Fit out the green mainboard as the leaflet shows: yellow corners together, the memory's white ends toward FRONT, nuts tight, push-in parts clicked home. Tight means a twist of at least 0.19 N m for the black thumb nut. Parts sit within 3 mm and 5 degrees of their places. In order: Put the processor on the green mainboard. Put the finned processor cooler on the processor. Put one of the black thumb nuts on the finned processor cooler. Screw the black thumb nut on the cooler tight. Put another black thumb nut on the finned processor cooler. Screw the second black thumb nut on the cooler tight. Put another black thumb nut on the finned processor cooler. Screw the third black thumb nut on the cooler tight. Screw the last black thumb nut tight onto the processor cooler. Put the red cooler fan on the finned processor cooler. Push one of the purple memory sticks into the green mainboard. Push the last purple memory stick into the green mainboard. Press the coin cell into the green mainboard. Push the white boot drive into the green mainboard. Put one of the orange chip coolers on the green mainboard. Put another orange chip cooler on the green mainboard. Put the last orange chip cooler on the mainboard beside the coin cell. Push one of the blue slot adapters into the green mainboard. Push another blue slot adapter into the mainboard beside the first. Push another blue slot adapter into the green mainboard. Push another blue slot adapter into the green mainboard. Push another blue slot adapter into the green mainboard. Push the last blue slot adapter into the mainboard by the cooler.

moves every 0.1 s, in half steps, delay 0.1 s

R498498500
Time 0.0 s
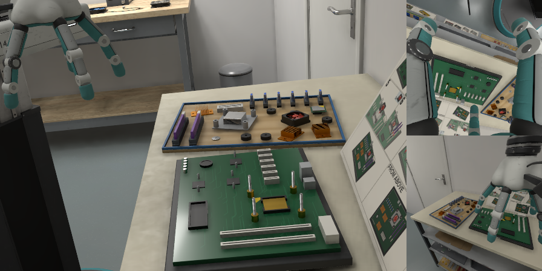C524 R438549428500600500554500584158t500410647i585472647m553573647r447573647l415472647e390427496

B501500505
B505502518
B509504535
B513505549
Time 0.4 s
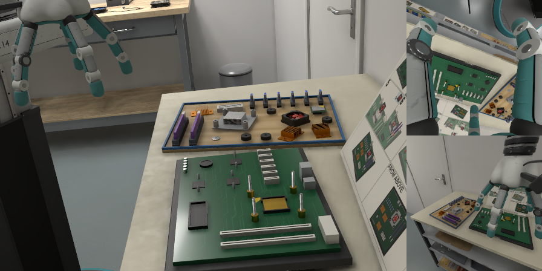C524 R443549431500600500551500586158t500410647i585472647m553573647r447573647l415472647e392427496

B515506559
B517507564
B516507563
B514506557
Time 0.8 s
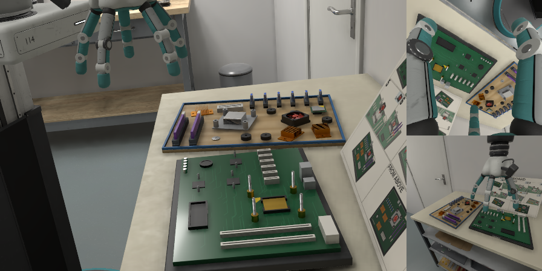C524 R468549446500600500534500594158t500410647i585472647m553573647r447573647l415472647e404427501

B511504545
R494498500 B508503530
B503501513
hold
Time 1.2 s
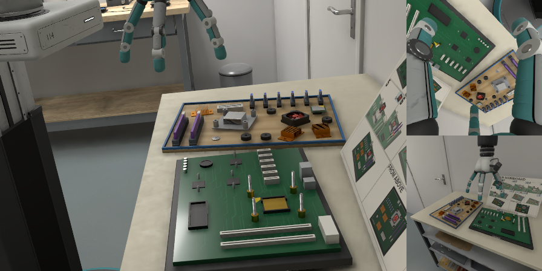C524 R481549460500600500523500597158t500410647i585472647m553573647r447573647l415472647e413427507

hold
hold
hold
hold
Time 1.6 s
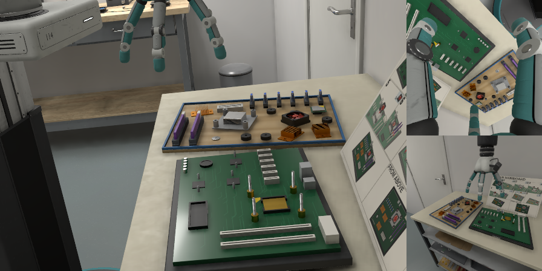C524 R481549459500600500523500597158t500410647i585472647m553573647r447573647l415472647e413427507

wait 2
Ri502500499l498500499
Ri509497496l491497496
Ri513496493l487496493
Ri516495491l484495491
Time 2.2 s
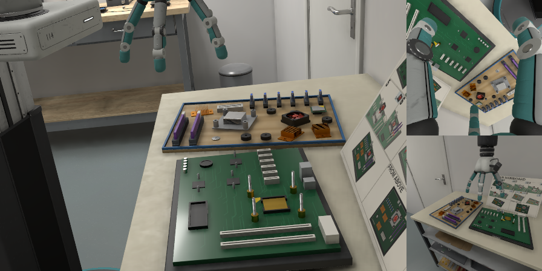C524 R481549459500600500523500597158t500410647i591471644m553573647r447573647l409471644e413427507

Ri513496492l487496492
Ri512496491l488496491
Ri510496491l490496491
hold
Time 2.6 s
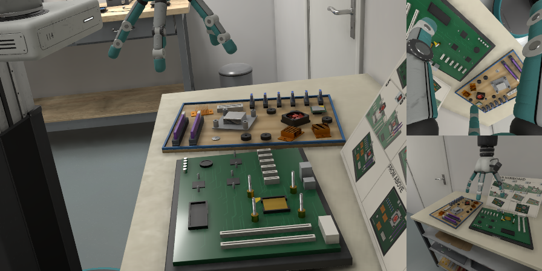C524 R481549459500600500523500597158t500410647i606466635m553573647r447573647l394466635e413427507

hold
R519502515500488500500t500503500i502500499m498497500r502497500l498500499
R542506531500474500500t500507500m496494500r504494500
R565512548500462500500t500510500m495492500r505493500
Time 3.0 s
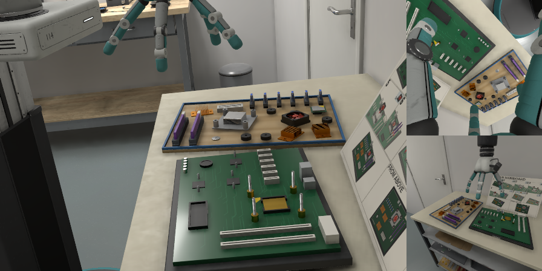C524 R483549460500600500520500598158t500411647i613463629m552572647r448572647l387463629e414428507

R582514559500452498500t500510500m494492500r506492500
R590516564500446498500t500509500m494492500r506492500
R590514564500448498500t500507500m498497500r502497500
R582512561502452498500m498497500r502497500
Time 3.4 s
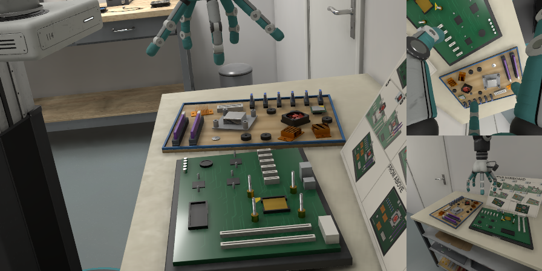C524 R503553474500600500480500598134t500425647i613464629m544560647r456561647l387464629e428433509

R570510552502458498500t500498500i499500500m498497500r502497500l501500500
R551508539500468498500t500511502i497501502m490487501r510486501l503501502
R534506526500478498500t500499500i500500499m499499500r500499500l500500499
R517502511t500500499m500500499r500500499
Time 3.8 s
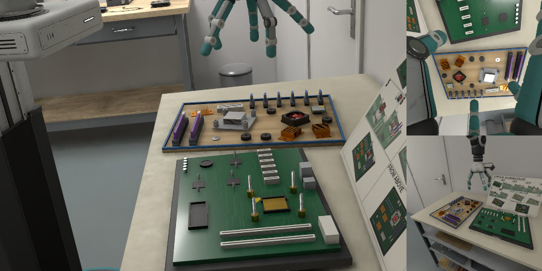C524 R516555484500600500455500589124t500429648i611464630m541556647r459556647l389464630e435437510

R504498502502496500500i502499499m504505499r496506499l498499499
Rt500499499r498503499
hold
hold
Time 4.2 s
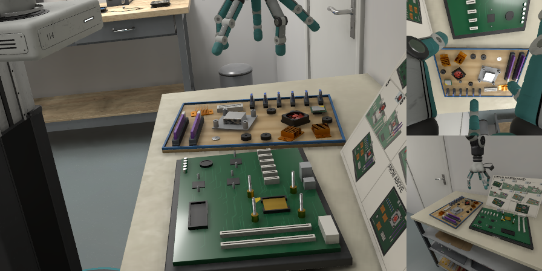C524 R518556486500600500450500587126t500428647i613463629m542557647r458557647l387463629e436438511

hold
R496498498m500501500
R494496498
hold
hold
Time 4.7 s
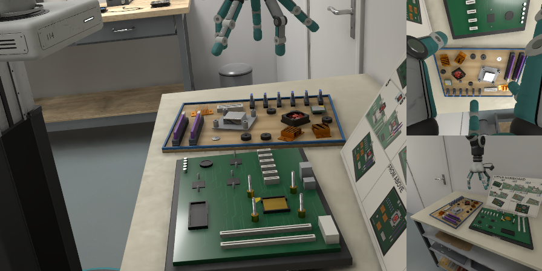C524 R518556486500600500450500587127t500428646i613463629m542558647r458558646l387463629e436438511

hold
R511510515500506500500t500502500m499499500r502498500
R522522531500512500500t500506500m497496500r504495500
R531528540500514500500t500509500m495493500r505493500
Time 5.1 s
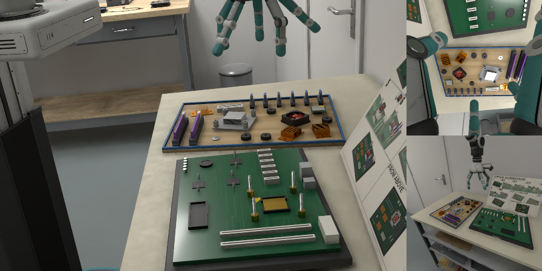C524 R520557488500600500453499588126t500429646i613463629m542558647r459557646l387463629e437438511

R533528542500516498500t500510500m494492500r506492500
R531530542500516498500t500508500m494491500r506491500
R531530542500516500500t500505500m494491500r507491500
R531528542500516500500t500504500m493491500r507490500
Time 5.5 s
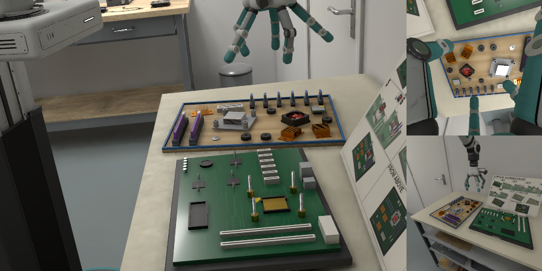C524 R527564497500600500464500593102t500441647i613463629m535548647r466547646l387463629e444443514

R531530544500516498500t500505500m493490500r507490500
R531530544500516498500t500507500m493490500r507490500
R531530542500514500500t500509500m493490500r507491500
R533528542500514500500t500510500m493491500r507491500
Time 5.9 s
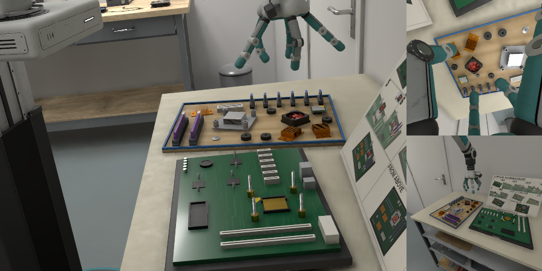C524 R535571507500600500475500597078t500447647i613463629m526537647r474536646l387463629e451449517

R533528542500516498500t500511500m493491500r507491500
R531530542500516498500t500511500m494491500r506492500
R531530542502516498500t500511500m497495500r503496500
R531528542502516500500t500511500m498496500r502497500
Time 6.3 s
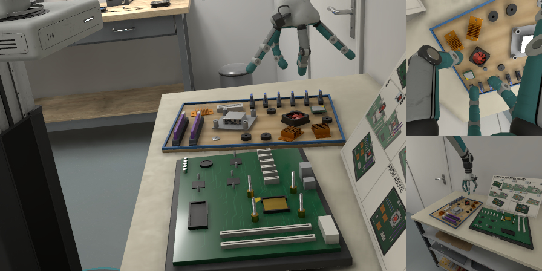C524 R542578517500600499487501599052t500461647i613463629m519526647r482526647l387463629e457457521

R531528542500516500500t500503499m497496499r502496499
R533530542500514498500t500513494i498501502m491488494r509488494l502501502
R533530542500514498500t500502500i500500499m499500500r500500501l500500499
R531528542500516498500t500504499i499500500m498497499r502498499l501500500
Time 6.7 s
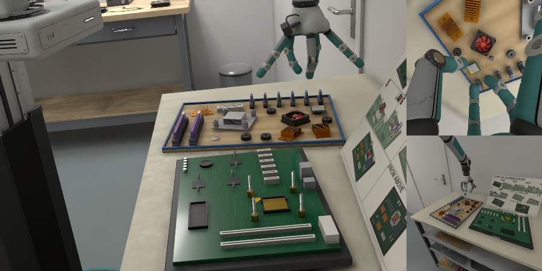C524 R550585527500600499499501600031t500473643i612464630m513518644r487518644l388464630e464466526

R529528542500516498500t500511496i497501503m495493496r505493496l503501503
R526524536502514500500t500498502i502499499m503504502r497503502l498499499
R522520529502510500500r496506503
R511510515t500492504
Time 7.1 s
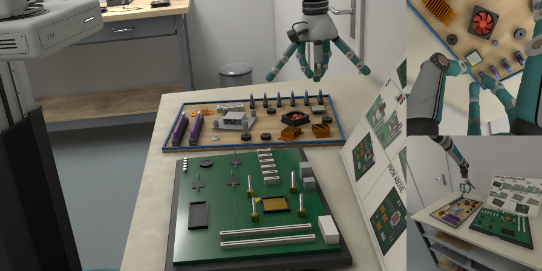C524 R557591535499600500510500599030t500476644i612463630m513518645r487518645l388463630e468476530

R500502504500502498500
Rm501501500
Ri502500498
hold
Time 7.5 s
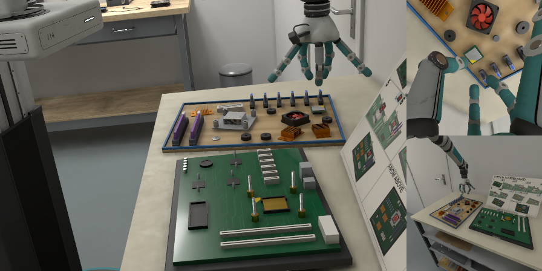C524 R558592537500600499512501599041t500471647i611464631m517523647r484523647l389464630e469478531

hold
R498520498i503499497
R498546498
R498562498
R498564498i502499498
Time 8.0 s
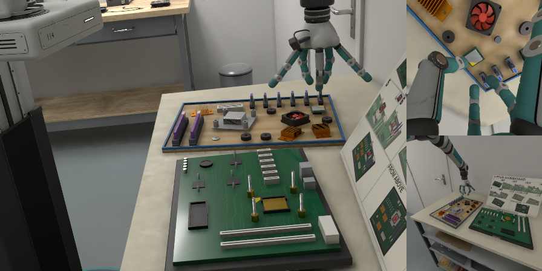C524 R558597537500600499512501599041t500471647i612464631m517523647r483523647l389464630e471482531

R498554498
R496538498
R496516498
R496504498
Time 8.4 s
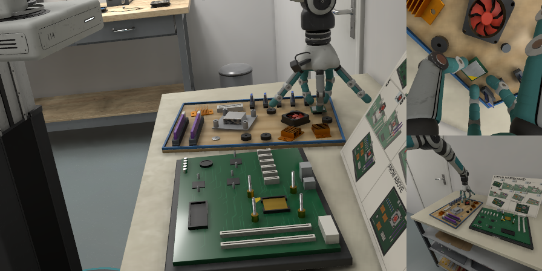C524 R558609537500600499512501599041t500471647i613463629m517523647r483523647l389464631e473490531

hold
hold
Rt500502500m499498500r501498500
Rt500506500m497496500r503496500
Rm497496500r503496500
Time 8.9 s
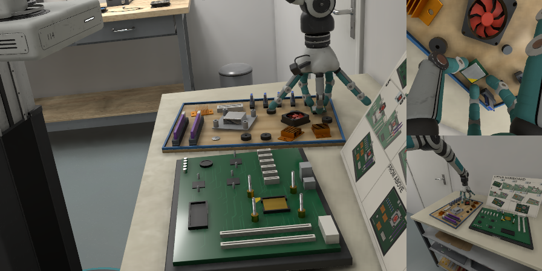C524 R558610537500600499512500599040t500472647i613463629m517522647r484522647l389464631e473491531

Rt500506500m497496500r503496500
Rt500502499i499500500m499498499r501498499
Rt500506498i498501502m497495498r503495498l500501500
Rt500507497i494502505m496494497r504494497l504502504
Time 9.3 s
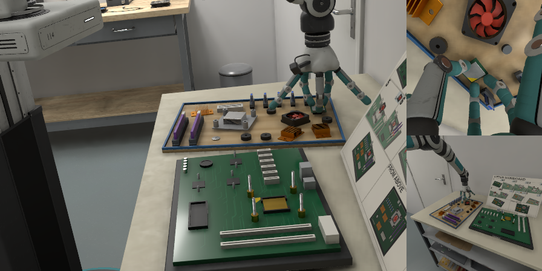C524 R558610537500600499512500599031t500477647i612464630m514519647r486520647l389464631e473490532

Ri493502506l507502506
Ri494502505l507502505
Ri496501503l506502505
Ri497501502l504501503
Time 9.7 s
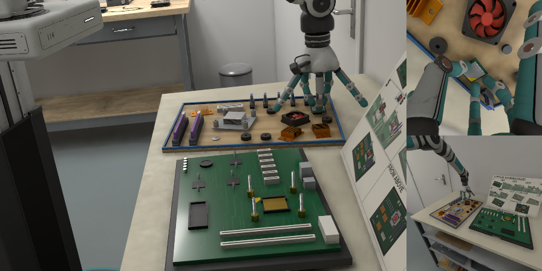C524 R558610537500600499512501599028t500479646i603466637m512519646r488519646l397467637e473490532

R498494498i497501502l505502504
R498472498i498501502l503501502
R498444494502502500500i497501502l501500501
R491422479502522500500t500506497i498501501
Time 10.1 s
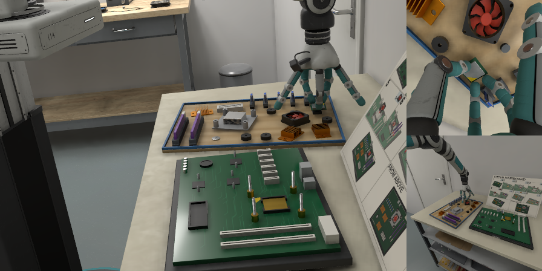C524 R558607537500600500512500599028t500478647i600467640m512519646r488519646l402468641e473489531

R481420459500548500500i500500499
R476442445500564500500
R476470437500570500500
R476488435500574502500
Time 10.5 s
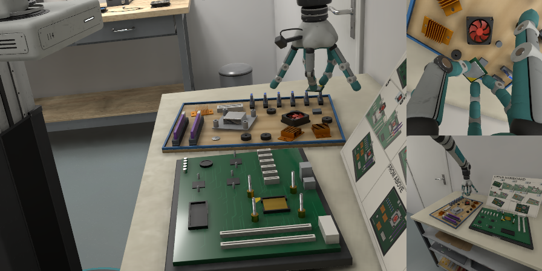C524 R554593527500600500548500588028t500478646i595469643m512519646r488519646l401467640e468476527

R476494435500576502500
R474496436500576500500
R472496436500574500500
R474498436500574500500
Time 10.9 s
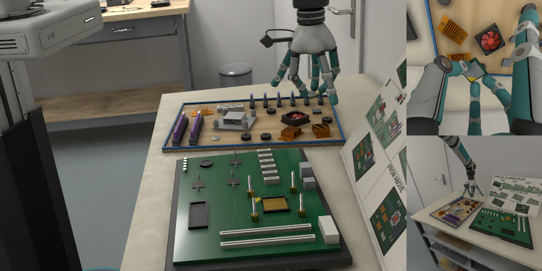C524 R549592512500600500591500541028t500478646i595469643m512519646r488519646l400467640e465470519

R476498435500574500500
R474498436500574500500
R474496436498574500500
R474498436498574500500
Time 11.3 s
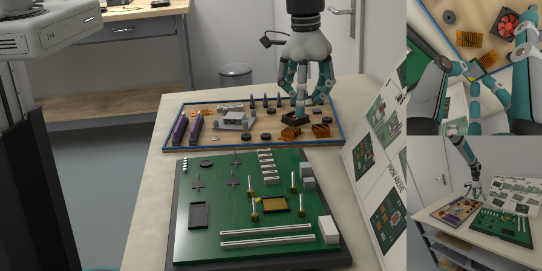C524 R544592499500600500600500493028t500478646i595469643m512519646r488519646l400467640e464468514

R474498436500576500500
R474498436500576500500
R474498436500574500500
R474498436500574500500
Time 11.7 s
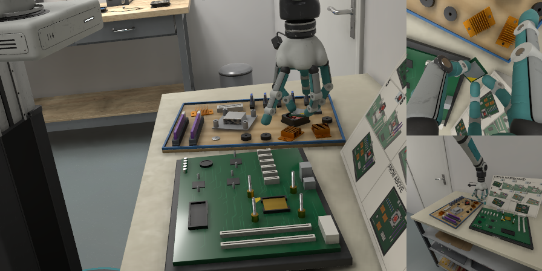C524 R539592485500600500580500439028t500478646i595469643m512519646r488519646l400467640e461466507

R474498436500574500500
R474498438500576500500
R474498438500576500500
R474496436498574500500
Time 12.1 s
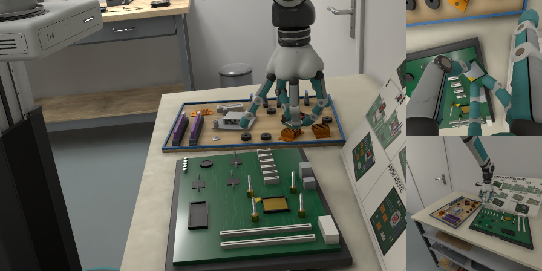C524 R534592471500600500533500406028t500478646i595469643m512519646r488519646l400467640e459466500

R474498436498574500500
R474498436500574500500
R474498436500574500500
R474498438500576498500
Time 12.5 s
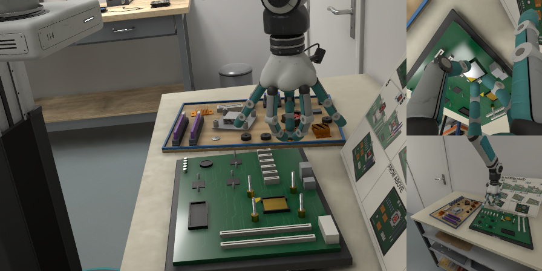C524 R528592457500600500477500403028t500478646i595469643m512519646r488519646l400467640e456466493

R474498438498576498500
R474498438498574500500
R476498437500574500500
R474498438500574500500
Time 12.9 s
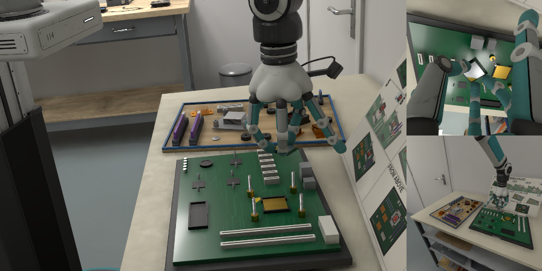C524 R523592443500600500428500431028t500478646i595469643m512519646r488519646l400467640e454467486

R476498437500574500500
R476498443500568500500
R479498449498560500500
R484498463498546500500
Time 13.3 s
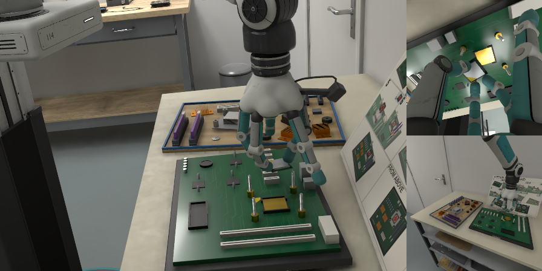C524 R518592430500600500403500478028t500478646i595469643m512519646r488519646l400467640e451470480

R488498475500532500500
R493498488500516500500
hold
hold
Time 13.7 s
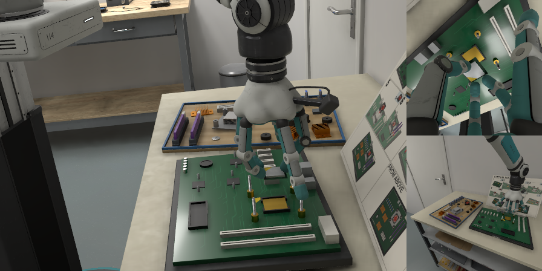C524 R516592425500600500400500498028t500478646i595469643m512519646r488519646l400467640e450472477

hold
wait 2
R498498504
hold
hold
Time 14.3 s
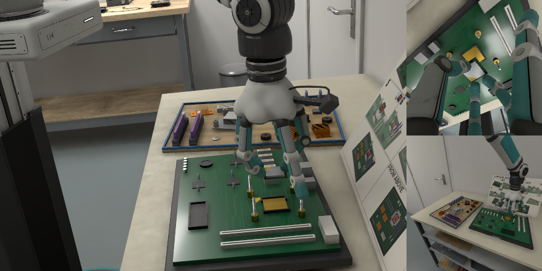C524 R516592425500600500400500498028t500478646i595469643m512519646r488519646l400467640e450471477

hold
R498514500500500498500
R496532500
R496544500500500498500
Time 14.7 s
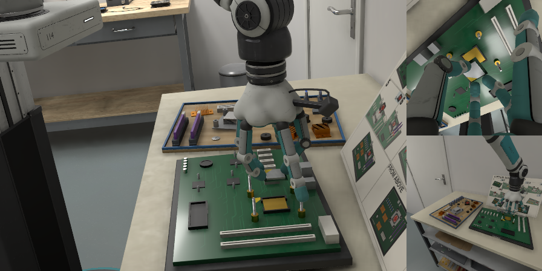C524 R516594425500600500400500498028t500478646i595469643m512519646r488519646l400467640e450472477

R498544500
R496536500498500498500
R498524500
R498512502
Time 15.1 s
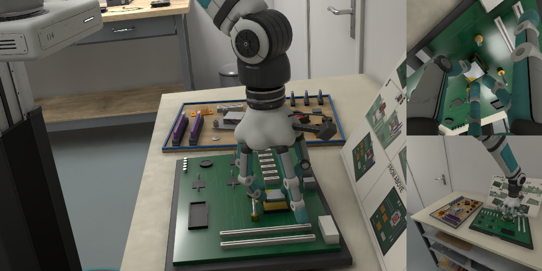C524 R516603425501600499400501498028t500478646i595469643m512519646r488519646l400467640e452477475

hold
hold
hold
R498498500496502502500
R498500500492502505500
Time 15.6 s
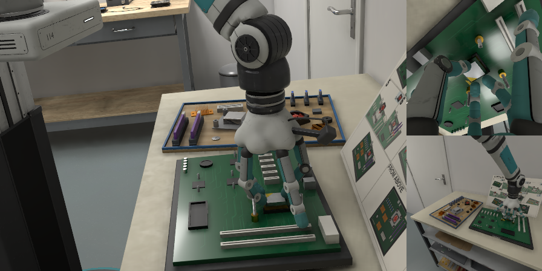C524 R516605425501600499400501498028t500478646i595469643m512519646r488519646l400467640e452478475

R498502500
R498504502
R498504500
R498502502
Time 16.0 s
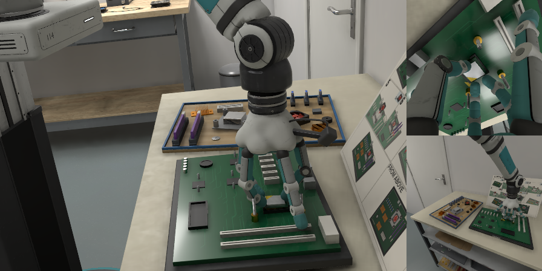C524 R516606425499600496400499499028t500478646i595469643m512519646r488519646l400467640e453479476

hold
R500498504
R500498504
R500500504
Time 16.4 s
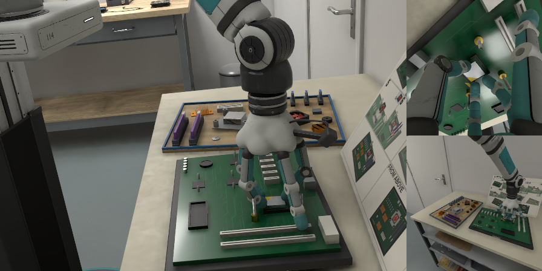C524 R516606425499600496400499498028t500478646i595469643m512519646r489519646l400467640e453479476

R500500502502500498500
R498500500504500496500
R496500498506502494500
R496500498506502494500
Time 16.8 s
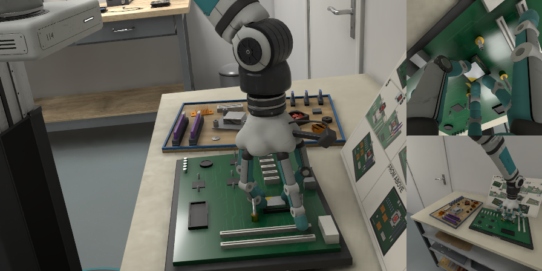C524 R516606426501600498400501499028t500479646i595469643m512519646r489519646l400467640e453479475

hold
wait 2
Rt500504498i503499498m499496498r500495498l499500499
Rt500500499i510497493m501499499r498499499l494498495
R498498500t500496500i516495488m504502500r496502500l493498494
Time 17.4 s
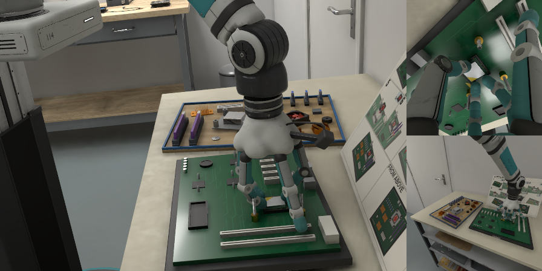C524 R516606425503600500400503499028t500479646i595469643m512519646r489519646l401467640e452479474

Rt500494501i514496489m505504501r495503501l490497492
Ri508497494r496503501l491497492
R498496502i505498495r497503501
R498494502t500499500i504498496
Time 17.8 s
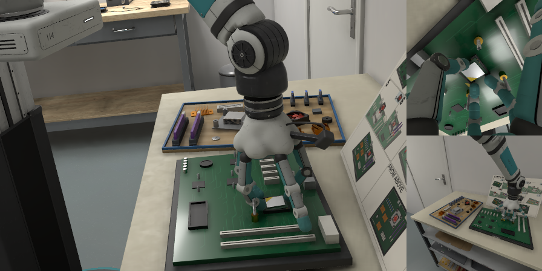C524 R516606425503600500400503499036t500473647i609465633m515521646r485521646l391464632e452479474

R498490502i504499496
R498486502i504499496
R498482500
R498476500i503499497r499500500
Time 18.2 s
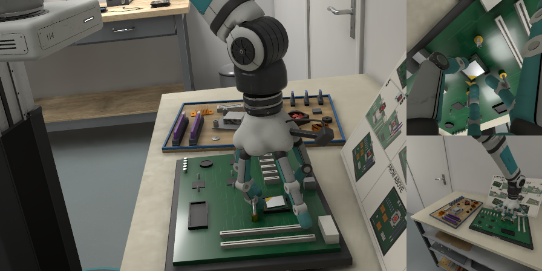C524 R516605425503600500400503499040t500472647i610464632m516522647r484523647l388463629e451478475

R498472502i502499498
R498480502r500499500
Ri504499496
hold
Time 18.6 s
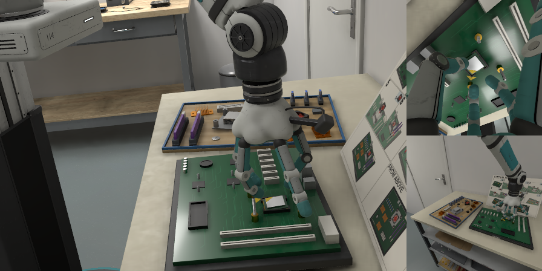C524 R516600425504600499400504499040t500472647i610464632m516522647r483523647l388463629e450475476

Rr501500500
R498494502t500498500m501501500r500501500
R497476508500498500500t500495500m503504500r497504500
R495458522500494500500t500492500m505507500r495507500
R492458559500486500500t500493500
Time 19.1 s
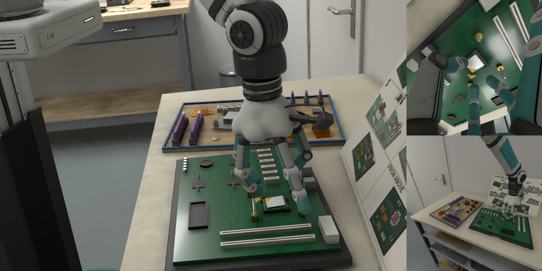C524 R516597426503600500400503498045t500469647i610464631m518525647r482524647l388463629e449470477

R486472595500478502500
R485484613500474502500
R486494617500474502500
R486498617500474502500
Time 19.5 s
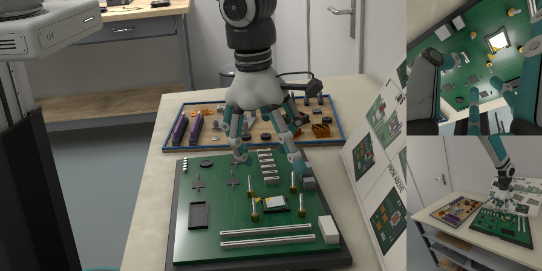C524 R514592444503600500401503484057t500463647i611464631m521529647r479529647l388463629e448461485

R486498617500472502500
R486498615500472500500
R486498615500474500500
R486498615502474502500
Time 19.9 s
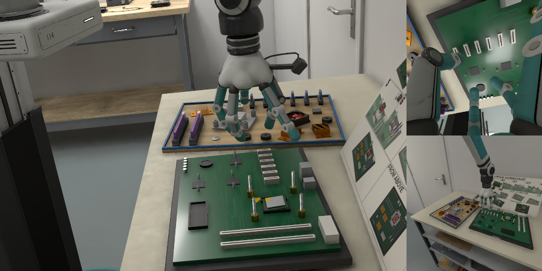C524 R511592470502600499407502464057t500463647i611464631m521530647r479529647l388463629e448452498

R486498615502474502500
R484498615502474502500
R484500615500472502500
R486498615500472500500
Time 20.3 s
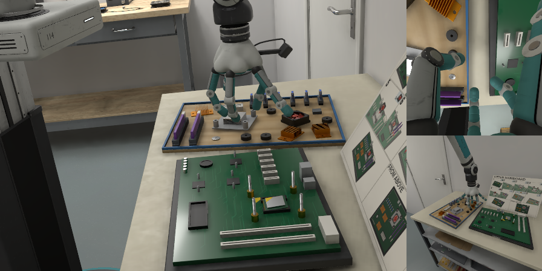C524 R508592495501600500416501446057t500463647i611464631m521530647r479529647l388463629e448447510

R485498613502474500500
R487498603502476502500
R488498587502480502500
R490498565502484500500
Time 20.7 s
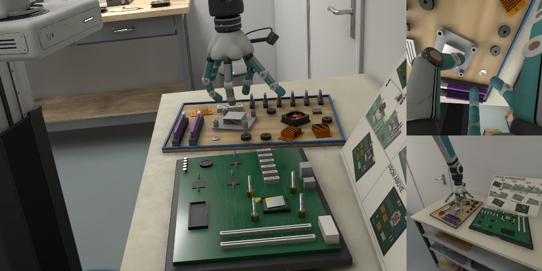C524 R505592520500600499429500430057t500463647i611464631m521530647r479529647l388463629e447445523

R493498545502490500500
R495498522502494500500
hold
hold
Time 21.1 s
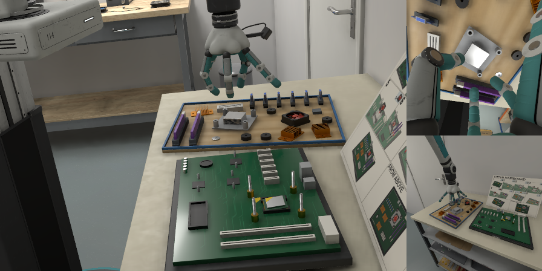C524 R504592531500600500435500424057t500463647i611464631m521530647r479529647l388463629e447445528

hold
hold
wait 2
R496500496
hold
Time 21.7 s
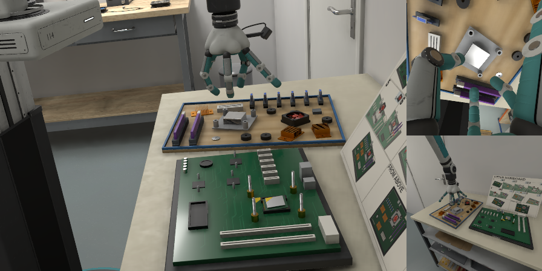C524 R504592531500600500435500424057t500463647i611464631m521530647r479529647l388463629e447445528

hold
hold
R498520498
R500546496
R500562496
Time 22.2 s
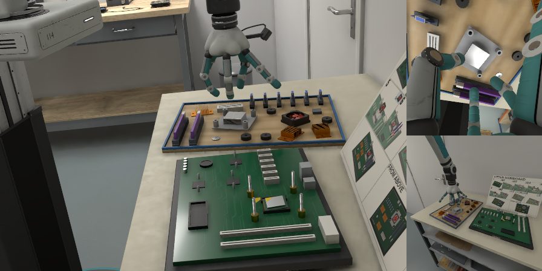C524 R504594531500600500435500424057t500463647i611464631m521530647r479529647l388463629e448446528

R498564498
R496552498500500500500
R498536498
R498518498
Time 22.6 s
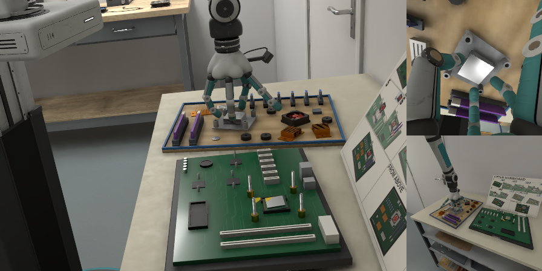C524 R504607530500600500435500424057t500463647i611464631m521530647r479529647l388463629e456455528

hold
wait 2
Rt500502500i502499498m499498500r502498500
Rt500505500m497496500r503496500
Rt500505500m497496500r503496500
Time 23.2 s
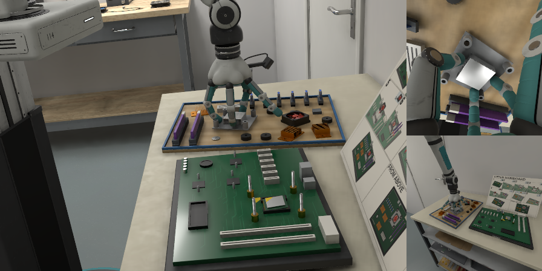C524 R504610530500600500435500424055t500464647i611464631m521529647r479528647l388463629e457456528

Rt500505500m497496500r503495500
Rt500501500m497495500r503495500
Rm497495500r501499500
Rt500505498m498497498r503498498l500500501
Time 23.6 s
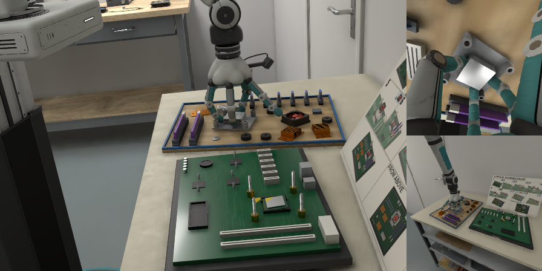C524 R504610530500600500435500424046t500468647i611464631m518525647r482524647l388463629e457456528

Rt500511496i499500501m496495497r505495497l502501502
Rt500515494i496501504m493492495r507491495l506502505
Rt500514494i493502506m492490494r507491495l506502505
Ri493503506m492489494l506502505
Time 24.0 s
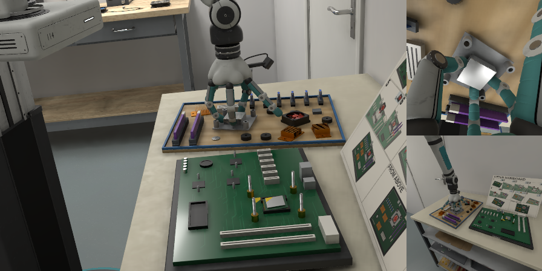C524 R504610530500600500435500424043t500470646i610464632m518525647r483523646l390464631e457456528

Ri494502505l506502505
Ri495502503l506502504
Ri497501502l506502504
Ri498501501r507493497l506502504
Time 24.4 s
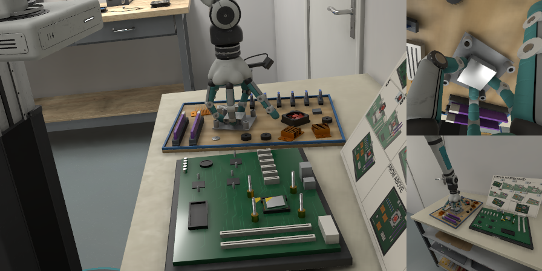C524 R504610530500600500435500424043t500471646i601467639m518525647r483522646l397467637e457456528

R498492498i495502503l507502504
R498472498l507502504
R498446496i495501503r508493496l507502504
R499420480500490500500i496501502l505502503
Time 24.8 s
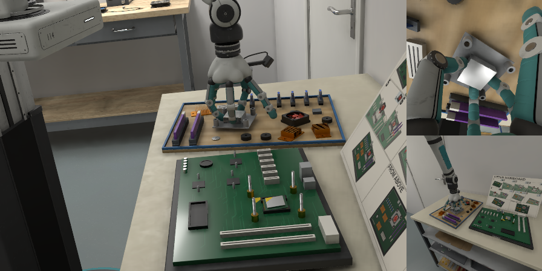C524 R504606530500600500435500424043t500471646i596469642m518525647r483522646l406469642e454452528

R503410458500478500500
R507432425500462500500
R511464397500448500500i497501501m491489494l502500501
R512486383500442502500
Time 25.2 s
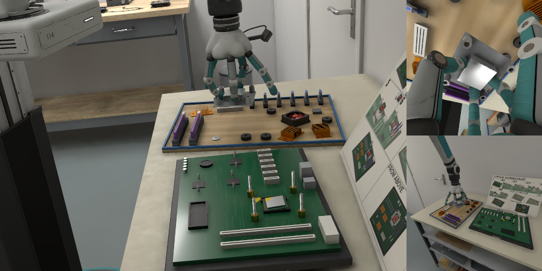C524 R505591521500600500449500414043t500471646i593470644m518525647r483523646l410471645e447445523

R512494381500440500500
R512498383498438500500
R512498383498438500500
R512498383498438500500
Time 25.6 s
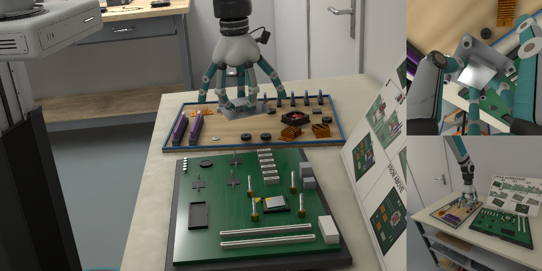C524 R508590496500600501492500400043t500471646i590471645m518525647r483523646l411471645e447447511

R512496381500438498500t500512495i499500500r508494496
R510498383500438498500
R510498383498438500500
R512498383498438500500
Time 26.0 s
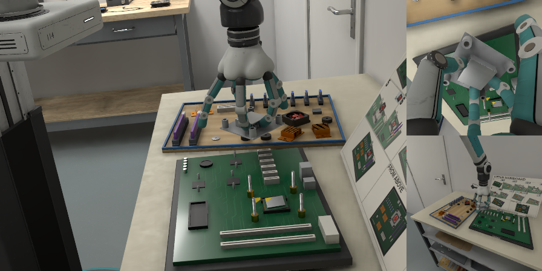C524 R512590470500600501538501407043t500471646i589471645m519525647r483523646l411471645e448452498

R512498383498438500500
R512498383498438500500
R513498387500440498500
R511502397500446498500
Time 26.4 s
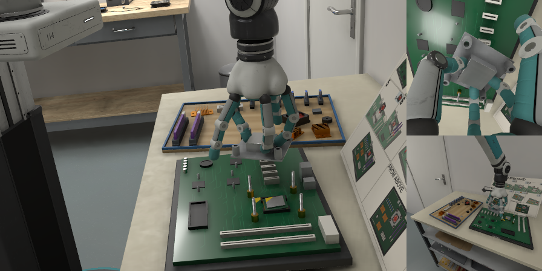C524 R515590444499600500576501435043t500471646i589471645m519525647r484523646l411471645e449461486

R508508413498454500500
R504518446498470500500
R502524476498486498500
R500516494
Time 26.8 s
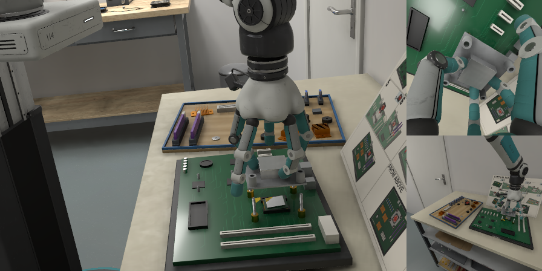C524 R517592425499600501593501464043t500471646i589471645m519525647r484523646l411471645e450472477

hold
hold
Rm490488494r509494496
R498498502
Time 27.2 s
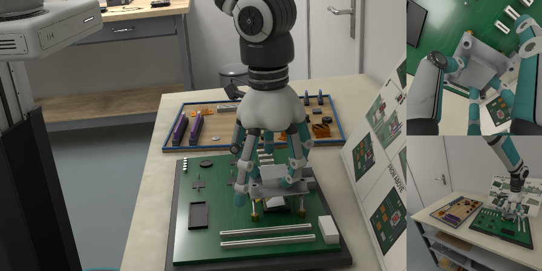C524 R517595424500600500594500466043t500471646i589471645m519525647r484523646l411471645e451474476

hold
R498498502
R498498504
hold
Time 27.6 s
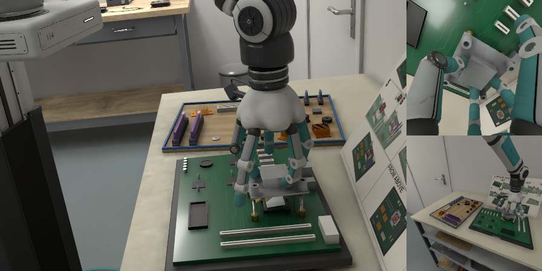C524 R517595424500600500594500465043t500471646i589471645m519524647r484523646l411471645e451474476

hold
hold
R498496500500502500500
R496498500500508500500t501512495m489488493r508494496
R496500500500510500500
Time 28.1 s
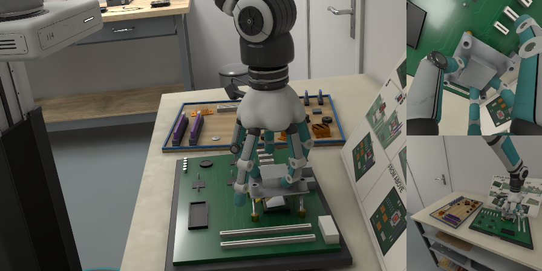C524 R517595424500600500593500464043t500471646i589471645m519524647r484523646l411471645e451474476

R496500500
R498502500
R498506500
R498508502
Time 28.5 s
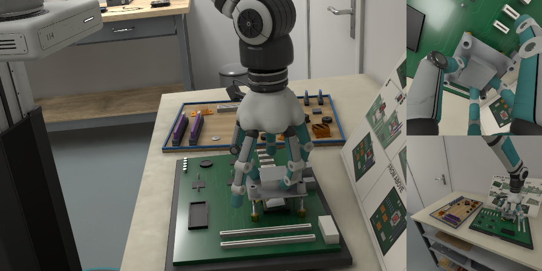C524 R517596424500600500592500461043t500471646i589471645m519524647r484523646l411471645e451474476

R498506502
R498506502
R498508500t501511496m488488493
R498508500
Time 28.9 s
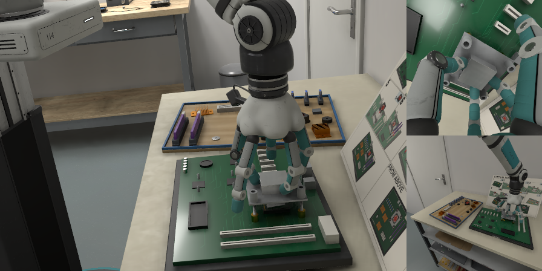C524 R517598424500600500592500461043t500471646i589471645m519524647r484523646l411471645e451476476

R498506500
R498506502
R498508502t501512495r507494497
R498508502
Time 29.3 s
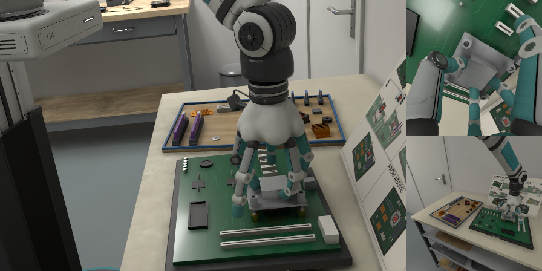C524 R517601424500600500592500461043t500471646i589471645m518525647r484523646l411471645e452477475

R498508500
R498508500
R498508500
R498504502
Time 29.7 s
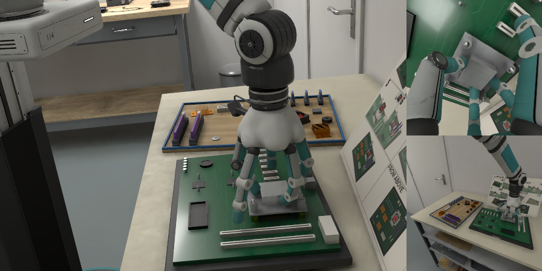C524 R517603424500600500592500461043t500471646i589471645m518525647r483523646l411471645e452479475

R498504502
hold
hold
R498492502
R498480502
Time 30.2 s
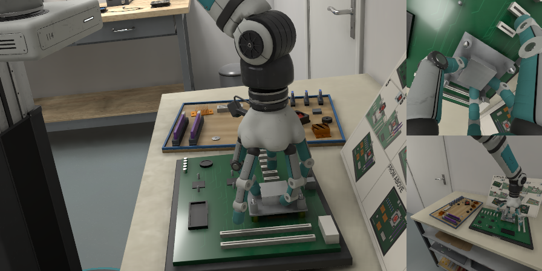C524 R517603424500600499592499461042t500471646i589471645m518525646r483522646l411471645e452479475

R498472500t501511495m489487493r508495497
R498468500
R498470502
R498472502
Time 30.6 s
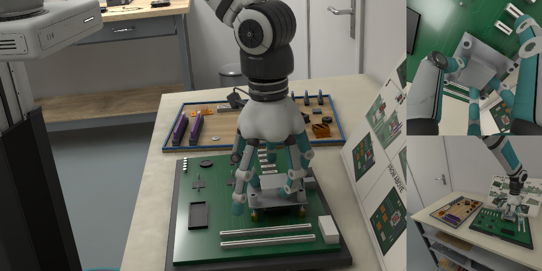C524 R517598424500600499592500461043t500471646i589471645m518525646r483523647l411471645e451476475

R498482500
R498492500
hold
hold
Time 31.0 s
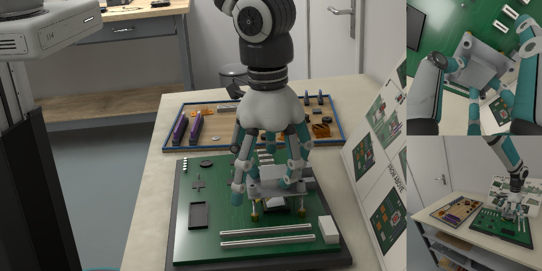C524 R517595424500600500592500461043t500471646i589471645m518525646r483523647l411471645e451474476

hold
R498498502498498502500
R498500502496498502500
Rt501511495m489486492
R496502500
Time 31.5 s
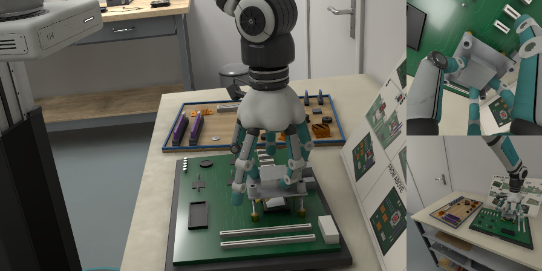C524 R517595424499600498592500462043t500471646i589471645m518525646r483523647l411471645e451474476

R498506500
R498508500
R498508502
R498506502
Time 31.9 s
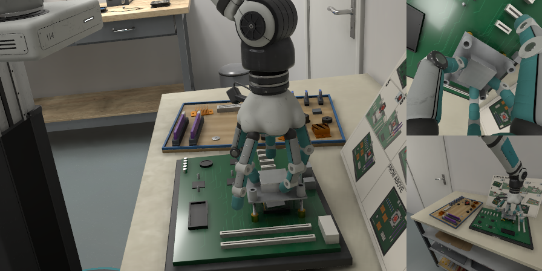C524 R517597424499600498592500462042t500471646i589471645m518525646r483523647l411471645e451475476

R498506502
R498506500
R498508500
R498508500
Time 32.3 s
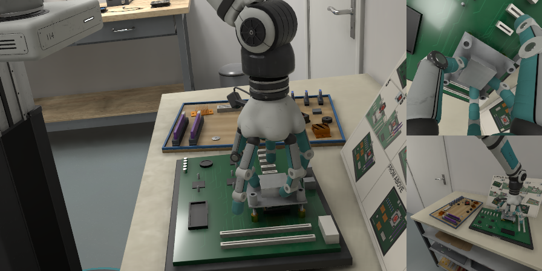C524 R517599424499600498592500462042t500471646i589471645m518525646r483523647l411471645e452476476

R498508502
R498508502
R498508500
R498508500
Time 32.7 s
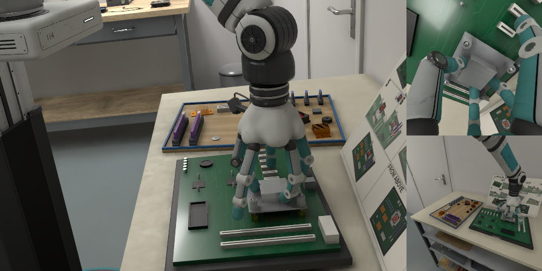C524 R517602424499600498592500462042t500471646i589471645m518525646r483523647l411471645e452478475

R498506500
R498504502
R498504502t501512495r507496497
hold
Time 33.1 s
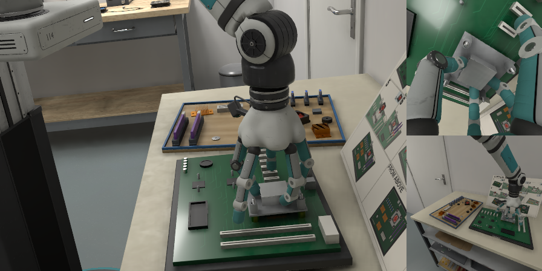C524 R517603424499600498592500462042t500470646i589471645m518524646r484522646l411471645e452479475

hold
R498492502
R498480502t501512495m490487494
R498472500
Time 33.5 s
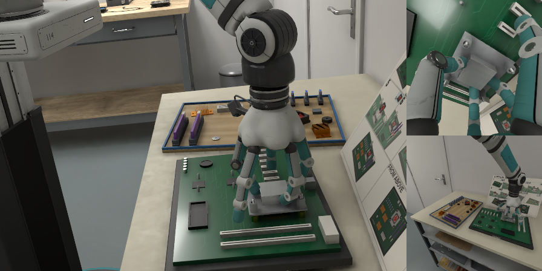C524 R517602424499600498592500462042t500470646i589471645m518524646r483522646l411471645e452479475

R498468500t501512495m489486492r507497497
R498468500
R498472502
R498482502
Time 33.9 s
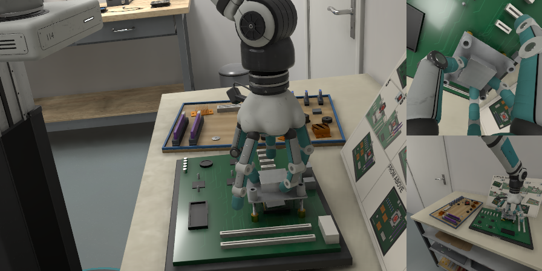C524 R517596424499600498592500462042t500470646i589471645m518524646r484523646l411471645e451475476

Rt501512495m490487493
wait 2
R498498500
R500498500502500500500
R500498498504500502500
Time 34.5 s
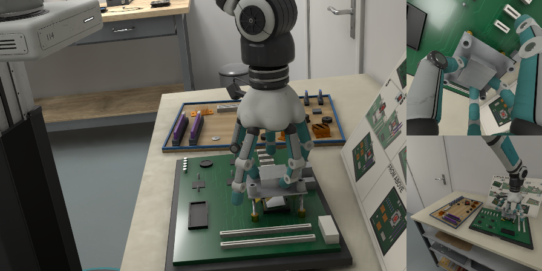C524 R517595424499600498592500462042t500470646i589471645m518524646r484523646l411471645e451474477

R498500498
R498504500
R498506502
R498506502
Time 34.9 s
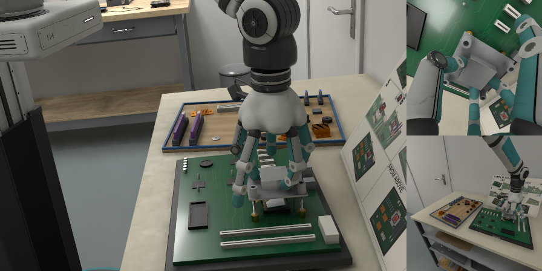C524 R517596424498600500592502462042t500470646i589471645m518524646r484523646l411471645e451476476

R498506500
R498508500
R498508502
R498508502
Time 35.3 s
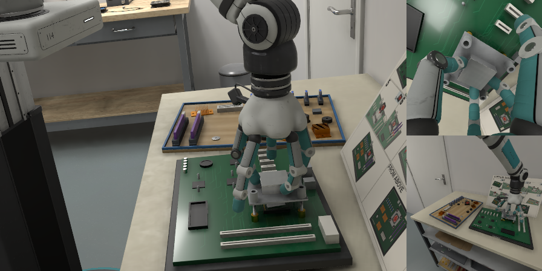C524 R517598424498600500592502462042t500470646i589471645m518524646r484523646l411471645e452477475

R498508500
R498508500
R498506500
R498506502
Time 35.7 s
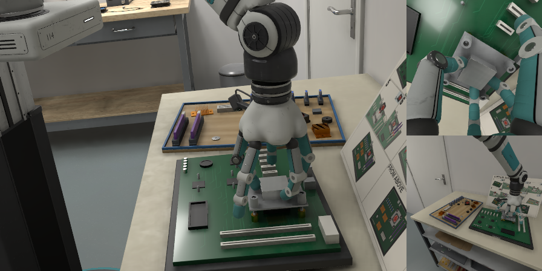C524 R517601424498600500592502462042t500470646i589471645m518524646r484523646l411471645e452479475

R498508502
R498508502
R498508500
R498506500
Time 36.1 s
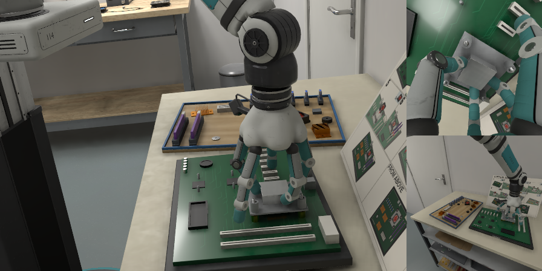C524 R517603424498600500592502462042t500470646i589471645m518524646r484523646l411471645e453480475

Rt501513495m490486493r506498499
Rt501513495m491487494
hold
hold
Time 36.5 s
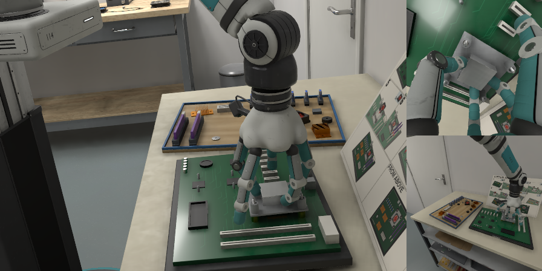C524 R517603424498600500592501462042t500470647i589471645m518524646r484522646l411471645e453481475

R498492502
R498480502
R498472500t501513494m489486492r506497497
R498468500
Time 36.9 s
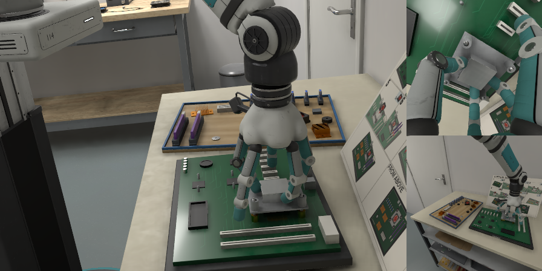C524 R517601424498600500592502462043t500470647i589471645m518524646r484523647l411471645e452479475

R498468500
R498472502t501512495m491486493
R498482500
hold
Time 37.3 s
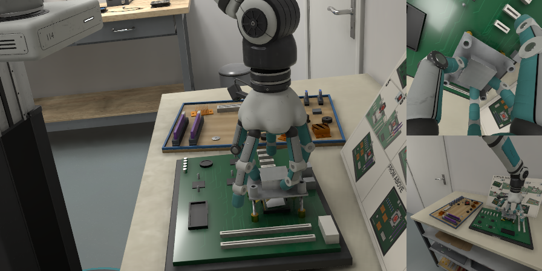C524 R517595424498600500592502462043t500471646i589471645m518524646r484523646l411471645e451476476

hold
R498498502
hold
R498498502502502498500
R496498504
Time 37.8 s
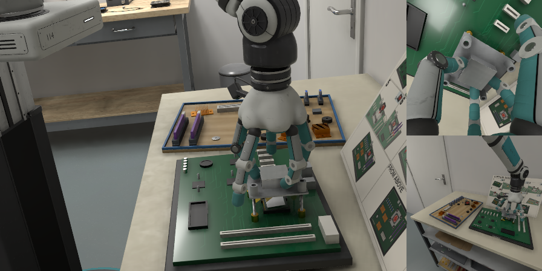C524 R517595424498600500592502462043t500471646i589471645m518524646r484523646l411471645e451475476

R496500502
R498500502502500500500
R498504502
R498506502
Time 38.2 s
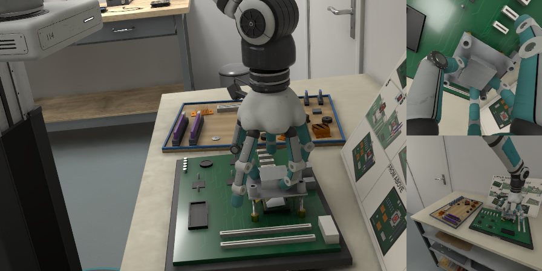C524 R517596424499600501592502461043t500471646i589471645m518524646r484523646l411471645e451475476

R498508500
R498508500
R498508502
R498508502
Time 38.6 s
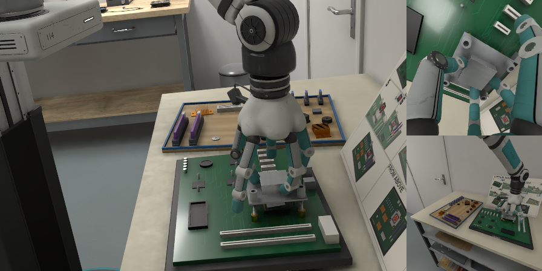C524 R517598424499600502592502461043t500471646i589471645m518524646r484523646l411471645e451477475

R498508502
R498508500
R498506500
R498506500
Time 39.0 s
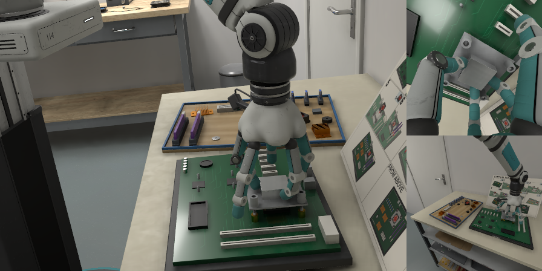C524 R517601424499600502592502461043t500471646i589471645m518524646r484523646l411471645e452478475

R498508502
R498508502
R498508502
R498508500
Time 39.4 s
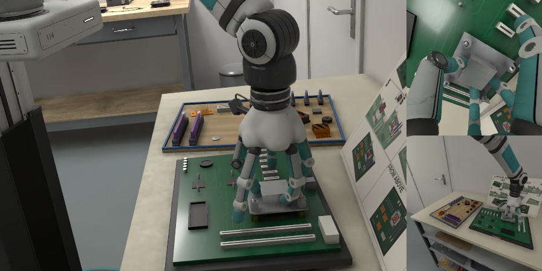C524 R517603424499600502592502461042t500471646i589471645m518524646r484523646l411471645e452480474

Rt501513494m490487493r505496498
hold
hold
R498492502
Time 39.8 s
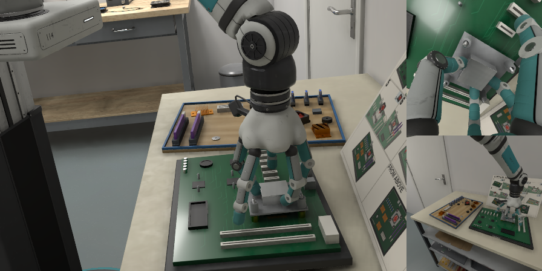C524 R517603424499600501592501461042t500470646i589471645m518524646r484523646l411471645e452481474

R498480502
R498472500
R498468500
R498468500
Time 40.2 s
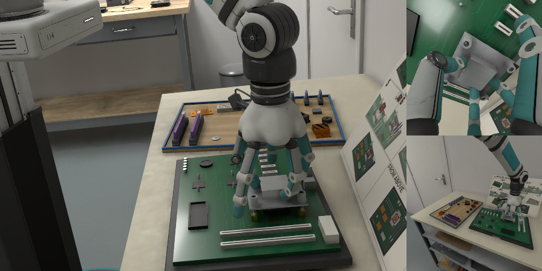C524 R517599424499600501592502461043t500471646i589471645m518525646r483523646l411471645e452478475

R498472502
R498484502
hold
R498496500
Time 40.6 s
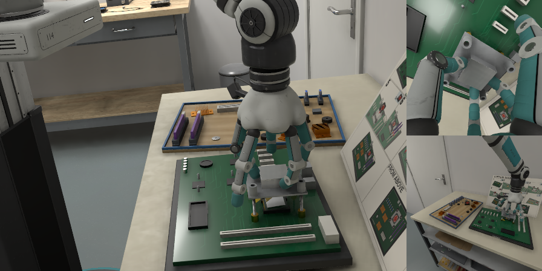C524 R517595424499600502592502461043t500471646i589471645m518525646r483523646l411471645e451475476

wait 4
R498498500498498500500
hold
R500500502
R498502500
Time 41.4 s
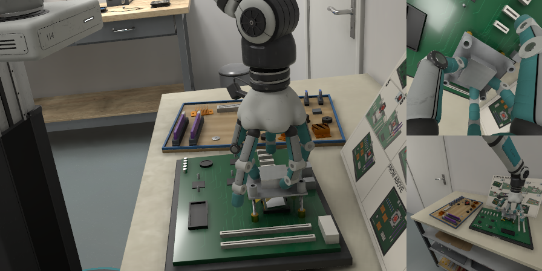C524 R517595424499600501592502462043t500471646i589471645m518525646r483523646l411471645e451475476

R498506500
R498508500
R498508502
R498508502
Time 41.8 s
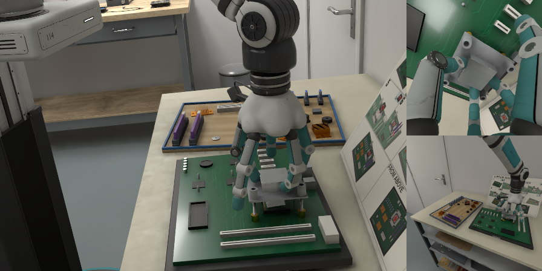C524 R517597424499600501592502462043t500471646i589471645m518525646r483523646l411471645e451476475

R498508502
R498508500
R498506500
R498506500
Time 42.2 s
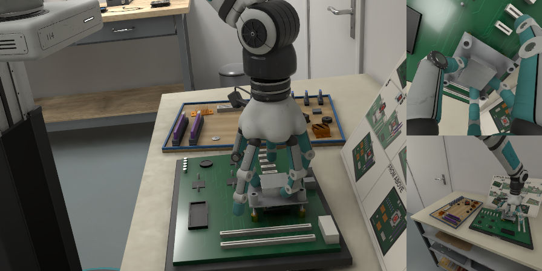C524 R517599424499600501592502462043t500471646i589471645m518525646r483523646l411471645e452478475

R498506502
R498508502
R498508502
R498508500
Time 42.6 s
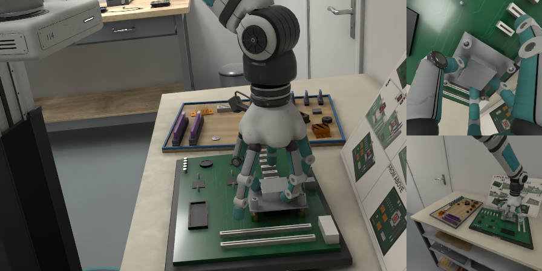C524 R517602424499600501592502462043t500471646i589471645m518525646r483523646l411471645e452480475

R498508500
R498506502
hold
hold
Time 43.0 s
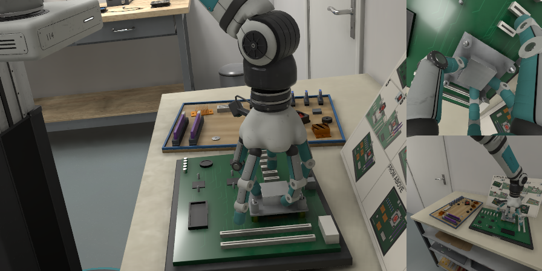C524 R517603424499600501592501462042t500471646i589471645m518524646r484523646l411471645e453480474

hold
R498492500
R498480500
R498472502t501512495m491485493r506497498
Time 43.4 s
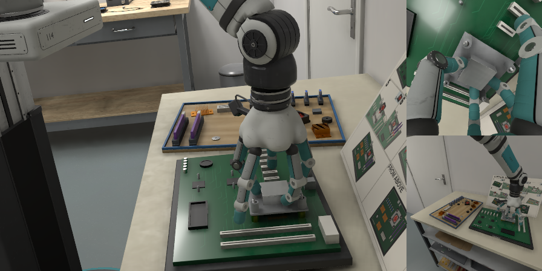C524 R517602424499600501592502462043t500471646i589471645m518524646r483523646l411471645e452479475

R498468502
R498468502
R498472500
R498482500
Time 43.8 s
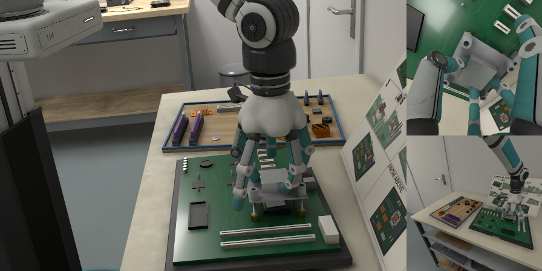C524 R517596424499600501592501462043t500471646i589471645m518524646r484523647l411471645e451476475

hold
hold
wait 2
R496498502500502500500
R494498502
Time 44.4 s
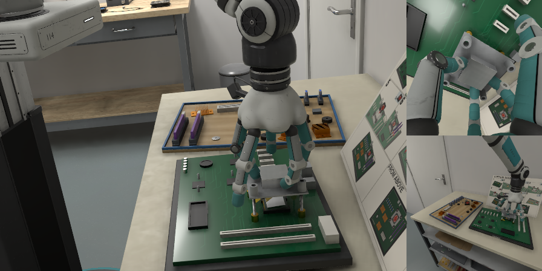C524 R517595424499600501592502462043t500471646i589471645m518524646r484523647l411471645e451475476

R496500500
R498502500
R498506502
R498508502
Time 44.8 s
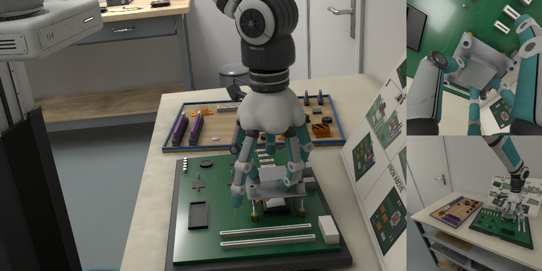C524 R517596424499600501592502461043t500471646i589471645m518524646r484523647l411471645e451476475

R498508502
R498506500
R498508500
R498508500
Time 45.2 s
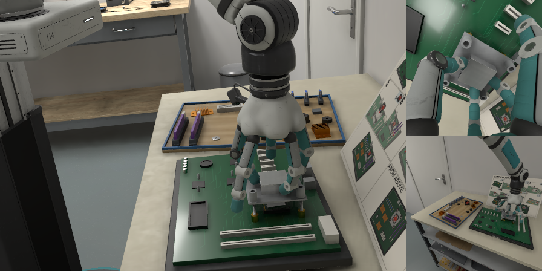C524 R517598424499600501592502461043t500471646i589471645m518524646r484523647l411471645e452477475

R498508502
R498506502500500498500
R498506502
R498508500
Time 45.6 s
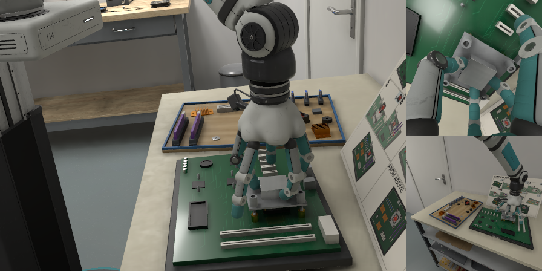C524 R517600424499600501592501461043t500471646i589471645m518524646r484523647l411471645e452478475

R498508500
R498508500
R498508502
R498506502
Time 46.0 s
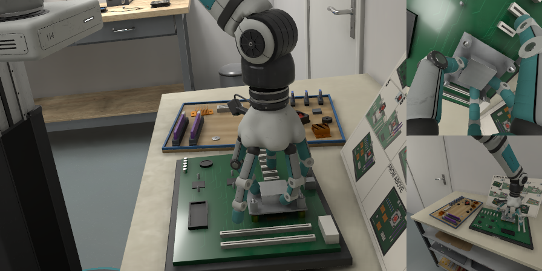C524 R517603424499600501592501461043t500471646i589471645m518524646r484523647l411471645e452480474

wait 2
Rt500506498m495493497r503498499
Rt500499500m500499500r500499500
Rm500501500r500501500
Rr500501500
Rt500500499m500501500r500502500
Rt500499500i502500499m501501500r499502500l498500499
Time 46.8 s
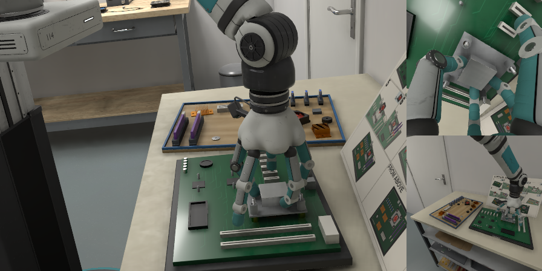C524 R517604424499600501592501461046t500469647i589471645m519526647r483524647l411471645e452480474

Rt500495500i504499498m503504500r496505500l496499498
Rt500494501i514496493r496505500l487496492
Rt500496500i514495492l485495491
R498496500t500499500i513496491m500501500l485495490
Ri511496491l488496491
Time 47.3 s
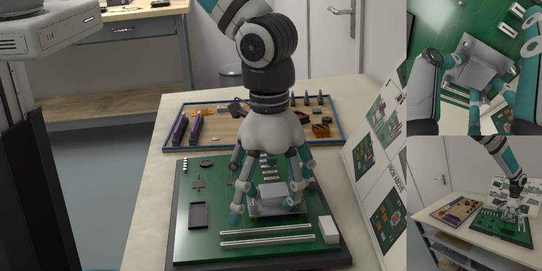C524 R517604424499600501592501461057t500463647i602467638m522530647r479529647l398467638e452480474

hold
Ri506498495l495499496
hold
R498496502
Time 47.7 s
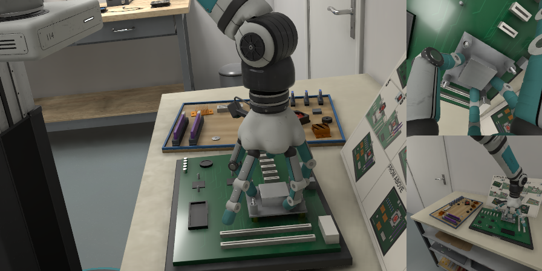C524 R517604424499600501592501461057t500463647i612464630m522530647r479530647l388464630e452480474

R498492502
R498488500
R498486500
R498480502
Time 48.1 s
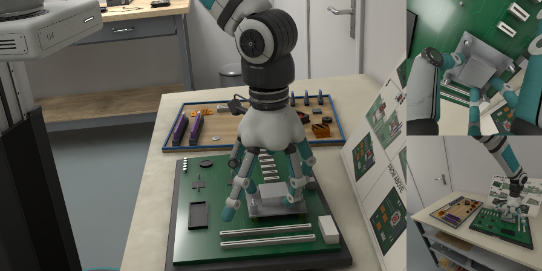C524 R517602424499600501592501461057t500463647i612463629m522530647r479530647l387464629e452479474

R498472502
R498474500
R498486500
hold
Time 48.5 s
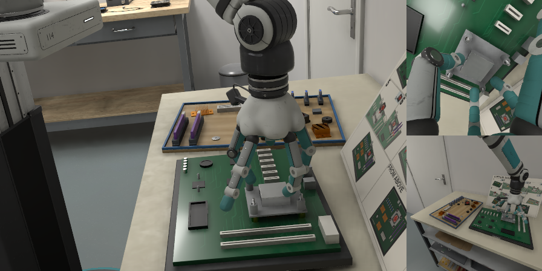C524 R517598424499600501592501461057t500463647i612463629m522530647r479530647l387464629e451476475

hold
hold
R505480518500508500500t500504500m498497500r502496500
R515464539500516500500t500507500m496494500r504493500
R531468572498530500500t500510500m494492500r506491500
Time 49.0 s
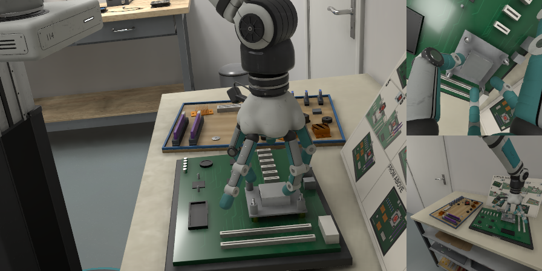C524 R518595426499600501590501457053t500466647i612463629m521529647r480528647l387464629e451473478

R543484601500542500500t500510500m494491500r504495500
R550494615500548500500t500505500m497495500r504495500
R552496615500550500500t500501499m499499499r501498499
R550498617500550500500t500504498i499500501m497496498r504495498l501500500
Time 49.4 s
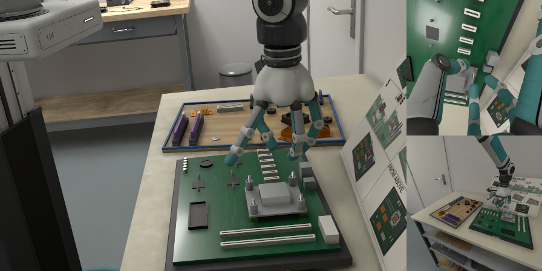C524 R526592445499600500575501434035t500476647i612463629m515521647r484521647l387464629e455469486

R550498615500550500500t500501500i501500500m499498500r501498500l500500499
R550498615500548500500t500502499i499500500m498498499r502498499l500499500
R550498615500548498500t500506497i497501503m496495497r504495497l503501503
R550498615500550498500t500512495i494502505m494491495r507491495l506502505
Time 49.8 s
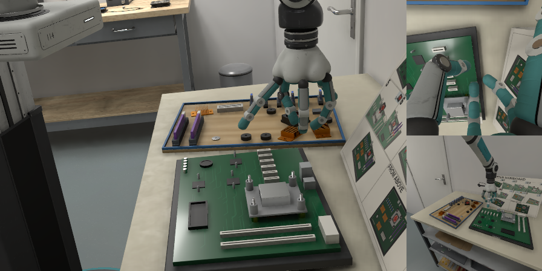C524 R538592470499600500546500411029t500477646i612463630m513518646r487518646l388464629e461469499

R550498615502550498500i494502505l506502505
R550498615502550498500t500505498i494502505l506502505
R549498611500550500500t500490505i506498494m505507504r494507504l494498495
R545498603500546500500i507498494m505508505
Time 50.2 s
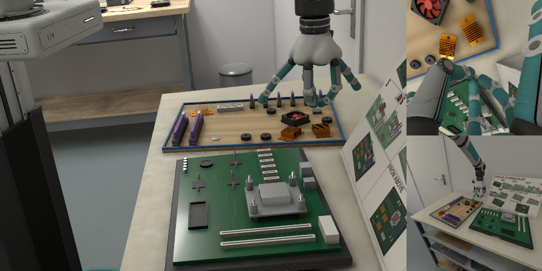C524 R549592496500600500510500400008t500489641i605466636m508510642r493510642l394465635e466472512

R540498594502540498500i507498494r495507504
R531498570502530498500i504499496
R519498547500520500500i503499497
R509496521500512498500
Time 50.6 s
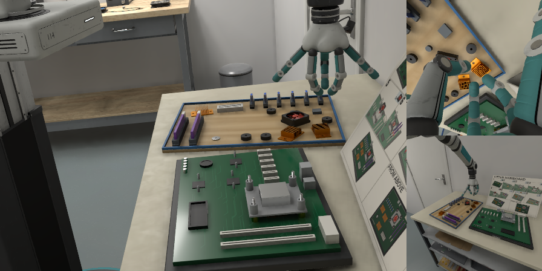C524 R558592517499600500479500402028t500478646i611464631m513518646r487518646l387463629e470479521

R500498506
hold
hold
hold
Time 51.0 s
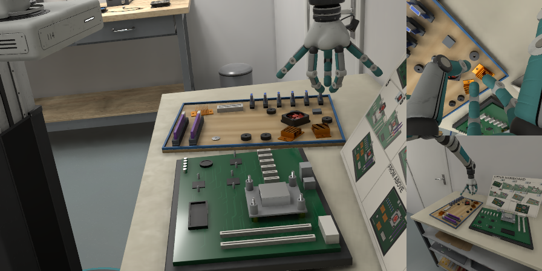C524 R560592520500600500474500403028t500478646i613463629m513518646r487518646l387463629e470480523

hold
R496496496
R496496494
hold
R498498498
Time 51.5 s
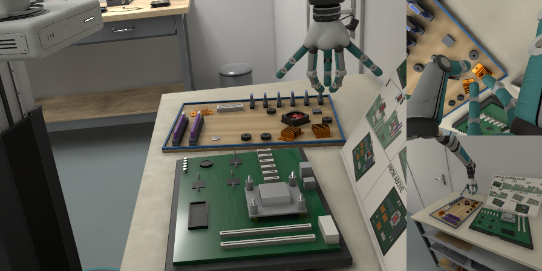C524 R560592519500600500474500403028t500478646i613463629m513518646r487518646l387463629e470479523

hold
hold
R498524498
R498552498
R498572498
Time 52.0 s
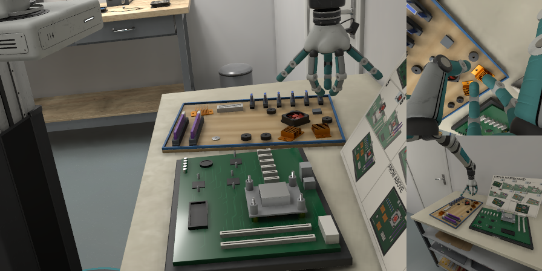C524 R560596519500600500474500403028t500478646i613463629m513518646r487518646l387463629e470481523

R498574500
R496562500
R498542498
R496520498
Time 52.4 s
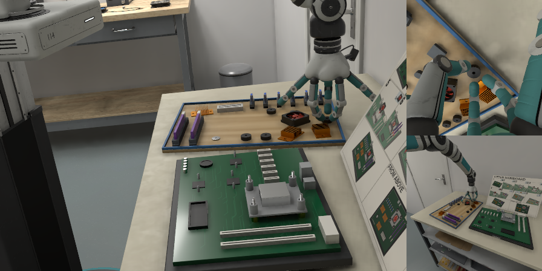C524 R560611519500600500474500403028t500478646i613463629m513518646r487518646l387463629e473492523

hold
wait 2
Rt500501500m499499500r501499500
Rt500504500m497496500r503496500
Rt500504500
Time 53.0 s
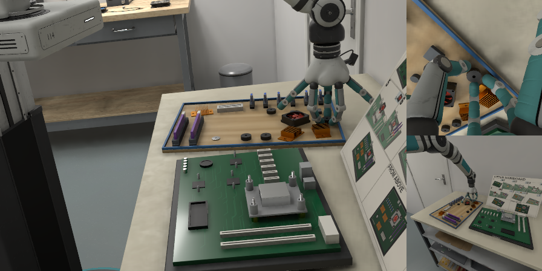C524 R560612519500600500474500403026t500479646i613463629m512517647r488517647l387463629e474494523

Rt500504500m497496500r503496500
R498498498m497496500
Rt500499500m498497500r500500499
Rt500504498i499500501m498498498r502497498l501500501
Rt500508496i495501504m497496496r504495496l503501503
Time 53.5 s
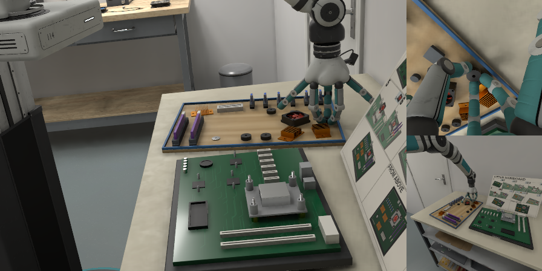C524 R560612519500600500474500403020t500480647i613463629m510514647r489515647l387463629e474494523

Ri494502505m498497497r504495497l506502505
Rt500506497i494502505m498496498l507502506
Ri494502505r503495498l506502505
Ri494502505r502495498l506502505
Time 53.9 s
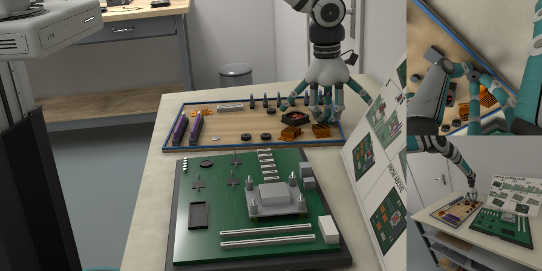C524 R560612519500600500474500403019t500482646i607465634m510513646r490515646l393465634e474494523

Ri494502504l506502505
R498492498i494502504
R498470498i494502504l502501501
R496442496i493502504
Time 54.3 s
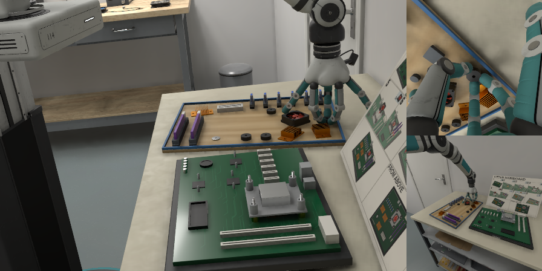C524 R560612519500600500474500403019t500482646i600467639m510513646r490514646l399467639e474493523

R485416481
R473408460
R455432431500502502500t500506497i496502502m497496497r502494497
R442464406t500507496m496495497r503494497l496499497
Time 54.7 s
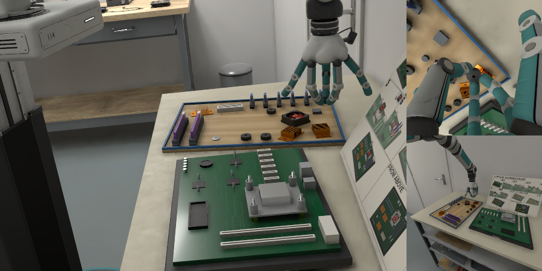C524 R557596515501600500474500403019t500482646i594469643m510513646r490514646l404469642e470479521

R435486394502502502500t500508496r503493497
R433494394500504500500i498501501
R433498394
R433498394500502500500r504493496l496498497
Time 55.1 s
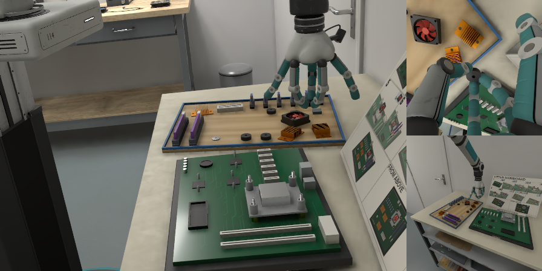C524 R544592493500600500472500404018t500482646i590471645m509513646r489514647l404469643e463468510

R433500394500502502500
R435498394500504502500
R433498394
R433498394498502500500
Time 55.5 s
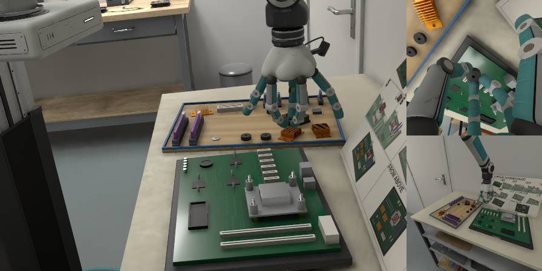C524 R530592470500600500470500404018t500482646i590471645m509513646r490514647l405469643e457463498

R435498394498502500500
R435500398500504500500
R440502406
R449506419
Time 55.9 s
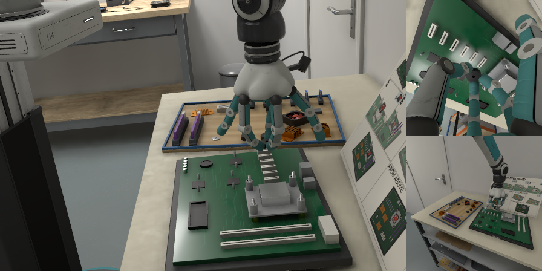C524 R516592447500600501468500405018t500482646i590471645m509513646r490514647l404469643e450462487

R464516446498502500500
R480524473
R493516490
R498504500
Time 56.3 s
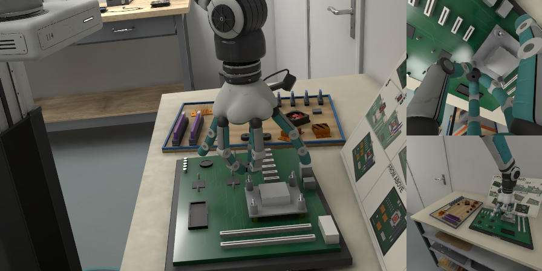C524 R508596434500600500467500406018t500482646i590471645m509513646r490514647l404469643e447465479

R498498502
hold
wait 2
R500498502
hold
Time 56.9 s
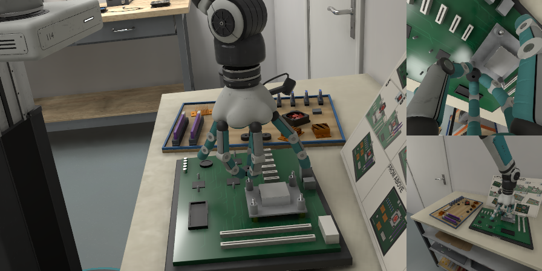C524 R508596434500600500467500406018t500482646i590471645m509513646r490514647l404469643e447465480

R498498502
R498498502
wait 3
R496500502
hold
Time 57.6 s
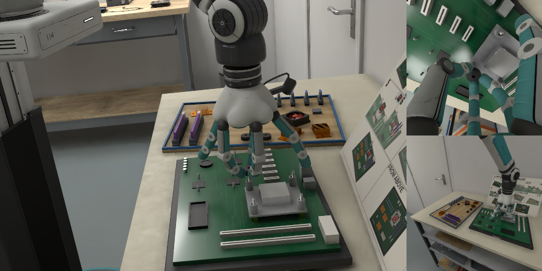C524 R508596434500600500467500406018t500482646i590471645m509513646r490514647l404469643e448465480

R498500502
R498502500
R498508500
R498510500
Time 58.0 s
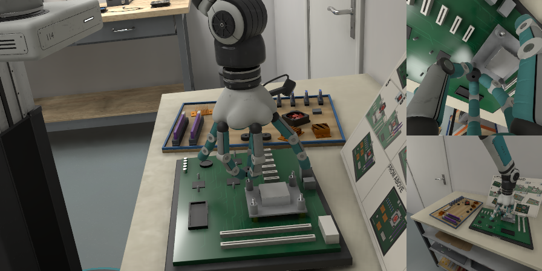C524 R508597434500600500467500406018t500482646i590471645m509513646r490514647l404469643e448465480

R498508502
R498504502
R498502500
hold
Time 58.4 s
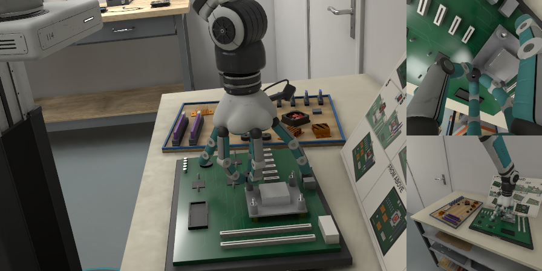C524 R508599434500600500467500406018t500482646i590471645m509513646r490514646l404469643e448466479

hold
Rt500504498m499497499r502496498l498500499
R498498502t500500499m500500501r500499500l499500500
Rt500499500m500501500r500501500
Rr499501500
Rt500499500m501501499l501500500
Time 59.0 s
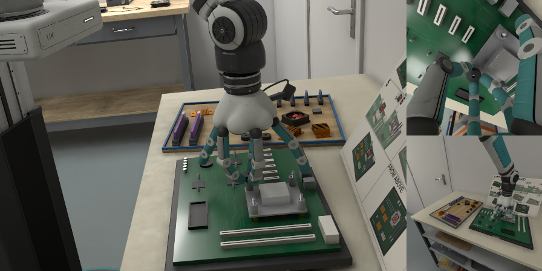C524 R508599434500600500467500406021t500480646i590471645m510514647r489515647l404469642e448466479

Rt500499500i502499499m501501500r499501500l500499500
R498498500t500498500i503499499m502503500r498502500l498499499
Rm502502500
Ri508497495m502502500l494498496
Ri512496492l493498495
Ri513496491l489497491
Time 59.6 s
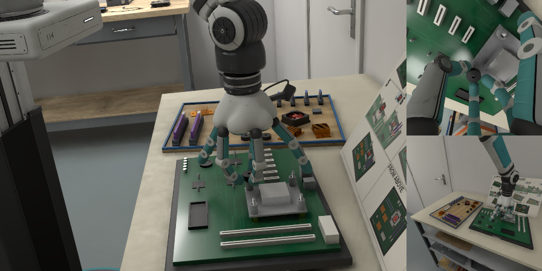C524 R508599434500600500467500406026t500478646i594470643m512517646r487517647l401467641e448466479

Ri512496492l492498493
Ri509497493l495499496
Ri506498495l496499496
R498496500
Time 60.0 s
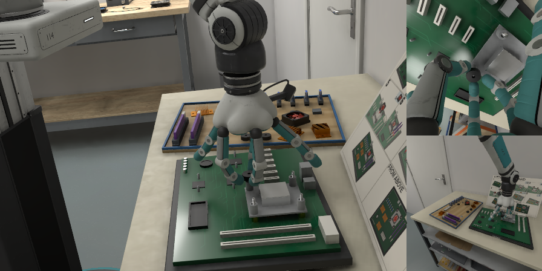C524 R508599434500600500467500406027t500478646i609465633m512518646r487518647l395466636e448466479

R498492500i502499498l496499497
R498488502
R498486502l496499497
R498480500l496499497
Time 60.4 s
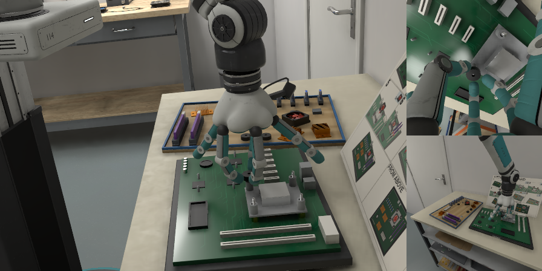C524 R508598434500600500467500406027t500478646i612463630m512518646r487518647l393465635e448466479

R498472500l496499496
R498474500l496499496
R498486502
hold
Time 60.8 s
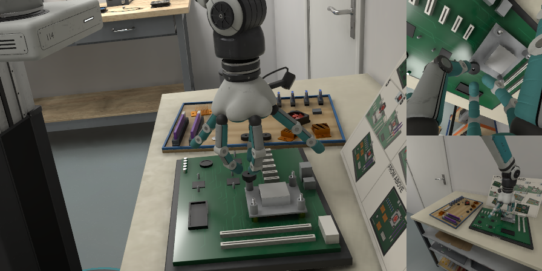C524 R508593434500600500467500406027t500478646i612463629m512518646r487518647l391465633e447463480

hold
Rl496498496
Rt500496502i499500501m503503502r498503501l498499498
Rt500480506i493502506m512516505r489516505l504501503
Rt500459506i483506513m526536506r475536506l514504510
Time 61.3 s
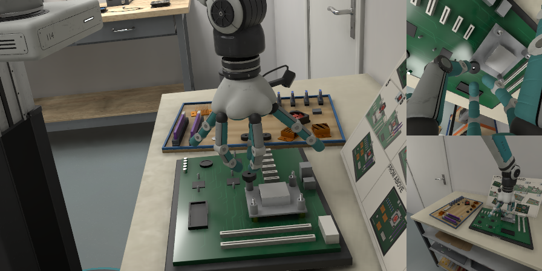C524 R508593434500600500467500406029t500477647i612463629m513518647r486518647l390464632e446463481

Rt500447500i477508515m534546500r466547500l520506512
Rt500455494i480507511m529539494r471539494l517505508
Rt500471493m517523493r483523493
Rl503501500
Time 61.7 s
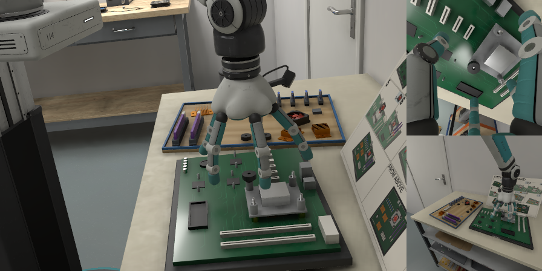C524 R508593434500600500467500406149t500418649i589471645m549566649r451567649l414472648e447463481

hold
hold
R498496500500474500500t500510501i496501501m498498500r501498500l502501500
R498494500500446500500t500515501i493502501m496495500r504495500l506502500
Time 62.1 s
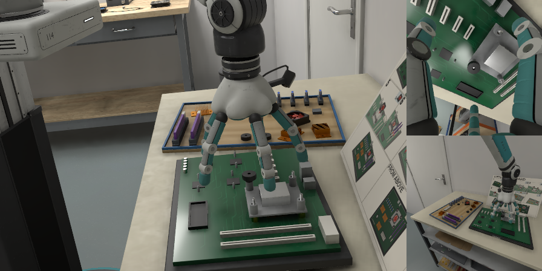C524 R508593434500600500467500406158t500409646i586472646m553572647r447572647l414472647e446463481

R498494500500434500500t500512500i491503500m495493500r505493500l509503500
R498496500500428500500t500507499i490503499m494492499r506492499l510503499
R498496502500424500500t500504499i490503499m494492499r506492499l510503499
R498496502500424500500t500504500i490503500m494492500r506492500l509503500
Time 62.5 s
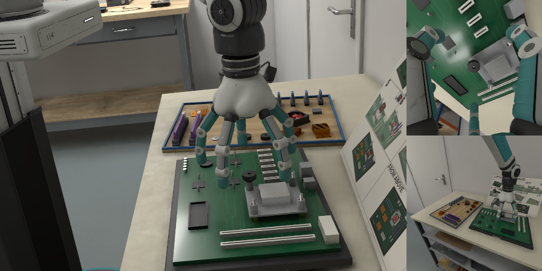C524 R508592434500600500514500401141t500424647i575476647m547564647r453564647l424475647e446462481

R498498502500424500500t500504500i490503500m494492500r506492500l509503500
R498498500500424500500t500505500i490503500m494491500r506491500l510504500
R498498500500424500500t500506500i490504500m493491500r507491500l511504500
R498498500500426500500t500507500i490504500m493491500r507491500l511504500
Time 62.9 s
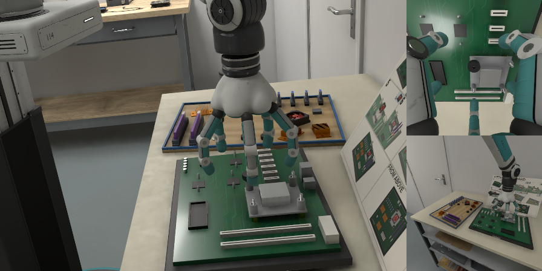C524 R508592434500600500566500425120t500430647i563479646m539554646r461554647l436479647e446462481

R498498500500426500500t500508500i489504500m493491500r507491500l511503500
R498498502500424500500t500508500i489503500m493491500r507491500l511503500
R498498502500424500500t500508500i489503500m493491500r507491500l511503500
R498498502500424500500t500508500i489503500m493490500r507490500l511504500
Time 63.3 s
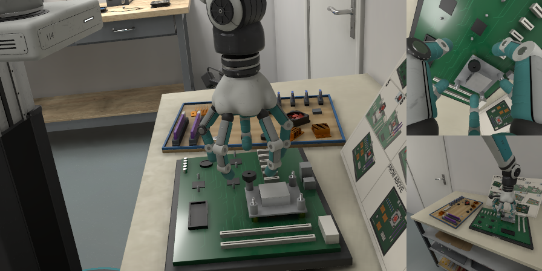C524 R508592434500600500596500473095t500439647i550484647m531543646r469543647l449483647e446462481

R498498500500424500500t500509500i489504500m493490500r507490500l511504500
R498498500500424500500t500510500i489504500m493490500r507490500l511504500
R498498500500424500500t500511500i489504500m493491500r507491500l511504500
R498498502500424500500t500511500i489504500m493491500r507491500l511504500
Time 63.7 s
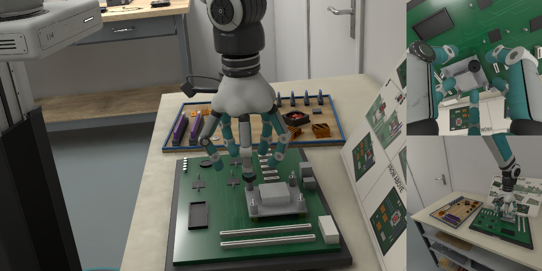C524 R508592434500600500595500531069t500451647i537488647m523532647r477532647l462488647e446462481

R498498502500424500500t500511500i488504500m493491500r507491500l511504500
R498498500500424500500t500511500i495501500m497495500r503495500l506501500
R500498500500424498500t500511500i495501500m497495500r503495500l506501500
R498498502500426498500t500511500i496501500r502496500l504501500
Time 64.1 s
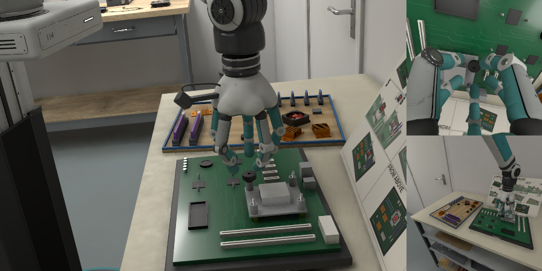C524 R508592434500600500562500578043t500465647i525492647m515522647r485522647l474492647e446462481

R498498502498426500500t500501500i497501499m498497499r502497499l503501499
R498498500498424500500t500504498i491503497m495493497r505493497l508503497
R498498500500424500500t500503500i499500500m499499500r501499500l501501500
R498498500500424500500t500501500i499500500m500499500r501499500l501500500
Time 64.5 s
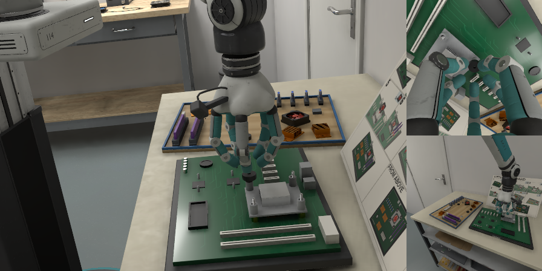C524 R508592434500600500510500600031t500472646i521493646m513517646r487517646l479493646e446462481

R498498502500424500500t500503499i496501498m498497498r502497498l504501498
R498500502500426500500t500502501i502500501m501502501r499502501l498499501
R498498500500434500500t500501500i500501500m499500500r499500500l500501500
R498498500500448500500t500503498i497501498m498497498r502497498l504501498
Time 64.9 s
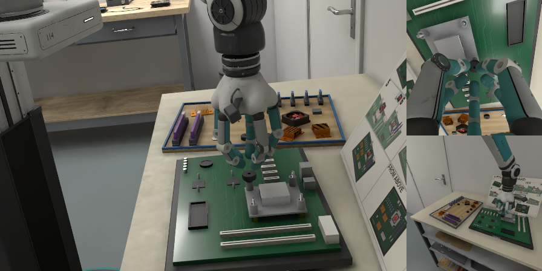C524 R508592435500600500454500589025t500476646i518494645m511515645r489515645l482494645e446462481

R498498500500470500500t500501500i502499501m502502501r499502501l498499501
hold
hold
hold
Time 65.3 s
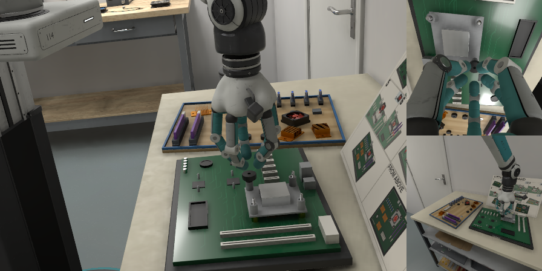C524 R508592434500600500433500574026t500478646i519494646m512517646r488517646l481493646e446462481

Rl499500500
Ri501500500
R498500502
R498512502
R498526502
R498530500
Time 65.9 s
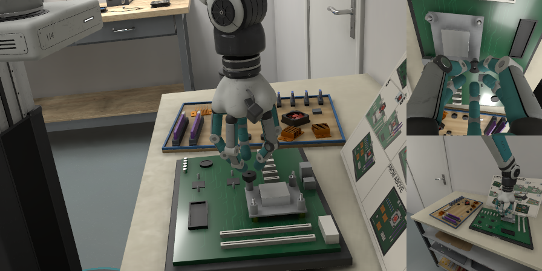C524 R508593435500600500434500575029t500477646i521493647m513518647r487518647l479493647e447463481

R498526500
R498514500
hold
hold
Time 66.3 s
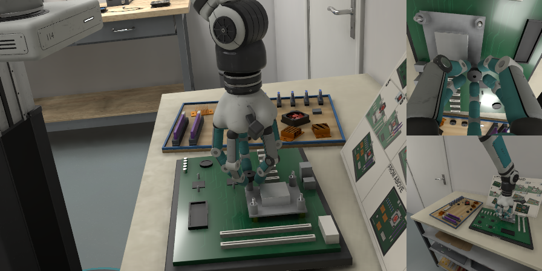C524 R508599434500600500434500575029t500477646i521493647m513518647r487518647l479493647e448466479

Rt500502500i498500500m499499500r501498500l502501500
Rt500505500i495502500m497496500r503496500l505502500
Rr503495500
Rt500505500i495502500m497496500r503495500l505502500
Rt500505500i494502500m499499500l505502500
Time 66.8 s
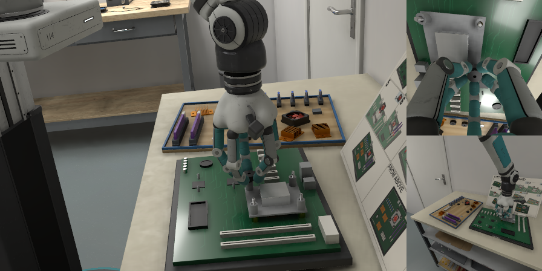C524 R508599434500600500434500575021t500482647i518494647m512516647r489515647l483495647e448466479

Rt500501500i497501499m498498499r502497499l502500499
Rt500505497i492502495m495492495r506492495l507502495
Rt500509494i487504491m491487492r509487491l513504492
Rt500511493i484505490m490486490r510486489l515505491
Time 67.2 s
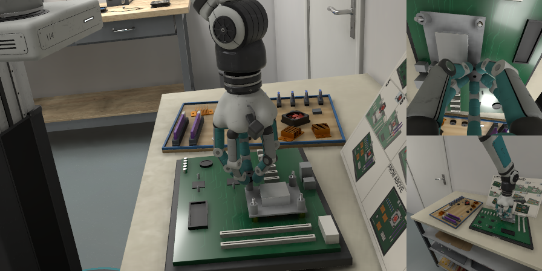C524 R508599435500600500434500575019t500483647i517495647m511515647r490514647l484495646e448466479

Rm490487491r510486490
R498498500m491487491r509487491
hold
Rt500510495m492487492l513506492
R498498500500506498500
R498498500500544498500
R498498500500584500500
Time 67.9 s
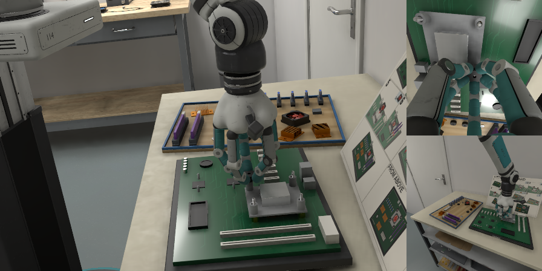C524 R508599435500600500435500576018t500483646i516495647m510514646r491513647l485495646e448466479

R498498500500602500500
R498498500500606500500
R498498500500606500500
R498498502500606500500
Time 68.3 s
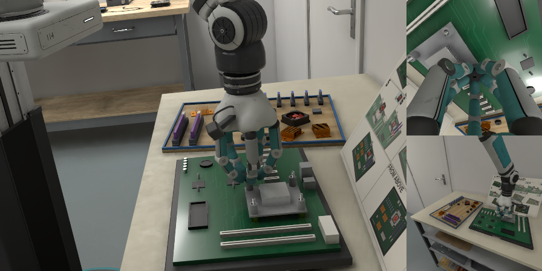C524 R508599434500600500500500600018t500483646i516494647m510514646r491513647l485495646e448466479

R498498502500606500500
R498498502500606500500
R498498502500604500500
R498498502500604500500
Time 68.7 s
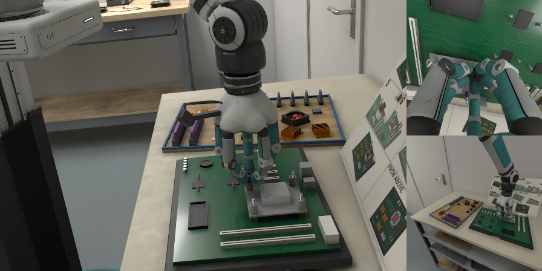C524 R508599434500600500572500569018t500483646i516494647m510514646r491513647l485495646e448466479

R498498502500606500500
R498498502500606500500
R498498502500606498500
R500498502500606498500t500511494i485507491m492487492r508486491l513505492
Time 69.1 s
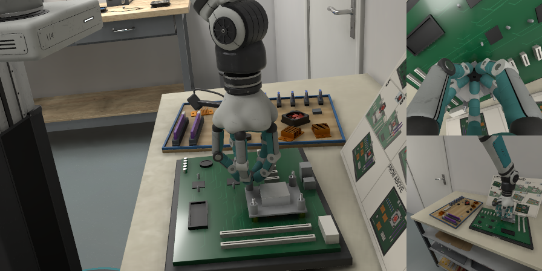C524 R508599434499600500600501497018t500483646i516494647m510514646r491513647l485495646e448467479

R500498502500606500500
R500498502500606500500
R500498502500606500500
R500498502500604500500
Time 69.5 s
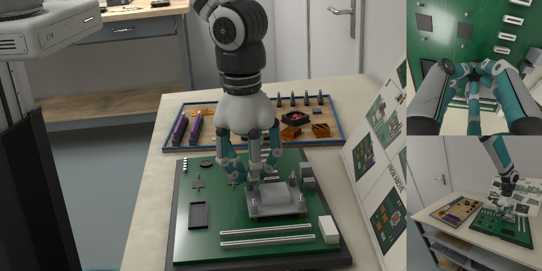C524 R508599434499600500567500426018t500483646i516495646m510514646r490513647l485495646e448467479

R500498502500604498500
R500498502500606498500
R500498502500606500500
R500498500500606500500
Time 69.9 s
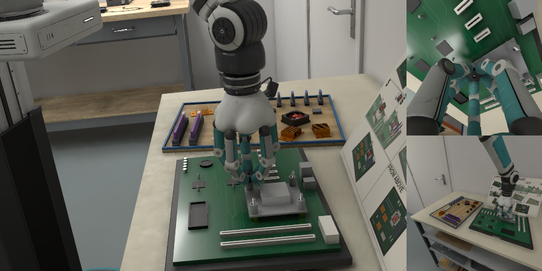C524 R507599435500600500493500400018t500483646i516495646m510514646r490513647l485495646e448467479

R500498500500606500500
R500498500500606500500
R500498500498606500500
R500498500498606498500
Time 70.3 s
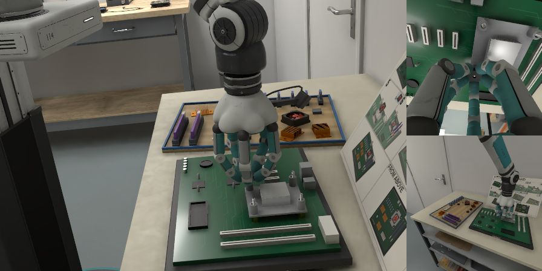C524 R508599435499600501423500436018t500483646i516495646m510514646r490513647l485495646e448467479

R500498500500604498500i485505491m493487492r509487491l513506492
R500498500500606500500
R500498500500606500500
R498498500500578500500
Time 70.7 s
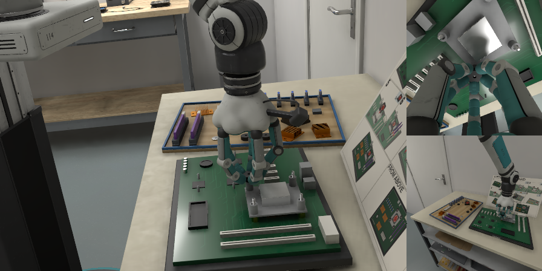C524 R508599435500600500401500510018t500483646i516495646m511514646r490513647l485495646e448467479

R498498500500534500500
hold
hold
Rt500507496i489504494m494490494r506490494l509504495
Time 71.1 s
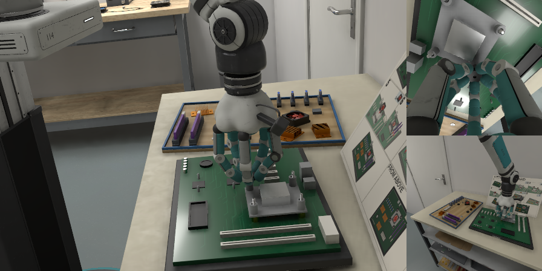C524 R508599435500600500410500544018t500483646i516495646m511514646r491514647l485495646e448467479

Rt500502499i497501499m498497499r502497499l503501499
R498498500500498498500t500499500i501500500m500501500r500501500l499500500
R498498500500490500500
R498500500500452500500m501500499r500500499l499500499
R498500500500414500500t500499499i501500499m501500499r500500499
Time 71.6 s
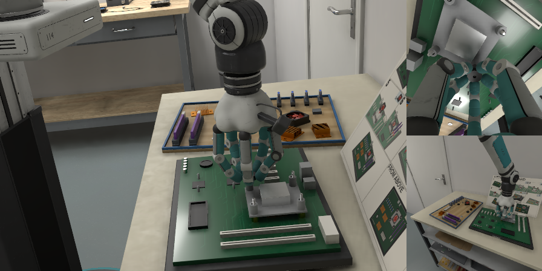C524 R508599435500600500407500536021t500482646i518495647m511516647r490515647l483494646e448467479

R498498500500398500500t500497500i502499500m502502500r498502500l498500500
R498498502500394500500i502498500m501502500r499502500l498500500
R498498502500394498500t500499500r499502499
R498498500500394500500
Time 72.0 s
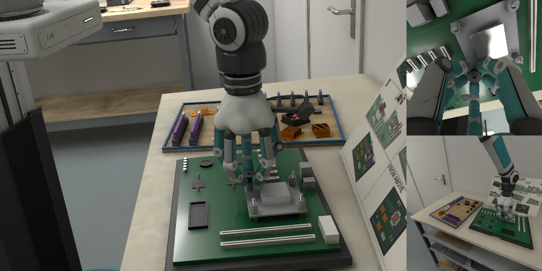C524 R508599435500600500408500461026t500479646i520494647m513517646r488517647l481494646e448467479

R498498500500394500500t500499500i501500500r499501500l499499500
R498498502500394500500
R498498500500394500500
R498498500500394500500
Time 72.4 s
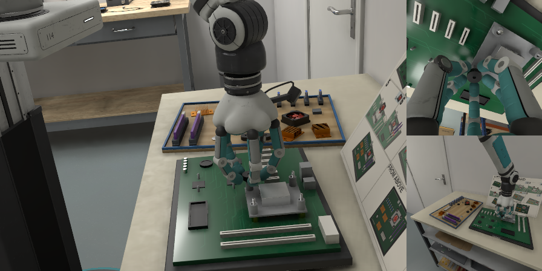C524 R508599435500600500474500403028t500478646i521493647m513518646r487518647l480493646e448467479

R498498500500394500500
R498498500500394500500
R498498502500396500500
R498498502500396500500
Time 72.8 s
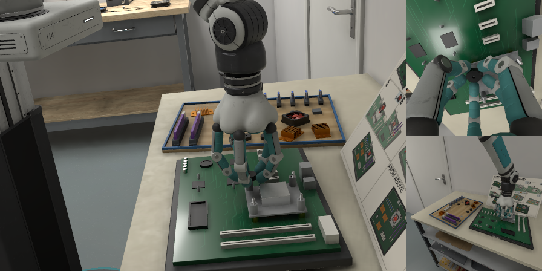C524 R508599434500600500543500410028t500478646i521493647m513518646r487518647l480493646e448467479

R498498500500394500500
R498498500500394500500
R498498500500394500500
R498498502500394500500
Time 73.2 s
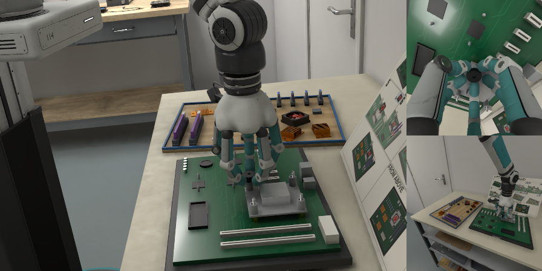C524 R508599434500600500595500468028t500478646i521493647m513518646r487518647l480493646e448466479

R498498502500396500500
R498498500500398500500
R498498500500400500500
R498498500500400500500
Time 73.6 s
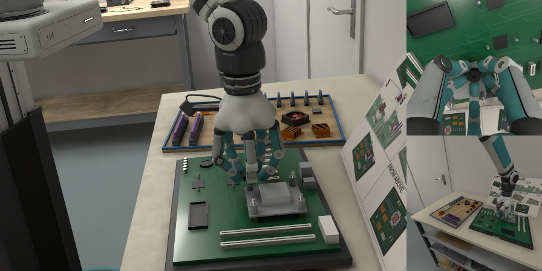C524 R508599434500600500590500544028t500478646i521493647m513518646r487518647l480493646e448466479

R498498502500398500500
R498498502498398500500
R498498500498400500500
R498498500500400500500
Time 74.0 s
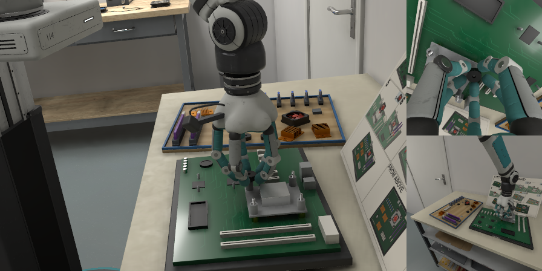C524 R508599435500600500533500594028t500478646i521493647m513518646r487518647l480493646e448466479

R498498500500400500500
R498498500500400500500
R498498502500422500500
R498498502500462500500
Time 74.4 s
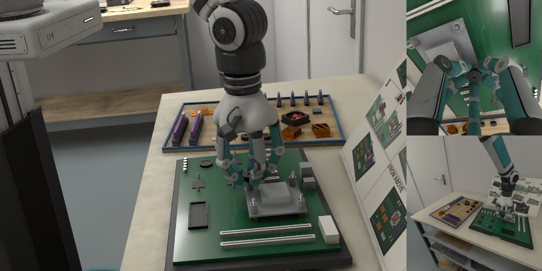C524 R508599434500600500461500592028t500478646i521493647m513518646r487518647l480493646e448467479

hold
hold
Rt500501500i498500500m499499500r501498500l501500500
R498498500500504500500t500504500i495501500m497496500r503496500l504501500
Rr503496500
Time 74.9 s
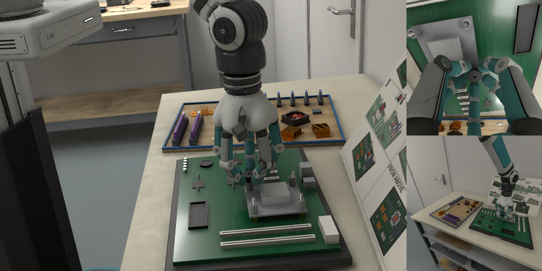C524 R508599435500600500453500588027t500479646i521493647m513518646r487518647l480493646e448466479

R498498500500510500500t500504500i495502500m497496500r503496500l504502500
R498498500500544498500i499501500m500500499r503495500l500500501
R500500500500582498500t500501499i496502498m498497498r502497498l503501499
R498500502500598500500t500505497i490503494m494492495r505492494l509502495
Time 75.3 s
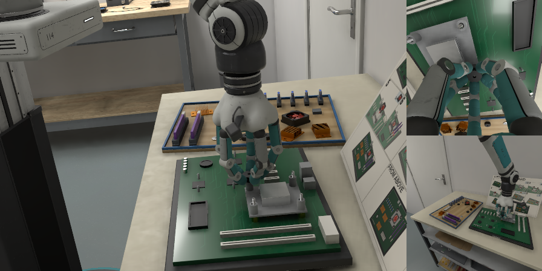C524 R508599434500600500467500594020t500482647i517494648m511515647r490514648l482494647e448466479

R498500502500600500500t500509495i485505491m490487492r508488491l514504492
R498498500500600500500t500510494i484506490m490487491r508487491l514505491
R498496500500600500500t500510495i485506491m490488492r508488492l513505492
R498498500500602500500
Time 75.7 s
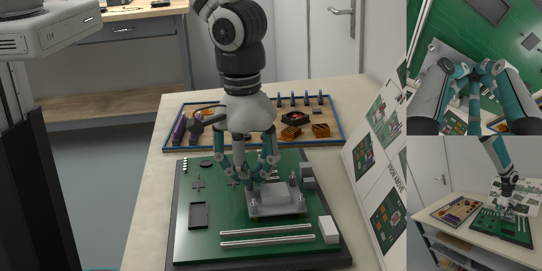C524 R508600435500600500541500591018t500483646i516494646m511514646r491513646l484494646e448467479

R500496502500602500500
R498496502500600500500
R498496500500600500500
R498496500500602500500
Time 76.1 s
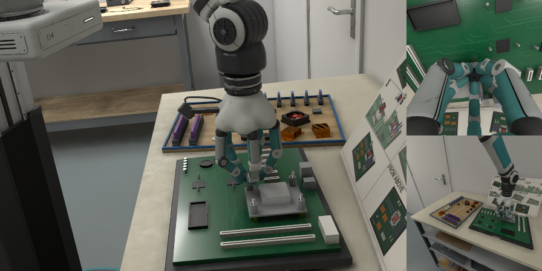C524 R508600434500600500593500538018t500483646i516494646m510514646r491513646l484494646e448467479

R498496502500604500500
R498496502500606500500
R500496502500606500500
R500496502500606500500
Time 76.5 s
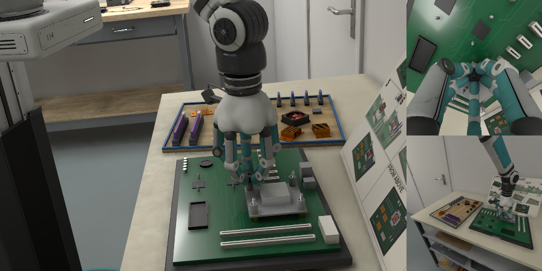C524 R508600434499600500592501461018t500483646i516495646m510514646r491513646l484494646e448467479

R498496502498606498500
R498496502498606498500
R500496502500606500500
R500496500500606500500
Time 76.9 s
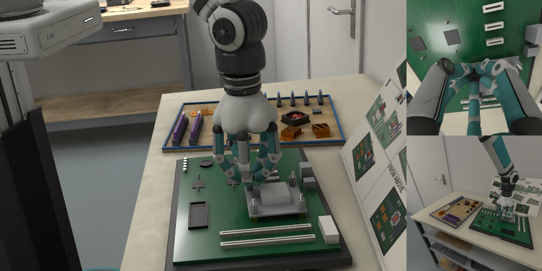C524 R508600434500600500526500403018t500483646i516495646m510514646r490513646l484494646e448467479

R500496502500606500500
R500496502500606500500
R498496500500606498500
R498496500500606498500i486504492l513506492
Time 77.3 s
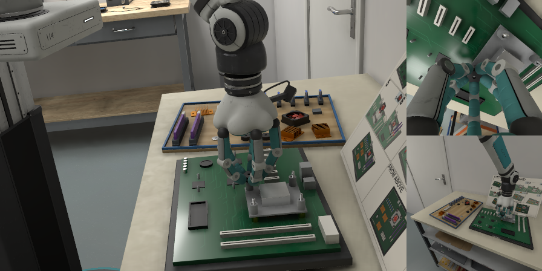C524 R508600434499600500448500414018t500483646i516495646m510514646r490513646l484494646e448467479

R500496502500606500500
R500496502500606500500
R500496502500606500500
R498496502500606500500
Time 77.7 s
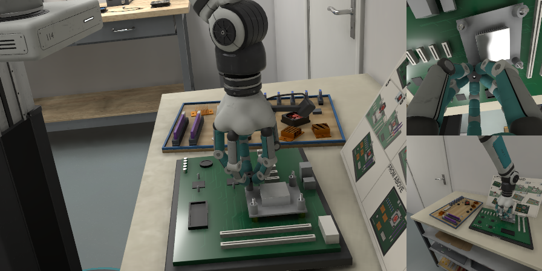C524 R508600434500600500405500468018t500483646i516495646m510514646r490514646l484495646e448467479

R498496502500606500500
R500496502500582500500
R500496502500540500500
hold
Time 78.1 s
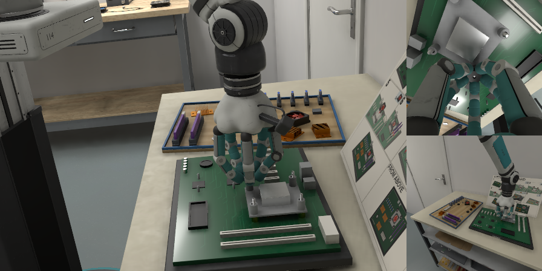C524 R508600434500600501408500540018t500483646i516495646m510514646r491514646l484495646e448467479

hold
Rt500507496i489503494m492491494r506490494l510504494
R498496502500496500500t500502499i496501498m497497498r502496498l503501498
Rt500499500i501500500m501500500r500501500l499500500
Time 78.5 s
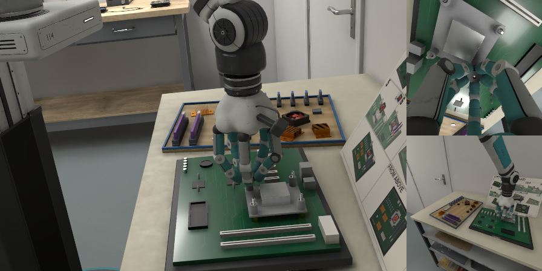C524 R508600435500600500410500544018t500483646i516495646m511514647r491514646l484495646e448467479

R500496500500488498500r500501500
R498496500500452498500t500499500m500501500r500501500l499500500
R498498500500414500500i500499500r499500500
R498500502500398500500t500498500i501499499m501502499r499501499l498499500
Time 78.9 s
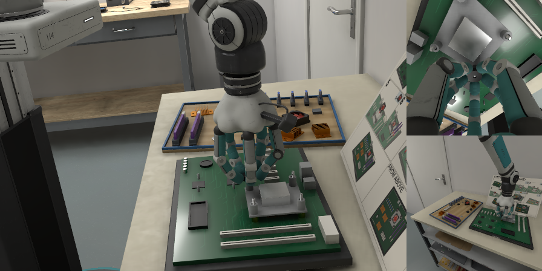C524 R508599434500600500402500520022t500482646i518495647m512516647r489516647l482494646e448467479

R498500502500394500500
R498498500500394500500m501501500r500501499l499500500
R498498500500394500500i501499500
R498498500500394500500t500499500i502499500r499501500l499500500
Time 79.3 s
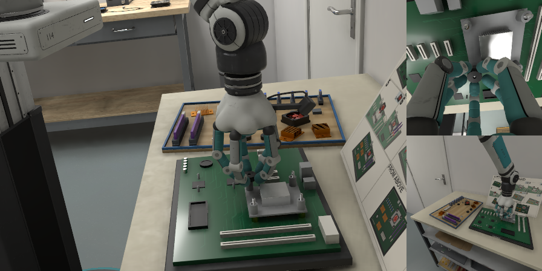C524 R508599435500600500417500444025t500480646i519494646m513518646r488517646l481494646e449467479

R498498500500394500500
R498498502500394500500
R498498502500396500500
R498498500500396500500t500499501
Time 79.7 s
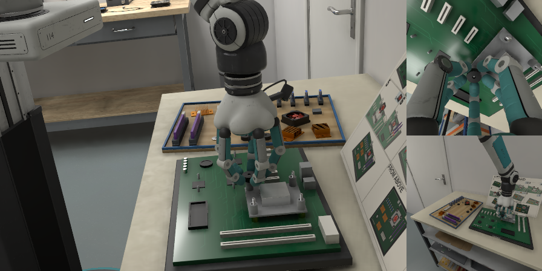C524 R508600435499600500493500400026t500479646i521493646m513518647r488517646l480494646e449467479

R498498500500394500500
R498498500500394500500
R498498500500394500500
R498498500500394500500
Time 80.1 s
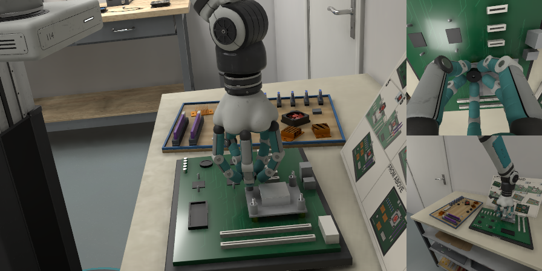C524 R508600434500600500559500420027t500478647i521493646m513518647r488517646l480494646e449467479

R498498502500394500500
R498498502500394500500
R498498500500394500500
R498498500500394500500
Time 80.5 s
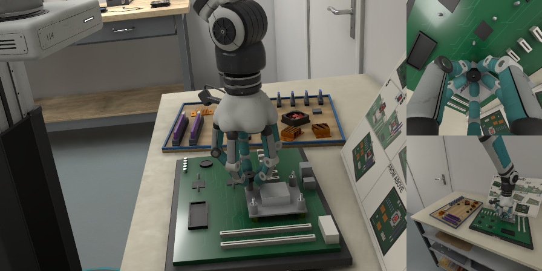C524 R508599434500600500600500498027t500478647i521493646m513518647r488517646l480494646e448467479

R498498502500396500500
R498498502500398500500
R498498500500398500500
R498498500500398500500
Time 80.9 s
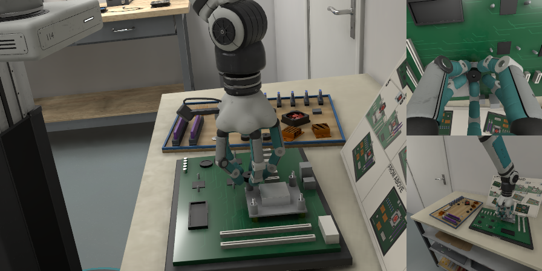C524 R508599435500600500579500562027t500478647i521493646m513518647r488517646l480494646e448466479

R498498500500400500500
R498498500500400500500
R498498502500400500500
R498498502498400500500
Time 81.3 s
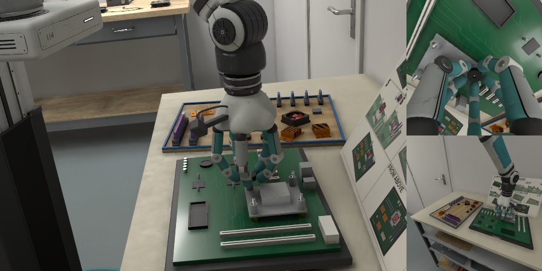C524 R508600434500600500514500599027t500478647i521493646m513518647r488517646l480494646e448467479

R498498500498400500500
R498498500500426500500
R498498500500466500500
hold
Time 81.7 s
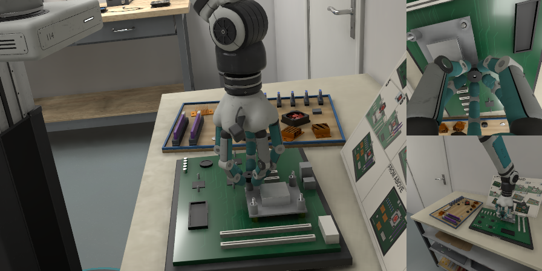C524 R508600434500600500454500589027t500478647i521493646m513518647r488517646l480494646e448467479

hold
Rt500503500i499501501m499498500r500499501l501500501
R498498502500502500500t500506500i497502501m497496500r502497501l504501501
R498498502500504500500i496502500m497496500r503496500
R498498500500510498500t500506500i494502500m497495500r504495500l506502500
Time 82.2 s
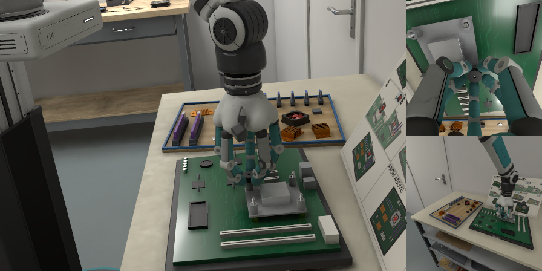C524 R508600435500600500454500589024t500481647i520494647m512516647r488517647l481494647e448467479

R498498500500544498500t500501499i496501499m500499499r504495499l506502499
R498498502500582500500t500504498i496501498m497496497r502497498l505501497
R498500502500598500500t500508495i491503494m492491494r505492494l510503494
R498500500500600500500t500512494i486505491m489487491r508488491l515504491
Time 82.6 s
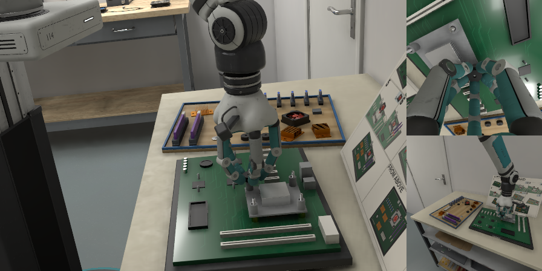C524 R508599435500600500485500599020t500482647i518494648m512515647r491514648l483495648e448466479

R498498500500600500500t500513493i484506490m488486490r508487491l516505490
R498496502500600500500i485505492m489487491
R498496502500602500500
R498498502500602498500
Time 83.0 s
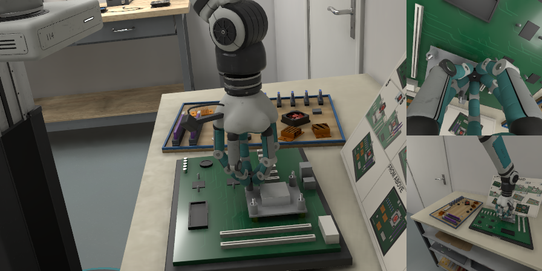C524 R508600434500600500557501582017t500484647i517495646m511514647r490513646l484495647e448467479

R498498502500600498500
R498496502500600500500
R500498502500602500500
R500498502500604500500
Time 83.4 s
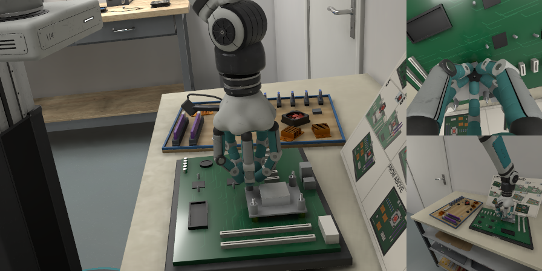C524 R508600434500600499598500519017t500484647i517495646m511514647r490513646l484495647e448467479

R500496502500606500500
R500498502500606498500
R500498502500606498500
R500496502500606500500
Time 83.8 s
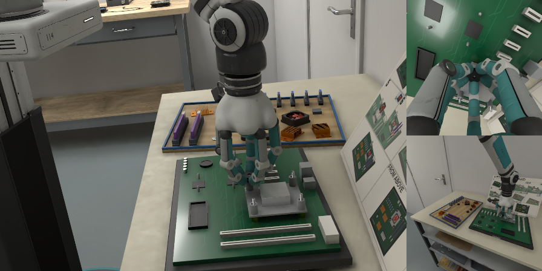C524 R508600434500600500582500443017t500484647i516495646m510514647r490513646l484495647e449467479

R500498502500606500500
R500498502500606498500i486504492m489488492r510488492
R500496500500606498500
R500498500500606500500
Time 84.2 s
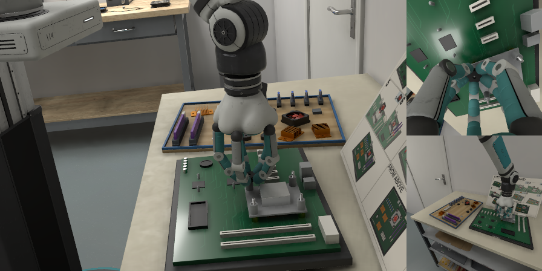C524 R508600435500600500516500401017t500484647i516495646m510514647r490513646l484495647e449467479

R500498500500606500500
R500498500500606500500
R500498500500606500500
R500498500498606500500
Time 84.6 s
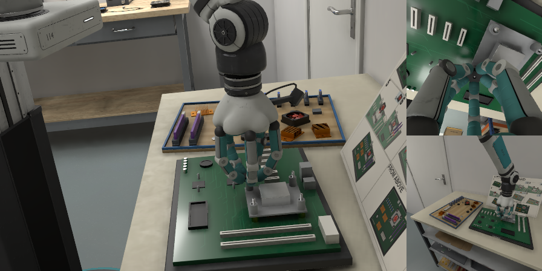C524 R508600435499600501440500420017t500484647i516495646m510514647r490513647l484495647e449467479

R498498500498606498500
R498498500500606498500
R498498500500606500500
R498498500500606500500
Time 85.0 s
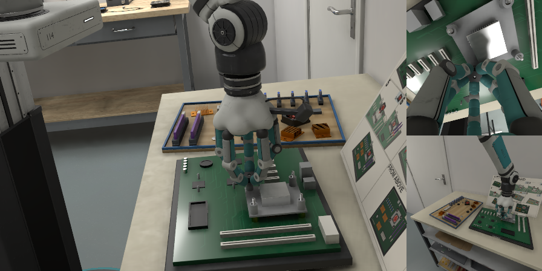C524 R508600435500600500401500488017t500484647i516496646m510514647r490514647l484495647e448467479

R498498500500582500500
R498498500500538500500t500511494i486502492m488487490r510487490
Rt500509495i488502494m490489492r509489492l513504493
Rt500508496i490501495m491491494r508491494l511503494
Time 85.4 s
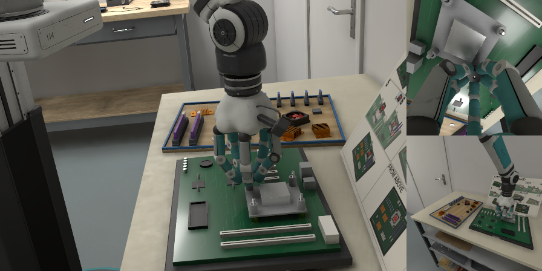C524 R508600434500600500410500544017t500484647i516495646m510514647r490514647l484495647e449467479

Rr507491494
Rt500504498i495501497m495495497r504495497l506502497
Rt500501500i499500500m500499500r500499500l501500500
R498498500500498500500t500499500i501500500m500501500r500501500l499500500
hold
R498500502500474500500t500499499m500501499r500501499l500500499
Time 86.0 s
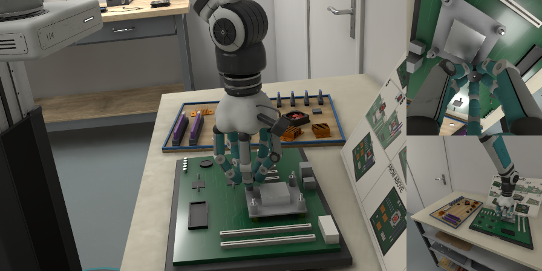C524 R508600434500600500410500543021t500482647i518495647m511516648r489515647l482494647e449467479

R498498502500432500500i501499499m501501499l499500499
R498498500500404498500t500496499i504498499m503503499r498503499l496499499
R498498500500394498500t500496500r498503500l497499500
R498498500500394500500t500498500i502499500r498503500
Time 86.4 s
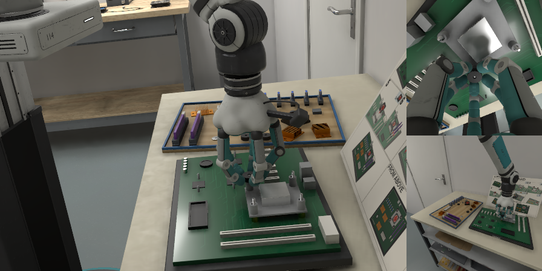C524 R508600434500600500400500491025t500480646i520494646m513517646r488517646l480494646e448467479

R498498502500394500500t500499500m500500501r499501500
R498498502500394500500m499500500
R498498500500394500500i499500501m499499500
R498498500500394500500
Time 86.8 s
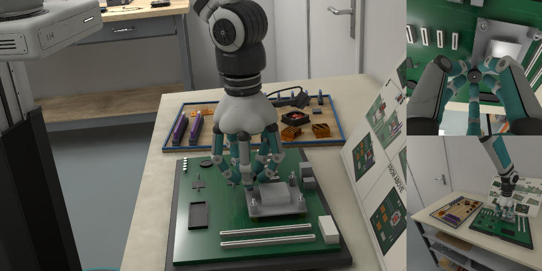C524 R508600435500600500438500422029t500478646i522493646m513518647r487518646l479493647e448467479

R498498500500394500500
R498498500500394500500
R498498502500396500500
R498498502500396500500
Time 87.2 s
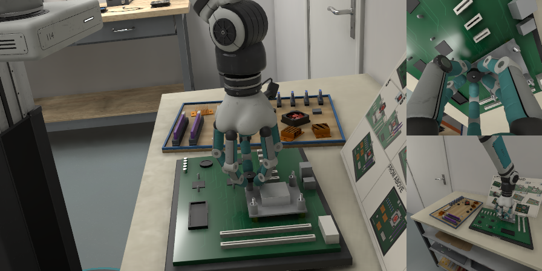C524 R508600434500600500514500401028t500478646i521493647m513518647r487518646l479493647e449467479

R498498500500394500500
R498498500500394500500
R498498500500394500500
R498498500500394500500
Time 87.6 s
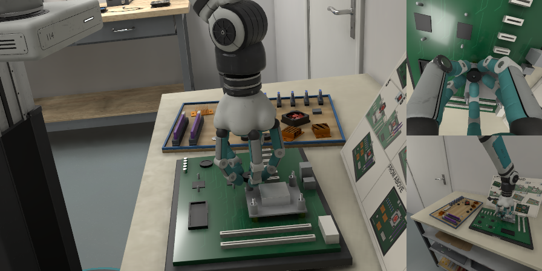C524 R508600435500600500581500441028t500478646i521493647m513518647r487518646l479493647e448467479

R498498500500394500500
R498498502500396500500
R498498502500398500500
R500498502500400500500
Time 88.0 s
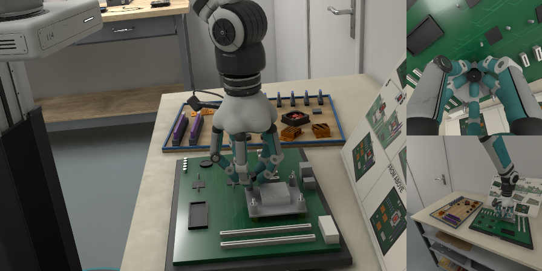C524 R508600435500600500599500517028t500478646i521493647m513518647r487518646l479493647e448467479

R498498500500400500500
R498498500500398500500
R498498500500398500500
R498498502500400500500
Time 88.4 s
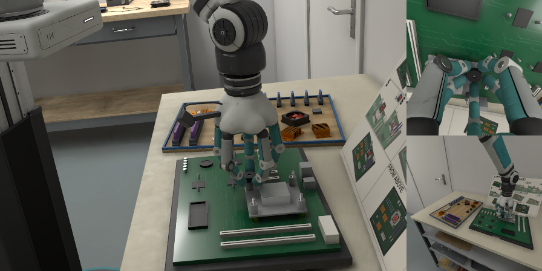C524 R508600434500600500559500581028t500478646i521493647m513518647r487518646l479493647e448467479

R498498502500400500500
R498498500500400498500
R498498500500400498500
R498498500500406500500
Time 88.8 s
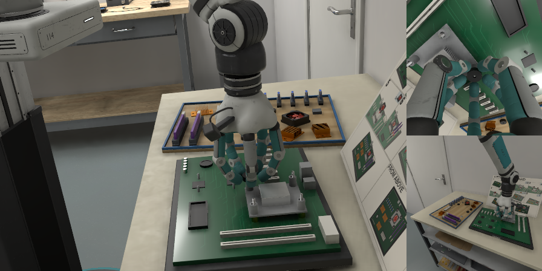C524 R508600435500600500487500599028t500478646i521493647m513518647r487518646l479493647e448467479

R498498500498442500500
R498498500500480500500
R498498502
hold
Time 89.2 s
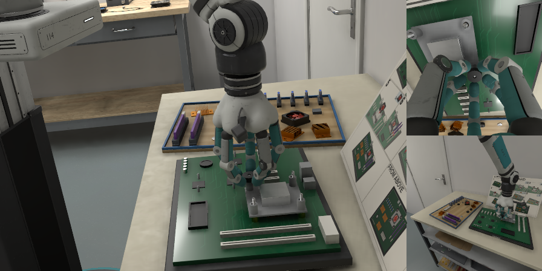C524 R508600434500600500453500588028t500478646i521493647m513518647r487518646l479493647e448467479

Rt500501500i498501500m499498500r501499500l502500500
Rt500504500i495502500m497496500r502497500l505501500
R498498500500502500500i494502500m497496500
R498498500500504500500t500504501i497501500m497496500r503497501l505502500
R498498500500510500500t500504500i499500499m500499500r503497500l501501500
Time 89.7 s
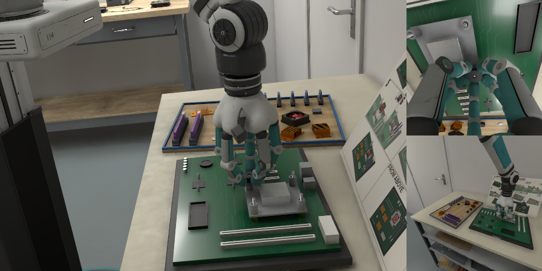C524 R508600434500600501454499589022t500481646i518494648m511515647r488516646l483494647e448467479

R498498502498544500500t500501500r503496500
R498500502498582500500t500502499i495502498m497496498r501498499l504501498
R498500502500598498500t500506497i489504495m493492495r504493496l510502495
R498500500500600498500t500511495i484506492m489488492r507489493l515504492
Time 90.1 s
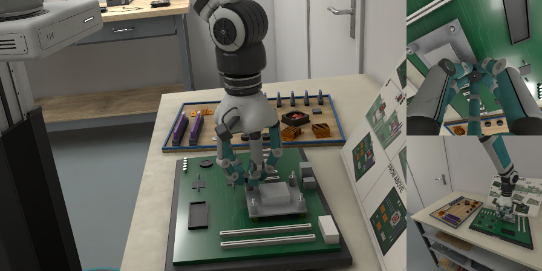C524 R508600435500600500485500599020t500482647i518494647m512514647r490514647l483495647e449467479

R498498500500600500500t500513493i483506490m488487490r508488491l517504490
R500498500500600500500
R500498502500602500500t500511494r509488492l517503491
R500498502500602500500i484504491r509489492
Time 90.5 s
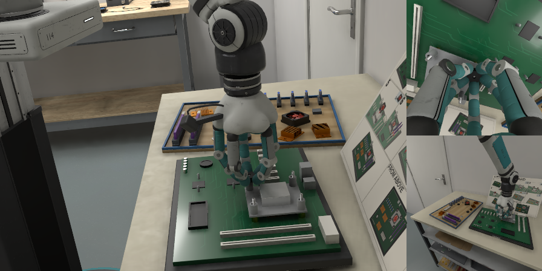C524 R508600434500600500558500582017t500484647i517496647m510513647r490513646l484496647e449467479

R500498500500600500500m490487491
R498498500500600500500
R498498500500602498500
R498498502500604498500
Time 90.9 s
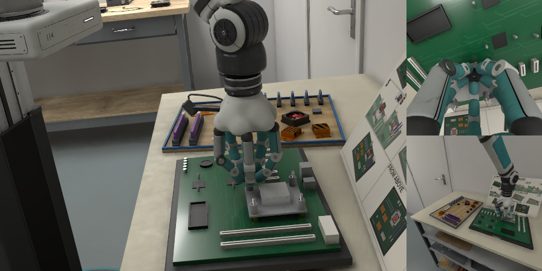C524 R508600434499600500598501519017t500483647i516495647m510513647r490513646l484496647e449467479

R498498502500606500500
R500498502500606500500
R500498502500606500500
R498498502500606500500i484503491m489488491l518502490
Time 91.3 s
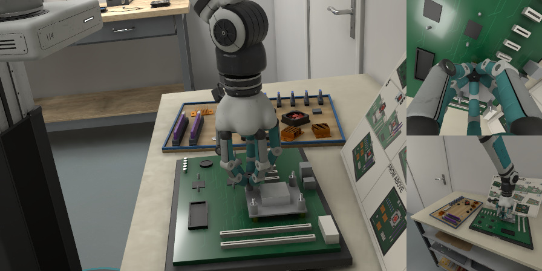C524 R508600434499600500582500443017t500483647i516495647m510513647r490513646l483495647e449467479

R498498502500606498500
R500498502500606498500
R500498502500606500500
R500498502500606500500
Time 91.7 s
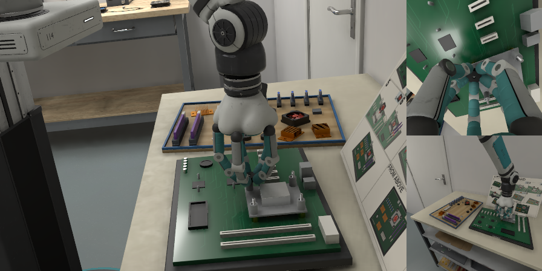C524 R508600434500600500515500401017t500483647i516495647m510513647r490513646l483495647e449467479

R500498502500606500500
R498498502500606500500
R500498502500606500500
R500498502498606500500t500512493r510490492l518502490
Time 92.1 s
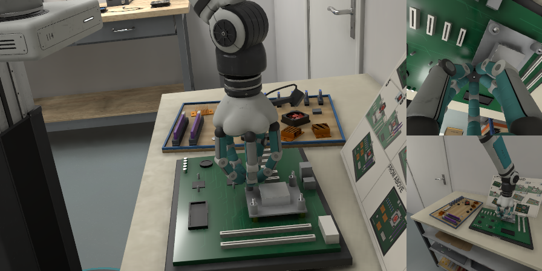C524 R508600434499600501439500421017t500484647i516495647m510514647r490513646l484495647e449467479

R500498502498606498500
R500498502500604498500
R498498500500606500500
R498498500500606500500
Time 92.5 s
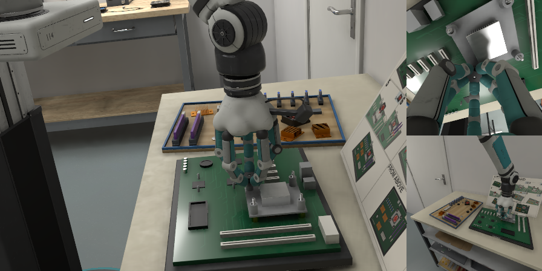C524 R508600435500600500401500488017t500484646i516495647m510514647r491514646l484495647e449467479

R500498502500582500500
R500498502500540500500t500511494i483502492r509489492l518501491
hold
hold
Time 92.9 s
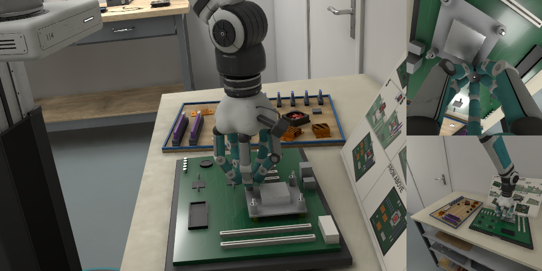C524 R508600435500600500410500544017t500484646i517495647m510514647r491514646l484495647e449467479

Rt500509495i487502493m491491493r507492494l513501493
R498498500500496500500t500503499i495501498m497497498r502497498l505501498
Rt500499500i500500499m500501500r500501500l499500500
R498498500500488500500i501500500
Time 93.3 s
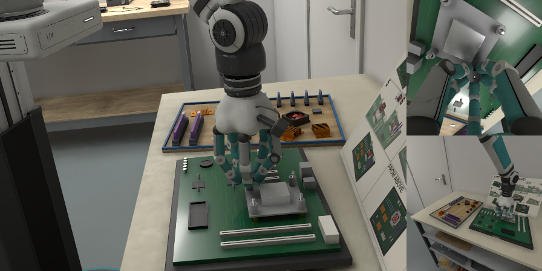C524 R508600434500600500410500544019t500483647i517495648m511514647r490514646l483495647e449467479

R498500502500452500500m500500499r500501500
R498500502500414500500t500499500i501499500m501500500l500499500
R498498500500398500500t500497500i502498500m502502500r499502500l497499500
R498498500500396500500t500496499i503498499m503503499r498503499
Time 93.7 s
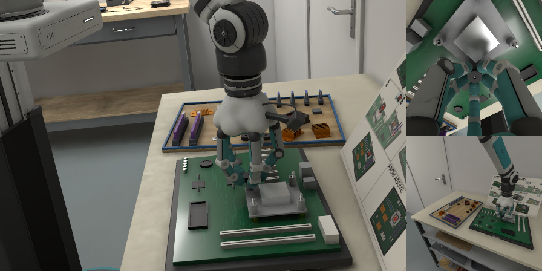C524 R508600435500600500400500501022t500481647i519495648m511516647r489516647l482494647e449467479

R498498500500394498500t500497499m502502499r499502499
R498498502500394500500t500499500m501501500r500501500
R498498500500394500500i502499501r500499500
R500498500502394500500r500499500
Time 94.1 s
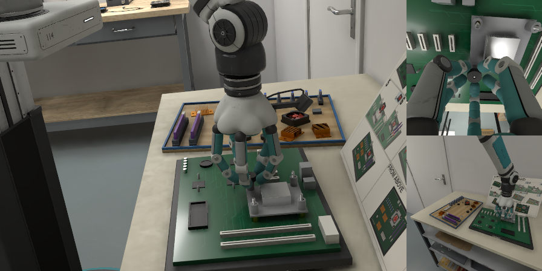C524 R508600435500600500430500429028t500478646i521494646m513518646r488518646l480494647e449467479

R498498500500396500500
R498498500500396500500
R498498502500394500500i499500499r499500500
R498498502500394500500
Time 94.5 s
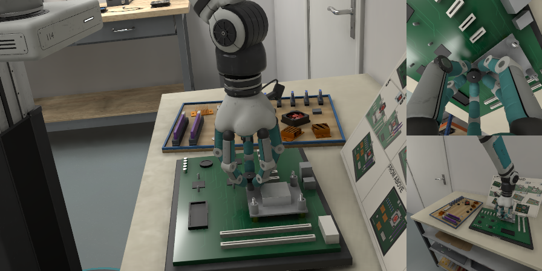C524 R508600434500600500502500400027t500478646i522493647m512518646r488517646l480494647e449467479

R498500502500394500500
R498500500500394500500
R498498500500394500500
R498496500500396500500
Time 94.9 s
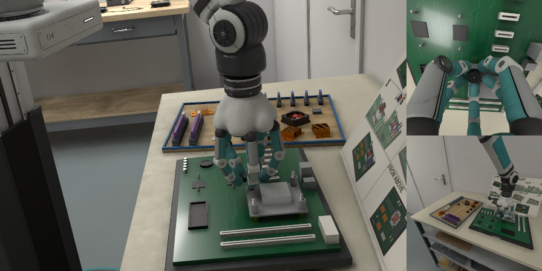C524 R508600435500600500574500433027t500478646i521493646m513518647r487517646l480494647e449467479

R498498500500396500500
R498498500500394500500l500499499
R498498502500394500500
R498498502500394500500r500501501
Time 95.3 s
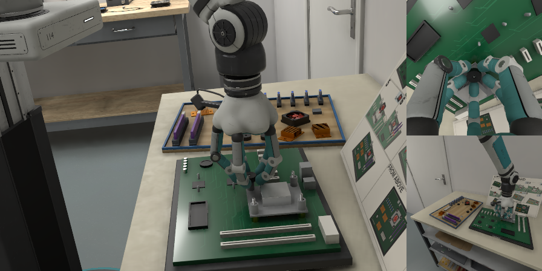C524 R508600435500600500599500516027t500478646i521493646m513518647r487517646l480493646e449467479

R498498500500394500500l499500500
R498498500500396500500
R498498500500396500500
R498498502500394500500
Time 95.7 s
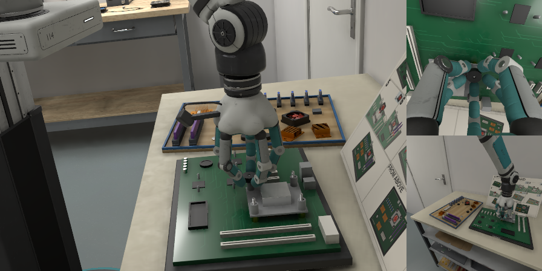C524 R508600434500600500565500576028t500478646i521493646m513518647r487518647l479493646e449467479

R500498502500394500500
R500498502500394500500
R498498500500394498500
R496498500500402498500
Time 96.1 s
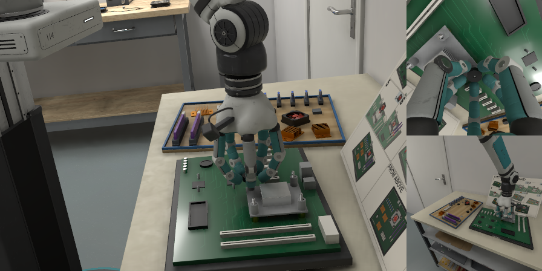C524 R508600435500600500490500600028t500478646i521493646m513518647r487518647l479493646e449467479

R498498500500440500500
R498498500500480500500
hold
hold
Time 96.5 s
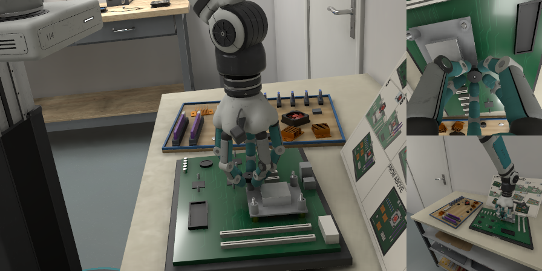C524 R508600434500600500455500589028t500478646i521493646m513518647r487518647l479493646e448467479

Rt500501500i499500500m499499500r501498500l501500500
R498498502500502500500t500505500i496501500m497496500r503495500l504501500
hold
R498498500498510500500t500505500i496501500m497496500r504495499l504502500
R498498500500546500500t500499500i501500500m497496500r504495499l504502500
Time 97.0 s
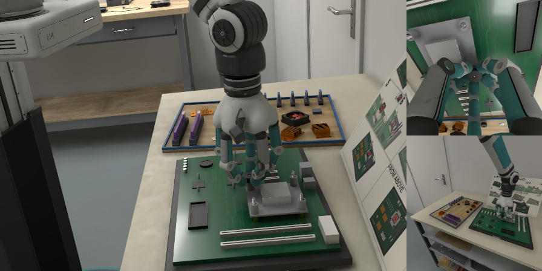C524 R508600435500600500456500590021t500482647i519494647m511515647r489515647l482494646e448467479

R498500502500586500500t500501499i499500499m499498499r502498498l501500499
R498500500500602500500t500507497i491503496m494493495r505492495l507501496
R498500500500604500500t500513494i485505492m490489491r508487491l514503492
R498498500500606500500t500515492i482506489m487486488r510484489l518505489
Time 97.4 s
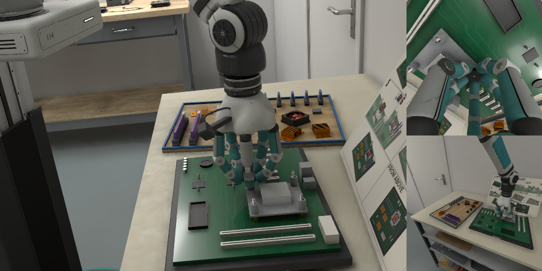C524 R508600435500600500518500598018t500483647i517494646m511513647r491513647l483495646e449467479

R498498500500606500500i483505490r511484489
R500498500500606500500m488486489l518503490
R498498500500606500500i484504491
R498498500500606500500m488487490
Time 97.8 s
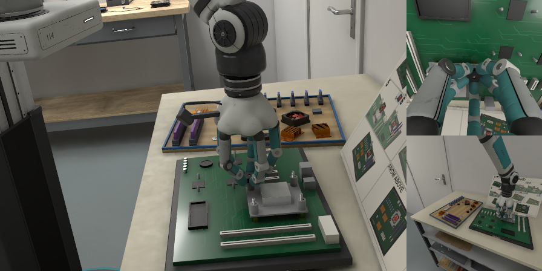C524 R508600435500600500583500555016t500483647i517495646m510513646r490513646l484496646e449467479

R498498500500606500500
R498498502500606500500
R498498502500606500500
R498498502500606500500i483503491l518502490
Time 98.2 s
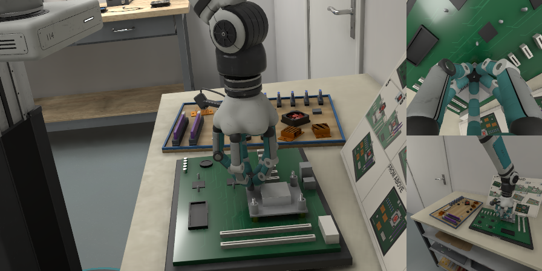C524 R508600434500600500598500478016t500483647i516495646m510513646r490513646l484495646e449467479

R498498502500604500500
R498498502500604500500
R498498502500606498500
R498498502500606498500
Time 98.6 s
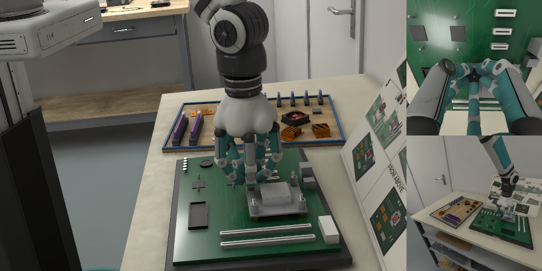C524 R508600434499600500553500415016t500483647i516495646m510513646r490513646l484495646e449467479

R498498502500606500500
R500498502500606500500i483502491m487488490
R500498502500606500500
R500498502500606500500
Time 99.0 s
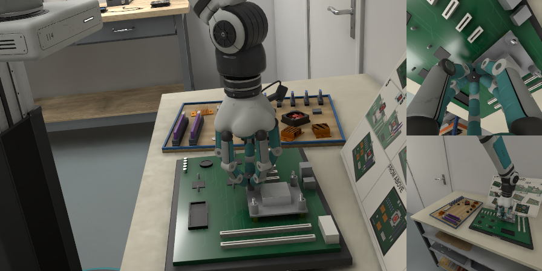C524 R508600434500600500475500403016t500483646i516494646m510513646r491513646l484496646e449467479

R500498502500606500500m486488489r509484489l519500489
R500498502500606498500
R500498502498606498500i485506491m483489489r507482489
R500498500498606500500
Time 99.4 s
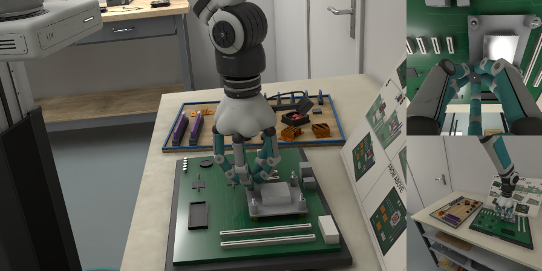C524 R508600435500600501413500450017t500483646i515492646m513511646r494515646l485494645e449467479

R500498500500608500500t500514492i487508492m480491489r504480489l517502491
R498498502500608500500t500514492i490510493m480492489r502478489l518500490
R500498502500600500500i491514493m483491489r498477489l519497490
R500498502500562500500i492515493r497476489l520495490
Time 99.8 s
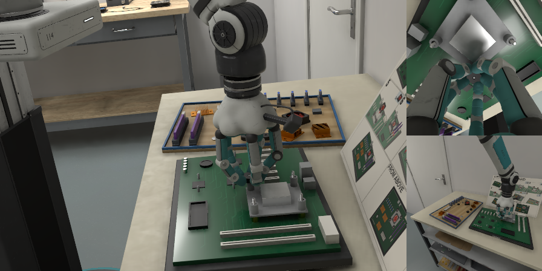C524 R508601434500600500404500527016t500484646i512489645m511512646r497516646l484498645e449467479

R500498502500524498500i493517493m482491490l520494490
hold
Ri493519493m482492490l520493490
Rt500511494i493511495m490491493r500482492l515498493
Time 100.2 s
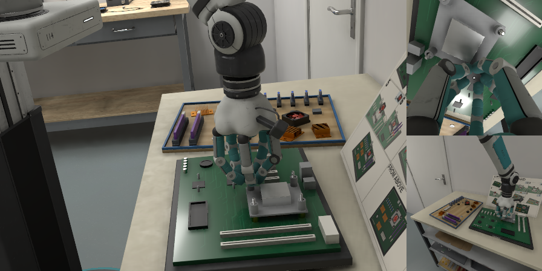C524 R508601434500600500410500544017t500484646i513490645m511512646r497516646l484498645e449467479

Rt500504498i498504498m495498498r500494498l506498498
Rt500499500i500499500m500501500r499500500l499500500
Rr499500500
Rt500499500i501500500m499501500r498500500l499499500
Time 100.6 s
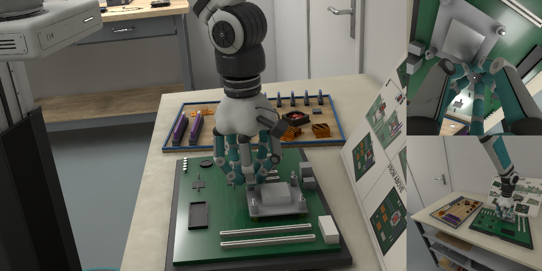C524 R508600435500600500410500544020t500482647i514488645m513512647r498518646l482498645e449467479

Rt500499500r498500500l499499500
Rt500497500i503500500m500502500r496501500l497498500
Rm500503499
Rr497501500l499499500
Rt500499500l501500500
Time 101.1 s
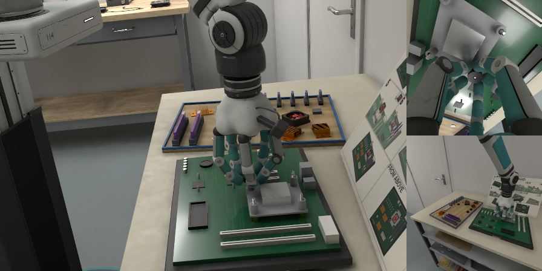C524 R508601435500600500410500544025t500480646i516488645m514515646r495520646l480497645e449467479

Rr500500499
Ri499500500m500499500r501500500
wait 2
R498496500
R498494500
R498492500
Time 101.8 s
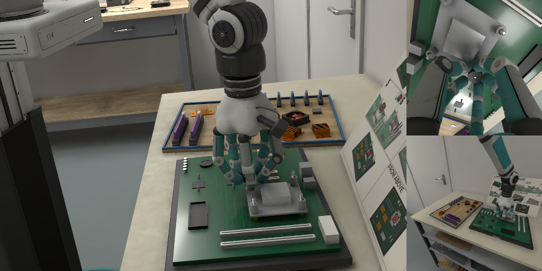C524 R508600435501600500410500544025t500479646i516488645m514515646r495520646l481497645e449467479

R498488500
R498482500t500499500i502502500m500501500r496499500l499498500
R496474502i503503501m500502501r495499501l499498501
R496472502i504504501m499502501r494499501l499498501
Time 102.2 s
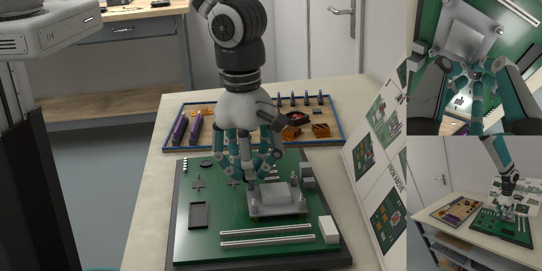C524 R508597434501600500410500544026t500479646i517489645m514515646r493519646l480496645e448466479

R498480500r496499500l499498501
Rr497499500
Ri501501500m500501500
hold
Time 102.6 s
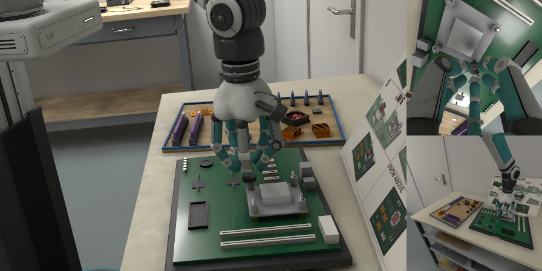C524 R508594434500600500410500544027t500478646i520493646m513517647r488518646l480494646e447463480

R498498504500498500500t500498500i502500500m501502500r499501500l498499500
R501492520500484500500
R507484540500468500500
R512486565500450500500
R514494583500436500500
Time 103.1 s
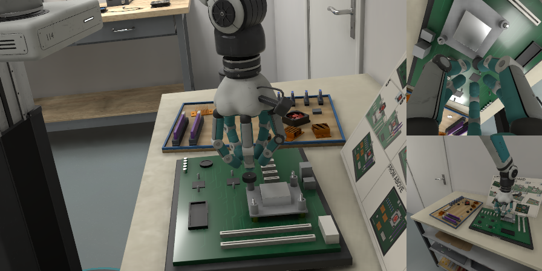C524 R509593439500600500406500533030t500477646i522493646m514519647r487519646l478493646e447461483

R516496591500428500500
R516498593500426500500
R516498593500426500500
R516498591500426500500
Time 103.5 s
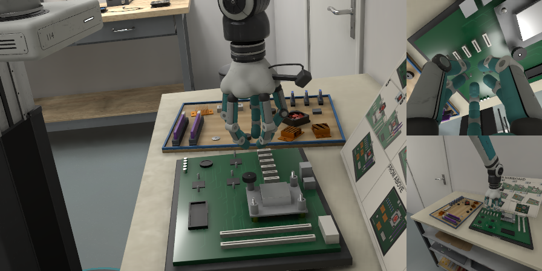C524 R512592458500600500402500481031t500476646i522493646m514519647r487519646l478493646e449457492

R516498591500426500500
R516498591502426500500
R516498591502426500500
R516498591502426500500
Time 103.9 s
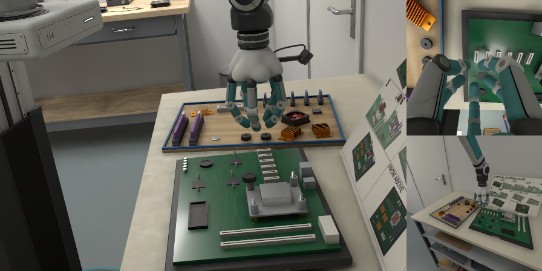C524 R516592478500600500428500431031t500476646i522493646m514519647r487519646l478493646e452454502

R516498591502426500500
R516498591500426500500
R516498591500426500500
R516498591502426500500
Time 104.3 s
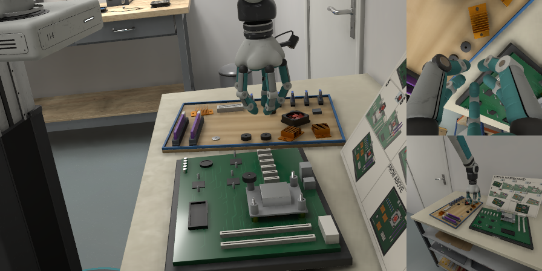C524 R520592499500600499476499403031t500476646i522493646m514519647r487519646l478493646e454453512

R516500591502426500500
R516500589502426500500
R516498589502426500500
R516496589502426500500
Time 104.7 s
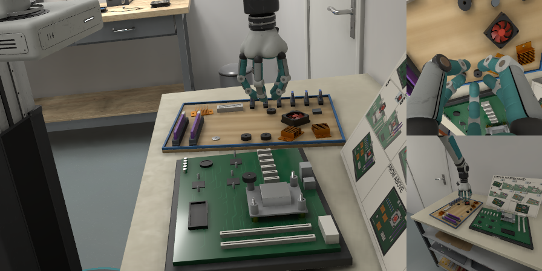C524 R524592519500600500533500406031t500476646i522493646m514519647r487519646l478493646e456454523

R514498583500432500500
R513498571500442500500
R508498554502456500500
R504496536502468498500
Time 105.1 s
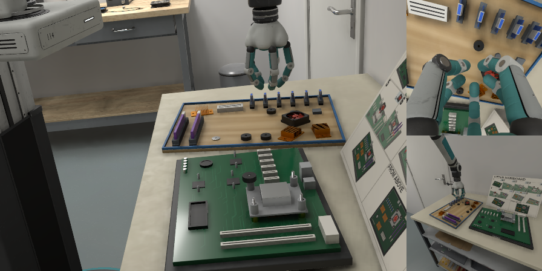C524 R528592538499600499575500434031t500476646i522493646m514519647r487519646l478493646e457456532

R501498516502484500500
hold
R498498498500500500500
hold
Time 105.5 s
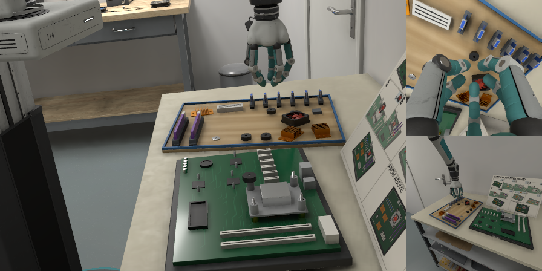C524 R529592543499600500584501446031t500476646i522493646m514519647r487519646l478493646e458457534

hold
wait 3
R496498496
hold
hold
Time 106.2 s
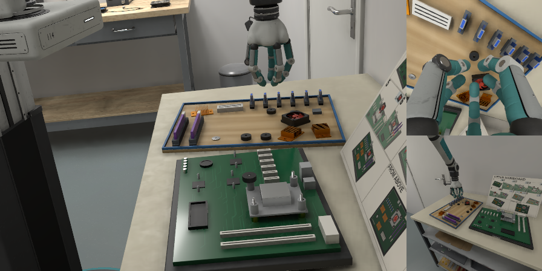C524 R529592542500600500584500446031t500476646i522493646m514519647r487519646l478493646e457457534

hold
R498524498
R500552496
R500572496
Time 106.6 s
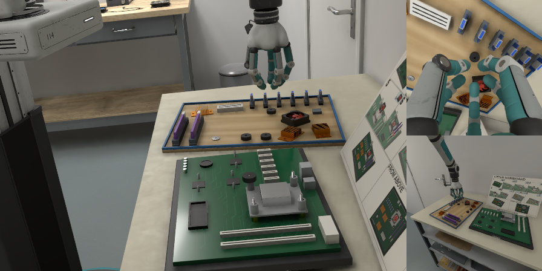C524 R529598542499600500584500446031t500476646i522493646m514519647r487519646l478493646e460461534

R498574498
R496562498
R498540498
R498520498
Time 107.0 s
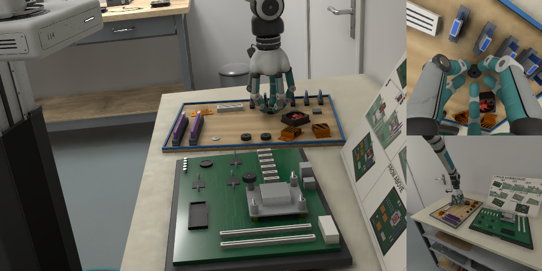C524 R529611542499600500584501446031t500476646i522493646m514519647r487519646l478493646e465468535

hold
hold
Rt500501500i499500500m499499500r500499500l501500500
Rt500504500i496501500m497496500r502496500l504501500
hold
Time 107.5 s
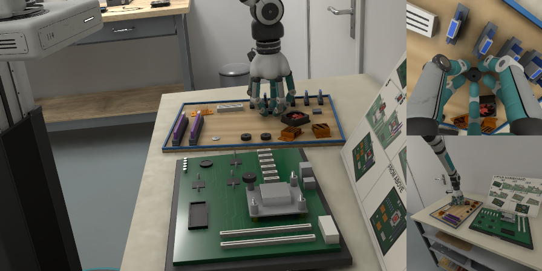C524 R529612542500600500584500446029t500477646i521493646m513518646r487518646l478493646e465470535

Rt500504500i496502500m497496500r503496500l504501500
Rt500504500i496502500m497496500r503496500l504502500
Rt500504500i496502500m497496500r503496500l504502500
Rt500501500i499500500m499499500r501499500l501500500
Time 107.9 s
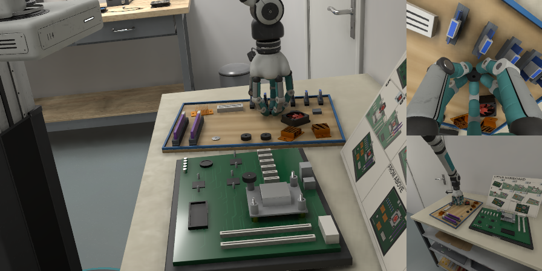C524 R529612542500600500584500446020t500481647i518494647m511514647r489514647l482494647e465470535

Rt500503498i495502497m497495497r504496497l506502497
Rt500507496i490503494m494492494r506492494l510503494
Rt500509495i488504493m492490493r507490493l512504493
hold
Ri489503494m493491494
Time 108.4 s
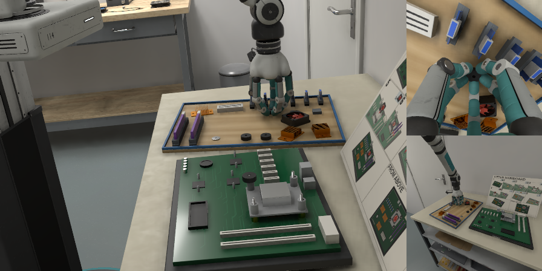C524 R529612542500600500584500446017t500482646i517495646m510513646r490513646l483495646e465470535

Rl511503494
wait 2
R498470498
R498438494500498500500
R496414476500484500500
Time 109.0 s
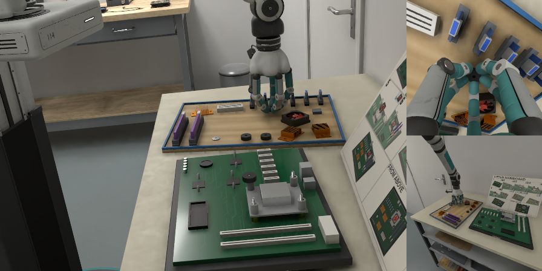C524 R529608542500600500584500446017t500482646i516495646m510513646r490513646l483495646e465469535

R495408450500468500500
R494432414500448500500
R497466388500430500500
R496490378500424502500i488502494r508492494
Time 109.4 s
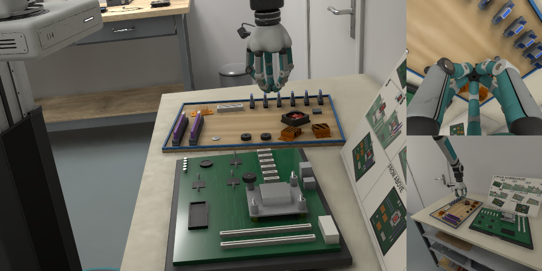C524 R528593528500600500597500474017t500482646i516495646m510513646r490513646l483495646e458457529

R496496378500422500500
R494498380500422500500
R494498378498422500500
R494498378498422500500
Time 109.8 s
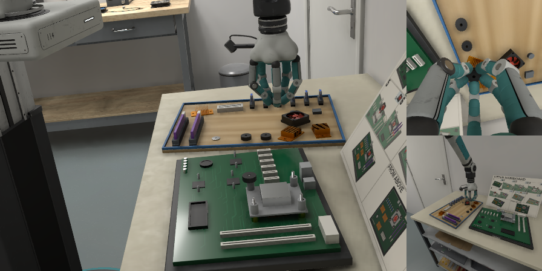C524 R528592498500600500592500539017t500482646i516495646m510513646r491513646l483495646e457457512

R496498378500422500500
R496498378500422500500
R494498378498422498500
R494500380498422498500
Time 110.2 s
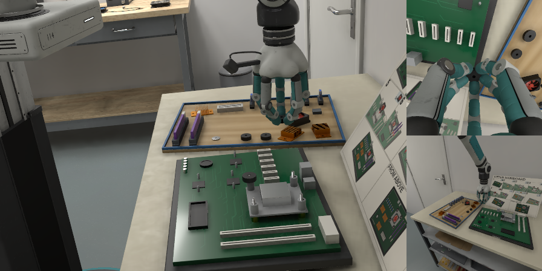C524 R528592474500600501561500579017t500482646i516495646m510513646r491513646l483495646e456461502

R494498380498422500500
R496498380498422500500m492492494r507492494l511502494
R496498380500422500500
R494500380500422500500
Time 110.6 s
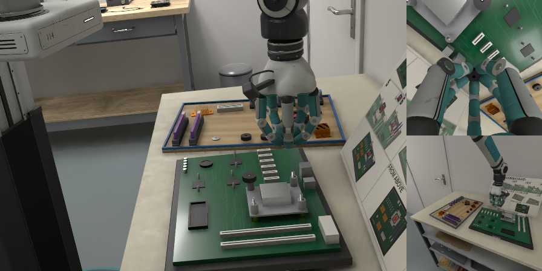C524 R527592448500600500506500600017t500482646i516495646m510513646r491513646l483494646e455467489

R494500380498424498500
R495502390498428498500
R496506406498438498500
R498518438498458500500
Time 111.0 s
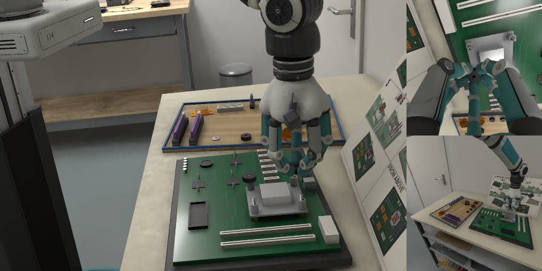C524 R526593423500600500452500588017t500482646i516495646m510513646r490513646l483494646e454480477

R498524468500478500500
R499516490500490500500
R498504498
R498498502498500498500
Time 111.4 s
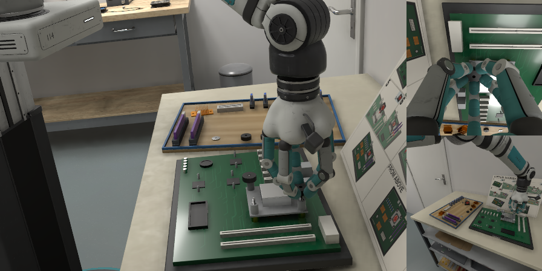C524 R526597416499600501439499579017t500482646i516495646m510513646r490513646l483494646e454489472

hold
hold
hold
hold
R500496504
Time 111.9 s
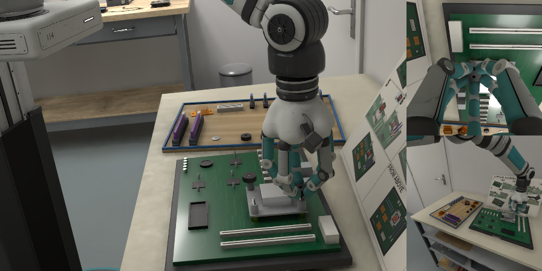C524 R526597416500600500439500579017t500482646i516495646m510513646r490513646l483494646e454489473

hold
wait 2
R498498502
R500498504
Ri488501494m493491494r506492495
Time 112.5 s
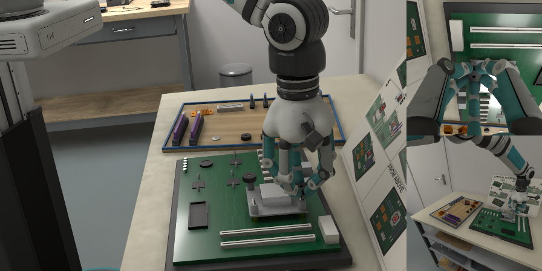C524 R527597416500600500439500579017t500482646i516495646m510513646r490513646l483494646e454489473

R498500502
R498504500
R498508500
R498508502
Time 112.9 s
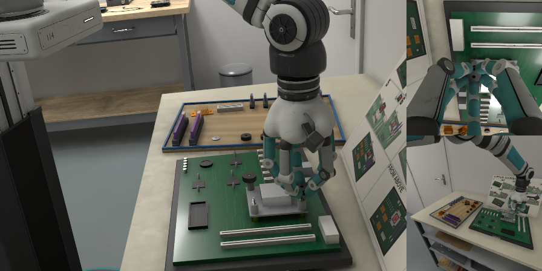C524 R527597416500600500439500579017t500482646i516494646m510513646r490513646l483494646e455489473

R498512502
R498514502
R498498500
hold
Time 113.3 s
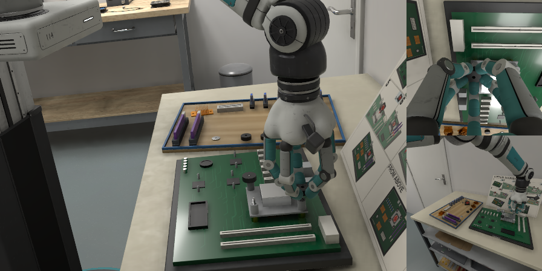C524 R527598416500600499439501579017t500483646i516495646m510513646r490513646l483494646e455490473

hold
hold
R496500502
hold
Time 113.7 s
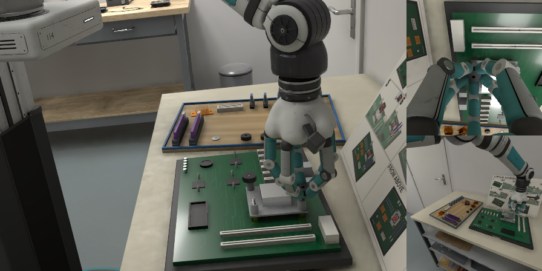C524 R527597416500600500439500579017t500482646i516494646m510513646r490513646l483494646e455490473

R496500502
R496502502
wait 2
R496504504
hold
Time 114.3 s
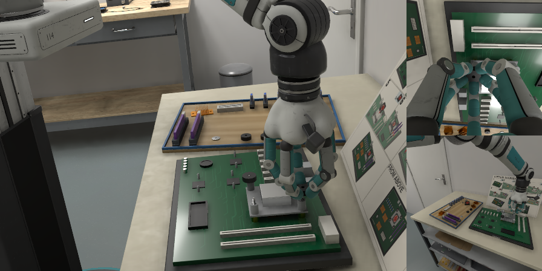C524 R527598416500600500439501579017t500482646i516494646m510513646r490513646l483494646e455489473

R496504502m493493495l512502494
hold
hold
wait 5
R498496502
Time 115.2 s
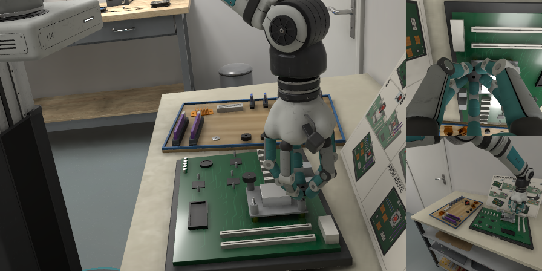C524 R527598416500600500439501579017t500482646i516494646m509513646r490513646l483494646e455489473

R496494502
hold
hold
hold
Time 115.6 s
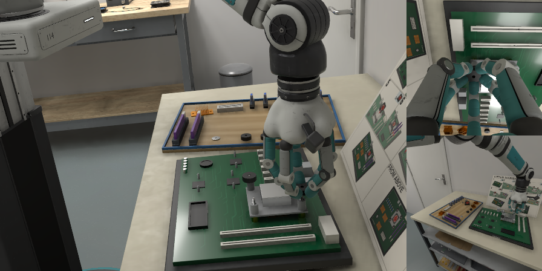C524 R527597417500600500439500579017t500482646i516494646m509513646r490513646l483494646e455489473

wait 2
R496496500
R494494498
hold
R496500502
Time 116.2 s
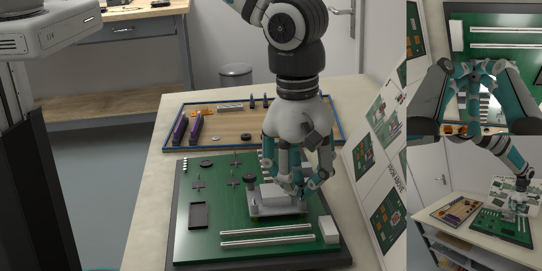C524 R526597416500600500439500579017t500482646i516494646m509513646r490513646l483494646e454488473

R498506502
R498510502
R498510502
R498508502
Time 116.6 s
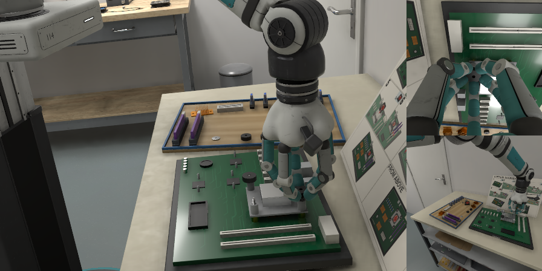C524 R526598416500600500439500579017t500482646i516494646m509513646r490513646l483494646e454489473

hold
hold
R498500500500544500500t500510494i487501493m493491494r508492494l513503493
R498498500500588500500t500511494i486502492m493490493r509491493l515504492
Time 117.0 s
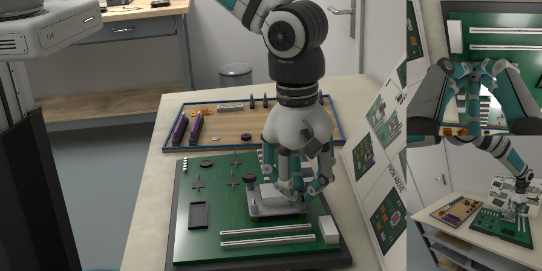C524 R526599416500600500442500582017t500482646i516494646m510513646r490513646l483494646e455490473

R498498500500604500500m492490493r509490493
R498498500500604500500
R496498500500604500500r508489493l515503492
R496498500500606500500
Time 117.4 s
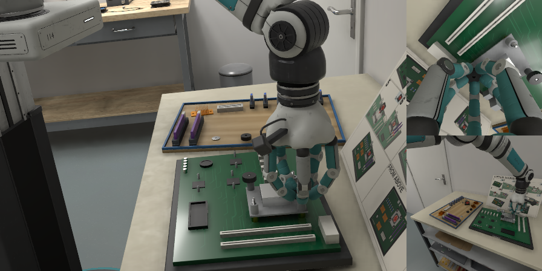C524 R527599416500600500516500599017t500483646i516494646m510513646r491513646l483495646e455490473

R496498500500606500500
R496498500500604500500
R496498500500604500500
R496498500500604500500
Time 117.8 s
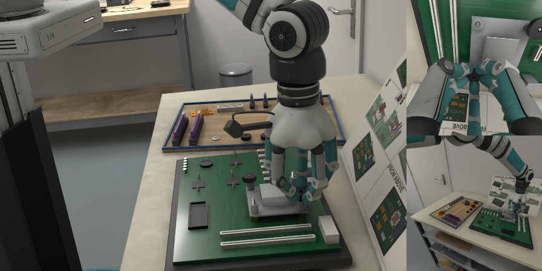C524 R527599416500600500582500557017t500483646i516494646m510513646r491513646l483495646e455490473

R496498500500604500500
R496498502500604500500
R496498502500606500500i486503492m490490493r507489493l515502492
R496498502500606500500
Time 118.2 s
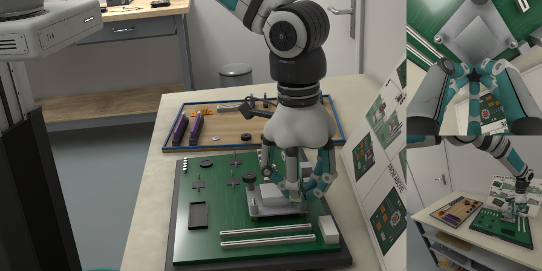C524 R527599416500600499598500482017t500483646i516494646m510513646r491513646l483495646e455490473

R496498502500604500500
R496496502500604500500
R496496502500604500500
R496496502500604498500
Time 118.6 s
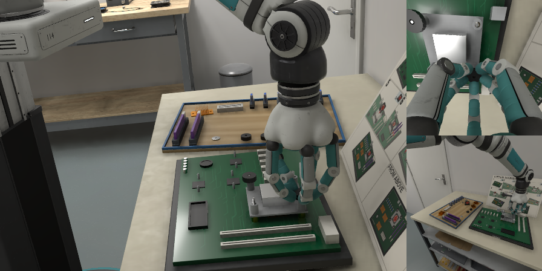C524 R527599416500600499555500417017t500483646i516495646m510513646r490513646l483494646e455490473

R496496502500604498500
R496496502502604500500
R498496502502604500500
R498496502500606500500
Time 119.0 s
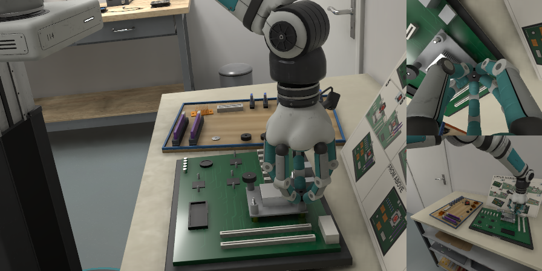C524 R527599416500600500470500404017t500483646i516495646m510513646r490513646l483494646e455491472

R498496502500606500500
R498496502500604500500
R498496502500604500500
R498496502498604500500
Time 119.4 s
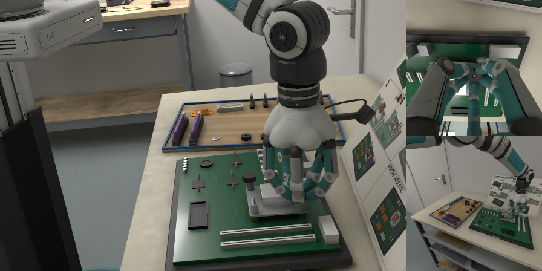C524 R526599416500600500416500446017t500483646i516495646m510513646r490513646l483494646e455491472

R498496502498604500500
R498496502500604498500
R498496500500604498500
R500496500500578500500
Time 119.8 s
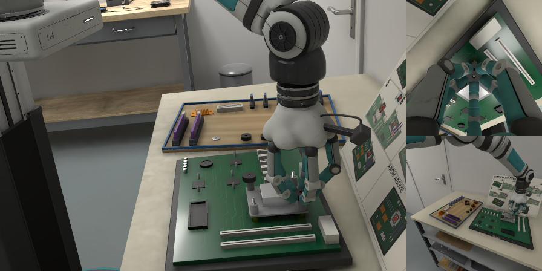C524 R526599416500600500405500531017t500483646i516495646m510513646r490513646l483494646e455491472

R500496500500536500500
Rt500510495i486502492m490490492r508489492l514504492
hold
Rt500509495i487502493m491490493r508489493
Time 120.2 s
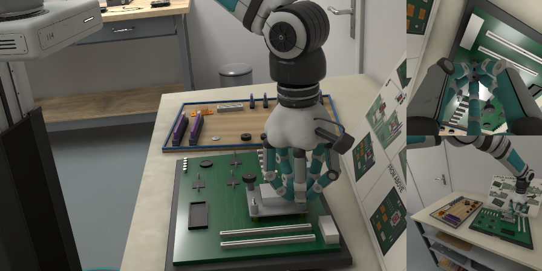C524 R527599416500600500411500546017t500483646i516495646m510513646r490513646l483495646e455491472

Rt500504498i493501497m496495497r504495497l507501497
R498496500500496500500t500499500i500500501m500500501r500500501l500499500
Ri501500500m500501500r500501500
R498496502500496500500m500500499r500500499l500500499
R498498502500468500500t500499499i501499499m501500499r500500499l500500499
R498498500500428500500i501499499m501501499r499501499l499499499
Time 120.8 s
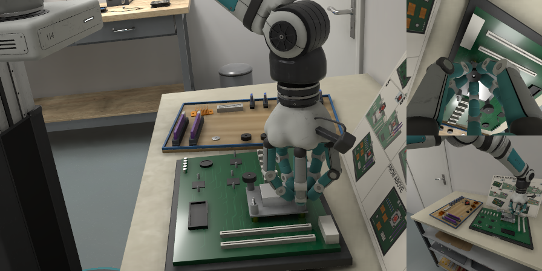C524 R526599416500600501410499545021t500481646i518495646m510515647r489514647l481494647e455491472

R498496500500402500500t500498500i501499500l498499500
R498496502500394498500i501499500r500501499
R498498502500394498500r500501500l499500500
R498498502500394500500t500501500
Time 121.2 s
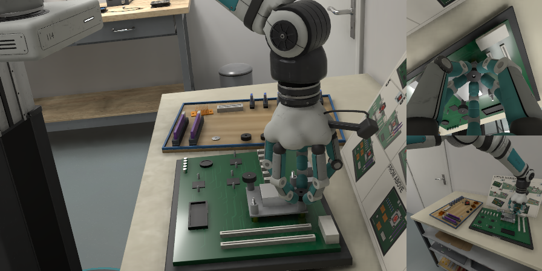C524 R527599416500600500402500480023t500480646i519494646m511516646r488515646l480493646e455491472

R498500502500396500500t500500501m501502500r499501500
R498498502500398500500t500499501i501500501m501502501r499502501l500500501
R498498500500398500500l499500501
R498498500500398500500t500499500
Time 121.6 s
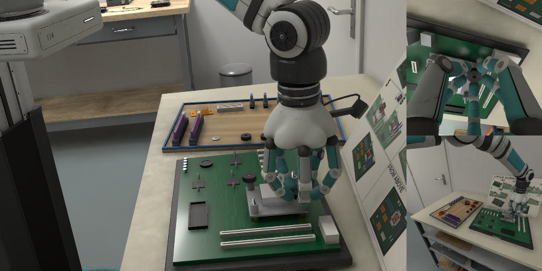C524 R527599416500600500445500416025t500479647i520493646m512517646r487517646l480493646e455491472

R496498502500400500500
R498496502500400500500
R498498502500398500500
R498498500500398500500
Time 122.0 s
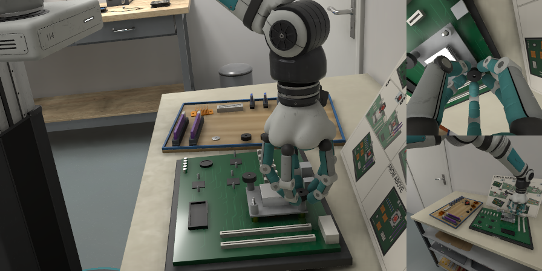C524 R527599416500600500519500402027t500478647i520493647m513518647r487518647l479493647e455491473

R498498500500400500500
R498498502500400500500
R498498502500400500500
R498496502500400500500
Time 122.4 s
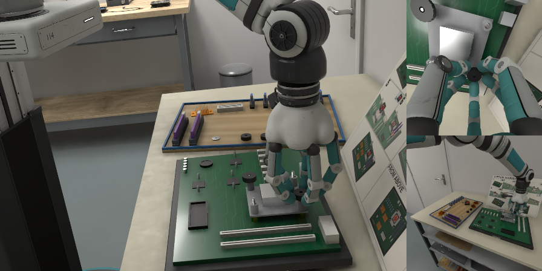C524 R527599416500600500582500443027t500478647i520493647m513518647r487518647l479493647e455491473

R496498502500398500500
R498498500500398500500
R498498500500400500500
R498498502500400500500
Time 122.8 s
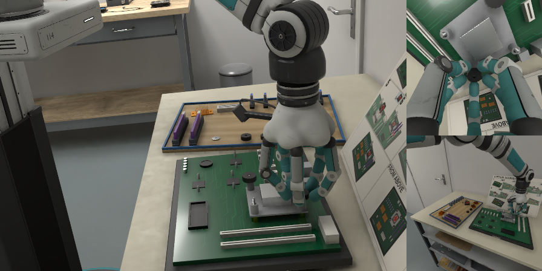C524 R527599416500600500599500516027t500478647i520493647m513518647r487518647l479493647e455491472

R498498502500398500500
R498498502500398500500
R498498502500400500500
R498496500500400500500
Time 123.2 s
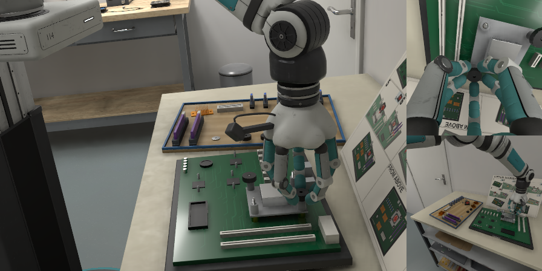C524 R527599416500600500560500580027t500478647i520493647m513518647r487518647l479493647e455491472

R498496500500400500500
R498498502500400498500
R498498502500398498500
R498498500498422500500
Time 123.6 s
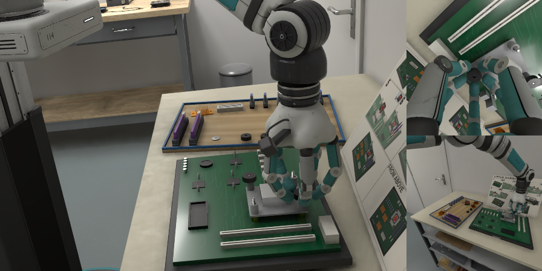C524 R527599416500600501488499599027t500478647i520493647m513518647r487518647l479493647e455491472

R498498500500462500500
R498498502
hold
hold
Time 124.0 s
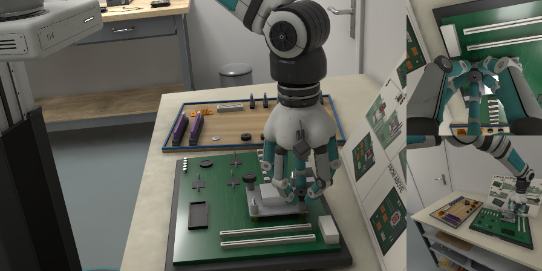C524 R527599416500600501453499588027t500478647i520493647m513518647r487518647l479493647e455491472

R498498502498502500500t500503500i496501500m498497500r502497500l503501500
R498498502498504500500t500505500i495502500m497496500r503496500l505501500
Rt500505500i494502500m497495500r503496500l505502500
R498498500500510500500t500505500i499500499m497495500r503496500l505502500
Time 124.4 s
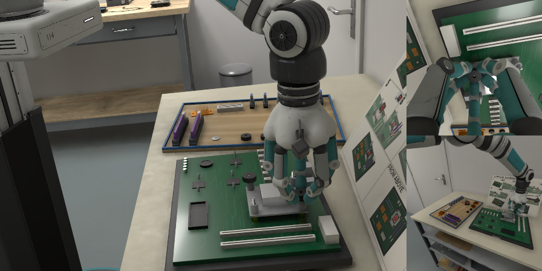C524 R527599416500600500455500589021t500482647i518494648m511515647r489515647l482494647e455491473

R498498500500544500500t500502499i495501497m498497498r502497498l503501498
R498498502500582500500t500505497i490503495m494492495r506492495l509502495
R498498502500598500500t500509494i484506491m490488490r509488491l514503491
R498498500500600500500t500511494i483507491m490487491r509487491l516504491
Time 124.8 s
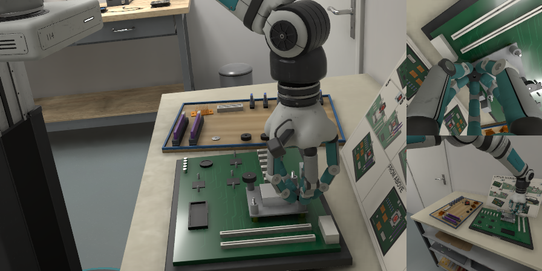C524 R527599416500600500495500600018t500483647i517494647m510514647r490514647l483495647e455491473

R498498500500600500500m490488491
R498496502500602500500l515503492
R498496502500602500500
R498496500500602500500
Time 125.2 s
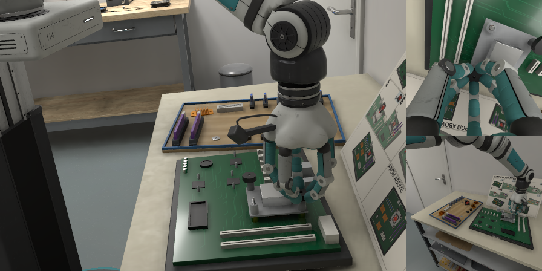C524 R527599416499600500566500575017t500484646i516494647m510513646r490513646l484495646e455491472

R498496500500602500500
R498496500498600500500
R498498500498600500500
R498498502500602500500
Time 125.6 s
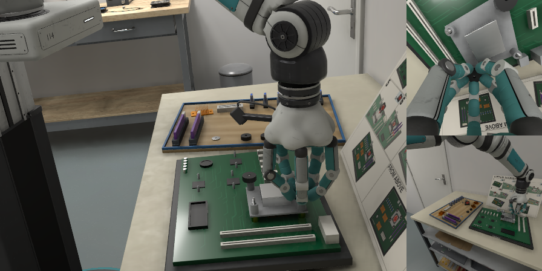C524 R527599416499600500600501508017t500484646i516494647m510513646r490513646l484495646e455491472

R498496500500602500500
R498498500500600500500r510489492l515502492
R498498500500602500500
R498498500500604500500
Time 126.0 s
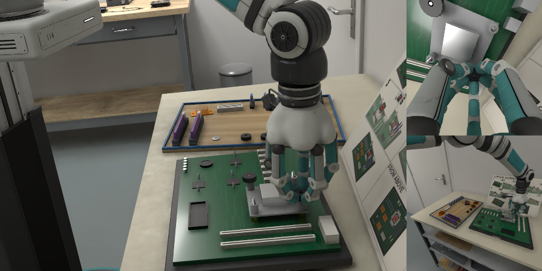C524 R527599416499600501577501437017t500484646i516494647m510513646r490513646l484495646e455492472

R498498500498604500500
R498498502498604500500
R498498502500602500500
R498498500500600498500
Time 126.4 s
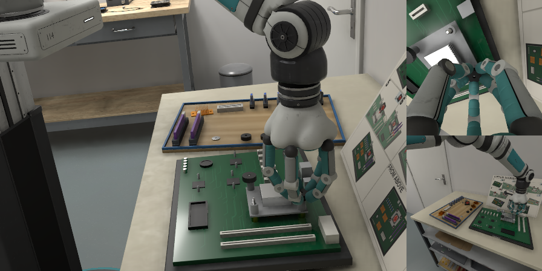C524 R527599416499600500509500400017t500484646i516494647m510513646r490513646l484495646e455491472

R498498500498600500500
R498498500500602500500
R498498500500602500500
R498498500500602500500m490489492l516501492
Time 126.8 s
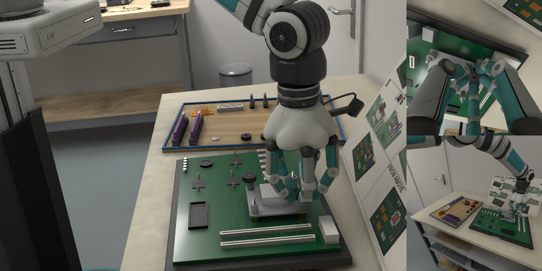C524 R527599416500600501437501422017t500483646i516494647m510513646r490513646l484495646e455491472

R498498502500600500500
R498498502498600500500
R498498502498602500500
R498498502500602500500
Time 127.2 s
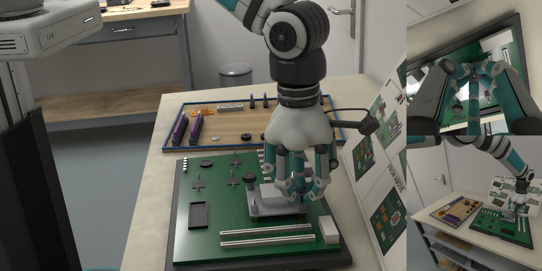C524 R527599416500600500401500487017t500484646i516495647m509514646r489513646l484494647e455491472

R498498500500600500500
R498498500500570500500
R498498502500530500500
Rt500508496i488505493m493491494r509492494l513501493
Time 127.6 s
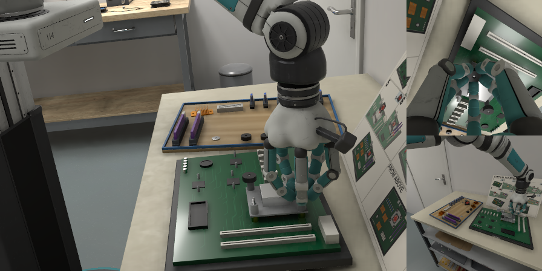C524 R527599416500600500411500546017t500484646i516495647m509514646r489513646l484494647e455491472

Rt500507497i489505494m494492495r509493495l511501494
Rt500506497i490504494m495493495r508494495l510501495
R498498500500498500500t500503499i495502498m497496498r504497498l505500498
Rt500500499i499500500m499500500r500499500l500500501
R498498502500498500500t500499500i500499500m500500499r499500500l499500500
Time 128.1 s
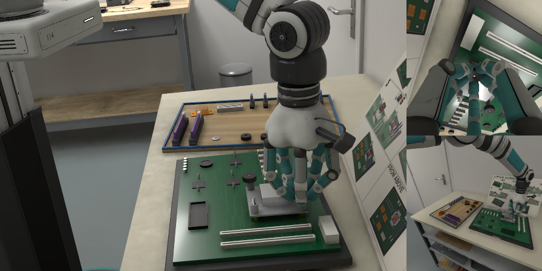C524 R527599416500600500411500546019t500483647i517495647m510515647r489514647l483494647e455491472

R498498502500496500500i500500499m500500499
R498498502500466500500t500499499i501500499m500500499r500501499l499499499
R498498502500428498500t500498500i502500500m501501500r499502500l498499500
R498498500500406498500t500496500i503499500m502503500r499503499l497499500
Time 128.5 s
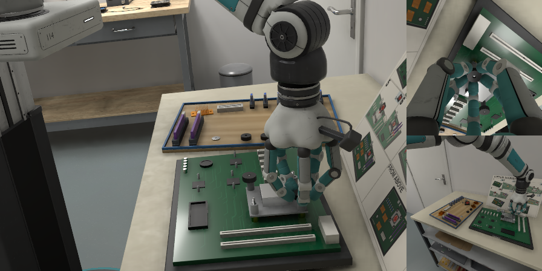C524 R527599416500600500404500528022t500481646i518494647m510516646r487515647l482494647e455491472

R496498500500400500500t500497500m502503500
R498498502500398500500t500499500m502502500
R498498502500398500500m501500500
R498498500500398500500
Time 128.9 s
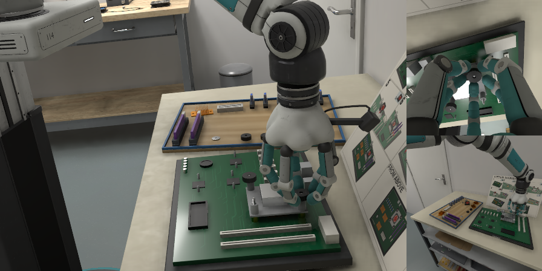C524 R527599416500600500411500454028t500478646i521494647m512519647r487517646l479493647e455491472

R498498500500396500500
R498498502500396500500
R498496502500394500500
R498496502500394500500t500499500
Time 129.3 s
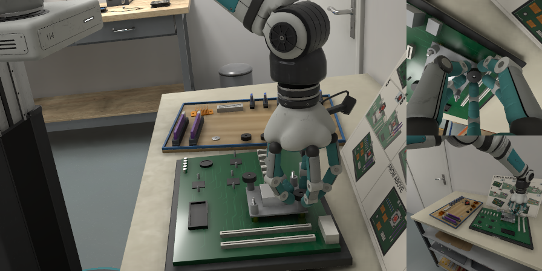C524 R527600416500600500480500402028t500479646i521494647m513518646r486517646l479493647e455491472

R498498500500394500500
R498498500500394500500
R498498500500394500500
R498498502500394500500
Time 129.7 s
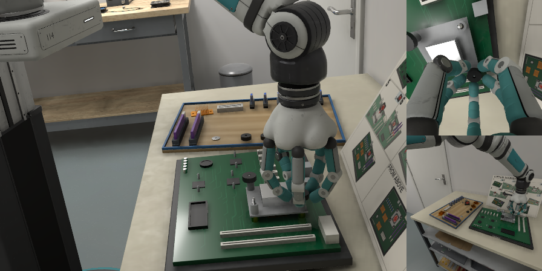C524 R527599416500600500548500412028t500478646i521494647m513518646r486517646l479493647e455491472

R498498502500394500500
R498496502500394500500
R498496500500394500500
R498498500500394500500
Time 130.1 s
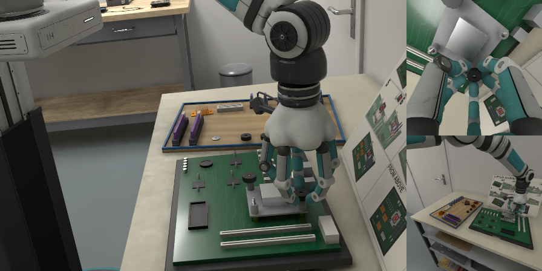C524 R527599416500600500597500474028t500478646i521494647m513518646r486517646l479493647e455491472

R498500502500396500500
R498498502500396500500
R498496502500394500500
R498498502500394500500
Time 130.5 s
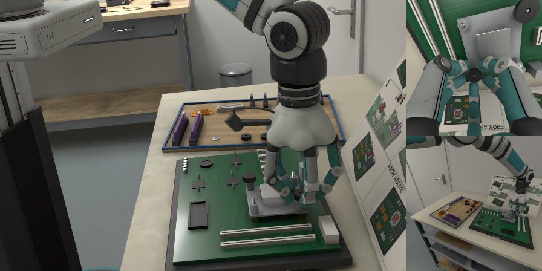C524 R527599416500600500586500551028t500478646i521494647m513518646r486517646l479493647e455491472

R498498502500396500500
R498498500500398500500
R498498500500400500500
R496498502500400500500
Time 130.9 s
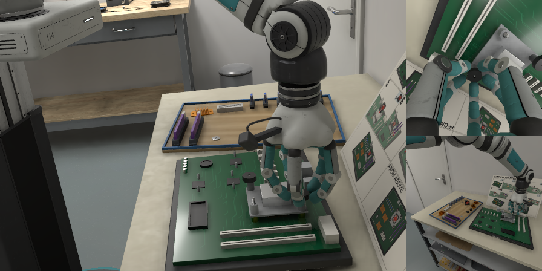C524 R527600416500600500524500597028t500478646i521494647m513518646r486517646l479493647e455491472

R498496502500400498500
R498496502500408498500
R496498500500446500500
hold
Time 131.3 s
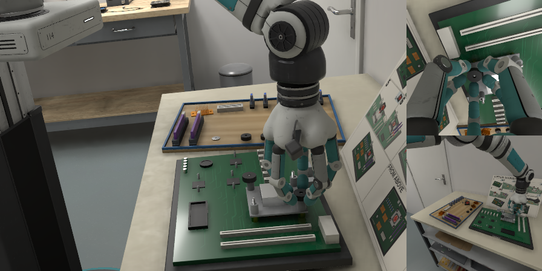C524 R527599416500600500457500590028t500478646i521494647m513518646r486517646l479493647e455491472

R498500502500498500500
hold
R498498502
Rt500502500i497501499m499498500r501500500l502501499
Rt500505500i494502499m498496500r503497500l505502499
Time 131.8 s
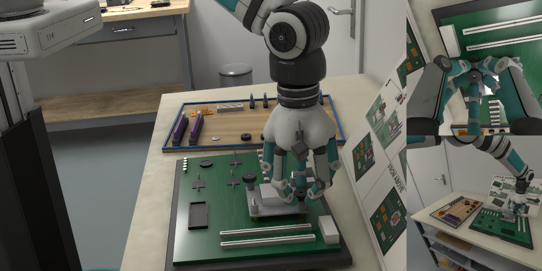C524 R527600416500600500454500589028t500478646i521494647m513518646r486517646l479493647e455491472

R498498500500502500500m497496500l505502500
R498498502500504500500t500505500i495501500m497496500
R498498502500514500500t500501500i500499500m498498500r500501500l499500500
R498498502500548500500t500504498i494502497m497495497r503496498l506502497
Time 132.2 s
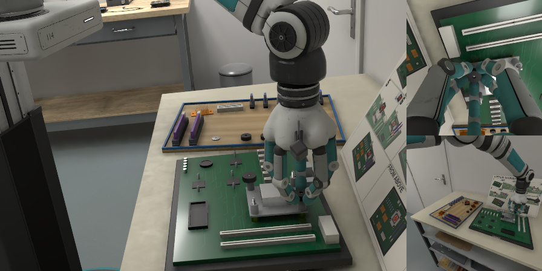C524 R527599416500600500459500591021t500482647i517494647m511515647r488516647l482494647e455491472

R498498502500582500500t500507495i489504493m493491493r506491494l511503493
R498498502500598500500t500508495i488505493m493491493r506490494l512503493
R498496502500602500500t500509495i487506492m492490492r507489493l514503492
R498496502500604500500i486507492m491489492r508489493l514503492
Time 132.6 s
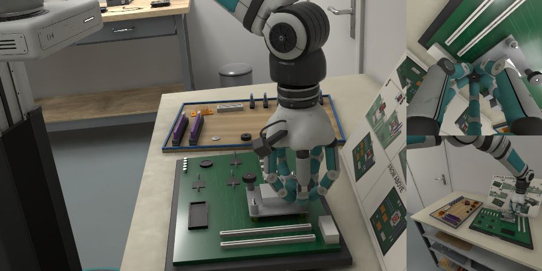C524 R527600416500600500517500599018t500483646i516494646m510513646r489515645l484495646e455491472

R498496500498604500500
R498496500498604500500
R500496500500606500500
R500496500500606500500
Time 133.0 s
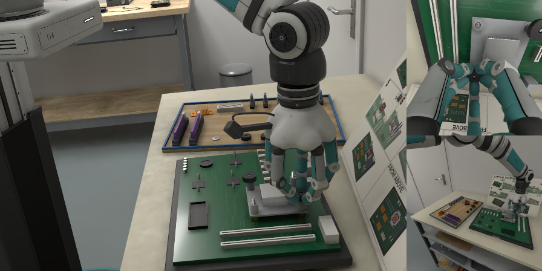C524 R527600416500600500582501557018t500483646i515494646m510513646r490514645l484495646e455491473

R498496500500606500500
R498496500500606498500i487508491r507489493l514502492
R498496500500606498500
R498494500500606500500
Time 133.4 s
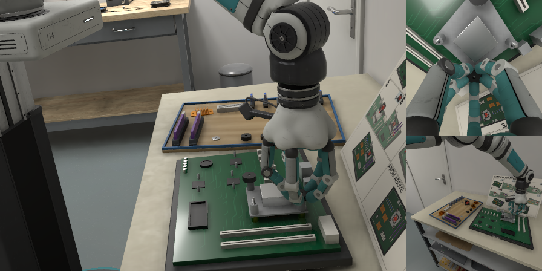C524 R527600416500600500598500480018t500483646i515494646m510513646r489514645l484495646e455491472

R498494500500606500500
R498496500500606500500
R498494500500606500500
R498494500500606500500
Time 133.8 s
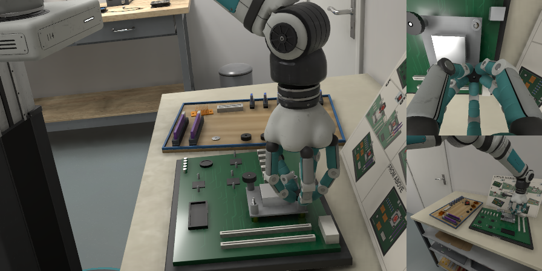C524 R527600416500600500554501416018t500483646i516494646m510513646r489514645l484495646e455491472

R498496500500606500500
R498494500500606500500
R498494500498606500500
R496494500498604500500
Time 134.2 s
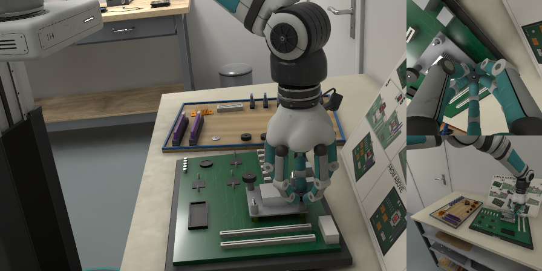C524 R527600416500600501476501403018t500483646i515494646m510513646r489514645l484495646e455492472

R496494500500602498500
R496494500500602498500
R498494502500602500500i487509492m492490493l515502492
R498494502500600500500
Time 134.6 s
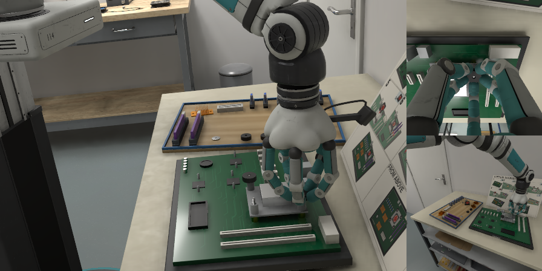C524 R527600416500600500415500448018t500483646i515495646m509513646r489514645l484494646e455491472

R498494502500600500500
R498494502500602500500
R498494502500602500500
R498494502500578500500
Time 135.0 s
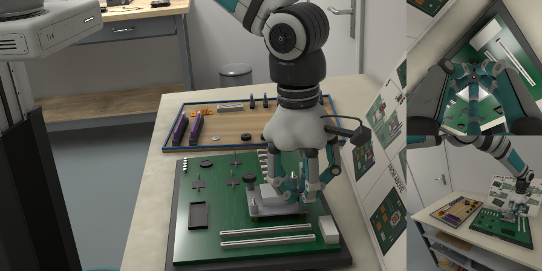C524 R527600416500600500402500522018t500483646i516495646m509514646r489514645l484494646e455491472

R498494502500536500500
hold
hold
Ri487507492m493488493r509490493l515504492
hold
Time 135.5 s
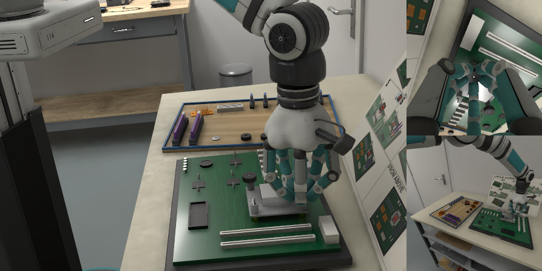C524 R527600416500600500411500546018t500483646i516495646m509514646r489514646l484494646e455491472

hold
R496492502
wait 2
Rt500507497i490505494m495491495r507492495l511503494
Rt500502499i496502498m498497498r502497498l504501498
R498492502500498500500t500499500i501500500m500501500r500501500l499500500
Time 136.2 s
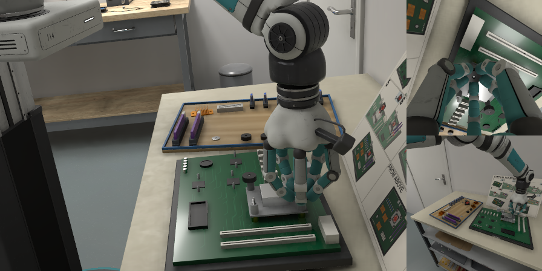C524 R527600416500600500411500546019t500483646i516495646m509514646r489514646l484494646e455490472

R498492502500490500500
R498494504500456500500m501500500r500501500
R498498504500418500500t500499499i501500499m501500499l500500499
R498500502500402500500t500498500i502499500m502501500r499501500l498499500
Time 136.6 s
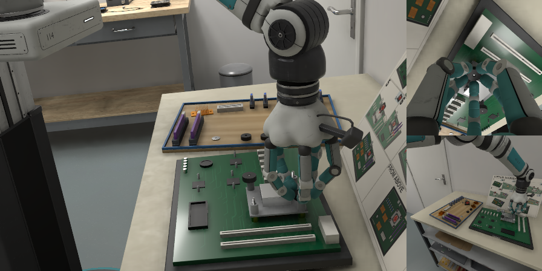C524 R527599416500600500403500523022t500481646i517495646m510516647r488516646l482494646e454490472

R498500500500400500500t500498500i502499500
R498500500500398500500t500499500m501501500r500500499
R496500502500398500500i501499500r500499500
R496498502500400500500t500499500i501499500m501501500r500501500l499500500
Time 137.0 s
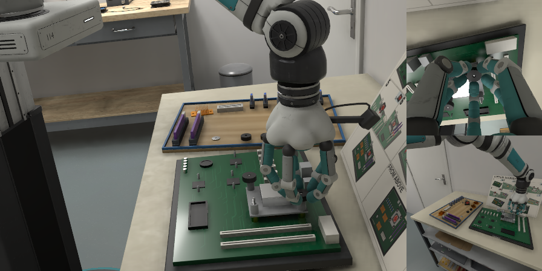C524 R527599416500600500414500449024t500480646i519494646m512516646r488516646l481493646e455491472

R498496502500400498500i501499500m501501500r499501501
R498496500500400498500l499500500
R498498500500398500500
R498498502500398500500r500501500
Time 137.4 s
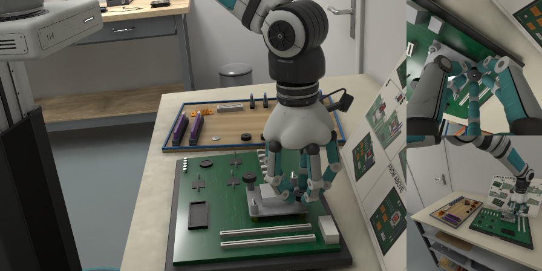C524 R526599416500600500473500404027t500479646i520493646m513517646r487517646l480493646e454490472

R498498502500396500500
R498498500500394500500
R498498502500394500500
R498498502500394500500
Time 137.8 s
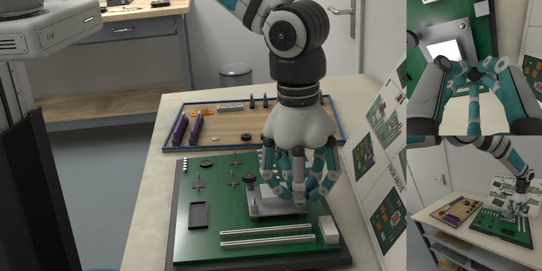C524 R527599416500600501550500413027t500479646i520493646m513518646r487518646l480493646e455491472

R498496502500394500500
R498498502500394500500
R498498500500394500500
R498498500500394500500
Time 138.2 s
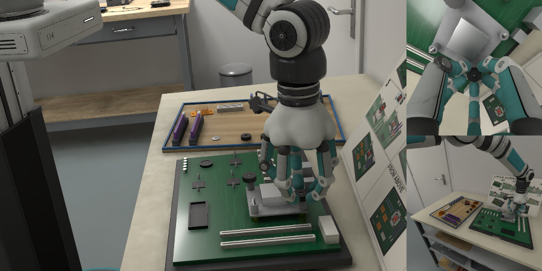C524 R527599416500600500597500476027t500479646i520493646m513518646r487518646l480493646e455491472

R498498500500394500500
R498496502500394500500
R498496502500394498500
R498496502500396498500
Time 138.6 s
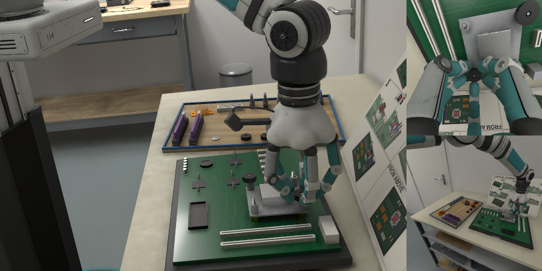C524 R527599416499600500584500554027t500479646i520493646m513518646r487518646l480493646e455491472

R498498502498398500500
R498498502498398500500
R498498502500400500500
R496498500500400500500
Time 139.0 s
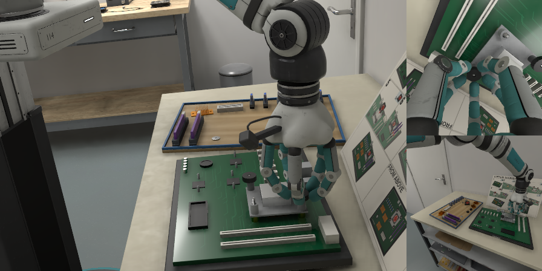C524 R527599416500600500522500598027t500479646i520493646m513518646r487518646l480493646e455490473

R496498500500400500500
R498498500500412500500
R498498502500450500500
R498498502500484500500
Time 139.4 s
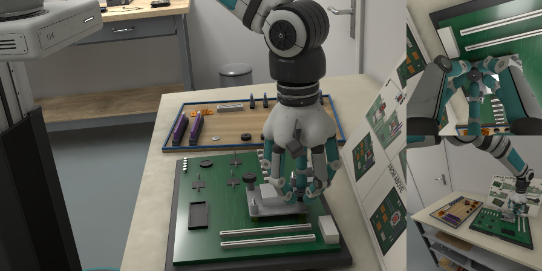C524 R527599416500600500456500590027t500479646i520493646m513518646r487518646l480493646e455490473

hold
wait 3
R498500500
R498502500
hold
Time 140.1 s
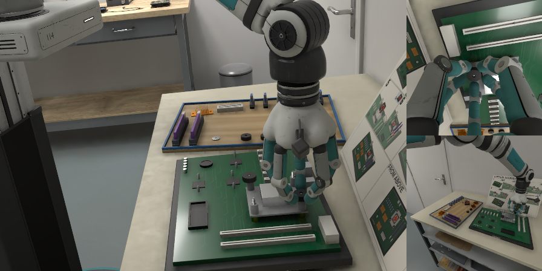C524 R527599416500600500454500589027t500479646i520493646m513518646r487518646l480493646e455491473

hold
hold
R498496502500502500500t500503500i497501500m498497500r502497500l503502500
R498498502500504500500t500504500i496501500m497496500l504502500
R498498502500510500500r503496500l504502500
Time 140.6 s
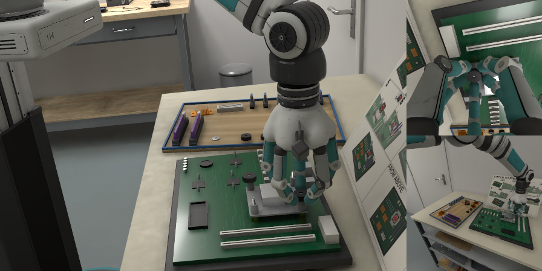C524 R527600416500600500454500589026t500479646i520493646m512517646r488517646l480493646e455491472

R498498500500544500500i496502500m497496500r503496500l505501500
R498498500500582500500t500499500i496502500m500500499r499500500l501500500
R496498500500598500500t500502499i498501498m498497498r501497498l503501498
R498498500500600500500t500506497i493503495m494493495r505492495l509502495
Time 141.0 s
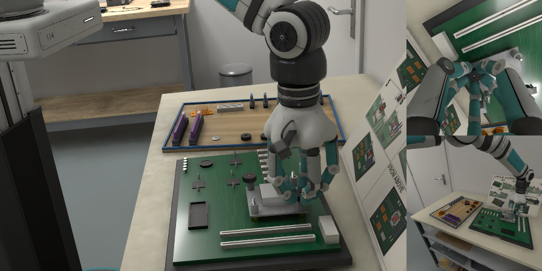C524 R527599416500600500486500599021t500481647i517494647m511515647r490516647l483495647e455491472

R498498502498600500500t500510495i488505492m491488492r509487492l515504492
R498498502498602500500t500510495i486505492m490487491r509486491l516504491
R498496500500602500500m491488492
R498496500500600500500
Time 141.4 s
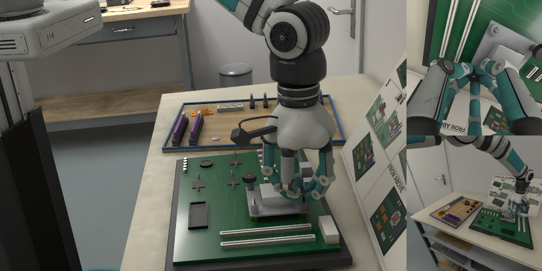C524 R527600416499600500559501581018t500483646i515494646m510513646r491515646l484496646e455491473

R498496500500602500500r507486492
R498496500500604498500i487506492
R498496500500606500500
R496496500500606500500
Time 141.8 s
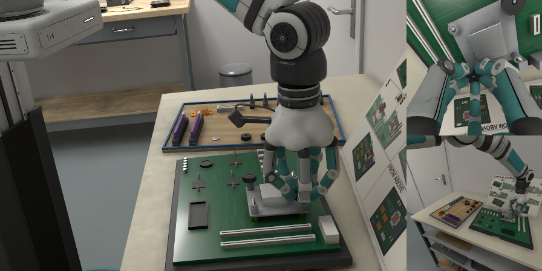C524 R527600416500600500599500517018t500483646i515494646m510513646r491515646l484496646e455491472

R496496500500606500500
R496496500500606500500
R496496500500606500500i488507493r506486492
R496496500500606500500
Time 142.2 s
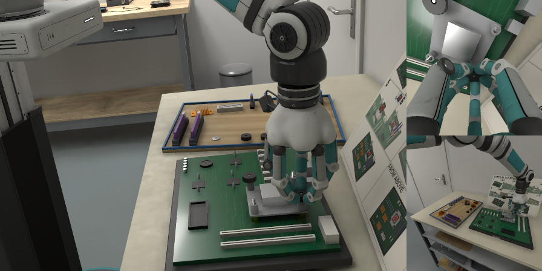C524 R527600416500600500580500440018t500483646i515494646m510513646r491515646l484496646e455491472

R496496500500606500500
R496496500500606500500
R496496500500606500500
R496496500500606500500
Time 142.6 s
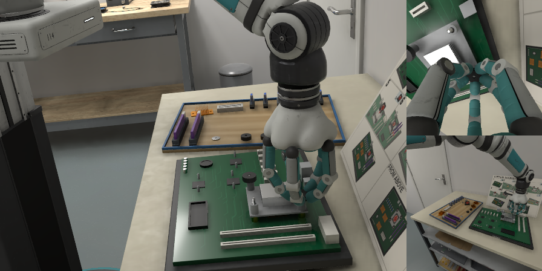C524 R527600416500600500512500401018t500483646i515494646m510513646r491515646l484496646e455491472

R496496500500606500500
R496496500500604500500
R496496502500602500500
R496496502500600500500
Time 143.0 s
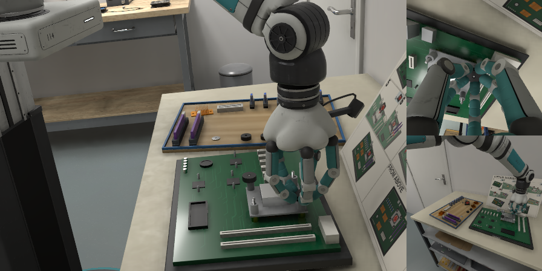C524 R527600416500600501437501422018t500483646i515494646m510513646r491515646l484495646e455491472

R496496502500600500500r505486492
R496496502500602500500
R496496502500602500500
R498496502500600500500
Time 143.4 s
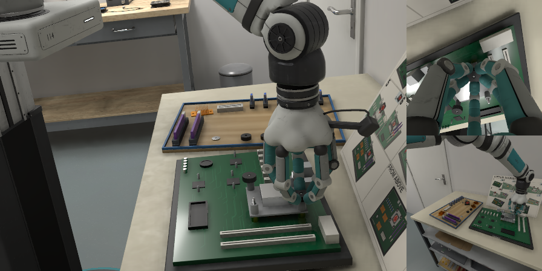C524 R527600416501600500401501487018t500483646i515494646m510513646r490514646l484495646e454491472

R498496502500588500500
R498496502500550500500
hold
hold
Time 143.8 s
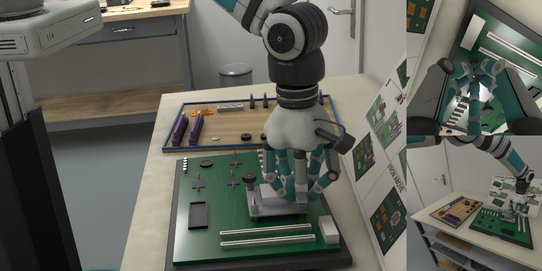C524 R526600416501600500411500545018t500483646i515494646m509513646r490514646l484495646e454490472

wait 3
R498494502
hold
hold
Rt500507497i492505496m495492495r504491495l510503495
R498494502500498500500t500502499i498501499m499498499r501498499l502501499
Rt500499500i501500500m500501500r499500500l499500500
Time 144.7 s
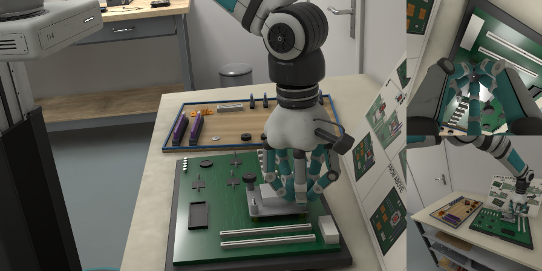C524 R526600416501600500411500546018t500483646i515494646m509513646r490514646l483495646e454490472

R498496502500490500500r499500500
R498496502500456500500t500499499i501500499m500500499r500500499l500500499
R498496502500420500500m501500499r500501499l499500499
R498498502500402500500t500498500i502499500m502501500r499502500l498499500
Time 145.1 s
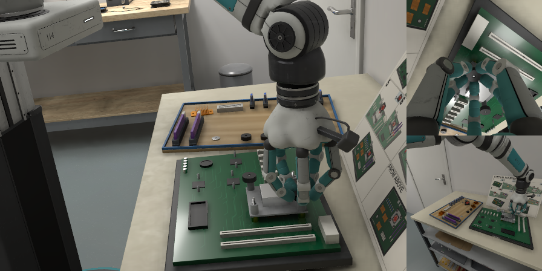C524 R527599416500600500405500531022t500481646i517494646m510515646r489516647l482494647e454490472

R498498502500398500500i502499500m501501500
R498498502500398500500t500499500m501501500r499501500l499500500
R498498500500400500500l499500500
R498498500500400500500i501500500m501501500
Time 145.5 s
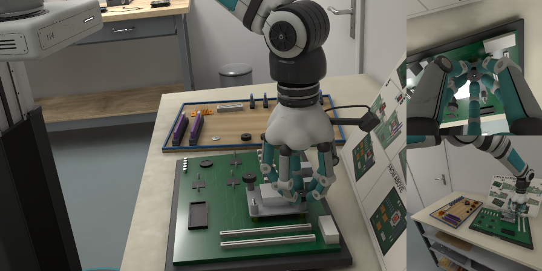C524 R527599416500600500409500457025t500479646i519493646m512516646r488517646l480494647e455491472

R498498502500400500500t500499500l499499500
R498498502500398498500t500499501i501500501
R498498500500398498500i501500501r499501501
R496498500500398500500
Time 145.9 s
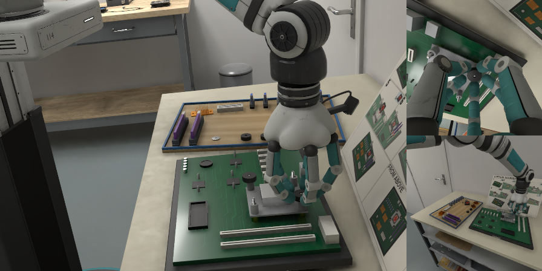C524 R527599416500600500464500407026t500479646i520493646m512517646r488517646l479493646e455491472

R496498502500396500500m501501500
R498498502500394500500
R498496502500394500500
R498498502500394500500
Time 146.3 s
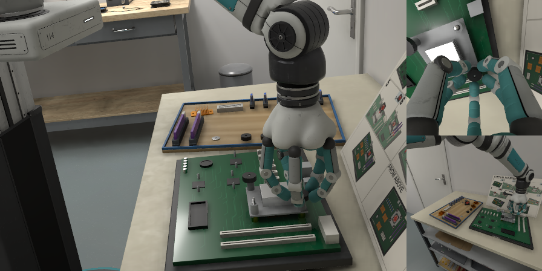C524 R526599416500600500541500409028t500478647i521493647m513518646r487518647l479493647e455491472

R498498500500394500500
R498498500500396500500
R498498502500398500500
R498496502500398500500
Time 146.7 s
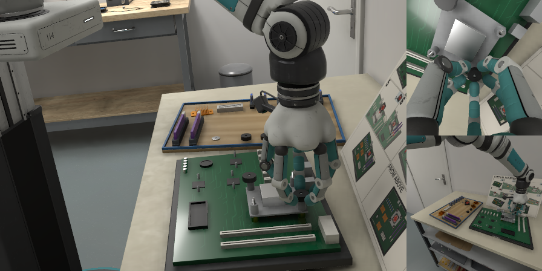C524 R526599416500600500594500466028t500478647i521493647m513518646r487518647l479493647e455491472

R498496502500398500500
R498498500500400500500
R498498500500400500500
R498498502500400498500
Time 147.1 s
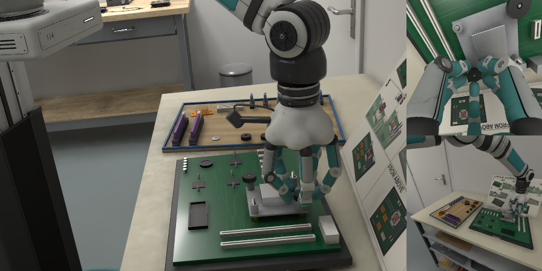C524 R526599416499600500591500542028t500478647i521493647m513518646r487518647l479493647e455491472

R498496502500398498500
R498498502498398500500
R498498502498400500500
R498498502500400500500
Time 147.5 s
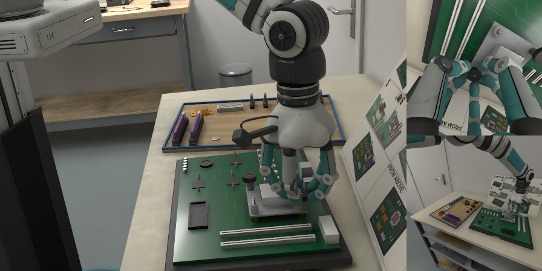C524 R527599416500600500536500593028t500478647i521493647m513518646r487518647l479493647e455490473

R496498500500398500500
R496498500500404500500
R498498500500438500500
hold
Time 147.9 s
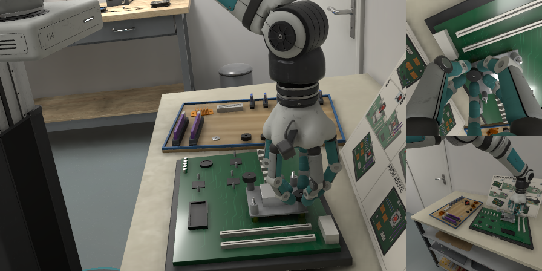C524 R526599416500600500463500593028t500478647i521493647m513518646r487518647l479493647e455490473

R498498502500496500500
hold
hold
hold
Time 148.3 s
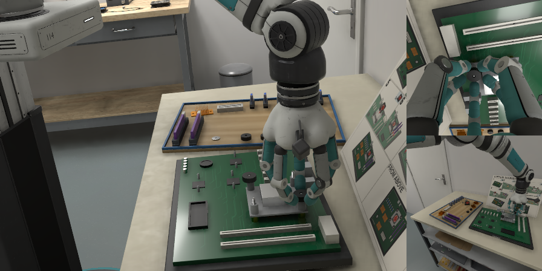C524 R527599416500600500453500588028t500478647i521493647m513518646r487518647l479493647e455491472

hold
hold
R498500500
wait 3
Rt500503500i497501500m499498501r502497500l503501500
R498496502500502500500t500505500i495502500m498497501r503495500l505502500
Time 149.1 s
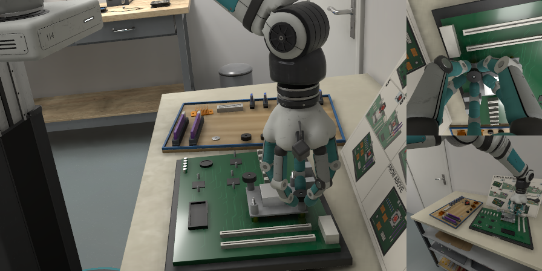C524 R527600416500600500453500588028t500478647i521493647m513518646r487518647l479493647e455491472

R498498502500504500500t500505500i495502500m497496500r503495500
R498498502500510500500t500505500i495502500m496495500r504495500l505502500
R498498502500544500500t500500499i494502500m496495500r501499499l501500500
R498498502500582500500t500505497i494502497m497496497r504494496l505502497
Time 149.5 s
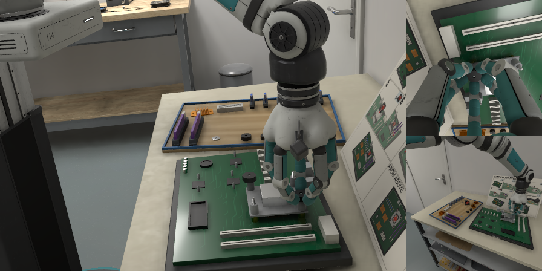C524 R527599416500600500457500590021t500482648i517494647m511515647r490515648l483494647e455491472

R498500502500598500500t500510494i488505492m492490492r508487491l513504492
R498500500500600500500t500515492i482507487m489486488r511482487l519505488
R498498500500602500500i482508488m489486489r511481488l519505489
R498496500498602500500r510481488l519504489
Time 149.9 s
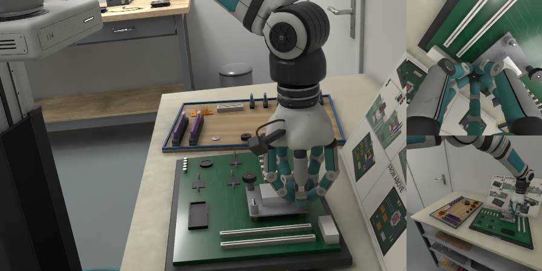C524 R526600416500600500523500597018t500483646i514494647m510513646r491515647l483496646e455491472

R498496500498600500500i483508489r509481488
R498496500500600500500
R498496500500602498500i483509489
R498496500500602500500
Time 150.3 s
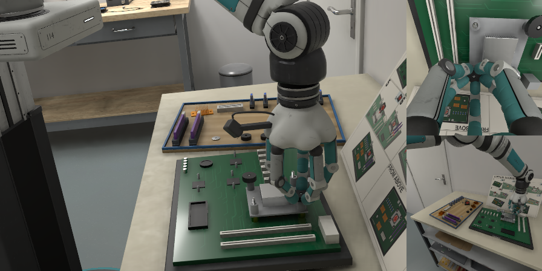C524 R526600416499600500584501554017t500484646i514494646m510513646r491515647l484496646e455491472

R498496500500602500500r508480488l519503489
R498498500500600500500
R498498500500602500500
R498496498500604500500
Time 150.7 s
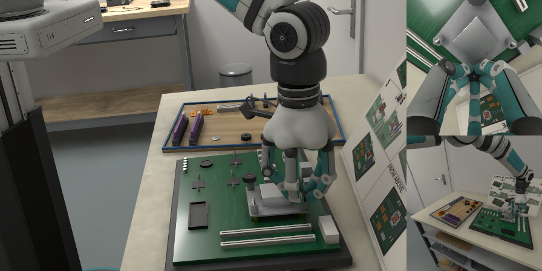C524 R527600416499600500596501471017t500484646i514494646m510513646r491515647l484495646e455491472

R496498498500606500500
R496498498500606500500
R496496500500606500500
R496498500500606500500i483510488r507480488
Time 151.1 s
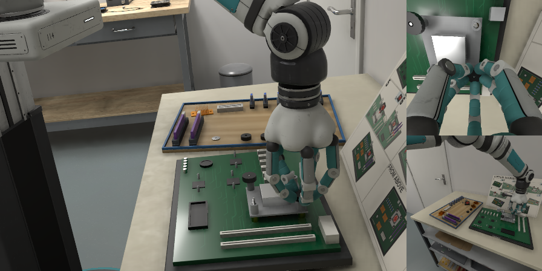C524 R527600416499600501554501416017t500483646i514494646m510513646r491515647l484495646e455492472

R496498500500606500500
R496498500498608500500
R496498500498606500500
R496498500500604500500i484511488r506479488l519502489
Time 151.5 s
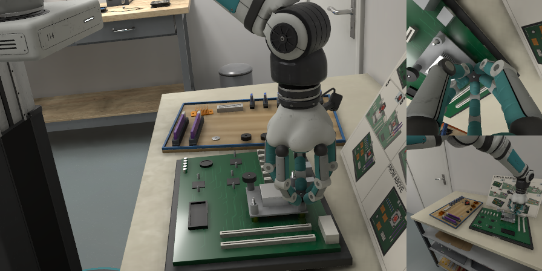C524 R527600416500600500477500403017t500484646i514494646m510512646r491515647l484496646e455491472

R496498500500604500500
R496498500500602500500i484514488m487490491r504478488l520499489
R496496500500602500500i485516488m485491491r504477488l520497489
R496496500500602500500i485518488m483492491r507481489l520494490
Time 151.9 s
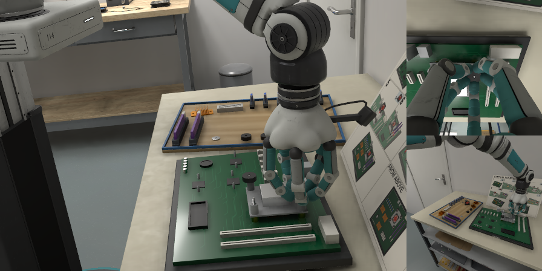C524 R527600416500600501415500447017t500484646i513490646m513510646r490513646l484499645e455491472

R496496500498602500500
R496498500498604500500i486519487m482493490r508482488l521492489
R496498500500598500500i486520487m481493490l521491489
R496498500500562500500m480494490l521489489
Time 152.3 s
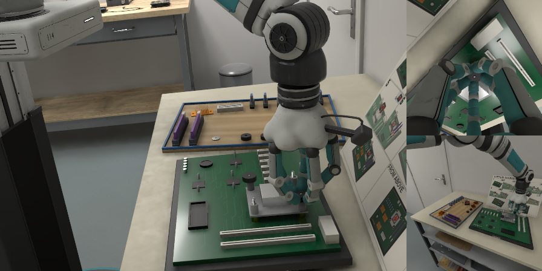C524 R527600416500600500404500529017t500484646i514490646m514510646r490514647l485495646e455491472

Ri486515489r506478488l518502490
R496498506500504500500t500511494i488512492m483495492r508477487l511512493
Ri490511493l510517493
R498498504500500500500m484495492r509476486l512515491
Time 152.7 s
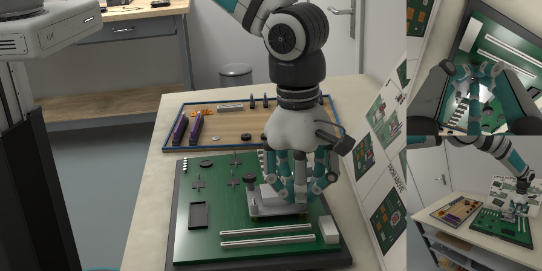C524 R526600415500600500411500546016t500486645i512497645m510510645r489516648l491486644e454491472

hold
Rt500509495i490510492m482495491
hold
Rt500507496i492506494m485496493r509479488l511511492
R499498508t500503498i497503498m494498497r503490496l505505497
R499498510t500499500i501500500m501500500r500500501l499500500
R499498512m500501500r499500500l498501500
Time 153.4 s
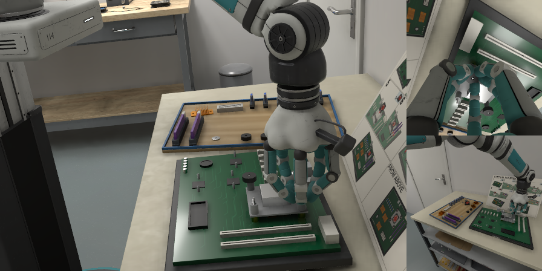C524 R527600415500600500411500545017t500486645i512497645m511510645r489517648l491486644e454491472

Rt500499499r499500499l497501500
Rt500499499i500501499m499501499r498501499l496501500
Rt500498499i501501499m499502499r498502500l495500500
Rt500497500i502501499m500504499r497503500l495500500
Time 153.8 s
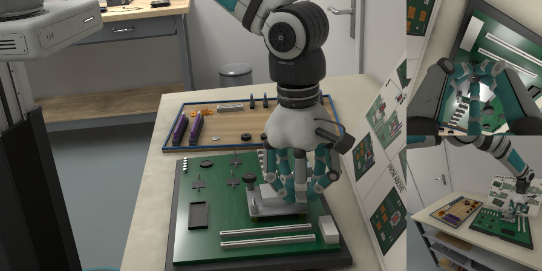C524 R527600416500600500411501546022t500483645i515495646m514512646r488518648l487486644e455491472

Rt500497500l497500500
R496498504500500500500m499503499l499500500
Rt500500501i500502498m500501500r499502500
Rt500501500m500499500l501500500
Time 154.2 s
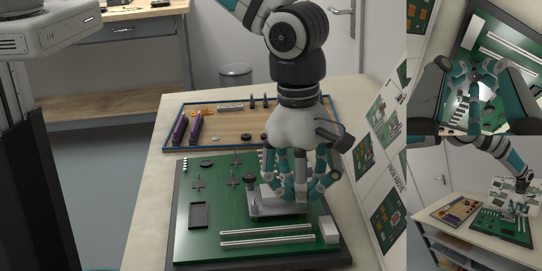C524 R527600416500600500411500546027t500480645i518495646m513515645r485520648l484486644e455490473

Rm500499501
Rl501499500
Ri498501499l501499500
R498496502i498501500r501500501
R498492502l502500500
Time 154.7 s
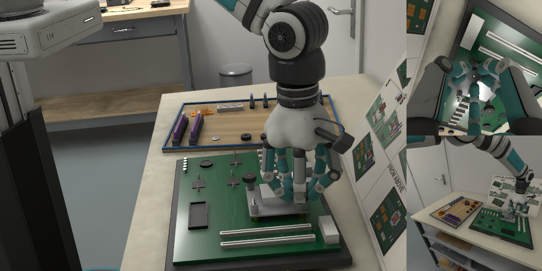C524 R527600416500600500411500546027t500480645i518496644m513515646r485521648l485485644e455490472

R498486502i497501500
R498482502l501500500
R498476502i500499500r500499499l500501500
R498470500t500499501i503498502m500501501r501498499l497502502
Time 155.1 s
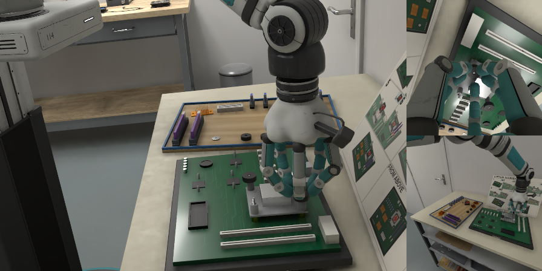C524 R526597416500600500411500546027t500481645i516497645m513515646r486521649l486485644e454489473

R498478500t500498501i504497502m500502501r501498499l496502502
Rr501498499l495506502
Ri502498500m500502500l496505501
Ri502499500l497504501
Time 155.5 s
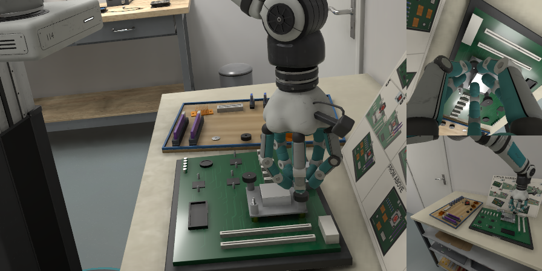C524 R526594416500600500411500546027t500479646i519494646m513516646r487519647l482490646e454486473

R498496502
hold
R498494506500494500500t500498500i501499500m501501500r499500499l498500500
R495490518500480500500
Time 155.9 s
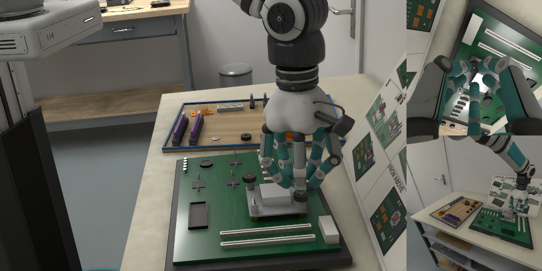C524 R526594416500600500411500545028t500479646i521493646m513518646r487519647l480493647e454486473

R492488537500462500500r499500500
R488490555500444500500
R486494567500432500500
R487496571500426500500
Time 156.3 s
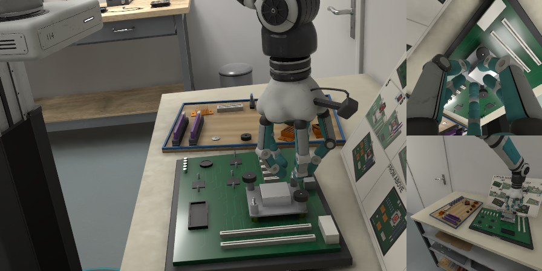C524 R525592425500600500401500513030t500477646i522492646m514518646r486519647l478493647e453479476

R485496569500426500500
R485498569500426500500
R485498571500426500500
R485498571502426502500
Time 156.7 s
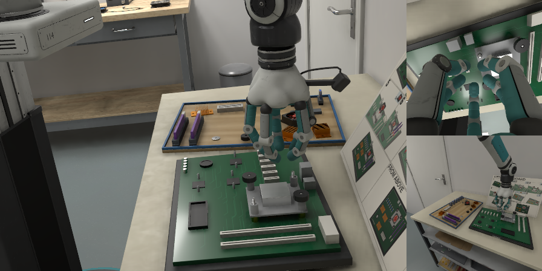C524 R522592441501600500409500458030t500477646i522492646m514518646r486519647l478493647e453468483

R485498569502426502500
R487498569500424500500
R487498571500424500500
R485498569502426500500
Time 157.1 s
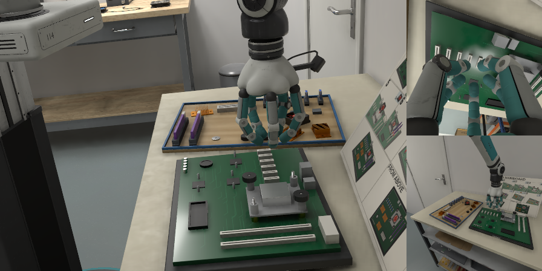C524 R519592456500600500447500415030t500477646i522492646m514518646r486519647l478493647e452461491

R485498569502426500500
R485498569500426500500
R485498569500426500500
R487498569500426500500
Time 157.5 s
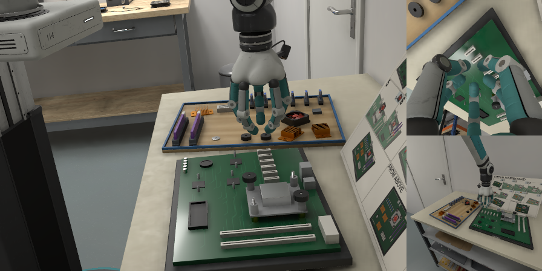C524 R516592472500600500501500400030t500477646i522492646m514518646r486519647l478492647e451456498

R487498569500426502500
R486498567502426502500
R484498567502424500500
R485498569500424500500
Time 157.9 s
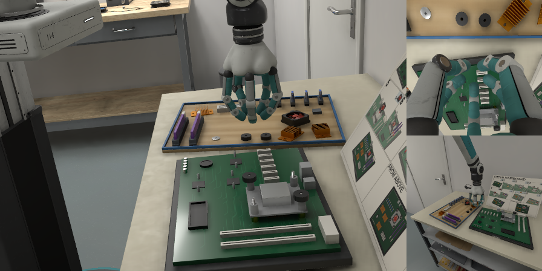C524 R514592487499600500555500416030t500477646i522492646m514518646r486519647l478493647e451452505

R484498567500428500500
R486498561502434500500
R489498551502444500500
R490500537500460500500
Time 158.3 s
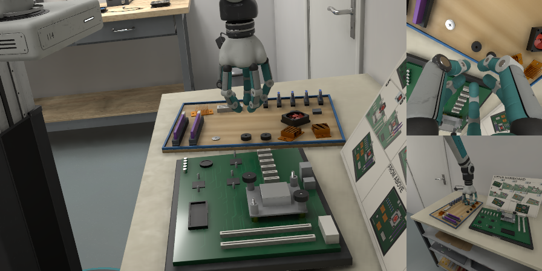C524 R511592501500600500590500456030t500477646i522492646m514518646r486519647l478492647e449448513

R493498522500474500500
hold
R498498500
hold
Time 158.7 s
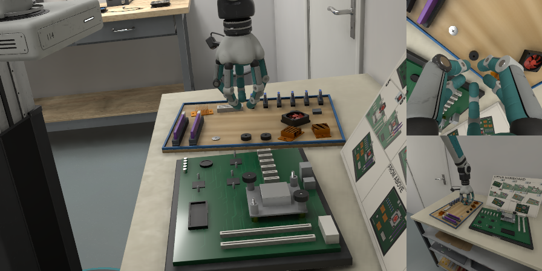C524 R510592506500600500596500471030t500477646i522492646m514518646r486519647l478492647e449448516

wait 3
R498498496
R498498494
hold
hold
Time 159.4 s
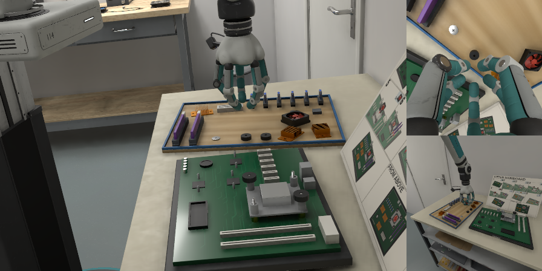C524 R510592505500600500596500471030t500477646i522492646m514518646r486519647l478493647e449448515

hold
R496524498
R496554498
R498572498500498500500
R498574498
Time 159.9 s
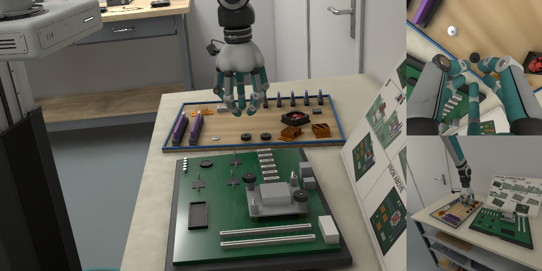C524 R510598505500600500596500471030t500477646i522492646m514518646r486519647l478493647e452451515

R498562500
R496542500
R498520498
hold
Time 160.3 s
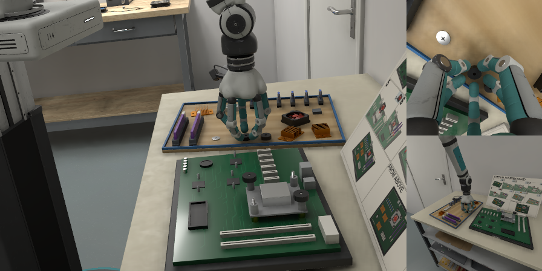C524 R510611505499600500596500472030t500477646i522492646m514518646r486519647l478493647e459460514

R498498498
hold
Rt500501500i499501500m499499500r501499500l501501500
Rt500504500i496502500m497497500r503496500l505502500
hold
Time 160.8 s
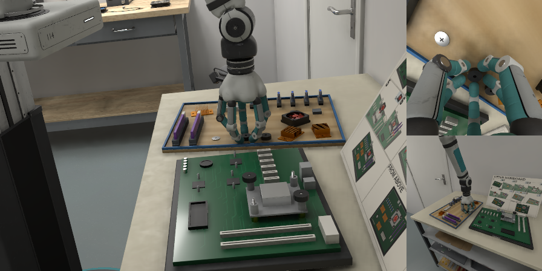C524 R510612505500600500596500472029t500477646i521493646m514518646r486518647l478493647e460461514

Rt500504500i496501500m497496500r503496500l505502500
Rt500504500i496501500m497496500r504496500l505502500
Rt500504500i496501500m498498500r504496500l505502500
Rt500501499i498501499m498497498r502497498l503501498
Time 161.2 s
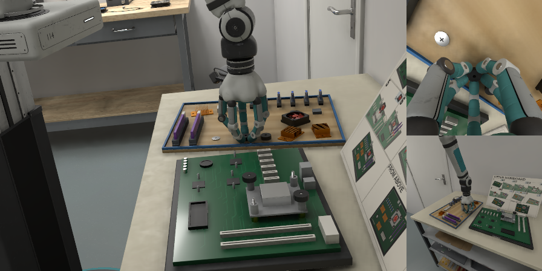C524 R510612505500600500596500472021t500481647i517494647m511515647r489514648l483495648e460461514

Rt500504497i493502496m495493495r504494495l508502495
Rt500508495i489504493m493489493r507490492l512504492
Ri488504493m493490493
Rr506491494
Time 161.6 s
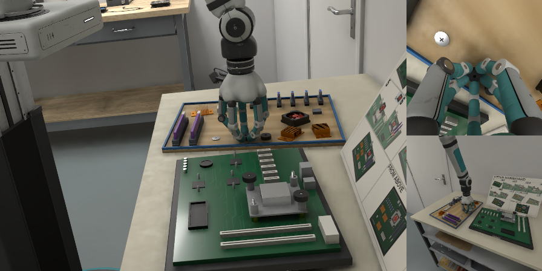C524 R510612505500600500596500472018t500482646i517494646m510514646r491513646l485495646e460461514

hold
hold
R498470498
R498440496500498500500
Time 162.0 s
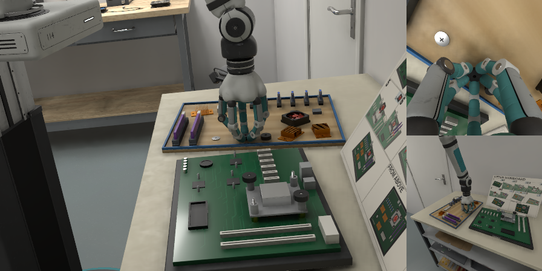C524 R510612505500600500596500472018t500482646i517494646m510514646r491513646l485494646e460461514

R497416478500484500500
R495410456502468500500
R497434430502448500500
R496466412500432500500
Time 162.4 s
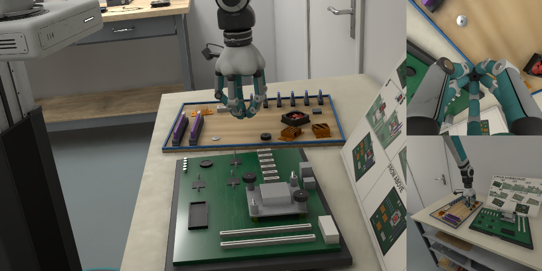C524 R510594498501600500599499489018t500482646i517494646m510514646r491513646l485494646e451450512

R498488404498426502500m495490494r505491495l510505494
R496496404498424502500
R496498404500424500500
R496498404500424500500
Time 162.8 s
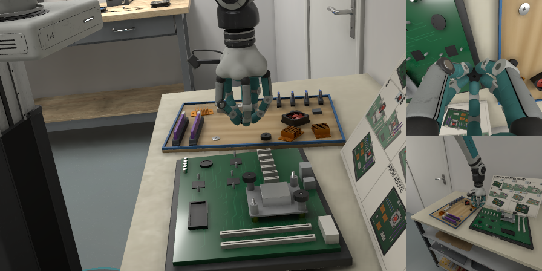C524 R509592478499600500590500544018t500482646i517494646m510514646r490513646l485495646e449451503

R496498406500424500500
R496498406498424498500
R496500406498424498500
R496498406498424500500
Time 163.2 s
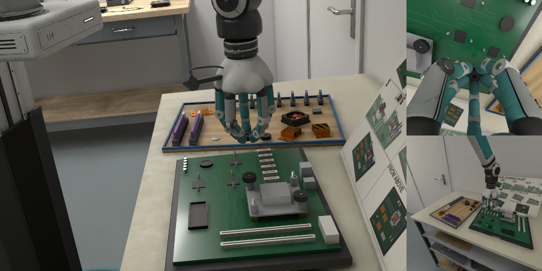C524 R509592457500600500552500586018t500482646i517494646m510514646r490513646l485495646e448455493

R496498404500424500500
R496498404500424500500
R496498406498424500500
R496498408498426500500
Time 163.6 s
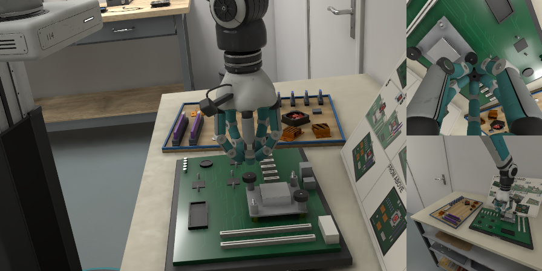C524 R509592436500600501496499600018t500482646i517494646m510514646r490513646l485495646e447461482

R494502416500432498500
R495508428500440498500
R497516450498458500500
R498522474498478500500
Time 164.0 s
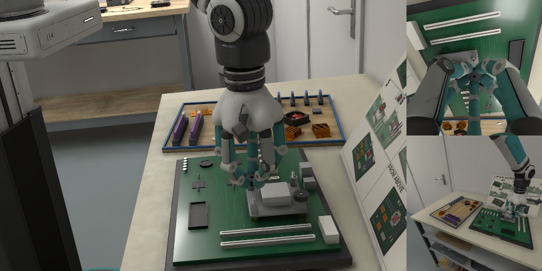C524 R508593418500600501450499587018t500482646i517494646m510514646r490513646l485495646e446470474

R499516490498490498500
hold
hold
hold
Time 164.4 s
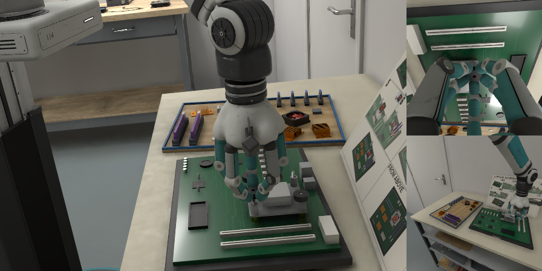C524 R508596416500600500444500583018t500482646i517494646m510514646r490513646l485495646e446474471

Ri488505493m495490495r504491495l511504494
hold
R498498504
hold
R498496504
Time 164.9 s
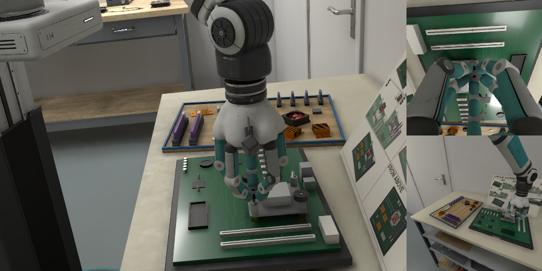C524 R508596416500600500444500583018t500482646i517495646m510514646r490513646l485494646e447473472

hold
hold
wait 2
R498500500
R498502500
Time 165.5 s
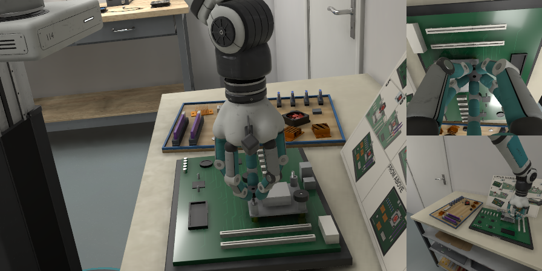C524 R508596416500600500444500583018t500482646i517495646m510514646r490513646l485494646e446473472

R498502502i487504492l510505494
R498502502
R498506502
R498508502
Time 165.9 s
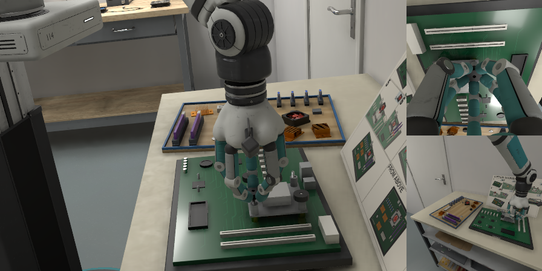C524 R508597416500600500444500583018t500482646i516494646m510514646r490513646l484495646e447474471

R498510502
R498508502
hold
R500498502
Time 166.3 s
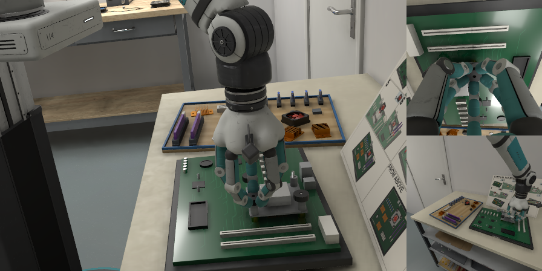C524 R508599416500600500445500583018t500482646i516494646m510514646r490513646l485495646e447475471

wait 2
R498498502500544500500t501510495i485505492m494488493r506490494l513505493
R498498502500588500500i485505491m494487492l513505492
R498498502500604500500r506489493
R498498502500606500500t501510495m493488493r505489494
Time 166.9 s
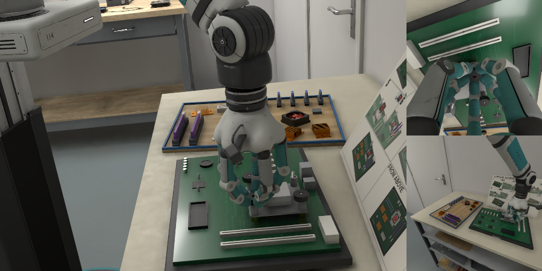C524 R508599416500600500474500597018t500482646i516494646m511513646r491513646l485495646e447475471

R498498502500604500500
R498498502500604500500
R498498502500604500500
R498498502500604500500
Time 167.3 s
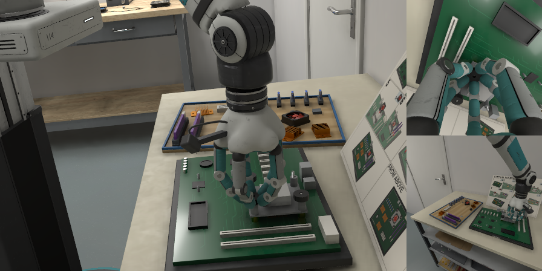C524 R508599416500600500551500586018t500482646i516494646m510513646r490513646l485495646e447475471

R498498504500606500500
R498498504500606498500
R498498504500604498500
R498498502500604500500
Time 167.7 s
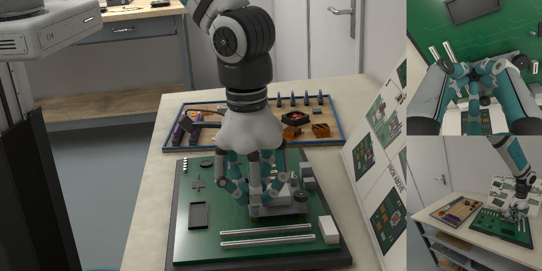C524 R508599416500600500597500524018t500482646i516494645m510513646r490513646l484495646e447475471

R498498502502604500500
R498498504500604500500t501510494i486506492r505488493l514504492
R498498504500606500500
R498498504500606500500
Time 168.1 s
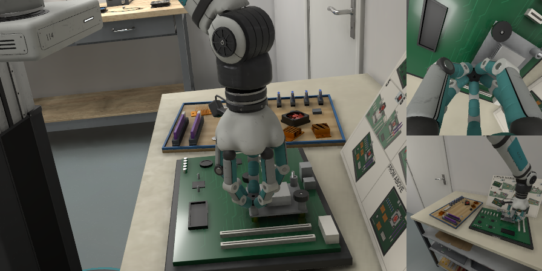C524 R508599416500600500585500448018t500482646i516494645m510514646r490513646l484495646e447476471

R498498502500604500500
R498498502500604498500
R498498502500604498500
R500498502500604500500
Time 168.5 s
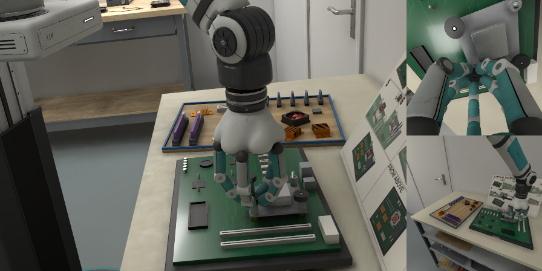C524 R508599416500600500512500401018t500483645i516495645m510514646r490513646l484495646e447475471

R500498502500604500500
R500498502500606500500
R498496502500606498500
R498496502500604498500
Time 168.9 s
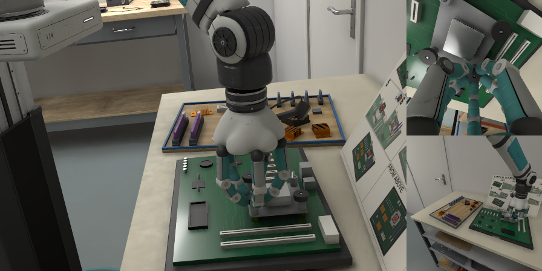C524 R508599416499600500446500416018t500483645i516495645m510514646r489513646l484495646e447476471

R500498502500604500500
R500498502500604500500
R500496502500604500500
R498496502500604500500
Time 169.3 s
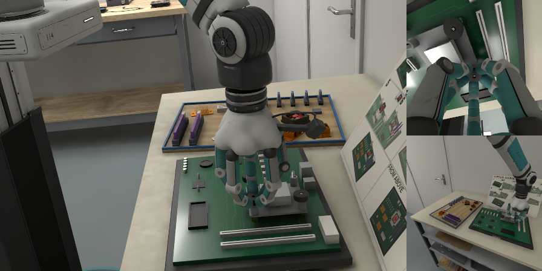C524 R508599416500600500402500480018t500483645i516495646m510514646r490513646l485495646e447476471

R498498502500604500500
R498498502498578500500
R498496500498536500500t501510495m494486492r507489493l513506492
hold
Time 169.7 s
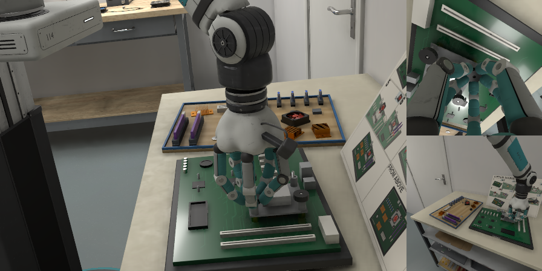C524 R508599416500600500413500549018t500483645i516495646m510514646r490513646l485494646e447476471

hold
R498498502500498498500t500507497i490503495m496490495r504492496l510504495
R498498502500496498500t500502499i497501499m499497499r501498499l503501499
Rt500499500i500500499m500501500r499500500l499500500
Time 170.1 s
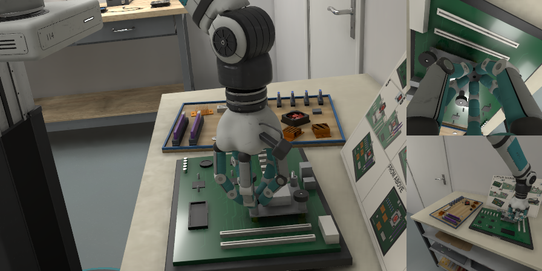C524 R508599416500600500415500552018t500482646i516495646m510514646r490513646l484495646e447475471

R498498500500490500500i500500499r500501500
R498498500500456500500t500499499i501500499m501500499r500501499l499500499
R498498502500420500500i501500500m501500500r500501500
R498498502500402500500t500499500i501499500m501500500r499501500l499500500
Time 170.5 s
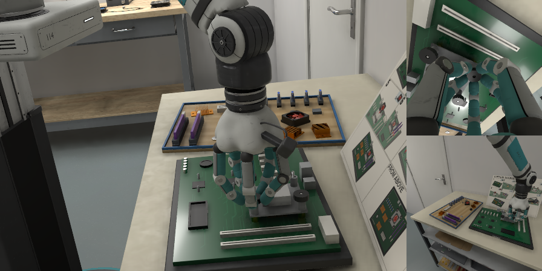C524 R508599416500600500407500538022t500481646i518494646m510516647r489514646l482493647e447475471

R500498500500398500500m501501500r499501500
R500498500500398500500t500501500
R498498502500400500500t500501500
R496498502500400500500
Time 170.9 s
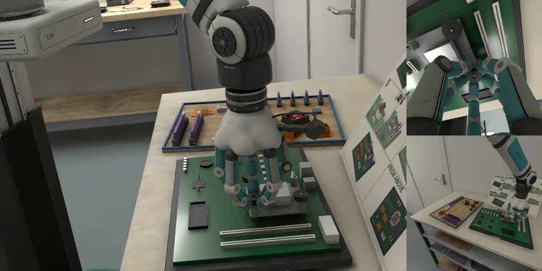C524 R508599416500600500407500464024t500480646i519494646m512516646r488516646l482493646e447476471

R498498502500398500500
R498498500500398500500t500499500l499500500
R498498500500400500500
R498498502500400500500i501500500m501501500r499501500l498500500
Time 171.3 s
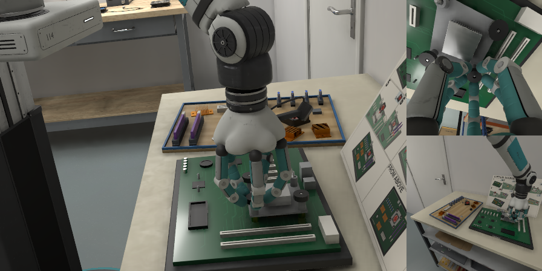C524 R508599416500600500458500409024t500481646i519493646m512517646r488516646l481493646e447476471

R498496502500400500500t500499501i502500501r499502500
R498496502500398500500t500499501
R498498500500398500500
R498498500500400500500t500499500
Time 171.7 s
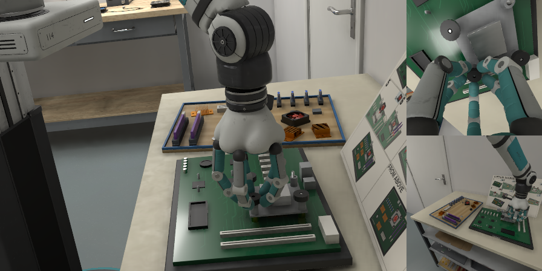C524 R508599416500600500533500406026t500479646i520494646m513517646r487517646l480493646e447475471

R498498502500400500500
R498498502500400500500
R500498502500398500500
R500498500500398500500
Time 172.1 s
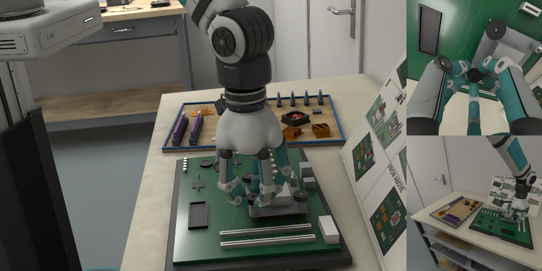C524 R508599416500600500589500455027t500478646i520494647m513517646r487517646l480493647e447475471

R498498502500400500500
R498498502500400500500
R498498502500400500500
R498498500500398500500
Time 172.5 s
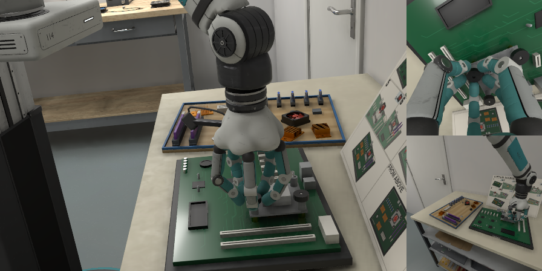C524 R508599416500600500596500529027t500478646i520494647m513517646r487517646l480493647e447476471

R498498500500398500500
R498498502500400500500
R498498502500400500500
R498498502500398500500
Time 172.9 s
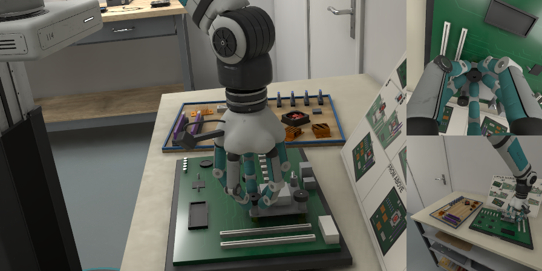C524 R508599416500600500548500588027t500478646i520494647m513517646r487517646l480493647e447476471

R498498502500398500500
R498498502500400498500
R498496502500426498500
R498496500500468500500
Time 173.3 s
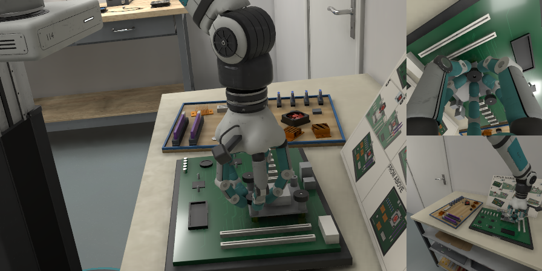C524 R508599416500600500474500596027t500478646i520494647m513517646r487517646l480493647e447476471

R498498500
hold
hold
Rt500503500i496501500m498497500r502498500l503501500
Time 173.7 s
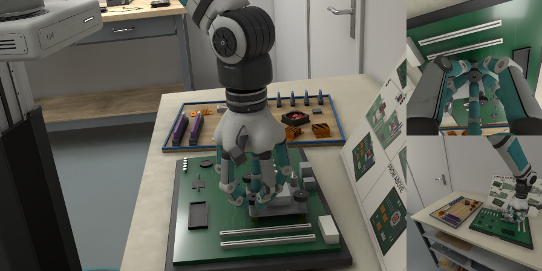C524 R508599416500600500460499592027t500478646i520494647m513517646r487517646l480493647e447476471

Rt500504500i495501500m497496500r503497500l505501500
R498498502498502500500t500504500r503497500l505502500
R498498502498504500500t500505500i495502500m497496500r503496500l505502500
R498498502500530500500t500499500i500500499m500500499r503496500l500500499
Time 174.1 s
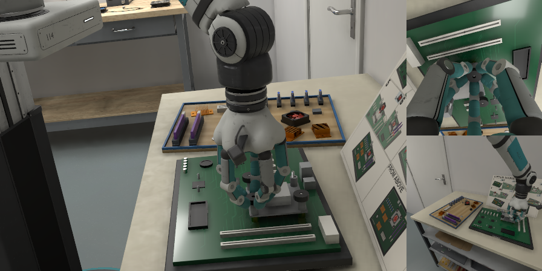C524 R508599416500600500461500592021t500482647i517494647m511515647r489515646l482494647e447476471

R498498502500568500500t500501500i497501499m498498499r500499500l503501499
R498500502500592500500t500506497i492503495m494493495r503495496l509503495
R498498500500600498500t500511495i486505493m491489493r506490493l515504493
R498498500500602500500t500512493i484506490m490487491r508487491l517505490
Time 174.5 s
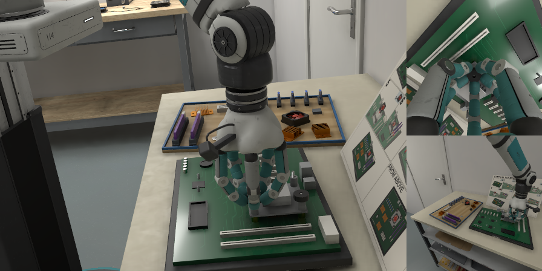C524 R508599416500600500523500597018t500482647i516495647m510514647r491514646l483495647e447476471

R498498502500602500500i484505491
R498498502500602500500
R498496502500600500500r508488492l516505491
R498496502500602500500
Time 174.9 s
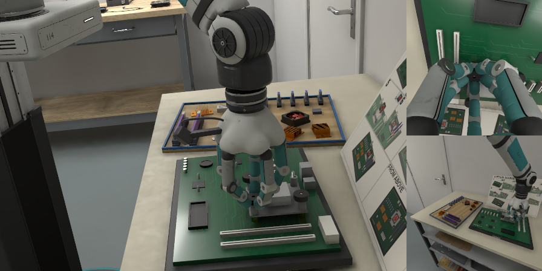C524 R508600416500600500579500562018t500483646i516495646m510514646r491514646l484495647e447476471

R498496502500604500500
R498496502500604500500
R498498502500606500500
R498498502500606500500
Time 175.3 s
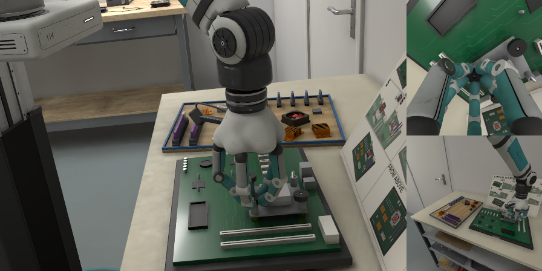C524 R508600416500600500597500478018t500483646i516495646m510514646r491514646l484495647e447476471

R498496502500606500500
R498496502500606500500
R498498502500606500500
R498498502500606500500
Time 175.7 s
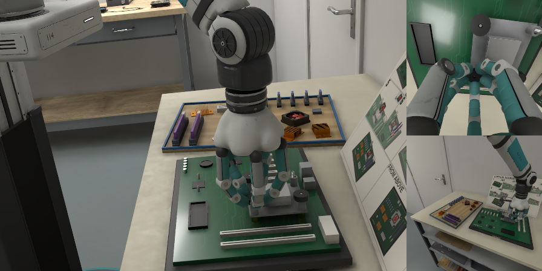C524 R508600416500600500560500420018t500483646i516495646m510514646r491514646l484495647e447476471

R498496502500604500500
R498498502500602500500
R498498502500602500500
R498498502500602500500
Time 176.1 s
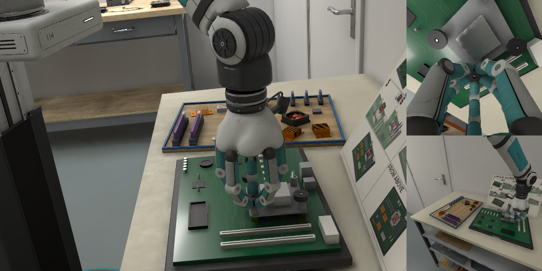C524 R508600416500600501485500401018t500483646i516495646m510514646r491514646l484495647e447476471

R498498502498600500500
R498498502498600500500
R498498502500602500500i485505492m491486492r507487492
R498498502500602500500
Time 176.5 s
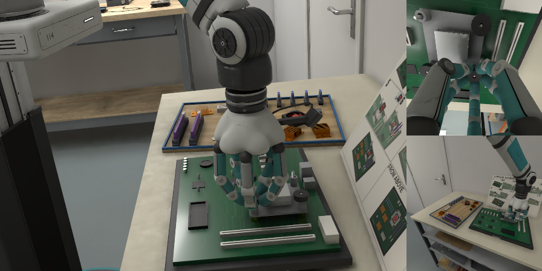C524 R508600416500600500421500439018t500483646i516495646m510514646r491514646l484495647e447476471

R498498502500600500500
R498498502500600498500
R498498502500602500500
R498498502500600500500
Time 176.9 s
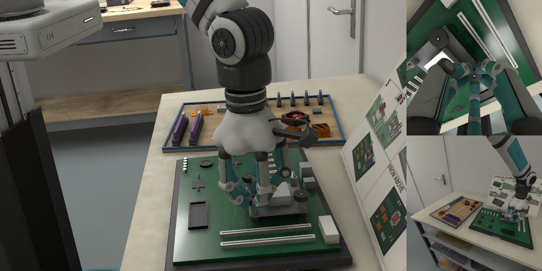C524 R508600416500600500401500511018t500483646i516495647m511514647r491513646l484495647e447476471

R498498502500574500500
R498498502500534500500
hold
hold
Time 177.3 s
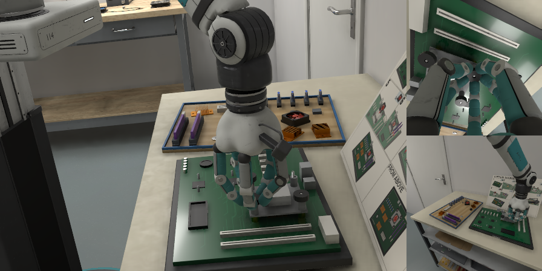C524 R508600416500600500415500552018t500483646i516495647m511514647r491513646l484495647e447476471

Rt500508496i489504494m493491494r505491495l511504494
R498498500500498500500t500502499i497501499m498497499r501497499l503501499
R498498500500496500500t500499500i501500500m501500500r500501500l499500500
R498498502500490500500m501500500
R498498502500456500500t500499499m501500499r500500499l500500499
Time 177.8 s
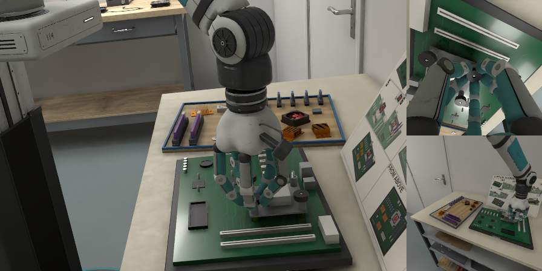C524 R508599416500600500413500550021t500481647i517494647m511515647r490515647l482494647e447476471

R498498502500418498500i501500499m500501499r499501499l500500499
R498498500500402498500t500497500i502498500m501502500r498502500l498500500
R500498500500400500500i502498499r498503500
R500498502500400500500r499502500
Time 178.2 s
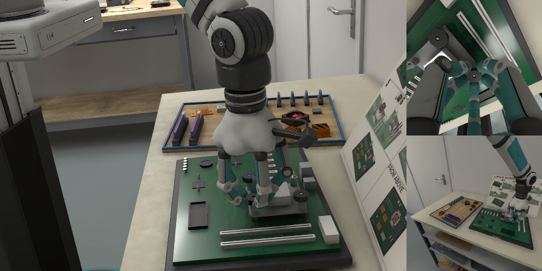C524 R508600416500600500401500483025t500479646i520493647m512516647r488516646l481494647e447476471

R498498502500398500500m501502500l498499500
R498498500500398500500
R498498500500400500500r499500501
R498498502500400500500
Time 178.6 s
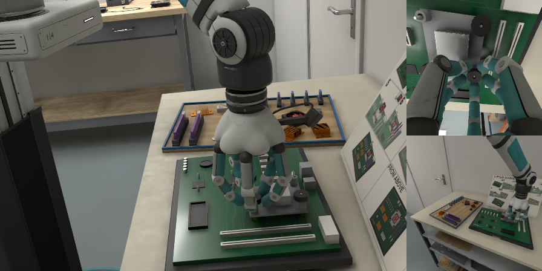C524 R508600416500600500434500425027t500478646i521493646m513518647r488517646l480493647e447476471

R498498502500398500500
R498496502500398500500
R498498500500400500500
R498498500500400500500
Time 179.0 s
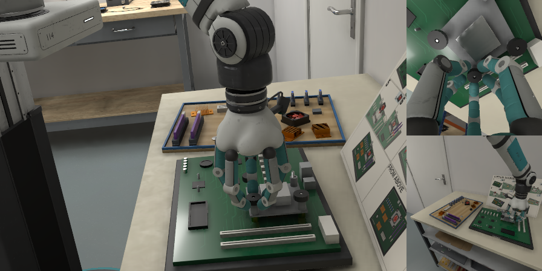C524 R508600416500600500505500400028t500478646i521493646m513518647r487517647l479493647e447476471

R498498502500400500500
R498498502500398500500
R498498502500396500500
R498498500500394500500
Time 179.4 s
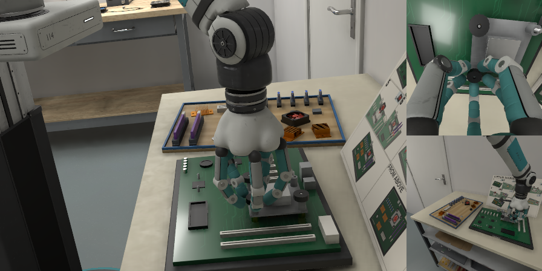C524 R508600416500600500573500432028t500478646i521493646m513518647r487517647l479493647e447476471

R500496500500394500500
R500496500500396500500
R498498502500398500500
R498498502500398500500
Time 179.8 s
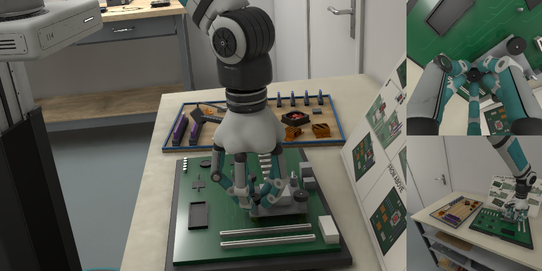C524 R508600416500600500600500505028t500478646i521493646m513518647r487517647l479493647e447476471

R498498502500398500500
R498498502500400500500
R498498502500400500500
R498498502500398500500
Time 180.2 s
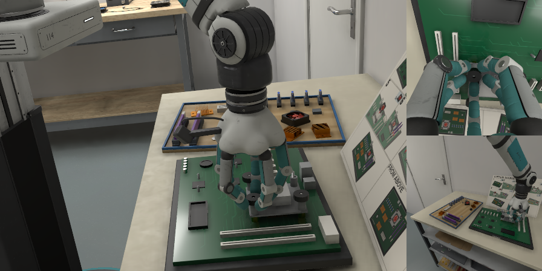C524 R508600416500600500569500573028t500478646i521493646m513518647r487517647l479493647e447476471

R498498502500398500500
R498498500500400500500
R498498500500400500500
R498498502500402500500
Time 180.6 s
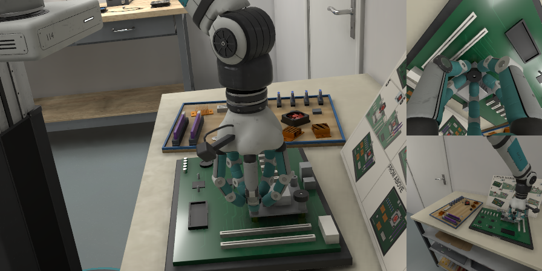C524 R508600416500600500499500600028t500478646i521493646m513518647r487517647l479493647e447476471

R498498502500434498500
R498498502500474498500
hold
hold
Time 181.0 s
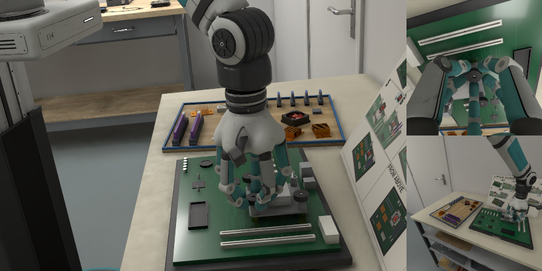C524 R508600416500600500460500592028t500478646i521493646m513518647r487517647l479493647e447476471

Rt500502500i498501500m498497500r502498500l503501500
R498498500500502500500t500504500i496501500m497496500r503496500l505502500
R498498500500504500500t500504501m496495500r504496500l505502500
R498498502498510500500t500504500i496501500m496495499r504495499l506502499
R498498502498544500500t500505500i500501500m499499499r501499499l501501499
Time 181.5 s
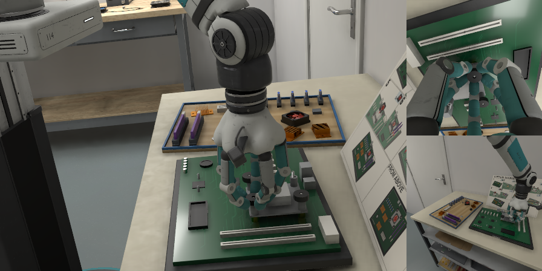C524 R508600416500600500461500592021t500481647i518494647m511515647r489515647l482494647e447476471

R498498502500582500500t500503498i497501498m496496497r503496497l505502497
R498498500500598500500t500507496i491503495m492491494r506492495l511503494
R498498502500600500500t500510494i486505492m489487491r509487492l516505491
R498496502500602500500t500511494i486505492m489486490r509486491l517505491
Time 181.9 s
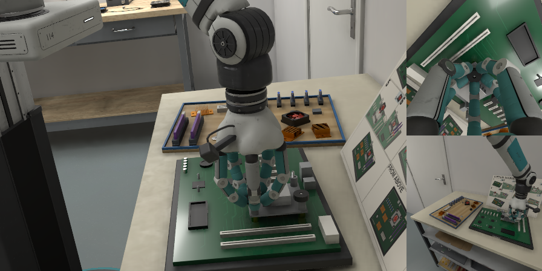C524 R508600416500600500512500599019t500483647i517494646m511514647r490514647l483495647e447476471

R498496502500606500500
R498496502500606500500m489488491
R498496502500606500500
R498496502500606500500m488488491r509488492
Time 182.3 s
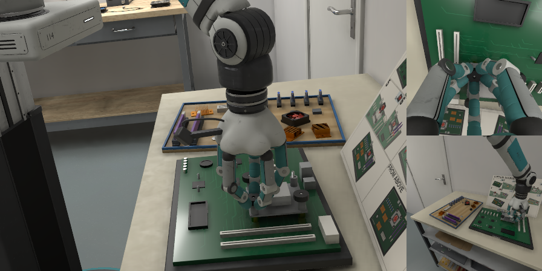C524 R508600416500600500579500562017t500483646i517495646m511513647r491513646l484494647e447476471

R498496502500606500500
R498496502500606500500
R498496502500606498500
R498496502500606498500
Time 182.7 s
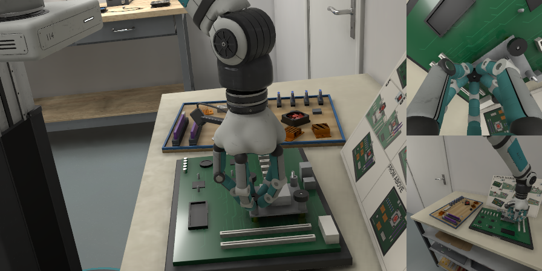C524 R508600416499600500599501486017t500483646i516495646m511513647r491513646l484494647e447476471

R498496502500606500500i486503493
R498496502500604500500
R498496502500602500500
R498496502500602500500
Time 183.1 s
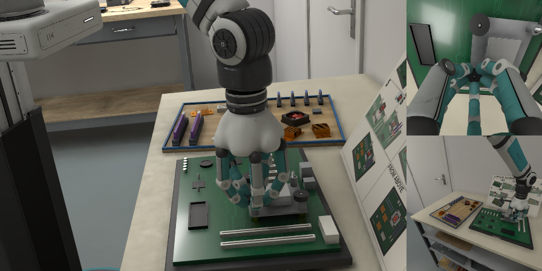C524 R508600416500600500559500419017t500483646i516495646m511513647r491513646l484494647e447476471

R498496502500602500500
R498496502500602498500
R498496502500602498500
R498496502500600500500
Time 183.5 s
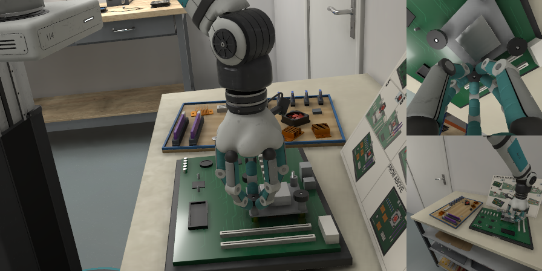C524 R508600416500600500485500401017t500483646i516495646m511513647r491513646l484494647e447476471

R500496502500600500500
R500496502500602500500
R498496502500602500500m487489491
R498496502500600500500
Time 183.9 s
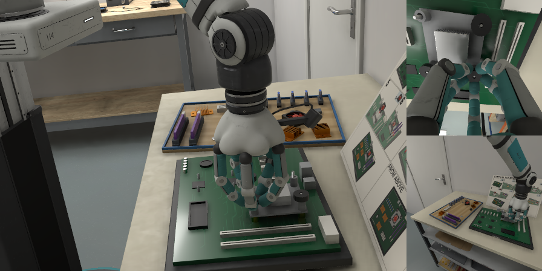C524 R508600416500600500421500439017t500483646i516495646m511513647r491513647l484495647e447476471

R498496502498600500500
R498496502498602500500
R498496502500602500500
R498496502500590500500
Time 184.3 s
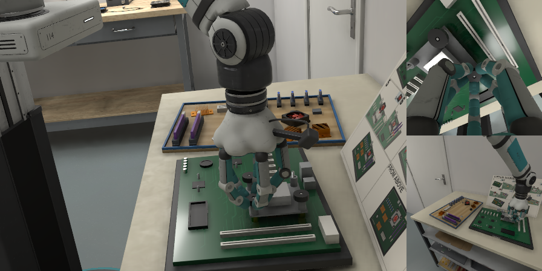C524 R508600416500600500402500521017t500483646i516495646m510514647r491513647l484494647e447476471

R498496502500554500500
hold
Ri486503492m488488491l516507490
hold
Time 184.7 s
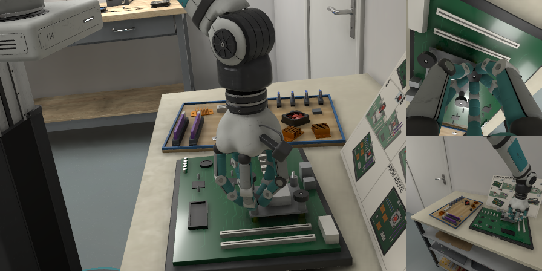C524 R508600416500600500415500552017t500483646i516495646m510514647r491513647l484494647e447476471

hold
hold
R498494502
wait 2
Rt500508496i490502495m491492494r506491495l512504494
Rt500502499i497501499m497497499r502497499l503501499
R498494502500498500500t500499500i501500500m500501500r500501500l499500500
R498494502500490500500
R498496502500454500500t500500499i500500499m500501499r500501499l500500499
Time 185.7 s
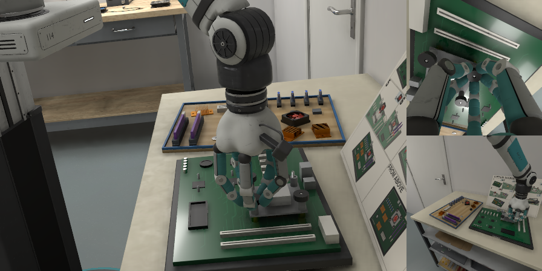C524 R508600416500600500414500551020t500482647i518495647m511515648r490514647l483494648e447476471

R498496502500418498500t500499499i500499499m500500499r500501499l499500499
R498498502500402498500t500497500i502498500m502502500r498502500l497499500
R498498500500400500500t500496500i502498500m502502500r498502500l497499500
R498498500498400500500t500498500i502499500
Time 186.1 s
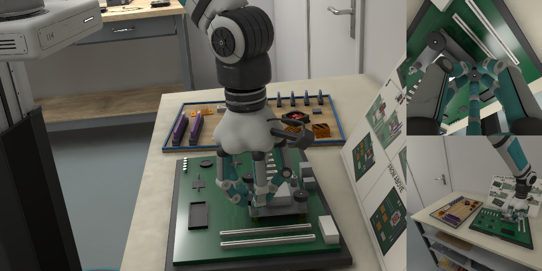C524 R508599416500600500400500502023t500480646i519494646m511516647r489516647l481494647e447475471

R498498502500400500500m501501500r499502500
R498498502500398500500
R498498500500398500500
R498498500500400500500
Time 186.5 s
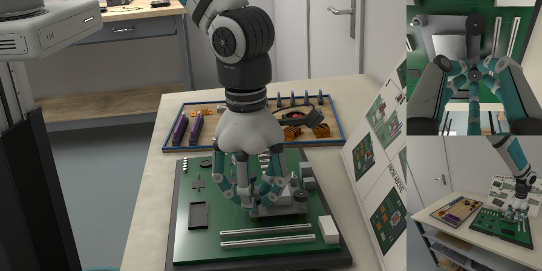C524 R508599416500600500427500432028t500478646i521493646m513518647r487518647l479493647e447476471

R498498502500400500500
R498498502500398500500
R498498502500398500500
R498498500500398500500
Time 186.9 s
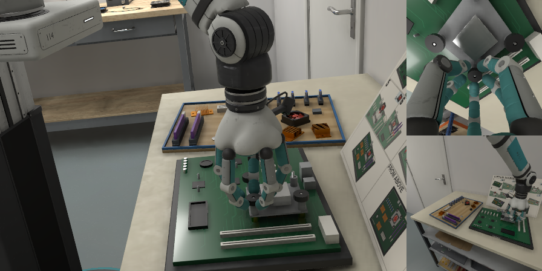C524 R508599416500600500495500400028t500478646i521493646m513518647r487518647l479493647e447475471

R498498500500398500500
R498498500500396500500
R498498502500394500500
R498498502500394500500
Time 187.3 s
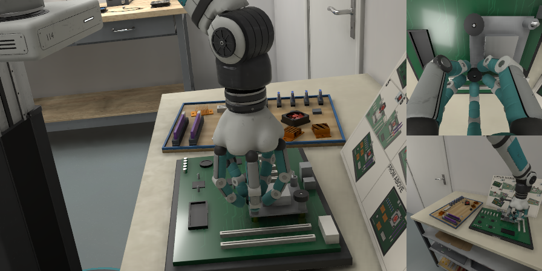C524 R508599416500600500567500426028t500478646i521493646m513518647r487518647l479493647e447476471

R500496502500394500500
R500496502500394500500
R498498502500394500500
R498498500500394500500
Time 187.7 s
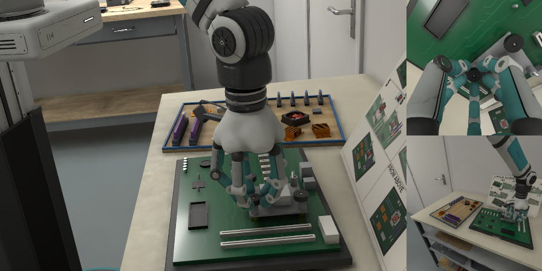C524 R508599416500600500600500497028t500478646i521493646m513518647r487518647l479493647e447476471

R498498500500394500500
R498498502500394500500
R498498502500396500500
R498498502500398500500
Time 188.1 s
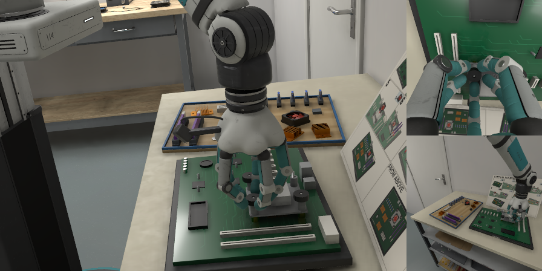C524 R508599416500600500564500577028t500478646i521493646m513518647r487518647l479493647e447476471

R498498502500400500500
R498498502500400500500
R498498502500400500500
R498498502500408498500
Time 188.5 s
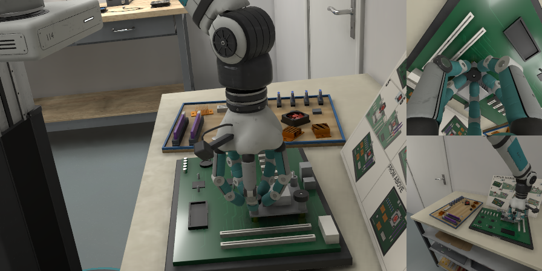C524 R508599416500600500502500600028t500478646i521493646m513518647r487518647l479493647e447476471

R498498500500446498500
hold
R498498500498498500500
R498498502
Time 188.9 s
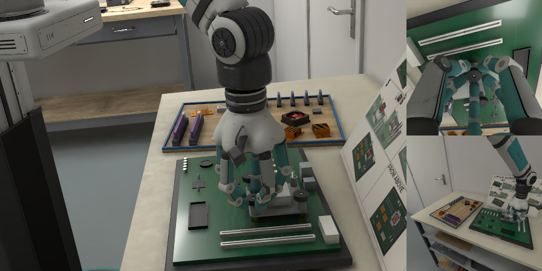C524 R508599416500600500460500592028t500478646i521493646m513518647r487518647l479493647e447476471

hold
Rt500502501i499501501m498498500r501498500l503501500
R498496500500502500500t500505501i496502501m496495500r503495500l505502500
Rt500505500i495502500l505502500
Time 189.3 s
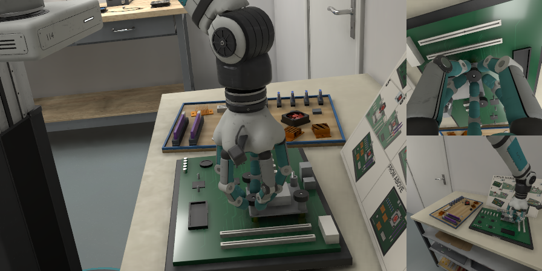C524 R508599416500600500460500592027t500478647i521493647m513517647r487518647l480494647e447475471

R498498502500502500500t500506499i494502499m496495499r503495499l506502499
R498498502500512500500t500502499m499499499r501499499l501500499
R498498502500550500500t500505497i493502496m495494496r504494496l508502496
R498500502500584500500t500509495i488504493m492489492r507490493l514504492
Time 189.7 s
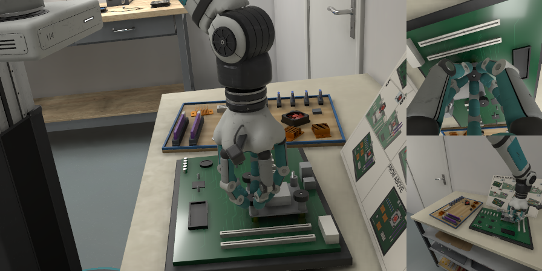C524 R508599416500600500464500593019t500482647i518494648m510514648r489515647l482495648e447475471

R498498502500598500500t500511494i486505491m490487491r509488492l516504491
R498498502500600500500t500511494i485505491m490487491r509487492l517504490
R498498500500602500500r509488492
R498496500500602500500t500511494
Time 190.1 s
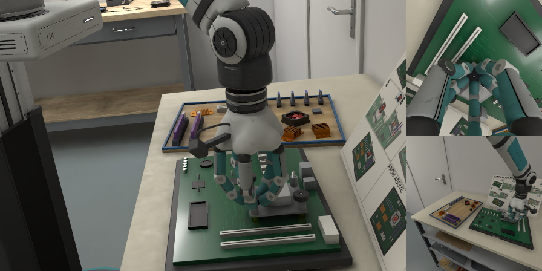C524 R508600416500600500532500595017t500483646i516495646m510513646r490513646l483496647e447476471

R498496502500602500500m489488491
R498498502500600500500
R498498502500600500500
R496496502500602500500
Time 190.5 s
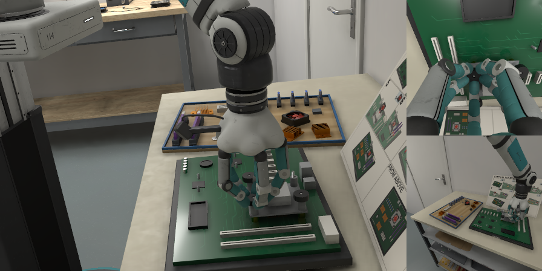C524 R508600416500600500589500546017t500483646i516495646m510513646r490513646l483496647e447476471

R496498502500602500500l517502491
R498498502500604500500
R496496502500606500500
R496498502500606500500
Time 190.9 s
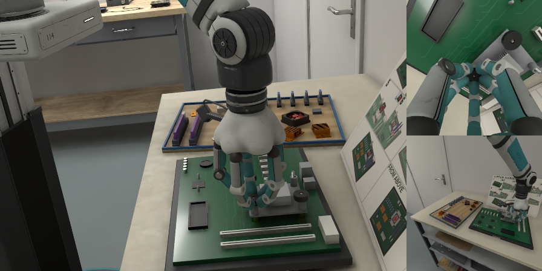C524 R508600416500600500592500460017t500483646i516495646m510513646r490513646l483496647e447476471

R496498502500606500500
R496498502500606500500
R498498502500606500500
R498498502500606500500i485503492m489488491
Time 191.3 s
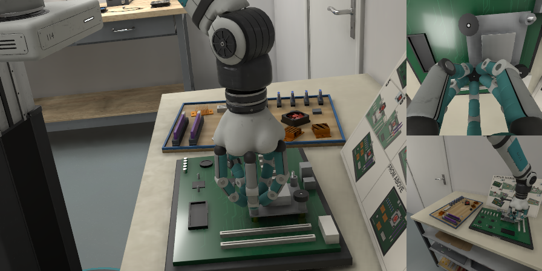C524 R508600416500600500544500410017t500483646i516495646m510513646r490513646l484496647e447476471

R498498502500606500500
R498498502500604500500
R498498502500602500500
R498498502500600500500
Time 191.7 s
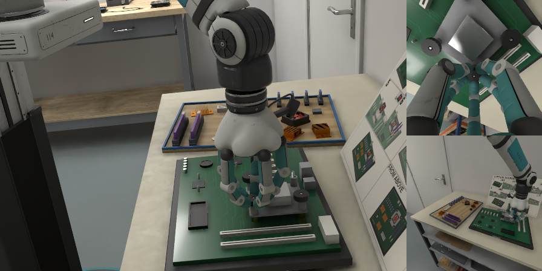C524 R508600416500600500458500409017t500483646i516495646m510513646r490513646l484495647e447476471

R498498502500600500500
R498498502500600500500
R498498502500602500500
R498498502498602500500
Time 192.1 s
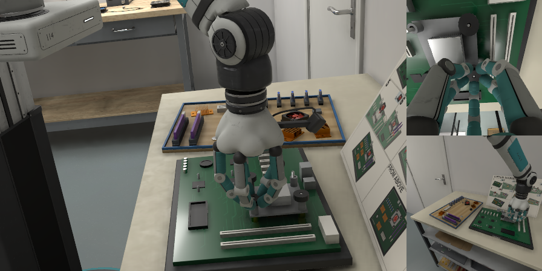C524 R508600416500600501411500455017t500483646i516495646m510513646r490513646l484495647e447476471

R498498502498600500500
R498498502500600500500
R498498502500592500500
R498498502500554500500
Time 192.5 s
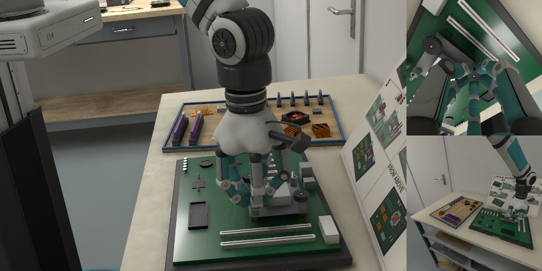C524 R508600416500600500405500530017t500483646i516495646m510513646r490513646l484495647e447476471

R498498502500518500500
Rt500509495i487502493m489491493r508490494l515501492
Rt500508497i489501495m491493495r506492496l513500494
Rt500508496r506492495
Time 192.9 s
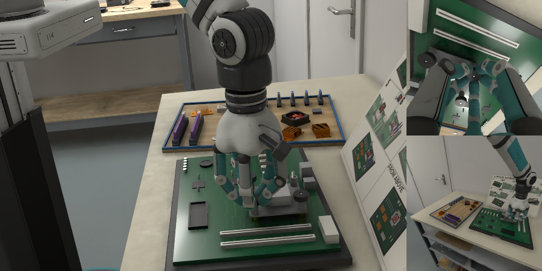C524 R508600416500600500415500552017t500483646i516495646m510513646r490513646l484495647e447476471

Rt500508496i490501495r506493495l512501494
Rt500504498i495501497m496496497r503497497l506501497
R498498502500498500500t500500499i500501500m500500499r501500500l500501500
Rt500499500i501500500m500501500r500501500l499500500
R498498502500496500500m500501500
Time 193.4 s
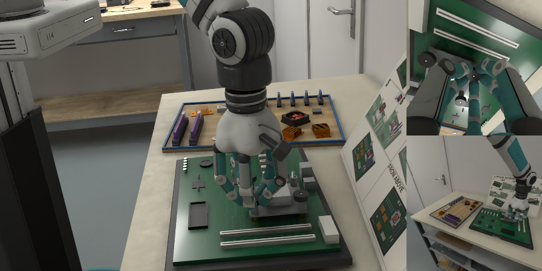C524 R508600416500600500414500551019t500482647i517494647m510514647r489514646l483495647e447476471

R498498502500470498500t500499500m500501500r500501500
R498498502500432498500t500499500i501499500m501501500r499501500l499499500
R498498500500408500500t500497499i503499499m502503499r498503499l497499499
R500498500500400500500t500497499i503499499m502502500r498502500
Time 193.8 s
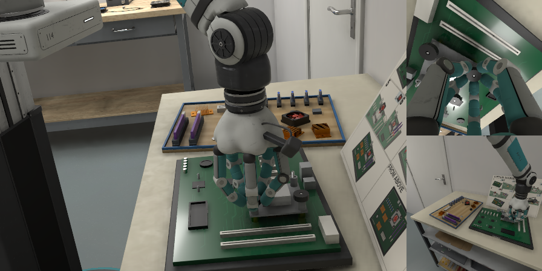C524 R508600416500600500404500528022t500480647i519494647m511515647r489515647l482494647e447476471

R500498502500398500500i501499500l498499500
R498498502500398500500t500500501m501501500r499501500
R498498502500400500500t500501500r500501500
R498498500500400500500t500501500
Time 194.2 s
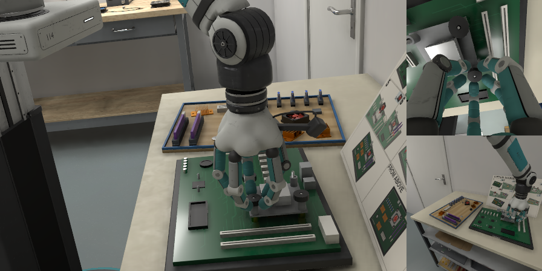C524 R508600416500600500411500453027t500477646i521493647m512517647r487517646l479493647e447476471

R498498500500398498500
R498498500500396498500
R498496502500396500500
R498496502500394500500
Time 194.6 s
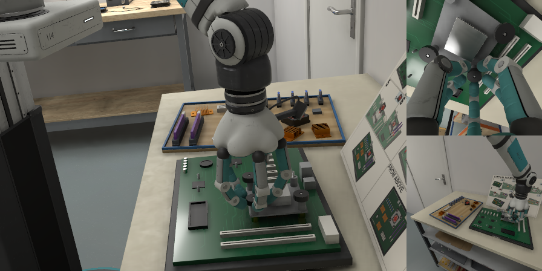C524 R508600416500600500469500405027t500478646i521493647m513517646r487517646l479493647e447476471

R498498502500394500500
R498498500500394500500
R498498500500394500500
R498498500500394500500
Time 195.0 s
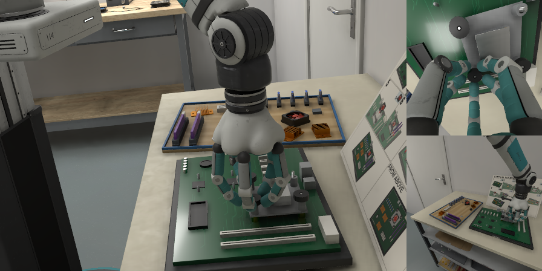C524 R508600416500600500547500412027t500478646i521493647m513517646r487517646l479493647e447476471

R498498502500394500500
R498498502500394500500
R498498502500394500500
R498498502500394500500
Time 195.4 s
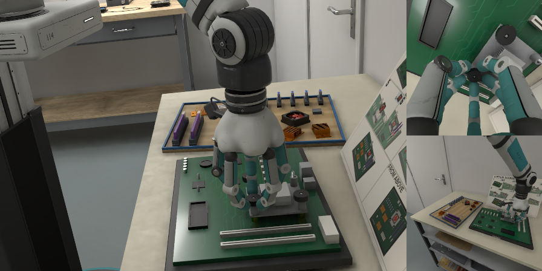C524 R508600416500600500596500473027t500478646i521493647m513517646r487517646l479493647e447476471

R498498502500394500500
R498498502500394500500
R500498502500396500500
R500498500500398500500
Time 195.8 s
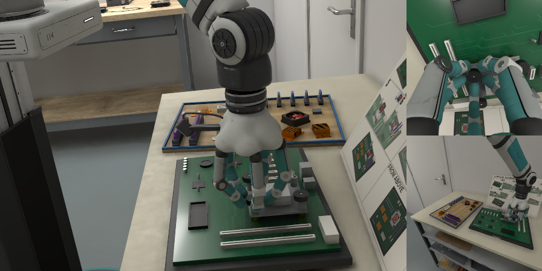C524 R508600416500600500586500551027t500478646i521493647m513517646r487517646l479493647e447476471

R498498500500398498500
R496498502500398498500
R498496502500400500500
R498496500498400500500
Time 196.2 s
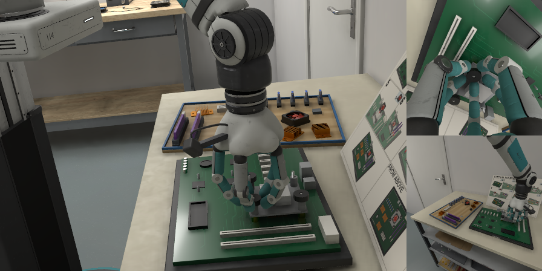C524 R508600416500600500525500597027t500478646i521493647m513517646r487517646l479493647e447476471

R498498500498404500500
R498498502500438500500
R500498502500476500500
hold
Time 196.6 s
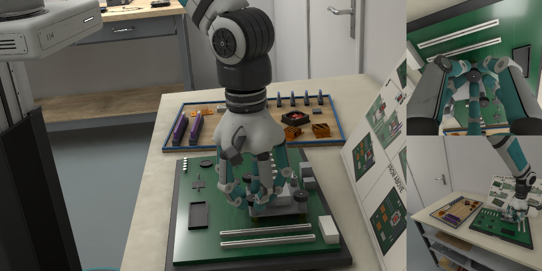C524 R508600416500600500462500593027t500478646i521493647m513517646r487517646l479493647e447476471

hold
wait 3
R498500500
hold
hold
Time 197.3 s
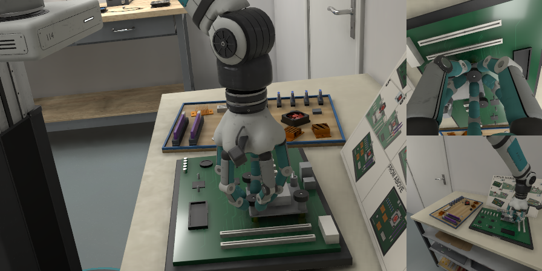C524 R508600416500600500460500592027t500478646i521493647m513517646r487517646l479493647e447476471

hold
R498498502500502500500t500503500i497502500m498498500r502498500l503501500
Rt500505500i495502500m497496500r503496500l505502500
R498498502500502500500t500505500i495502500l505502500
R498498502500510500500t500505500i495502500m497496500r503496500l506502500
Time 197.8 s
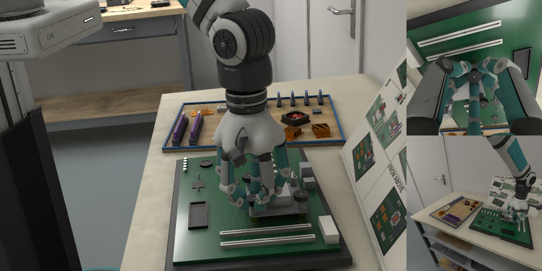C524 R508600416500600500461500592022t500481647i518494647m511515647r489516647l482494647e447476471

R498498502500544498500t500501499i498501499m500499499r501499499l502500499
R498498502500582498500t500505497i491503495m495494496r505493496l509502495
R498498502500598500500t500510494i484506490m491488491r508487491l515504490
R498498500500600500500t500514492i480507487m488485489r511483488l520506488
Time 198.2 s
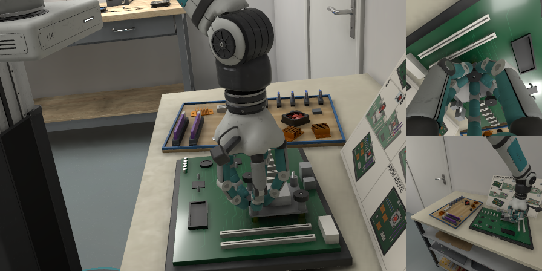C524 R508600416500600500493500600019t500482647i517494647m511514646r490515647l483495647e447476471

R498496500500602500500r511484489
R498496502500602500500r511485489l519504489
R498496502500600500500i482508489
R498496502500600500500
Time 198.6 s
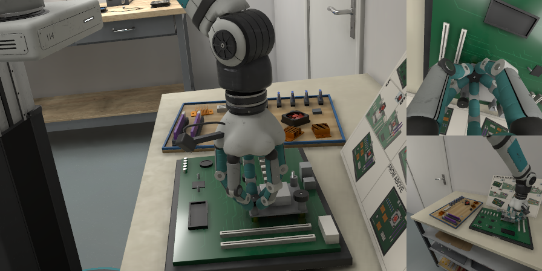C524 R508600416500600500571500570017t500484646i515494646m510513646r490514646l484496646e447476471

R498496502500602500500
R498496502500604500500
R498496502500606500500
R498496502500606500500
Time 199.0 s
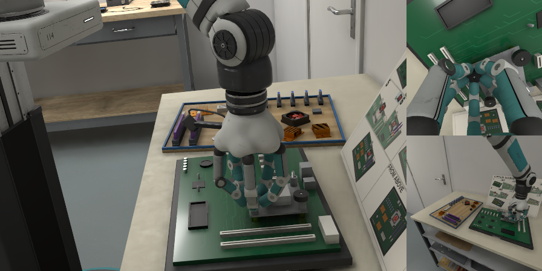C524 R508600416500600500600500510017t500484646i516494646m510513646r490514646l484496646e447476471

R498496502500606500500i482509489l519503489
R498496502500606500500
R498496500500606500500
R498496500500606500500
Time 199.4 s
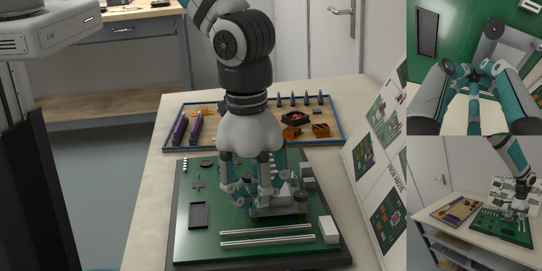C524 R508600416499600500576501435017t500484646i516494647m510513646r490514646l484495646e447476471

R498496502498606500500
R498496502498606500500
R498496502500606498500
R498496500500606498500
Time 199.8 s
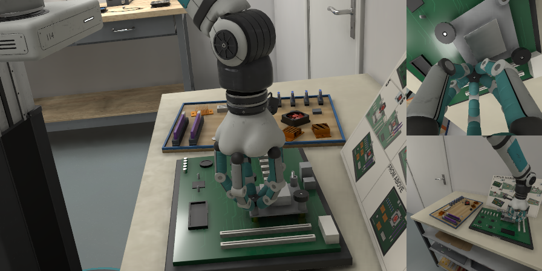C524 R508600416499600500506500400017t500484646i516494647m510513646r490514646l484495646e447476471

R498496500500606500500t500512494i482509488m488486490l519502489
R498498502500606500500
R498498502500608500500
R498498502500608500500i482510488m486488490l520499489
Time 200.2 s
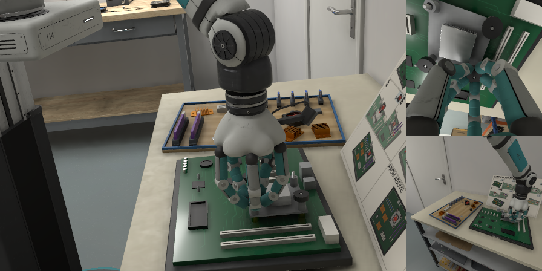C524 R508600416500600500432500427017t500484646i516494647m511512646r491514646l484497646e447476471

R498498500500606500500
R498496500500604500500t500512493i483512488m483491490r506483491l521495489
R498498500500602500500m481492490r504483491
R496498502500602500500t500512493i486512490m480493490r502480490l520500489
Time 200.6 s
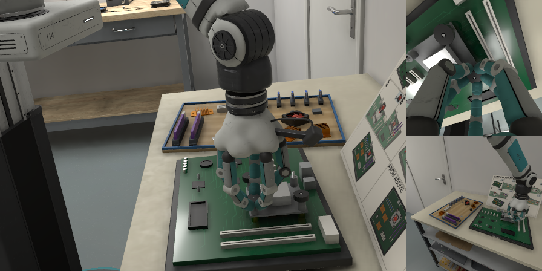C524 R508600416500600500400500497017t500484646i514493646m514509646r495517646l484495646e447476471

R496496504500584500500i487513490m479495490r500478490l521500488
R496498504500544502500
Ri489516491m478496490r497476490l523496488
Ri490518491m482493490r495476490l524496487
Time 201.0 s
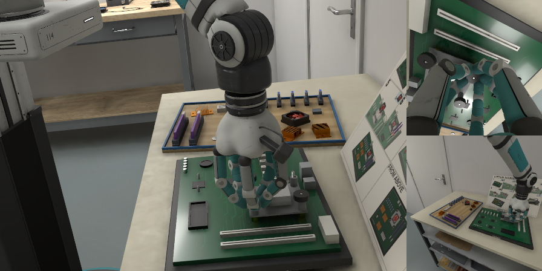C524 R508600415500600501414500551016t500484646i512491645m511511646r497517645l482496647e447476470

hold
Rt500506497i494510495m492494495r502488495l513500494
R498498504t500501500i499501500m499499500r500499500l501500500
Rt500499500i500499500m501500500r500501500l499500500
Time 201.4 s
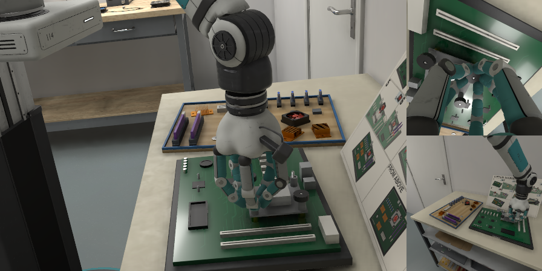C524 R508600415500600500414500551017t500484646i513491646m511512646r497517646l482496647e447477470

Rm499501500
Rt500500499i501501499m499501499r498500499l499499499
Rt500500499m499501499r498500500l499499500
Rt500497499i503501499m501503499r497502500l497498500
Rr497503500l496497500
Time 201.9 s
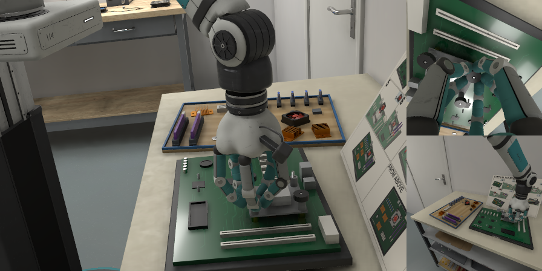C524 R508600416500600500414499552021t500482646i514489646m513513646r497519645l481497646e447477471

Rt500498500i503501500r498502500l496497501
Rt500500501i502501500l496498501
Rt500501500i500501500
Rt500501500i499500500l496498502
hold
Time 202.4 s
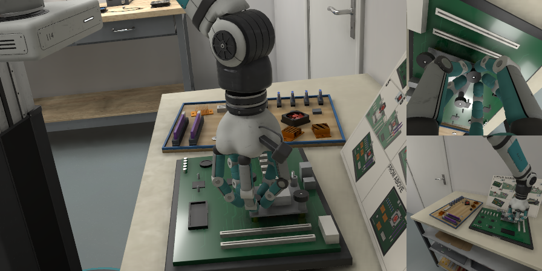C524 R508600416500600501415499552025t500480646i517490645m514516645r494521645l479495646e447477471

hold
R498496502l496498502
R498494502
R500490502l496499502
R500486502
R498478502l500501500
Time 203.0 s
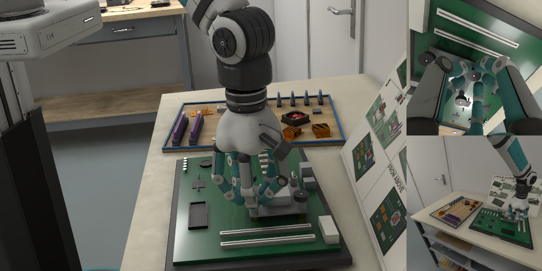C524 R508599416500600501415499552025t500480646i517490645m514516645r494521645l475493648e447476471

R496472502t500499501i502501501m500500501r498499501l503501499
R498472500i503502501m500501501r496498501l503500499
Rt500499501i503502501m499502501r495498501l503500499
Rt500499500r496498500
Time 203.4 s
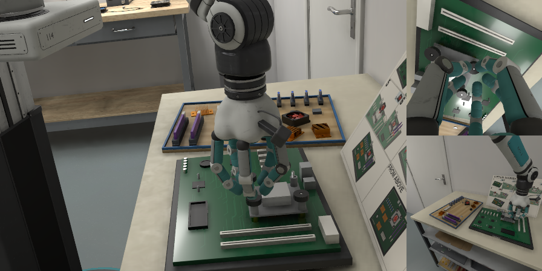C524 R508594416500600500415500552026t500479647i519492646m514516646r491520646l477494647e446473472

Ri502501500r497499500l501500499
hold
R499494508500494498500t500498500i502500500m501501500r498501500l499499500
R501488520500480498500l499499500
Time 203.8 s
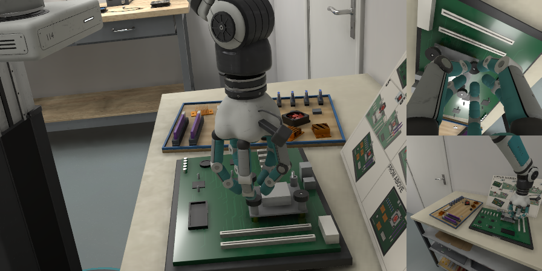C524 R508594416500600501414500551027t500478647i521493646m513517646r488518646l479494646e446473472

R504488534498462500500m501501500
R505492550498444500500
R506494560500432500500
R508496564500428500500
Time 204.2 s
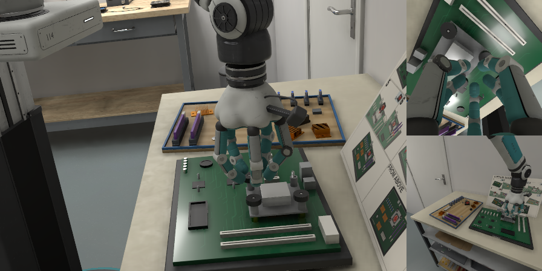C524 R509593424500600500402500520030t500477647i522493646m514518647r486519646l478493646e446468475

R508496564500426500500
R508498564500426500500
R506498564502426500500
R508498564502428500500
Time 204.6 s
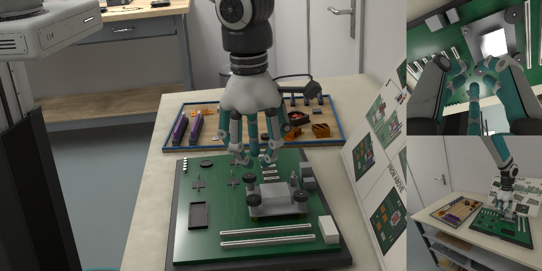C524 R511592438500600500406500465030t500477647i522493646m514518647r486519646l478493646e448463482

R508498564500428500500
R508498564500426500500
R508498562500426500500
R506498562500428500500
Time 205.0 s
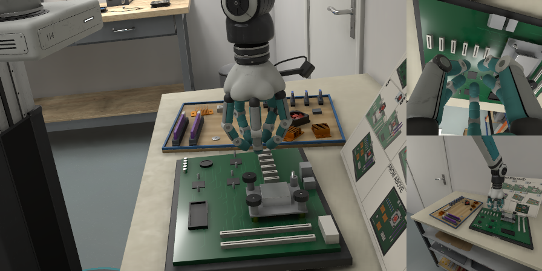C524 R514592452500600500440500420030t500477647i522493646m514518647r486519646l478493646e449459489

R506498564502428500500
R508498564502426500500
R508498562500426500500
R508498562500428500500
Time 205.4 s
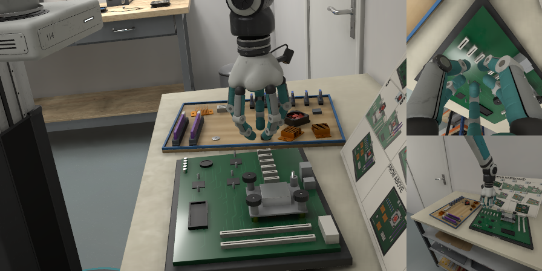C524 R516592466500600500492500400030t500477647i522493646m514518647r486519646l478493646e451457495

R508498562500428500500
R506498562500426500500
R508498562502426500500
R508498562502428500500
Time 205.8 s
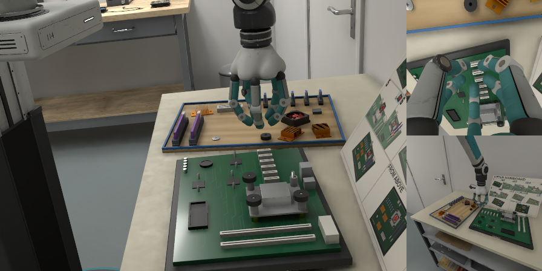C524 R518592480500600500546500411030t500477647i522493646m514518647r486519646l478493646e452455502

R508498562500428500500
R508498562500426500500
R508498560500430500500
R506498554500438500500
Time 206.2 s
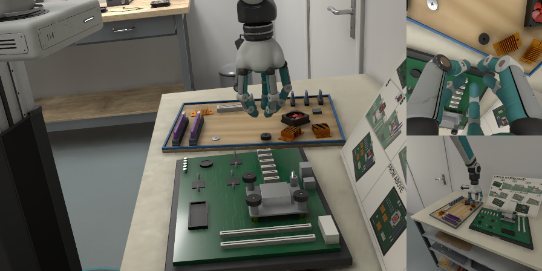C524 R520592494500600500586500449030t500477647i522493646m514518647r486519646l478493646e453454509

R503498544502448500500
R502500532502460500500
R501500518500476500500
R498498506500490500500
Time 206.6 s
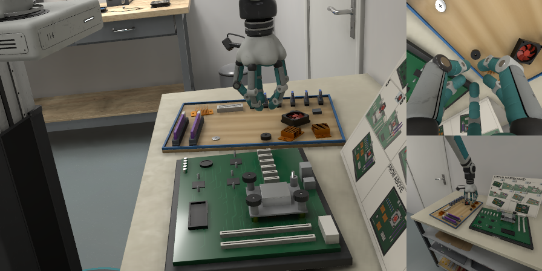C524 R521592503500600500598500483030t500477647i522493646m514518647r486519646l478493646e454453514

hold
hold
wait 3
R498498496
hold
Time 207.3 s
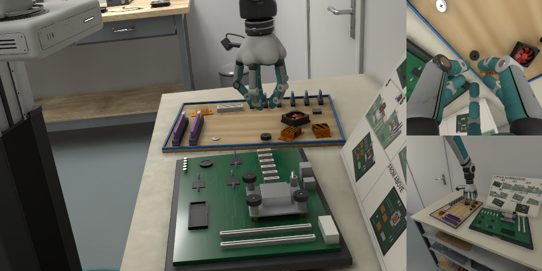C524 R521592503500600500599500485030t500477647i522493646m514518647r486519646l478493646e454453514

hold
hold
R498500500500484500500t500501500m499499500l501500500
R498498498500466500500t500504498i494502497m496495497r503495497l506502497
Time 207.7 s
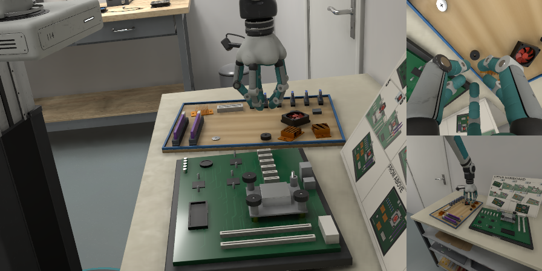C524 R521592503500600500599500485030t500477647i522493646m514518647r486519646l478493646e454453514

R498498498500450500500t500501500i499501500m499499500r500499500l501500500
R498498498500438500500t500502499i497501499m498497499r502497499l503501499
R498498500500430500500t500506497i492503496m495493496r505493496l508502496
R498498500500428500500t500499501i502500501m501502501r500501501l498499501
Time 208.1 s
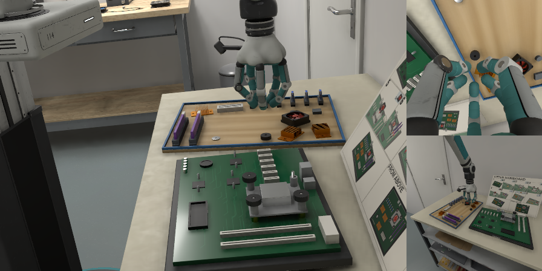C524 R521592503500600500598500521025t500479646i519494646m512516646r487517645l481494646e454454514

R498498498500430500500i504499502l496499502
R498498498500430500500t500496502
R498498498500436500500
R498498498500444500500
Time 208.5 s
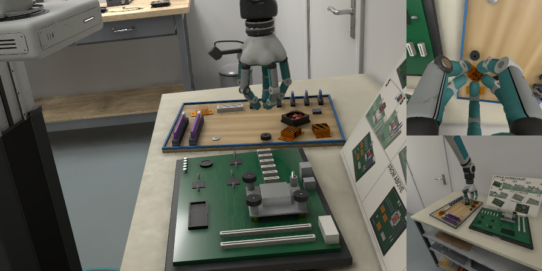C524 R521592503500600500573501568026t500478647i520494646m512517646r488517646l480494646e454454514

R496498498500458500500
R496498498500472500500
R498498498502484500500
hold
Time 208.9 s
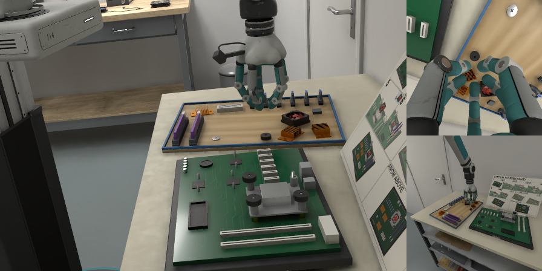C524 R521592503500600499547501588027t500478646i521494646m513518647r488518646l479493646e454453514

hold
hold
R498524500
R498552500
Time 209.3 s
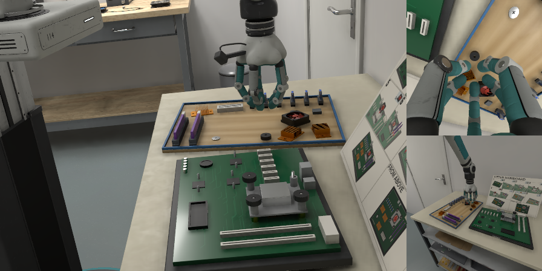C524 R521592503499600500545500590027t500478646i521494646m513518647r488518646l479493646e454454514

R498570500
R498574500
R496562500
R498542498
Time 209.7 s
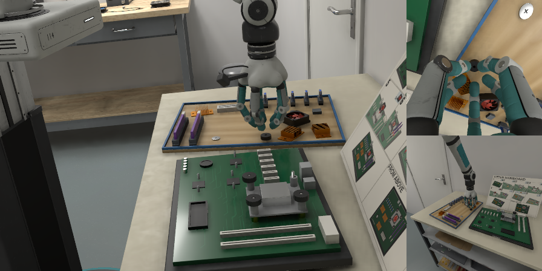C524 R521607503499600500545500589027t500478646i521494646m513518647r488518646l479493646e461463513

R498520498
hold
hold
Rt500503500i497501500m498497500r501498500l503501500
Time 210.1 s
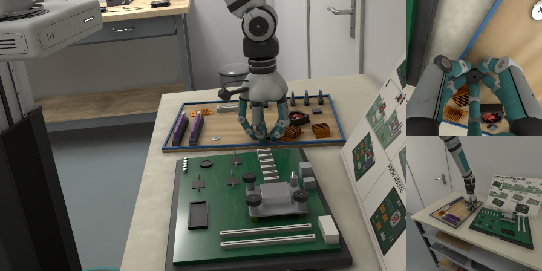C524 R521612503500600500545500589027t500478646i521494646m512518646r488518646l479493646e463467513

Rt500505500i496501500m498496500r502496500l504501500
Ri496501500m497496500l504501500
Rt500505500i495501500m497496500r503496500l504501500
Rt500499500i495501500m500500499r501500500l504501500
Rt500502499i498501499m498497499r501498499l502501499
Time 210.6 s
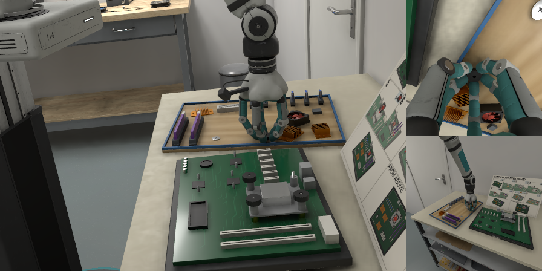C524 R521612503500600500545500589021t500482647i517494647m511515647r489515647l483494647e463467513

Rt500505497i494502496m496493496r504494496l506502496
Rt500509496i490503494m493489494r507490494l510503494
Rt500510495i488504493m492489493r508489493l512504493
Rr507490494l511504494
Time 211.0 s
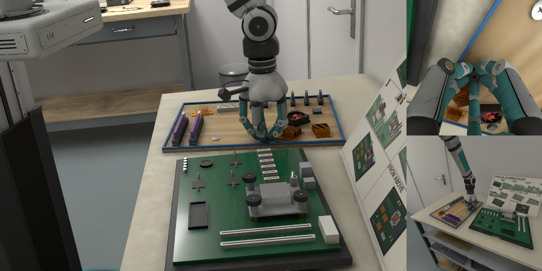C524 R521612503500600500545500589018t500483646i516495646m510514646r490514646l484495646e463467513

Rt500509496
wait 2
R498474500
R498444496
R499418480500492498500
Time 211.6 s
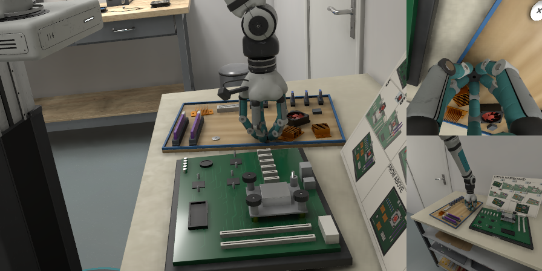C524 R521611503499600500545500589018t500483647i516495646m510514646r490514646l484495646e462465513

R499410458500480498500
R503432426500462500500
R505462395500448502500
R506486381500442502500t500509495m494489493r506490494
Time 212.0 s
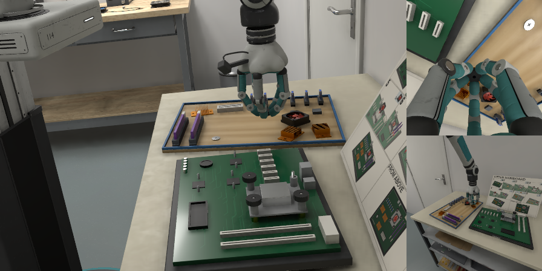C524 R522594494501600500530500595018t500483647i516495646m510514646r490514646l484495646e455456510

R508496381500440500500
R506498381500440500500
R506498381498440498500
R506498381498438498500
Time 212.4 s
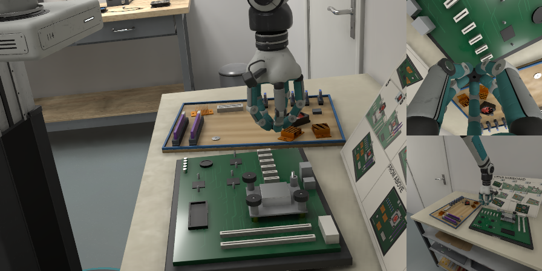C524 R524592468500600501486499599018t500483646i516495646m510514646r490514646l484495646e455461497

R506498383498440500500
R505502393500446500500
R504508412500454500500
R502518442498470498500
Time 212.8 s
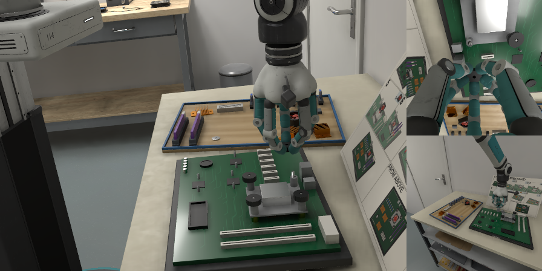C524 R526593443500600501444499583018t500483646i516495646m510514646r490514646l484495646e455470485

R500524472498484498500
R497516492
hold
R498498502
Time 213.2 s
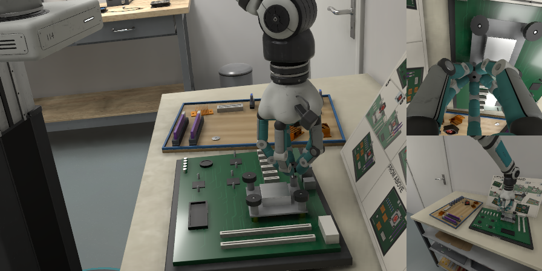C524 R526597434500600500432500574018t500483646i516495646m510514646r490514646l484495646e455477481

hold
Ri489504494m495489494
hold
hold
R498498502
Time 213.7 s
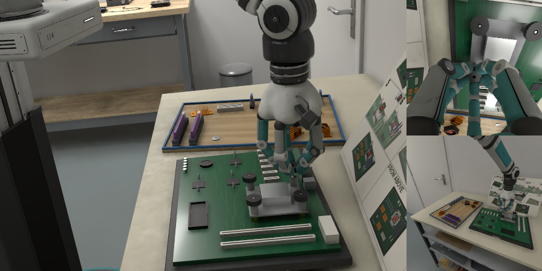C524 R526597434500600500432500574018t500483646i516495646m510514646r490514646l484495646e455477481

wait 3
R498498502
R498498504
R498498504
R498500502
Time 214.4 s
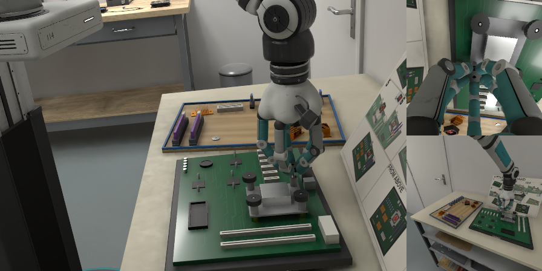C524 R526597435500600500432500574018t500483646i516495646m510514646r490514646l484495646e455477481

R498504502
R498508500
R498510500
R498514500
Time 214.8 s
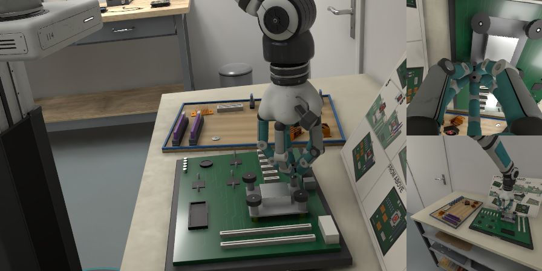C524 R527598435500600500432500574018t500483646i516495646m510514646r490514646l484495646e456477481

R498498500
hold
Rr506489493
hold
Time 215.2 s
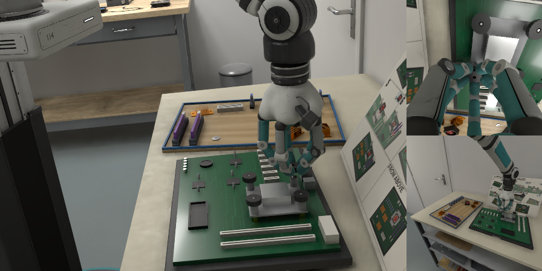C524 R527597435500600500432500574018t500483646i516495646m510514646r490514646l484495646e456477481

hold
hold
R496500500
R496502500
R498504500
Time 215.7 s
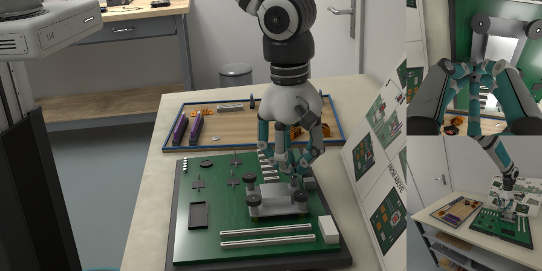C524 R526597435500600500432500574018t500483646i516495646m510514646r490514646l484495646e456477481

hold
R498500502
R496500502
R496502500
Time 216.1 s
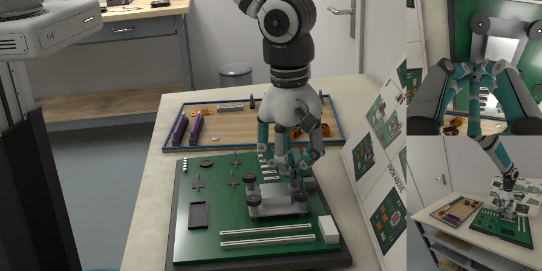C524 R526598435500600500432500574018t500483646i516495646m510514646r490514646l484495646e456477481

R498504500
R498504500
R498504500r505490494l510504494
R498504502
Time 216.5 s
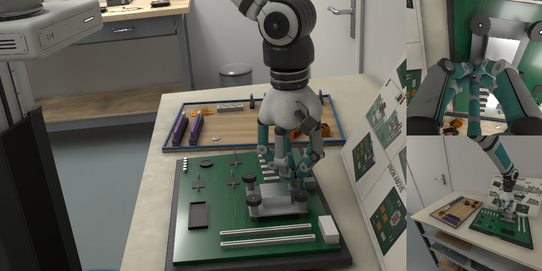C524 R526599435500600500432500574018t500483646i516495646m510514646r490514646l484495646e456478481

R498504502
hold
hold
R498504502500544500500t500510494i488505493m494488493r506488493l511504494
R498504502500588500500t500511494i487506492m493487492r507487493l512505493
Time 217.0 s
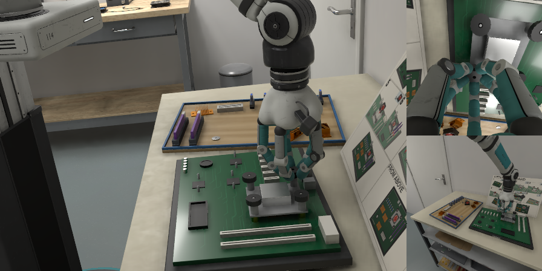C524 R526599435500600500436500577018t500483646i516495646m510514646r490514646l484495646e456478481

R496504502502604500500
R496504502502606500500l513504493
R498504502500606500500i487506492
R498504502500606500500
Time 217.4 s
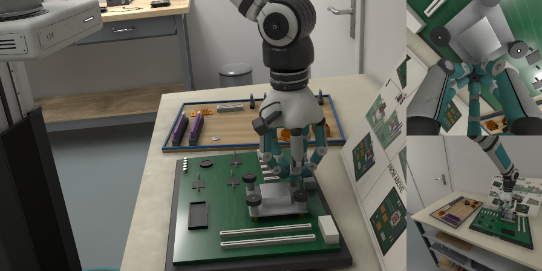C524 R526599435500600500508500600018t500483646i516495646m510514646r490514646l484495646e456478480

R498504502500606500500
R498504502502606500500
R498504504502604500500
R498504504500606500500
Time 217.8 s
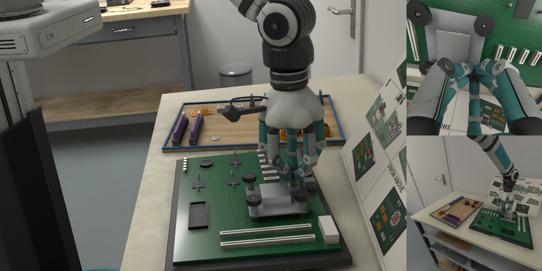C524 R526599435501600500576499564018t500483646i516495646m510514646r490514646l484495646e456478481

R498504504500606500500
R498504504500606500500
R498504502502606500500
R498504504502606500500
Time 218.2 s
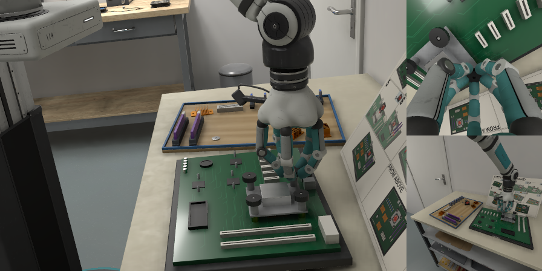C524 R526600435500600500600500491018t500483646i515495646m510514646r490514646l484495646e456478481

R498504504500606500500
R498504504500604500500
R496504504500604500500
R496504504500606500500m493488493r507486491
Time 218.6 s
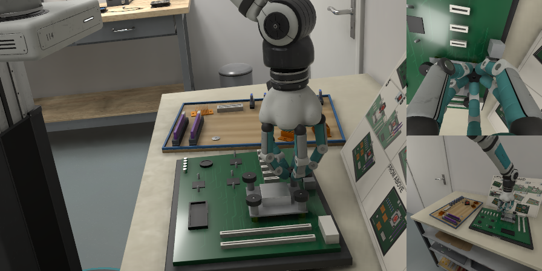C524 R526600435500600499564499423018t500483646i515495646m510514646r490514646l484495646e456478481

R498504504500606500500
R498502504502606498500
R496502504500606498500
R496504504500606500500
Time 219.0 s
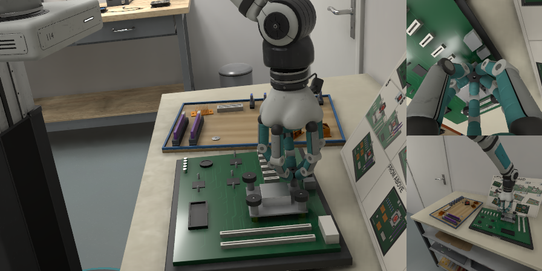C524 R526600435500600500489500401018t500483646i516495646m510514646r490514646l484495646e456478481

R498502504502606500500
R496502504502606500500
R496502504500606500500
R496502504500606500500
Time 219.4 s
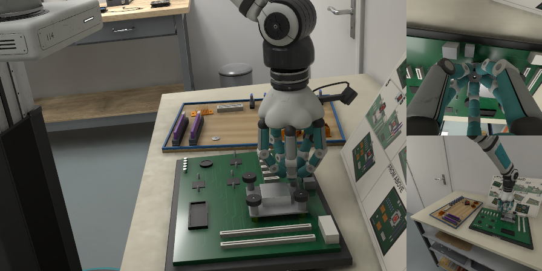C524 R526600435500600500421500438018t500483646i516495646m510514646r490514646l485495646e456478481

R496502504500606500500
R496502504500606500500
R496502504500604500500
R496502504500578500500
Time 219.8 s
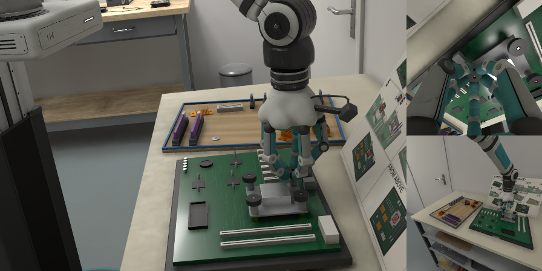C524 R526600435500600500401500513018t500483646i516495646m510514646r490513646l485495646e456478481

R496502504502536500500
Ri486505492m493487492r506487492l512506493
hold
R498498502500500500500
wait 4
R498498500
hold
hold
R498498502
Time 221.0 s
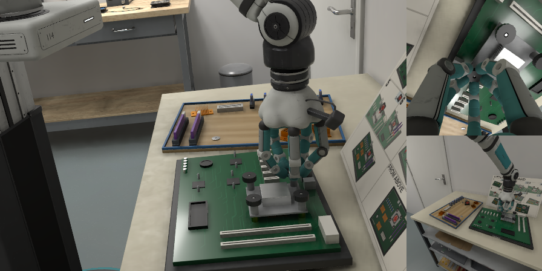C524 R526600435500600500407500537018t500483646i516495646m510514646r490514646l485495646e456478481

Rt500507496i491503495m495491495r504492495l508504495
R498500504t500502499i498501499m499498499r501498499l502501499
R496502504500498500500t500499500i501500500m500501500r500501500l499500500
R496504504
R496504504500484502500m500501500r499501500l499500500
R498500502500444502500t500500499i500500499m501501500l499500500
R498498502500410500500t500498499i501500499m502502500r498501500l498499500
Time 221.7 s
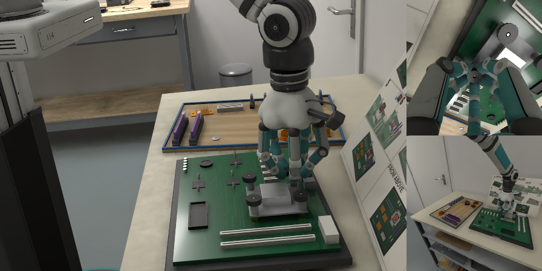C524 R526600435500600500405500532021t500480647i519494647m511515646r490515646l483494646e456479481

R498498502500396498500r499501500
R498498500500394500500t500499500i499499499l499500500
R498498500500396500500
R498498500500398500500
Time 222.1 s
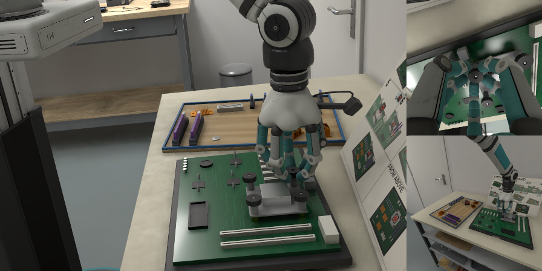C524 R526600435499600500408499460025t500479646i521494646m512517646r488516646l482493646e456478481

R498498500500400500500i499500500m501499500
R498498500500400500500
R498498500500398500500
R498496500500398500500
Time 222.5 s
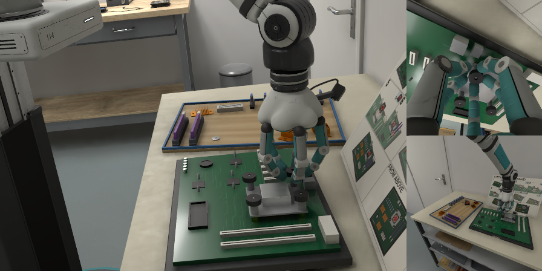C524 R526600435500600499462499407025t500479646i520494646m513518647r488516646l482494646e456478481

R498498502500400500500
R498498502502400500500
R498498500502398500500
R500498500500398500500
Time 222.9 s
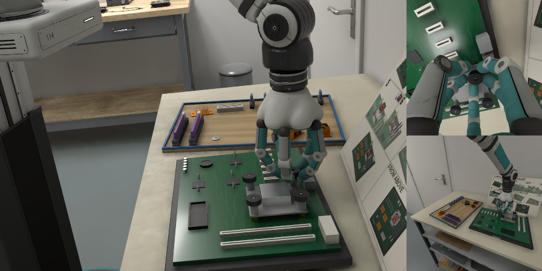C524 R526600435500600500546500411026t500479646i519494646m513517647r487516646l482494646e456478481

R500498502500400500500
R498498502500400500500
R498498500500398500500
R498498500500398500500r502499499
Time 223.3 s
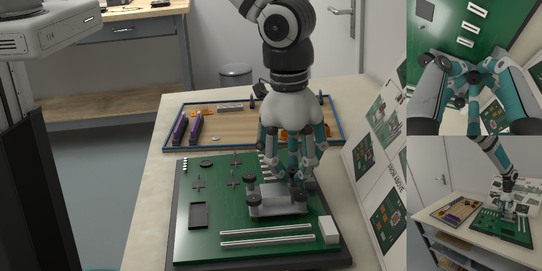C524 R526600435500600500591500459026t500479646i519494646m513517646r487517646l481494646e456478481

R498498502500400500500
R498498502500400500500
R498498502500398500500l501501499
R498498502500398498500
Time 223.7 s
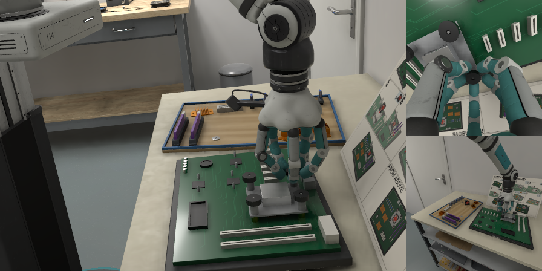C524 R526600435500600500594500534025t500479646i519494646m513517646r488516646l481493646e456478481

R498498500500400498500
R498498500500400500500l502503499
R498498500500398500500l502502499
R500498500500396500500t500499501r499500500
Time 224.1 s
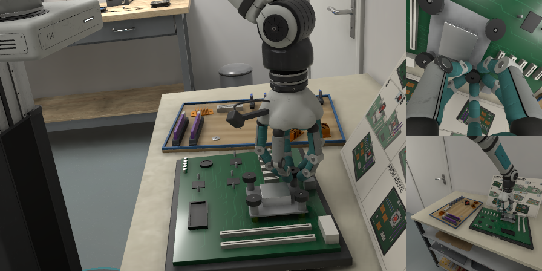C524 R526600435500600501544499590024t500480645i519494646m513517646r489516646l481493646e456478481

R498498502500394500500
R498498502500394500500
R498498502500408500500l499500500
R498498502500448500500l499499500
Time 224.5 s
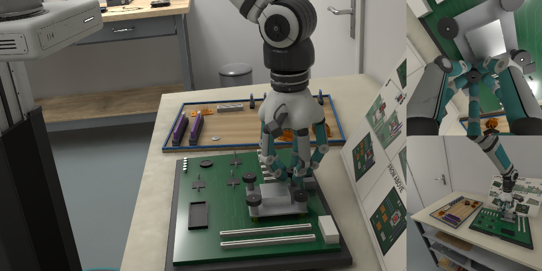C524 R526600435500600501466499594026t500478647i520494646m513517646r488516646l482494645e456479481

R496498500500484498500
hold
R498498500500500500500
hold
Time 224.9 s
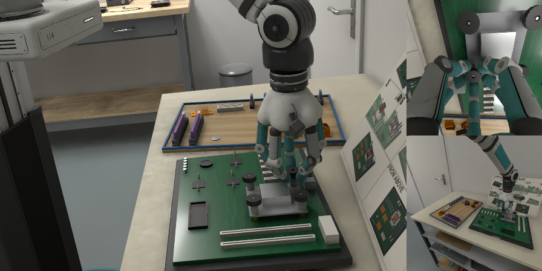C524 R526600435500600501445500584026t500478647i520494646m513517646r488516646l481494646e456478481

Rt500501499
Rt500503500i499500501m499499500r501500501l500500501
R498498502500502500500t500505500i497501501m497497500r502498501l502501501
Rt500499500i496501500m497497500l503501501
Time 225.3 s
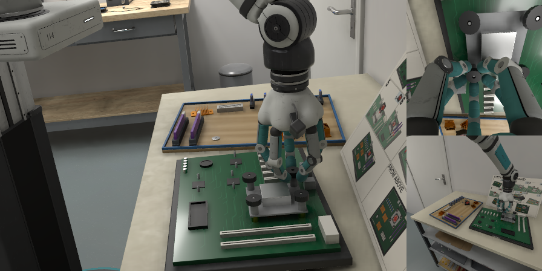C524 R526600435500600500446499584024t500480647i519494647m512516646r488516646l481494646e456479481

R498498502500502500500i497501500m497496500r503496500l504502500
R498498502500516500500i500500499m497496500r503496500l505502500
R498498500500554500500m500499500r503496500l501500500
R498498500500586500500l500500499
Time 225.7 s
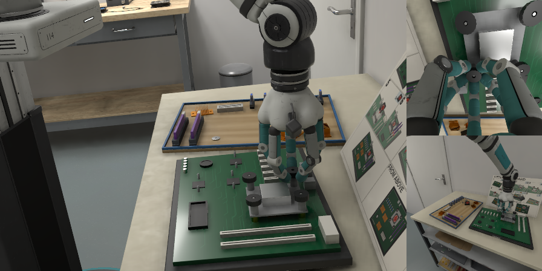C524 R526600435500600501455499589020t500478647i519494647m510513647r491513647l483495648e456479481

R498498500498598500500t500504498i492503497m496494496r503495496l507502496
R498498500498600500500t500509496i486505494m492490493r506490493l514504493
R498498498500602500500t500511494i484505491m490487491r508486490l518505490
R498496498500602500500t500510495i485505492m491489492
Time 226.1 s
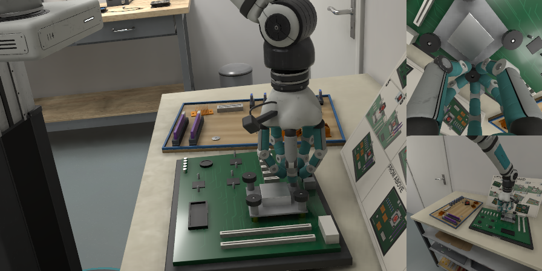C524 R526600436500600500536500593016t500480646i516495646m508511646r493513646l483496647e456479481

R496496498500602500500i486504492l518504490
R496496500500602500500i486503493
R494496500500602500500r506486491l518503490
R494496500500600500500
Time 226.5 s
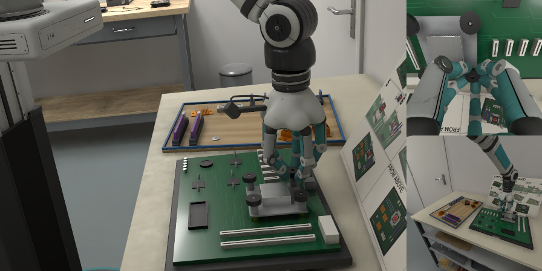C524 R527600435500600500587500550016t500480645i516496646m508511645r493513646l483496647e456479481

R494496500500600502500
R494496502500602502500
R492496503500602500500
R492494505502602500500
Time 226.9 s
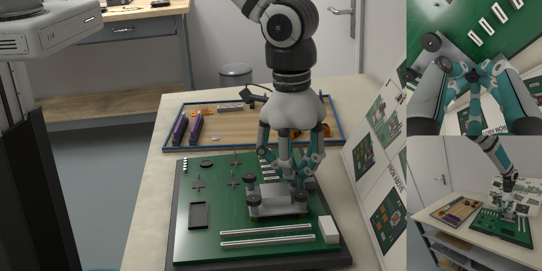C524 R527600435500600500597500476016t500480645i516496646m508511646r493513646l483496647e456479481

R492494505502602500500
R492494505500600502500
R494494506500600502500
R494494506500602500500
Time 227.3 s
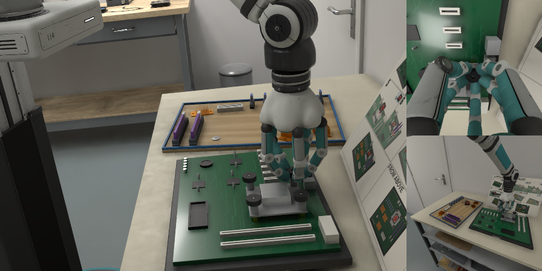C524 R527600434500600500553500415016t500481645i516496646m508512646r493514646l483497647e456479481

R495494508500602500500
R497494508502602500500i485501492r506484491l519503489
R497494508502600500500
R499494508500600500500
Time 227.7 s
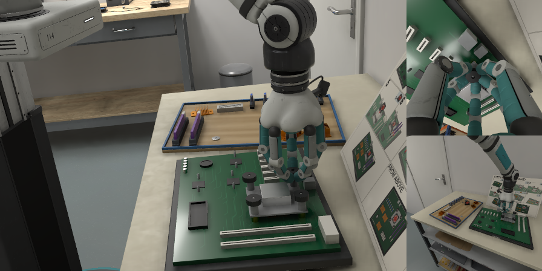C524 R526600434500600500478500402016t500481645i516496646m508512646r493513646l483497647e456478480

R499494508500602500500
R501492510500602500500
R503492508500600500500
R503492508500600500500
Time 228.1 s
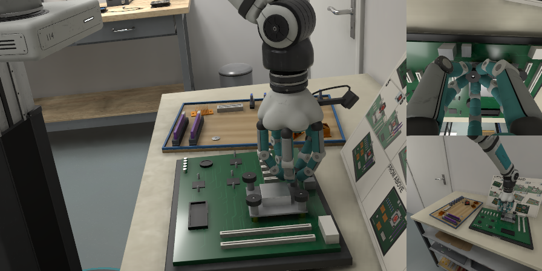C524 R526600434500600500417500445016t500481645i516496646m509512646r493513646l483497647e456478481

R503492508500602498500m490490492r505485491l518503490
R504492506500602498500
R504492506500598498500
R504492504500566498500
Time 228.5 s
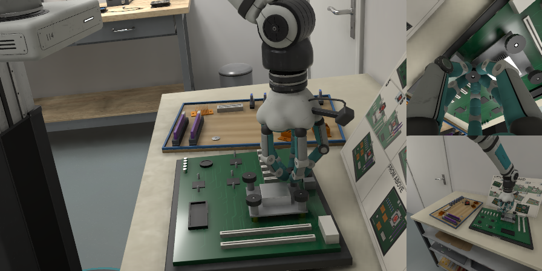C524 R526600435500600500402500518016t500480645i516496646m508512646r493513646l483497647e456478481

R504492504500526500500
hold
hold
R498498502500500500500
hold
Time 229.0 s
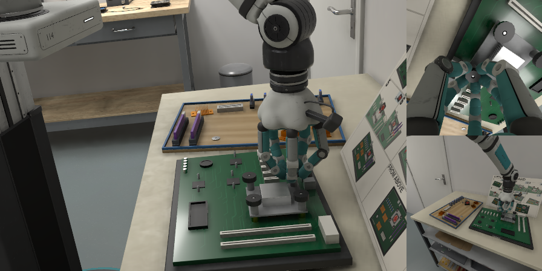C524 R526600435499600500408499538016t500480645i516496646m508512646r493513646l483496647e456479481

Rm491491493r504485492
hold
R498498500500500500500
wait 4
R502494502500498498500t500505498i491501496m495495497r503492496l511502495
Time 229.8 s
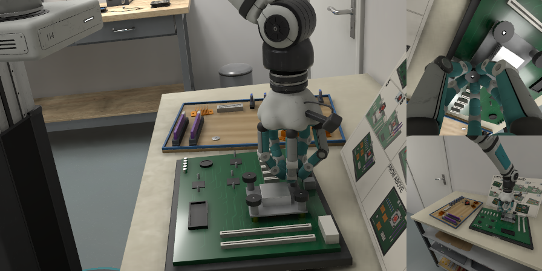C524 R525600435499600500408499539016t500480646i516495646m508511646r493512646l483496647e456479481

R504492502500496498500t500501500i499500500m500499500r500499500l501500500
R504492502500496498500t500499500i501500500m500500499r499500500l499500500
R504492502500490498500m500500499r500500499
R504494502500456498500t500499499i500499499m500500499r499500499l500499499
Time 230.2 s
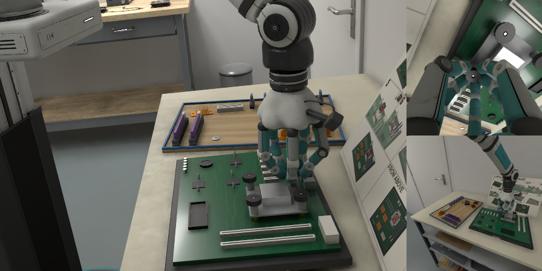C524 R526600435500600500407500536020t500479646i518496647m509513647r492515647l482496648e456478481

R502496502500418498500t500498500i500499499m500500499l499499500
R500496502500400500500t500499500i499498499
R500496500500398500500
R500498500500400500500t500502500m500497498l499500500
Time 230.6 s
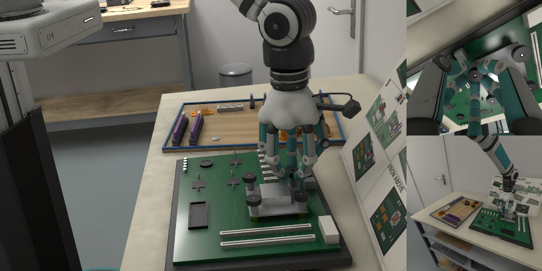C524 R526600435500600500403500476023t500478646i520495647m509517647r491515647l481495647e456478481

R500498500500400498500m500495498
R500498502500398498500t500502500m501495498
R498496502500398500500m501494498
R498498502500398500500r502499499
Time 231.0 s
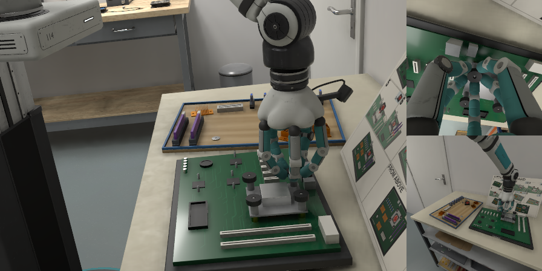C524 R526600435500600500446500416022t500480646i519494646m511515646r489515647l481495647e456478481

R500498502500400500500i500501500m499495498
R500498502500400500500m498495498r503499498
R500498502500398500500
R498498502500398500500r504499498
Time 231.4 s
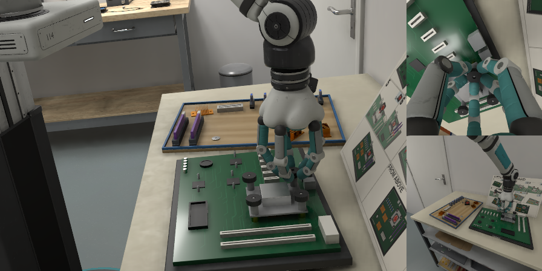C524 R526600435500600500520500402021t500480646i519495646m511514646r489515647l481495647e456478481

R498498504500396500500m498496498
R496498504500394500500m498496498r504498498
R496498502500394500500r503498499
R496498502500394500500
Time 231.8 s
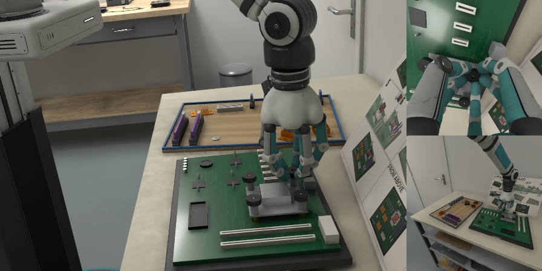C524 R527599435500600500584500446020t500480646i519495646m510513645r492516646l480495647e456478481

R496498502500394502500
R496498502500394502500m498497499r501498499
R496498502500394500500r501497499
R496498500500394500500
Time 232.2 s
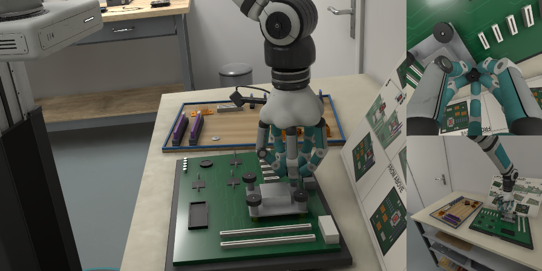C524 R527599435500600500594500533019t500480646i519495646m509513646r492515646l480495647e456478481

R498498500500394500500
R498498500500396500500r501498499l501501499
R498498500500398500500t500501499
R498498500500398500500t500502499
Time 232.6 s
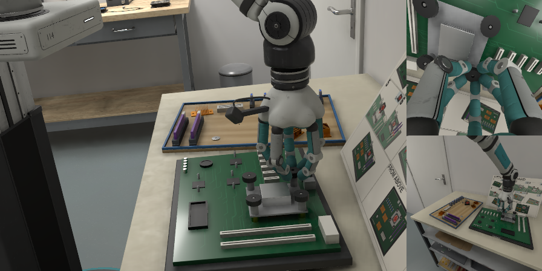C524 R526599435500600500551500586019t500479646i519495646m509513646r492514646l480495647e456478481

R498498500500398500500m499497498
R498498498500398500500m500497498r500499500
R498498498500400500500
R498498500500410500500
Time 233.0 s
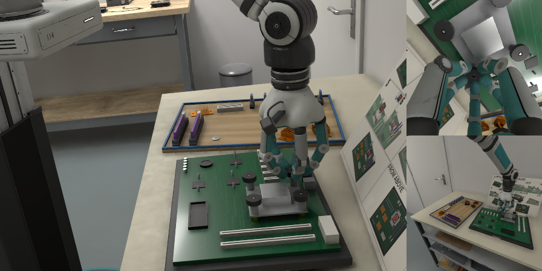C524 R526599435499600500477500597020t500480646i519495646m509514646r491514646l481496647e456478481

R498498500500446498500m500496499
R500498500500482498500i499499500
Rm500496499r501500500
Rt500502499
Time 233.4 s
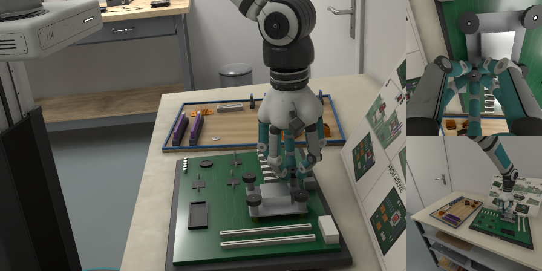C524 R526599435500600500446500584020t500480646i520495647m510514646r491514646l481496647e456478481

Rt500499501i499499500m501499500r499499500l502499500
Rt500498501m501501501r499500500l505500500
R498498500500502500500
R498498500500504500500l505501500
R498498500500512500500t500501500i497500499m498498499r501498499l502500499
R498498500500548500500t500505498i491502496m495493496r505493496l508502496
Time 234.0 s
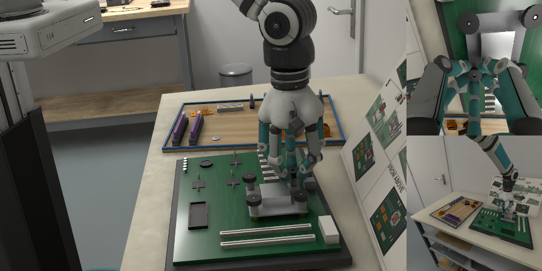C524 R526599435500600500447500585022t500478646i520494647m511515647r490514647l484495647e456478481

R498500500500584500500t500509496i486504493m491489493r508489493l513503492
R498498500500598500500t500510495i484505491m490488491r509488492l515504491
R498498500500600500500t500508496
R498498500500602500500l515503491
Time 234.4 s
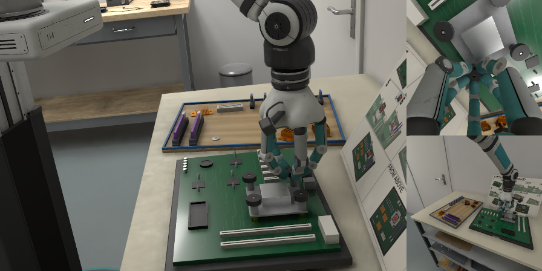C524 R527600435500600500497500600017t500481645i518494646m510512646r491512645l485496646e456478481

R496498500500602500500i486505492
R496498500500602500500
R496498502500604500500m491490493
R496498502500606500500
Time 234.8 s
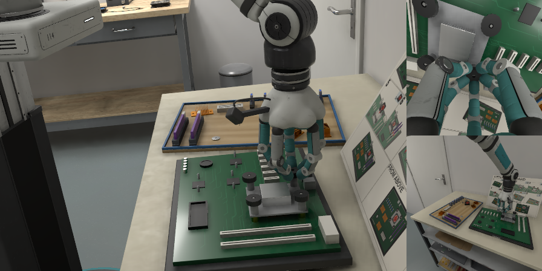C524 R527600435500600500568500573017t500481645i517494646m510512646r491512645l484497646e456478481

R494498502500606500500
R494498504500606500500
R496498504502606500500
R496498504502606500500
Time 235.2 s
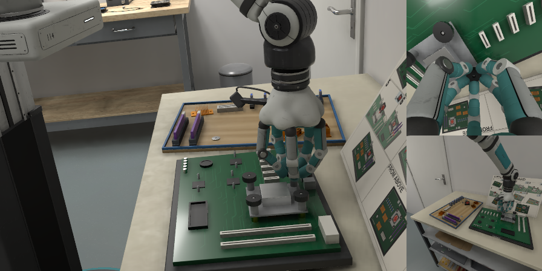C524 R527600435500600499600500502017t500482645i517495646m510512646r491512646l484497646e456478481

R496498504502606500500m491490492l516502491
R496498506500606500500
R496498506500606500500
R498498506502606500500
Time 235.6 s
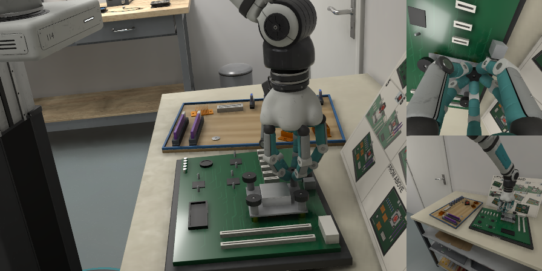C524 R526600434500600500570500429017t500482645i517495646m510513646r491512646l484497646e456478481

R498498506502604500500
R498498506500600500500
R500498506500600500500
R500498506500602500500
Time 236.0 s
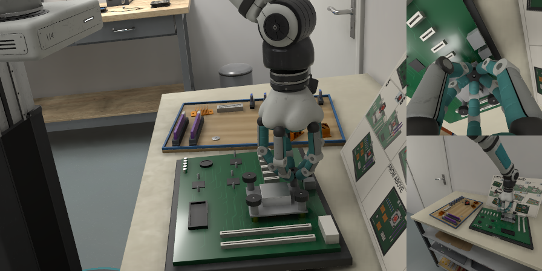C524 R526600434500600500499500400017t500482645i517495646m510513646r491512646l484497646e456478481

R500498506500602500500
R500498506500600498500
R502498506500600498500
R502498504500600500500
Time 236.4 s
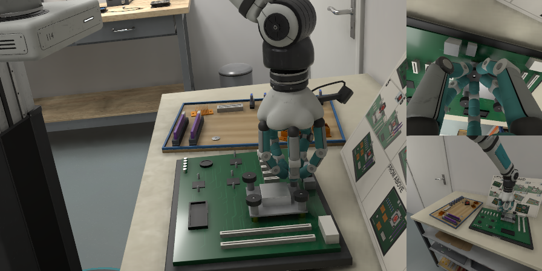C524 R526600435500600500424500436017t500482645i517495646m510513646r491512646l485497646e456478481

R502498504500600500500i486503492m490490492r510489491l515501491
R502498504500602498500
R502498502500602498500
R502498502500588500500
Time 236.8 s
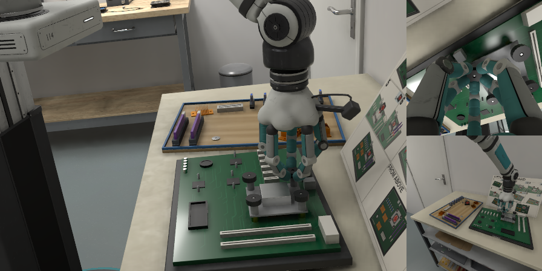C524 R526600435500600500400500497017t500482645i518495646m510513646r492512645l485497646e456478481

R502498502500550500500
hold
hold
R498498500500500500500
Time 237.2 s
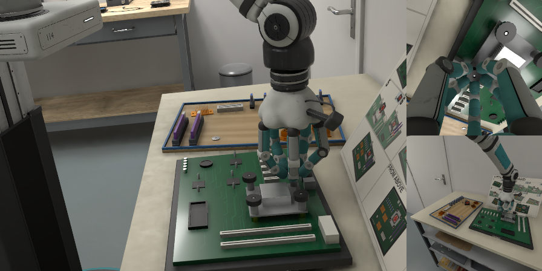C524 R526600435500600500408500538017t500482645i518495646m510513646r492512645l485497646e456479481

hold
hold
hold
hold
R500498500500498498500t500504498i493502496m495495496r505494496l508501496
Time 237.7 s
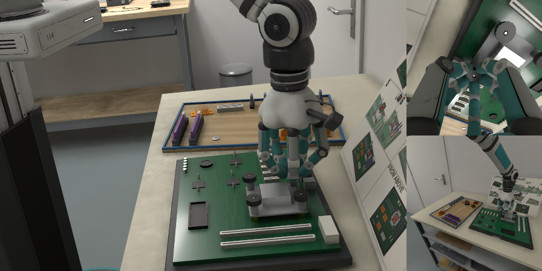C524 R526600435499600500408499538017t500482645i518494646m510513646r492512645l485496646e456479481

R502498500500496498500t500501500i499500500m500499500r501500500l501500500
Rt500499500i501500500m500501500r500501500l499500500
R500498502500490500500
R500498502500456500500t500499499i500499499m500500499r500500499l499499499
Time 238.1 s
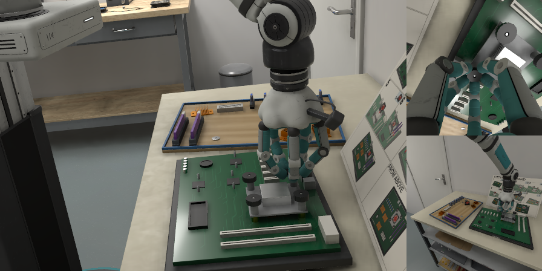C524 R526600435500600500407500536020t500481646i519495647m511515646r491514646l483497646e456478481

R500498500500418500500t500499499
R498498500500402500500t500499500i499499499
R498498500500400500500
R498498500500398498500t500501500
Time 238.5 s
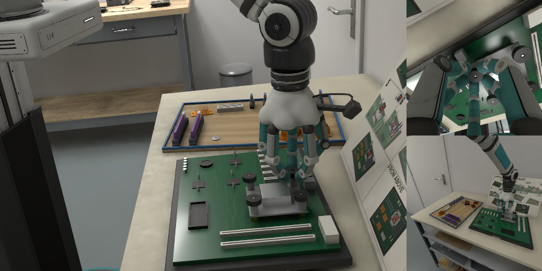C524 R526600435500600500403500477023t500480645i520494646m511516646r490514646l483496645e456479481

R498498500500398498500t500501500m500497499
R498498500500400500500r502499499
R500498500500400500500
R500498502500398500500
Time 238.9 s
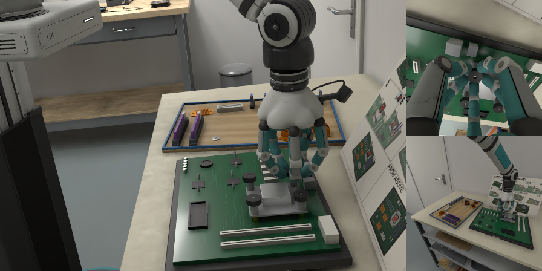C524 R526600435500600500446500416022t500480645i519494646m512516646r489515646l482496645e456478481

R498498502500398500500m499497498r503499498
R500498502500400500500
R500498500500400500500r504498498
R500498502500398500500r505498498
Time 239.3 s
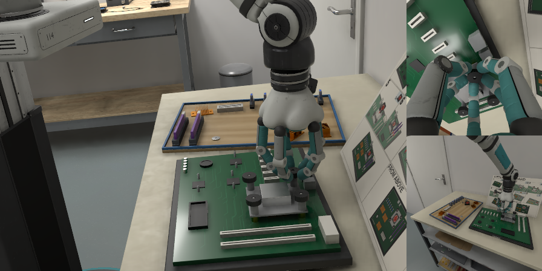C524 R526600435500600500529500404022t500480645i519494646m512514645r488515645l482495646e456479481

R498498502500396500500
R498498502500394500500
R498498502500394500500m499499500r506498498
R498498504500394500500l501501500
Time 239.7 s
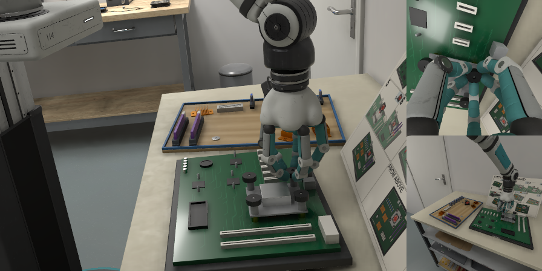C524 R526600435500600500584500446021t500480645i519494646m512514645r489514645l482495646e456479481

R498498504500394500500
R498498504500394500500l502501500
R498498504500394500500m499500500r506498498
R498498502500394502500
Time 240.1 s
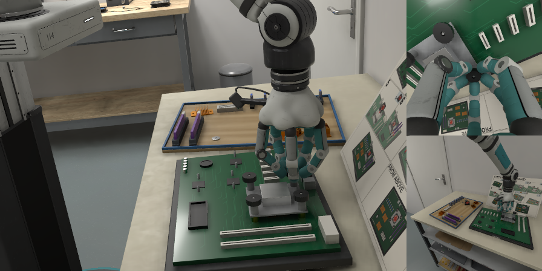C524 R527600435500600500597500523020t500480645i519494646m511513645r491515645l482496646e456478481

R498498502500394502500t500501500m500501500r503497499
R496498502500394500500
R496498502500396500500r501497499l502501499
R498498502500398500500
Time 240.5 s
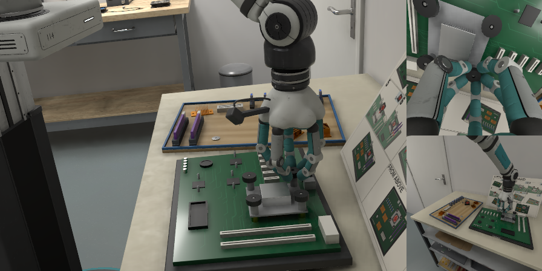C524 R527600435500600500551500586020t500480646i519494646m511514645r493514645l482495647e456478481

R498498502500400500500t500502499r501497498
R496498500500400500500t500503499r500497499l503501498
R496498500500398500500
R498498500500408500500
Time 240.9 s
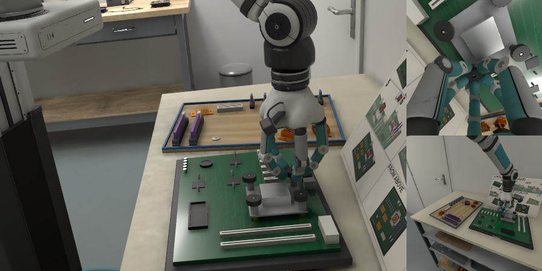C524 R526600435500600500468500595020t500480646i520494646m511515645r491513645l483496646e456478481

R498498500500446500500i500500501r501499499l501501499
hold
hold
Rt500500501m501502501r499501500l499498500
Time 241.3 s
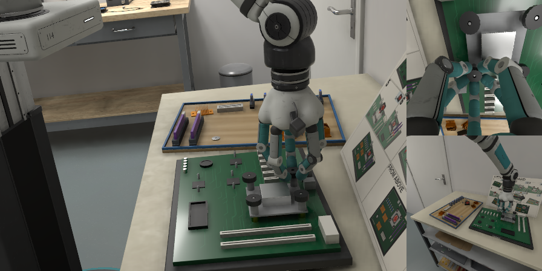C524 R526600435500600500446500584020t500481646i520494647m511515645r491513645l483496645e456478481

Rt500498501i496501500m499500501r499502501l498498501
Ri495501500m498498501r498502501
R498498500500502500500i499500500l498499501
R498498500500510500500m497496500r499501501
R500498502500544498500t500501499i496501498m499499499r501500500l500499500
R500498502500582498500t500505498i490503496m496495496r504495497l506502497
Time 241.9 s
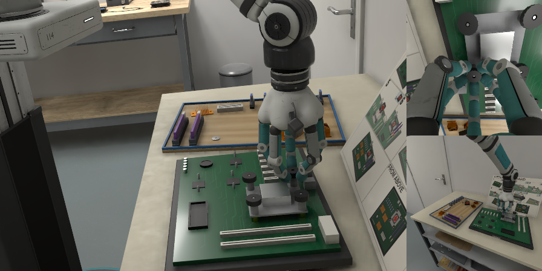C524 R526600435499600500449500586022t500479647i519494647m510514647r489515646l481494646e456479481

R500498500500598500500t500509496i485504493m492490493r507490494l512504494
R500498500500602500500t500510495i484506491m490488491r508489492l514504492
R500496502500602500500r507490493
R498496502500600500500l513503493
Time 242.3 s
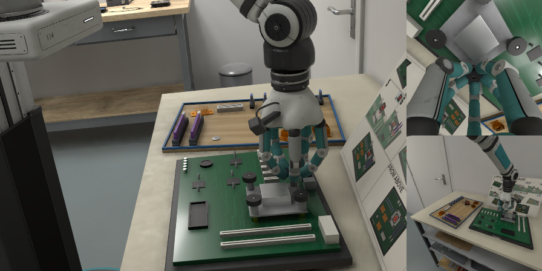C524 R526600435500600500515500599018t500482645i516495646m510513646r491513645l483495645e456479481

R498496502500600500500r506491494
R498496502500602500500
R498496502500602500500
R498496502500600500500
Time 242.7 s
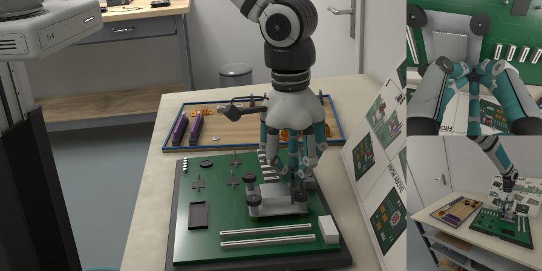C524 R527600435500600500585500553017t500482645i516495646m510513646r491513645l483494645e456479481

R498496502500602500500
R496496502500604500500
R496496502500606500500
R496496502500606500500i486504492m492488492r508491494l513505493
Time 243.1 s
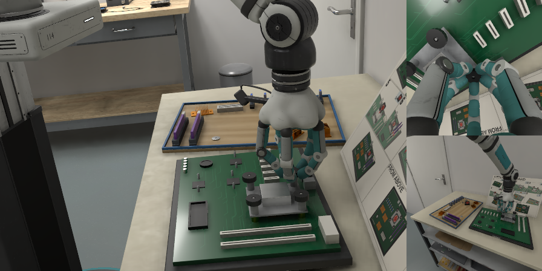C524 R527600435499600500597501478018t500482645i515496646m510513646r490513645l483494645e456479481

R496496504500606500500
R496496504500606500500
R498496504500606500500
R498496504500606500500
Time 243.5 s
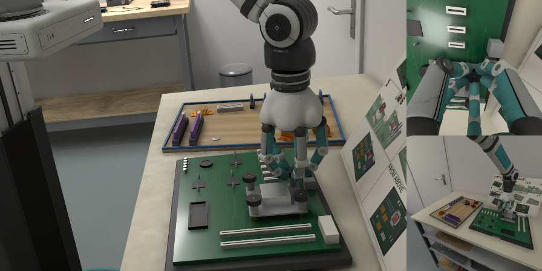C524 R527600435500600500560500420018t500482645i515496646m510513646r491514645l483495645e456479481

R498496504500606500500
R498496504500606500500
R498496504500606500500
R498496504500606500500
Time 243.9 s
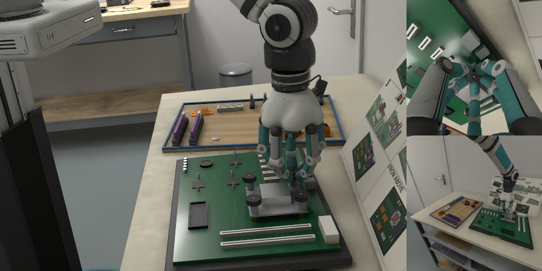C524 R526600435500600500483500401018t500482645i516495646m510513646r491514645l483496645e456479481

R498496504500606500500
R498496504500604498500
R498496504500602498500
R500496504500600500500
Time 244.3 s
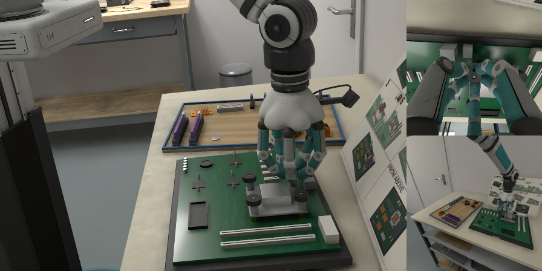C524 R526600435500600500418500443018t500482645i516495646m511513646r491514645l483496645e456479481

R500496504500600500500i485505491m491489492r506489493l512503493
R500496504500600500500
R500496504500588500500
R500496504500550500500t500507497m490488492
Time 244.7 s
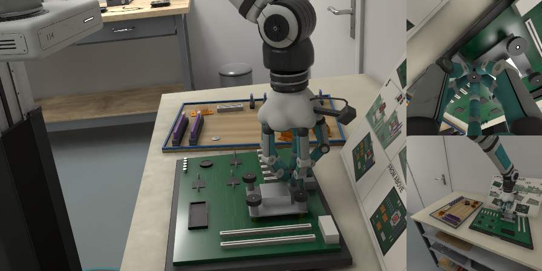C524 R526600435500600500401500516018t500482645i516495646m511513646r491513645l483495645e456479481

R500496504500516500500
hold
hold
R498498502500500500500
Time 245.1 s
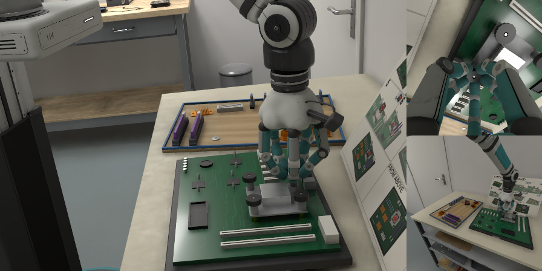C524 R526600435500600500408500538018t500482645i516495646m511513646r491513645l483495645e456479481

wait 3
R498498502500500500500
Ri485506491m491488492r507491494
hold
hold
R500496502500498500500t500506496i487505492m492490493r506492494l510503494
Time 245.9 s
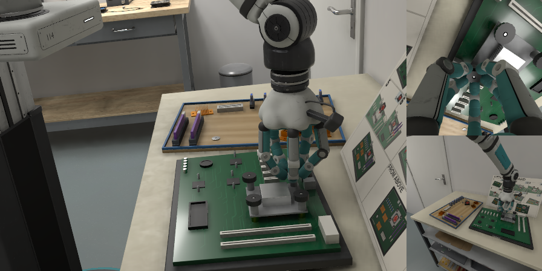C524 R526600435499600500408499539018t500482646i516496646m510513646r491513645l483495645e456479481

R500496504500494498500t500503499i494502497m497496498r503497498l504501498
Rt500499500i500499500m501500500r499500500l499500500
R500496502500490500500
R500496502500456500500t500499500i500500499m500500499r499501500l499500500
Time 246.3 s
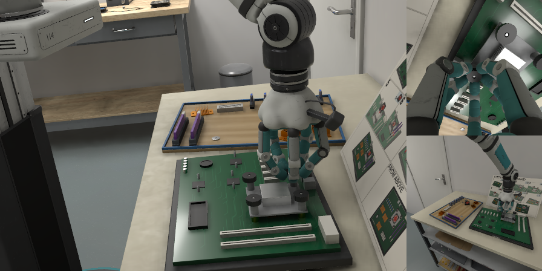C524 R526600435500600500407500536020t500481646i518495647m512514647r490514645l482494645e456478481

R500496502500418500500t500499500i500500499m500500499l499500500
R500496502500402500500m500500499r500501500
R498498502500400500500
R498498500500400500500
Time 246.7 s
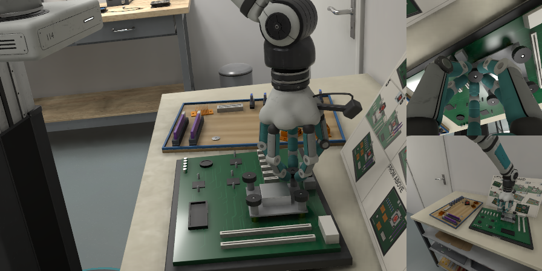C524 R527600435500600500403500476023t500480646i519495647m512516647r489515646l481494645e456479481

R498498500502398500500
R498498500502396500500i498499499
R498498500500396498500r501500499
R498498500500396498500i499500500m499498499
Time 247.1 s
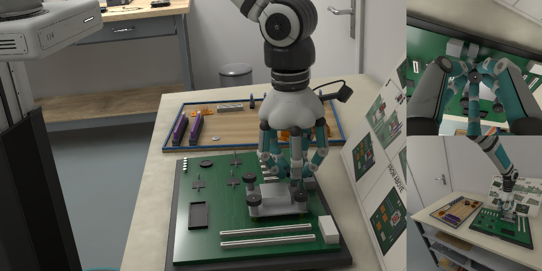C524 R526600435500600500448500415024t500480646i518495646m512516646r488516646l481494646e456479481

R498498502500394500500i500500501
R498498502500394500500
R500498500500394500500r502499499
R500498500500394500500r503498499
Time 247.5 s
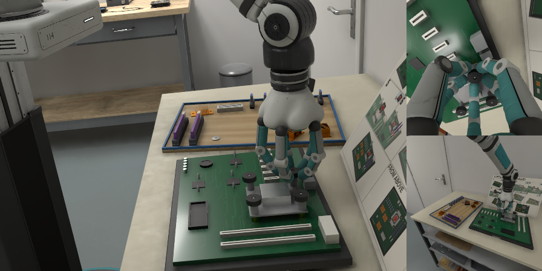C524 R526600435500600500525500403024t500480646i518494647m512516646r488517645l481494646e456478481

R498498502500394500500m500499500r502498499l501500500
R498498502500394500500r502498499
R498498502500394500500m500500501
R498498502500394500500
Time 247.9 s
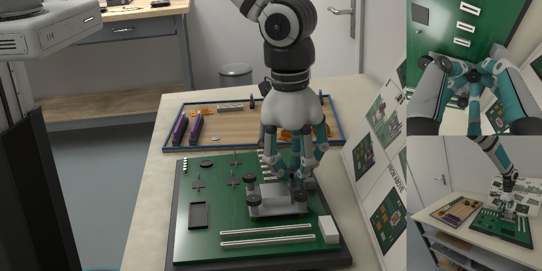C524 R527600435500600500587500451023t500480646i518494647m512515646r489516645l481494646e456479481

R498498500500394500500l501501499
R498498502500394500500
R498498502500394500500l501502499
R498498502500396500500l501501499
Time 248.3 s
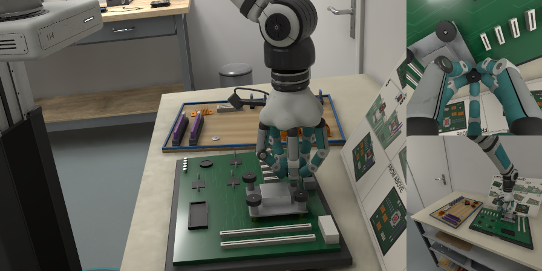C524 R526600435500600500596500529022t500480646i518494647m512515647r490515645l481494646e456479481

R498498500500398500500
R498498502500398500500
R498498500500398500500i500500499
R498496500500400498500t500501499r499500500
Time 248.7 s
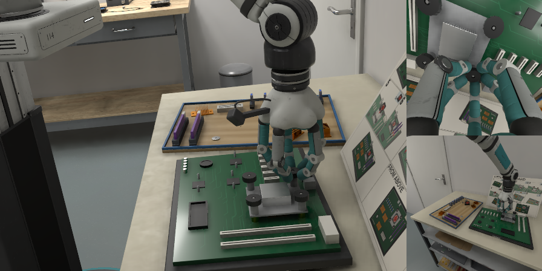C524 R527600435500600500539500592022t500479646i518495647m512515647r491515644l481494645e456479481

R498498502500400498500
R498498500500400500500t500501500
R498498500498398500500
R498498500500414500500i499500500
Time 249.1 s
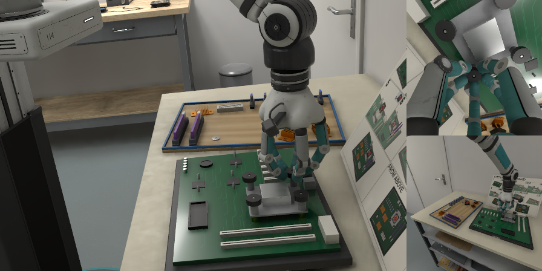C524 R526600435500600500474500596022t500480646i519495646m512515647r490515645l482495645e456479481

R498498502500454500500l500500501
hold
Rm500500499
hold
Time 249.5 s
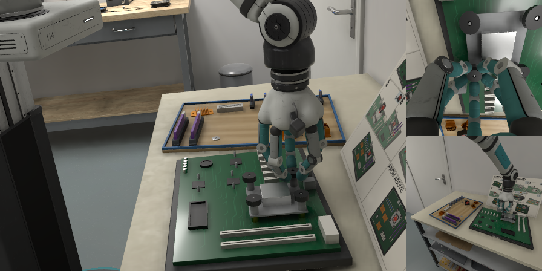C524 R526600435500600500446500584022t500480646i519495647m512515646r490515645l482495646e456478481

Rt500501501i499499500m498498500r499501502l501500501
R498498500500502500500t500504501m497497501r500499502l503501501
Rl504501501
R498498500500504500500t500499500m500501500r502497501l505501500
R498498502500520500500r503496500l500500499
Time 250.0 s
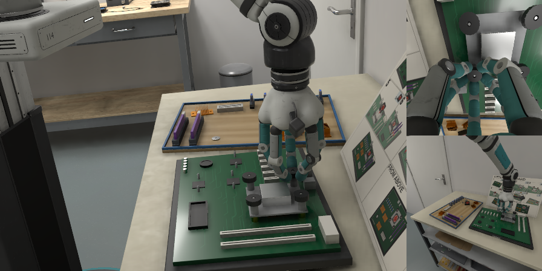C524 R526600435500600500447500585020t500482648i519494647m511515648r489514647l483495648e456478481

R498500502500556500500t500499499r503496500
R498500500500586498500r504495499
R498498500500598498500t500506498i493503497m495494497r503495497l508502497
R496498500500602500500t500511495i487505493m491488493r507489492l515504493
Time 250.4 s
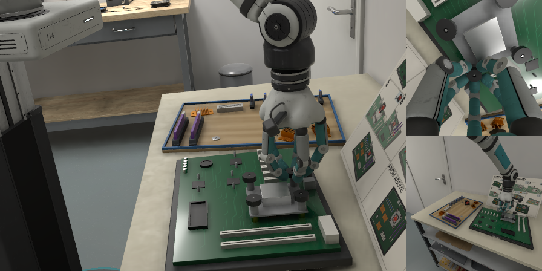C524 R527600435500600500492500600020t500479647i519493647m511515647r492512648l483495647e456478481

R496498500500602500500t500516492i481507488m488483488r511484487l521506488
R496498500500602500500m490485489r511483487
R496498502500602500500i482506490r510484488
R494496502500600502500
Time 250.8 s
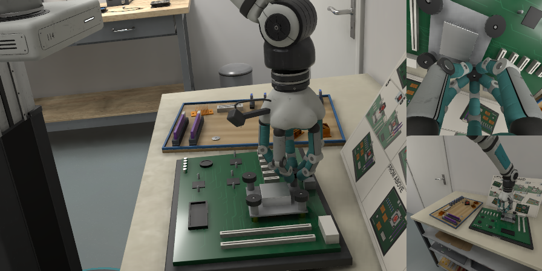C524 R527600435500600499564500577016t500482647i517494646m508513646r492512647l485496646e456478481

R494496504502600500500m492485490
R494498504502602500500
R496498504500602500500
R496498506500604502500
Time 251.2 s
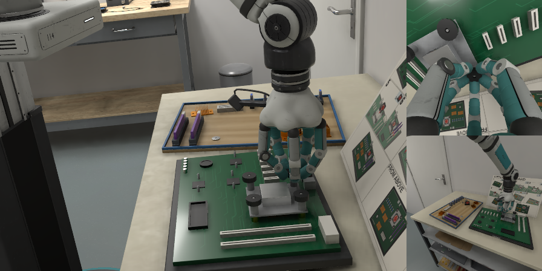C524 R527600434500600499600500501016t500482647i517495646m508514646r492512647l485496646e456479481

R496498506502606500500
R496498506502606500500
R496498506500606500500t500513493i483505490m493483490r510482487l520507488
R498498506500606500500
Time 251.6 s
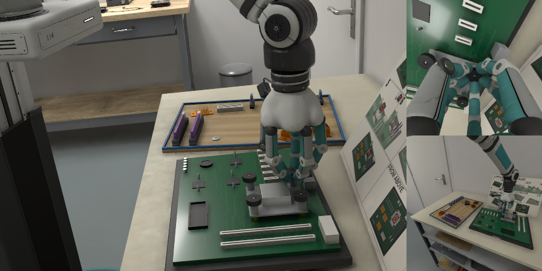C524 R526600434500600500577500436016t500482646i517495646m508514646r492512647l485496646e456479480

R499498508500606500500
R501498508500606500500
R501498508500606500500
R500498506500606498500
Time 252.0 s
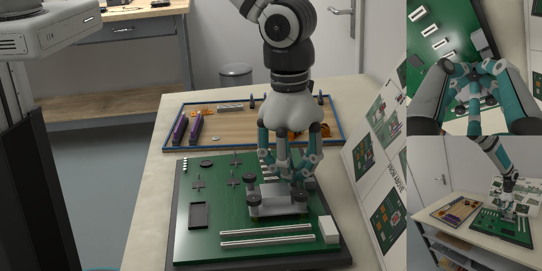C524 R526600434499600500507500400016t500482646i517495646m509514646r492512647l485497646e456479481

R502498506500606498500
R502498506500606498500
R502498506500606500500
R502498504500606500500
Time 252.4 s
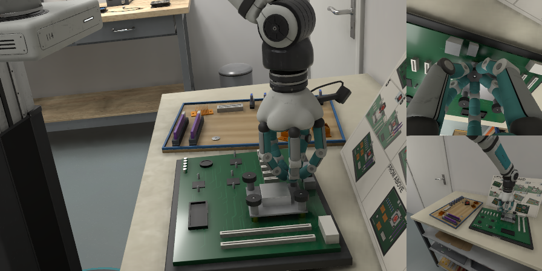C524 R526600435500600500433500426016t500482646i518494646m509514646r492512647l485497646e456479481

R502498504500604498500
R502498502500602498500
R502498502500600498500
R502498502500600500500m492483489r508482488l520505488
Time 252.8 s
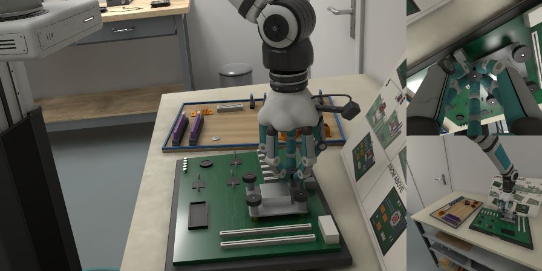C524 R526600435500600500400500505016t500482646i518494646m509513646r493512646l485497646e456479481

R502498500500574500500
R502498500500534500500
hold
hold
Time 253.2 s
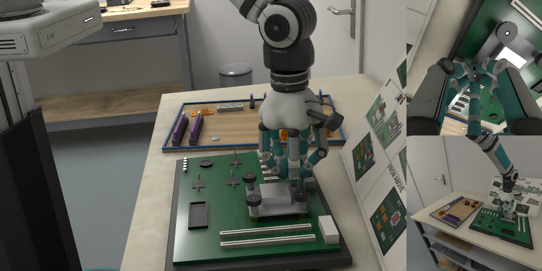C524 R526600435500600501408499538016t500482646i518494646m509513646r493512646l485496646e456479481

R498498500500500500500
hold
hold
hold
R498498500
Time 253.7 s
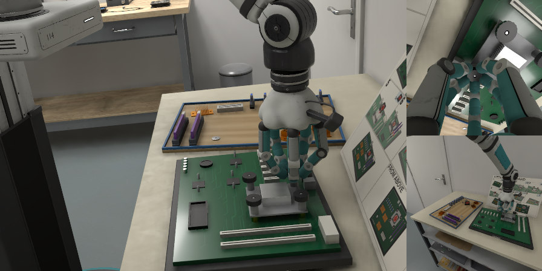C524 R526600435500600501408499539016t500482647i518494646m509513646r492512646l485496646e456479481

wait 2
Rr507482488
Rt500512494i484505491m493485491r508484490l518505489
Rt500505497i492502496m497493496r503492495l508503495
R500498500500496498500t500500499i500500501m500500501r500501500l500501500
Rt500499500i501500500m500501500l499500500
R500498500500496500500m501500500
R500498500500468500500t500499500i500500499m501500499r500500499l500499499
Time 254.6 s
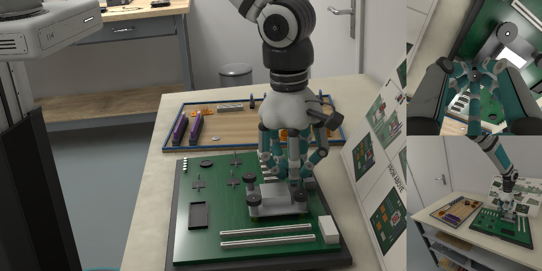C524 R526600435500600500407500537020t500480647i519494647m510515647r492514647l484496647e456478481

R500498500500428500500t500498499i501499499m501501499r499501499l499499499
R498498500500408500500t500498500i503498500m502501499r498502500l497499500
R498498500500402498500i503498500m502500499r498502500
R498498500500402498500i501499500m502500499r499501499
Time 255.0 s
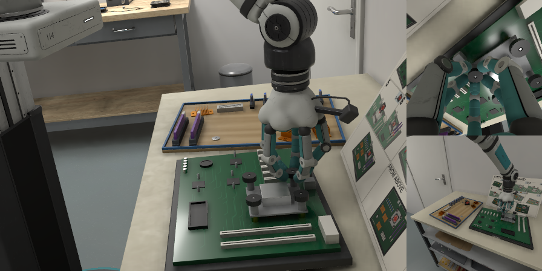C524 R526600435500600500400500493024t500479646i521493646m511517647r490515647l482495646e456479481

R498498500500402500500i499501500m501500500
R498498500500402500500m500499500
R498498502500402500500r501500500
R498498500500402500500
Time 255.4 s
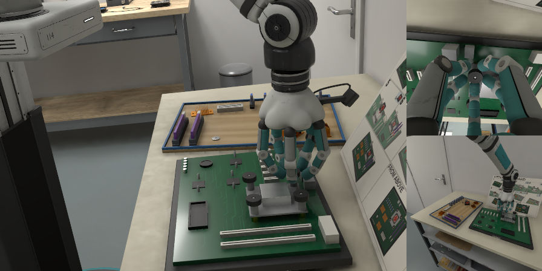C524 R527600435500600500432500427026t500478647i522493647m513517646r489516646l481495647e456479481

R498498500500400500500r502499500
R498498500500402500500r502498500
R498498502500404500500
R498498502500432500500
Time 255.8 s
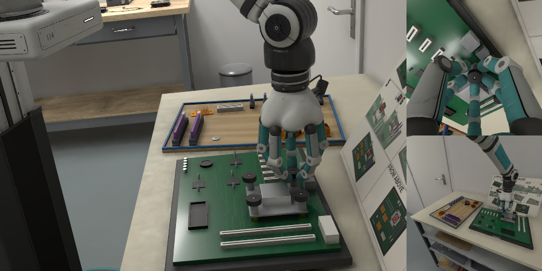C524 R526600435500600500500500400025t500478647i521493647m512517646r489516647l481495647e456479481

R498498502500470500500
Rr503498499
hold
Rt500501500i499500500m500500501r502497499l501499500
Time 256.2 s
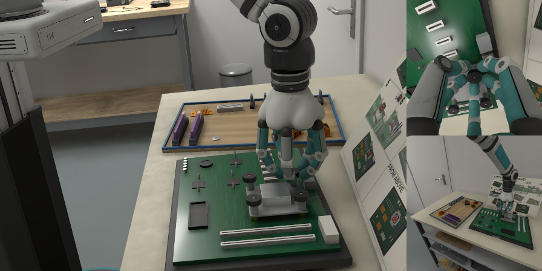C524 R526600435499600500531500405026t500478647i521493647m512517646r489517648l481495647e456479481

Rt500505500i496501500m498498501r501498499l504500500
R498498500500502500500t500505500i495501500m497497500l505501500
R498498500500504500500t500505500i495502500m496495500l505502500
R498498502500504500500t500505500i495502500m499499499l500500499
R498500502500532500500t500500499i495502500l500500499
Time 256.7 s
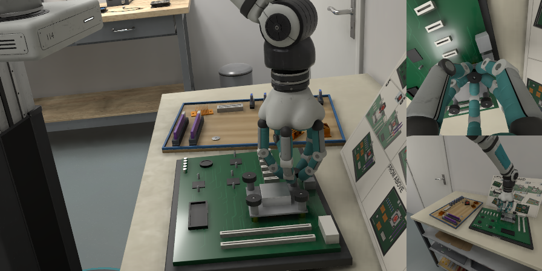C524 R526600435499600500529500404021t500483647i517495647m511515648r489516647l483495648e456479481

R498500502500570500500t500504497i495502497m495493496r504494496l508502496
R498498500500592498500t500509495i489504493m490487493r508487493l516504493
R498498500500598498500t500513493i483506488m487483488r511481488l522506488
R498498502500600500500t500513493i482507488m486483488r511481488
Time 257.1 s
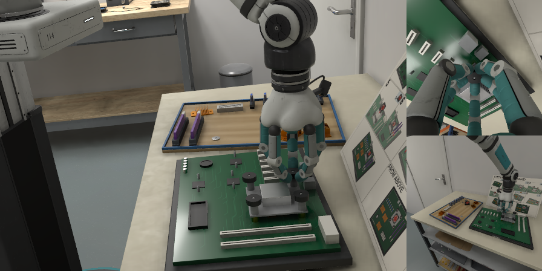C524 R527600435500600500476500403019t500485646i515494647m511514647r490516647l484495647e456479481

R498498502500600500500
R496498502500598500500i483508488
R496498502500598500500m486484488
R496498502500598500500i483509488
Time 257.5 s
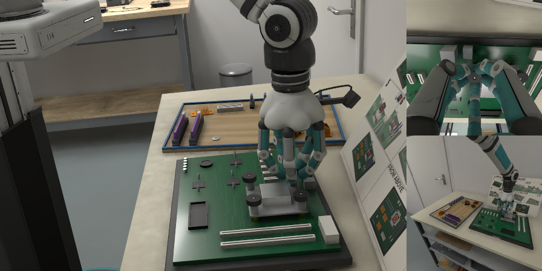C524 R527600435500600500416500445018t500485646i514494646m511513647r490516647l484495647e456479481

R496498504500598500500
R496498504500598500500
R496498504500598500500
R496498504500570500500
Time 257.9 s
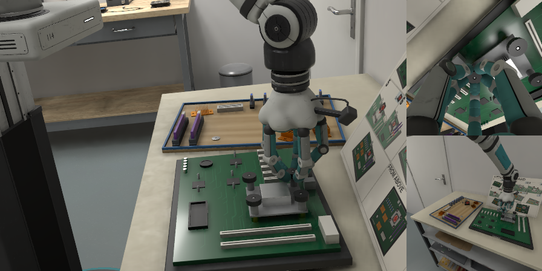C524 R527600435500600500401500517018t500485646i515494646m511513647r490515647l484495647e456479481

R496498504500528500500i483510488m485485488r509482489l520505488
hold
R498498506500500500500
hold
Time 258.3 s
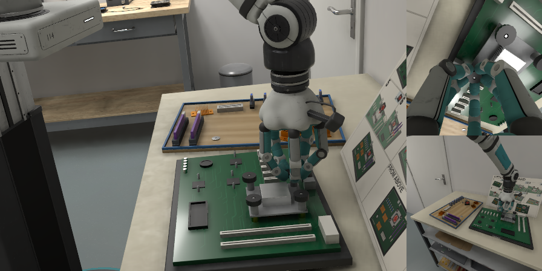C524 R527600435500600500408500538018t500485646i515494646m510513647r490515647l485495647e456479481

R498498502500500500500
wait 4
R498498502500500500500
hold
hold
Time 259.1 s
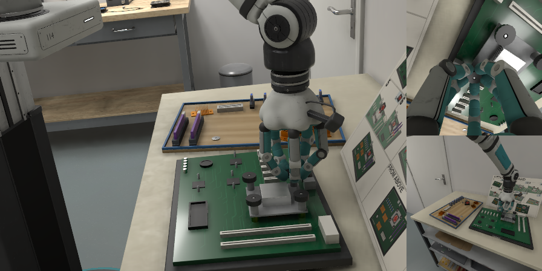C524 R527600435500600500408500539018t500485646i515495646m510514647r490515647l484495647e456479480

hold
R498498504500498500500t500508496i490507493m491490493r506489493l513504493
R498498506500496500500t500501499i498501499m498498499r501498499l502501499
R498498506500494500500t500499500i500499500m500501500r500501500l499500500
R498498506500488500500i500500499
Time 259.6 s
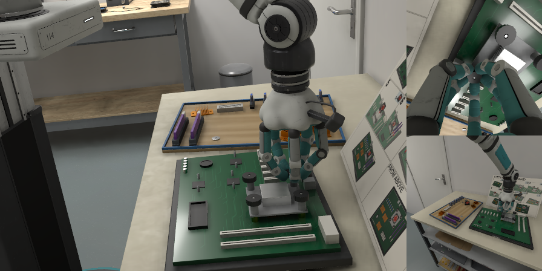C524 R527600435500600500407500538019t500484646i516495647m511514647r489516647l484494647e456479480

R498498504500456500500t500500499i500500499m500501500r499500500l499500500
R498498502500422500500t500500499i500500499r499501499
R498498502500404500500t500497499i502499499m502502499r497503500l496499500
R498498502500400500500t500496500i502499499m503502499r498503500
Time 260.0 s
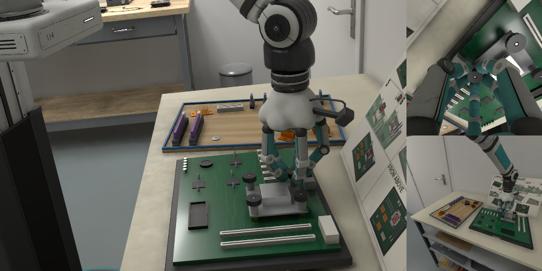C524 R526600435500600500400500497023t500482646i519494647m510517648r489517646l483494647e456479481

R500498500500402500500t500497500r499501500
R498498500500402500500t500499500m504501500
R496498500500402500500m502501500
R498498500500402498500m500501500
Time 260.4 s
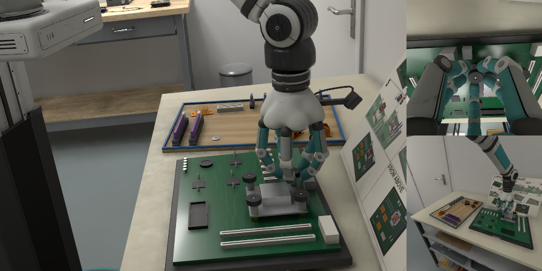C524 R527600435500600500423500436029t500478646i520493646m514518647r487518647l479493647e456479481

R498498500500402498500i501500501m499500500
R498496500500402500500m499499500
R498496500500402500500m499499500
R500498500500408500500
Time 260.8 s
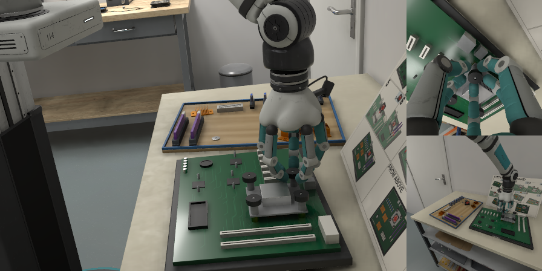C524 R526600435500600500487500401028t500478646i521493647m514519647r487517646l479493647e456478481

R498498500500442500500
hold
hold
hold
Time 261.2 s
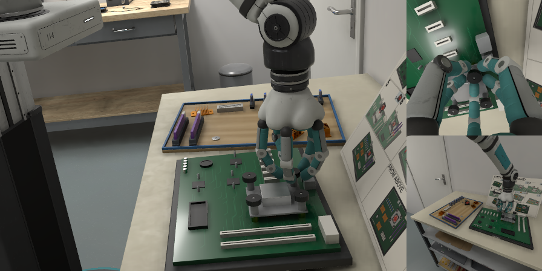C524 R526600435500600500531500405028t500478646i521493647m513518647r487518646l479493647e456478481

Rt500502501i496501500m498497500r502498501l505501500
R498498500500502500500t500504501i495502500m497496500r502497501l506502500
Rt500504500i495502500m497496500r503496500l506502499
R498498500500510500500t500506500i494502500m497496500r501499499l502501499
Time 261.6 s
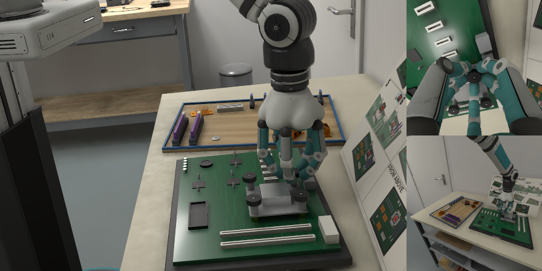C524 R526600435500600500530500405023t500481647i518494647m512515647r488517648l482494648e456479481

R500498502500544500500t500505500i499501500m499500500
R498500502500580500500t500501499i497501498m498498498r502497498l504502498
R498500500500596500500t500505496i490504494m493492494r507489494l513503493
R498498500500598500500t500509493i484506490m489486490r511484490l519504489
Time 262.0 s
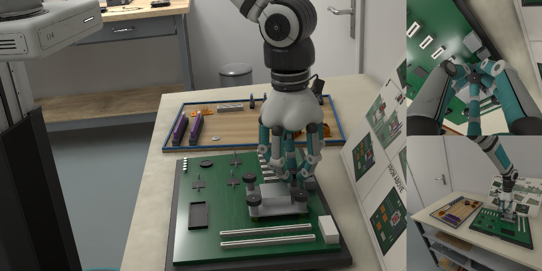C524 R527600435500600500489500401020t500484647i516494647m511515647r489516647l482495647e456479481

R498498502500598500500t500512493i481508488m487483488r512482488l522505487
R498498502500598500500r512483489
R498496502500598500500m486484488
R496496502500598500500l520505488
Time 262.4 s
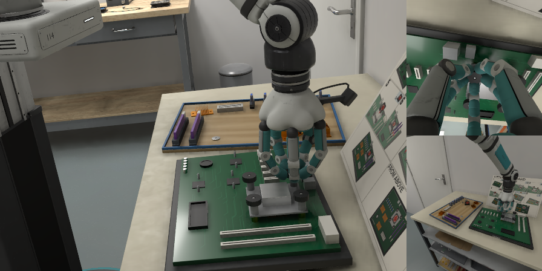C524 R527600435500600500424500435017t500485645i515494647m511513646r490514646l484495647e456479481

R496496502500598500500m486485489
R496496502500600500500i482510488r511484489
R496496504500600500500
R496496504500592500500
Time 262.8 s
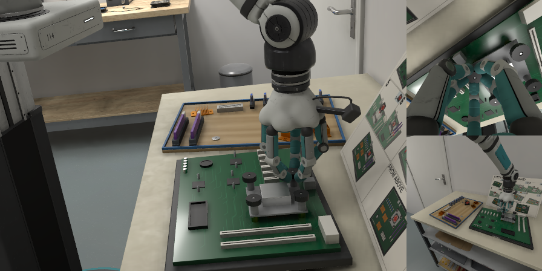C524 R527600435500600500400500504017t500485646i515494647m511513647r490514646l484495647e456479481

R498496504500556500500
R498496504500520500500
hold
Ri482511488m486485488r512486489l520504488
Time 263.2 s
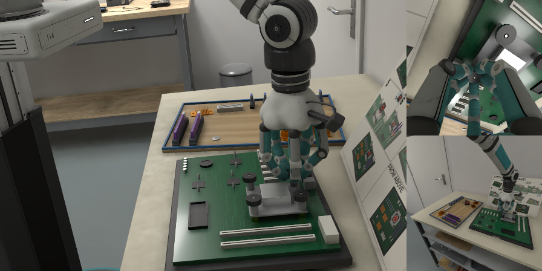C524 R527600435500600500408500539017t500485646i515494647m511513647r490514646l484495647e456479481

R498498502500500500500
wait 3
R498498502500500500500
hold
hold
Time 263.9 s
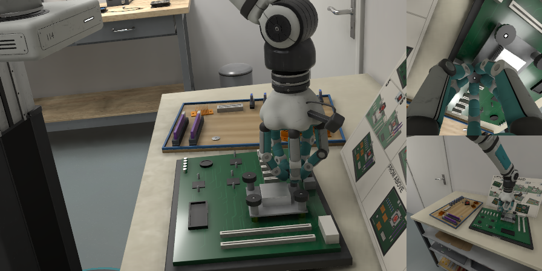C524 R527600435500600500408500539017t500485646i515494647m511513647r490514646l484494647e456479480

hold
Ri482509489m486486489r512486490l519505489
R498498504500498500500t500505497i492505495m493493495r506493495l509502495
R496496504500494498500t500499500i500501500m500499500r500499500l501500500
Ri501500500m501500500r500501500l499500500
R498498504500490500500m500501500r500501500
R498498504500456500500t500500499i500500499m500501499l499500499
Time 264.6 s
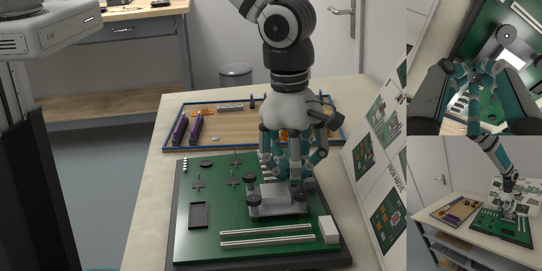C524 R526600435500600500407500537020t500482646i517493647m512514647r489514647l483494647e456478481

R498498502500420500500t500499499i500500499m500501499r499502499
R498498502500404500500t500498499i502499499m502503499r498503500l497499500
R498498500500402500500t500498499r498502500
R500496500500402500500t500499500
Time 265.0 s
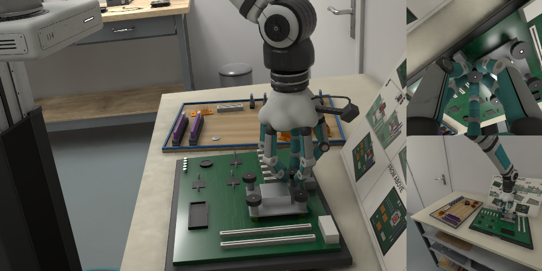C524 R526600435500600500401500487024t500481646i519493647m512517646r488516646l482494646e456479481

R498498500500402500500
R498498500500402500500i501500500m500500501l499500500
R498498500500402500500t500499501l499500500
R498498500500402500500
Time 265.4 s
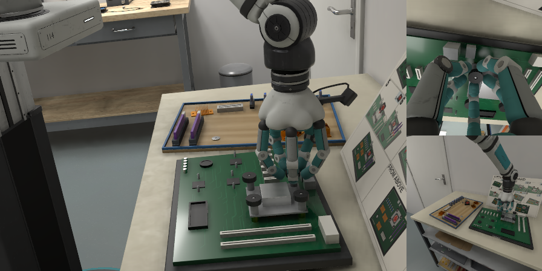C524 R526600435500600500436500423027t500480646i520492646m514518646r487517646l480493647e456479481

R498498500500402500500t500499501i500501500m499500500
R498498500500402500500t500499500
R498498500502408500500
R498498500502442500500r500501500
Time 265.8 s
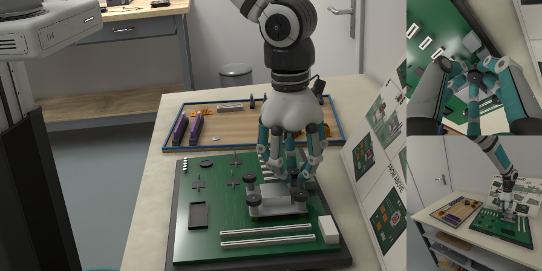C524 R527600435500600500505500400027t500479647i521493646m513518647r487517646l479493647e456479481

R498498500500480500500
hold
hold
hold
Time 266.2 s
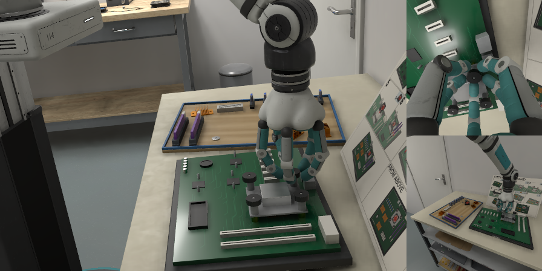C524 R527600435500600500531500405028t500478646i521493646m513518647r487518646l479493647e456479481

Rt500501500i499500500m499498500r501499500l502501500
R498498502500502500500t500504500i496501500m497495500r503497500l505502500
R498498502500504500500t500504500
R498498500500510500500t500504500i495502500m496495499r503496500
R498498500500544500500t500504500i495502500m499499499r499500500l500500499
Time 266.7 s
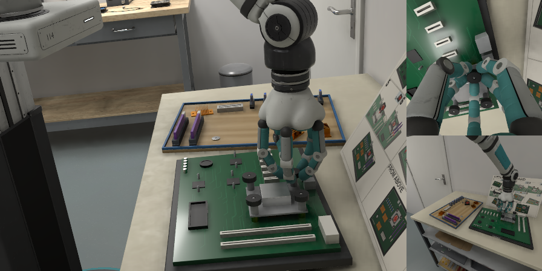C524 R526600435500600500528500404022t500482646i518494647m511515647r488516647l482494648e456479481

R498498502500580500500t500504500i495502500r499501500
R498498502500594500500t500502498i496501497m495496497r503495497l507502497
R496498500500598500500t500506496i490503493m490489493r509488493l513504494
R496498500500598500500t500510493i484505489m486483488r513482488l519506490
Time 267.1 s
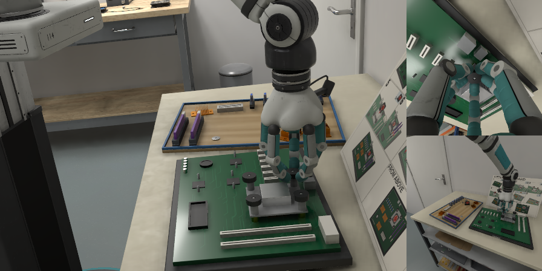C524 R527600435500600500471500404020t500484646i515495647m512514647r489517647l483495646e456479481

R496498502500598500500t500512493i483507489m485484487r512482488l518507489
R496496502498598500500t500511494m484485488
R496496502498600500500m484486488l516508490
R496496502500600498500
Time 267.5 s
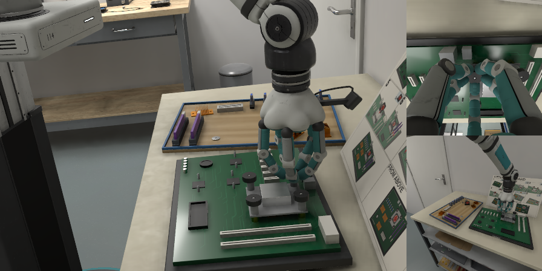C524 R527600435500600500409500458018t500485645i515495646m512512647r490515646l485494646e456479481

R496496502500598498500m483487488
R496496504500598500500
R496496504500592500500
R496496504500556500500
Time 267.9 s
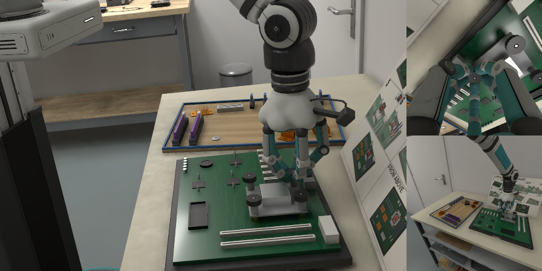C524 R527600435500600500402500522017t500484646i515495646m512512647r490515646l485494646e456479481

R496496504500520500500
hold
hold
R498498502500500500500
Ri483508489m482488488r510484489l516509490
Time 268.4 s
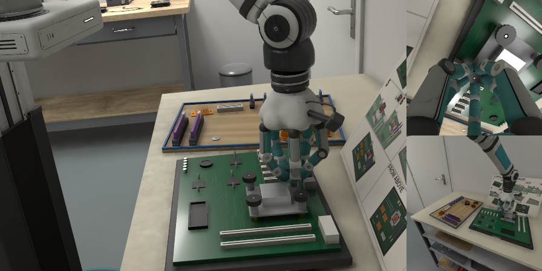C524 R527600435500600500408500538018t500484646i515494646m512512647r491515646l485494646e456479481

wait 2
R498498502500500500500
hold
Rt501511494i484509489m481488488l517508489
hold
Rt501510494i485508490m483487488r509484490l516508490
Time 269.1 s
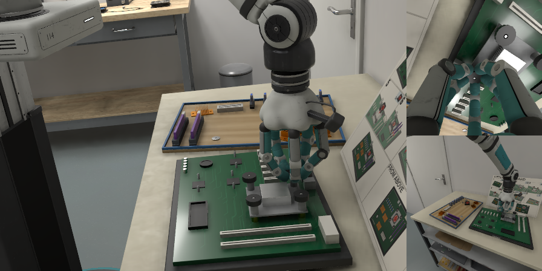C524 R527600435500600500408500539018t500484646i515495646m512512647r491515646l485495646e456479481

R498498504500498500500t500505498i493504496m492494496r505492496l508504496
R496496506500496500500t500499500i500499500m500499500r501500500l501500500
R496496506500496500500m500501500r500501500l499500500
R496498504500496500500i500500499m500501499
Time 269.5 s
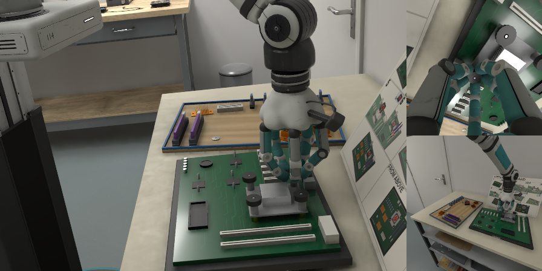C524 R527600435500600500407500538019t500483646i516494647m513512647r490516647l484494646e456479481

R498498504500470500500t500500499i500501499r499501499l499501499
R498498504500432500500t500499499i500501499m500502499l498500499
R498498502500408500500t500498500i501500499m501503500r498502500l497500500
R498496500500402500500t500498500
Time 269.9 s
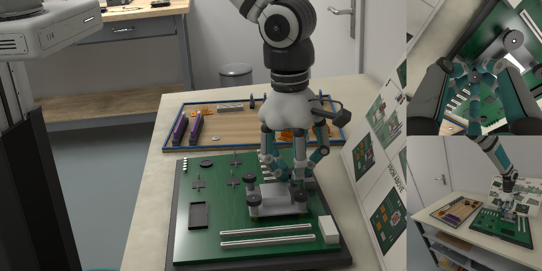C524 R526600435500600500401500514022t500482646i519494647m514514647r490517646l483494646e456478481

R498498500500402500500m501501500
R498498500500402500500
R498498500500400500500
R500498500500400500500
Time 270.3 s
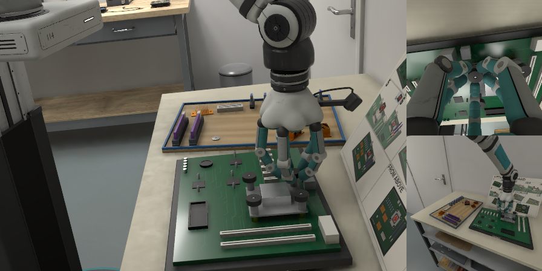C524 R526600435500600500418500443026t500480646i519493646m515516646r488518646l481494646e456479481

R498498502500402500500i501500500m500501500
R498498502500402500500m499501500l499499500
R498496500500402500500t500499500m499501500r499500500
R498498500500402500500m499501500
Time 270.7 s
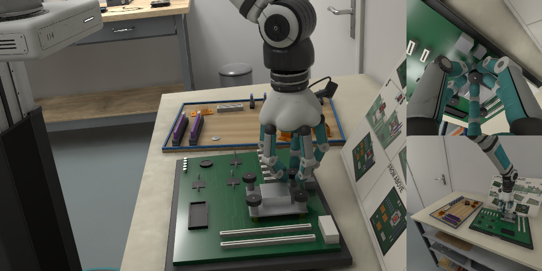C524 R526600435500600500480500402026t500480646i519493646m514516646r488518646l480494646e456478481

R498498500500428500500t500499500
R498498500500468500500t500499500
Rt500499501i501500501
hold
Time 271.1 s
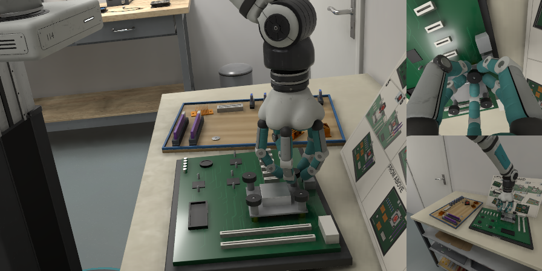C524 R526600435500600500531500405027t500479646i520493646m514517646r488518646l480493646e456479481

Rt500499500
Rt500503500i497501500m497498500r501497500l503501500
R498498500500502500500t500505500i495502499m497497500r502496500l504502500
Ri495502499m497496500
R498498502500504500500t500505500i495502500m497496500r500501500l504502500
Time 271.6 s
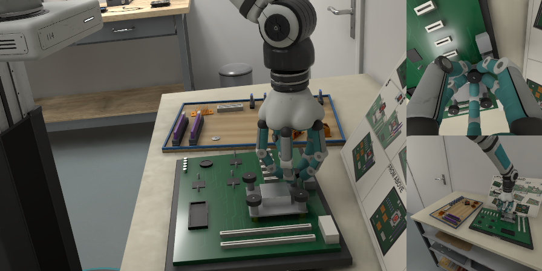C524 R526600435500600500530500405024t500480646i519494647m512516647r488516647l482494646e456479481

R498498502500528500500t500499500i496501500m500500499r500501500l499500500
R498498502500566500500t500502499i497501499m497496498r503496498l504501498
R498500500500592500500t500507496i491503494m492490493r507489494l511503494
R498498500500598500500t500512494i486506490m489485490r510484490l517505490
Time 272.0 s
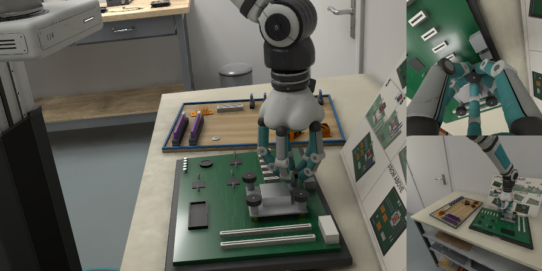C524 R527600435500600500506500400022t500482646i515494647m512515647r489517647l482495647e456479481

R498498500500598500500t500512494i484508489m487485489r511483489l520504489
R498498500500598498500t500511494i485510490m485487489
R498496500500600498500t500510494i486511490r508483490l519501490
R498496500500600500500i487513490m482489489r505482490l517501490
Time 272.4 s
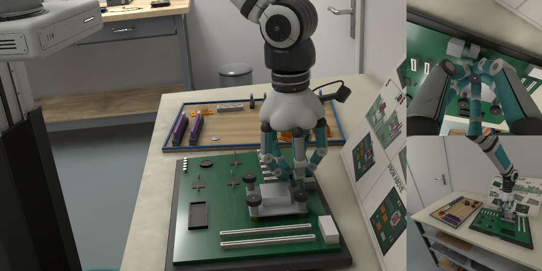C524 R527600435500600500437500423018t500485645i513491645m514511646r493517646l484497646e456479481

R496496500500600500500m481490489r504481490l516500491
R496496502500600500500i487514490m480491489r502479490
R494496504500600500500i488513491m479495490l519498490
R494496504500600500500m478496491r499478490l520496490
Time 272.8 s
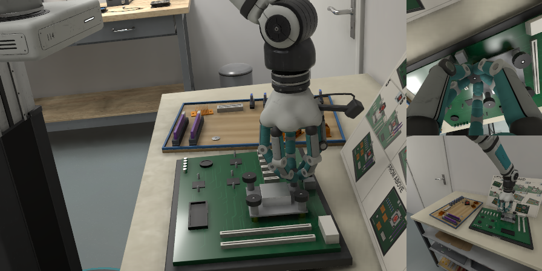C524 R527600435500600500401500487017t500486645i512492645m515507645r496518645l483499646e456479481

R496496504500574500500t501510494i490515491m478498491r498477490l520494489
R496496506500534500500t501510494i491516492m477499491r497477490l521492489
Rt501511494m477500491r496476490l522491489
hold
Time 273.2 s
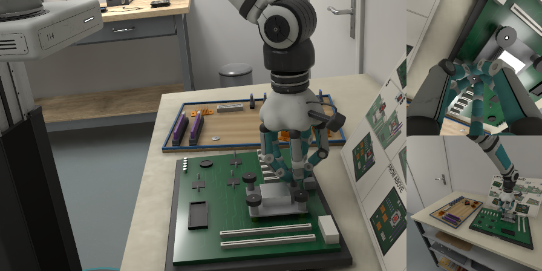C524 R527600434501600500407501537016t500485645i511491644m515505645r497518645l483499646e456479480

R498498502500500500500t501511493i492517492l522491488
Rt501511493i492518492l523491488
Rt501511494
Rt501511494
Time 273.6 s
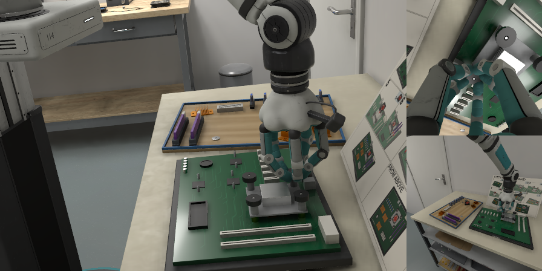C524 R527600434501600500407501536016t500485645i512492645m514506644r496518645l482497646e456479480

Rt501511494
R498498502500500500500t501511494
Rt502511494
Rt502511494
Rt502511494
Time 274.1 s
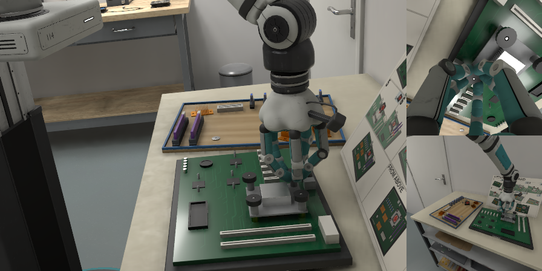C524 R527600434501600500406501535016t500485645i512493645m514506645r496518645l482497646e456479480

R498498502500500500500t502511494
Rt502511494
Rt502511494
Rt502511494
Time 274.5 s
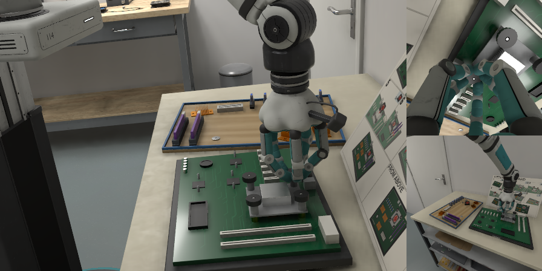C524 R527600434501600500406501534016t500485645i512493645m514506645r495518645l482497646e456479480

Rt501508495i491509494m485497494r501482492l518498491
R498496504500506500500t500503498i498504498m495499498r500494498l506498497
R499496508500508502500t500499500i501500500m500501500r499500500l500499500
R497496508498508502500r499500500l499499500
Ri500501500m499502500r498500500
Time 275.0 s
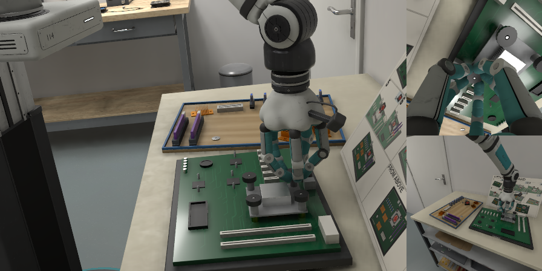C524 R527600435500600500407500537020t500484646i514491645m517506645r496519646l482497646e456479480

R496498504500502500500t500500499i500502500r498500500l499499500
Rt500498499i502502499m499503499r497502500l497499500
Rt500498499i502502499m498503499r497502500l498499500
Rt500498500i502503499m498503499r499501500
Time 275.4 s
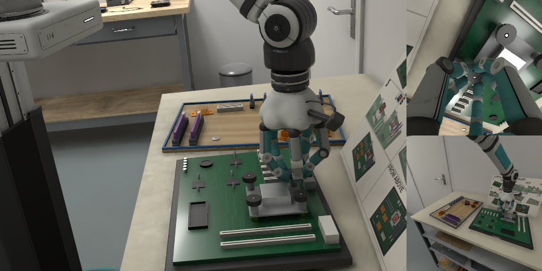C524 R526600435500600500407500538023t500482645i515490645m518509645r494520646l480496646e456479481

Rt500499500i501503499
R498496502
hold
Rt500501500i499503499m499500500
Ri498503499
Rm499499500
R498494500i497503498
R498490500
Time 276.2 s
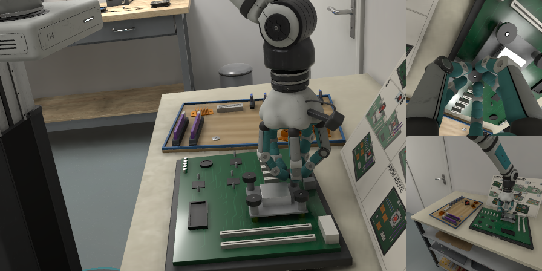C524 R526600435500600500407500538024t500481645i518491645m516511645r493521646l479496646e456478481

R498486502i496502498
R498482502m500499500
R498476502i497500499
R498472500t500498501i502499502m500503501r498499500l500499500
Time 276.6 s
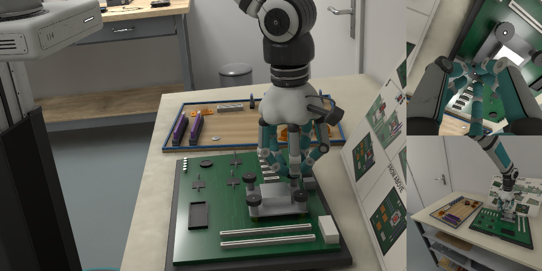C524 R526598435500600500407500538024t500481645i515494644m516510645r493521646l479496646e456477481

R498480500i504499502m498505501r496498500l500498500
Rt500498501i505500502m498506501r495498500
Rt500498501m498505501r496498501
Ri503500501
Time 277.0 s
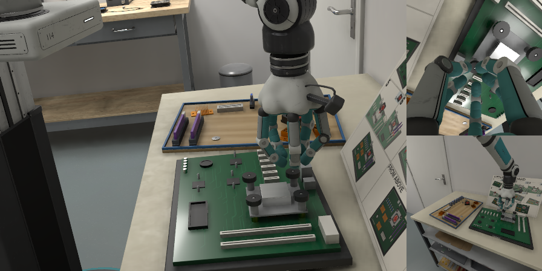C524 R526594435500600500407500538025t500480646i518493645m514515646r490519646l479494646e455475482

Ri502500501r499500501l499499501
Rt500490504i513496505m506509504r494508504l487495505
Rt500468507i545486506m519526507r481525507l455485506
Rt500448503i566479498m530542504r469542503l435479497
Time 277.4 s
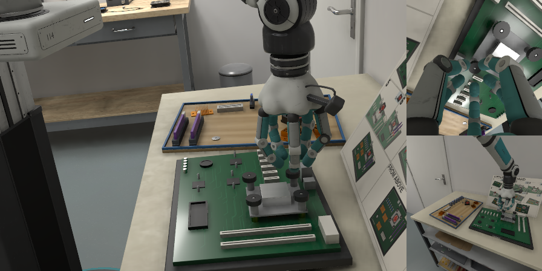C524 R526594435500600500407500538039t500472649i528491649m517522649r484523649l471491650e455475482

Rt500449497i574476480m532545497r467545496l426476479
Rt500463493m523532493r477532493
Ri526491483
Ri511496491l489496491
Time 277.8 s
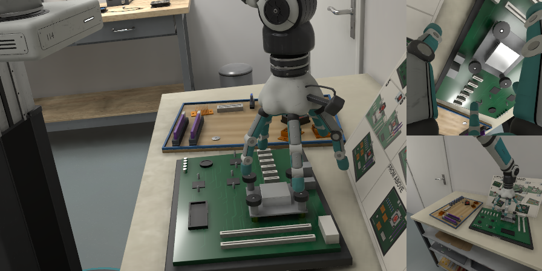C524 R526594435500600500407500538156t500414648i605466636m550569648r450569648l394466635e455475482

Ri506498495
R498496502500498500500t500504500m499499500r500499500
R501492518500488500500t500512500m497496500r503496500
R505486540500476500500t500513500m495494500r505494500
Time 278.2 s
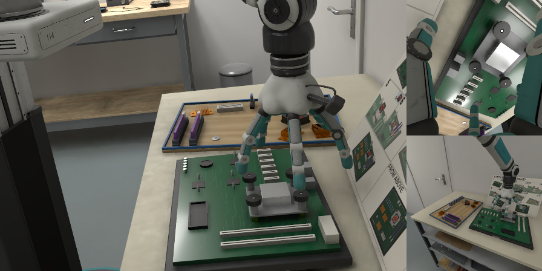C524 R527594436500600500407500536158t500413647i613463629m552571647r448572647l387463629e455475482

R506486556500466500500t500510500m494492500r505493500
R508490564500460500500t500506500m494492500r506492500
R508496566500458500500t500504500m494492500r506492500
R510498565500458500500t500504500m494492500r506492500
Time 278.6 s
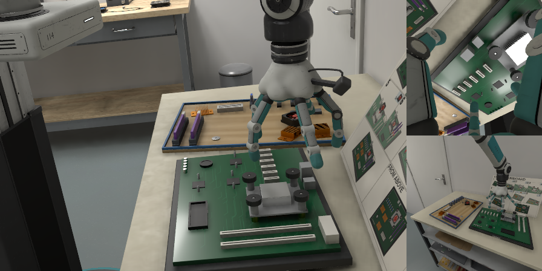C524 R529592448500600500401500510135t500426647i613463629m545562647r455562647l387463629e456470487

R508498566502458500500t500505500m494491500r506492500
R508498564502458500500t500506500m493491500r506492500
R508498564500458500500t500506500m493491500r506492500
R508498566500458500500t500507500m493491500r506491500
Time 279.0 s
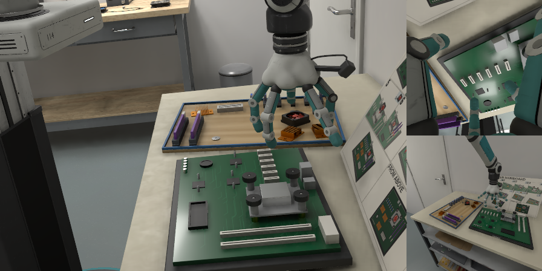C524 R531592462500600500402500478114t500433647i613463629m537551647r462552647l387463629e457466494

R508498566502458500500t500507500m494491500r506491500
R508498566502458498500t500508500m494491500r506491500
R508498566500458500500t500508500m493491500r507491500
R508498564500458500500t500508500m493490500r507491500
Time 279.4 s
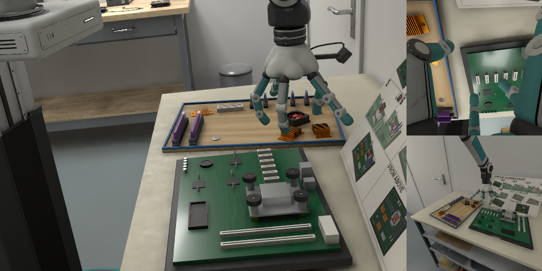C524 R533592477500600500415500448090t500442647i613463629m529540647r470542647l387463629e458464501

R508498564500458500500t500509500m497496500r504494500
R508498564502458500500t500509499m497496499r503495499
R510498563502458500500t500510499r503496499
R508498564500458500500t500506500m498498500
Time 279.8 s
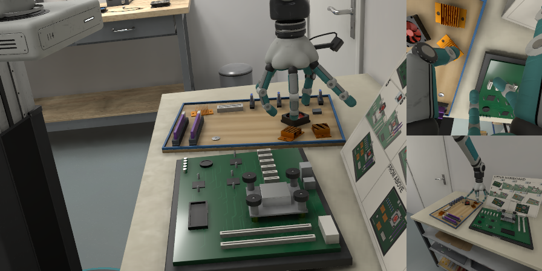C524 R536592491500600500436500423071t500453647i613463629m524533646r475534647l387463629e460463508

R508498564500458500500t500505500
R508498564502458500500t500501500m500500501
R508498564502458500500t500504499i499501501m498497499r502496499l501501501
R508498564500458500500t500501500i500501500m500499500r500499500l500501500
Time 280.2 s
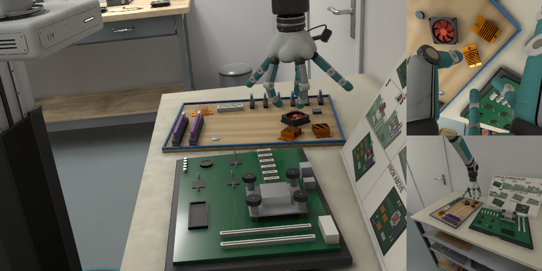C524 R538592506500600500464500407064t500459646i613463629m523532647r477532646l387463629e461463515

R508498564500458500500t500502500m499498499r501499500
R508498564502458498500i501500499m501501500r499501500l499499499
R508496556502462498500r499501500
R505496544500470500500
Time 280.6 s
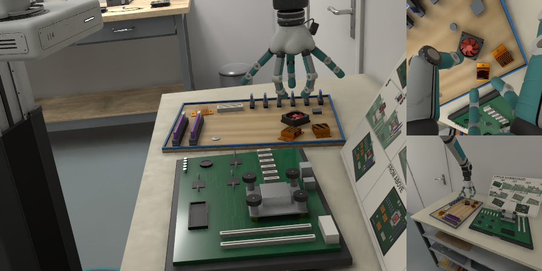C524 R540592520500600500496500400061t500461646i613464629m522531646r478531646l387463629e462463522

R502498526500484500500
R499500508502494500500
hold
hold
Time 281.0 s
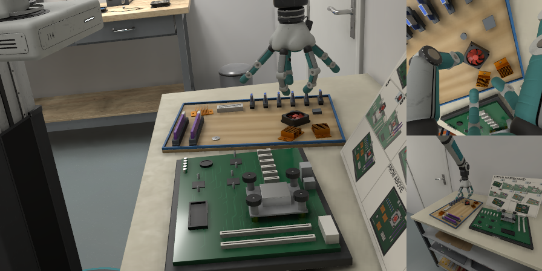C524 R541592525500600500507500400062t500461646i613464629m523532646r477531646l387463629e462464525

hold
R498522498
R498548496
R498566496
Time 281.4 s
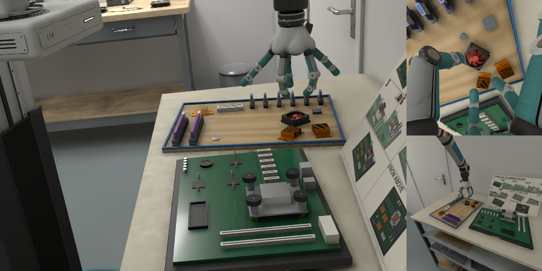C524 R541597525500600500507500400062t500461646i613464629m523532646r477531646l387463629e464467525

R498566496
R496556498
R498538498
R498518498
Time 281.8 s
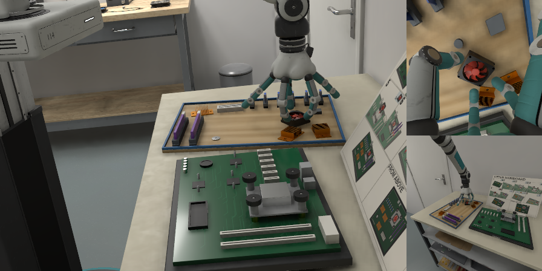C524 R541609524500600500507501400062t500461646i613464629m523532646r477531646l387463629e468474525

hold
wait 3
Rt500503500m498498500r502498500
Rt500504500m498497500r503497500
Rt500504500m498497500
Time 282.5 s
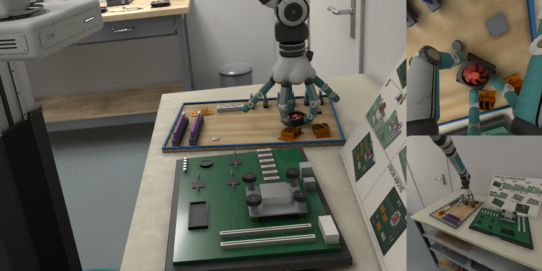C524 R541611524500600500507500400061t500462646i613464629m523531646r477531646l387463629e468476525

Rt500504500m498497500r502497500
Rt500504500m498497500r502497500
Rt500504500m498497500r502497500
Rt500501500m500499500r500501500
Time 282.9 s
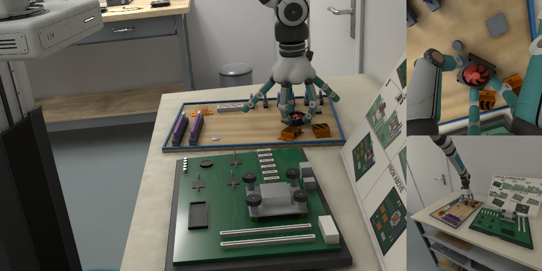C524 R541611524500600500507500400051t500467647i613464629m520528647r480527647l387463629e468476525

Rt500508496i497500502m495494497r504494497l502501502
Rt500517492i494501505m491487494r509487494l505502504
Rt500523489i494502505m487483491r512483491l507503506
Rt500521490i494502505m488483491l506502505
Rt500521490i494502505m487482491r512485492l506502505
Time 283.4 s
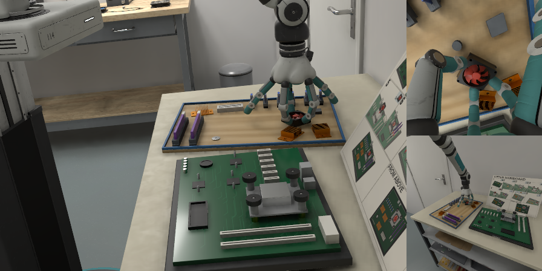C524 R541611524500600500507500400047t500470645i607465634m519527646r481525645l393465634e468476525

Ri494502504l506502505
Ri494502504l506502504
Ri494502504l506502504
R498482500i493502504l506502504
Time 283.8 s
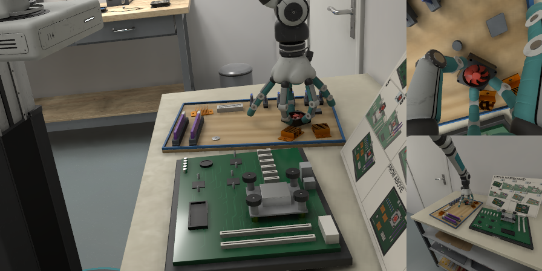C524 R541611524500600500507500400047t500470645i600468639m519527646r481525645l400468639e468476525

R498456500i493502504r512486492l506502504
R495428486500508500500i493502504
R489410461500522500500i494502503l502501501
R481420429500540500500
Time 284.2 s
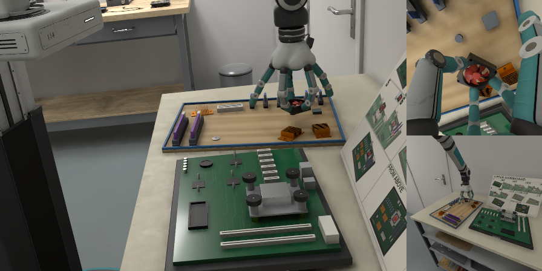C524 R541600522500600500502500400047t500470645i592470644m519527646r481525645l406470643e466470524

R473454400500558500500
R470482382500570502500m487482490l501500500
R470494378500574502500
R470496378500574500500r512486492l503500501
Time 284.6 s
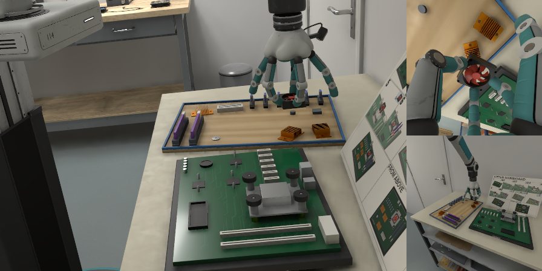C524 R535591497500600501451501413047t500470645i589471645m519527646r481525645l407470644e459461511

R468498378498574500500l503501501
R468498376498574500500
R468498378498574500500
R468498378500572500500
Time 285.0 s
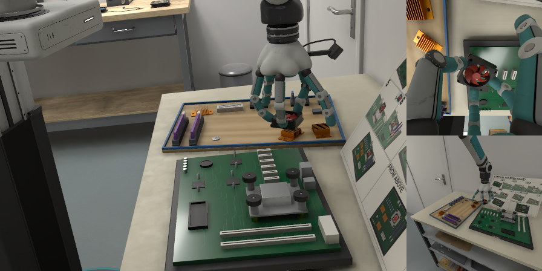C524 R529591473500600500415500447047t500470645i589471645m519527646r482525645l410471645e457461502

R468498378500572500500
R468498378498574500500
R470498378498574500500
R470504386498570500500t500520490r513487492l501500500
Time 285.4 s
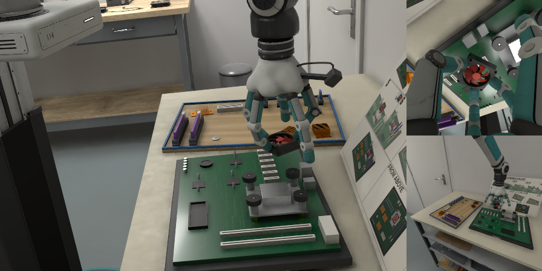C524 R522591446500600500400500500047t500470645i589471645m520527646r482525645l410471645e453465488

R473510398498562500500
R481520425500546500500
R489530461500524500500
R495528488498508500500
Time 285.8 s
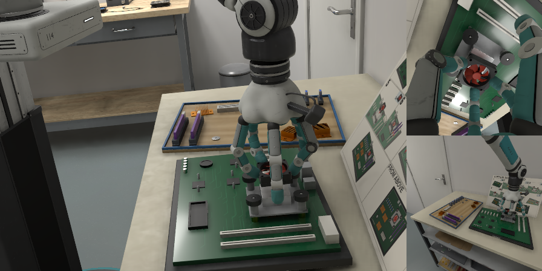C524 R518594426500600501409500541047t500470645i589471645m520527646r482526645l411471645e451473478

hold
R498500502
hold
hold
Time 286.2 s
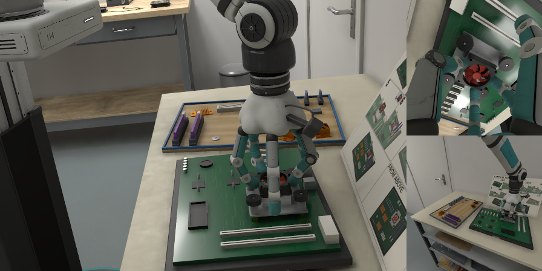C524 R517597426500600500409500542047t500470645i589471645m520527646r482526645l411471645e451475476

hold
hold
R500496502
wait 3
R500498502
R502498504496502502500
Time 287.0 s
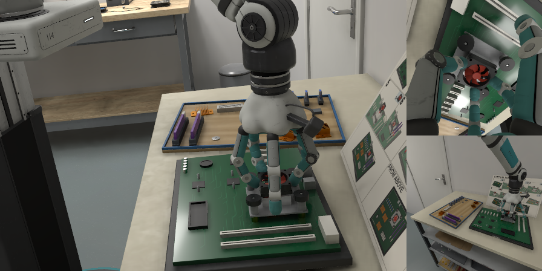C524 R518597426500600500409500542047t500470645i589471645m520527646r482526645l411471645e452475476

R502500506
R500500504
R498502502m485482489r512487493
R498506500
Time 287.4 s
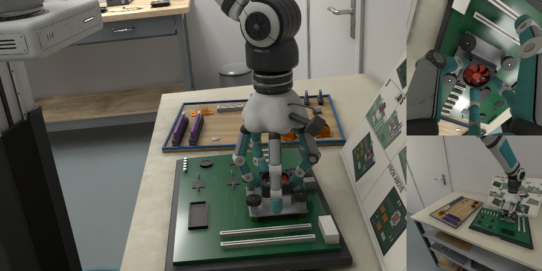C524 R518598426499600498410500543047t500470645i589471645m520527646r482526645l411471645e452476477

R498510500
R498510500
R496512502
R496516502
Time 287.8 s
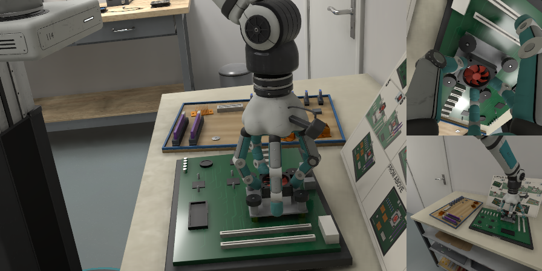C524 R519599426499600498410500543047t500470645i589471645m519527646r482526645l411471645e453477477

R496520502
R496524502
R496528500t500520490m488483492r511484492
R496532500
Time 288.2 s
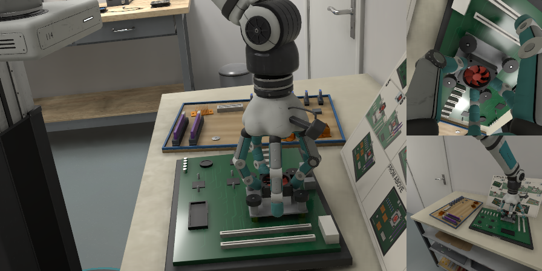C524 R519599426499600498410500543047t500470645i589471645m519527645r482526645l411471645e453477477

R496534502
hold
hold
R494526500
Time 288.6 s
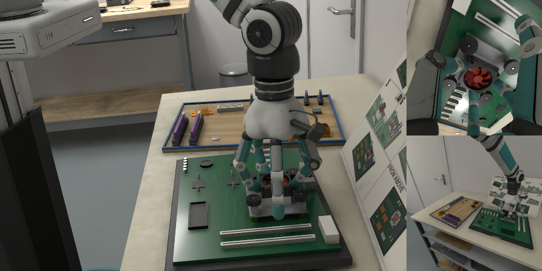C524 R519600426499600497409500542045t500472644i589471645m520528645r482523644l411471645e453478477

R494528500
R494532500
hold
hold
R494532500
R494536500
hold
R494536500
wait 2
R494526500
R496516500
R496506500500500500500
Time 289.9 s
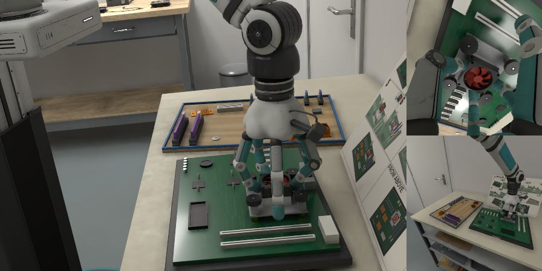C524 R519600426499600498409500542045t500472644i589471645m520528645r482523644l411471645e453479477

R498496502
R498486502
R498478502
R496482500r510488494
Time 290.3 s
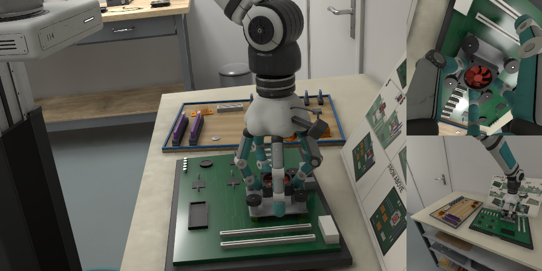C524 R519599426499600497409500542045t500471644i589471645m520528646r482522644l411471645e453477477

hold
hold
hold
R496500500506502498500
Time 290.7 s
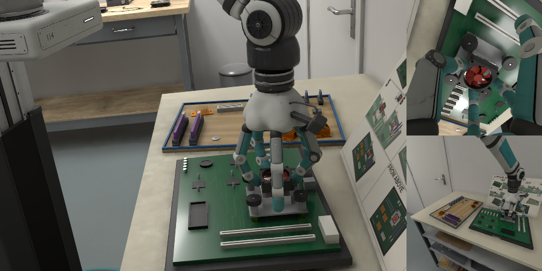C524 R519597426499600498409500542045t500471644i589471645m520528646r482522645l411471645e452476477

R494500498512502495500
R496500498510500495500
R498500500
hold
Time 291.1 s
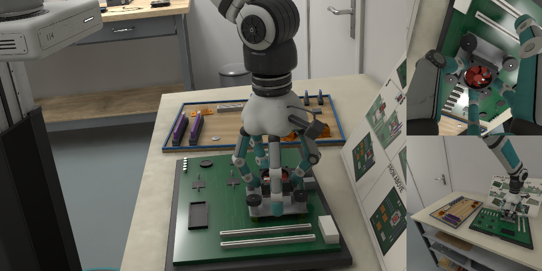C524 R519598426501600504410500543045t500471644i589471645m520528646r482522645l411471645e452476476

hold
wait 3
R496500500
hold
hold
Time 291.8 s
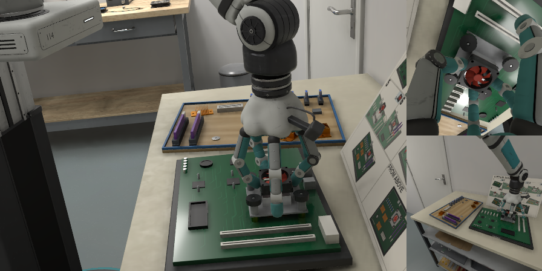C524 R519598426501600504410500543045t500471644i589471645m520528646r482522645l411471645e451477475

hold
R498500502492498505500
R496504504486498507500
R498502504490498505500
hold
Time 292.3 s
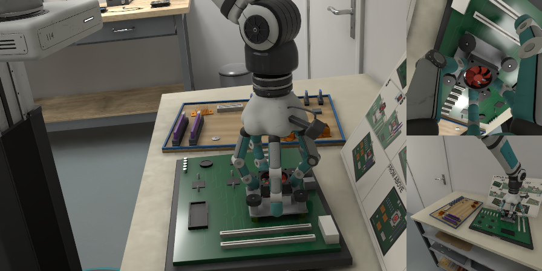C524 R518599426498600499409499542045t500471644i589471645m520528646r482522645l411471645e452476477

R498498500
hold
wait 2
R500500502498500500500
hold
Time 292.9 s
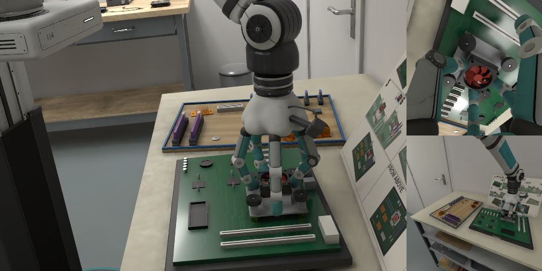C524 R518599426498600497409499542045t500471644i589471645m520528646r482522645l411471645e453476477

R498502502
R498506500
R498508500
R498508500
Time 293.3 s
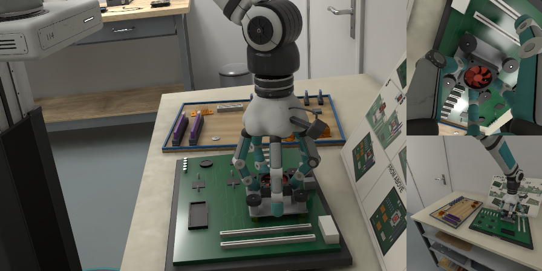C524 R518600426498600496409499542045t500471644i589471645m520528646r482522645l411471645e453477477

R496512500r511488492
R496514500
R498518500
R498522502
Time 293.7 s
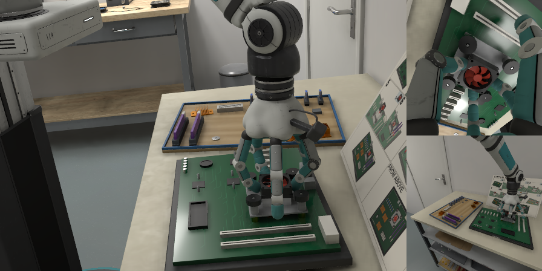C524 R518601426497600496409499542045t500471645i589471645m520528645r481522644l411471644e454478477

R496526502500500500500
R496530502
R496532502
R498530502
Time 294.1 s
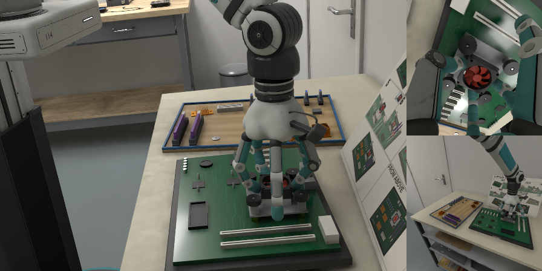C524 R518601426498600498409499542045t500471645i589471645m520528645r481521644l409470643e453479476

hold
hold
R498528502
R498532504
hold
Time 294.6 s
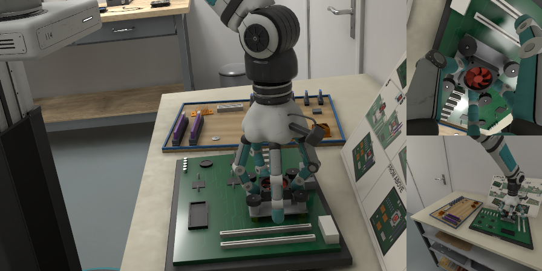C524 R518602426500600498409501542045t500472644i589471645m520529645r481522644l409471643e453479476

R498532502
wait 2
R498520504t500509496m494490497r506494497l501500501
R498510504t500500499m500499500r500499500l500500501
R498506502t500499500m500501500r500501500l499500500
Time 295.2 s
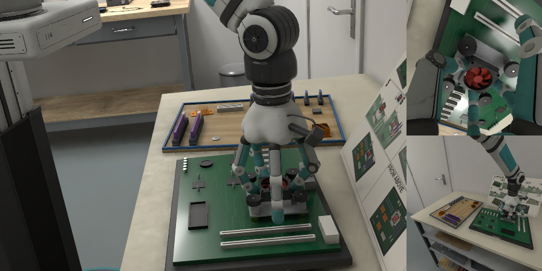C524 R518602426500600499409501542046t500472644i589471645m520529645r481523644l409470643e453479476

R498506504l500500499
R498504504r500500499l500500499
R498500504t500499500i502500499m500499500r500501500l499499499
Rt500498500i504499498l498499499
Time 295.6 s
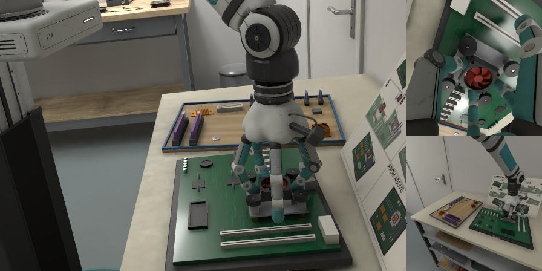C524 R519602426499600498409500542050t500470644i589471645m521531646r480524645l409471643e453479476

R496500502t500498500m500499500r500501500
R496496502l497499499
R498494502l497499499
R498490502l497499499
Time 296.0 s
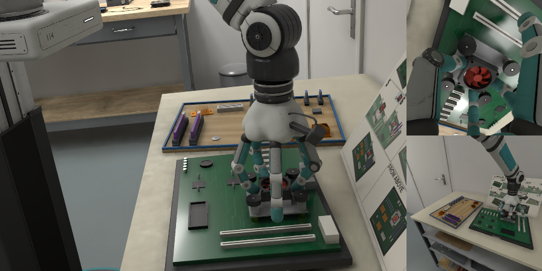C524 R518601426498600497409499542052t500468644i593470643m521531646r479525645l406470642e453478477

R498482502
R498474502
R498472502l501500500
R498480500t500498501i509497495r499502501l494498496
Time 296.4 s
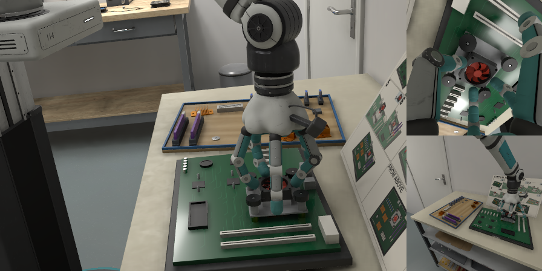C524 R518598426498600497409499542052t500468644i593470643m521531646r479526645l404469641e453476478

Rt500497502i512496493r499503502l491497494
Rt500496502i512496492m501499501r499503502l487496491
Ri511496491l490497493
R496496504500498500500t500500501i509497492r501500500l491497494
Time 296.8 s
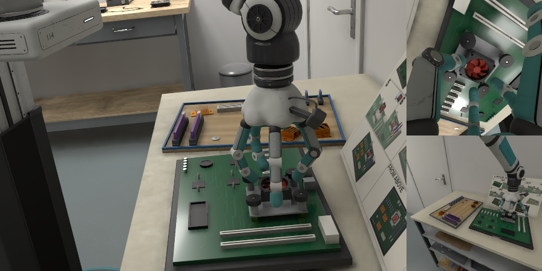C524 R518596426497600497409499542055t500465646i604467637m521530646r479528646l396466635e452474478

R491488515500486500500t500505500m498497500r503497500
R484478529502468500500t500508500m496494500r505494500
R475478550502448502500t500510500m494492500r506492500
R466488566502432502500t500511500m493491500r507491500
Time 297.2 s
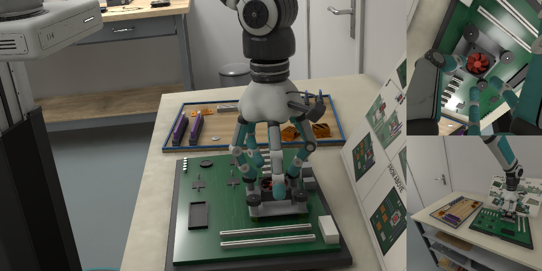C524 R517593429498600497405499530049t500469647i612464629m520527647r481526647l388464629e451470480

R463494573502424502500t500511500m493490500r507490500
R461496573502424502500t500505500m496495500r503496500
R461498573504422502500t500504500m496495500r503496500
R461500573504422502500t500503498m498497498r502497498
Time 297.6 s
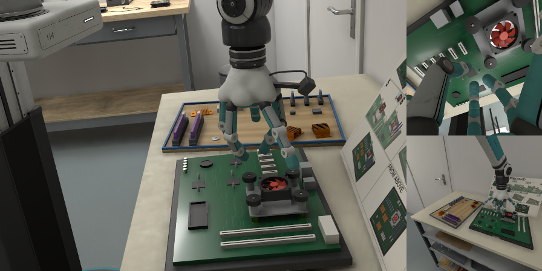C524 R509592444498600497403497476024t500481647i612464629m513517647r488516647l387463629e448459487

R461500571502424502500t500510495i498500502m494492495r506492495l504501503
R461498571502422502500t500501499i501500500m499498499r501499499l499500500
R461498571504422502500t500506498i498501502m496495498r503495498l502501502
R463498573504424502500t500511494i494502505m493491495r506492495l504501504
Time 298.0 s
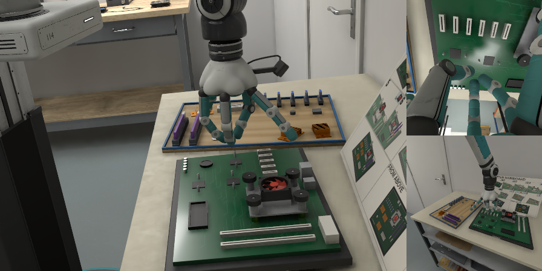C524 R501592460499600497433497425011t500488644i612463629m508512644r492511644l389464631e444451494

R463498571502424502500t500515491m491488492r508489492l506502505
R461498571502422502500t500494504i503499498m502503503r498504503l498499498
R461500571502422502500t500488507m504507504r497507505
R461500571502422500500l495498495
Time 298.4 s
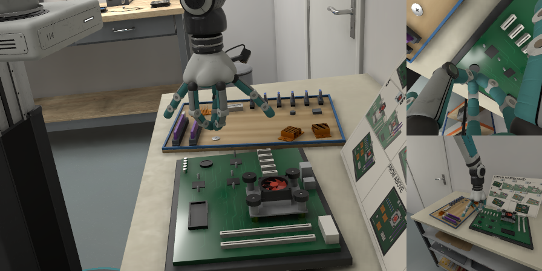C524 R493592476499600498487498401001t500494641i608465633m506507643r493507642l392465634e441445501

R461498571504422500500
R461498571504424502500
R461498571502424502500
R463498571502422500500
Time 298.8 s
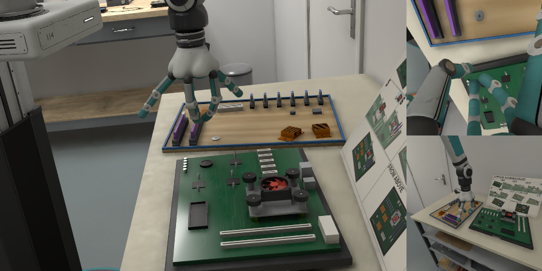C524 R484592492499600499544499410016t500483647i612464630m510513646r491513647l388463629e438440508

R461500571502422500500
R460500569502424500500
R464498565502430500500
R468498558502438500500
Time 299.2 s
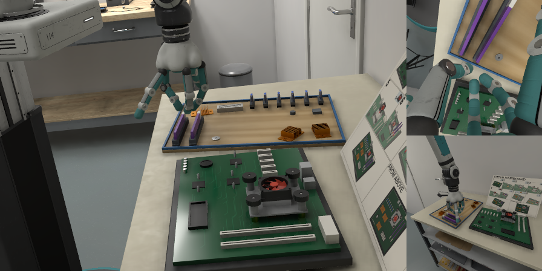C524 R476592508500600499587500451017t500483647i612464630m510513646r491513647l388463629e435436516

R475498544502452500500
R484498529502466500500
R489500513502482500500
hold
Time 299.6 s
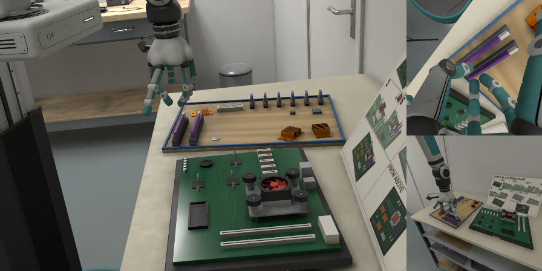C524 R471592518500600500599500487017t500483647i612464630m510513646r491513647l388463629e434435522

R498498498
hold
hold
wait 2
R498498496
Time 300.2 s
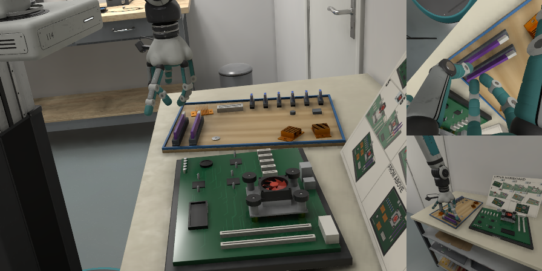C524 R471592519500600500599500489017t500483647i612464630m510513646r491513647l388463629e433434522

hold
hold
hold
R498518498
R498538496
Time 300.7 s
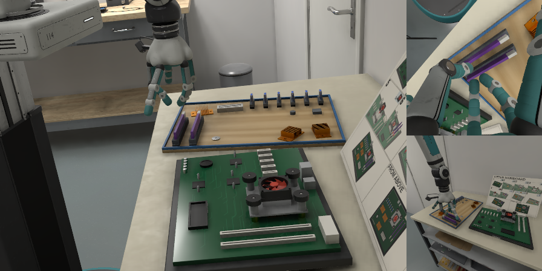C524 R471592518500600500599500489017t500483647i612464630m510513646r491513647l388463629e433434522

R498552496500502500500
R498554496
R496544498
R496530498
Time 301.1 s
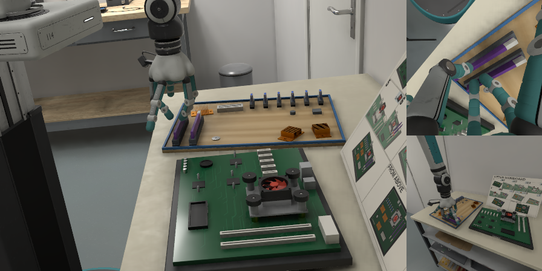C524 R471602518500600500599500488017t500483647i612464630m510513646r491513647l387463629e443442520

R496514498
hold
hold
R498498500t500502500m499499500r501499500
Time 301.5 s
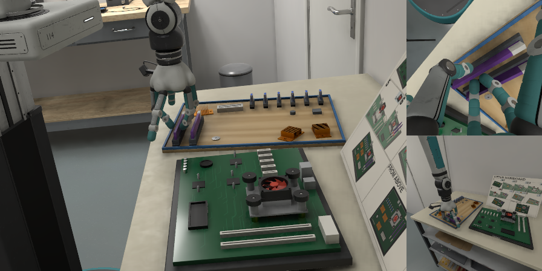C524 R471607518500600500599500488017t500483647i612464630m510513646r491513647l387463629e447445520

Rt500506500m497497500r503496500
hold
Rt500506500m497496500r503495500
Rt500506500m497496500r503495500
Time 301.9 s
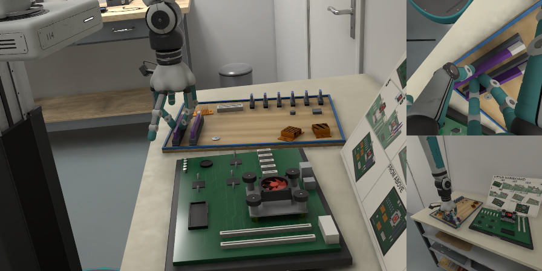C524 R471607518500600500599500488009t500489647i612464630m508511647r493510647l387463629e447445520

Rt500501499m497496500r501499499
R498500498t500503498m499498499r502497498
Rt500515490i498501502m493490492r509488491l502501502
Rt500526482i495501504m487483485r515480484l503501503
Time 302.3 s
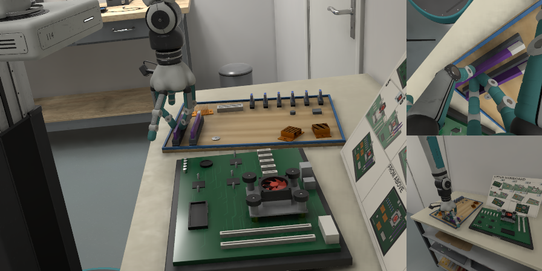C524 R471607518500600500599500488006t500490647i612464630m507509647r493509647l388463629e447445520

Rt500532474i494502505m483477478r518475477l506502505
Rt500531475i494502505m483478479r517476478l506502505
Ri494502505l506502505
Ri494502505l506502505
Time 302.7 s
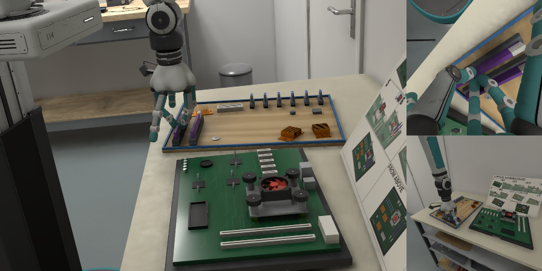C524 R471607518500600500599500488002t500492646i606466635m506508646r495508647l393465634e447445520

Ri494502504l506502504
Ri494502504l506502504
R498494498i495502503l506502504
R498470498i494502503l507502504
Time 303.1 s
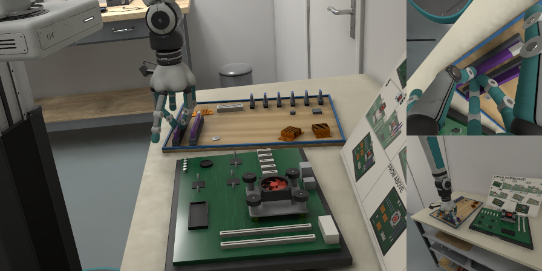C524 R471607518500600500599500488002t500492646i599468640m506508646r495508647l401467639e447445520

R500444496500498500500l507502504
R507420478500490500500i495501503r517475478l507502504
R515414453500480500500i495502502l505502503
R527436422500468500500
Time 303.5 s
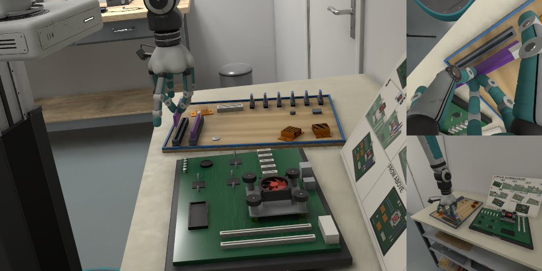C524 R472593515500600500600500493002t500492646i593470644m506508646r495508647l409470644e437437520

R539468399500456500500
R545490387500450502500
R544498385498450502500
R544500383498450500500
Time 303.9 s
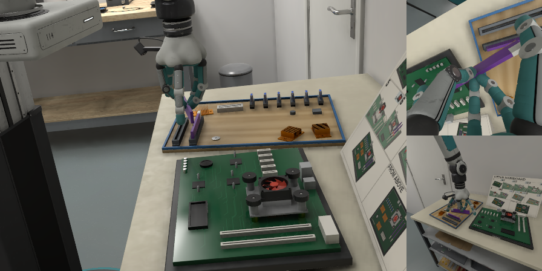C524 R481587493499600501596500526002t500492646i589472645m506508646r495508647l411471645e432435511

R542500385498450498500
R542500385498450498500
R544500385498450500500
R544500385498450500500
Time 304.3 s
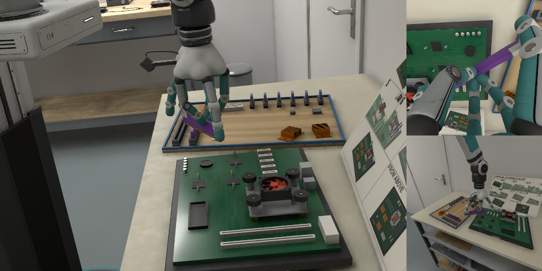C524 R491587468500600500580500560002t500492646i589472645m506508646r495508647l411471645e437442499

R543500387500450500500
R543498387500450500500
R543498387498450498500
R543498387498450498500
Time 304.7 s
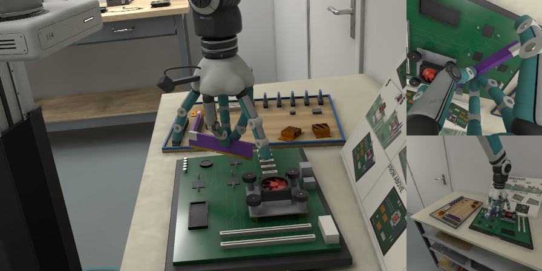C524 R501587443499600501551500586002t500492646i589472645m506508646r495508647l411471645e441452487

R543498389498450498500
R543502389498450498500
R541508393498452500500
R532530414498462500500
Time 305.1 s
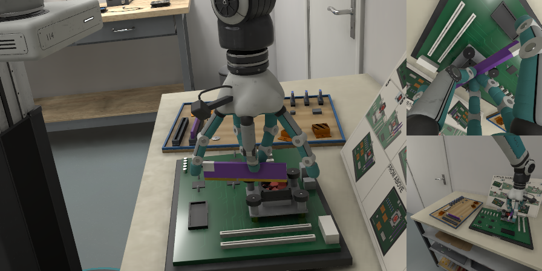C524 R511587418500600500515500599002t500492646i589472645m506508646r495508647l411471645e446467475

R522552442498474498500t500529476r516475477
R510554473500486498500
R504542494
R500522502
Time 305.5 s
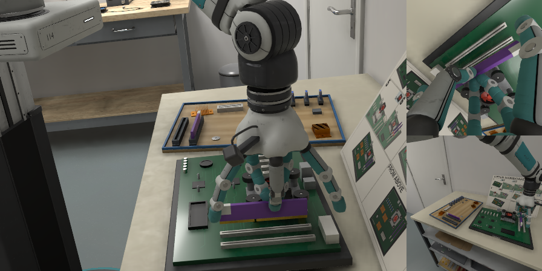C524 R515598407499600501498499600002t500492646i589472645m506508646r494508647l411471645e449486468

R498506504
hold
hold
hold
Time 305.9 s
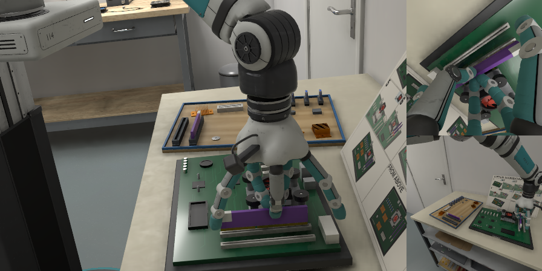C524 R515600407500600500498500600002t500492646i589472645m506508646r494508647l411471645e449488467

hold
R500496504
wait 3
R498498504
R500500504498498504500
R502500504498496504500
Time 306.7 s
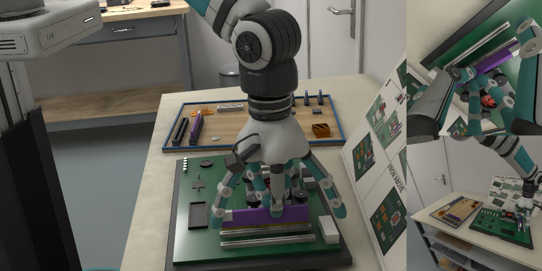C524 R515600407500600500499500600002t500492646i589472645m506508646r494508647l411471645e450487468

R502502504
R500502502
R498504500
R498504500
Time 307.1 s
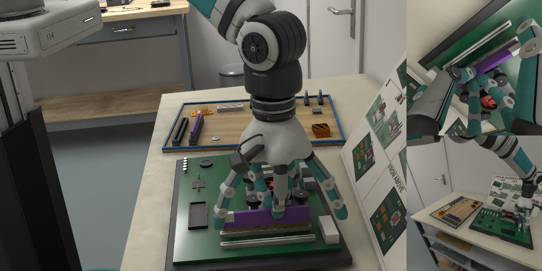C524 R516601408498600500497500600002t500492646i589472645m506508646r494508647l411471645e450489468

R498508502
R498512502
R498516502
R498520502
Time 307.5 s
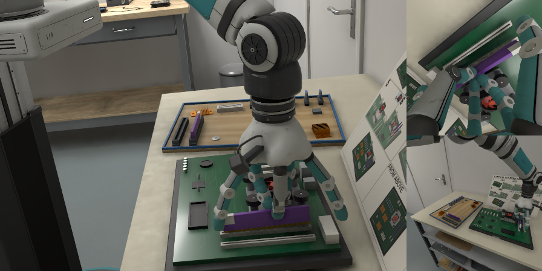C524 R516601407498600500497500600002t500492646i589472645m506508646r495508646l411471645e451490468

R498522502
R498520504t500530476r517476479
R498524504
R498530504
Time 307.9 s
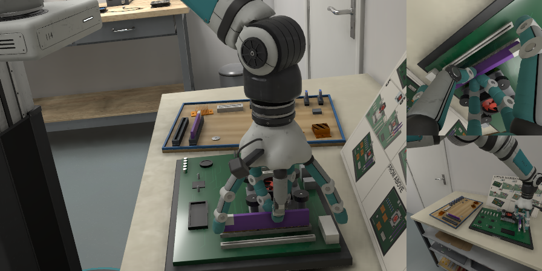C524 R516602407498600499497501600002t500492646i589472645m506508646r495508646l411471645e451491468

R498534504
R498534504
hold
hold
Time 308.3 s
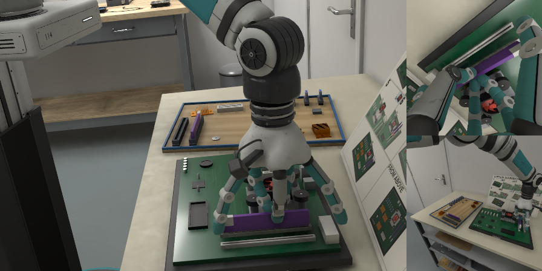C524 R516602407499600499497501600002t500493646i589472645m506508646r495508646l411471645e451492468

R498518504
R498504504
R500502504
hold
hold
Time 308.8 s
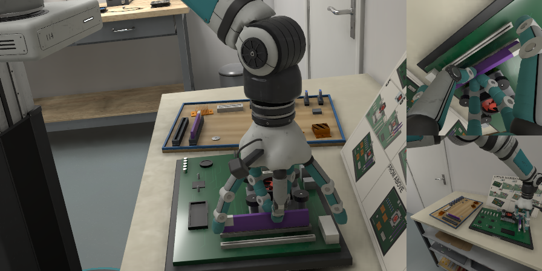C524 R516602407498600500497500600002t500492646i589472645m506508646r495508647l411471645e451491468

R500500504t500516489m491488491r509487490
Rt500501500m500499500r501500500
R500500504t500499500m500501500r500501500
hold
R498500502t500500499m500500499r500500499
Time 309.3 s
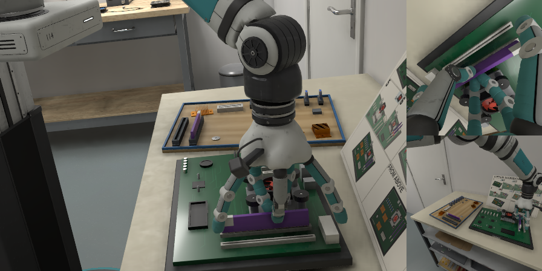C524 R516602407498600500497500600006t500490647i589472645m507509647r494509647l411471645e451490468

R498498502t500500499i502499499m500501499r499501499l498500499
Rt500498499i503499499m501503500r498502500l497499499
R498496502t500498499m502503500r499502500
R498492502t500498499m502503500
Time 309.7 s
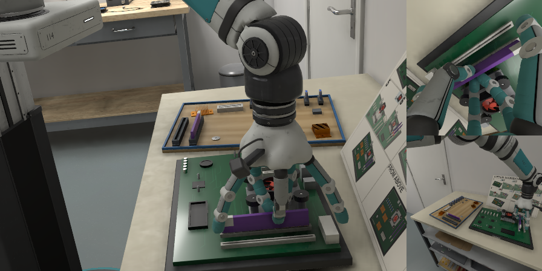C524 R516602407498600500497500600008t500488646i590471644m507510646r493510647l409471645e451490468

R496490502t500499500
R498488502i501500499l499500499
R498482502i510497494m500500501l491497494
R498474502i515495491m499499501l485495490
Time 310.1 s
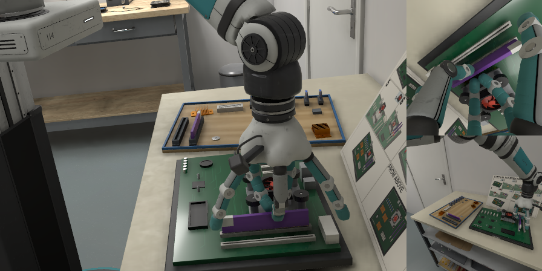C524 R516600407498600500497500600013t500486646i592470644m509512646r492512647l408470644e450489468

R498470502i515495490l485495489
R498480502i510496492r499500500l489496491
Rt500499501i506498494l493498494
Ri504498496
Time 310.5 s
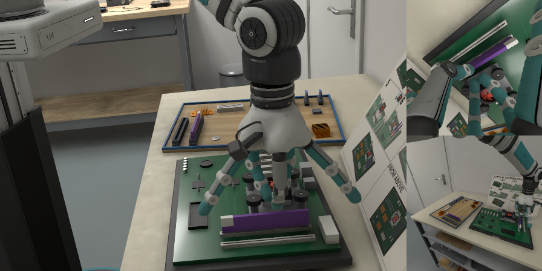C524 R516596408498600500497500600012t500486646i608465633m508512647r492512647l392465633e450486469

hold
R496496504500502500500t500499500m501501500r499501500
R491486521500508500500t500498500i501500499m502502500r499502500
R487474545500518500500
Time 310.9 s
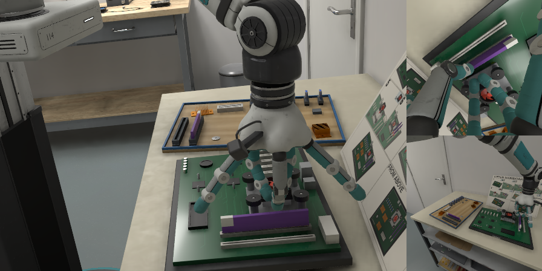C524 R516596408498600500497500600013t500485647i612463630m508512647r491512647l388464630e450485469

R477478578500532500500m501501500
R467488604500544500500
R462494619498550500500
R462496621498552500500
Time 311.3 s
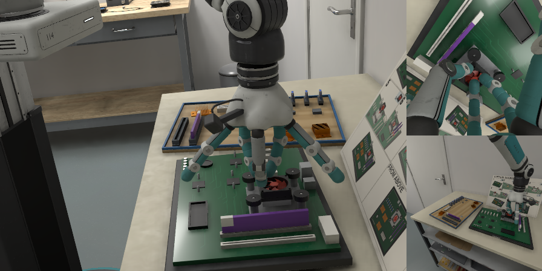C524 R511592423498600500520500598017t500484647i613463629m510513647r490513647l388464630e448470476

R462498623500552500500
R462500621502552500500
R462498621502552500500
R462498621500552500500
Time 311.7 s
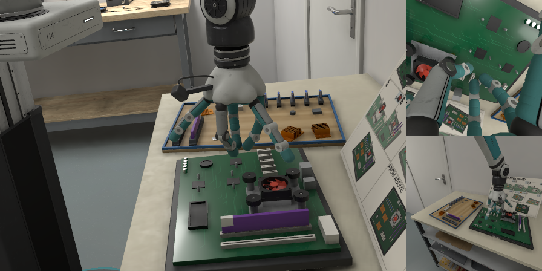C524 R502592453499600499561501579017t500484647i613463629m510513647r490513647l388464630e444452491

R462498621500552500500
R462498621502552500500
R462498621502552500500
R462500621502552500500
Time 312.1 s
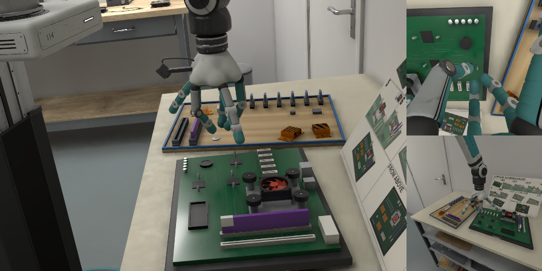C524 R495592477499600499584501554017t500484647i613464629m510513647r490513647l388464630e442445501

R462500621502552498500
R462498619502552498500
R463498611502550500500
R468498598502544500500
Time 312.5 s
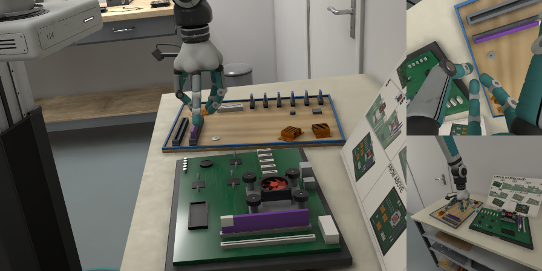C524 R487592503500600499599500517017t500484647i613464629m510513647r490513647l388464630e439439514

R477498576502534500500
R483500551502524500500
R490500527502512500500
hold
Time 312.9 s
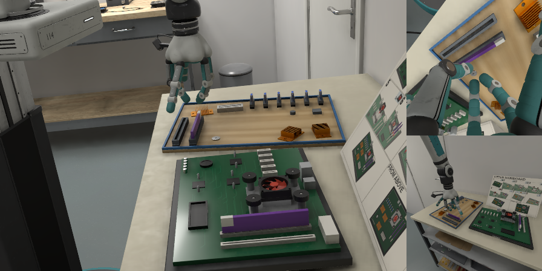C524 R481592522500600499599500489017t500484647i613463629m510513647r490513647l388464630e437437524

hold
hold
hold
hold
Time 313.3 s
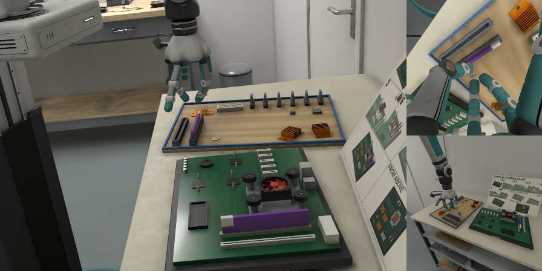C524 R481592522500600500599500489017t500484647i613463629m510513647r490513647l388464630e437437524

R498498498
R498498496
hold
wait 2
R498518498
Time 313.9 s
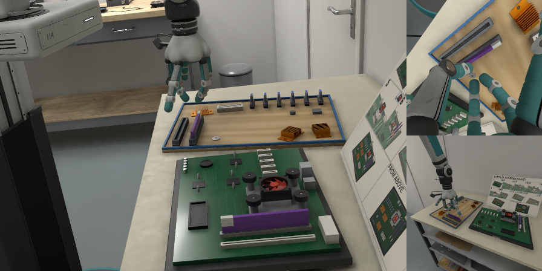C524 R481592522500600500599500489017t500484647i613463629m510513647r490513647l388464630e437437524

R498538496500502500500
R498552496
R498554496
R498544498
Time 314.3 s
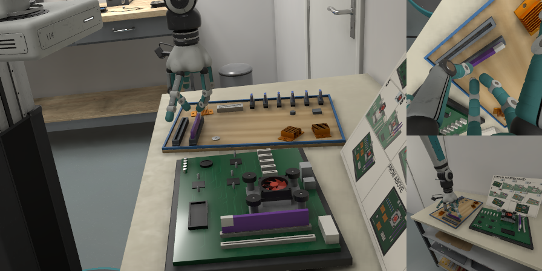C524 R481599521500600500599500488017t500484647i613463629m510513647r490513647l388464630e444442523

R498530498
R496514498
hold
hold
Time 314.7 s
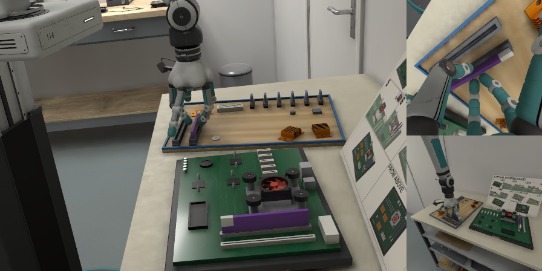C524 R481607521500600500599500488017t500484647i613463629m510513647r490513647l388464630e449447523

hold
Rt500503500m499499500r501498500
Rt500506500m497496500r503496500
Rr503496500
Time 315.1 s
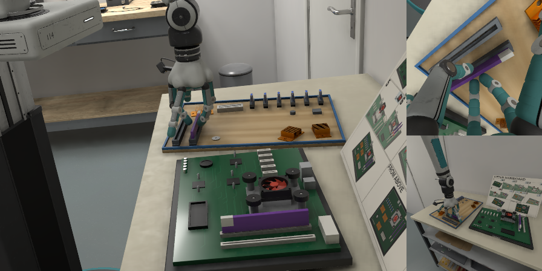C524 R481607521500600500599500488015t500485647i613463629m509513647r491513647l388464630e449447523

Rt500506500m497496500r503495500
Rt500506500m497496500r503495500
Rt500501499r501499499
Rt500513491i498501502m493490492r507490492l502500502
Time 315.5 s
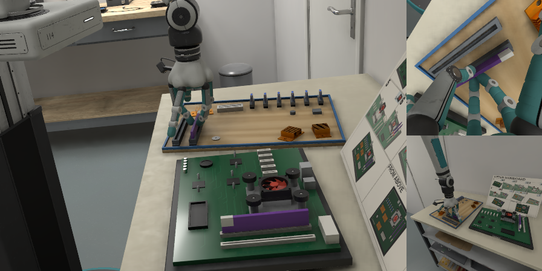C524 R481606521500600500599500488006t500490648i613463629m507510648r493510648l388464630e449447523

Rt500524482i496501504m487482484r514482484l505501505
Rt500531474i494502505m483477478r518476478l506502505
Rt500530475i494502505r517477479l506502505
Rt500529476i494502505l506502505
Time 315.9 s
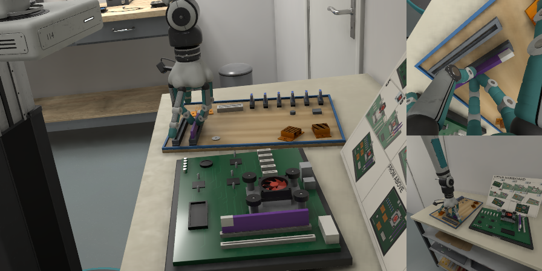C524 R481607521500600500599500488002t500492646i608465633m506508646r494508646l393465634e449447523

Ri494502505l506502505
Ri494502504l506502505
R498494498i494502504l503501502
R498470498i493502504r516477479
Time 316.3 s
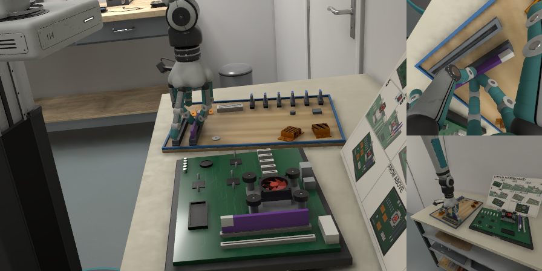C524 R481607521500600500599500488002t500492646i601467639m506508646r494508646l399467640e449447523

R500442496500498500500i493502504l501500501
R504418474500490500500i493502504l503501502
R511412447500480500500i493502503
R520438414500466500500l501500501
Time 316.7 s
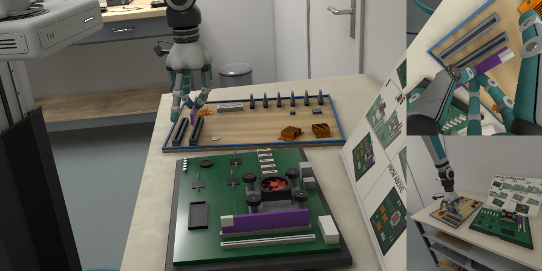C524 R482593517500600500600500493002t500492646i593470643m506508646r494508646l402468641e441439522

R527470388500456500500
R528490378500452502500
R528498376500450500500
R530500376498450500500t500528477l499500499
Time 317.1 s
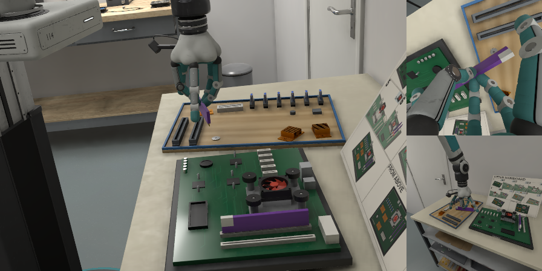C524 R488587494500600501596500526002t500492646i589471645m506508646r494508646l402468641e436437512

R528500376498450500500
R528500376498450500500
R528500376498450498500l503501501
R528500376498450498500
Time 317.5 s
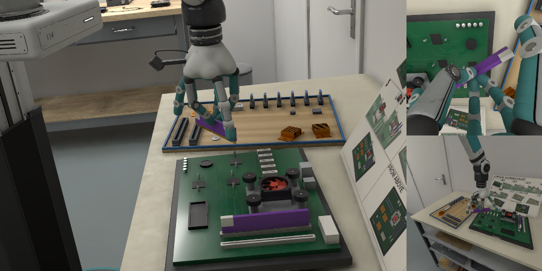C524 R495587467500600501580500560002t500492646i589471645m506508646r494508646l401468641e439443499

R528500378498450500500l505502503
R530500378498450500500l506502503
R530498378498450500500
R528498378498450498500
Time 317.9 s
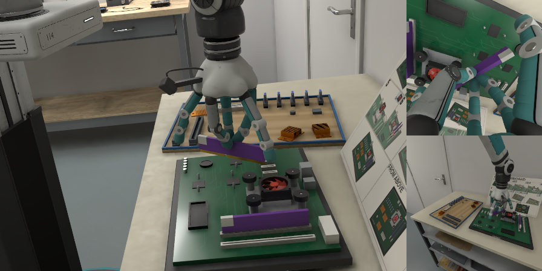C524 R502587439499600501551500586002t500492646i589471645m506508646r494508646l408470644e442453486

R528500380498452498500
R528500382498452500500
R527504388500454500500
R522526408500462498500
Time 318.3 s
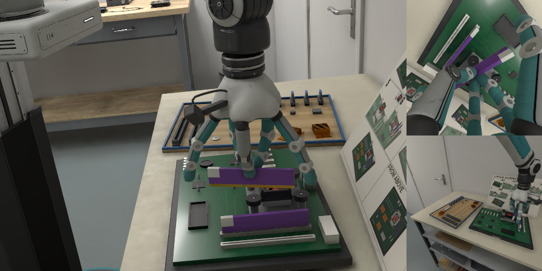C524 R508587413499600501516500599002t500492646i589471645m506508646r494508646l410471645e445468473

R515550431498472498500
R510556463498484498500
R503546490
R498524502
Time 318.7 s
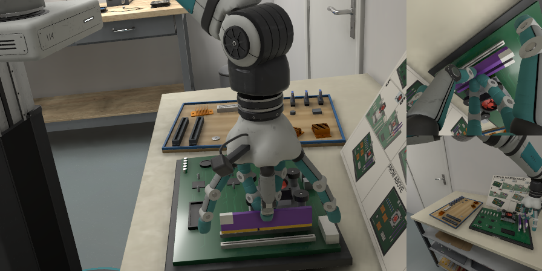C524 R511598400499600501498499600002t500492646i589471645m506508646r494508646l410471645e447488465

hold
hold
R500498502
hold
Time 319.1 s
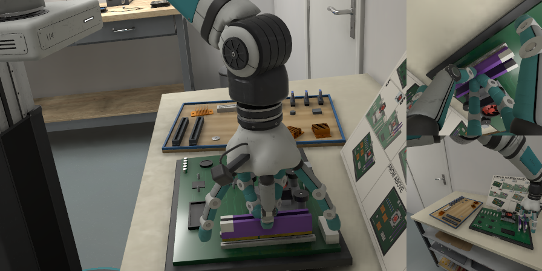C524 R511600400500600500499500600002t500492646i589471645m506508646r494508646l410471645e447490464

hold
R498498502t500528478m484477478l501500501
hold
R498500500
R498502500
R498504502
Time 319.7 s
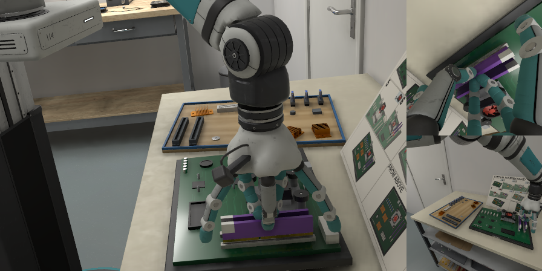C524 R511600400500600500499500600002t500492646i589471645m506508646r494508646l411471645e447491464

R498504502
R498506502
R498508500
R498512500
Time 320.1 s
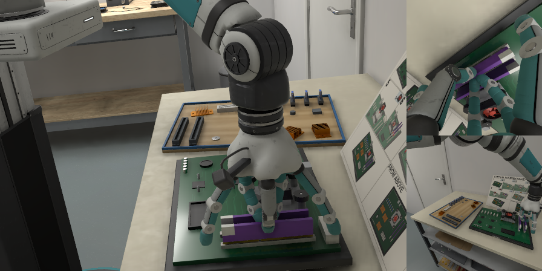C524 R511601400500600500499500600002t500492646i589471645m506508646r494508646l411471646e448492464

R498512500
R498514502
R498518502
R498522502
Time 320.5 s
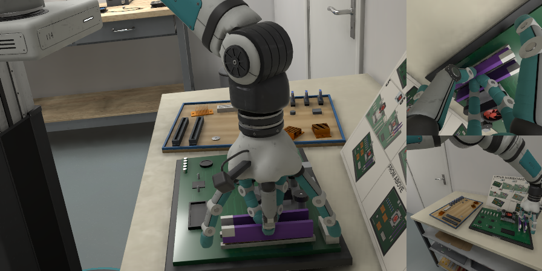C524 R512602400500600500499500600002t500492646i589471645m506508646r495508646l411471646e448493464

R496526502t500529476m484478480l499500499
R496528502
R498532502
R498534502l501500500
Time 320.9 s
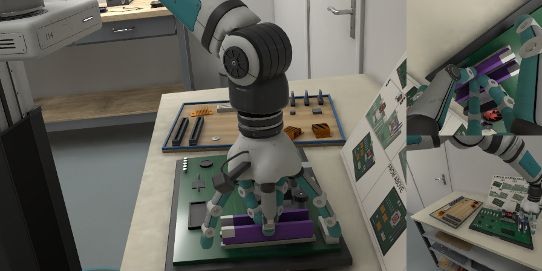C524 R512602399501600500499500600002t500492645i589471645m506508645r495508646l410471645e448494464

hold
hold
R496518502
R496504502
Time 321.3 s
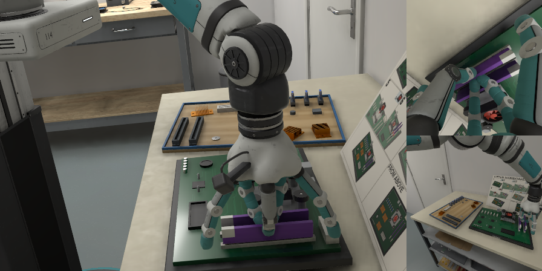C524 R512602400501600500499500600002t500492645i589471645m506508645r495508646l412471645e448494464

R498502502
hold
hold
R498502502t500516490m491488491r509488491
R498500502t500501500m500499500r501500500
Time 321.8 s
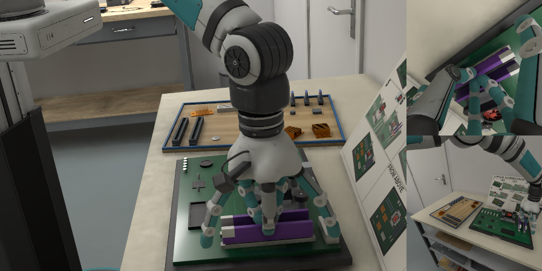C524 R512602400500600500499500600002t500492646i589471645m506508646r495508646l412471645e448493464

Rt500499500m500501500r500501500
hold
R498500502t500500499m500500499r500500499
Rt500499499i502500499m500500499r500500499l498500499
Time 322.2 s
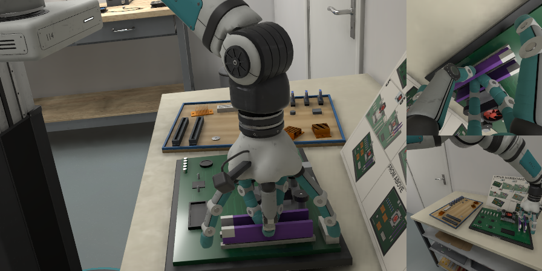C524 R512602400500600500499500600007t500490646i589471645m507510647r494510647l412471645e448493464

Rt500498499i503499499r499500499l497499499
R498496500
R498492500
R498490502i504499498l496499498
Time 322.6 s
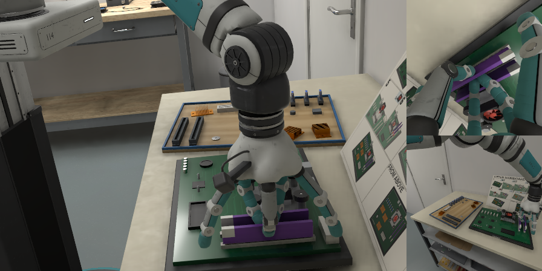C524 R512602400500600500499500600009t500488645i592470644m508511646r492511646l409470644e448492464

R498486502i504499498
R498482502r501500500l497499498
R498476502t500499501i508497495r500500501l491497494
R498472502t500498501i512496492m501501500l487496491
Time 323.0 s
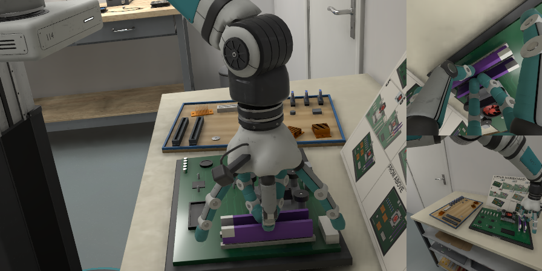C524 R511599400500600500499500600009t500488645i596469642m508511646r492511646l405469642e447491464

R498480502i513496491m501501501l487496490
Ri510497493l491497493
R498498502i506498495l494498495
Ri503499497r500501500
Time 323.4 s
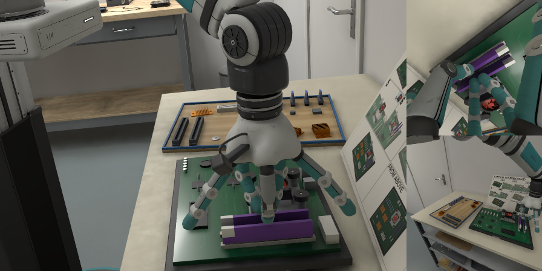C524 R511596400500600500499500600012t500486646i611464631m509512647r492511647l391465632e447488465

Ri502499498l497499498
Ri503499497
hold
R498496504
hold
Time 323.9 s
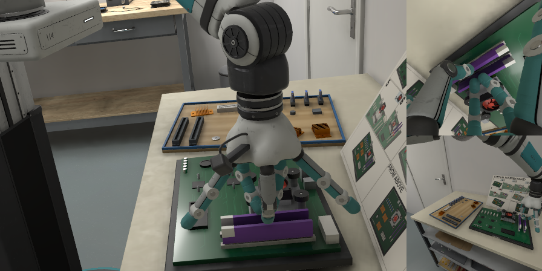C524 R511596400500600500499500600012t500486646i611464631m509512647r492512647l387463629e447488465

hold
hold
R493486520t500496501m502503500r497503500
R491474545t500493501m504505500r496505500
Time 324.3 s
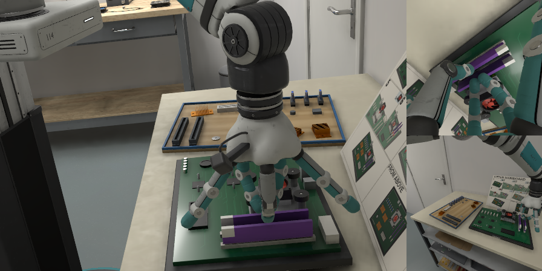C524 R512596400500600500499500600012t500486646i611464631m509512647r492512647l387463629e447488465

R487474577498498500500t500494500r496505500
R481488603
R480494618500496500500
R478496620502496500500
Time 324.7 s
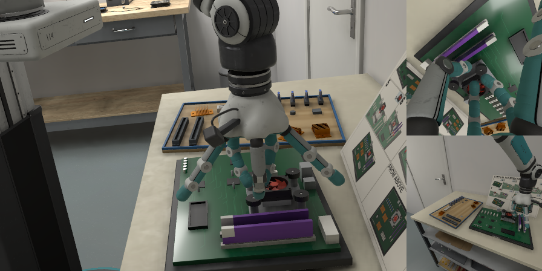C524 R508592418500600499498501600025t500479647i611464631m512516647r488517647l387463629e446467475

R478498618502496500500
R478498618500496500500
R478498618500496502500
R478498618502496502500
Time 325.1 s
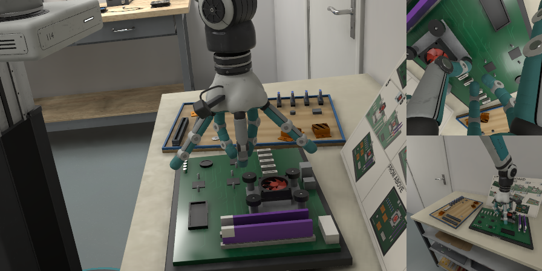C524 R504592441501600499495501600026t500479646i611464631m512517647r488517647l387463629e445457484

R478498618502496500500
R478498618502496500500
R478498618
R480498616502496500500
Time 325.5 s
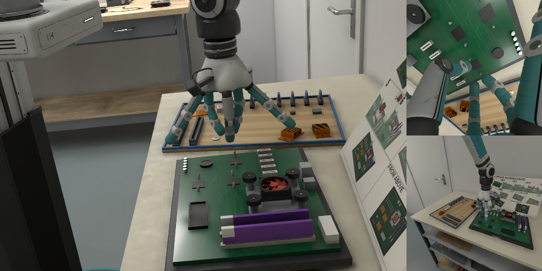C524 R500592467500600499492501600026t500479646i611464631m512517647r488517647l387463629e444449496

R480498616500496500500
R477498614500496500500
R479500606502496500500
R482500591
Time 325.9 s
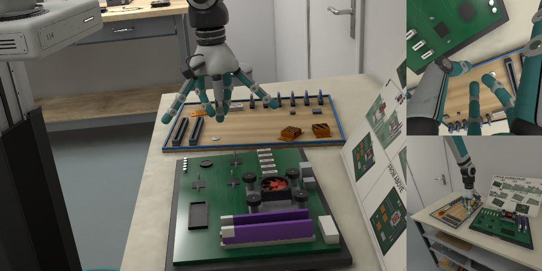C524 R495592493500600499489501599026t500479646i611464631m512517647r488517647l387463629e443443509

R487498569502498502500
R489498547
R493498522
hold
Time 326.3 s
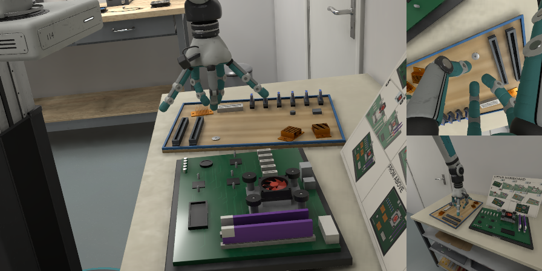C524 R493592509499600499487501599026t500479646i611464631m512517647r488517647l387463629e442441517

hold
hold
hold
hold
R498500496
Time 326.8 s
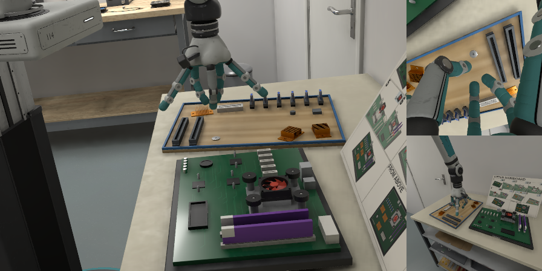C524 R492592510499600500488500599026t500479646i611464631m512517647r488517647l387463629e442441518

hold
hold
hold
R498524498
R498552498
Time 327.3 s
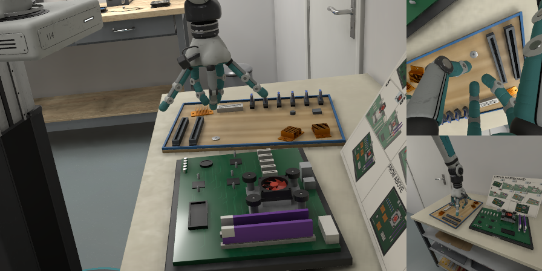C524 R493592510499600500488500599026t500479646i611464631m512517647r488517647l387463629e442441517

R500570498500500498500
R498572498
R496560498
R498540498
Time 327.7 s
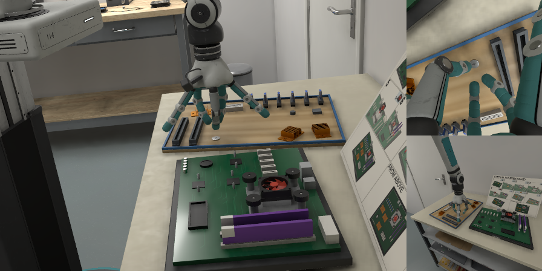C524 R493606510500600500487500599026t500479646i611464631m512517647r488517647l387463629e452450516

R498520498
hold
hold
hold
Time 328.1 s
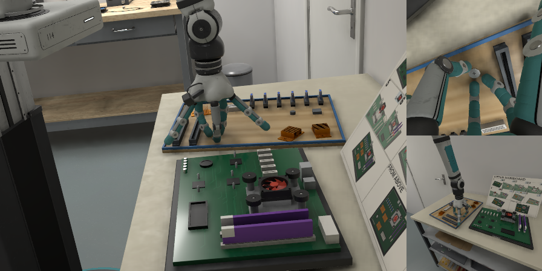C524 R493612510500600500488500599026t500479646i611464631m512517647r488517647l387463629e455455515

hold
R498500498
R498502498
R498502498
R498504500
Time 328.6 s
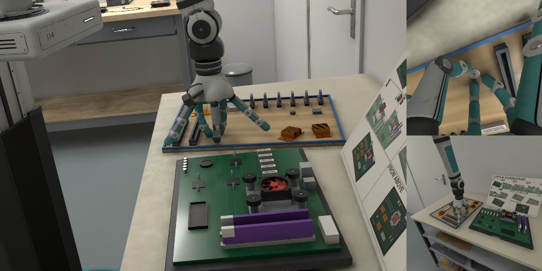C524 R493612510500600500488500599025t500479646i611464631m512516647r488517647l387463629e455455515

hold
R498498498m500501500
hold
hold
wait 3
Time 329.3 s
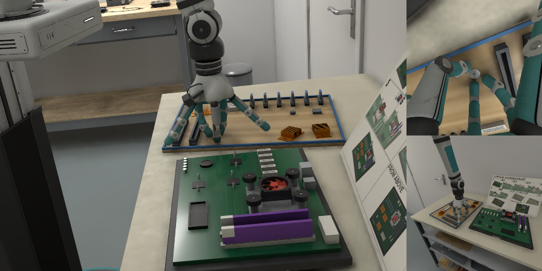C524 R493612510500600500488500599026t500479646i611464631m512517646r488517647l387463629e455455515

Rt500502500m499499500r501498500
Rt500505500m497496500r503496500
hold
Rt500505500m497496500r503496500
Rt500505500m497496500r503496500
Rt500505500m497496500r503496500
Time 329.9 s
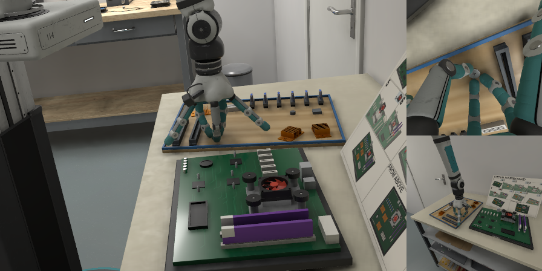C524 R493612510500600500488500599015t500485647i611464631m509513647r491513647l387463629e455455515

Rt500505500m497496500r503496500
Rt500501500m499499500r501499500
Rt500503498i501500499m498497498r502497498l501500501
Rt500507496i498501502m495493496r505493496l504501504
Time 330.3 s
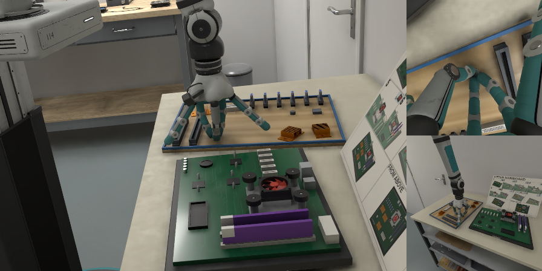C524 R493612510500600500487500599009t500489647i611464631m508511647r492511648l387463629e455455515

Rt500507496i494502505r505493496l507502506
Ri493502506l507502506
Ri493502505l506502505
Ri494502505l506502505
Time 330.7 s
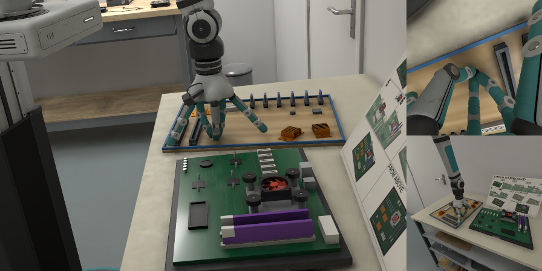C524 R493612510500600500487500599004t500490646i605466636m507508646r493508646l394465635e455455515

Ri495502503l506502505
Ri495502503l504501503
hold
R498492498i495502503
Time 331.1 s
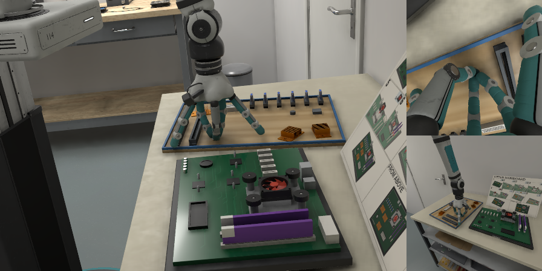C524 R493612510500600500488500599004t500490646i598468641m507508646r493508646l400467640e455455515

R498468498i495501503
R496440494
R492416472
R490412445500504500500
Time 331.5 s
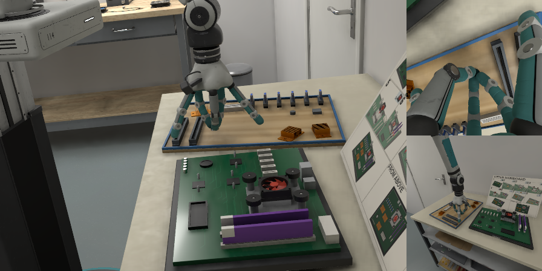C524 R492603509500600500487500599004t500490646i593470644m507508647r493508647l400467640e451450516

R488440411500508500500
R486472385500508502500
R486492373500510502500
R484508379500510500500
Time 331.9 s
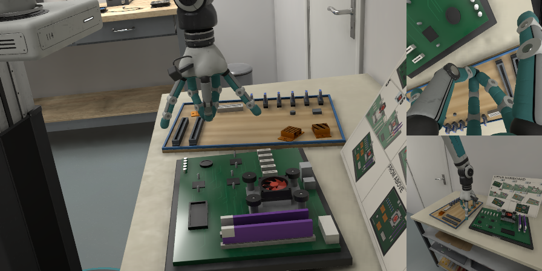C524 R490592484500600500494500600004t500490646i593470644m507508647r493508647l400467640e440443504

R486534403500508500500
R490556433
R494558466498502500500
R497544490
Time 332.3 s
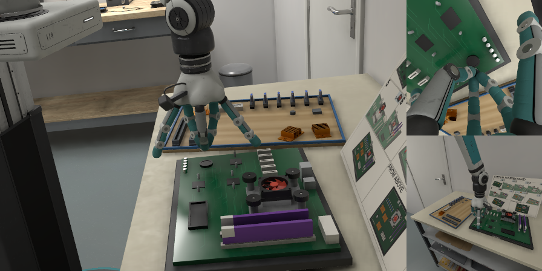C524 R488601469500600501498499600004t500490646i593470644m507508647r493508647l400467640e443449495

R498522502
hold
hold
R498498500
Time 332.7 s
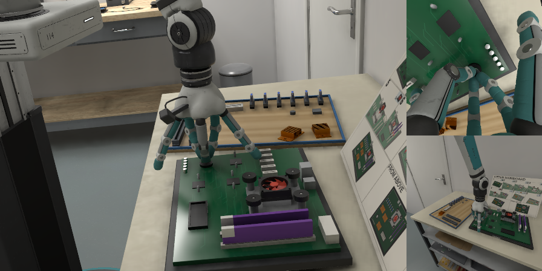C524 R488605469500600500498500600004t500490646i593470644m507508647r493508647l400467640e446453492

hold
R496498500
hold
R496500500
R498502500
R498506500
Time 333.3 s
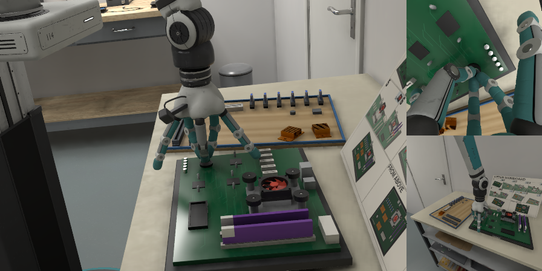C524 R487605469500600500498500600004t500490646i593470644m507508647r493508647l400467640e446453492

R498508500
R498508500
R498508500
R498512500
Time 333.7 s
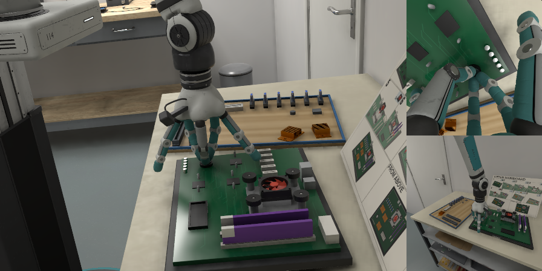C524 R487606469500600500498500600004t500490646i593470644m507508646r493508647l400467640e446453492

R498516500
hold
hold
R496508500t500506497m496497497r504496497
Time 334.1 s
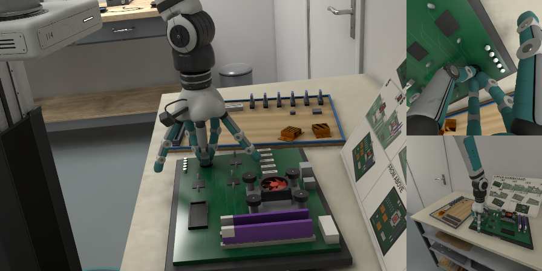C524 R488607469500600500498500600004t500490646i593470644m507508646r493508646l400467640e446454492

R496504500t500502498i505498497m498500498r502499498l496499497
R496502500t500495500i515496490m502505500r498504500l492498494
Rt500491501i515496490m504507501r496507501
R496498500t500491501i511497491m504507501r496508501
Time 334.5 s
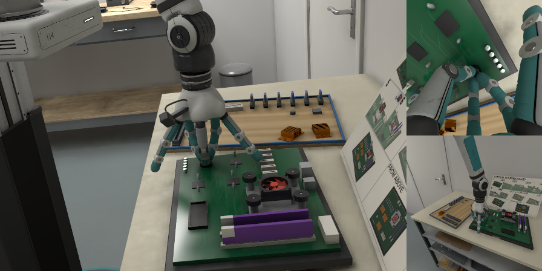C524 R488607469500600500498500600008t500488645i602467638m508510646r493509645l396466637e446454492

R496496500t500492501i508497493r496508501l496499496
R498494500t500498501i504498497r497505501l496499496
R498492500i506498494r499501500
R498488500t500501500i503499497r500499500l497499497
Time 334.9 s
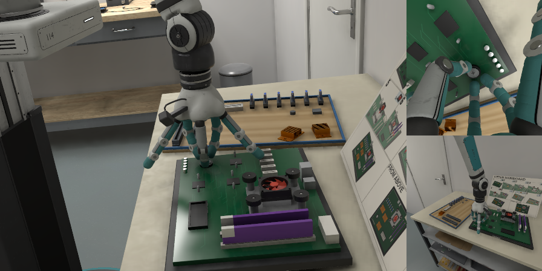C524 R487606469500600500498500600023t500480647i610464632m511515646r488517647l393466635e446453492

R498482500
R498476500
R498472500l496498496
R498480500
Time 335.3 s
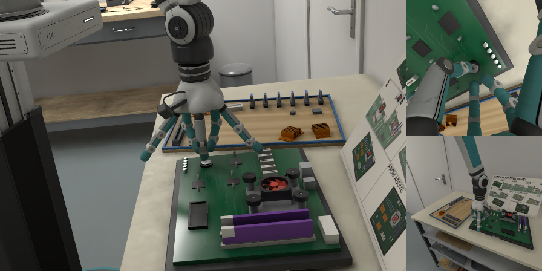C524 R487602469500600500498500600022t500481647i613463629m511515646r488516647l394466636e444451493

hold
hold
Rl495499496
R500494500t500498500m501502500r499501500
R501474510t500495500m503505500r497504500
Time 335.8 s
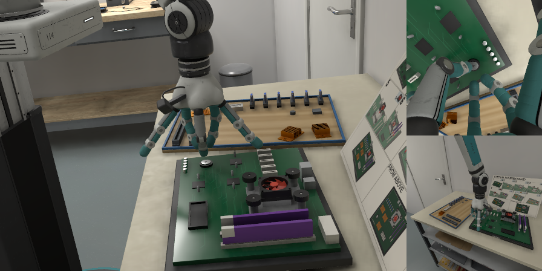C524 R487600469500600500498500600022t500481647i613463629m511515646r489516646l394465635e443449494

R502456526t500494500m504506500r496505500l496499496
R508458566500502500500t500495500m503504500l497499497
R517472601l497499497
R520488621500502500500
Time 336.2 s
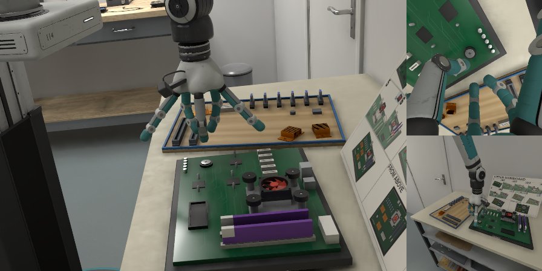C524 R489593476500600500499500600034t500475647i613463629m515520646r485520646l390465632e440444500

R520496625l496499496
R520498623502502500500
R520498623502502500500l497499497
R520500623502502500500
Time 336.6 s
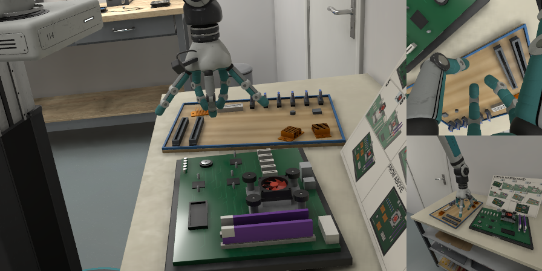C524 R494592503500600499500501600036t500474647i613463629m515521646r485521647l389464631e442442514

R520500623502502500500
R520500623502502500500
R520498621502502498500
R518498613502502498500
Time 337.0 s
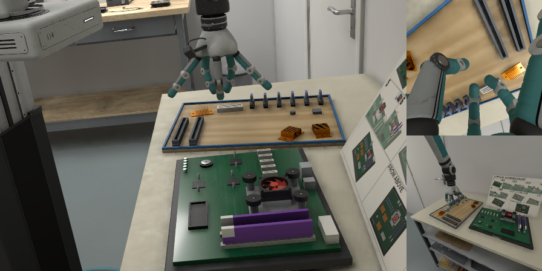C524 R498592530500600499502501600036t500474647i613463629m515521646r485521647l389464631e445443528

R517498601502502500500
R513498575502502500500
R507498550
R502500524
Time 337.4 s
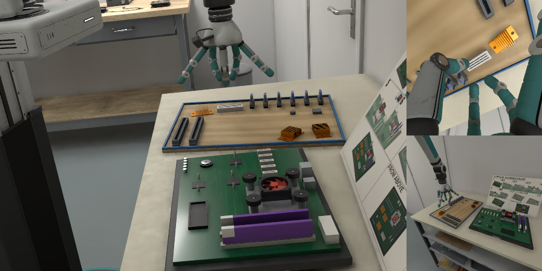C524 R502592553500600499504501600036t500474647i613463629m515521646r485521647l389464631e446445540

hold
hold
hold
R500522498
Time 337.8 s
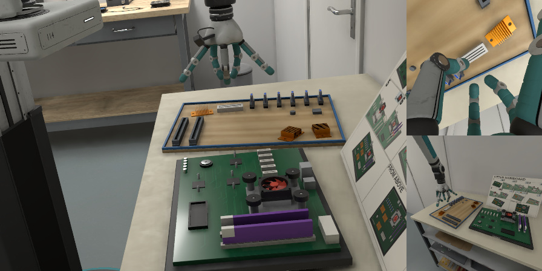C524 R503592556500600500504500600036t500474647i613463629m515521646r485521647l389464631e446446541

R500548498
R500566496500502500500
R500570496
R498560498
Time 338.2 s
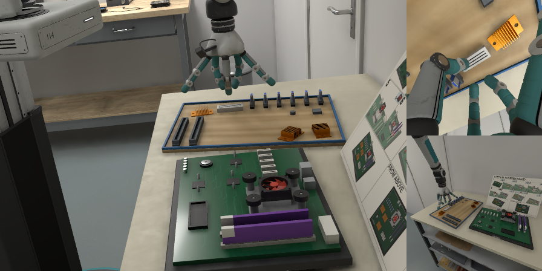C524 R503601556500600500504500600036t500474647i613463629m515521646r485521647l389464631e452452542

R496540498
R496518498
hold
hold
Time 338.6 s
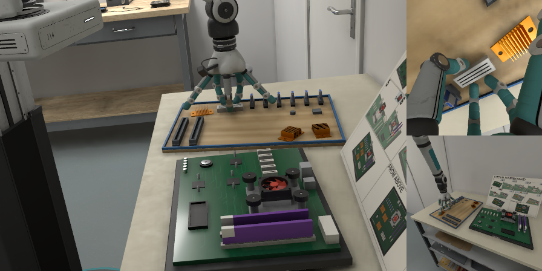C524 R503611555500600500504500600036t500474647i613463629m515521646r485521647l389464631e457458544

hold
Rt500503500m498497500r502497500l499499499
Rt500505500m497496500r503496500
Rt500505500r503496500
Rt500505500m497496500r503496500l499500499
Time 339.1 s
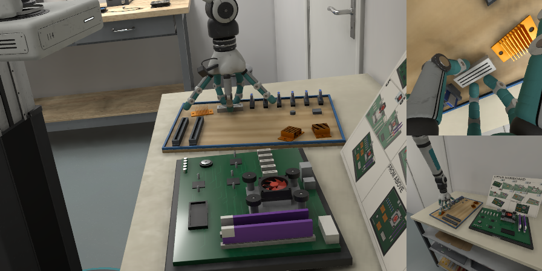C524 R503611555500600500504500600031t500476647i613463629m514519647r486519647l388464630e457458544

Rt500505500m497496500r503496500
Rt500501499m500499499r501499499
Rt500509495i497501503m496494496r505493496l501500500
Rt500517490i494502505m492488492r509488491l503501502
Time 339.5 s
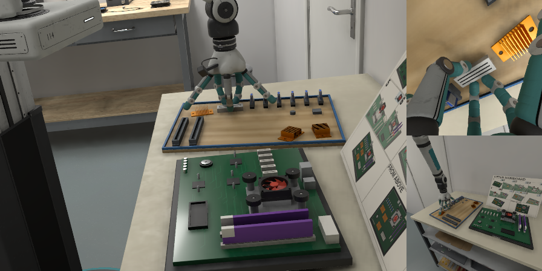C524 R503611555500600500504500600026t500479648i613463629m512517647r488517648l389464631e457458544

Rt500521487i494502505m489485490r511484489l505502504
Ri494502505m491485490r508485490l505502504
Rt500520488i494502505m493485491l503501502
Ri494502505r506484491l501500501
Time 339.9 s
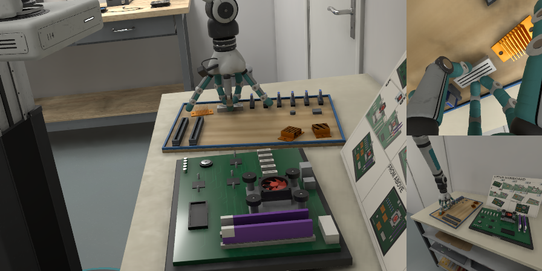C524 R503611555500600500504500600021t500481646i607465634m509516645r491516645l398467638e457458544

Ri494502504
Ri494502504m494484491l499499499
hold
R498484498i494502503m495484491r505484491
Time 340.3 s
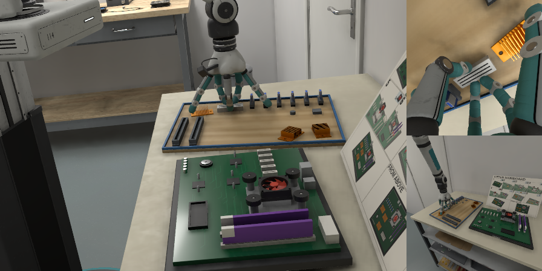C524 R503611555500600500504500600021t500481646i599468640m509516645r491516645l400467640e457458544

R498456498
R495430486500504500500
R492410464500510500500i495502502
R490420435500520500500
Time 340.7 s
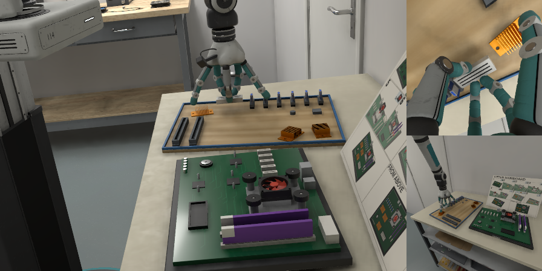C524 R503600553501600500507500600021t500481646i593470643m509516645r491516645l403468642e449448540

R486452403500532500500m496483491r504483491
R482480383500538502500
R482494377500540502500
R482498377500540500500
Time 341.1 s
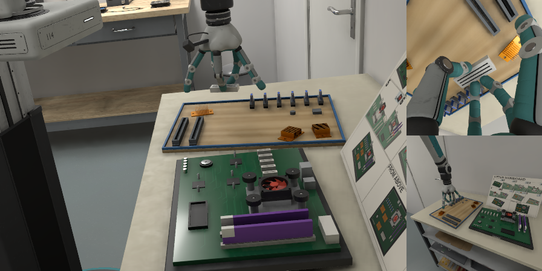C524 R500591535500600500527500596021t500480646i589471645m510515645r491515645l403468642e445443531

R482498377500540500500
R480498377498540500500r503483492l497500498
R480498377498540500500
R482498377498540500500
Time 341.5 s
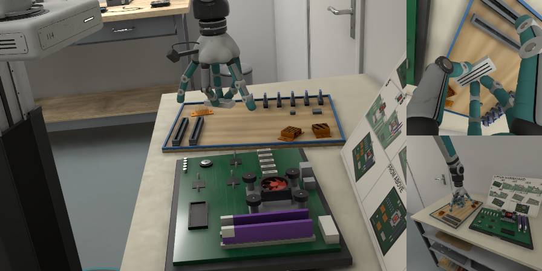C524 R496591505500600501558499581021t500480646i589471645m510515645r490515645l403469642e443442513

R482500375498540500500m497483491r503483491l497499498
R482500375498540500500
R482498377498540500500
R482498377498540500500m498483492r502483492
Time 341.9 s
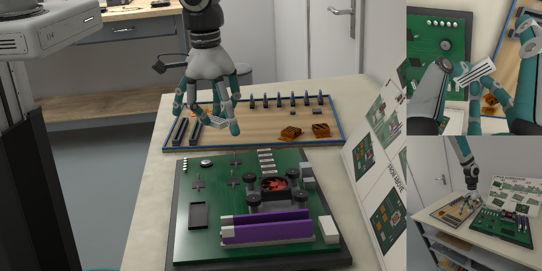C524 R493591478500600501580500560021t500480646i589471645m510515645r490515645l402469642e440444499

R482498377498540500500
R482498379498540500500
R482498379500538500500
R480500379500538500500
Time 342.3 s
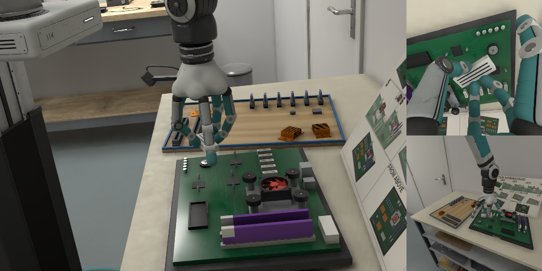C524 R489591454500600500593500536021t500480646i589471645m510515645r490515645l402468641e438448490

R482502379498540500500
R485518393498536500500t500521487m499483492r501483492
R487544421498526500500
R491558454498516500500
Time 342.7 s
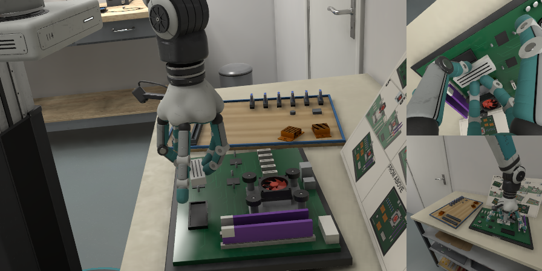C524 R486593428500600501600500508021t500480646i589471645m510515645r490515645l402468641e437456476

R497552484
R500532500
R498512502r500483492
R498500502
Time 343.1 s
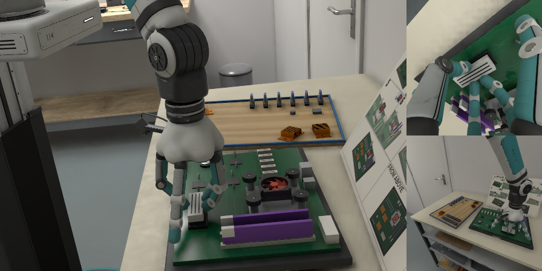C524 R485604422500600500600500501021t500480646i589471645m510515645r490515645l402468641e439465470

hold
hold
Rt500522487m500484493r499483493
hold
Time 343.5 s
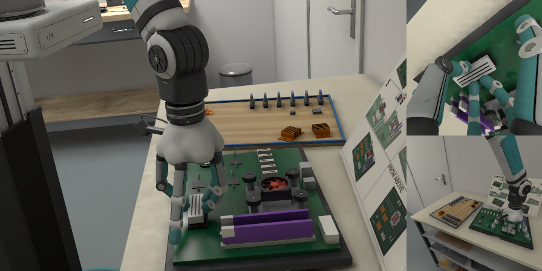C524 R485604422500600500600500501021t500480646i589471645m510514645r490514645l402468641e439465470

R498498504
hold
hold
Rt500522486m501483492
hold
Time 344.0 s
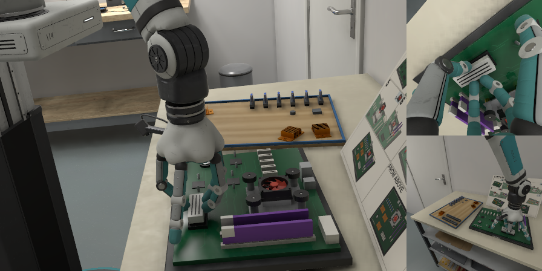C524 R485604422500600500600500501021t500480646i589471645m510515645r489514646l402468641e439464471

R500498502
R502498502498498504500
R504500502497498508500m502484493r498483493
R504502502496498506500
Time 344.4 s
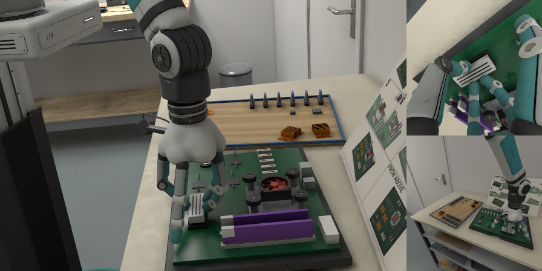C524 R485604422498600499600502502021t500479646i589471645m510514645r490514646l402468641e440465471

hold
R498502500
R498506500
R498508500
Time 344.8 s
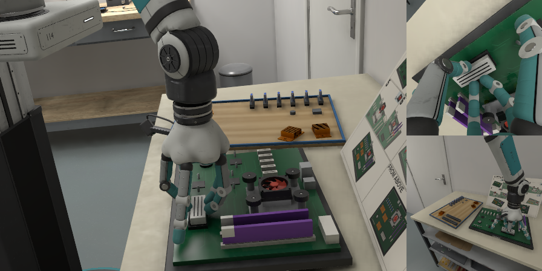C524 R486605422496600498600504503021t500479646i589471645m510514645r489514646l402468641e441466471

R498508502
R498512502t500524485m503485494r497485493
R498510502
R498514502
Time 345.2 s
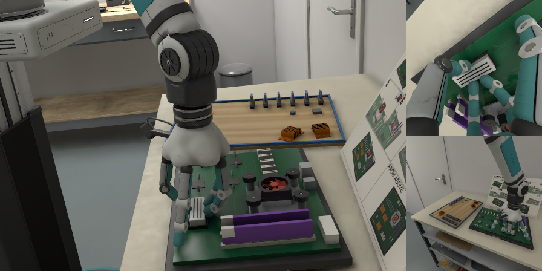C524 R486606422496600498600504502021t500478646i589471645m510513645r489513645l402468641e441467471

R498516502
R498516502
Rt500523487m491488492r510488491
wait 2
R500508502t500517492m494491495r506491495
R500502502t500506497m498497498r502497498l499500500
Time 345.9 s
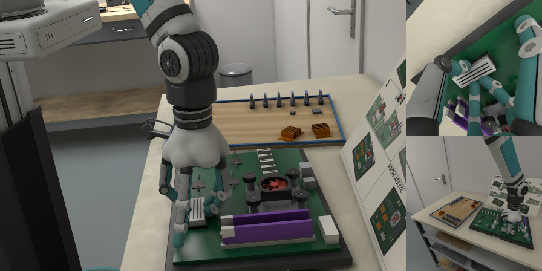C524 R486607422496600498600504502020t500479646i589471645m509514644r491513644l402468641e442467471

Rt500499500m501500500r499500500
R500500502m501500500
Rt500500499r499501500
R498496500t500500499m501501500r499501500l501500501
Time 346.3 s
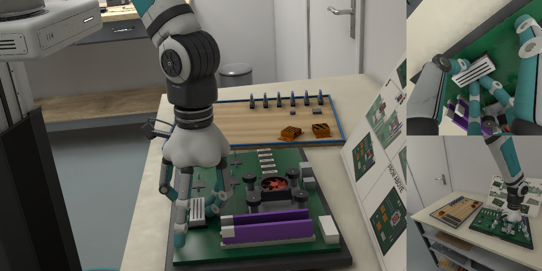C524 R486607422496600498600504503023t500475647i589471645m509514644r490514644l401468641e441467471

R496494500i502499499m502502500r498502500l500500501
R498492502r499501500l499500500
R498486502t500501500
R498482502
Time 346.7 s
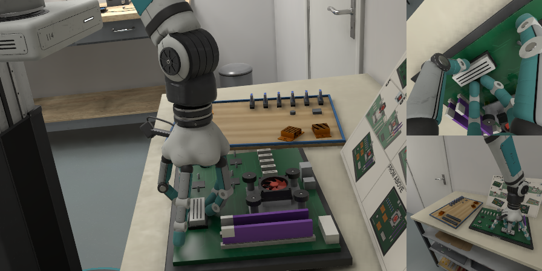C524 R486606422496600498600504503026t500475646i591471644m511516644r489516644l401468641e441467471

R498476500i506498497m501501501r499502501l496498497
R498472500i512496493m502502502r498503502l491497493
R498480502i513496492m503503502r497503502l490496492
Ri512496492
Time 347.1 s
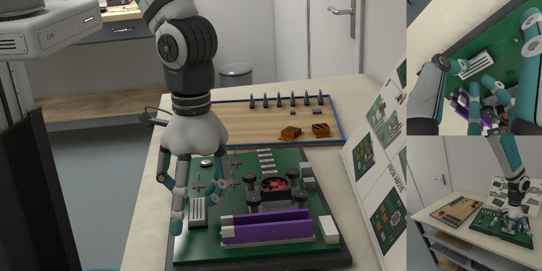C524 R486601422496600498600504503028t500476646i599468640m512517645r488517645l396466637e440463472

Ri509497493m502502501r498502501l494498495
Ri508497494l496499496
R500494502t500498500m502502500r498503500
R504474506t500494500i503499497m504505500r497505500l497499497
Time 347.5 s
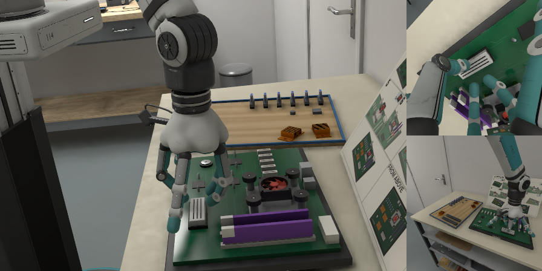C524 R486601422496600498600504503032t500476646i611464631m514519646r486519647l390464632e440463473

R513456517t500493500m504506500r496505500l498499498
R535456546i501500499r497504500
R557468574500500498500l496499497
R570484590
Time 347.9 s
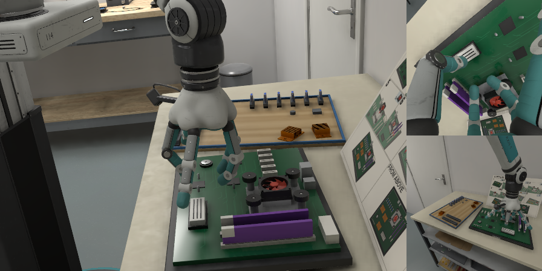C524 R492593429496600498600504502045t500469646i613463629m518525646r482525646l390464632e440458477

R574494593l498499498
R574498593502500498500
R572498591
R570500592
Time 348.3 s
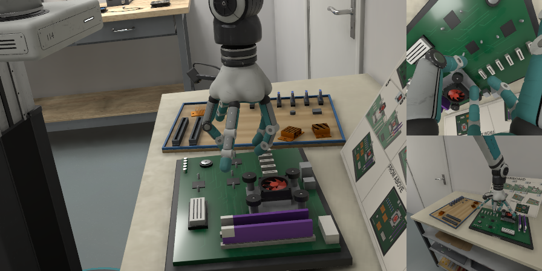C524 R508592449497600498600503502046t500469646i613463629m518525646r482525646l387463629e447457487

R572500591502500498500
R574498591
R572498591502502498500
R570498592
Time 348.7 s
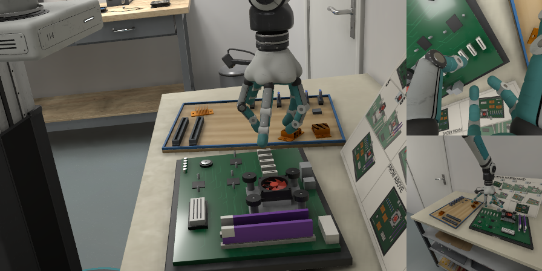C524 R525592470498600498600502502046t500469646i613463629m518525646r482525646l387463629e454460497

R572498589502500498500
R572498589
R572498589502500498500
R566498582502500496500
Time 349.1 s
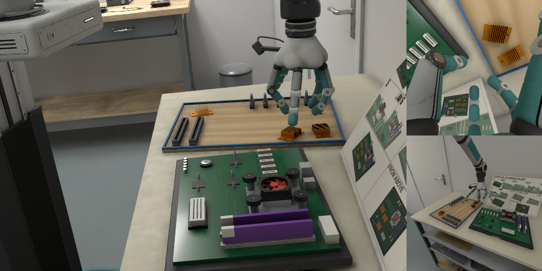C524 R541592490498600499600502501046t500469646i613463629m518525646r482525646l387463629e462467507

R555498571
R541498551
R528498534
R513498517
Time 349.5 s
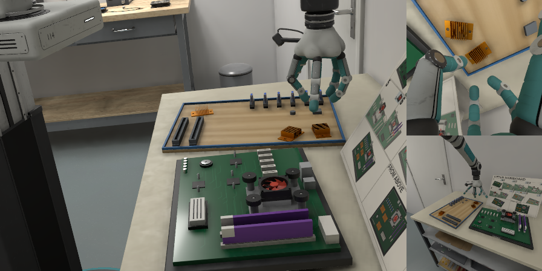C524 R553592504500600499600501501046t500469646i613463629m518525646r482525646l387463629e467474515

hold
hold
hold
hold
hold
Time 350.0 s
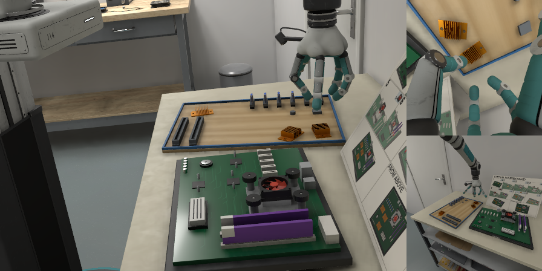C524 R554592506500600500600500501046t500469646i613463629m518525646r482525646l387463629e468475516

R496498496
hold
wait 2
R498524498
R498552498
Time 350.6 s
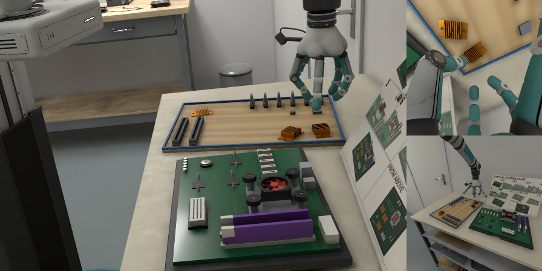C524 R554592505500600500600500501046t500469646i613463629m518525646r482525646l387463629e468475516

R498570498
R498572498
R496560498
R496540498
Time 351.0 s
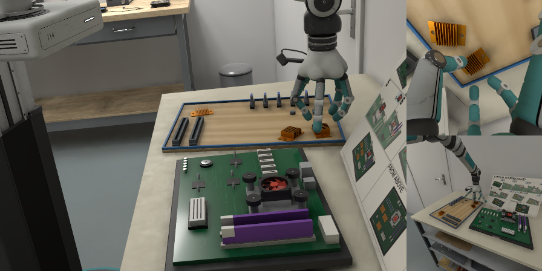C524 R554606505500600500600500501046t500469646i613463629m518525646r482525646l387463629e471485516

R498518498500502498500
hold
hold
Rt500501500m500499500r501499500
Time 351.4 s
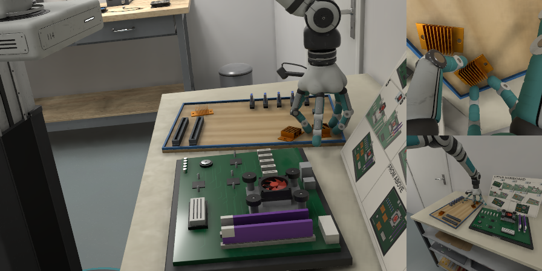C524 R554612505500600500600500500046t500469646i613463629m518525646r482525646l387463629e472488515

Rt500504500m498497500r503496500
hold
Rt500504500m497497500r503496500
Rt500504500m497497500r503496500
Rt500504500m498497500r503496500
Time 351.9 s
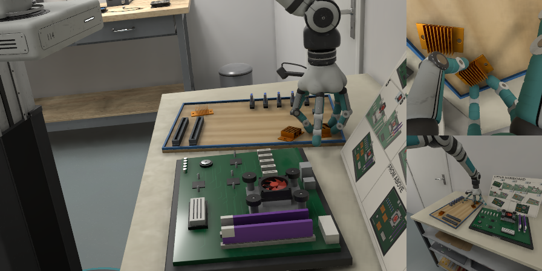C524 R554612505500600500600500501038t500473646i613463629m516522646r485521647l387463629e472488515

Rt500499500m498496500r499500500
Rt500502499m500499500r501498499
Rt500507497i498501502m498497498r504495497l501501501
Rt500512495i494502505m495494496r506491496l504502504
Rt500514494i494502505m494491495r507489495l506502506
Rt500513494i494502505l506502505
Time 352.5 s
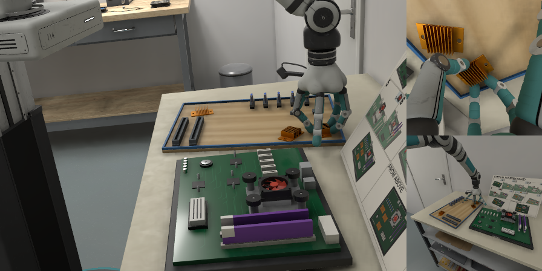C524 R554612505500600500600500501034t500475646i611464631m514521646r486520647l389464631e472488515

Ri494502505l506502505
Ri494502505l506502505
Ri494502504l506502505
R498494498i494502504r505489495
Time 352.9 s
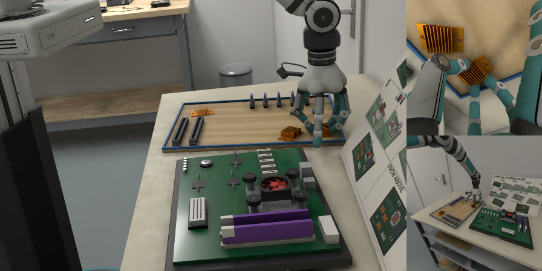C524 R554612505500600500600500501032t500475646i603467637m513520646r487520647l396466637e472488515

R498472498i493502504m496492496
R494446496i493502504
R481420489i493502504
R464412476i494502503m497491496r504489494
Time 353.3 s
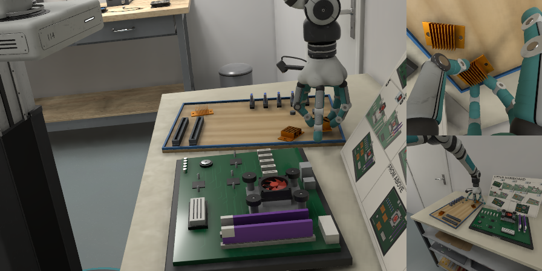C524 R553604505500600499600500501032t500475646i594469642m513520646r487520647l400468640e469479515

R439432456
R416462439
R405484430
R403494430
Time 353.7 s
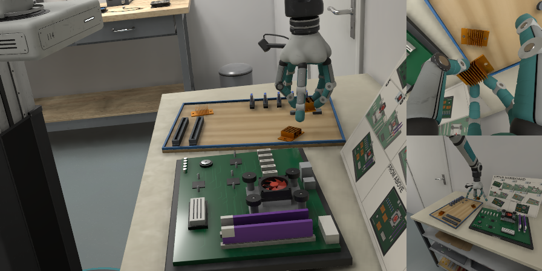C524 R541592496501600500600499501032t500475646i590471645m514520646r487520646l400468640e462466511

R403498430500498502500
R403498430
R403500430
R407506434r503488495
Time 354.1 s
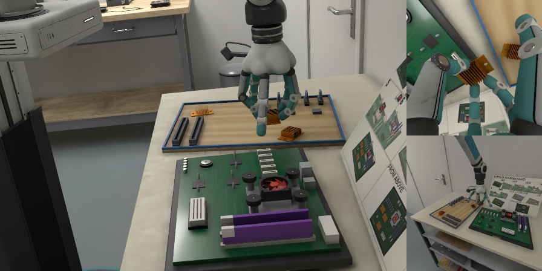C524 R521592481500600500600500501032t500475646i590471645m514520646r487520646l400468640e453455503

R426528447
R447548463
R473550482
R490540495
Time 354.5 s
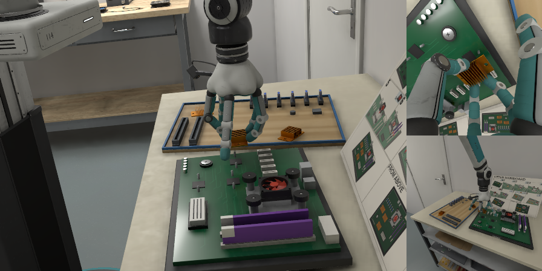C524 R505598469500600500600500501032t500475646i590471645m513520645r486519646l400468640e449454496

R498520500
hold
hold
hold
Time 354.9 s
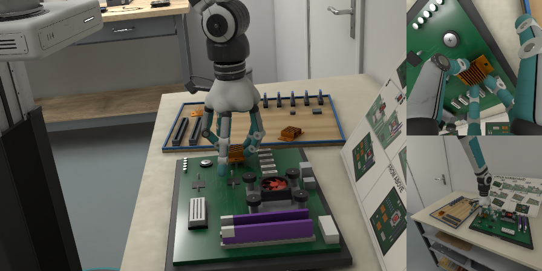C524 R504603468500600500600500501032t500475646i590471645m513520645r486519646l400468640e451457494

Rm498491496
hold
R498500502
hold
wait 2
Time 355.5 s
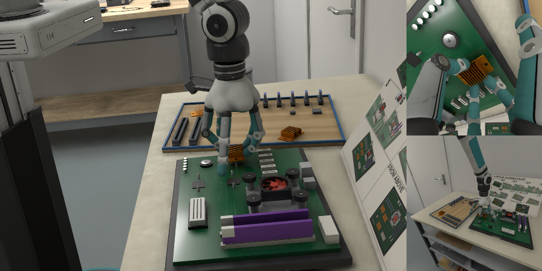C524 R504604469500600500600500501032t500475646i590471645m513519645r486519646l400468640e451457495

Rt500520489m495487494r506484492
R500500498500500502500t500522487m494485492r507482490
R500502498498500502500t500523487
R498502500
R498504500m494484492
R498506500
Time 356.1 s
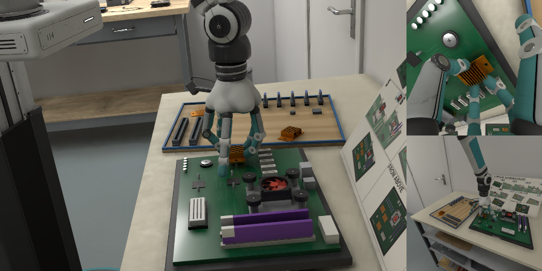C524 R504604468499600499600501501031t500475646i590471645m513519645r487519646l400468640e451458495

R498508500
R498508500
R498510500
R498510498
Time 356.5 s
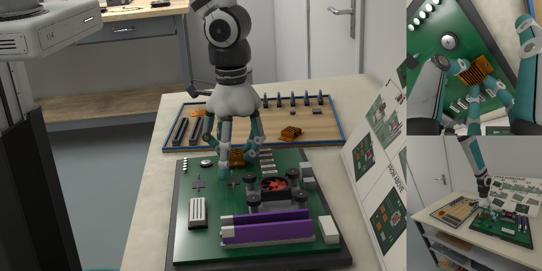C524 R504606469499600499600501501031t500475646i590471645m513519645r487519646l400468640e452459494

R500510500
R500514500
R498518500m496485493r506482491
R498522500t500522488m491486492r511485491
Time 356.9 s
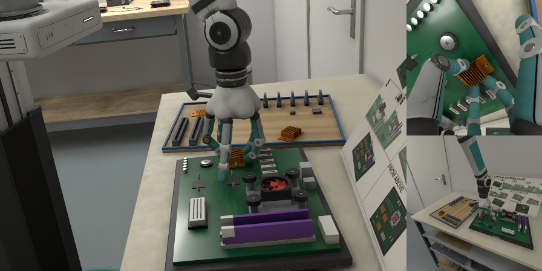C524 R504607468499600499600501501031t500475646i590471645m513519645r487518645l400468640e453460494

R498522500
hold
hold
R500510500t500511495m497493497r504492496
R500504500t500499500m500499500r500499500
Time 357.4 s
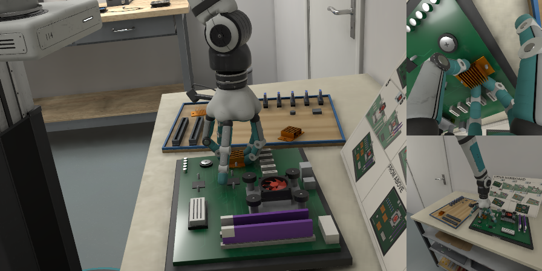C524 R503608468498600499600502501029t500475646i590471645m510519644r490519645l400468640e453461494

R500502500m501500500r499500500
R498500500m501501500r499501500
Rt500501500m501501500r499501500
R498498500t500500499m501501500r499501500
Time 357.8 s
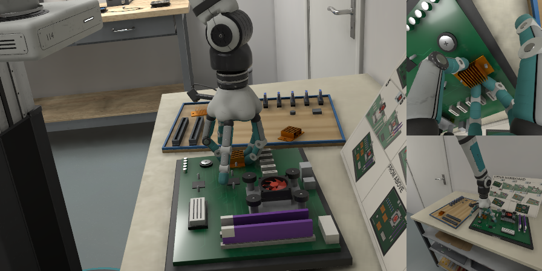C524 R504608468498600499600502501032t500472646i590471645m511520644r489520645l400468640e453461494

Rr499501500
R498496500t500501500
R498494500
R498490500
R498488500t500502499
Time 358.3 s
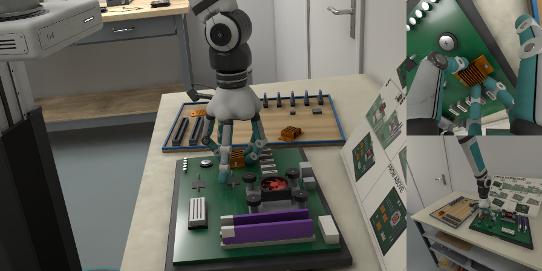C524 R504608468499600499600501501035t500471646i590471645m512521644r488521645l400468640e453460494

R498484500
R498476500
R498470500
R498480500i505498497m501501500r498501500l497499498
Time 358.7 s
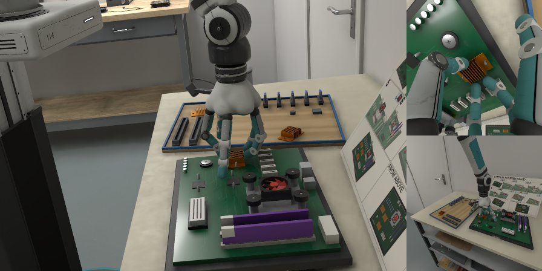C524 R504604469499600499600501501034t500473646i590471645m512521644r488521645l400468640e451458495

Rt500499501i514495492m503502501r497502501l493498495
Rt500498501i516495490m504502502r496502501l491497493
Ri515495490m504502502l493497494
R498494500t500497500i510497492m504502501r497502501l493498494
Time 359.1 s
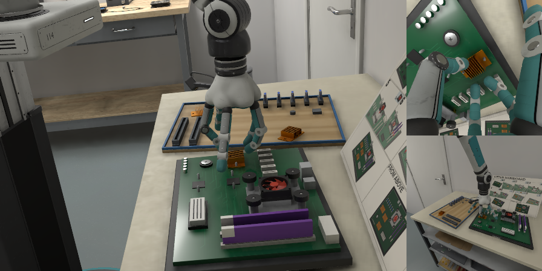C524 R504602469499600499600501501038t500472646i601467638m514522645r486522646l395466636e450456495

R500476502i506498495m503503501r497503501l496499496
R507458510500506500500t500498500i503499497m502502500l496499496
R528454532500520500500
R552462559500534500500
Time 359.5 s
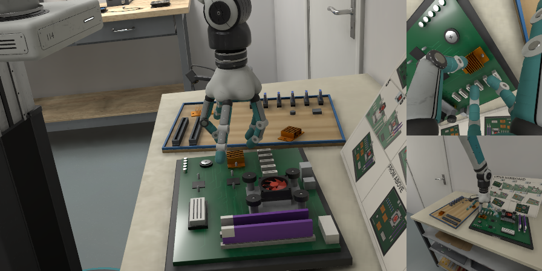C524 R505597469499600499600501500045t500469646i610464632m518525647r482525646l389464631e449454497

R567478574500544500500i503499497
R573492577502548498500
R573498579502548498500
R569498576502546498500
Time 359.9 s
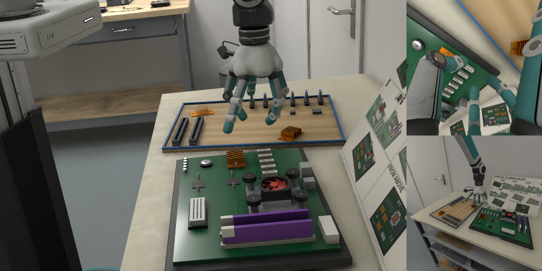C524 R518592484499600499595501469046t500469646i611464631m518525646r482526647l387464629e453454505

R563498568500542498500
R554498559500536498500
R539498544502526498500
R526498528502518498500
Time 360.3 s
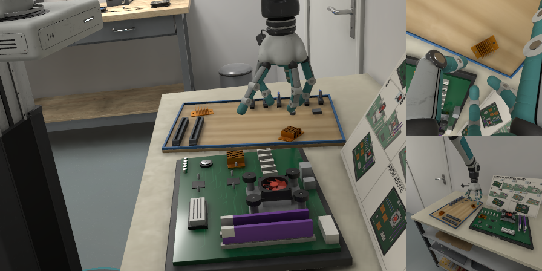C524 R533592500499600499580500441046t500469646i611464631m518525646r482526647l387464629e459460513

R511498513502510498500
R502498504
hold
hold
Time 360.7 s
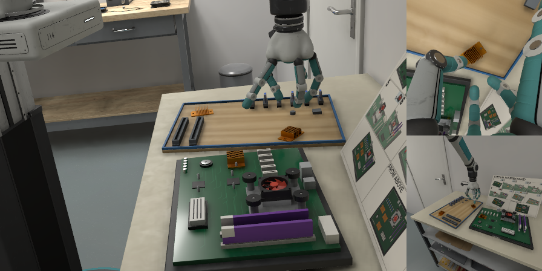C524 R537592504500600500575500434046t500469646i611464631m518525646r482526647l387464629e461462515

hold
hold
R496498496
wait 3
R496524498
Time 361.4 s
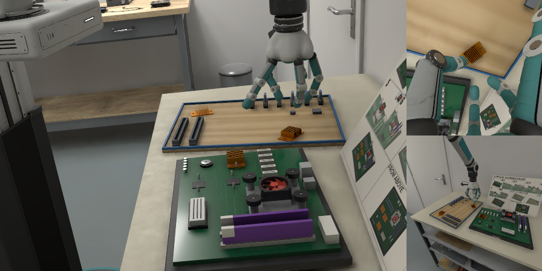C524 R537592504500600500575500434046t500469646i611464631m518525646r482526647l387464629e460462515

R496552498500502500500
R496570498
R498572498
R498560498
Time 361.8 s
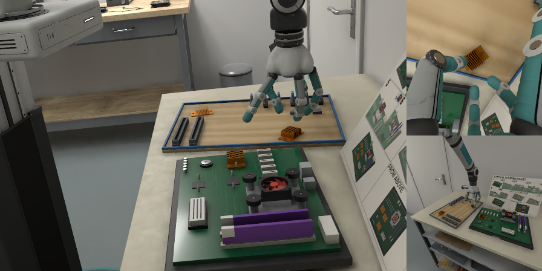C524 R536602504500600500574500433046t500469646i611464631m518525646r482526647l387464629e464468514

R496540498
R496518498
R498504498
hold
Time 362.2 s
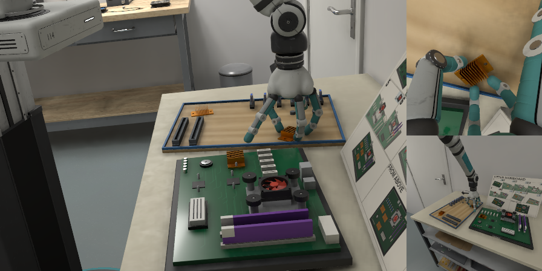C524 R536612504500600500574500433046t500469646i611464631m518525646r482526647l387464629e467474514

hold
Rt500501500i502500498m499499500r501498500
Rt500504500m497496500r503496500
Rt500504500r503496500
Rt500504500i502499498m497496500r503496500
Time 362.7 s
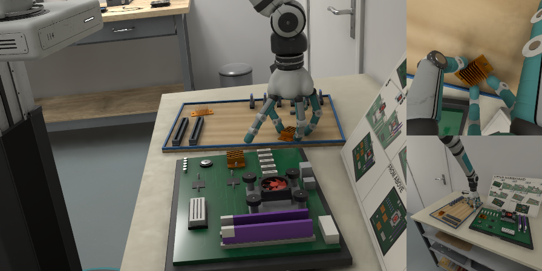C524 R536612504500600500574500433041t500471646i611464631m517523646r484523647l387464629e467475514

Rt500504500m497496500r503496500
Rt500499500m497496500r503495500
Rt500503499m499498499r501497499l501500501
Rt500508496i499500501m497495497r503495496l504501504
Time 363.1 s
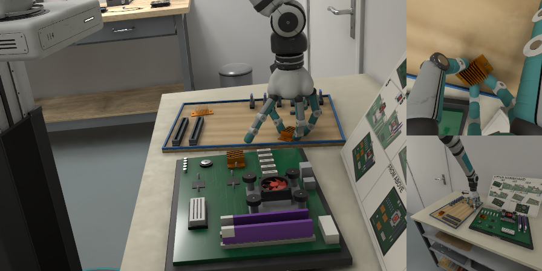C524 R536612504500600500575500433035t500472647i611464631m514520647r486520647l387463629e467475514

Rt500514493i496501504m495493495r505492494l506502505
Rt500514493i493502506m495492495l506502505
Rt500513494i493502506r505491496l506502505
Ri494502505m496491496l506502505
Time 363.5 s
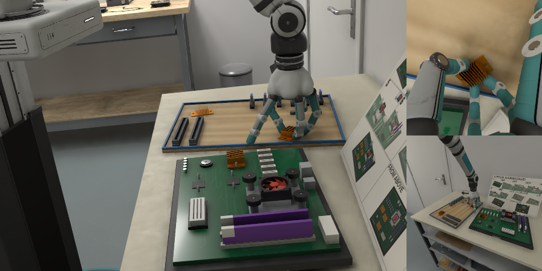C524 R536612504500600500575500433032t500475646i607465635m513520646r487520646l393465634e467475514

Ri495502504l506502505
Rm497491496r504491496l506502504
Rl505502503
R498494498
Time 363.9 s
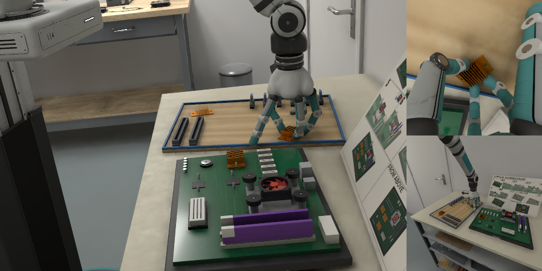C524 R536612504500600500575500433032t500475646i601467639m513520646r487520646l400468640e467475514

R498470498i499500501l505502503
R496444496r504490496l506502503
R487420481500494500500
R473412460500486500500
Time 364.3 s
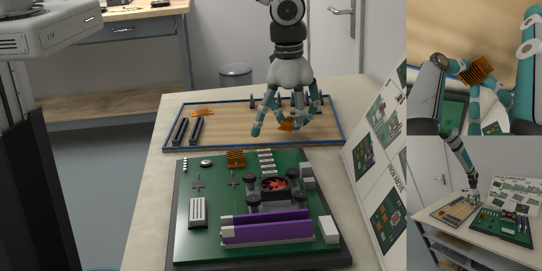C524 R536604503500600500575500434032t500475646i600468640m514520646r487520646l407470643e465470514

R455432433500474500500l504501502
R440466410500464500500
R433488398500462502500
R433496398500462502500
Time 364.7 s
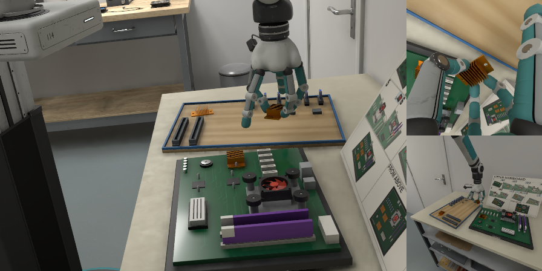C524 R526592487501600500587500451032t500475646i600467640m514519646r487520646l410471645e456458508

R433498398500460500500
R433498398498460500500m498490496r503490495
R431500398498460500500
R435506402498460500500
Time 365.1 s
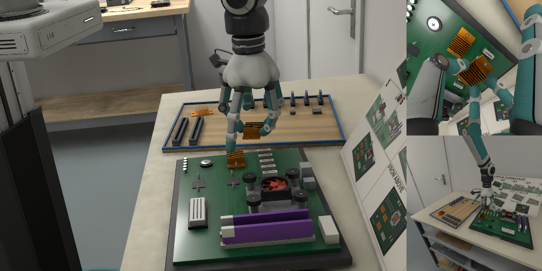C524 R510592462500600500599500484032t500474646i600467640m514519646r487519646l411471645e448454494

R447526421500468500500
R462548444500478502500
R480552471498488502500
R493540492r501490496
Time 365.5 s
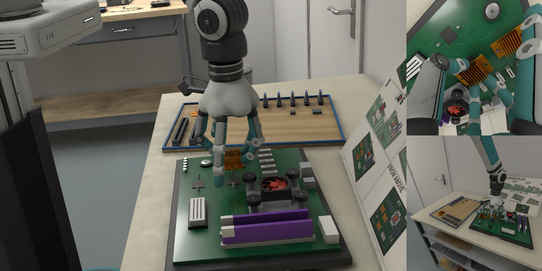C524 R501600449500600501600500501032t500474646i600467640m514519646r487519646l411471645e446458486

R498520500
hold
hold
hold
hold
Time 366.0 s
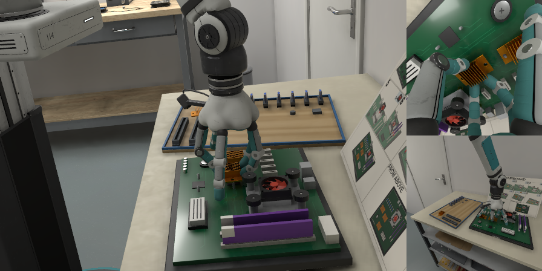C524 R501604448500600500600500502032t500474646i600467640m514519646r487519646l411471645e448461484

R500498502
R500498504
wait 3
Rt500519490m495486493r504486493l499500499
R500502498500502504500t500522488m493484492r506483492
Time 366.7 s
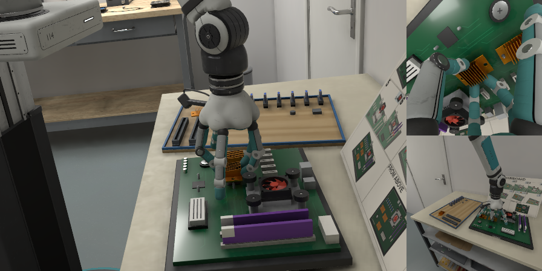C524 R501604449500600500600500502032t500474646i600467640m514519646r487519646l411471645e448461485

hold
R500502500502500502500r506484492
R500504500
R498508500
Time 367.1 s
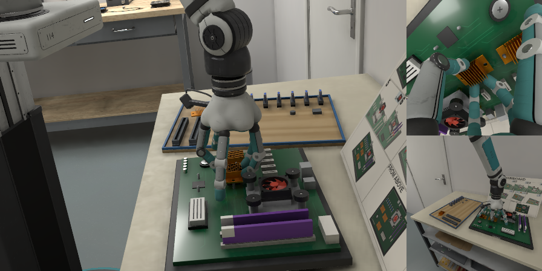C524 R502605449498600501600502501031t500474646i600467640m513518645r487518646l410471645e449463484

R498508500
R498508500
R498510500
R498510500
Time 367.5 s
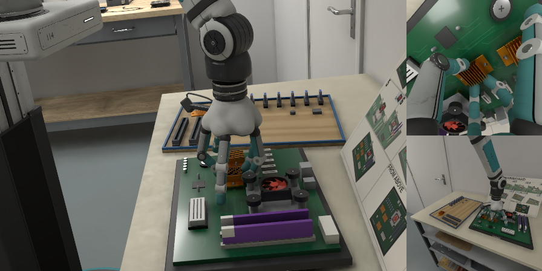C524 R502606449498600501600502501031t500474646i600467640m513518645r487518646l410471644e450464484

R498510500m495485492r505484492l501500501
R498514500
R498518500
R498522500m490487491r510486491
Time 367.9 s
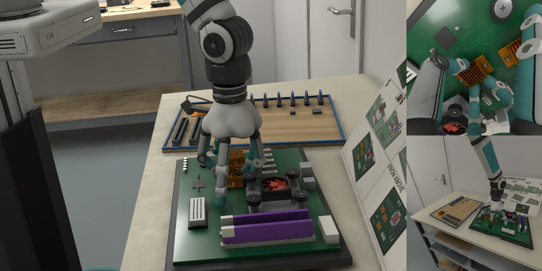C524 R502607448498600501600502501031t500474646i600467640m513518645r487518645l410471645e450465483

R498524502
R498520502
hold
hold
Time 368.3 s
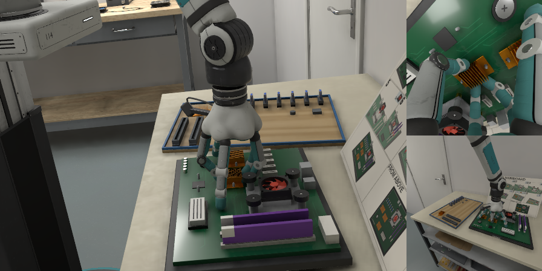C524 R501608448497600501600503501029t500475645i600467640m511518644r490518644l411471645e451466483

R498510502t500511496m496493497r504493497
R498504502t500500501m500499500r500499500
R498502500t500499500m501500500r499500500
Rm501500500r499500500
R498500502t500500499m501500499
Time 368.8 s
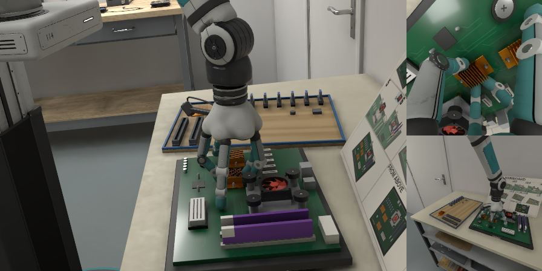C524 R502608448497600501600503501032t500473646i600467640m511519645r489519645l411471645e450466483

Rr499500500
R498498500
R498496500
R498494500
R498492500t500502499
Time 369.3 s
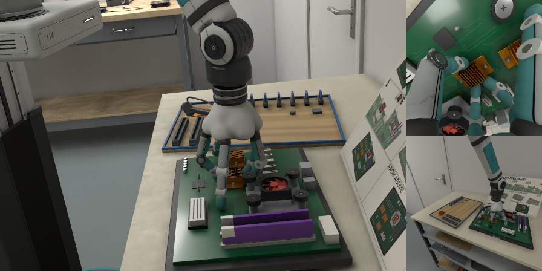C524 R502608449498600501600502501033t500472646i600467640m512520644r489520645l411471645e450465483

R498488500
R498482500
R498474502t500502499
R498472502t500503499
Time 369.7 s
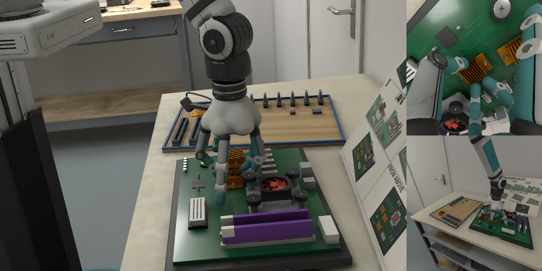C524 R502605448498600501600502501033t500472645i600467640m512520644r488520645l411471645e450464484

R498480500t500501500i503499498m501501501r499502500l494498497
Rt500499501i507498494m503503502r497503501l487496492
Rt500498501i506498495m504503502r496503501l482494489
Rt500498502r496502502l486495490
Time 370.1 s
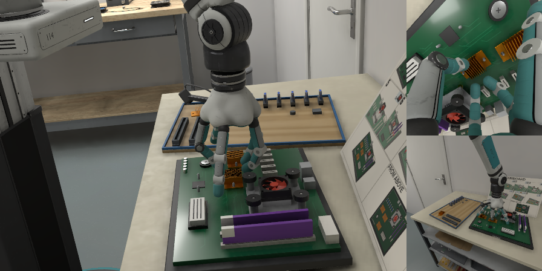C524 R502602449498600501600502501037t500473645i603467638m514522645r486522645l399467639e448461485

R498494502t500496501i510497491m503503501r496503501l490497492
R498474506500502500500m503503501r497503501
R497454516500506500500l496499496
R489452553498522500500
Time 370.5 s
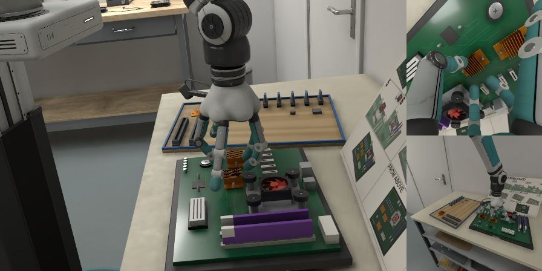C524 R502598449498600501600502500044t500469646i607465634m517524646r482525647l393465635e447460485

R484464591498538500500i507498494
R481480611498544500500
R480492616500546500500i504499496
R478498616500548500500i502499498
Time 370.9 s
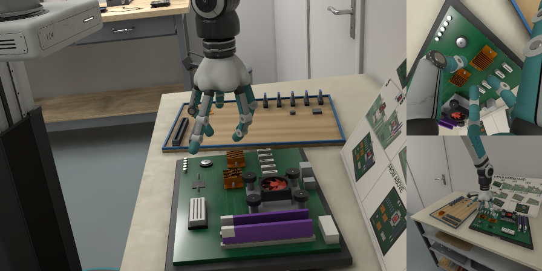C524 R498592469498600500596502472046t500469646i612464630m518525646r482525647l394466635e444449496

R478498616500548500500i502499498
R478498616500548498500
R480498616502548498500i501500499
R480498616502548500500
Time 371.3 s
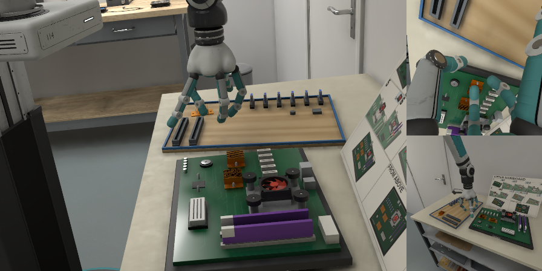C524 R494592495499600499579501439046t500469646i613463629m518525646r482525647l394466635e443443508

R478500616502548500500
R478500616500548498500
R477498614500548498500
R479498614502548500500
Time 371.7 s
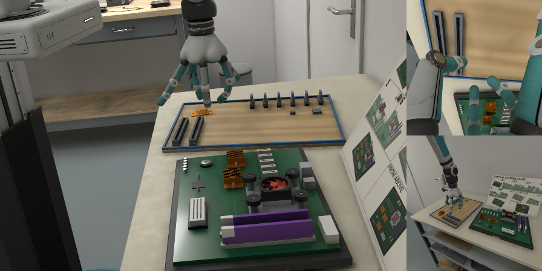C524 R489592524500600499549499413046t500469646i613464629m518525646r482525647l394466635e441439525

R479498614502548500500
R479498604502544500500
R482498589502538498500
R488498567502528498500
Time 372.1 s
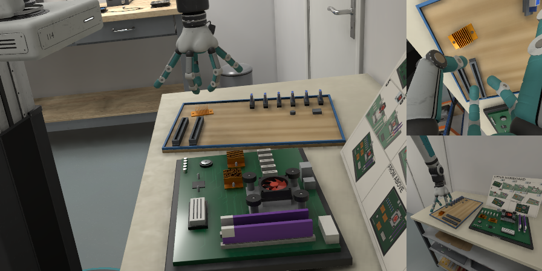C524 R485592545499600499521499402046t500469646i613464629m518525646r482525647l394466635e439439535

R491498547502520500500
R495500522
hold
R498498498502500500500
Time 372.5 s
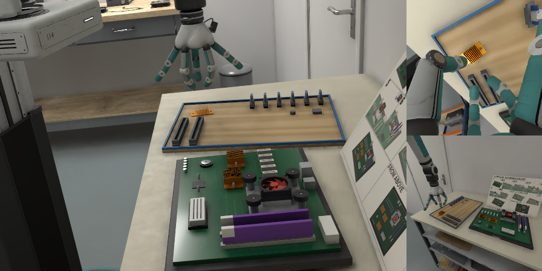C524 R484592553500600499509499400046t500469646i613464629m518525646r482525647l394466635e438439541

hold
hold
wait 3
R498498496
hold
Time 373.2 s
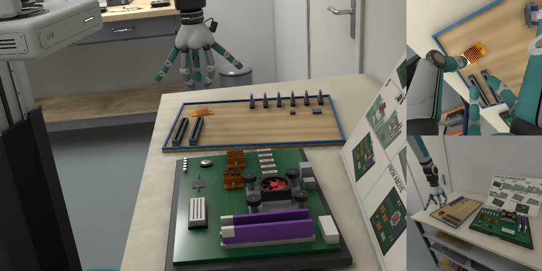C524 R484592553500600500509500400046t500469646i613464629m518525646r482525647l394466635e438439540

hold
hold
R496524500
R496550498
R498568498
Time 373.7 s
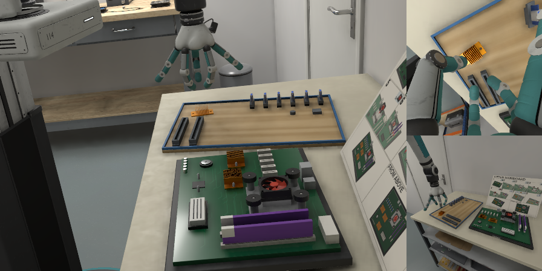C524 R484594553500600500508500400046t500469646i613464629m518525646r482525647l394466635e440440541

R498570498
R498558498
R496540498
R498520498
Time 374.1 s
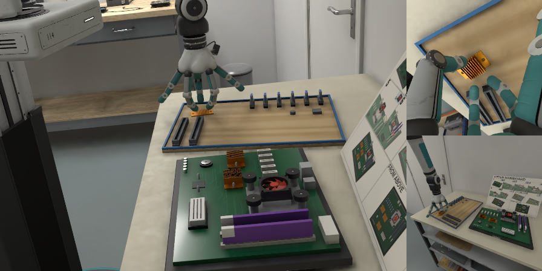C524 R484609553499600500508500400046t500469646i613464629m518525646r482525647l394466635e450450543

hold
hold
hold
Rt500503500m498497500r502497500l493498494
Rt500505500m497496500r503496500
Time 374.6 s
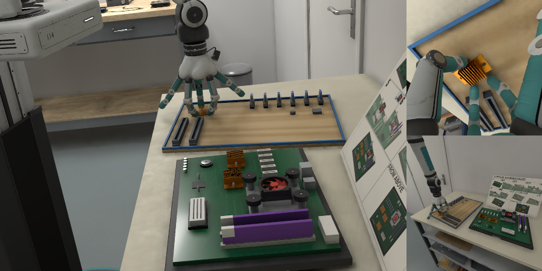C524 R484612553500600500508500400046t500469646i613464629m518525646r482525647l394466635e452452544

Rm497496500r503496500
Rt500505500m497496500r503496500
Rt500502500m497496500r503495500
Rt500502499m499498499r501498499
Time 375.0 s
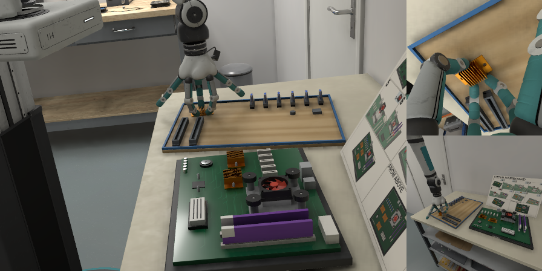C524 R484611553500600500509500400036t500474647i613464629m515521647r485521647l387464629e452452544

Rt500507497i497501503m497495497r504495497l502500502
Rt500513494i494502505m495492495r506492495l505501505
Rt500514493m494491495r506491495l508502506
Ri494502505m494490495r505490495l508503507
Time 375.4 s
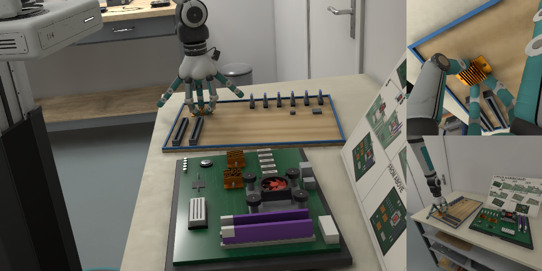C524 R484612553500600500509500400033t500475646i609465633m514520646r487520646l391464632e452452544

Ri494502505l506502505
Ri494502505m495490495l503501502
Ri494502504r505489495
R498484500i494501504l501500501
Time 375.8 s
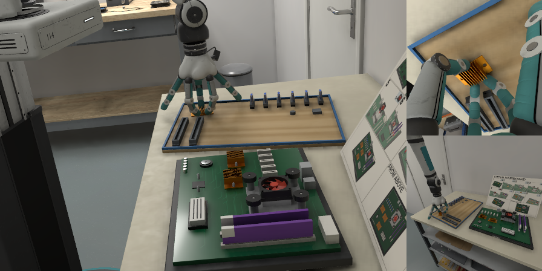C524 R484612553500600500509500400033t500475646i601467639m513520646r487520646l400467640e452452544

R498458500i495501503l503501502
R497430486500504500500i495501503
R496412466500514500500
R498422436500528500500
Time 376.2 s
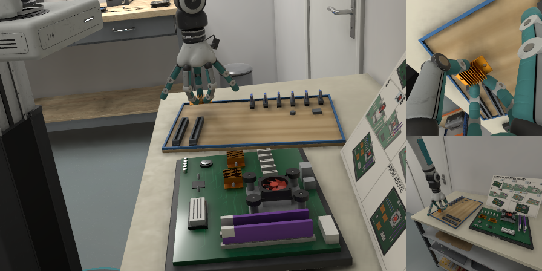C524 R484601551500600500506500400033t500475646i596469642m513520646r487520646l402468641e446446542

R498452404500542500500t500513494i498501501m496490496r504489495l502501501
R498478386500550500500
R498492380498554500500
R496498378498554502500i498501501m497489495l502501501
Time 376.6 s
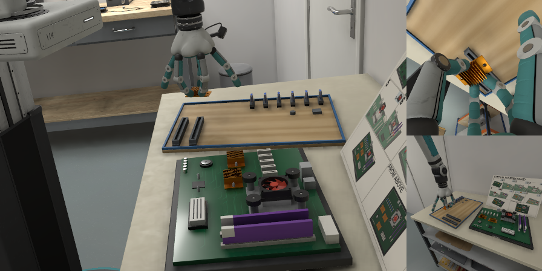C524 R484591530500600501474501404033t500475646i593470644m513520646r486520646l404469642e438438530

R496500378498554500500
R498500378498556500500l503501501
R498500378498556500500
R498500378498554500500i499500500l503501501
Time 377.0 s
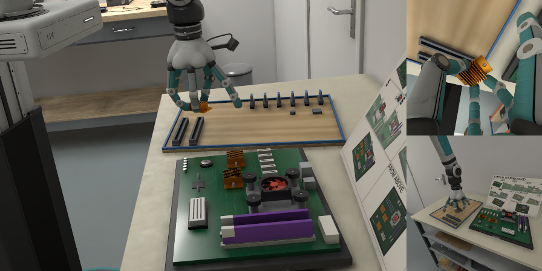C524 R484591504500600501436500423032t500475646i592470644m514519646r486520646l407470644e438438516

R498500378498554500500l504501502
R496500378498554500500i498500500m497490496
R496500378498554500500
R498500378498554500500
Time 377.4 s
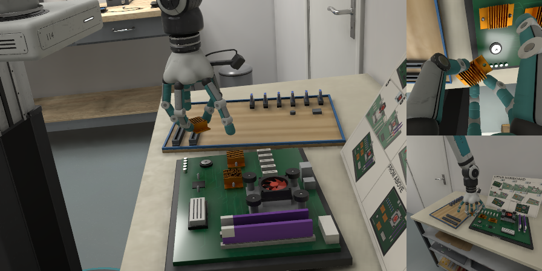C524 R483591477500600501411500455033t500475646i590471645m514519646r486520646l411471645e437441502

R498502378498554500500
R499516392498548500500
R499540418498538500500i500501501r503489495
R499552450498524500500
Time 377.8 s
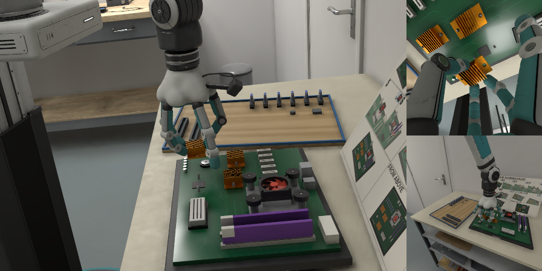C524 R483594453500600501400500491033t500475646i589471644m514519646r486520646l411471646e437446489

R499548480
R500532496
R498514502
hold
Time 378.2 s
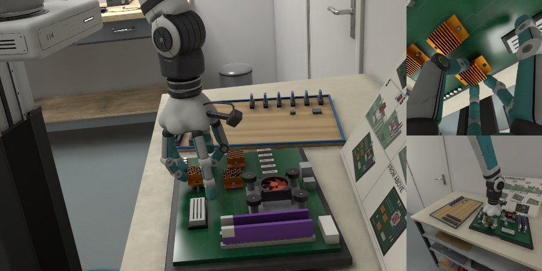C524 R483603448499600500400499498033t500475646i589471645m514519646r486519646l411471646e441454483

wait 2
Rm498489496r502489496
hold
R498498502
hold
R498498502
hold
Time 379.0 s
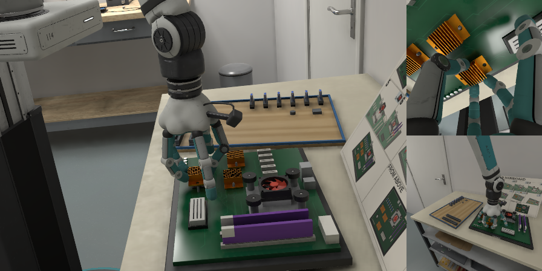C524 R483603449500600500400500498033t500475646i589471645m514519646r486519646l411471646e441454483

hold
Rt500517492i500499499m497487494r504487494l499500499
R498500500500500498500t500522488m493483491r507483491
R498500498t500523487m493482490
R498500498r507483491
R498502498
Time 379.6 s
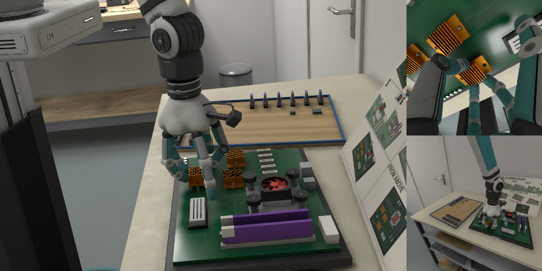C524 R483604448500600500400500498032t500475646i589471645m514519646r487519646l411471645e441454483

R498506500
R498508500
R498508502
R498508500
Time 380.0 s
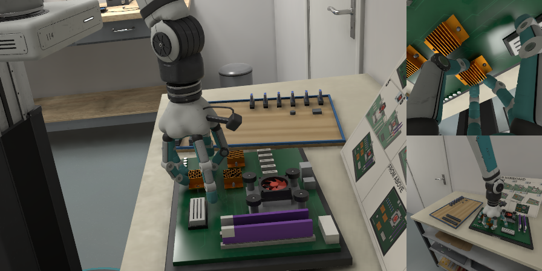C524 R483605448500600500400500498031t500475646i589471645m514519646r487519646l411471645e441456482

R498508500
R498508500i500501501m494483491r506483491
R498510502
R498514502
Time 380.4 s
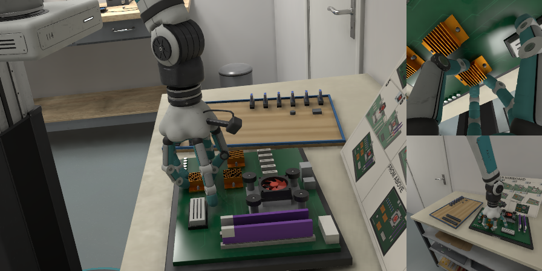C524 R483607448501600500400501498031t500475646i590471645m514519646r487519646l411471645e442457481

R498518500
R498520500t500522488m489485490r511485490
R498520502
hold
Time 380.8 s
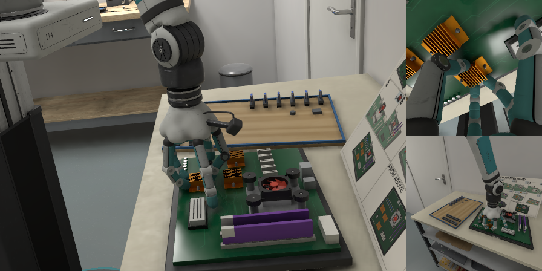C524 R484607448501600499400501498030t500476645i589471645m512520645r489520645l410471644e442457481

hold
hold
R494508502t500511495m496491496r504491496
R494504502t500501500m500499500r500499500
R496502502t500499500m500501500r499500500
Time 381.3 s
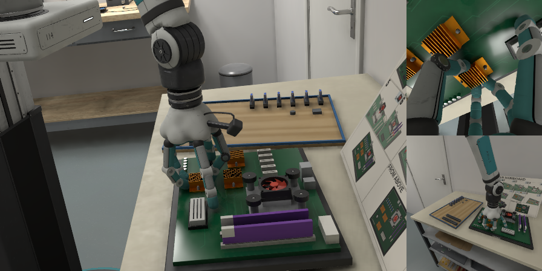C524 R484608448501600500400501498030t500476645i589471645m510520645r490521645l410471644e442458481

Rm500501500r499501500
R496500500t500500499m501500500
R496498500t500500499i502499499m502501500r499501500l498500499
R496496502r499501500
hold
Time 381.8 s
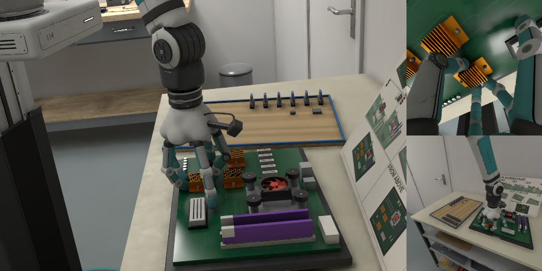C524 R483608448501600500400501498035t500473645i590471645m512522645r489522645l409471644e442457481

R498494500
R498492500
R498486500
R498482500
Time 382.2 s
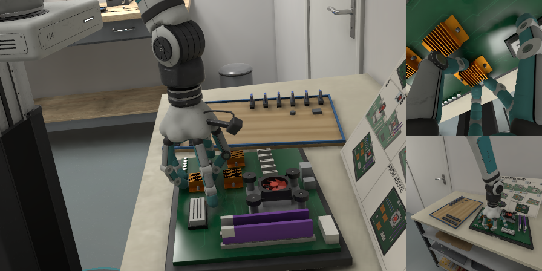C524 R483607448500600500400500498036t500473645i591471645m512523645r489523645l408471643e442457481

R498476500
R498472500
R498480500t500500501i510497494m502500501r497500501l491497495
Rt500498501i513496492m503500501r496500501l486495491
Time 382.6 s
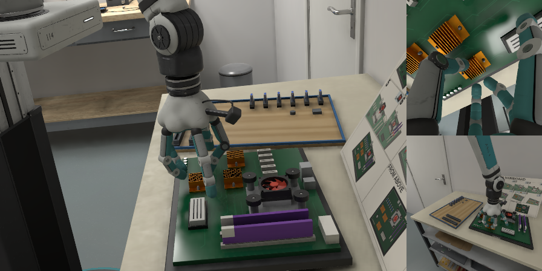C524 R483601448501600500400501498036t500474645i591470644m512523645r488523645l408471643e440454483

Rt500498501i516495489m503501501r496501501
Rt500498501i512496491m503501501l491496493
R498494502t500500501i510497492m501499501r499498501l490497493
R501474510500494500500t500504500m498495500r502495500l493497494
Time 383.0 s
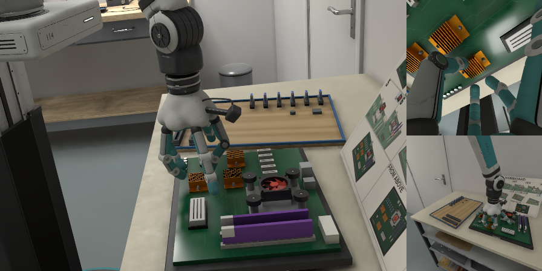C524 R483601448500600500400500498040t500472646i609465633m516523647r484523646l393465634e440453483

R505452522500484500500t500508500i503499497m495492500r505492500
R515454549498460500500t500510500m497495500r503495500
R521468581500438500500t500505500m497495500r503496500
R528482596500426500500t500502500m498498500l499500500
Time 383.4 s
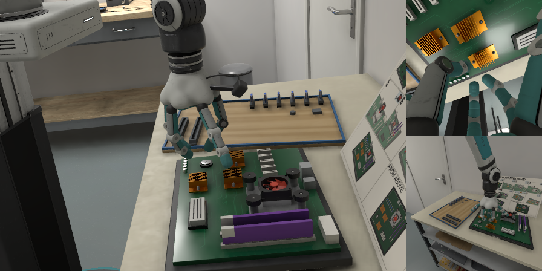C524 R486593456501600499403500476025t500481647i613464629m513517647r488517647l388463629e438448489

R530492596500424500500t500505497i498500501m496495497r504495497l500501501
R528498596500424500500t500501500i500499500m499498500r501499500l500501500
R528498594500424500500t500504498i500500501m497497498r502497498l501501501
R528498594502424500500t500510495i496502504m494492495r506492495l503501503
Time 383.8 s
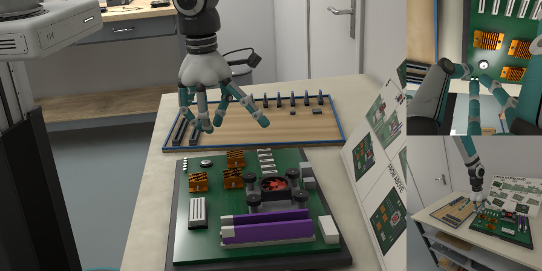C524 R493592478501600499432499427017t500483646i613463629m510513646r490514646l388464630e440444500

R528498594502426502500t500499501i500501500m500500501r500500501l498499498
R528498594502426502500t500501500i499500500m499499500r501499500l498499498
R528498594502424500500t500506497i496501503m496495497r504495497l501500501
R528498594502424498500t500497502i502499498m502503501r498502501l498499497
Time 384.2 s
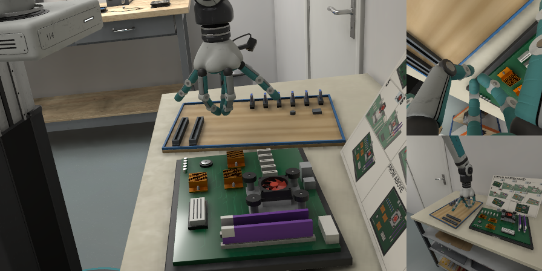C524 R499592499500600499483499401010t500487644i610464631m508510645r492511645l389464631e444444511

R528496594502424500500i503499498
R528496594500424500500m503505503
R528498594500426500500l498499498
R528498594502426500500r500501501
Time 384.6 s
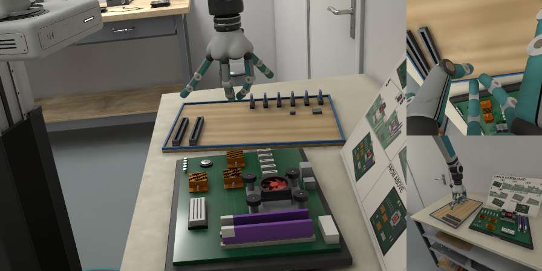C524 R506591520500600499541499409016t500484646i613463629m510513646r490512646l391465633e447445522

R528498592502424500500
R528498592502424500500l496499496
R528498592502426500500
R526496586502432500500
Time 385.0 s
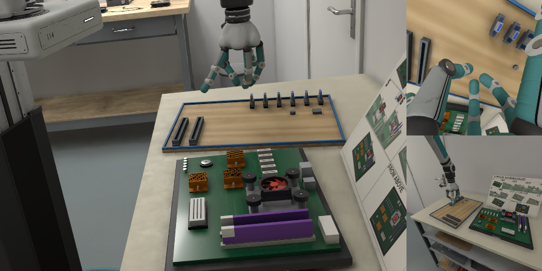C524 R513591541500600499584500446017t500484647i613463629m510513647r490513647l391464632e450448532

R523496577502438500500l498499498
R516498557502452500500
R510498537502468500500
R503498518500484500500l496499496
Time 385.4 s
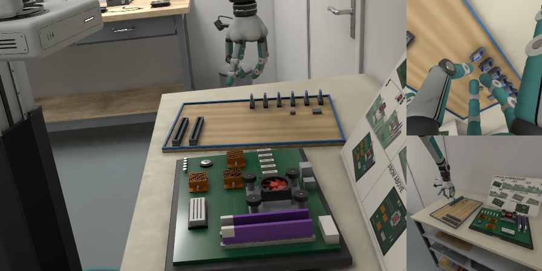C524 R517591556500600500599500485017t500484647i613463629m510513647r490513647l391464633e452451541

hold
hold
hold
hold
hold
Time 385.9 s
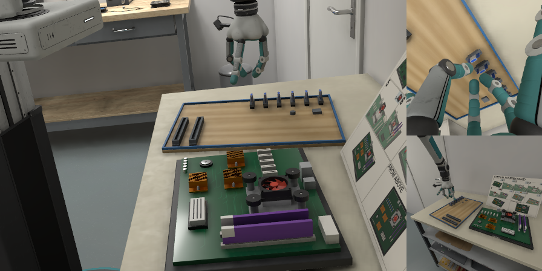C524 R518591558500600500599500489017t500484647i613463629m510513647r490513647l391464632e452452542

R498496496
hold
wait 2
R498518498
R498538496502502500500
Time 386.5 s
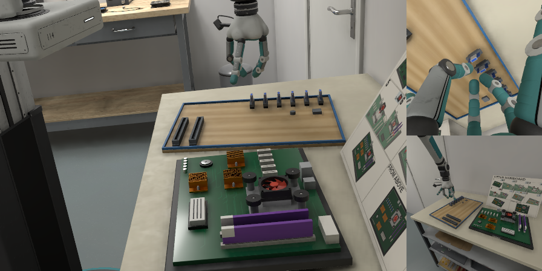C524 R518591558500600500599500489017t500484647i613463629m510513647r490513647l391464632e452452542

R498550496
R500552496500502498500
R498544498
R496530498
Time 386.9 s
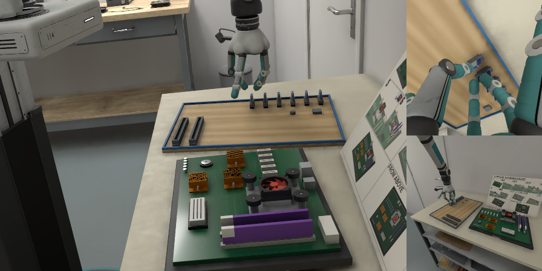C524 R518601557500600500599500488017t500484647i613463629m510513647r490513647l391464632e457458542

R496512498
R498502498
hold
hold
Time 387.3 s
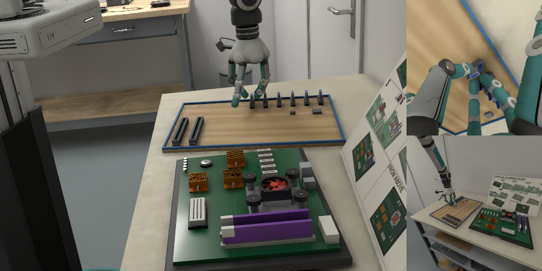C524 R518606557500600500599500487017t500484647i613463629m510513647r490513647l391464632e459461543

Rt500504500m498497500r502497500
Rt500505500m497496500r503496500
Rt500505500m497496500r503496500
Rt500505500m496495500r503496500
Rt500505500m496495500r503495500
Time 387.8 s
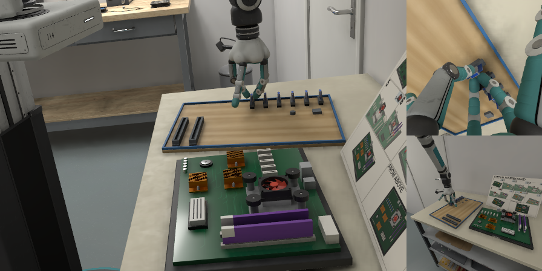C524 R518606557500600500599500487008t500488647i613463629m508510647r493510647l391464632e459461543

Rt500502499m498498499r501498499
Rt500507495i499500501m496495495r505495495l498499498
Rt500513491i496501504m493491492r508491492l501500501
Rt500516490i493502506m491488491r509489491l504501503
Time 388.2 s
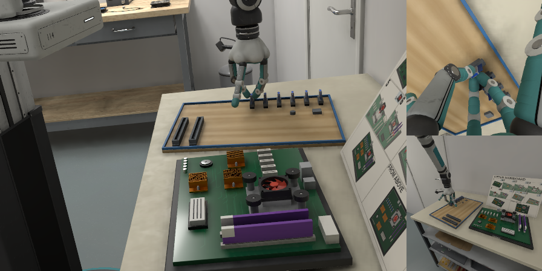C524 R518606557500600500599500487005t500490647i612463630m507509647r493509647l391464633e459461543

Rt500514491i493502506l506502505
Rt500514491i494502505r508489492l506502505
Ri494502505l506502505
Ri494502504l504501503
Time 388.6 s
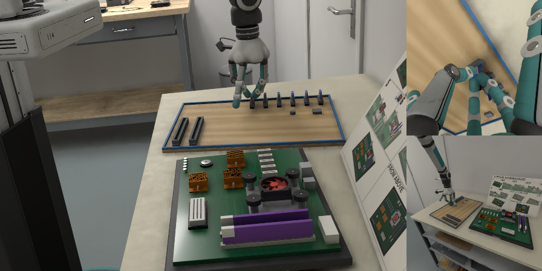C524 R518606557500600500599500487004t500491646i604466637m506508647r494508646l398467638e459461543

hold
hold
R498470498i496502503
R498438494500498500500i495502503l501501500
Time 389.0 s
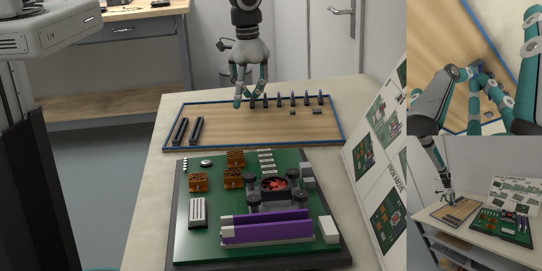C524 R518605557500600500599500487004t500491646i599468640m506508647r494508646l400467640e459461543

R496416474500484500500
R496412446500468500500
R498436412500450502500i498501501l505502503
R499470388500436502500i497501501l507502504
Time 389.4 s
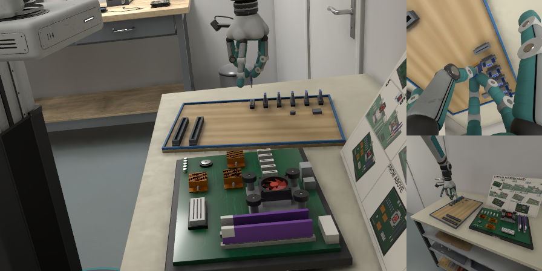C524 R518588549501600500600499505004t500491646i594470643m506508647r494508646l401468640e451450538

R498492376500428500500
R498496374500424500500
R496498374498424500500i498500501l503501501
R496498376498426500500
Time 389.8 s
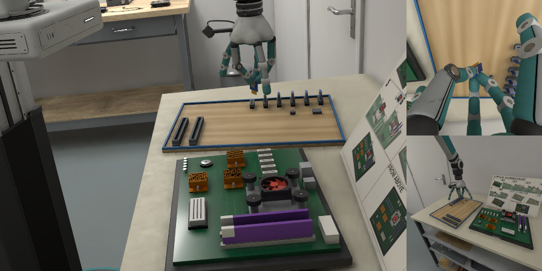C524 R518586519500600501578500562004t500491646i591471644m506508647r494508646l409470644e450447522

R496498376498426500500
R496498374498424498500
R496500374500424498500
R496504378500428500500
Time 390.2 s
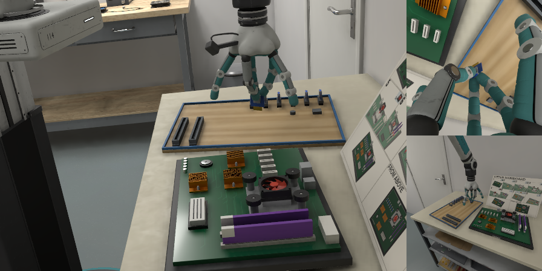C524 R518586495500600501539499592004t500491646i589471645m506508647r494508646l410471645e449449512

R497526398498440500500
R497546426498456500500
R497552462498476500500
R499542488498492498500
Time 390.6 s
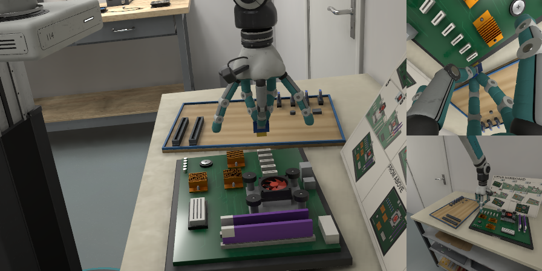C524 R517593475499600501500499600004t500491646i589471645m506508647r494508646l410471645e452455501

R498522500
hold
hold
R498498500
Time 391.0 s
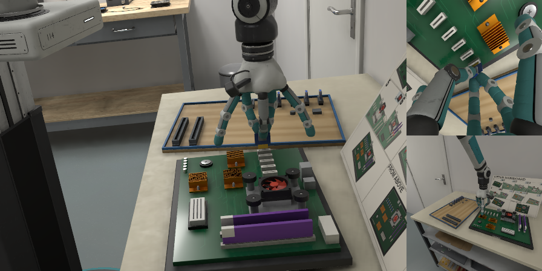C524 R517597475500600500499500600004t500491646i589471645m506508647r494508646l410471645e454459499

hold
hold
hold
R498498502
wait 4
R498500500500500498500
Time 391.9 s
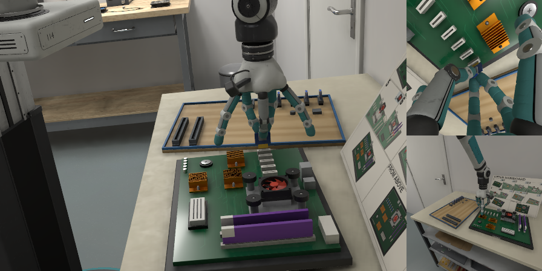C524 R518598475500600500499500600004t500491646i589471645m506508647r494508646l410471645e454459500

hold
R498502500500500498500
R500504500
R498506500
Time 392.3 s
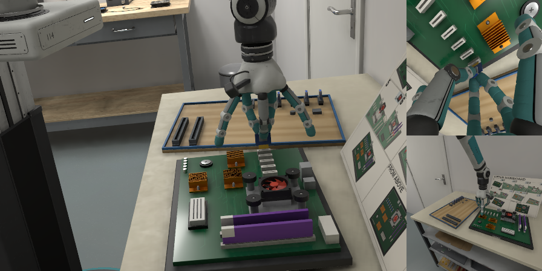C524 R518598475501600500499500600004t500491646i589471645m506508647r494508646l410471645e454459500

R498506500
R498508498
R498510498
R496512498
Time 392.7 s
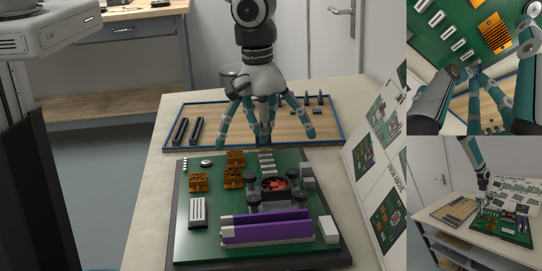C524 R518599475501600500499500600004t500491646i589471645m506508647r494508646l410471645e455459499

R496516498
R496518500
R496518500
hold
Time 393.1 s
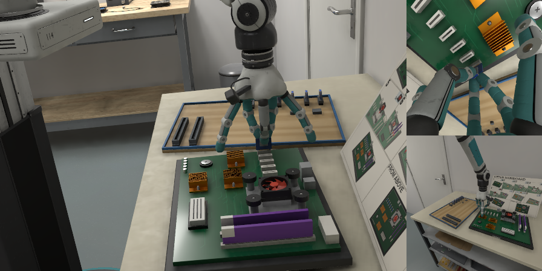C524 R518601475502600500499500600004t500491646i589471645m506508647r494508646l410471645e455461499

hold
R496506500t500507497m496494496r504494497
R496502500t500500501m500499500r500499500
R496502498t500499500m500501500r500501500
R496502498m500501500
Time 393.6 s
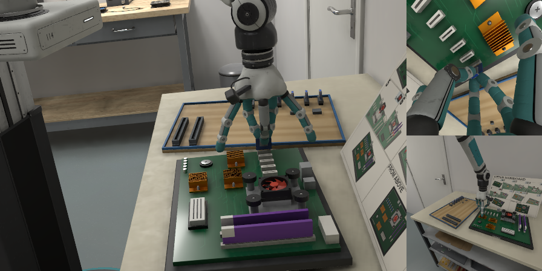C524 R518601475501600500499500600005t500490647i589471645m506509647r493509647l410471645e455461499

R496500500m500501499r500501499
R498496500t500500499m500500499
R498492500
R498490500t500500499
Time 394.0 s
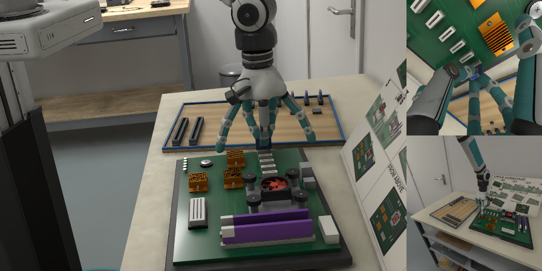C524 R518601475501600500499500600008t500489646i589471645m507510647r493510646l410471645e455461499

R498488500
R498484498
R498476498i504499498m500501500l496499498
R498472500t500499501i513496492l488496493
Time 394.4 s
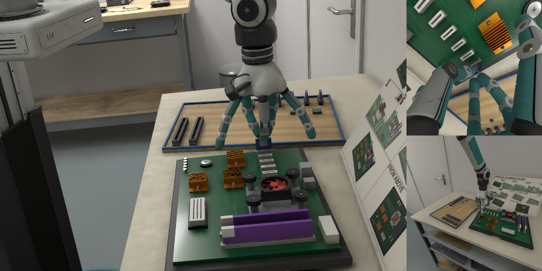C524 R518599475501600500499500600008t500489645i589471645m507510647r493510646l410471645e454459499

R498480500i513496492r500500501l487496492
R496492500t500499501i513496492l487496491
Rt500499500i511497492l490497493
Rt500499500i509497493l492497494
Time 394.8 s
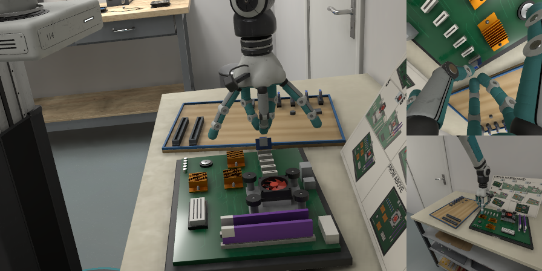C524 R518595475501600500499500600010t500488646i603466637m508511647r492511647l397467637e453457500

R498496502t500498500m501501500r499501499l494498495
R501488518500490500500t500496500m502502500r498503499
R503480540500478500500i503499497l497499498
R507482574500462500500
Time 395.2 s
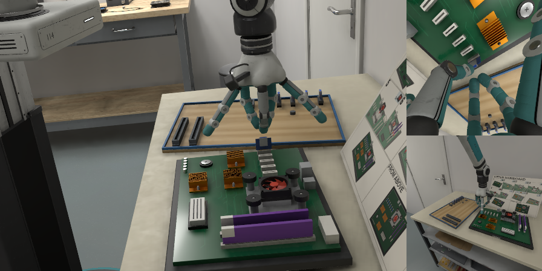C524 R518594476501600500496500600013t500485646i611464631m508512647r492511646l389464630e453456501

R509490600500450500500m501501500
R509496612500444500500i503499497
R510498614500442502500i503499497
R510498614500442500500
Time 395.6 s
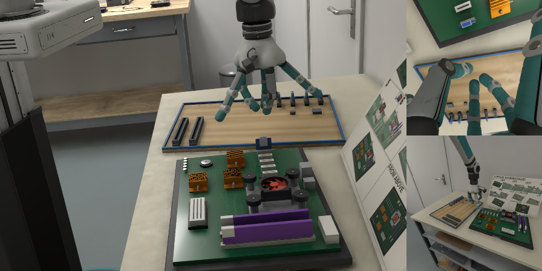C524 R520592496501600500462501592017t500483646i611464631m510513647r490513646l388464630e453453511

R512496613500442500500
R510496614500442500500
R510496614502442500500
R509496612502442502500
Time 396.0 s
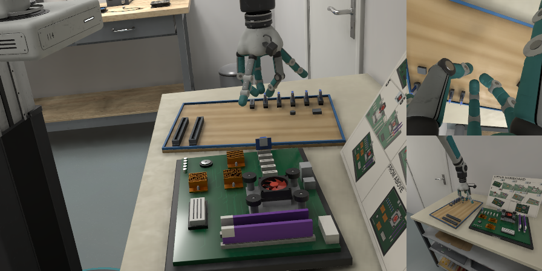C524 R523592522501600499426501567017t500483646i612464630m510513647r490513646l389464631e454452524

R509496610502444502500
R509498602502448500500
R508498588502456500500
R504496564502466500500
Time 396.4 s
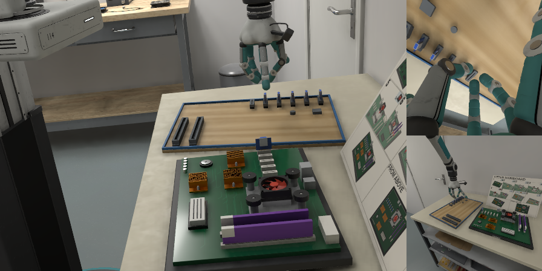C524 R525591546500600500404500530017t500483646i612464630m510513647r490513646l389464631e455455536

R501498542502476500500
R501498520
R498498506500498500500
hold
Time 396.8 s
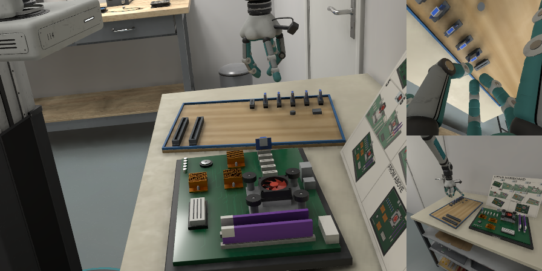C524 R526591557500600500401500511017t500483646i612464630m510513647r490513646l389464631e456456541

hold
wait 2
R498496496
hold
hold
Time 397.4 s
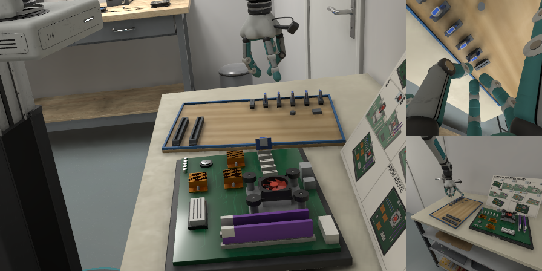C524 R526591557499600500401499511017t500483646i612464630m510513647r490513646l389464631e456456541

R498498498
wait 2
R498518498
R498538496
R498550496
R500550498
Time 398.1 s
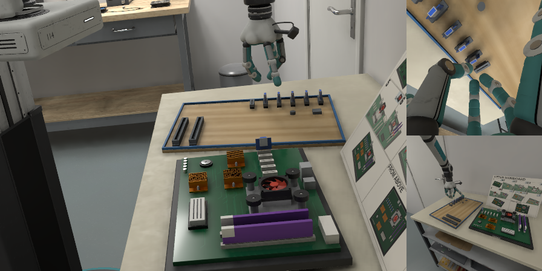C524 R526595556499600500401499511017t500483646i612464630m510513647r490513646l389464631e458459541

R498542498
R496530498
R496514498
hold
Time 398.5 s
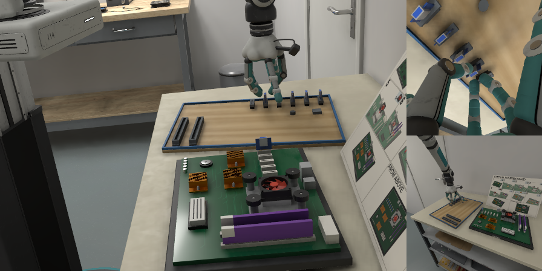C524 R527605556499600500401499511017t500483646i612464630m510513647r490513646l389464631e461465542

hold
Rt500501500i501500499m499499500r501499500
Rt500504500m497496500r502496500
Rt500504500
Rt500505500m497496500r503496500
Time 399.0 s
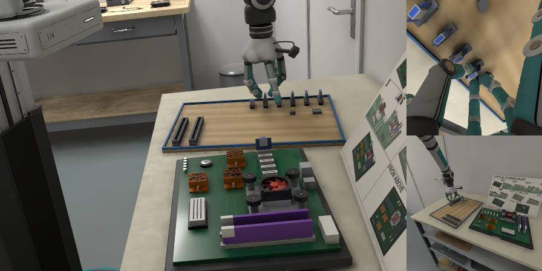C524 R526606556499600500401499511015t500484646i611464631m509512647r491512646l389464631e462465542

Rt500505500m497496500r503496500
Rt500505500m497496500r503496500
R498498500t500501499m499498499r501499499
Rt500506496i501500499m496494496r504495496l500500499
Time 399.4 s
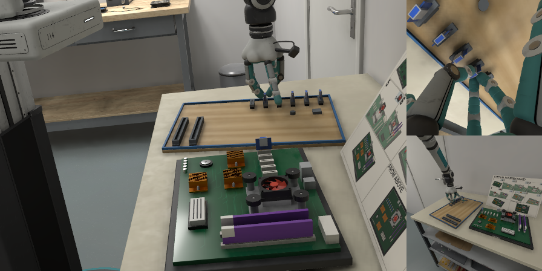C524 R526605556499600500401500511007t500489647i610464631m507509648r493509648l389464631e462465542

Rt500512492i498501502m492491492r507491493l503501502
Rt500515490i495501504m491489490r509489491l506502505
Ri494502505m491490492r508490492l505502504
Ri494502505m492489492r508490492l504501503
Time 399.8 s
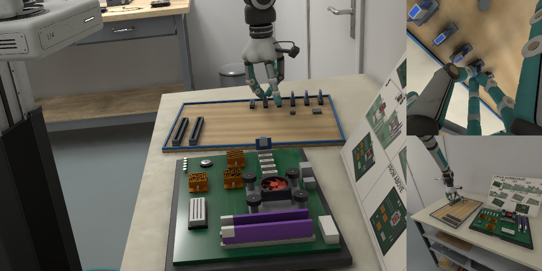C524 R526606556499600500401499511004t500490646i608465634m506508646r494508646l395466636e462465542

Ri494502504
Rt500514492i496501503l501500500
Ri497501502
R498494498i496501502m491489492
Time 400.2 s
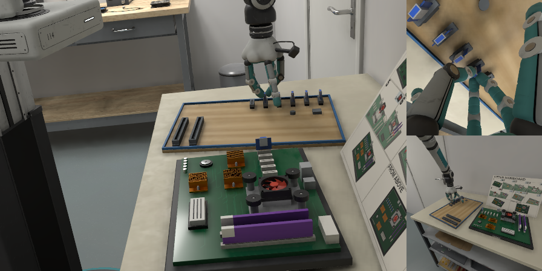C524 R526606556499600500401499511004t500490646i601467639m506508646r494508646l401468641e462465542

R498472498i498501501
R498446494i497501502
R495422478500508498500i496501502
R493412458500520500500
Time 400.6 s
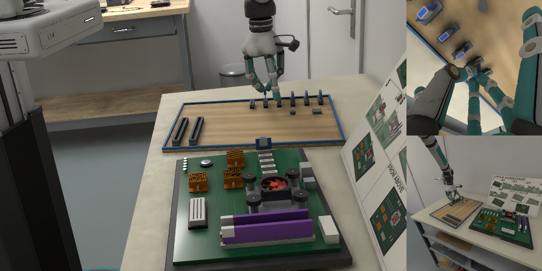C524 R527600556500600500401500511004t500490646i598468641m506508646r494508646l405469643e459461542

R491434426500536500500
R489464396500548500500i497501501
R486486385500554502500
R486494383500554502500i497501501
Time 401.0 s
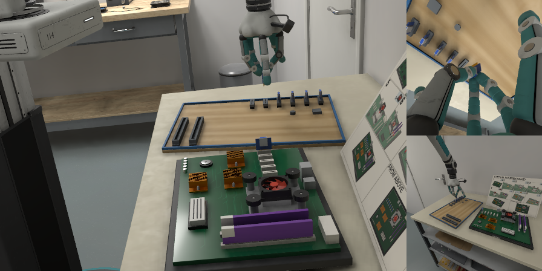C524 R525586541500600500407500536004t500490646i593470644m506508646r494508646l405469643e453451533

R484498383500554500500
R484498383500556500500
R486498383498556500500
R486498383498554500500
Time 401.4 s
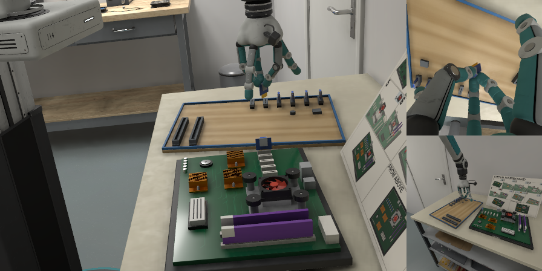C524 R522586515500600501430499571004t500490646i590471645m506508646r494508646l405469643e452450520

R486498383498554500500
R486498383498554500500
R484502385498554500500
R485508389500554500500
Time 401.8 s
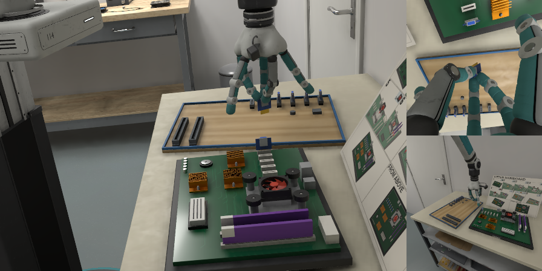C524 R520586489500600500465500594004t500490646i590471645m506508646r494508646l405469643e450451508

R488528411500542500500
R492548438498528500500
R496550470498514500500
R497538492
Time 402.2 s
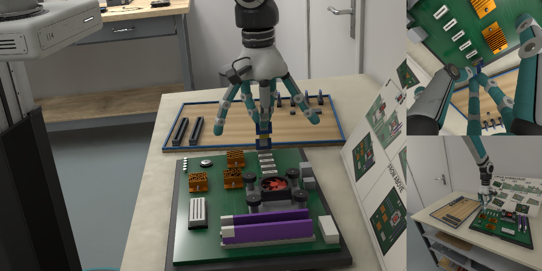C524 R518594469499600500498500600004t500490646i590471645m506508646r494508646l405469643e453458497

R498520500
hold
hold
hold
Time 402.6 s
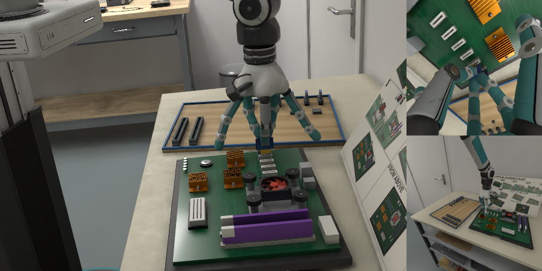C524 R518597469500600500498500600004t500490646i590471645m506508646r494508646l405469643e454460496

hold
hold
R498498502
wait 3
R496500500500502498500
hold
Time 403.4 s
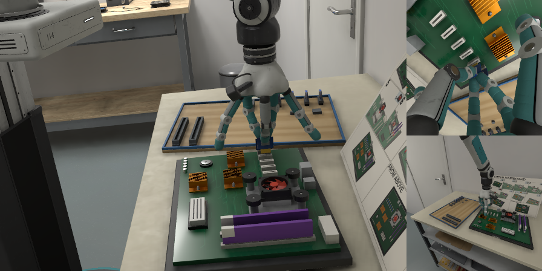C524 R518597469500600500498500600004t500490646i590471645m506508646r494508646l405469643e454460497

R496500500500500498500
hold
R496502498
R498506498
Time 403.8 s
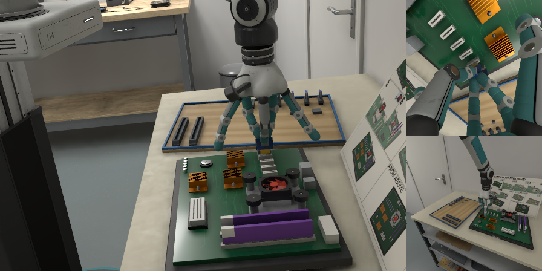C524 R517598469501600500499500600004t500490646i590471645m506508646r494508646l405469643e454460497

R498508498
R498508498
R498510498
R498512498
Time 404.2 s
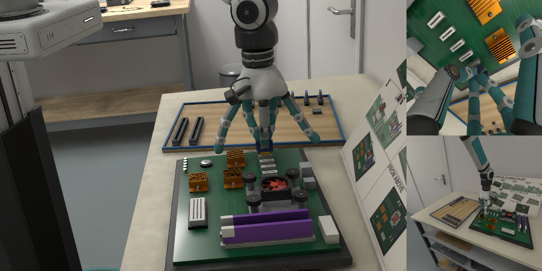C524 R517599469501600500499500600004t500491646i590471645m506508646r494508646l405469643e454461496

R498516498
R498518500
R496518500
hold
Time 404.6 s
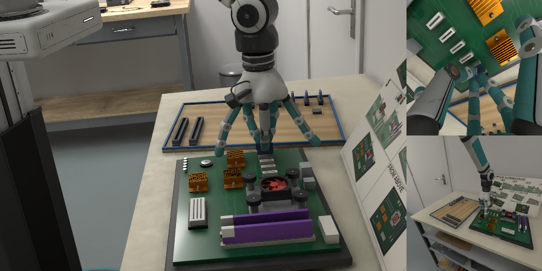C524 R518601469501600500499500600003t500491646i590471645m506508646r494508646l405469643e455462496

hold
R496506500t500511493m493491494r506492495l496499497
R496502500t500504498m497497498r502497499l498500499
R496502500t500499500m501500500r500500499l499500500
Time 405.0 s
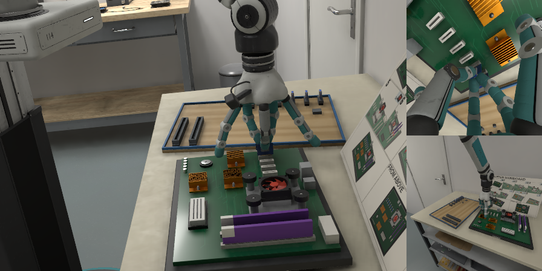C524 R517601469501600500499500600004t500490646i590471645m506508646r494508646l405469643e455462496

Rr500500499
R496500500m500501500r500500499
R498498500t500500499m500501500r500501500
R498494500i504499498m501501499r500501500l497499498
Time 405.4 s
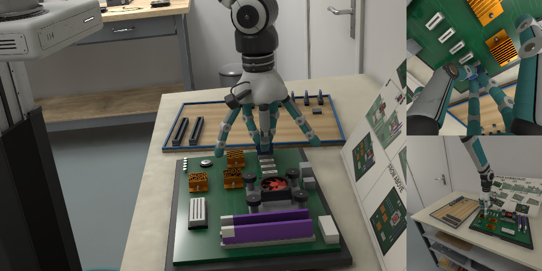C524 R517601469501600500499500600007t500488647i590471645m507509647r493509646l405469643e455462496

R498492500
R498486500
R498482500r500499500
R498474500i504498498l497499498
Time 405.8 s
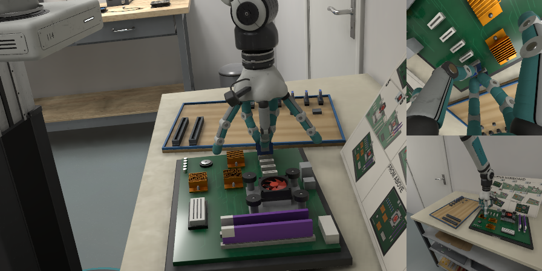C524 R517599469501600500499500600009t500488646i593470643m508510646r493510646l402468641e454461496

R498472500t500499501i510497494m500500501r500500501l491497494
R498482500i512496492l489496491
R498492500i512496491r500501500l491497492
Ri509497493l493498494
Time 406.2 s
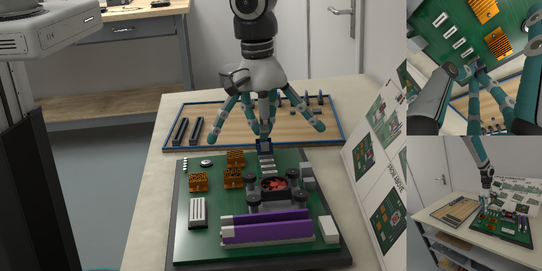C524 R517595469501600500499500600010t500487647i605466635m508510647r492510647l394466635e452458497

Ri507498495l493498494
R498498502500498500500t500498500i505499496m500501500r499502500l493498494
R501490522500490500500t500496500m502503500r498503501l497499497
R507480546500478500500
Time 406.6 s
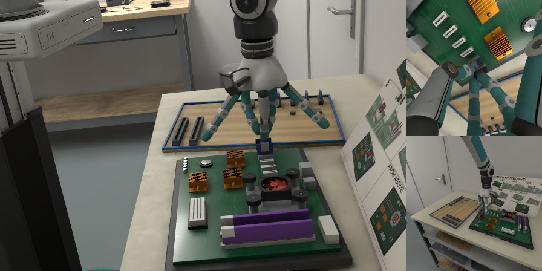C524 R517595469501600500497500600011t500486647i612464630m508511647r492511646l388464630e452458497

R515482579500462500500i503499497r499502500l499499499
R521490607500450500500l497499497
R522496619500444500500l498499498
R524496619500444500500
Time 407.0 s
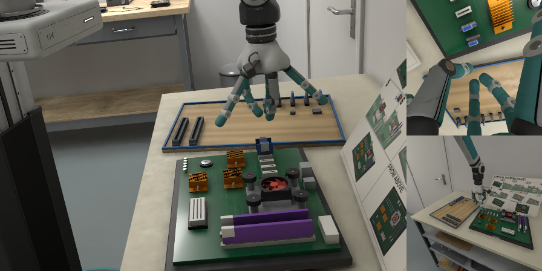C524 R521592489501600500466500594017t500483647i612464630m510513647r491513646l388464630e453455506

R524496619500444500500i502499498
R522498619502442500500
R522498619502442500500i501499499
R524496619502444500500
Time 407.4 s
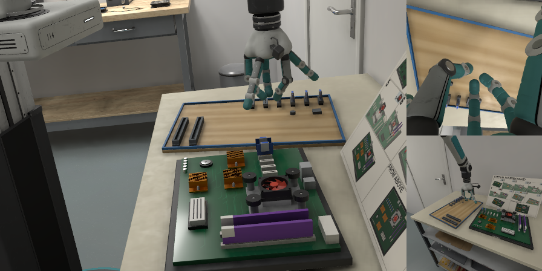C524 R527592515500600500429500571017t500483647i613463629m510513647r490513646l388463630e456455519

R522496617500444500500
R522496615500444500500
R521496607502448500500
R518498595502454500500
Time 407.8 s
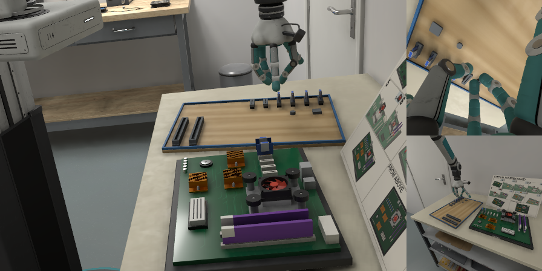C524 R532591541500600499406500535017t500483647i613463629m510513647r490513646l388463630e458458532

R513498571502466500500
R507498548502476500500
R501496522502488500500
R498496506
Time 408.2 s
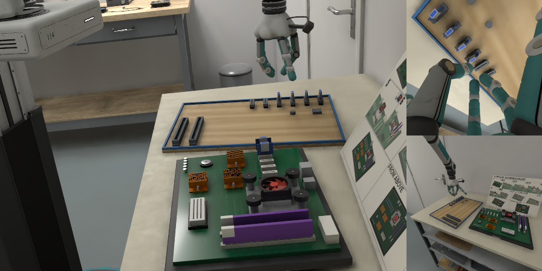C524 R535591556500600500401500511017t500483647i613463629m510513647r490513646l388463630e460461540

hold
hold
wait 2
R498498496
hold
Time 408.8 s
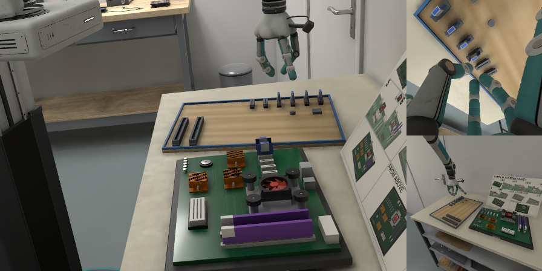C524 R535591556500600500401500511017t500483647i613463629m510513647r490513646l388463630e459461541

hold
hold
R498516496
R498536496
R498550496500498500500
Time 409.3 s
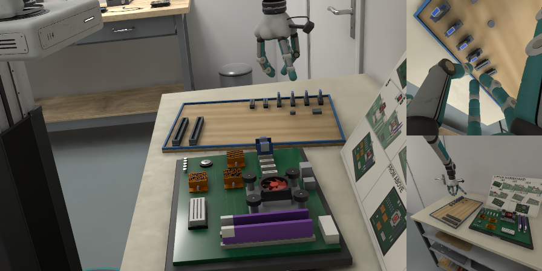C524 R535592556500600500401500511017t500483647i613463629m510513647r490513646l388463630e460462540

R498552498
R498544498
R498530498
R498514498
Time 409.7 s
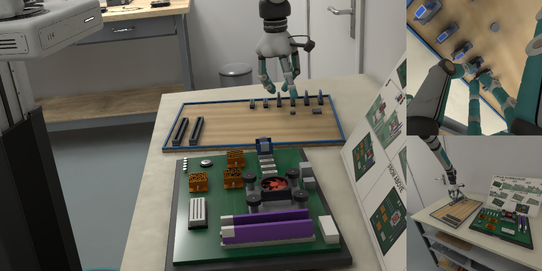C524 R535604555499600500401499511017t500483647i613463629m510513647r490513646l388463630e464469541

R496502498
hold
hold
Rt500502500m498498500r501499500
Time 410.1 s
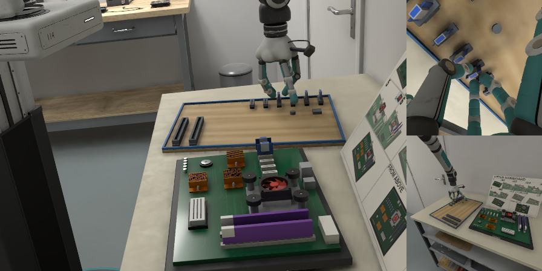C524 R535606555500600500401500511017t500483647i613463629m510513647r490513646l388463630e465470541

Rt500505500m496496500r503496500
Rt500505500m496495500
Rt500505500m496495499r503496500
Rt500505500m496495499r503496500
Rt500500499m499499499r503495500
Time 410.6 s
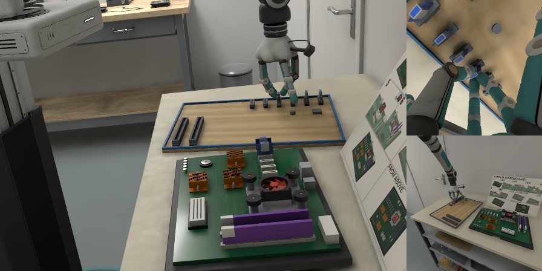C524 R535606555500600500401500511008t500488647i613463629m507509648r493510647l388463630e465470541

Rt500502499m498497499r502498499
Rt500508495i498501502m495493495r504495495l501501501
Rt500514492i495502504m492490492r507491492l504502504
Rt500517490i493503506m490487490r509489491l507502506
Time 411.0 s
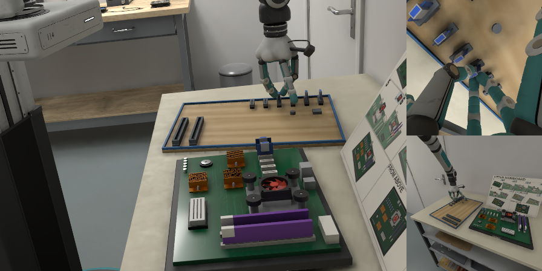C524 R535606555500600500401500511006t500489647i613463629m507508648r493508647l388463630e465470541

Ri494502505m491488491l507502506
Rt500515491i494502505l507502505
Ri494502505l505502504
Ri494502504l504501503
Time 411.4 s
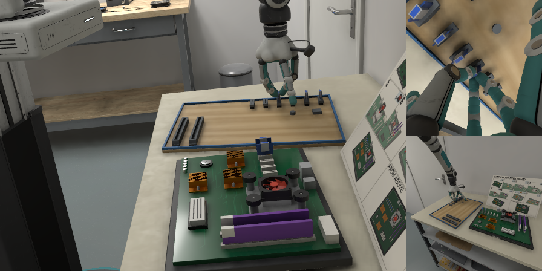C524 R535606555500600500401500511004t500490646i605466636m506508647r494508646l396466637e465470541

Ri494502504l505502503
R498494498i494502504l502501501
R498470498i494502504l501500501
R498442494500502500500l503501502
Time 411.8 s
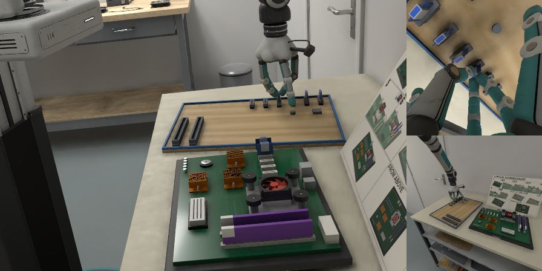C524 R535605555500600500401500511004t500490646i598468641m506508647r494508646l402468641e465470541

R492420476500510500500
R487412451500522500500l501500501
R483434419500536500500l501500500
R479466393500548500500
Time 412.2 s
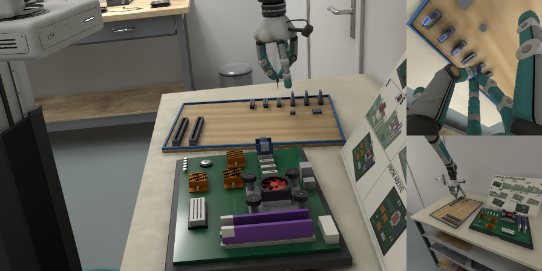C524 R534590550500600500402500519004t500490646i594470644m506508647r494508646l404469642e459459537

R476490379500552500500i500500499l499500499
R474496377500554500500m491488491l502501501
R474498379500554502500i499500500l503501502
R474498379498554502500i496501502
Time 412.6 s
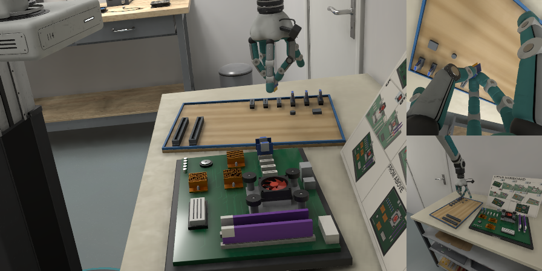C524 R530586525500600501416500555004t500490646i593470644m506508647r494508646l404469642e455453525

R474498379498554500500
R474498379498554500500
R474498379498554500500
R476498379500554500500
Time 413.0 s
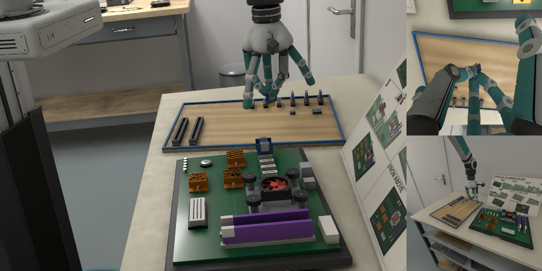C524 R524586499500600500446500584004t500490646i589471645m506508647r494508646l407470644e453452513

R476498379500554500500
R474504381498552500500
R478528403498542500500
R483548431498530500500
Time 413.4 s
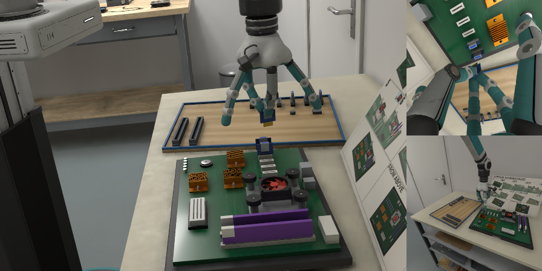C524 R519587469500600500488500599004t500490646i589471645m506508647r494508646l407470644e451455497

R492550464498516500500
R497540490
R498522502
hold
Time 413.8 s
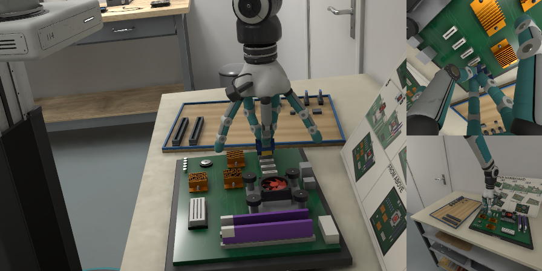C524 R518596463500600500498500600004t500490646i589471645m506508647r494508646l407470644e453461494

R498498500
hold
hold
R498500500500502500500
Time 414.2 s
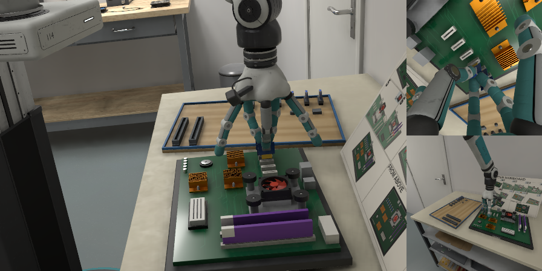C524 R518597463500600500498500600004t500490646i589471645m506508647r494508646l407470644e454461494

R496500498
R496500498r509490493l499500499
R498502498
R498504500l500500499
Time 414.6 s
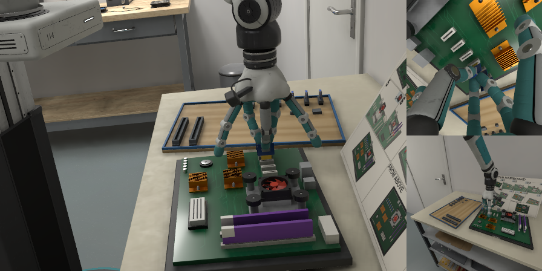C524 R517598463500600500499500600004t500490646i589471645m506508647r494508647l407470644e454461494

R498506500m490488491r509490492l502501501
R498508500l503501501
R498512498
R498516498
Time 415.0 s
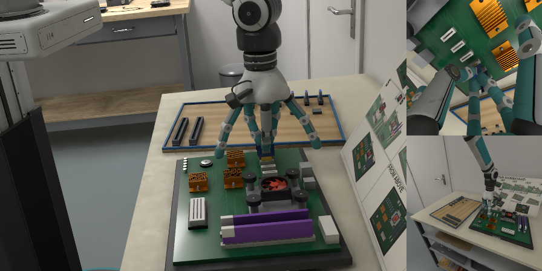C524 R517599462500600500499500600003t500490646i589471645m506508647r494508647l409471644e454462493

R498520500
R496522502
R500500498500500500500
R498498500
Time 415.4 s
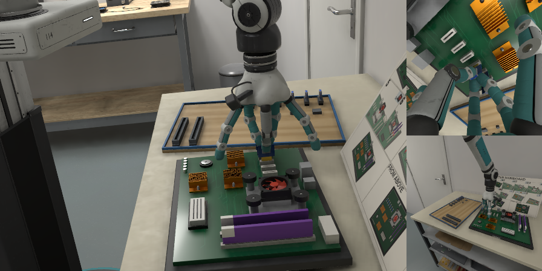C524 R517599462500600499499501600003t500491646i589471645m506508647r494508646l410471645e454463493

R498502500m491487491r508489492l501500501
hold
hold
hold
R496502502502500502500
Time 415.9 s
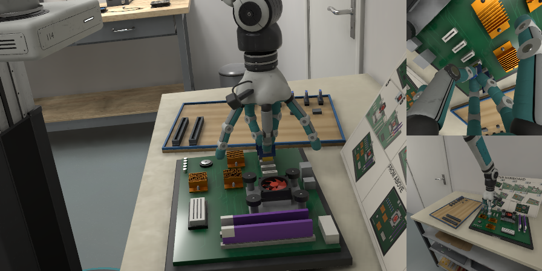C524 R518599462500600499499501600004t500491646i589471645m506508647r494508647l411471645e454462493

R494496502
R494492500
hold
R498496500
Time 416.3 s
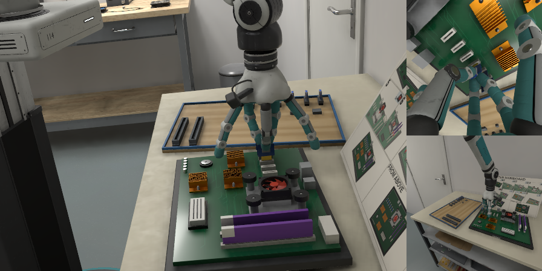C524 R517598462499600500499500600004t500491646i589471645m506508647r494508647l411471646e454462493

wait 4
R498498502
hold
hold
hold
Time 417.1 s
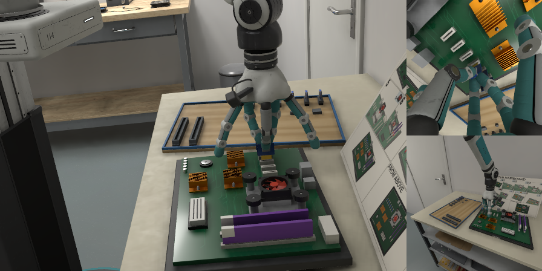C524 R517598463499600500499500600004t500491646i589471645m506508647r494508647l411471646e454462493

hold
R498498502498500500500
R498498504
R498500502
R498502500
R498506500
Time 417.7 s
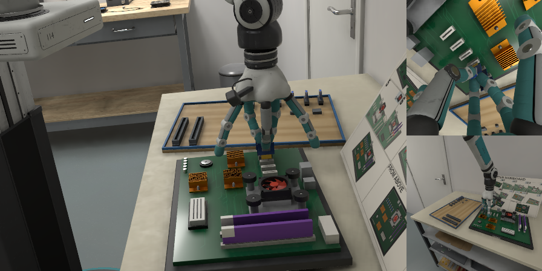C524 R518598463499600499499501600004t500491646i589471645m506508647r494508647l411471646e454462494

R498508498
R498508498
R496510498
R496512498
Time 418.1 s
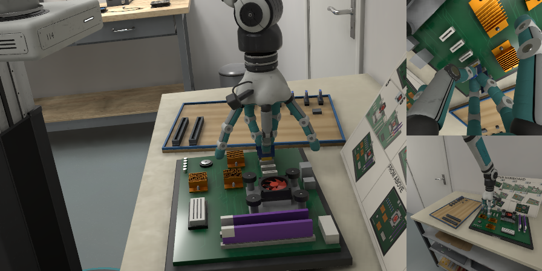C524 R518600463499600499499501600004t500491646i589471645m506508647r494508647l411471646e455463494

R498516498
R498518500
R496518500
hold
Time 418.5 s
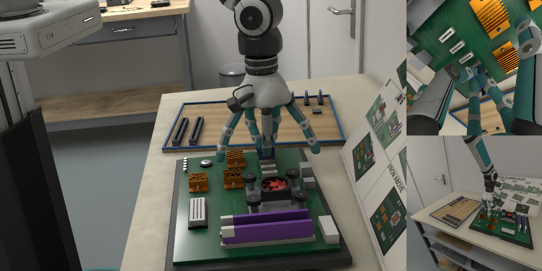C524 R518601463499600499499501600003t500491646i589471645m506508647r494508646l411471646e455464493

hold
R496508500t500508495m495493495r505494496
R496502500t500501500m499499500r500499500
R496502500t500499500m500501500r500501500
R496502500
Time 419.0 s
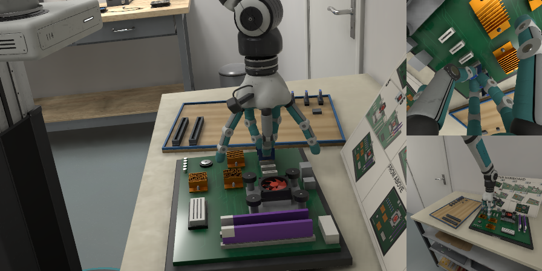C524 R518601463499600499499501600005t500490646i589471645m506509647r494509647l411471646e455464493

R496500500t500500499m500501499r500501499
R496498500t500499499m501501499r500501499
R496494500
R498490500
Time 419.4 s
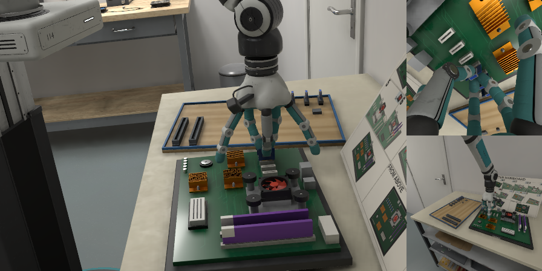C524 R518601463499600499499501600008t500488646i589471645m507510647r493510646l411471646e455464493

R498486500
R498482500
R498476500i508497496m500501500l492497496
R498472500i513496492l487496492
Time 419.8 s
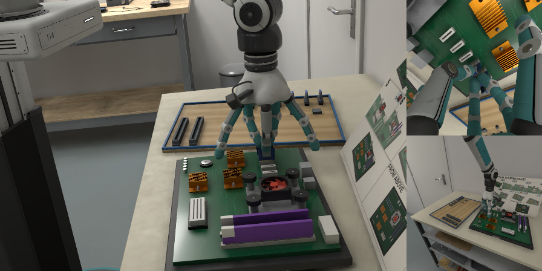C524 R517598463499600499499501600009t500488646i589471645m508510647r493510646l411471645e454461494

R498480500t500499501i516495489r500500501l487496492
Ri515495489l487496491
Ri511496492l489496491
Ri507498495l491497493
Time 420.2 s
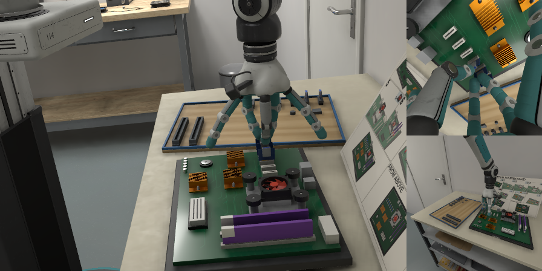C524 R517595463499600499499501600010t500487646i605466635m508511647r492511647l397466637e453460494

R498498502500498500500t500499500i503499497m501501500r499501500
R503488518500492500500t500497500m502502500r498503499
R511480541500482500500t500497500i502500498l499500499
R519482571500468500500i502499498
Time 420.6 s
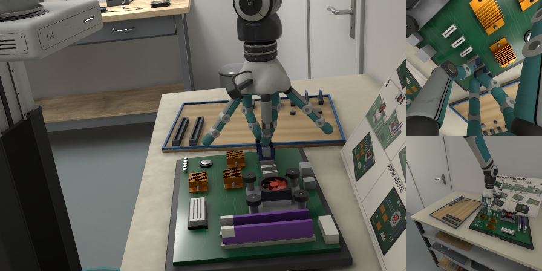C524 R518594464499600499496501600013t500486647i610464632m509512647r492511647l388463630e453459495

R526490596502456500500
R529494610502450500500i504499496
R531496612500450498500
R531498610500450498500
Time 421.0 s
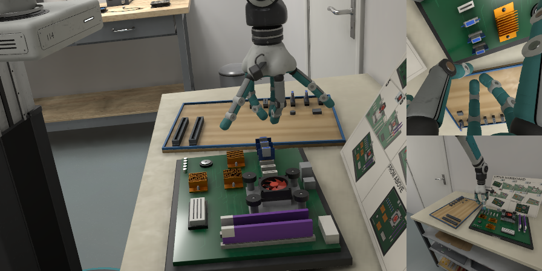C524 R524592484499600500466500594017t500484647i610464632m510513647r490513646l387463629e455457505

R529498610502450500500
R529496610502450500500
R529496610502450500500
R529498608502450500500
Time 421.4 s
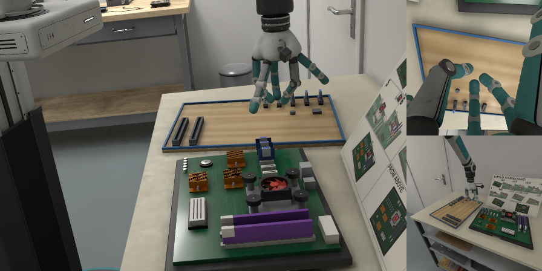C524 R531591508500600499433500575017t500484647i611464631m510513647r490514646l387463629e458458517

R531498608502450500500
R531496610502450500500
R529496608502450498500
R527496598502456498500
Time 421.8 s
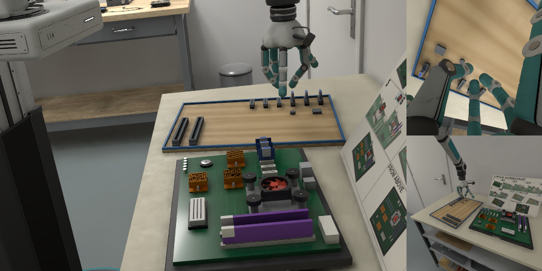C524 R538591533499600500410499544017t500484647i611464631m510513647r490514646l387463629e461462530

R522498583502462500500
R516498563502470500500
R511498543500480500500
R505496520500490498500
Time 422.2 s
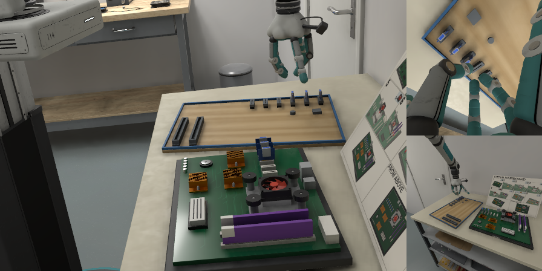C524 R544591553499600500401500514017t500484647i611464631m510513647r490514646l387463629e463467540

hold
hold
R498498498
R498502500
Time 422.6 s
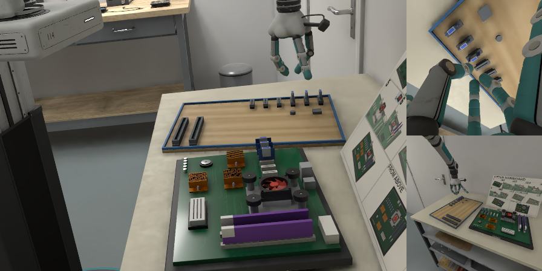C524 R544591555500600500401500511017t500484647i611464631m510513647r490514646l387463629e463467540

R498516498
R498534496
R498548496
R496554498
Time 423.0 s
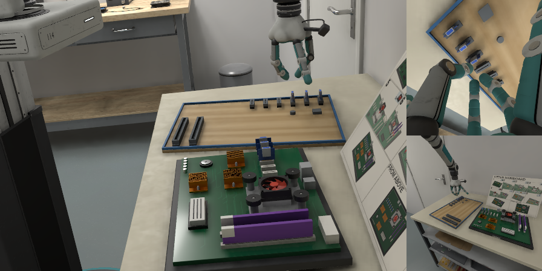C524 R544595555500600500401500511017t500484647i611464631m510513647r490514646l387463629e465470540

R498544498
R498528498
R496512498
hold
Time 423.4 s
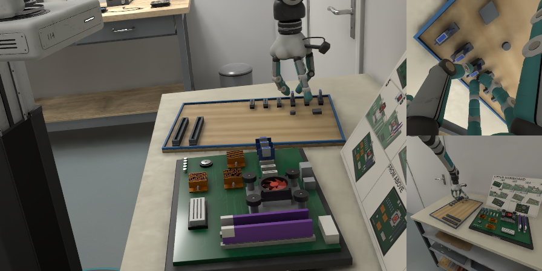C524 R544606554500600500401500511017t500484647i611464631m510513647r490514646l387463629e467476541

hold
hold
Rt500504500i502499498m498497500r501498500
Rt500505500m497496500r502497500
R498498498t500505500m497496500r502496500
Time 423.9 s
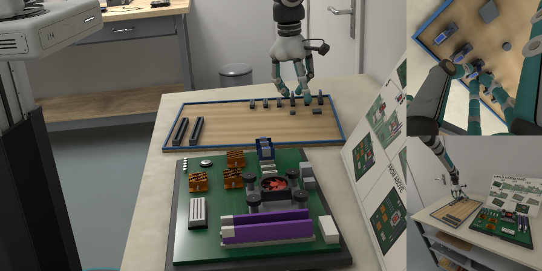C524 R544606555500600500401500511016t500485647i611464631m510513647r491513646l387463629e467476541

Rt500505500m496495500r503496501
Rt500505500m496495500r503496500
Rt500500499m499499499r504495500
Rt500504498m497496497r503497498
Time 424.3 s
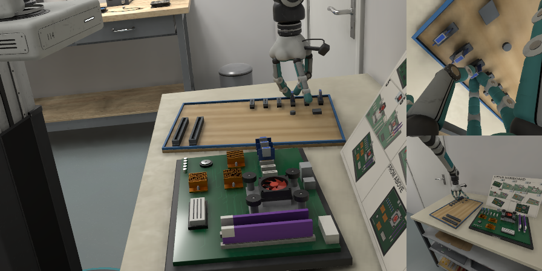C524 R544606554500600500401500511007t500489648i611464631m507509648r493510648l387463629e467476541

Rt500511494i499500500m494492494r505493495l504501503
Rt500516490i496501503m491488491r508490491l506502505
Rt500517489i494502505m490486490r509488490l506502505
Rt500516490i495502504l506502505
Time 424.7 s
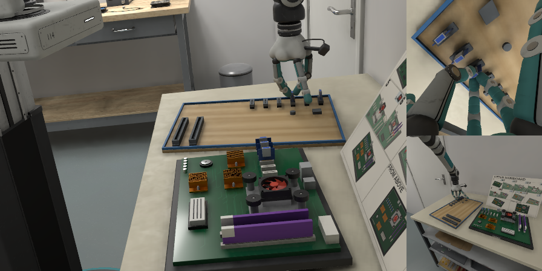C524 R544606554500600500401500511004t500490647i607465634m506508647r494509647l391464632e467476541

Rt500515491i497501502r508489492l506502505
Ri499501501l506502504
Rl506502504
Ri501500499l506502504
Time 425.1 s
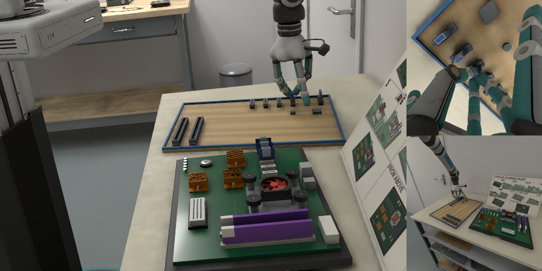C524 R544606554500600500401500511004t500491647i599468641m506508647r494508647l398467638e467476541

R498484498l507502504
R498460498l507502504
R495432488502504500500i497501502l507502504
R490412471502512500500i496501503l505502503
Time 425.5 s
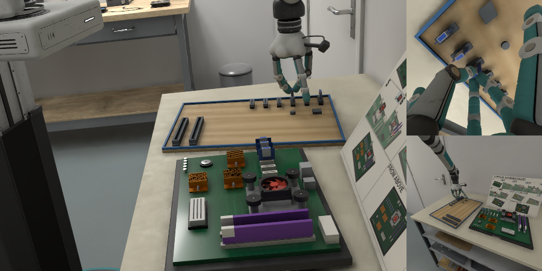C524 R544602554500600500401500511004t500491647i599468640m506508647r494508647l406469642e466474540

R482420443500524500500
R474450412500536502500i499500500
R469478392500544502500i503499498
R468492386500548500500
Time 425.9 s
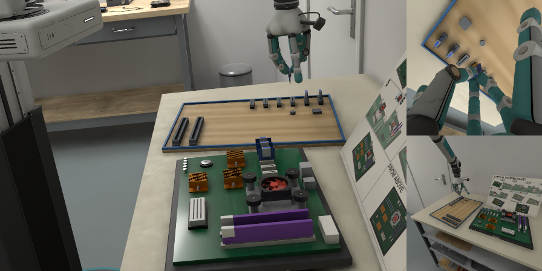C524 R541587543500600500404500528004t500491647i596469643m506508647r494508647l410471645e461461534

R467496388500548500500
R467496388498548502500
R466498386498548502500
R466498386500548500500
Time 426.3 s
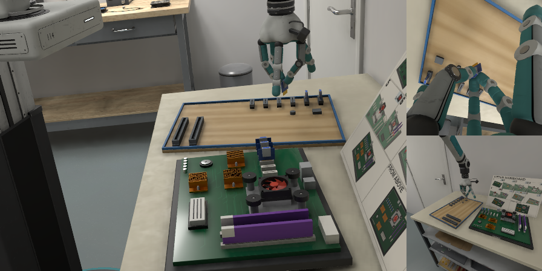C524 R534586518500600501421500561004t500491647i599468641m506508647r494508647l411471645e457456522

R466498386500548500500
R466498386498548500500
R468498386498548500500t500516490m490486490r508490493
R468498386498548500500
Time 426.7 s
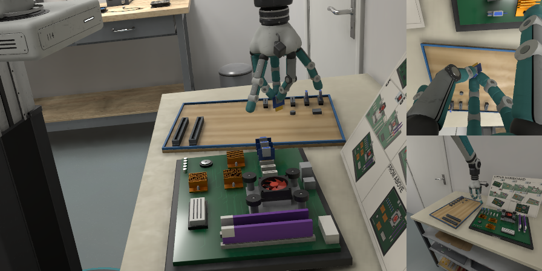C524 R527586490500600500452500588004t500491647i599468640m506508647r494508647l411471645e453454507

R466500386500548500500
R467502388500548500500
R471516402498540500500
R477540427498530500500
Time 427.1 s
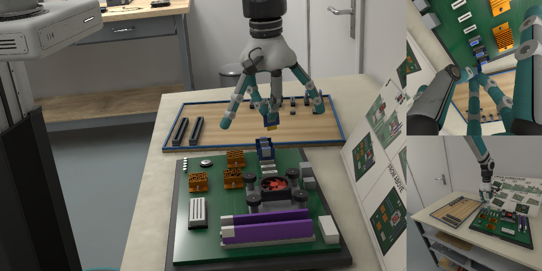C524 R521586468500600501483499599004t500491647i599468640m506508647r494509647l411471645e451455498

R487550457498518500500
R495546482498508500500
R496530498
R496512502
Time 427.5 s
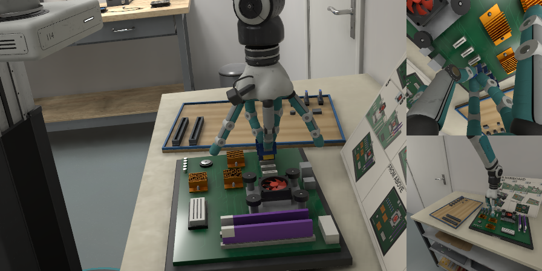C524 R518596457500600500499500600004t500491647i599468640m506508647r494509647l411471645e453462491

hold
hold
hold
R498498500500500502500
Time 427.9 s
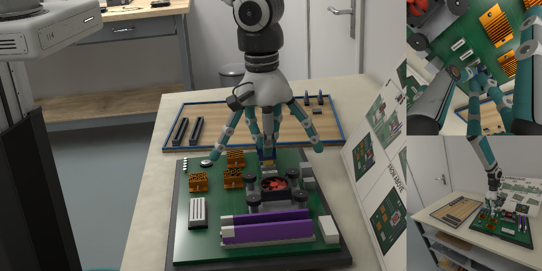C524 R518598457500600500499500600004t500491647i599468640m506508647r494509647l411471645e453463491

R498500500
R498502500500500502500
R498502500
R498504500
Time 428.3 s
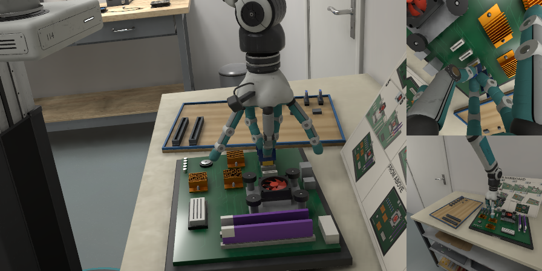C524 R518598457498600500499500600004t500491647i599468640m506508647r494509647l411471645e454464491

R498508500
R498510498
R498510496m490485489r507491493
R498512496
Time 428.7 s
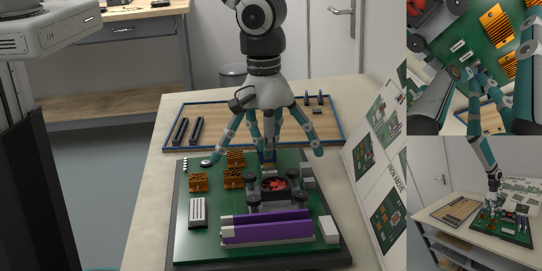C524 R518599457499600500499500600004t500491647i599468640m506508647r494509647l411471645e454465491

R496516498
R496518500
R496518500
hold
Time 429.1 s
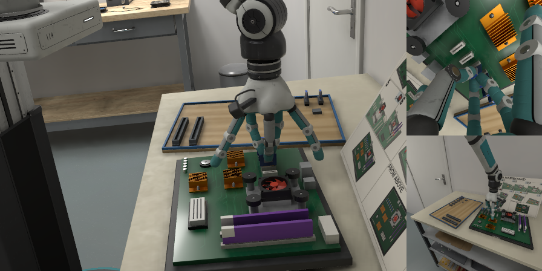C524 R518601456499600500499500600003t500491647i599468640m506508647r494508646l411471645e455466490

hold
R496508500t500510494m494491494r504495497
R496502500t500502499m499498499r501499499
Rt500499500m500501500r500501500
R496502500
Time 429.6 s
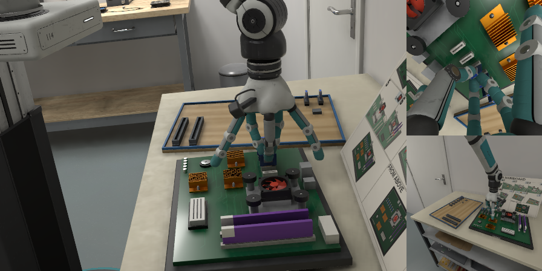C524 R518601456498600500499500600005t500490647i599468640m506509647r493509647l411471645e455466490

R496500500t500500499m500500499r500501500
R496498500t500499500m501501500r499501500
R498494500t500499500
R498492500m501501500
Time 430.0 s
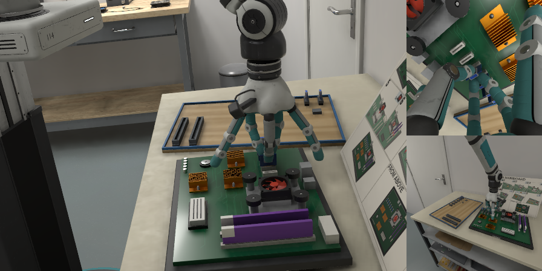C524 R518601456498600500499500600009t500488647i599468640m507510647r492510647l411471645e455466490

R498486500t500499499r500500499
R498482500
R498476500i504499497l492497496
R498472502i506498496r500500501l487496492
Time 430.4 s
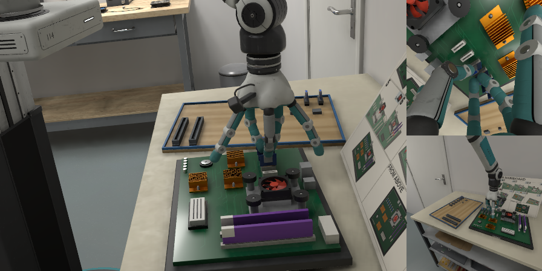C524 R518598456499600500499500600010t500487646i599468640m508511647r492510646l410471645e454464490

R498480500i511496491l484495489
R498492500i509497493l486495489
Ri507497493l490496492
Ri504499496l494498495
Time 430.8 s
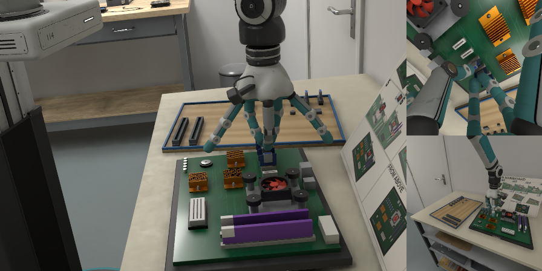C524 R518595456498600500499500600010t500487646i609465633m508511647r492510647l393465634e453462491

R498496504500498500500t500498501i503499497m501502500r499502500l496499497
R505488522500490500500t500497501m502503500r498503500
R515480545500480500500
R527484576502468498500t500498500r499502500
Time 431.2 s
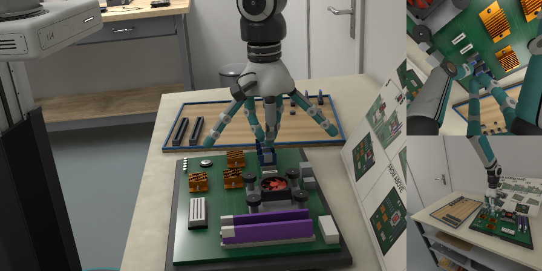C524 R519594460498600500493500600014t500485647i612464630m509512647r491512647l387463629e453461492

R535490602502458498500
R540496614500452500500
R542496617500450500500
R540498618502450500500
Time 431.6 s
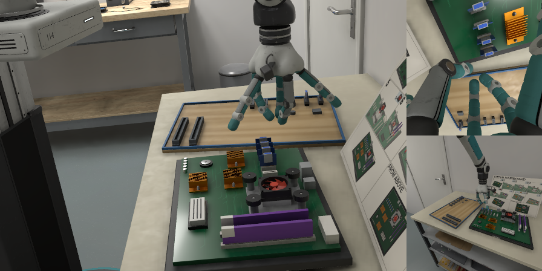C524 R527592482499600499462500592017t500483647i612464630m510513647r490513647l387464629e456459503

R540498616502450500500
R540498614502450498500
R540496614502452498500
R540496614502452500500
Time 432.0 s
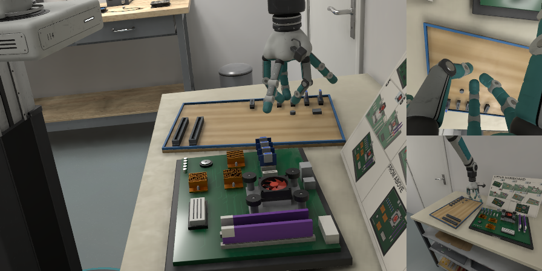C524 R537592508499600500430500571017t500483647i612464630m510513647r490513647l387464629e460461516

R542496615502450500500
R540496616502450498500
R537498612502452498500
R537496604502456498500
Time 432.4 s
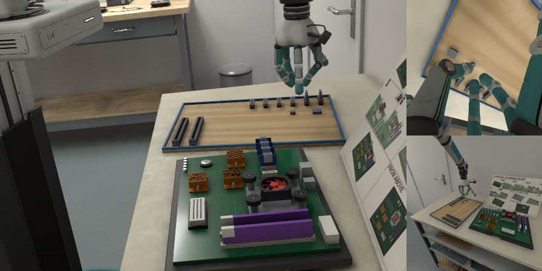C524 R546591534499600500408500540017t500483647i612464630m510513647r490513647l387464629e464466528

R532496592502460500500
R523498569502470500500
R515498545502480498500
R507496522500490498500
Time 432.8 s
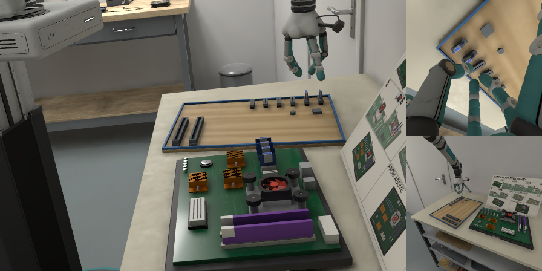C524 R553591552499600500401499514017t500483647i612464630m510513647r490513647l387464629e467474538

R500498506
hold
R498496498502500500500
hold
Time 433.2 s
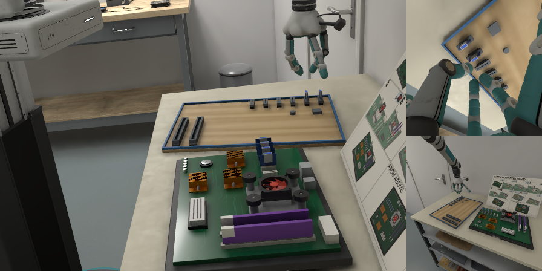C524 R553591554500600500401500511017t500483647i612464630m510513647r490513647l387464629e467475539

hold
R496498498
hold
R498508498
R498526498
R498544496
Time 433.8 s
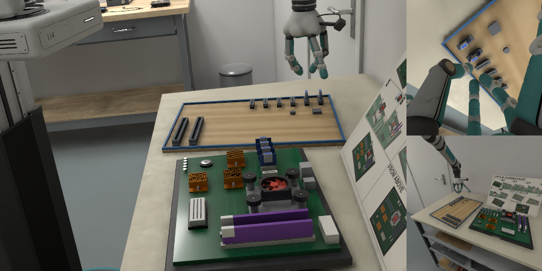C524 R553592554500600500401500511017t500483647i612464630m510513647r490513647l387464629e467476539

R498552496
R496548498
R498536498
R498520498
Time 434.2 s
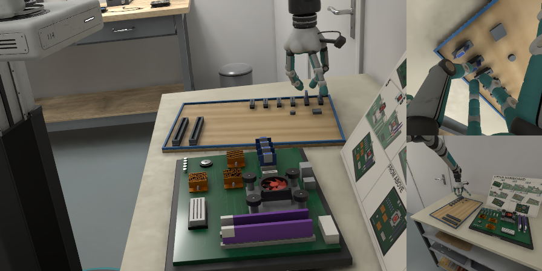C524 R553603554499600500401499511017t500483647i612464630m510513647r490513647l387464629e470482540

R496508498
hold
hold
R498496498
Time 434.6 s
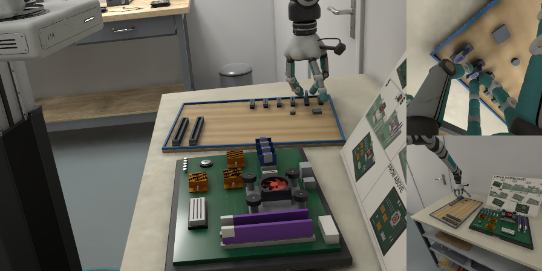C524 R553606554500600500401500511017t500483647i612464630m510513647r490513647l387464629e470484540

hold
hold
R498496496
hold
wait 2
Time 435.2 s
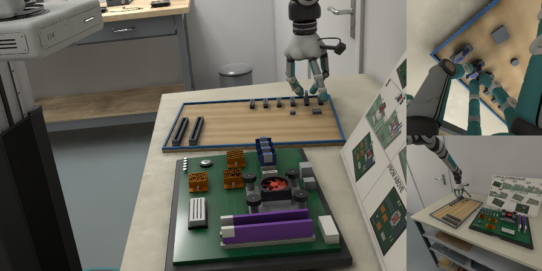C524 R553605553500600500401500511017t500483647i612464630m510513647r490513647l387464629e470484539

Rt500504500m497496500r502497500
Rt500506500m496495500r503496500
Rt500506500r503495500
Rt500506499m496495499r504495499
Rt500502500m495494501r504495500
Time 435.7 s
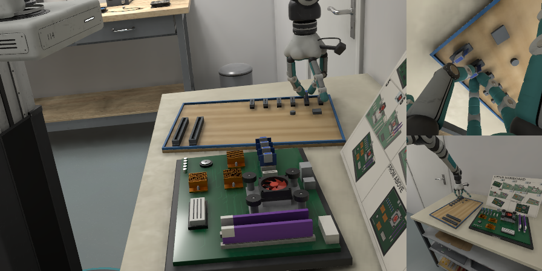C524 R553605553500600500401500511008t500489647i612464630m507510648r492510647l387464629e470484539

Rt500504498m497496498r503497498
Rt500510494i496501503m494492493r506493494l503501502
Rt500516490i494502505m492489489r508489491l506502505
Rt500516490i494502505m491488490r509489491l506502505
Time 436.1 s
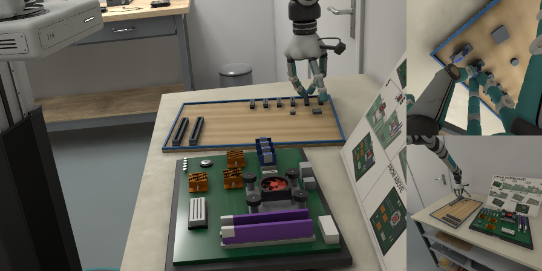C524 R553606553500600500401500511005t500490647i610464631m506508648r493508647l390464631e470484540

Ri494502505m491487490r509488491l506502505
Ri494502505l506502505
Ri494502504r508489492l506502504
Ri494502504l506502504
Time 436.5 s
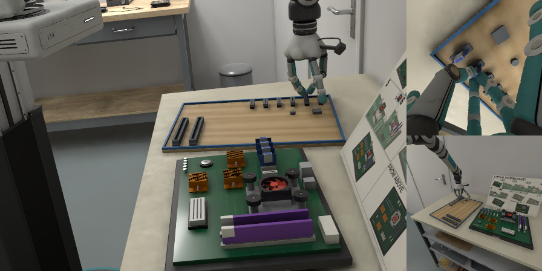C524 R553606553500600500401500511004t500490646i602467638m506508647r494508647l398467638e470484540

R498482498i494502504l506502504
R498456498i493502504l507502504
R493428486500506500500i493502504l507502504
R486410465500514500500i494502503l506502503
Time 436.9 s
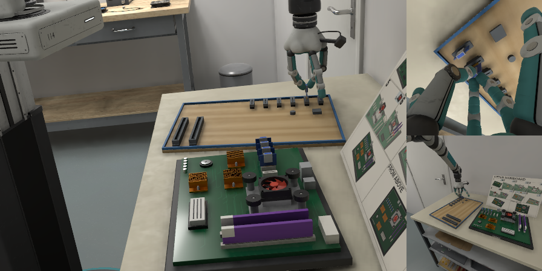C524 R553600553500600500401500512004t500490646i595469642m506508647r494508647l405469642e470481539

R476420435500524500500i495502502l505502502
R466452406500536500500
R459480388500544500500
R458492383500548500500
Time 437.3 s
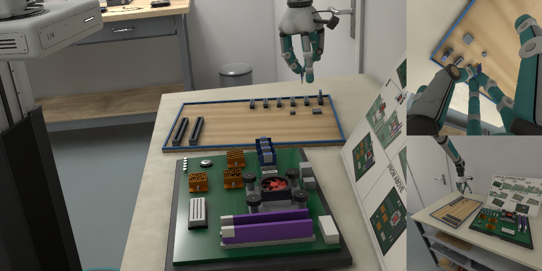C524 R548586537500600500406500533004t500490646i589471645m506508647r494508647l411471645e464467532

R458496383500548500500
R456498383498548502500
R456498383498546502500
R456498383500546500500
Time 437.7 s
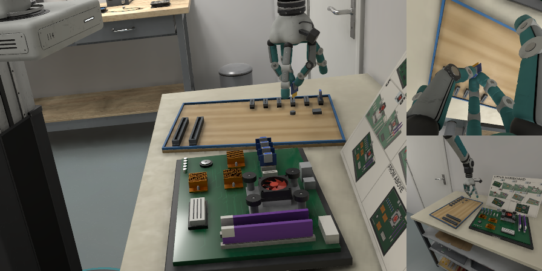C524 R539586511500600500424500565004t500490646i589471645m506508647r494508647l411471645e460460520

R458498383500546500500
R456498383498546500500
R456498385498548500500
R458498385500548500500m490487490r507489493
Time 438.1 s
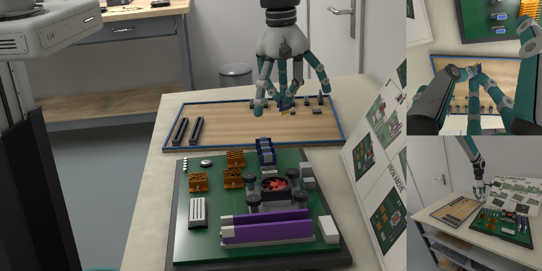C524 R530586485500600500452500587004t500490646i589471645m506508647r494508647l411471645e455457508

R458498383500546500500
R458500383498546500500
R461514396498542500500
R469540420500532500500
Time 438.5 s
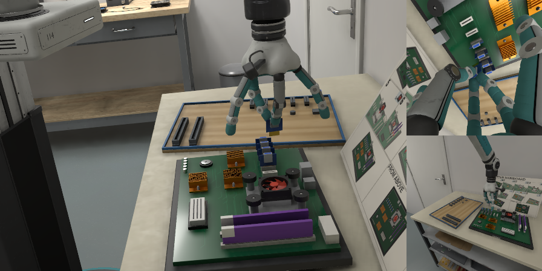C524 R521586460501600500485500599004t500491646i589471645m506508647r493508647l411471645e451457496

R481552449500520502500
R493548478
R498532496498502500500
R496512502
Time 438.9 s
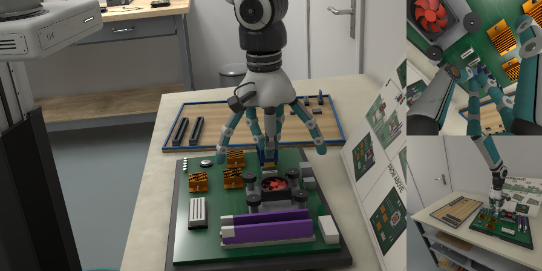C524 R518597450499600501498499600004t500491646i589471645m506508647r493508647l411471645e452464488

hold
hold
hold
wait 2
R498500502
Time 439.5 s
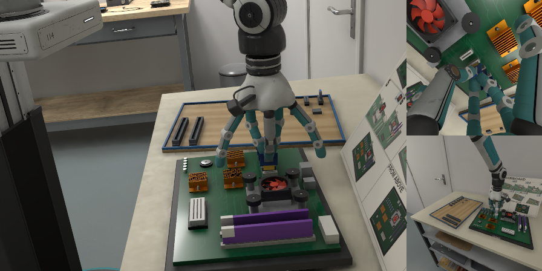C524 R518597451500600500498500600004t500491646i589471645m506508647r493508647l411471645e453465488

hold
hold
Rm490486489r507489493
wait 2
R500498500500500498500
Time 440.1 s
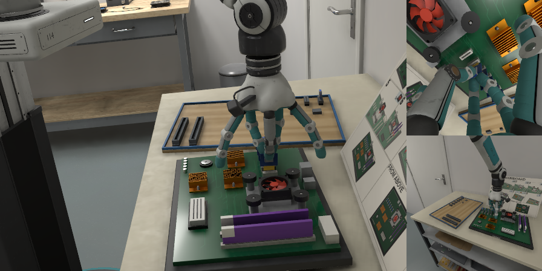C524 R518598451500600500498500600004t500491646i589471645m506508647r493508647l411471645e453465488

R500500498500500496500
hold
R498500500
R498504500
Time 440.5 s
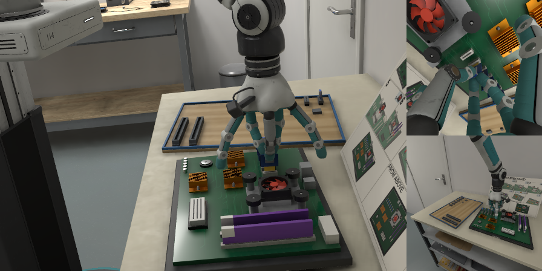C524 R518598451501600500498500600004t500491646i589471645m506508647r493508647l411471645e453465488

R498508500
R498508498
R498508498
R498510498
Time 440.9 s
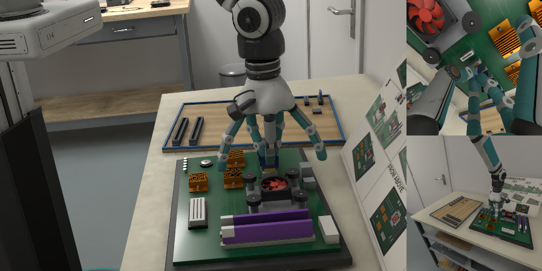C524 R518599451501600500498500600004t500491646i589471645m505508647r493508647l411471645e453466487

R498514500
R496518500
R494518500
R494516500
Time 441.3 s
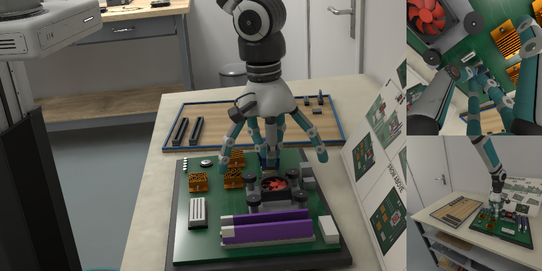C524 R518600450502600500498500600003t500490647i589471645m505508647r493508647l411471645e454467487

Rm491486490r506490494
R496512502
hold
Rt500513492m493489492r505492495
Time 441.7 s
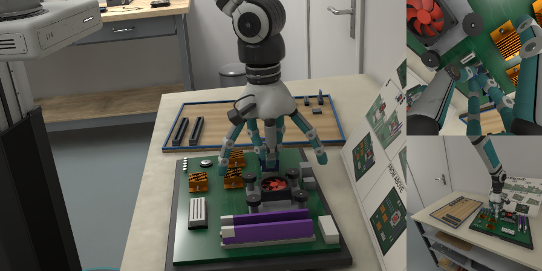C524 R518601450502600500498500600003t500490647i589471645m505508647r493508647l411471645e454467487

R496508500t500505497m497496497r502497498
R496502500t500499500m500501500r500501500
hold
R496500502m500501500r499500500
Rt500500499m500501500r499500500
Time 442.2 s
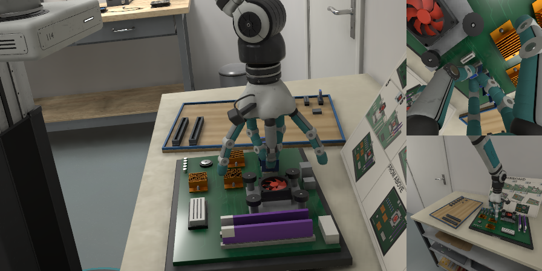C524 R518601450502600500498500600007t500488647i589471645m506509647r493509647l411471645e454467487

R496498500t500499500i503499499m501502500r499501500l497499499
R498494500t500498499
R498492500m502502500
R498488500t500499500i502499499l498499499
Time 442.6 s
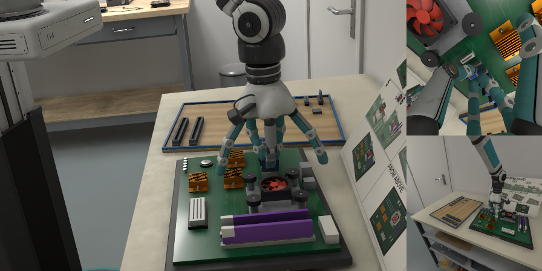C524 R518601450501600500498500600010t500487647i591470644m507510647r491510647l408471644e454467487

R496484500t500500501i506498497l494498497
R498476500i512496492m500499500l487496492
R498470500t500501500i514495491m500499500r501501500l487496491
R498478500i512496491l488496491
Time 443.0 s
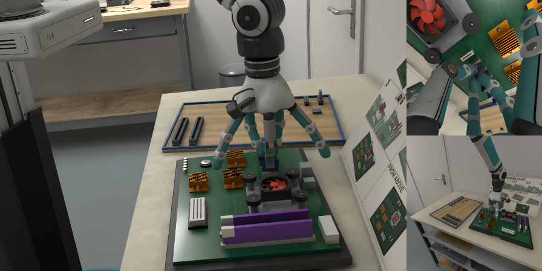C524 R518597450501600500498500600011t500486647i597468641m508511647r491510647l402468640e453465488

Ri509497493l491497493
Ri506498495l494498495
hold
R500498502500498500500t500499500m500501500
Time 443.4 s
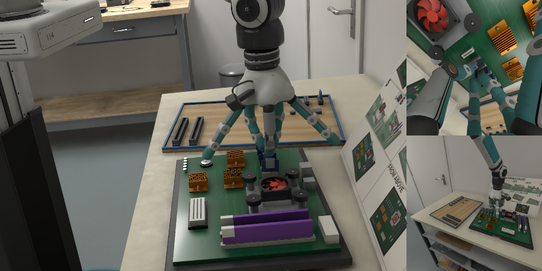C524 R518595450501600500498500600010t500487647i611464631m508511647r492511647l388464630e452463488

R505490518500492500500t500496500m502503500r498503500l498499498
R515480539500484500500l497499497
R529482570500472500500t500498500
R538490594500462500500r499501500
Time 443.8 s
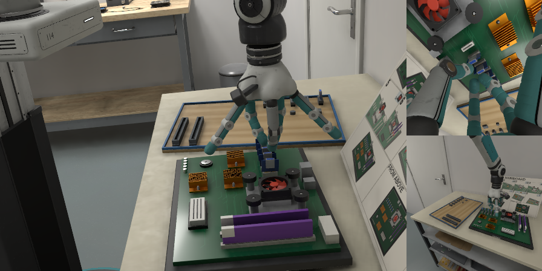C524 R520593454501600500492500600015t500484647i613463629m509512647r491512647l389464631e452462490

R545496607500458500500
R545496609500458500500
R545498609500456500500
R545498607500456500500
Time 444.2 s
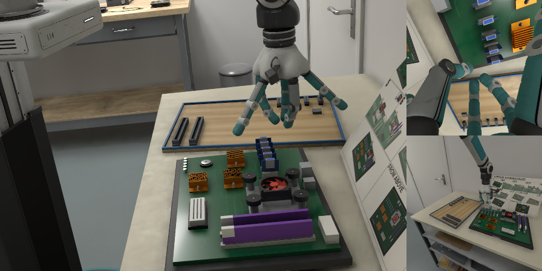C524 R529592477501600500462500593017t500483647i613463629m510513647r490513647l389464631e457461502

R545498607500456500500
R543496607502456500500
R543496607502456500500
R545498607500456500500
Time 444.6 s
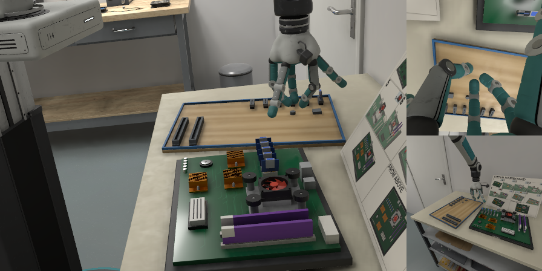C524 R540592501500600500433500575017t500483647i613463629m510513647r490513647l389464631e461464514

R545498607500456500500
R545496607502458500500
R545496605502458500500
R543498605502456498500
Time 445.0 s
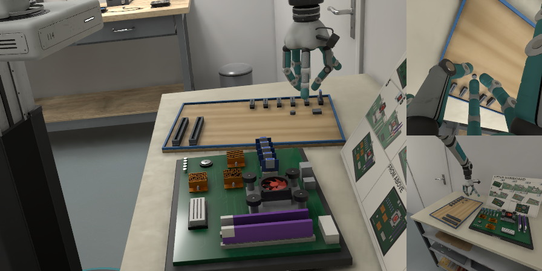C524 R550591525500600500413500549017t500483647i613463629m510513647r490513647l389464631e466470525

R541498598502460498500
R536498586500466500500
R526498564500474500500
R517498545502480498500
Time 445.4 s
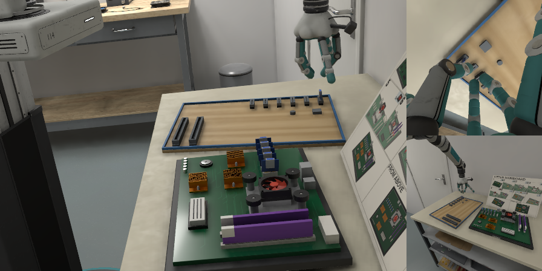C524 R560591549499600499402500518017t500483647i613463629m510513647r490513647l389464631e470483538

R507496522502490498500
hold
hold
hold
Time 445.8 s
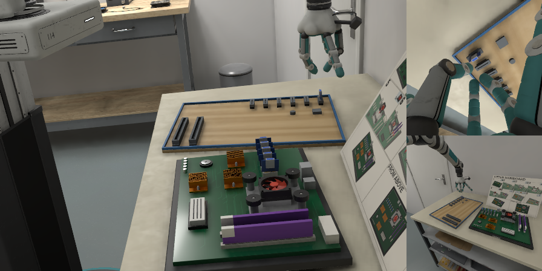C524 R562591553500600500401500511017t500483647i613463629m510513647r490513647l389464631e471485539

hold
hold
R496496496
hold
hold
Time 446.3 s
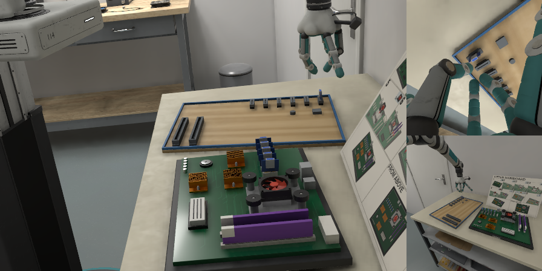C524 R562591553500600500401500511017t500483647i613463629m510513647r490513647l389464631e471484539

hold
R498518498
R498538496500498500500
R498550496
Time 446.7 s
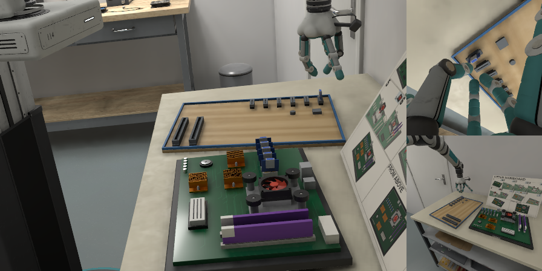C524 R562594552500600500401500511017t500483647i613463629m510513647r490513647l389464631e471485539

R498550498
R496544498
R496528498
R496512498
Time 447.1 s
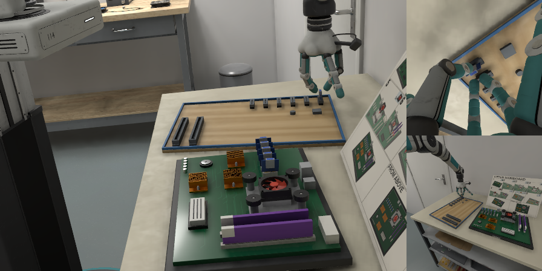C524 R562604552500600500401500510017t500483647i613463629m510513647r490513647l389464631e473493539

hold
hold
Rt500502500m499498500r502498500l499499498
Rt500506500m497496500r504495500
Rm497496500
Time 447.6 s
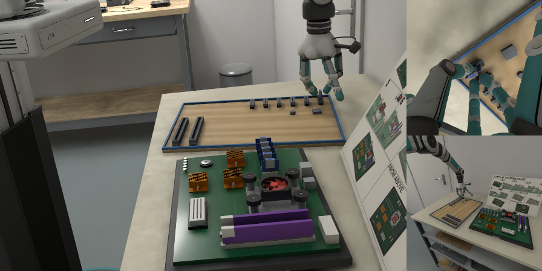C524 R562606552500600500401500510013t500486647i613463629m509512647r492512647l390464632e473494539

Rt500506499m496495499r504495499l497499497
Rt500506499m496495499r504494500
R498498498t500500499m497497499r501498499
Rt500506496m496495496r504494495l497499497
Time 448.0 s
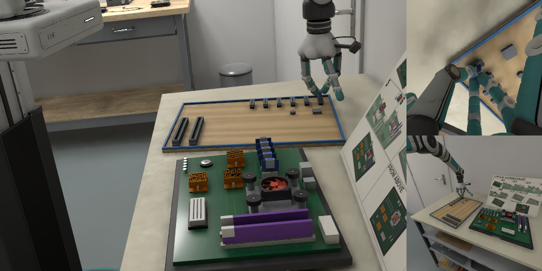C524 R562605552500600500401500510006t500489648i613463629m507509648r493509649l391464632e473494539

Rt500512492i496501503m493492493r507491492l500501500
Rt500517490i493502506m492489491r510489491l504502503
Ri494502505l505502504
Rt500515491i494502505l504501503
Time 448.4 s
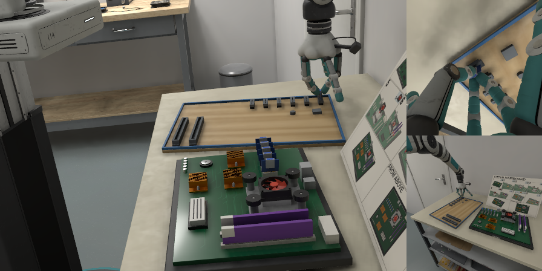C524 R562606552500600500401500510004t500490646i607465634m506508646r494508647l397467638e473494539

Ri494502505l502500501
Ri494502504l501500500
R498492500i494502504
R498470500
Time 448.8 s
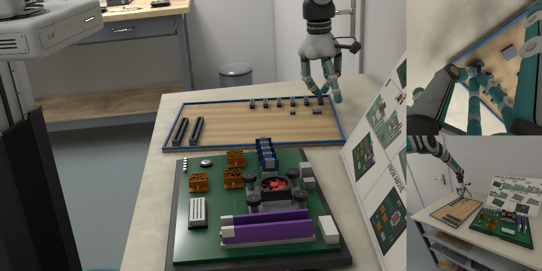C524 R562606552500600500401500510004t500490646i600467639m506508646r494508647l403468642e473494539

R496446496500502500500i494502503
R489422479500508500500
R479412457500516500500i495502503l496499497
R467432426500528500500i495502503
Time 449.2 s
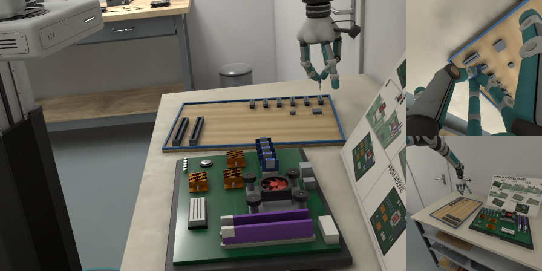C524 R561593549500600500401500515004t500490646i594469643m506508646r494508647l405469643e471485538

R457466401500536502500
R455488391500540502500
R453494389500542500500
R451496389500544500500
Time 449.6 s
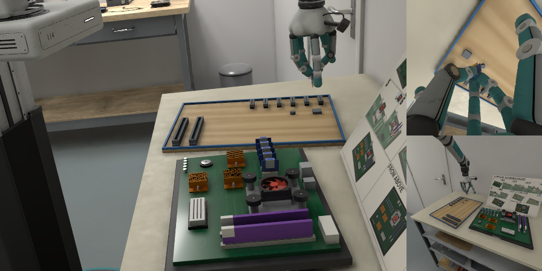C524 R552586528500600500409500541004t500490646i590471645m507508646r494508647l405469643e466470528

R451498389500542500500
R453498391500542500500
R453498391500542502500
R453498389498542502500
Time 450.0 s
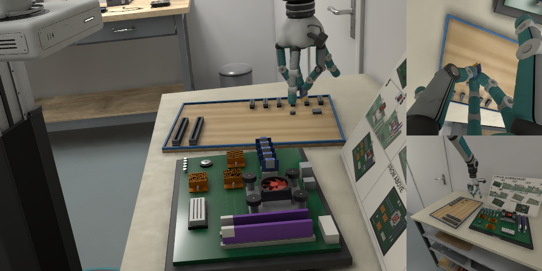C524 R542586504501600501427500569004t500490646i590471645m507508646r494508647l405469643e461463517

R453498389498542500500
R453496389500542500500
R453498389500542500500
R453500389498542500500
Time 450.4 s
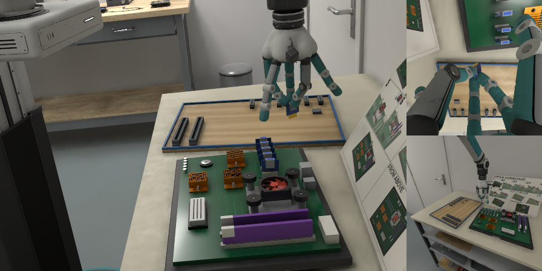C524 R532586480500600501453499588004t500490646i590471645m507508646r494508647l405469643e457459505

R453498391498542500500
R453500391500542500500
R453506395500540500500
R462528416498532502500
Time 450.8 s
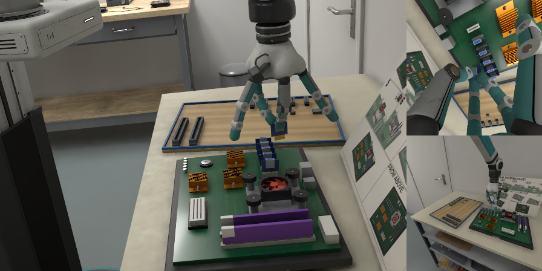C524 R522586456501600501484499599004t500490646i590471645m507508646r494508647l405469643e452459493

R474548442498524502500
R488550471
R493540492
R498520502500500498500
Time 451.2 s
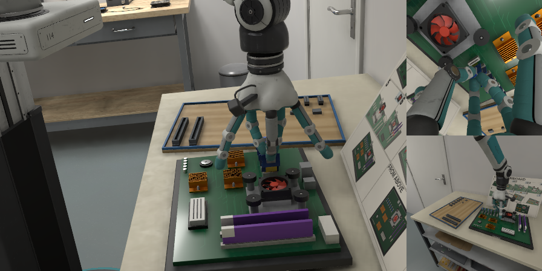C524 R518596445500600500498500600004t500490646i590471645m507508646r494508647l405469643e452466485

R498504502
hold
R498498500498500500500
Rm493490493r510489491
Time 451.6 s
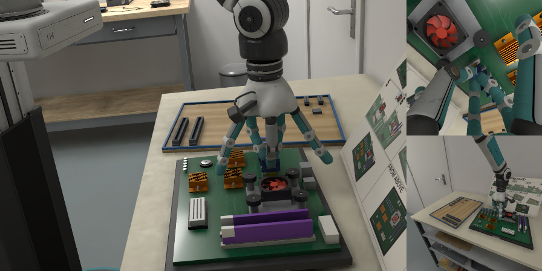C524 R518598445500600500498500600004t500490646i590471645m507508646r494508647l405469643e453467485

hold
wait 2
R498498502
hold
R498498502
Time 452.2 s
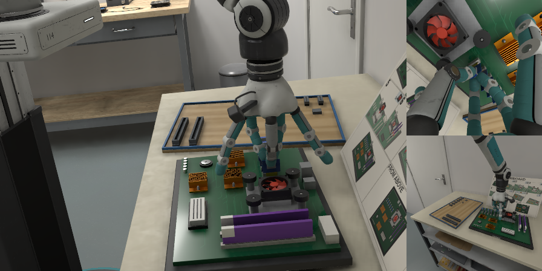C524 R518598445500600500498500600004t500490646i590471645m507508646r495508647l405469643e453467485

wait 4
R498500502
R498500502500502500500
R498502500
R498504500
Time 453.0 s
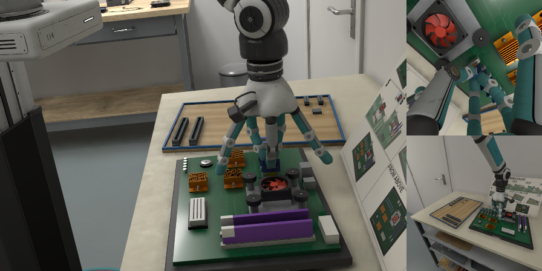C524 R518598445500600500499500600004t500490646i590471645m507508646r495508647l405469643e453467485

R498506500
R498508500
R498510498
R498512498
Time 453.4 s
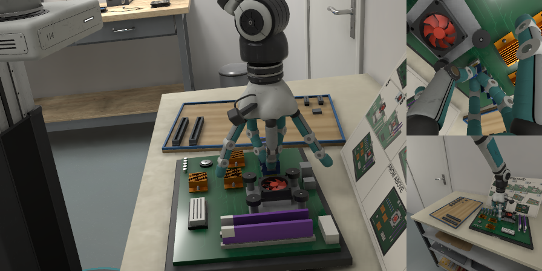C524 R518599445500600500499500600004t500490646i590471645m507508646r495508647l405469643e453468485

R498514500
R496518500
R496520502
hold
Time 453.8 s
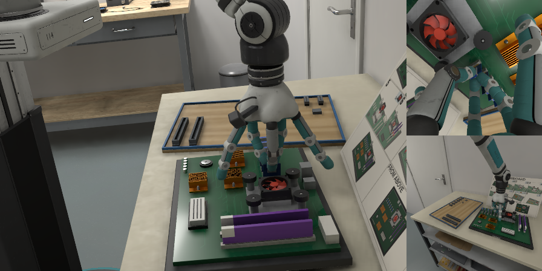C524 R518601445500600499499501600003t500490646i590471645m507508646r495508646l405469643e454469484

R496512502
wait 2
R496508502t501508496m495495497r505494496l497499498
R496502502t500501500m499499500r501499500l499500500
Rt500499500m501500500r500501500
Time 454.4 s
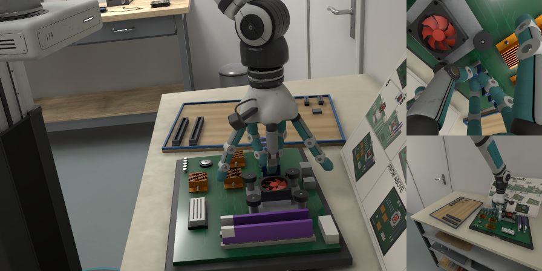C524 R518601445500600500499500600004t500490646i590471645m507508646r495508647l406469644e454470484

R496502502m500500499
Rt500500499m500501499r499501499
R496498500t500500499l501500500
R496496500t500500499i504499498r498502500l497499498
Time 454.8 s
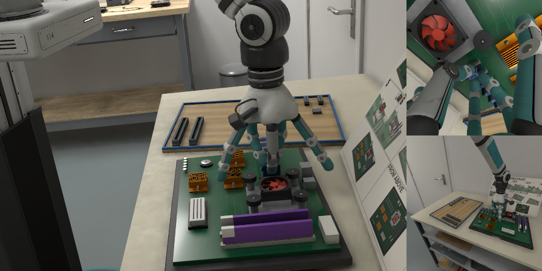C524 R518601445500600500499500600008t500488647i590471645m509509646r494509646l405470643e454469484

R498492502r499502500l498499499
R498486502r499502500l497499498
R498482500
R498476500
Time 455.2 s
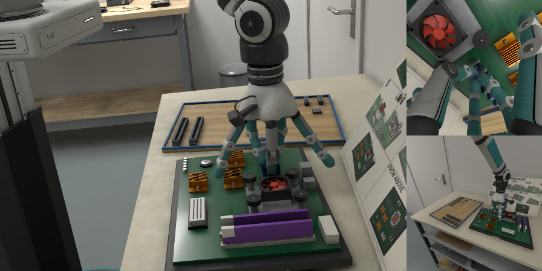C524 R518599445500600500499500600009t500488646i593470644m508510646r493511646l403469642e453468485

R498470500i510497494r500500501l495498496
R498480500t500499500i513496492m500501500l488496491
R498492500i512496492r500499500
Rt500499501i508497494l484495488
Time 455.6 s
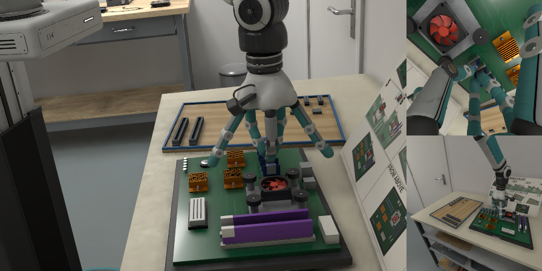C524 R518595445500600500499500600010t500487646i603467637m508510646r492511647l402468641e452465486

Ri505498495
R498494500t500498500i504499496m501502500r499502500l491497493
R496474502t500494500i505498496m503505501r496505500l494498494
R496452506t500491500m505508501r495507500
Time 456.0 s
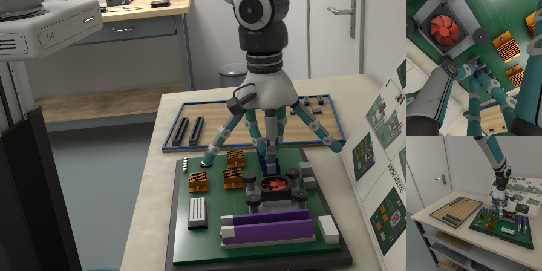C524 R518594445500600500499500600012t500486646i610464632m509511646r492511646l390464632e452465486

R493438520t500489500m506509500r493509500
R488434535t500489500m507510500r493510500
R485436545502498500500t500489500m507510500r493510500
R485442545t500489500m507510500r493510500
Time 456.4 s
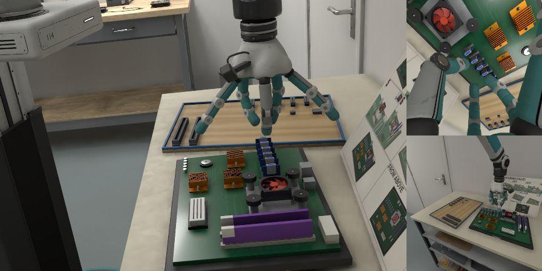C524 R516581450500600500499500600038t500472647i612463629m516521646r484522646l387464629e447456490

R489454539t500489500m507510500r493510500
R490468529t500489500m507509500r493509500
R493484514t500489500m507509500r493509500
R496494504t500489500m507509500r493509500
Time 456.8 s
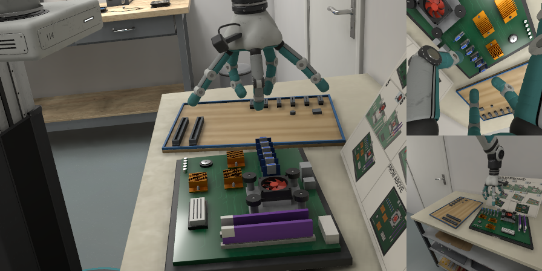C524 R514572458501600500498500600066t500458647i612463629m524533646r476533646l387464629e443448496

R498498500t500490500m507510500r493510500
Rt500490500m507510500r493510500
Rt500489500m507510500r493510500
Rt500490500m506508500r494508500
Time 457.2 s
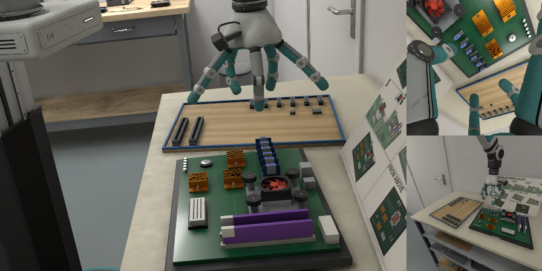C524 R514572458500600500498500600098t500443647i612463629m533546647r467546646l387463629e442447496

Rt500494500
hold
hold
hold
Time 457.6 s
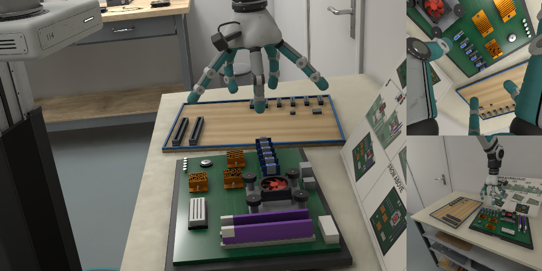C524 R514572458500600500498500600109t500437647i612463629m537551647r463551646l387463629e442447496

hold
hold
hold
hold
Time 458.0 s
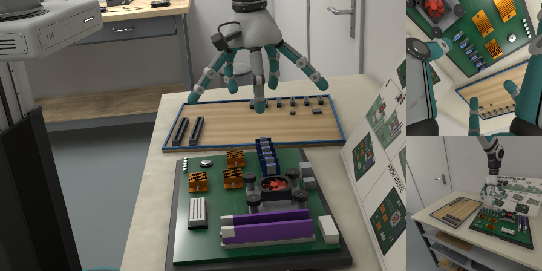C524 R514572458500600500498500600109t500437647i612463629m537551647r463551646l387463629e442447496

hold
hold
hold
hold
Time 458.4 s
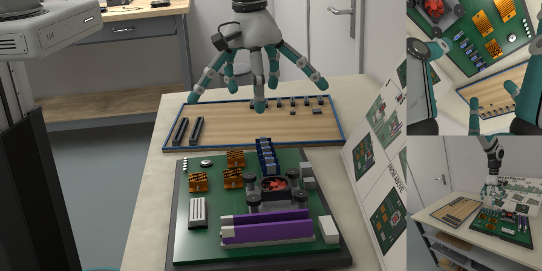C524 R514572458500600500498500600109t500437647i612463629m537551647r463551646l387463629e442447496

done
